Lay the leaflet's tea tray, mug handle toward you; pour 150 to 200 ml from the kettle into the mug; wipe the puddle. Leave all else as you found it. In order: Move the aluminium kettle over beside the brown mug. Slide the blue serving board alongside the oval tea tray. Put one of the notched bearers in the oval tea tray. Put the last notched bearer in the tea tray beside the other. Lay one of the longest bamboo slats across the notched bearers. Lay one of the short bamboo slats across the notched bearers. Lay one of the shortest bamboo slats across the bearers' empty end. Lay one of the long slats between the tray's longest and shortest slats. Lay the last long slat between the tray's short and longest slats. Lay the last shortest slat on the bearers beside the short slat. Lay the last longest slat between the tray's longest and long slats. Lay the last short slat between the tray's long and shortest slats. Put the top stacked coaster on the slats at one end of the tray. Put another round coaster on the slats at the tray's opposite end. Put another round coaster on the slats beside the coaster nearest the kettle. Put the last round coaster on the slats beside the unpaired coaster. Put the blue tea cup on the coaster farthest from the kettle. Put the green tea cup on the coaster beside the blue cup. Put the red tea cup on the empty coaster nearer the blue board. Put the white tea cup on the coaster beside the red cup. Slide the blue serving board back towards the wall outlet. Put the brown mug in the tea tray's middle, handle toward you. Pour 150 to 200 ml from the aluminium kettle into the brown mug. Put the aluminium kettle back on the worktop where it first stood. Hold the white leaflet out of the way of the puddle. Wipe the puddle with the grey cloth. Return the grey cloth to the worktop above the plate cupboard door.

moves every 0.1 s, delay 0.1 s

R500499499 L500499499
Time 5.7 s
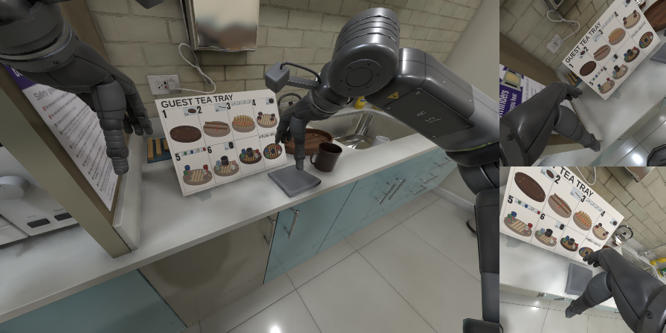C537 R522551335500600500478500598096t515488623i521606624m504606625r487607622l472604602e599534298 L453533308500600500522500402096t515512623i521394624m504394625r487393622l472396602e390509251 E487528

R500496498 L500496498
R500490497e498497501 L500490497e500501507
R500481497501500500500e497491500 L500482496501500500500e501499510
R500474497e496485499 L500475497e502494510
R500471498e495481498 L500472498e505489508
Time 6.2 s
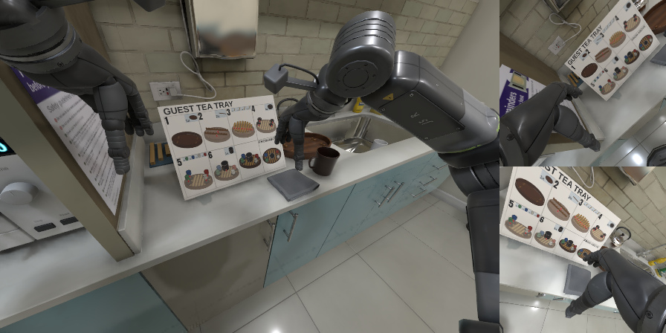C536 R522550337500600501478499598096t515488623i521606624m504606625r487607622l472604602e598537301 L453533309500600501522501402096t515512623i521394624m504394625r487393622l472396602e390514256 E487528

R500471499e496479497 L500471499e505486506
R499474499e497479497 L500474499e504486504
R499476500e498480497 L500476499e504486503
R499479499e499481497 L500479499e503487502
R500481499e499483497 L499481500e503487502
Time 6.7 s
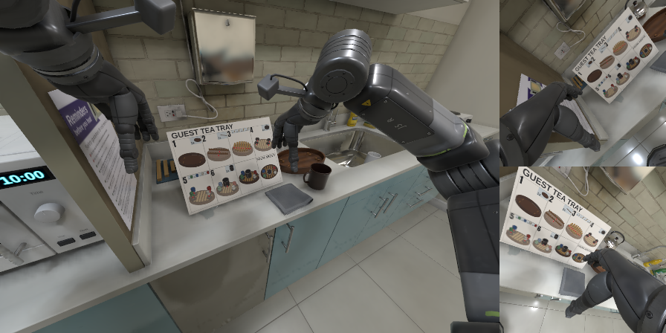C533 R520551344500600501478499598096t515488623i521606624m504606625r487607622l472604602e595540306 L451533316500600501522500402096t515512623i521394624m504394625r487393622l472396602e390520265 E487528

R500480499e499482497 L499480500e503487502
R500481500e499483497 L500481499e502487502
R499480500e499482498 L500481499e503488503
R499480499e499482498 L499481500e503489504
R499481499e499482498 L499481500e504490506
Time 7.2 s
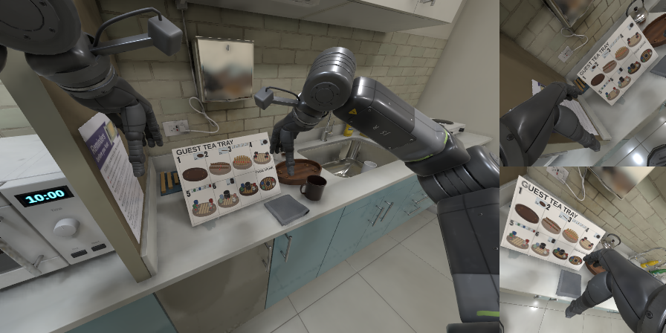C531 R519553349500600501478499598096t515488623i521606624m504606625r487607622l472604602e593542310 L450535321500600501522501402096t515512623i521394624m504394625r487393622l472396602e391525271 E487528

R500484500e500483498 L500484500e503491506
R500490500500500500500 L500491499e503498507
L499497499e502504506
R500500499
R500498499500500500500
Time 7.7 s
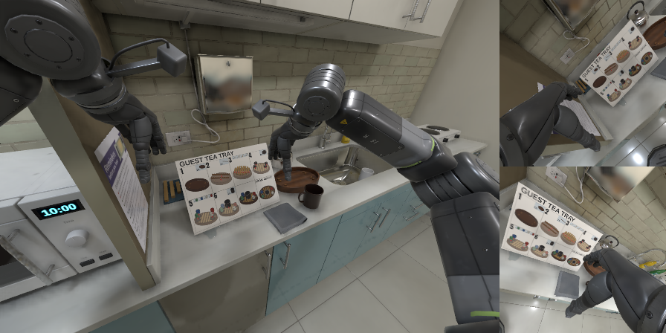C529 R518556352500600500478500598096t515488623i521606624m504606625r487607622l472604602e592544311 L449539324500600500522500402096t515512623i521394624m504394625r487393622l472396602e391531276 E487528

L500497498500500500500
hold
R499498498
R498499498500500501500 L500499499
R495500498499501503500
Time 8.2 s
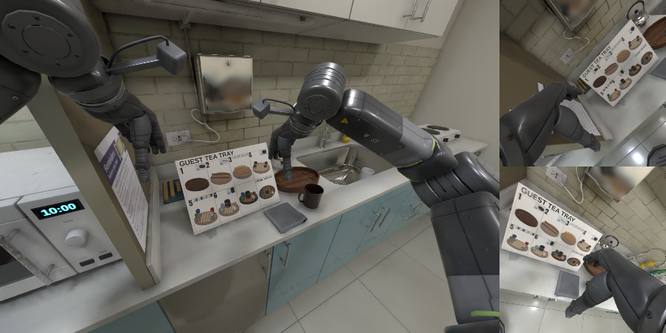C529 R518556351500600500478500598096t515488623i521606624m504606625r487607622l472604602e592544311 L449538324500600500522500402096t515512623i521394624m504394625r487393622l472396602e391531276 E487528

R492501497497501507500
R487502496495502511500e500502500
R483503495493503514500e504501498
R479503494490504518500e504502498
R475501492488505522500e505505498
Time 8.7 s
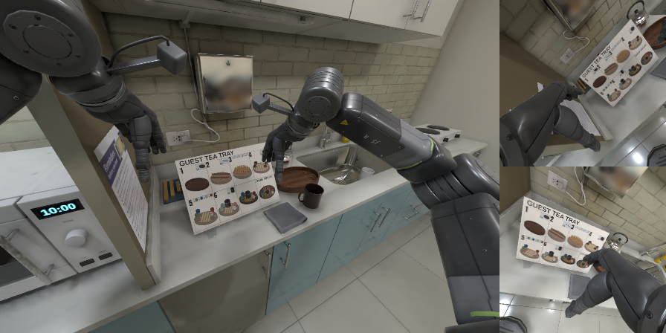C529 R512557350483598492481504598096t515488623i521606624m504606625r487607622l472604602e593545311 L449538324500600500522500402096t515512623i521394624m504394625r487393622l472396602e392532276 E487528

R472500491484507525500e505506498
R470496490481509528500e504504498
R469491491477511531500e506505497
R469485491473514535500e507505496
R471480494469516536500e509506495
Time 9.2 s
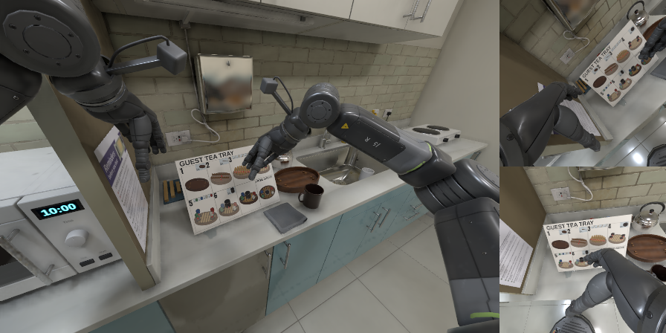C529 R496555345439573470488528595096t515488623i521606624m504606625r487607622l472604602e595547310 L449538324500600500522500402096t515512623i521394624m504394625r487393622l472396602e392531276 E487528

R474473499464517538500e508506495
R480468505459519540500e508508495
R487464514455520541500e509508495 Le500500500
R496461523452521542500e509506495
R506463533448522542500e508507495
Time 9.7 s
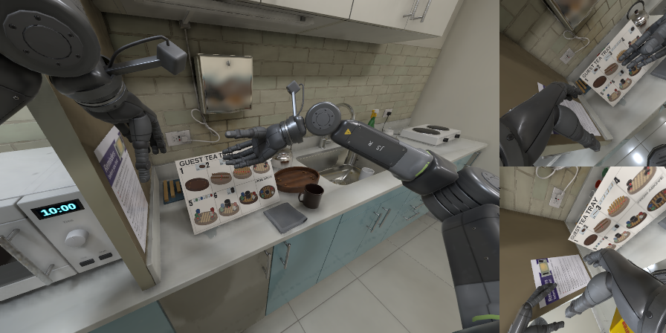C529 R484537348404495474478575563096t515488623i521606624m504606625r487607622l472604602e599550308 L449538324500600500522500402096t515512623i521394624m504394625r487393622l472396602e392531276 E487528

R517467542445522543500e509507494
R528472552443522545500e509508494
R539481558443521547500e510508493
R549493562443521549500
R558503562444521551500
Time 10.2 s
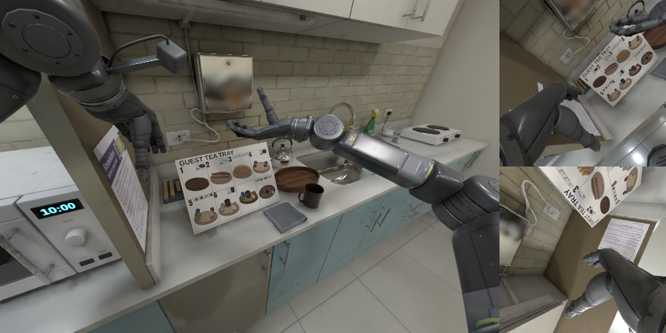C530 R498521376439436547428569502096t515488623i521606624m504606625r487607622l472604602e603553305 L449538324500600500522500402096t515512623i521394624m504394625r487393622l472396602e392531276 E487528

R565513558446521553500
R569522552449521554500e508503493
R568529543454521554500e508502493
R566533533458522554500e507499493
R562537524462522553500e507501493
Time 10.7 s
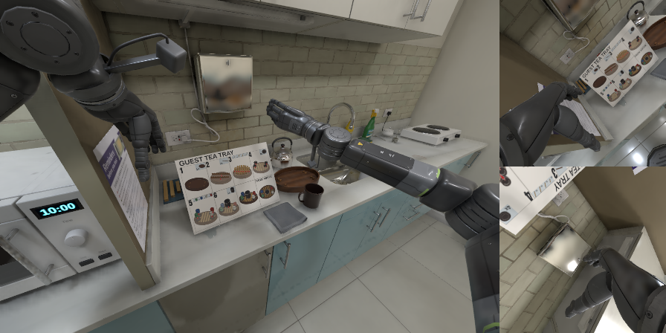C530 R534533404512484598402482509096t515488623i521606624m504606625r487607622l472604602e607555301 L449538324500600500522500402096t515512623i521394624m504394625r487393622l472396602e392531276 E487528

R558536515466522552500e506499494
R551539508469522550500e506501494
R543535501473522546500e505499495
R537531496477522542500e504498496
R530529492480521537500e503498497
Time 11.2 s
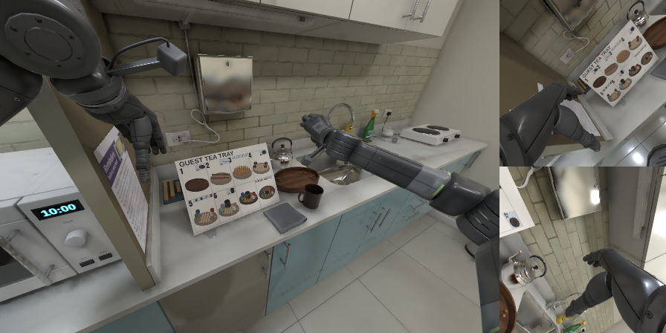C529 R561556410528556578456436563096t515488623i521606624m504606625r487607622l472604602e610556298 L449539324500600500522500402096t515512623i521394624m504394625r487393622l472396602e391531276 E487528

R524526490483520533500e502497498
R519522488485519528500
R516519488487517524500
R513515489489514520500
R509512491492511515500e502497498
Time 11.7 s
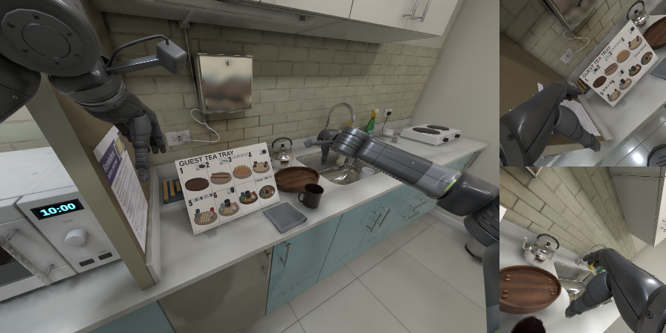C529 R572569404512585551512447584096t515488623i521606624m504606625r487607622l472604602e611555297 L449538324500600500522500402096t515512623i521394624m504394625r487393622l472396602e391531276 E487528

R505508492494508510500e500497500
R502503495497505506500e499498501
R500501497
hold
R499499498
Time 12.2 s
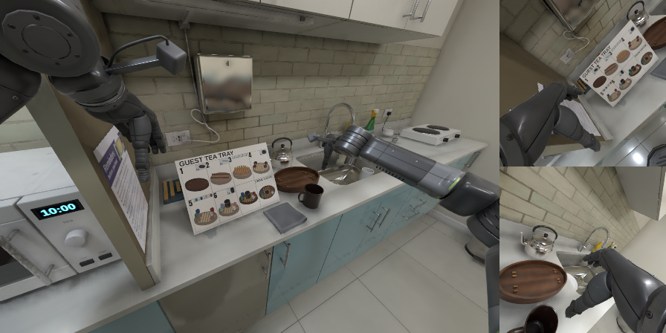C529 R574573402505589545528456585096t515488623i521606624m504606625r487607622l472604602e612555296 L449538324500600500522500402096t515512623i521394624m504394625r487393622l472396602e391531276 E487528

hold
hold
hold
hold
R498497498
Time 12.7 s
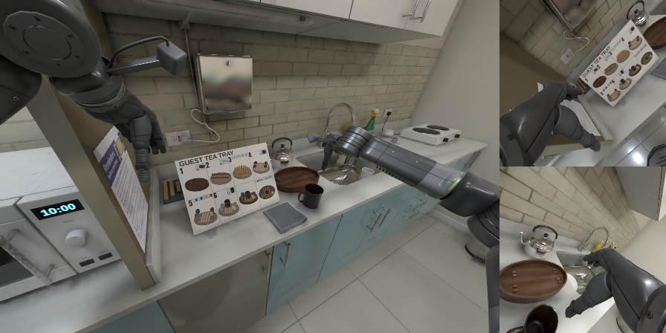C529 R574573401505589545528456585096t515488623i521606624m504606625r487607622l472604602e612555296 L449538324500600500522500402096t515512623i521394624m504394625r487393622l472396602e391531276 E487528

R498496498
hold
R499498498
hold
hold
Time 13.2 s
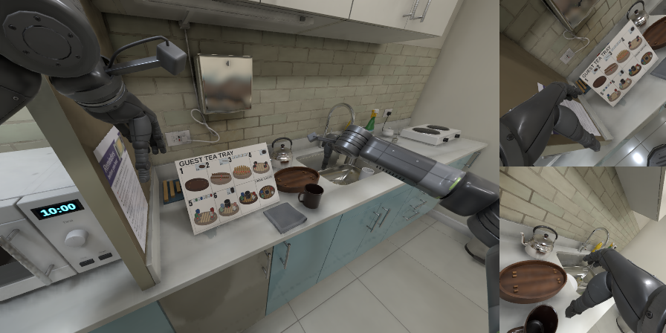C529 R573573401505589545527456585096t515488623i521606624m504606625r487607622l472604602e612555296 L449538324500600500522500402096t515512623i521394624m504394625r487393622l472396602e391531276 E487528

B500499501
B502492510
B505479527
B508465545
B511456557
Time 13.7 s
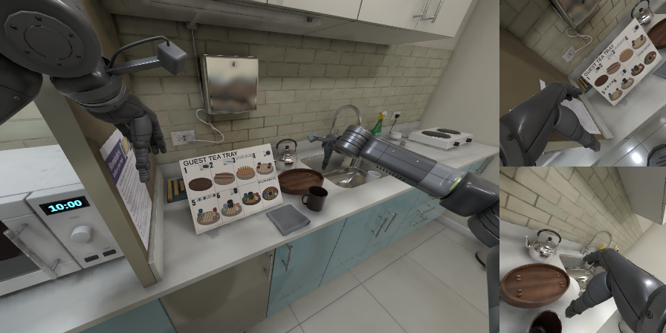C529 R574572401505589545527455585096t515488623i521606624m504606625r487607622l472604602e614555295 L449538324501600500522500402096t515512623i521394624m504394625r487393622l472396602e393531278 E487528

B512454559
B511458553
B507469539
B504484521
B502494508
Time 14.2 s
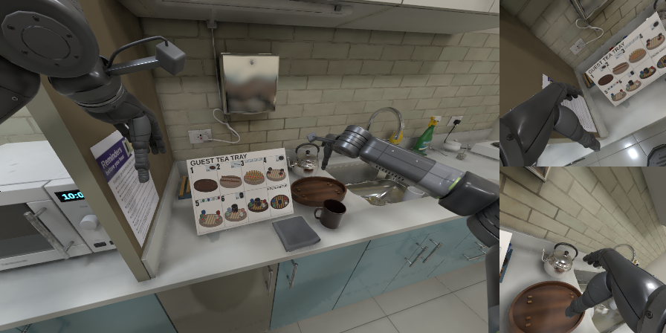C530 R572574401504590544528457586096t515488623i521606624m504606625r487607622l472604602e609554294 L448538324499600500522500402096t515512623i521394624m504394625r487393622l472396602e388531275 E487528

B501492505
B501483509
B502472515
B504463519
B505456523
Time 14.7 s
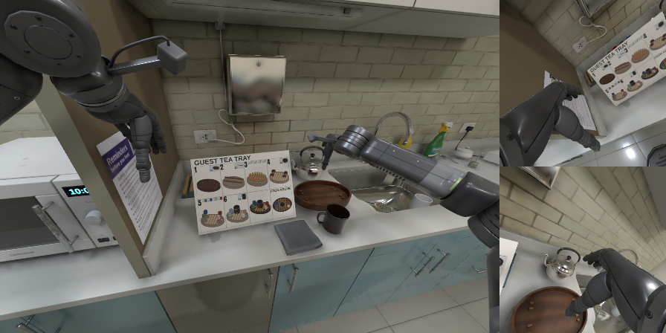C529 R574572402505589545527456585096t515488623i521606624m504606625r487607622l472604602e613555295 L450538324501600500522500402096t515512623i521394624m504394625r487393622l472396602e392531277 E487528

B505450527
B506446530
B507442532
B507440533
B507439533
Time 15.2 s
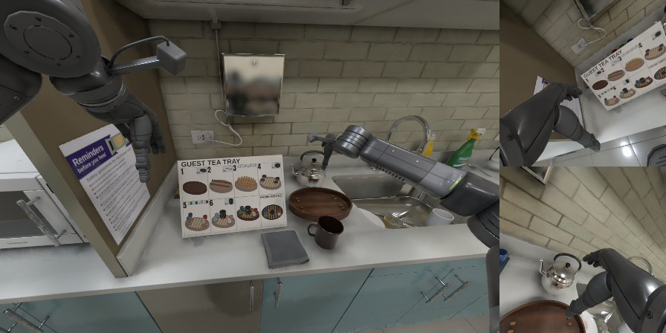C529 R574572401505589545527456585096t515488623i521606624m504606625r487607622l472604602e610555294 L449538324500600500522500402096t515512623i521394624m504394625r487393622l472396602e389531277 E487528

B507439533
B507441533
B506445531
B505450528
B505455524
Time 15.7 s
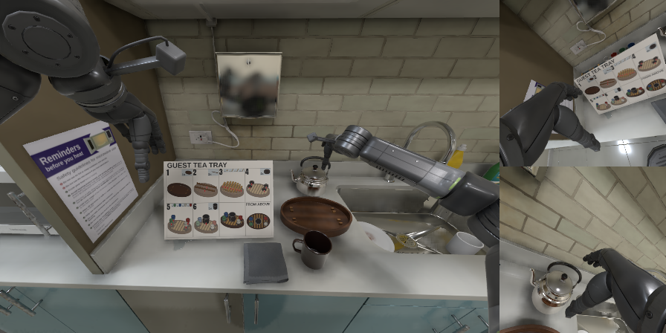C530 R573573401505589544528456586096t515488623i521606624m504606625r487607622l472604602e609555294 L449538324500600500522500402096t515512623i521394624m504394625r487393622l472396602e388531276 E487528

B504463520
B503470516
B502479511
B501488507
hold
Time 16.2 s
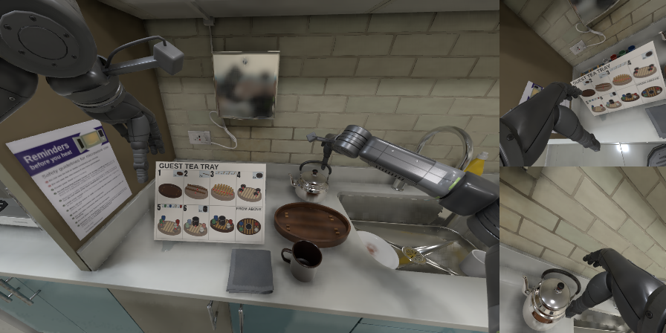C530 R573573401505589544528456586096t515488623i521606624m504606625r487607622l472604602e610554295 L448538324500600500522500402096t515512623i521394624m504394625r487393622l472396602e389531275 E487528

hold
hold
hold
hold
hold
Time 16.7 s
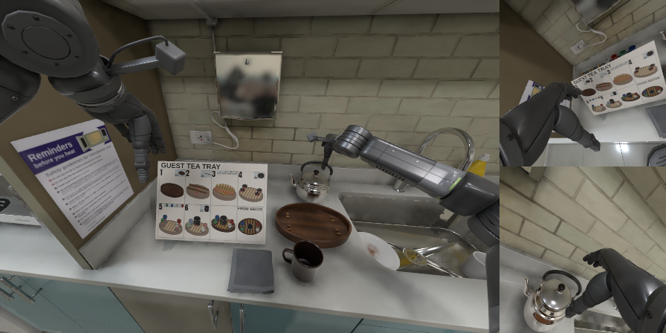C529 R574572401505589545527456585096t515488623i521606624m504606625r487607622l472604602e612555296 L449538324500600500522500402096t515512623i521394624m504394625r487393622l472396602e392531276 E487528

hold
hold
hold
hold
hold
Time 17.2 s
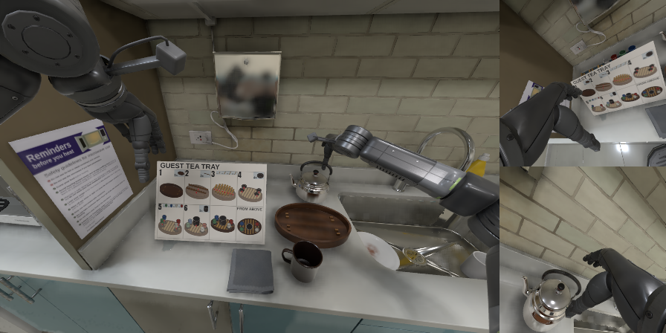C529 R573573401505589545527456585096t515488623i521606624m504606625r487607622l472604602e612555296 L449538324500600500522500402096t515512623i521394624m504394625r487393622l472396602e391531276 E487528

R501499511500506500500
R502499524500513500500
R501499532500516500500
R501499532500517500500
R502499531500517499500
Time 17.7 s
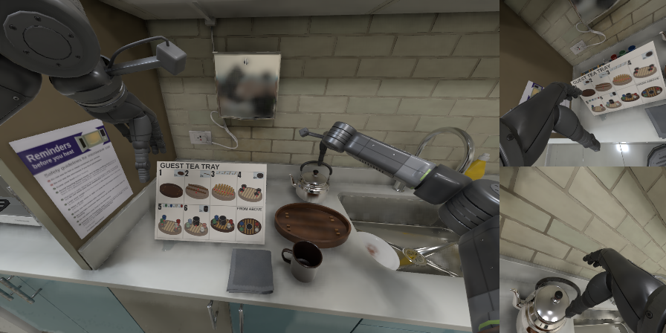C529 R575573411511590543541457580096t515488623i521606624m504606625r487607622l472604602e605554303 L449538324500600500522500402096t515512623i521394624m504394625r487393622l472396602e391531276 E487528

R502498529501515499500
R502498518501510499500
hold
hold
hold
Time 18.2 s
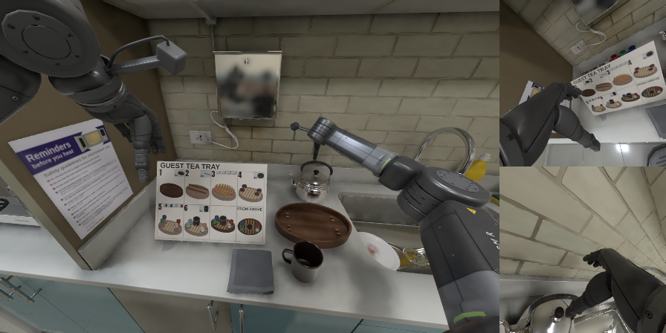C530 R576573420519590540554456572096t515488623i521606624m504606625r487607622l472604602e591553313 L449538324500600500522500402096t515512623i521394624m504394625r487393622l472396602e392531276 E487528

R499498499
R498498500500500500500
hold
R499498499
Rt505503501i500503499
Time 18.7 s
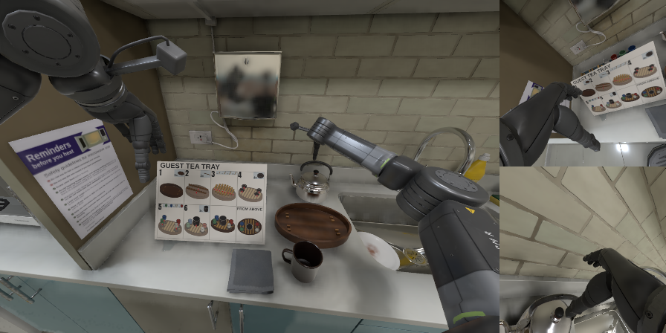C530 R576573420519590540554456572096t515488623i521606624m504606625r487607622l472604602e590553313 L449538324500600500522500402096t515512623i521394624m504394625r487393622l472396602e391531276 E487528

Rt534524502i501513494m500508499r500503499
Rt556554489i503522488m500522495r499512496l498504497
Rt551579468i505531477m500535486r497524488l494507495
Rt514586454i504524480m500531484r496527484l491513489
Rt485564462m501519487l491515486
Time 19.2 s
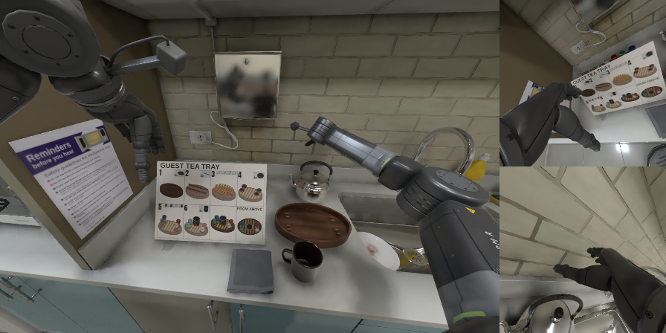C530 R576573420519589540554456572065t578554604i525633608m504637616r485626614l468607600e590553313 L449538324500600500522500402096t515512623i521394624m504394625r487393622l472396602e391531276 E487528

Rt478534479m501510491r498510492l494511489
Rt488511494i501502498r499504496
Rt497502499i499485508m500493505r500498501l499501498
Rt502497503i498461511m500467515r501480510l501493504
Rt501496504i497451503m500446510r503457511l504475508
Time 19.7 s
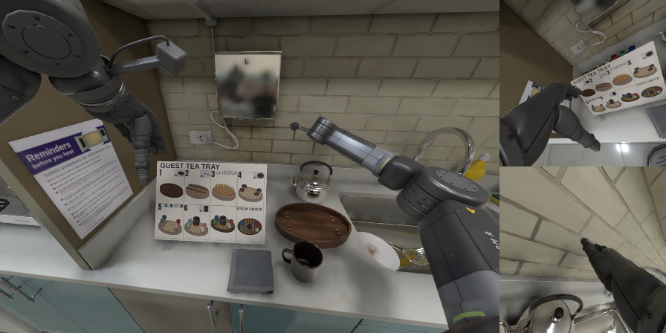C530 R576573420519589540554456572019t559602575i525629610m505645610r483637605l462617592e590553313 L449538324500600500522500402096t515512623i521394624m504394625r487393622l472396602e391531276 E487528

Rt503496504i498463494m500451499r503449500l506459503
Rt504496502m500471494r502462492l505463494
Ri500493496l502479492
Rt502498501i500497498m500494497
Rl501498498
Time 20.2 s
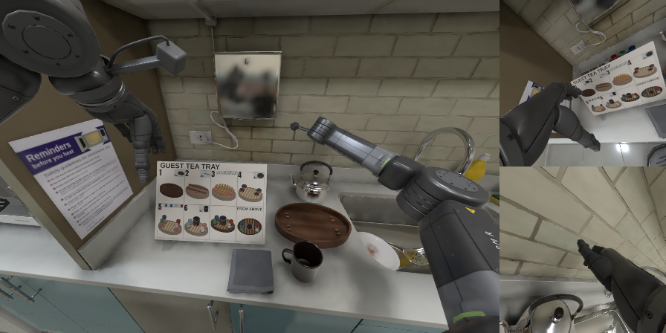C530 R576573420519589540554456572000t564597579i523582606m505587613r486579606l467570592e590553313 L449538324500600500522500402096t515512623i521394624m504394625r487393622l472396602e391531276 E487528

R500503500m500498498
R500511504500501500500
R501521508e492505505
R500527511500502500500
R501529511
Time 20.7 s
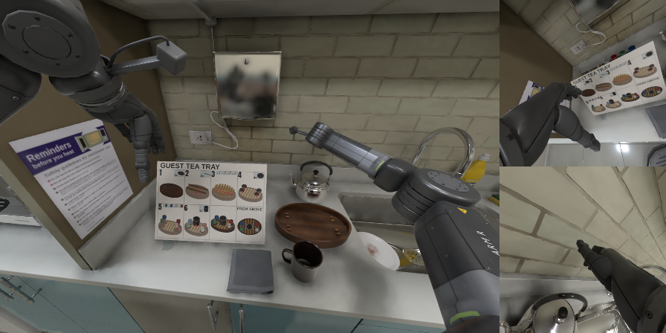C529 R577579423520590540555456571000t564596580i523581605m505584611r487578606l469569591e589555314 L449538324500600500522500402096t515512623i521394624m504394625r487393622l472396602e391531276 E487528

R500530508
R501529504
R500527501
R499526500
R499526499
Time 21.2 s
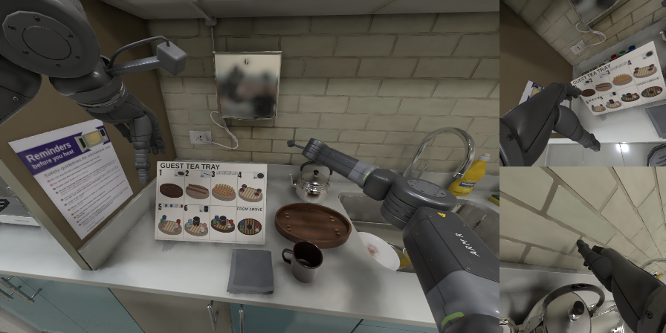C530 R577594426520590540556456571000t564596580i523581605m505584611r487578606l469569591e585561316 L449538324500600500522500402096t515512623i521394624m504394625r487393622l472396602e391531276 E487528

R499524498
R499519498
R499512499i500487493m500486492r501486492l501489494
R500505499
Ri500488492m500487491r501487492l501490493
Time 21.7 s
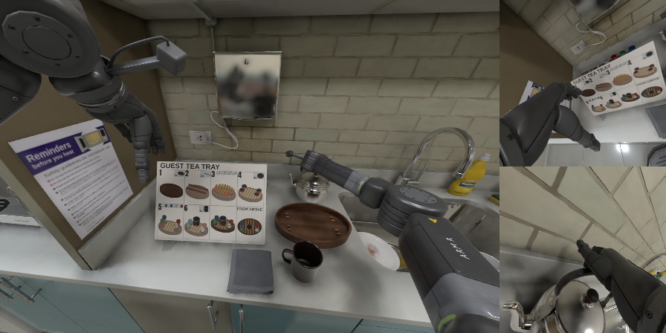C530 R577604427520590540556456571000t564596580i523573601m505575606r487570601l469562587e585566316 L449538324500600500522500402096t515512623i521394624m504394625r487393622l472396602e391531276 E487528

Ri500490491m500489490r501490490l501492492
Ri500491491m500490490r500491490l501493491
Ri499492490m500491489r500492489
Ri500494490m500493489r500494489l499502503
Ri500494490m500493488r500494489
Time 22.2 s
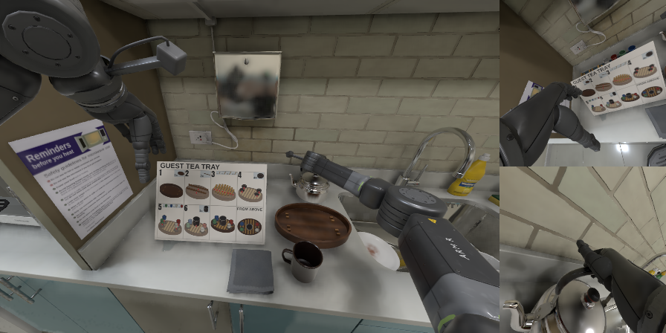C530 R577605426520590540556456571000t564596580i522558586m505558590r488554585l471551576e585566316 L449538324500600500522500402096t515512623i521394624m504394625r487393622l472396602e391531276 E487528

R499498498i501494489m500493488r500494488
Ri500495489m500493488r500494488
R499499499500501500500i500497493m500496493r500497493l500499499
R499498498t499500500i499500500m500501500r500501500
Rt498501500i500500499m500500499r500501500l500499498e499496501
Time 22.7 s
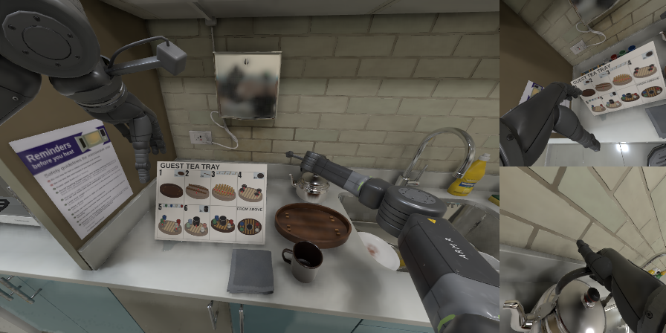C530 R577605426520590539556456570000t564596580i523550571m505549573r488546569l470554581e585567316 L449538324500600500522500402096t515512623i521394624m504394625r487393622l472396602e391531276 E487528

R499497497t497501499i500500499m500500499l500499498
Rt496502499i500500499m500500499
R499497497t496502499i500500498m500500498r500500499l500499499
R499497497t495502499r500500499
Rr500500499
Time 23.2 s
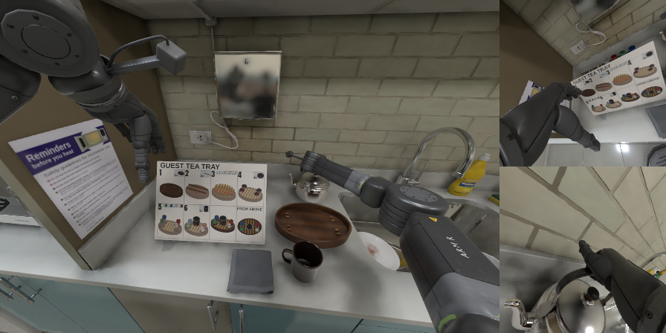C530 R577604426520590539556456570000t559598579i522550570m505550572r488547569l470553578e585565316 L449538324500600500522500402096t515512623i521394624m504394625r487393622l472396602e391531276 E487528

Rt497501499i500500499m500500498r500500499
Rt498501499m500500499l501499498
Ri500500499m500500499
R499497498m500500499r500500499l500499498
Rt499500500i500500498m500500497r500500498
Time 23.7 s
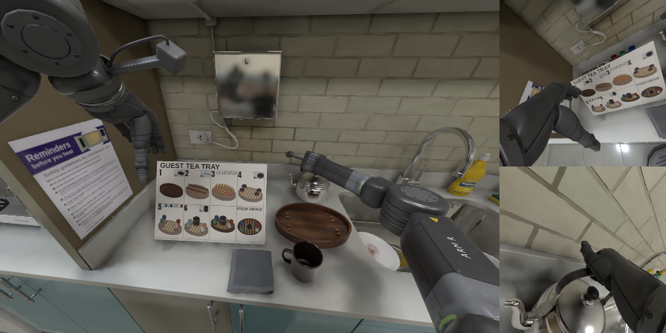C530 R577604426520590539556456570000t555600578i522550569m505549571r488547568l471552577e585565316 L449538324500600500522500402096t515512623i521394624m504394625r487393622l472396602e391531276 E487528

Rl500499499
R499497498i500500498r500500498l500499499
R498496497500501500500i500500498m500500497r500500498
R498494497t502499501r500500498l500499499
R498491498t505498501i500500498r500500498
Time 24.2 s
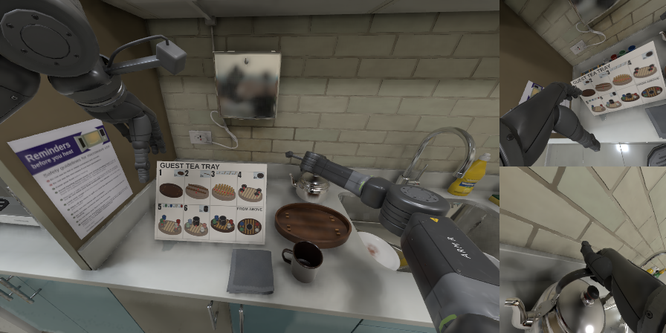C530 R577605425521590539557456570000t554600578i522550568m505549568r488547565l471550575e585565316 L449538324500600500522500402096t515512623i521394624m504394625r487393622l472396602e391531276 E487528

R498489499t507497502r500500499l500499498
R499487498t508497502r500500499
R499482498t505498501i500500498r500500499l500499498
R499473497t498501499m500500498l500499498
R498465497t497501499i501500497m500500497r500500497
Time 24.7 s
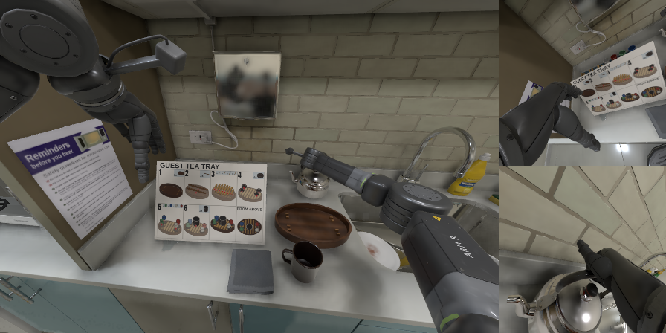C530 R577600425521589540557456569000t563596580i522549567m505548567r488546564l471549573e585564315 L449538324500600500522500402096t515512623i521394624m504394625r487393622l472396602e391531275 E487528

R498462495t497501499m500500497l500499498
R495465491499498500500t501499500m500500497
R493472485499494500500t505498501i500500497m500500497r500500497
R490481478499489501500m500500497l500499498e526492485
R487488472499484501500i500500497m500501497e533495480
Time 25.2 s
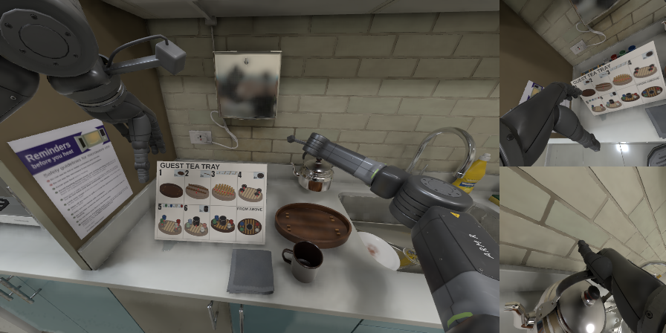C530 R575585422519590540553456572000t563596579i523549565m505547565r488545560l471548570e589559314 L449538324500600500522500402096t515512623i521394624m504394625r487393622l472396602e391531275 E487528

R484493467499481501500i500500497m500501497r500501497e536498475
R483496464499480501500m500501497l500499498e535501473
R482495464499481502500i500500497m500501497r500501497e530500475
R482497464499480502500t499500500m500501497e528501474
R482497465499480501500m500501497r500501498l500500498e524501476
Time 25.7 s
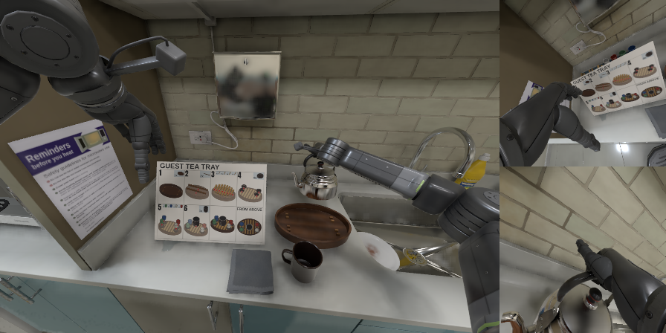C530 R566584406503590544529457586000t565595580i523549564m505546563r488544558l471547568e606558302 L449538324500600500522500402096t515512623i521394624m504394625r487393622l472396602e391531276 E487528

R483497466499481501500i500500497m500501496r500501498e522500476
R482498466499481501500i500501497e521500475
R482496466499481502500i500501497r500501497l500500499e518498477
R483496465499480502500l500500499
R483497465499481501500i500501497
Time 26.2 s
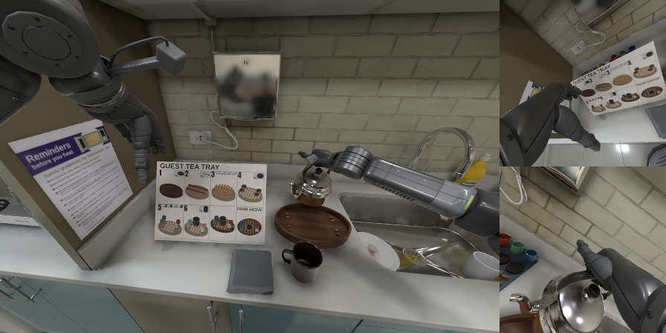C530 R557584390487590542500457590000t564596579i523550561m505545563r488543556l471548566e617558290 L449539324500600500522500402096t515512623i521394624m504394625r487393622l472396602e391531276 E487528

R486496470499484501500m501501496r500501497l500500499
R489496478499487501500i500501497
R493497488r500501498l500500499
Ri500501497r500501498l500500499
Ri500501497
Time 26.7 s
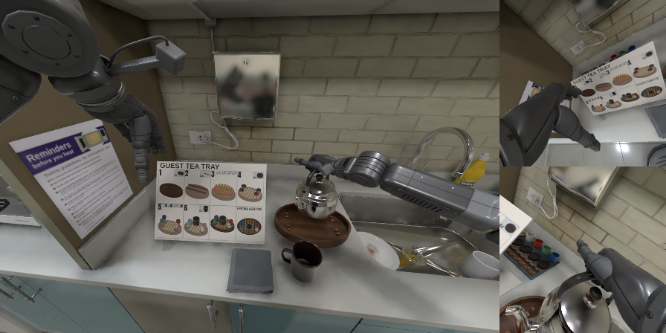C529 R552584379477589538482457589000t565595579i523549560m505544562r488542554l471548565e622558282 L449538324500600500522500402096t515512623i521394624m504394625r487393622l472396602e391531276 E487528

R499497499499500499500r500501497l500500499
Ri501501497l500500499
R500496497l500500499
Rm500502496r500501497l500500499 B498499498
Ri500501497l500500499 B491496487
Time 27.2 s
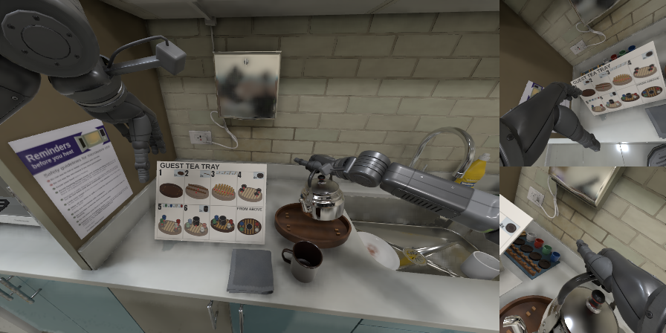C529 R552584379477590538482458589000t565595579i523549559m505544561r488541552l471548563e622558282 L449538324500600500522500402096t515512623i521394624m504394625r487393622l472396602e391531276 E487528

Ri500501497m500502496l500500499 B479492470
Ri500501497r500502497l500500499 B466488452
Ri500501497l500500499 B456485440
Ri500501497r500502497l500500499 B453484436
R502496496500500499500r500502497l500500499 B455485438
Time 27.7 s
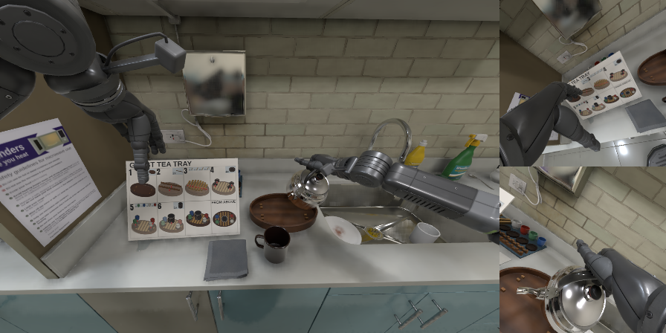C530 R552584378477590538482458589000t565595579i523548558m505544560r488540550l470549562e620558285 L450538322500600500522500402096t515512623i521394624m504394625r487393622l472396602e389531274 E487528

Rm500502496l500500499 B462488448
Ri500501497r500502498l500500499 B473491463
Rr500502498l500500499 B487495481
Rm501503496l500500499
Rl500500499
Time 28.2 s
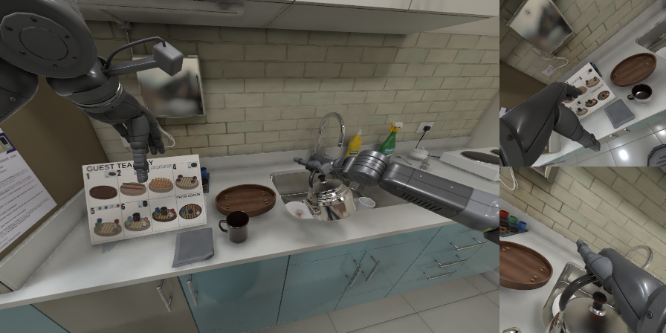C529 R551583380477589539482457588000t565595579i523548557m505542560r488540547l470549560e620558285 L448538325500600501522501403096t515512623i521394624m504394625r487393622l472396602e389532278 E487528

Rl500500499
hold
Rl500500499
hold
Rl500500499
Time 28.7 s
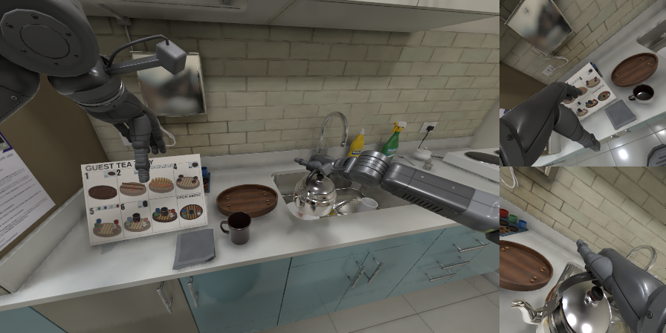C530 R552584379477590538481458589000t565595579i523548557m505542559r488540547l470549560e622558282 L449538324500600500522500402096t515512623i521394624m504394625r487393622l472396602e391531276 E487528

Rr500502499
Rm500503496l500500499
hold
R499496498l500500499
R500495497
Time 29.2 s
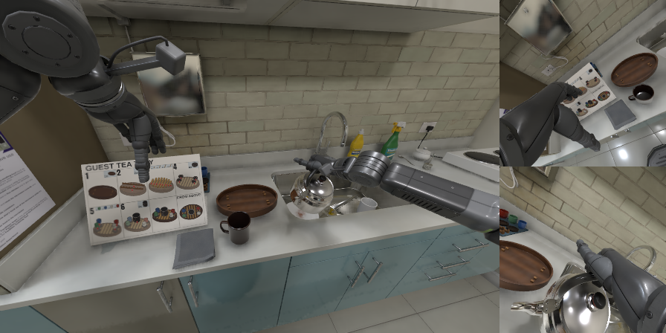C530 R552584379477590538481458589000t565595579i523547557m505542559r487540547l470549559e622558282 L449538324500600500522500402096t515512623i521394624m504394625r487393622l472396602e391531276 E487528

R499496496
R496497495l500500499
R490497493
R484495490m501503496
R477497487l500500499
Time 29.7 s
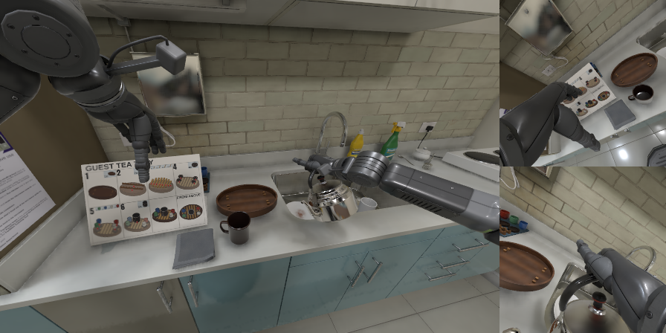C529 R549583378477590538481458589000t565595579i523547557m504541558r487540546l470549558e621558282 L449538324500600500522500402096t515512623i521394624m504394625r487393622l472396602e391531276 E487528

R471498485
R468504483
R468513482
R472522483m500503495
R477525485
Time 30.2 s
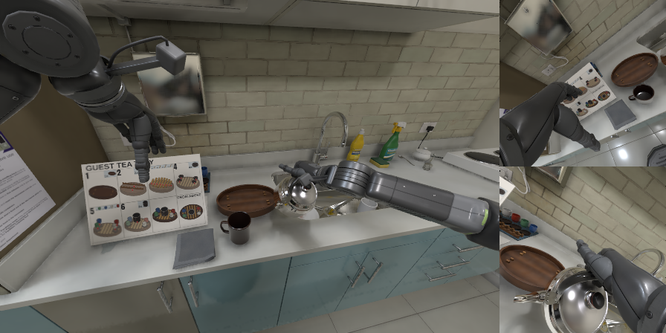C530 R536588371477590538481458589000t565595579i523548557m505541559r487539547l471548558e619559287 L449538324500600500522500402096t515512623i521394624m504394625r487393622l472396602e391531276 E487528

R483525489499500499500
R487524491l500500499
R492518495
R495509497e499502502
Re500496501
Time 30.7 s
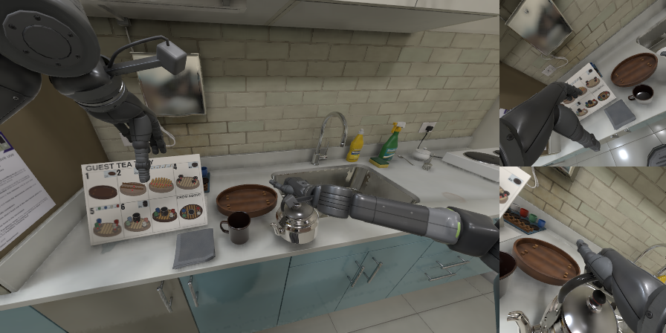C529 R529600367477590537481458589000t565595579i523547557m504541558r487540546l471548558e616564291 L449538324500600500522500402096t515512623i521394624m504394625r487393622l472396602e391531276 E487528

hold
hold
hold
Rl500500499
hold
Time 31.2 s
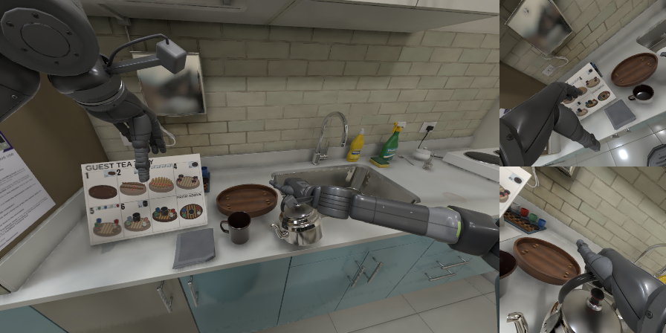C530 R529600367477590537481458589000t565595579i523547557m504541558r487540546l471548557e616563291 L449538324500600500522500402096t515512623i521394624m504394625r487393622l472396602e391531276 E487528

hold
R497502499499499500500
R497506498497498501500
R498509497496498502500l500500499
R499511497496498503500
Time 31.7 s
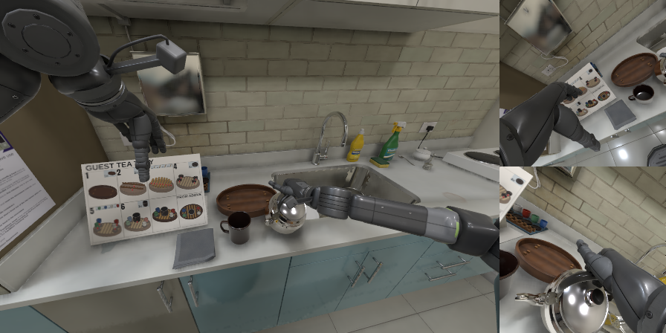C530 R528601367475590536480459589000t565595579i523548557m504541558r487539547l471548557e616564291 L449538324500600500522500402096t515512623i521394624m504394625r487393622l472396602e392531276 E487528

R499514497
R499514497
R500512497
hold
hold
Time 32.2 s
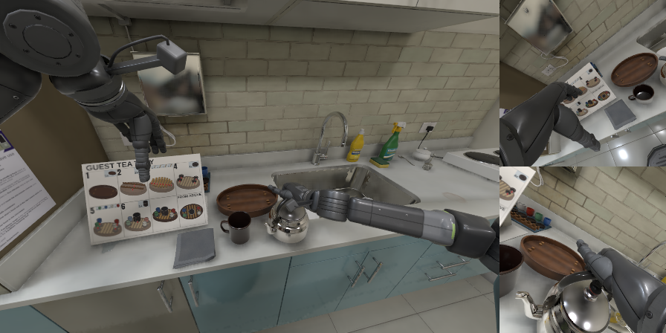C530 R528606367473590533480461590000t564596579i523548557m505541558r487539547l471548557e616565291 L449538324500600500522500402096t515512623i521394624m504394625r487393622l472396602e392531276 E487528

Rl500500499
hold
R499501498501500500500i500499500m501501500r500501502l500500502
R499502499i499500519m501504522r501499523l500501514
Ri499518541m500525546r501514546l499514530
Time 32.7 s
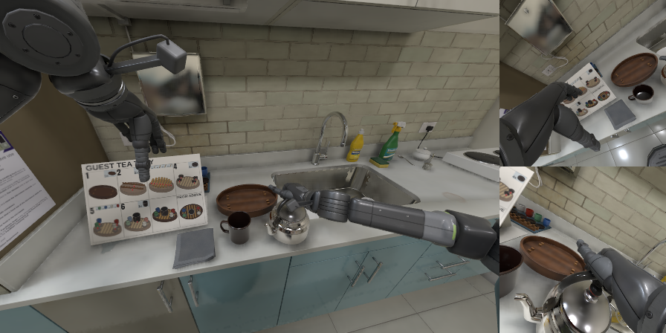C529 R528606367471590533481461590000t564596579i523547558m505541559r487538548l471547559e616565291 L449538324500600500522500402096t515512623i521394624m504394625r487393622l472396602e391531276 E487528

Ri500533543m499541547r499539553l498521529
Ri501529525m499539529r498544540
Ri501515508m500520508r498536519l498510505
Ri501507502m500507502r499512503
R499503499r500500499
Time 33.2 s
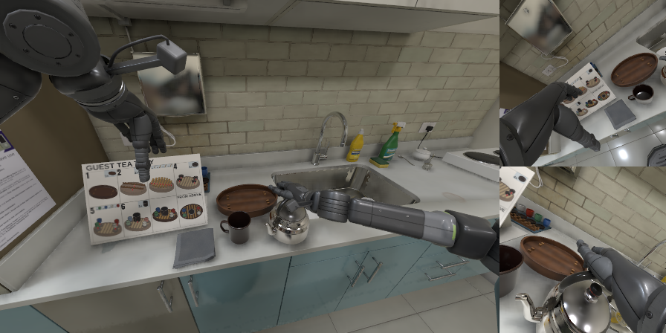C529 R528606367472590533480461590000t564596579i523576604m504582611r486582607l468568591e616565291 L449538324500600500522500402096t515512623i521394624m504394625r487393622l472396602e391531276 E487528

Rm500502500r500496499
hold
R499499499
R499491498
R500482497
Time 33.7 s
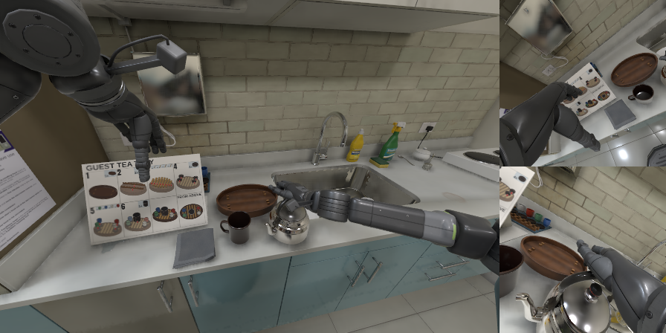C529 R528605367472590532480461590000t564596579i523580605m504584611r486579606l468568591e616565291 L449538324500600500522500402096t515512623i521394624m504394625r487393622l472396602e391531276 E487528

R500473496
R500469496
R500467496
R500466497
R500465497e500486500
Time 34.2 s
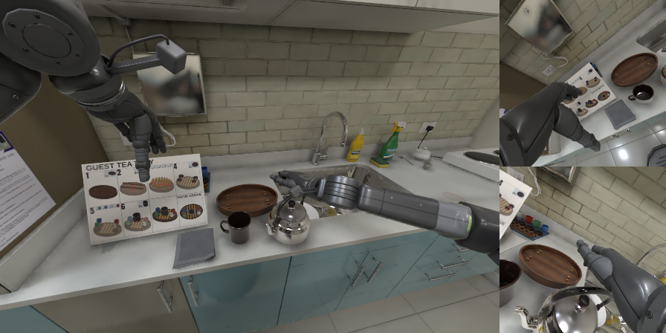C529 R528592365472590533480461590000t564596580i523580605m504584611r486579606l468568591e617562290 L449538324500600500522500402096t515512623i521394624m504394625r487393622l472396602e391531276 E487528

R505467495500499499500
R515475490499497497500
R528485484497494496500
R538491480496493495500
R543496477495492494500
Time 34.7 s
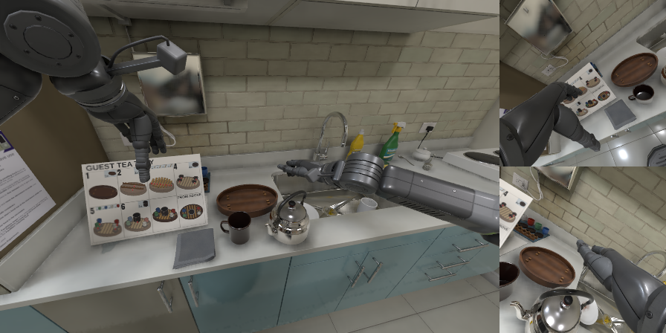C529 R536581361474592529474464590000t564596580i523580605m504584611r486579606l468568591e621557285 L449538324500600500522500402096t515512623i521394624m504394625r487393622l472396602e392531276 E487528

R544498476495492493500
R544499476495492493500
R543498477495492494500
R543499477495492494500
R543498477495491493500
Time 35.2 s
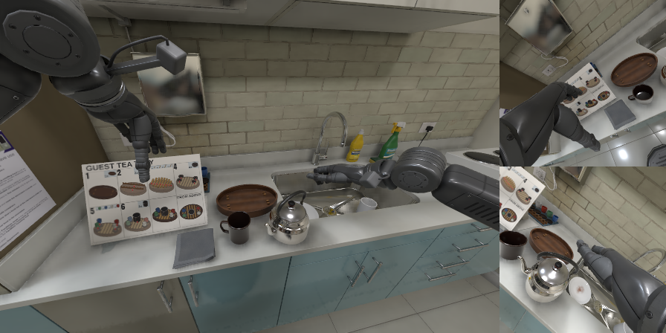C529 R558580349481596519459475588000t564596580i523580605m504584611r486579606l468568591e629558265 L449538324500600500522500402096t515512623i521394624m504394625r487393622l472396602e391531276 E487528

R544499476495491493500
R544499476495492493500
R544499477495492493500
R543499477495492493500e503507479
R543499477495492493500
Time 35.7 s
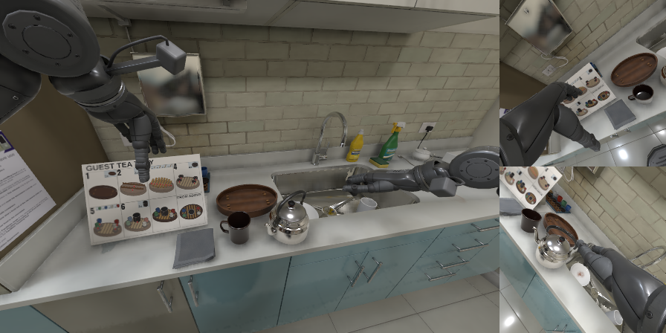C529 R581580337490599509445487582000t564596580i523580605m504584611r486579606l468568591e632559249 L449538324500600500522500402096t515512623i521394624m504394625r487393622l472396602e391531277 E487528

R543499477495492493500
R539499479495492494500
R532499483496494495500
R521499489497496496500
R509499495
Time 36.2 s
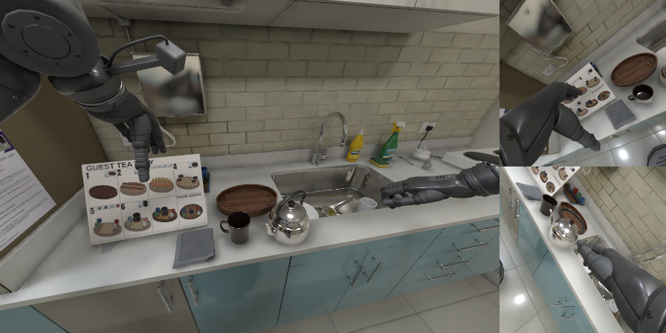C529 R601580327499600501434498575000t564596580i523580605m504584611r486579606l468568591e632561241 L449538324500600500522500402096t515512623i521394624m504394625r487393622l472396602e391531277 E487528

hold
hold
hold
hold
R499499501
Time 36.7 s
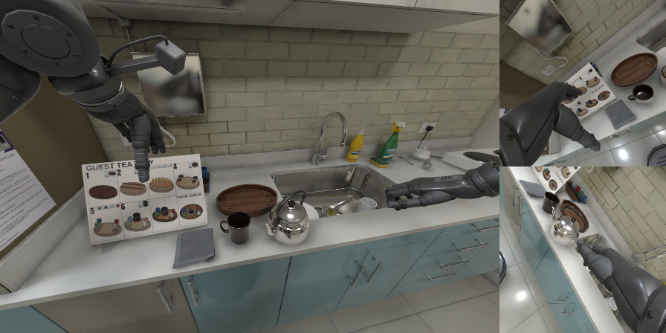C529 R602580326500600500434500575000t564596580i523580605m504584611r486579606l468568591e632561240 L449538324500600500522500402096t515512623i521394624m504394625r487393622l472396602e391531276 E487528

R499500501
R499500501
hold
hold
hold
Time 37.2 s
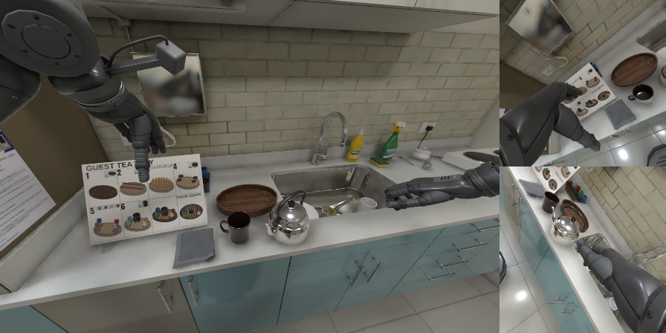C529 R602581327500600500434500575000t564596580i523580605m504584611r486579606l468568591e632561240 L449538324500600500522500402096t515512623i521394624m504394625r487393622l472396602e391531276 E487528

B500499505
B501497513
B503495523
B504493533
B505491543
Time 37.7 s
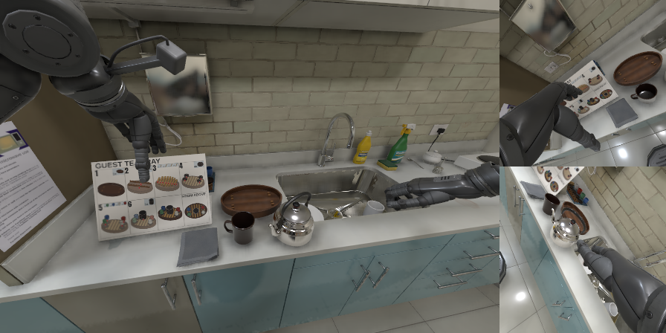C529 R602580327500600500434500575000t564596580i523580605m504584611r486579606l468568591e632561239 L449538324500600500522500402096t515512623i521394624m504394625r487393622l472396602e392531278 E487528

B507490551
B508488558
B508487565
B509486571
B510485576
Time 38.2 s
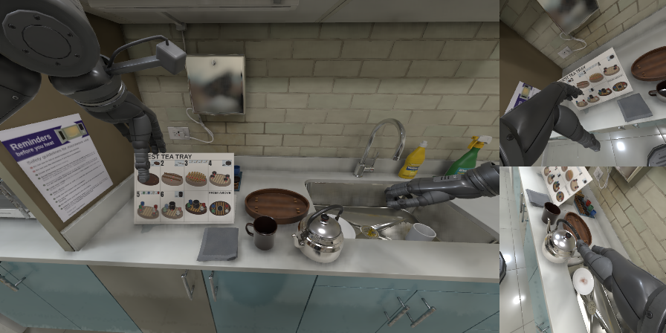C529 R602581327500600500434500575000t564596580i523580605m504584611r486579606l468568591e632561236 L449538324500600500522500402096t515512623i521394624m504394625r487393622l472396602e392531279 E487528

B511484580
B511483582
B511483584
B511483585
B511484582
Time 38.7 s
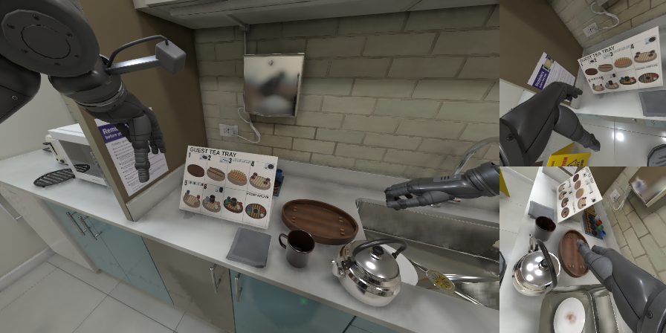C529 R602581327500600500434500575000t564596580i523580605m504584611r486579606l468568591e631561236 L449538324500600500522500402096t515512623i521394624m504394625r487393622l472396602e391531279 E487528

B510484580
B510484578
B509485572
B509487567
B508488560
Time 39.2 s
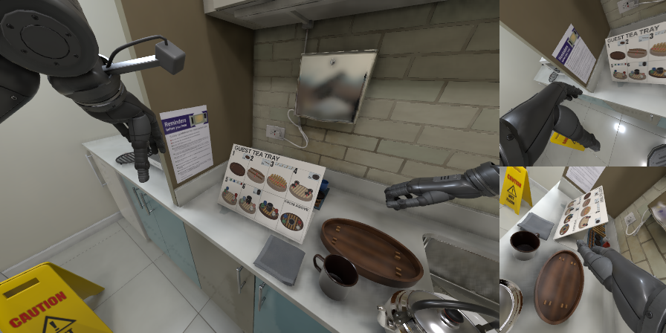C529 R602581327500600500434500575000t564596580i523580605m504584611r486579606l468568591e632561237 L449538324500600500522500402096t515512623i521394624m504394625r487393622l472396602e391531278 E487528

B507489553
B505491544
B504493535
B503495525
B502497516
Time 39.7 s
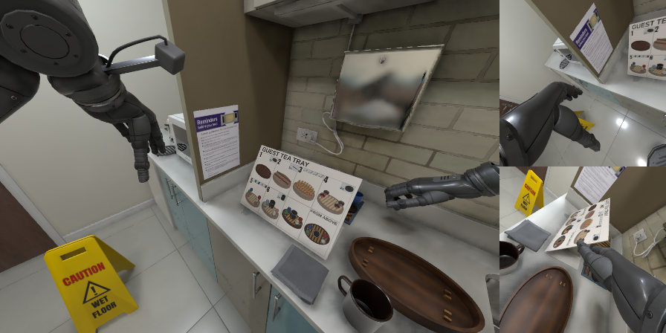C529 R602581327500600500434500575000t564596580i523580605m504584611r486579606l468568591e632561239 L449538324500600500522500402096t515512623i521394624m504394625r487393622l472396602e391531277 E487528

hold
hold
hold
hold
hold
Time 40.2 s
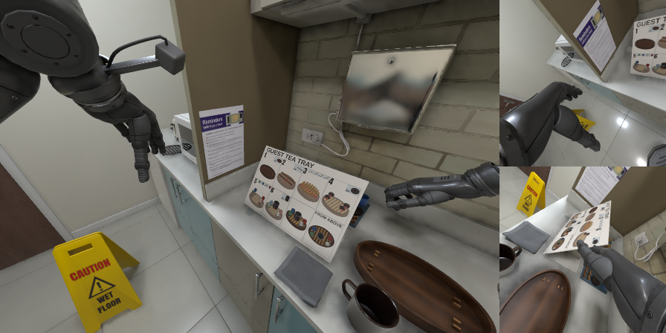C529 R602581327500600500434500575000t564596580i523580605m504584611r486579606l468568591e632561241 L449538324500600500522500402096t515512623i521394624m504394625r487393622l472396602e391531276 E487528

hold
hold
hold
E497501
E479504
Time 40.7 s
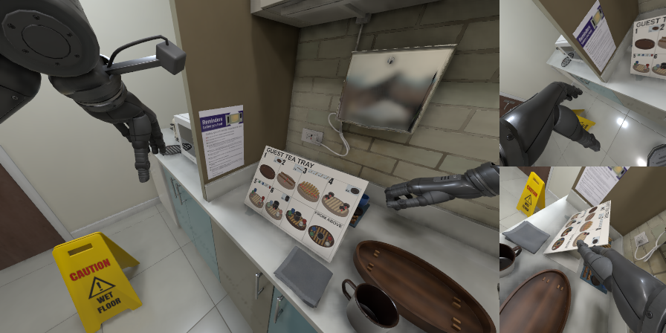C529 R602581327500600500434500575000t564596580i523580605m504584611r486579606l468568591e632561240 L449538324500600500522500402096t515512623i521394624m504394625r487393622l472396602e391531276 E487528

E449510
E416517
E393522
E389523
E405519
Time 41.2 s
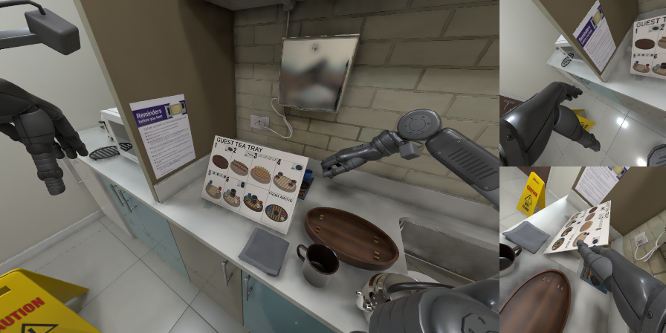C533 R562579357500600500412500548000t564596580i523580605m504584611r486579606l468568591e620560286 L419537303500600500554500416096t515512623i521394624m504394625r487393622l472396602e380530238 E467532

E437513
hold
hold
hold
hold
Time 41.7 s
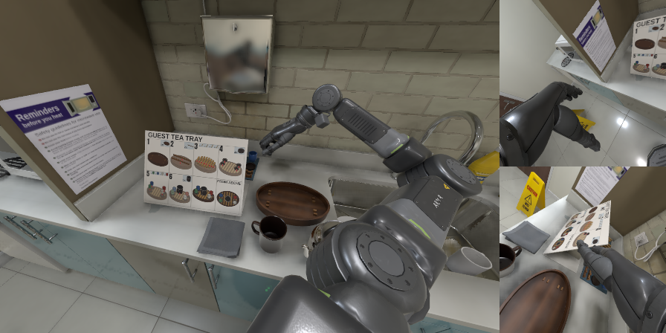C536 R524578370500600500402500522000t564596580i523580605m504584611r486579606l468568591e599559317 L401535279500600500575500434096t515512623i521394624m504394625r487393622l472396602e382529206 E451536

hold
hold
hold
Rt506493505i499502506m500497499r500499500
Rt512468521i497510515m500485494r501491497l501497499
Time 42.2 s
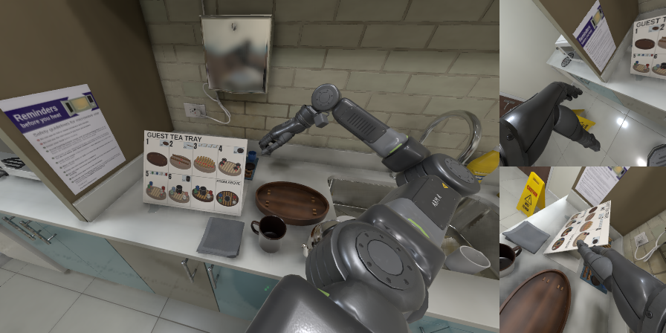C536 R524578370500600500402500522000t564595580i523580605m504584611r486579606l468568591e599559318 L401535278500600500575500434096t515512623i521394624m504394625r487393622l472396602e382529206 E451536

Rt499437538i494519518m500469485r502473485l503486496
Rt464415538i494519511m501466473r503468474l507476482
Rt442424522i495509504m503478474r502474468l508477476
Rt453457506i498505500m502490481r502488479l508488478
Rt476479497r501497490l506495488
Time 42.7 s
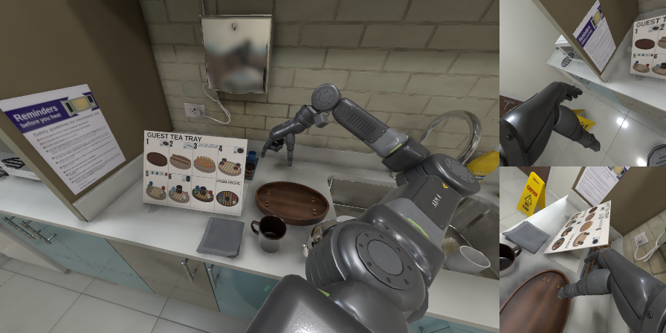C536 R524578370500600500402500522059t530500626i516603624m506546581r489542575l476542570e599559318 L401535278500600500575500434096t515512623i521394624m504394625r487393622l472396602e382529206 E451536

Rt492492498m500498496r500499494l502499494
R499500500t497502500i500498501r500499496l501499496
R498506506t498511501i499493502
R497513514t499515501i499489502m500500499
R496520523t500512500i500488501
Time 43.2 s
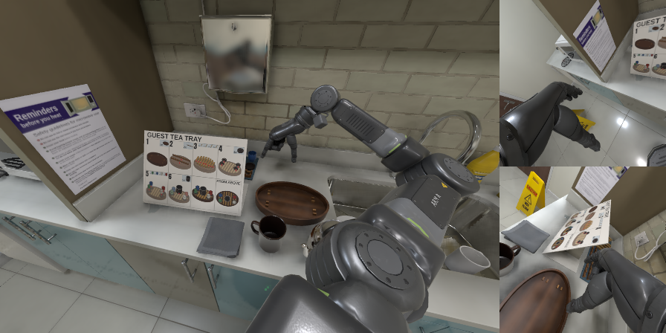C536 R524580372500600500402500522060t515497625i515601625m506543575r490540566l478539560e598558318 L401535279500600500575500434096t515512623i521394624m504394625r487393622l472396602e382529206 E451536

R496525528t500510500i500489500
R495527530t500511500i500491500
R495528530t500506500i500490500
R495527531t500504500i500491500
R495527530t500503500i500499500
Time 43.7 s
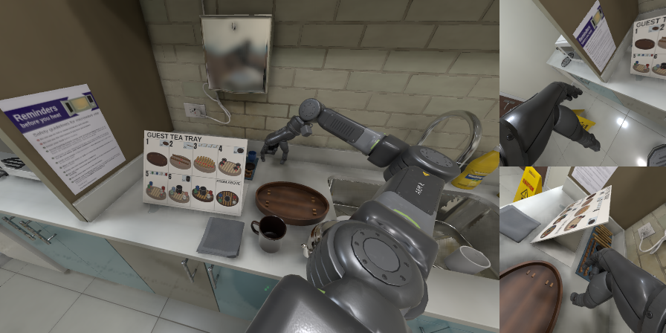C536 R522593386500600499402500522035t515513625i515582626m506543574r490540566l478539559e594557324 L401535278500600500575500434096t515512623i521394624m504394625r487393622l472396602e382529206 E451536

R495527530t501519497i501486498m500500498r500501498l501500498
R495527530t500501500i500498500m500501500r500501500l501500500
R494526530i500501500m500500501r500500501l500500501
R492525528m500500501
R488522525
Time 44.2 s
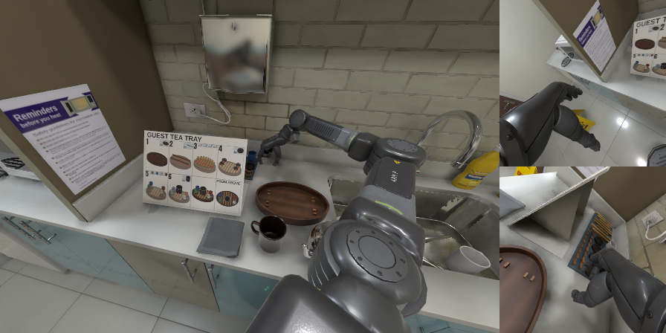C536 R519607401500600499402500522029t515517625i515578626m506544574r490540566l479539560e585556333 L401535278500600500575500434096t515512623i521394624m504394625r487393622l472396602e382529206 E451536

R484519522
R480514518501499500500
R478510514
R476508511
R474506510
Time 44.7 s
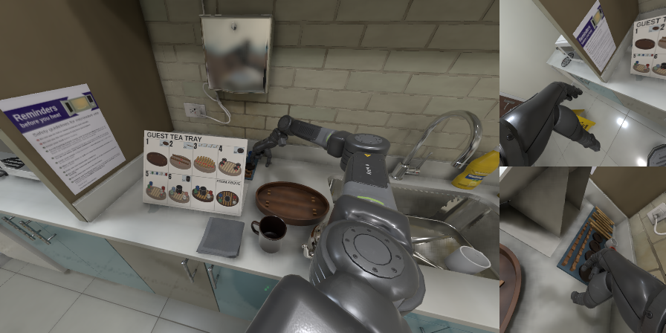C536 R511615411500600500402500521031t515515625i515579626m506544574r490540566l478539560e573557342 L401535278500600500575500434096t515512623i521394624m504394625r487393622l472396602e382529206 E451536

R471504509
R469502508e473499513
R468502507
R468501507
R468503506
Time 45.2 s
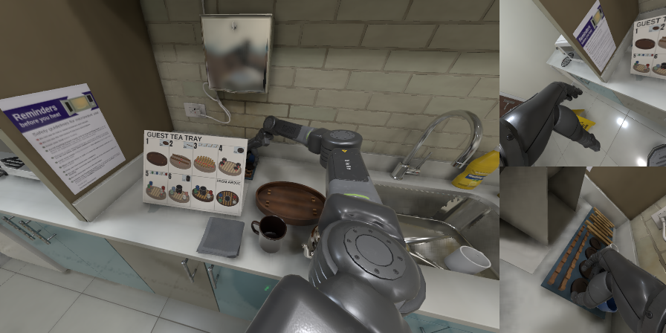C536 R496618416500600500402500521031t515515625i515579626m506544574r490540566l478539560e560558348 L401535278500600500575500434096t515512623i521394624m504394625r487393622l472396602e382529206 E451536

R469502506
R474502505
R480501504
R488500502
hold
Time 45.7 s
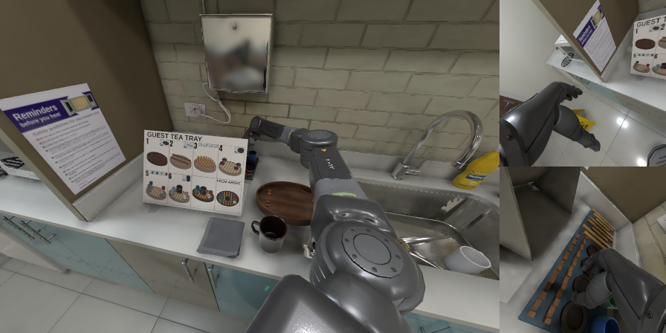C536 R483619419500600500402500521031t515515625i515579626m506544574r490540566l478539560e547560352 L401535278500600500575500434096t515512623i521394624m504394625r487393622l472396602e382528206 E451536

hold
hold
hold
hold
R501497498
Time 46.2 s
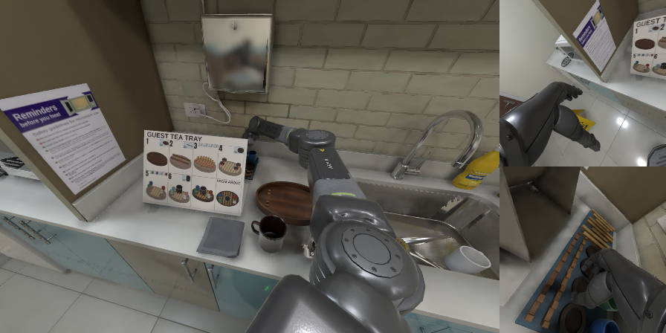C536 R483619420500600500402500521031t515515625i515579626m506544574r490540566l478539560e546560352 L401535278500600500575500434096t515512623i521394624m504394625r487393622l472396602e382528206 E451536

hold
hold
hold
R500503498
R500507497
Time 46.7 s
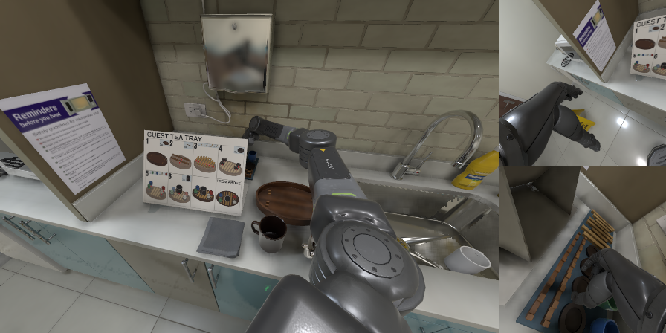C536 R483619420500600500402500521031t515515625i515579626m506544574r490540566l478539560e546560352 L401535278500600500575500434096t515512623i521394624m504394625r487393622l472396602e382528206 E451536

R499510497
R500510497
R500510498
R500508498
R500504498
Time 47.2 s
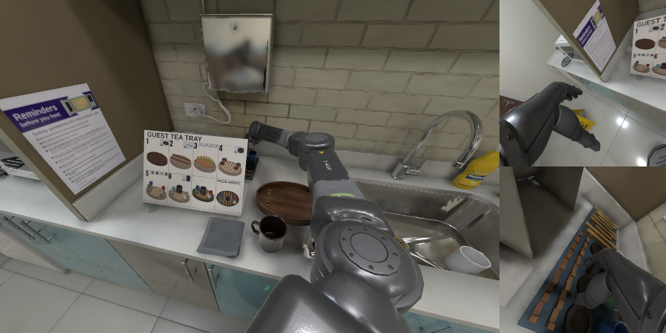C536 R483625419500600500402500521031t515515625i515579626m506544574r490540566l478539560e546562352 L401535278500600500575500434096t515512623i521394624m504394625r487393622l472396602e382528206 E451536

hold
hold
R500500499
hold
hold
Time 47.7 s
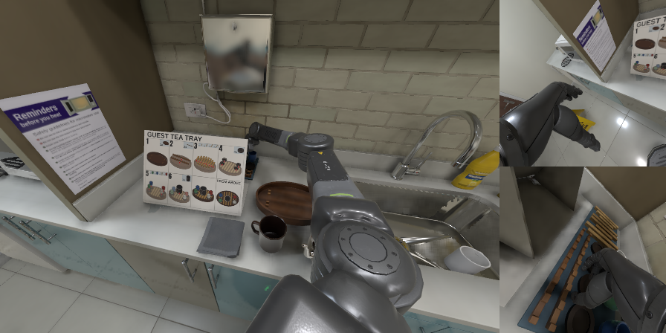C536 R483625419500600500402500521032t515514625i515579626m506544574r490540566l478539560e546562352 L401535278500600500575500434096t515512623i521394624m504394625r487393622l472396602e382528206 E451536

R500501498
R500503498t500501499i499500499
R500504498
R501504499
R501504499
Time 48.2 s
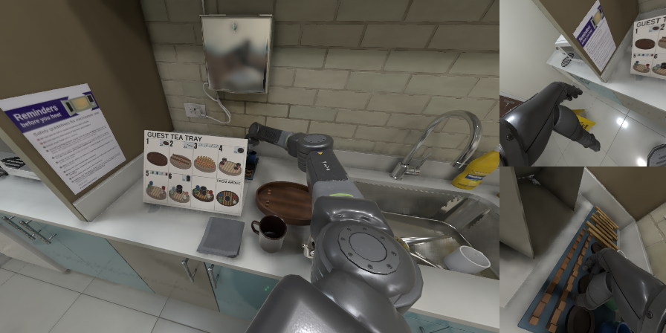C536 R482626419500600500402500521032t514514624i515579625m506544574r490540566l478539560e545563352 L401535279500600500575500434096t515512623i521394624m504394625r487393622l472396602e382528206 E451536

R501505499
R502505498i500500501
R506506498t501502501
R510506497
R514506496t501501501i501499500
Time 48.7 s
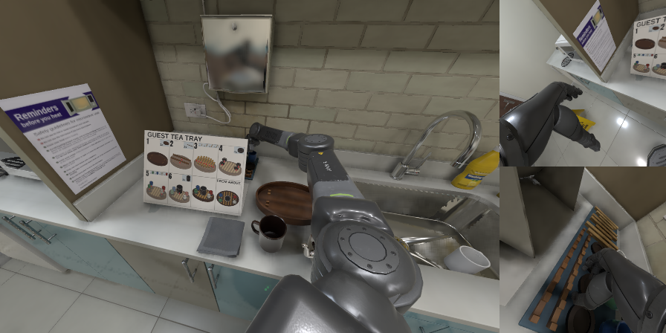C536 R483626419499600500402499521031t515516624i514580625m506544574r490540566l478539560e546563352 L401535279500600500575500434096t515512623i521394624m504394625r487393622l472396602e382528206 E451536

R516506495i501498500
R518507495t501494501
R519507495t500492501i500498500
R519506496t500490501i500497500
R519506496t500488502
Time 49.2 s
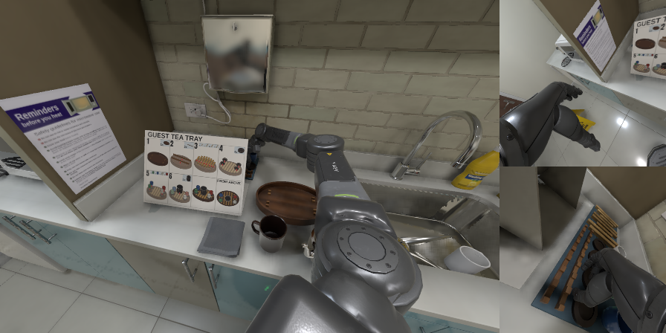C536 R490626418499600501402499521025t516522624i515580625m506544574r490540566l478539560e552562351 L401535279500600500575500434096t515512623i521394624m504394625r487393622l472396602e383528206 E451536

R518507496t500488501
R517507496t499488501i500498500
R515507496t499487501i500501500
R511506497t499487501
R507507498t499488500
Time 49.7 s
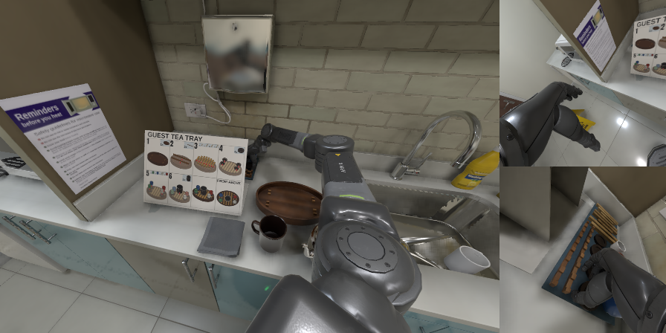C536 R496625417500600500402500521029t516517625i515578626m506544574r490540566l478539560e558562349 L401535279500600500575500434096t515512623i521394624m504394625r487393622l472396602e383528207 E451536

Rt499488500
hold
hold
Rt499496500i500499500
Rt500506499i501493499m500500499r500500499l501500499
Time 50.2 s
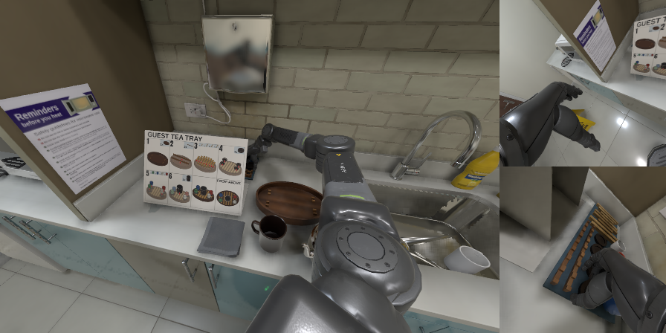C536 R496625417500600500402500521035t515512625i515579625m506544574r490540566l478539560e558562349 L401535279500600500575500434096t515512623i521394624m504394625r487393622l472396602e383528207 E451536

R500498500t500514498i501487498m500500497r500500497l501500497
R501493499t501521497i502481497
R502487499500501500500t501516498i501488498m500500497r500500498
R504481499500504500500t500502500i500501500m500500499
R503477501500507500500t499486502i498516502m500500502r500500501l500500501
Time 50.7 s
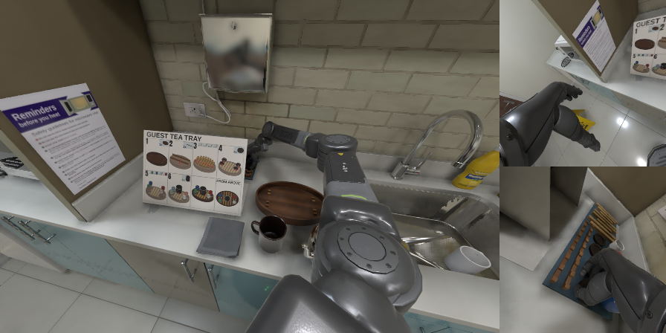C537 R497623416501600500402501522007t516531622i517562623m506544571r490540563l479539557e559561348 L401535278500600500575500434096t515512623i521394624m504394625r487393622l472396602e382528205 E451536

R503480503500511500500t499478502i498523502m500500503r500500502l500500502
R504487504500516500500t499482501i499518501r500500502
R504491505500518500500t500490500m500500502r500500502l500500502
R504492505500519500500l500500501
R504492506501519500500
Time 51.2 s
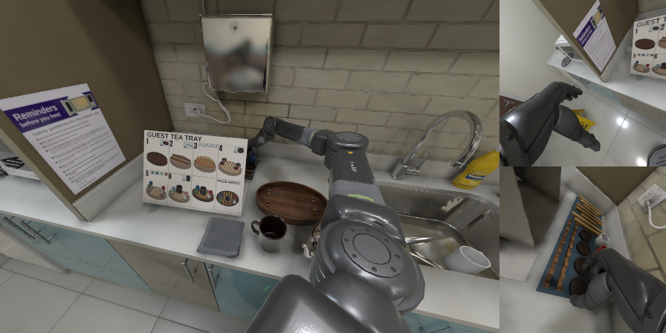C536 R499616419500600499410501544042t515508624i515586625m506543574r490540566l479539559e563558347 L401535278500600500575500434096t515512623i521394624m504394625r487393622l472396602e382528206 E451536

R504492506501519500500
R504493505500519500500
R504494505500519500500
R503496504500519500500
R503499504500518500500
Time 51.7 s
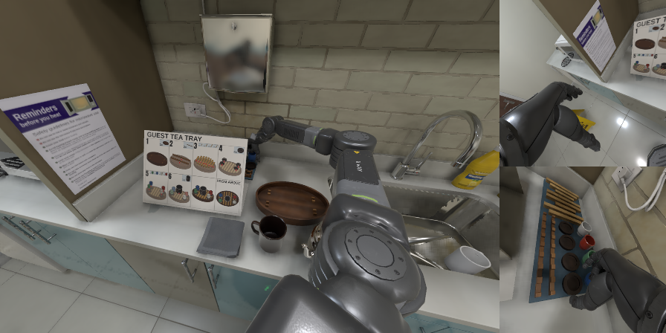C536 R501613422500600500429500571043t515507624i515586625m506543574r490540566l479539560e567557345 L401535278500600500575500434096t515512623i521394624m504394625r487393622l472396602e382528206 E451536

R503507504500513500500
R503515503500507500500
R502519501e496500503
R501519500
R499513499
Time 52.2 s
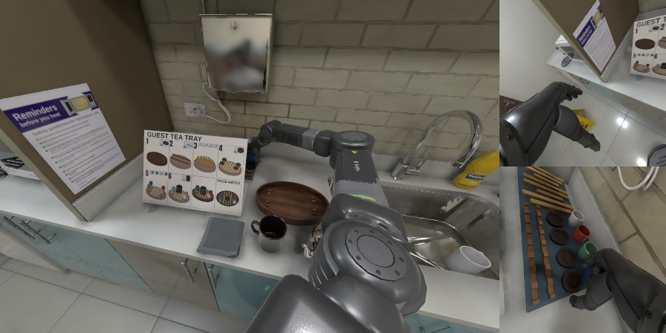C536 R502619424500600499442501581043t515507624i515586625m506543574r490540566l479539560e566557345 L401535278500600500575500434096t515512623i521394624m504394625r487393622l472396602e382528206 E451536

R500508498
R500503498
hold
hold
hold
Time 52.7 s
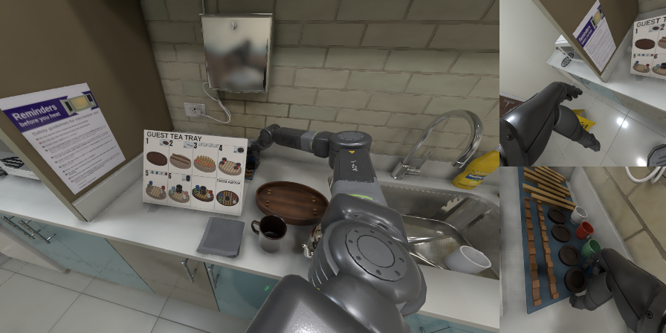C536 R502623424500600499441500581043t515507624i515586625m506543574r490540566l479539560e565557346 L401535278500600500575500434096t515512623i521394624m504394625r487393622l472396602e382528206 E451536

R498497500501500500500
R496497500
R496502500
R498508499t500504500i500496500
R500508499t500506500i500494500
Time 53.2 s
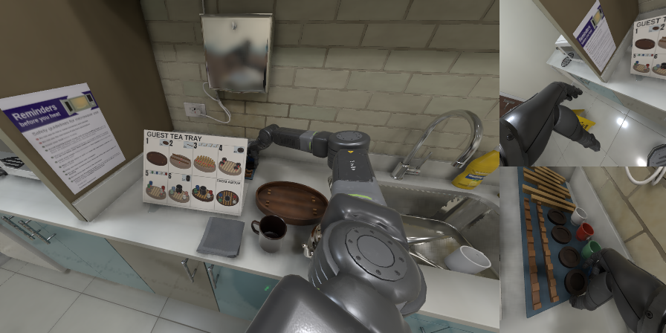C536 R501623424500600500441500581042t515508624i515586625m506543574r490540566l479539560e565558346 L401535278500600500575500434096t515512623i521394624m504394625r487393622l472396602e382528206 E451536

R500506498t500506500i500494500
Ri500494500
Rt500503500i500495500
Rt500503500i500500501
Ri500497500m500500499r500501500
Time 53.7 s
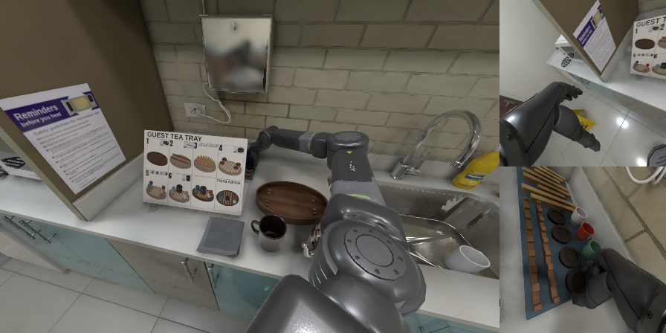C536 R501624425499600502442498581032t515514624i515579625m506543574r490540566l479539560e564558347 L401535279500600500575500434096t515512623i521394624m504394625r487393622l472396602e382528207 E451536

Rt500506500i501493500m500500497r500501498l500501498
R501504498r500500497l501500497
R501503498t501507499i501492499m500500497r500500497l501500497
R501500498t501507499m500500497r500500497l500500498
R501495498m500500497l500501498
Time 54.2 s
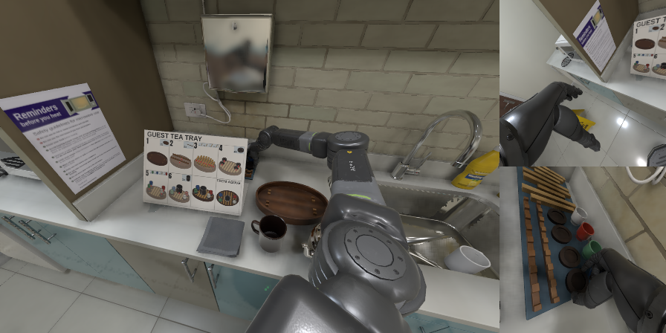C536 R501624425500600501441499581031t515515624i515577625m506543571r490540563l479539557e564558347 L401535279500600500575500434096t515512623i521394624m504394625r487393622l472396602e382528206 E451536

R498492498t500507499i500492499m500500497r500501498
R492490499500498500500t500506500i500494500l500501498
R483491501500496500500t500507499i501493499m500501498r499501498
R475495503500495500500t500508499i501492499m500501498r499501498l500501498
R470500504500495500500t499498501i499502501m500500507r500499506l500499506
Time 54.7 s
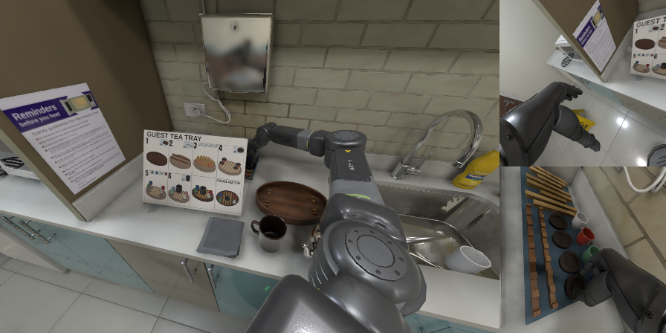C536 R497621425500600500439500579015t516525623i516566624m506544567r490541560l478541554e563557347 L401535278500600500575500434096t515512623i521394624m504394625r487393622l472396602e382528206 E451536

R480502503500496500500t499500501i498501501
R492500501t499501501i499499501
hold
Rt500504500i500496500
R500498498t500504500i500495500
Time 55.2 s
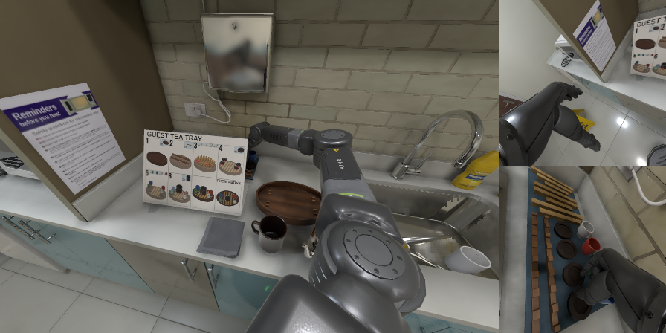C536 R490622426500600500435500576011t515528624i515564625m506544574r490540566l478539560e556558349 L401535278500600500575500434096t515512623i521394624m504394625r487393622l472396602e382528206 E451536

Rt500504500i500495500
Rt500503500i501495500
R500499499t500503500i501495500
Rt500503500i501495500
Rt500504500i500495500
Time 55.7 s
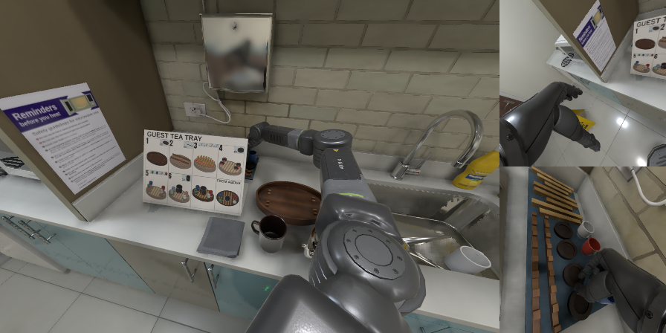C536 R490622427500600500435500576002t515533624i516557626m506544574r490540566l478540560e556558349 L401535278500600500575500434096t515512623i521394624m504394625r487393622l472396602e382528206 E451536

Rt500504500i500495500
Rt500504500
Rt500499500i500502500
R502498498t500493500i499512499
R504498498500501500500t500487500i498520500
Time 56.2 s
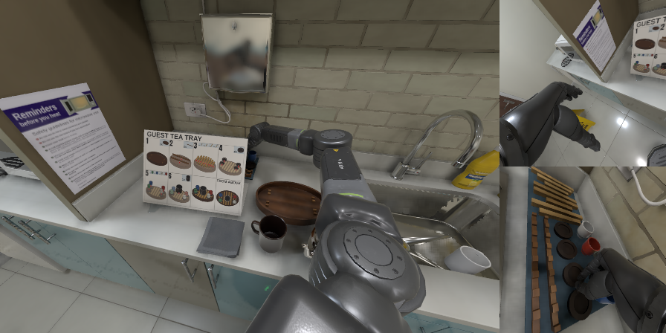C536 R490622427500600500435500576000t515536624i516553626m506544574r490540566l478540560e556558349 L401535278500600500575500434096t515512623i521394624m504394625r487393622l472396602e382528206 E451536

R506497497500502500500t500484500i499520499
R507497497500502500500t500482500i499519499
R507497497500502500500t500482500i500517500
R507498497500502500500t500485500i500514500
R507498497500502500500
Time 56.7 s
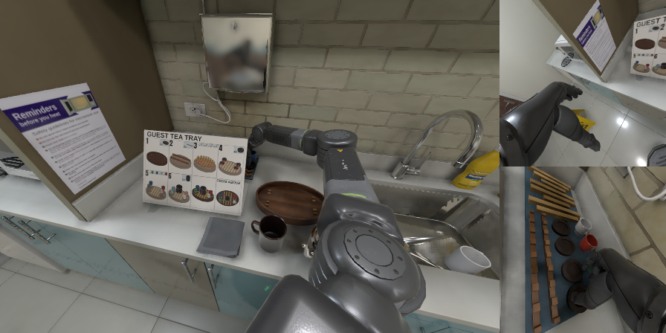C536 R493621426500600500438500578037t515511624i515583626m506544574r490540566l478540560e558558349 L401535278500600500575500434096t515512623i521394624m504394625r487393622l472396602e382528206 E451536

R508498497500502500500
R508497497500502500500
R508497497500503500500
R507497497
R507498497500502500500
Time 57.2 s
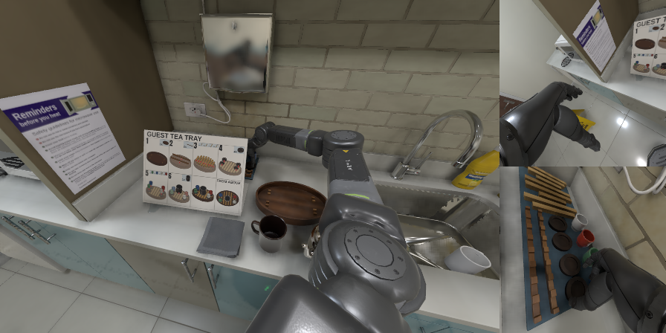C536 R497621425500600500441500581047t515505624i515589625m506544574r490540566l478540560e561558347 L401535278500600500575500434096t515512623i521394624m504394625r487393622l472396602e382528206 E451536

R508498497500502500500
R508498497500502500500
R506497497500502500500
R504498498
R503499498
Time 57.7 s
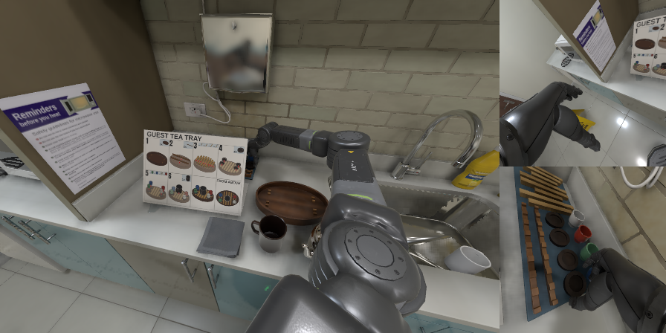C536 R500620424499600500444500583047t515505624i515589625m506544574r490540566l478540560e564558346 L401535278500600500575500434096t515512623i521394624m504394625r487393622l472396602e382528206 E451536

R502500499
hold
R500499499
hold
hold
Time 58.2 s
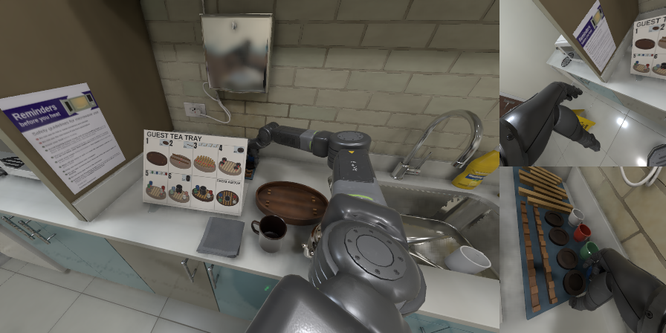C536 R501621425500600500444500583047t515505624i515589625m506544574r490540566l478540560e565558346 L401535278500600500575500434096t515512623i521394624m504394625r487393622l472396602e382528206 E451536

R499503499
R498508499
R498511499
R499509499
hold
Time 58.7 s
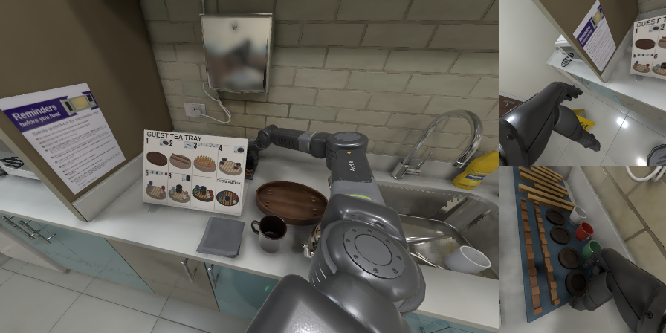C536 R500624425499600500444499583047t515505624i515589625m506544574r490540565l478540560e564558346 L401535278500600500575500434096t515512623i521394624m504394625r487393622l472396602e382528206 E451536

Rt500503500i500497500
R500506499t500506500i500495500
Ri500495500
Rt500505500i500495500
Rt500504500i500495500
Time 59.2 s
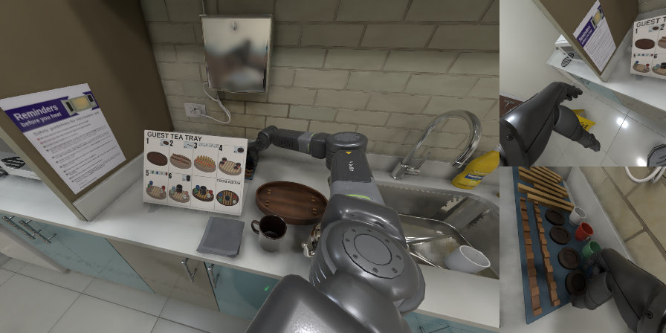C536 R500624426499600502444498583039t515510624i515584625m506544574r490540565l478540560e564559347 L401535279500600500575500434096t515512623i521394624m504394625r487393622l472396602e382528207 E451536

Rt500504500i500495500
Rt500503500i500495500
Rt500504500i500495500
Rt500503500i500497500l501500499
Rt501506499i501494499m500500498r500501498l501500498
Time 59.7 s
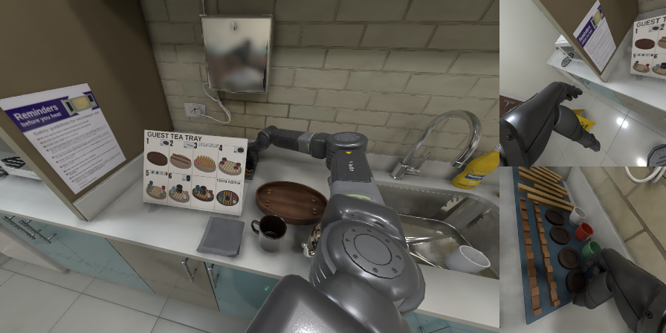C536 R500624426499600502444498583033t515513624i515578626m506544574r490540565l478540560e564559347 L401535279500600500575500434096t515512623i521394624m504394625r487393622l472396602e382528207 E451536

Rm500500497r500500497l500500497
Rt501508499i501492499m500500497r500500497
Rm500500497r500501498l500500498
Rm500500497r500501498l500501498
Rm500500497l500501498
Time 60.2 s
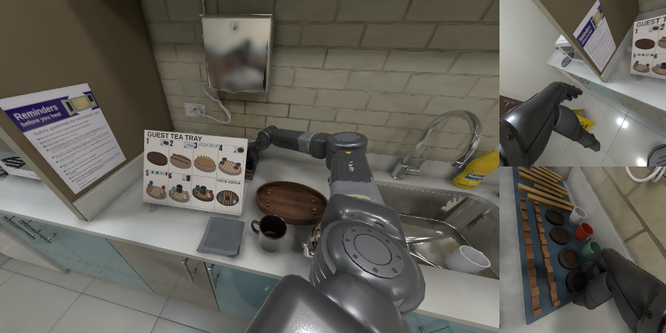C536 R500624426499600501444498583031t515514624i515576625m506544570r490540562l479540556e564559347 L401535279500600500575500434096t515512623i521394624m504394625r487393622l472396602e382528207 E451536

hold
hold
R501505498499501499500r499501499
Rt500506500i500494500
R501502498499500499500t500501500i500500501m500500502r500500502l501499501
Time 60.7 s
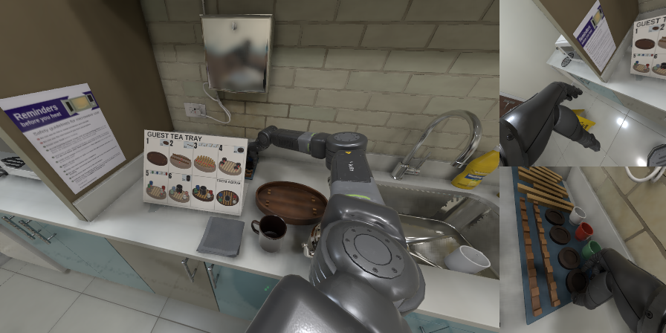C536 R500624426499600501444498583031t515515624i515576625m506544567r490541560l478541555e564559347 L401535279500600500575500434096t515512623i521394624m504394625r487393622l472396602e382528206 E451536

R501499498t500495501i500507501m500500505r500498503l501498503
R501497498t500492500i500510500m500500506r500498504l500499504
R500496498500500499500t500492500i500510499m500500505r500499503l500500503
R499495498502499497500i500505499r500500503l500500502
R498496498504498494500r500501502
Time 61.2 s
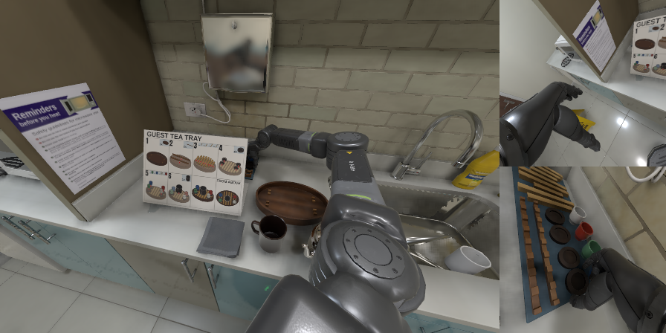C536 R501623425501600501444500583044t515507624i515588625m506544574r490539564l478539559e564558346 L401535278500600500575500434096t515512623i521394624m504394625r487393622l472396602e382528206 E451536

R497496497507497491500
R497497497508497490500
R498498498508497489500
R499499498507497489500
R498498498506497491500
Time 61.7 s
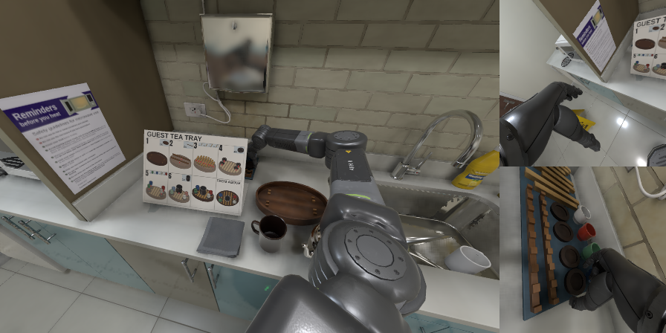C536 R500622425516598513440500580046t515505624i515588625m506544574r490540566l478539560e563558347 L401535278500600500575500434096t515512623i521394624m504394625r487393622l472396602e382528206 E451536

R499499498505498494500
R499503498
R501507498
R501507499
R500505499
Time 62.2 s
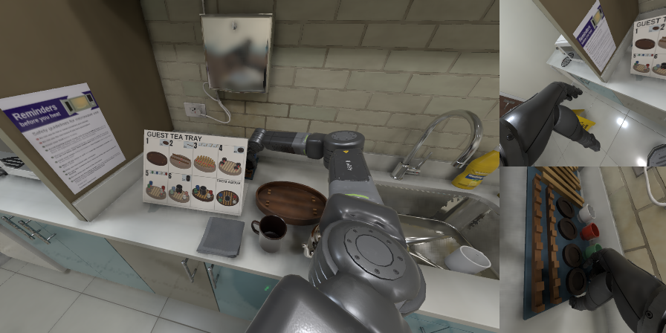C536 R500624425523596518438500578046t515505624i515588625m506544574r490540566l478539560e562558347 L401535278500600500575500434096t515512623i521394624m504394625r487393622l472396602e382528206 E451536

hold
hold
hold
Rt500502500i500497500
R500500499t500506500i500493500
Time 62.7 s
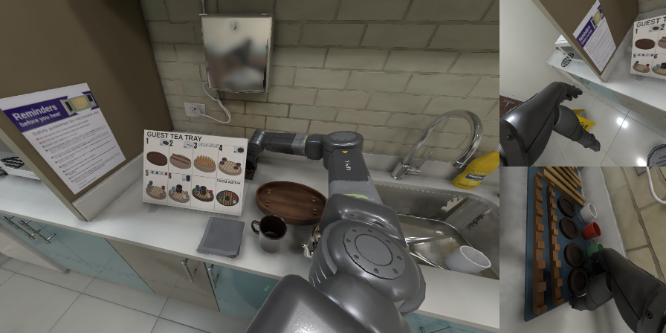C536 R500625425522596519438499578046t515505624i515588625m506544574r490540566l478539560e562558347 L401535278500600500575500434096t515512623i521394624m504394625r487393622l472396602e382528206 E451536

hold
Rt501500500i500493500
Rt501500500i501494500
Ri501494500
hold
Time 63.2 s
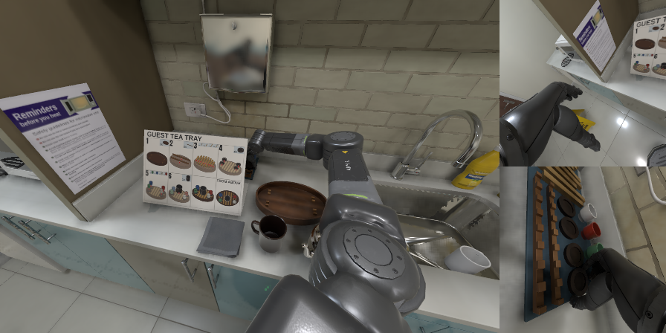C536 R500625425522596519438499578041t514507624i514582625m506544574r490540566l478539560e562558347 L401535278500600500575500434096t515512623i521394624m504394625r487393622l472396602e382528206 E451536

Ri501494500
hold
hold
Ri501495500
hold
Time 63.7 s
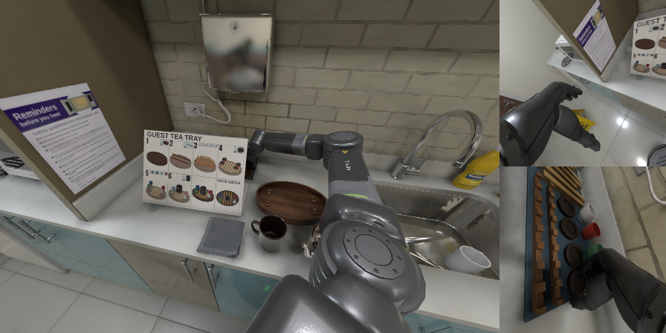C536 R500625425522596519438499578039t514507624i515578625m506544574r490540566l478539560e562558347 L401535278500600500575500434096t515512623i521394624m504394625r487393622l472396602e382528206 E451536

R501499498
hold
Rt500502500i500501500
Rt500506500i500497500m500500499r500500499
Rt500511500i501492499m500500497r500500497l501500498
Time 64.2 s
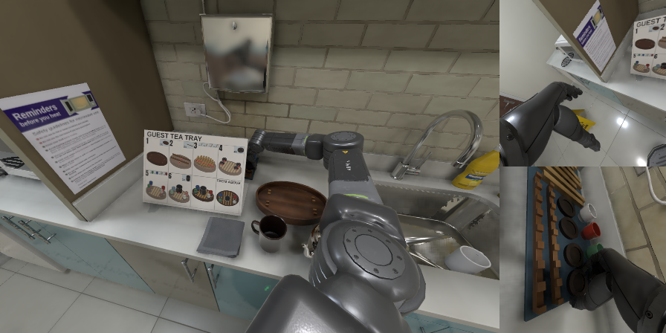C536 R500625425522596519438499578038t515507624i515577625m506544574r490540566l478539560e562558347 L401535278500600500575500434096t515512623i521394624m504394625r487393622l472396602e382528206 E451536

Rt501513500i502488499
Rm500500497r500500497l501501497
R500498499t501513499i501488498m500500497r500500497
R499497499i501488498m500500497r500500497l501500498
R499494499m500500497r500500497l500500498
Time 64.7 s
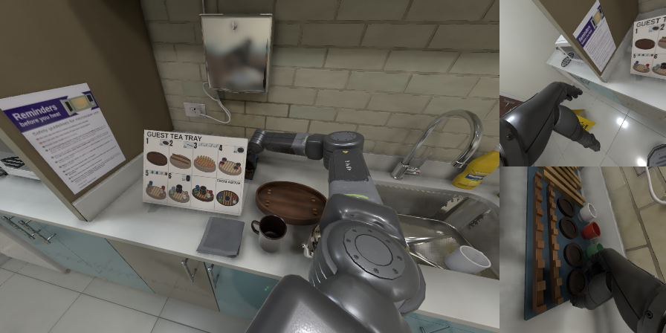C536 R500625425523596519438499578035t514509624i515576625m506544570r490540562l479540556e562558347 L401535278500600500575500434096t515512623i521394624m504394625r487393622l472396602e382528206 E451536

R499490499m500500497r500500497l500500498e499494501
R499488499500499500500
R497488499500497500500t501512499m500500497r500501498l500501498
R492492499500493500500
R488495501500489500500
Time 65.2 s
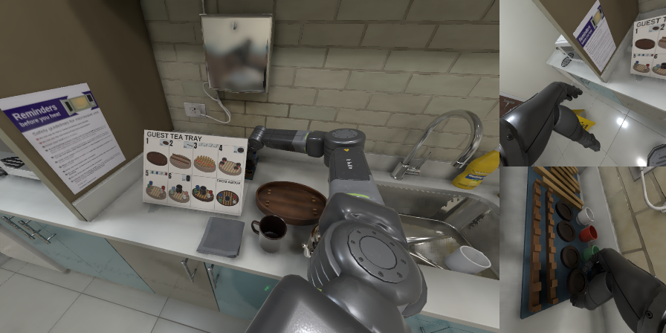C536 R499621425522596519436500577035t515509624i515576625m506544565r490540558l479540553e562557347 L401535278500600500575500434096t515512623i521394624m504394625r487393622l472396602e382528206 E451536

R485497501500486500500m500501498r500501499l500501498
R484498501501485500500
R484498501501485501500
R484498501500484501500r499501499
R484498501500485501500 L500499498
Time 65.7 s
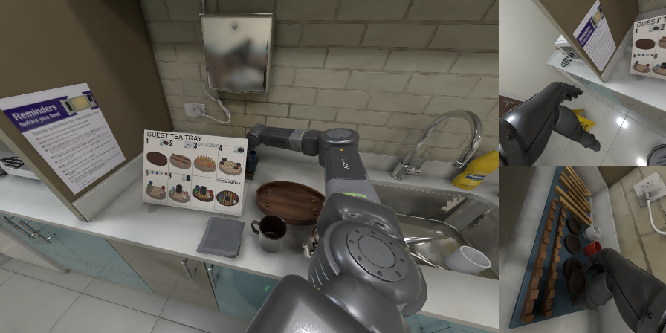C536 R491621426517596524419499559036t515509624i515576625m506545563r490542557l478542551e559557348 L401535278500600500575500434096t515512623i521394624m504394625r487393622l472396602e382528206 E451536

R485498501500485500500
R487498500501488500500
R491498500501490500500
R495500499
R498501499
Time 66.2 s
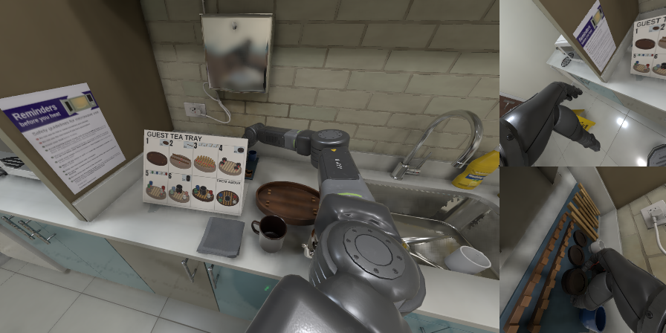C536 R485621427511596527408499540036t515509624i515576625m506545563r490542556l478542551e554558350 L401535278500600500575500434096t515512623i521394624m504394625r487393622l472396602e382528206 E451536

hold
hold
hold
R500501498
R500503498t502509500i501491499r500501500
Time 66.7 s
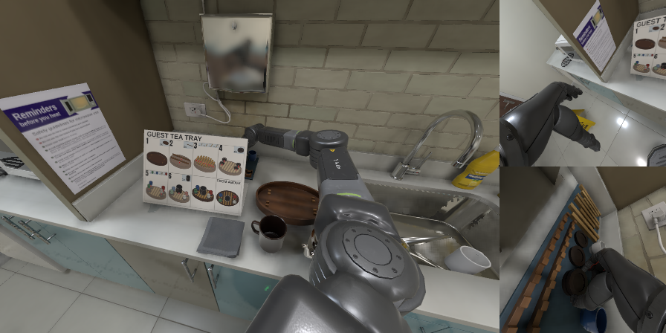C536 R485621428511596527408499540036t515509624i515576625m506545563r490542556l478542551e553559350 L401535278500600500575500434096t515512623i521394624m504394625r487393622l472396602e382528206 E451536

R500503498t500503500i500497500
Rt500499500i500501500r500499500
Ri500501500r500499500
Rt500498500i500502500
Rt500498500i500502500
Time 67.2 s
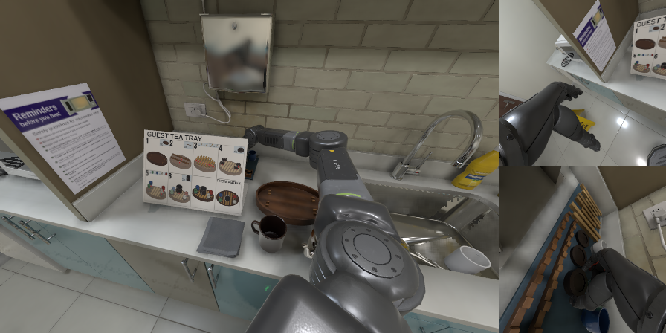C536 R485623427511596527408499540039t515508624i515577625m506545563r490542556l478542551e553559350 L401535278500600500575500434096t515512623i521394624m504394625r487393622l472396602e382528206 E451536

R500499499t500495500i500507500m500500502r500500501l500499501
Rt500497500i500508500m500499506r500498503
Rt501500500r500499506l500499504
Rt500503500m500500506
Rm500500506r500500503l501499506
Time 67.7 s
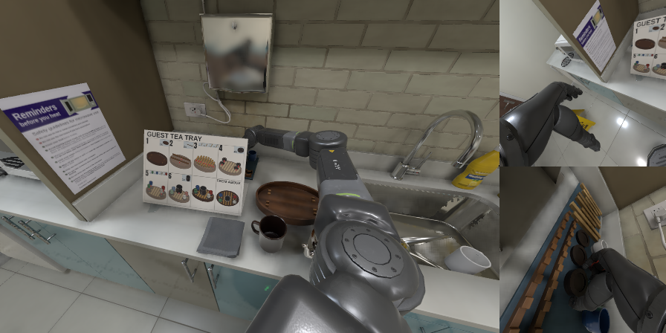C536 R485623428511596527408499540045t515504624i515586625m506544569r490540561l478540554e553559350 L401535278500600500575500434096t515512623i521394624m504394625r487393622l472396602e382528206 E451536

Rr500500502l501499504
Rt500501500r500500502l501499504
R500497499r500500502
R500495499r500500502
R500494498r500500502
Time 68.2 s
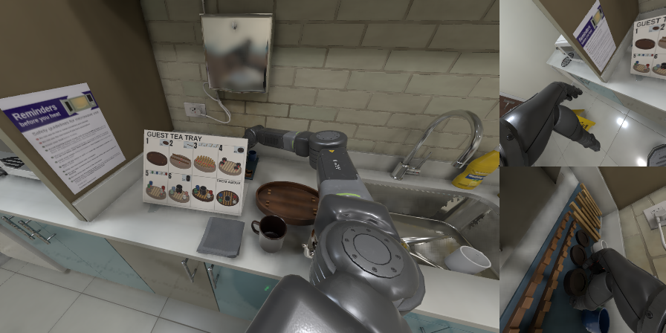C536 R485623428511596527408499540043t515507624i515586625m506544574r490540565l479539559e553559350 L401535278500600500575500434096t515512623i521394624m504394625r487393622l472396602e382528206 E451536

R500493498
R501488498
R502483498499500500500t500497500i500503500
R509482495497501500500t500492500i500509500
R517484490495502499500t500487500i500513500
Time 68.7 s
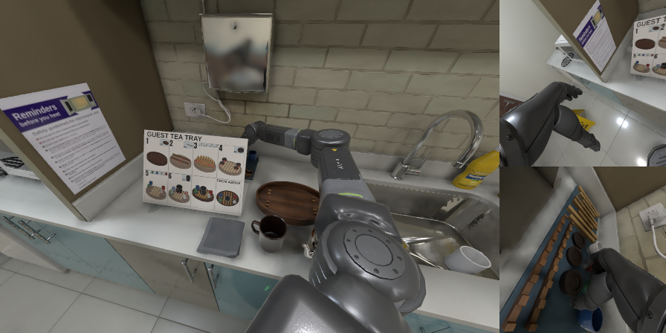C536 R485618427511596526408499540046t515505624i515588625m506544574r490540566l479539560e554558350 L401535278500600500575500434096t515512623i521394624m504394625r487393622l472396602e382528206 E451536

R529490484492503498500t500484499i500515499
R537496480489504498500
R541499478487505498500i501504499
R541500478487505498500
R542500478487505498500
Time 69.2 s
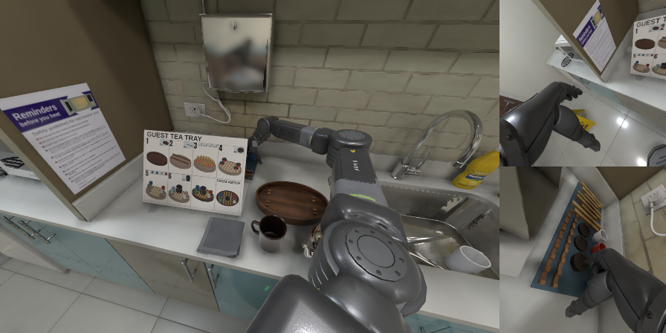C536 R501615419515598510411509545071t515488623i515604624m506544574r490540566l479539560e564557346 L401535278500600500575500434096t515512623i521394624m504394625r487393622l472396602e382528206 E451536

R541500478487505498500
R534499481489504498500i500501500
R525499486491503498500
R514499492
hold
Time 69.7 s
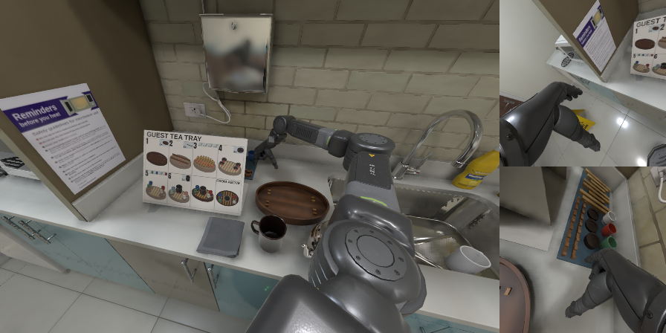C536 R518616409518598490415520549071t515488623i516604624m506544574r490540566l479539560e574557341 L401535278500600500575500434096t515512623i521394624m504394625r487393622l472396602e382528206 E451536

hold
R499499499
hold
hold
hold
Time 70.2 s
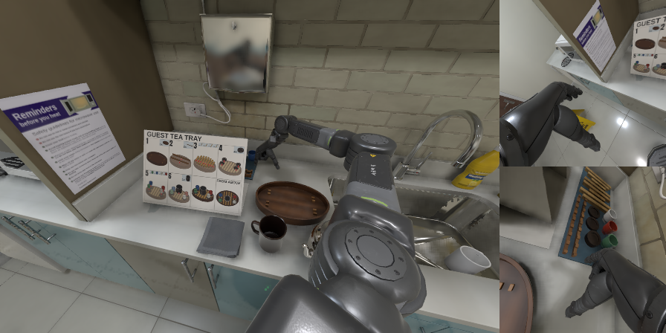C536 R519616409518598490415521549071t515488623i516604624m506544574r490540566l479539560e575557340 L401535278500600500575500434096t515512623i521394624m504394625r487393622l472396602e382528206 E451536

Rt509505502i500505498m500500503
Rt538528501i503514494m499503521r500497508l500500502
Rt558558486i507529483m497538549r498515541l499502520
Rt547582466i510533476m498591536r492563552l490529542
Rt507585453i508523481m499599505r493596525l482572530
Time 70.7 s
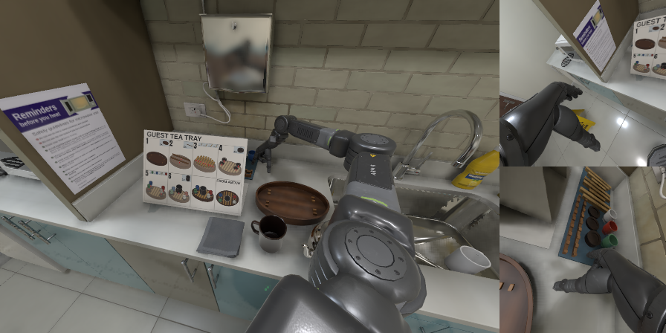C536 R519616409518598490415521549051t567528618i520624615m504563616r489544596l478538574e575557340 L401535278500600500575500434096t515512623i521394624m504394625r487393622l472396602e382528206 E451536

Rt481560465r495581493l482575505
Rl490551483
Rt491508496i501504495m501509491r500512491
Rt494503499r500508492l500507493
R500502499t497502499r500507493
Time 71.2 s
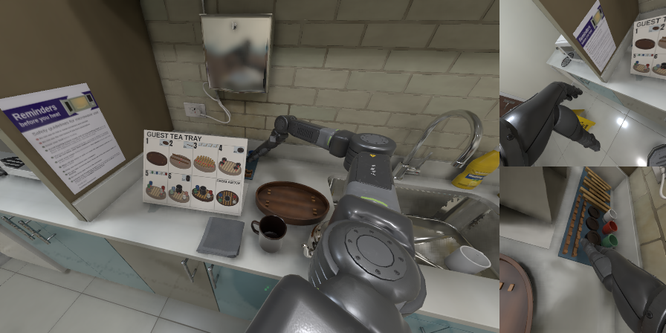C536 R519616409518598490415521549028t559602575i526639603m504651604r482639603l460621587e575557340 L401535278500600500575500434096t515512623i521394624m504394625r487393622l472396602e382528206 E451536

R500508499i500504494
R500512498
R500513498t501500500
R500513499
R500513499t499500500
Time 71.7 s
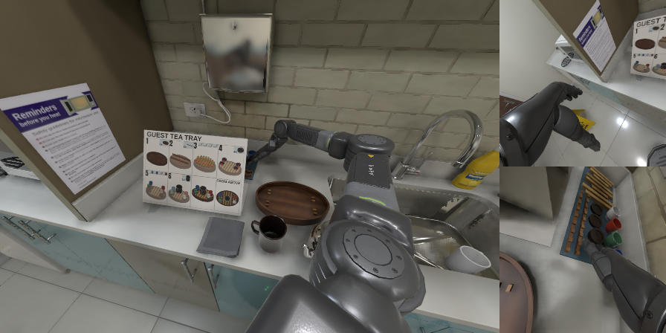C536 R519621409518598490415521549028t557604574i526641601m505653602r482645597l460623585e575557341 L401535278500600500575500434096t515512623i521394624m504394625r487393622l472396602e382528206 E451536

R500508499t497501500
R500503499t496501500
Rt499500500
hold
hold
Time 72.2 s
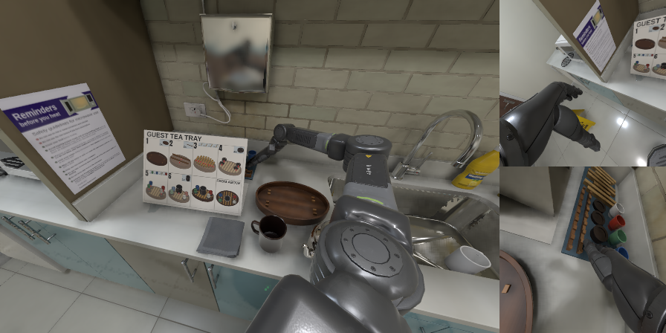C536 R519624409518598490415521549028t554604574i526641601m505653602r482645597l460623585e574558341 L401535278500600500575500434096t515512623i521394624m504394625r487393622l472396602e382528206 E451536

R500499499
R500502499
R500504499
R500506498
R500506499
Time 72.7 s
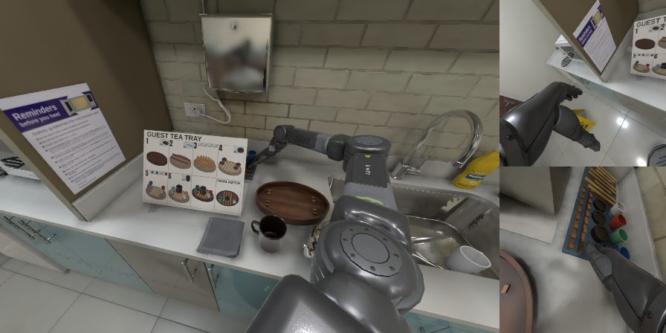C536 R519626409518598490415521549028t555604574i526641601m505653602r482645597l460623585e574558341 L401535278500600500575500434096t515512623i521394624m504394625r487393622l472396602e382528206 E451536

R500506499
R501507499
R503506498
R506505497m499498503
R509505497m499497504
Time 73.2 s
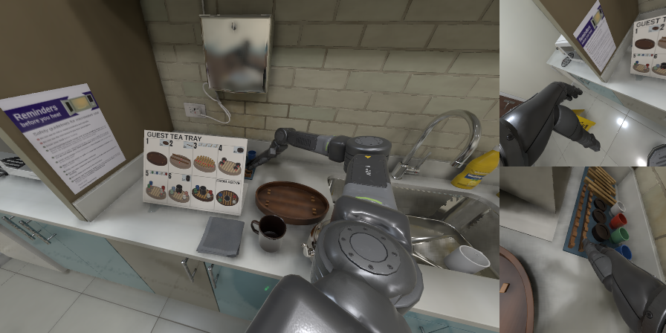C536 R519628409516598491415518549030t555604574i526641600m505656599r482645597l460623585e574559341 L401535279500600500575500434096t515512623i521394624m504394625r487393622l472396602e382528206 E451536

R512505497i501502496
R514505496i501502496m498494508
R515506495m498492509
R516506495i500501497m498491511r500499501
R515506495i500501497m498490511
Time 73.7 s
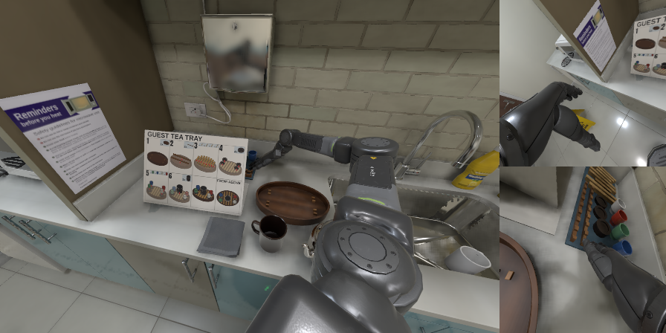C536 R524629408515598492414517549032t555604574i527643597m505659595r483646596l460623585e578558339 L401535279500600500575500434096t515512623i521394624m504394625r487393622l472396602e382528206 E451536

R514506496i499501497
R511507496i499500497m497490512
Ri499498500m497488514
R506506497i500500497m497486515r500498502
Rm497486516r500497503
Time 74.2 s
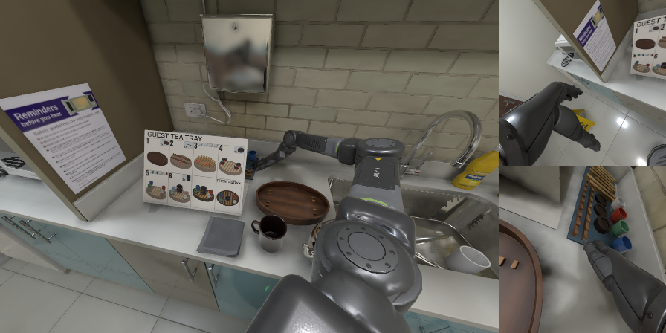C536 R527629408515599492414516549033t555604574i526643595m505659594r483646596l460623585e580558338 L401535279500600500575500434096t515512623i521394624m504394625r487393622l472396602e382528206 E451536

Ri500501499m497485517
Ri500501500m497484518r499497503
R506507498i500501501m497483518r499497504
R506509498i500499502m497484517
Ri500498503m497483517
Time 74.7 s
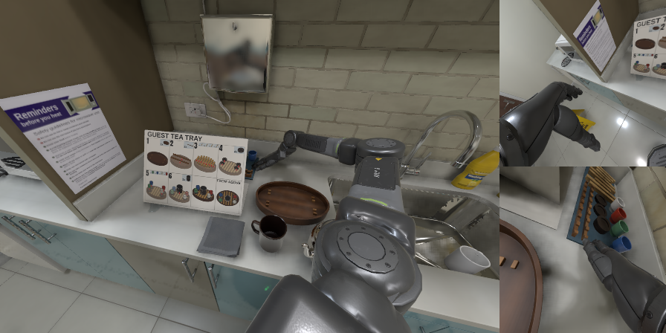C536 R527629408514599493414516548033t555604574i527646593m505658596r482645597l460623585e580558338 L401535279500600500575500434096t515512623i521394624m504394625r487393622l472396602e383528206 E451536

R506510497i500498503m497482518
R506511497r500498502
Rm497479520
Rm497478521
R506511498
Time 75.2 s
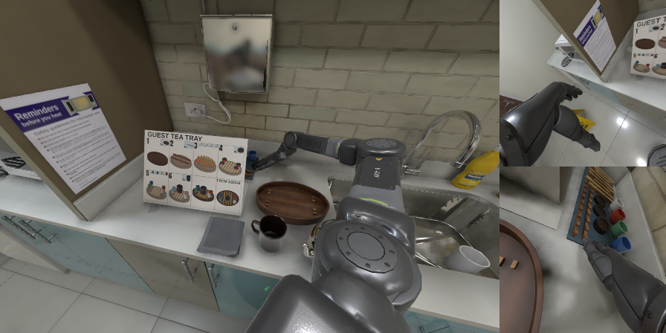C536 R527630408513599494414514549032t555604574i527644596m504657597r482644598l460623585e581558338 L401535279500600500575500434096t515512623i521394624m504394625r487393622l472396602e382528207 E451536

Rm497477522
R507511497m497476522r500499501
Rm497478521
Rm497477521
Rm497476522r501500501
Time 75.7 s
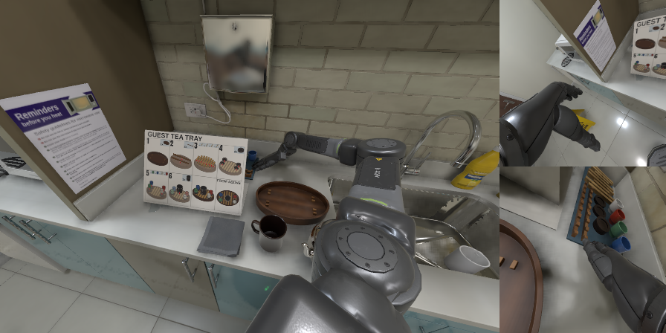C536 R527630408512599494414513549032t555604574i527644597m504657597r482644598l460623585e581558338 L401535279500600500575500434096t515512623i521394624m504394625r487393622l472396602e383528207 E451536

hold
R508512497m497475523
R510513497m497474523r501497503
R512513496m497474524r500499500
R514513496i500499501m497473524r500497503
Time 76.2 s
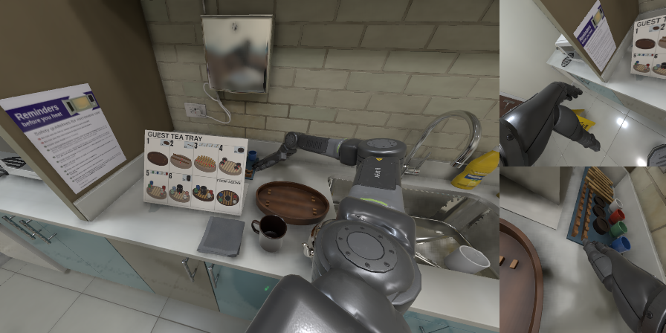C536 R527630408512599495414513549032t555604574i527644597m505657597r483645598l460623585e581558338 L401535279500600500575500434096t515512623i521394624m504394625r487393622l472396602e383528207 E451536

R515513495m497471525r500499500
R516513495
R516513495m497470526r500501499
R516514495i500498502
R515514496
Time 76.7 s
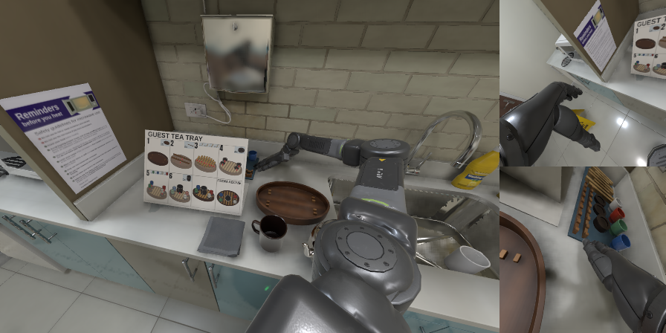C536 R530630408511599495413512549032t555604574i527644596m505658596r482644598l460623585e582558336 L401535279500600500575500434096t515512623i521394624m504394625r487393622l472396602e383528207 E451536

R514514496
Rm496469527
hold
Ri499498503
Rm496468527
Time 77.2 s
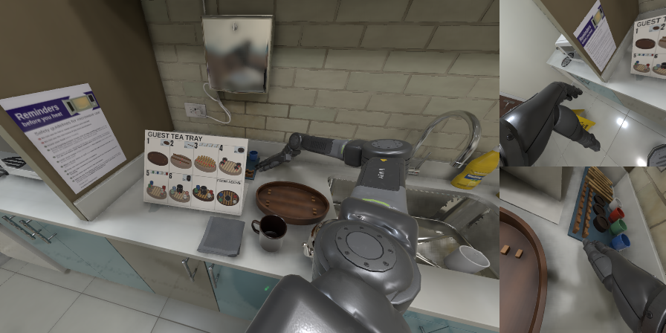C536 R531630408511599495413512549032t555604574i527644596m505658596r482644598l460623585e583558336 L401535279500600500575500434096t515512623i521394624m504394625r487393622l472396602e383528207 E451536

hold
R510510496
R510504496i500498501
R510498497
R508492497i500499501m497469525
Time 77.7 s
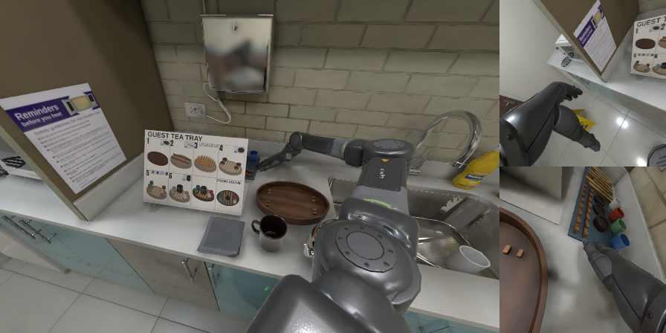C536 R532629407512599494414513549030t555604574i526642598m504655601r482644598l460623585e584557335 L401535279500600500575500434096t515512623i521394624m504394625r487393622l472396602e383528207 E451536

R502491498i500501499m498472521
R492490500i500501499m500491506
R484494501i500501499m501500500
R478496502m501505497
R477498503m502508495
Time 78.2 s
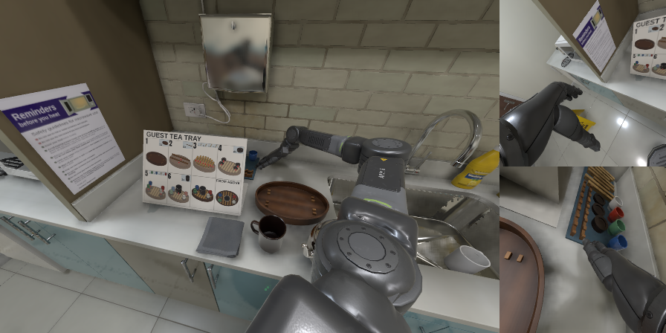C536 R529625407517598490415519549020t555604574i527643597m501634619r482644598l460623585e582557336 L401535278500600500575500434096t515512623i521394624m504394625r487393622l472396602e382528206 E451536

R482498503m503510492
R486499501m503517486
Rm504516487
R496498500m503512489
Rm503512489
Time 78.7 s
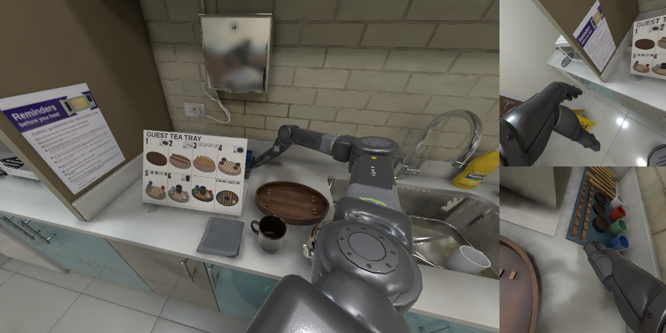C536 R524625408519598489416521549024t555604574i527643597m503642613r482644598l460623585e577558339 L401535278500600500575500434096t515512623i521394624m504394625r487393622l472396602e382528206 E451536

Rm503513487
R497497499m503514486
R499496499m503514485
R500493499m503514484
R498485500501499502500m503515482
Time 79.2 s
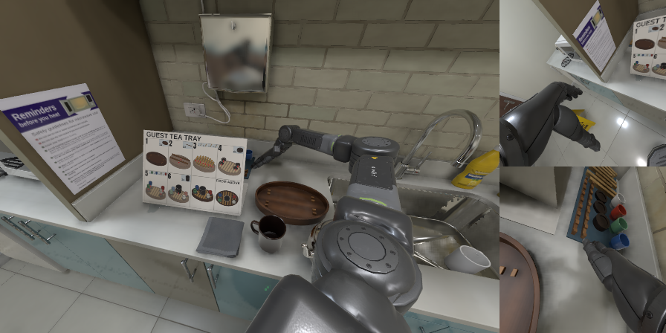C536 R525625408519597489416522549026t555604574i527643597m504647610r482644598l460623585e577558339 L401535278500600500575500434096t515512623i521394624m504394625r487393622l472396602e382528206 E451536

R493480500m503512485
R489485501m499500499
R482492503m498496505
R475496505m498495506
R475500505
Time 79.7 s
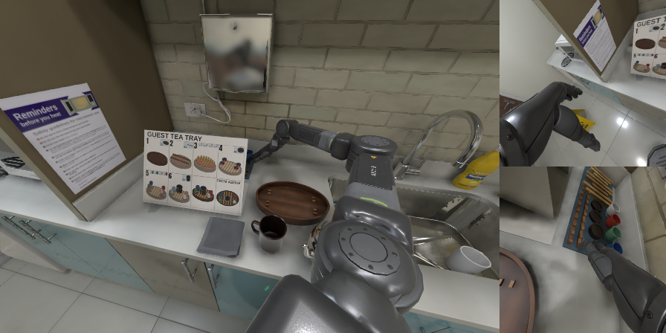C536 R519619409518598490415520549030t555604574i527643597m505655600r482644598l460623585e576558340 L401535278500600500575500434096t515512623i521394624m504394625r487393622l472396602e382528206 E451536

R481505503
R489509502
R496509500
R499508499
R502507498
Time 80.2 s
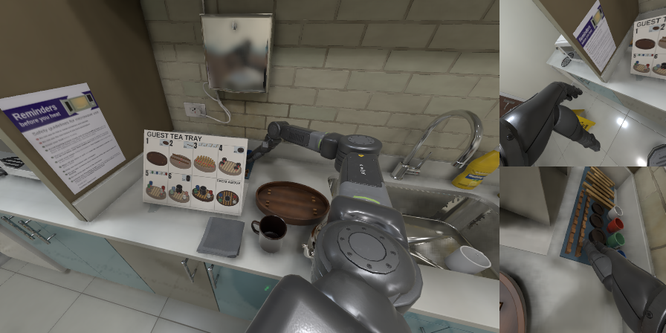C536 R513623411518598490415521549029t555604574i527643597m505653602r482644598l460623585e570559343 L401535278500600500575500434096t515512623i521394624m504394625r487393622l472396602e382528206 E451536

R502507498
R503507498
R503507498
R503507498
R502507499
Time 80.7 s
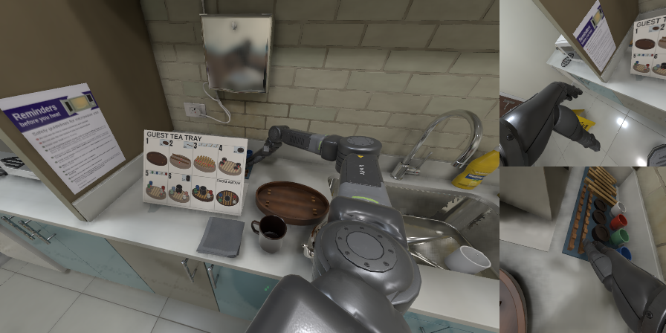C536 R514627410517598490415520549030t555604574i527643597m505655600r482644598l460623585e570560343 L401535278500600500575500434096t515512623i521394624m504394625r487393622l472396602e382528206 E451536

R501506499
Rm499497504
R500503499
Rm498495506
hold
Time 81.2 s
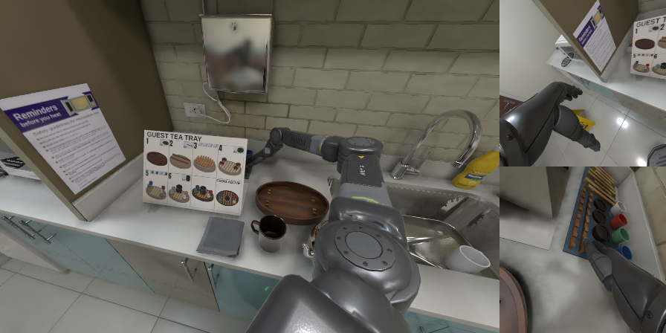C536 R514628411516598491415518549031t555604574i527643597m506656598r482644598l460623585e571560343 L401535279500600500575500434096t515512623i521394624m504394625r487393622l472396602e382528206 E451536

R500505499m498495506
R501509499m498494507
R501511498m497494507
R501512498m497493508
R501512499m497492510
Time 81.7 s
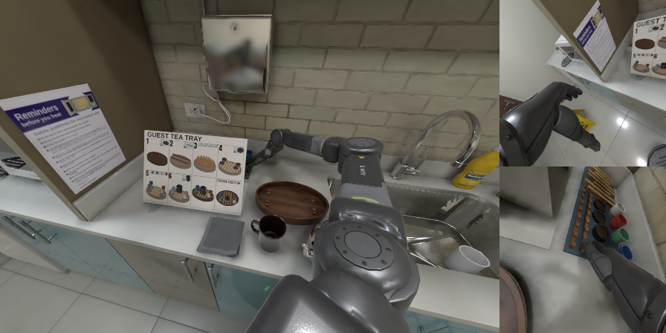C536 R514629411514599493414516549031t555604574i527643597m505657598r482645598l460623585e571560343 L401535279500600500575500434096t515512623i521394624m504394625r487393622l472396602e382528207 E451536

R501512499m497491510
R501512499496500495500m497489512
R500512499m497488513
R501512499m497489512
R501512499m497488513
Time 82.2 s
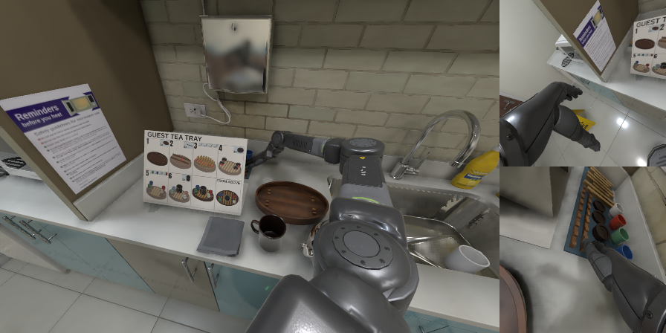C536 R514630412512599494414513549032t555604574i527644597m505657597r482645597l460623585e572560343 L401535279500600500575500434096t515512623i521394624m504394625r487393622l472396602e382528207 E451536

R503513498m496488513
R506513498
R511513497m496487514
R515513496m496484517
R518513495m496483518
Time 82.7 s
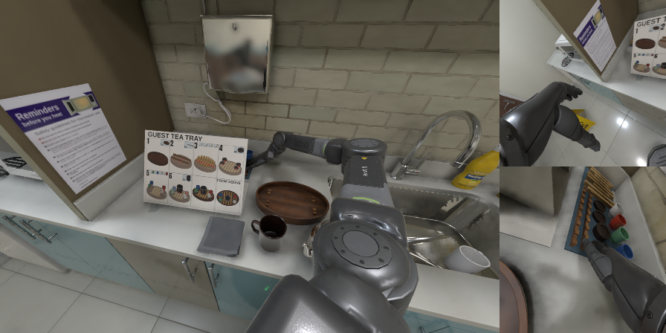C536 R516630411511599495414512549033t555604574i527645595m505659595r483647595l460623585e574560342 L401535279500600500575500434096t515512623i521394624m504394625r487393622l472396602e382528207 E451536

R521513495i500498503m496481520r500497504
R524513494i500497504m496480521r500496505
R524514494i500496505m496479522
R524514494i499495505m496478523r499495506
R524515494i499495506m496477524r499494506
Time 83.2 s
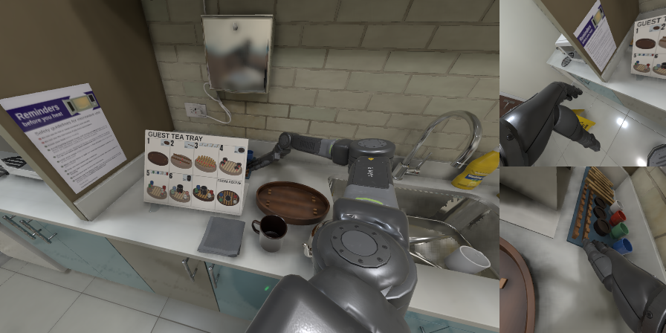C536 R522631410511599495413512548034t555604574i528646594m505660594r483648594l460623585e577559340 L401535279500600500575500434096t515512623i521394624m504394625r487393622l472396602e383528207 E451536

R524515494m496476524
R524515493i499495506m496475525r499494506
R522515494m496477524r500497503
R520515494m496473526r500502498
R516515496i499496505r501501499
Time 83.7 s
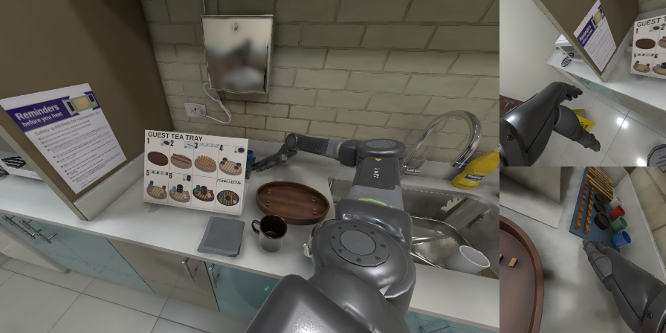C536 R528631409510599495413511548034t555604574i527644596m504661592r482642600l460623585e581558338 L401535279500600500575500434096t515512623i521394624m504394625r487393622l472396602e383528207 E451536

R513514496i499498502m497470529r501501499
Ri499499501m499471525r500500501
Rm499470525
Rm500470525r500501500
R507510497m500469525r500501498
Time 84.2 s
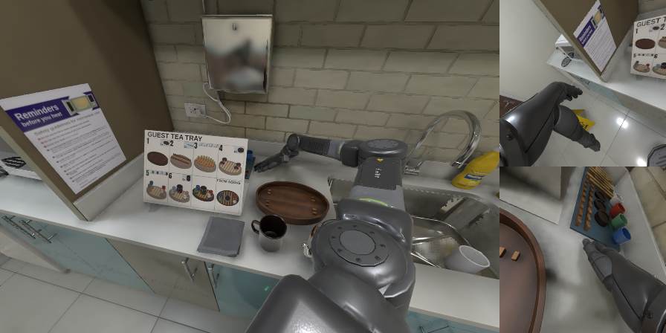C536 R530632408511599495414512549031t555604574i527643598m502656598r483645598l460623585e582558337 L401535279500600500575500434096t515512623i521394624m504394625r487393622l472396602e383528207 E451536

R508503496m500468525r500501499
R508495496i499500500r500502498
R508485496i500501499m500471523r500502498
R507479496m501476518r500501498
R504475497i501501499m501479514
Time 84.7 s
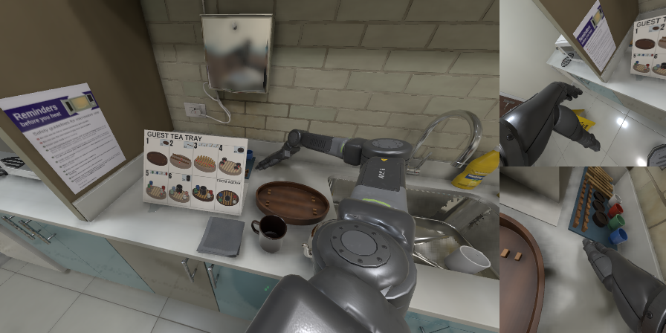C536 R531627407514599493414516549021t555604574i526643598m503637616r483646597l460623585e582557335 L401535279500600500575500434096t515512623i521394624m504394625r487393622l472396602e382528206 E451536

R496475499r500499500
R484480502498500497500m501513492r500499501
R475490503498500496500m501523484
R470496505497500495500m501521485
R469499506498500496500m500511490
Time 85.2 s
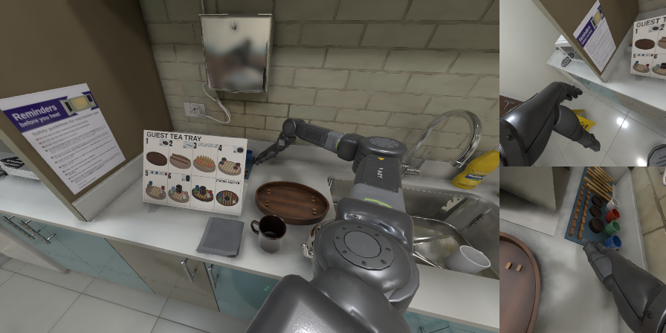C536 R526619408519597489415522548024t555604574i527644597m504641614r483645597l460623585e579557338 L401535278500600500575500434096t515512623i521394624m504394625r487393622l472396602e382528206 E451536

R469499506498500496500m500509491
R473501504498500497500m500507493
R482505502499500498500
R491509501
R498510499
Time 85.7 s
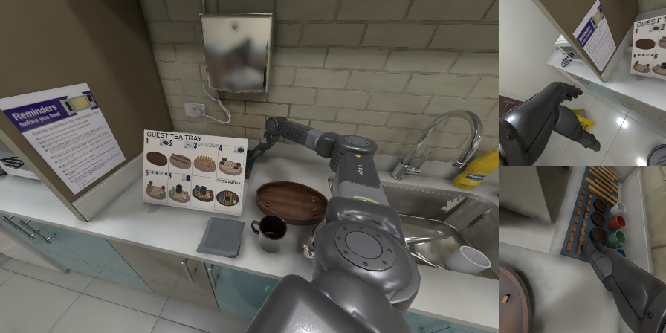C536 R514620410524596485417529548030t555604574i527644597m504654602r483645597l460623585e568560344 L401535278500600500575500434096t515512623i521394624m504394625r487393622l472396602e382528206 E451536

R500508499
R502507498
R503507498
R505509498
R506511497
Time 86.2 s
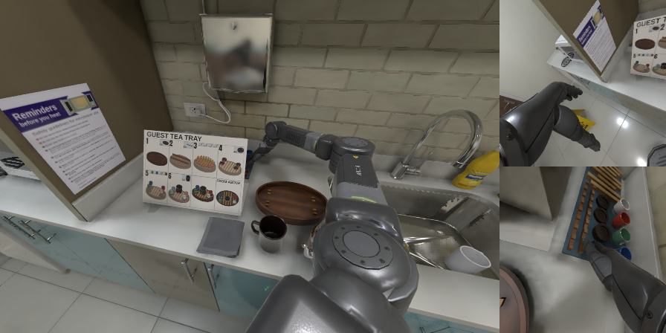C536 R514625410524596486417528548030t555604574i527644597m505655600r483645597l460623585e567561345 L401535278500600500575500434096t515512623i521394624m504394625r487393622l472396602e382528206 E451536

R507514497
R507516497m499496505
R507518498m498493508
R507520498i499500500
R507520498m497490512r499498503
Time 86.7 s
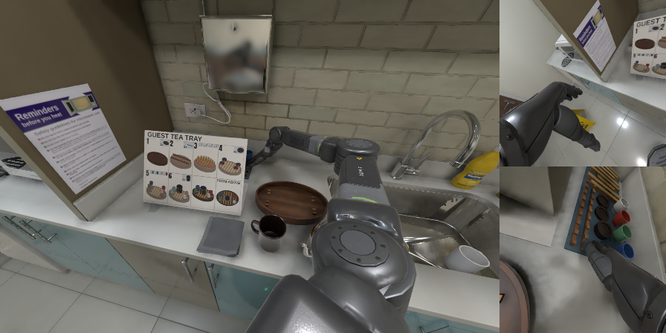C536 R516628411519598489415522548034t555604574i527645595m506660592r483647595l460623585e570562344 L401535279500600500575500434096t515512623i521394624m504394625r487393622l472396602e382528207 E451536

R507520498495500493500m497488515
Rm497486517r499496505
Ri499497504m496485518r499496504
Ri499496505m496484519r498496505
Rm496483520r498494507
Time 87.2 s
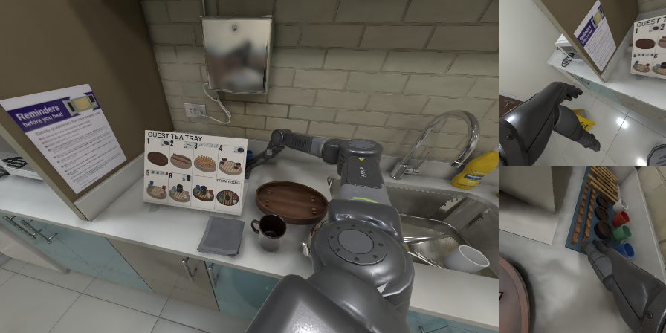C536 R516630411517598492414519548035t555604574i527647593m506661591r483648593l460623585e572562344 L401535279500600501575500434096t515512623i521394624m504394625r487393622l472396602e382528208 E451536

Ri499495505m496481521
R506519498i499495506m496480522r499494507
R507522498i499494507m496480522r499493508
R508524497m495479523
R509525497i499493507m495478523r499493508
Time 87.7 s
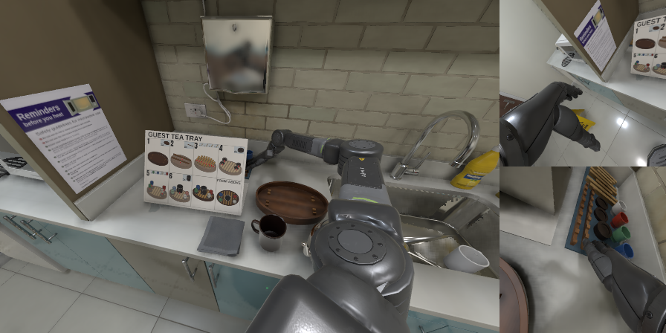C536 R516630412515599493414517548034t555604574i527645595m505660594r482646596l460623585e572562344 L401535279500600501575500434096t515512623i521394624m504394625r487393622l472396602e382528208 E451536

Rm495477523
R509523498i499493507m496475524
Rm495475524
Ri499493507m495474525
R510524497i499493507m495473525
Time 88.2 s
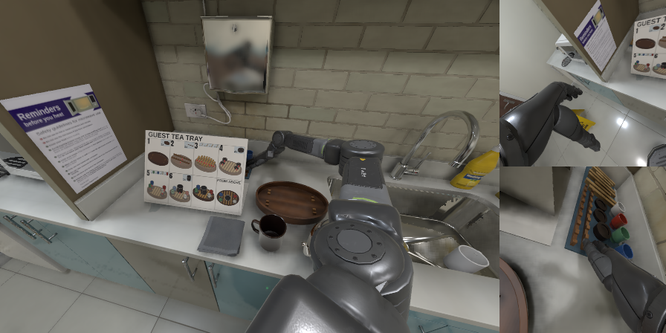C536 R516630412514599494414515548032t555604574i526644596m505658595r482645597l460623585e573562344 L401535279500600501575500434096t515512623i521394624m504394625r487393622l472396602e382529208 E451536

Ri499493508m495472526
R512524497m495471526
R514524496m495473525r500494505
R516524496i500494507m495472525
R519524495m495471526r500494506
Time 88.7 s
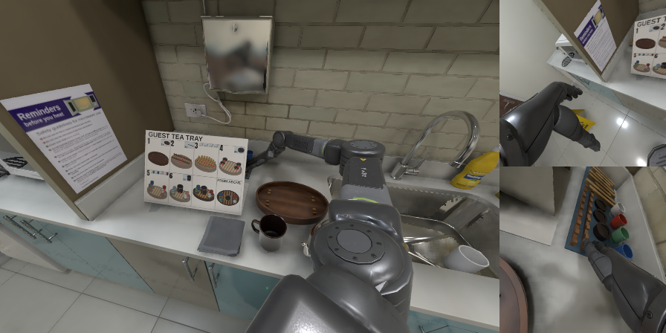C536 R516630412513599494414514548032t555604574i526644596m505658596r482645597l460623585e573562344 L401535279500600501575500434096t515512623i521394624m504394625r487393622l472396602e383528208 E451536

R521524494r500493507
R523524494i500494507
R525524493i500494507
R526525493
R525525493
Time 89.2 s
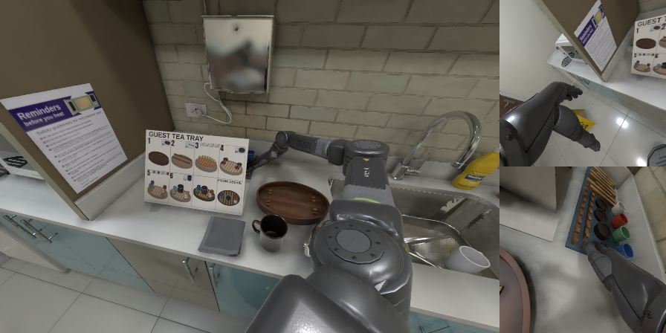C536 R520630411514599494413515548034t555604574i527645595m505660594r482646596l460623585e575561342 L401535279500600500575500434096t515512623i521394624m504394625r487393622l472396602e383528208 E451536

R522524494
R520524494i500493507r500492509
hold
hold
Ri500490509r500491510
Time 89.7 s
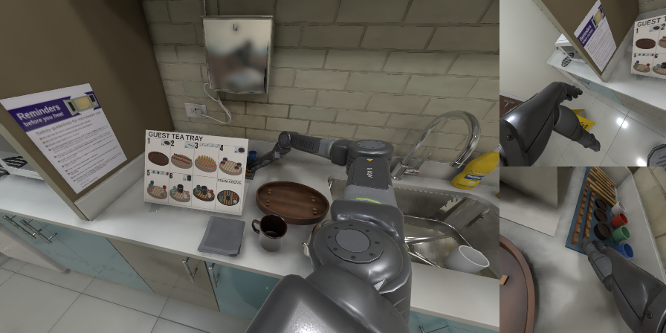C536 R522630411513599494413514548034t555604574i527645595m505659594r482646596l460623585e577560341 L401535279500600501575500434096t515512623i521394624m504394625r487393622l472396602e383528208 E451536

hold
Ri500491509m495469528r500491510
Ri500491509r501491510
R514525495i500490510
R518526494i500491509r501492508
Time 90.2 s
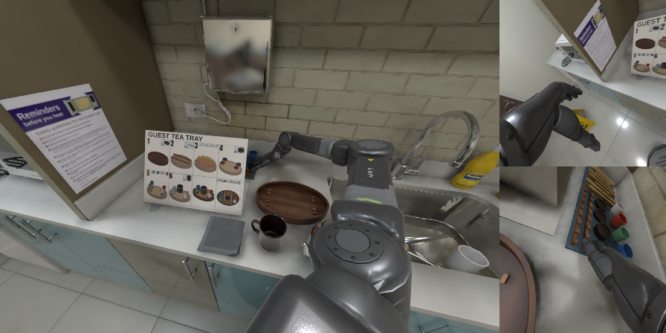C536 R522630411513599495414514549032t555604574i527643596m505659595r482646597l460623585e577560341 L401535279500600501575500434096t515512623i521394624m504394625r487393622l472396602e383528208 E451536

R523526493i500491509m495469527
R529526492
R534526491r501490510
R535526490m494469528
R536526490
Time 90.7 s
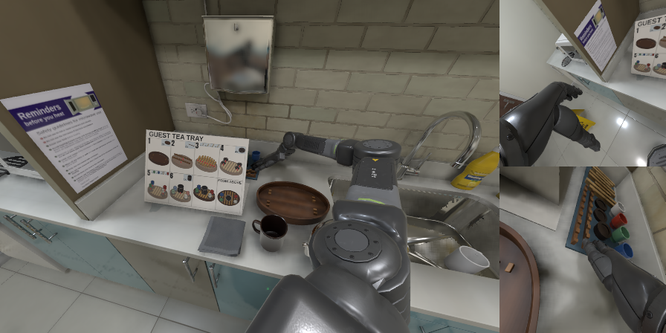C536 R528630410513599495413514548033t555604574i527644595m505659594r482646596l460623585e580559339 L401535279500600501575500434096t515512623i521394624m504394625r487393622l472396602e383528208 E451536

R535526490i500491510r501489511
R534526490
R534526490
R534526490i500490511
R535526490m494469528
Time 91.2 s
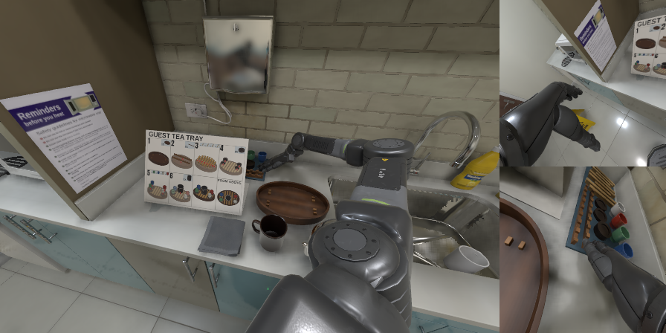C536 R536630408513599495413514548033t555604574i527645595m505659594r482646596l460623585e584557336 L402535279500600501575500434096t515512623i521394624m504394625r487393622l472396602e383528208 E451536

R534526490r500488512
R535526490i499490511
R535526489i499489512
R535526489r500487512
R535526489i499488512r500487513
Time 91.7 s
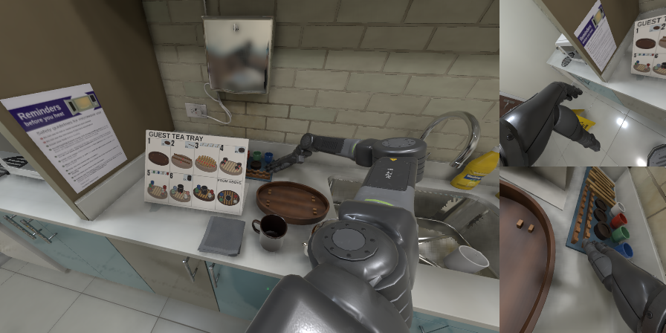C536 R545631406513599496413513548034t555604574i527645595m505659594r482646596l460623585e588555333 L402535279500600501575500434096t515512623i521394624m504394625r487393622l472396602e383528208 E451536

R534526490i499486513
R534525489i499487513r500487513
R534525489i499488512r500486513
R535526489
R535525490
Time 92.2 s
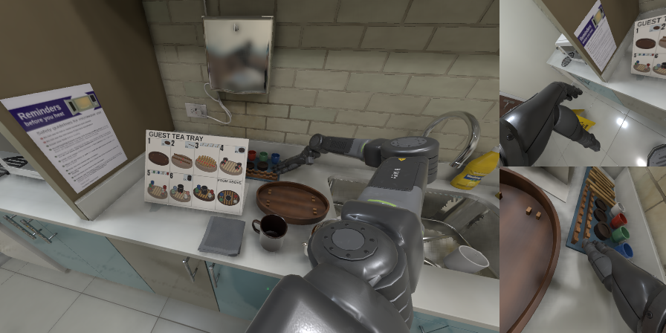C536 R553631405513599496413513548033t555604574i527645595m504659594r482646596l460623585e591553330 L402535279500600501575500434096t515512623i521394624m504394625r487393622l472396602e383528208 E451536

R535525489
R534525489i499487512r501486514
R533525489
R530524490i499486513r501485514
R526524491
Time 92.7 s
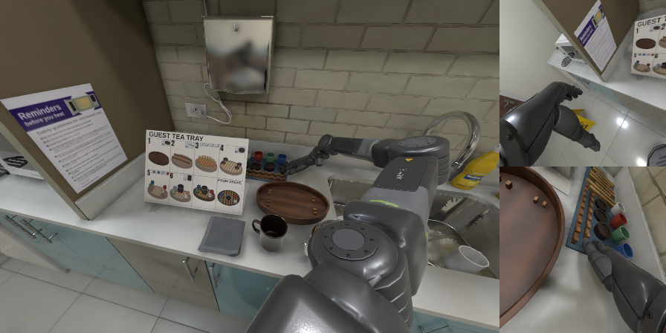C536 R562631403513599496413513548033t555604574i527644595m504659594r482646596l460623585e593551328 L402535279500600501575500434096t515512623i521394624m504394625r487393622l472396602e384528208 E451536

hold
Ri499486513
R517525493r501485514
Ri499486514m495469527
Ri499485514m495469527
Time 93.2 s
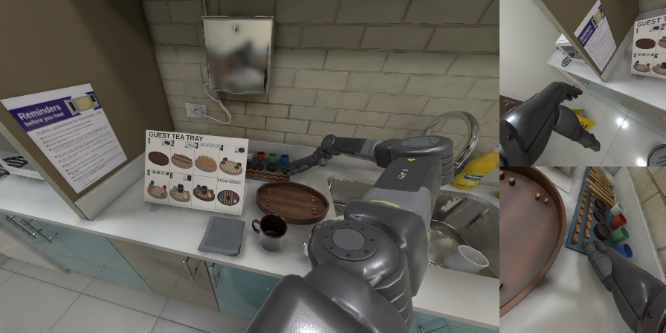C536 R564630403513599496414513549032t555604574i526644596m504659595r482645597l460623585e594551327 L402535279500600501575500434096t515512623i521394624m504394625r487393622l472396602e383528208 E451536

R513524494i500486513m495469527
Rm496468527
Ri500487512r502487512
R513525493
R518524492i500488511r502488511
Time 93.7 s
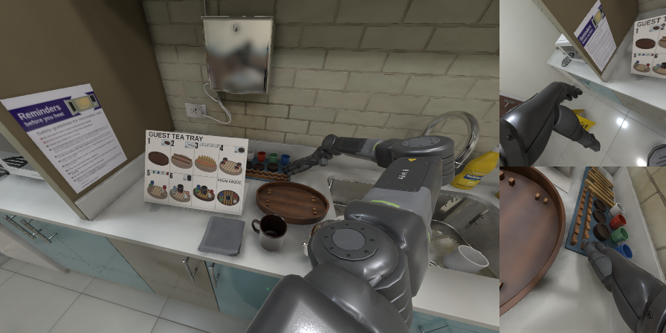C536 R564630403512599496414513549031t555604574i526642598m504657597r482643599l460623585e594550327 L402535279500600501575500434096t515512623i521394624m504394625r487393622l472396602e383528208 E451536

R523524491m496468526
R530523490i500489511
R536523488r502488511
R539523487m496468526r502489510
R539523487
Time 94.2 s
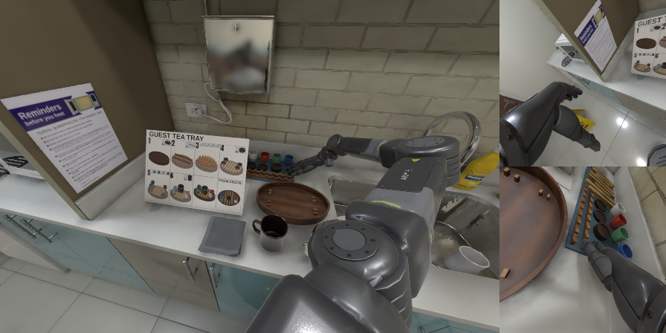C536 R570630401513599495414513549032t555604574i527643598m504658597r483644599l460623585e595550325 L402535279500600500575500434096t515512623i521394624m504394625r487393622l472396602e384528208 E451536

R538523488i500489510m496469526
R538522488i499490510
R538522488i499489510r501489510
R538522488m495469526
R538521488
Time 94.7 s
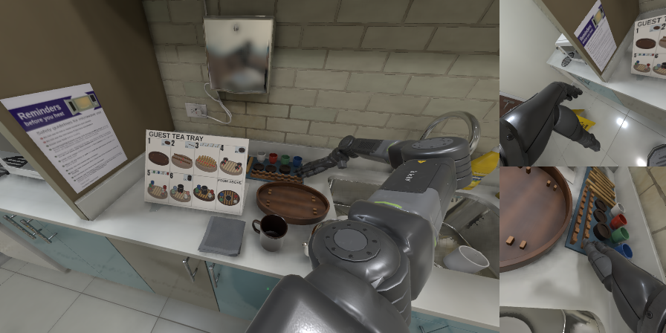C536 R581630398513599495413514548032t555604574i527643597m505658596r483644598l460623585e597549323 L402535279500600501575500434096t515512623i521394624m504394625r487393622l472396602e384528208 E451536

R539521488
R538521489
R538521489
R538521489
R538520489
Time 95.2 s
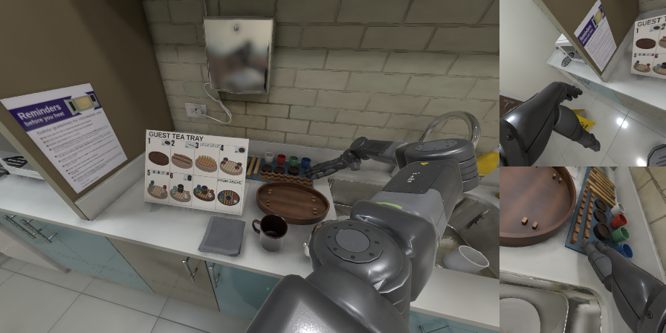C536 R592630396513599495413514548032t555604574i527643597m504658596r483644598l460623585e599549321 L402535279500600501575500434096t515512623i521394624m504394625r487393622l472396602e384528208 E451536

R539520489i498489511r500489511
R539520489
R539520489
R538519489m495469527r501489511
R538519489r501489511
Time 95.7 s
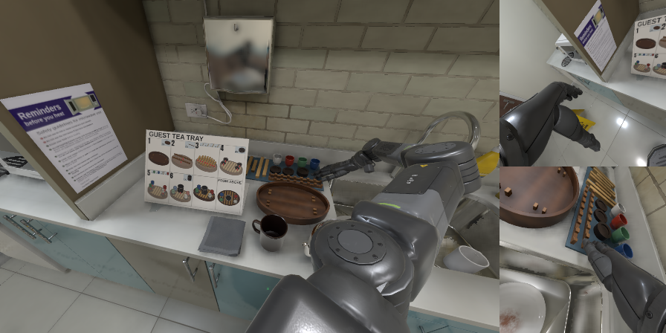C536 R602630393513599495413514548032t555604574i527644596m504658595r482645597l460623585e599551320 L402535279500600501575500434096t515512623i521394624m504394625r487393622l472396602e384528208 E451536

R538519489
R538519489m496469527
R538519490
R537518490i499488512
R533518491m497469527
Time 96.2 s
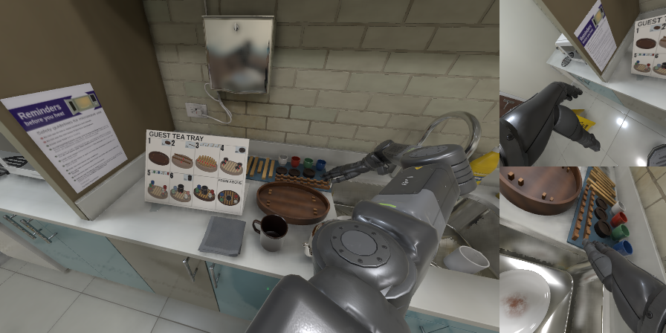C536 R613630390513599495413514547033t555604574i527644596m503659595r483646597l460623585e599553321 L402535279500600500575500434096t515512623i521394624m504394625r487393622l472396602e384528208 E451536

R528518493
Rm498469527r499488512
hold
Rr499487512
Ri499487512m499469527
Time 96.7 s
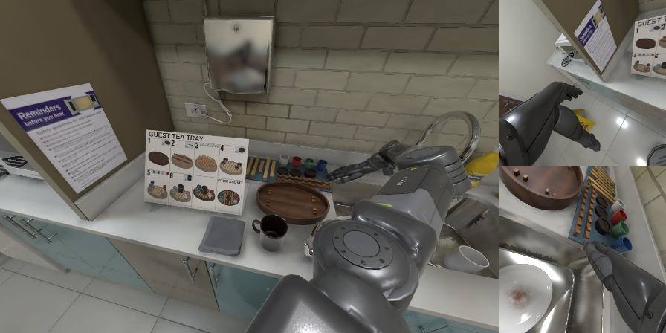C536 R616630389513599495413514547033t555604574i527644596m503659595r483646597l460623585e598554322 L402535279500600500575500434096t515512623i521394624m504394625r487393622l472396602e384528208 E451536

R517515495r498487512
R517507495
R517498495e501494497
R514488496i499489510m500470525e503494495
R510481497i499493506m500470523r499491507
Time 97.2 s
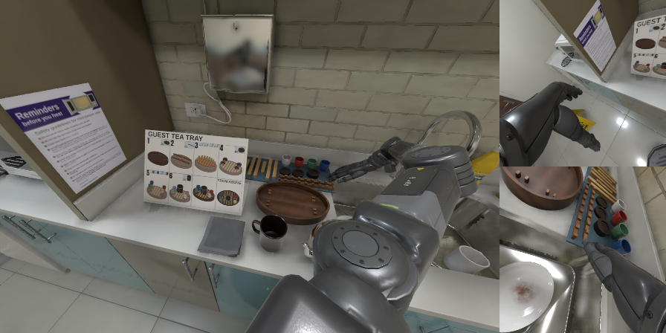C536 R617627388517598492414518547026t555604574i526636604m503653602r482638604l460623585e599553319 L401535279500600500575500434096t515512623i521394624m504394625r487393622l472396602e383528207 E451536

R505475498i499500500m500475519r500501500
R497470499i501508493m501485510r501509492
R488465500i501510491m501512492r501510491
R481463499i501508492m501523483r500508492
R476463500m501522483
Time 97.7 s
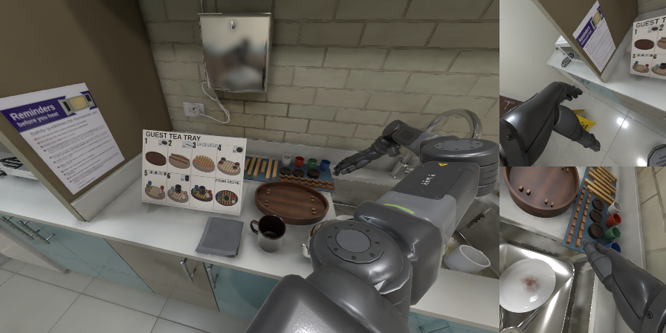C536 R616613386524596486416528547019t555604574i526640600m503636617r482642601l460623585e599547315 L401534278500600500575500434096t515512623i521394624m504394625r487393622l472396602e382528206 E451536

R474465501i500502498m501512489r500502498
R473466502i500501499m500505495
R474469501
R477474501
R484481500
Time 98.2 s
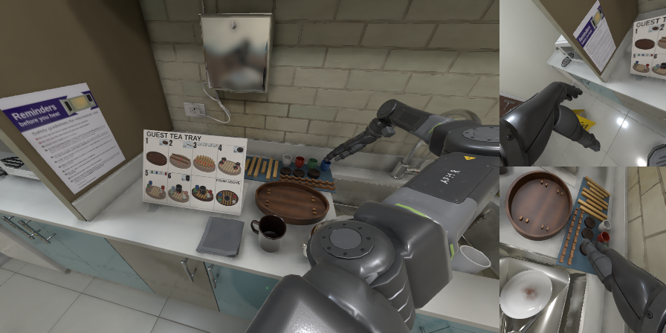C536 R604597387525596485417529547030t555604574i527643597m504654602r482645597l460623585e600539311 L401535278500600500575500434096t515512623i521394624m504394625r487393622l472396602e382528206 E451536

Re498494500
hold
R499499500
hold
hold
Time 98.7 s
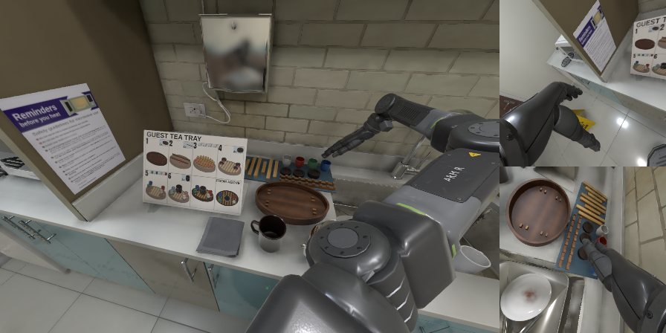C536 R601594388525596485417529547030t555604574i527643597m504654602r482645597l460623585e600536310 L401535278500600500575500434096t515512623i521394624m504394625r487393622l472396602e382528206 E451536

Rt509494504i500496505m501498502r500499501
Rt523470519i499486515m501492508r501480515l500494506
Rt516441537i498476521m502476517r504430520l505465519
Rt483417545i497469521m502462519r507403486l514428506
Rt445415531i498477513m501464513r506424451l517427472
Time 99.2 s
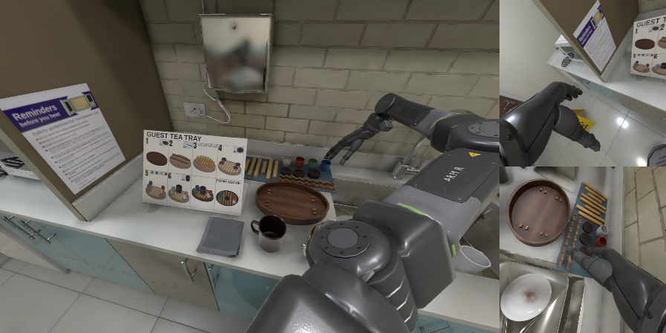C536 R601594388525596485417529547052t576562602i525623616m506636617r485594620l465599601e600536310 L401535278500600500575500434096t515512623i521394624m504394625r487393622l472396602e382528206 E451536

Rt448446514r504468455l508456460
Rt469469499l506490470
Rt488488497r500499494l504499492
Rt493494498r500500495l502500495
R498500499
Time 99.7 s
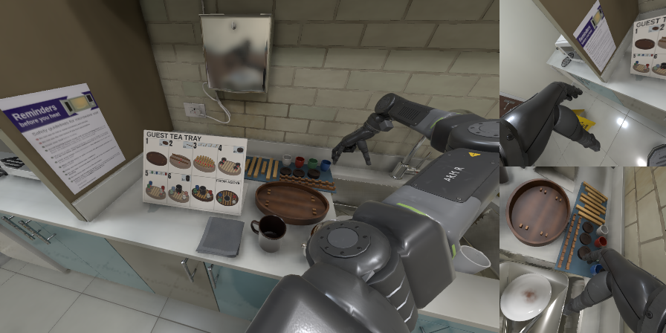C536 R601594388525596485417529547096t519489624i524606624m506607626r490539568l478538563e600536310 L401535278500600500575500434096t515512623i521394624m504394625r487393622l472396602e382528206 E451536

R496502500499502499500r500501499l500500498
R493505500498505499500l500500499e500505503
R489509501497507498500e500507504
R485512502496509497500l500501500e500510505
R482514504495512496500e498509507
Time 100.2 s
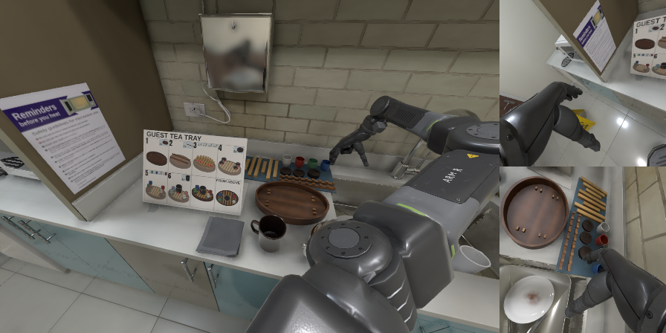C536 R599596388525595481421532552096t516488623i524606624m506607626r490540566l479539559e600537311 L401535278500600500575500434096t515512623i521394624m504394625r487393622l472396602e382528206 E451536

R478515505496514495500e499513508
R475516507497515495500e498514509
R471515509499517495500e497512509
R468513511500518495500e495512512
R464511513502519495500e495514511
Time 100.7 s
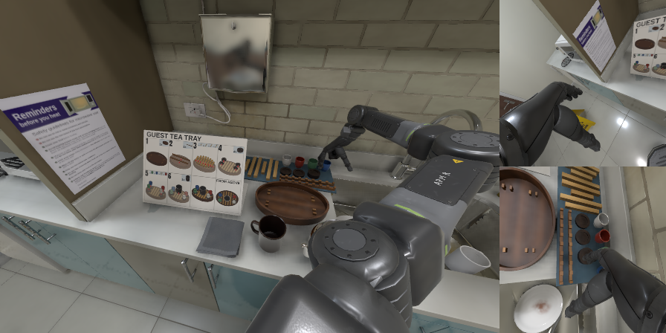C536 R587604391526591469440541568096t516488623i524606624m506607626r490540566l478539560e599543314 L401535278500600500575500434096t515512623i521394624m504394625r487393622l472396602e382528206 E451536

R461508516505519496500e494515513
R459505518508519497500e494513511
R457501519510519499500e493513512
R456497519512518500500e493509510
R457494518513517502500e493509510
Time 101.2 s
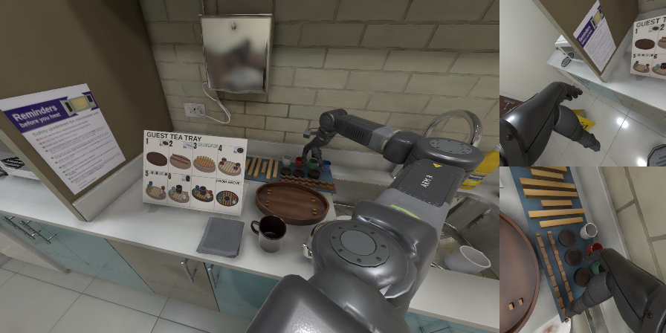C536 R568608400520594471467534588096t516488623i524606624m506607626r490540566l478539560e596549320 L401535278500600500575500434096t515512623i521394624m504394625r487393622l472396602e382528206 E451536

R457491517514516504500e492508511
R459488516513514506500e493507509
R462486514513511507500e493506509
R465485512512509507500
R471487508510508506500
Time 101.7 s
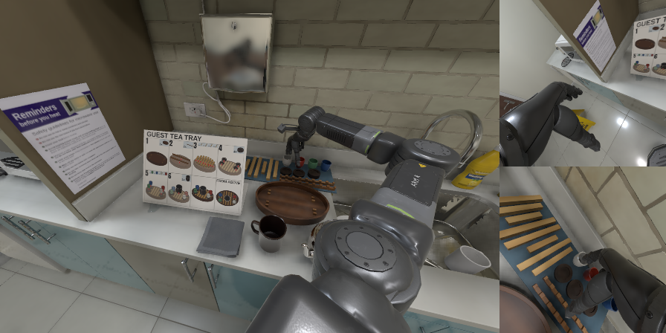C536 R547603409508599490488511599096t516488623i524606624m506607626r490540566l478539560e593553325 L401535278500600500575500434096t515512623i521394624m504394625r487393622l472396602e382528206 E451536

R477489506507506505500
R484491504505504504500
R490494502503502503500
hold
R499498499
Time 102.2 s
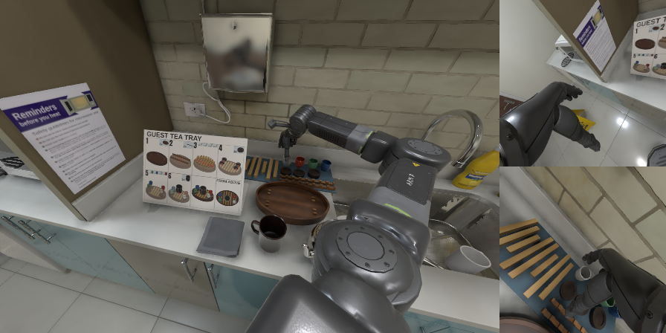C536 R538599412500600499496501600096t516488623i524606624m506607626r490540566l478539560e591554327 L401535278500600500575500434096t515512623i521394624m504394625r487393622l472396602e382528206 E451536

hold
hold
hold
B503503494
B510510480
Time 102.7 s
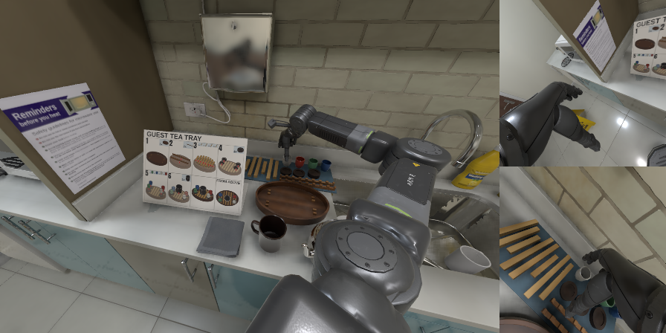C536 R538599412500600499495501600096t516488623i524606624m506607626r490540566l478539560e591554327 L401535278500600500575500434096t515512623i521394624m504394625r487393622l472396602e382528206 E451536

B519519462
B527526447
B531530439
B530530440
B526526447
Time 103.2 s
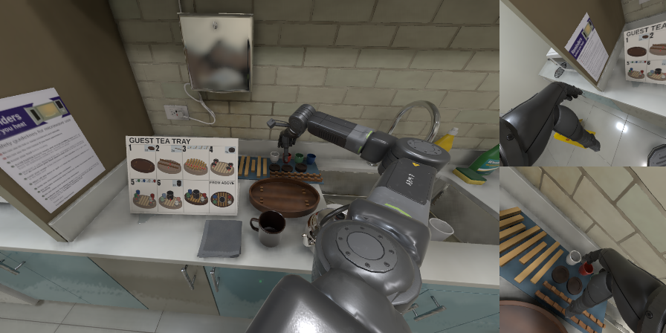C536 R538598412500600500495500600096t516488623i524606624m506607626r490540566l478539560e591554330 L400535278500600500575500434096t515512623i521394624m504394625r487393622l472396602e385529203 E451536

B519519462
B510509480
hold
hold
hold
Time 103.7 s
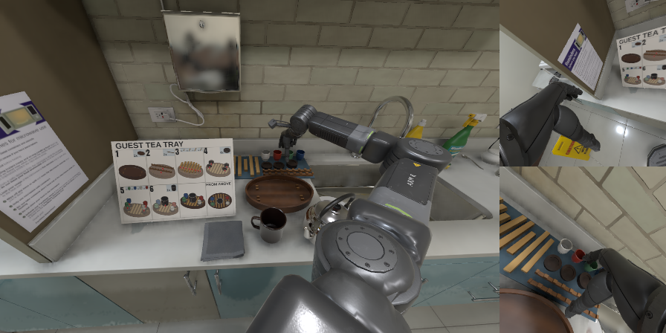C536 R539599412500600499495501600096t516488623i524606624m506607626r490540566l478539560e592554327 L402535278500600500575500434096t515512623i521394624m504394625r487393622l472396602e383528206 E451536

hold
hold
hold
hold
hold
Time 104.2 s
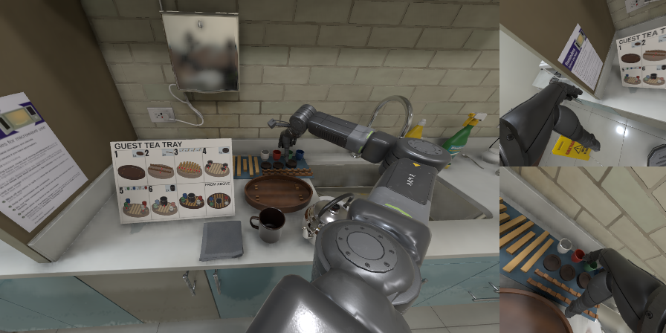C536 R538599412500600500495500600096t516488623i524606624m506607626r490540566l478539560e591554327 L401535278500600500575500434096t515512623i521394624m504394625r487393622l472396602e382528206 E451536

hold
hold
E499500
E486502
E463505
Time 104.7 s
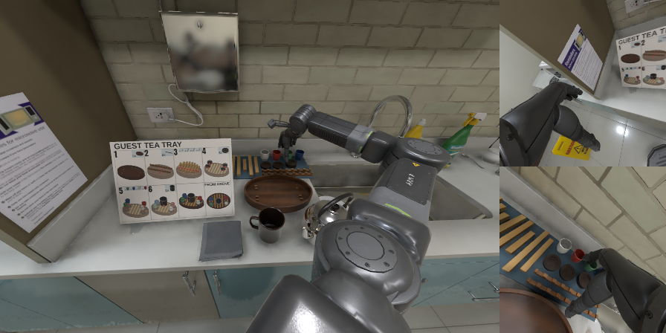C536 R538599412500600499495501600096t516488623i524606624m506607626r490540566l478539560e591554327 L401535278500600500575500434096t515512623i521394624m504394625r487393622l472396602e382528205 E451536

E440507
E434508
E450506
hold
hold
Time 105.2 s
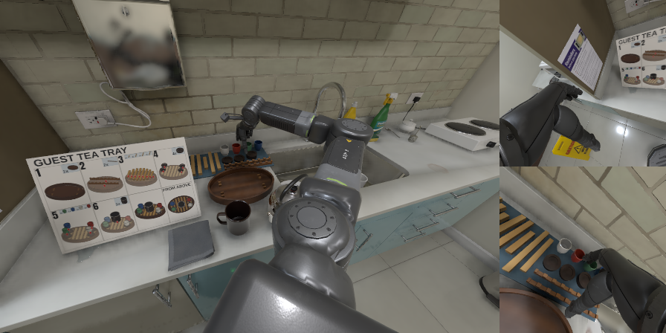C538 R488598417500600499469501595096t516488623i524606624m506607626r490540566l478539560e561553349 L391534251500600500590500456096t515512623i521394624m504394625r487393622l472396602e392528176 E436537

hold
hold
hold
hold
R499507499t499502501i500498501m500497500
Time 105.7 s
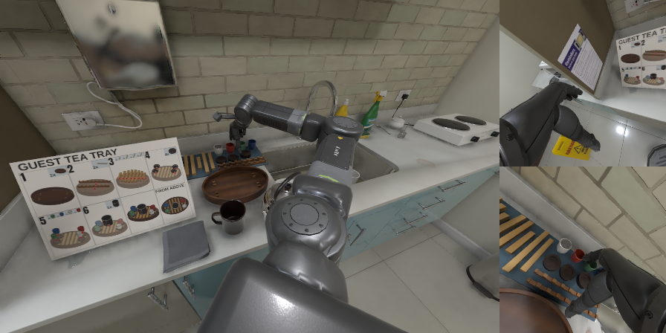C538 R484598416500600499467501594096t516488623i524606624m506607626r490540566l478539560e559553350 L391534249500600500591500458096t515512623i521394624m504394625r487393622l472396602e393528174 E435538

R498515499t499507501i500492501m500492499
R498524500t500511501i500489501m500488500
R498527500t500513501i500490500m500488500
R498530500501500500500t500512500i500494498m500487500
R498529499t500512500i500492499m500488500
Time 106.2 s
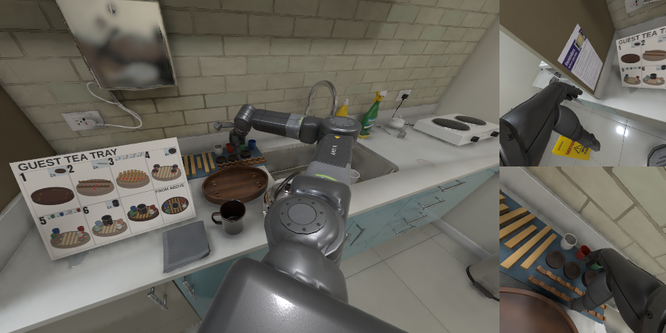C538 R483608417500600499467501594077t515501625i523593626m506593625r490540566l478539560e558553351 L391534249500600500591500458096t515512623i521394624m504394625r487393622l472396602e393528174 E435538

R499525499t500512500i500489500m500488500
R500518499t500512500i500487500m500488500
R500510499t500511500i500488500m500488500
Rt500509500i500488500m500488500
Rt500509500i500488500m500488500
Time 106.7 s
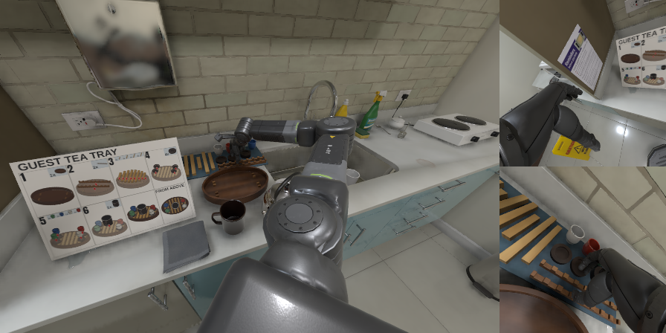C538 R483618417500600500467500594040t515519625i523576625m506573625r490540566l478539560e556553351 L391534249500600500591500458096t515512623i521394624m504394625r487393622l472396602e393528174 E435538

Rt500510500i500488500m500495500
Rt500509500i500495500m500495500
Rt500504500i500496500m500497500
Rm500499500
Rt500505498i500495499m500497499r500500498l501500499
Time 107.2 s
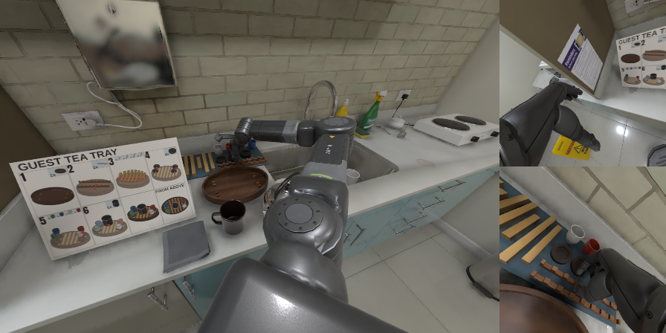C538 R483618417500600500467500594018t515530625i523563626m506563625r490540566l478539560e556553351 L391534249500600500591500458096t515512623i521394624m504394625r487393622l472396602e393528174 E435538

Rt500503499i500499499m500499499r500500499l501500500
R499499499t500506498i500498499m500497499r500500499l500500499
Rt501508498i500497499m500496499r500500497l500500497
Rt501508498m500496499
Rm500497499r500500497
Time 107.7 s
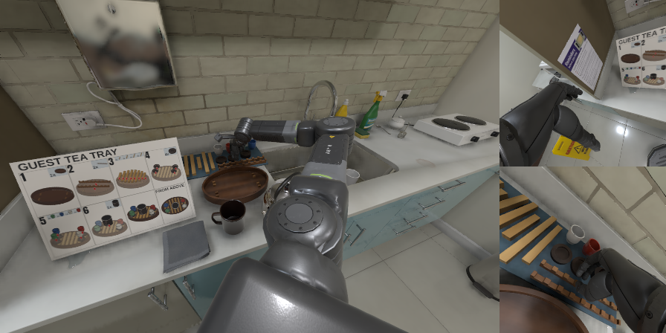C538 R483618417500600500467500594005t516539622i523558624m506558624r490540564l478539557e556553351 L391534249500600500591500458096t515512623i521394624m504394625r487393622l472396602e393528174 E435538

Rt499492503i500504502m500504502r500500502l500500502
Rt499491503r500500502l501499503
R500494500i500503501m500504501r500500502
R502485500r500500502l500500501
R506487501
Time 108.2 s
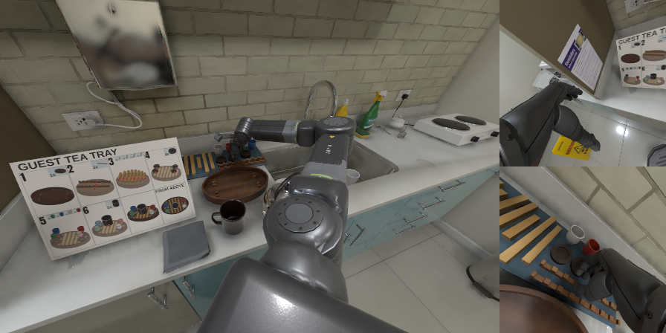C538 R483617417500600500467500594014t515533624i523561626m506562625r490540565l479539559e556553351 L391534249500600500591500458096t515512623i521394624m504394625r487393622l472396602e393528174 E435538

R512501501
R512512501
R507509501
hold
hold
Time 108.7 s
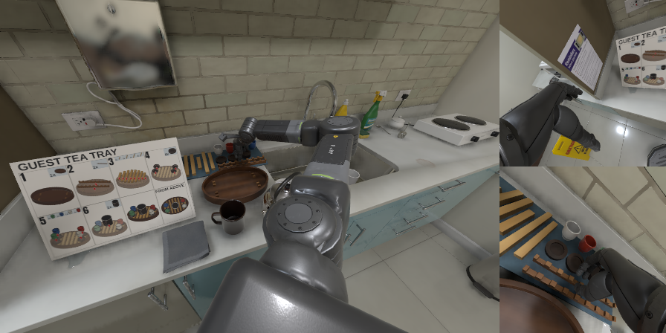C538 R487618418500600500467500594014t515533624i523561625m506562625r490540566l478539559e558552350 L391534249500600500591500458096t515512623i521394624m504394625r487393622l472396602e393528174 E435538

hold
R500504499500501500500
R500509499
R500513499
R499512499t500503500i500497500m500498500
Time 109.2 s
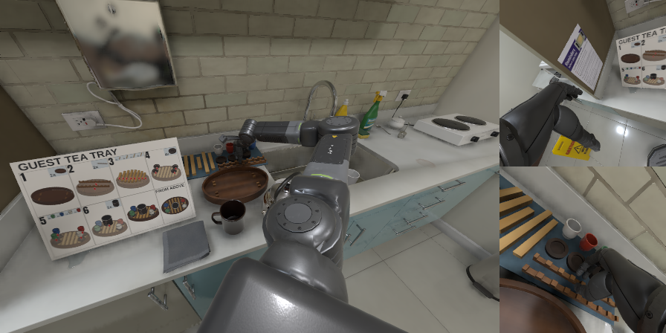C538 R487621418500600500468500595014t515533624i523561625m506562625r490540566l478539559e558553350 L391534249500600500591500458096t515512623i521394624m504394625r487393622l472396602e393528174 E435538

R499508499t500506500i500495500m500496500
R500503499i500495500m500496500
Ri500494500m500495500
Rt500502499i500498499m501500500
Rt500507498i499497499m500498499r500500499
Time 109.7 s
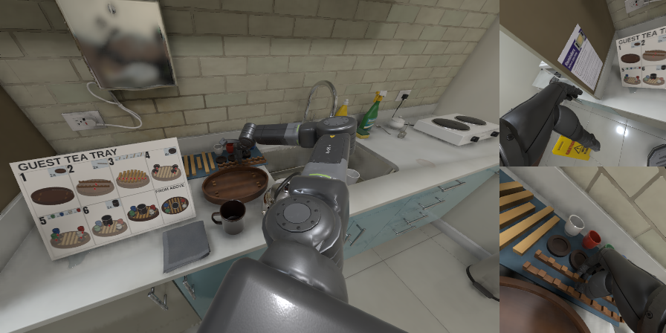C538 R487624418500600500468500595007t515535625i524557626m506558626r490540566l478539559e557553351 L391534249500600500591500458096t515512623i521394624m504394625r487393622l472396602e393528174 E435538

Rt501513496i499495498m500497498r500500497l501500498
Rt501515495i499493497m499495497
Rr500500497l501501497
R499497499i498492497m499494497r500500497
R499491499r500500497l501500498
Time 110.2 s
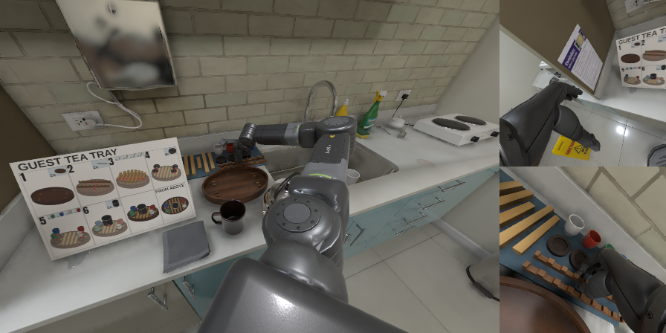C538 R487624418500600500468500595005t515537624i524557625m506558625r490540563l479540556e557553351 L391534249500600500591500458096t515512623i521394624m504394625r487393622l472396602e393528174 E435538

R499483499r500500497l500500498
R500477497
R499473492t502513496m500494498r500501497l500500498
R496477481
R493484468r500501498l500501498e510500494
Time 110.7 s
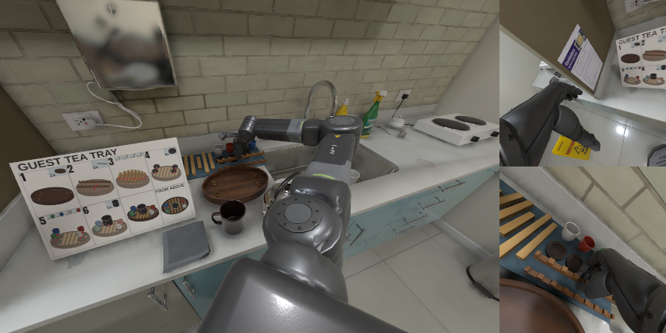C538 R487615416500600500468500595005t515537624i524557626m506558625r490541558l479540553e559552350 L391534249500600500591500458096t515512623i521394624m504394625r487393622l472396602e393528174 E435538

R490493457
R490497453
R490498452t502514495r499501499l500501499
R490498452
R491500460
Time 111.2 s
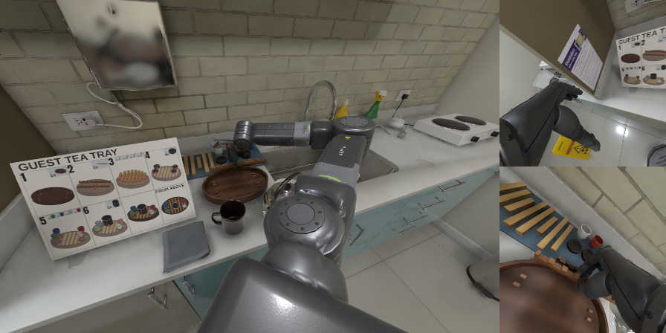C538 R482612395500600501468499595005t515537624i524557626m506558625r490542557l478541551e564551346 L391534249500600500591500458096t515512623i521394624m504394625r487393622l472396602e393528174 E435538

R494505473r500501499
R497508486
R498507494
R499504498
R499502499
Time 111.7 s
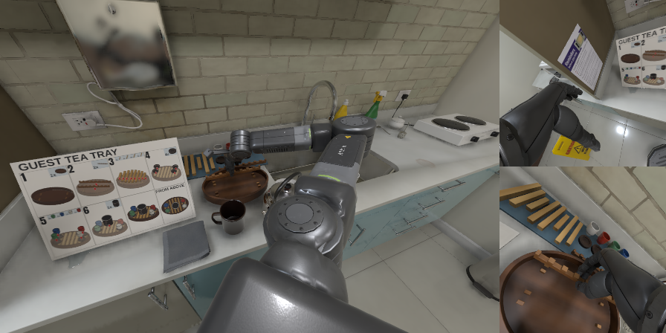C538 R480615385500600500468500595005t515537624i524557626m506558625r490543556l478542551e565551346 L391534249500600500591500458096t515512623i521394624m504394625r487393622l472396602e393528174 E435538

hold
hold
hold
R500499498501501499500
R499501497502502499500
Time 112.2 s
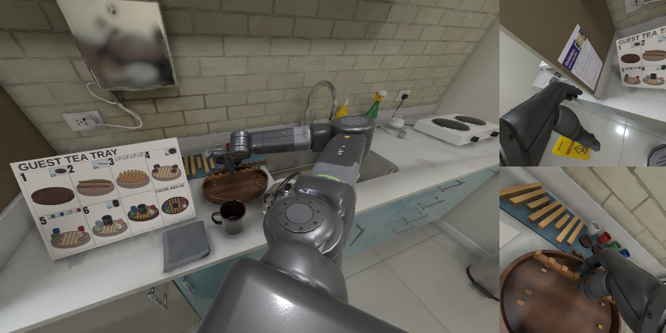C538 R480616385500600500468500595005t515537624i524557626m506558625r490543556l478542551e564551346 L391534249500600500591500458096t515512623i521394624m504394625r487393622l472396602e393528174 E435538

R499506497
R499512499
R500515500
R500515499
R500511499
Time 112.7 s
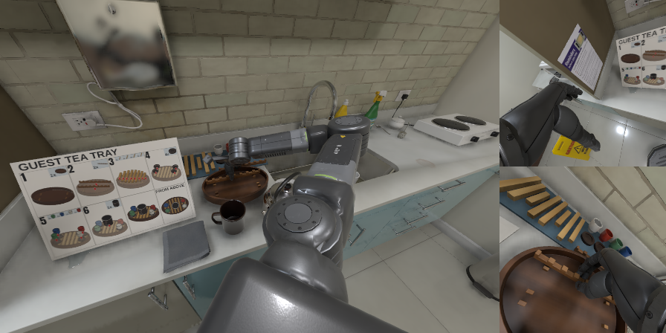C538 R480621385501600502469499595005t515537624i524557626m506558625r490543556l478542551e563551348 L391534249500600500591500458096t515512623i521394624m504394625r487393622l472396602e393528174 E435538

R499506499
hold
hold
hold
R500499499t501507498i499496499m500496499
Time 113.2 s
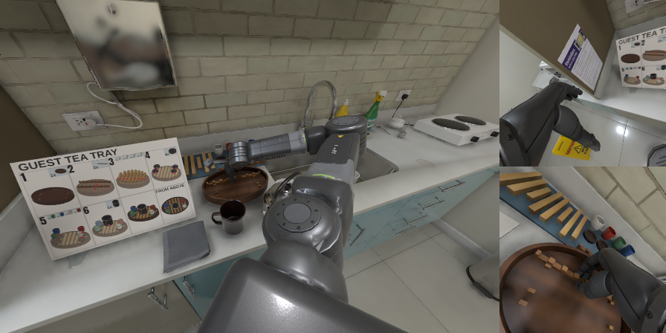C538 R480624385501600502469499595005t515537624i524557626m506558625r490543556l478542551e562551348 L391534249500600500591500458096t515512623i521394624m504394625r487393622l472396602e393528174 E435538

R500500499t499500500i500499500m500499500
Rt500499500i500501500m500501500
R500499499t500499500i500502500m500502500
R500497499t500498500i500502500m500503500
R500493499t500497500i500503500m500503500
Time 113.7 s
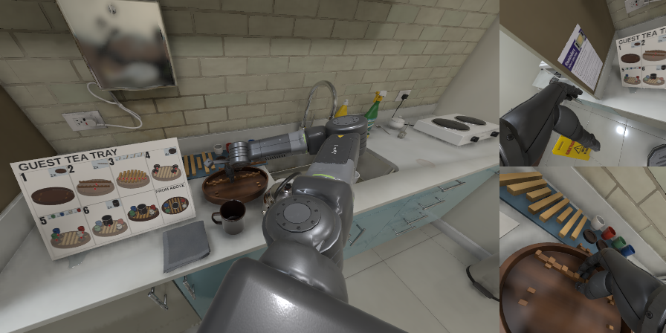C538 R480624385501600502469499595009t515536625i524560626m506560626r490543556l478542551e562551348 L391534249500600500591500458096t515512623i521394624m504394625r487393622l472396602e393528174 E435538

R499485499t500495500i500504500m500504500r500500503l501498502
R500478500t500498500i500501500m500500499r500499504l501497503
R505475507m500499500r500498507l500498505
R513478517e513500491
R523486530r500500503l501500503
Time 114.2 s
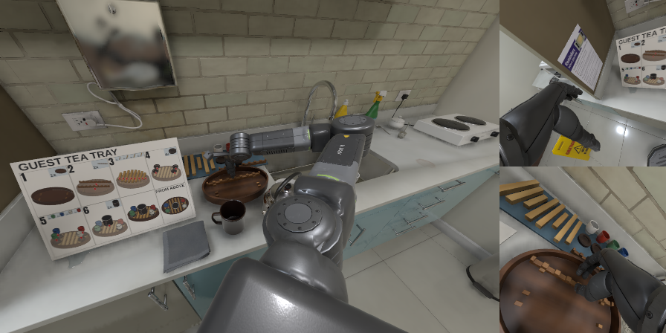C538 R481616387501600502469499595015t515532625i524562626m506562625r490541562l478539555e564550347 L391534249500600500591500458096t515512623i521394624m504394625r487393622l472396602e393528174 E435538

R530494540499499500500r500500502l501500502
R534498545r500500502
R534499546r500500502l500500502
R532501543500500501500r500500502
R528504538
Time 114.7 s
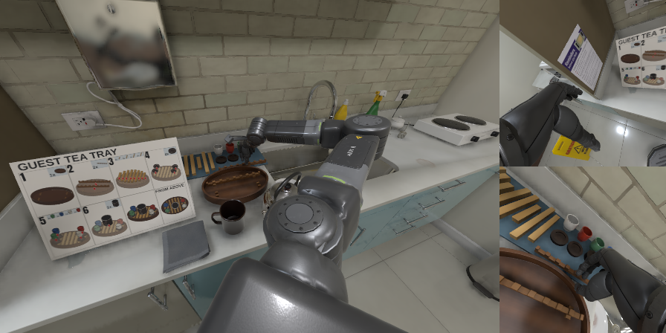C538 R496613407501600500468500595015t515532625i524562626m506562626r490541565l479539559e569549342 L391534249500600500591500458096t515512623i521394624m504394625r487393622l472396602e393527174 E435538

R518510524
R507514510
R500510500
hold
R499499498500500500500
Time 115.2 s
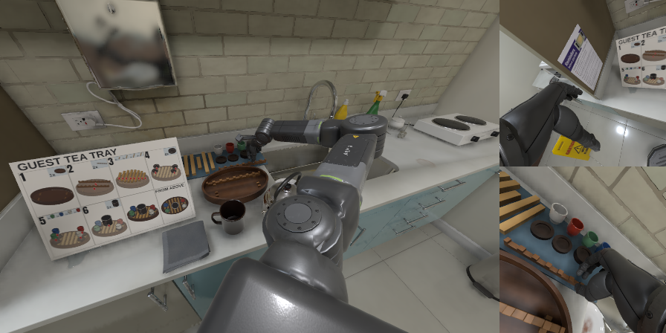C538 R503618416500600500468500595014t515532625i524562626m506562626r490541566l479539559e569548343 L391534249500600500591500458096t515512623i521394624m504394625r487393622l472396602e393528174 E435538

R500499499
hold
hold
hold
hold
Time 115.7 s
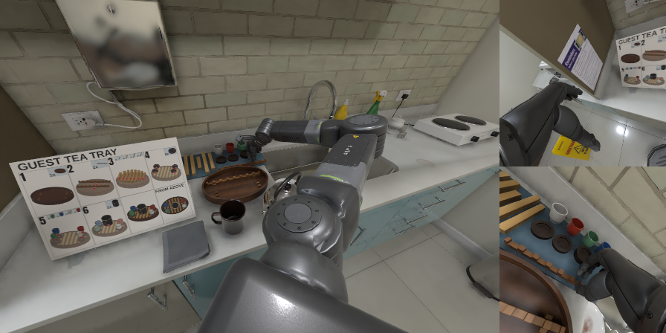C538 R503618416500600500468500595014t515532625i524562626m506562626r490541566l479539559e569548343 L391534249500600500591500458096t515512623i521394624m504394625r487393622l472396602e393528174 E435538

R499504499e498504502
R499509500e497505503
R499513500
R499512500t500504500i500495500m500497500
R499509499500499500500t500506500i500493500m500494500
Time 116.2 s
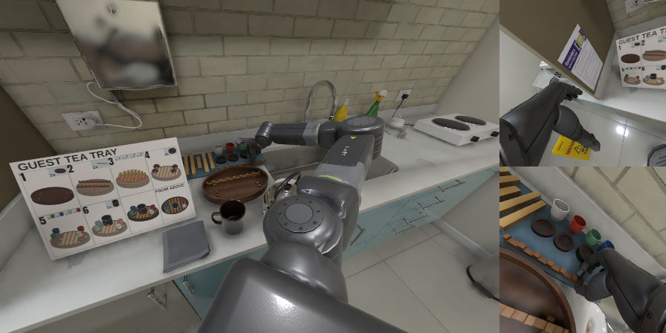C538 R503622416500600500468500595014t515532625i524561626m506562626r490541566l479539559e568550343 L391534249500600500591500458096t515512623i521394624m504394625r487393622l472396602e393528174 E435538

Rt500506500i500493500
Rt500501499i500497499m500494499
Rt501505498i499496498m500498499
Rt501511497i499494498m500497498r500500498l500501499
Rt502517495i498493498m500496498r500500497l501500497
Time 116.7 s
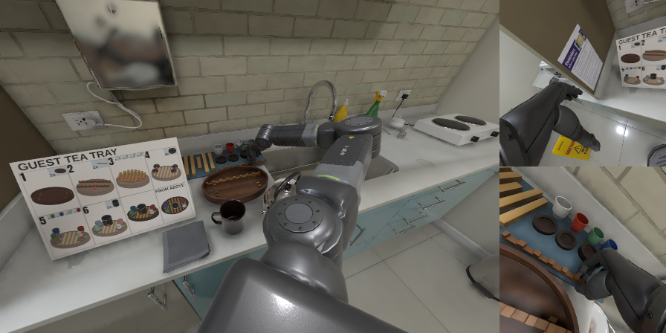C538 R503624416500600500468500595007t515535625i524556626m506557626r490541566l479539559e567550344 L391534249500600500591500458096t515512623i521394624m504394625r487393622l472396602e393528174 E435538

Ri498492497m499495497r500500497l501501497
Rm499494497r500500497
R499497499t502514495r500500497l501500498
R499491499r500500497l500500498
R499482499
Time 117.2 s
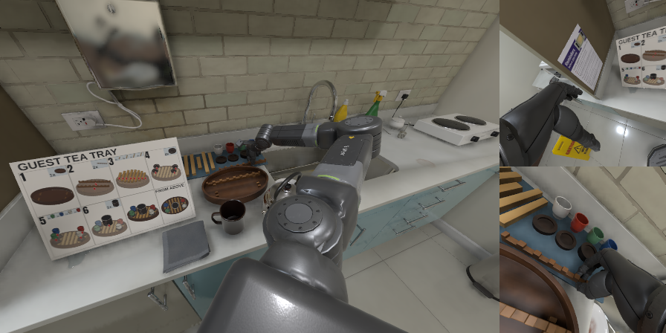C538 R503624416500600500468500595005t514536625i524556626m506557625r490541561l479540555e568550344 L391534249500600500591500458096t515512623i521394624m504394625r487393622l472396602e393528174 E435538

R499473494r500500497l500500498
R498468486
R497472473r500501497l500501498
R496485458e517496484
R495497449e517497483
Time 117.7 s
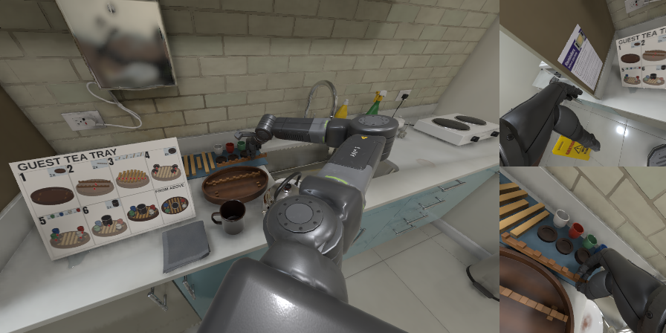C538 R502612409500600500468500595005t514536624i524556626m506557625r490541558l479540552e572548340 L391534249500600500591500458096t515512623i521394624m504394625r487393622l472396602e393528174 E435538

R494501446r499501499l500501499e516497483
R494502445
R494502445499499500500
R495503452
R496505465
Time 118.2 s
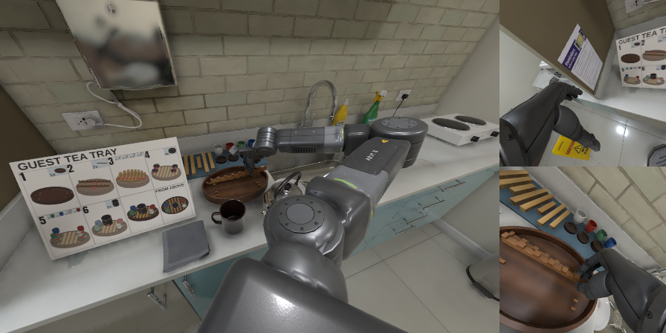C538 R499612382500600500467500594005t514536624i524556626m506557625r490542556l478542551e579545332 L391534249500600500591500458096t515512623i521394624m504394625r487393622l472396602e393527174 E435538

R497506480
R498507492
R499505498
hold
R499499499
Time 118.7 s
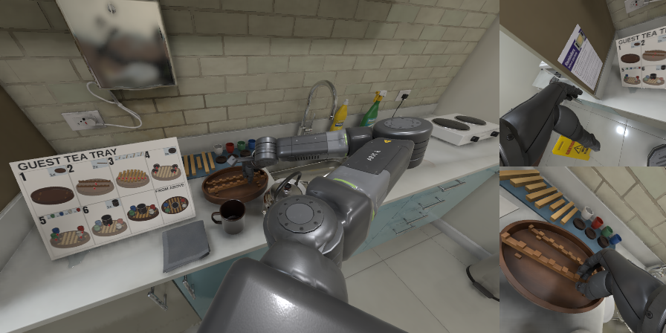C538 R499615375500600500467500594005t514536624i524556626m506557625r490542556l478542551e580545330 L391534249500600500591500458096t515512623i521394624m504394625r487393622l472396602e393527174 E435538

hold
hold
hold
hold
R499500500
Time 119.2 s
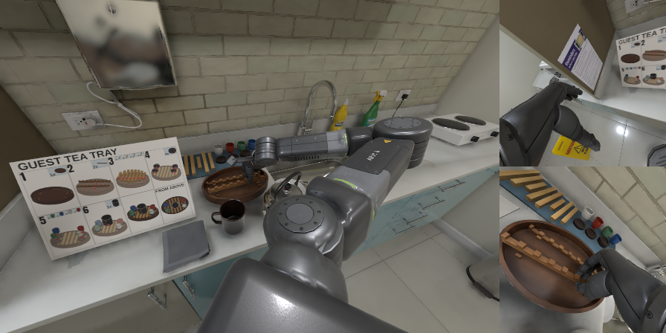C538 R499615375500600500467500594005t514536624i524556626m506557625r490542556l478542551e580545330 L391534249500600500591500458096t515512623i521394624m504394625r487393622l472396602e393527174 E435538

R498500500
hold
hold
hold
R500499499501501501500
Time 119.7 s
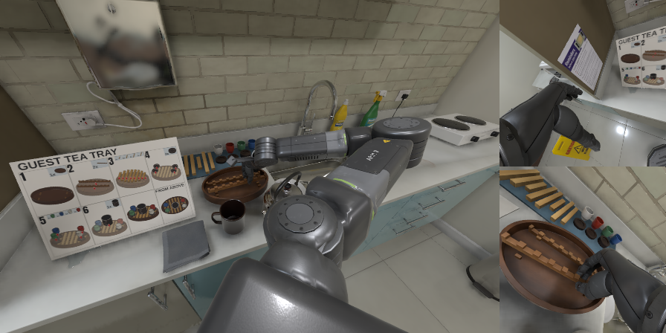C538 R499616375500600500467500594005t514536624i524556626m506557625r490542556l478542551e580545331 L391534249500600500591500458096t515512623i521394624m504394625r487393622l472396602e393527174 E435538

R500501498501503503500
R500507498
R499513498
R499516499
R499515500e498506504
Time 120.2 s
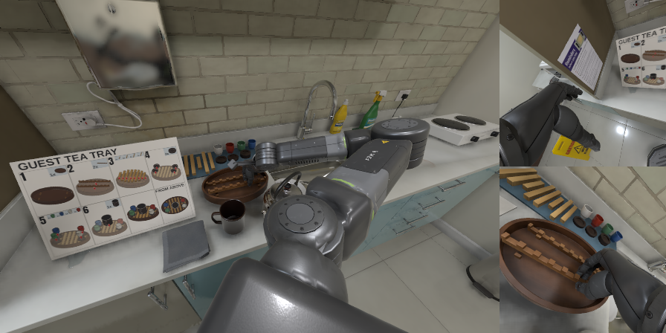C538 R499619375497600501469499595005t514536624i524556626m506557625r490542556l478542551e580545331 L391534249500600500591500458096t515512623i521394624m504394625r487393622l472396602e393527175 E435538

R499510500
R499505499
hold
R499500499
hold
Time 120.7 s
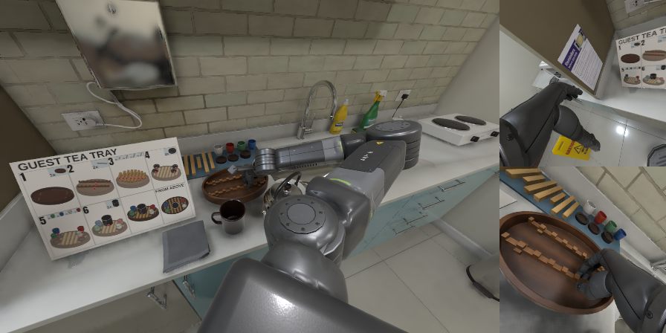C538 R499623375497600500469499595005t514536624i524556626m506557625r490542556l478542551e579547332 L391534249500600500591500458096t515512623i521394624m504394625r487393622l472396602e393528174 E435538

hold
Rt501511497i499494498m500496498r500501499
R499500500t500504499i500498499m500499499r500501500
Rt500499500i500501500m500501500r500499500
Rt500499500i500501500m500501500r500499500
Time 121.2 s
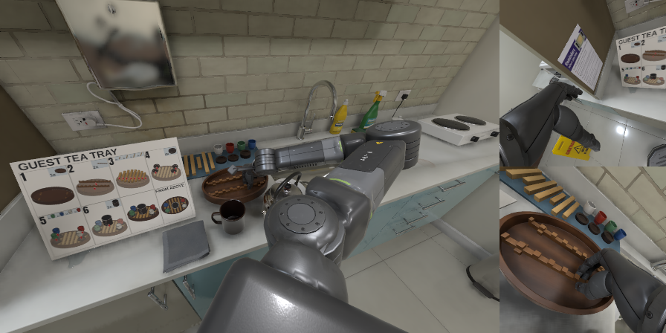C538 R499624375497600501469499595007t514536625i524557626m506558625r490543556l478542551e579547332 L391534249500600500591500458096t515512623i521394624m504394625r487393622l472396602e393528175 E435538

Rt500498500i499502500m500502500
Rt500497500i500502500m500502500
R500497499t500494500i500506500m500505500r500500502l500499501
R500493499t501493500m500504500r500499504
R499487499t501496500l501498505
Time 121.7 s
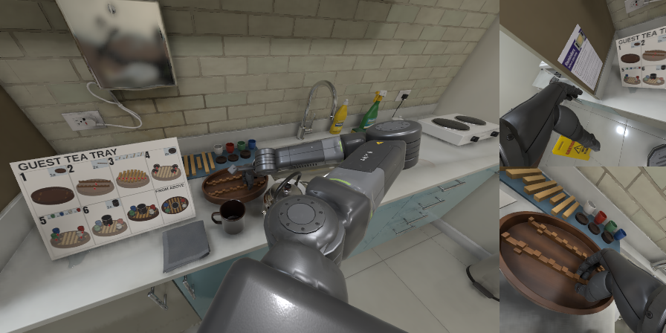C538 R499623375497600500469499595016t514531624i524562626m506562625r490541557l478541552e579547332 L391534249500600500591500458096t515512623i521394624m504394625r487393622l472396602e393527174 E435538

R499482499t501500500i500501499r500499506l501499504
R498475501t500501500
R498472504500498500500t500499500i500502500m500502500r500500504l500500502
R496476510500492500500i500502500r500500502
R494484517500484499500r500500502l500500502
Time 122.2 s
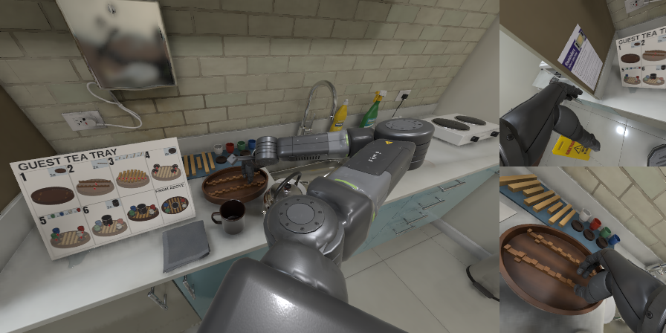C538 R498613376497600500467499595021t515529624i524565625m506564625r490540564l478539557e581545330 L391534249500600500591500458096t515512623i521394624m504394625r487393622l472396602e393528174 E435538

R491492522500478499500e497498504
R490497526501475499500l501500502e492500509
R490498529501474500500e491501511
R490499529501474500500
R490498529501474500500
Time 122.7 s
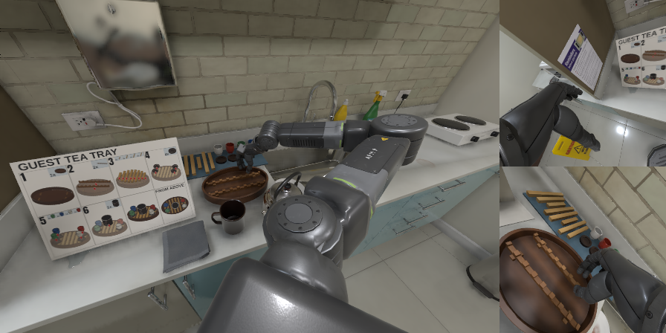C538 R494610389498600499434499575022t515528624i524565625m506565625r490540566l479539559e579544332 L391534249500600500591500458096t515512623i521394624m504394625r487393622l472396602e393528174 E435538

R489499528501474499500
R489499528501474499500
R490499528501474500500
R490499528501474500500
R490499527501475499500
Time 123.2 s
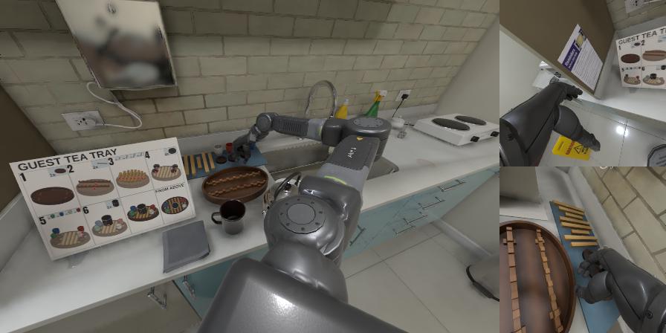C538 R490610403499600499408499539022t515528624i524566625m506565625r490540566l479539559e570549342 L391534249500600500591500458096t515512623i521394624m504394625r487393622l472396602e393528174 E435538

R491498523501477499500
R493498519501481500500
R494499514501486500500
R496499509501491499500
R498499504500495499500
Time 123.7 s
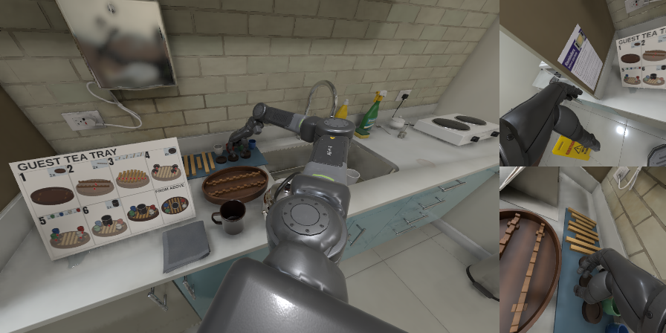C538 R486610413500600500400500507022t515528624i524566625m506565625r490540566l479539559e556554352 L391534249500600500591500458096t515512623i521394624m504394625r487393622l472396602e393528174 E435538

R500498501500498500500
hold
hold
hold
hold
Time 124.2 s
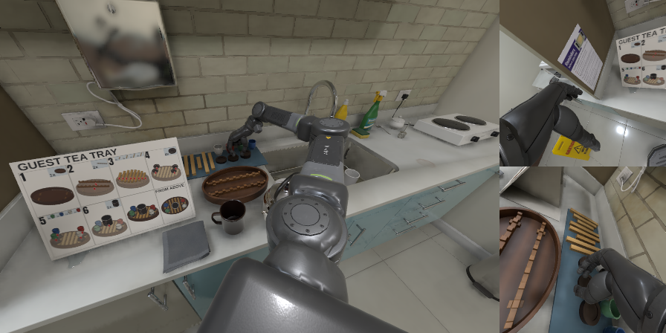C538 R486610414500600500400500504022t515528624i524566625m506565625r490540566l479539559e553555353 L391534249500600500591500458096t515512623i521394624m504394625r487393622l472396602e393528174 E435538

hold
R500499498
hold
hold
R500498499
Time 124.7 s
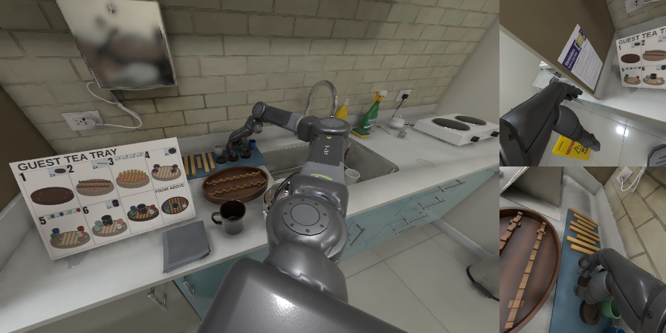C538 R486610414500600500400500504022t515528624i524566625m506565625r490540566l479539559e553555353 L391534249500600500591500458096t515512623i521394624m504394625r487393622l472396602e393528174 E435538

hold
hold
B501500505
B503500519
B506499537
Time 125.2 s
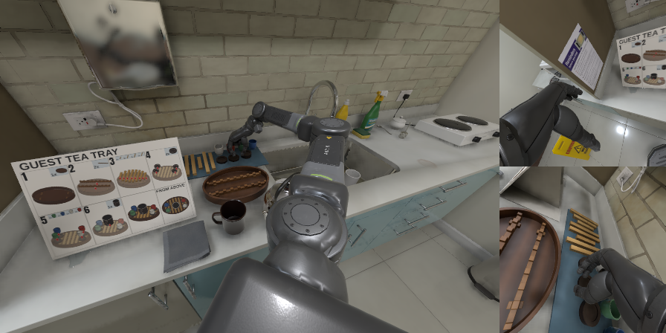C538 R486610414500600500400500504022t515528624i524566625m506565625r490540566l479539559e554555353 L391534249500600500591500458096t515512623i521394624m504394625r487393622l472396602e393528175 E435538

B509498551
B511498557
B510499552
R499499499 B507499540
B503500520
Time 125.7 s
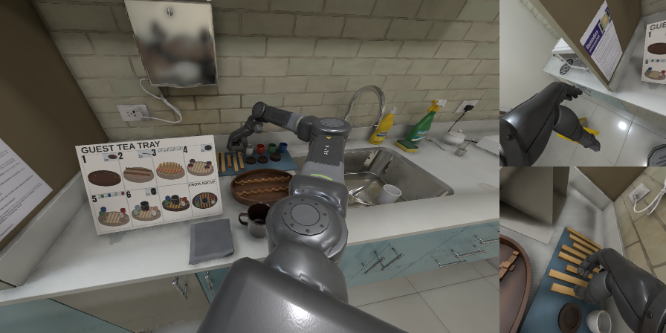C538 R486610414500600500400500504022t515528624i524566625m506565625r490540566l479539559e556555351 L391534249500600500591500458096t515512623i521394624m504394625r487393622l472396602e393528175 E435538

hold
hold
hold
hold
hold
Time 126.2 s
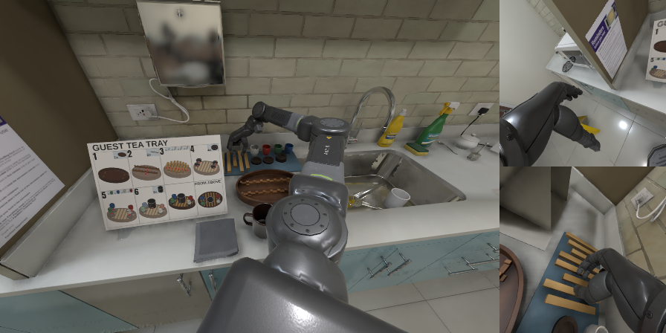C538 R486610414500600500400500504022t515528624i524566625m506565625r490540566l479539559e553555353 L391534249500600500591500458096t515512623i521394624m504394625r487393622l472396602e393528174 E435538

hold
hold
hold
R500491499
R496484499
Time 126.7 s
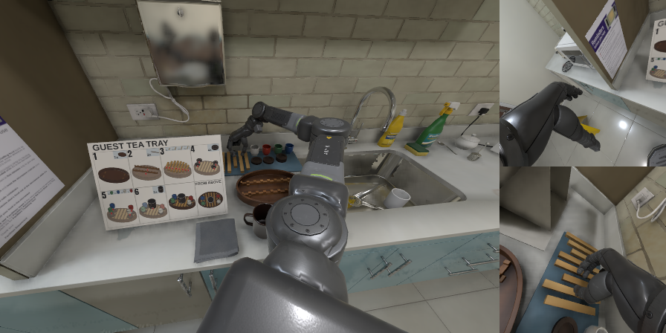C538 R486610414500600500400500504022t515528624i524566625m506565625r490540566l479539559e553555353 L391534249500600500591500458096t515512623i521394624m504394625r487393622l472396602e393528174 E435538

R482487499500498500500
R467498499500496500500
R455507500500495500500
R451512500500495500500
R449513500500494500500
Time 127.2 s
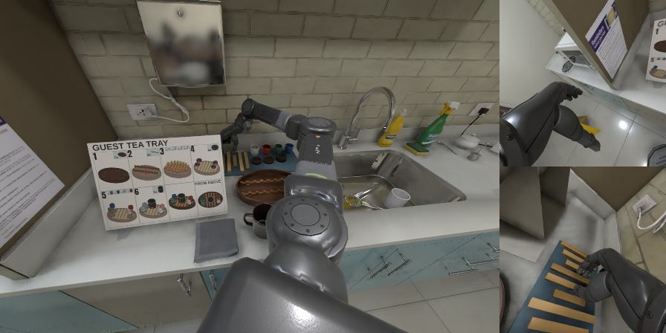C538 R473608415500600500400500499022t515528624i524566625m506565625r490540566l479539559e546556356 L391534249500600500591500458096t515512623i521394624m504394625r487393622l472396602e393528174 E435538

R449513500501494500500
R449513500501494500500
R452513500501495500500
R463512499501496500500
R476511499501497500500
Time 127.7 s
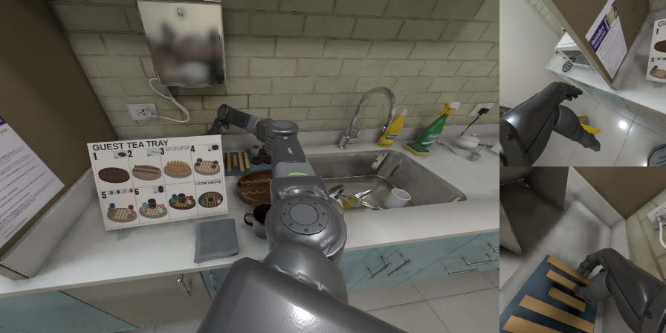C538 R448616415500600500401500489022t515528624i524566625m506565625r490540566l479539559e522561361 L391534249500600500591500458096t515512623i521394624m504394625r487393622l472396602e393528174 E435538

R490508499
R497505499
R501502499
hold
hold
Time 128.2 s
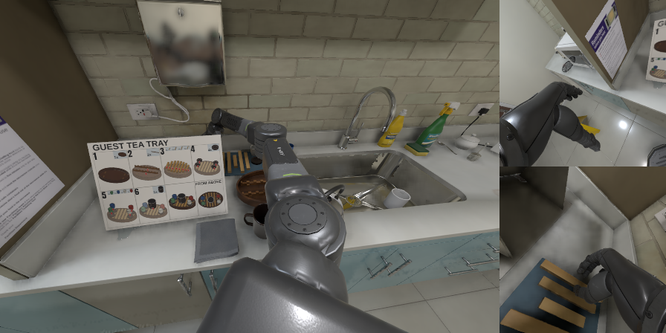C538 R444620415500600500401500487022t515528624i524566625m506565625r490540566l479539559e514563361 L391534249500600500591500458096t515512623i521394624m504394625r487393622l472396602e393528174 E435538

hold
hold
hold
R501497498
hold
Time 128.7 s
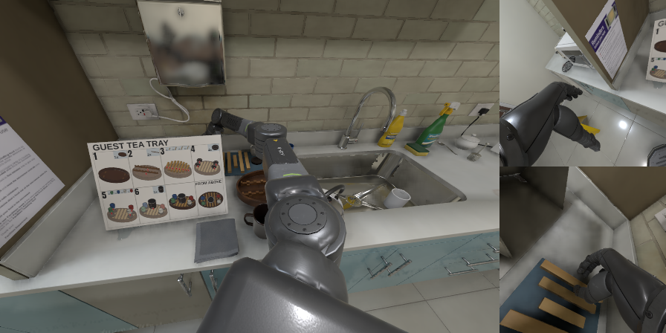C538 R444619415500600500401500487022t515528624i524566625m506565625r490540566l479539559e515563361 L391534249500600500591500458096t515512623i521394624m504394625r487393622l472396602e393528174 E435538

hold
hold
R500498499
R498499499
R498503499
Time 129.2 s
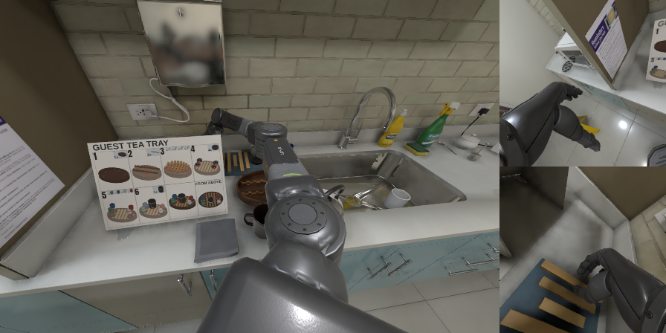C538 R444619415500600500401500488022t515528624i524566625m506565625r490540566l479539559e515563361 L391534249500600500591500458096t515512623i521394624m504394625r487393622l472396602e393528174 E435538

R499508498
R500509499
R500507499t500503500i500498500m500497500e496500500
R500504499i500496500m500495500
R500501498500500500500t500500499i500496500m500495500
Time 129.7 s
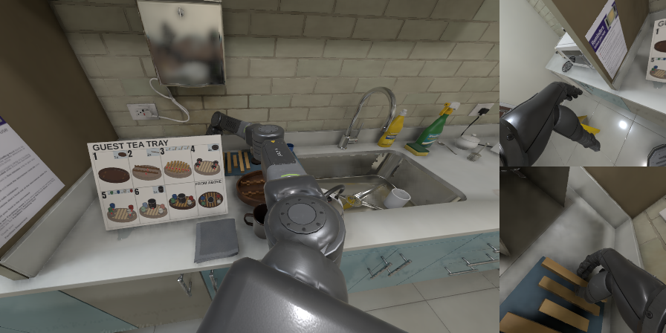C538 R443623415500600500401500487020t515530624i524564625m506564625r490540566l479539559e513564361 L391534249500600500591500458096t515512623i521394624m504394625r487393622l472396602e393528174 E435538

Rt500499500i500496500m500495500
Ri500496500m500499500
Rt500499500i500496500
Ri500495500
Rt500503500i500499500m500499500
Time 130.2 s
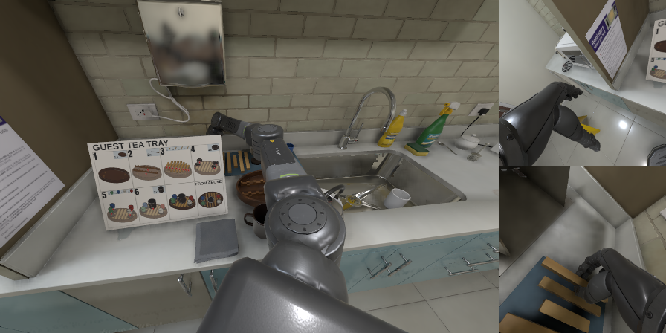C538 R443624415500600500401500487016t515528624i524559625m506560625r490540566l479539559e513564361 L391534249500600500591500458096t515512623i521394624m504394625r487393622l472396602e393528174 E435538

Rt501508499i499499499m500496499r500500499l500500499
Rt501513497i499497498m500495498r500500497l500500497
Rt501512497i499495498m500495498
R500496499i499493498m500494497r500500497l501500497
R500491499t501511497r500500497
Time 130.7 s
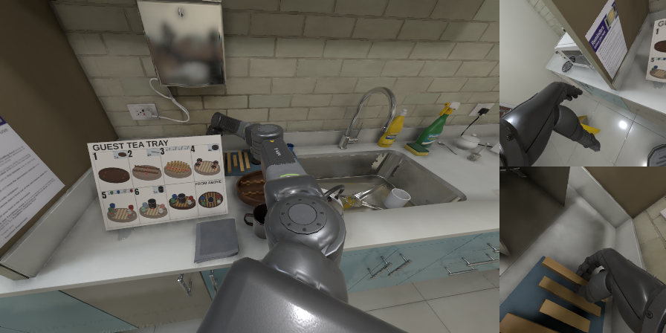C538 R443624415500600500401500487013t515531624i524559625m506559625r490540563l479539557e513564361 L391534249500600500591500458096t515512623i521394624m504394625r487393622l472396602e393528174 E435538

R501484498i499494498l501501498
R509478494r500500497l500501498
R524474486
R540477478r500501497l500500498
R552484471
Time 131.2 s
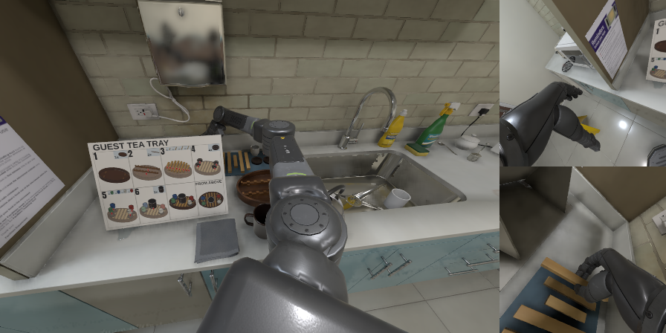C538 R449615412500600500401500487013t515531624i524558625m507558625r490540559l479540553e521561361 L391534249500600500591500458096t515512623i521394624m504394625r487393622l472396602e394528174 E435538

R557490467r500501498l500501498
R559492466
R557494466
R557496466m499495498r500501499e556488471
R558499466e554491466
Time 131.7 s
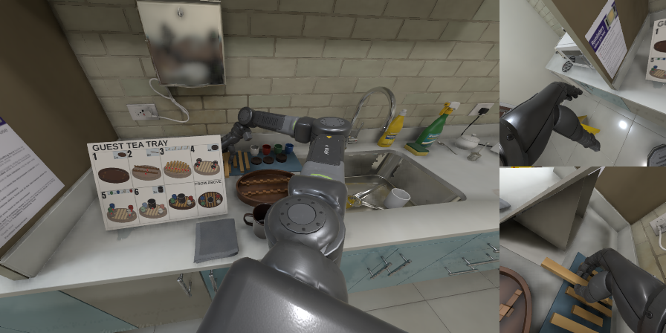C538 R476611397500600501401500488013t515531624i524558625m507558625r490541557l478541551e554554353 L391534249500600500591500458096t515512623i521394624m504394625r487393622l472396602e393528174 E435538

R559500467
R559501467r499501499
R559502467
R553502469
R546501474
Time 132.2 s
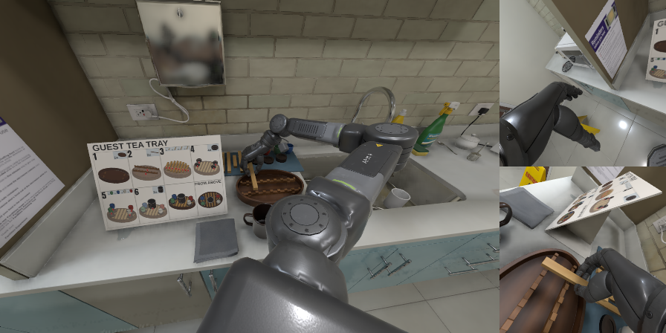C538 R505612381500600501401500488013t515531624i524558625m506559625r490542556l478541551e578550334 L391534249500600500591500458096t515512623i521394624m504394625r487393622l472396602e393528174 E435538

R534502480
R520504488
R508505495
R501505499
R499504500
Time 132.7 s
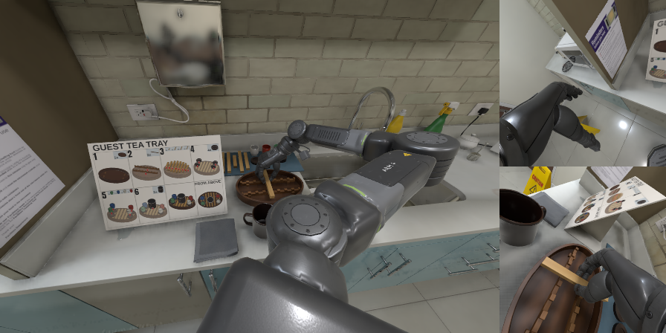C538 R517614374500600500401500487013t515531624i524558625m506559625r490542556l478541551e587549321 L391534249500600500591500458096t515512623i521394624m504394625r487393622l472396602e393528175 E435538

hold
hold
hold
R499499499
hold
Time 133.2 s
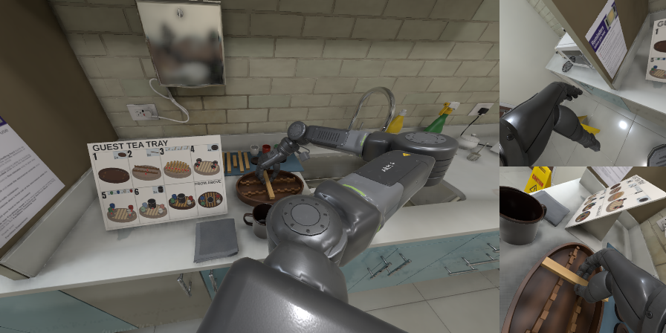C538 R517615374500600500401500487013t515531624i524558625m506559625r490542556l478541551e587549321 L391534249500600500591500458096t515512623i521394624m504394625r487393622l472396602e393528174 E435538

R498500500
R497500500
hold
hold
hold
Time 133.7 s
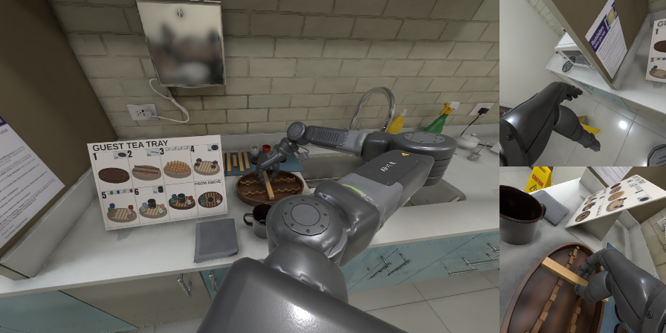C538 R517615374500600500401500487013t515531624i524558625m506559625r490542556l478541551e587549322 L391534249500600500591500458096t515512623i521394624m504394625r487393622l472396602e393528174 E435538

R499501500
R499503500499501500500
R499508500
R499512499
R499511499
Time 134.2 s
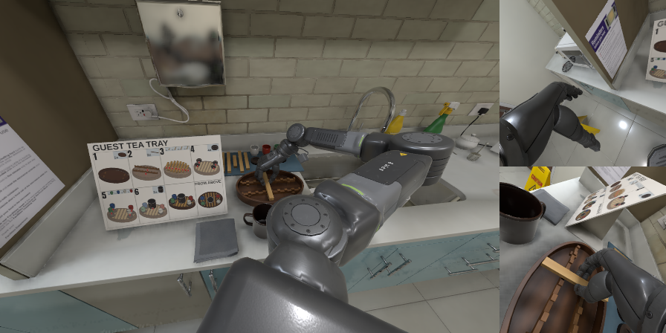C538 R517617374500600499401500488013t515531624i524558625m506559625r490542556l478541551e587549322 L391534249500600500591500458096t515512623i521394624m504394625r487393622l472396602e393528174 E435538

R499506500
R499501500
hold
hold
R499500499t500506498i499497499m500497499
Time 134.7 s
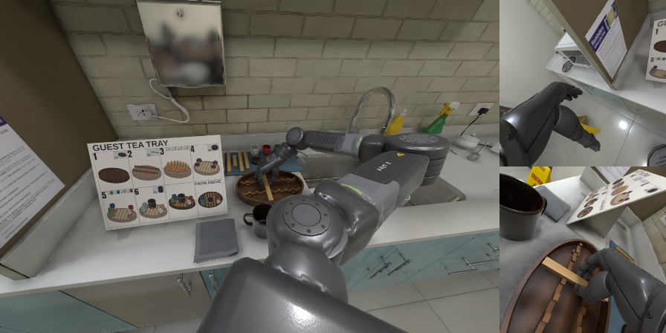C538 R517620374500600499401500488013t515531624i524558625m506559625r490542556l478541551e586550323 L391534249500600500591500458096t515512623i521394624m504394625r487393622l472396602e393528174 E435538

Rt501500500i500499500m500499500
Rt500499500i500501500m500501500
Rt500499500i500502500m500502500
R499497500t500498500i500503500m500503500
R499493500t500498500m500503500
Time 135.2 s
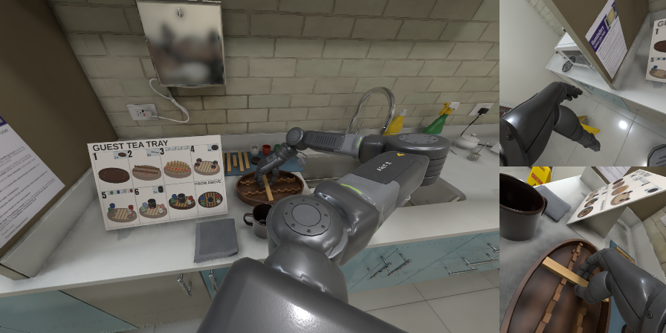C538 R517620374500600499401500488017t515529624i524560625m506560625r490542556l478541551e586550323 L391534249500600500591500458096t515512623i521394624m504394625r487393622l472396602e393528174 E435538

R499487499i500503500m500503500r500500501l500500501
R496483501i500504500m500503500r500500503l500500503
R483483509t500501500r500499503l500499503
R467487520r500498507l501498505
R453492529m500501500l500499503
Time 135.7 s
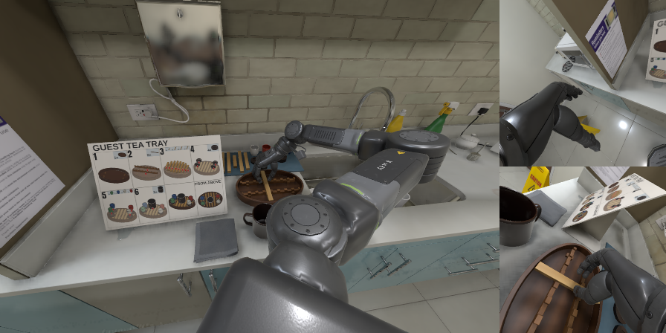C538 R513614377500600499401500488022t515527624i524565625m506565625r490542559l478541554e585549324 L391534249500600500591500458096t515512623i521394624m504394625r487393622l472396602e393528175 E435538

R445497534r500500504l500500503
R443499534r500500502l500500502
R443499534501500500500r500500502
R443498534
R444498534l501500501
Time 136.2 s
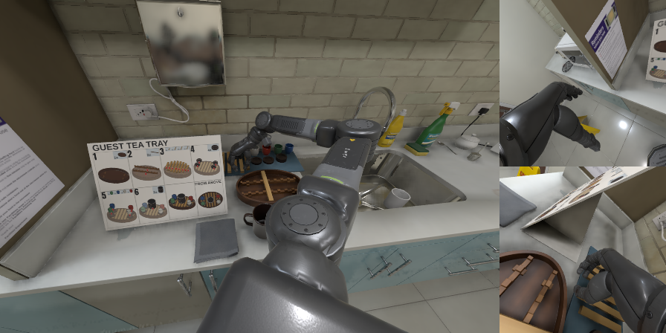C538 R487613393500600499401500488022t515528624i524565625m506565625r490540565l478540558e567552344 L391534249500600500591500458096t515512623i521394624m504394625r487393622l472396602e393528174 E435538

R444499534
R444500534
R444499535502499500500l500499501
R447499533
R462504523
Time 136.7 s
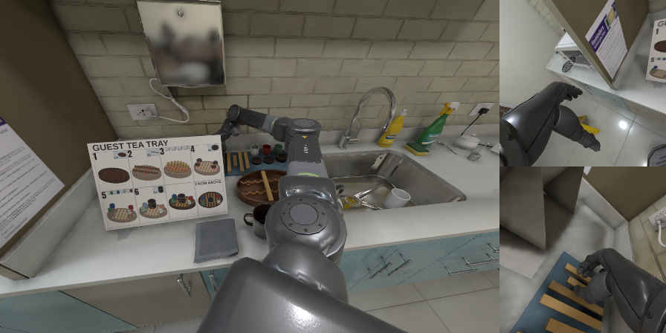C538 R459613411500600499401500487022t515528624i524565625m506565625r490540566l478539559e537558359 L391534249500600500591500458096t515512623i521394624m504394625r487393622l472396602e393528174 E435538

R478509513
R493511506e483502501
R499510501
R502507500
R501506499
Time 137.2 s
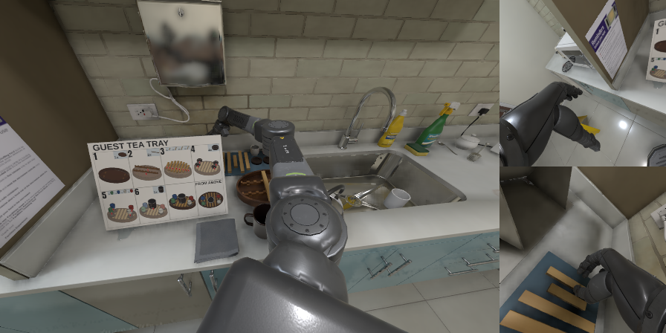C538 R451618416500600500401500487022t515528624i524565625m506565625r490540566l478539560e520561361 L391534249500600500591500458096t515512623i521394624m504394625r487393622l472396602e393528174 E435538

R500502499
hold
hold
hold
hold
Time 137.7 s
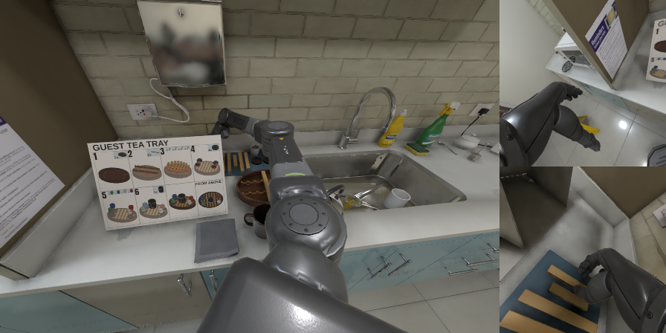C538 R451620416500600500401500487022t515528624i524565625m506565625r490540566l478539560e520561361 L391534249500600500591500458096t515512623i521394624m504394625r487393622l472396602e393528174 E435538

hold
R501498498
R502498498
hold
hold
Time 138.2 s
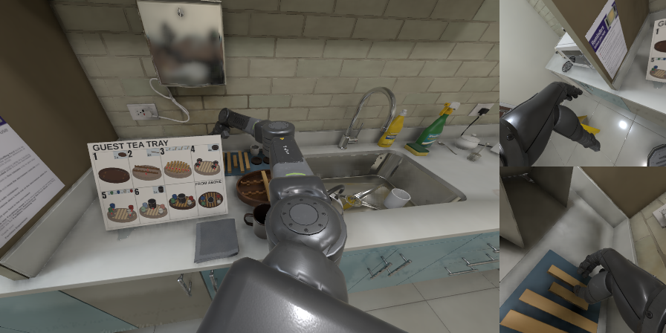C538 R451619416500600500401500487022t515528624i524565625m506565625r490540566l478539560e521561361 L391534249500600500591500458096t515512623i521394624m504394625r487393622l472396602e393528174 E435538

hold
R500503499
R499507499500501500500
R498509498
R498508498t500503500i500497500m500497500
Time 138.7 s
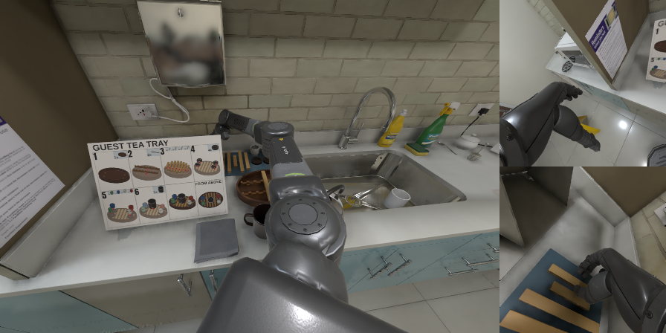C538 R451621416500600500401500488022t515528624i524565625m506565625r490540566l478539560e520562361 L391534249500600500591500458096t515512623i521394624m504394625r487393622l472396602e393528174 E435538

R498505498t500505500i500495500m500495500
Rt500499500i500495500m500495500
Rt500498500i500495500m500495500
Ri500499500m500495500
Rm500495500
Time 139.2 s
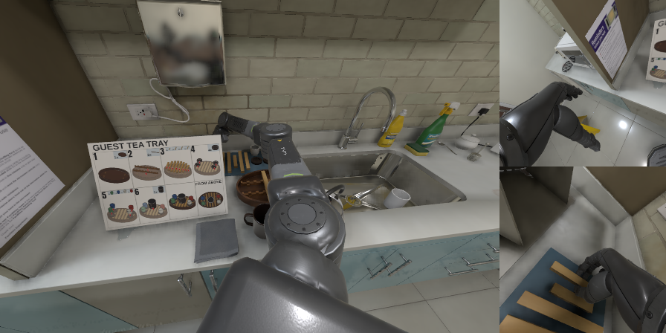C538 R450624416500600500401500488016t515528624i524559626m506559625r490540566l478539560e519563361 L391534249500600500591500458096t515512623i521394624m504394625r487393622l472396602e393528174 E435538

Rt500503500i500498500m500499500
Rt501508498i499496499m500499498r500500499l501500499
Rt501512497i499494498m500497497r500500497l501500497
Rt501513497i499494498m500495498
Rt501511497m499494498r500500497l501501497
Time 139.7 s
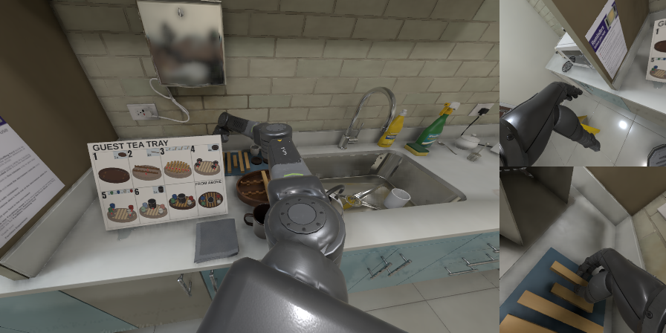C538 R450624416500600500401500488013t515530624i524558625m507558625r490540564l479539558e519563361 L391534249500600500591500458096t515512623i521394624m504394625r487393622l472396602e393528174 E435538

R501496499r500500497l501501497
R501491499
R501485499r500500497l500500498
R506479493
R517474483r500501497l500500498
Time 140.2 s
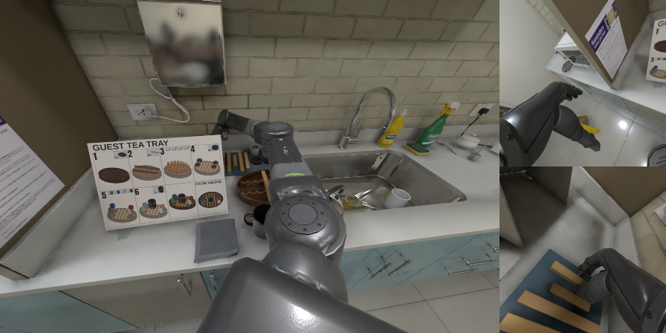C538 R451620416500600500401500488013t515530624i524558625m506558625r490540560l479540554e520562361 L391534249500600500591500458096t515512623i521394624m504394625r487393622l472396602e393528174 E435538

R532475473
R543482464
R548490459r500501498l500501499
R549493457
R549494457e558490473
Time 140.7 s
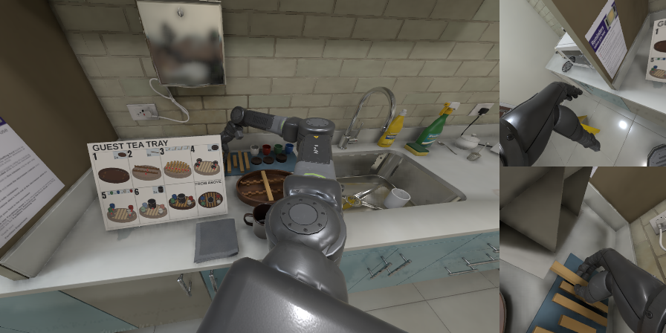C538 R468612401500600501401500488013t515530624i524558625m506558625r490541557l478540552e545556356 L391534249500600500591500458096t515512623i521394624m504394625r487393622l472396602e393528174 E435538

R548496458t500511497r500501499l500501499e553492469
R548499458e549493466
R549501458
R546502460
R539502465
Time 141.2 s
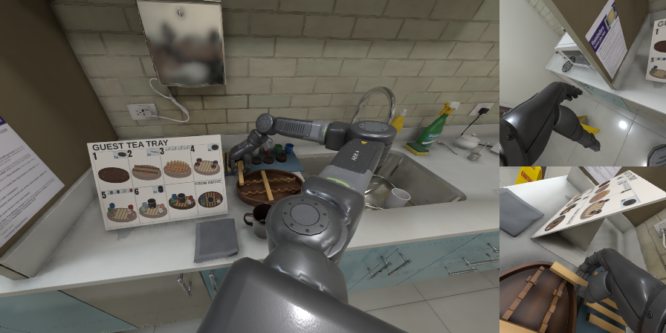C538 R492611381500600501401500488013t514530624i524558625m506558625r490542556l478542551e572551340 L391534249500600500591500458096t515512623i521394624m504394625r487393622l472396602e393527174 E435538

R527502475
R516504485
R507506494
R501506498
R499504500
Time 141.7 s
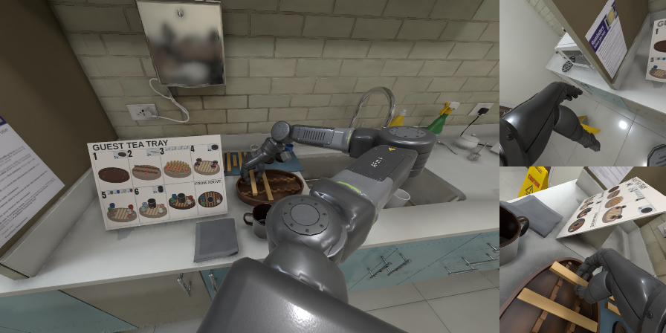C538 R503613372500600500401500488013t514530624i524558625m506558625r490542556l478542551e583549328 L391534249500600500591500458096t515512623i521394624m504394625r487393622l472396602e393528175 E435538

hold
hold
R499499499
hold
hold
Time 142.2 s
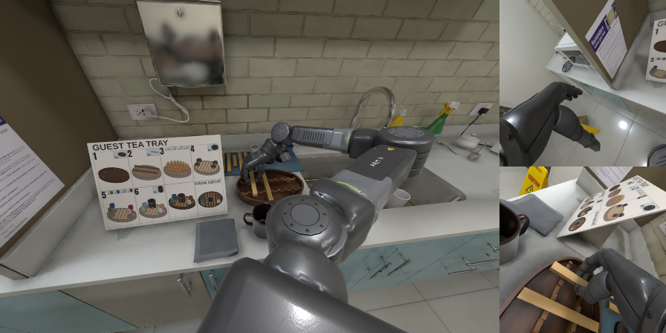C538 R503614372500600500401500488013t514530624i524558625m506558625r490542556l478542551e583549328 L391534249500600500591500458096t515512623i521394624m504394625r487393622l472396602e393528174 E435538

hold
R498500500
hold
R498500500
hold
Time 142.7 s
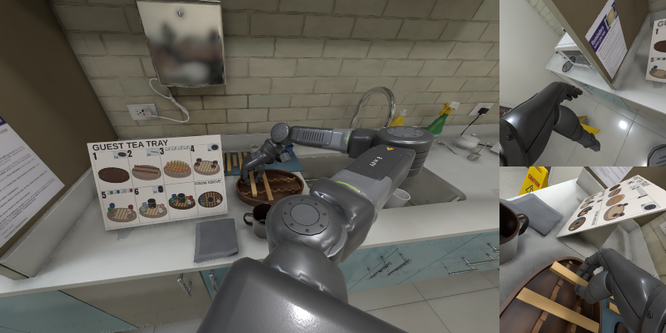C538 R502615372500600500401500488013t514530624i524558625m506558625r490542556l478542551e582549329 L391534249500600500591500458096t515512623i521394624m504394625r487393622l472396602e393527174 E435538

hold
hold
R499501499
R499503499500499501500
R499508499
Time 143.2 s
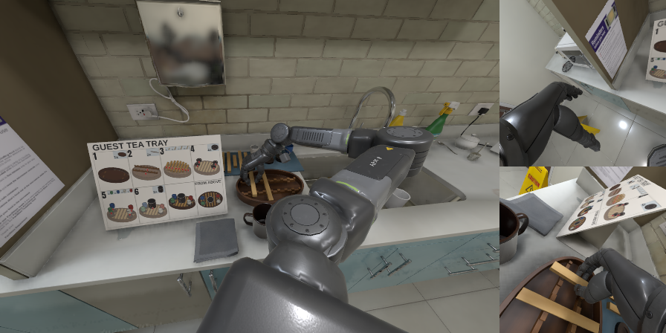C538 R502615372500600500401500488013t514530624i524558625m506558625r490542556l478542551e582549329 L391534249500600500591500458096t515512623i521394624m504394625r487393622l472396602e393528174 E435538

R499512500500499501500
R499510499
R499506499
hold
hold
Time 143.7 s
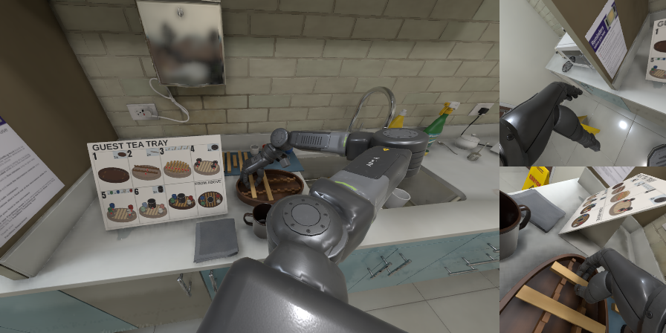C538 R502620372498600500401498487013t514530624i524558625m506558625r490542556l478542551e582551329 L391534249500600500591500458096t515512623i521394624m504394625r487393622l472396602e393527174 E435538

hold
Rt501506499i499497499m500497499
R499500500t499500500i500499500m500499500
Rt500499500i500501500m500501500
Rt500499500i500502500m500502500
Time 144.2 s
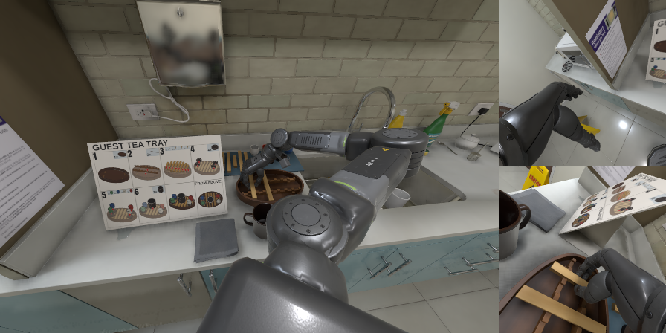C538 R502620372498600500401498487014t514529625i524558626m506558626r490542556l478542551e582551330 L391534249500600500591500458096t515512623i521394624m504394625r487393622l472396602e393528174 E435538

R500497499t500498500i500503500m500503500
R500493499t500498500i500503500m500503500
R499487499i500503500m500503500r500500501l500500501
R497483501t501500500i500504500m500504500r500500503l500499504
R489482509t501501500r500499504l500499503
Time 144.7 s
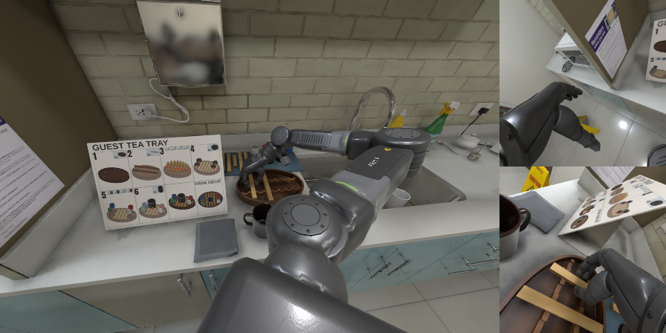C538 R502617372498600500401498487021t514527624i524563626m506563626r490542556l478542551e582550329 L391534249500600500591500458096t515512623i521394624m504394625r487393622l472396602e393527174 E435538

R480485519r500498507l501498505
R468491531t500501500r500500504l501500503
R460498539r499500503l500500503
R454502544500500499500r500500502l500500502
R454503545r500500502
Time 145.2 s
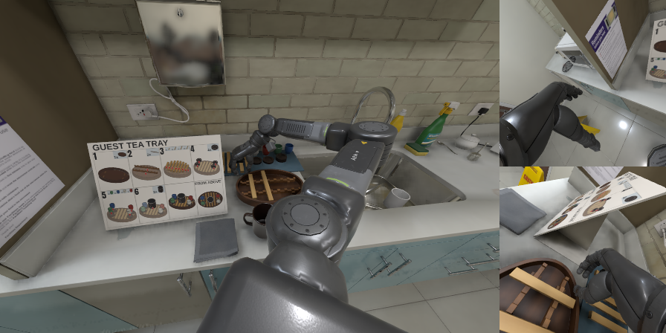C538 R489612386498600499401498487022t515528625i524565626m506565626r490541563l478540557e572551340 L391534249500600500591500458096t515512623i521394624m504394625r487393622l472396602e393527174 E435538

R455502544501501499500r500500502
R456502544r500499501l501500501
R456502544r500499501
R457502542l500499501
R465504535
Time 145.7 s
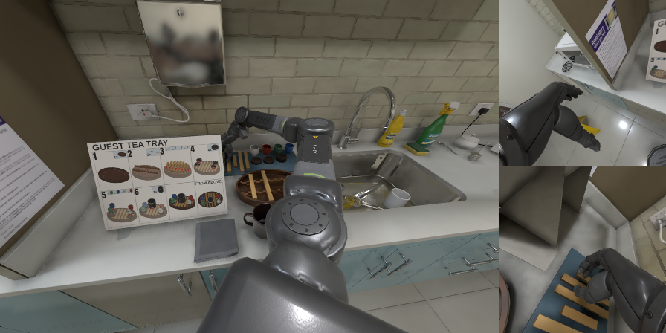C538 R467614408499600499401499487022t515528625i524565626m506565626r490540566l479540559e545557356 L391534249500600500591500458096t515512623i521394624m504394625r487393622l472396602e393528174 E435538

R475505525
R487507514e471502504
R496508505
R501506500
R501506498
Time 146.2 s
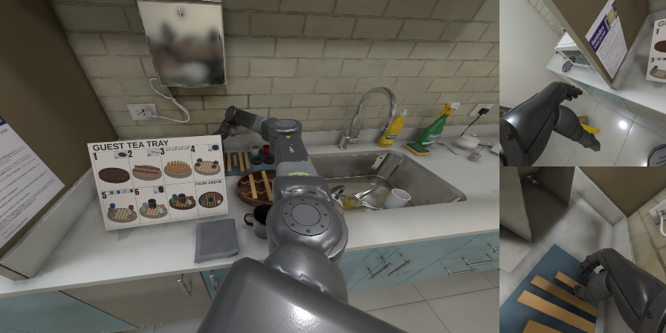C538 R458618417500600500401500487022t515528625i524565626m506565626r490540566l478539560e526560361 L391534249500600500591500458096t515512623i521394624m504394625r487393622l472396602e394528174 E435538

hold
R500500499
hold
hold
hold
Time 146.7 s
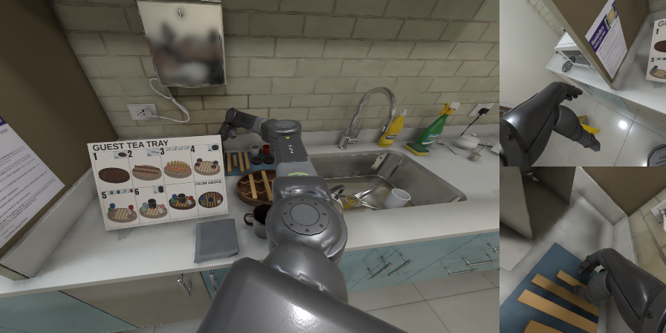C538 R458620417500600500401500487022t515528625i524565626m506565626r490540566l478539560e525560361 L391534249500600500591500458096t515512623i521394624m504394625r487393622l472396602e393528174 E435538

hold
hold
R502498498
hold
hold
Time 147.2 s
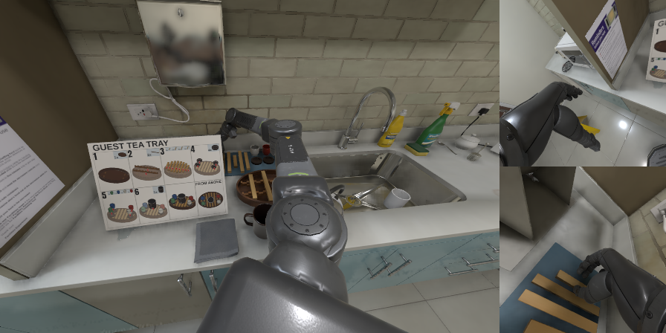C538 R459619417500600500401500487022t515528625i524565626m506565626r490540566l478539560e526560361 L391534249500600500591500458096t515512623i521394624m504394625r487393622l472396602e393528174 E435538

hold
R500503498
R499507498500501499500
R498509498
R497507498t500503500i500496500m500497500
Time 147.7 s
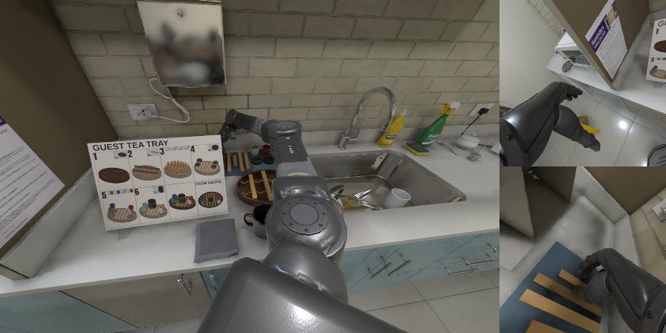C538 R458622417500600500401500488022t515528625i524565626m506565626r490540566l478539560e526561361 L391534249500600500591500458096t515512623i521394624m504394625r487393622l472396602e393528174 E435538

R498504498t500506500i500494500m500494500
Ri500494500
Rt500505500i500494500m500494500
R501499499t500504499i499498499m500498499
Rt501508497i499496498m500497498r500500498l501501499
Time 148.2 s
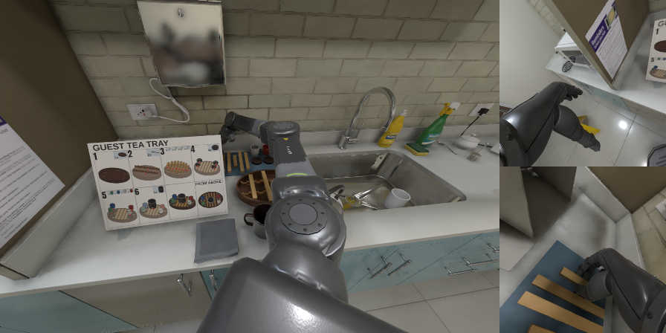C538 R458623417500600500401500488014t515531625i524560626m506560626r490540566l478539560e525561361 L391534249500600500591500458096t515512623i521394624m504394625r487393622l472396602e393528174 E435538

Rt501513496i499495498m500496497r500500497l501501497
Rm500495497r500500497
Ri499494498m500494497r500500497l501500497
Rm500494498r500500497
Rr500500497l500500498
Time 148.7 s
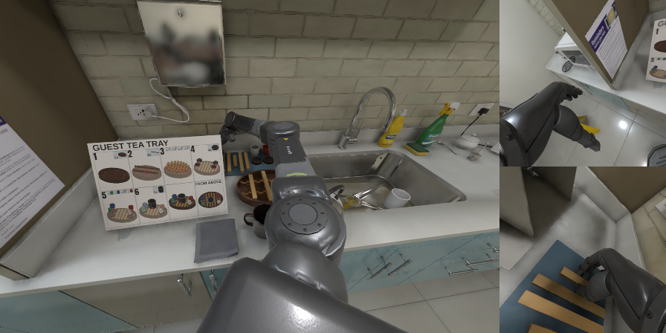C538 R458624417501600500401501488013t515532624i524560626m506560625r490540562l479540556e525561361 L391534249500600500591500458096t515512623i521394624m504394625r487393622l472396602e393528174 E435538

R500496498
R500492498t501512496r500501497l500500498
R501484499
R509478495r500501498l500501498
R525474488
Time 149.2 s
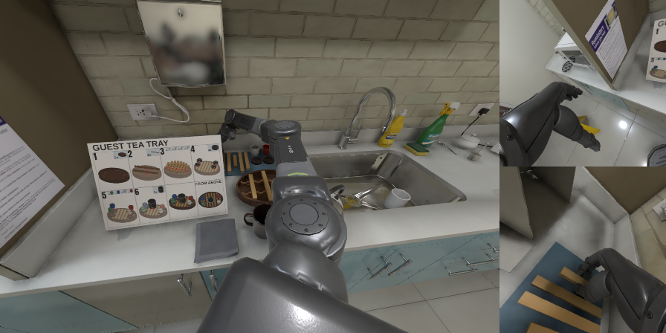C538 R458620417501600500401501488013t515532624i524560625m507560625r490541558l479540553e525561361 L391534249500600500591500458096t515512623i521394624m504394625r487393622l472396602e393528174 E435538

R542477481r499501498l500501498
R554483476
R560489473
R561492472t502512497r500502499l500501500
R560494472e554494471
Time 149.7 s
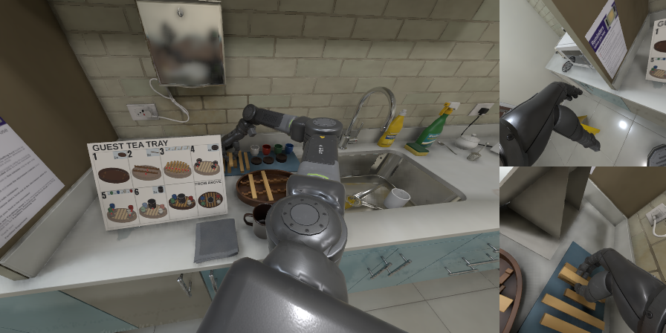C538 R481612407500600501401500489013t515532624i524560625m507560625r490542556l478541551e549556355 L391534249500600500591500458096t515512623i521394624m504394625r487393622l472396602e393528174 E435538

R560496472
R560498473
R560500473
R560501473
R560501473
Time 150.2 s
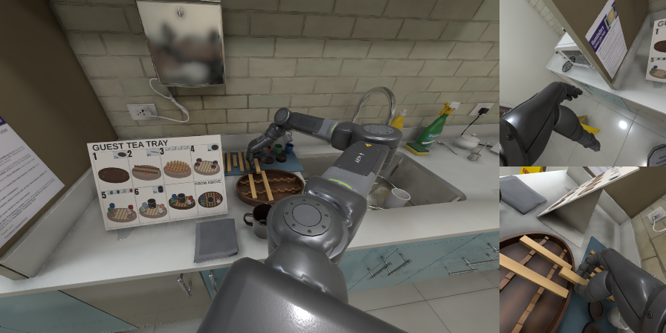C538 R511611393500600501401500489013t515532624i524560625m507560625r490543555l478542551e574552338 L391534249500600500591500458096t515512623i521394624m504394625r487393622l472396602e393528174 E435538

R559501474
R559501473
R555501475
R546501479
R534502485
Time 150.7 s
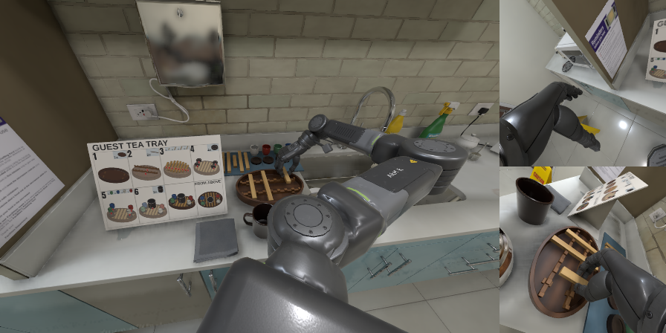C538 R540612381500600500401500488013t515532624i524560625m507560625r490543555l478542551e589551318 L391534249500600500591500458096t515512623i521394624m504394625r487393622l472396602e393528174 E435538

R519503491
R508505496
R502505498
R500504499
hold
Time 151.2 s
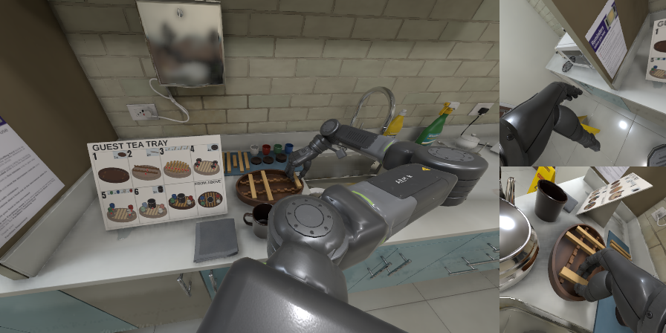C538 R548614377500600500401500488013t515532624i524560625m507560625r490543555l478542551e592552312 L390534249500600500591500458096t515512623i521394624m504394625r487393622l472396602e393528174 E435538

hold
hold
hold
hold
hold
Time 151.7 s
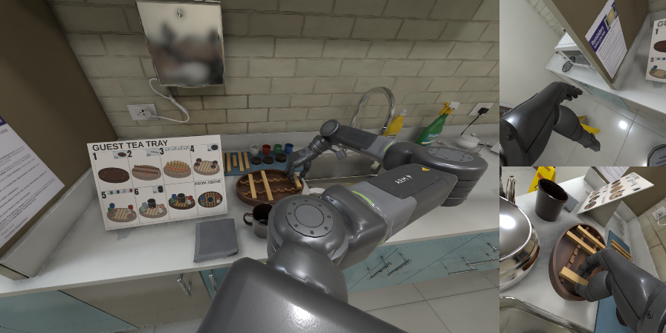C538 R548615377500600500401500488013t515532624i524560625m507560625r490543555l478542551e592552312 L391534249500600500591500458096t515512623i521394624m504394625r487393622l472396602e393528174 E435538

R497499500
R496499501
hold
hold
hold
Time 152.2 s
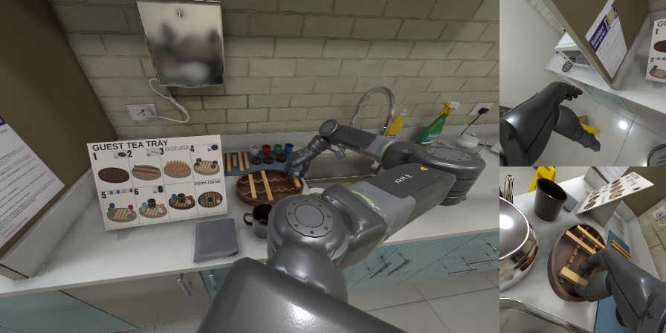C538 R547615378500600500401500488013t515532624i524560625m507560625r490543555l478542551e592552312 L391534249500600500591500458096t515512623i521394624m504394625r487393622l472396602e393528174 E435538

R498501499
R498503500500499501500
R498505500
R498505500
R499505499
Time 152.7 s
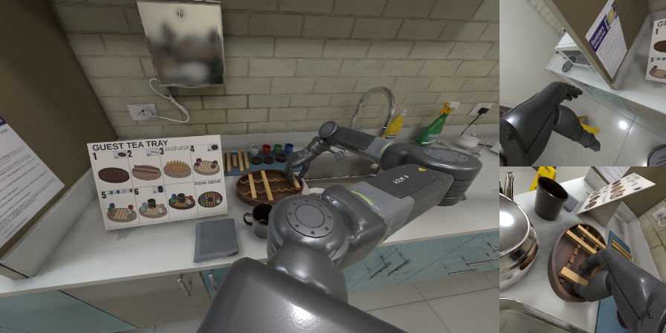C538 R547616378499600500401499487013t515532624i524560625m507560625r490543555l478542551e592553313 L391534249500600500591500458096t515512623i521394624m504394625r487393622l472396602e393528174 E435538

R499504499
R499503499
R499503500
R499503500
R499503500
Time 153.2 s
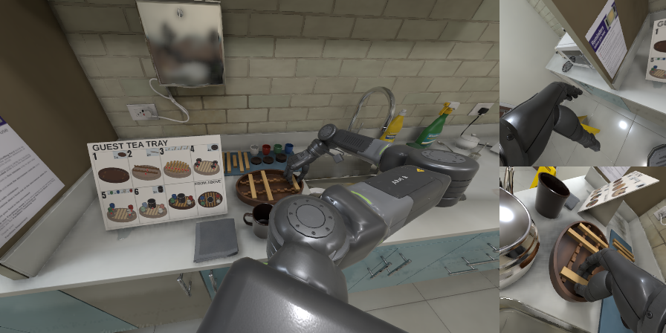C538 R547619378499600500401499488013t515532624i524560625m507560625r490543555l478542551e592554313 L391534249500600500591500458096t515512623i521394624m504394625r487393622l472396602e393528174 E435538

hold
R498500499
hold
hold
hold
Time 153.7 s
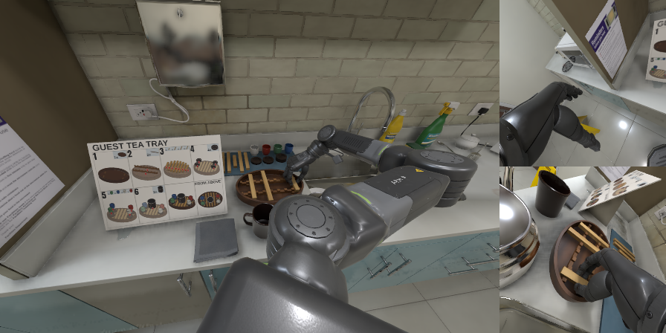C538 R547620378499600500401499488013t515532624i524560625m507560625r490543555l478542551e591555313 L391534249500600500591500458096t515512623i521394624m504394625r487393622l472396602e393528174 E435538

Rt500506498i500497499m500497499
R499500499t501500500i500499500m500499500
Rt500499500i500501500m500501500
Rt500499500i500502500m500502500
R499497500t500498500i500503500m500503500
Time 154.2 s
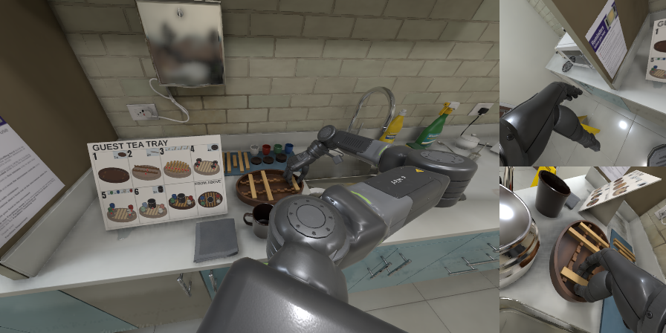C538 R547620378499600500401499487015t515530625i524561626m507561626r490543555l478542551e592555313 L391534249500600500591500458096t515512623i521394624m504394625r487393622l472396602e393528174 E435538

R499493500t500498500i500503500m500503500
R498487500t500498500i500503500m500503500r500499501l500500501
R495483501r500498504l501498503
R482483508l501497504
R466487516r500498506l500499504
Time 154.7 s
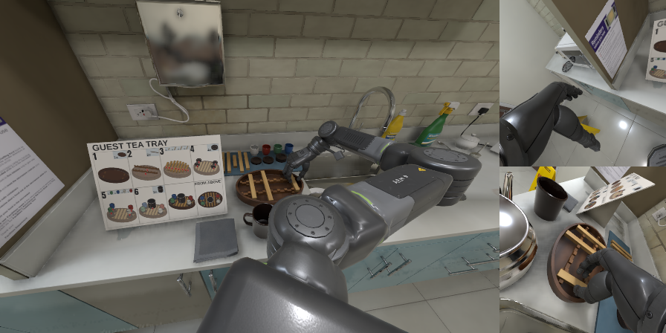C538 R546615378499600500401499488022t515528625i524565626m507565626r490542558l478541553e592553313 L391534249500600500591500458096t515512623i521394624m504394625r487393622l472396602e393528174 E435538

R451492523r500500504l500500503
R443496527i499500500r500500504l500500503
R440499528r500500502
R440499528r500500502l500500502
R440498528r500500502l501500501
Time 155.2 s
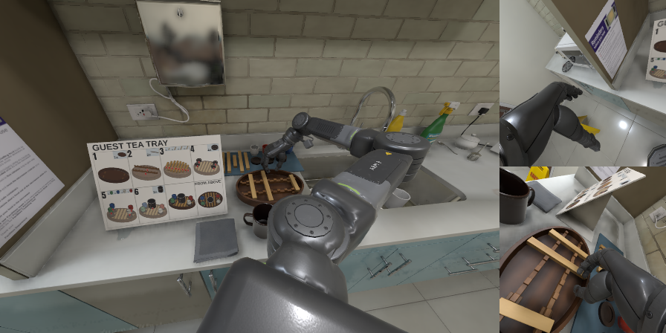C538 R521613391500600499401500487022t515528625i523565626m507565626r490541564l478540558e582553329 L391534249500600500591500458096t515512623i521394624m504394625r487393622l472396602e393528174 E435538

R441498527l501500501
R441499527
R440499528
R440499528
R440499528
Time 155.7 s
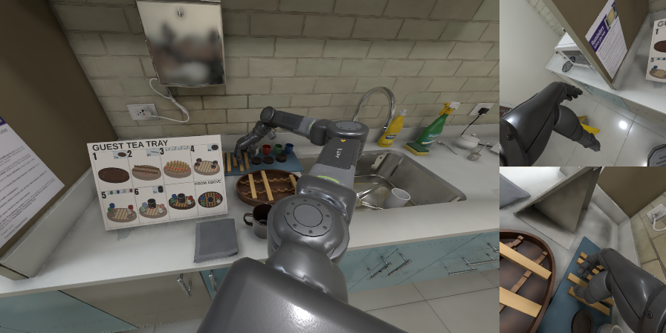C538 R492613405500600499401500487022t515528625i523565626m507565626r490541566l479540559e562555348 L391534249500600500591500458096t515512623i521394624m504394625r487393622l472396602e393528174 E435538

R440499528
R444499527
R460505519
R477510510
R493512504
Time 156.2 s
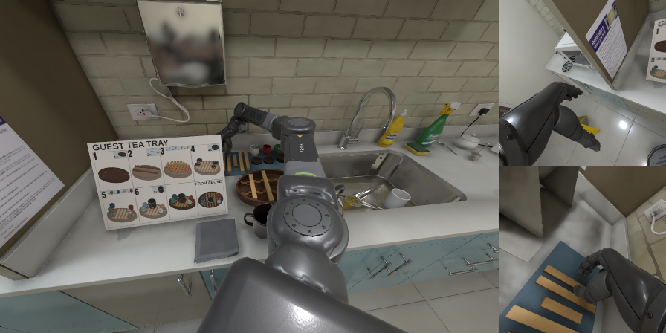C538 R467614417500600499401500487022t515528625i523565626m507565626r490541566l479540559e534558360 L391534249500600500591500458096t515512623i521394624m504394625r487393622l472396602e394528174 E435538

R499510501
R502508499
R500505498
R500502498
hold
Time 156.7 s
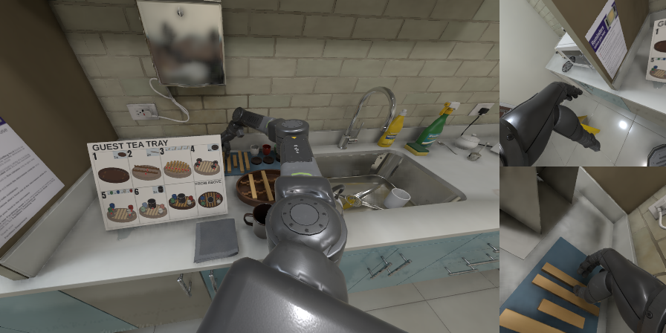C538 R466619418500600500401500488022t515528625i523565626m507565626r490541566l479540559e530560360 L391534249500600500591500458096t515512623i521394624m504394625r487393622l472396602e393528174 E435538

hold
hold
hold
hold
R502498498
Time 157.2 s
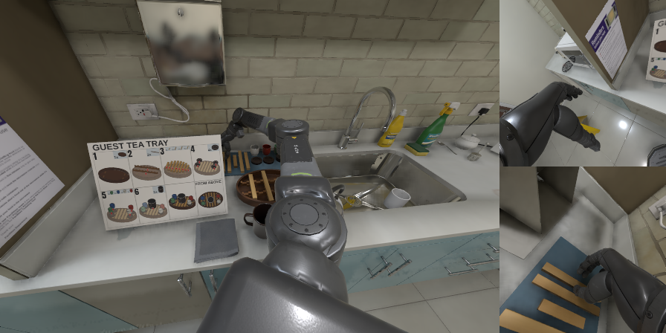C538 R466619418500600500401500487022t515528625i523565626m507565626r490541566l479540559e530560360 L391534249500600500591500458096t515512623i521394624m504394625r487393622l472396602e393528174 E435538

hold
hold
hold
R500502499500500499500
R499506499
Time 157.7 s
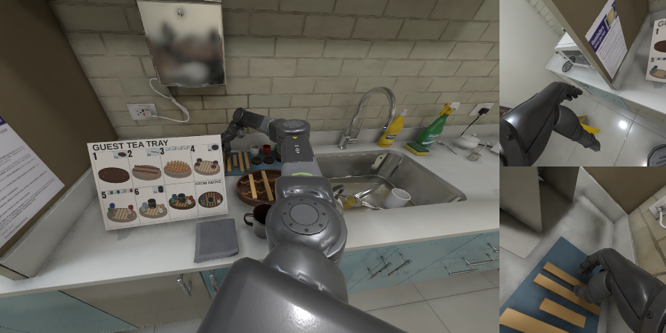C538 R466619418500600500401500488022t515528625i523565626m507565626r490541566l479540559e531560360 L391534249500600500591500458096t515512623i521394624m504394625r487393622l472396602e393528174 E435538

R498509499
R497508498t500503500i500497500m500496500
R498505498501499500500t500506500i500494500m500494500
Rm500494500
R500499499t500503500i500494500m500494500
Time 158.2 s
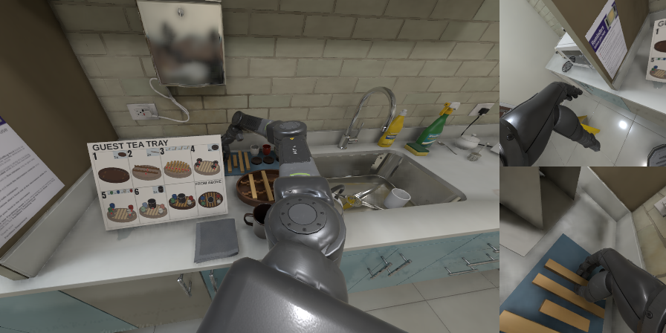C538 R465623418501600500401501487015t515531625i523561626m507561626r490541566l479540559e529561360 L391534249500600500591500458096t515512623i521394624m504394625r487393622l472396602e393528174 E435538

Rt500503499i500498499m499498499
Rt500508498i500497499m499497498r500500499
Rt501513496i499496498m499495497r500500497l500500497
Rt501514496i499495498m500494497
Rt501513496r500500497
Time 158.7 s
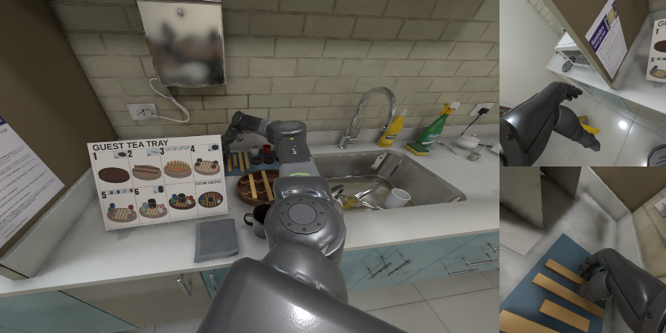C538 R465623418500600501401501487013t515532625i524560626m506560626r490541564l479540557e529561360 L391534249500600500591500458096t515512623i521394624m504394625r487393622l472396602e393528174 E435538

Ri499494498r500500497l501501498
R500498498l501501498
R500496498r500500497l501501498
R500491499l500500498
R500485499r500501497l500500498
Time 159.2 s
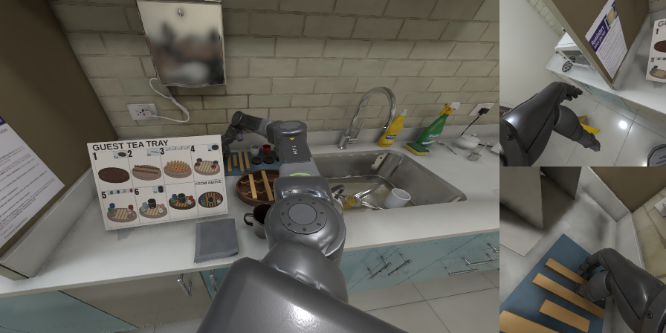C538 R465623418501600500401501487012t515532624i524560625m507560626r490541560l479541554e530561360 L391534249500600500591500458096t515512623i521394624m504394625r487393622l472396602e393528174 E435538

R508479494
R520474486r500501498l500501498
R535474478
R546480471
R552488467r499501499
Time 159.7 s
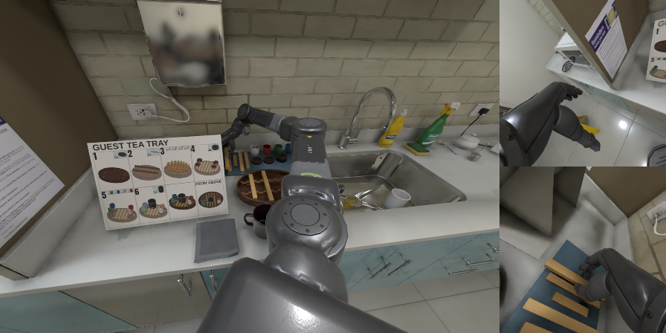C538 R475613412501600501401501487012t515532624i524560625m507560626r490542557l478542551e541557358 L391534249500600500591500458096t515512623i521394624m504394625r487393622l472396602e394528174 E435538

R553493466499500500500e556495472
R553496466e552499469
R553498466e549500465
R553498466e545497463
R554500465e542494459
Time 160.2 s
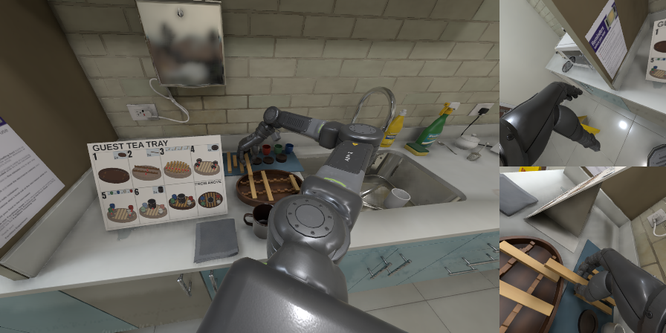C538 R501611396500600501401500487012t515532624i524560625m507560626r490542556l478542551e568555343 L391534249500600500591500458096t515512623i521394624m504394625r487393622l472396602e393528174 E435538

R552499466e537497459
R553500466
R548500469
R541503474500500500500
R529505481
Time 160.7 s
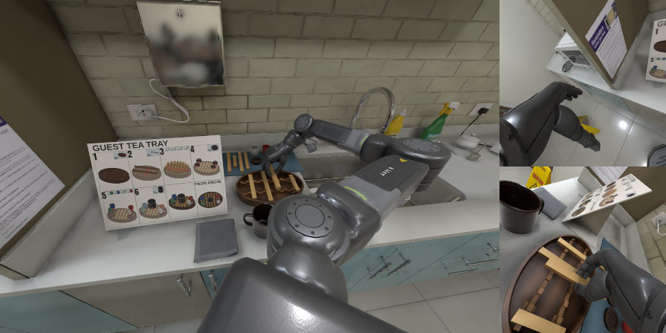C538 R526611380500600501401500487012t515532624i524560625m507560626r490542556l478542551e587553322 L390534249500600500591500458096t515512623i521394624m504394625r487393622l472396602e393528174 E435538

R517507488
R506506495
R501506499
R499504500
hold
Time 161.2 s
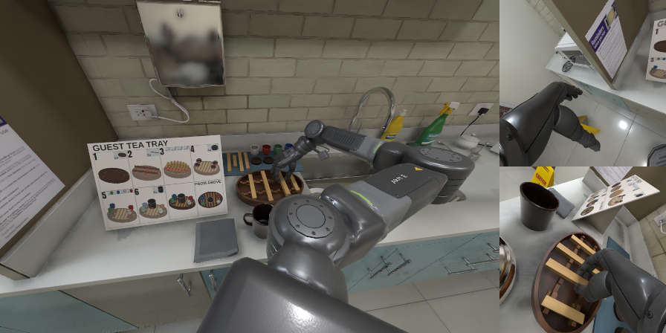C538 R533615376500600501401500487012t515532624i524560625m507560626r490542556l478542551e591554315 L390534249500600500591500458096t515512623i521394624m504394625r487393622l472396602e393528174 E435538

hold
hold
hold
hold
R497500500
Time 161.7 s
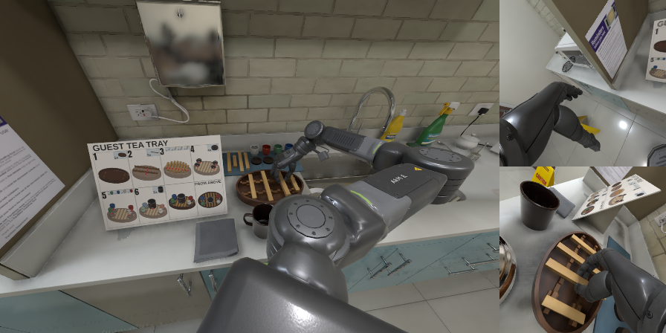C538 R533615376500600501401500487012t515532624i524560625m507560626r490542556l478542551e591554315 L391534249500600500591500458096t515512623i521394624m504394625r487393622l472396602e393528174 E435538

hold
R497499500
hold
hold
hold
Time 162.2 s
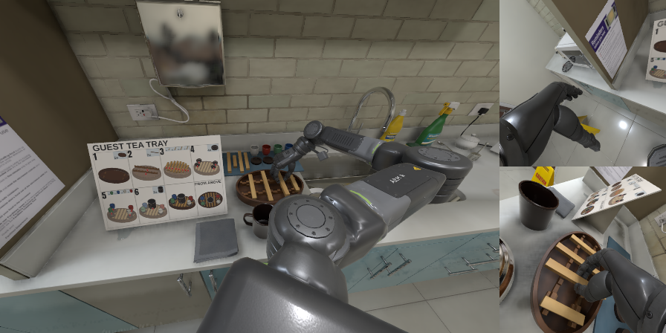C538 R532615376500600501401500487012t515532624i524560625m507560626r490542556l478542551e591554315 L391534249500600500591500458096t515512623i521394624m504394625r487393622l472396602e393528174 E435538

R498501500500502500500
R498504500499503500500
R498509500
R499512500500501500500
R499510500
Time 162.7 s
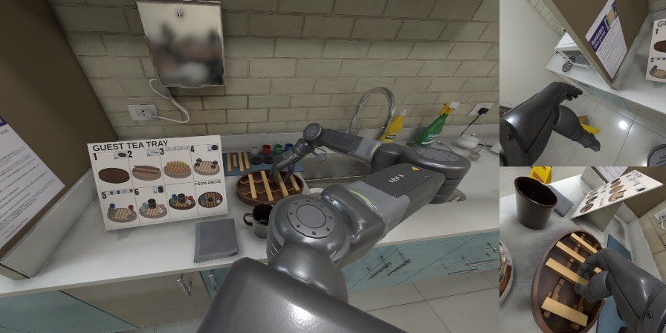C538 R532618376500600500401500490012t515532624i524560625m507560626r490542556l478542551e591555315 L391534249500600500591500458096t515512623i521394624m504394625r487393622l472396602e393528174 E435538

R499505499
R499501499
hold
hold
R499500499t500506498i499497499m500497499
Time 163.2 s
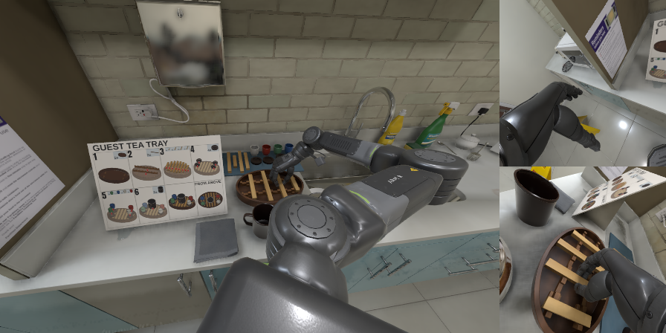C538 R532620376500600500400500490012t515532624i524560625m507560626r490542556l478542551e591556315 L391534249500600500591500458096t515512623i521394624m504394625r487393622l472396602e393528174 E435538

Rt500499500i500499500m500499500
Ri500501500m500501500
Rt500499500i500502500m500502500
R499497500t500498500i500503500m500503500
R499493500t500497500i500503500m500503500
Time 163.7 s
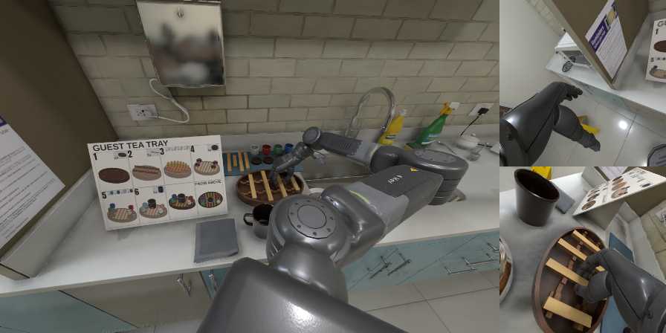C538 R532620376500600500401500490016t515530624i523562625m507562626r490542556l478542551e591556315 L391534249500600500591500458096t515512623i521394624m504394625r487393622l472396602e393528174 E435538

R498486500t500498500i500503500m500503500r500500501l500500501
R495482501r500500503l500499501
R480483512r500499503l501498505
R463488525500499500500r500498507l500499503
R449493536l501498504
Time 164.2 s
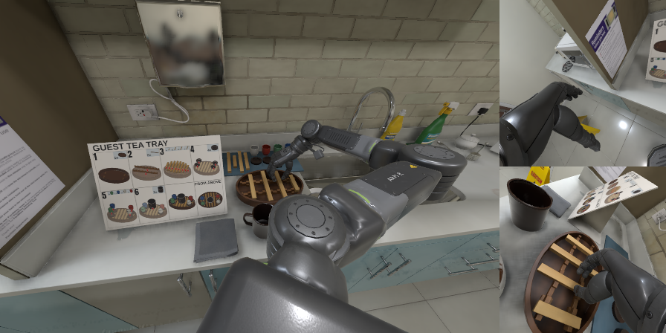C538 R528614379500600501401500490022t515528624i524565625m507565626r490542559l479540554e589554317 L390534249500600500591500458096t515512623i521394624m504394625r487393622l472396602e392528175 E435538

R443497541r500500503l501498503
R441499541r500500502l501499503
R441499540500499500500r500500502
R442498540
R442498541l500501501
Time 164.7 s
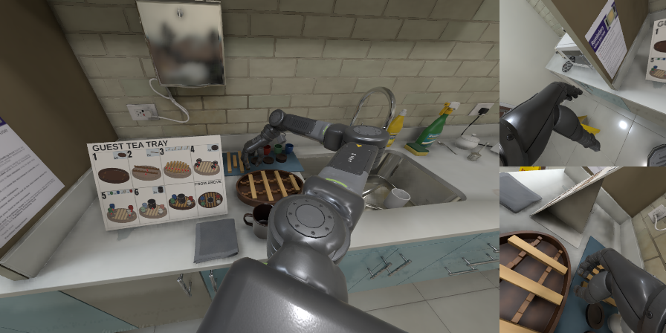C538 R500613399500600499401500488022t515528624i524565625m507565626r490540565l479538558e571555341 L391534249500600500591500458096t515512623i521394624m504394625r487393622l472396602e393528174 E435538

R442499541
R444500539501499500500
R457504530
R472508520
R489510509
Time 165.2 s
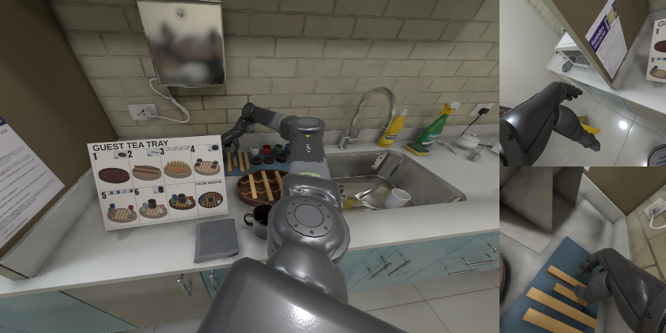C538 R475614417500600499401500487022t515528624i524565625m507565626r490540566l479539559e540557358 L391534249500600500591500458096t515512623i521394624m504394625r487393622l472396602e393528174 E435538

R497510502
R501508499
R501506499
hold
R500500499501500500500
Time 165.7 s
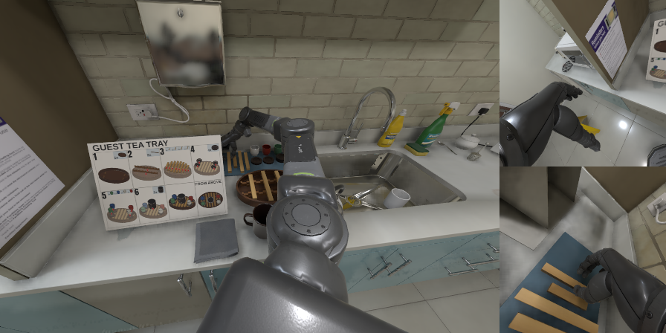C538 R473619419500600500401500487022t515528624i524565625m507565626r490540566l479539559e534558360 L391534249500600500591500458096t515512623i521394624m504394625r487393622l472396602e393528174 E435538

hold
hold
hold
hold
R501498498
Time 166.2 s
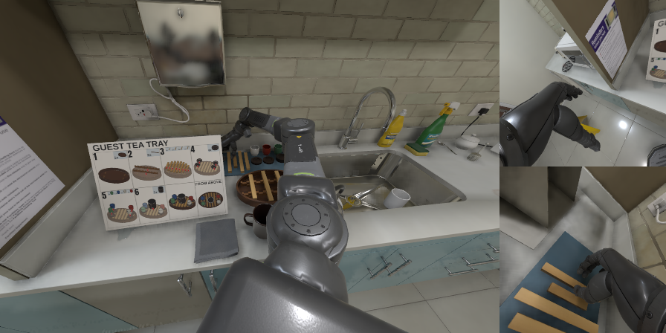C538 R473619419500600500401500487022t515528624i524565625m507565626r490540566l479539559e534558360 L391534249500600500591500458096t515512623i521394624m504394625r487393622l472396602e393528174 E435538

R502498498
hold
hold
hold
R499499498
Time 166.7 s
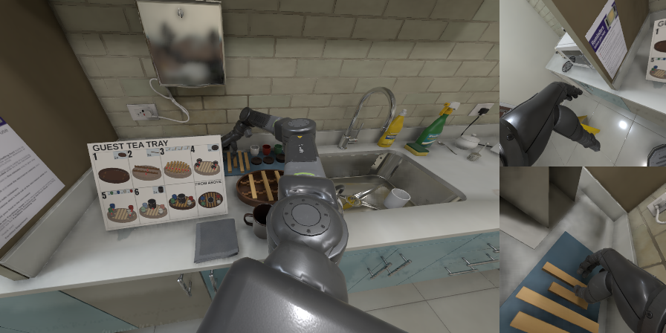C538 R474619419500600500401500487022t515528624i524565625m507565626r490540566l479539559e535558359 L391534249500600500591500458096t515512623i521394624m504394625r487393622l472396602e393528174 E435538

R498500498500499500500
R498504498
R499508498
R500509499
R499506499t500503500i500497500m499496500
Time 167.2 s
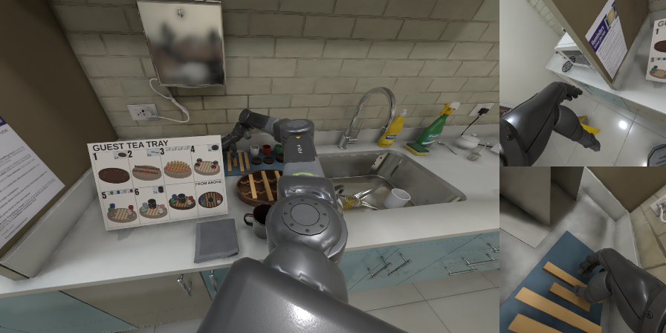C538 R473622418500600500401500486022t515528624i524565625m507565626r490540566l479539559e534559360 L391534249500600500591500458096t515512623i521394624m504394625r487393622l472396602e393528174 E435538

R499503499t500501500i500495500m499494500
R499501498i500495500m500494499
Ri500494500m500494499
Ri500494500m500494500
Ri500494500m500500499
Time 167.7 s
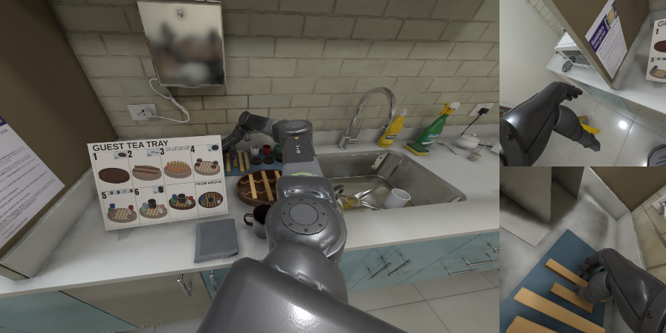C538 R473624418500600500401500486015t515528625i524558626m506558625r490540566l479539559e533560360 L391534249500600500591500458096t515512623i521394624m504394625r487393622l472396602e393528174 E435538

Rt501505499i500499499m500499499
Rt501511497i499498498m500498498r500500498l500500499
Rt501515496i499496498m500495498r500500497l501500497
Rt501513497i499494498
R500497499r500500497l501501497
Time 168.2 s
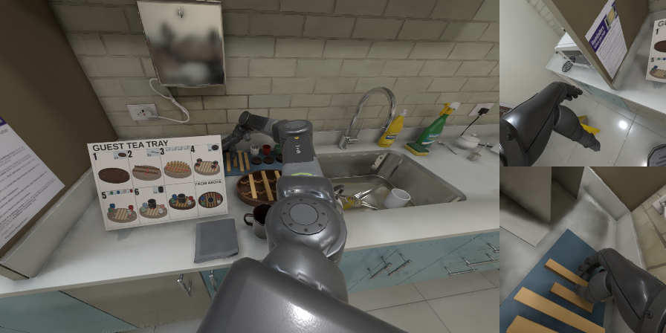C538 R473624419500600500401500486013t515530624i524558626m507558625r490540564l479539557e533560360 L391534249500600500591500458096t515512623i521394624m504394625r487393622l472396602e393528174 E435538

R500496499t501511497m499494498r500500497
R500491499l500500498
R500483498r500500497l500500498
R505476493
R513474484r500501497l500501498
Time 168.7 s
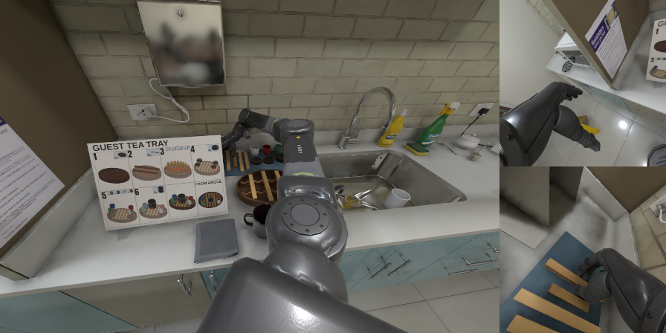C538 R473619418500600500401500486013t515530624i524558626m506558625r490540560l479540554e534559359 L391534249500600500591500458096t515512623i521394624m504394625r487393622l472396602e393528174 E435538

R521476473
R527482466
R530489462r500501499l500501499e549497480
R531494461e547500477
R531498461
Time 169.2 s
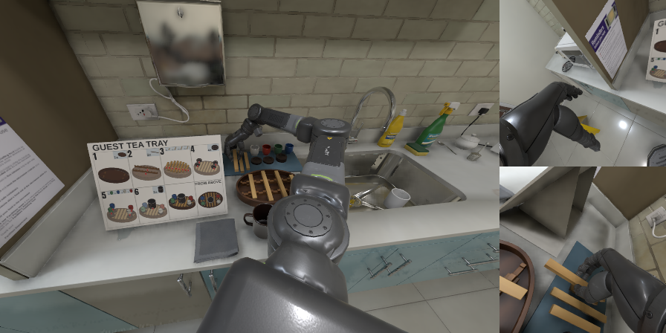C538 R484611404500600501401500487013t515530624i524558626m506558625r490542557l478541552e554555353 L391534249500600500591500458096t515512623i521394624m504394625r487393622l472396602e393527174 E435538

R531499461499501500500m500494497r500501499l500500499
R531501460
R531500460
R531500461
R531501461
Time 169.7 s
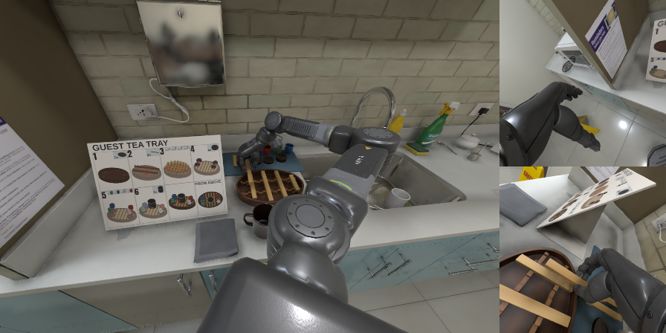C538 R500611385500600501401500487013t515530624i524557626m506557625r490543556l478542551e575554338 L391534249500600500591500458096t515512623i521394624m504394625r487393622l472396602e393528174 E435538

R526502466
R518504475
R509506487
R503507495
R500505499
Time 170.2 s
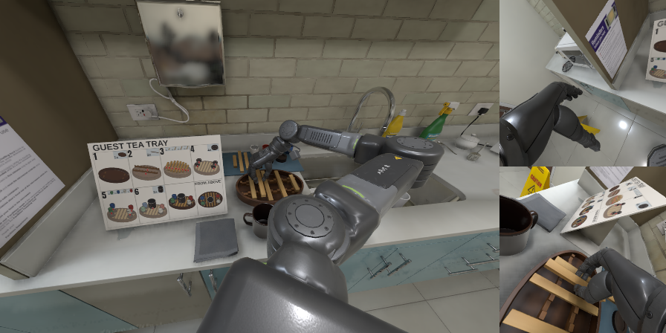C538 R510613373500600500401500487013t515530624i524557626m506557625r490543556l478542551e585553325 L391534249500600500591500458096t515512623i521394624m504394625r487393622l472396602e393528175 E435538

hold
hold
hold
hold
hold
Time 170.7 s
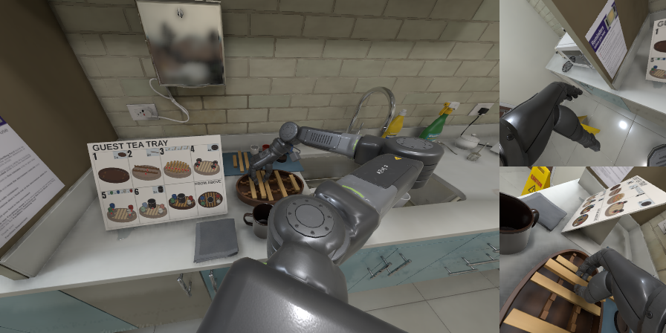C538 R510614373500600500401500487013t515530624i524557626m506557625r490543556l478542551e586553324 L391534249500600500591500458096t515512623i521394624m504394625r487393622l472396602e393528174 E435538

R497499500
hold
hold
hold
R499502499501500501500
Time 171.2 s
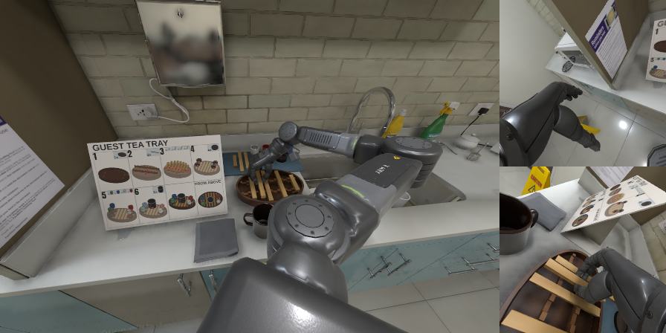C538 R509614373500600500401500487013t515530624i524557626m506557625r490543556l478542551e585553325 L391534249500600500591500458096t515512623i521394624m504394625r487393622l472396602e393528174 E435538

R499504499501500502500
R500508500501500502500
R500510500
R499509499
R498504499
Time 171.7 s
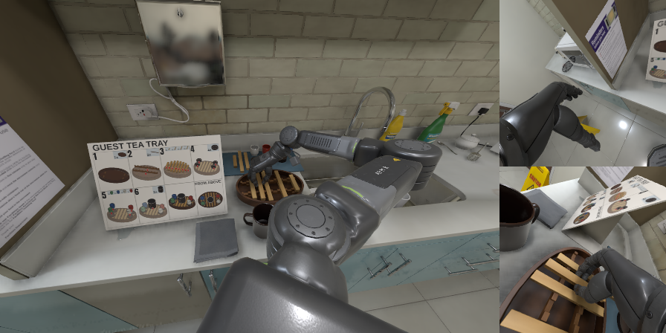C538 R510618373498600501401498487013t515530624i524557626m506557625r490543556l478542551e586555324 L391534249500600500591500458096t515512623i521394624m504394625r487393622l472396602e393528174 E435538

Re500505500
hold
hold
hold
Rt500506499i499497499m500497499
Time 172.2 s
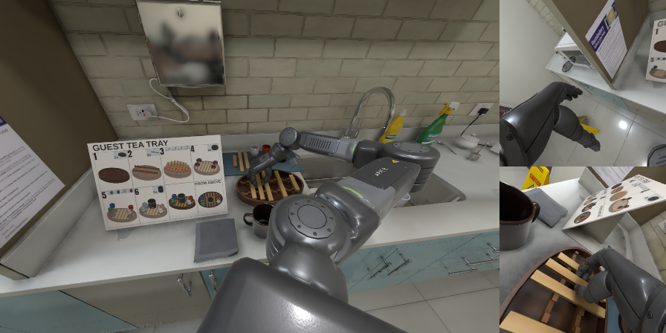C538 R509619373498600501401498487012t515530624i524557626m506557625r490543556l478542551e586556324 L391534249500600500591500458096t515512623i521394624m504394625r487393622l472396602e393528174 E435538

Rt500499500i500499500m500499500
R499499500i500501500m500501500
R499498500t500498500i500502500m500502500
R500496500t500498500m500502500
R499493499
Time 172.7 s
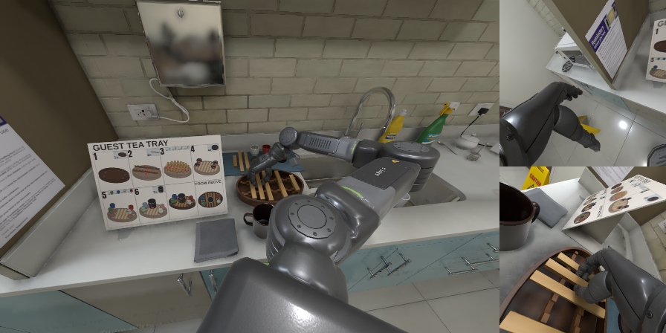C538 R509618373498600501401498487015t515529624i524559626m507559625r490543556l478542551e586556324 L391534249500600500591500458096t515512623i521394624m504394625r487393622l472396602e393528175 E435538

R499486500t500498500i500501500
R497481503t500497500i500504500m500504500r500499501l500499501
R489484516t500499500i500506500m500505500r500497503
R479491530t500501500i500504500r500498506l500499504
R472498542500500499500t500502500m500502500l501499503
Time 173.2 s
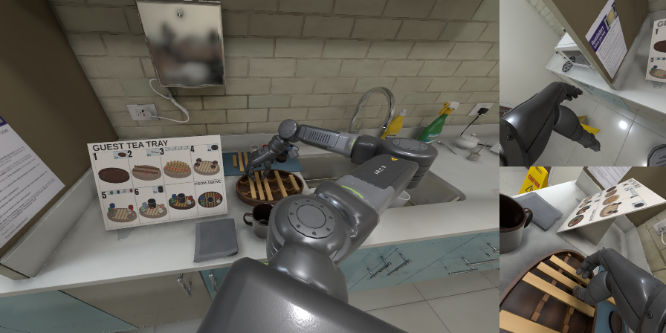C538 R507612377498600501401498487023t515526624i524564626m507564625r490540558l478541552e584555326 L391534249500600500591500458096t515512623i521394624m504394625r487393622l472396602e393528175 E435538

R469501547500500499500m500501500r500500503l501499506
R469502547500500499500r500500502
R470501546500500499500r500500502l500499504
R470501546r500500502l500500502
R470501547r500500502
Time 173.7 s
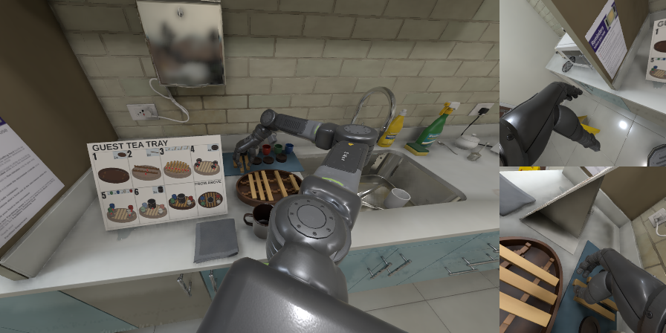C538 R493613400499600500401499487022t515528624i524565626m507565625r490540564l478539559e567556345 L391534249500600500591500458096t515512623i521394624m504394625r487393622l472396602e393528174 E435538

R470502547501500499500r500500502
R473503543
R482508529
R491512513
R499511503
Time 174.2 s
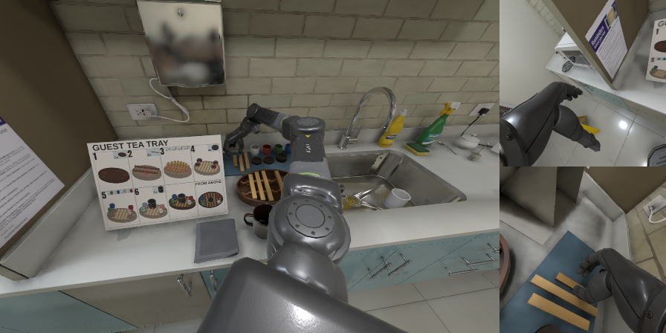C538 R481616419500600500401500487022t515528624i524565626m507565625r490540566l478539559e541557358 L391534249500600500591500458096t515512623i521394624m504394625r487393622l472396602e394528174 E435538

R501507499
R502503499500500500500
hold
hold
hold
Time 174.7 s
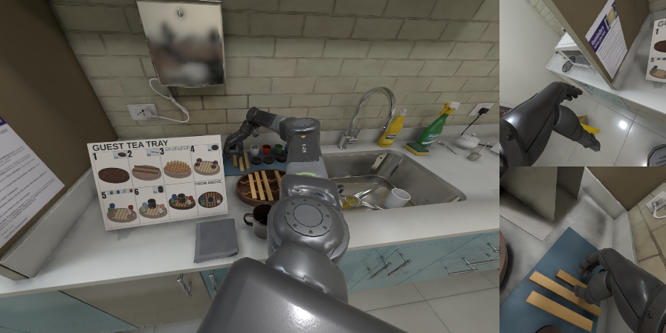C538 R481619420500600500401500487022t515528624i524565626m507565625r490540566l478539559e538558359 L391534249500600500591500458096t515512623i521394624m504394625r487393622l472396602e393528174 E435538

hold
R500498498
hold
R499498498
R498498498
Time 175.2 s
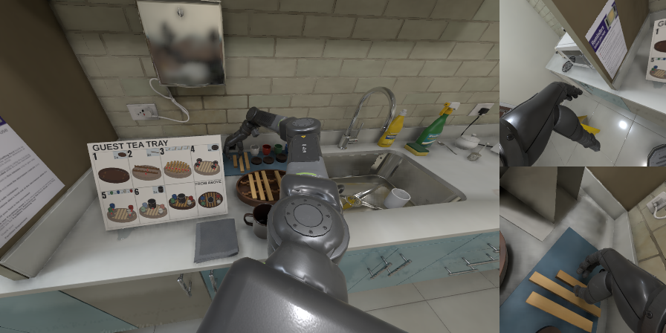C538 R481619420500600500401500487022t515528624i524565626m507565625r490540566l478539559e538558359 L391534249500600500591500458096t515512623i521394624m504394625r487393622l472396602e393528174 E435538

R498503498
R499508498
R499509498
R499507498t500503500i500496500m500497500
R498504498t500505500i500494500m500495500
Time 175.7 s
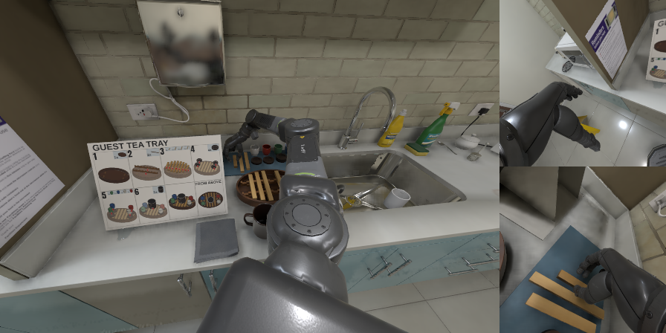C538 R480622419500600500401500487022t515528624i524565626m507565625r490540566l478539559e537558359 L391534249500600500591500458096t515512623i521394624m504394625r487393622l472396602e393528174 E435538

Ri500493499m500495500
R500500499t500504500i500493499m500495500
Rt500499500i499499500m500495500
Rt500505499i499498499m500499499
Rt501510497i499496498m499498498r500501498l501500498
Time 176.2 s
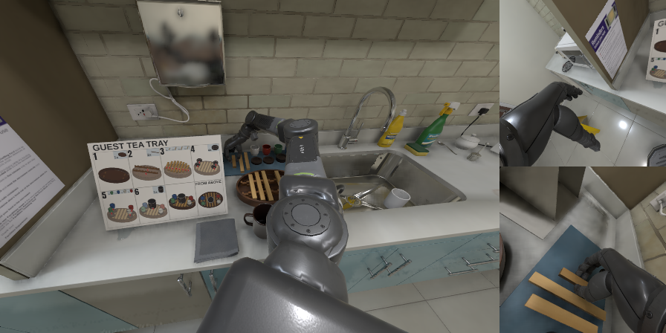C538 R480623420500600500401500487015t515529625i524559626m507559626r490540566l478539559e537559359 L391534249500600500591500458096t515512623i521394624m504394625r487393622l472396602e393528174 E435538

Rt501514496i499494498m499497498r500500497
Rl501500497
Rm500495498r500500497
Rr500500497l500500498
Rr500500497l500500498
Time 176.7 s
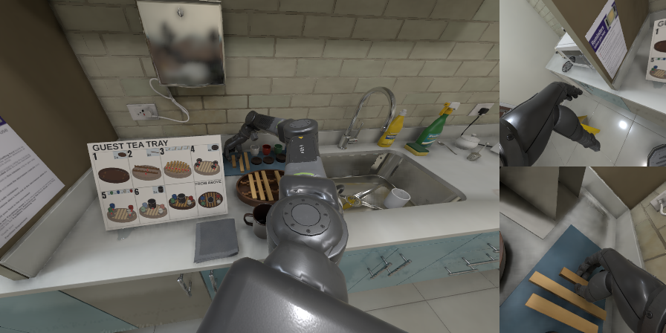C538 R480623419500600500401500487013t515532624i524559626m506560625r491540562l479539556e537559359 L391534249500600500591500458096t515512623i521394624m504394625r487393622l472396602e393528174 E435538

R501498498
Rr500500497l500501498
hold
Rr499501498l500501498
hold
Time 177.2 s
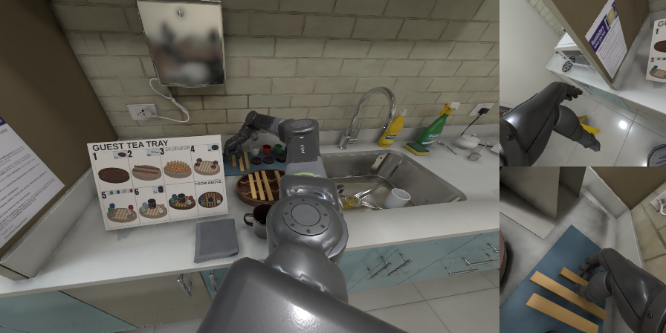C538 R480623419500600500401500487013t515532624i524559626m506560625r491540558l479540553e537558359 L391534249500600500591500458096t515512623i521394624m504394625r487393622l472396602e393528174 E435538

hold
R500497499r500501499l500501499
R500495499
R500488498
R501481495r500501499l500500499
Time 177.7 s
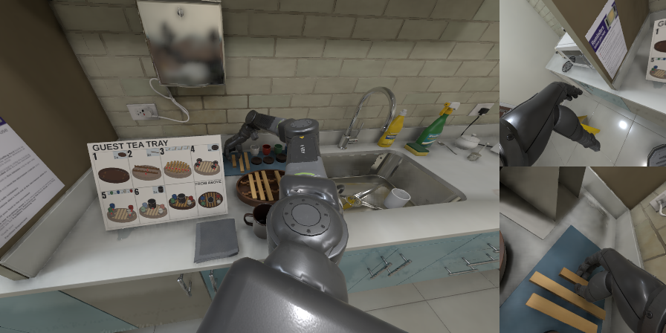C538 R480622419500600500401500487013t515532624i524559626m506560625r490541557l478542552e537558359 L391534249500600500591500458096t515512623i521394624m504394625r487393622l472396602e393528174 E435538

R505477483
R510478469
R514481458
R515484454
R515489453e543501477
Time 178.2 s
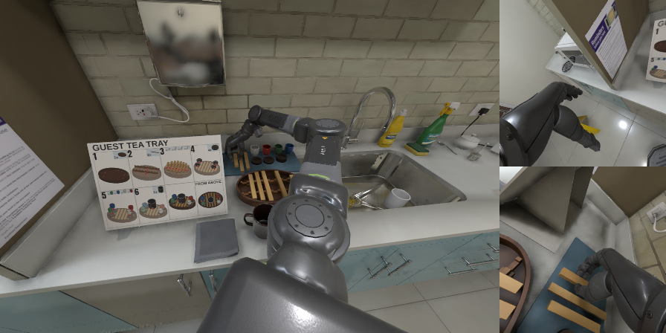C538 R484613407500600501401500487013t515532624i524559626m506560625r490542556l478542551e552556354 L391534249500600500591500458096t515512623i521394624m504394625r487393622l472396602e393528174 E435538

R515493453e540504475
R514497452e536503474
R514499452
R515501452499500500500
R515502454
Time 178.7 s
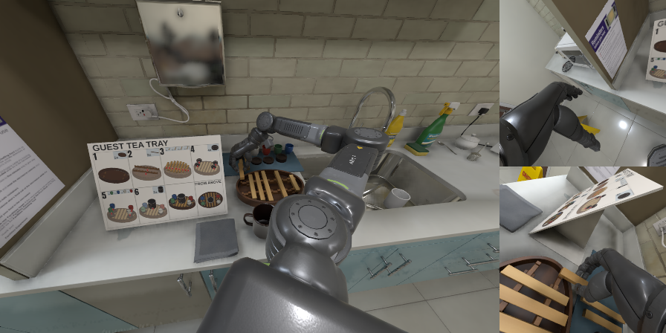C538 R491611384500600501401500487013t515532624i524559626m506560625r490542556l478542551e571556341 L391534249500600500591500458096t515512623i521394624m504394625r487393622l472396602e393528174 E435538

R511504464
R506505477
R502506488
R500506496
hold
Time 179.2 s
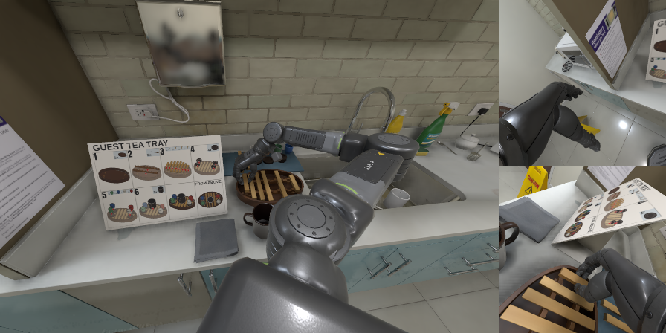C538 R495614371500600500401500487013t515532624i524559626m506560625r490542556l478542551e580555332 L391534249500600500591500458096t515512623i521394624m504394625r487393622l472396602e393528174 E435538

hold
hold
hold
hold
hold
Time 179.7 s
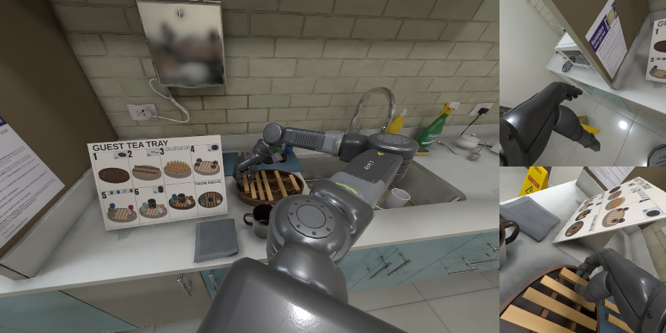C538 R496614371500600500401500487013t515532624i524559626m506560625r490542556l478542551e580555332 L391534249500600500591500458096t515512623i521394624m504394625r487393622l472396602e393528174 E435538

R499499500
hold
hold
hold
R498501499500501501500
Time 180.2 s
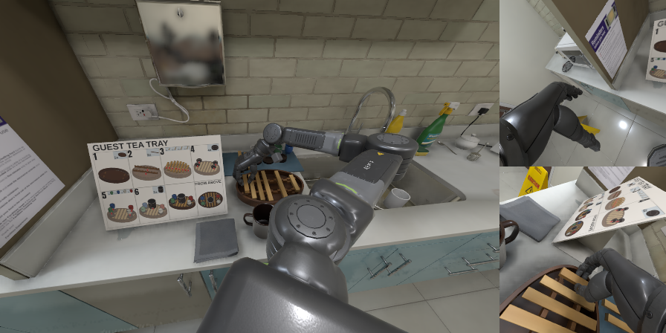C538 R496614371500600500401500487013t515532624i524559626m506560625r490542556l478542551e580555332 L391534249500600500591500458096t515512623i521394624m504394625r487393622l472396602e393528174 E435538

R498504499499502501500
R498505499
R499506499
R499505499
R499504499
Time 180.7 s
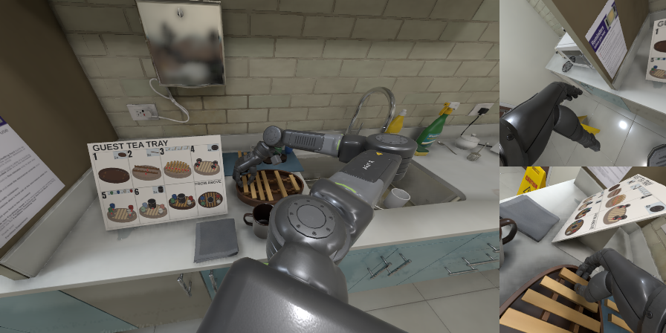C538 R495617371499600499401499489013t515532624i524559626m506560625r490542556l478542551e580555332 L391534249500600500591500458096t515512623i521394624m504394625r487393622l472396602e393528174 E435538

R499502499
R499502500
R499503500
R499503499
R499501499
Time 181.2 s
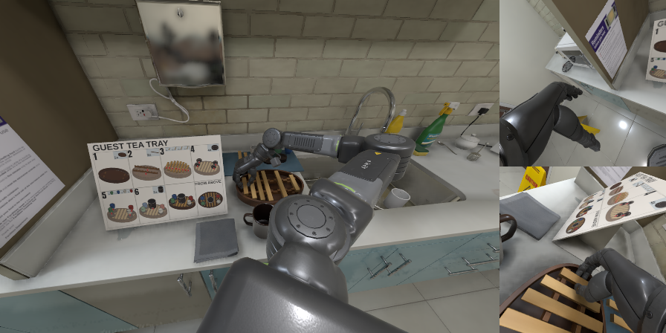C538 R495619371499600499401499489013t515532624i524559626m506560625r490542556l478542551e580556332 L391534249500600500591500458096t515512623i521394624m504394625r487393622l472396602e393528174 E435538

hold
hold
Rt501506499i499497499m500497499
R499498499t500499500i500499500m500499500
R499497499i500501500m500501500
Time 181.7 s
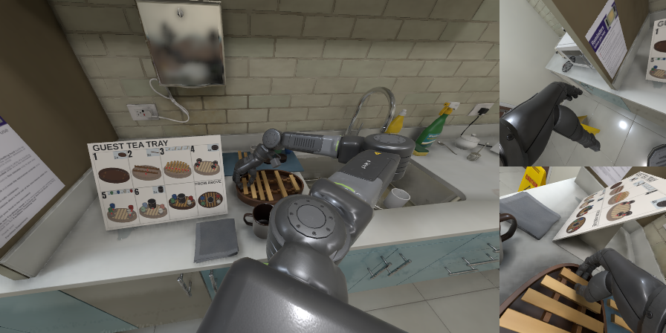C538 R495619371499600499401499489013t515532624i524560626m506560625r490542556l478542551e580556332 L391534249500600500591500458096t515512623i521394624m504394625r487393622l472396602e393528174 E435538

Rt500498500i500502500m500502500
R500495500
R500492500
R499486500
R498482504t500498500i500504500m500503500r500498503l500499501
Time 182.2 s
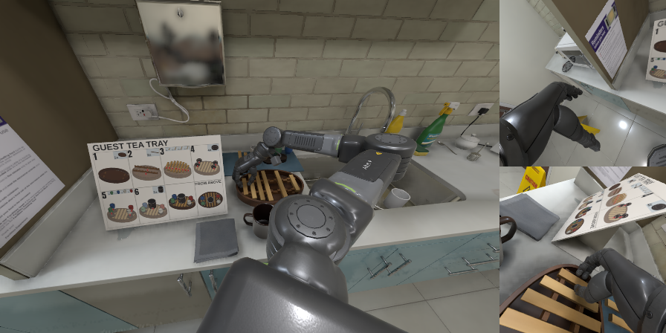C538 R495617371499600499401499489017t515530624i524562626m507562625r490542556l478542551e580555332 L391534249500600500591500458096t515512623i521394624m504394625r487393622l472396602e393528174 E435538

R496485522t500499500r500498506l501498505
R493492542r500499505l501499504
R491499556m500501500r500500503l500499503
R490502561r500500502l500500502
R490503560501499499500r500500502
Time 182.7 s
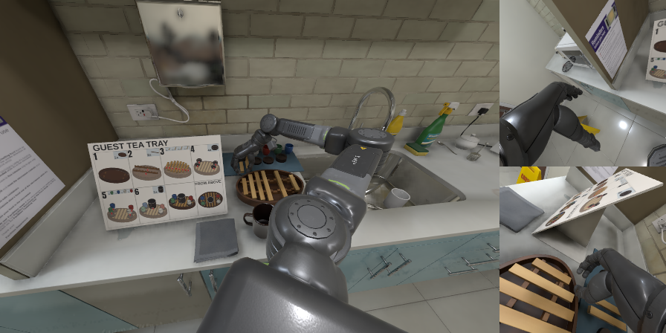C538 R493613389498600499401498489022t515528624i524565626m507565625r490540562l478540555e573556340 L391534249500600500591500458096t515512623i521394624m504394625r487393622l472396602e393528174 E435538

R490502558r500500502l501500502
R491502557r500500502
R492502555502500499500r500500502l500500502
R494507540r500500502l500500502
R496511523
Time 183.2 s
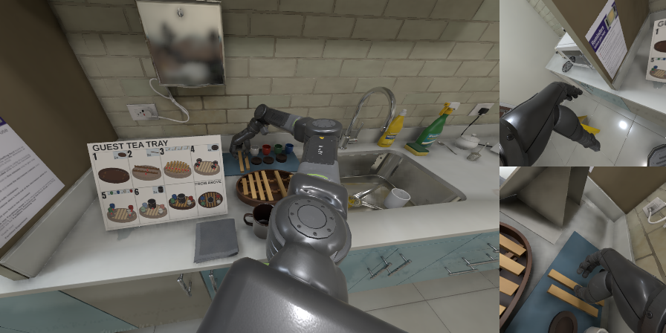C538 R489614417499600499401499488022t515528624i524566626m507565625r490540565l478539558e550556355 L391534249500600500591500458096t515512623i521394624m504394625r487393622l472396602e393528174 E435538

R500512507
R501508501
R501504499
hold
hold
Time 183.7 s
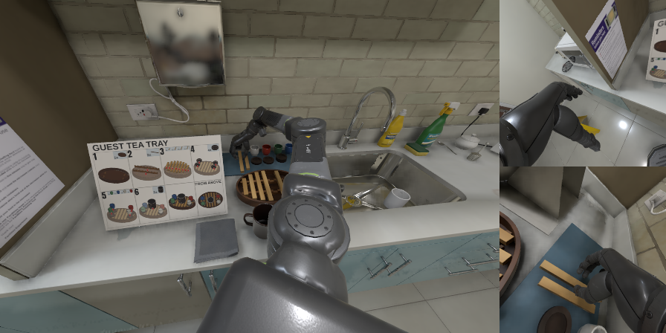C538 R488619421500600500401500488022t515528624i524566626m507565625r490540566l479539559e541557358 L391534249500600500591500458096t515512623i521394624m504394625r487393622l472396602e393528174 E435538

hold
hold
hold
R501498498
hold
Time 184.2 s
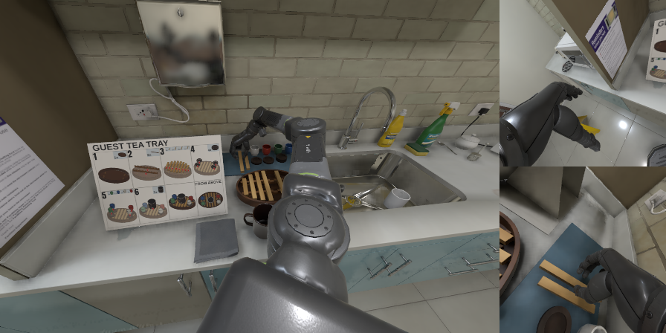C538 R488619421500600500401500488022t515528624i524566626m507565625r490540566l479539559e541557358 L391534249500600500591500458096t515512623i521394624m504394625r487393622l472396602e393528174 E435538

hold
hold
R498499498
R497500497
R498504497
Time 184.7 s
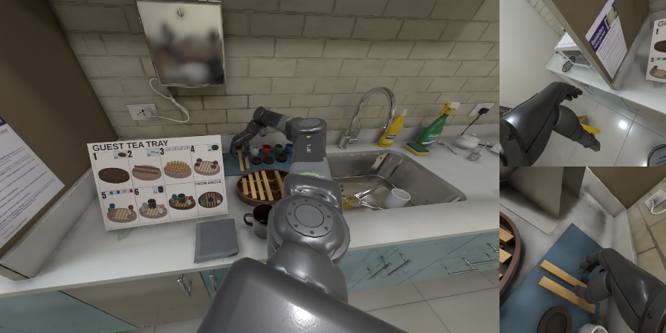C538 R488619421500600500401500488022t515528624i524566626m507565625r490540566l479539559e542557358 L391534249500600500591500458096t515512623i521394624m504394625r487393622l472396602e393528174 E435538

R500508498
R499509499
R498506499t500503500i500496500m500497500
R498503499t500505500i500494500m500495500
Rt501500500i500493500m500495500
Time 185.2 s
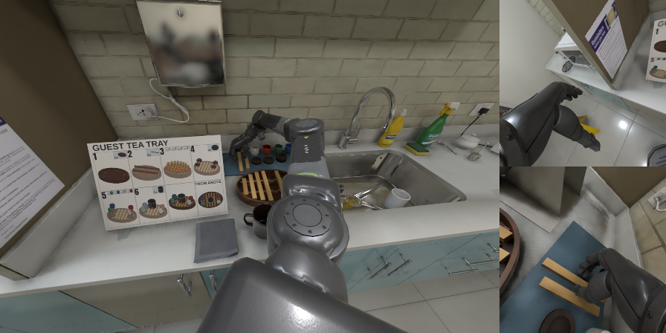C538 R487623420500600500401500488019t515530624i524563626m507563625r490540566l479539559e541558358 L391534249500600500591500458096t515512623i521394624m504394625r487393622l472396602e393528174 E435538

Rt500498500i500493500m500495500
Rt500502499i500498499m500499499
Rt501509498i499498499m500498499r500500499l500500499
Rt501514497i499497498m499497498r500500497l500500497
Rt501513497i499495498m499495498l501500497
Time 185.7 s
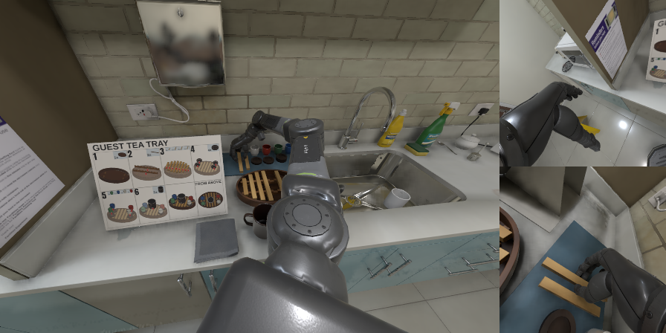C538 R487623420500600500401500488014t515531624i524559626m507560625r490540565l478539559e540558358 L391534249500600500591500458096t515512623i521394624m504394625r487393622l472396602e393528174 E435538

R500499498i499494498r500500497
Rm500494498r500500497l501501498
Rl500500498
R500498499r500500497l500500498
R500497499l500500498
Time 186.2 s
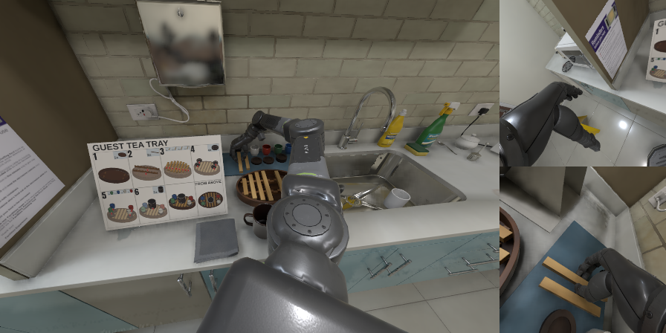C538 R487623420500600500401500488013t515532624i524560626m506560625r490540561l479540555e541558358 L391534249500600500591500458096t515512623i521394624m504394625r487393622l472396602e393528174 E435538

R500491499r500501497l500501498
R501483498
R505475493
R513471483r499501498l500501498
R521474474
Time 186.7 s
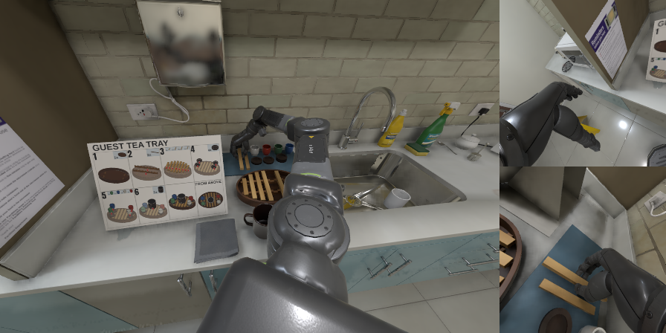C538 R489617419500600500401500488013t515532624i524559626m506560625r490541558l479541552e544557357 L391534249500600500591500458096t515512623i521394624m504394625r487393622l472396602e393528174 E435538

R527482467e547501478
R530491463r500502499e546505476
R531497461
R531499461
R531501461
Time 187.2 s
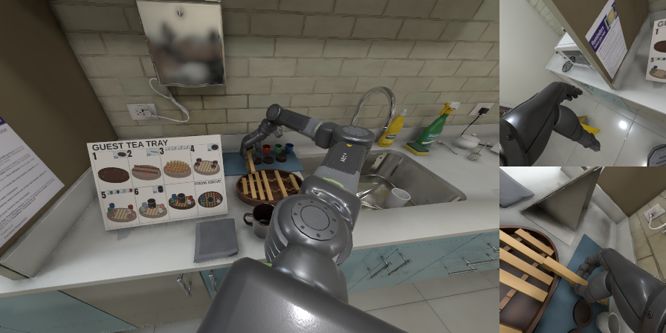C538 R502610402500600501401500488013t515532624i524559626m506560625r490543556l478542551e566557345 L391534249500600500591500458096t515512623i521394624m504394625r487393622l472396602e393527174 E435538

R531500461
R532500461
R531500461
R531500461
R526502466e521504467
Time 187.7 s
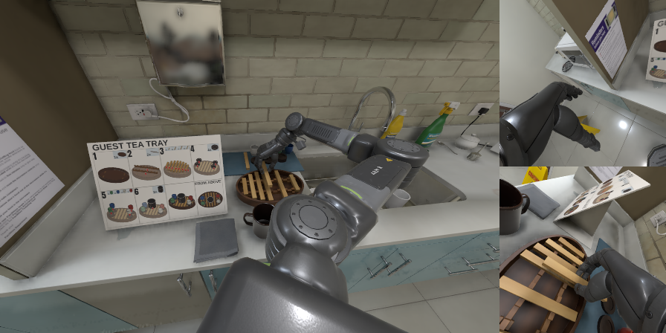C538 R518611383500600501401500488013t515532624i524559626m506560625r490543556l478542551e583557328 L391534249500600500591500458096t515512623i521394624m504394625r487393622l472396602e393528174 E435538

R518504477
R510506487
R503506495
R499504498
R499502500
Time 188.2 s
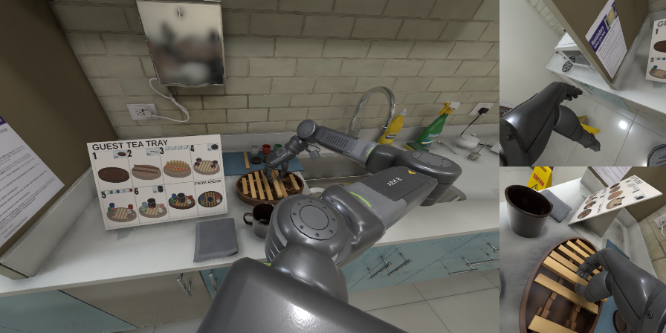C538 R525614375500600500401500488013t515532624i524559626m506560625r490543556l478542551e590558317 L391534249500600500591500458096t515512623i521394624m504394625r487393622l472396602e393527175 E435538

hold
hold
R498498499
hold
R497500499501500500500
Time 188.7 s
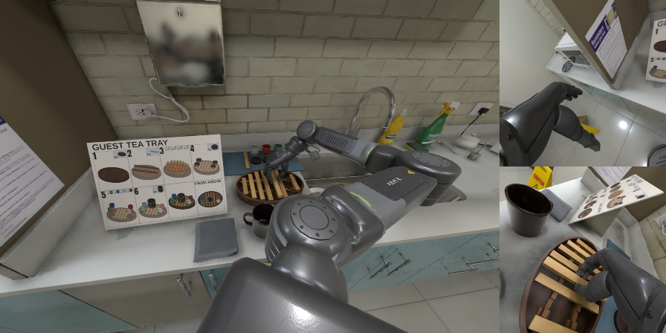C538 R525614375500600500401500488013t515532624i524559626m506560625r490543556l478542551e590558317 L391534249500600500591500458096t515512623i521394624m504394625r487393622l472396602e393527174 E435538

R497503499502500500500
R497508499
R498511499
R499509499
R499505500
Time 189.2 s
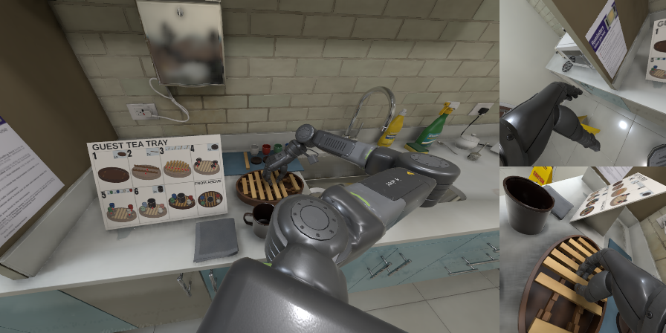C538 R525618375500600502401500488013t515532624i524559626m506560625r490543556l478542551e590559317 L391534249500600500591500458096t515512623i521394624m504394625r487393622l472396602e393527174 E435538

hold
hold
hold
R499499499500500499500t501509498i499496499m500496498
Rt500503499i500499499m500499499
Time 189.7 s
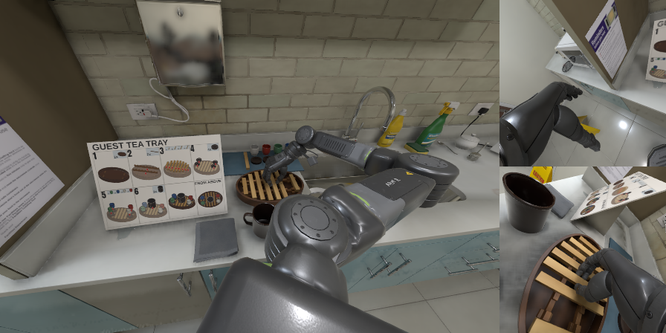C538 R525618375500600502401500488013t515532624i524559626m506559625r490543556l478542551e590559317 L391534249500600500591500458096t515512623i521394624m504394625r487393622l472396602e393527175 E435538

R498498500t500499500i500501500m500501500
R498497500t500498500i500501500m500501500
R499495499t500498500i500502500m500502500
R499492499
R499486500i500502500m500502500r500499502l500499501
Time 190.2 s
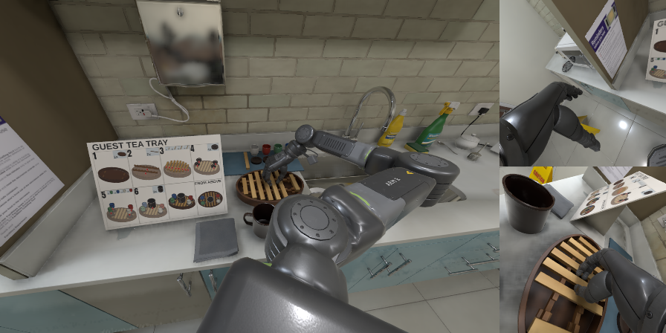C538 R525617375500600502401501488017t515530624i524562626m506561625r490543556l478542551e590559317 L391534249500600500591500458096t515512623i521394624m504394625r487393622l472396602e393527174 E435538

R496482503t500499500i500503500m500503500r500498504l500499504
R488485516i500503500m500503500r500497505l501498506
R479492532r500499506
R472498543l500500502
R470500547499500500500r500501503l500500502
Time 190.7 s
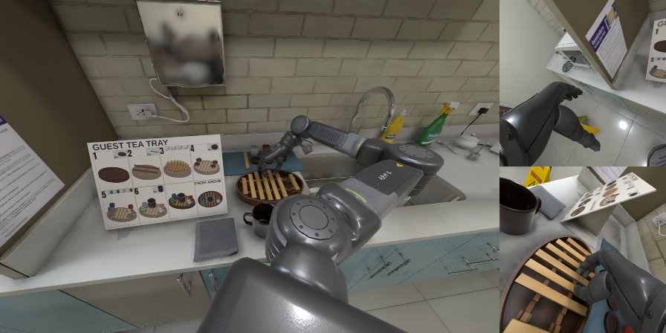C538 R520612383500600502401500488021t514529624i524565626m507565625r490541562l479539557e586557323 L391534249500600500591500458096t515512623i521394624m504394625r487393622l472396602e393527175 E435538

R469501548r500500502
R470501547r500500502l501499502
R470501547
R470501547r500499501l500500501
R470502547500500500500
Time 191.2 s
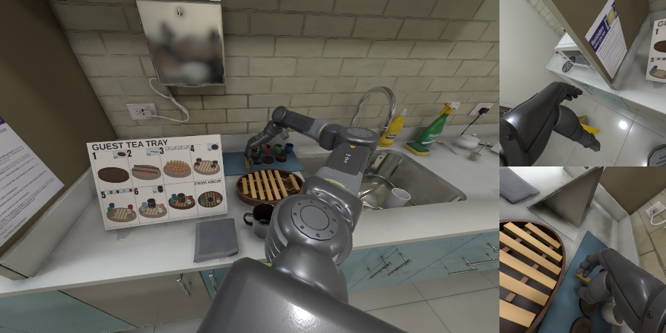C538 R505613407500600500401500488022t514529624i524565626m507565625r490541565l479539559e568557344 L391534249500600500591500458096t515512623i521394624m504394625r487393622l472396602e393527174 E435538

R472504543
R482508528
R492512512
R500512502
R501507499
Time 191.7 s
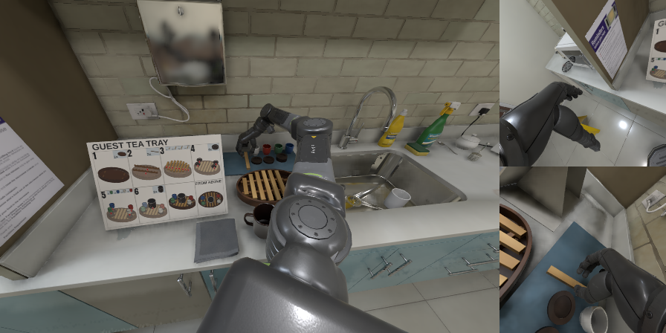C538 R496617421500600499401500488022t514529624i524565626m507565625r490540566l478539559e545557356 L391534249500600500591500458096t515512623i521394624m504394625r487393622l472396602e394527174 E435538

R501503499
hold
hold
hold
hold
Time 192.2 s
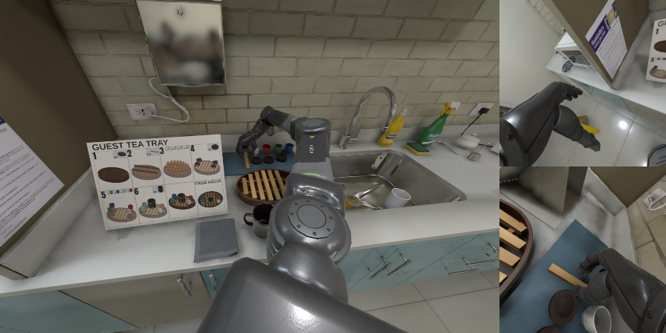C538 R496619422500600500401500488022t514529624i524565626m507565625r490540566l478539559e544557357 L391534249500600500591500458096t515512623i521394624m504394625r487393622l472396602e393527174 E435538

R498500498500501500500
R497502497
R497506498
R499509499
R499507499
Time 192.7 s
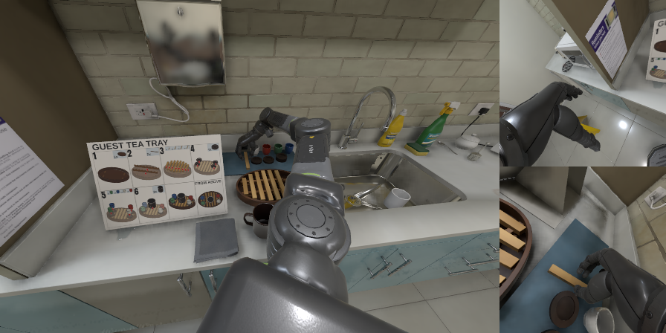C538 R496621421500600500401500489022t514529624i524565626m507565625r490540566l478539559e544557357 L391534249500600500591500458096t515512623i521394624m504394625r487393622l472396602e393527174 E435538

R500503498t501503500i500496500m500497500
R499500498t501505500i500494500m500495500
R500500499i500494500m500495500
Rt500504500i500494500m500495500
Rt500502499i499498499m500499499
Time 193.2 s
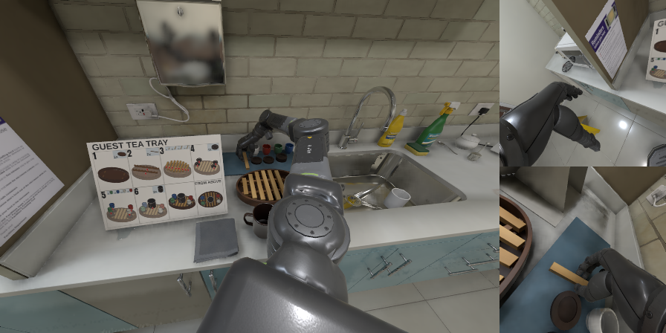C538 R495623421500600500401500489014t515531625i524560626m507561626r490540566l478539559e543557357 L391534249500600500591500458096t515512623i521394624m504394625r487393622l472396602e393527174 E435538

Rt501507498i499497499m500498499r500500499l501500499
Rt501512496i499496498m499496498r500500497l501500497
Rt501512496i499494498
Rt501512497m499494498r500500497l501500497
Rt501511497r500500497
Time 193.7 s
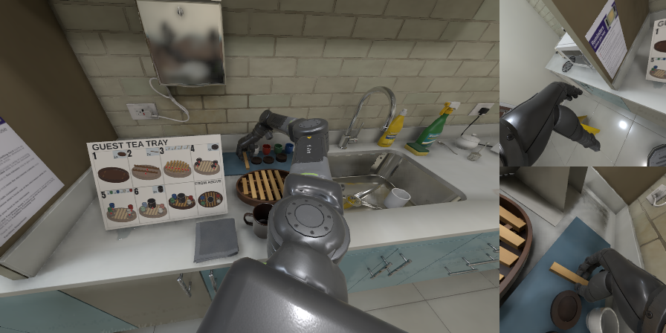C538 R495623421500600500401500489013t515533624i524560626m506561625r490540563l479539557e543557357 L391534249500600500591500458096t515512623i521394624m504394625r487393622l472396602e393527174 E435538

R499498498l500500498
R500497498m500495498r500500497l500500498
R500492499
R500485499r500501497l500501498
R503473495
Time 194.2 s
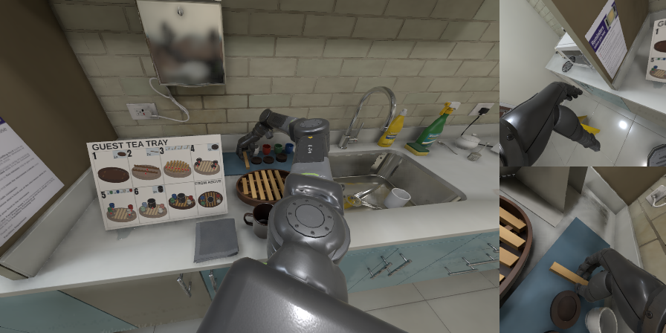C538 R495621421500600500401500489013t515533624i524560626m506560625r490540559l479539553e544557357 L391534249500600500591500458096t515512623i521394624m504394625r487393622l472396602e393527174 E435538

R509460489
R519460479r499501499l500501499
R530473469
R540490461e552508469 Le500499503
R544500456r500501499l500501499e551512464
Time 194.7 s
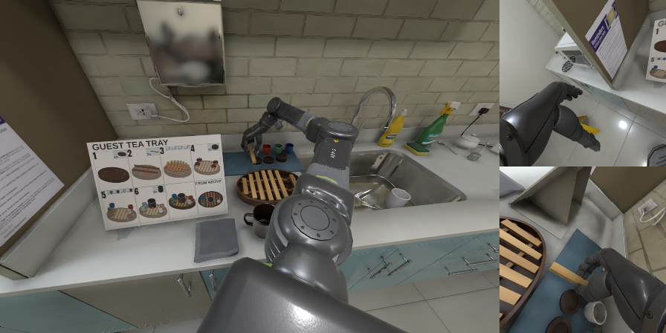C538 R504607413500600501401500489013t515533624i524560626m506560625r490541557l478541552e558556351 L391534249500600500591500458096t515512623i521394624m504394625r487393622l472396602e393527174 E435538

R545505454e550511459
R545506453499499500500
R544505454
R544505455
R541505458
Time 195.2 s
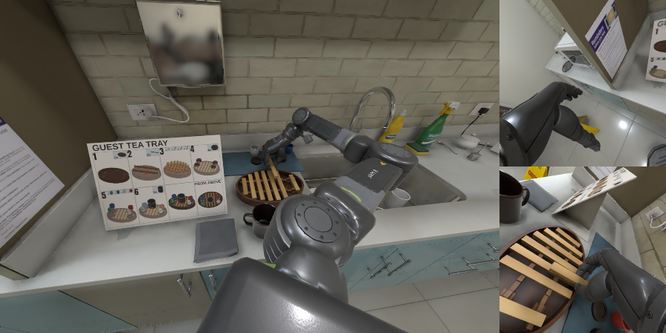C538 R527610390500600501401500488013t515533624i524560626m506560625r490542556l478542551e581561330 L390534249500600500591500458096t515512623i521394624m504394625r487393622l472396602e393528174 E435538

R535504464
R524504474499499500500
R513505485
R504506494
R500507499
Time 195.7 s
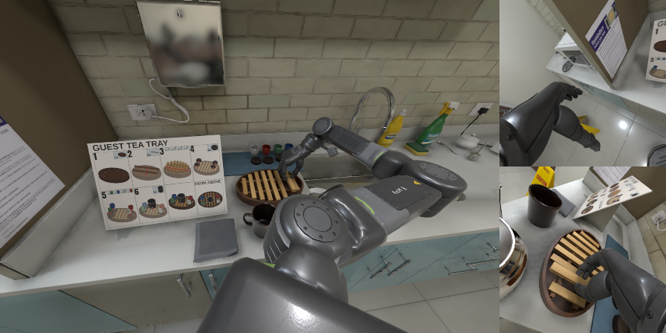C538 R540613377500600500401500487013t515533624i524560626m506560625r490542556l478542551e591562313 L390534249500600500591500458096t515512623i521394624m504394625r487393622l472396602e392528175 E435538

R499505500
hold
hold
hold
hold
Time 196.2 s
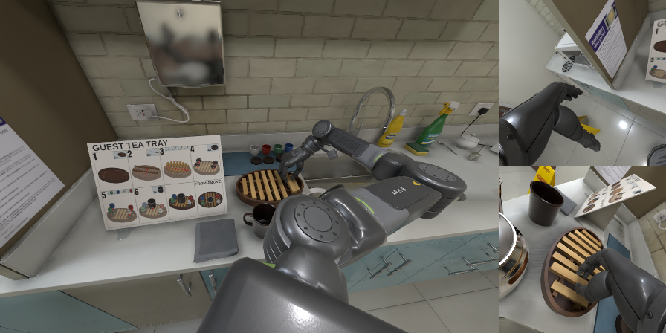C538 R540614377500600500401500487013t515533624i524560626m506560625r490542556l478542551e591563313 L391534249500600500591500458096t515512623i521394624m504394625r487393622l472396602e393528175 E435538

hold
hold
R498499500
R497499501
hold
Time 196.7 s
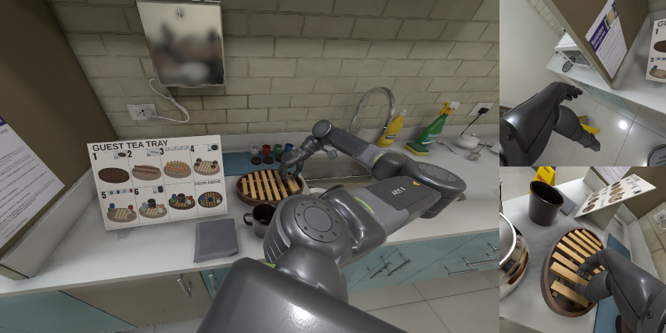C538 R540614377500600500401500487013t515533624i524560626m506560625r490542556l478542551e591563313 L391534249500600500591500458096t515512623i521394624m504394625r487393622l472396602e393528175 E435538

hold
R499499499
hold
hold
R498500499501502500500
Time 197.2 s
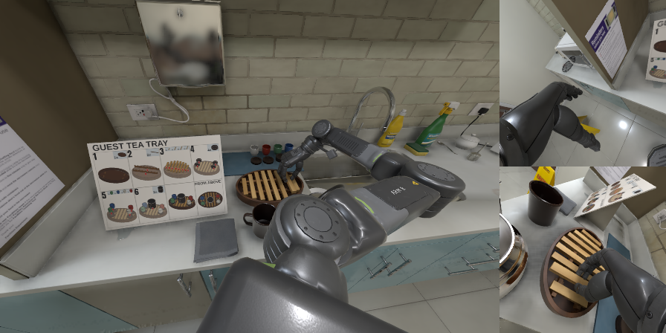C538 R540615377500600500401500487013t515533624i524560626m506560625r490542556l478542551e591563313 L391534249500600500591500458096t515512623i521394624m504394625r487393622l472396602e393528175 E435538

R498503499501503499500
R498507498501503499500
R498510499
R499509499
R499505500
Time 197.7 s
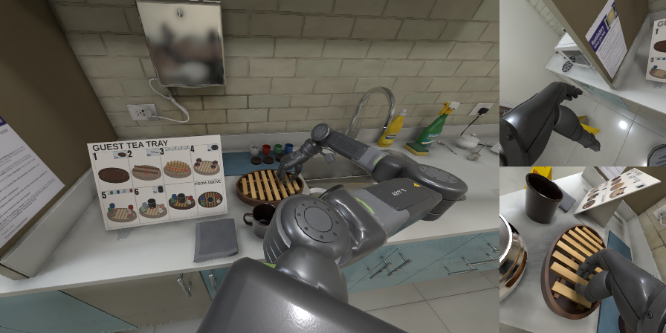C538 R540618377501600501400501491013t515533624i524560626m506560625r490542556l478542551e592564312 L391534249500600500591500458096t515512623i521394624m504394625r487393622l472396602e393528175 E435538

R499502500
hold
hold
hold
R499500499t500506499i499497499m500498499
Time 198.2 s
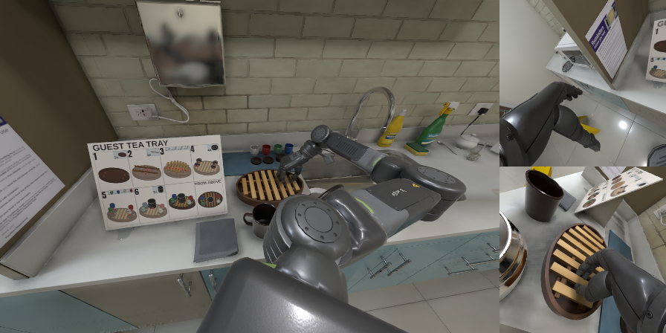C538 R540619377500600501400500491012t515532624i524560626m506560625r490542556l478542551e592564312 L391534249500600500591500458096t515512623i521394624m504394625r487393622l472396602e393528175 E435538

R499499499t499500500i500499500m500500501
Rt500499500i500501500m500501500
R499498499t500498500i500502500m500502500
R499496499
R499492500
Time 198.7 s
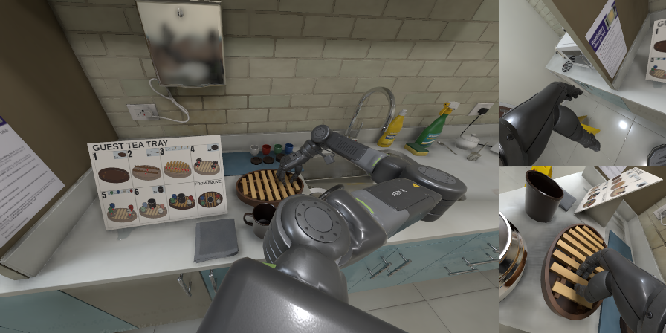C538 R540618377500600501400501491015t515531624i524561626m506562625r490542556l478542551e592564312 L391534249500600500591500458096t515512623i521394624m504394625r487393622l472396602e393528175 E435538

R499485500
R497479501t500498500i500503500m500502500r500499502l500499501
R488479507500502500500t500493500i500509500m500508500r500499506l501498505
R477482516500504500500t500488500i500514500m500513500r500500505l500498504
R465488526500506500500t500484500i500516500m500517500r500499503l501499506
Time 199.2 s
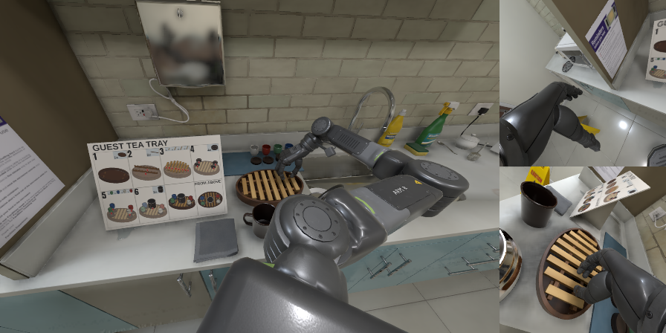C538 R537611379500600501400500493027t515526624i524568626m506567625r490541560l478540554e591562313 L391534249500600500591500458096t515512623i521394624m504394625r487393622l472396602e393528175 E435538

R459494531500507500500t500484500i500516500m500517500r500500502
R455497534500508500500m500511500r500500502l501499503
R456497534500508500500r500500502l500500502
R455497534500508500500r500500502l500500501
R455497533501508500500r500500502
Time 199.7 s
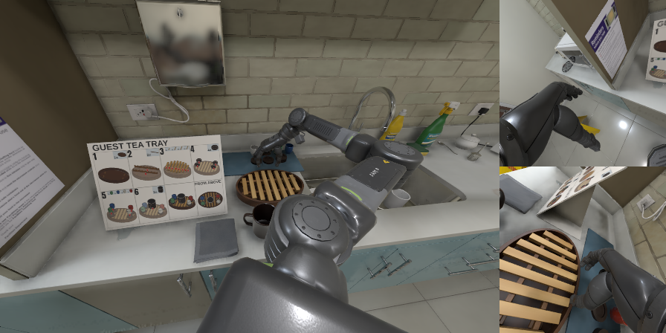C538 R517608395500600500400500505063t515508625i524586626m506586625r490541564l479539559e582559329 L391534249500600500591500458096t515512623i521394624m504394625r487393622l472396602e393528174 E435538

R455497533501508500500r500500502
R456497533501509500500
R456497533501509500500
R457497532501508501500
R464497527501506501500
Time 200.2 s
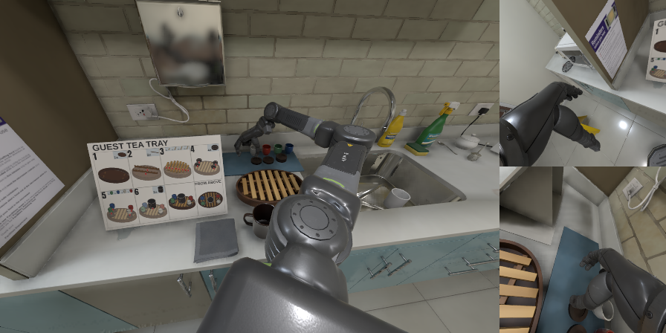C538 R496608412500600500402500519064t515508625i524586626m506586625r490540566l479539559e566557345 L391534249500600500591500458096t515512623i521394624m504394625r487393622l472396602e393528174 E435538

R472497521501505500500
R485497511
hold
hold
R500498499
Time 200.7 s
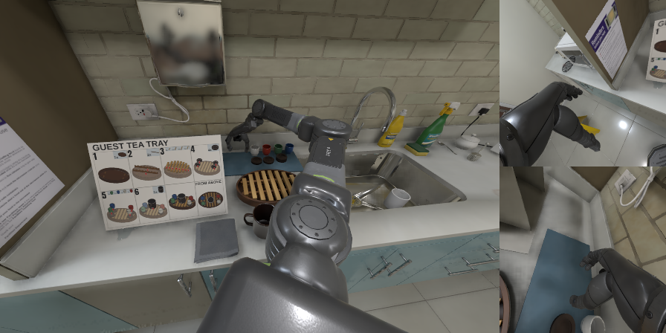C538 R486607419500600500403500525064t515508625i524586626m506586625r490541566l479539559e554556352 L391534249500600500591500458096t515512623i521394624m504394625r487393622l472396602e393528174 E435538

hold
R499499499
hold
hold
R501499498
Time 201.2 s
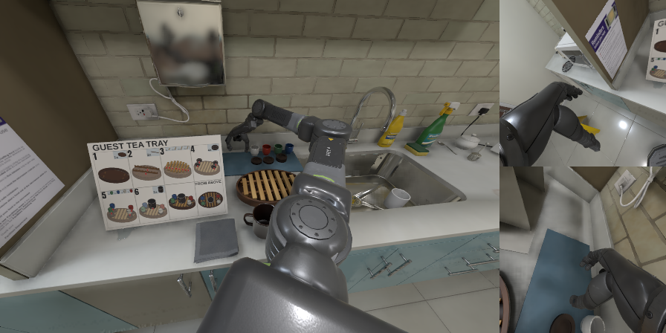C538 R486607419500600500403500525064t515508625i524586626m506586625r490541566l479539559e554556352 L391534249500600500591500458096t515512623i521394624m504394625r487393622l472396602e393528174 E435538

hold
hold
hold
B499499499
B493495489
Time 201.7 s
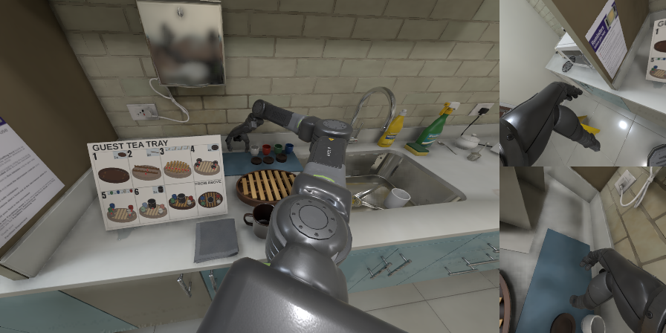C538 R486607419500600500403500525064t515508625i524586626m506586625r490541566l479539559e555556352 L391534249500600500591500458096t515512623i521394624m504394625r487393622l472396602e393528174 E435538

B483487471
B473479454
R508499500 B468475447
B469476450
B478482463
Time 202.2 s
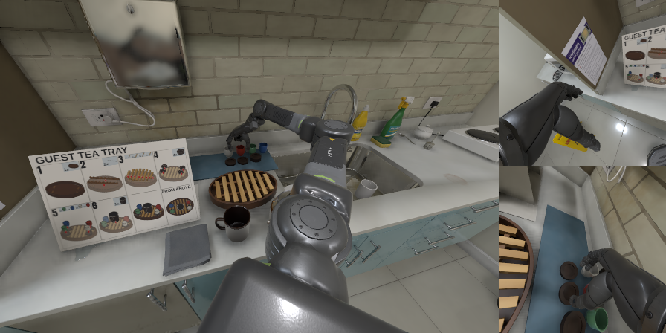C538 R487607419500600500403500525064t515508625i524586626m506586625r490541566l479539559e551556352 L392534249500600500591500458096t515512623i521394624m504394625r487393622l472396602e392528172 E435538

B489491482
R489496495500500499500
hold
hold
R505501502
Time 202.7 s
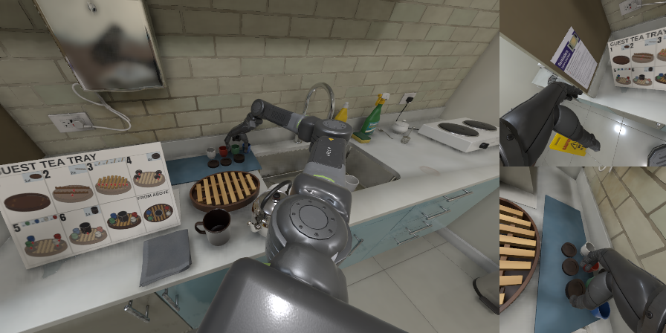C538 R486606419500600500403500525064t515508625i524586626m506586625r490541566l479539559e556556353 L390535248501600500591500458096t515512623i521394624m504394625r487393622l472396602e394529174 E435538

hold
hold
hold
hold
hold
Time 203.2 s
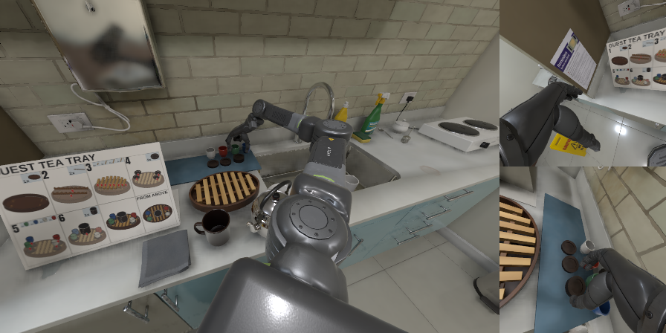C538 R486607419500600500403500525064t515508625i524586626m506586625r490541566l479539559e554556352 L390534249500600500591500458096t515512623i521394624m504394625r487393622l472396602e393528174 E435538

hold
R500491502
R501486505
R500498513
R500518519
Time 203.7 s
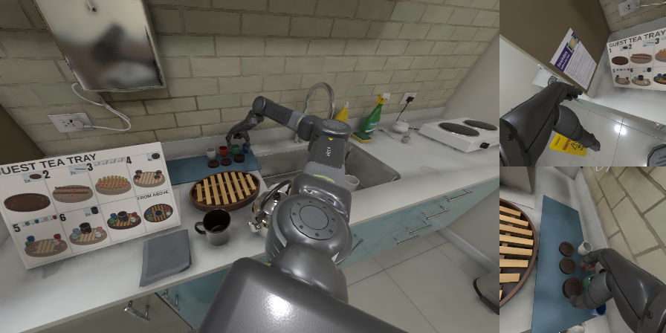C538 R487604420500600500403500525064t515508625i524586626m506586625r490541566l479539559e554556353 L391534249500600500591500458096t515512623i521394624m504394625r487393622l472396602e393528174 E435538

R500530516
R500530508
R500521501
R501510499
R500502498
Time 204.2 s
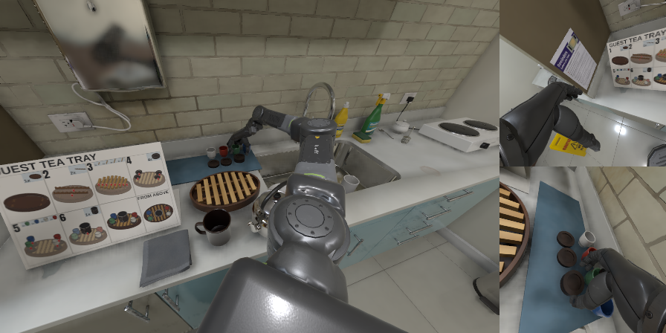C538 R487617426500600500403500525064t515508625i524586626m506586625r490541566l479539559e547556356 L391534249500600500591500458096t515512623i521394624m504394625r487393622l472396602e393528174 E435538

hold
hold
hold
R499502498
R498505498500501500500
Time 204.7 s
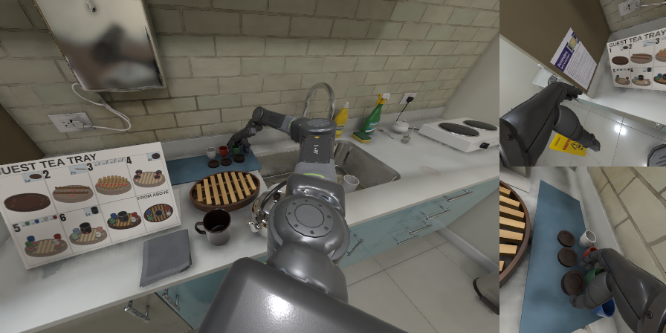C538 R487617426500600500403500525064t515508625i524586626m506586625r490541566l479539559e547557356 L391534249500600500591500458096t515512623i521394624m504394625r487393622l472396602e393528174 E435538

R499509498
R500511499t500502500i500498500m500497500
R500508499t500504500i500496500m500495500
R499503499t500504500m500495500
Rt500504500i500496500m500495500
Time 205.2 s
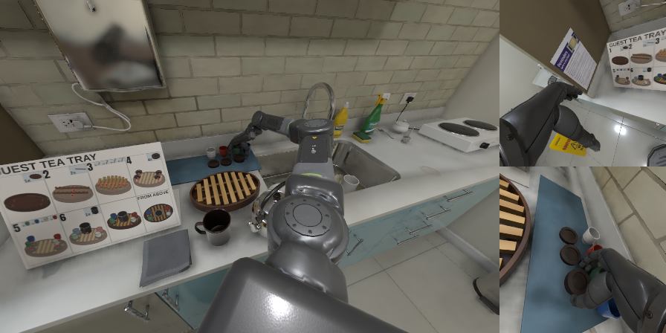C538 R486622426500600500403500526058t515510625i524584626m506583625r490541566l479539559e546557356 L391534249500600500591500458096t515512623i521394624m504394625r487393622l472396602e393528174 E435538

Rt500504500i500496500m500495500
Rt500499500i500496500m501500500
Ri500495500m500501500
Rt501503500i500499500m500498500
Rt501509499i500499499m500495499r500500498l500500499
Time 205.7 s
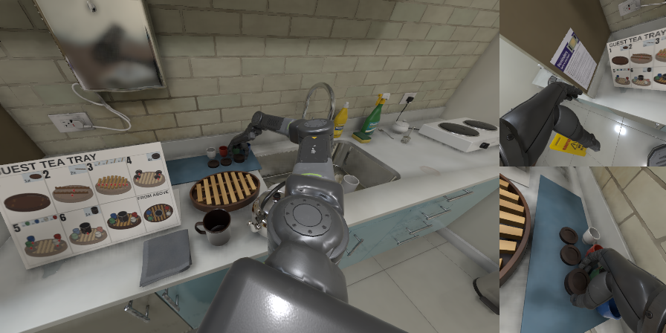C538 R486622426500600500403500526055t515510625i524579626m506581625r490541566l479539559e546557356 L391534249500600500591500458096t515512623i521394624m504394625r487393622l472396602e393528174 E435538

Rt501514499i499497499m500494499r500500497l501500497
R501498499i499495499r500500497
Rt500512499i499494500m500493499r500500497l501501497
Rr500500497
Rr500500497l500500498
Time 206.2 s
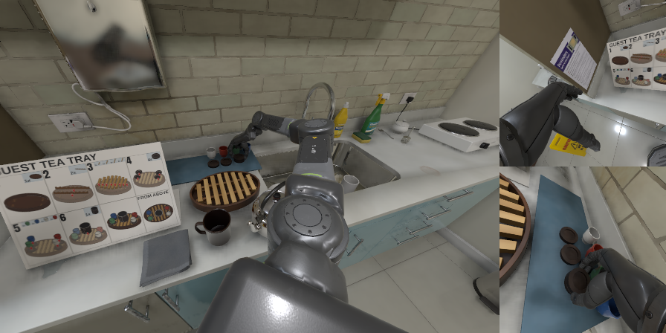C538 R486622426500600500403500526051t515513624i524579625m506579625r490540562l479540556e546557356 L391534249500600500591500458096t515512623i521394624m504394625r487393622l472396602e393528174 E435538

Rr500500497l500500498
hold
R500498499i500494499r500501497l500501498
R500496499
R499491499
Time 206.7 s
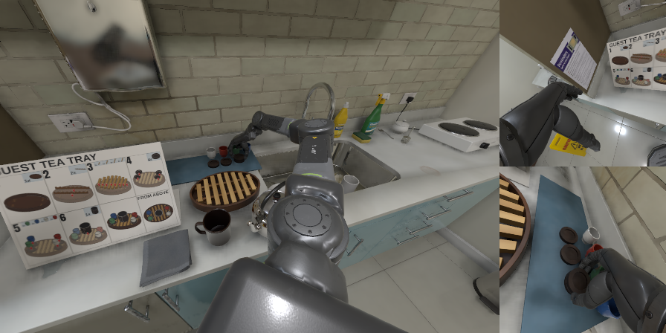C538 R487622426500600500403500526051t515513624i524579625m506579625r490541558l479541553e546557356 L391534249500600500591500458096t515512623i521394624m504394625r487393622l472396602e393528174 E435538

R499484498r499501499l500501498
R499477497
R498471495
R492474486500501500500r500501499
R482482470500503500500
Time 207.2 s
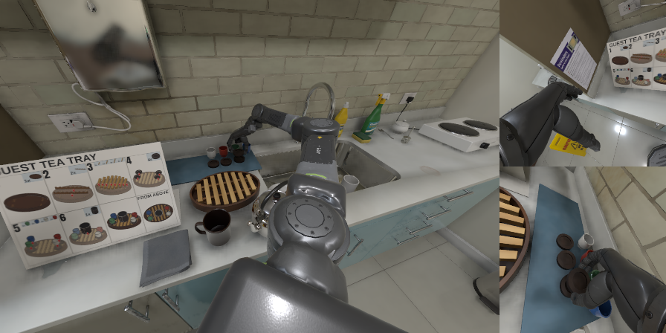C538 R486612425500600500403500526051t515513624i524579625m507579625r490542556l478542551e548556355 L391534249500600500591500458096t515512623i521394624m504394625r487393622l472396602e393528174 E435538

R473493455500505500500
R468499446500506500500
R466503442500507500500
R465504442499507500500e509501497
R464504442499506500500e502502499
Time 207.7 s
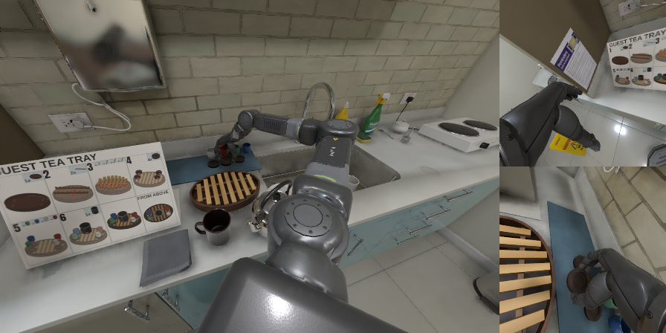C538 R472611402501600501406500535051t515513624i524579625m507579625r490543556l478542550e557555351 L391534249500600500591500458096t515512623i521394624m504394625r487393622l472396602e393528174 E435538

R464504443499506500500e495502503
R467505446499506500500
R472504454499506501500
R478502464500504501500
R484501473500503500500
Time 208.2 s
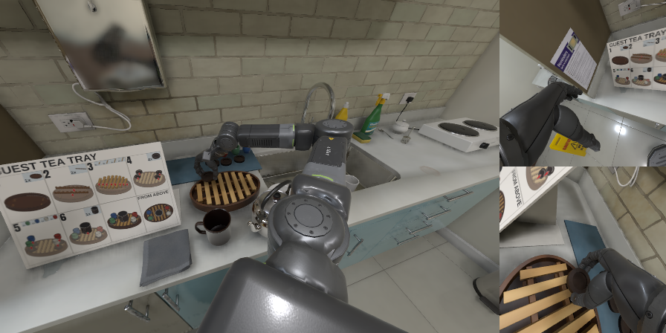C538 R456613377500600500410500544051t515513624i524579625m507579625r490543556l478542550e555555352 L391534249500600500591500458096t515512623i521394624m504394625r487393622l472396602e393528174 E435538

R491500484
R496499493
hold
hold
hold
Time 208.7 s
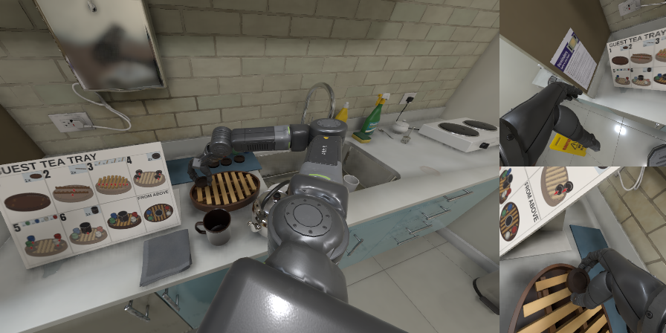C538 R453613371500600500411500546051t515513624i524579625m507579625r490543556l478542550e552556354 L391534249500600500591500458096t515512623i521394624m504394625r487393622l472396602e393528175 E435538

R499501498501500501500
R499503497
R499506497501501501500
R500506498
R500506499501500500500
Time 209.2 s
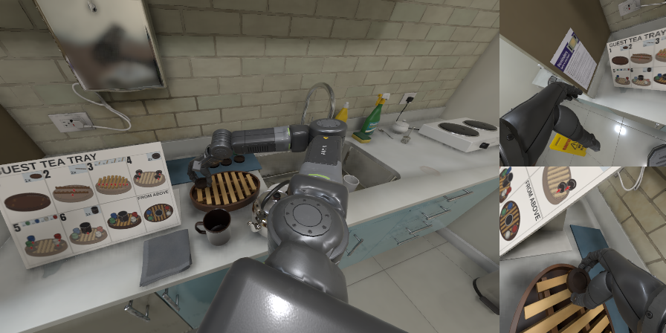C538 R452615371499600501412499547051t515513624i524579625m507579625r490543556l478542550e552556354 L391534249500600500591500458096t515512623i521394624m504394625r487393622l472396602e393528175 E435538

R500503499
R500501499
hold
hold
R500499499t501509499i499496500m500495499
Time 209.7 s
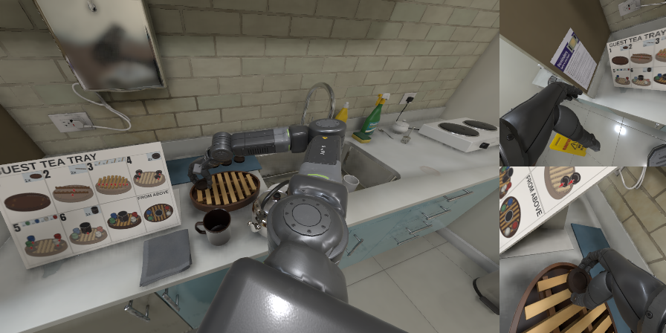C538 R452617371499600501411498546051t515513624i524579625m507579625r490543556l478542550e552556354 L391534249500600500591500458096t515512623i521394624m504394625r487393622l472396602e393528174 E435538

R500500499t500503500i500499500m500498500
Rt500499500i500501500m500501500
Rt500499500i500501500m500501500
R500497499t500498500i500502500m500502500
R500493499t500498500i500502500m500503500
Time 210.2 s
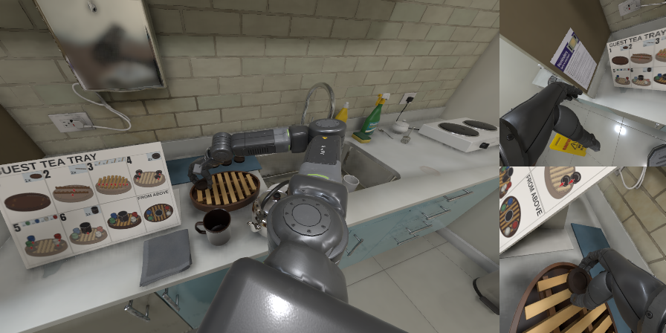C538 R452617371499600502411498546055t515511624i524580625m507580626r490543556l478542550e552556354 L391534249500600500591500458096t515512623i521394624m504394625r487393622l472396602e393528175 E435538

R500486500t500496500i500505500m500506500r500499501l500499501
R501481501500501500500t500498500i500503500m500503500r500497503l501497503
R505483507500507500500t500498500i500504500m500503500r500498506l500499504
R509488513500513500500l500499503
R512493519500518500500r500500503l501500505
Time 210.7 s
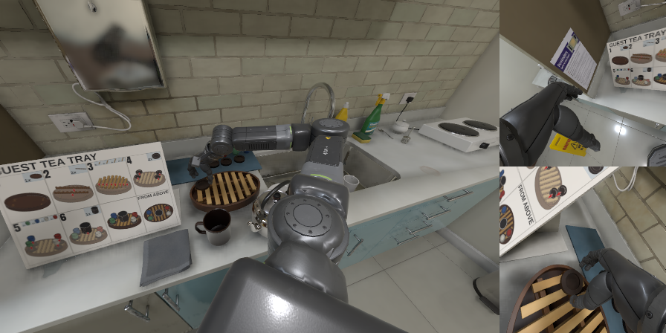C538 R454611373499600501414499551063t515508624i524586625m507586626r490540560l478540554e553555353 L391534249500600500591500458096t515512623i521394624m504394625r487393622l472396602e393528175 E435538

R514496522500519500500r500500502l501499504
R515498523500520500500r500500502l501500504
R515499523500520500500r500500502l500500502
R514498523500520500500r500500502
R514498523500520500500r500500502
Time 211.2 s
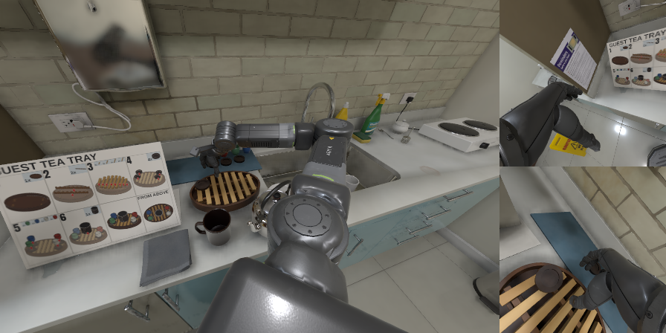C538 R461610384499600501436499577064t515507624i524587625m507586626r490540564l479539559e555555352 L391534249500600500591500458096t515512623i521394624m504394625r487393622l472396602e393528174 E435538

R515498523500520500500
R515498522500520500500
R515498523500520499500
R514498523500520499500
R514498523500520500500
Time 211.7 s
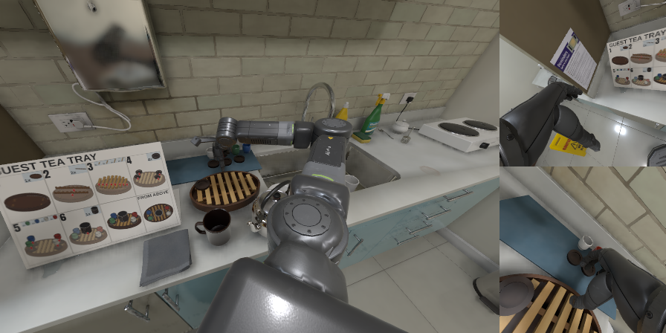C538 R468609396500600501466499594064t515507624i524587625m507586626r490540566l479539559e554555353 L391534249500600500591500458096t515512623i521394624m504394625r487393622l472396602e393528174 E435538

R514498523500521500500
R514498523500520500500
R514498523500520500500
R515498522500520500500
R515498522500520499500
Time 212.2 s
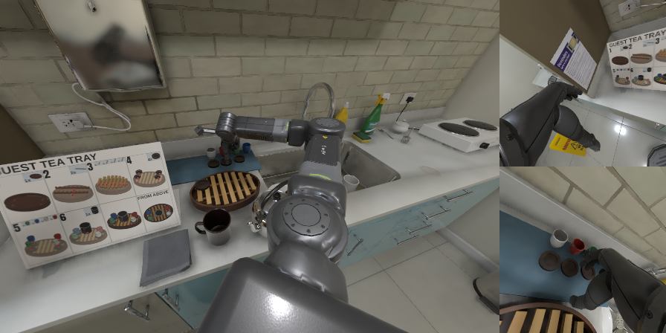C538 R476609408499600500500500600064t515507624i524587625m507586626r490540566l479539559e551555354 L391534249500600500591500458096t515512623i521394624m504394625r487393622l472396602e393528174 E435538

R515498523500520499500
R514498523500520500500
R514498523500520500500
R514499522500520500500
R513503520500518499500
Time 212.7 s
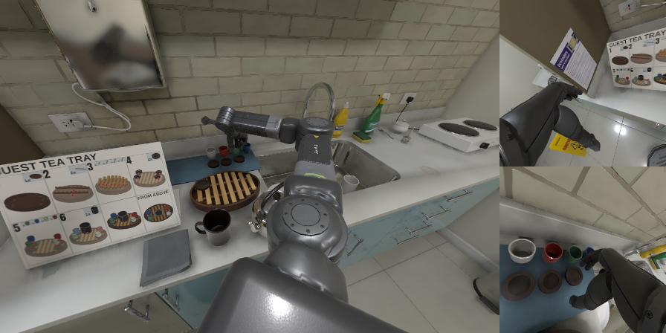C538 R483609420500600499535501594064t515507624i524587625m507586626r490540566l479539559e545556357 L391534249500600500591500458096t515512623i521394624m504394625r487393622l472396602e393528174 E435538

R511508516501515499500
R506514510501509500500e490500504
R504518504e495500502
R501517500500501500500e498500501
R501514499
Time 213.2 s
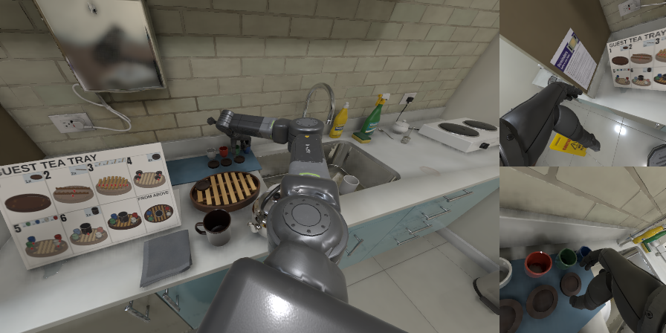C538 R487616426500600500551500586064t515507624i524587625m507586626r490540566l479539559e539557358 L390535249500600500591500458096t515512623i521394624m504394625r487393622l472396602e393528174 E435538

R500508499
R500505499
R500502498
hold
hold
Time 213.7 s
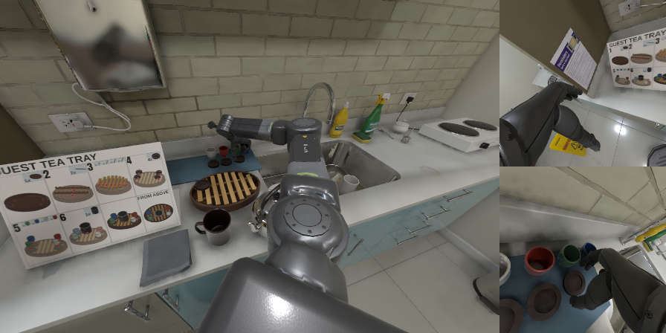C538 R487619426500600500551500586064t515507624i524587625m507586626r490540566l479539559e538557359 L391534249500600500591500458096t515512623i521394624m504394625r487393622l472396602e393528174 E435538

R500499499
hold
R500501499
R501505499
R501509499501500500500
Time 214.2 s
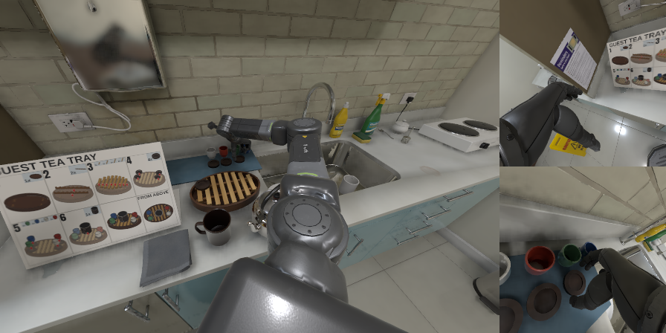C538 R487620426500600500551500586064t515507624i524587625m507586626r490540566l479539559e538558359 L391534249500600500591500458096t515512623i521394624m504394625r487393622l472396602e393528174 E435538

R501510499
R500508499t500505500i500495500m500495500
R500504499
Ri500495500m500495500
R500499498t500504500i500495500m500495500
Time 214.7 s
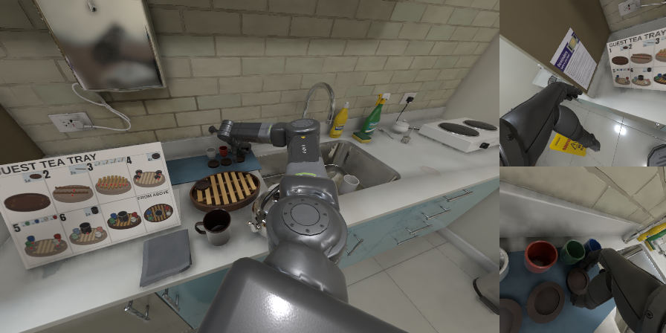C538 R487624426500600500551500586056t515511624i524582625m507582626r490540566l479539559e538558359 L391534249500600500591500458096t515512623i521394624m504394625r487393622l472396602e393528174 E435538

Rt500504500i500495500m500495500
Rt500499500i499500500m500494500
Rt500503500i499499500m500499500
Rt501509499i499497499m500498499r500501498l500500498
Rt501514498i500494499m500496498r500500497l501500497
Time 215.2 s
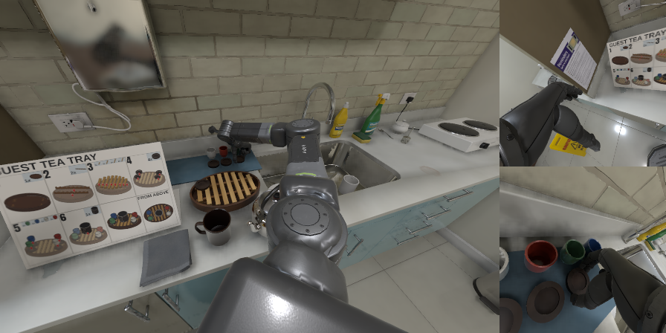C538 R487624426500600500551500586053t515511625i523580626m507579626r490540566l479539559e538558359 L391534249500600500591500458096t515512623i521394624m504394625r487393622l472396602e393528174 E435538

Rt501512499r500500497
Rt500512499i500493500m500493499r500500497l501501497
Rr500500497
Rr500500497l500500498
Rt501512499r500500497l500500498
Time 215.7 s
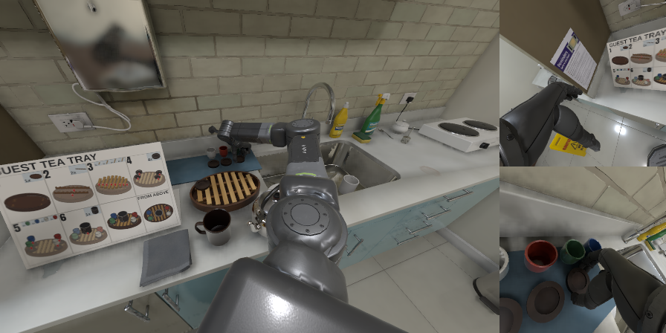C538 R487624426500600500551500586051t515513624i524579626m507579625r490540561l479540555e538558359 L391534249500600500591500458096t515512623i521394624m504394625r487393622l472396602e393528174 E435538

hold
Rm499494499r500501498l500501498
R500497499
R500491499
R500483499m500495499r500501498l500501499
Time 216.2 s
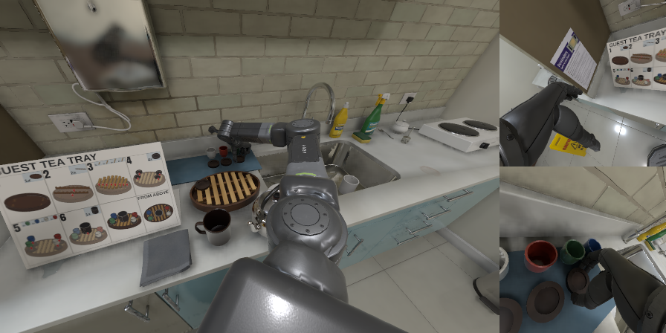C538 R487624426500600500551500586051t515513624i524579626m506578625r490541558l479541552e538558359 L391534249500600500591500458096t515512623i521394624m504394625r487393622l472396602e393528174 E435538

R500474498
R501468497
R502469490i499493499r499502499
R504475480500499500500
R507486468500498500500
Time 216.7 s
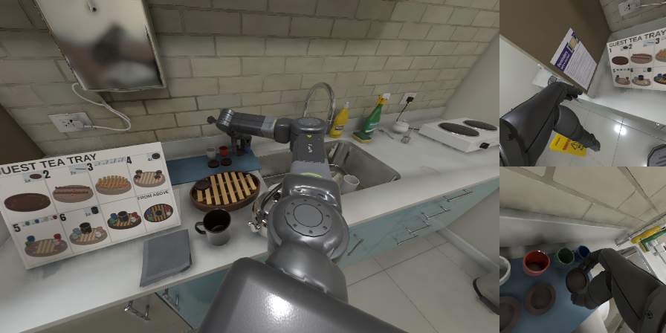C538 R488611423500600500551500586051t515513624i524579626m506578625r490543556l478542551e541557358 L391534249500600500591500458096t515512623i521394624m504394625r487393622l472396602e393528174 E435538

R509495458
R511502451500498500500
R511504447
R511505447499498500500
R510505447e522499489
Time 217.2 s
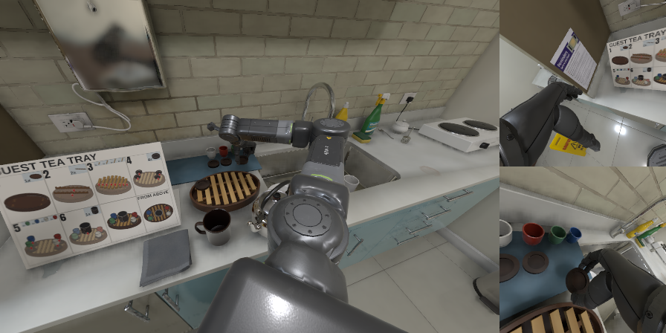C538 R492610402500600502548499588051t515513624i524579625m506578625r490543556l478542551e553555353 L391534249500600500591500458096t515512623i521394624m504394625r487393622l472396602e393528174 E435538

R509505454499498499500e518501490
R507506465
R504506478
hold
R500500497499500500500
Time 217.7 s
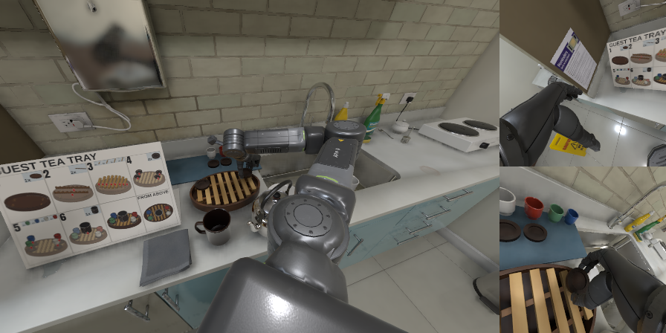C538 R496613385500600501546499589051t515513624i524579625m506578625r490543556l478542551e561555349 L391534249500600500591500458096t515512623i521394624m504394625r487393622l472396602e393528175 E435538

hold
hold
hold
R499501499
R498504499500500499500
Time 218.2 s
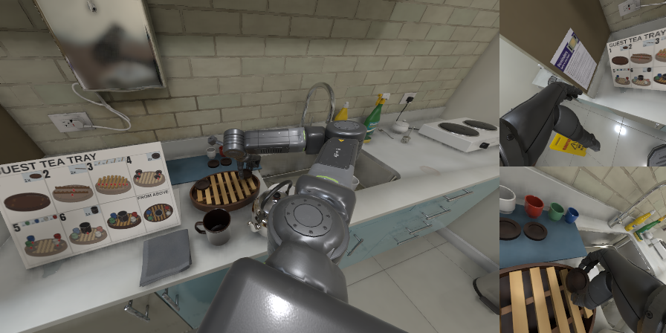C538 R496613384500600500546500589051t515513624i524579625m506578625r490543556l478542551e561555349 L391534249500600500591500458096t515512623i521394624m504394625r487393622l472396602e393528175 E435538

R499506499
R499506499
R499505499
R499504499
hold
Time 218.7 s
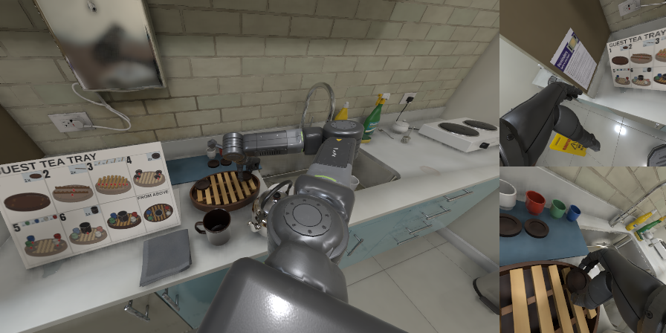C538 R496616384501600500546499589051t515513624i524579625m506578625r490543556l478542551e560555349 L391534249500600500591500458096t515512623i521394624m504394625r487393622l472396602e393528174 E435538

hold
hold
Rt500506500i499497500m500498500
R500500499t500499500i500499500m500499500
Ri500501500m500501500
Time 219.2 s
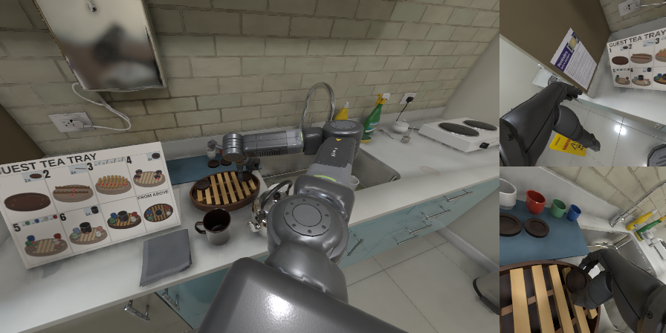C538 R496617384501600500546499589052t515512624i524579626m506578625r490543556l478542551e560555349 L391534249500600500591500458096t515512623i521394624m504394625r487393622l472396602e393528175 E435538

Rt500499500i500502500m500502500
Rt500499500i500503500m500503500
Rt500498500i500503500m500503500
R499496499t500495500i500505500m500506500r500498504l501498502
R499493499r500499503l501498503
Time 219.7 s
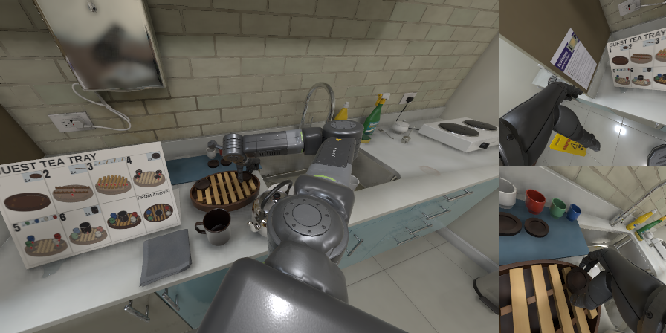C538 R496617384501600500546499589058t515510624i524583626m506582625r490543556l478542551e560555349 L391534249500600500591500458096t515512623i521394624m504394625r487393622l472396602e393528175 E435538

R499486500t500498500m500503500r500498507l500498506
R498482502r500500504
R490482513r500500504
R481487525500501500500r500500502l501500502
R473493536500502500500r500500502
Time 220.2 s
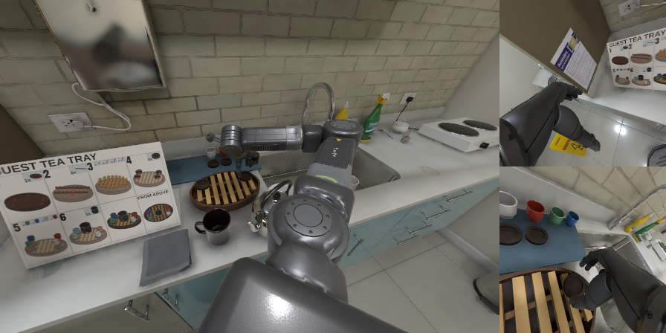C538 R493610388501600500546499589064t515507624i524586626m506586625r490541563l478539558e559555350 L391534249500600500591500458096t515512623i521394624m504394625r487393622l472396602e393528175 E435538

R469497541l501500502
R468499542500502500500r500499501
R469498541501502501500r500499501
R470497541501502501500
R472499539501502501500t500501500e461501510
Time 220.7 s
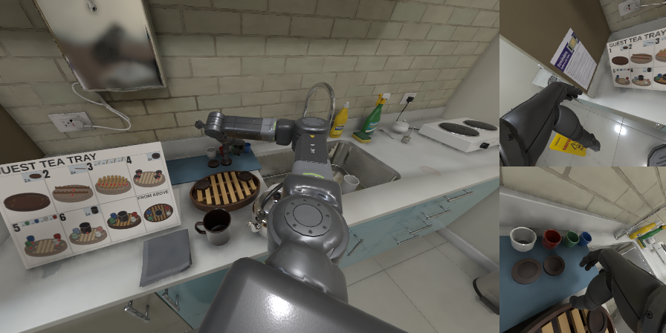C538 R479609408500600499549500587064t515507624i524586626m506586625r490540565l479539560e542556357 L391534249500600500591500458096t515512623i521394624m504394625r487393622l472396602e393528174 E435538

R478508530e467500507
R487516518
R495520507
R499518501
R501512499
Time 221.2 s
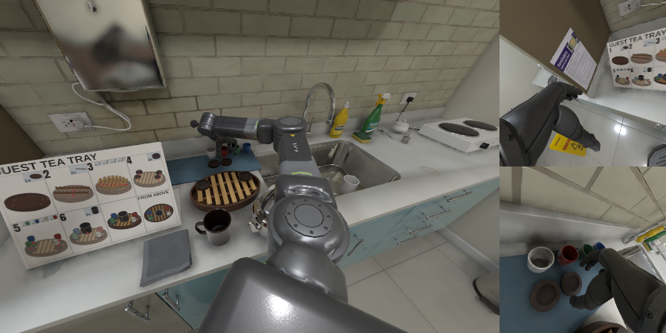C538 R471616419500600499551501586064t515507624i524586626m506586625r490540566l479539560e529558361 L391534249500600500591500458096t515512623i521394624m504394625r487393622l472396602e393528174 E435538

R501507499
R500503499
hold
hold
hold
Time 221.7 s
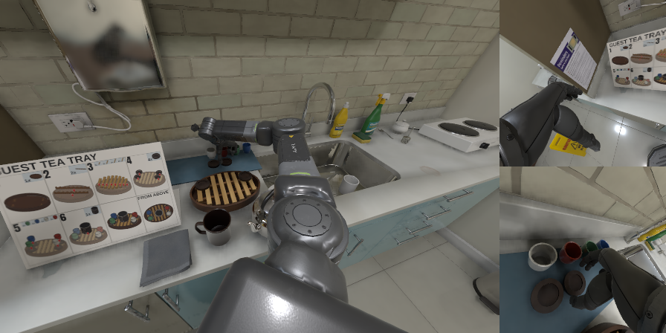C538 R471619419500600500551500586064t515507624i524586626m506586625r490540566l479539560e528559361 L391534249500600500591500458096t515512623i521394624m504394625r487393622l472396602e393528174 E435538

R501503498
R501507498500501500500
R501510498
R500509499t500503500i500498500m500497500
R500506499t500505500i500496500m500495500
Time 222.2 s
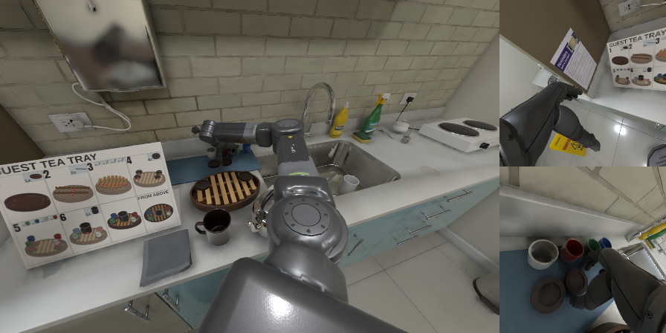C538 R471623419500600500551500586064t515507624i524586626m506586625r490540566l479539560e528559361 L391534249500600500591500458096t515512623i521394624m504394625r487393622l472396602e393528174 E435538

R500503498t500505500i500495500m500495500
Rt500505500i500495500m500495500
R501499498t500504500i500495500m500495500
R501499499t500499500i499500500m500495500
Rt500503500i500499500m500499500
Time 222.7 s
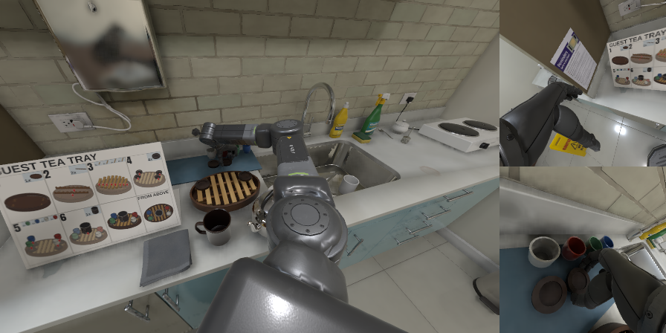C538 R471624419500600500551500586053t515512624i524580626m506580625r490540566l479539560e527560361 L391534249500600500591500458096t515512623i521394624m504394625r487393622l472396602e393528174 E435538

Rt501508499i500497499m500498499r500500499l500500498
R500498499t501514499i500495499m500497499r500500497
R500497499t501512499m500496499l501500497
R500491499t501512499i499493500m500494499r500500497
R500483498r500500497l501501497
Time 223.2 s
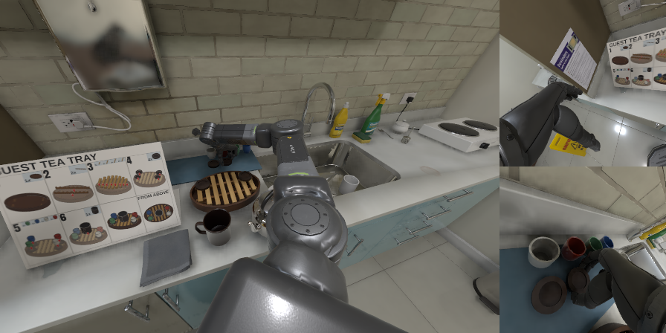C538 R471624419500600500551500586051t515514624i524580625m506580625r490540563l479539557e527560361 L391534249500600500591500458096t515512623i521394624m504394625r487393622l472396602e393528174 E435538

R505477491
R512476480500499500500r500500497l500500498
R519478469t500512499l500500498
R523480462500499500500r500501497l500500498
R525483458500499500500
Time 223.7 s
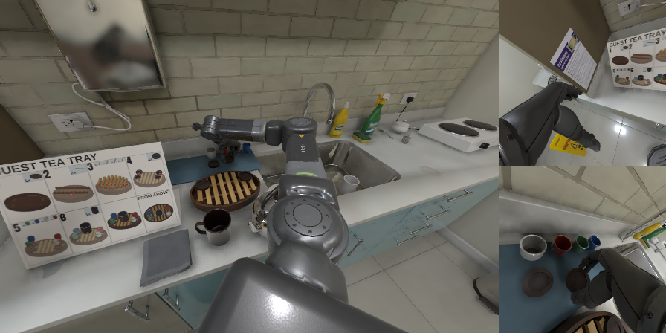C538 R476614411500600500551500586051t515513624i524580626m506579625r490540559l479540553e535558359 L391534249500600500591500458096t515512623i521394624m504394625r487393622l472396602e393528174 E435538

R526485457500498500500r500501498l500501498
R526489456
R526494455499499499500
R526498455499499499500r500502499l500501499
R526501455499498500500e532500484
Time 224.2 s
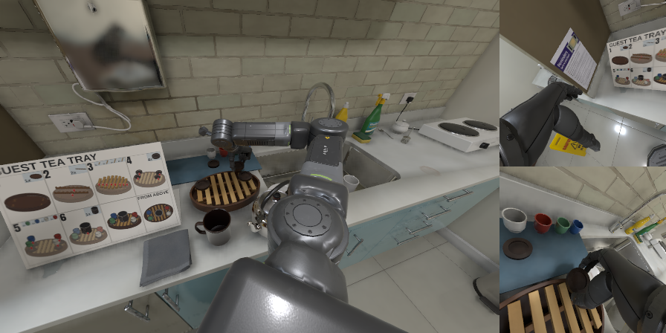C538 R488609390500600501549499587051t515513624i524580626m506579625r490541556l478541551e552555354 L391534249500600500591500458096t515512623i521394624m504394625r487393622l472396602e393528174 E435538

R527502455499498500500
R526502456
R521505463499499499500
R512510478
R504512491
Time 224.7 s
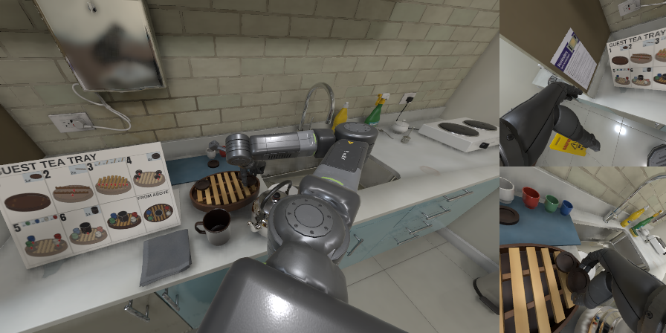C538 R500611370500600501546500589051t515513624i524580626m506579625r490543556l478542551e566554345 L391534249500600500591500458096t515512623i521394624m504394625r487393622l472396602e393528175 E435538

hold
hold
hold
hold
hold
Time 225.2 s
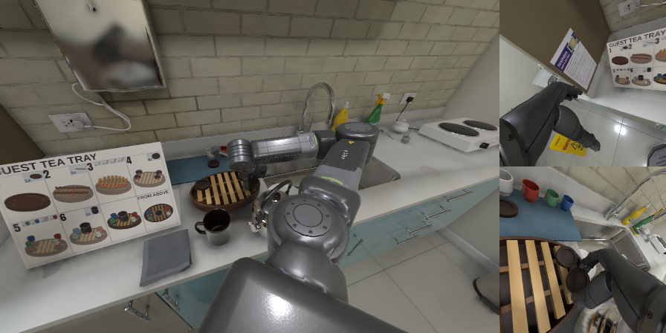C538 R501613369500600500546500589051t515513624i524580626m506579625r490543556l478542551e567554345 L391534249500600500591500458096t515512623i521394624m504394625r487393622l472396602e393528175 E435538

hold
hold
R499499500
hold
Rt502512498
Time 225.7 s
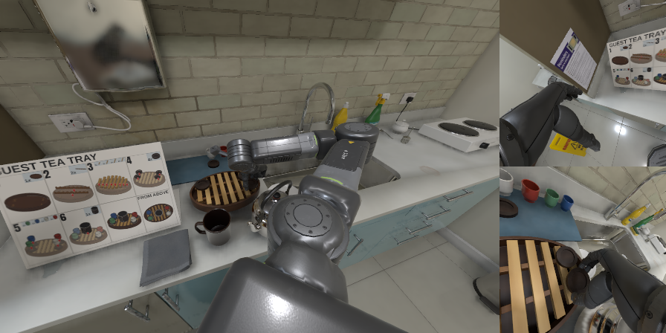C538 R501613369500600500546500589051t515513624i524580626m506579625r490543556l478542551e567554345 L391534249500600500591500458096t515512623i521394624m504394625r487393622l472396602e393528175 E435538

R499499499
hold
R499500499
R499502498501500502500
R499504496501500503500
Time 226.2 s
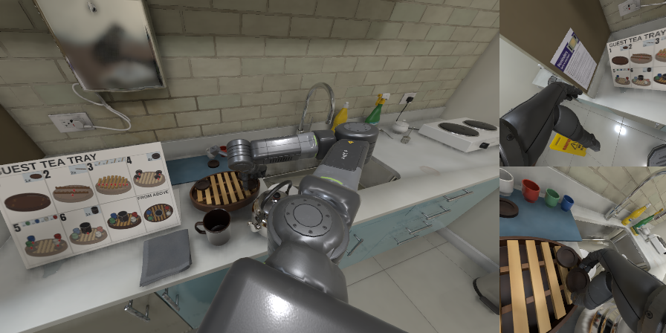C538 R501614369500600500546500589051t515514624i524580626m506579625r490543556l478542551e567554345 L391534249500600500591500458096t515512623i521394624m504394625r487393622l472396602e393528175 E435538

R499506496
R499506498
R500505499
R500503500
hold
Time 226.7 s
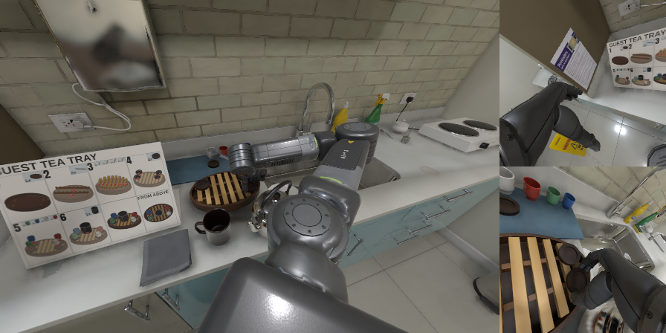C538 R500617368498600501546501589051t516514624i524580626m506579625r490543556l478542551e567554345 L391534249500600500591500458096t515512623i521394624m504394625r487393622l472396602e393528175 E435538

R499500499
hold
hold
Rt500509499i499495499m500496499
R499501499t500503500i500498500m500499500
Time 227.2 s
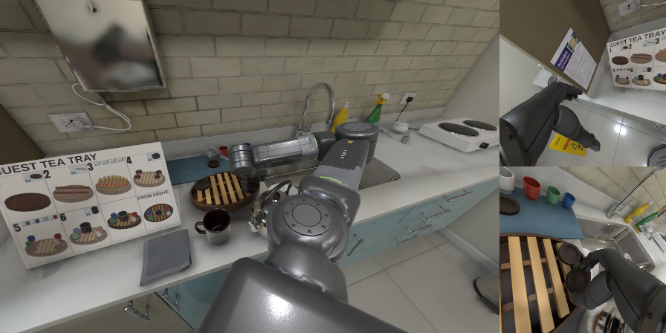C538 R500617368498600501546500589051t516513624i524580626m506579625r490543556l478542551e567554345 L391534249500600500591500458096t515512623i521394624m504394625r487393622l472396602e393528175 E435538

Rt500499500i500501500m500501500
R499500499t500499500i500501500m500501500
R499497500t500498500i500502500m500502500
R500494500t500498500i500503500m500503500
R499487500t500496500i500505500m500505500r500499501l500499501
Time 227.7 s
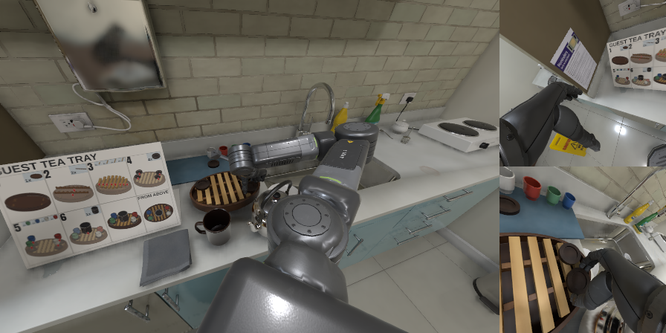C538 R500617369498600501546501589056t515511624i524582625m506581625r490543556l478542551e567554345 L391534249500600500591500458096t515512623i521394624m504394625r487393622l472396602e393528175 E435538

R498482500500498500500t500498500i500502500m500503500r500499502
R493483505501491500500t500497500i500502500m500503500r500498506l500499504
R488488511501483500500t500499500r500499504
R484493517500476500500l501499506e508502494
R482497519500473500500i500501500r500498503
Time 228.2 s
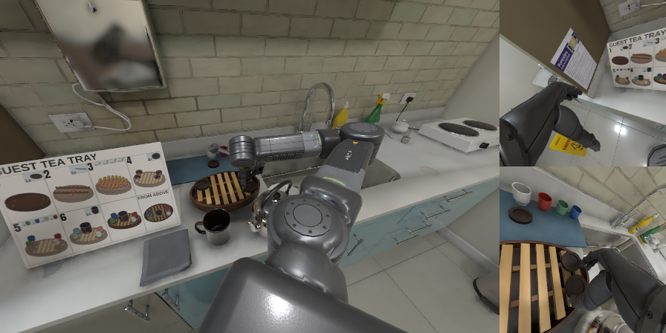C538 R497610372497600501532500595063t515508624i524586625m506586625r490541561l478540555e569553344 L391534249500600500591500458096t515512623i521394624m504394625r487393622l472396602e393528175 E435538

R480499519501471500500r500498503l501499504
R480498519501471500500r500499503
R480498519501472500500
R480499519501472500500r500500502
R480499519501471500500r500501501
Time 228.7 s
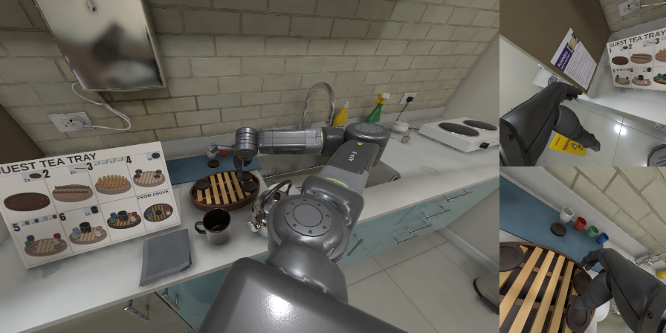C538 R488610381498600500484500599064t515508624i524586625m506586625r491539564l479539559e571553342 L391534249500600500591500458096t515512623i521394624m504394625r487393622l472396602e393528175 E435538

R480499519500471500500r499501501
R480499519500471501500e496503504
R480499519501472501500r500500501
R480499518501472501500
R480499518501472500500
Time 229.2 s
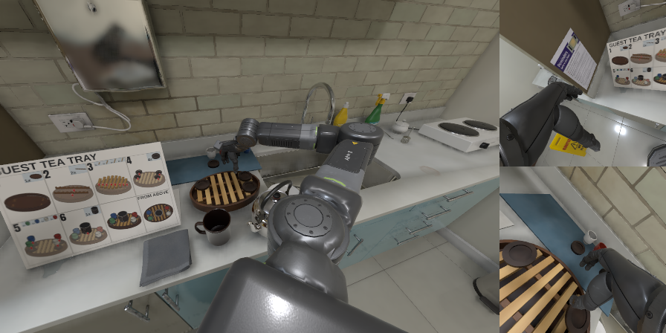C538 R478610391499600499439500579064t515508624i524586625m506586625r490540566l479539560e568554344 L391534249500600500591500458096t515512623i521394624m504394625r487393622l472396602e393528174 E435538

R480499519501472500500
R480499519501471500500
R480499519501471500500
R481498519501471500500
R481498519501471500500
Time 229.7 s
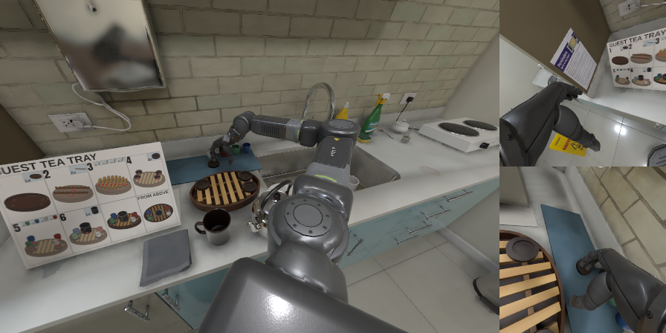C538 R469610401499600499409500541064t515508624i524586625m506586625r490540566l479539560e558555350 L391534249500600500591500458096t515512623i521394624m504394625r487393622l472396602e393528174 E435538

R480498519501471500500
R480499518501472500500
R480499518501471500500
R482502517501472499500
R485504515501474500500
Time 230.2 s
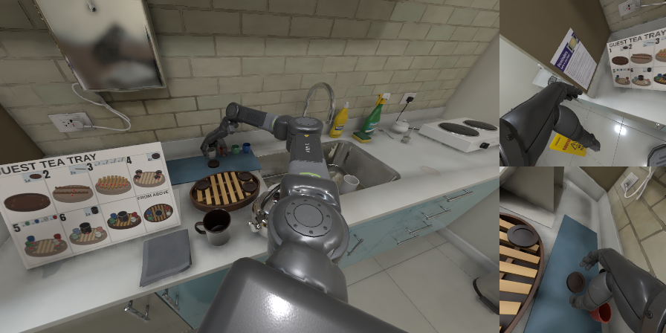C538 R459610411500600499400500493064t515508624i524586625m506586625r490540566l479539560e538557359 L391534249500600500591500458096t515512623i521394624m504394625r487393622l472396602e393528174 E435538

R490510510501484500500
R495516505501493500500e475504502
R500516501
R501512500
R502509499
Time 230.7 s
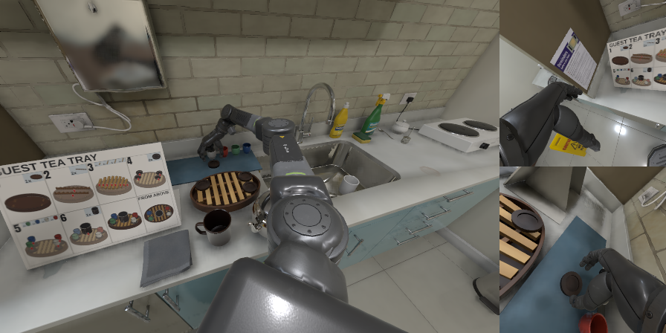C538 R456617415500600500404500473064t515508624i524586625m506586625r490540566l479539560e520560361 L391535249500600500591500458096t515512623i521394624m504394625r487393622l472396602e393528174 E435538

R500505499
R500502498
hold
hold
hold
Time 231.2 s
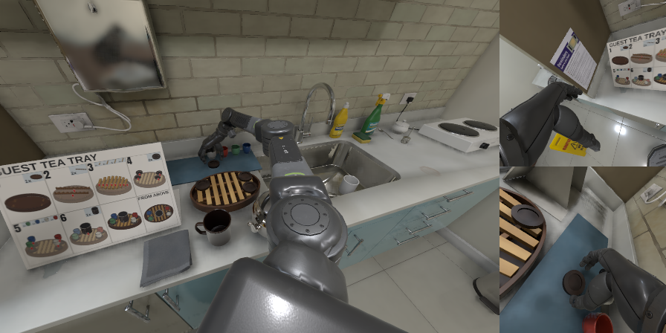C538 R455620415500600500404500473064t515508624i524586625m506586625r490540566l479539560e520561361 L391535249500600500591500458096t515512623i521394624m504394625r487393622l472396602e393528174 E435538

hold
hold
R502498498
hold
hold
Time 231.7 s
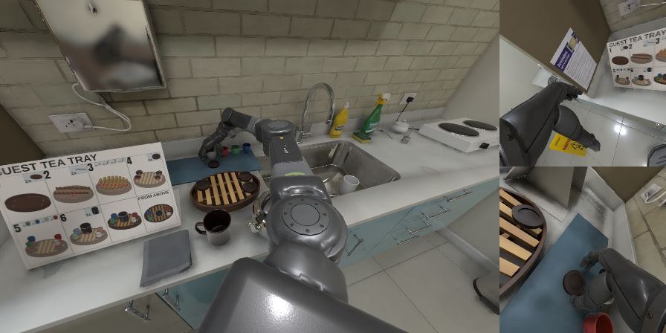C538 R456620414500600500404500473064t515508624i524586625m506586625r490540566l479539560e520561361 L391535249500600500591500458096t515512623i521394624m504394625r487393622l472396602e393528174 E435538

hold
R500501499
R499505498
R498510498
R499511498t500504500i500497500m500497500
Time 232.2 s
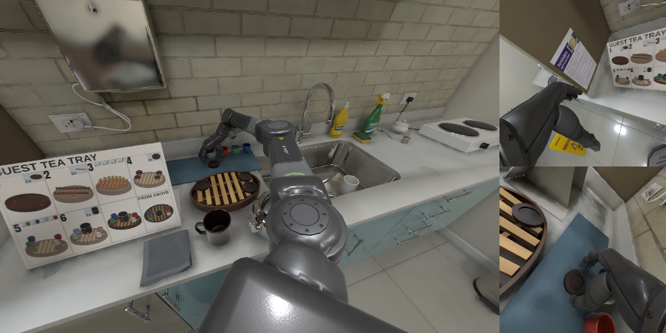C538 R455621414500600500404500473064t515508624i524586625m506586625r490540566l479539560e520561361 L391535249500600500591500458096t515512623i521394624m504394625r487393622l472396602e393528174 E435538

R500508499t500506500i500495500m500495500
Rt500506500i500495500m500495500
R501500498t500505500i500495500m500495500
Rt500499500i500495500m500495500
Rt500502500i500499500m500499500
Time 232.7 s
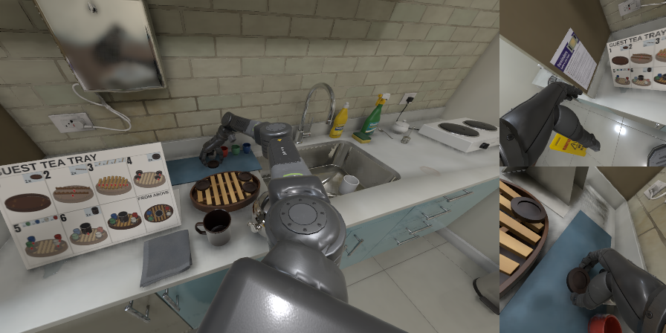C538 R455625414500600500404500473054t515512624i524581626m506581625r490540566l479539560e519563361 L391535249500600500591500458096t515512623i521394624m504394625r487393622l472396602e393528174 E435538

Rt500508500i500499500m500499500r500500498l500500499
Rt501514499i499497499m500498499r500500497l500500497
R500498499m500496499l501500497
R500496499t501512499i499493500m500493499r500500497
R500491498r500500497l501501497
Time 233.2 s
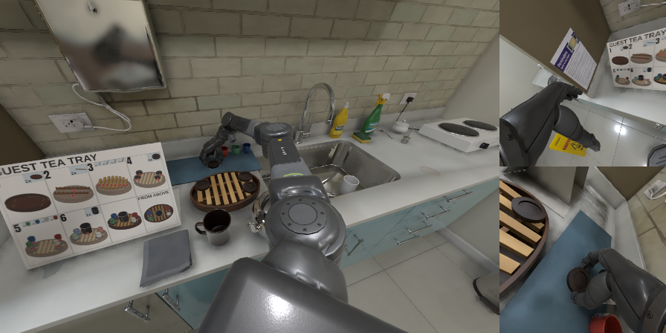C538 R455624414500600500404500473052t515514624i524581625m506581625r490540563l479539557e520563361 L391535249500600500591500458096t515512623i521394624m504394625r487393622l472396602e393528174 E435538

R500483497i500493500r500500497
R501478490500502500500r500500497l500500498
R501478476500506500500r500500497l500500498
R503480463500509500500
R503480454500510501500
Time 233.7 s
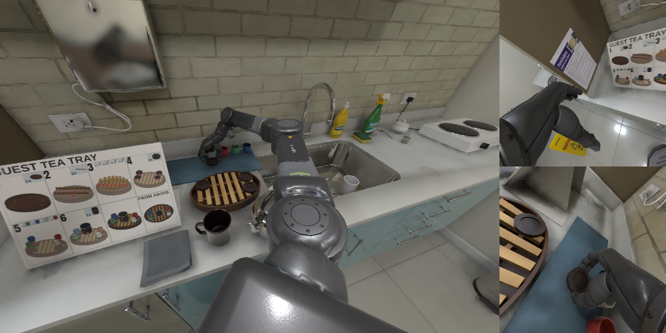C538 R456617409501600500402501478051t515514624i524580626m506580625r491540559l479540553e527559361 L391535249500600500591500458096t515512623i521394624m504394625r487393622l472396602e393528174 E435538

R502481451499511501500r499501499l500501499
R501483449499511500500
R501487448499511500500
R501493449500511500500r500501499l500501499
R502498448500512500500e525499490
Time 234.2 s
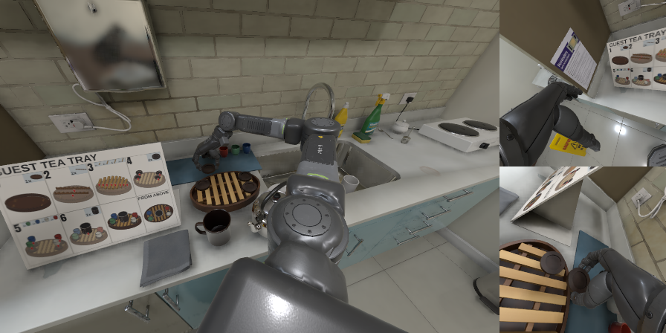C538 R456609385500600500400500497051t515514624i524580626m506580625r490541557l479541552e548556355 L390535249500600500591500458096t515512623i521394624m504394625r487393622l472396602e393528174 E435538

R502500448499512500500e521500491
R502501447499512500500i499494499r500502499e518502492
R501501448499512500500
R501504455499510500500
R501509471499506500500
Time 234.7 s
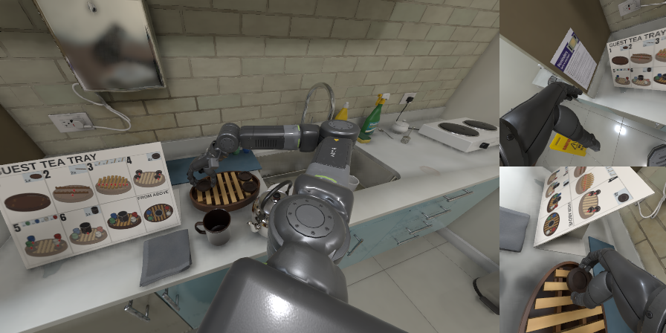C538 R457610360500600501402500517051t515514624i524580625m506580625r490543556l478542551e558555351 L391534249500600500591500458096t515512623i521394624m504394625r487393622l472396602e393528175 E435538

R500511487
R499508497
hold
R500499499500501499500
hold
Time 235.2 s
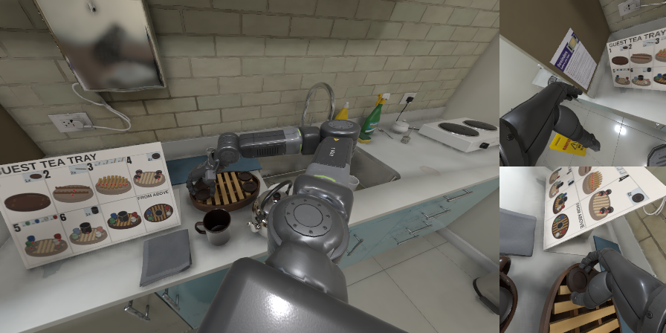C538 R457614355500600500402500521051t515514624i524580625m506580625r490543556l478542551e559555350 L391534249500600500591500458096t515512623i521394624m504394625r487393622l472396602e393528175 E435538

hold
hold
hold
hold
R499500500
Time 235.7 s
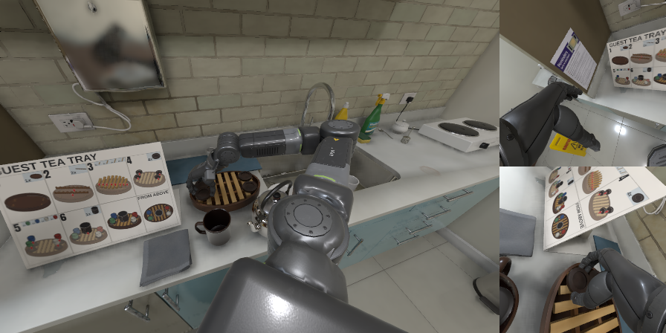C538 R457613355501600500402501522051t515514624i524580625m506580625r490543556l478542551e559555350 L391534249500600500591500458096t515512623i521394624m504394625r487393622l472396602e393528175 E435538

R498500500
hold
hold
hold
R501501498502500501500
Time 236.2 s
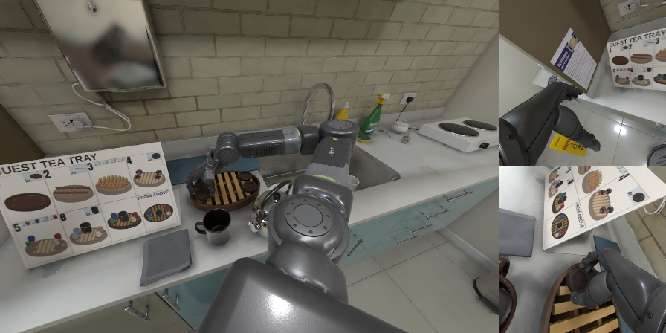C538 R457614355501600500402501522051t515514624i524580625m506580625r490543556l478542551e558555351 L391534249500600500591500458096t515512623i521394624m504394625r487393622l472396602e393528175 E435538

R502503498
R502505498502500501500
R500506498
R500505498
R500504499
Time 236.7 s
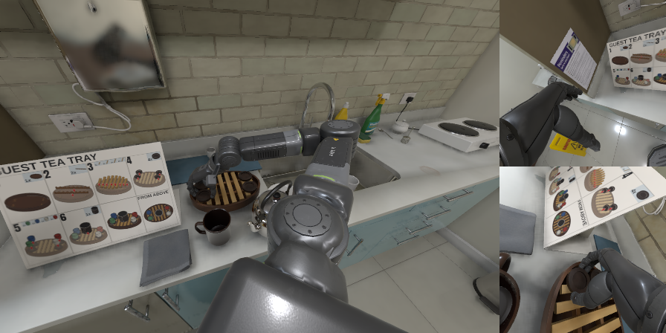C538 R458616355499600502402499522051t515514624i524580625m506580625r490543556l478542551e559555350 L391534249500600500591500458096t515512623i521394624m504394625r487393622l472396602e393528175 E435538

hold
hold
hold
Rt500506500i500497500m500497500
R499500499t500499500i500499500m500499500
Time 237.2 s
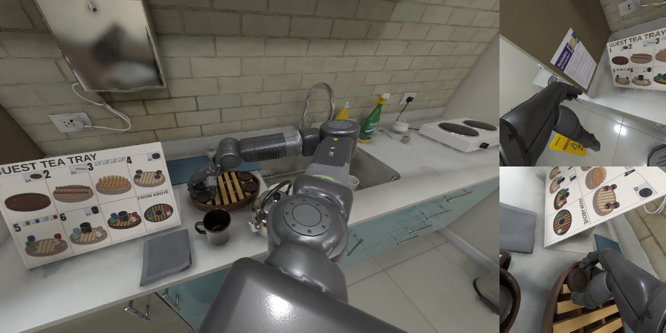C538 R458617355500600502402499522051t515514624i524580625m506580625r490543556l478542551e559555350 L391534249500600500591500458096t515512623i521394624m504394625r487393622l472396602e393528175 E435538

Ri500501500m500501500
Rt500499500i500502500m500502500
R500497499t500499500i500503500m500503500
R500493499t500498500i500503500m500503500
R500486499t500496500i500504500m500504500r500500503l500499501
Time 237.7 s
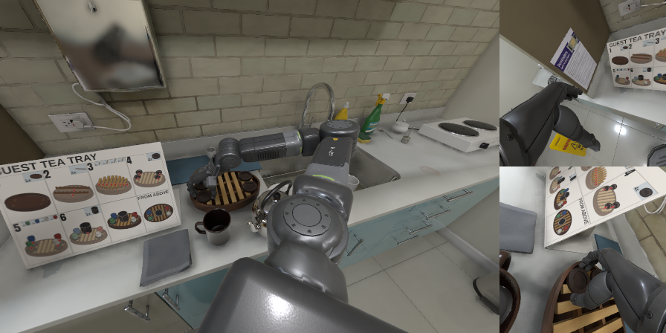C538 R458617355500600502402499522057t515511625i524583625m506583625r490543556l478542551e559555350 L391534249500600500591500458096t515512623i521394624m504394625r487393622l472396602e393528175 E435538

R501483503t500501500i499500500m500499500r500497510l501497509
R508484518500503500500t500506500i499496500m500496500r500497509l501498508
R515488537499507500500t500502500i500498500m500498500
R522492551499510500500t500502500i500499500m500499500
R525496558500510500500t500499500e510500493
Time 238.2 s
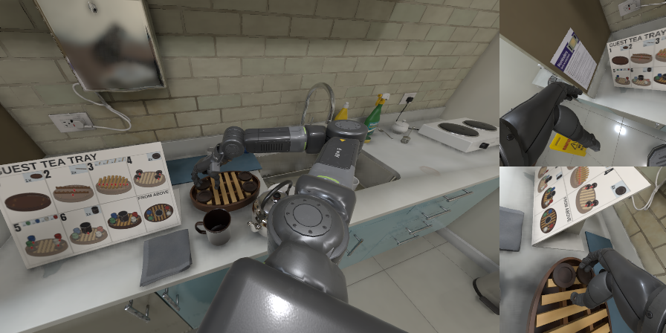C538 R462610365500600501404499527054t515513625i524582625m506582625r490540566l479539559e562554349 L391534249500600500591500458096t515512623i521394624m504394625r487393622l472396602e393528175 E435538

R526497560500511500500i500499500e507502495
R526498561500511500500e503503498
R525497561500511500500e499502501
R525498560500511500500
R525497560500511500500
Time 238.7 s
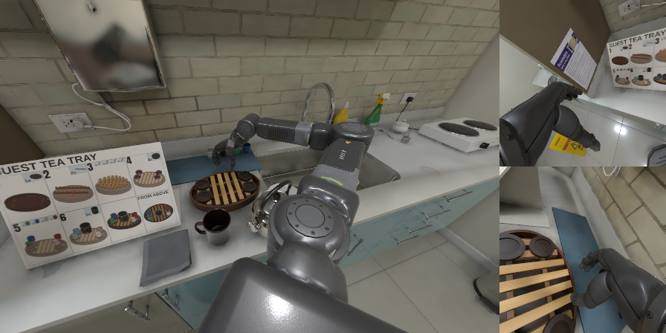C538 R474609395499600501410499544054t515512625i524581625m506582625r490540566l479539559e565555346 L391534249500600500591500458096t515512623i521394624m504394625r487393622l472396602e393528174 E435538

R526498560500511499500
R525497560501511499500
R525498560501511500500
R525498560501511500500
R524498558500511500500
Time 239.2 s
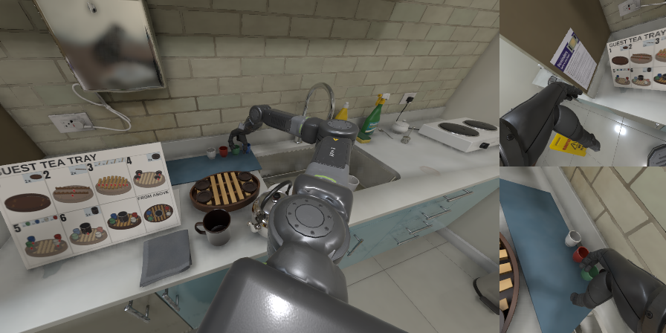C538 R487609425500600500420500560054t515512625i524581625m506582625r490540566l479539559e557555351 L391534249500600500591500458096t515512623i521394624m504394625r487393622l472396602e393528174 E435538

R521498551500510499500
R516499539501508499500
R510502523
R504505509
R501504501
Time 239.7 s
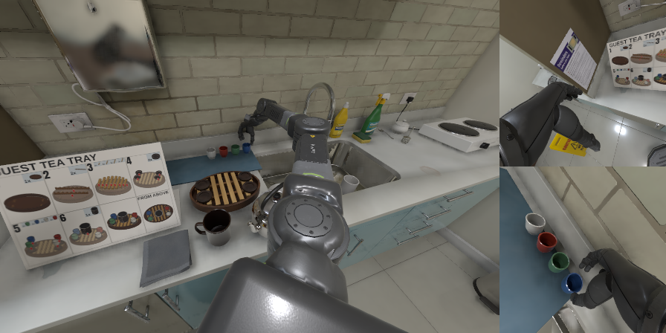C538 R496610445500600499429500570054t515512625i524581625m506582625r490540566l479539559e543556357 L390534249500600500591500458096t515512623i521394624m504394625r487393622l472396602e393528174 E435538

hold
hold
R499499498
hold
hold
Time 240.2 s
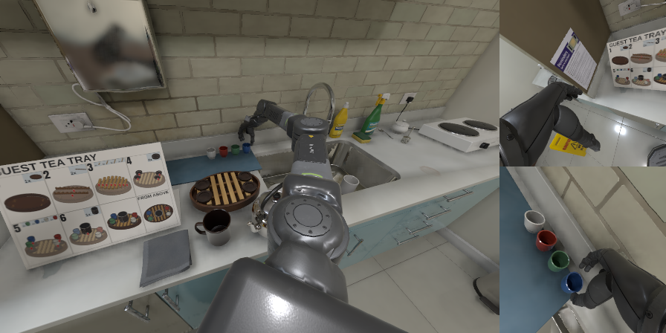C538 R496611445500600500429500570054t515512625i524581625m506582625r490540566l479539559e542557358 L390534249500600500591500458096t515512623i521394624m504394625r487393622l472396602e393528174 E435538

hold
hold
hold
R500497498
hold
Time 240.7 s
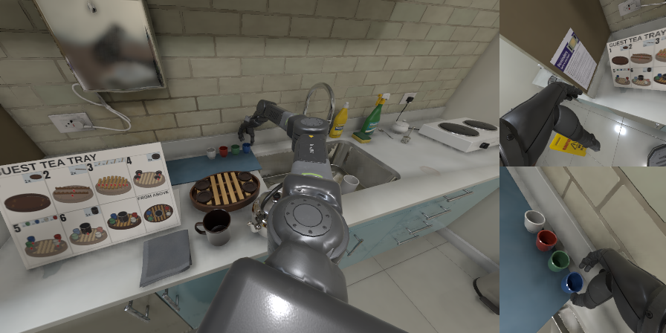C538 R496611445500600500429500570054t515512625i524581625m506582625r490540566l479539559e542557358 L390534249500600500591500458096t515512623i521394624m504394625r487393622l472396602e393528174 E435538

hold
hold
R499505498
R498511498500501501500
R498514498
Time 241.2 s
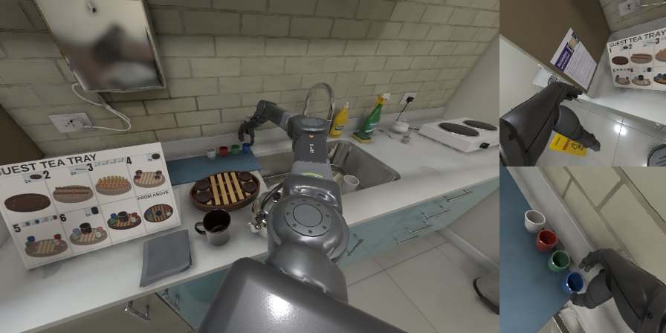C538 R496612445500600500429500570054t515512625i524581625m506582625r490540566l479539559e542557357 L390534249500600500591500458096t515512623i521394624m504394625r487393622l472396602e393528174 E435538

R499511499
R500509499
R500507499t500502500i500497500m500497500
R500505498t500505500i500495500m500495500
R500502498i500495500m500495500
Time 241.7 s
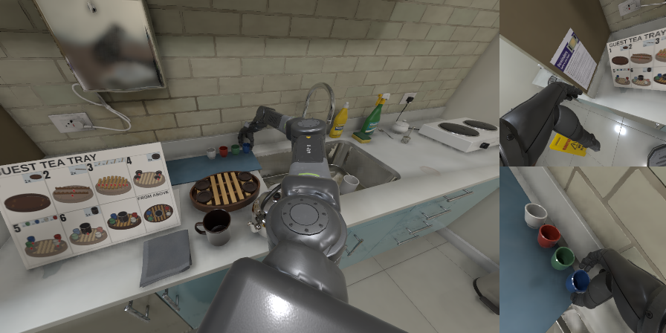C538 R496618445500600500429500571052t515513625i524580626m506580626r490540566l479539559e541558358 L390534249500600500591500458096t515512623i521394624m504394625r487393622l472396602e393528174 E435538

Rt500505500i500495500m500495500
Rt500504500i500495500m500495500
Rt500504500i500495500m500495500
Rt500501500i500499500m500499500
Rt500506499i500498499m500498499
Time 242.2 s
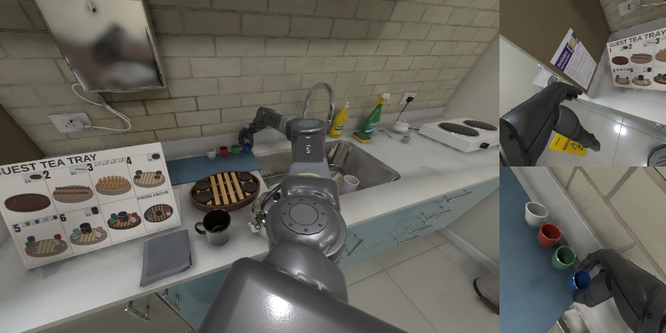C538 R496618445500600500429500571041t515517625i524573626m506574626r490540566l479539559e541558358 L390534249500600500591500458096t515512623i521394624m504394625r487393622l472396602e393528174 E435538

Rt501511498i500496499m500496498r500500497l500500497
R500496498t501513498i499495499m500495498
R500491498t501511498r500500497
R500484499t500512498i499493499m500493499r500500497l501501498
R498473496l501501498
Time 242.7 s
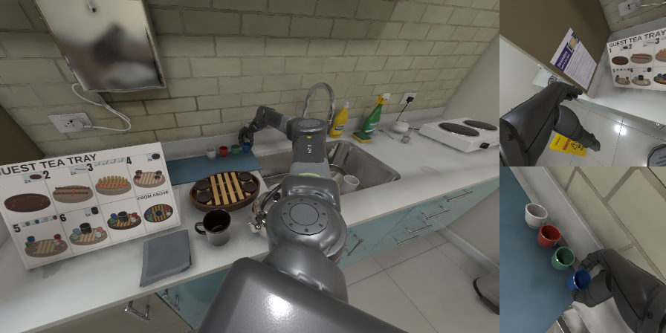C538 R496617445500600500429500571040t515519624i524574625m506574625r490540562l479539556e542558357 L390534249500600500591500458096t515512623i521394624m504394625r487393622l472396602e393528174 E435538

R496460492r500500497l501501498
R490458481500499500500t501512498m500494498r500500497l500500498
R482470467499498500500
R474486454499497500500r500501498l500500498
R470496447500497500500e526501489
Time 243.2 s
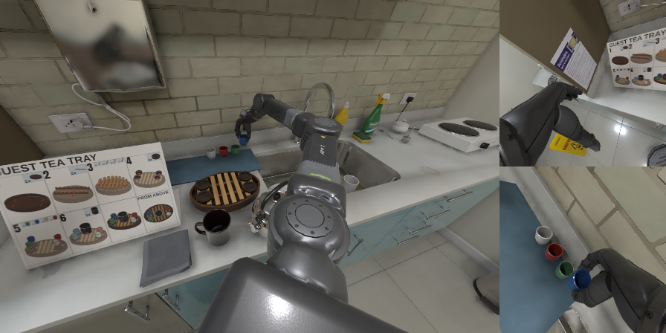C538 R490602436500600500428500570039t515519624i524573625m506573625r490540558l479540553e548555355 L390534249500600500591500458096t515512623i521394624m504394625r487393622l472396602e393528174 E435538

R468500444500497500500e521503491
R468502444499497500500r499501499l500501499e514503493
R467501444499497500500e509500496
R468502444499497500500e505500498
R467502444500497500500r500502499
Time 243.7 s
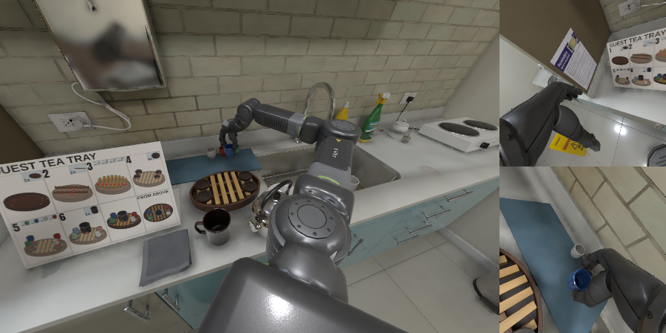C538 R475602409500600500425500566039t515519624i524573625m506573625r490541557l478541551e558555350 L391534249500600500591500458096t515512623i521394624m504394625r487393622l472396602e393528174 E435538

R467502444500497500500
R467501444499497500500
R468501444499497500500
R470501448499497500500
R474501455
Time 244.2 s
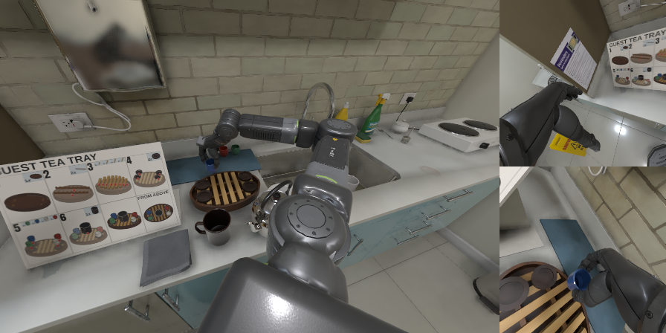C538 R459603382500600500422500562039t515519624i524573625m506573625r490543556l478541551e556555352 L391534249500600500591500458096t515512623i521394624m504394625r487393622l472396602e393528174 E435538

R481502467500498500500
R489504480
R496504492
R499502497
hold
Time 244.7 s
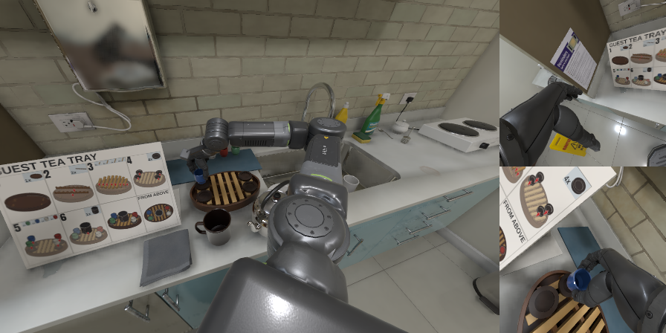C538 R452605371500600500421500561039t515519624i524573625m506573625r490543556l478541551e551555354 L391534249500600500591500458096t515512623i521394624m504394625r487393622l472396602e393528175 E435538

hold
hold
R501502499500500501500
R502506498500500502500
R502508498500500502500
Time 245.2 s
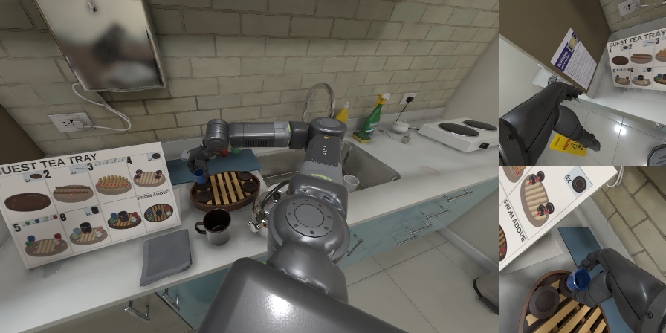C538 R452606371499600500420499561039t515519624i524573625m506573625r490543556l478541551e551555354 L391534249500600500591500458096t515512623i521394624m504394625r487393622l472396602e393528175 E435538

R500507499
R500505500
R499503499
R500501499
hold
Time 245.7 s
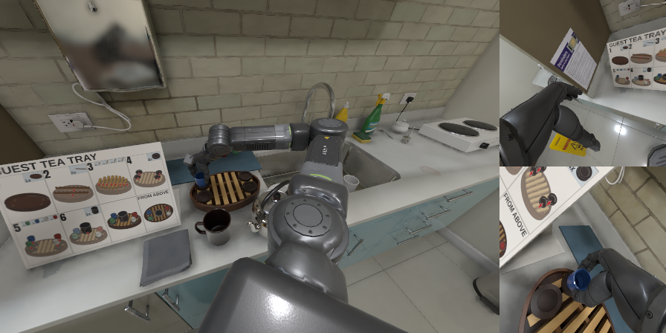C538 R453609370498600500420498561039t515519624i524573625m506573625r490543556l478541551e552555354 L391534249500600500591500458096t515512623i521394624m504394625r487393622l472396602e393528174 E435538

hold
R500499499
hold
hold
hold
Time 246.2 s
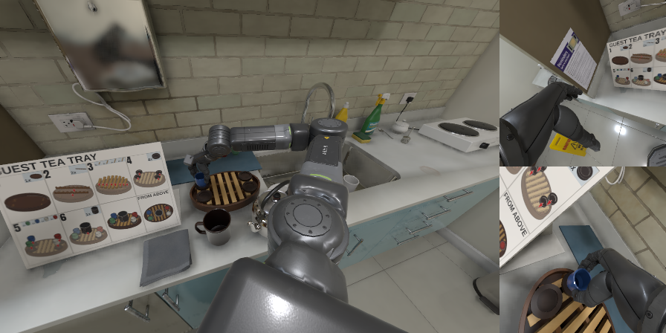C538 R453609371498600500420498561039t515519624i524573625m506573625r490543556l478541551e552555354 L391534249500600500591500458096t515512623i521394624m504394625r487393622l472396602e393528175 E435538

hold
hold
R500500499
hold
hold
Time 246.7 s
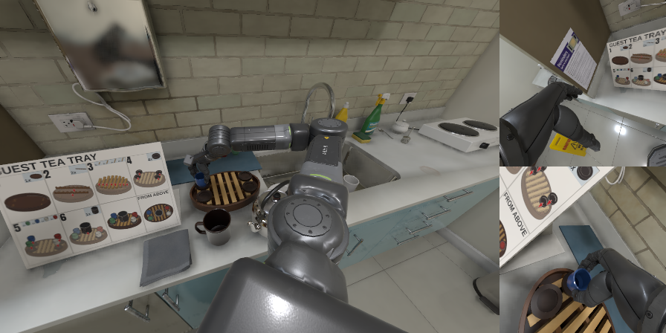C538 R453609371498600500420498561039t515519624i524573625m506573625r490543556l478541551e552555354 L391534249500600500591500458096t515512623i521394624m504394625r487393622l472396602e393528175 E435538

Rt501509499i499495499m500496499
R500500500t500503500i500498500m500498500
Rt500499500i500501500m500501500
R500501499t500499500
Rt500498500i500502500m500502500
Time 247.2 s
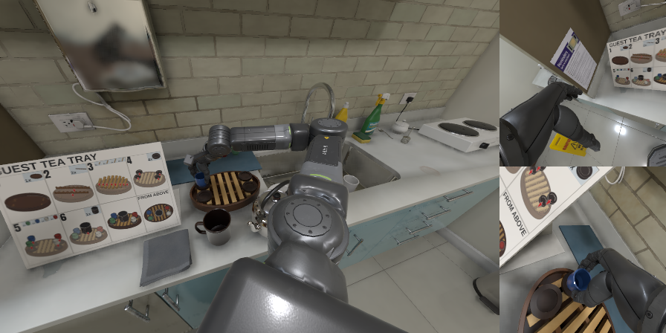C538 R453610371498600500420498561042t515517625i524574625m506574625r490543556l478541551e552555354 L391534249500600500591500458096t515512623i521394624m504394625r487393622l472396602e393528175 E435538

R500499499t500498500i500503500m500503500
R500496499t500495500i500506500m500506500r500499501l500499501
R500492499t500496500r500500503l500499504
R500486499r500499504l500499503
R500480499r500498507l501499506
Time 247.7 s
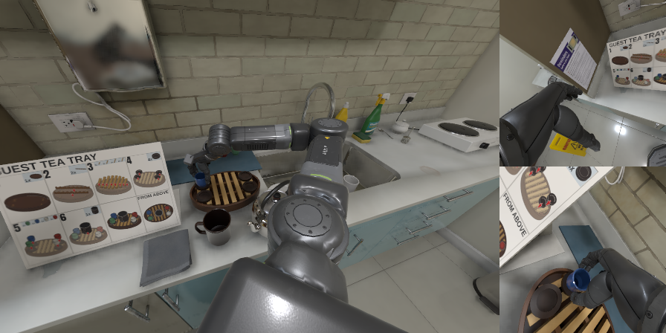C538 R453608371498600500420498561053t515513625i524580625m506581625r490542558l478540554e552555354 L391534249500600500591500458096t515512623i521394624m504394625r487393622l472396602e393528175 E435538

R500475502
R503475508500501500500r500499505l501499504
R511484526500502500500r500500502
R518495544500502499500l500500501
R523505556500503499500r500500501
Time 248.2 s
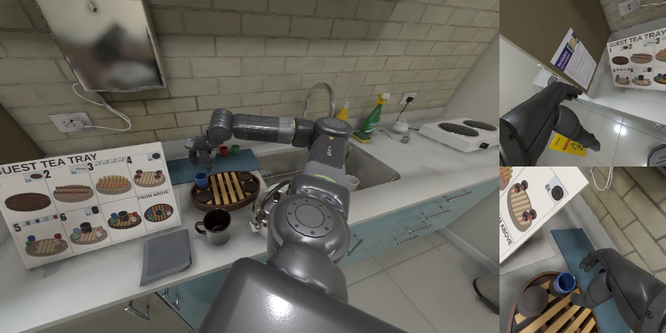C538 R456599378498600500422498562054t515512625i524581625m506581625r490540565l479539559e554555353 L391534249500600500591500458096t515512623i521394624m504394625r487393622l472396602e393528175 E435538

R523507559500503499500e504502499
R524508560500504500500e500503501
R523508559501503500500e495502503
R524508560501503500500e491500504
R524509559501503499500e486500507
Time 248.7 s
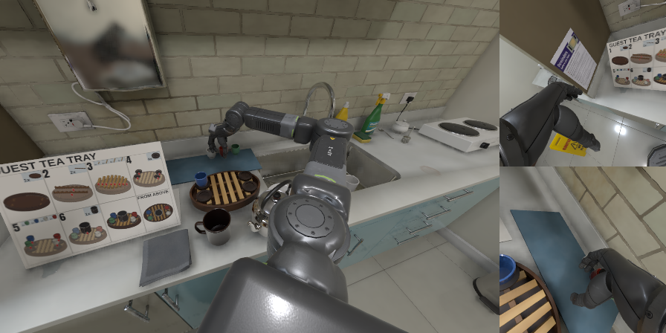C538 R467603407499600499425500566054t515512625i524581625m506581625r490540566l479539560e555555352 L391534249500600500591500458096t515512623i521394624m504394625r487393622l472396602e393528174 E435538

R524509559501504499500
R523508558501504499500
R520507551
R516506540501502499500
R510506523
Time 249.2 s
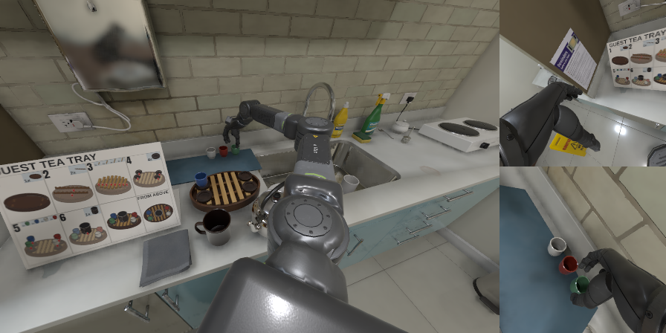C538 R479608435500600499428501569054t515512625i524581625m506581625r490540566l479539560e544556357 L391534249500600500591500458096t515512623i521394624m504394625r487393622l472396602e393528174 E435538

R504506509501501500500
R501504501
hold
hold
hold
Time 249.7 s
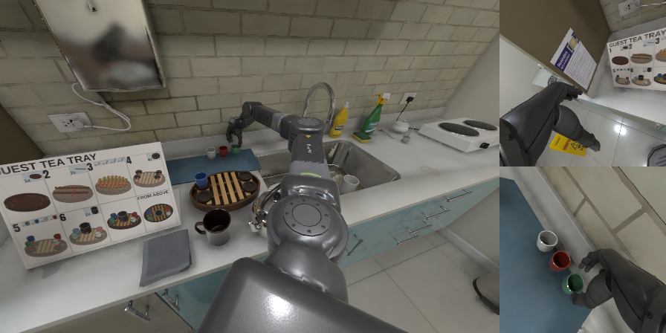C538 R481611440500600500429500570054t515512625i524581625m506581625r490540566l479539560e539557358 L391534249500600500591500458096t515512623i521394624m504394625r487393622l472396602e393528174 E435538

hold
R500505498
R500512498
R500517499
R500515499t500503500i500497500m500497500
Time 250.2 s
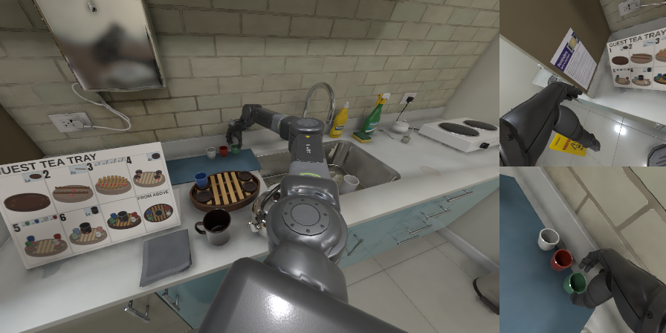C538 R481614440500600500429500570054t515512625i524581625m506581625r490540566l479539560e539557358 L391534249500600500591500458096t515512623i521394624m504394625r487393622l472396602e393528174 E435538

R500510499t500505500i500495500m500495500
Ri500495500m500495500
Rt500505500i500495500m500495500
Rt500505500i500495500m500495500
Ri500495500m500495500
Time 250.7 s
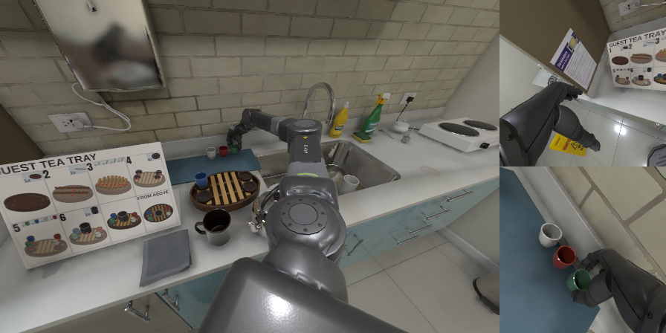C538 R481618440500600500429500570042t515517625i524574625m506575626r490540566l479539560e539558358 L391534249500600500591500458096t515512623i521394624m504394625r487393622l472396602e393528174 E435538

Rt500502500i500499500m500499500
Rt500507499i499498500m500498499r500500499l500500499
Rt501512498i499496499m500496498r500500497l500500497
Rt501513498i499494499m500494498l501500497
Rt501513497i499492498m500492498r500500497
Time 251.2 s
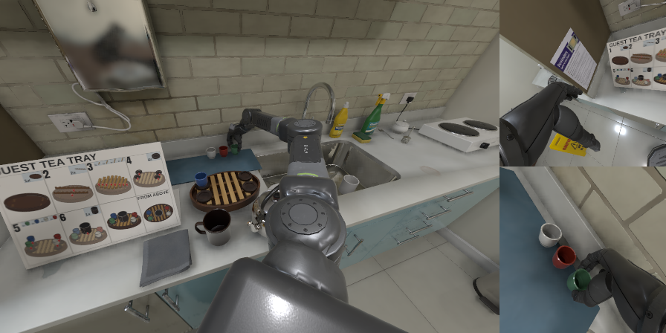C538 R481618440500600500429500570040t515519625i524573626m506574625r490540564l479539558e539558358 L391534249500600500591500458096t515512623i521394624m504394625r487393622l472396602e393528174 E435538

R501498498r500500497l501501497
Rr500500497
Ri500494499m500494499r500500497l500500498
Rr500500497l500500498
hold
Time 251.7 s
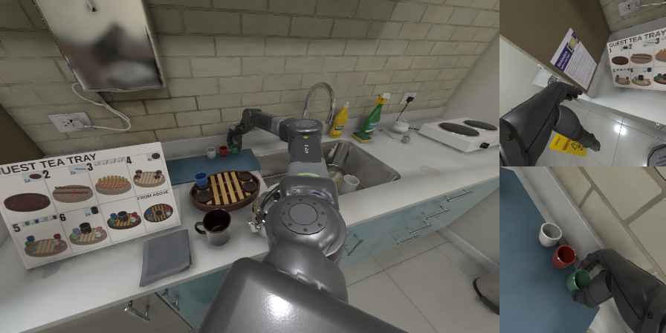C538 R481618440500600500429500570039t515518624i524572625m506573625r490540560l479540554e539558358 L391534249500600500591500458096t515512623i521394624m504394625r487393622l472396602e393528174 E435538

R499497499
R499496499t500513498i499494499m500493498r500501498l500501498
R500491498
R500485498
R500473496t501513498r499501499l500501499
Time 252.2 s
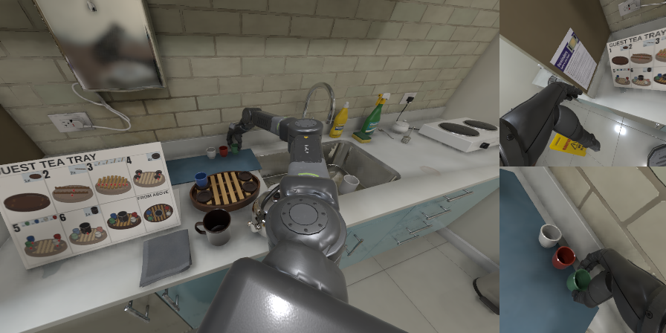C538 R481616440500600500429500570039t515519624i524572625m506573626r491541557l478541551e539558358 L391534249500600500591500458096t515512623i521394624m504394625r487393622l472396602e393528174 E435538

R498459492500499500500
R495455479500497500500
R490465463500494500500r500502500
R487478449500492500500
R485486442500491500500
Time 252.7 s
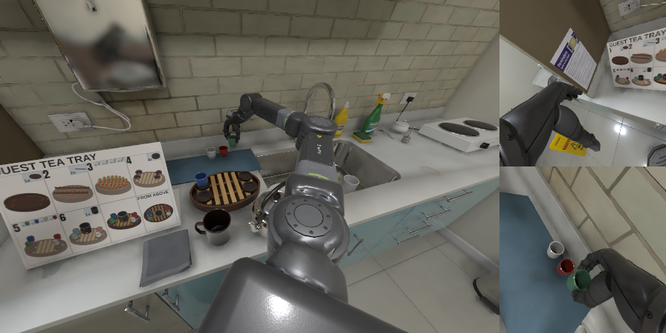C538 R478600430500600500425500566039t515519624i524572625m506573626r490543556l478542551e546555356 L391534249500600500591500458096t515512623i521394624m504394625r487393622l472396602e393528174 E435538

R484489439499490500500
R483491438499490500500
R482491437499490500500
R483491437499490500500e513502494
R483491438499490500500
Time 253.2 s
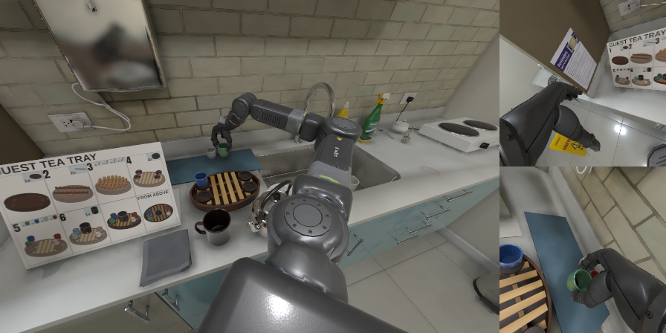C538 R470595400500600501416500554039t515519624i524572625m506573626r490543556l478542551e558554351 L391534249500600500591500458096t515512623i521394624m504394625r487393622l472396602e393528174 E435538

R483491438499489500500
R483493438499489499500
R482495437499490500500
R483501441499491500500
R485508445499491500500
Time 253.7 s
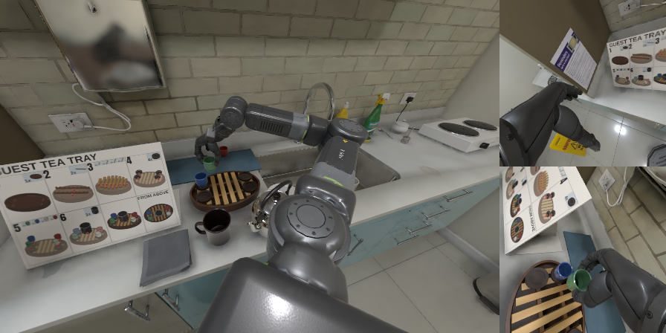C538 R462592370500600501408500538039t515519624i524572625m506573626r490543556l478542551e561554349 L391534249500600500591500458096t515512623i521394624m504394625r487393622l472396602e393528174 E435538

R488518458499493500500
R493529473499495500500
R496530487
R499523494t502513498
R499512498
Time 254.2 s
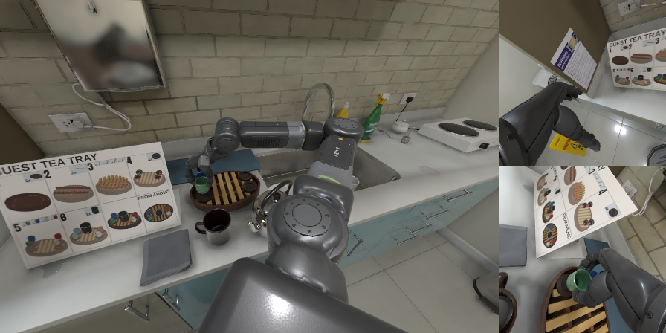C538 R457603355500600500405500530039t515519624i524572625m506573626r490543556l478542551e559554350 L391534249500600500591500458096t515512623i521394624m504394625r487393622l472396602e393528175 E435538

R500504499
hold
hold
hold
hold
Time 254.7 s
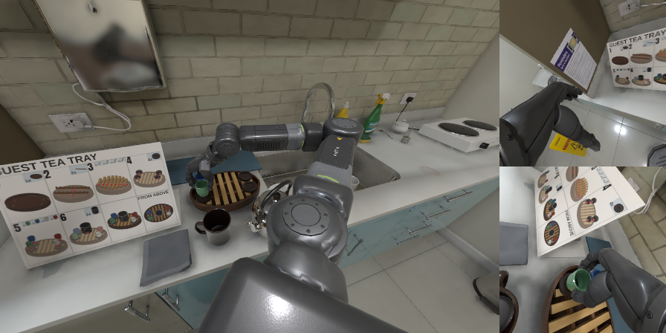C538 R457605355500600500405500530039t516518624i524572625m506573625r490543556l478542551e559554350 L391534249500600500591500458096t515512623i521394624m504394625r487393622l472396602e393528175 E435538

hold
R499499500
hold
hold
hold
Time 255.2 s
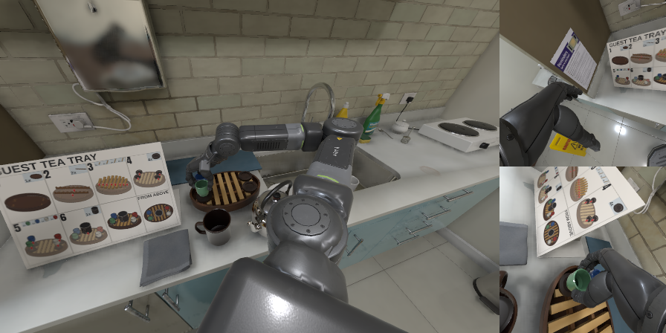C538 R457605355500600500405500530039t516518624i524572625m506573625r490543556l478542551e559554350 L391534249500600500591500458096t515512623i521394624m504394625r487393622l472396602e393528175 E435538

R499503499501500501500
R499507498502500502500
R500509498
R500507498
R500505499
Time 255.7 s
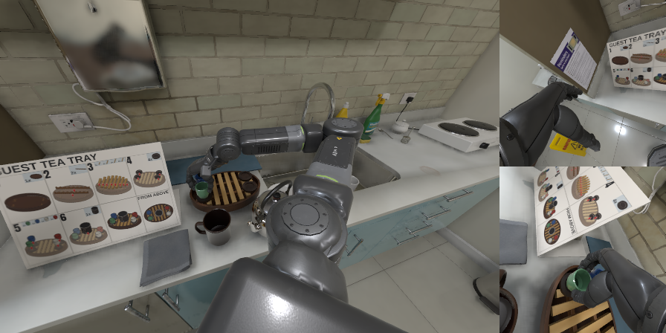C538 R457608355498600501405498530039t516518624i524572625m506573625r490543556l478542551e559554350 L391534249500600500591500458096t515512623i521394624m504394625r487393622l472396602e393528175 E435538

R500503499
hold
hold
hold
R500500499t500506499i499497499m500497499
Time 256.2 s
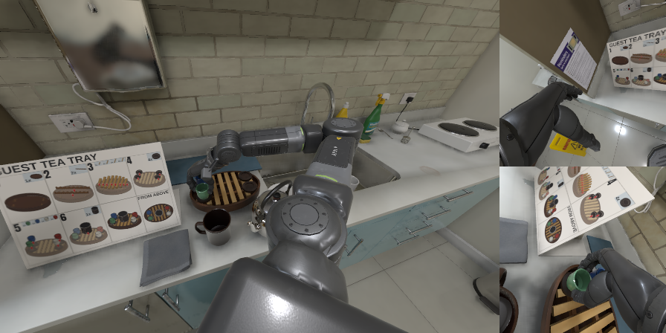C538 R457609355498600501405498530039t516519624i524572625m506573625r490543556l478542551e559554350 L391534249500600500591500458096t515512623i521394624m504394625r487393622l472396602e393528175 E435538

R500501499t500499500i500499500m500499500
Ri500501500m500501500
Rt500499500i500502500m500502500
Rt500498500i500503500m500502500
R499499499t500497500i500503500m500503500
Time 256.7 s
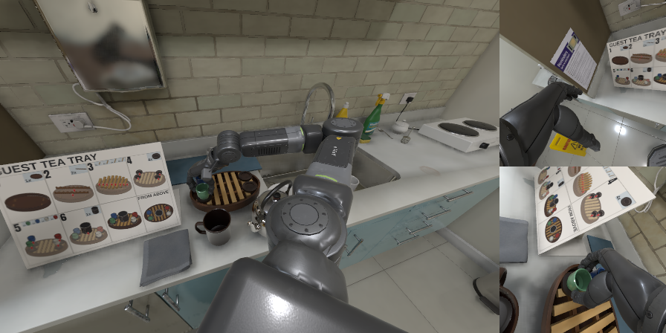C538 R457610355498600501405498530043t516517624i524574625m506575626r490543556l478542551e559553350 L391534249500600500591500458096t515512623i521394624m504394625r487393622l472396602e393528175 E435538

R499496499t500495500i500506500m500506500r500498503l500499503
R499492499t500497500r500499503
R500485499r500498507l501498506
R500480500r500499505l500499503
R500474503r500500503e500504500
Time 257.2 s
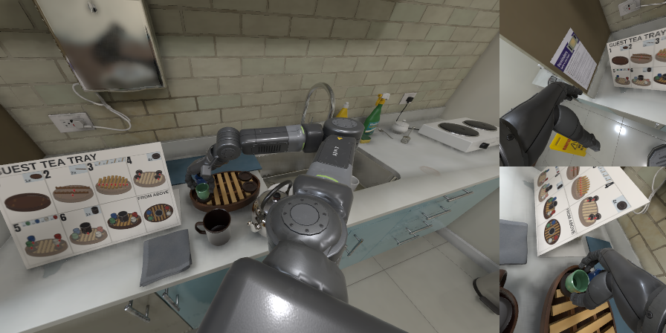C538 R457606355498600501405498530054t516512624i524581625m506581626r490541562l478540555e560553350 L391534249500600500591500458096t515512623i521394624m504394625r487393622l472396602e393528175 E435538

R501473511500501500500r500500502l500500502
R502482531500505500500t499500500r500500502
R505495552499510500500
R506504565499512499500r500499501l501500502
R507508569500512499500r500499501
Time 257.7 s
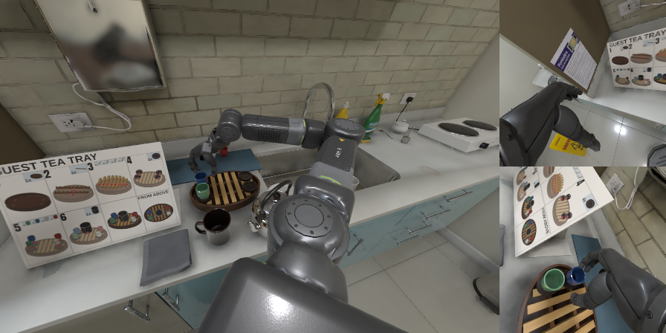C538 R459599370498600500408498538054t515512624i524581625m506581626r490541565l478540558e560554350 L391534249500600500591500458096t515512623i521394624m504394625r487393622l472396602e393528175 E435538

R507509570500512499500
R507509570501512500500
R507508571501512500500
R507508570501512500500
R507509571500513499500
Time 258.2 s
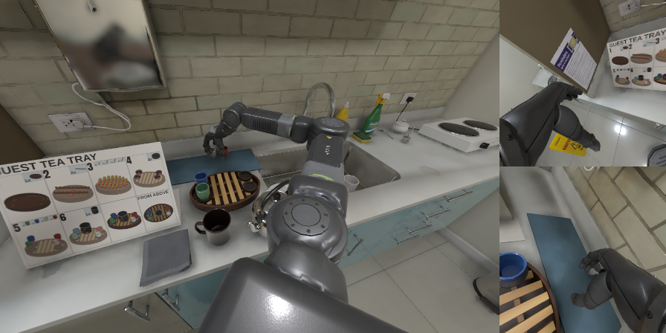C538 R463603405499600500417500556054t515512624i524581625m506581626r490540566l479540559e553555353 L391534249500600500591500458096t515512623i521394624m504394625r487393622l472396602e393528174 E435538

R507509568500512499500
R506508559501510500500
R504508545502508500500
R502509525e479502506
R501508510501502499500e489499502
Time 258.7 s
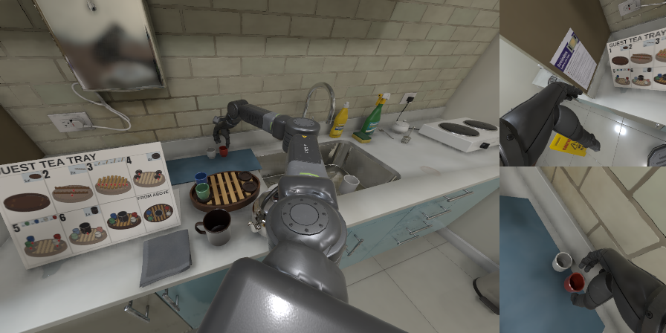C538 R466608434500600499428501570054t515512624i524581625m506581626r490540566l479540559e536558359 L391534249500600500591500458096t515512623i521394624m504394625r487393622l472396602e393528174 E435538

R500504501501501500500
hold
hold
hold
hold
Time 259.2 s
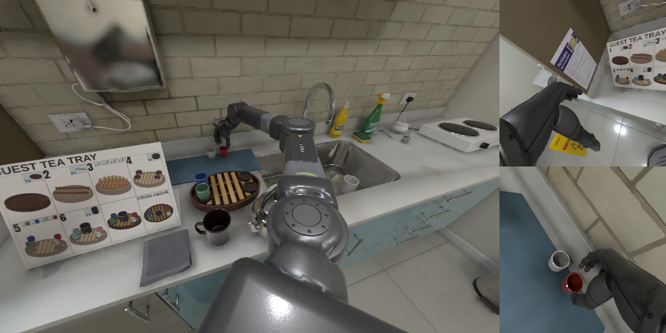C538 R466611436500600500429500570054t515512624i524581625m506581626r490540566l479540559e533558360 L391534249500600500591500458096t515512623i521394624m504394625r487393622l472396602e393528174 E435538

hold
R501498498
hold
hold
R500498498
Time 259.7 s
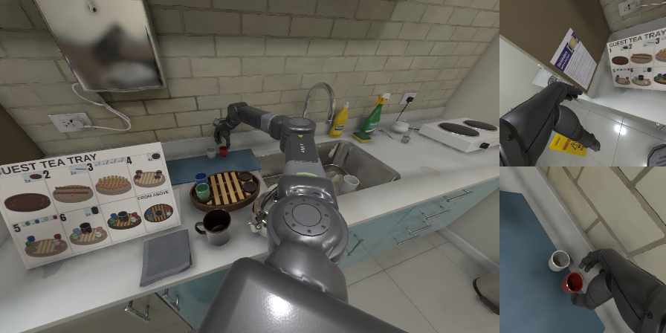C538 R466611436500600500429500570054t515512624i524581625m506581626r490540566l479540559e534558360 L391534249500600500591500458096t515512623i521394624m504394625r487393622l472396602e393528174 E435538

hold
hold
R500506499
R499513499
R499517498
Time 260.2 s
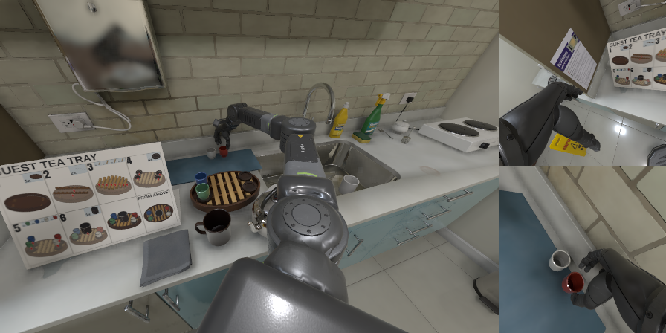C538 R466612436500600500429500570054t515512624i524581625m506581626r490540566l479540559e534558360 L391534249500600500591500458096t515512623i521394624m504394625r487393622l472396602e393528174 E435538

R499516498t500503500i499497500m500497500
R500510498t500505500i499495500m500495500
R500504498t500505500i500495500m500494500
Rt500504500i500495500m500494500
Rt500504500i500495500m500494500
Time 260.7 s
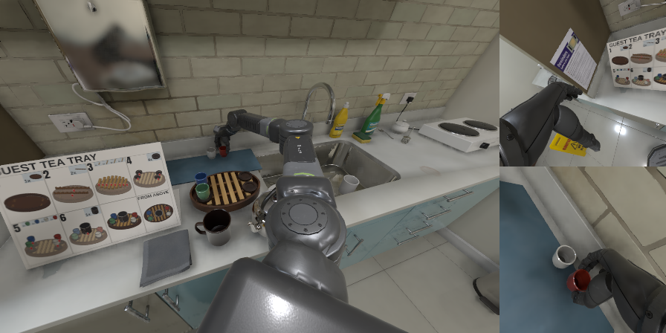C538 R466618435500600500429500570044t515517624i524576625m506576626r490540566l479540559e533559360 L391534249500600500591500458096t515512623i521394624m504394625r487393622l472396602e393528174 E435538

Rt500504500i500495500m500498500
Rt500501500i500499500
Rt501506499i500499499m500497498r500500499l500500499
R500498499t501510498i499497499m500495498r500500497l500500497
R500496499t501512498i499495499m500494498
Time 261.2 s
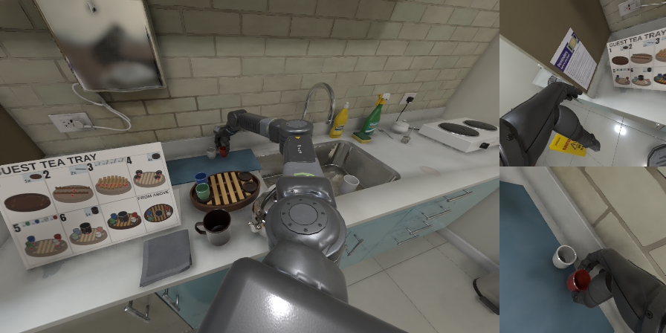C538 R466618435500600500429500570041t515518624i524573625m506573625r490540565l479540559e533559360 L391534249500600500591500458096t515512623i521394624m504394625r487393622l472396602e393528174 E435538

R500491498r500500497l501500497
R501483497501500500500i500494500m500493499r500500497
R506479489501499500500r500500497l501501498
R514480476500498500500i499494499r500500497l500500498
R521484464500497500500
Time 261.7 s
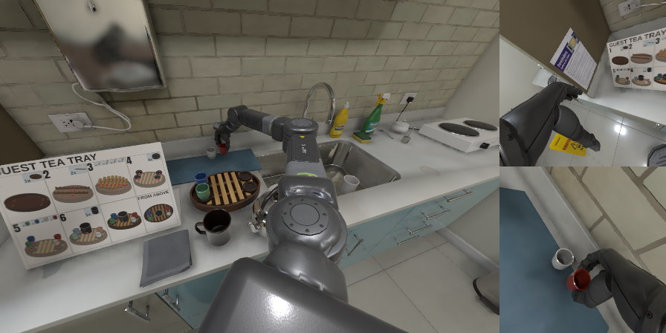C538 R467613433500600500428500570040t515518624i524573626m506573626r490540560l479540555e536558359 L391534249500600500591500458096t515512623i521394624m504394625r487393622l472396602e393528174 E435538

R525486458500497500500r500501497l500500498
R526488456499497500500
R526489455499497500500
R525490455499497500500m500494498r499501499l500501499e542497476
R525490455499497500500e539497474
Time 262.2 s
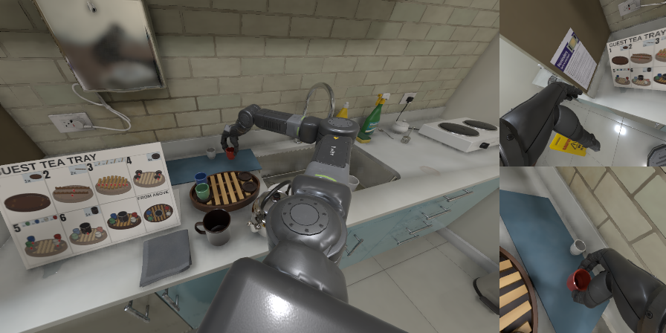C538 R479607413500600501425500566040t515518624i523573625m506573626r490541557l479540552e557554351 L390534249500600500591500458096t515512623i521394624m504394625r487393622l472396602e393528174 E435538

R525490455499497500500e536497473
R526490455499496499500t500512498r500502499l500501499
R525490456
R524492457499497500500
R519499466499497500500
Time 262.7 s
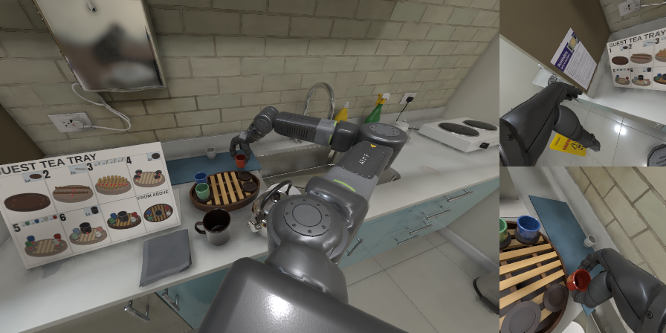C538 R491602391500600501422500563039t515518624i523572625m506573625r490543556l478542551e575552337 L391534249500600500591500458096t515512623i521394624m504394625r487393622l472396602e393528174 E435538

R510508482
R502512494
hold
hold
hold
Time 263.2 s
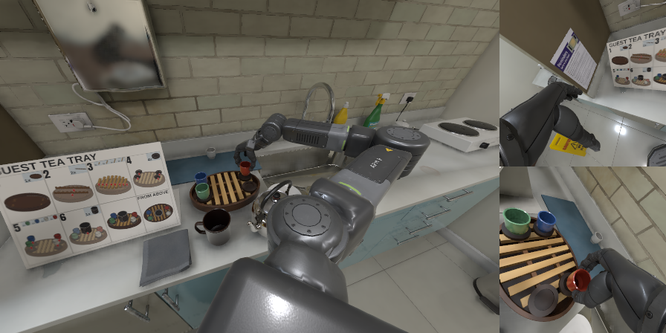C538 R495605384500600500420500561039t515518624i523572625m506573625r490543556l478542551e581550330 L391534249500600500591500458096t515512623i521394624m504394625r487393622l472396602e393528174 E435538

hold
hold
hold
R499500500
hold
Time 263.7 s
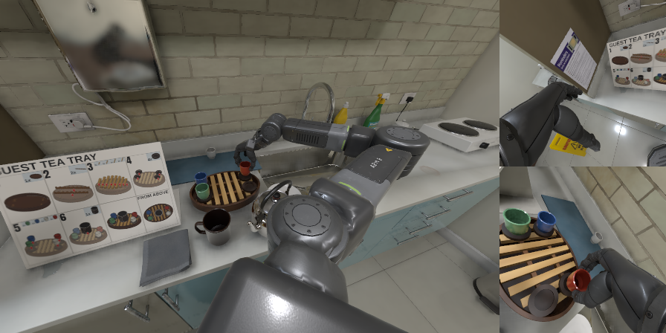C538 R495605385500600500420500561039t515518624i523572625m506573625r490543556l478542551e581550330 L391534249500600500591500458096t515512623i521394624m504394625r487393622l472396602e393528175 E435538

hold
hold
R498502499500500501500
R498506499
R498508500
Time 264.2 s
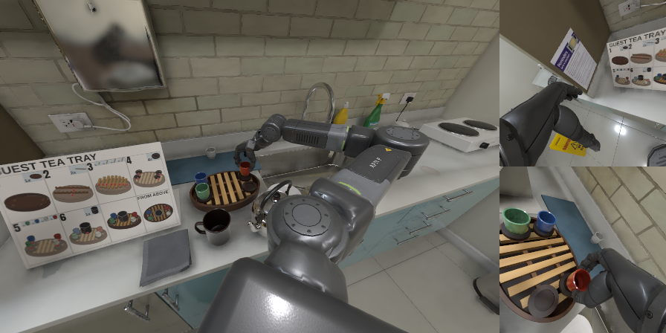C538 R495606385499600499420500561039t515518624i523572625m506573625r490543556l478542551e581550330 L391534249500600500591500458096t515512623i521394624m504394625r487393622l472396602e393528175 E435538

R499507500
R499505499
R499503499
hold
hold
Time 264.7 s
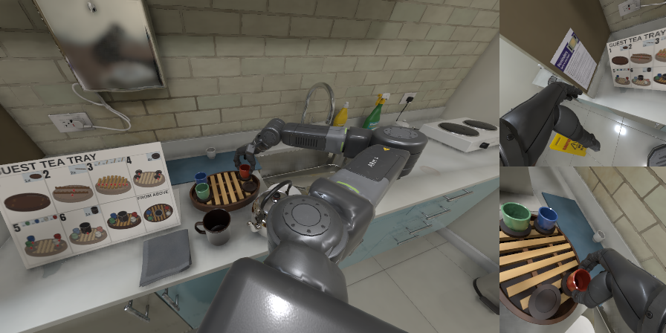C538 R495609385499600499420500561039t515518624i523572625m506573625r490543556l478542551e581550331 L391534249500600500591500458096t515512623i521394624m504394625r487393622l472396602e393528174 E435538

R499499499
hold
hold
R499500499t500506499i500497499m500497499
Rt501500500i500499500m500499500
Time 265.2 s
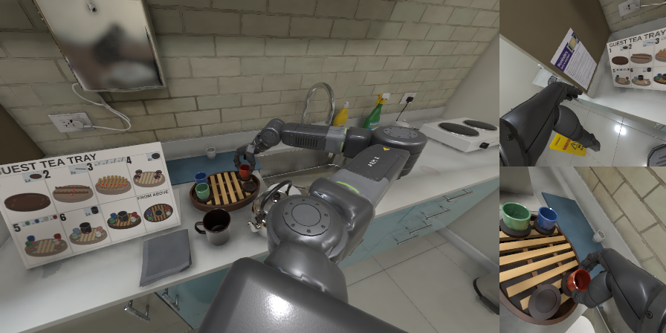C538 R495609385499600499420500561040t515518624i523573625m506573625r490543556l478542551e581550331 L391534249500600500591500458096t515512623i521394624m504394625r487393622l472396602e393528175 E435538

Rt500499500i500501500m500501500
Rt500499500i500502500m500502500
Rt500498500i500503500m500503500
Rt500497500i500503500m500503500
R499496500t500495500i500506500m500506500r500498503l500499503
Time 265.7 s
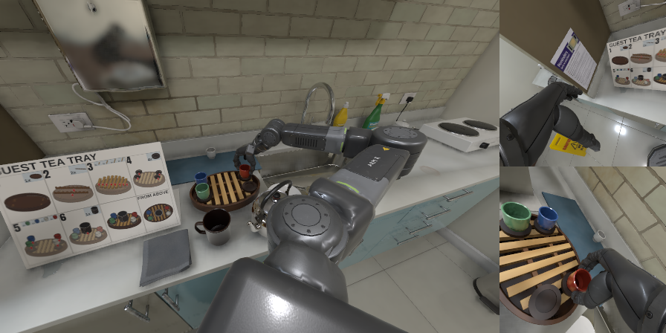C538 R495610385499600499420500561045t515515624i524575625m506576626r490543556l478542551e581550331 L391534249500600500591500458096t515512623i521394624m504394625r487393622l472396602e393528175 E435538

R499492499t500498500r500497504e501504499
R499486499r500498506l501498506
R499481499l500499503
R497476502i500501500l500500503
R493474507r500500502l500500502
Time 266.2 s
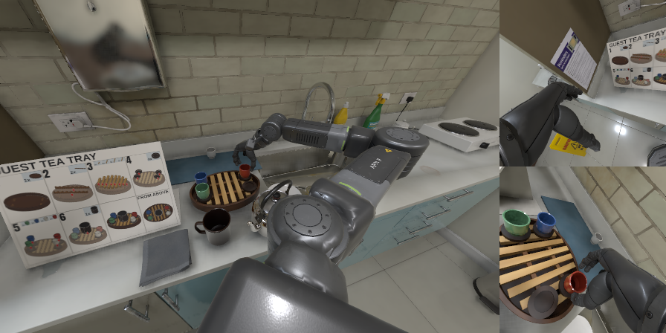C538 R495604385499600500420500561053t515513624i524581625m506581626r490540562l478540556e581551330 L391534249500600500591500458096t515512623i521394624m504394625r487393622l472396602e393528175 E435538

R479483520r500500502
R465496535r500500502
R454507544r500500502l501500501
R451511548
R451512548
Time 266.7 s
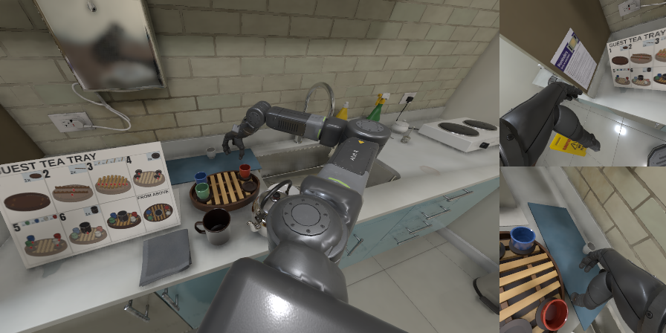C538 R481600399499600499420500561053t515513624i524581625m506581626r490540565l479540559e569552342 L391534249500600500591500458096t515512623i521394624m504394625r487393622l472396602e393528175 E435538

R452511548501501500500l500499501
R453511547
R453511547
R458510542502500499500e435508518
R467508534e445504510
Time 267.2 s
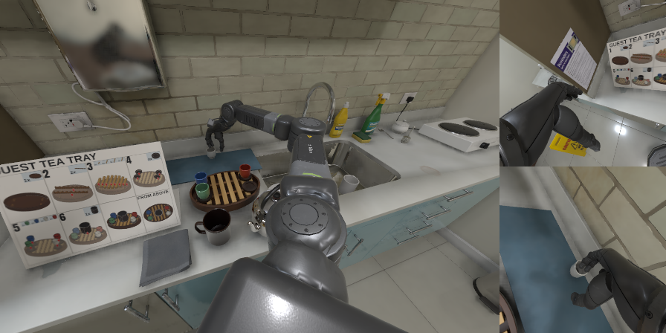C538 R457607423500600498421501561053t515513624i524581625m506581626r490540566l479539560e540557358 L391534249500600500591500458096t515512623i521394624m504394625r487393622l472396602e393528174 E435538

R480507521
R493507509
R500504502t500499500
hold
hold
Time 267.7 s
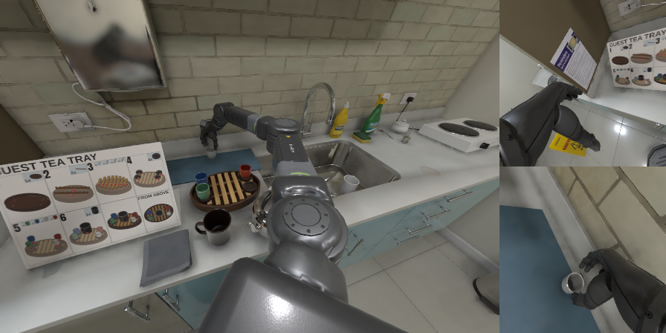C538 R450611431500600499421501561054t515513624i524581625m506581626r490540566l479539560e524559361 L391534249500600500591500458096t515512623i521394624m504394625r487393622l472396602e393528174 E435538

hold
hold
hold
R501498498
R502497498
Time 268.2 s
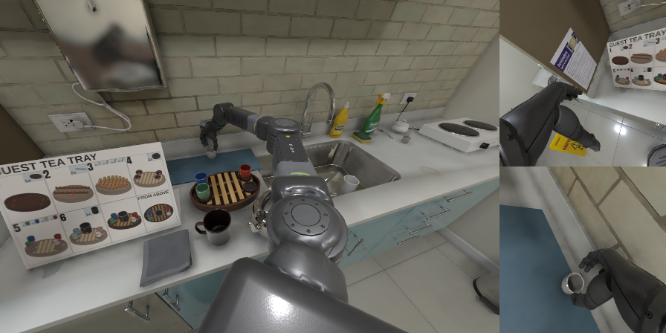C538 R450611431501600500421501561054t515512624i524581625m506581626r490540566l479539560e524559361 L391534249500600500591500458096t515512623i521394624m504394625r487393622l472396602e393528174 E435538

R502497498
hold
hold
R500506498
R500513498
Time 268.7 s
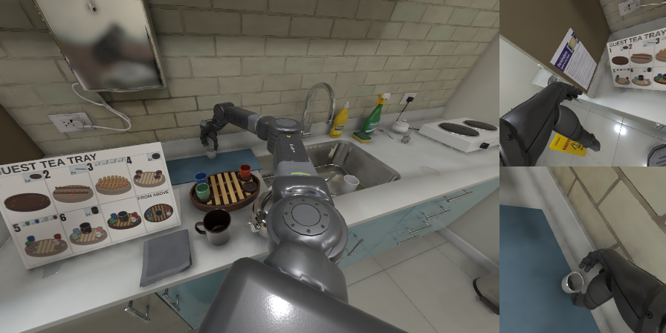C538 R451611431500600500421500561054t515512624i524581625m506581626r490540566l479539560e524559361 L391534249500600500591500458096t515512623i521394624m504394625r487393622l472396602e393528174 E435538

R500517498500500501500
R500515499t500503500i500497500m500497499
R501510499t500505500i500495500m500495499
Rt500505500i500495500m500495500
R500499499t500504500i500495500m500496500
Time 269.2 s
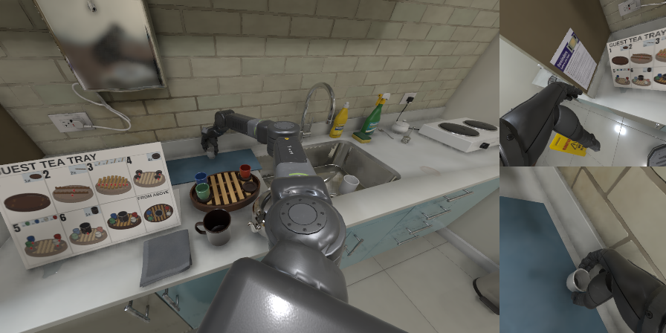C538 R451618431500600500421500561047t515515624i524578625m506577625r490540566l479539560e524561361 L391534249500600500591500458096t515512623i521394624m504394625r487393622l472396602e393528174 E435538

Rt500504500i500495500m500496500
Rt500504500i500495500m500495500
Rt501500500i499500500m500501500
Rt501504500i500499500m500499500l500500499
Rt501509499i500497499m500497499r500500497l501500498
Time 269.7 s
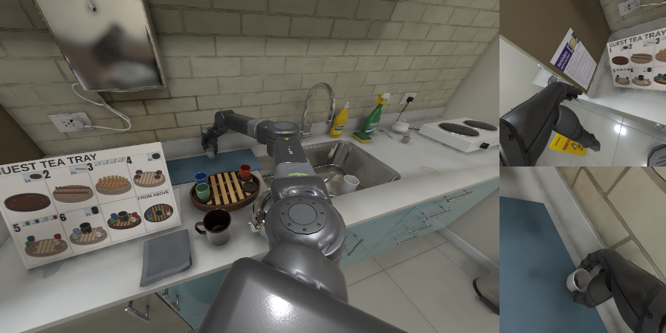C538 R450618431500600500421500561043t515517624i524574626m506574625r490540566l479539560e524561361 L391534249500600500591500458096t515512623i521394624m504394625r487393622l472396602e393528174 E435538

R501499498t501512498i500494499m500495499l501500497
Rt500511498r500500497
Rt500512498i499493499m500494498r500500497l501500497
Rt500511498r500500497
Rr500500497l500501498
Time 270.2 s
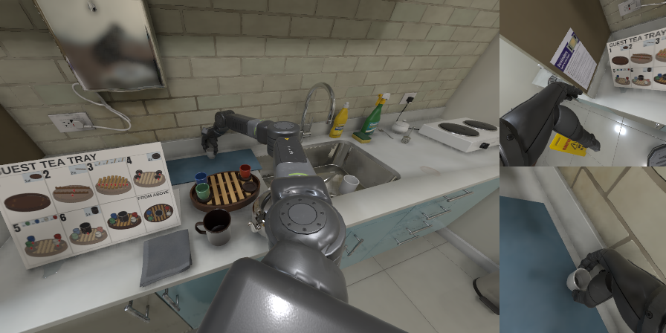C538 R450618431500600500421500561040t515519624i524574625m506574625r490540562l479539556e524561361 L391534249500600500591500458096t515512623i521394624m504394625r487393622l472396602e393528174 E435538

Rm500494499r500500497l500500498
hold
R500497499r500501498l500501498
R500494499
R500488498
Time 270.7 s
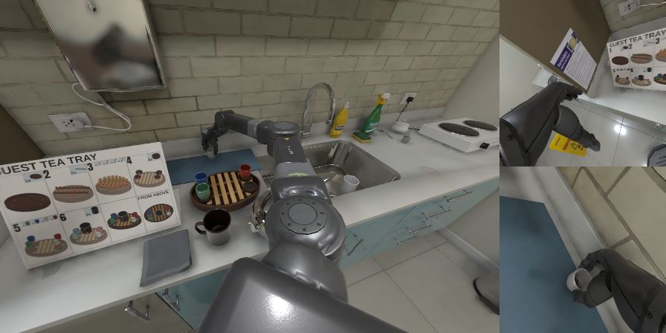C538 R451618431500600500421500561040t515518624i524573625m506574625r490540558l479540553e524561361 L391534249500600500591500458096t515512623i521394624m504394625r487393622l472396602e393528174 E435538

R503481495r500501499l500501499
R513476483500498500500
R524472470500496500500
R534472459500494500500r499501499l500501499
R538473453500494500500
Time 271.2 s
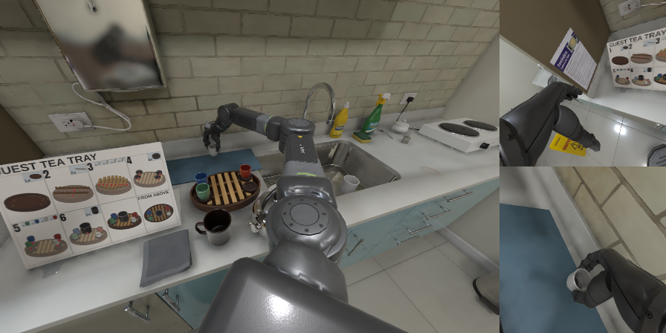C538 R457608423500600500419500558040t515518624i524573625m506573625r490541557l478541551e533558360 L391534249500600500591500458096t515512623i521394624m504394625r487393622l472396602e394528174 E435538

R539475450500493500500
R538475449499493500500
R538475450499493500500e550496473
R538476451499493499500e545498471
R539480450499493499500
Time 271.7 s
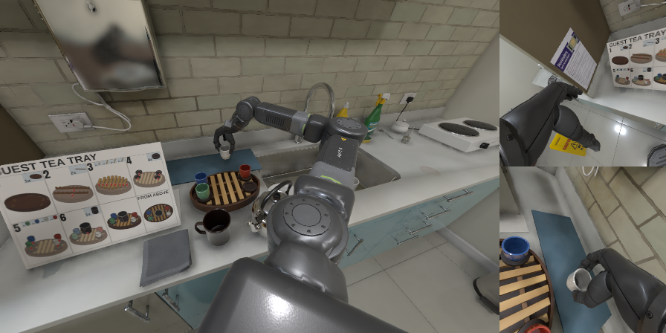C538 R475596400499600501413499549040t515518624i524573625m506573625r490542556l478542551e561553349 L391534249500600500591500458096t515512623i521394624m504394625r487393622l472396602e393528174 E435538

R540485449498493499500
R540492448499492500500
R539498449499492500500e540503455
R534512455499493500500e532505458
R526523466499495500500e525507464
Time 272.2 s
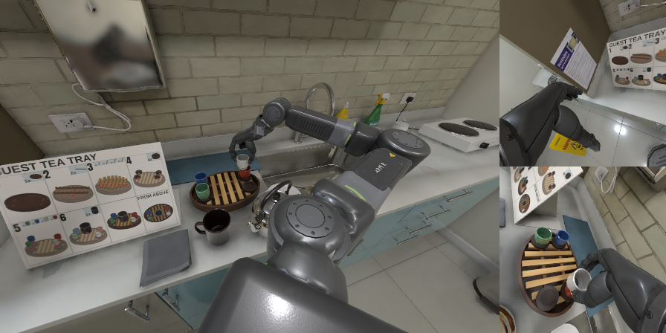C538 R495592375500600501408499538040t515518624i524573625m506573625r490542556l478542551e582553330 L391534249500600500591500458096t515512623i521394624m504394625r487393622l472396602e393528175 E435538

R514528480
R504524492
R499519499
R499513500
R499506499
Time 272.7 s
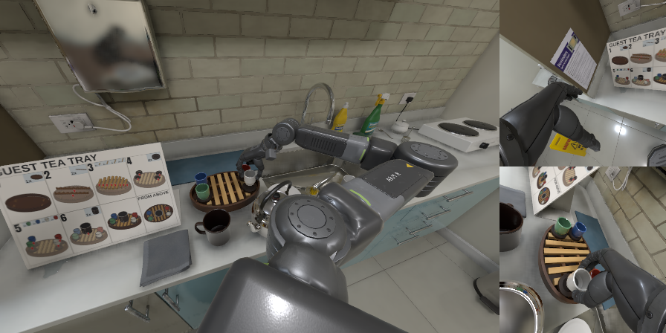C538 R500604369499600500406500535040t515518624i524573625m506573625r490542556l478542551e588555320 L390535249500600500591500458096t515512623i521394624m504394625r487393622l472396602e393528175 E435538

hold
R499499499
hold
hold
hold
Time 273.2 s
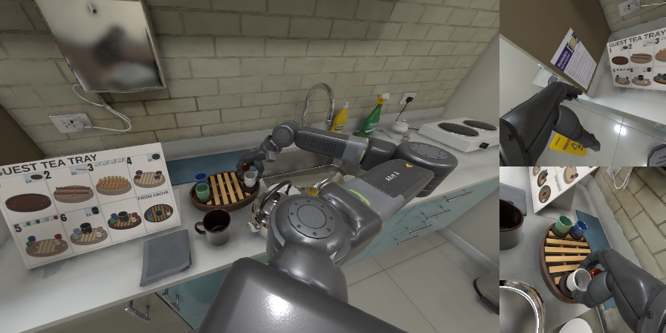C538 R500606369500600500406500535040t515518624i524573625m506573625r490542556l478542551e588555320 L390534249500600500591500458096t515512623i521394624m504394625r487393622l472396602e393528175 E435538

hold
hold
R497499500
Rt502512498r500501500
hold
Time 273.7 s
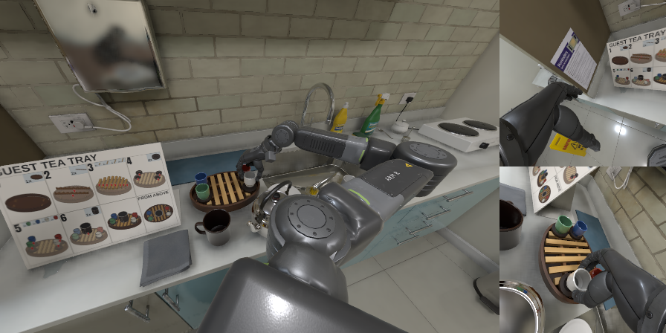C538 R499606369500600500406500535040t515518624i524573625m506573625r490542556l478542551e588555320 L391534249500600500591500458096t515512623i521394624m504394625r487393622l472396602e393528175 E435538

hold
R499504499
R500508499
R500509499
R500507500501500501500
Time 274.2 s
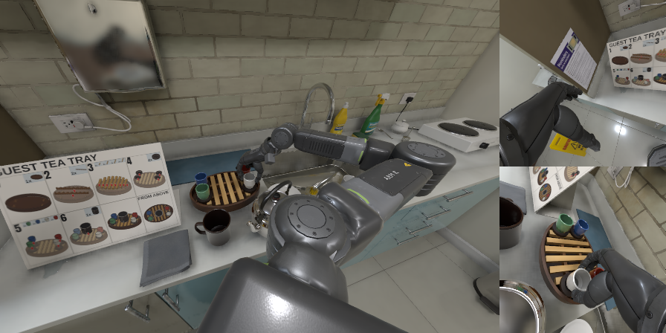C538 R500608369500600500406500535040t515518624i524573625m506573625r490543556l478542551e588555320 L391534249500600500591500458096t515512623i521394624m504394625r487393622l472396602e393528175 E435538

R499505500
R499503500500500500500
hold
hold
hold
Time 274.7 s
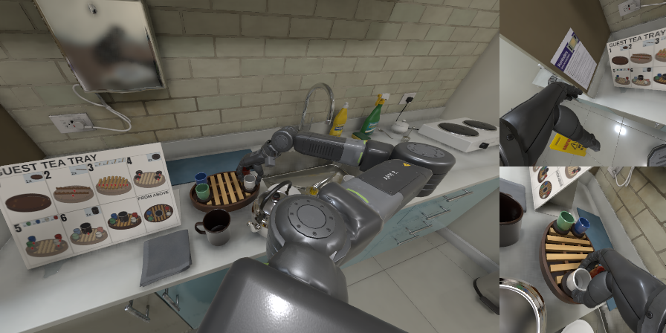C538 R500610369499600500406499535040t515519624i524573625m506573625r490543556l478542551e588555320 L391534249500600500591500458096t515512623i521394624m504394625r487393622l472396602e393528175 E435538

R499501499t500506499i500497499m500497499
Rt500501500i500499500m500499500
R499501499t500499500i500501500m500501500
Rt500499500i500502500m500502500
R499498500t500498500i500503500m500503500
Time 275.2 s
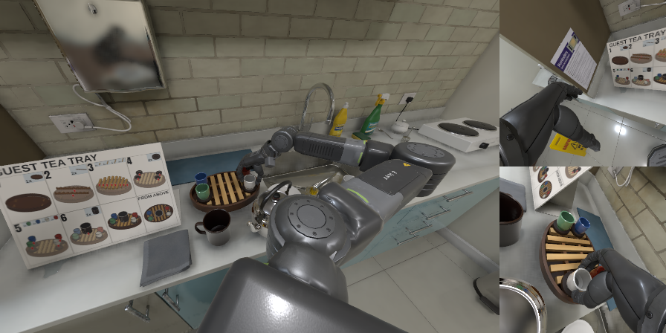C538 R500610369499600500406499535043t515517624i524574625m506574625r490543556l478542551e588555320 L391534249500600500591500458096t515512623i521394624m504394625r487393622l472396602e393528175 E435538

R499493500t500497500i500503500m500503500
R498486499t500496500i500505500m500505500r500499502l500498503
R499480499r500498506l500499503e499502500
R499474499r500500505l501498505
R499471502t500499500i500502500m500502500r500499503l501499503
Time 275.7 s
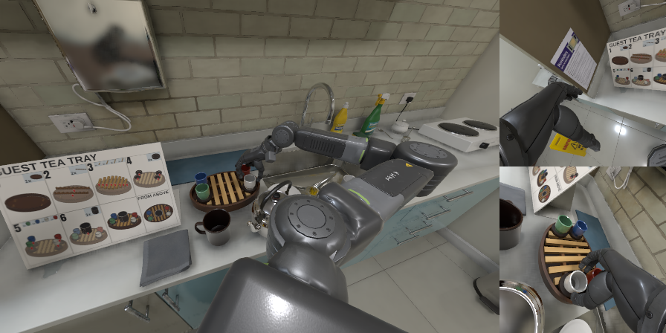C538 R500604369499600500406499535052t515513624i524580625m506580625r490541560l478541553e588554320 L391534249500600500591500458096t515512623i521394624m504394625r487393622l472396602e393528175 E435538

R501474508500502500500t500493500i500507500m500507500r500500502l500500503
R503482517500506500500t500488500i500512500m500512500r500500502l500500503
R506492529499510500500t500484500i499516500m500516500r500500502l500500502
R509500538499513501500t500483499i499516500m500517500r500500502
R510504543499514501500t500487499i500512499m500514500r500500502l501500501e493502512
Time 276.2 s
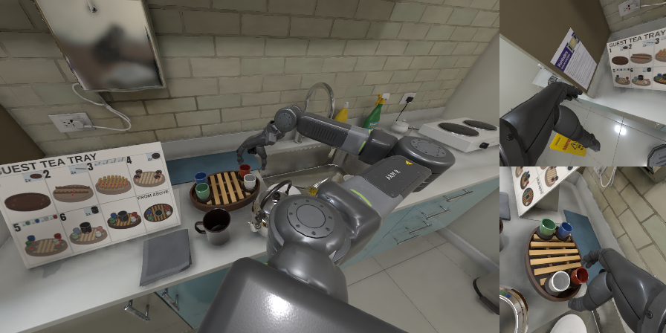C538 R502596377499600499410499544083t515498624i524596626m506596626r490541564l478540558e587553322 L391534249500600500591500458096t515512623i521394624m504394625r487393622l472396602e393528175 E435538

R511506545500515500500i500506499m500508500r500500502
R511506545500515500500i500502499r500499501
R512506544500515500500t500499500r500499501l500499501
R511505543500515501500
R510505544500515501500
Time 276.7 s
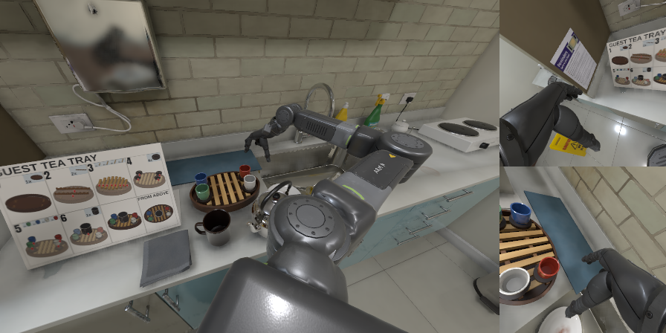C538 R508599399497600498424499565096t515488623i523602625m506606626r490540566l479539560e582554329 L390535249500600500591500458096t515512623i521394624m504394625r487393622l472396602e393528174 E435538

R511506545500515500500
R511505544500515500500e482503520
R511505544500515500500
R510506543500515501500
R508510536500515500500
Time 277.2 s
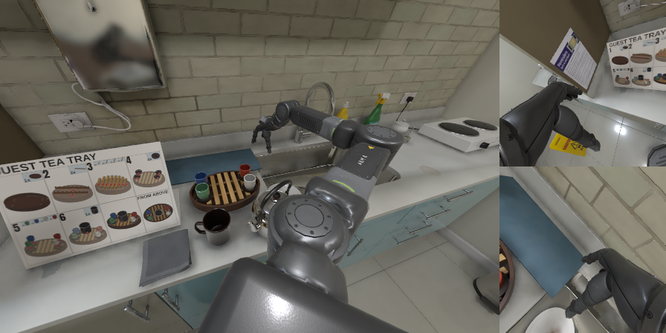C538 R514602422495600498443499582096t515488623i523602626m506607626r490540566l479539560e575553338 L391534249500600500591500458096t515512623i521394624m504394625r487393622l472396602e393528174 E435538

R505517528500516500500
R502523518500516500500
R500525511500516501500
R499524505500514500500
R498519502500511500500
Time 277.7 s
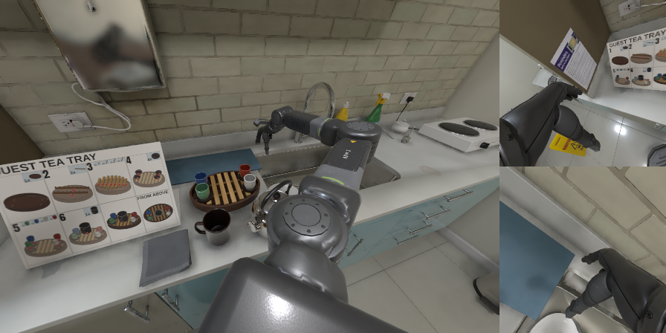C538 R516612433493600498467500594096t515488623i523602626m506607626r490540566l479539560e567553344 L391534249500600500591500458096t515512623i521394624m504394625r487393622l472396602e393528174 E435538

R498510501500506500500
hold
hold
hold
hold
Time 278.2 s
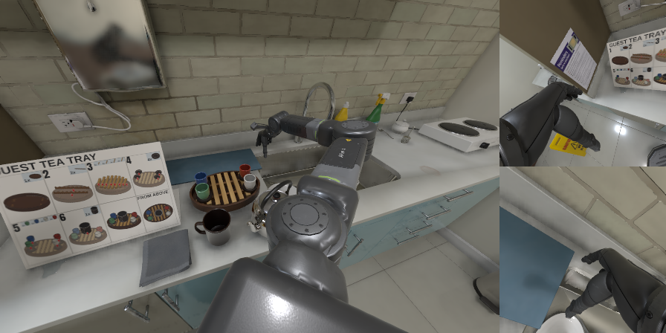C538 R516616434493600498474500597096t515488623i523602626m506607626r490540566l479539560e566553345 L391534249500600500591500458096t515512623i521394624m504394625r487393622l472396602e393528174 E435538

hold
R500498498
hold
hold
hold
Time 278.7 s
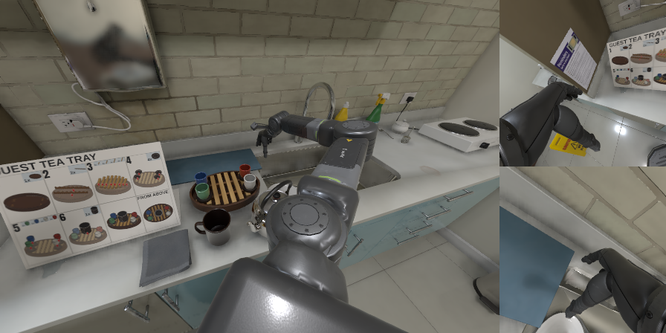C538 R516616434493600498474500597096t515488623i523602626m506607626r490540566l479539560e566553345 L391534249500600500591500458096t515512623i521394624m504394625r487393622l472396602e393528174 E435538

R499505500
R498512500
R497517500
R497516500
R497512499
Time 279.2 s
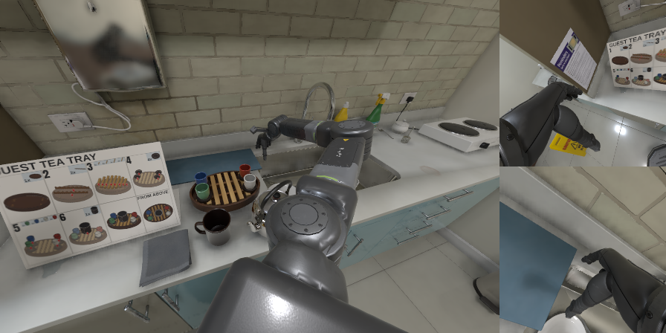C538 R515621434493600498474500597096t515488623i523602626m506607626r490540566l479539560e565553346 L391534249500600500591500458096t515512623i521394624m504394625r487393622l472396602e393528174 E435538

R498508499
R498506498
R497506498
R493503497
R488500496
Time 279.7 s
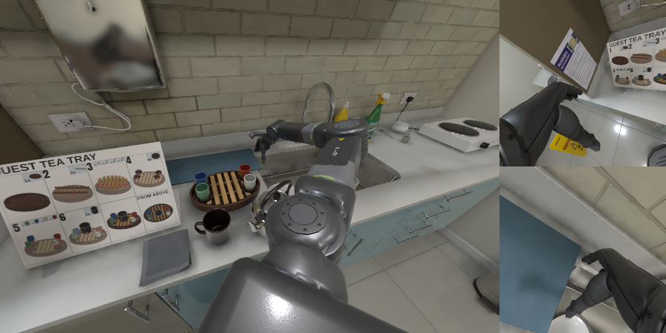C538 R514626434493600498474500597096t515488623i523602626m506607626r490540566l479539560e563553347 L391534249500600500591500458096t515512623i521394624m504394625r487393622l472396602e393528174 E435538

R485499494
R484499494
R481499493m500499500
R476499492i502505498
R470499490i502506498
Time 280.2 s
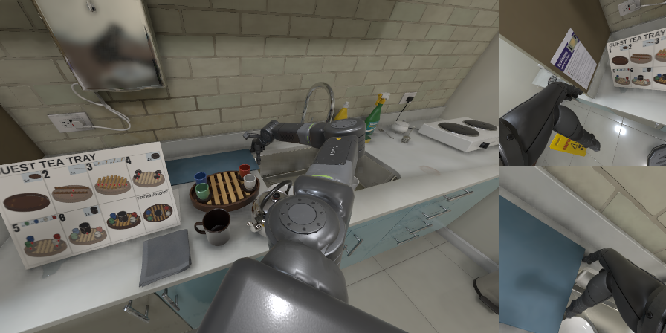C538 R507626431493600498475500597096t515488623i522602625m506607625r490540566l479539560e562553348 L391534249500600500591500458096t515512623i521394624m504394625r487393622l472396602e393528174 E435538

R466499489i503506498
R462499488t501500500i503506498
R463499488
R463499488
R464500488t502498500
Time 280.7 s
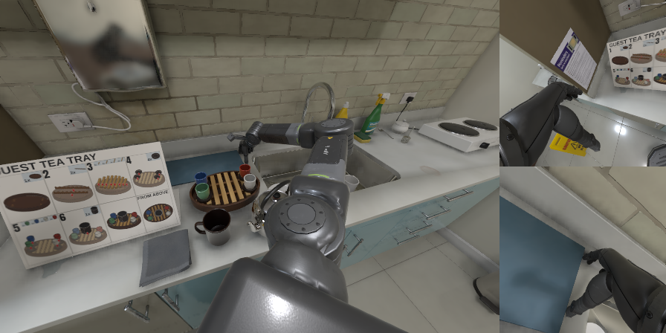C538 R491626426493600498475500597096t514489623i524608623m506606625r490540566l479539560e556554351 L391534249500600500591500458096t515512623i521394624m504394625r487393622l472396602e393528174 E435538

R464499488i501500500
R464499488
R464499488i501499500
R464500488t502499500
R464499488t502499500i500499501
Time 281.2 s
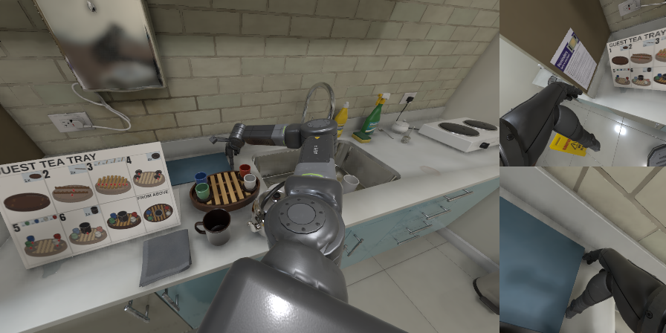C538 R474626421493600498475500597096t514487623i524607624m506606625r490540566l479539560e548557355 L391534249500600500591500458096t515512623i521394624m504394625r487393622l472396602e393528174 E435538

R464499488
R464499488t503500500i500498501
R464500488e475502507
R464500488e474500506
R465499488t503501500
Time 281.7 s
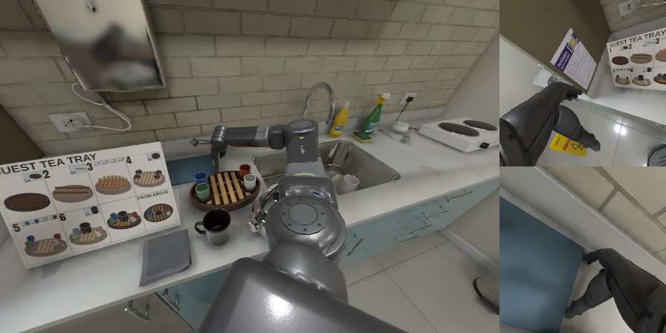C538 R456626416493600498474500597096t515487623i524606624m506606625r490540566l479539560e537559359 L391534249500600500591500458096t515512623i521394624m504394625r487393622l472396602e393528174 E435538

R465499488t504501501
R464499488
R465500489
R466500488t501501500i500499500
R472500490
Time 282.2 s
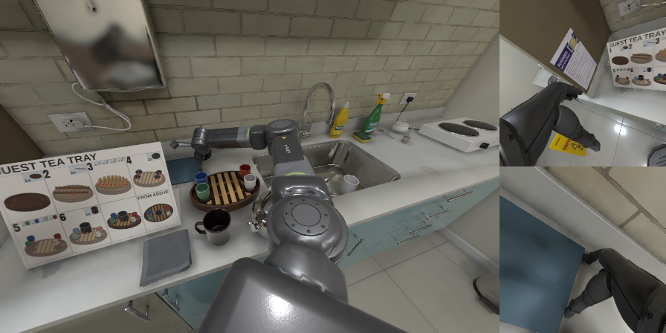C538 R439626411493600498474500597096t517487623i524606624m506606625r490540566l479539560e523560361 L391534249500600500591500458096t515512623i521394624m504394625r487393622l472396602e393528174 E435538

R477500492t500501500
R484500494t500502501
R487499494m501500500
R488499495t501502500i501499501
R486500494
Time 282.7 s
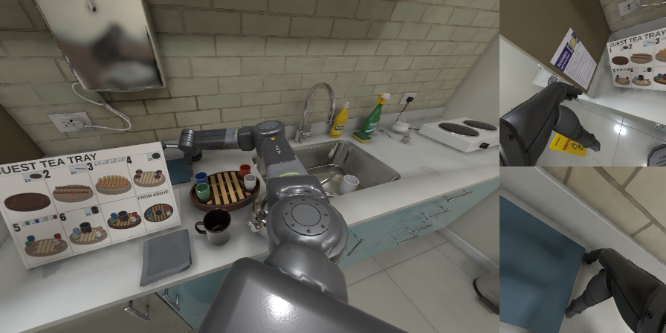C538 R429626408493600498475500597096t515488623i523606624m506606625r490540566l479539560e514561361 L391534249500600500591500458096t515512623i521394624m504394625r487393622l472396602e393528174 E435538

R485500494
R485499493
R487499494t503500500i501497501
R490499496t501500500m499500500
Rt503500500
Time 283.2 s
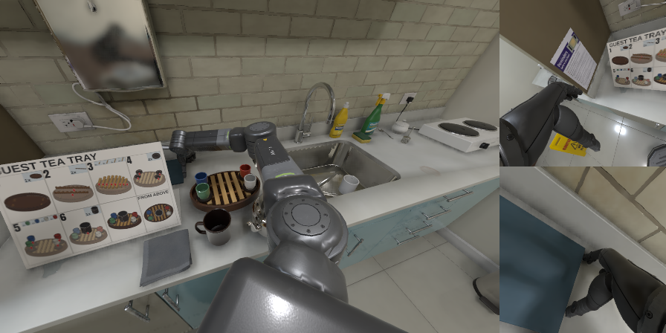C538 R423626405493600498475500597096t516488622i523606624m507607625r490540566l479539560e508562361 L391534249500600500591500458096t515512623i521394624m504394625r487393622l472396602e393528174 E435538

R499499498t500501500i502498500
Rt503501501i502499500
Rt500501501
Rt502500500
Ri501497501m501500500
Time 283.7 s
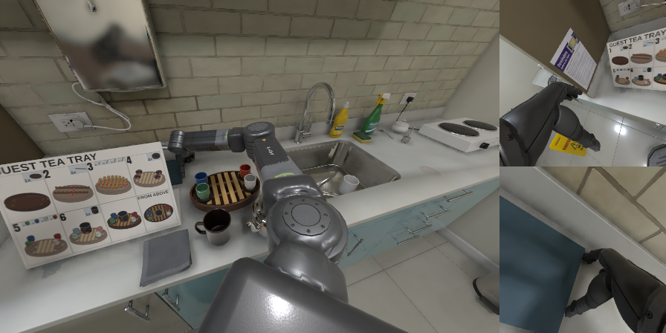C538 R422626405493600498475500597096t516488623i524606624m506607625r490540566l479539560e507562361 L391534249500600500591500458096t515512623i521394624m504394625r487393622l472396602e393528174 E435538

Rt502500500i501495501
Rt501500500i501494501
Rt502500500i501494502m500499500
Rt501500500i500494502
Ri500493502
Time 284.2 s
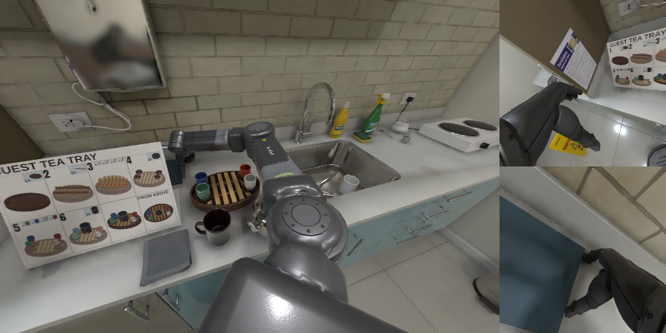C538 R422626405493600498475500597096t516488622i524602625m507606625r490540566l479539560e507562361 L391534249500600500591500458096t515512623i521394624m504394625r487393622l472396602e393528174 E435538

Rt502500500i500493502
Rt501500500i501494501
Rt502500500i501495501
Rt501500501
Rt502500500i500497501
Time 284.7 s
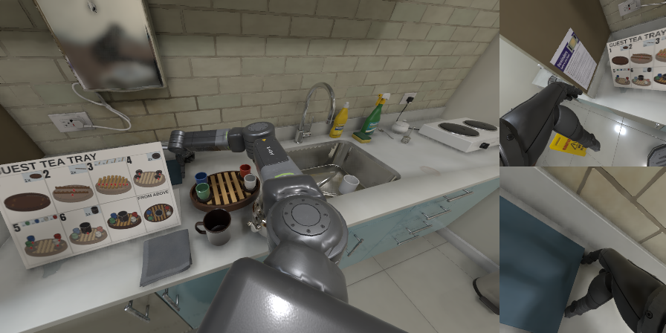C538 R422626405493600498475500597096t517487622i523595627m506606625r490540566l479539560e507562361 L391534249500600500591500458096t515512623i521394624m504394625r487393622l472396602e393528174 E435538

Rt502501500
Rt503501500i501499500
Ri501500500
Ri501501500
Ri501501500
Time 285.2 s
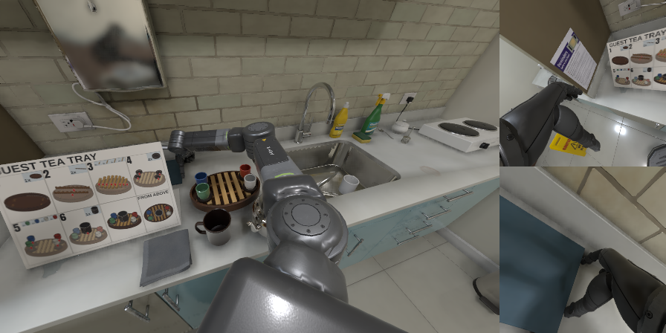C538 R422626405493600498474500597096t517487622i523595627m506607625r490540566l479539560e507562361 L391534249500600500591500458096t515512623i521394624m504394625r487393622l472396602e393528174 E435538

Rt501501501i501502500m500500501
Rt501501500i501502499
Rt501501500i501503499
hold
Rt502500500i501503499
Ri501503499m500499500
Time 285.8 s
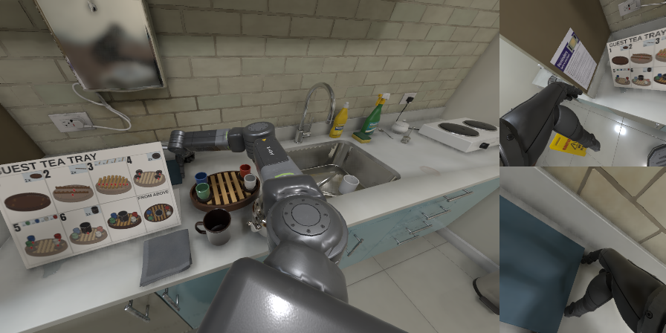C538 R422626405493600498474500597096t517488623i523597626m506607626r490540566l479539560e507562361 L391534249500600500591500458096t515512623i521394624m504394625r487393622l472396602e393528175 E435538

Rt501501500
Ri500500501
Rt502502500
R501498500t503502500i501500500m500499500
R505495501t503502500i501501499
R509490502t503502501i501503499
R514484503t498500501i500508498
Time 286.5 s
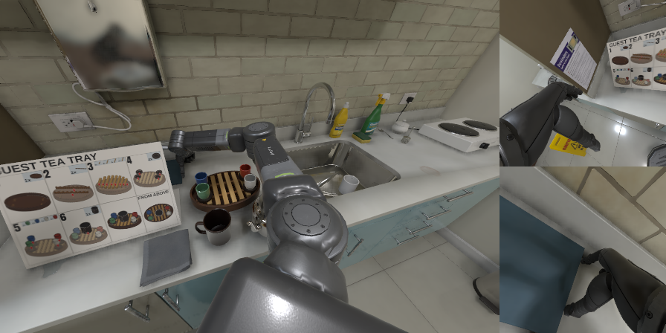C538 R422626405493600498474500597096t519490622i524596627m506606625r490540566l479539560e508562361 L391534249500600500591500458096t515512623i521394624m504394625r487393622l472396602e393528174 E435538

R517478504t496498501i500509498
R519469505t496498500i500508498
R520461505t497498500m500501500
R520457505e518485501
R520456505
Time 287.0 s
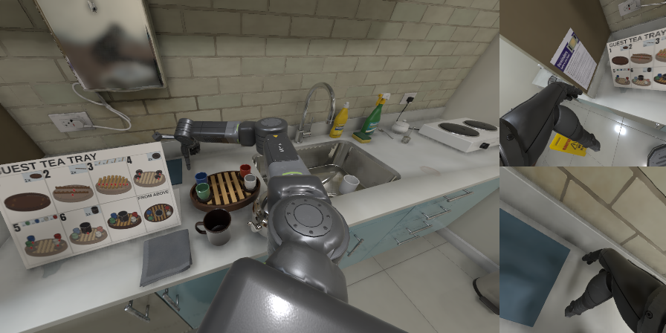C538 R430614408493600498474500597096t516488623i524605625m506606625r490540566l479539560e516558361 L391534249500600500591500458096t515512623i521394624m504394625r487393622l472396602e393528174 E435538

R519457505
R510463502t500502501i501500500m500498500
R487476496500497498500i500501500
R464490489501495497500i500501500
R451497486501494496500
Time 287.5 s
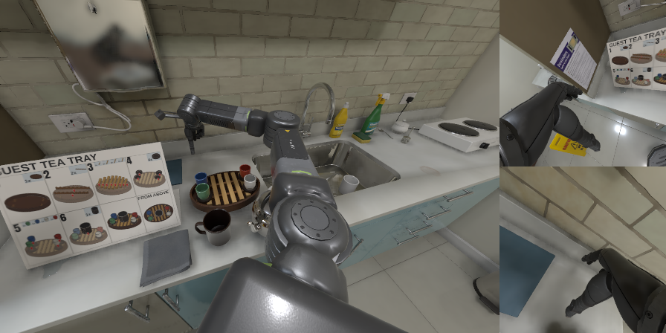C538 R435596410494600498473500596096t515489623i524604625m506605625r490540566l479539560e520554361 L391534249500600500591500458096t515512623i521394624m504394625r487393622l472396602e393528174 E435538

R452499486501494496500
R461499488501495497500
R474499491502496498500i500501500e475496495
R489498495
R497497498
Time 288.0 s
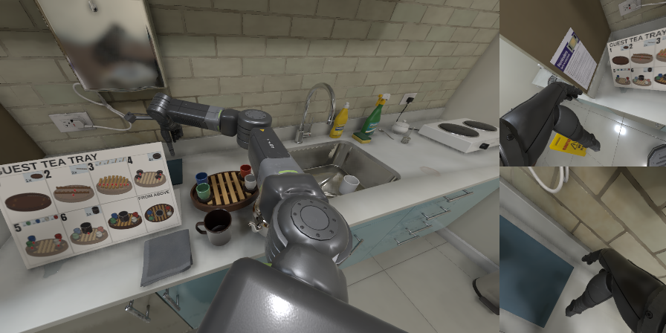C538 R415596404500600499465501594096t515489624i524604625m506605625r490540566l479539560e501553360 L391535249500600500591500458096t515512623i521394624m504394625r487393622l472396602e394528174 E435538

hold
R500499499500500500500
hold
hold
B498500495
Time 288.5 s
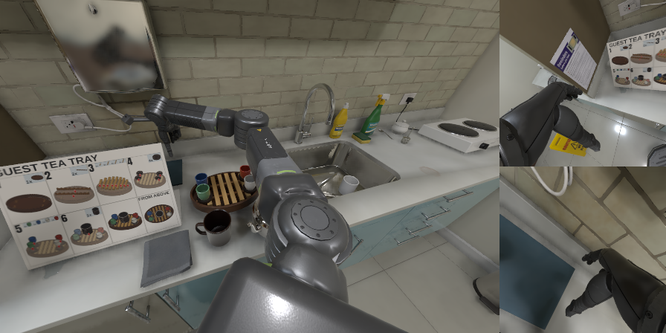C538 R414597404500600500464500593096t515489624i524604625m506605625r490540566l479539560e500553359 L391535249500600500591500458096t515512623i521394624m504394625r487393622l472396602e393528174 E435538

B495502484
B490503470
B486505458
B482506447
B479508437
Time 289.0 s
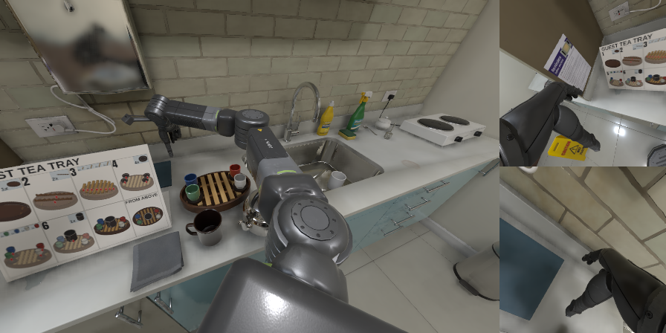C538 R415597404500600500464500593096t515489624i524604625m506605625r490540566l479539560e501553359 L391535249500600500591500458096t515512623i521394624m504394625r487393622l472396602e394528174 E435538

B477509430
B476510425
B475510422
B475510421
B476509424
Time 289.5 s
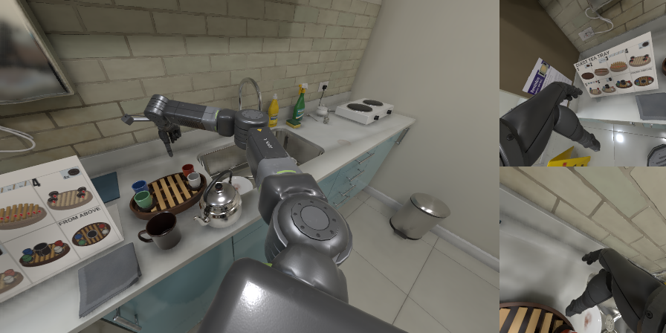C538 R414597404500600500464500593096t515489624i524604625m506605625r490540566l479539560e500553359 L391535249500600500591500458096t515512623i521394624m504394625r487393622l472396602e393528174 E435538

B477508429
B479507437
B482507447
B486506457
B490504469
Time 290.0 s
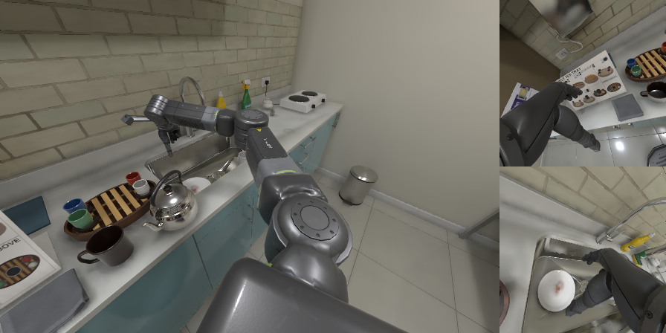C538 R414597404500600500464500593096t515489624i524604625m506605625r490540566l479539560e499553359 L390535249500600500591500458096t515512623i521394624m504394625r487393622l472396602e393528174 E435538

B494502482
hold
hold
hold
hold
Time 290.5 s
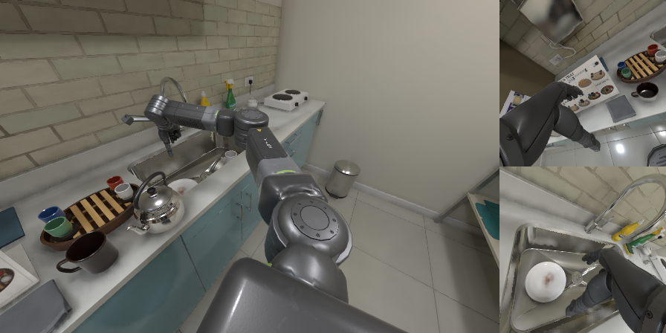C538 R414597405500600500464500593096t515489624i524604625m506605625r490540566l479539560e499553360 L391535249500600500591500458096t515512623i521394624m504394625r487393622l472396602e393528175 E435538

hold
hold
hold
hold
hold
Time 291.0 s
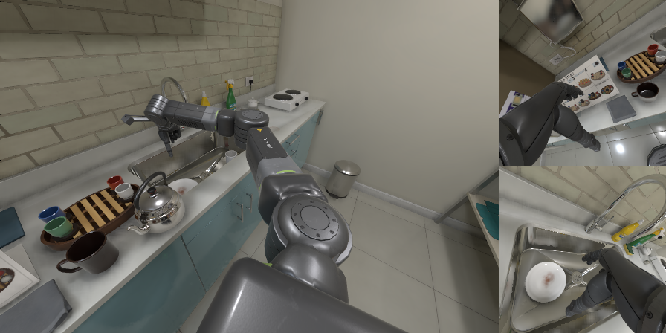C538 R414597404500600500464500593096t515489624i524604625m506605625r490540566l479539560e500553360 L391535249500600500591500458096t515512623i521394624m504394625r487393622l472396602e393528174 E435538

hold
hold
E506501
E528503
E560506
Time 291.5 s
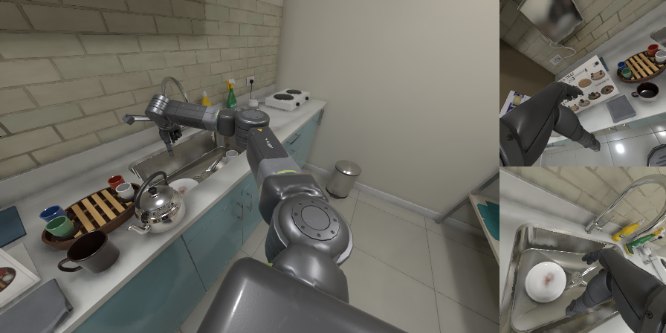C538 R416597405500600500465500594096t515489624i524604625m506605625r490540566l479539560e501553360 L391535250500600500590500457096t515512623i521394624m504394625r487393622l472396602e393528175 E435538

E595509
E621511
E634513
E630512
E611511
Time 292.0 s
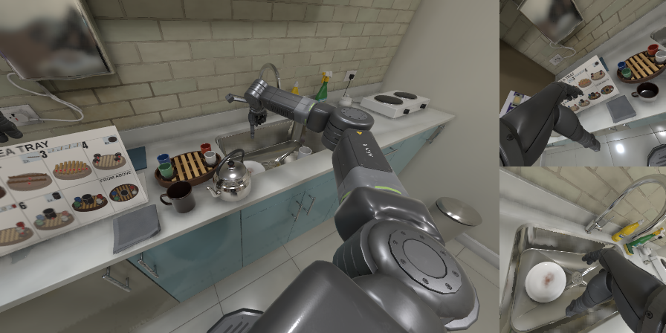C542 R518595422500600500518500598096t515489624i524604625m506605625r490540566l479539560e568551340 L417534302500600500556500417096t515512623i521394624m504394625r487393622l472396602e381527237 E466541

E578507
hold
hold
hold
hold
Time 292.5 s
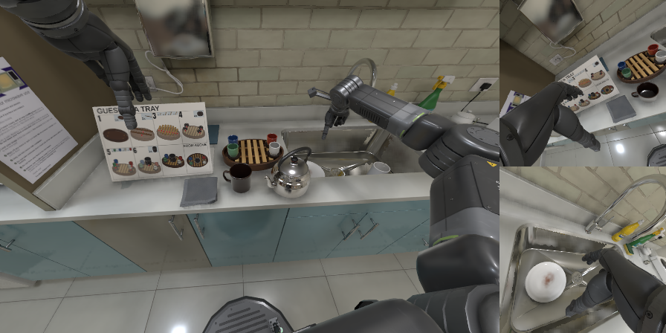C544 R581595405500600500549500587096t515489624i524604625m506605625r490540566l479539560e601551310 L446533325500600500525500403096t515512623i521394624m504394625r487393622l472396602e390526275 E485542

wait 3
R499489498
R496480497
R483472490
R468470482
R458468477
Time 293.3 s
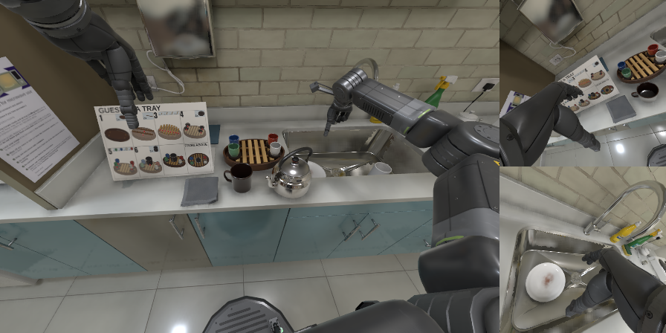C544 R580589403500600500550500587096t515489624i524604625m506605625r490540566l479539560e601549310 L446533325500600500525500403096t515512623i521394624m504394625r487393622l472396602e390526276 E486542

R455470476
R454474475e491487505 Le500500500
R453479474e489487506
R452487473e486489508
R449493472
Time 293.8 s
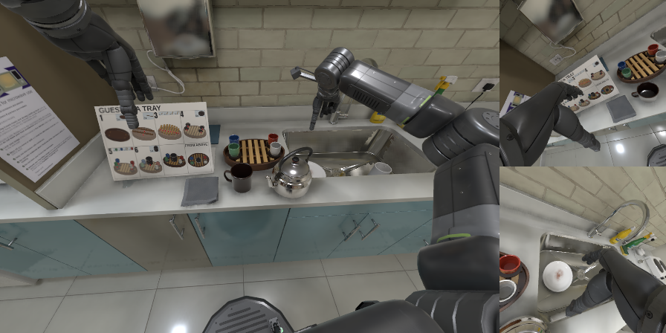C544 R558576392500600500550500587096t515489624i524604625m506605625r490540566l479539560e598543312 L447533325500600500525500403096t515512623i521394624m504394625r487393622l472396602e390526276 E486542

R448498471
R448498471
R448499471
R448499471
R449501472e469492513
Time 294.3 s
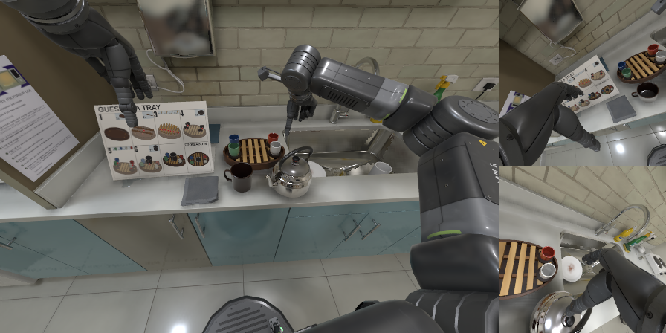C544 R533574378500600500550500587096t515489624i524604625m506605625r490540566l479539560e588540317 L447532325500600500525500403096t515512623i521394624m504394625r487393622l472396602e390526276 E486542

R451506473e470487510
R454514474e471486508
R457524475e470492508
R459530477e468500509
R459532477e466509510
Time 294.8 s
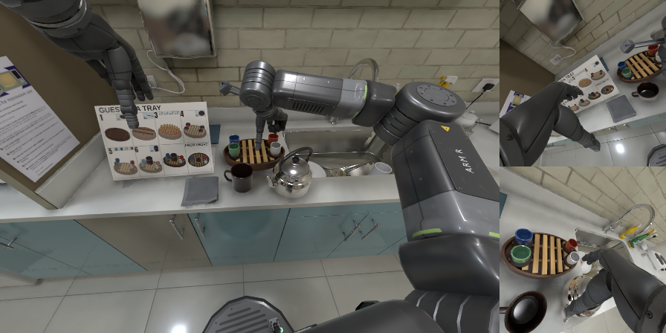C544 R509580366500600500550500587096t515489624i524604625m506605625r490540566l479539560e573536323 L447533325500600500525500403096t515512623i521394624m504394625r487393622l472396602e391526276 E486542

R460534477500499500500e465506508
R464533479e467502505
R476529486
R490520494
R499510499
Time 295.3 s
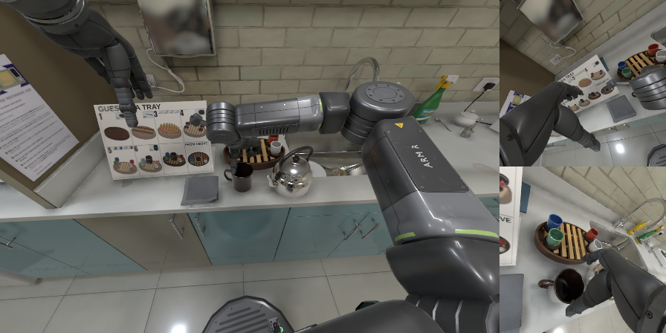C544 R492595356501600500549499587096t515489624i524604625m506605625r490540566l479539560e557537326 L447532325500600500525500403096t515512623i521394624m504394625r487393622l472396602e391525276 E486542

hold
hold
hold
hold
hold
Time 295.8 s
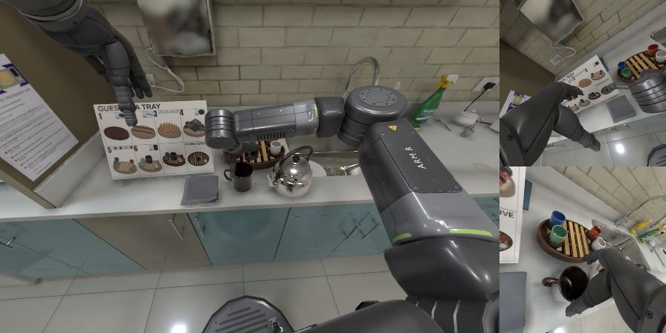C544 R491598356500600500549500587096t515489624i524604625m506605625r490540566l479539560e556539326 L447532325500600500525500403096t515512623i521394624m504394625r487393622l472396602e391525276 E486542

hold
R502499498
hold
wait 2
R501504500
R501510500
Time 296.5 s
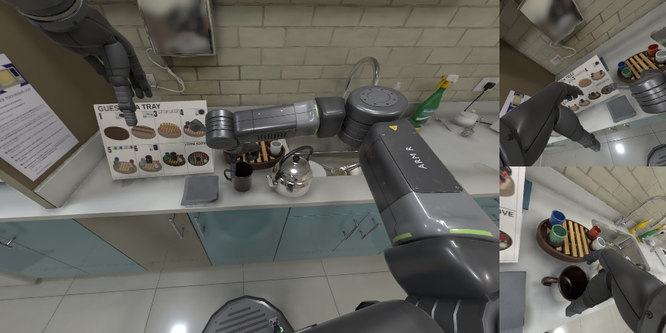C544 R491598355500600500549500587096t515489624i524604625m506605625r490540566l479539560e557539326 L447532325500600500525500403096t515512623i521394624m504394625r487393622l472396602e391525276 E486542

R502514499
R502513499
R501513499
R501512499500501501500t500505501i500496501m500498500
R501508499t500507501i500494501m500496500
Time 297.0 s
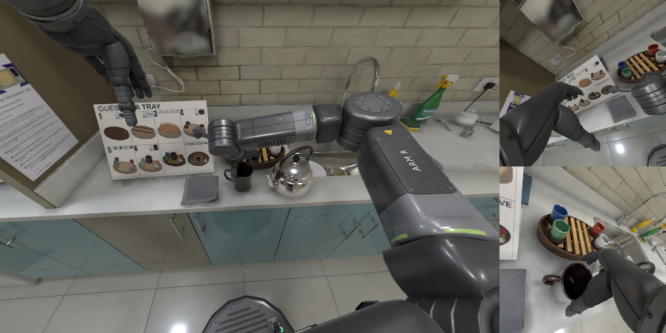C544 R492605356500600500549500587096t515489624i524604625m506605625r490540566l479539560e557543327 L447532325500600500525500403096t515512623i521394624m504394625r487393622l472396602e391525275 E486542

R501503500t500506501i500494501m500496500
Rt500504500i500496500m500495500
R500499499t500504500i500497500m500495500
Ri500497500m500495500
Rt500504500i500497500m500495500
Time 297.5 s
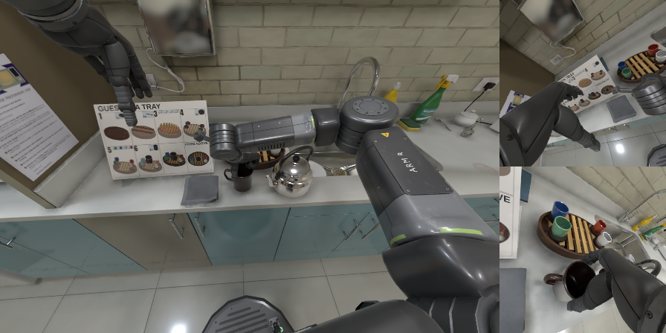C544 R492607356499600500550500587084t515498625i524596626m506598625r490540566l479539560e557544327 L447532325500600500525500403096t515512623i521394624m504394625r487393622l472396602e391525276 E486542

Rt500504500m500495500
Rt500504500i500498500m500495500
Rt500498500i500502500m500495500
Rt499500500m501500500
Rt500509501i500498500m500497500r500500499l500500499
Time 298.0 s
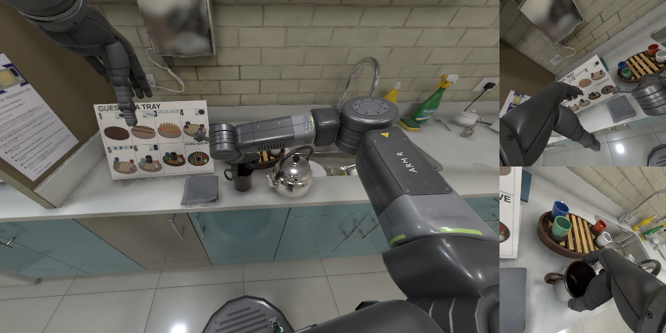C544 R492607356500600500550500587077t515501625i524594626m506592625r490540566l479539560e557544327 L447532325500600500525500403096t515512623i521394624m504394625r487393622l472396602e391525275 E486542

Rt501519500i500492500m500494499r500500497l501500497
Rt501523499i499490500m500490499
Rt501520499i499491501m500489499r500500497l501501497
R501497499t501520499i499490501m500488499r500500497l501501497
R501491499r500500497
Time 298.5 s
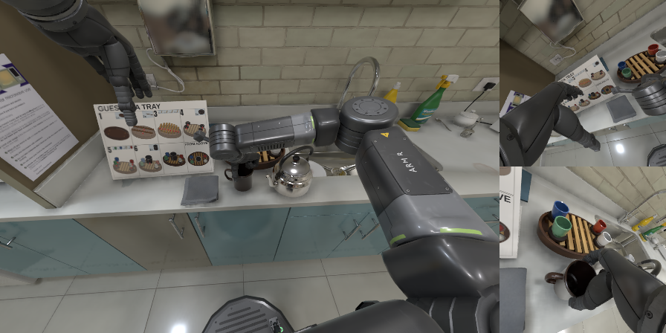C544 R492607356500600500550500587074t515504625i524593625m506592625r490540563l479539557e557544327 L447532325500600500525500403096t515512623i521394624m504394625r487393622l472396602e391525275 E486542

R501482500r500500497l500500498
R501477504500496500500
R503476509500489500500r500501497l500500498e510486497
R505478514500484500500e516487496
R506480516500481500500e520488495
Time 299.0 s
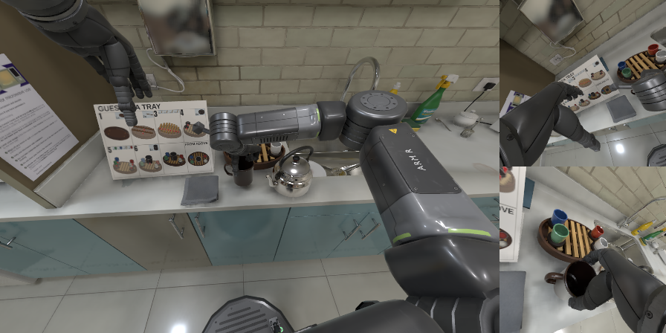C544 R492600358500600500544500590074t516504625i524593626m506591625r490540559l479540553e559541326 L447532325500600500525500403096t515512623i521394624m504394625r487393622l472396602e391525276 E486542

R506483517500481500500r500501498l500501499
R505482518500481501500
R505483518500481501500
R505485517501480500500t500520499r499502499l500501499
R505485517501481500500
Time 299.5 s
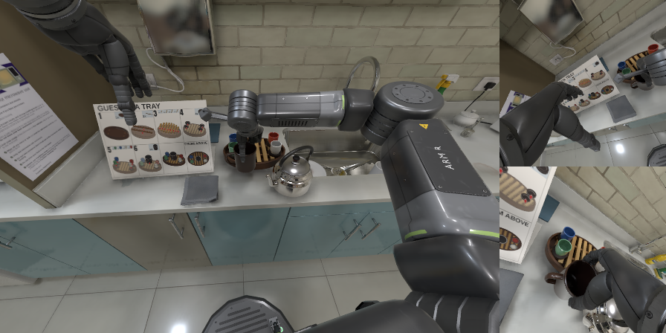C544 R495591366500600499513501599074t516504625i524593626m506591625r490541556l478541552e569537324 L447531325500600500525500403096t515512623i521394624m504394625r487393622l472396602e391525275 E486542

R506485517501481501500
R506485517500481501500
R506486518500480500500
R505486518500480500500e508498497
R504487517500481500500
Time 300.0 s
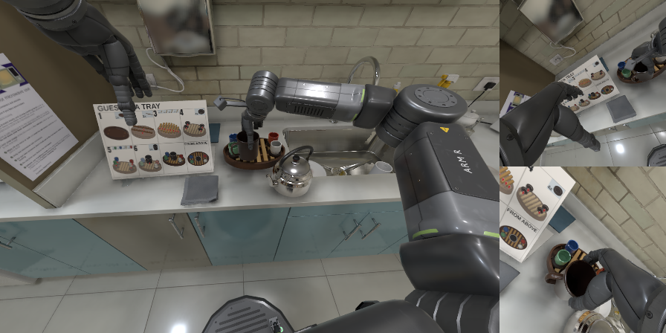C544 R497584376500600499480501598074t515504625i524593626m506591625r490543556l478542551e576537322 L447532325500600500525500403096t515512623i521394624m504394625r487393622l472396602e391525275 E486542

R504486517501481501500
R505488517501481501500
R506491517501481501500
R505496516500481500500
R505503516500480500500
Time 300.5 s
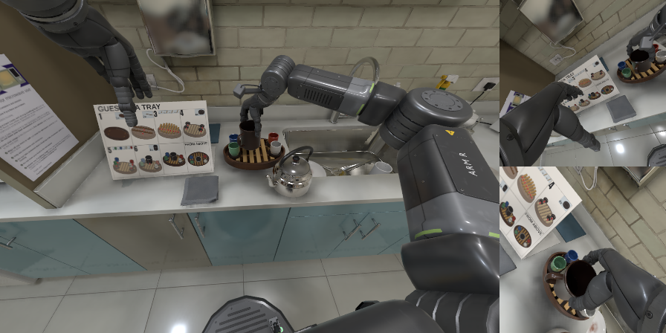C544 R500579385500600499449500586074t515504625i524593626m506591625r490543556l478542551e578539321 L447532325500600500525500403096t515512623i521394624m504394625r487393622l472396602e391525275 E486542

R504510517501480500500
R505516518501480500500
R505519518501481500500
R505520517500481500500
R505520517500481500500
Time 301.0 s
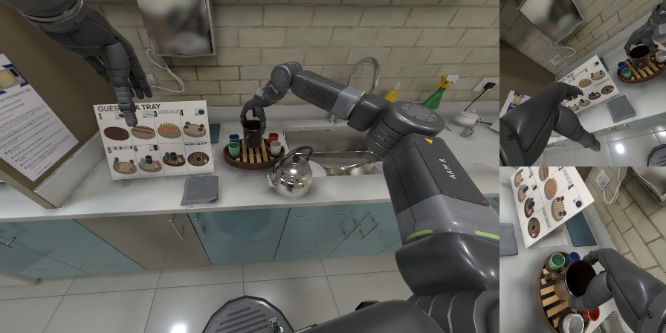C544 R502585394500600499423500564074t515504625i524593626m506591625r490543556l478542551e574546324 L447532325500600500525500403096t515512623i521394624m504394625r487393622l472396602e391525275 E486542

R504518515501483500500
R503515510501487500500
R501510505501492500500
hold
hold
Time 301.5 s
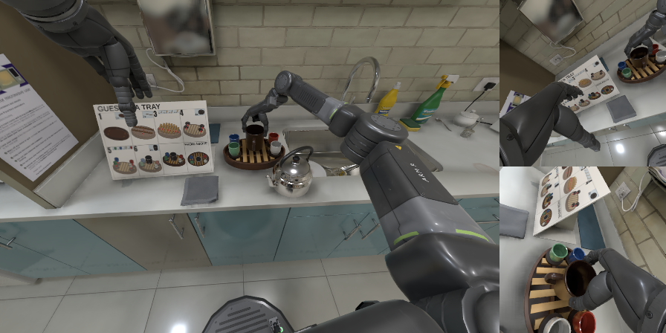C544 R504594401500600499410500543074t515504625i524593626m506591625r490543556l478542551e565553326 L447532324500600500525500403096t515512623i521394624m504394625r487393622l472396602e391525275 E486542

hold
R501498499
R501499499
R501501500499500501500
R501504500
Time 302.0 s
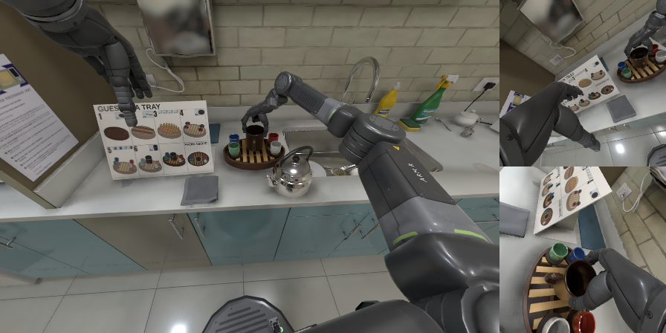C544 R504595401500600500409500542074t515504625i524593626m506591625r490543556l478542551e564553326 L447532324500600500525500403096t515512623i521394624m504394625r487393622l472396602e391525275 E486542

R500506500499500501500
R500506499
R500505498
R500503498
hold
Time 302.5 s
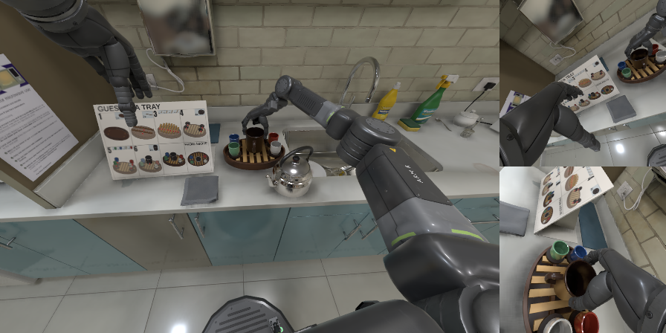C544 R504598401499600498409499542074t515504625i524593626m506591625r490543556l478542551e564555326 L447532324500600500525500403096t515512623i521394624m504394625r487393622l472396602e391525275 E486542

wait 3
R500500499t501515500i500493501m500491500
Rt500505500i500498500m500497500
Rt500499500i500501500m500501500
Rt500499500i500501500m500501500
Rt500499500i500502500m500502500
Rt500498500i500502500m500502500
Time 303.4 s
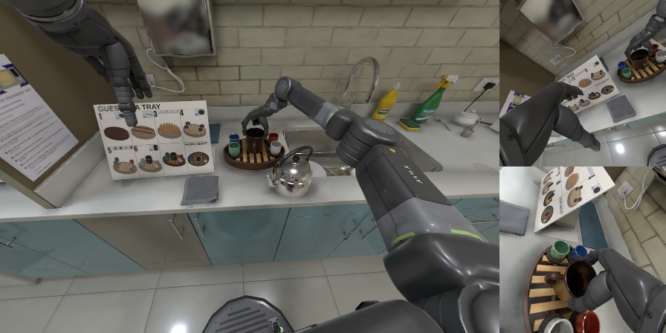C544 R504598401499600498409499542077t515501624i524594626m506593625r490543556l478542551e564555326 L447532325500600500525500403096t515512623i521394624m504394625r487393622l472396602e391525275 E486542

Rt500494500i500506500m500506500r500499501l500499501
Rt500492500i500508500m500507500r500499502
R500496498i500504500m500506500r500498506l501498505
R500492498t500497500i499500500r500499504l501499504
R500484499
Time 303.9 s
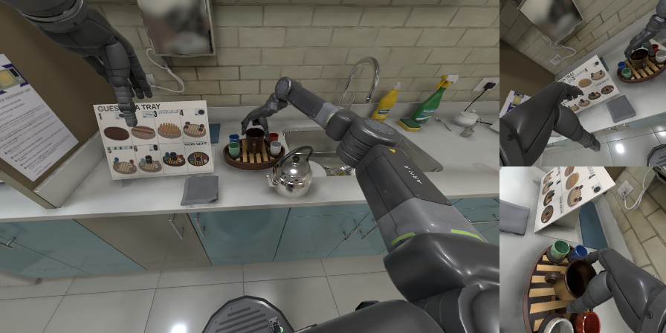C544 R504598401499600498409499542093t515493624i524603625m506600625r490541558l478540553e564555326 L447532325500600500525500403096t515512623i521394624m504394625r487393622l472396602e391525275 E486542

R500477498r500498503l501499503e498487500
R501470496r500498504e501483499
R504468493501501501500e510484498
R509471487503507503500r500500502l500500502
R514476481504514504500r500501501
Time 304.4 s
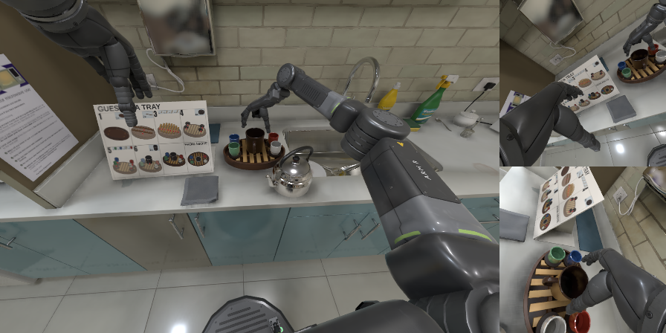C544 R505587400498600499409499542094t515492624i523601626m506601625r490539564l479539558e565549326 L447532324500600500525500403096t515512623i521394624m504394625r487393622l472396602e391525275 E486542

R518479475505517505500r500501501
R519482472505517506500r500501501
R518483471506517506500
R517484471506517506500
R516484471505517506500e536492475
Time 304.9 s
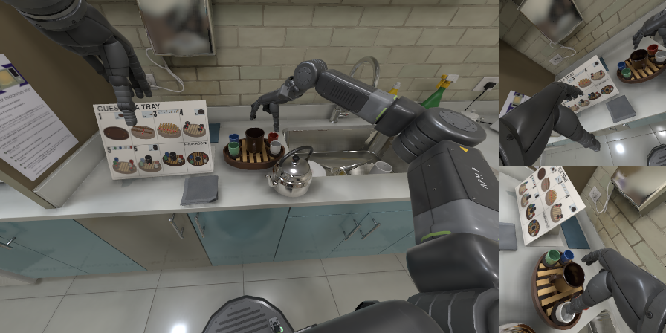C544 R513577390491599510424487564094t515492624i523601626m506601625r490540566l479539559e590546317 L447532324500600500525500403096t515512623i521394624m504394625r487393622l472396602e390525275 E486542

R517485471505517506500
R517486471505518505500
R518489472505518505500
R517490472505518505500
R517492472505517506500
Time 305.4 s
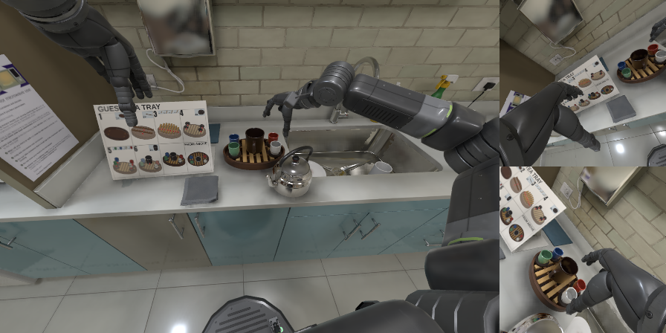C544 R521571377486596523449473581094t515492624i523601626m506601625r490540566l479539559e606544304 L447532325500600500525500403096t515512623i521394624m504394625r487393622l472396602e390525276 E486542

R517493472505517505500
R517493472505517505500
R516493472505518505500
R516494473505517505500
R513495477504514504500
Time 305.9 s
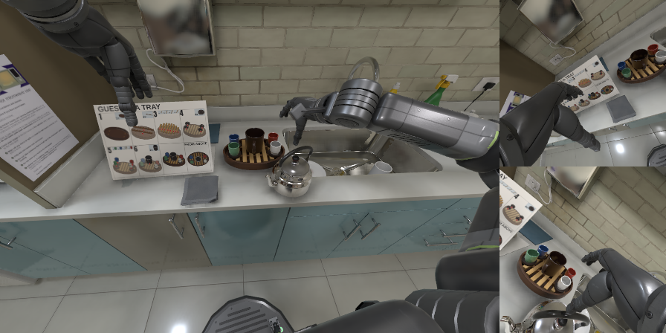C544 R530567364486592537478461589094t515492624i523601626m506601625r490540566l479539559e615546295 L447532325500600500525500403096t515512623i521394624m504394625r487393622l472396602e390525276 E486542

R510496482503511503500
R505497490
R501499496500503500500
R499499499500501500500
hold
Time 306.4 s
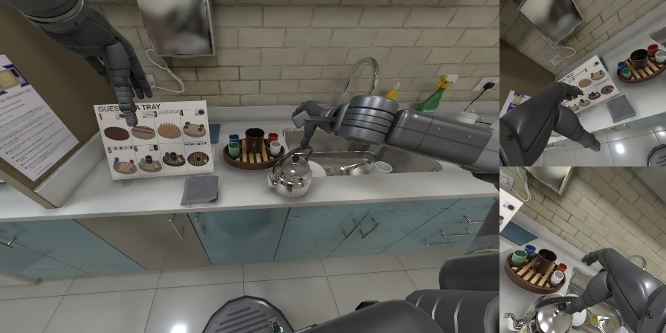C544 R535566357488589543495456590094t515492624i523601626m506601625r490540566l479539559e617547292 L447532325500600500525500403096t515512623i521394624m504394625r487393622l472396602e390525276 E486542

hold
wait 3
R498499499
hold
hold
hold
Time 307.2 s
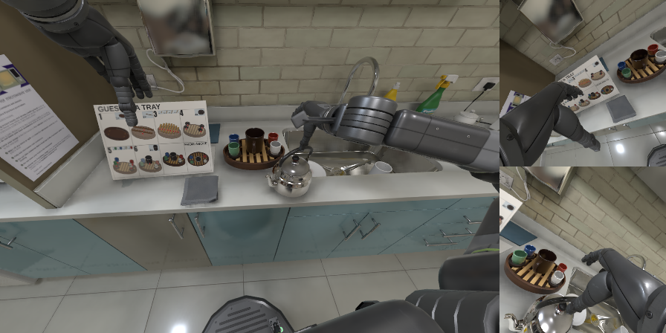C544 R535566357488589543495456590094t515492624i523601626m506601625r490540566l479539559e617547292 L447532325500600500525500403096t515512623i521394624m504394625r487393622l472396602e390525276 E486542

Rt505503501i501503499
Rt533523501i501509496m500509499r500499505l500500501
Rt555551488i502527486m499520497r498509534l500500514
Rt551576468i502535477m498542484r494551553l493523540
Rt515583454i502530476m498537482r492595529l483565536
Rt487561463m499522486r494587499l481576512
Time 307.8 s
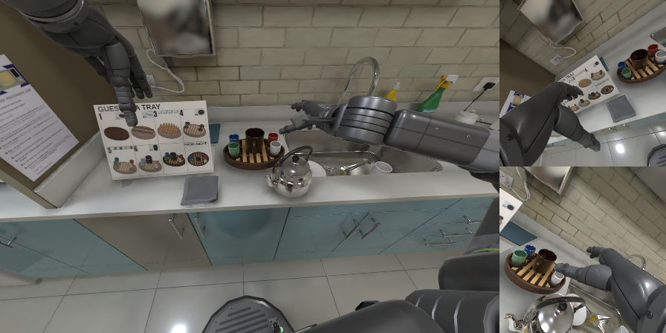C544 R535566357488589543495456590064t578556604i526634608m505636616r485569616l476549592e617547293 L447532325500600500525500403096t515512623i521394624m504394625r487393622l472396602e390525276 E486542

Rt479532481m500509491r499548482l486554488
Rt488510495i500498501m500504496r501513491l495517491
Rt498501500i499482512m500493505r501499500l498504496
Rt502497502i497458515m500467515r502481510l501493504
Rt502497503i497450506m500448510r503458509l506475507
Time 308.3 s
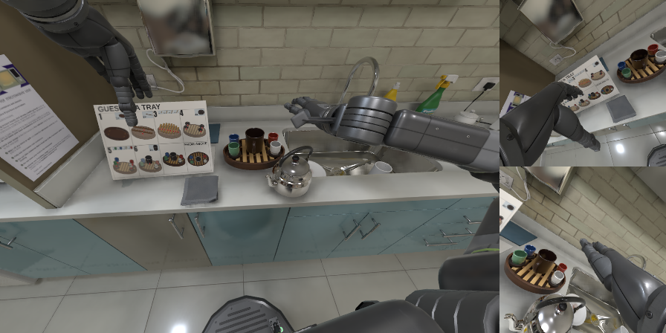C544 R535566357488589543495456590022t560601576i526631606m505644609r483636606l458615592e617547293 L447532325500600500525500403096t515512623i521394624m504394625r487393622l472396602e390525276 E486542

Rt502496503i498461495m500452500r503451499l508462502
Rt503497501i499481494m500471495r502463492l507467496
Ri500492496l504479492
Rt502499500m500494497l502491496
hold
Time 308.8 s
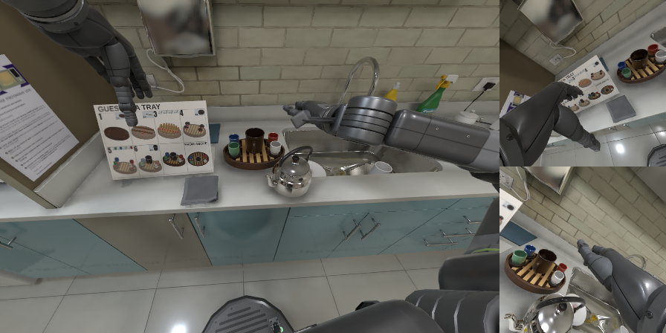C544 R535566357488589543495456590000t564596579i523581605m505587614r487579606l467570592e617547292 L447532325500600500525500403096t515512623i521394624m504394625r487393622l472396602e390525276 E486542

R499504501m500498498
R499512504501500500500
R499521508
R499527511502500501500e501507500
R499530510502501501500e500506501
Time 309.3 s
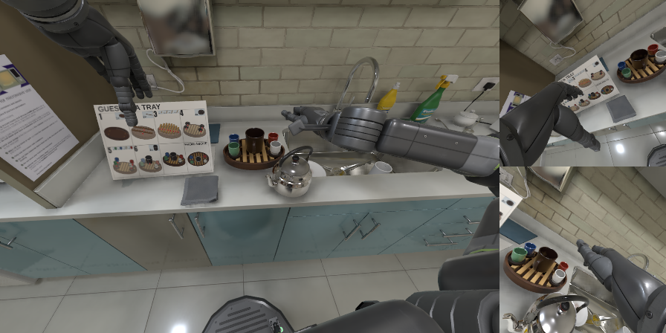C544 R535572359488589544495455589000t565596579i523581605m505584611r487578606l469569591e617549293 L447532325500600500525500403096t515512623i521394624m504394625r487393622l472396602e390525276 E486542

R500531507502501501500
R499529504
R499528502
R499526500
R499526499
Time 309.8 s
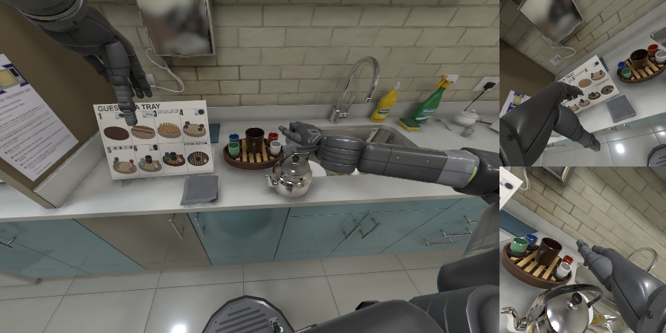C544 R535587363488588546496453588000t565596579i523581605m505584611r487578606l469569591e617553293 L447532325500600500525500403096t515512623i521394624m504394625r487393622l472396602e390525276 E486542

R499524498
R499519498
R499513499i499487493m500485492r501486492l500499499
hold
R500501499i500488492m500487491r501488491
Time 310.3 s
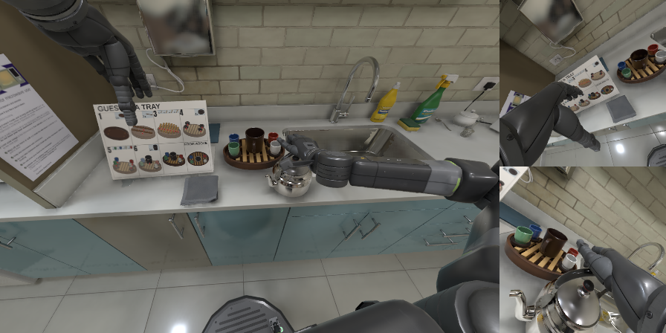C544 R534597363487588546496453588000t565596579i523573601m505575607r487570602l469568591e617556294 L447532325500600500525500403096t515512623i521394624m504394625r487393622l472396602e390525276 E486542

R500499499i500490491m500489490r500490490
Ri500491491m500490490r500491490
Ri500492490m500491489r500492489
Ri500494490m500493489r500494489
Ri500494490m501494488r500494489
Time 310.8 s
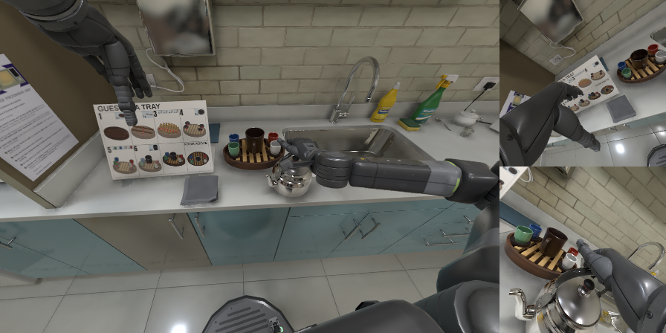C544 R535597363487588546496453588000t565596579i523557586m505558590r488554585l469568590e617557294 L447532325500600500525500403096t515512623i521394624m504394625r487393622l472396602e391525276 E486542

Ri500494489m500494488r500494489
Ri500494489m500494488r500494488
Ri500498495m500497495r500497495l500496497
Rt499500500i500501500m500501500r501500500l500495496
R499498498t497501500i500500499m500500499r500500499
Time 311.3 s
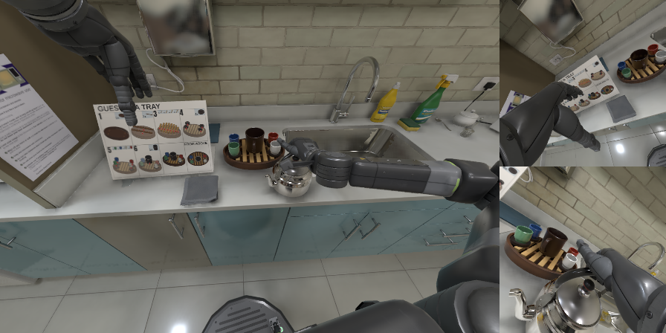C544 R535597363487588546496453588000t564596579i522550572m505550575r488546570l469565589e617557294 L447532325500600500525500403096t515512623i521394624m504394625r487393622l472396602e390525276 E486542

R500498497t496502500r500500499l501496498
R500498497t495502499i500500498m500500498r500500498l501496497
R500498497t495502499i500500497m500500497r500500498l501496497
Ri500500498l500497497
R500497497t497501499i500500497m500500497r500500497
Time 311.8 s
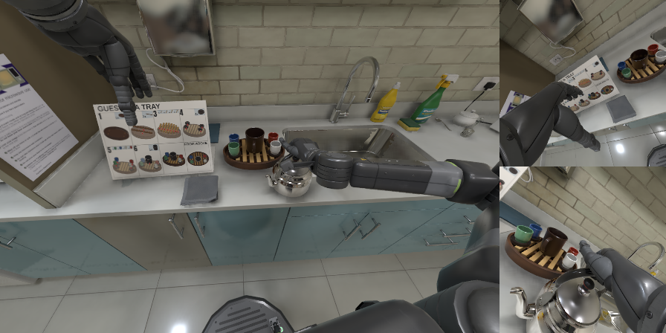C544 R535597362487588546496453588000t558599578i522550570m505550572r488547568l470559584e617557293 L447532325500600500525500403096t515512623i521394624m504394625r487393622l472396602e390525276 E486542

Rt497501499i500500497m500500497
Rm500500497r500500497l500499499
Ri500500497m500500497
Rt499500500m500500497r500500498l500499499
Rr500500498
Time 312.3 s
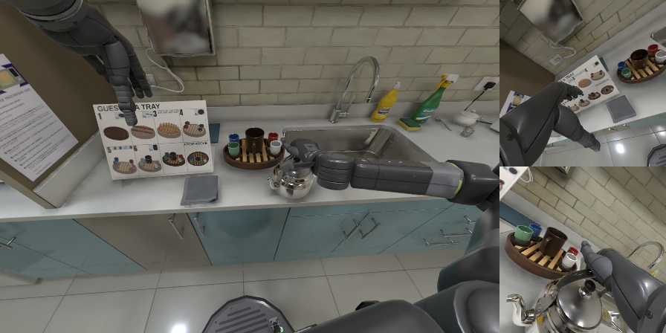C544 R535597362487588546496453588000t554600577i522549568m505550569r488546565l470557582e617557293 L447532325500600500525500403096t515512623i521394624m504394625r487393622l472396602e390525276 E486542

R499497498500500500500i500500498l500499499
Rt502500501m500500498r500500498
R499497500499499500500t505499501l500499499
R497497502498498499500t507498502i500500498m500500498r500500498
R495498503498497498500t507497501m500500498l500499499
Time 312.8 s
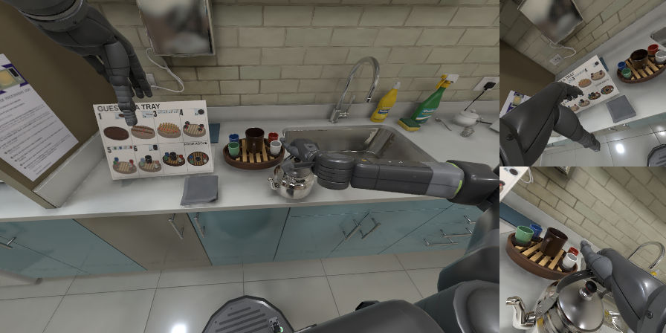C544 R535597362486588546496453588000t558599578i522549567m505549568r488546562l470556580e617557293 L447532325500600500525500403096t515512623i521394624m504394625r487393622l472396602e390525276 E486542

R494499503498496498500t505497501m500500498r500500498
R495497502498497498500i501500498m500500498
R497494501m500500498r500500498l500499499
R498491499m500500498
R499490499i500500499l500498498
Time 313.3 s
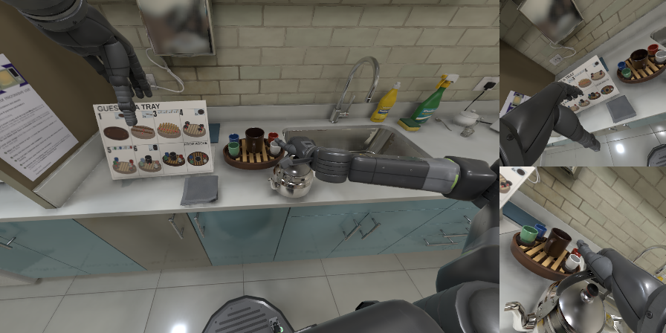C544 R533597364487589543491456589000t564596580i523549566m505548566r488545560l470555579e616556294 L447532325500600500525500403096t515512623i521394624m504394625r487393622l472396602e390525275 E486542

R500484498i500500498l500498498
R500472499l501498498
R500461500l501498498e499487500
R499457503500501499500i500500497m500500497r500501498e498483503
R500458507499503498500
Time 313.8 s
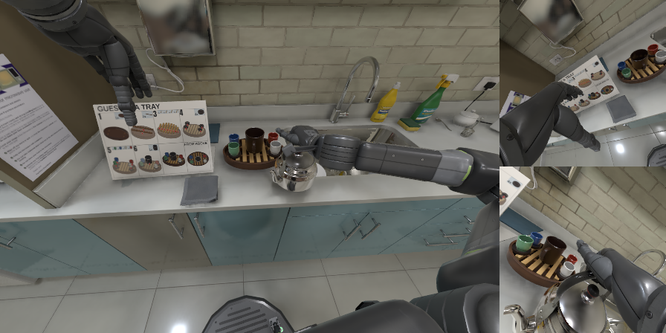C544 R533586364487589543491456589000t564596580i523548566m505547566r488545559l471552576e616553294 L447532325500600500525500403096t515512623i521394624m504394625r487393622l472396602e390525275 E486542

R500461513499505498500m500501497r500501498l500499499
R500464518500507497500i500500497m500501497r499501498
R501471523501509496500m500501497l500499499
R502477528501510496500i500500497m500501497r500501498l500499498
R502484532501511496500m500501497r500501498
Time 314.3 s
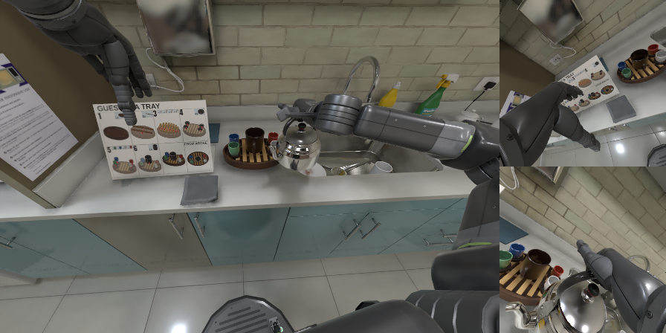C544 R534570373495589544500456590000t564596580i523548565m505547564r487545557l471551575e611546299 L447532325500600500525500403096t515512623i521394624m504394625r487393622l472396602e390525275 E486542

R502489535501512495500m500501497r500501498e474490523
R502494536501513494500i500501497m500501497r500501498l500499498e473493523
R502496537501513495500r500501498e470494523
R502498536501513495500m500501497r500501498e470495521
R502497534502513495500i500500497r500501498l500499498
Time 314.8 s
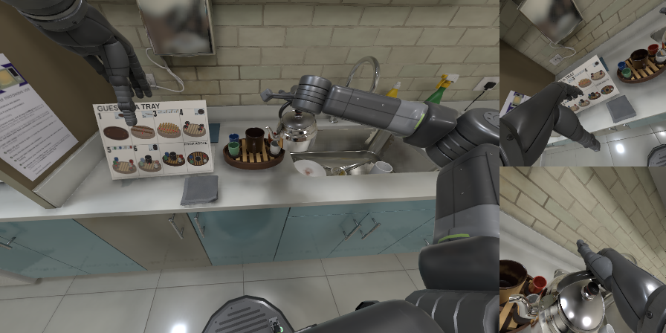C544 R536567392511589545515454587000t564596579i523548564m505546563r488544555l471550572e599543310 L447532325500600500525500403096t515512623i521394624m504394625r487393622l472396602e391525275 E486542

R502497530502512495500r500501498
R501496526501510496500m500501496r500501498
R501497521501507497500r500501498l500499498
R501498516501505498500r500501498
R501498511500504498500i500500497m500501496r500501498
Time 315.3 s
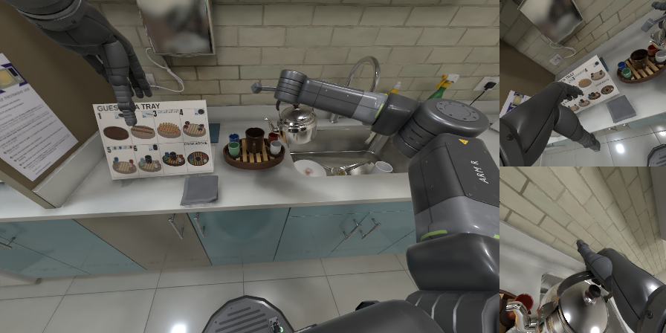C544 R538567406524587544527451583000t564596579i522548564m505546562r488543554l471549569e586542318 L447532324500600500525500403096t515512623i521394624m504394625r487393622l472396602e391525275 E486542

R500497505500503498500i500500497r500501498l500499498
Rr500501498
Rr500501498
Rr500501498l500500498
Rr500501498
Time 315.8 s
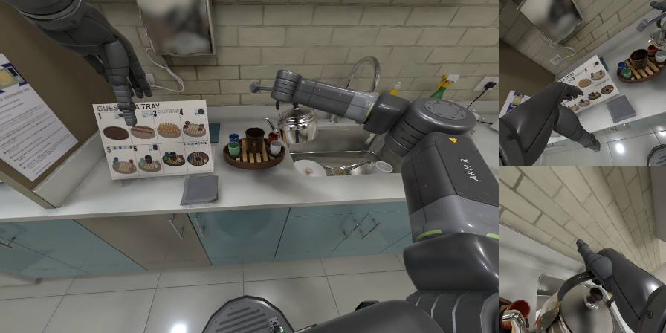C544 R539568409527586543529450582000t565596579i522547563m505545562r488543552l471548567e583542320 L447532324500600500525500403096t515512623i521394624m504394625r487393622l472396602e391525275 E486542

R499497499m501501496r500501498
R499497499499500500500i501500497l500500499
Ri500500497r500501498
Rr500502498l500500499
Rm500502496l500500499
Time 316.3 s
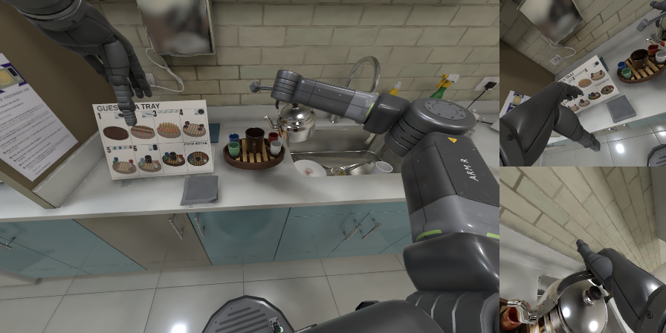C544 R539568409526586543529450582000t565595579i523548563m505544561r487542549l471548565e583542319 L447532324500600500525500403096t515512623i521394624m504394625r487393622l472396602e391525275 E486542

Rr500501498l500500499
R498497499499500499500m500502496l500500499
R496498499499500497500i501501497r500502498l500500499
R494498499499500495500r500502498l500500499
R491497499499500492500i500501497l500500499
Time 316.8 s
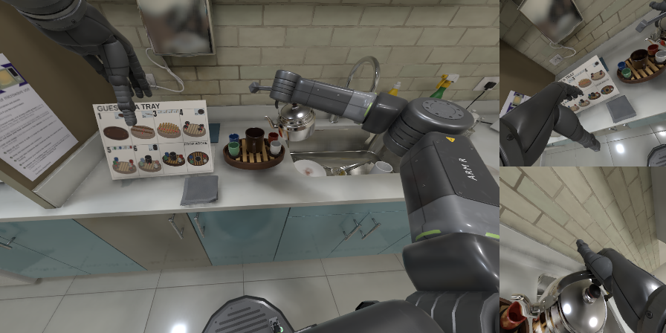C544 R538568409528586543528450582000t565595579i523549561m505544561r487542547l470548564e582542320 L447532324500600500525500403096t515512623i521394624m504394625r487393622l472396602e391525275 E486542

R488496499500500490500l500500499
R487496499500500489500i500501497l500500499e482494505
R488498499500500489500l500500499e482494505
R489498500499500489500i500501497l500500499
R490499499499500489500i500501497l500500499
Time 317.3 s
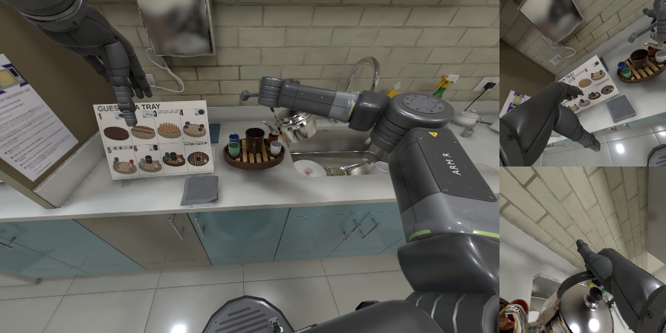C544 R534568410542580544520445581000t565595579i523549560m505543561r487542546l471548563e575541323 L447532324500600500525500403096t515512623i521394624m504394625r487393622l472396602e391525275 E486542

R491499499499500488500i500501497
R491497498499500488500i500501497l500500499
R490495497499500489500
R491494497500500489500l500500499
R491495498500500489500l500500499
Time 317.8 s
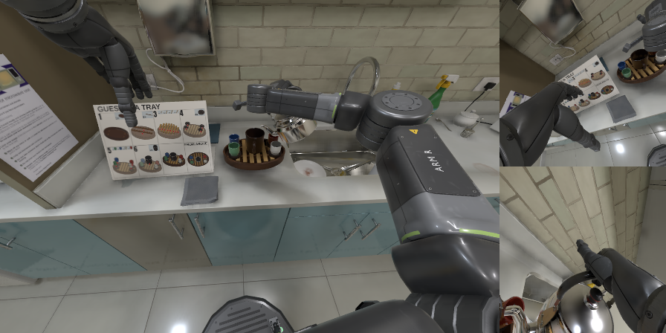C544 R530568410556571543510443582000t565595579i523549559m505543561r487542546l471548562e567541324 L447532324500600500525500403096t515512623i521394624m504394625r487393622l472396602e391525275 E486542

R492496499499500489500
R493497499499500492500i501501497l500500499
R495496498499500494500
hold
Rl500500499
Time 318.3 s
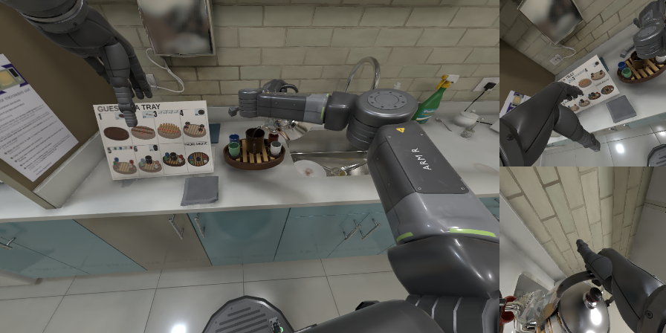C544 R527567410565563543502443582000t565595579i523549559m505543561r487542546l471547561e562540325 L447532324500600500525500403096t515512623i521394624m504394625r487393622l472396602e391525275 E486542

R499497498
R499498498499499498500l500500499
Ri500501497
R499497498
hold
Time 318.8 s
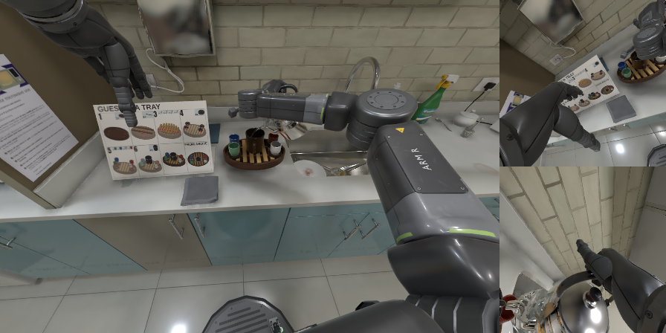C544 R527567410565562543500443582000t565595579i523549559m505543561r487541546l471547561e562540325 L447532324500600500525500403096t515512623i521394624m504394625r487393622l472396602e391525275 E486542

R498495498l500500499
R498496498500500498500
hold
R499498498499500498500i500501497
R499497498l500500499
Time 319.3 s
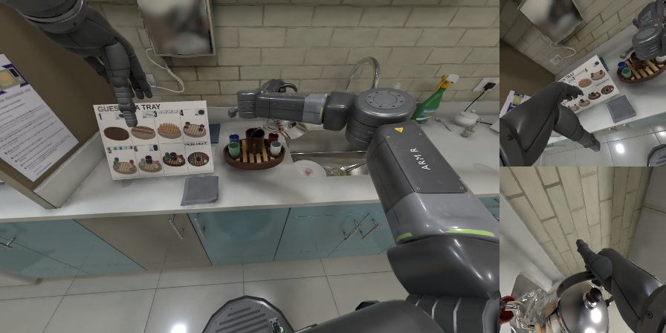C544 R527567410566561544500442582000t565595579i523549559m505543561r487541546l471547561e561540325 L447532324500600500525500403096t515512623i521394624m504394625r487393622l472396602e391525275 E486542

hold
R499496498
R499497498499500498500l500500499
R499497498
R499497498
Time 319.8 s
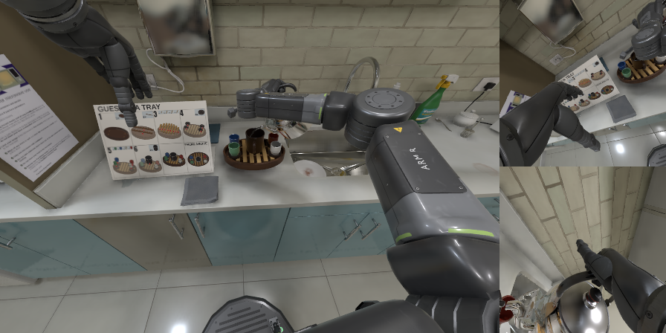C544 R526567410567561543499443582000t565595579i523548559m505543561r487541546l471546560e561540325 L447532324500600500525500403096t515512623i521394624m504394625r487393622l472396602e391525275 E486542

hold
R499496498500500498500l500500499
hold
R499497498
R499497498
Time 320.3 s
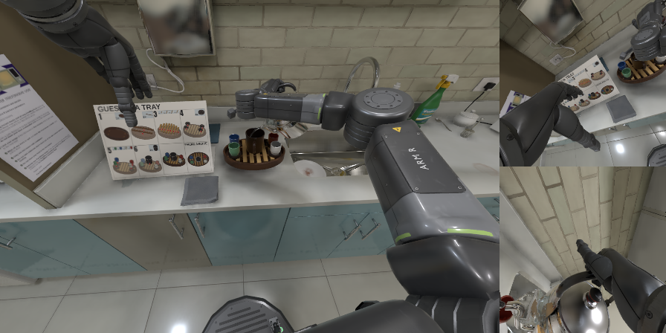C544 R526566410568559543498442582000t565595579i523548558m505543561r487541546l471546560e560540326 L447532324500600500525500403096t515512623i521394624m504394625r487393622l472396602e391525275 E486542

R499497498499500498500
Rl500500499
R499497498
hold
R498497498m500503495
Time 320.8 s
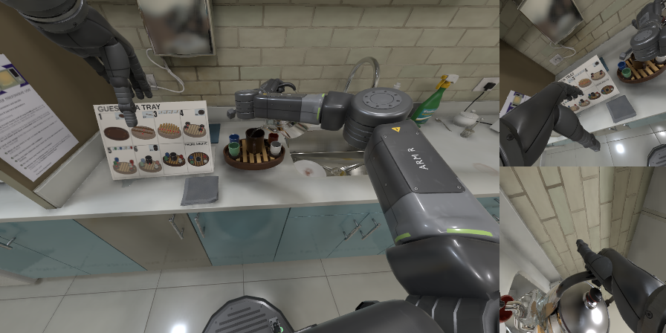C544 R526566410568559543498442582000t565595579i523548558m505543561r487541546l471546560e560540326 L447532324500600500525500403096t515512623i521394624m504394625r487393622l472396602e391525275 E486542

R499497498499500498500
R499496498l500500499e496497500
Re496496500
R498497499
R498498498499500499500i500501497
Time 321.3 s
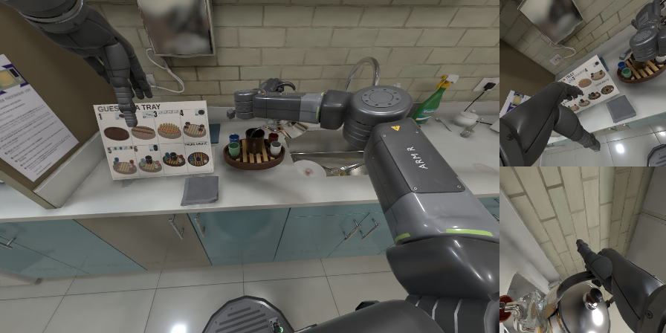C544 R526566410569558543497443582000t565595579i523548558m505543561r487541546l471546560e559539325 L447532324500600500525500403096t515512623i521394624m504394625r487393622l472396602e391525275 E486542

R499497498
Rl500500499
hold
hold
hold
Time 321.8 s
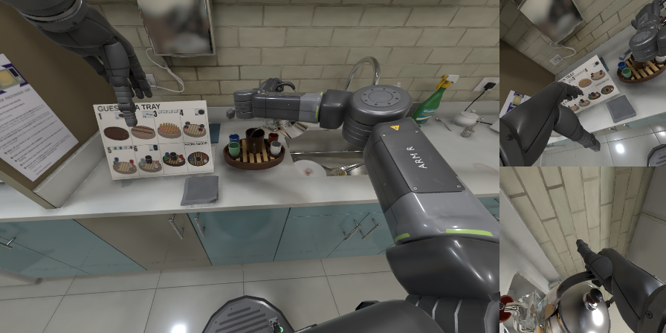C544 R525566410569558543497443582000t565595579i523548558m505543561r487541546l471545559e559539326 L447532324500600500525500403096t515512623i521394624m504394625r487393622l472396602e391525275 E486542

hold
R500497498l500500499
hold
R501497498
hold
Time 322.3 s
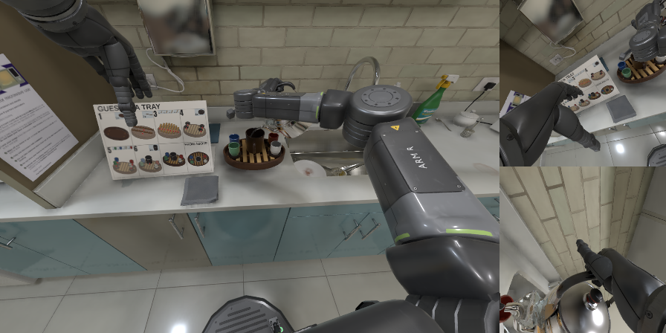C544 R525565410569558543497443582000t565595579i523548558m505543561r487541546l471545559e559539325 L447532324500600500525500403096t515512623i521394624m504394625r487393622l472396602e391525275 E486542

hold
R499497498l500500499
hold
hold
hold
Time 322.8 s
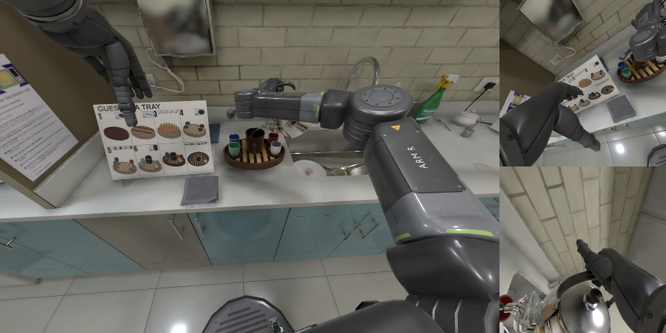C544 R525565410569558543497443582000t565595579i523548558m505543560r487541546l471545559e559539325 L447532324500600500525500403096t515512623i521394624m504394625r487393622l472396602e391525275 E486542

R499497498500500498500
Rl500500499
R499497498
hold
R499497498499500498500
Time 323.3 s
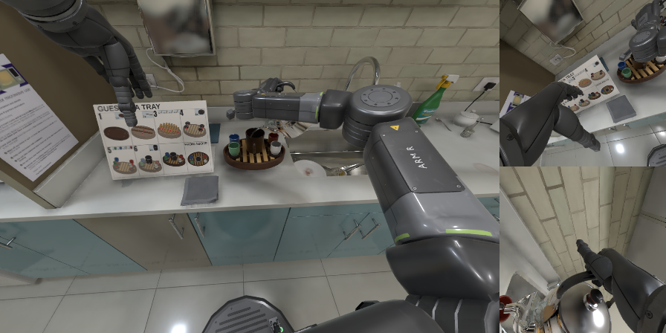C544 R525565410570557544496442582000t565595579i523548558m504542560r487541546l471545559e559539325 L447532324500600500525500403096t515512623i521394624m504394625r487393622l472396602e391525275 E486542

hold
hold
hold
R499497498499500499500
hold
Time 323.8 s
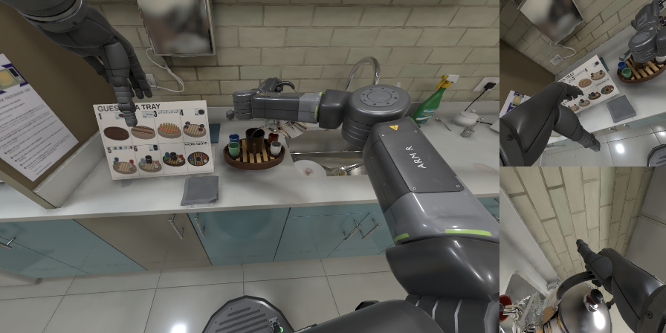C544 R525565410571556543495443582000t565595579i523548558m504542560r487541546l471545559e558539326 L447532324500600500525500403096t515512623i521394624m504394625r487393622l472396602e391525275 E486542

R499497498499500498500
R502499499500501502500l500500499
R507501499500501507500
R511503498499500512500
R512503498499500513500
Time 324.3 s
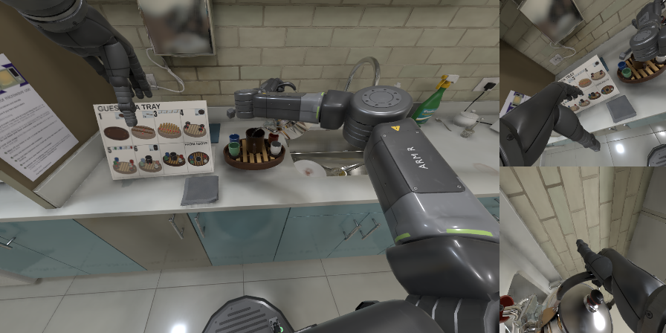C544 R527566410568560543499442582000t565595579i523548558m504542560r487541546l471545558e559539325 L447532324500600500525500403096t515512623i521394624m504394625r487393622l472396602e391525275 E486542

R511503498499500513500
R510501498500500513500
R510500498500500514500m501503495e518501496
R511499498499500514500e518501496
R510497498499500512500e517500495
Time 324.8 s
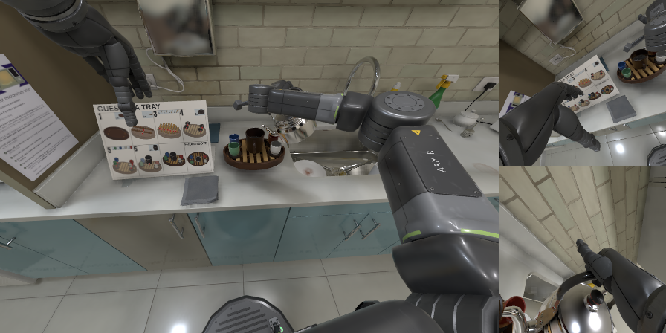C544 R531569410551574543513444582000t565595579i523548558m505542560r487541546l471545558e569541324 L447532324500600500525500403096t515512623i521394624m504394625r487393622l472396602e391525275 E486542

R508497498499500510500l500500499e512501497
R504497499500500506500e506499498
Ri500501497
R500497498
hold
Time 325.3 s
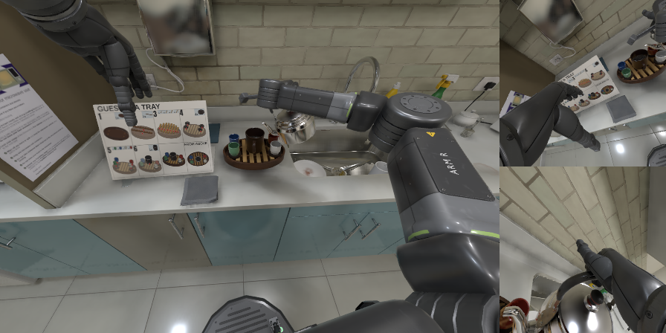C544 R534569410542580543520446582000t565595579i523548558m505542560r487541546l471545558e574541323 L447532324500600500525500403096t515512623i521394624m504394625r487393622l472396602e391525275 E486542

hold
hold
hold
hold
hold
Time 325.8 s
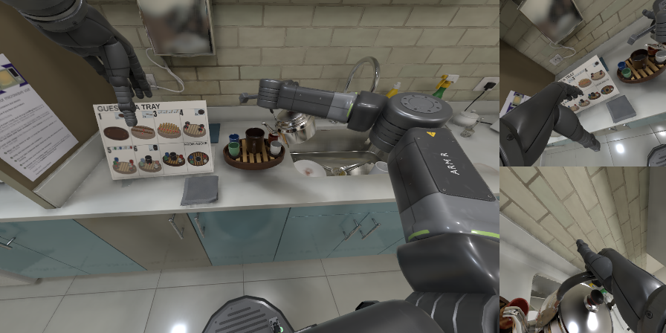C544 R534569410542580543520446582000t565595579i523548558m505542560r487541546l471545558e574541323 L447532324500600500525500403096t515512623i521394624m504394625r487393622l472396602e391525275 E486542

R499487498
R500477499
R503468501500500501500
R509469503500502503500
R522476511500505508500
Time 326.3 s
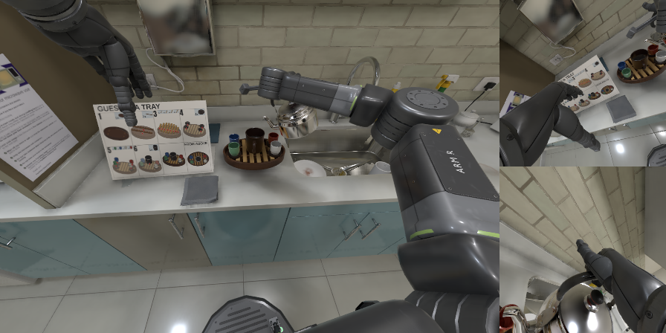C544 R535561411541580543520446581000t565595579i523548558m505542560r487541546l471545558e574539322 L447532324500600500525500403096t515512623i521394624m504394625r487393622l472396602e391525275 E486542

R535487519501509513500
R545494524502511515500e509504497
R547496525502511516500e506502498
R547496525502511516500e503502498
R545496523503511516500l500500499e499503500
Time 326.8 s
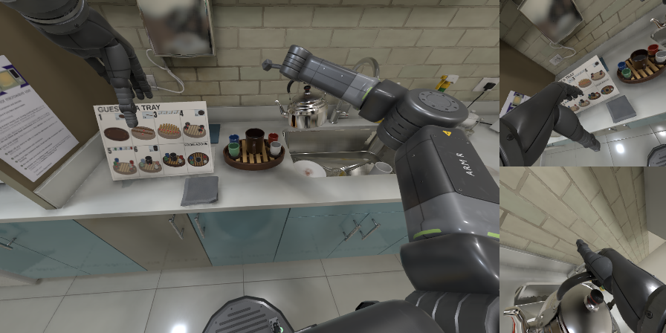C544 R553557421528587540545451575000t565595579i523548558m505542560r487541546l471545558e577539321 L447532325500600500525500403096t515512623i521394624m504394625r487393622l472396602e390525275 E486542

R538496519503509514500e497502501
R528496514502507510500
R515496507501504505500
hold
R498497498500500500500
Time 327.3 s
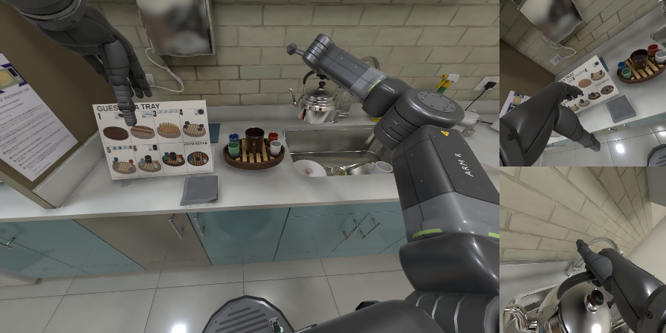C544 R568557430517590540562459567000t565595579i523548558m505542560r487541546l471545558e576539321 L447532324500600500525500403096t515512623i521394624m504394625r487393622l472396602e390525275 E486542

hold
hold
B504501504
B514503516
R497497499 B527507533
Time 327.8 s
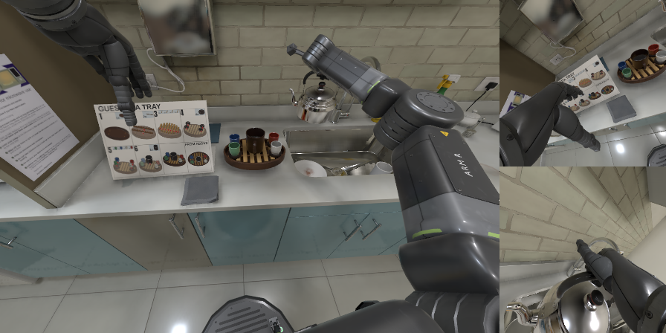C544 R568556430517590541562458566000t565595579i523548558m505542560r487541546l471545558e576539322 L447531324500600500525500403096t515512623i521394624m504394625r487393622l472396602e390525276 E486542

B539510547
B544512553
R495499503499500500500l500500499 B544511551
B535509542
B522505526
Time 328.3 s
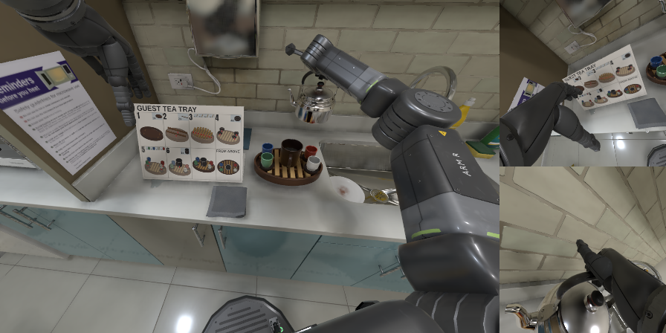C544 R567557430517590540562459567000t565595579i523548558m505542560r487541546l471545558e579539317 L446532325500600499525499403096t515512623i521394624m504394625r487393622l472396602e393525273 E486542

hold
hold
hold
hold
hold
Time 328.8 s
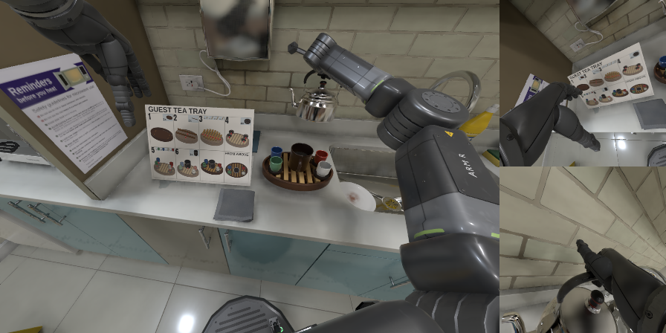C544 R568555429516590541562458566000t565595579i523548558m505542560r487541546l471545557e577539323 L447531324500600501525501403096t515512623i521394624m504394625r487393622l472396602e390525276 E486542

hold
hold
hold
hold
hold
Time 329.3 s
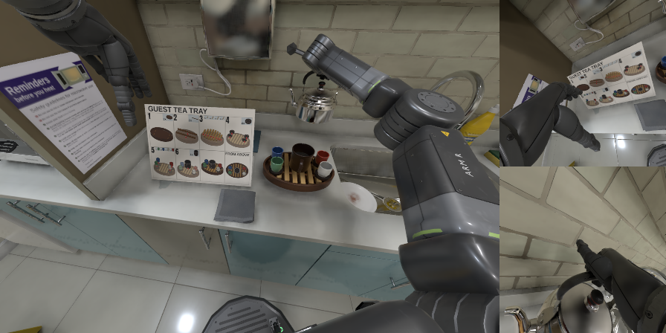C544 R568557429517590540562459567000t565595579i523548558m505542560r487541546l471545557e577539321 L447532324500600500525500403096t515512623i521394624m504394625r487393622l472396602e391525275 E486542

hold
hold
hold
hold
R499496497l500500499
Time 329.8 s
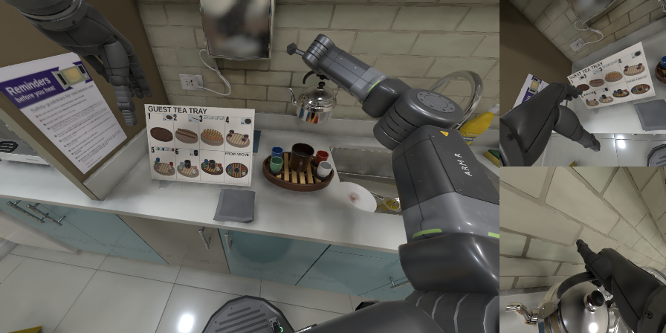C544 R568557430517590540562459567000t565595579i523548558m505542560r487541546l471545557e576539321 L447532324500600500525500403096t515512623i521394624m504394625r487393622l472396602e391525275 E486542

hold
R498499498
R498516499
R498535500
R499547499
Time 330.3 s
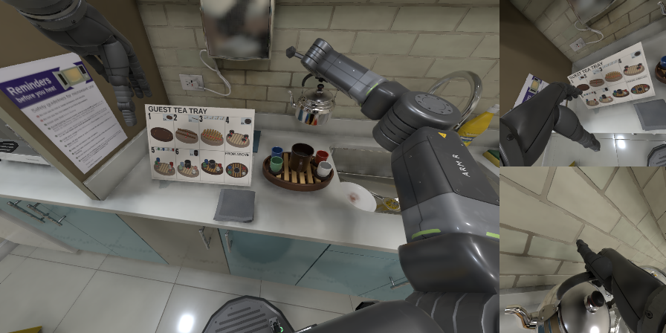C544 R568561430517590541562458567000t565595579i523548558m505542560r487541546l471545557e577541322 L447532324500600500525500403096t515512623i521394624m504394625r487393622l472396602e391525275 E486542

R499548499
R499546498e503520499
R498545498e500519500
R499544498e498519501
R499541498e497519501
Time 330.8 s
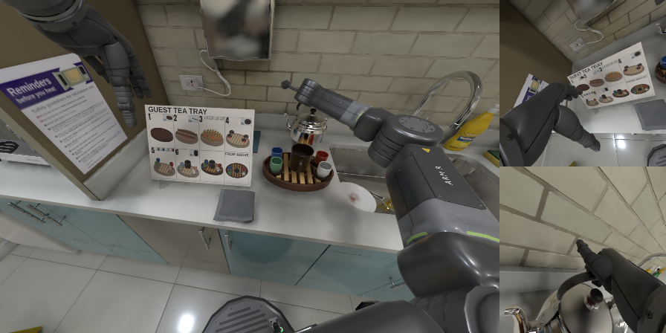C544 R567586430516590541562458566000t565595579i523548558m505542560r487541546l471545557e579552322 L447532324500600500525500403096t515512623i521394624m504394625r487393622l472396602e390525275 E486542

R499525498e497512501
Re498504500
hold
R499496497
hold
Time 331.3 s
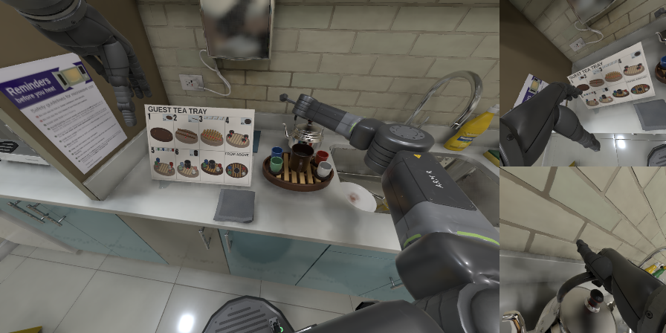C544 R567596430516590541562459567000t565595579i523548558m505542560r487541546l471545557e579557322 L447532324500600500525500403096t515512623i521394624m504394625r487393622l472396602e390525275 E486542

hold
hold
R498497499
hold
hold
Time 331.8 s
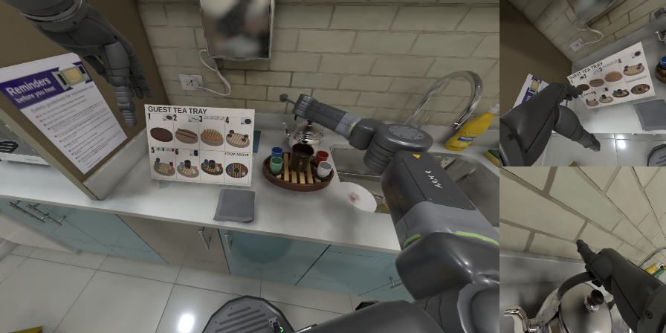C544 R567596431517590540562459567000t565595579i523548558m505542560r487541546l471545557e578557322 L447532324500600500525500403096t515512623i521394624m504394625r487393622l472396602e390525275 E486542

hold
hold
hold
R498502498499499500500
R498506498499498501500
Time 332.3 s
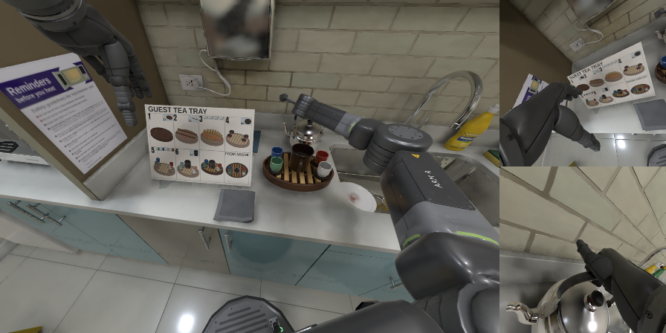C544 R567596431517590541562459567000t565595579i523548558m505542560r487541546l471545557e578557322 L447532324500600500525500403096t515512623i521394624m504394625r487393622l472396602e390525275 E486542

R498507498
R499505499500499500500
R499503499
hold
hold
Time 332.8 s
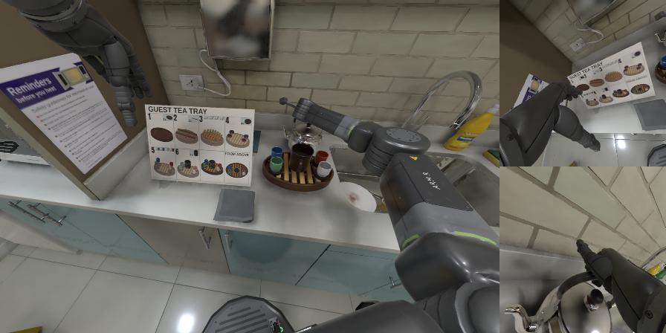C544 R567599431515590541561459568000t565595579i523548558m505542560r487541546l471545557e578559322 L447532324500600500525500403096t515512623i521394624m504394625r487393622l472396602e390525275 E486542

R499502498i500499500m500502500r500500503l500500502 L494500487500505500500e489497488
Ri499500519m500505522r501498523l500503516 L490501474499510500500e478492473
R499502498i499519541m500527545r501512547l498515529 L484501461498515501500e468491459
R499503498501500499500i500528542m500535544r500538553l497521527 L482502455498518501500e467492452
Rm500531525r498539535 L482502452497520500500e468499451
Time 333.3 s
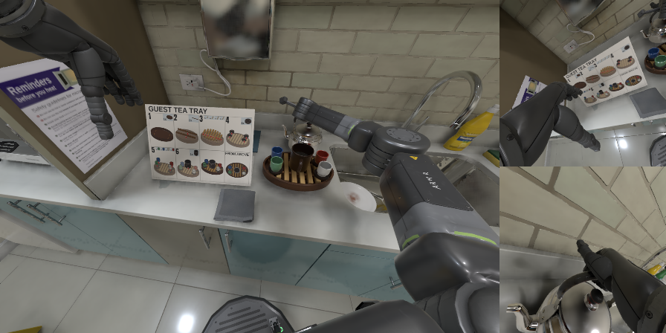C544 R567599431515590540561460568000t564596579i522554590m505555596r489543582l470552581e578559323 L443532314499600499510499400096t515512623i521394624m504394625r487393622l472396602e383523267 E486542

Rm500516508r499525512l499509505 L483503452497520500500e471508456
Ri500509502m500510503r499510502l500506502 L483503452497520500500
Rm500507501 L483502453497520500500
L482503452497520500500
R500501499 L483503453497520501500
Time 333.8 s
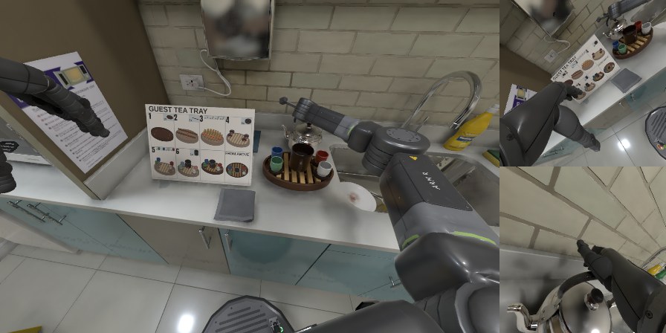C544 R567599431515590541561459568000t564596580i523580604m505583611r487578605l469568591e578559323 L434534291497600495475495403096t515512623i521394624m504394625r487393622l472396602e370527245 E486542

R500495499 L483503452497520501500
R499486498t501500501 L483503452497520501500
R499475497 L482503451497520501500
R499467496e504484499 L482502452497520501500
R499465496e502482500 L485502459497517500500
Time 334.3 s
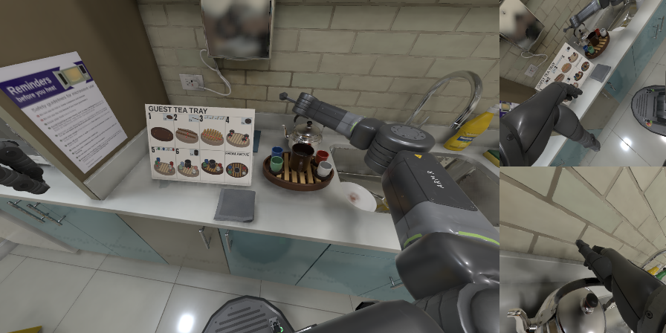C544 R566593431515590541561459568000t565595580i523580604m505584611r486578605l469569591e579557322 L425536267494600493445491417096t515512623i521394624m504394625r487393622l472396602e362537227 E486542

R499465497t500499500 L489501469497513500500
R500470499 L494500483498507501500
R501476500t500500499 L498499494
R501486500
R501494500
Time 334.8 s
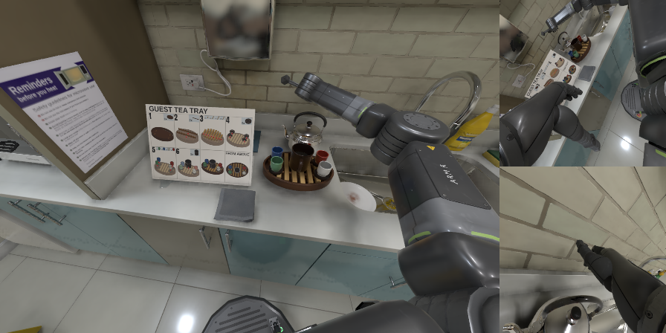C544 R566578430516590541561458568000t565595580i523580604m505584611r486578605l469569591e580550322 L421537257492599492433488427096t515512623i521394624m504394625r487393622l472396602e361541218 E486542

hold
hold
hold
hold
L501499499
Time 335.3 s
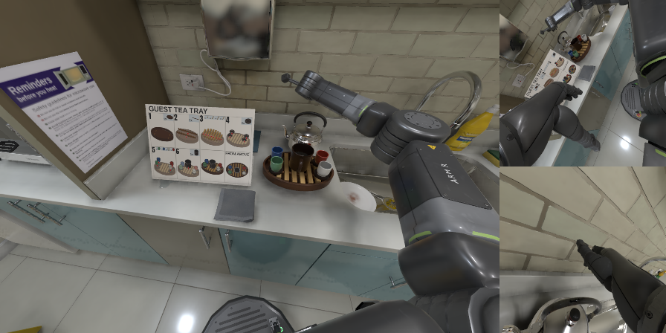C544 R566578430515590541561458568000t565596579i523580604m505584611r486578605l469569591e580549322 L421537257492599491433488427096t515512623i521394624m504394625r487393622l472396602e361541218 E486542

R501499499 L501498499
hold
hold
R501499500
hold
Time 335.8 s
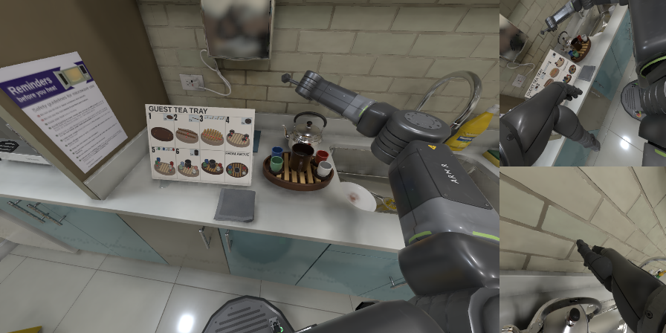C544 R566578430516590541561458568000t565596579i523580604m505584611r486578605l469569591e580549322 L421537257492599491433488427096t515512623i521394624m504394625r487393622l472396602e361541218 E486542

hold
B500502497
B499510487
B498520473
B497530459
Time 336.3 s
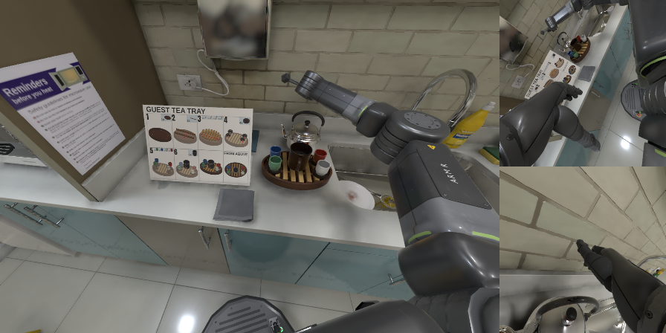C544 R566578430515590541561459568000t565596579i523580604m505584611r486578605l469569591e578549323 L421536257491599491433488427096t515512623i521394624m504394625r487393622l472396602e361541216 E486542

B497540447
L496500497500500499500 B497548437
B497553429
B497556424
B497557424
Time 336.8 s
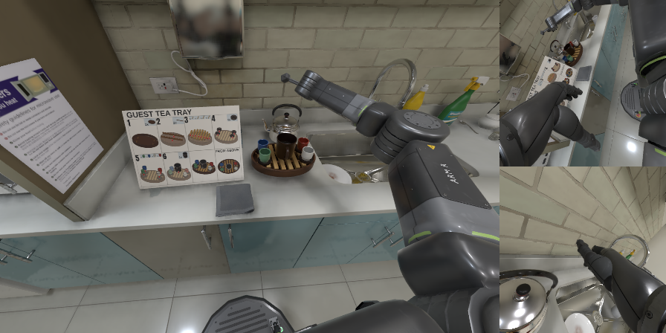C544 R566577430516590541561458568000t565596579i523580604m505584611r486578605l469569591e579549326 L421537257492599491433488427096t515512623i521394624m504394625r487393622l472396602e364541215 E486542

B497557424
B497554427
B497548435
B497541446
B498532457
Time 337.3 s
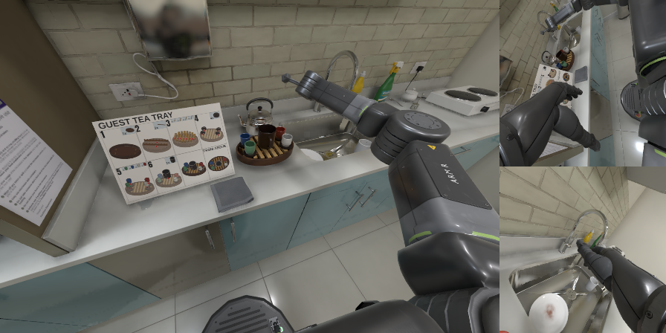C544 R566577431516590541561458568000t565596579i523580604m505584611r486578605l469569591e581549325 L422537257493599491433488427096t515512623i521394624m504394625r487393622l472396602e364541217 E486542

B498522469
B499511484
hold
hold
hold
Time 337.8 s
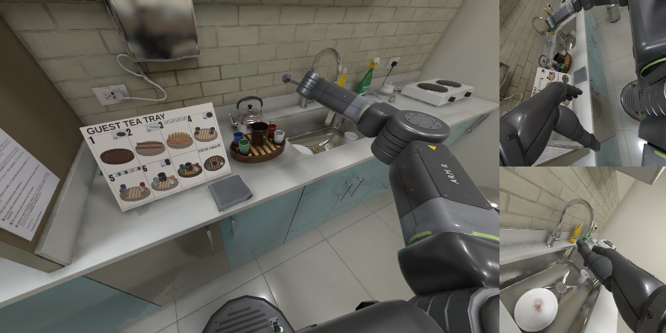C544 R567578430515590541561459568000t565596579i523580604m505584611r486578605l469569591e580549322 L422537257492599491433488427096t515512623i521394624m504394625r487393622l472396602e362541219 E486542

hold
L498500498
hold
hold
hold
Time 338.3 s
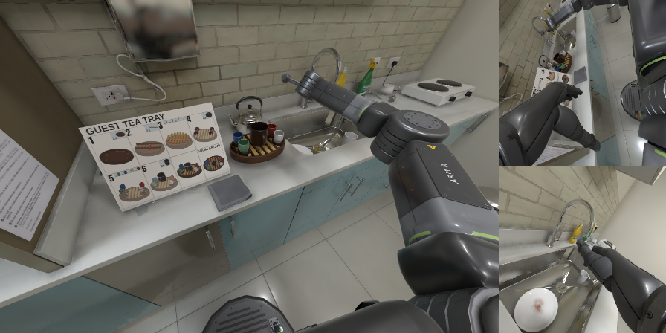C544 R566578430516590541561458568000t565596579i523580604m505584611r486578605l469569591e580549322 L421537257492599491433488427096t515512623i521394624m504394625r487393622l472396602e361541218 E486542

hold
E510501
E535502
E567503
E592504
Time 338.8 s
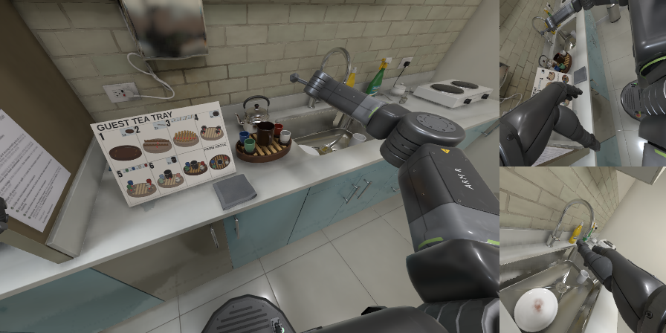C544 R580578425518590540565458563000t565596579i523580604m505584611r486578605l469569591e586549316 L424537262492599492428488432096t515512623i521394624m504394625r487393622l472396602e361541227 E490543

E597504
E580503
hold
hold
hold
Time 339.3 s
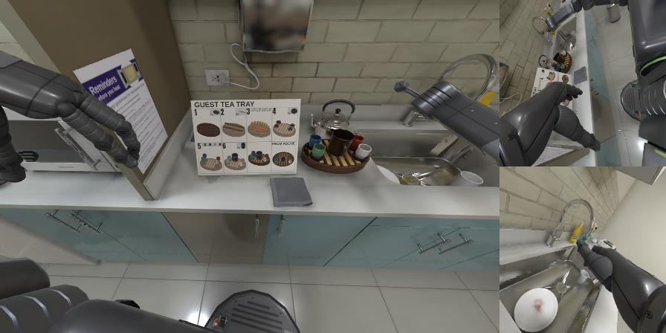C545 R651577376533590529585458532000t565596579i523580604m505584611r486578605l469569591e613549274 L443536288489599496407488466096t515512623i521394624m504394625r487393622l472396602e371541282 E513544

hold
hold
hold
hold
R488503493499495500500 L510500504501495500500t500496501i500504501m500504500r500505500l500503502
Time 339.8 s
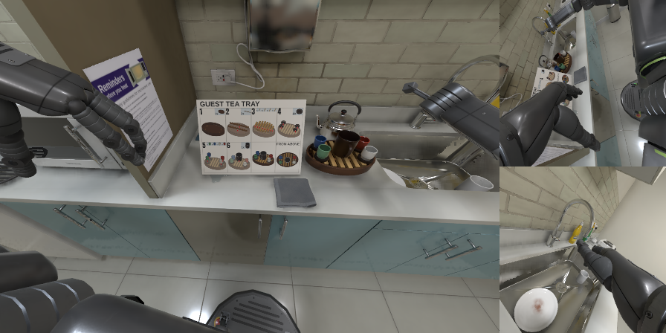C545 R653577374533590529586458531000t565596579i523580604m505584611r486578605l469569591e614549272 L444536289489599496406488467096t515512623i521394624m504394625r487393622l472396602e372541284 E514544

R474507486497490500500 L522502510502490501500t500490501i500510501m500510500r500510500l500507504
R462511479495485500500 L534503516504485501500t500489501i500512501m500512500r500512500l500509504
R457514476495483501500 L540504518505483501500t500487500i500512500m500512500r500512500l501509504
R453515474494482501500 L542504520505482501500t500488500i500511500m500512500r500512500l501508503
R451515473494481501500e515500474 L542505520505481501500t500488500i500511500m500512500r500512500l500509502
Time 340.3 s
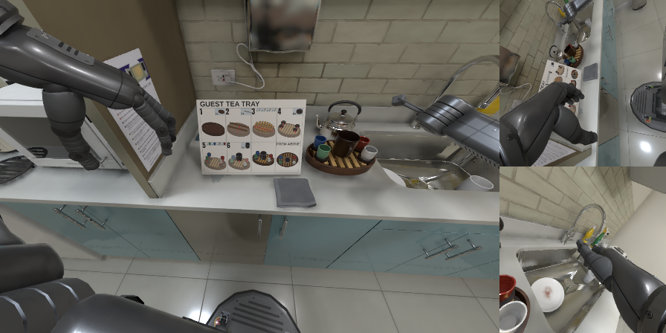C545 R637582366527591530577461550000t565596579i523580604m505584611r486578605l469569591e621550263 L457538296488599498415489448073t515497624i521410626m504409625r488409622l472406607e379535293 E514544

R451515474494481501500 L541505520505481501500t500487500i500511500m500512500r500512500l500512501
R450515475494481501500 L541505520505481501500t500499500i500503500m500504500r500505500l500507500
R450516475493481501500 L542504521505481501500t500489499i500505499m500502499r500505500l500506500e540474522
R450514475493481501500 L542504521505481501500t499500500i500503500m500502500r500502500l500502500e539468513
R451515474493481501500 L540504522505481501500t500497500i500505500m500505500r500504500l500504500e539469509
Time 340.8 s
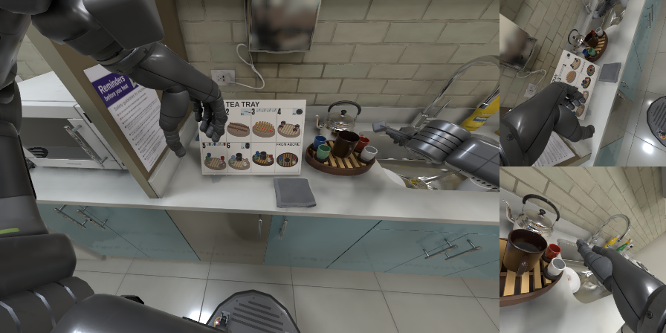C545 R613590354517595527557468576000t565596579i523580604m505584611r486578605l469569591e627552252 L478541307485599501437492423047t515483624i521422625m504420625r488422622l473420609e397523307 E514544

R450514474494481501500 L538504523505480501500t500499500e540469506
R449515474494481501500 L534505525505480500500t501490499i500505500m500502500e538473503
R450515475494481501500 L530505527505481500500t502475495i500512498m500505499e534473499
R450516475494481501500 L524505531505483501500t500498500i500501500m500501500e531478498
R450514475494481501500 L520505535504486501500t499509501i500496500e528487501
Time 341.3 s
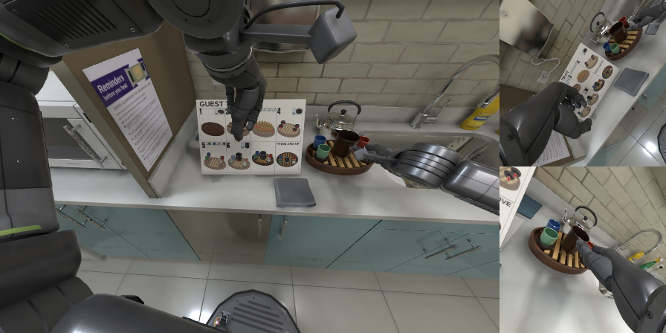C545 R588598341508597522529477593000t565596579i523580604m505584611r486578605l469569591e629553248 L495544320483598503466497406022t516467622i521433624m504427625r488425622l473423609e416509309 E514544

R450515476494481501500 L516506538503490500500i500493501
R449514476494481501500e497502508 L512507543502493500500
R450515476494481500500e495500512 L507507547502495500500
R450515476494481500500 L502507549502495500500
R450515475494481500500 L498507550502496500500
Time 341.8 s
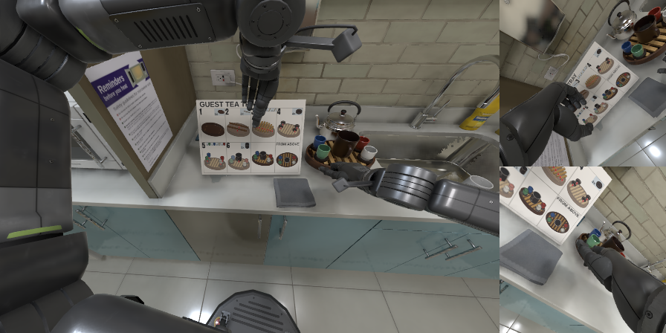C545 R563606329502599514498486599000t565596579i523580604m505584611r486578605l469569591e627554251 L502547340481598504480500402040t515481624i521426625m504426625r488425622l473423609e427507312 E514544

R451514476494482501500 L496507552502496500500
R458512479495485501500 L495507552502496500500e507511508
R468509484496488501500 L495507553502496500500
R483504491498493500500 L495507552501496500500
L495507553501495500500
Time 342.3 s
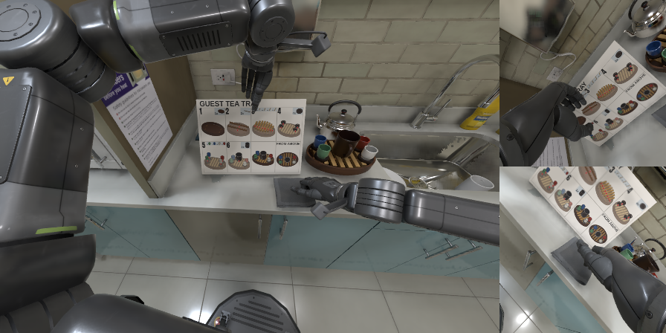C545 R544612319499600505472494596000t565596579i523580604m505584611r486578605l469569591e623556259 L501550366480598505487502401040t515481624i521426625m504426625r488425622l473423609e431513316 E514544

L495507552502496500500
R500499499 L495507553502496500500
L495507552502496500500
L495507551502496500500
L496506543502496500500
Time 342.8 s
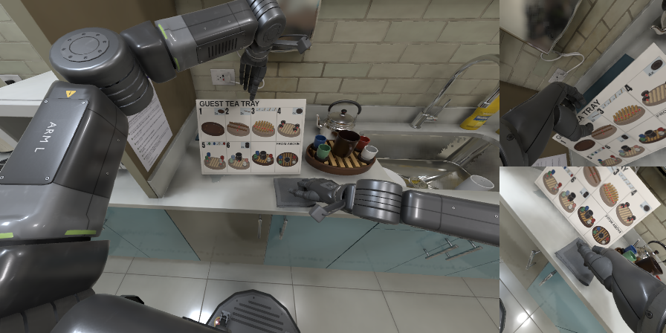C545 R543612318499600505471495596000t565596579i523580604m505584611r486578605l469569591e623557260 L500554392479598505495504400040t515481624i521426625m504426625r488425622l473423609e442520321 E514544

L497504533
L498501518
hold
hold
hold
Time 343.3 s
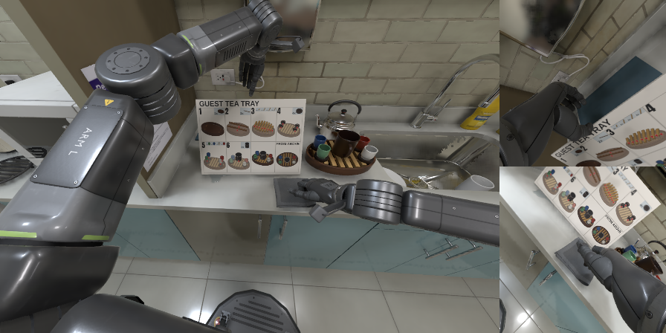C545 R543612318499600505471495596000t565596579i523580604m505584611r486578605l469569591e622557260 L499556404479598505498505400040t515481624i521426625m504426625r488425622l473423609e453525322 E514544

hold
hold
hold
L498500499
hold
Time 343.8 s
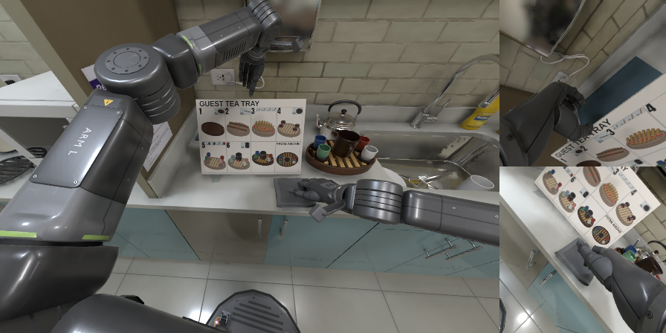C545 R543612318499600505471495596000t565596579i523580604m505584611r486578605l469569591e623557260 L499556404479598505498505400040t515481624i521426625m504426625r488425622l473423609e452525322 E514544

L498499499
hold
hold
hold
L499503496t500495500i500505500m500505500r500505500l500505500
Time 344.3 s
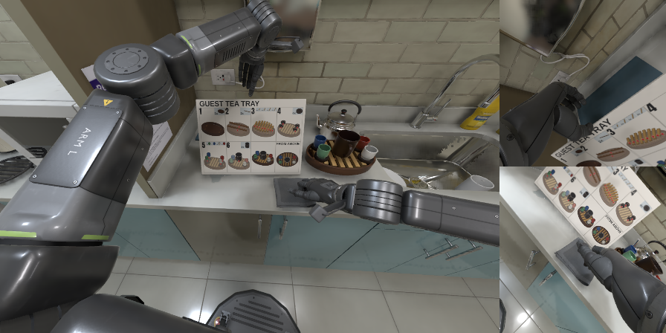C545 R543612318499600505471495596000t565596579i523580604m505584611r486578605l469569591e623557260 L498556404479598505498505400040t515481624i521426625m504426625r488425622l473423609e452525322 E514544

L499508493
L498513491500499500500t500495500i500505500m500505500r500505500l500505500
L498515490t500498500i500502500m499500500e488501501
L499515489t501494499i500504499m500501500
L499514489t500501500i500501500m500500501
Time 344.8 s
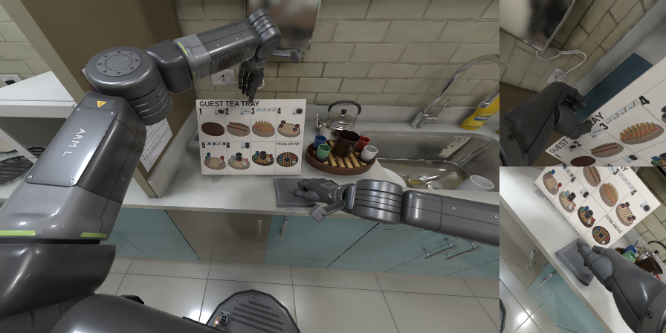C545 R543613318499600505471495596000t565596579i523580604m505584611r486578605l469569591e623557260 L498562401479598505498505400029t515475624i521432625m504430625r488431622l472429609e448526323 E514544

L499513491t500496500i500503500m500502500
L499510493t500501501i500501501m500502500r500502500l500502500
L499505496t500497500i500505500m500506499r500505500l500505500
L499502498t500496500i500506500m500505500r500505500l500505500
Li500506500m500505500r500505500l500505500
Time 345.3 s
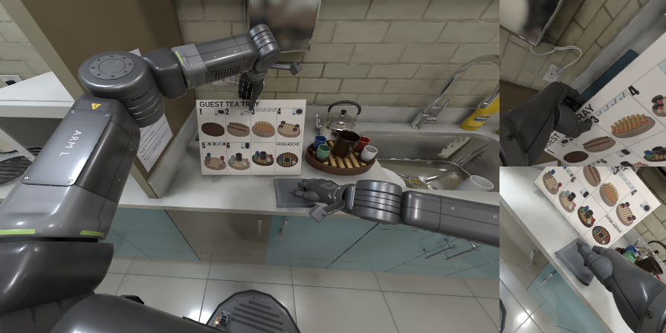C545 R543613319499600505471495596000t565596579i523580604m505584611r486578605l469569591e623557260 L498568398479598505498505400021t515472624i521437626m504435625r488434622l472433609e444527323 E514544

Lt500496500i500506500m500505500r500505500l500505500
Lt500497500i500506500m500505500r500505500l500505500
Lt500501500i500506500m500505500r500505500l500505500
L499499499i500506500m500505500r500505500l500505500
Lm500505500r500505500l500505500
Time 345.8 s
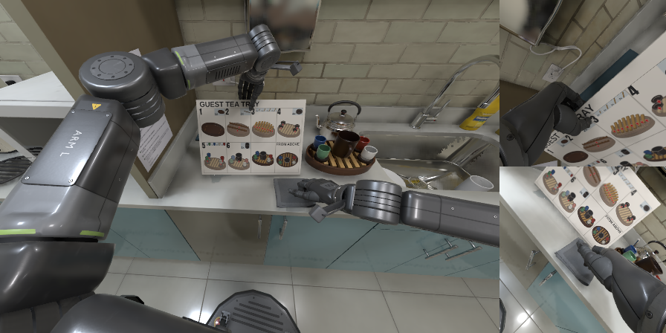C545 R543613319499600505471495596000t565596579i523580604m505584611r486578605l469569591e623557260 L498568398479598505498505400010t515469624i521446626m504443625r488442622l472440609e444528324 E514544

Lm500505500r500505500l500505500
Lt500497500i500505499m500500499r500506500l501506500
Lt501490498i499507498m500500499r500507500l501504500
Lt502483495i499510496m500501498l501501500
Lt502479493i499510496m500503499r500503498l501501500
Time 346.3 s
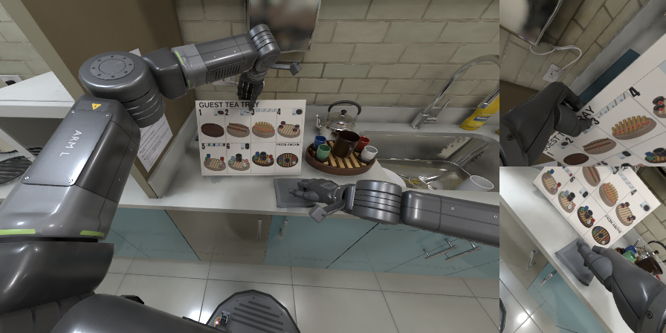C545 R543613319499600505471495596000t565596579i523580604m505584611r486578605l469569591e623557260 L498568398479598505498505400008t515471625i521449626m504446624r487450623l472447610e444528324 E514544

Lr501505498
Lm501502500
Lt502481494r501505498l501503499
Lr501506497
hold
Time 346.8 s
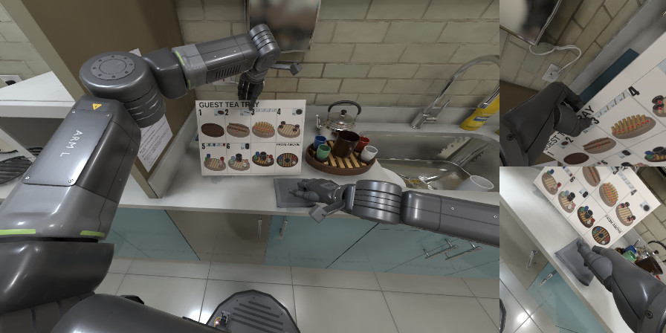C545 R543613319499600505471495596000t565596579i523580604m505584611r486578605l469569591e623557260 L498568398478598504498504400004t515469624i521451625m505450624r487450623l472447610e444528324 E514544

hold
hold
hold
hold
L499498499i499507498
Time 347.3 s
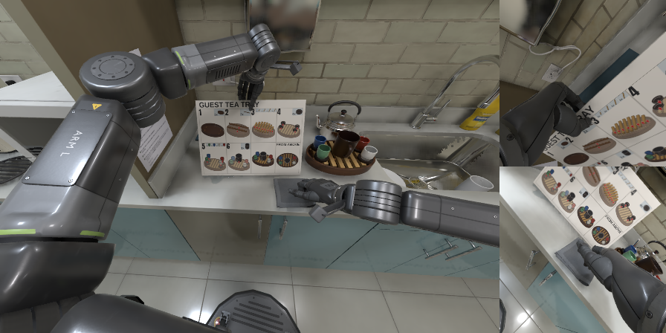C545 R543613319499600505471495596000t565596579i523580604m505584611r486578605l469569591e623557260 L498568398479598504498504400004t515469624i521451625m505450623r487450623l472447610e444528324 E514544

L499497499
L499496499
L499496499
L499496499
L499496499
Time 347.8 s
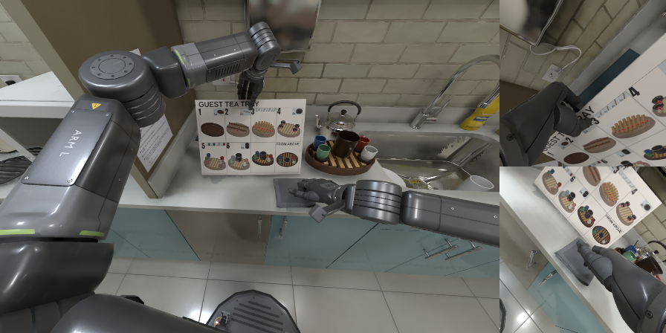C545 R543613319499600505471495596000t565596579i523580604m505584611r486578605l469569591e623557260 L498567398479598504498504400005t515470624i520450626m505450623r487451622l472448609e444527323 E514544

L500495500
hold
L499497499
L499498499502500499500
hold
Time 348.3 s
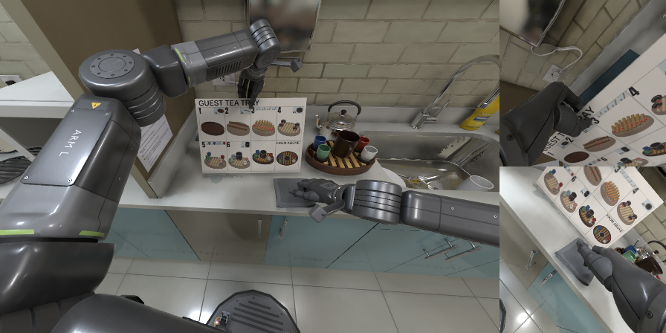C545 R543613319499600505471495596000t565596579i523580604m505584611r486578605l469569591e623557260 L498566398479598504498504400005t515470624i520451625m505450623r487451622l472448609e445527323 E514544

hold
hold
hold
L499499499l500501500
hold
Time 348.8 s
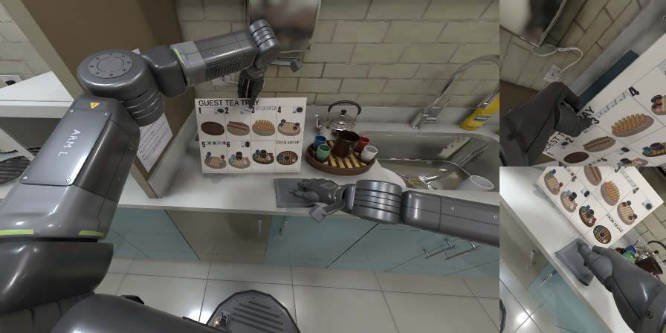C545 R543613319499600505471495596000t565596579i523580604m505584611r486578605l469569591e623557260 L498566398479598505498505400005t515470624i520451625m505450623r487451622l472448609e444527323 E514544

hold
hold
hold
Lt501481494i500506498l501502499
hold
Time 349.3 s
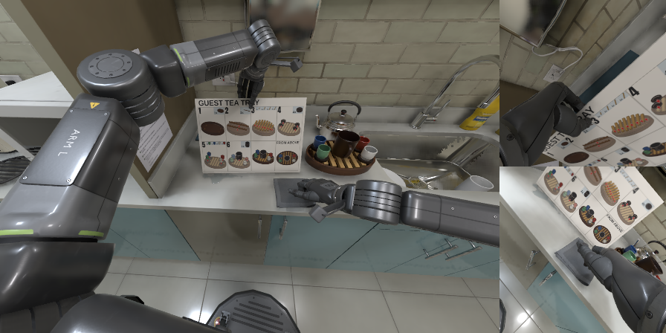C545 R543613319499600505471495596000t565596579i523580604m505584611r486578605l469569591e623557260 L498566398479598505498505400005t515470624i520451625m505450623r487451622l471448610e444527323 E514544

hold
hold
hold
hold
hold
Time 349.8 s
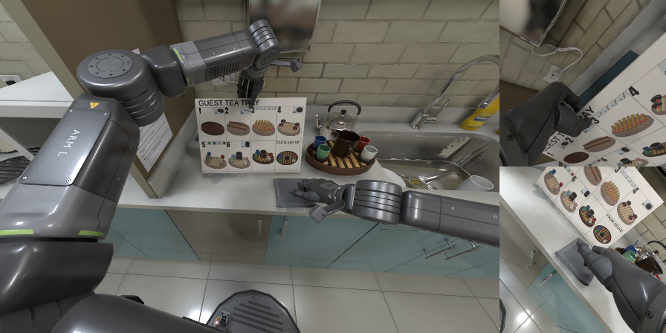C545 R543613319499600505471495596000t565596579i523580604m505584611r486578605l469569591e623557260 L498566398479598505498505400004t515470624i521451625m505450623r487451622l471449609e444527323 E514544

hold
hold
hold
hold
Lt501480494r502506497l501501500
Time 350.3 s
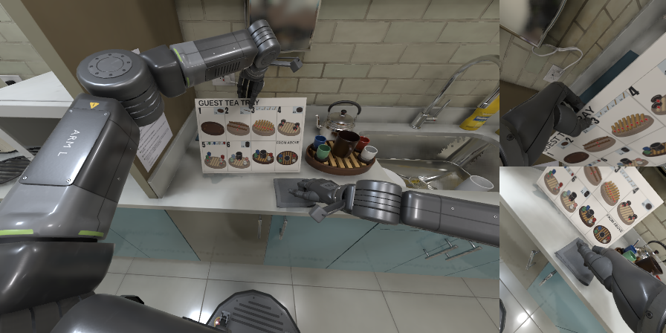C545 R543613319499600505471495596000t565596579i523580604m505584611r486578605l469569591e623557260 L498566398479598505498505400004t515470624i521451625m505450623r487451622l471449609e444527323 E514544

L499497497t502477492i499507497m500501499
L499494493t502476492
L498490489l501502499
L498488485i500505498
L498487484m500501499
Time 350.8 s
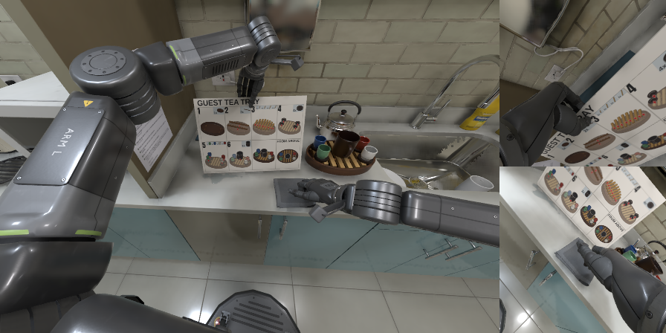C545 R543613318499600505471495596000t565596579i523580604m505584611r486578605l469569591e623557260 L498563395479598506498505400001t515467624i521451625m505450623r488451622l472449609e443526323 E514544

L499486484t501480493i500506498l501501500
L499484488t500480493i499508497m500504499
L499483492i498510496
L499481497i498511495m500504499
L499480502i499512495m500504499e508491497
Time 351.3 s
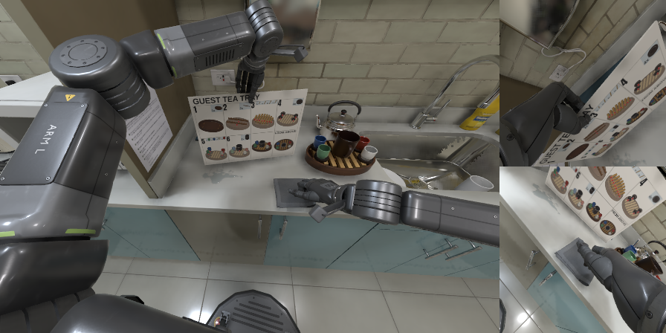C545 R543613319499600505471495596000t565596579i523580604m505584611r486578605l469569591e623557260 L498557390479598506498506400000t516464624i520450626m505451623r488454621l472450609e439522321 E514544

L500483507r500502499e512493498
L500486512t500481493e513496498
L501491515
L500495518
L500499520
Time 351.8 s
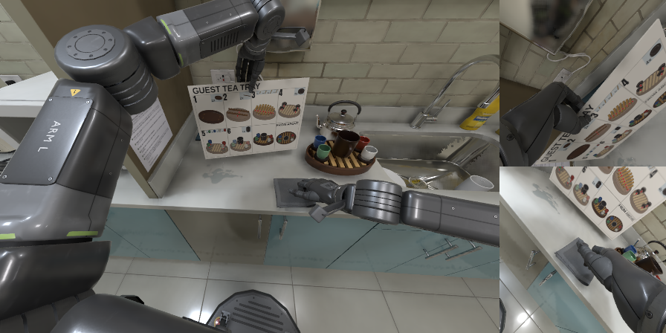C545 R543613318499600505471495596000t565596579i523580604m505584611r486578605l469569591e623557260 L498551395479598506498505400000t516464624i522450625m505452624r488454621l472450609e444520320 E514544

L500500521m500504498r501504498
L500500519
L500499516
L500499510t499481493m500505497r501503498
hold
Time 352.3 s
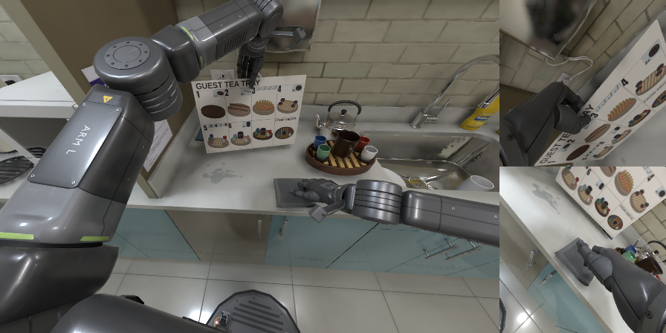C545 R543613318499600505471495596000t565596579i523580604m505584611r486578605l469569591e622557260 L499551405479598505498505400000t516464624i522450625m504452624r488454621l472450609e454523321 E514544

hold
hold
Lr500501499
L499498499500500500500
Rt499500500i501503502
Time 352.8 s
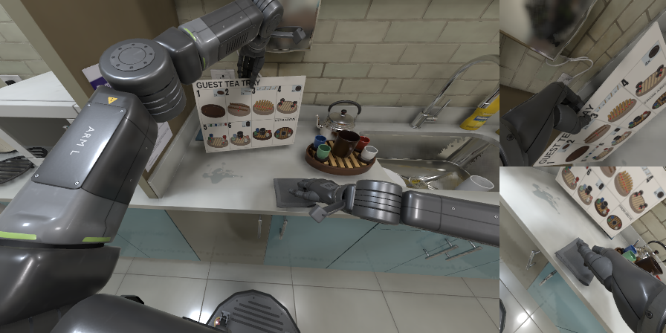C545 R543613318499600505471495596000t565596579i523580604m505584611r486578605l469569591e623557260 L499551405479598506498506400000t516464624i522450625m504452623r488454621l472450609e456523321 E514544

Rt498502499i501518508m500510505r500503503l499500501
Rt496504497i502538508m500532509r499520509l498509506 Li498511496m501506497
Rt496505497i503549495m499550503r498541508l496526508
Rt496505496i502537489m499550489r497554492l494542500
Rt495504498i501520488m500532485r497542483l494541489
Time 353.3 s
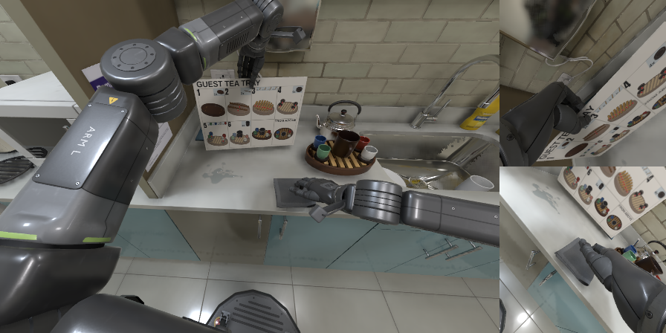C545 R543613318499600505471495596013t561600577i526628609m505628619r485612616l465588599e623557260 L499552405479598505498505400000t515465624i522452625m504452623r488453621l472450609e456523321 E514544

Rt495503499i500508493m500514489r498521486l496524488
Ri501506494m500507494r499508493l499510492
Rm500504496r500503497l500503496
R500503499500498500500l500502498
R502512500500494500500t500500499 Lt499479492i498508497m501506496
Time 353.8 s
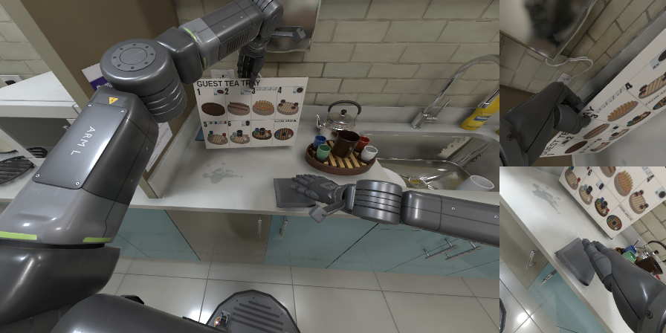C545 R543613318499600505471495596030t556604575i527643597m504653603r482644598l461622586e623557260 L499551405479598505498505400000t515465624i522452625m504452623r488453621l472450609e456523321 E514544

R505521501500489500500t501500499
R507528502500486500500t500500499e505507490
R506529501500487500500e503507493
R504526500500492500500e502507496
R501520499500496500500
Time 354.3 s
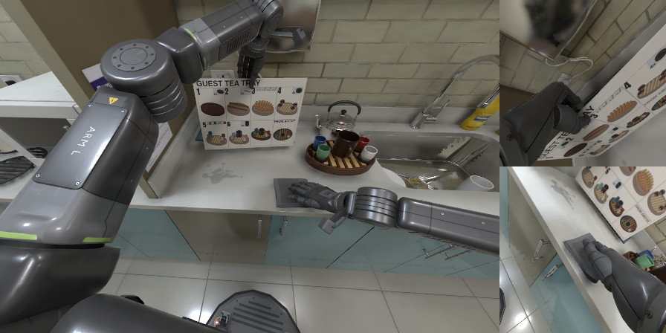C545 R545625319498600504454495589030t555604574i527644597m504653602r483645597l460623585e624560256 L499552405479598505498505400000t515465624i521451625m504452623r488453621l472450609e456523321 E514544

R499514499 Li499510496m501507495r500501500
R498508500
hold
R500501499
Li497509496r501503499
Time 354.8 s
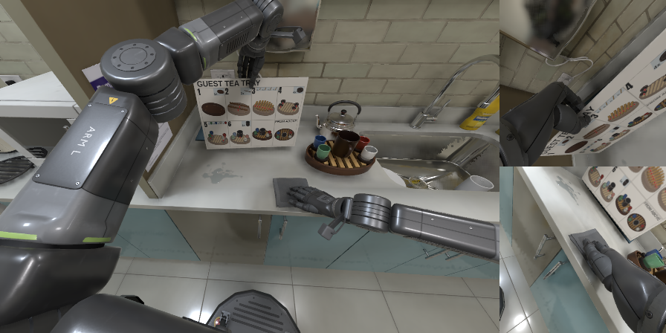C545 R545630320498600505452494587031t555604574i527644597m504655600r483645597l460623585e624563256 L499551405479598506498505400000t515465624i523452625m504452623r487452622l472450609e456523321 E514544

Rm500498503
R497500500m500497503
R488501504m500497504
R477501510
R465501515499500500500m500497504
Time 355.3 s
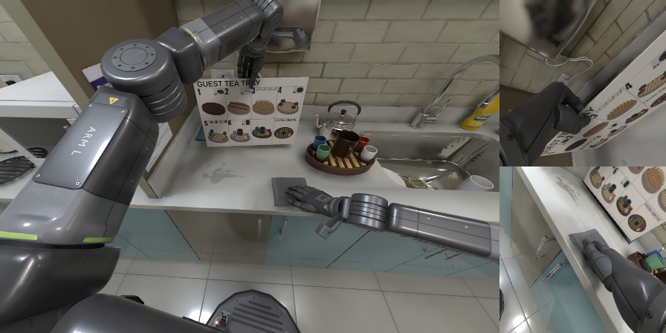C545 R543630321497600505452494588031t555604574i527644597m504655600r483645597l460623585e623564257 L499551406479598506498505400000t515465624i521452625m504452623r488453622l472450609e456524321 E514544

R457501519
R454501520
R454501519m501496503
R454501516
R454502512m502495504
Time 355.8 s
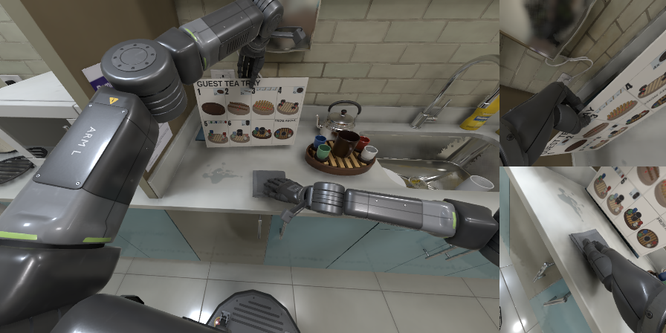C545 R523630330497600506452493588030t555604574i527644597m503655600r482645597l460623585e610569274 L499552405479598505498505400000t515465624i521452625m504452623r488453622l472450609e456524321 E514544

R454501508m502495505 Lt501479492i499508497
R454501505m502495506
R454502503m502494507
R454502502
R454502501m502494507
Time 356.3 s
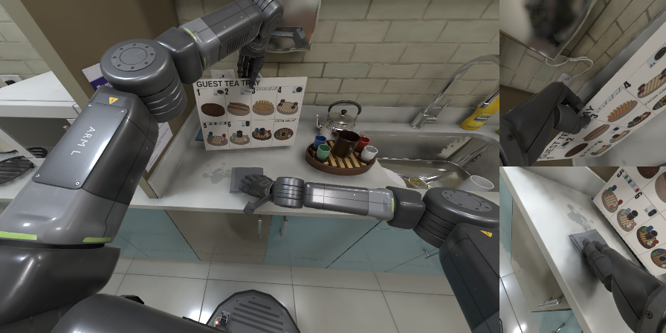C545 R501630335497600506452493588030t555604574i527644597m504654600r482645597l460623585e592573287 L499552405479598505498505400000t515465624i521451625m504452623r488453621l472450609e456523321 E514544

R455502501
R455502501
R455502501m502494507
R455502501
R455502501m503494508
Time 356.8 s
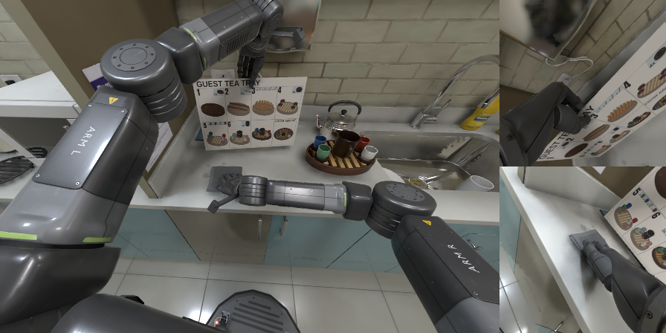C545 R479630336497600506452493588030t555604574i527644597m504654600r482645597l460623585e572577294 L499552405479598505498505400000t515465624i521451625m504452623r488453621l472450609e456523321 E514544

R458502503m503493508
R462502507
R471502516
R481502525
R494502532
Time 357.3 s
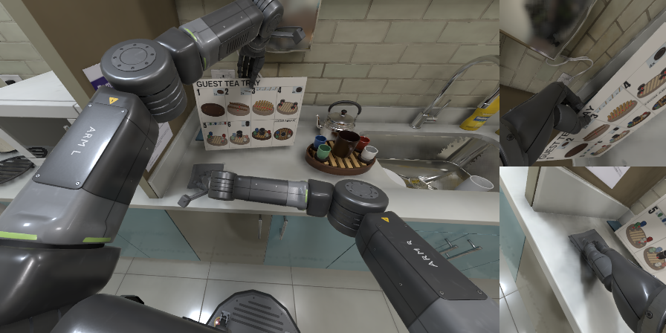C545 R461630342497600507452492588030t555604574i527644597m505654602r483645597l460623585e553578297 L499551406479598506498505400000t515465624i521451625m504452623r488453621l472450609e457524321 E514544

R504502534m501493507
R518502526m499493507
R529502517m497493507
R539502506m495493507
R544502500m494493507
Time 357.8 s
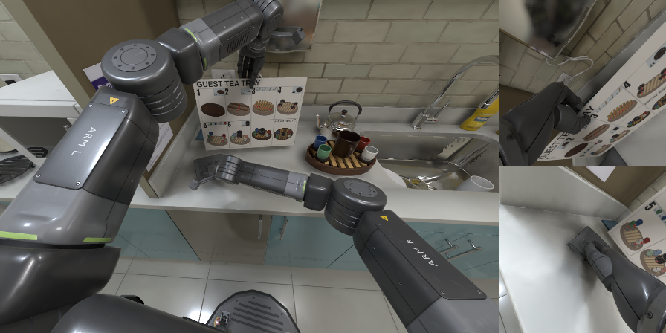C545 R467630354496600507451492587030t555604574i527644597m509653602r483645597l460623585e552577297 L499552406480598505498505400000t515465624i521451625m504452623r488453621l472450609e457524321 E514544

R547502497m494494507
R548502496m494494507
R547502495
R545502493
R539502485
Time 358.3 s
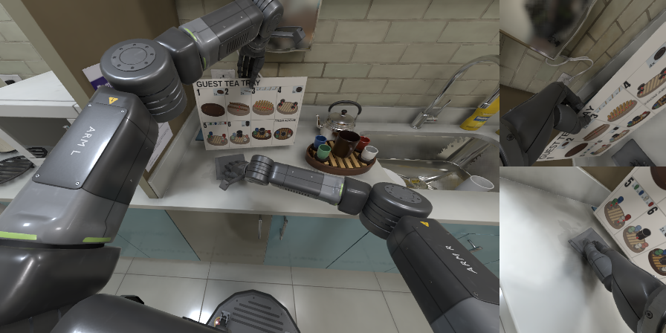C545 R488630353496600507451492587030t555604574i527644597m504654602r483645597l460623585e571578294 L499552405479598505498505400000t515465624i521451625m504452623r488453621l472450609e457523321 E514544

R530502477 Lt500479491r500501499
R515502473m498492508
R499502476
R479503485
R465503493m502493507
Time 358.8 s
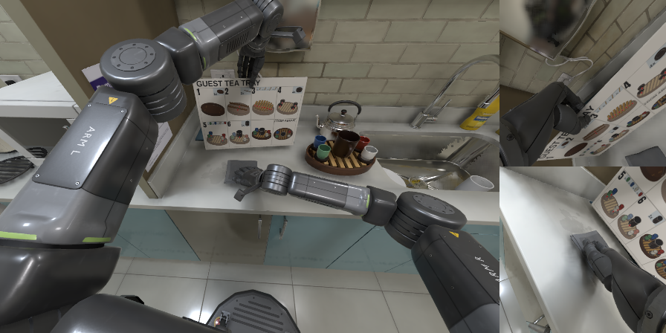C545 R496630344496600507452492587030t555604574i527644597m499653602r483645597l460623585e583580289 L499551405479598505498505400000t515464624i521451625m504452623r488453621l472450609e456523321 E514544

R455503498m505493507
R455503500m507493507
R454503500m508493507
R456502498
R462502491m507493507
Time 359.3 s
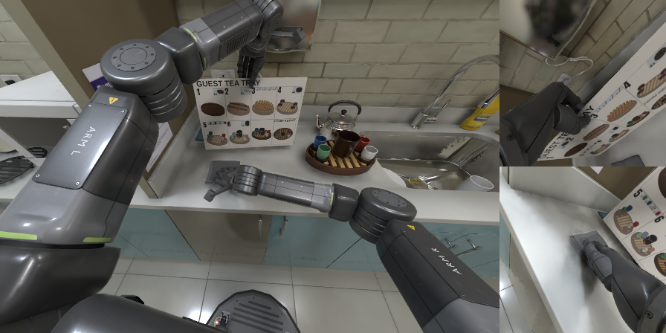C545 R476630345496600507453492588030t555604574i527644597m502653602r483645597l460623585e567582294 L499552405479598505498505400000t515464624i521451625m504452623r488453621l472450609e457523321 E514544

R472502483m506494507
R487503473m506494507
R501502468
R520502474
R534502484
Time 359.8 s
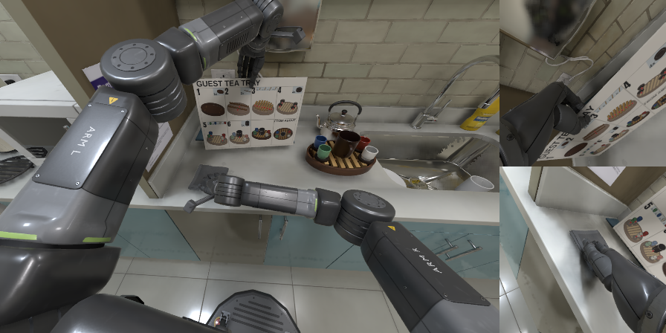C545 R468630335496600507452492588030t555604574i527644597m508654601r483645597l460623585e558584294 L499552405479598505498505400000t515464624i521451625m504452623r488453621l472450609e457523321 E514544

R543502491m499492508
R546502494m496492508
R547502495m495492508
R546503495m494493508
R547503495m494493508
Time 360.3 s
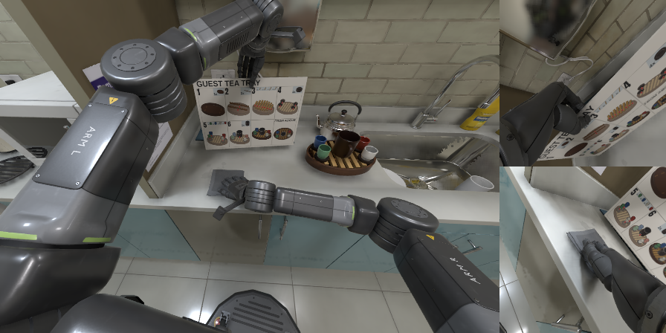C545 R487630332496600507451492587030t555604574i527644597m509653602r483645597l460623585e577586289 L499552405479598505498505400000t515464624i521451625m504452623r488453621l472450609e457523321 E514544

R547503495m494493508
R547502495m494492508 Lr500501500
R545502494m494492508
R539503495
R531503496
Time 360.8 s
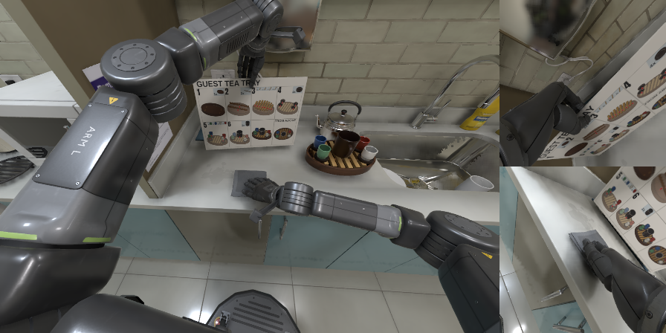C545 R509630330496600507451492587030t555604574i527644597m504653602r483645597l460623585e596584280 L499552405479598505498505400000t515464624i521451625m504452623r487453622l472450609e457524321 E514544

R518503497
Rm497492508
hold
hold
R497503501m498492508
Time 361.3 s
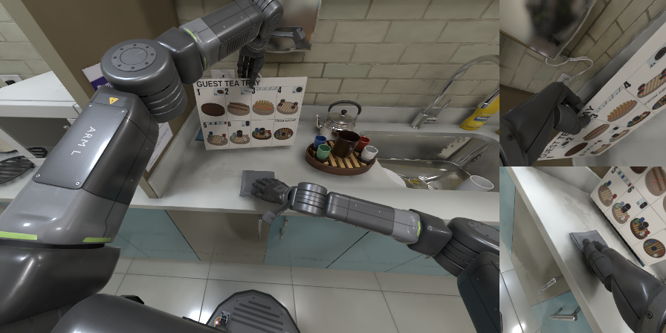C545 R514630330496600507451492587030t555604574i527644597m503654602r483645597l460623585e602583276 L499552406479598505498505400000t515464624i521451625m504452623r487453622l472450609e457524321 E514544

R489503506
R480503511
R471503515m501493507
R466503517m503494507
R464503517m504494507
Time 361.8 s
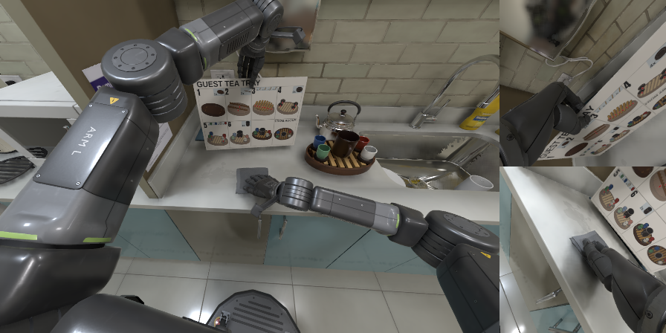C545 R506630335496600507452492587029t555604574i527644597m500652603r483645597l460623585e595585281 L499552406479598506498505400000t515464624i521451625m504452623r487453622l472450609e456524321 E514544

R464502514m505494507
R465502510m506493508
R466502507
R465502505m505493507
R465502503m505493507
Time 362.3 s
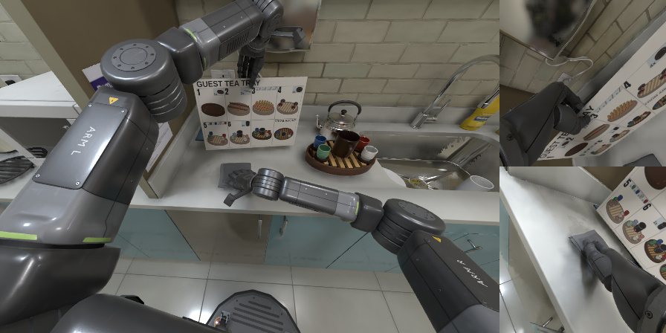C545 R489630342496600507452492588030t555604574i527644597m503653602r483645597l460623585e579586289 L499552405479598505498505400000t515464624i521451625m504452623r487453622l472450609e456524321 E514544

R464503502
R468503501
R474502501m504494506
R483502500
R491502499
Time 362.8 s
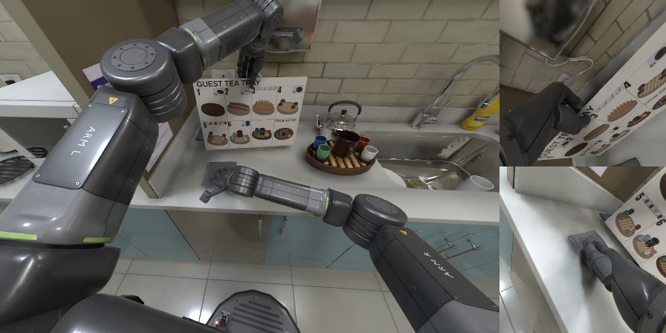C545 R474630344496600507453492588029t555604574i527644597m505653603r483645597l460623585e564586292 L499552405479598505498505400000t515464624i521451625m504452623r487453622l472450609e457523321 E514544

hold
hold
R500503497m503495505
R500498499500500500500
R500495498499500499500m502495505e500494503
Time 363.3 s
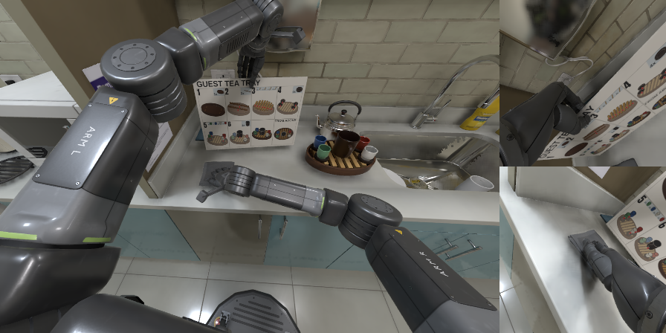C545 R473630344496600507453492588030t555604574i527644597m505653602r483645597l460623585e562586293 L499552405479598505498505400000t515464624i521451625m504452623r487453622l472450609e457523321 E514544

R500492496497499499500e499486506
R500489493e499481508
R500487490m500499501e502485505
R500490484499500499500m499502498
R500495478m498504496
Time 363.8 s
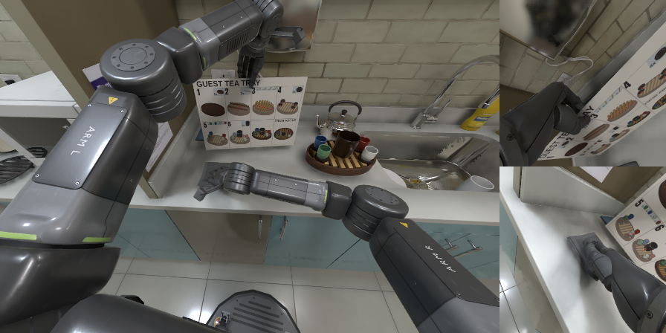C545 R473626341497600505452494588027t555604574i527644597m507649607r483645597l460623585e563581294 L499552405479598505498505400000t515464624i521451625m504452623r487453622l472450609e457523321 E514544

R500500477m498504496e502510496
R500503480e502513495
R500507487
R500510494
R500510497
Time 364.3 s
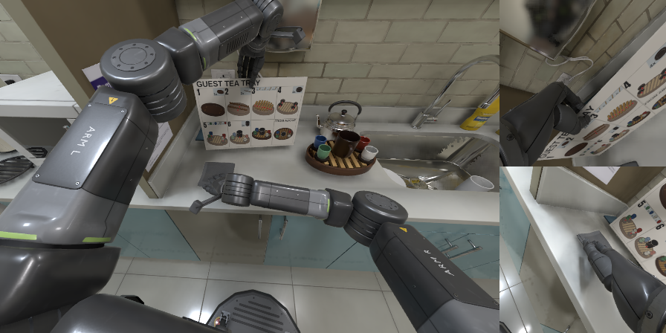C545 R473628333498600504452495588030t555604574i527644597m505653602r483645597l460623585e564584293 L499552405479598505498505400000t515464624i521451625m504452623r487453622l472450609e457523321 E514544

R500508498
hold
R501502499
hold
Rm500498503
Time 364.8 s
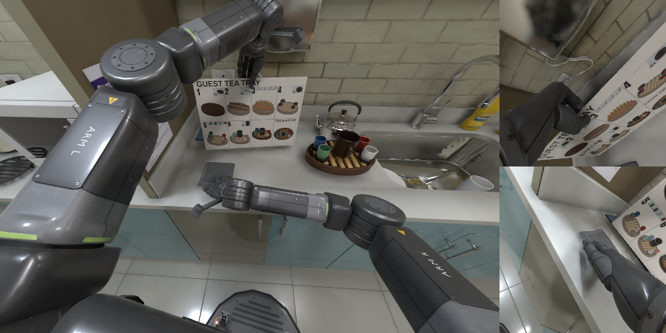C545 R472630332497600505452494588031t555604574i527644597m504655600r483645597l460623585e564586292 L499551405479598506498505400000t515464624i521451625m504452623r487453622l472450609e457523321 E514544

Rm500497503
Rm500497504 L501498494
Rm500497504 L501498487500501500500
Rm500496504 L501497479500502500500
Rm500497503 L500497473500503500500
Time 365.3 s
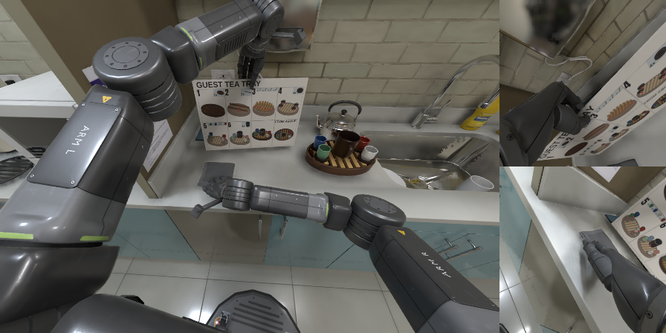C545 R472630332497600505452494588031t555604574i527644597m504655601r483645597l460623585e564587292 L499552403479598506497505400000t515464624i521451625m504452623r487453622l472450609e454523321 E514544

Rm500496503 L501498470500503500500
Rm500496504 L501498468500503500500
Rm500495505 L501498468
L501498468500503500500e480493496
Rm500495506 L502498469500503500500e484493496
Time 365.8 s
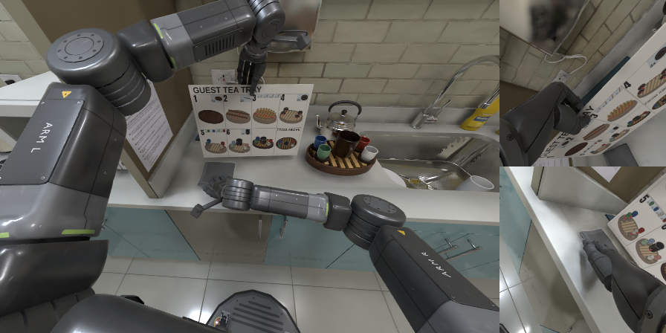C545 R473630333497600505452494588030t555604574i527644597m504654600r483645597l460623585e564587292 L499552388480598507493506400000t515464624i521451625m504452623r487453622l472450609e441520321 E514544

L502498469499503501500e486494496
L502499469499503501500e488496497
L502499470500503500500e489496497
Rm500495506 L502502475500502500500e491499498
L501506484e494500499
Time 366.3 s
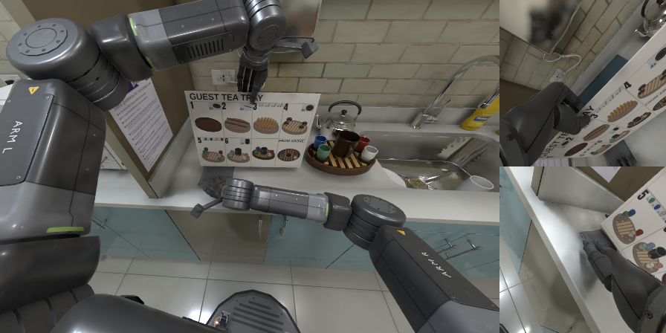C545 R472630333497600506452494588030t555604574i527644597m504654601r483645597l460623585e564586292 L500552374480598508488506401000t515464624i521451625m504452623r487453622l472450609e433518319 E514544

L501508492
L501508496
L501506497
L501505498
Rm501494506 L501503499
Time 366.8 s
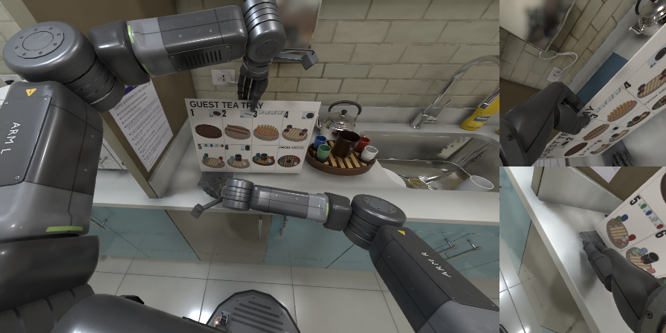C545 R472630333497600506452494588030t555604574i527644597m504654602r483645597l460623585e564587292 L500556371480598508487505401000t515464624i521451625m504452623r487453622l472450609e431518319 E514544

L501503499
L501502498
hold
L501499498t499479492i499510496m501508495r501502499
hold
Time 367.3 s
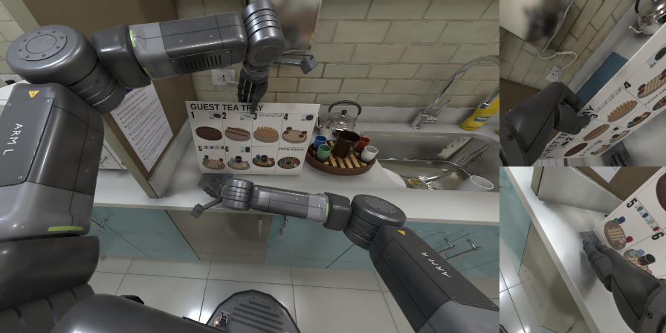C545 R473630333497600506452493588030t555604574i527644597m504653602r483645597l460623585e564587292 L500558371480598508487505401000t515464624i521451625m505452623r487453622l472450609e431519319 E514544

hold
L501500499t499489496i499505498m498504497r500501500
L501501499t500499500i499500500m498500500r499500500
Lt500500499i500499500m499499500r500499500l500499500
Lt500501500i500498501m500498501r500497500l500498500
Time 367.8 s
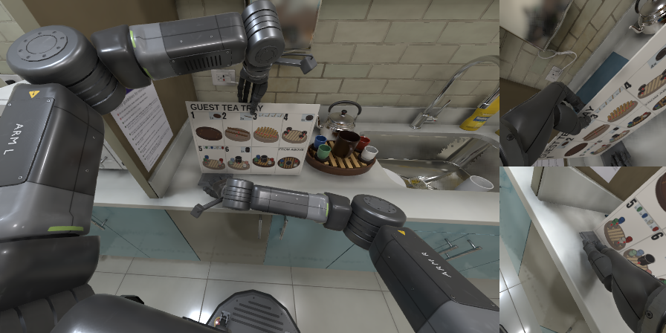C545 R473630333497600506452493588030t555604574i527644597m504653602r483645597l460623585e564587293 L500558371480598508487505401000t515466624i522451625m506452623r487453622l472450609e431520319 E514544

L501501504t500501500i500497501m500497500r500497500l500497500
L501501511t500502500i500496501m500497500r500496500l500496500
Rm500495506 L500502517t500507500i500486501m500490501r500489500l500491500
L500502520t500505500i500483498m499490502l500488500
L501503522t500501501i499484499m499491502r500491500
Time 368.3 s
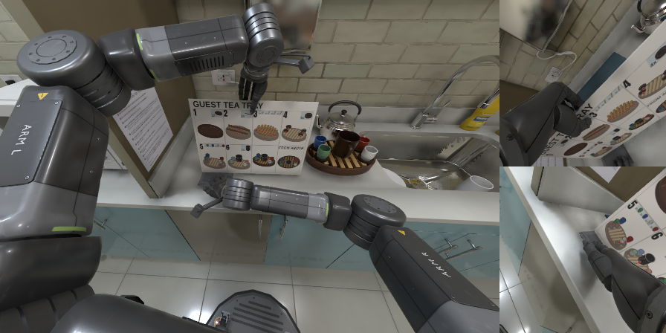C545 R472630333497600506452493588030t555604574i527644597m504653602r483645597l460623585e564587293 L500559376480598508487505401013t515471624i522443627m506444624r488444621l472442609e432521320 E514544

L501503522t500497500i499496499m498495501r500494500l500494500
L501505522
L500506521i500504500
L500506520
L500507519
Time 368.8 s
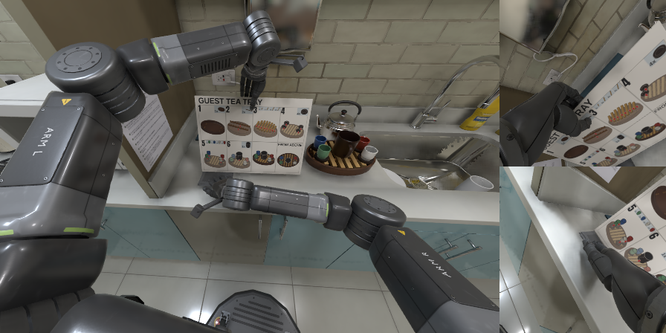C545 R472630333497600506452493588030t555604574i527644597m504653602r483645597l460623585e564587292 L500562388480598507487505401018t515470624i521436625m504436625r488435622l472434609e436524322 E514544

L501506517e509504502
L501506515
L501505513r500501500
Rm500495505 L500506511
L500504509
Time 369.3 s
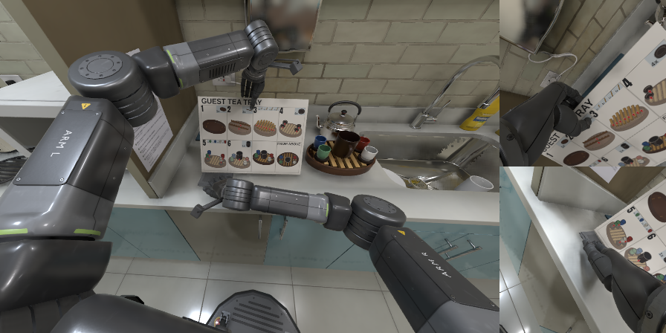C545 R472630333497600506452493588030t555604574i527644597m504653602r483645597l460623585e564587292 L500566396480598508487505401018t515470624i521436625m504436625r488436622l472434609e441527323 E514544

L501503506
L501501503
hold
hold
L501499499
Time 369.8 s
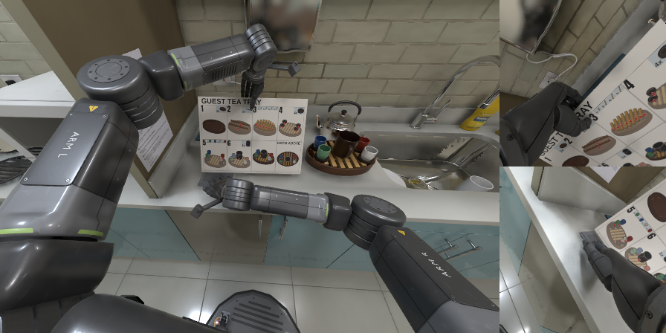C545 R472630333497600506452493588030t555604574i527644597m504653602r483645597l460623585e564587292 L500567399480598508487505401018t515470624i521436625m504436625r488436622l472434609e443529324 E514544

hold
Lt500496500i500505500m500505500r500505500l500504500
L501500500
Lt500496500i500505500m500505500r500505500l500504500
Lt500496500i500505500m500505500r500505500l500504500
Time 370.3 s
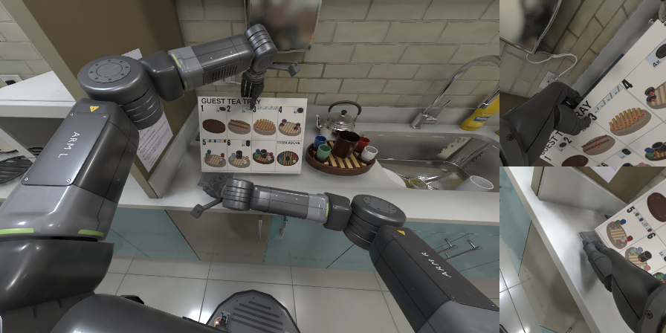C545 R472630333497600506452493588030t555604574i527644597m504653602r483645597l460623585e564587292 L500568399480598508487505401011t515467624i521441625m504441625r488441622l472437609e443529324 E514544

Lt501501500i500505500m500505500r500505500l501500500
Li500506500m500505500r500505500l501499500
Lt501498500i500501500r500505500l501500500
L500499499t501491498i500502499m500500499r500504500l500499500
Lt501486497i500504498m500500499
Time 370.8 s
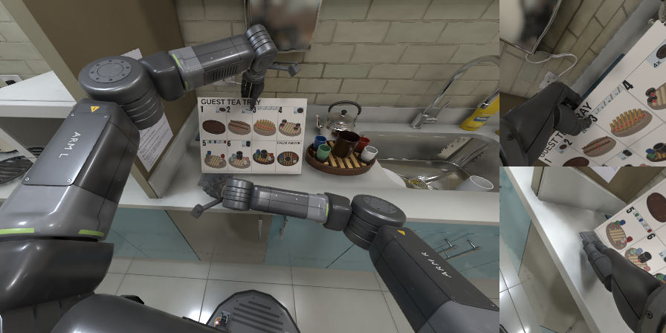C545 R472630333497600506452493588030t555604574i527644597m504653602r483645597l460623585e564587292 L500568399480598508487505401008t515469625i521444626m504447625r488448622l473438609e443529324 E514544

Lt501485496i500506498m500501499r500503499l499500500
Lt501487496r501504498
L501498499i499506498r501505498
L502498499l501500500
Lr500504498l501501500
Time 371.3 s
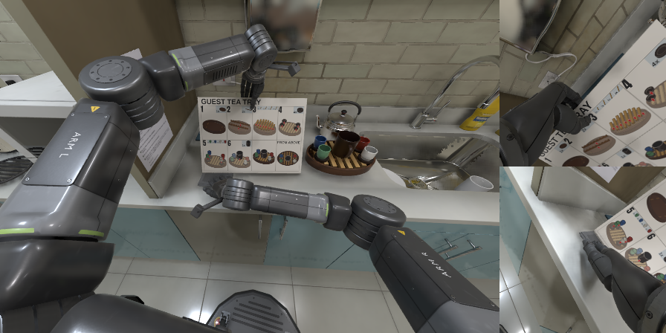C545 R472630333497600506452493588030t555604574i527644597m504653602r483645597l460623585e564587292 L500568399480598507487505401004t515466624i521445625m504448624r487448622l472438609e443529324 E514544

hold
hold
R501502496
R501502492
R501502488
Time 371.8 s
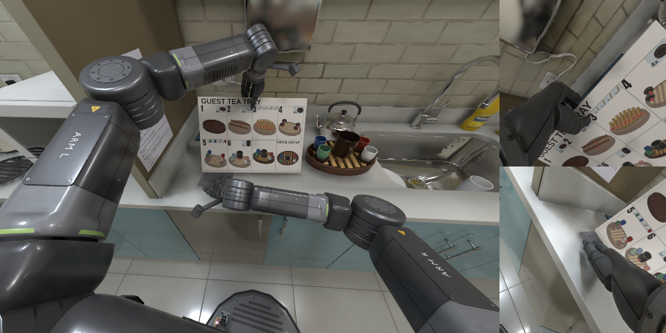C545 R472630332497600506452493588030t555604574i527644597m504654602r483645597l460623585e564587292 L500568399480598507487505401004t515466624i521446625m504448624r487448622l472439609e443529324 E514544

R500502484
R500503482
R500502480m502494506
R500502480
R500502480m503493507
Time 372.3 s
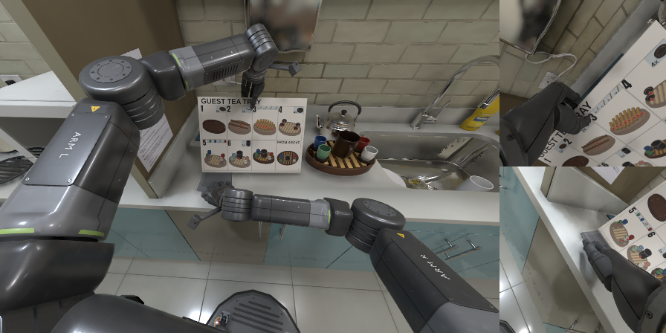C545 R472630325497600506453493588030t555604574i527644597m503654601r483645597l460623585e565589291 L500567399480598507487505401004t515466624i521446625m504448624r487448622l472439609e443529324 E514544

R500503481
R500502481m503493507
R500502480m503493507
R500502480m503493508
R500503482m503493508 Lt500488496i500504498r501505498
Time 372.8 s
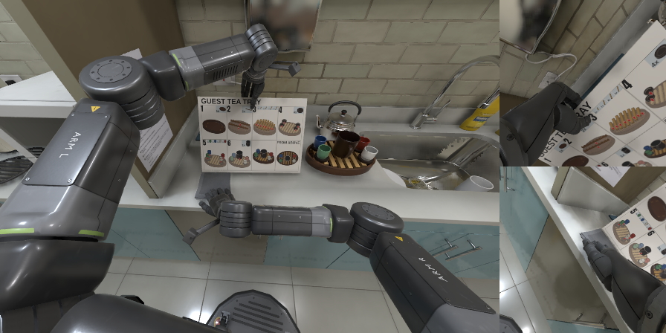C545 R472630317497600506453493588030t555604574i527644597m504654601r483645597l460623585e565591290 L500568399480598507487505401004t515466624i521446625m504448624r487448622l472439609e443529324 E514544

R500503485m503493508
R500502489 Li500501500
R500502493m503492509 Lr502506497
Lm500501499r502507497
hold
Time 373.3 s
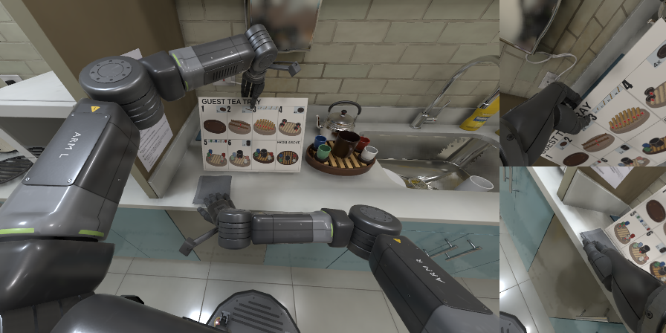C545 R472631313497600506453493588030t555604574i527644597m505654601r483645597l460623585e564592289 L500568399480598508487505401003t514465624i521446625m504448624r487448622l472439609e443529324 E514544

Rm502491509 Lr501506497
R501503498
R501503502
R501502507
R502502513 Lt500490497
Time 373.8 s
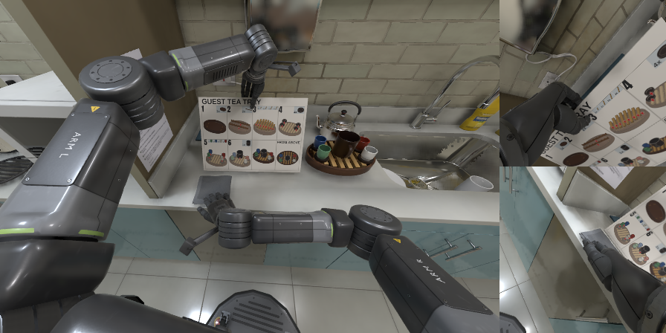C545 R472630314496600507452492588030t555604574i527644597m505653602r483645597l460623585e564592290 L500568399480598508487505401003t514465624i521446625m504447624r488448622l473439609e443529324 E514544

R503503516
R506503516m499493507
R510503513m498493507
R516503507m496494507
R523503502m495494506
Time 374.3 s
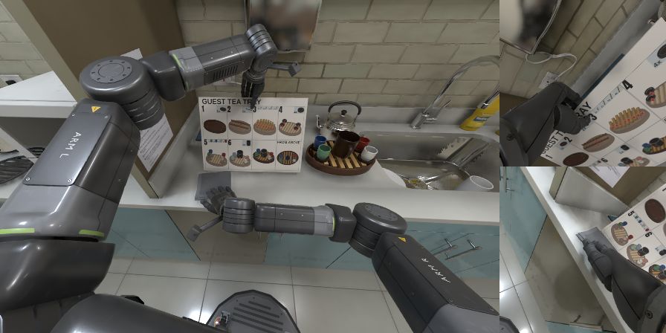C545 R474630320496600507452492587029t555604574i527644597m509652603r483645597l460623585e566591290 L500568399480598508487505401003t514465624i521447625m504448624r488448622l473439609e443529324 E514544

R526502499m494494507
R526502498
R526502498m495493507
R527503498
R526503498
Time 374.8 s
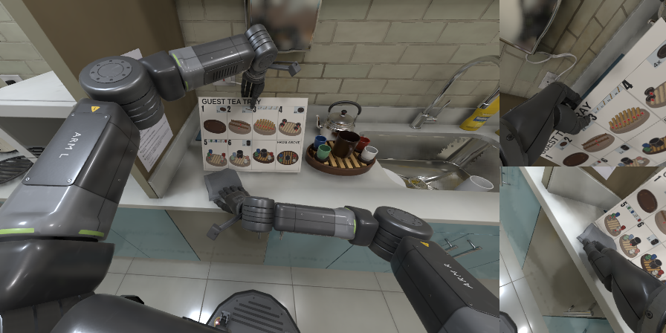C545 R485630321497600506452493587030t555604574i527644597m505653602r483645597l460623585e577591287 L500568399480598508487505401003t514465624i521447625m504448624r488448622l473439609e443529324 E514544

R526503497
R526502497m497493507
R526503497
R529503495
R532503492
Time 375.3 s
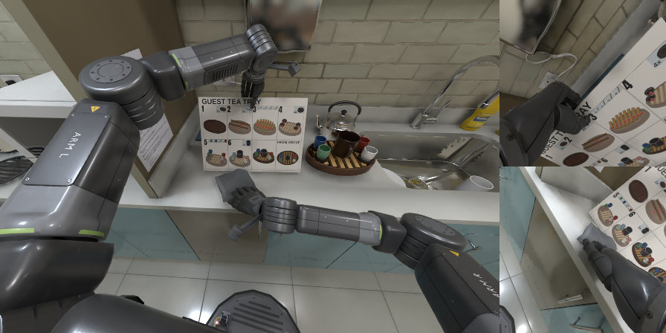C545 R497630320497600506452493587030t555604574i527644597m504653602r483645597l460623585e588590282 L500568399480598508487505401003t514465624i521447625m504448624r488448622l473439609e443529324 E514544

R536503489
R538503487 Lr501507497
R541503485
R540503485m498493507
R540503485m499493507
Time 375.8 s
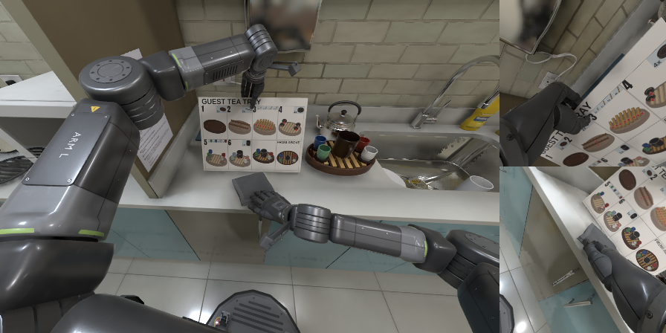C545 R514630315497600507452493587030t555604574i527644597m503653602r483645597l460623585e603589272 L500568399480598508487505401003t514465624i521447625m504448624r487448622l473439609e443529324 E514544

R540503487 Lr501507496
R541503489
R542503492 Li500501499
R542503494m499493508
R541502495 Lr501506497
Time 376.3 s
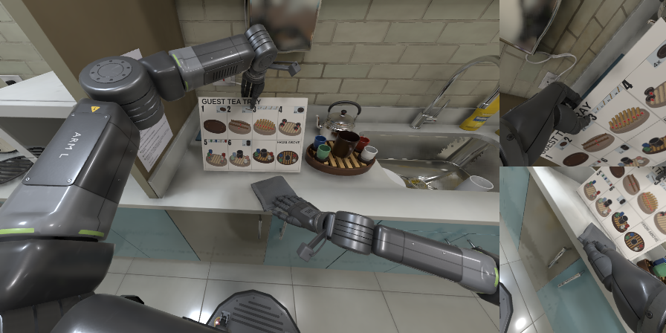C545 R533631310497600507451493587030t555604574i527644597m504654601r483645597l460623585e619583256 L500568399480598508487505401003t514465624i521447625m504448624r487448622l473439609e443529324 E514544

R535502496
R527503497498501499500
R516503498
Rm498492508
hold
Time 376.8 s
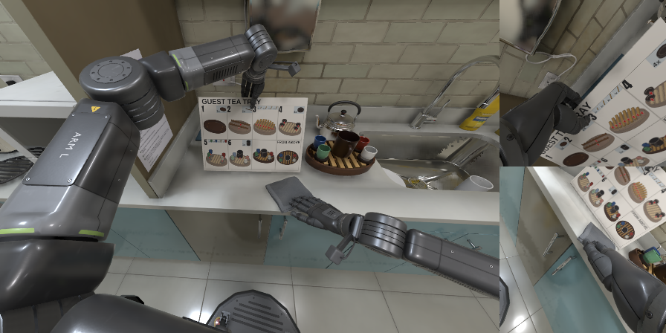C545 R546631309497600507451492587030t555604574i527644597m505654601r483645597l460623585e626577243 L500568399480598508487505401003t514465624i521447624m504447624r487448622l473439609e443529324 E514544

hold
R500503499497503499500
R497503498497506499500m497492508
R494502497497509499500
R492503497497511499500
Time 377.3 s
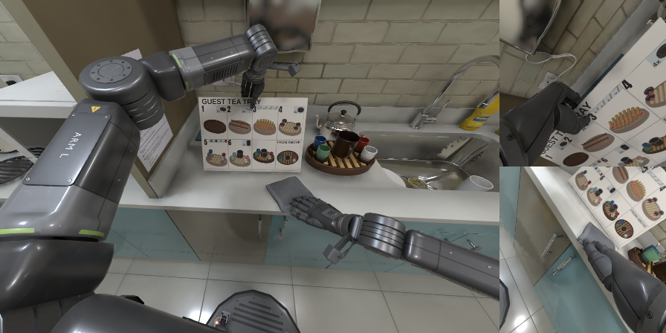C545 R545631309497600507455492589030t555604574i527644597m505653602r483645597l460623585e626578244 L500568399480598508487505401003t514465624i521447624m504447624r487447622l473439609e443529324 E514544

R491503497497513499500
R490503497497514499500
R490503498497514499500 Lt501490497
R490503498497514499500
R491503498497512499500
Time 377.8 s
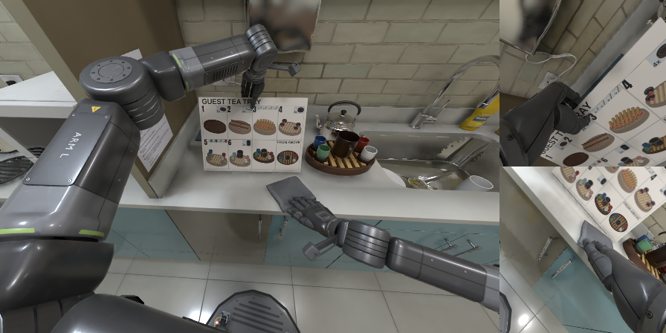C545 R540630308497600507474492596029t555604574i527644597m505653603r483645597l460623585e622584249 L500568399480598508487505401003t514465624i521447624m504447624r487447622l473439609e443529324 E514544

R493503498497510499500m497494507
R495503499497507499500
R498503499497504499500
hold
Lm500502499
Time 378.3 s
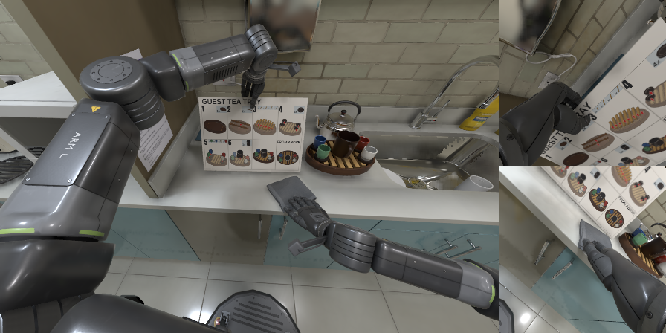C545 R538630308499600508486492599030t555604574i527644597m504653603r483645597l460623585e617589254 L500568399480598508487505401003t514465624i521447624m504447624r487447622l473439609e443529324 E514544

Rm498494506
R500502499 Lt500493498m500501499r501505498
R500498499 L500499501t500498499m500501500r500502499
R501493499 L500499503t500501500i500499500m500499500r500499500l500499500
R501487499 L500499504t500501500i500498500m500498500r500499500l500498500
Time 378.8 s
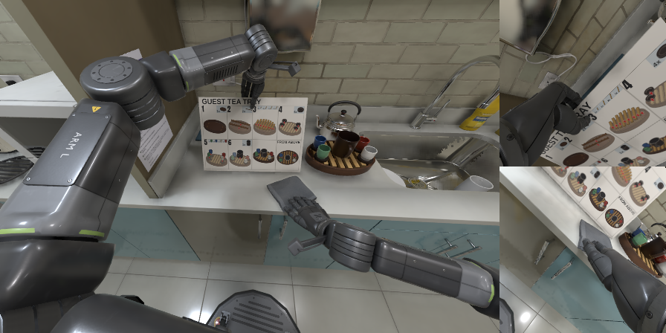C545 R538630308499600507486493599029t555604574i527644597m503652603r483645597l460623585e617589254 L500568400480598508487505401004t514466624i521447624m504447624r487447622l473439609e443529324 E514544

R502483499m499496504 L500499504t500501500i500497500m500497500r500498500l500497500
R506479499499498500500m500498501 L500499504t500502500i500497500m500497500r500498499l500497500
R513476499500496500500m502504496 L500499504t500505500i500493500m500493500r500493499l500495500
R520475500500493500500m502506494 L500494504t501510500i500488501m500487501r499481500l500490500
R524476500500492500500 L500489504t501510500i500486501m500486501r501488500l500490500
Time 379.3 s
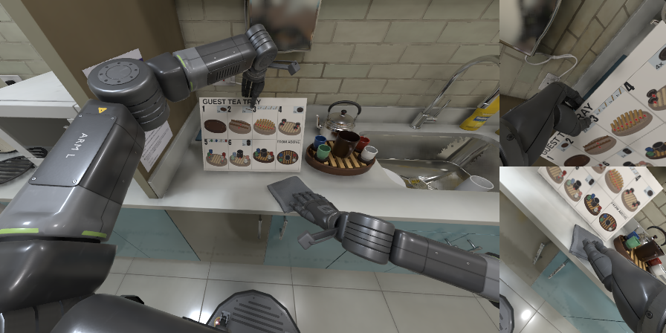C545 R542621308499600505483495598028t555604574i527644597m503650605r483645597l460623585e620584254 L500568402480598508487505401015t514470624i521440624m504441624r487440622l472433609e445530324 E514544

R526476501500491500500 L499484506m500490501r501490500l500494500
R527475501500491500500 L499481507t500499500i500499500m500499500r501501499l500502500
R526475501500491500500 L500478506t500503500i500496500m500496500r500496500l500498500
R525476501500492500500 L499476504t500509500i500491500m500491500r500491500l500492500
R522479501500493500500 L499470498t500515500i500485500m500485500r500486500l500486500
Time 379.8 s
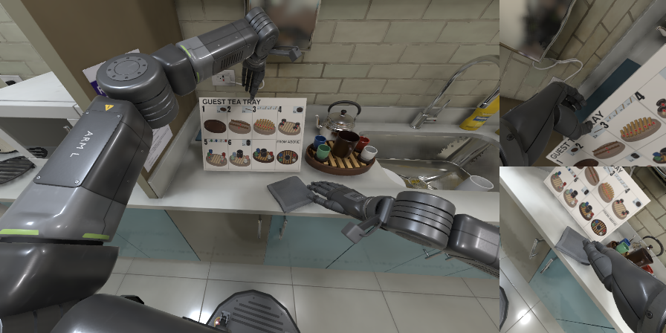C545 R554609309498600505467495594030t555604574i527644597m504653602r483645597l460623585e629571241 L501559406480598508487505401035t515479624i521428625m504428625r487427622l472425609e450528323 E514544

R516483501500495500500 L499467491t500515500i500485500m500485500r500485500l501488500
R508490500500497500500 L502467481e498480492
L505472472
L508477463l500497499
L512481458
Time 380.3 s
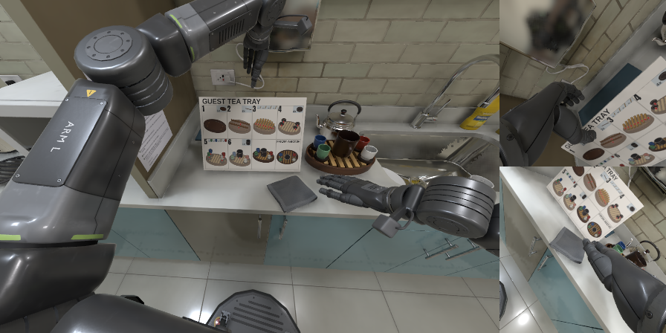C545 R560603309498600505462495592030t555604574i527644597m504653602r483645597l460623585e631565234 L502545398480598508487506401069t515495624i521411625m504411625r487410622l473411609e451520320 E514544

L513483456
L513484456
L511486462e496486493
L507489471e498488494
L503494484
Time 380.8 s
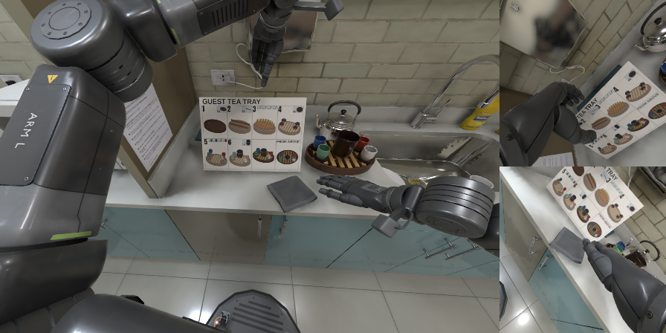C545 R560604309498600505462495592030t555604574i527644597m504653602r483645597l460623585e631565235 L509537378480598509487506401070t515496624i521411625m504411625r487410622l473408608e446513317 E514544

hold
hold
hold
hold
hold
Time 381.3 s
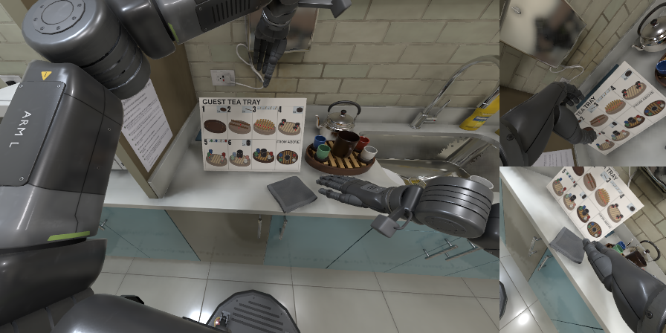C545 R560604309498600505462495592030t555604574i527644597m504653602r483645597l460623585e631565235 L510537376480598508487505401070t515496624i521411625m504411625r487410622l473408608e446511316 E514544

R498499498 L497499498
hold
R498499499
hold
hold
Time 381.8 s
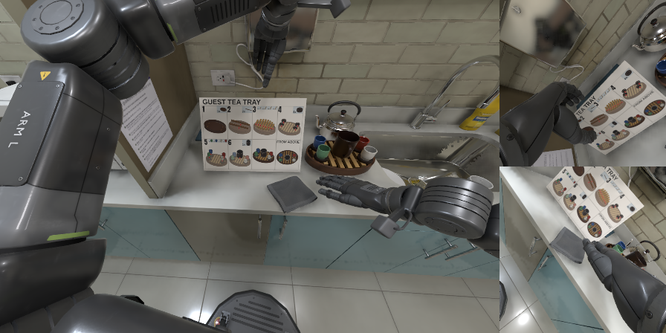C545 R560604309498600505462495592030t555604574i527644597m504653602r483645597l460623585e631565235 L509537376480598508487505401070t515496624i521411625m504411625r487410622l473408608e445511316 E514544

hold
hold
hold
hold
hold
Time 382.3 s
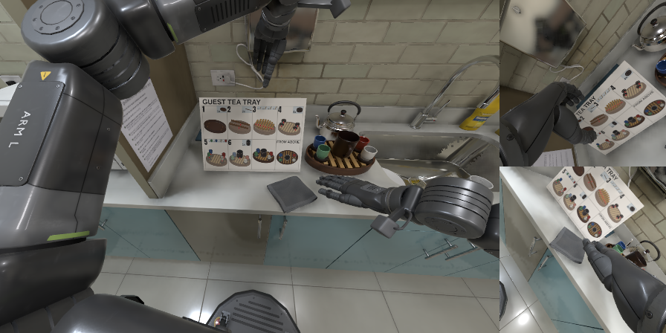C545 R560604309498600505462495592030t555604574i527644597m504653602r483645597l460623585e631565235 L509537376480598508487505401070t515496624i521411625m504411625r487410622l473408608e445511317 E514544

hold
hold
hold
hold
hold
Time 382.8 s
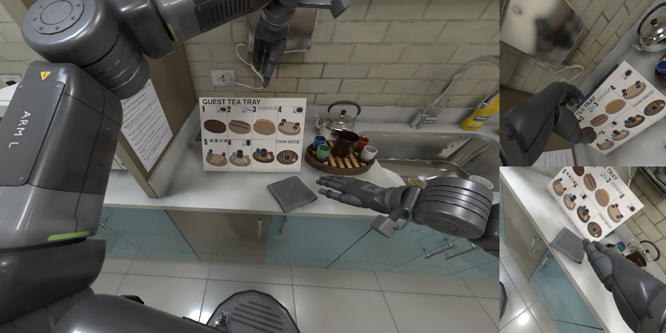C545 R560604309498600505462495592030t555604574i527644597m504653602r483645597l460623585e631565235 L509537376480598508487505401070t515496624i521411625m504411625r487410622l473408608e445511316 E514544

hold
hold
hold
hold
hold
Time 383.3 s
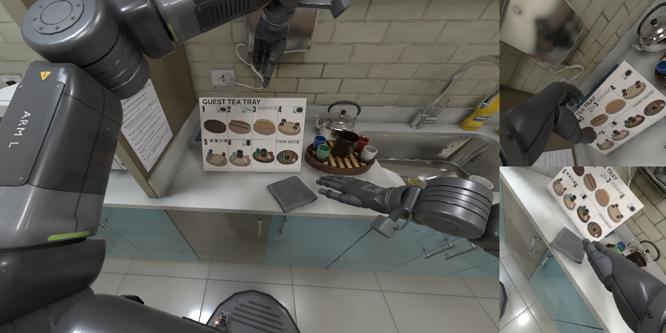C545 R560604309498600505462495592030t555604574i527644597m504653602r483645597l460623585e631565235 L509537376480598508487505401070t515496624i521411625m504411625r487410622l473408608e445511316 E514544

done
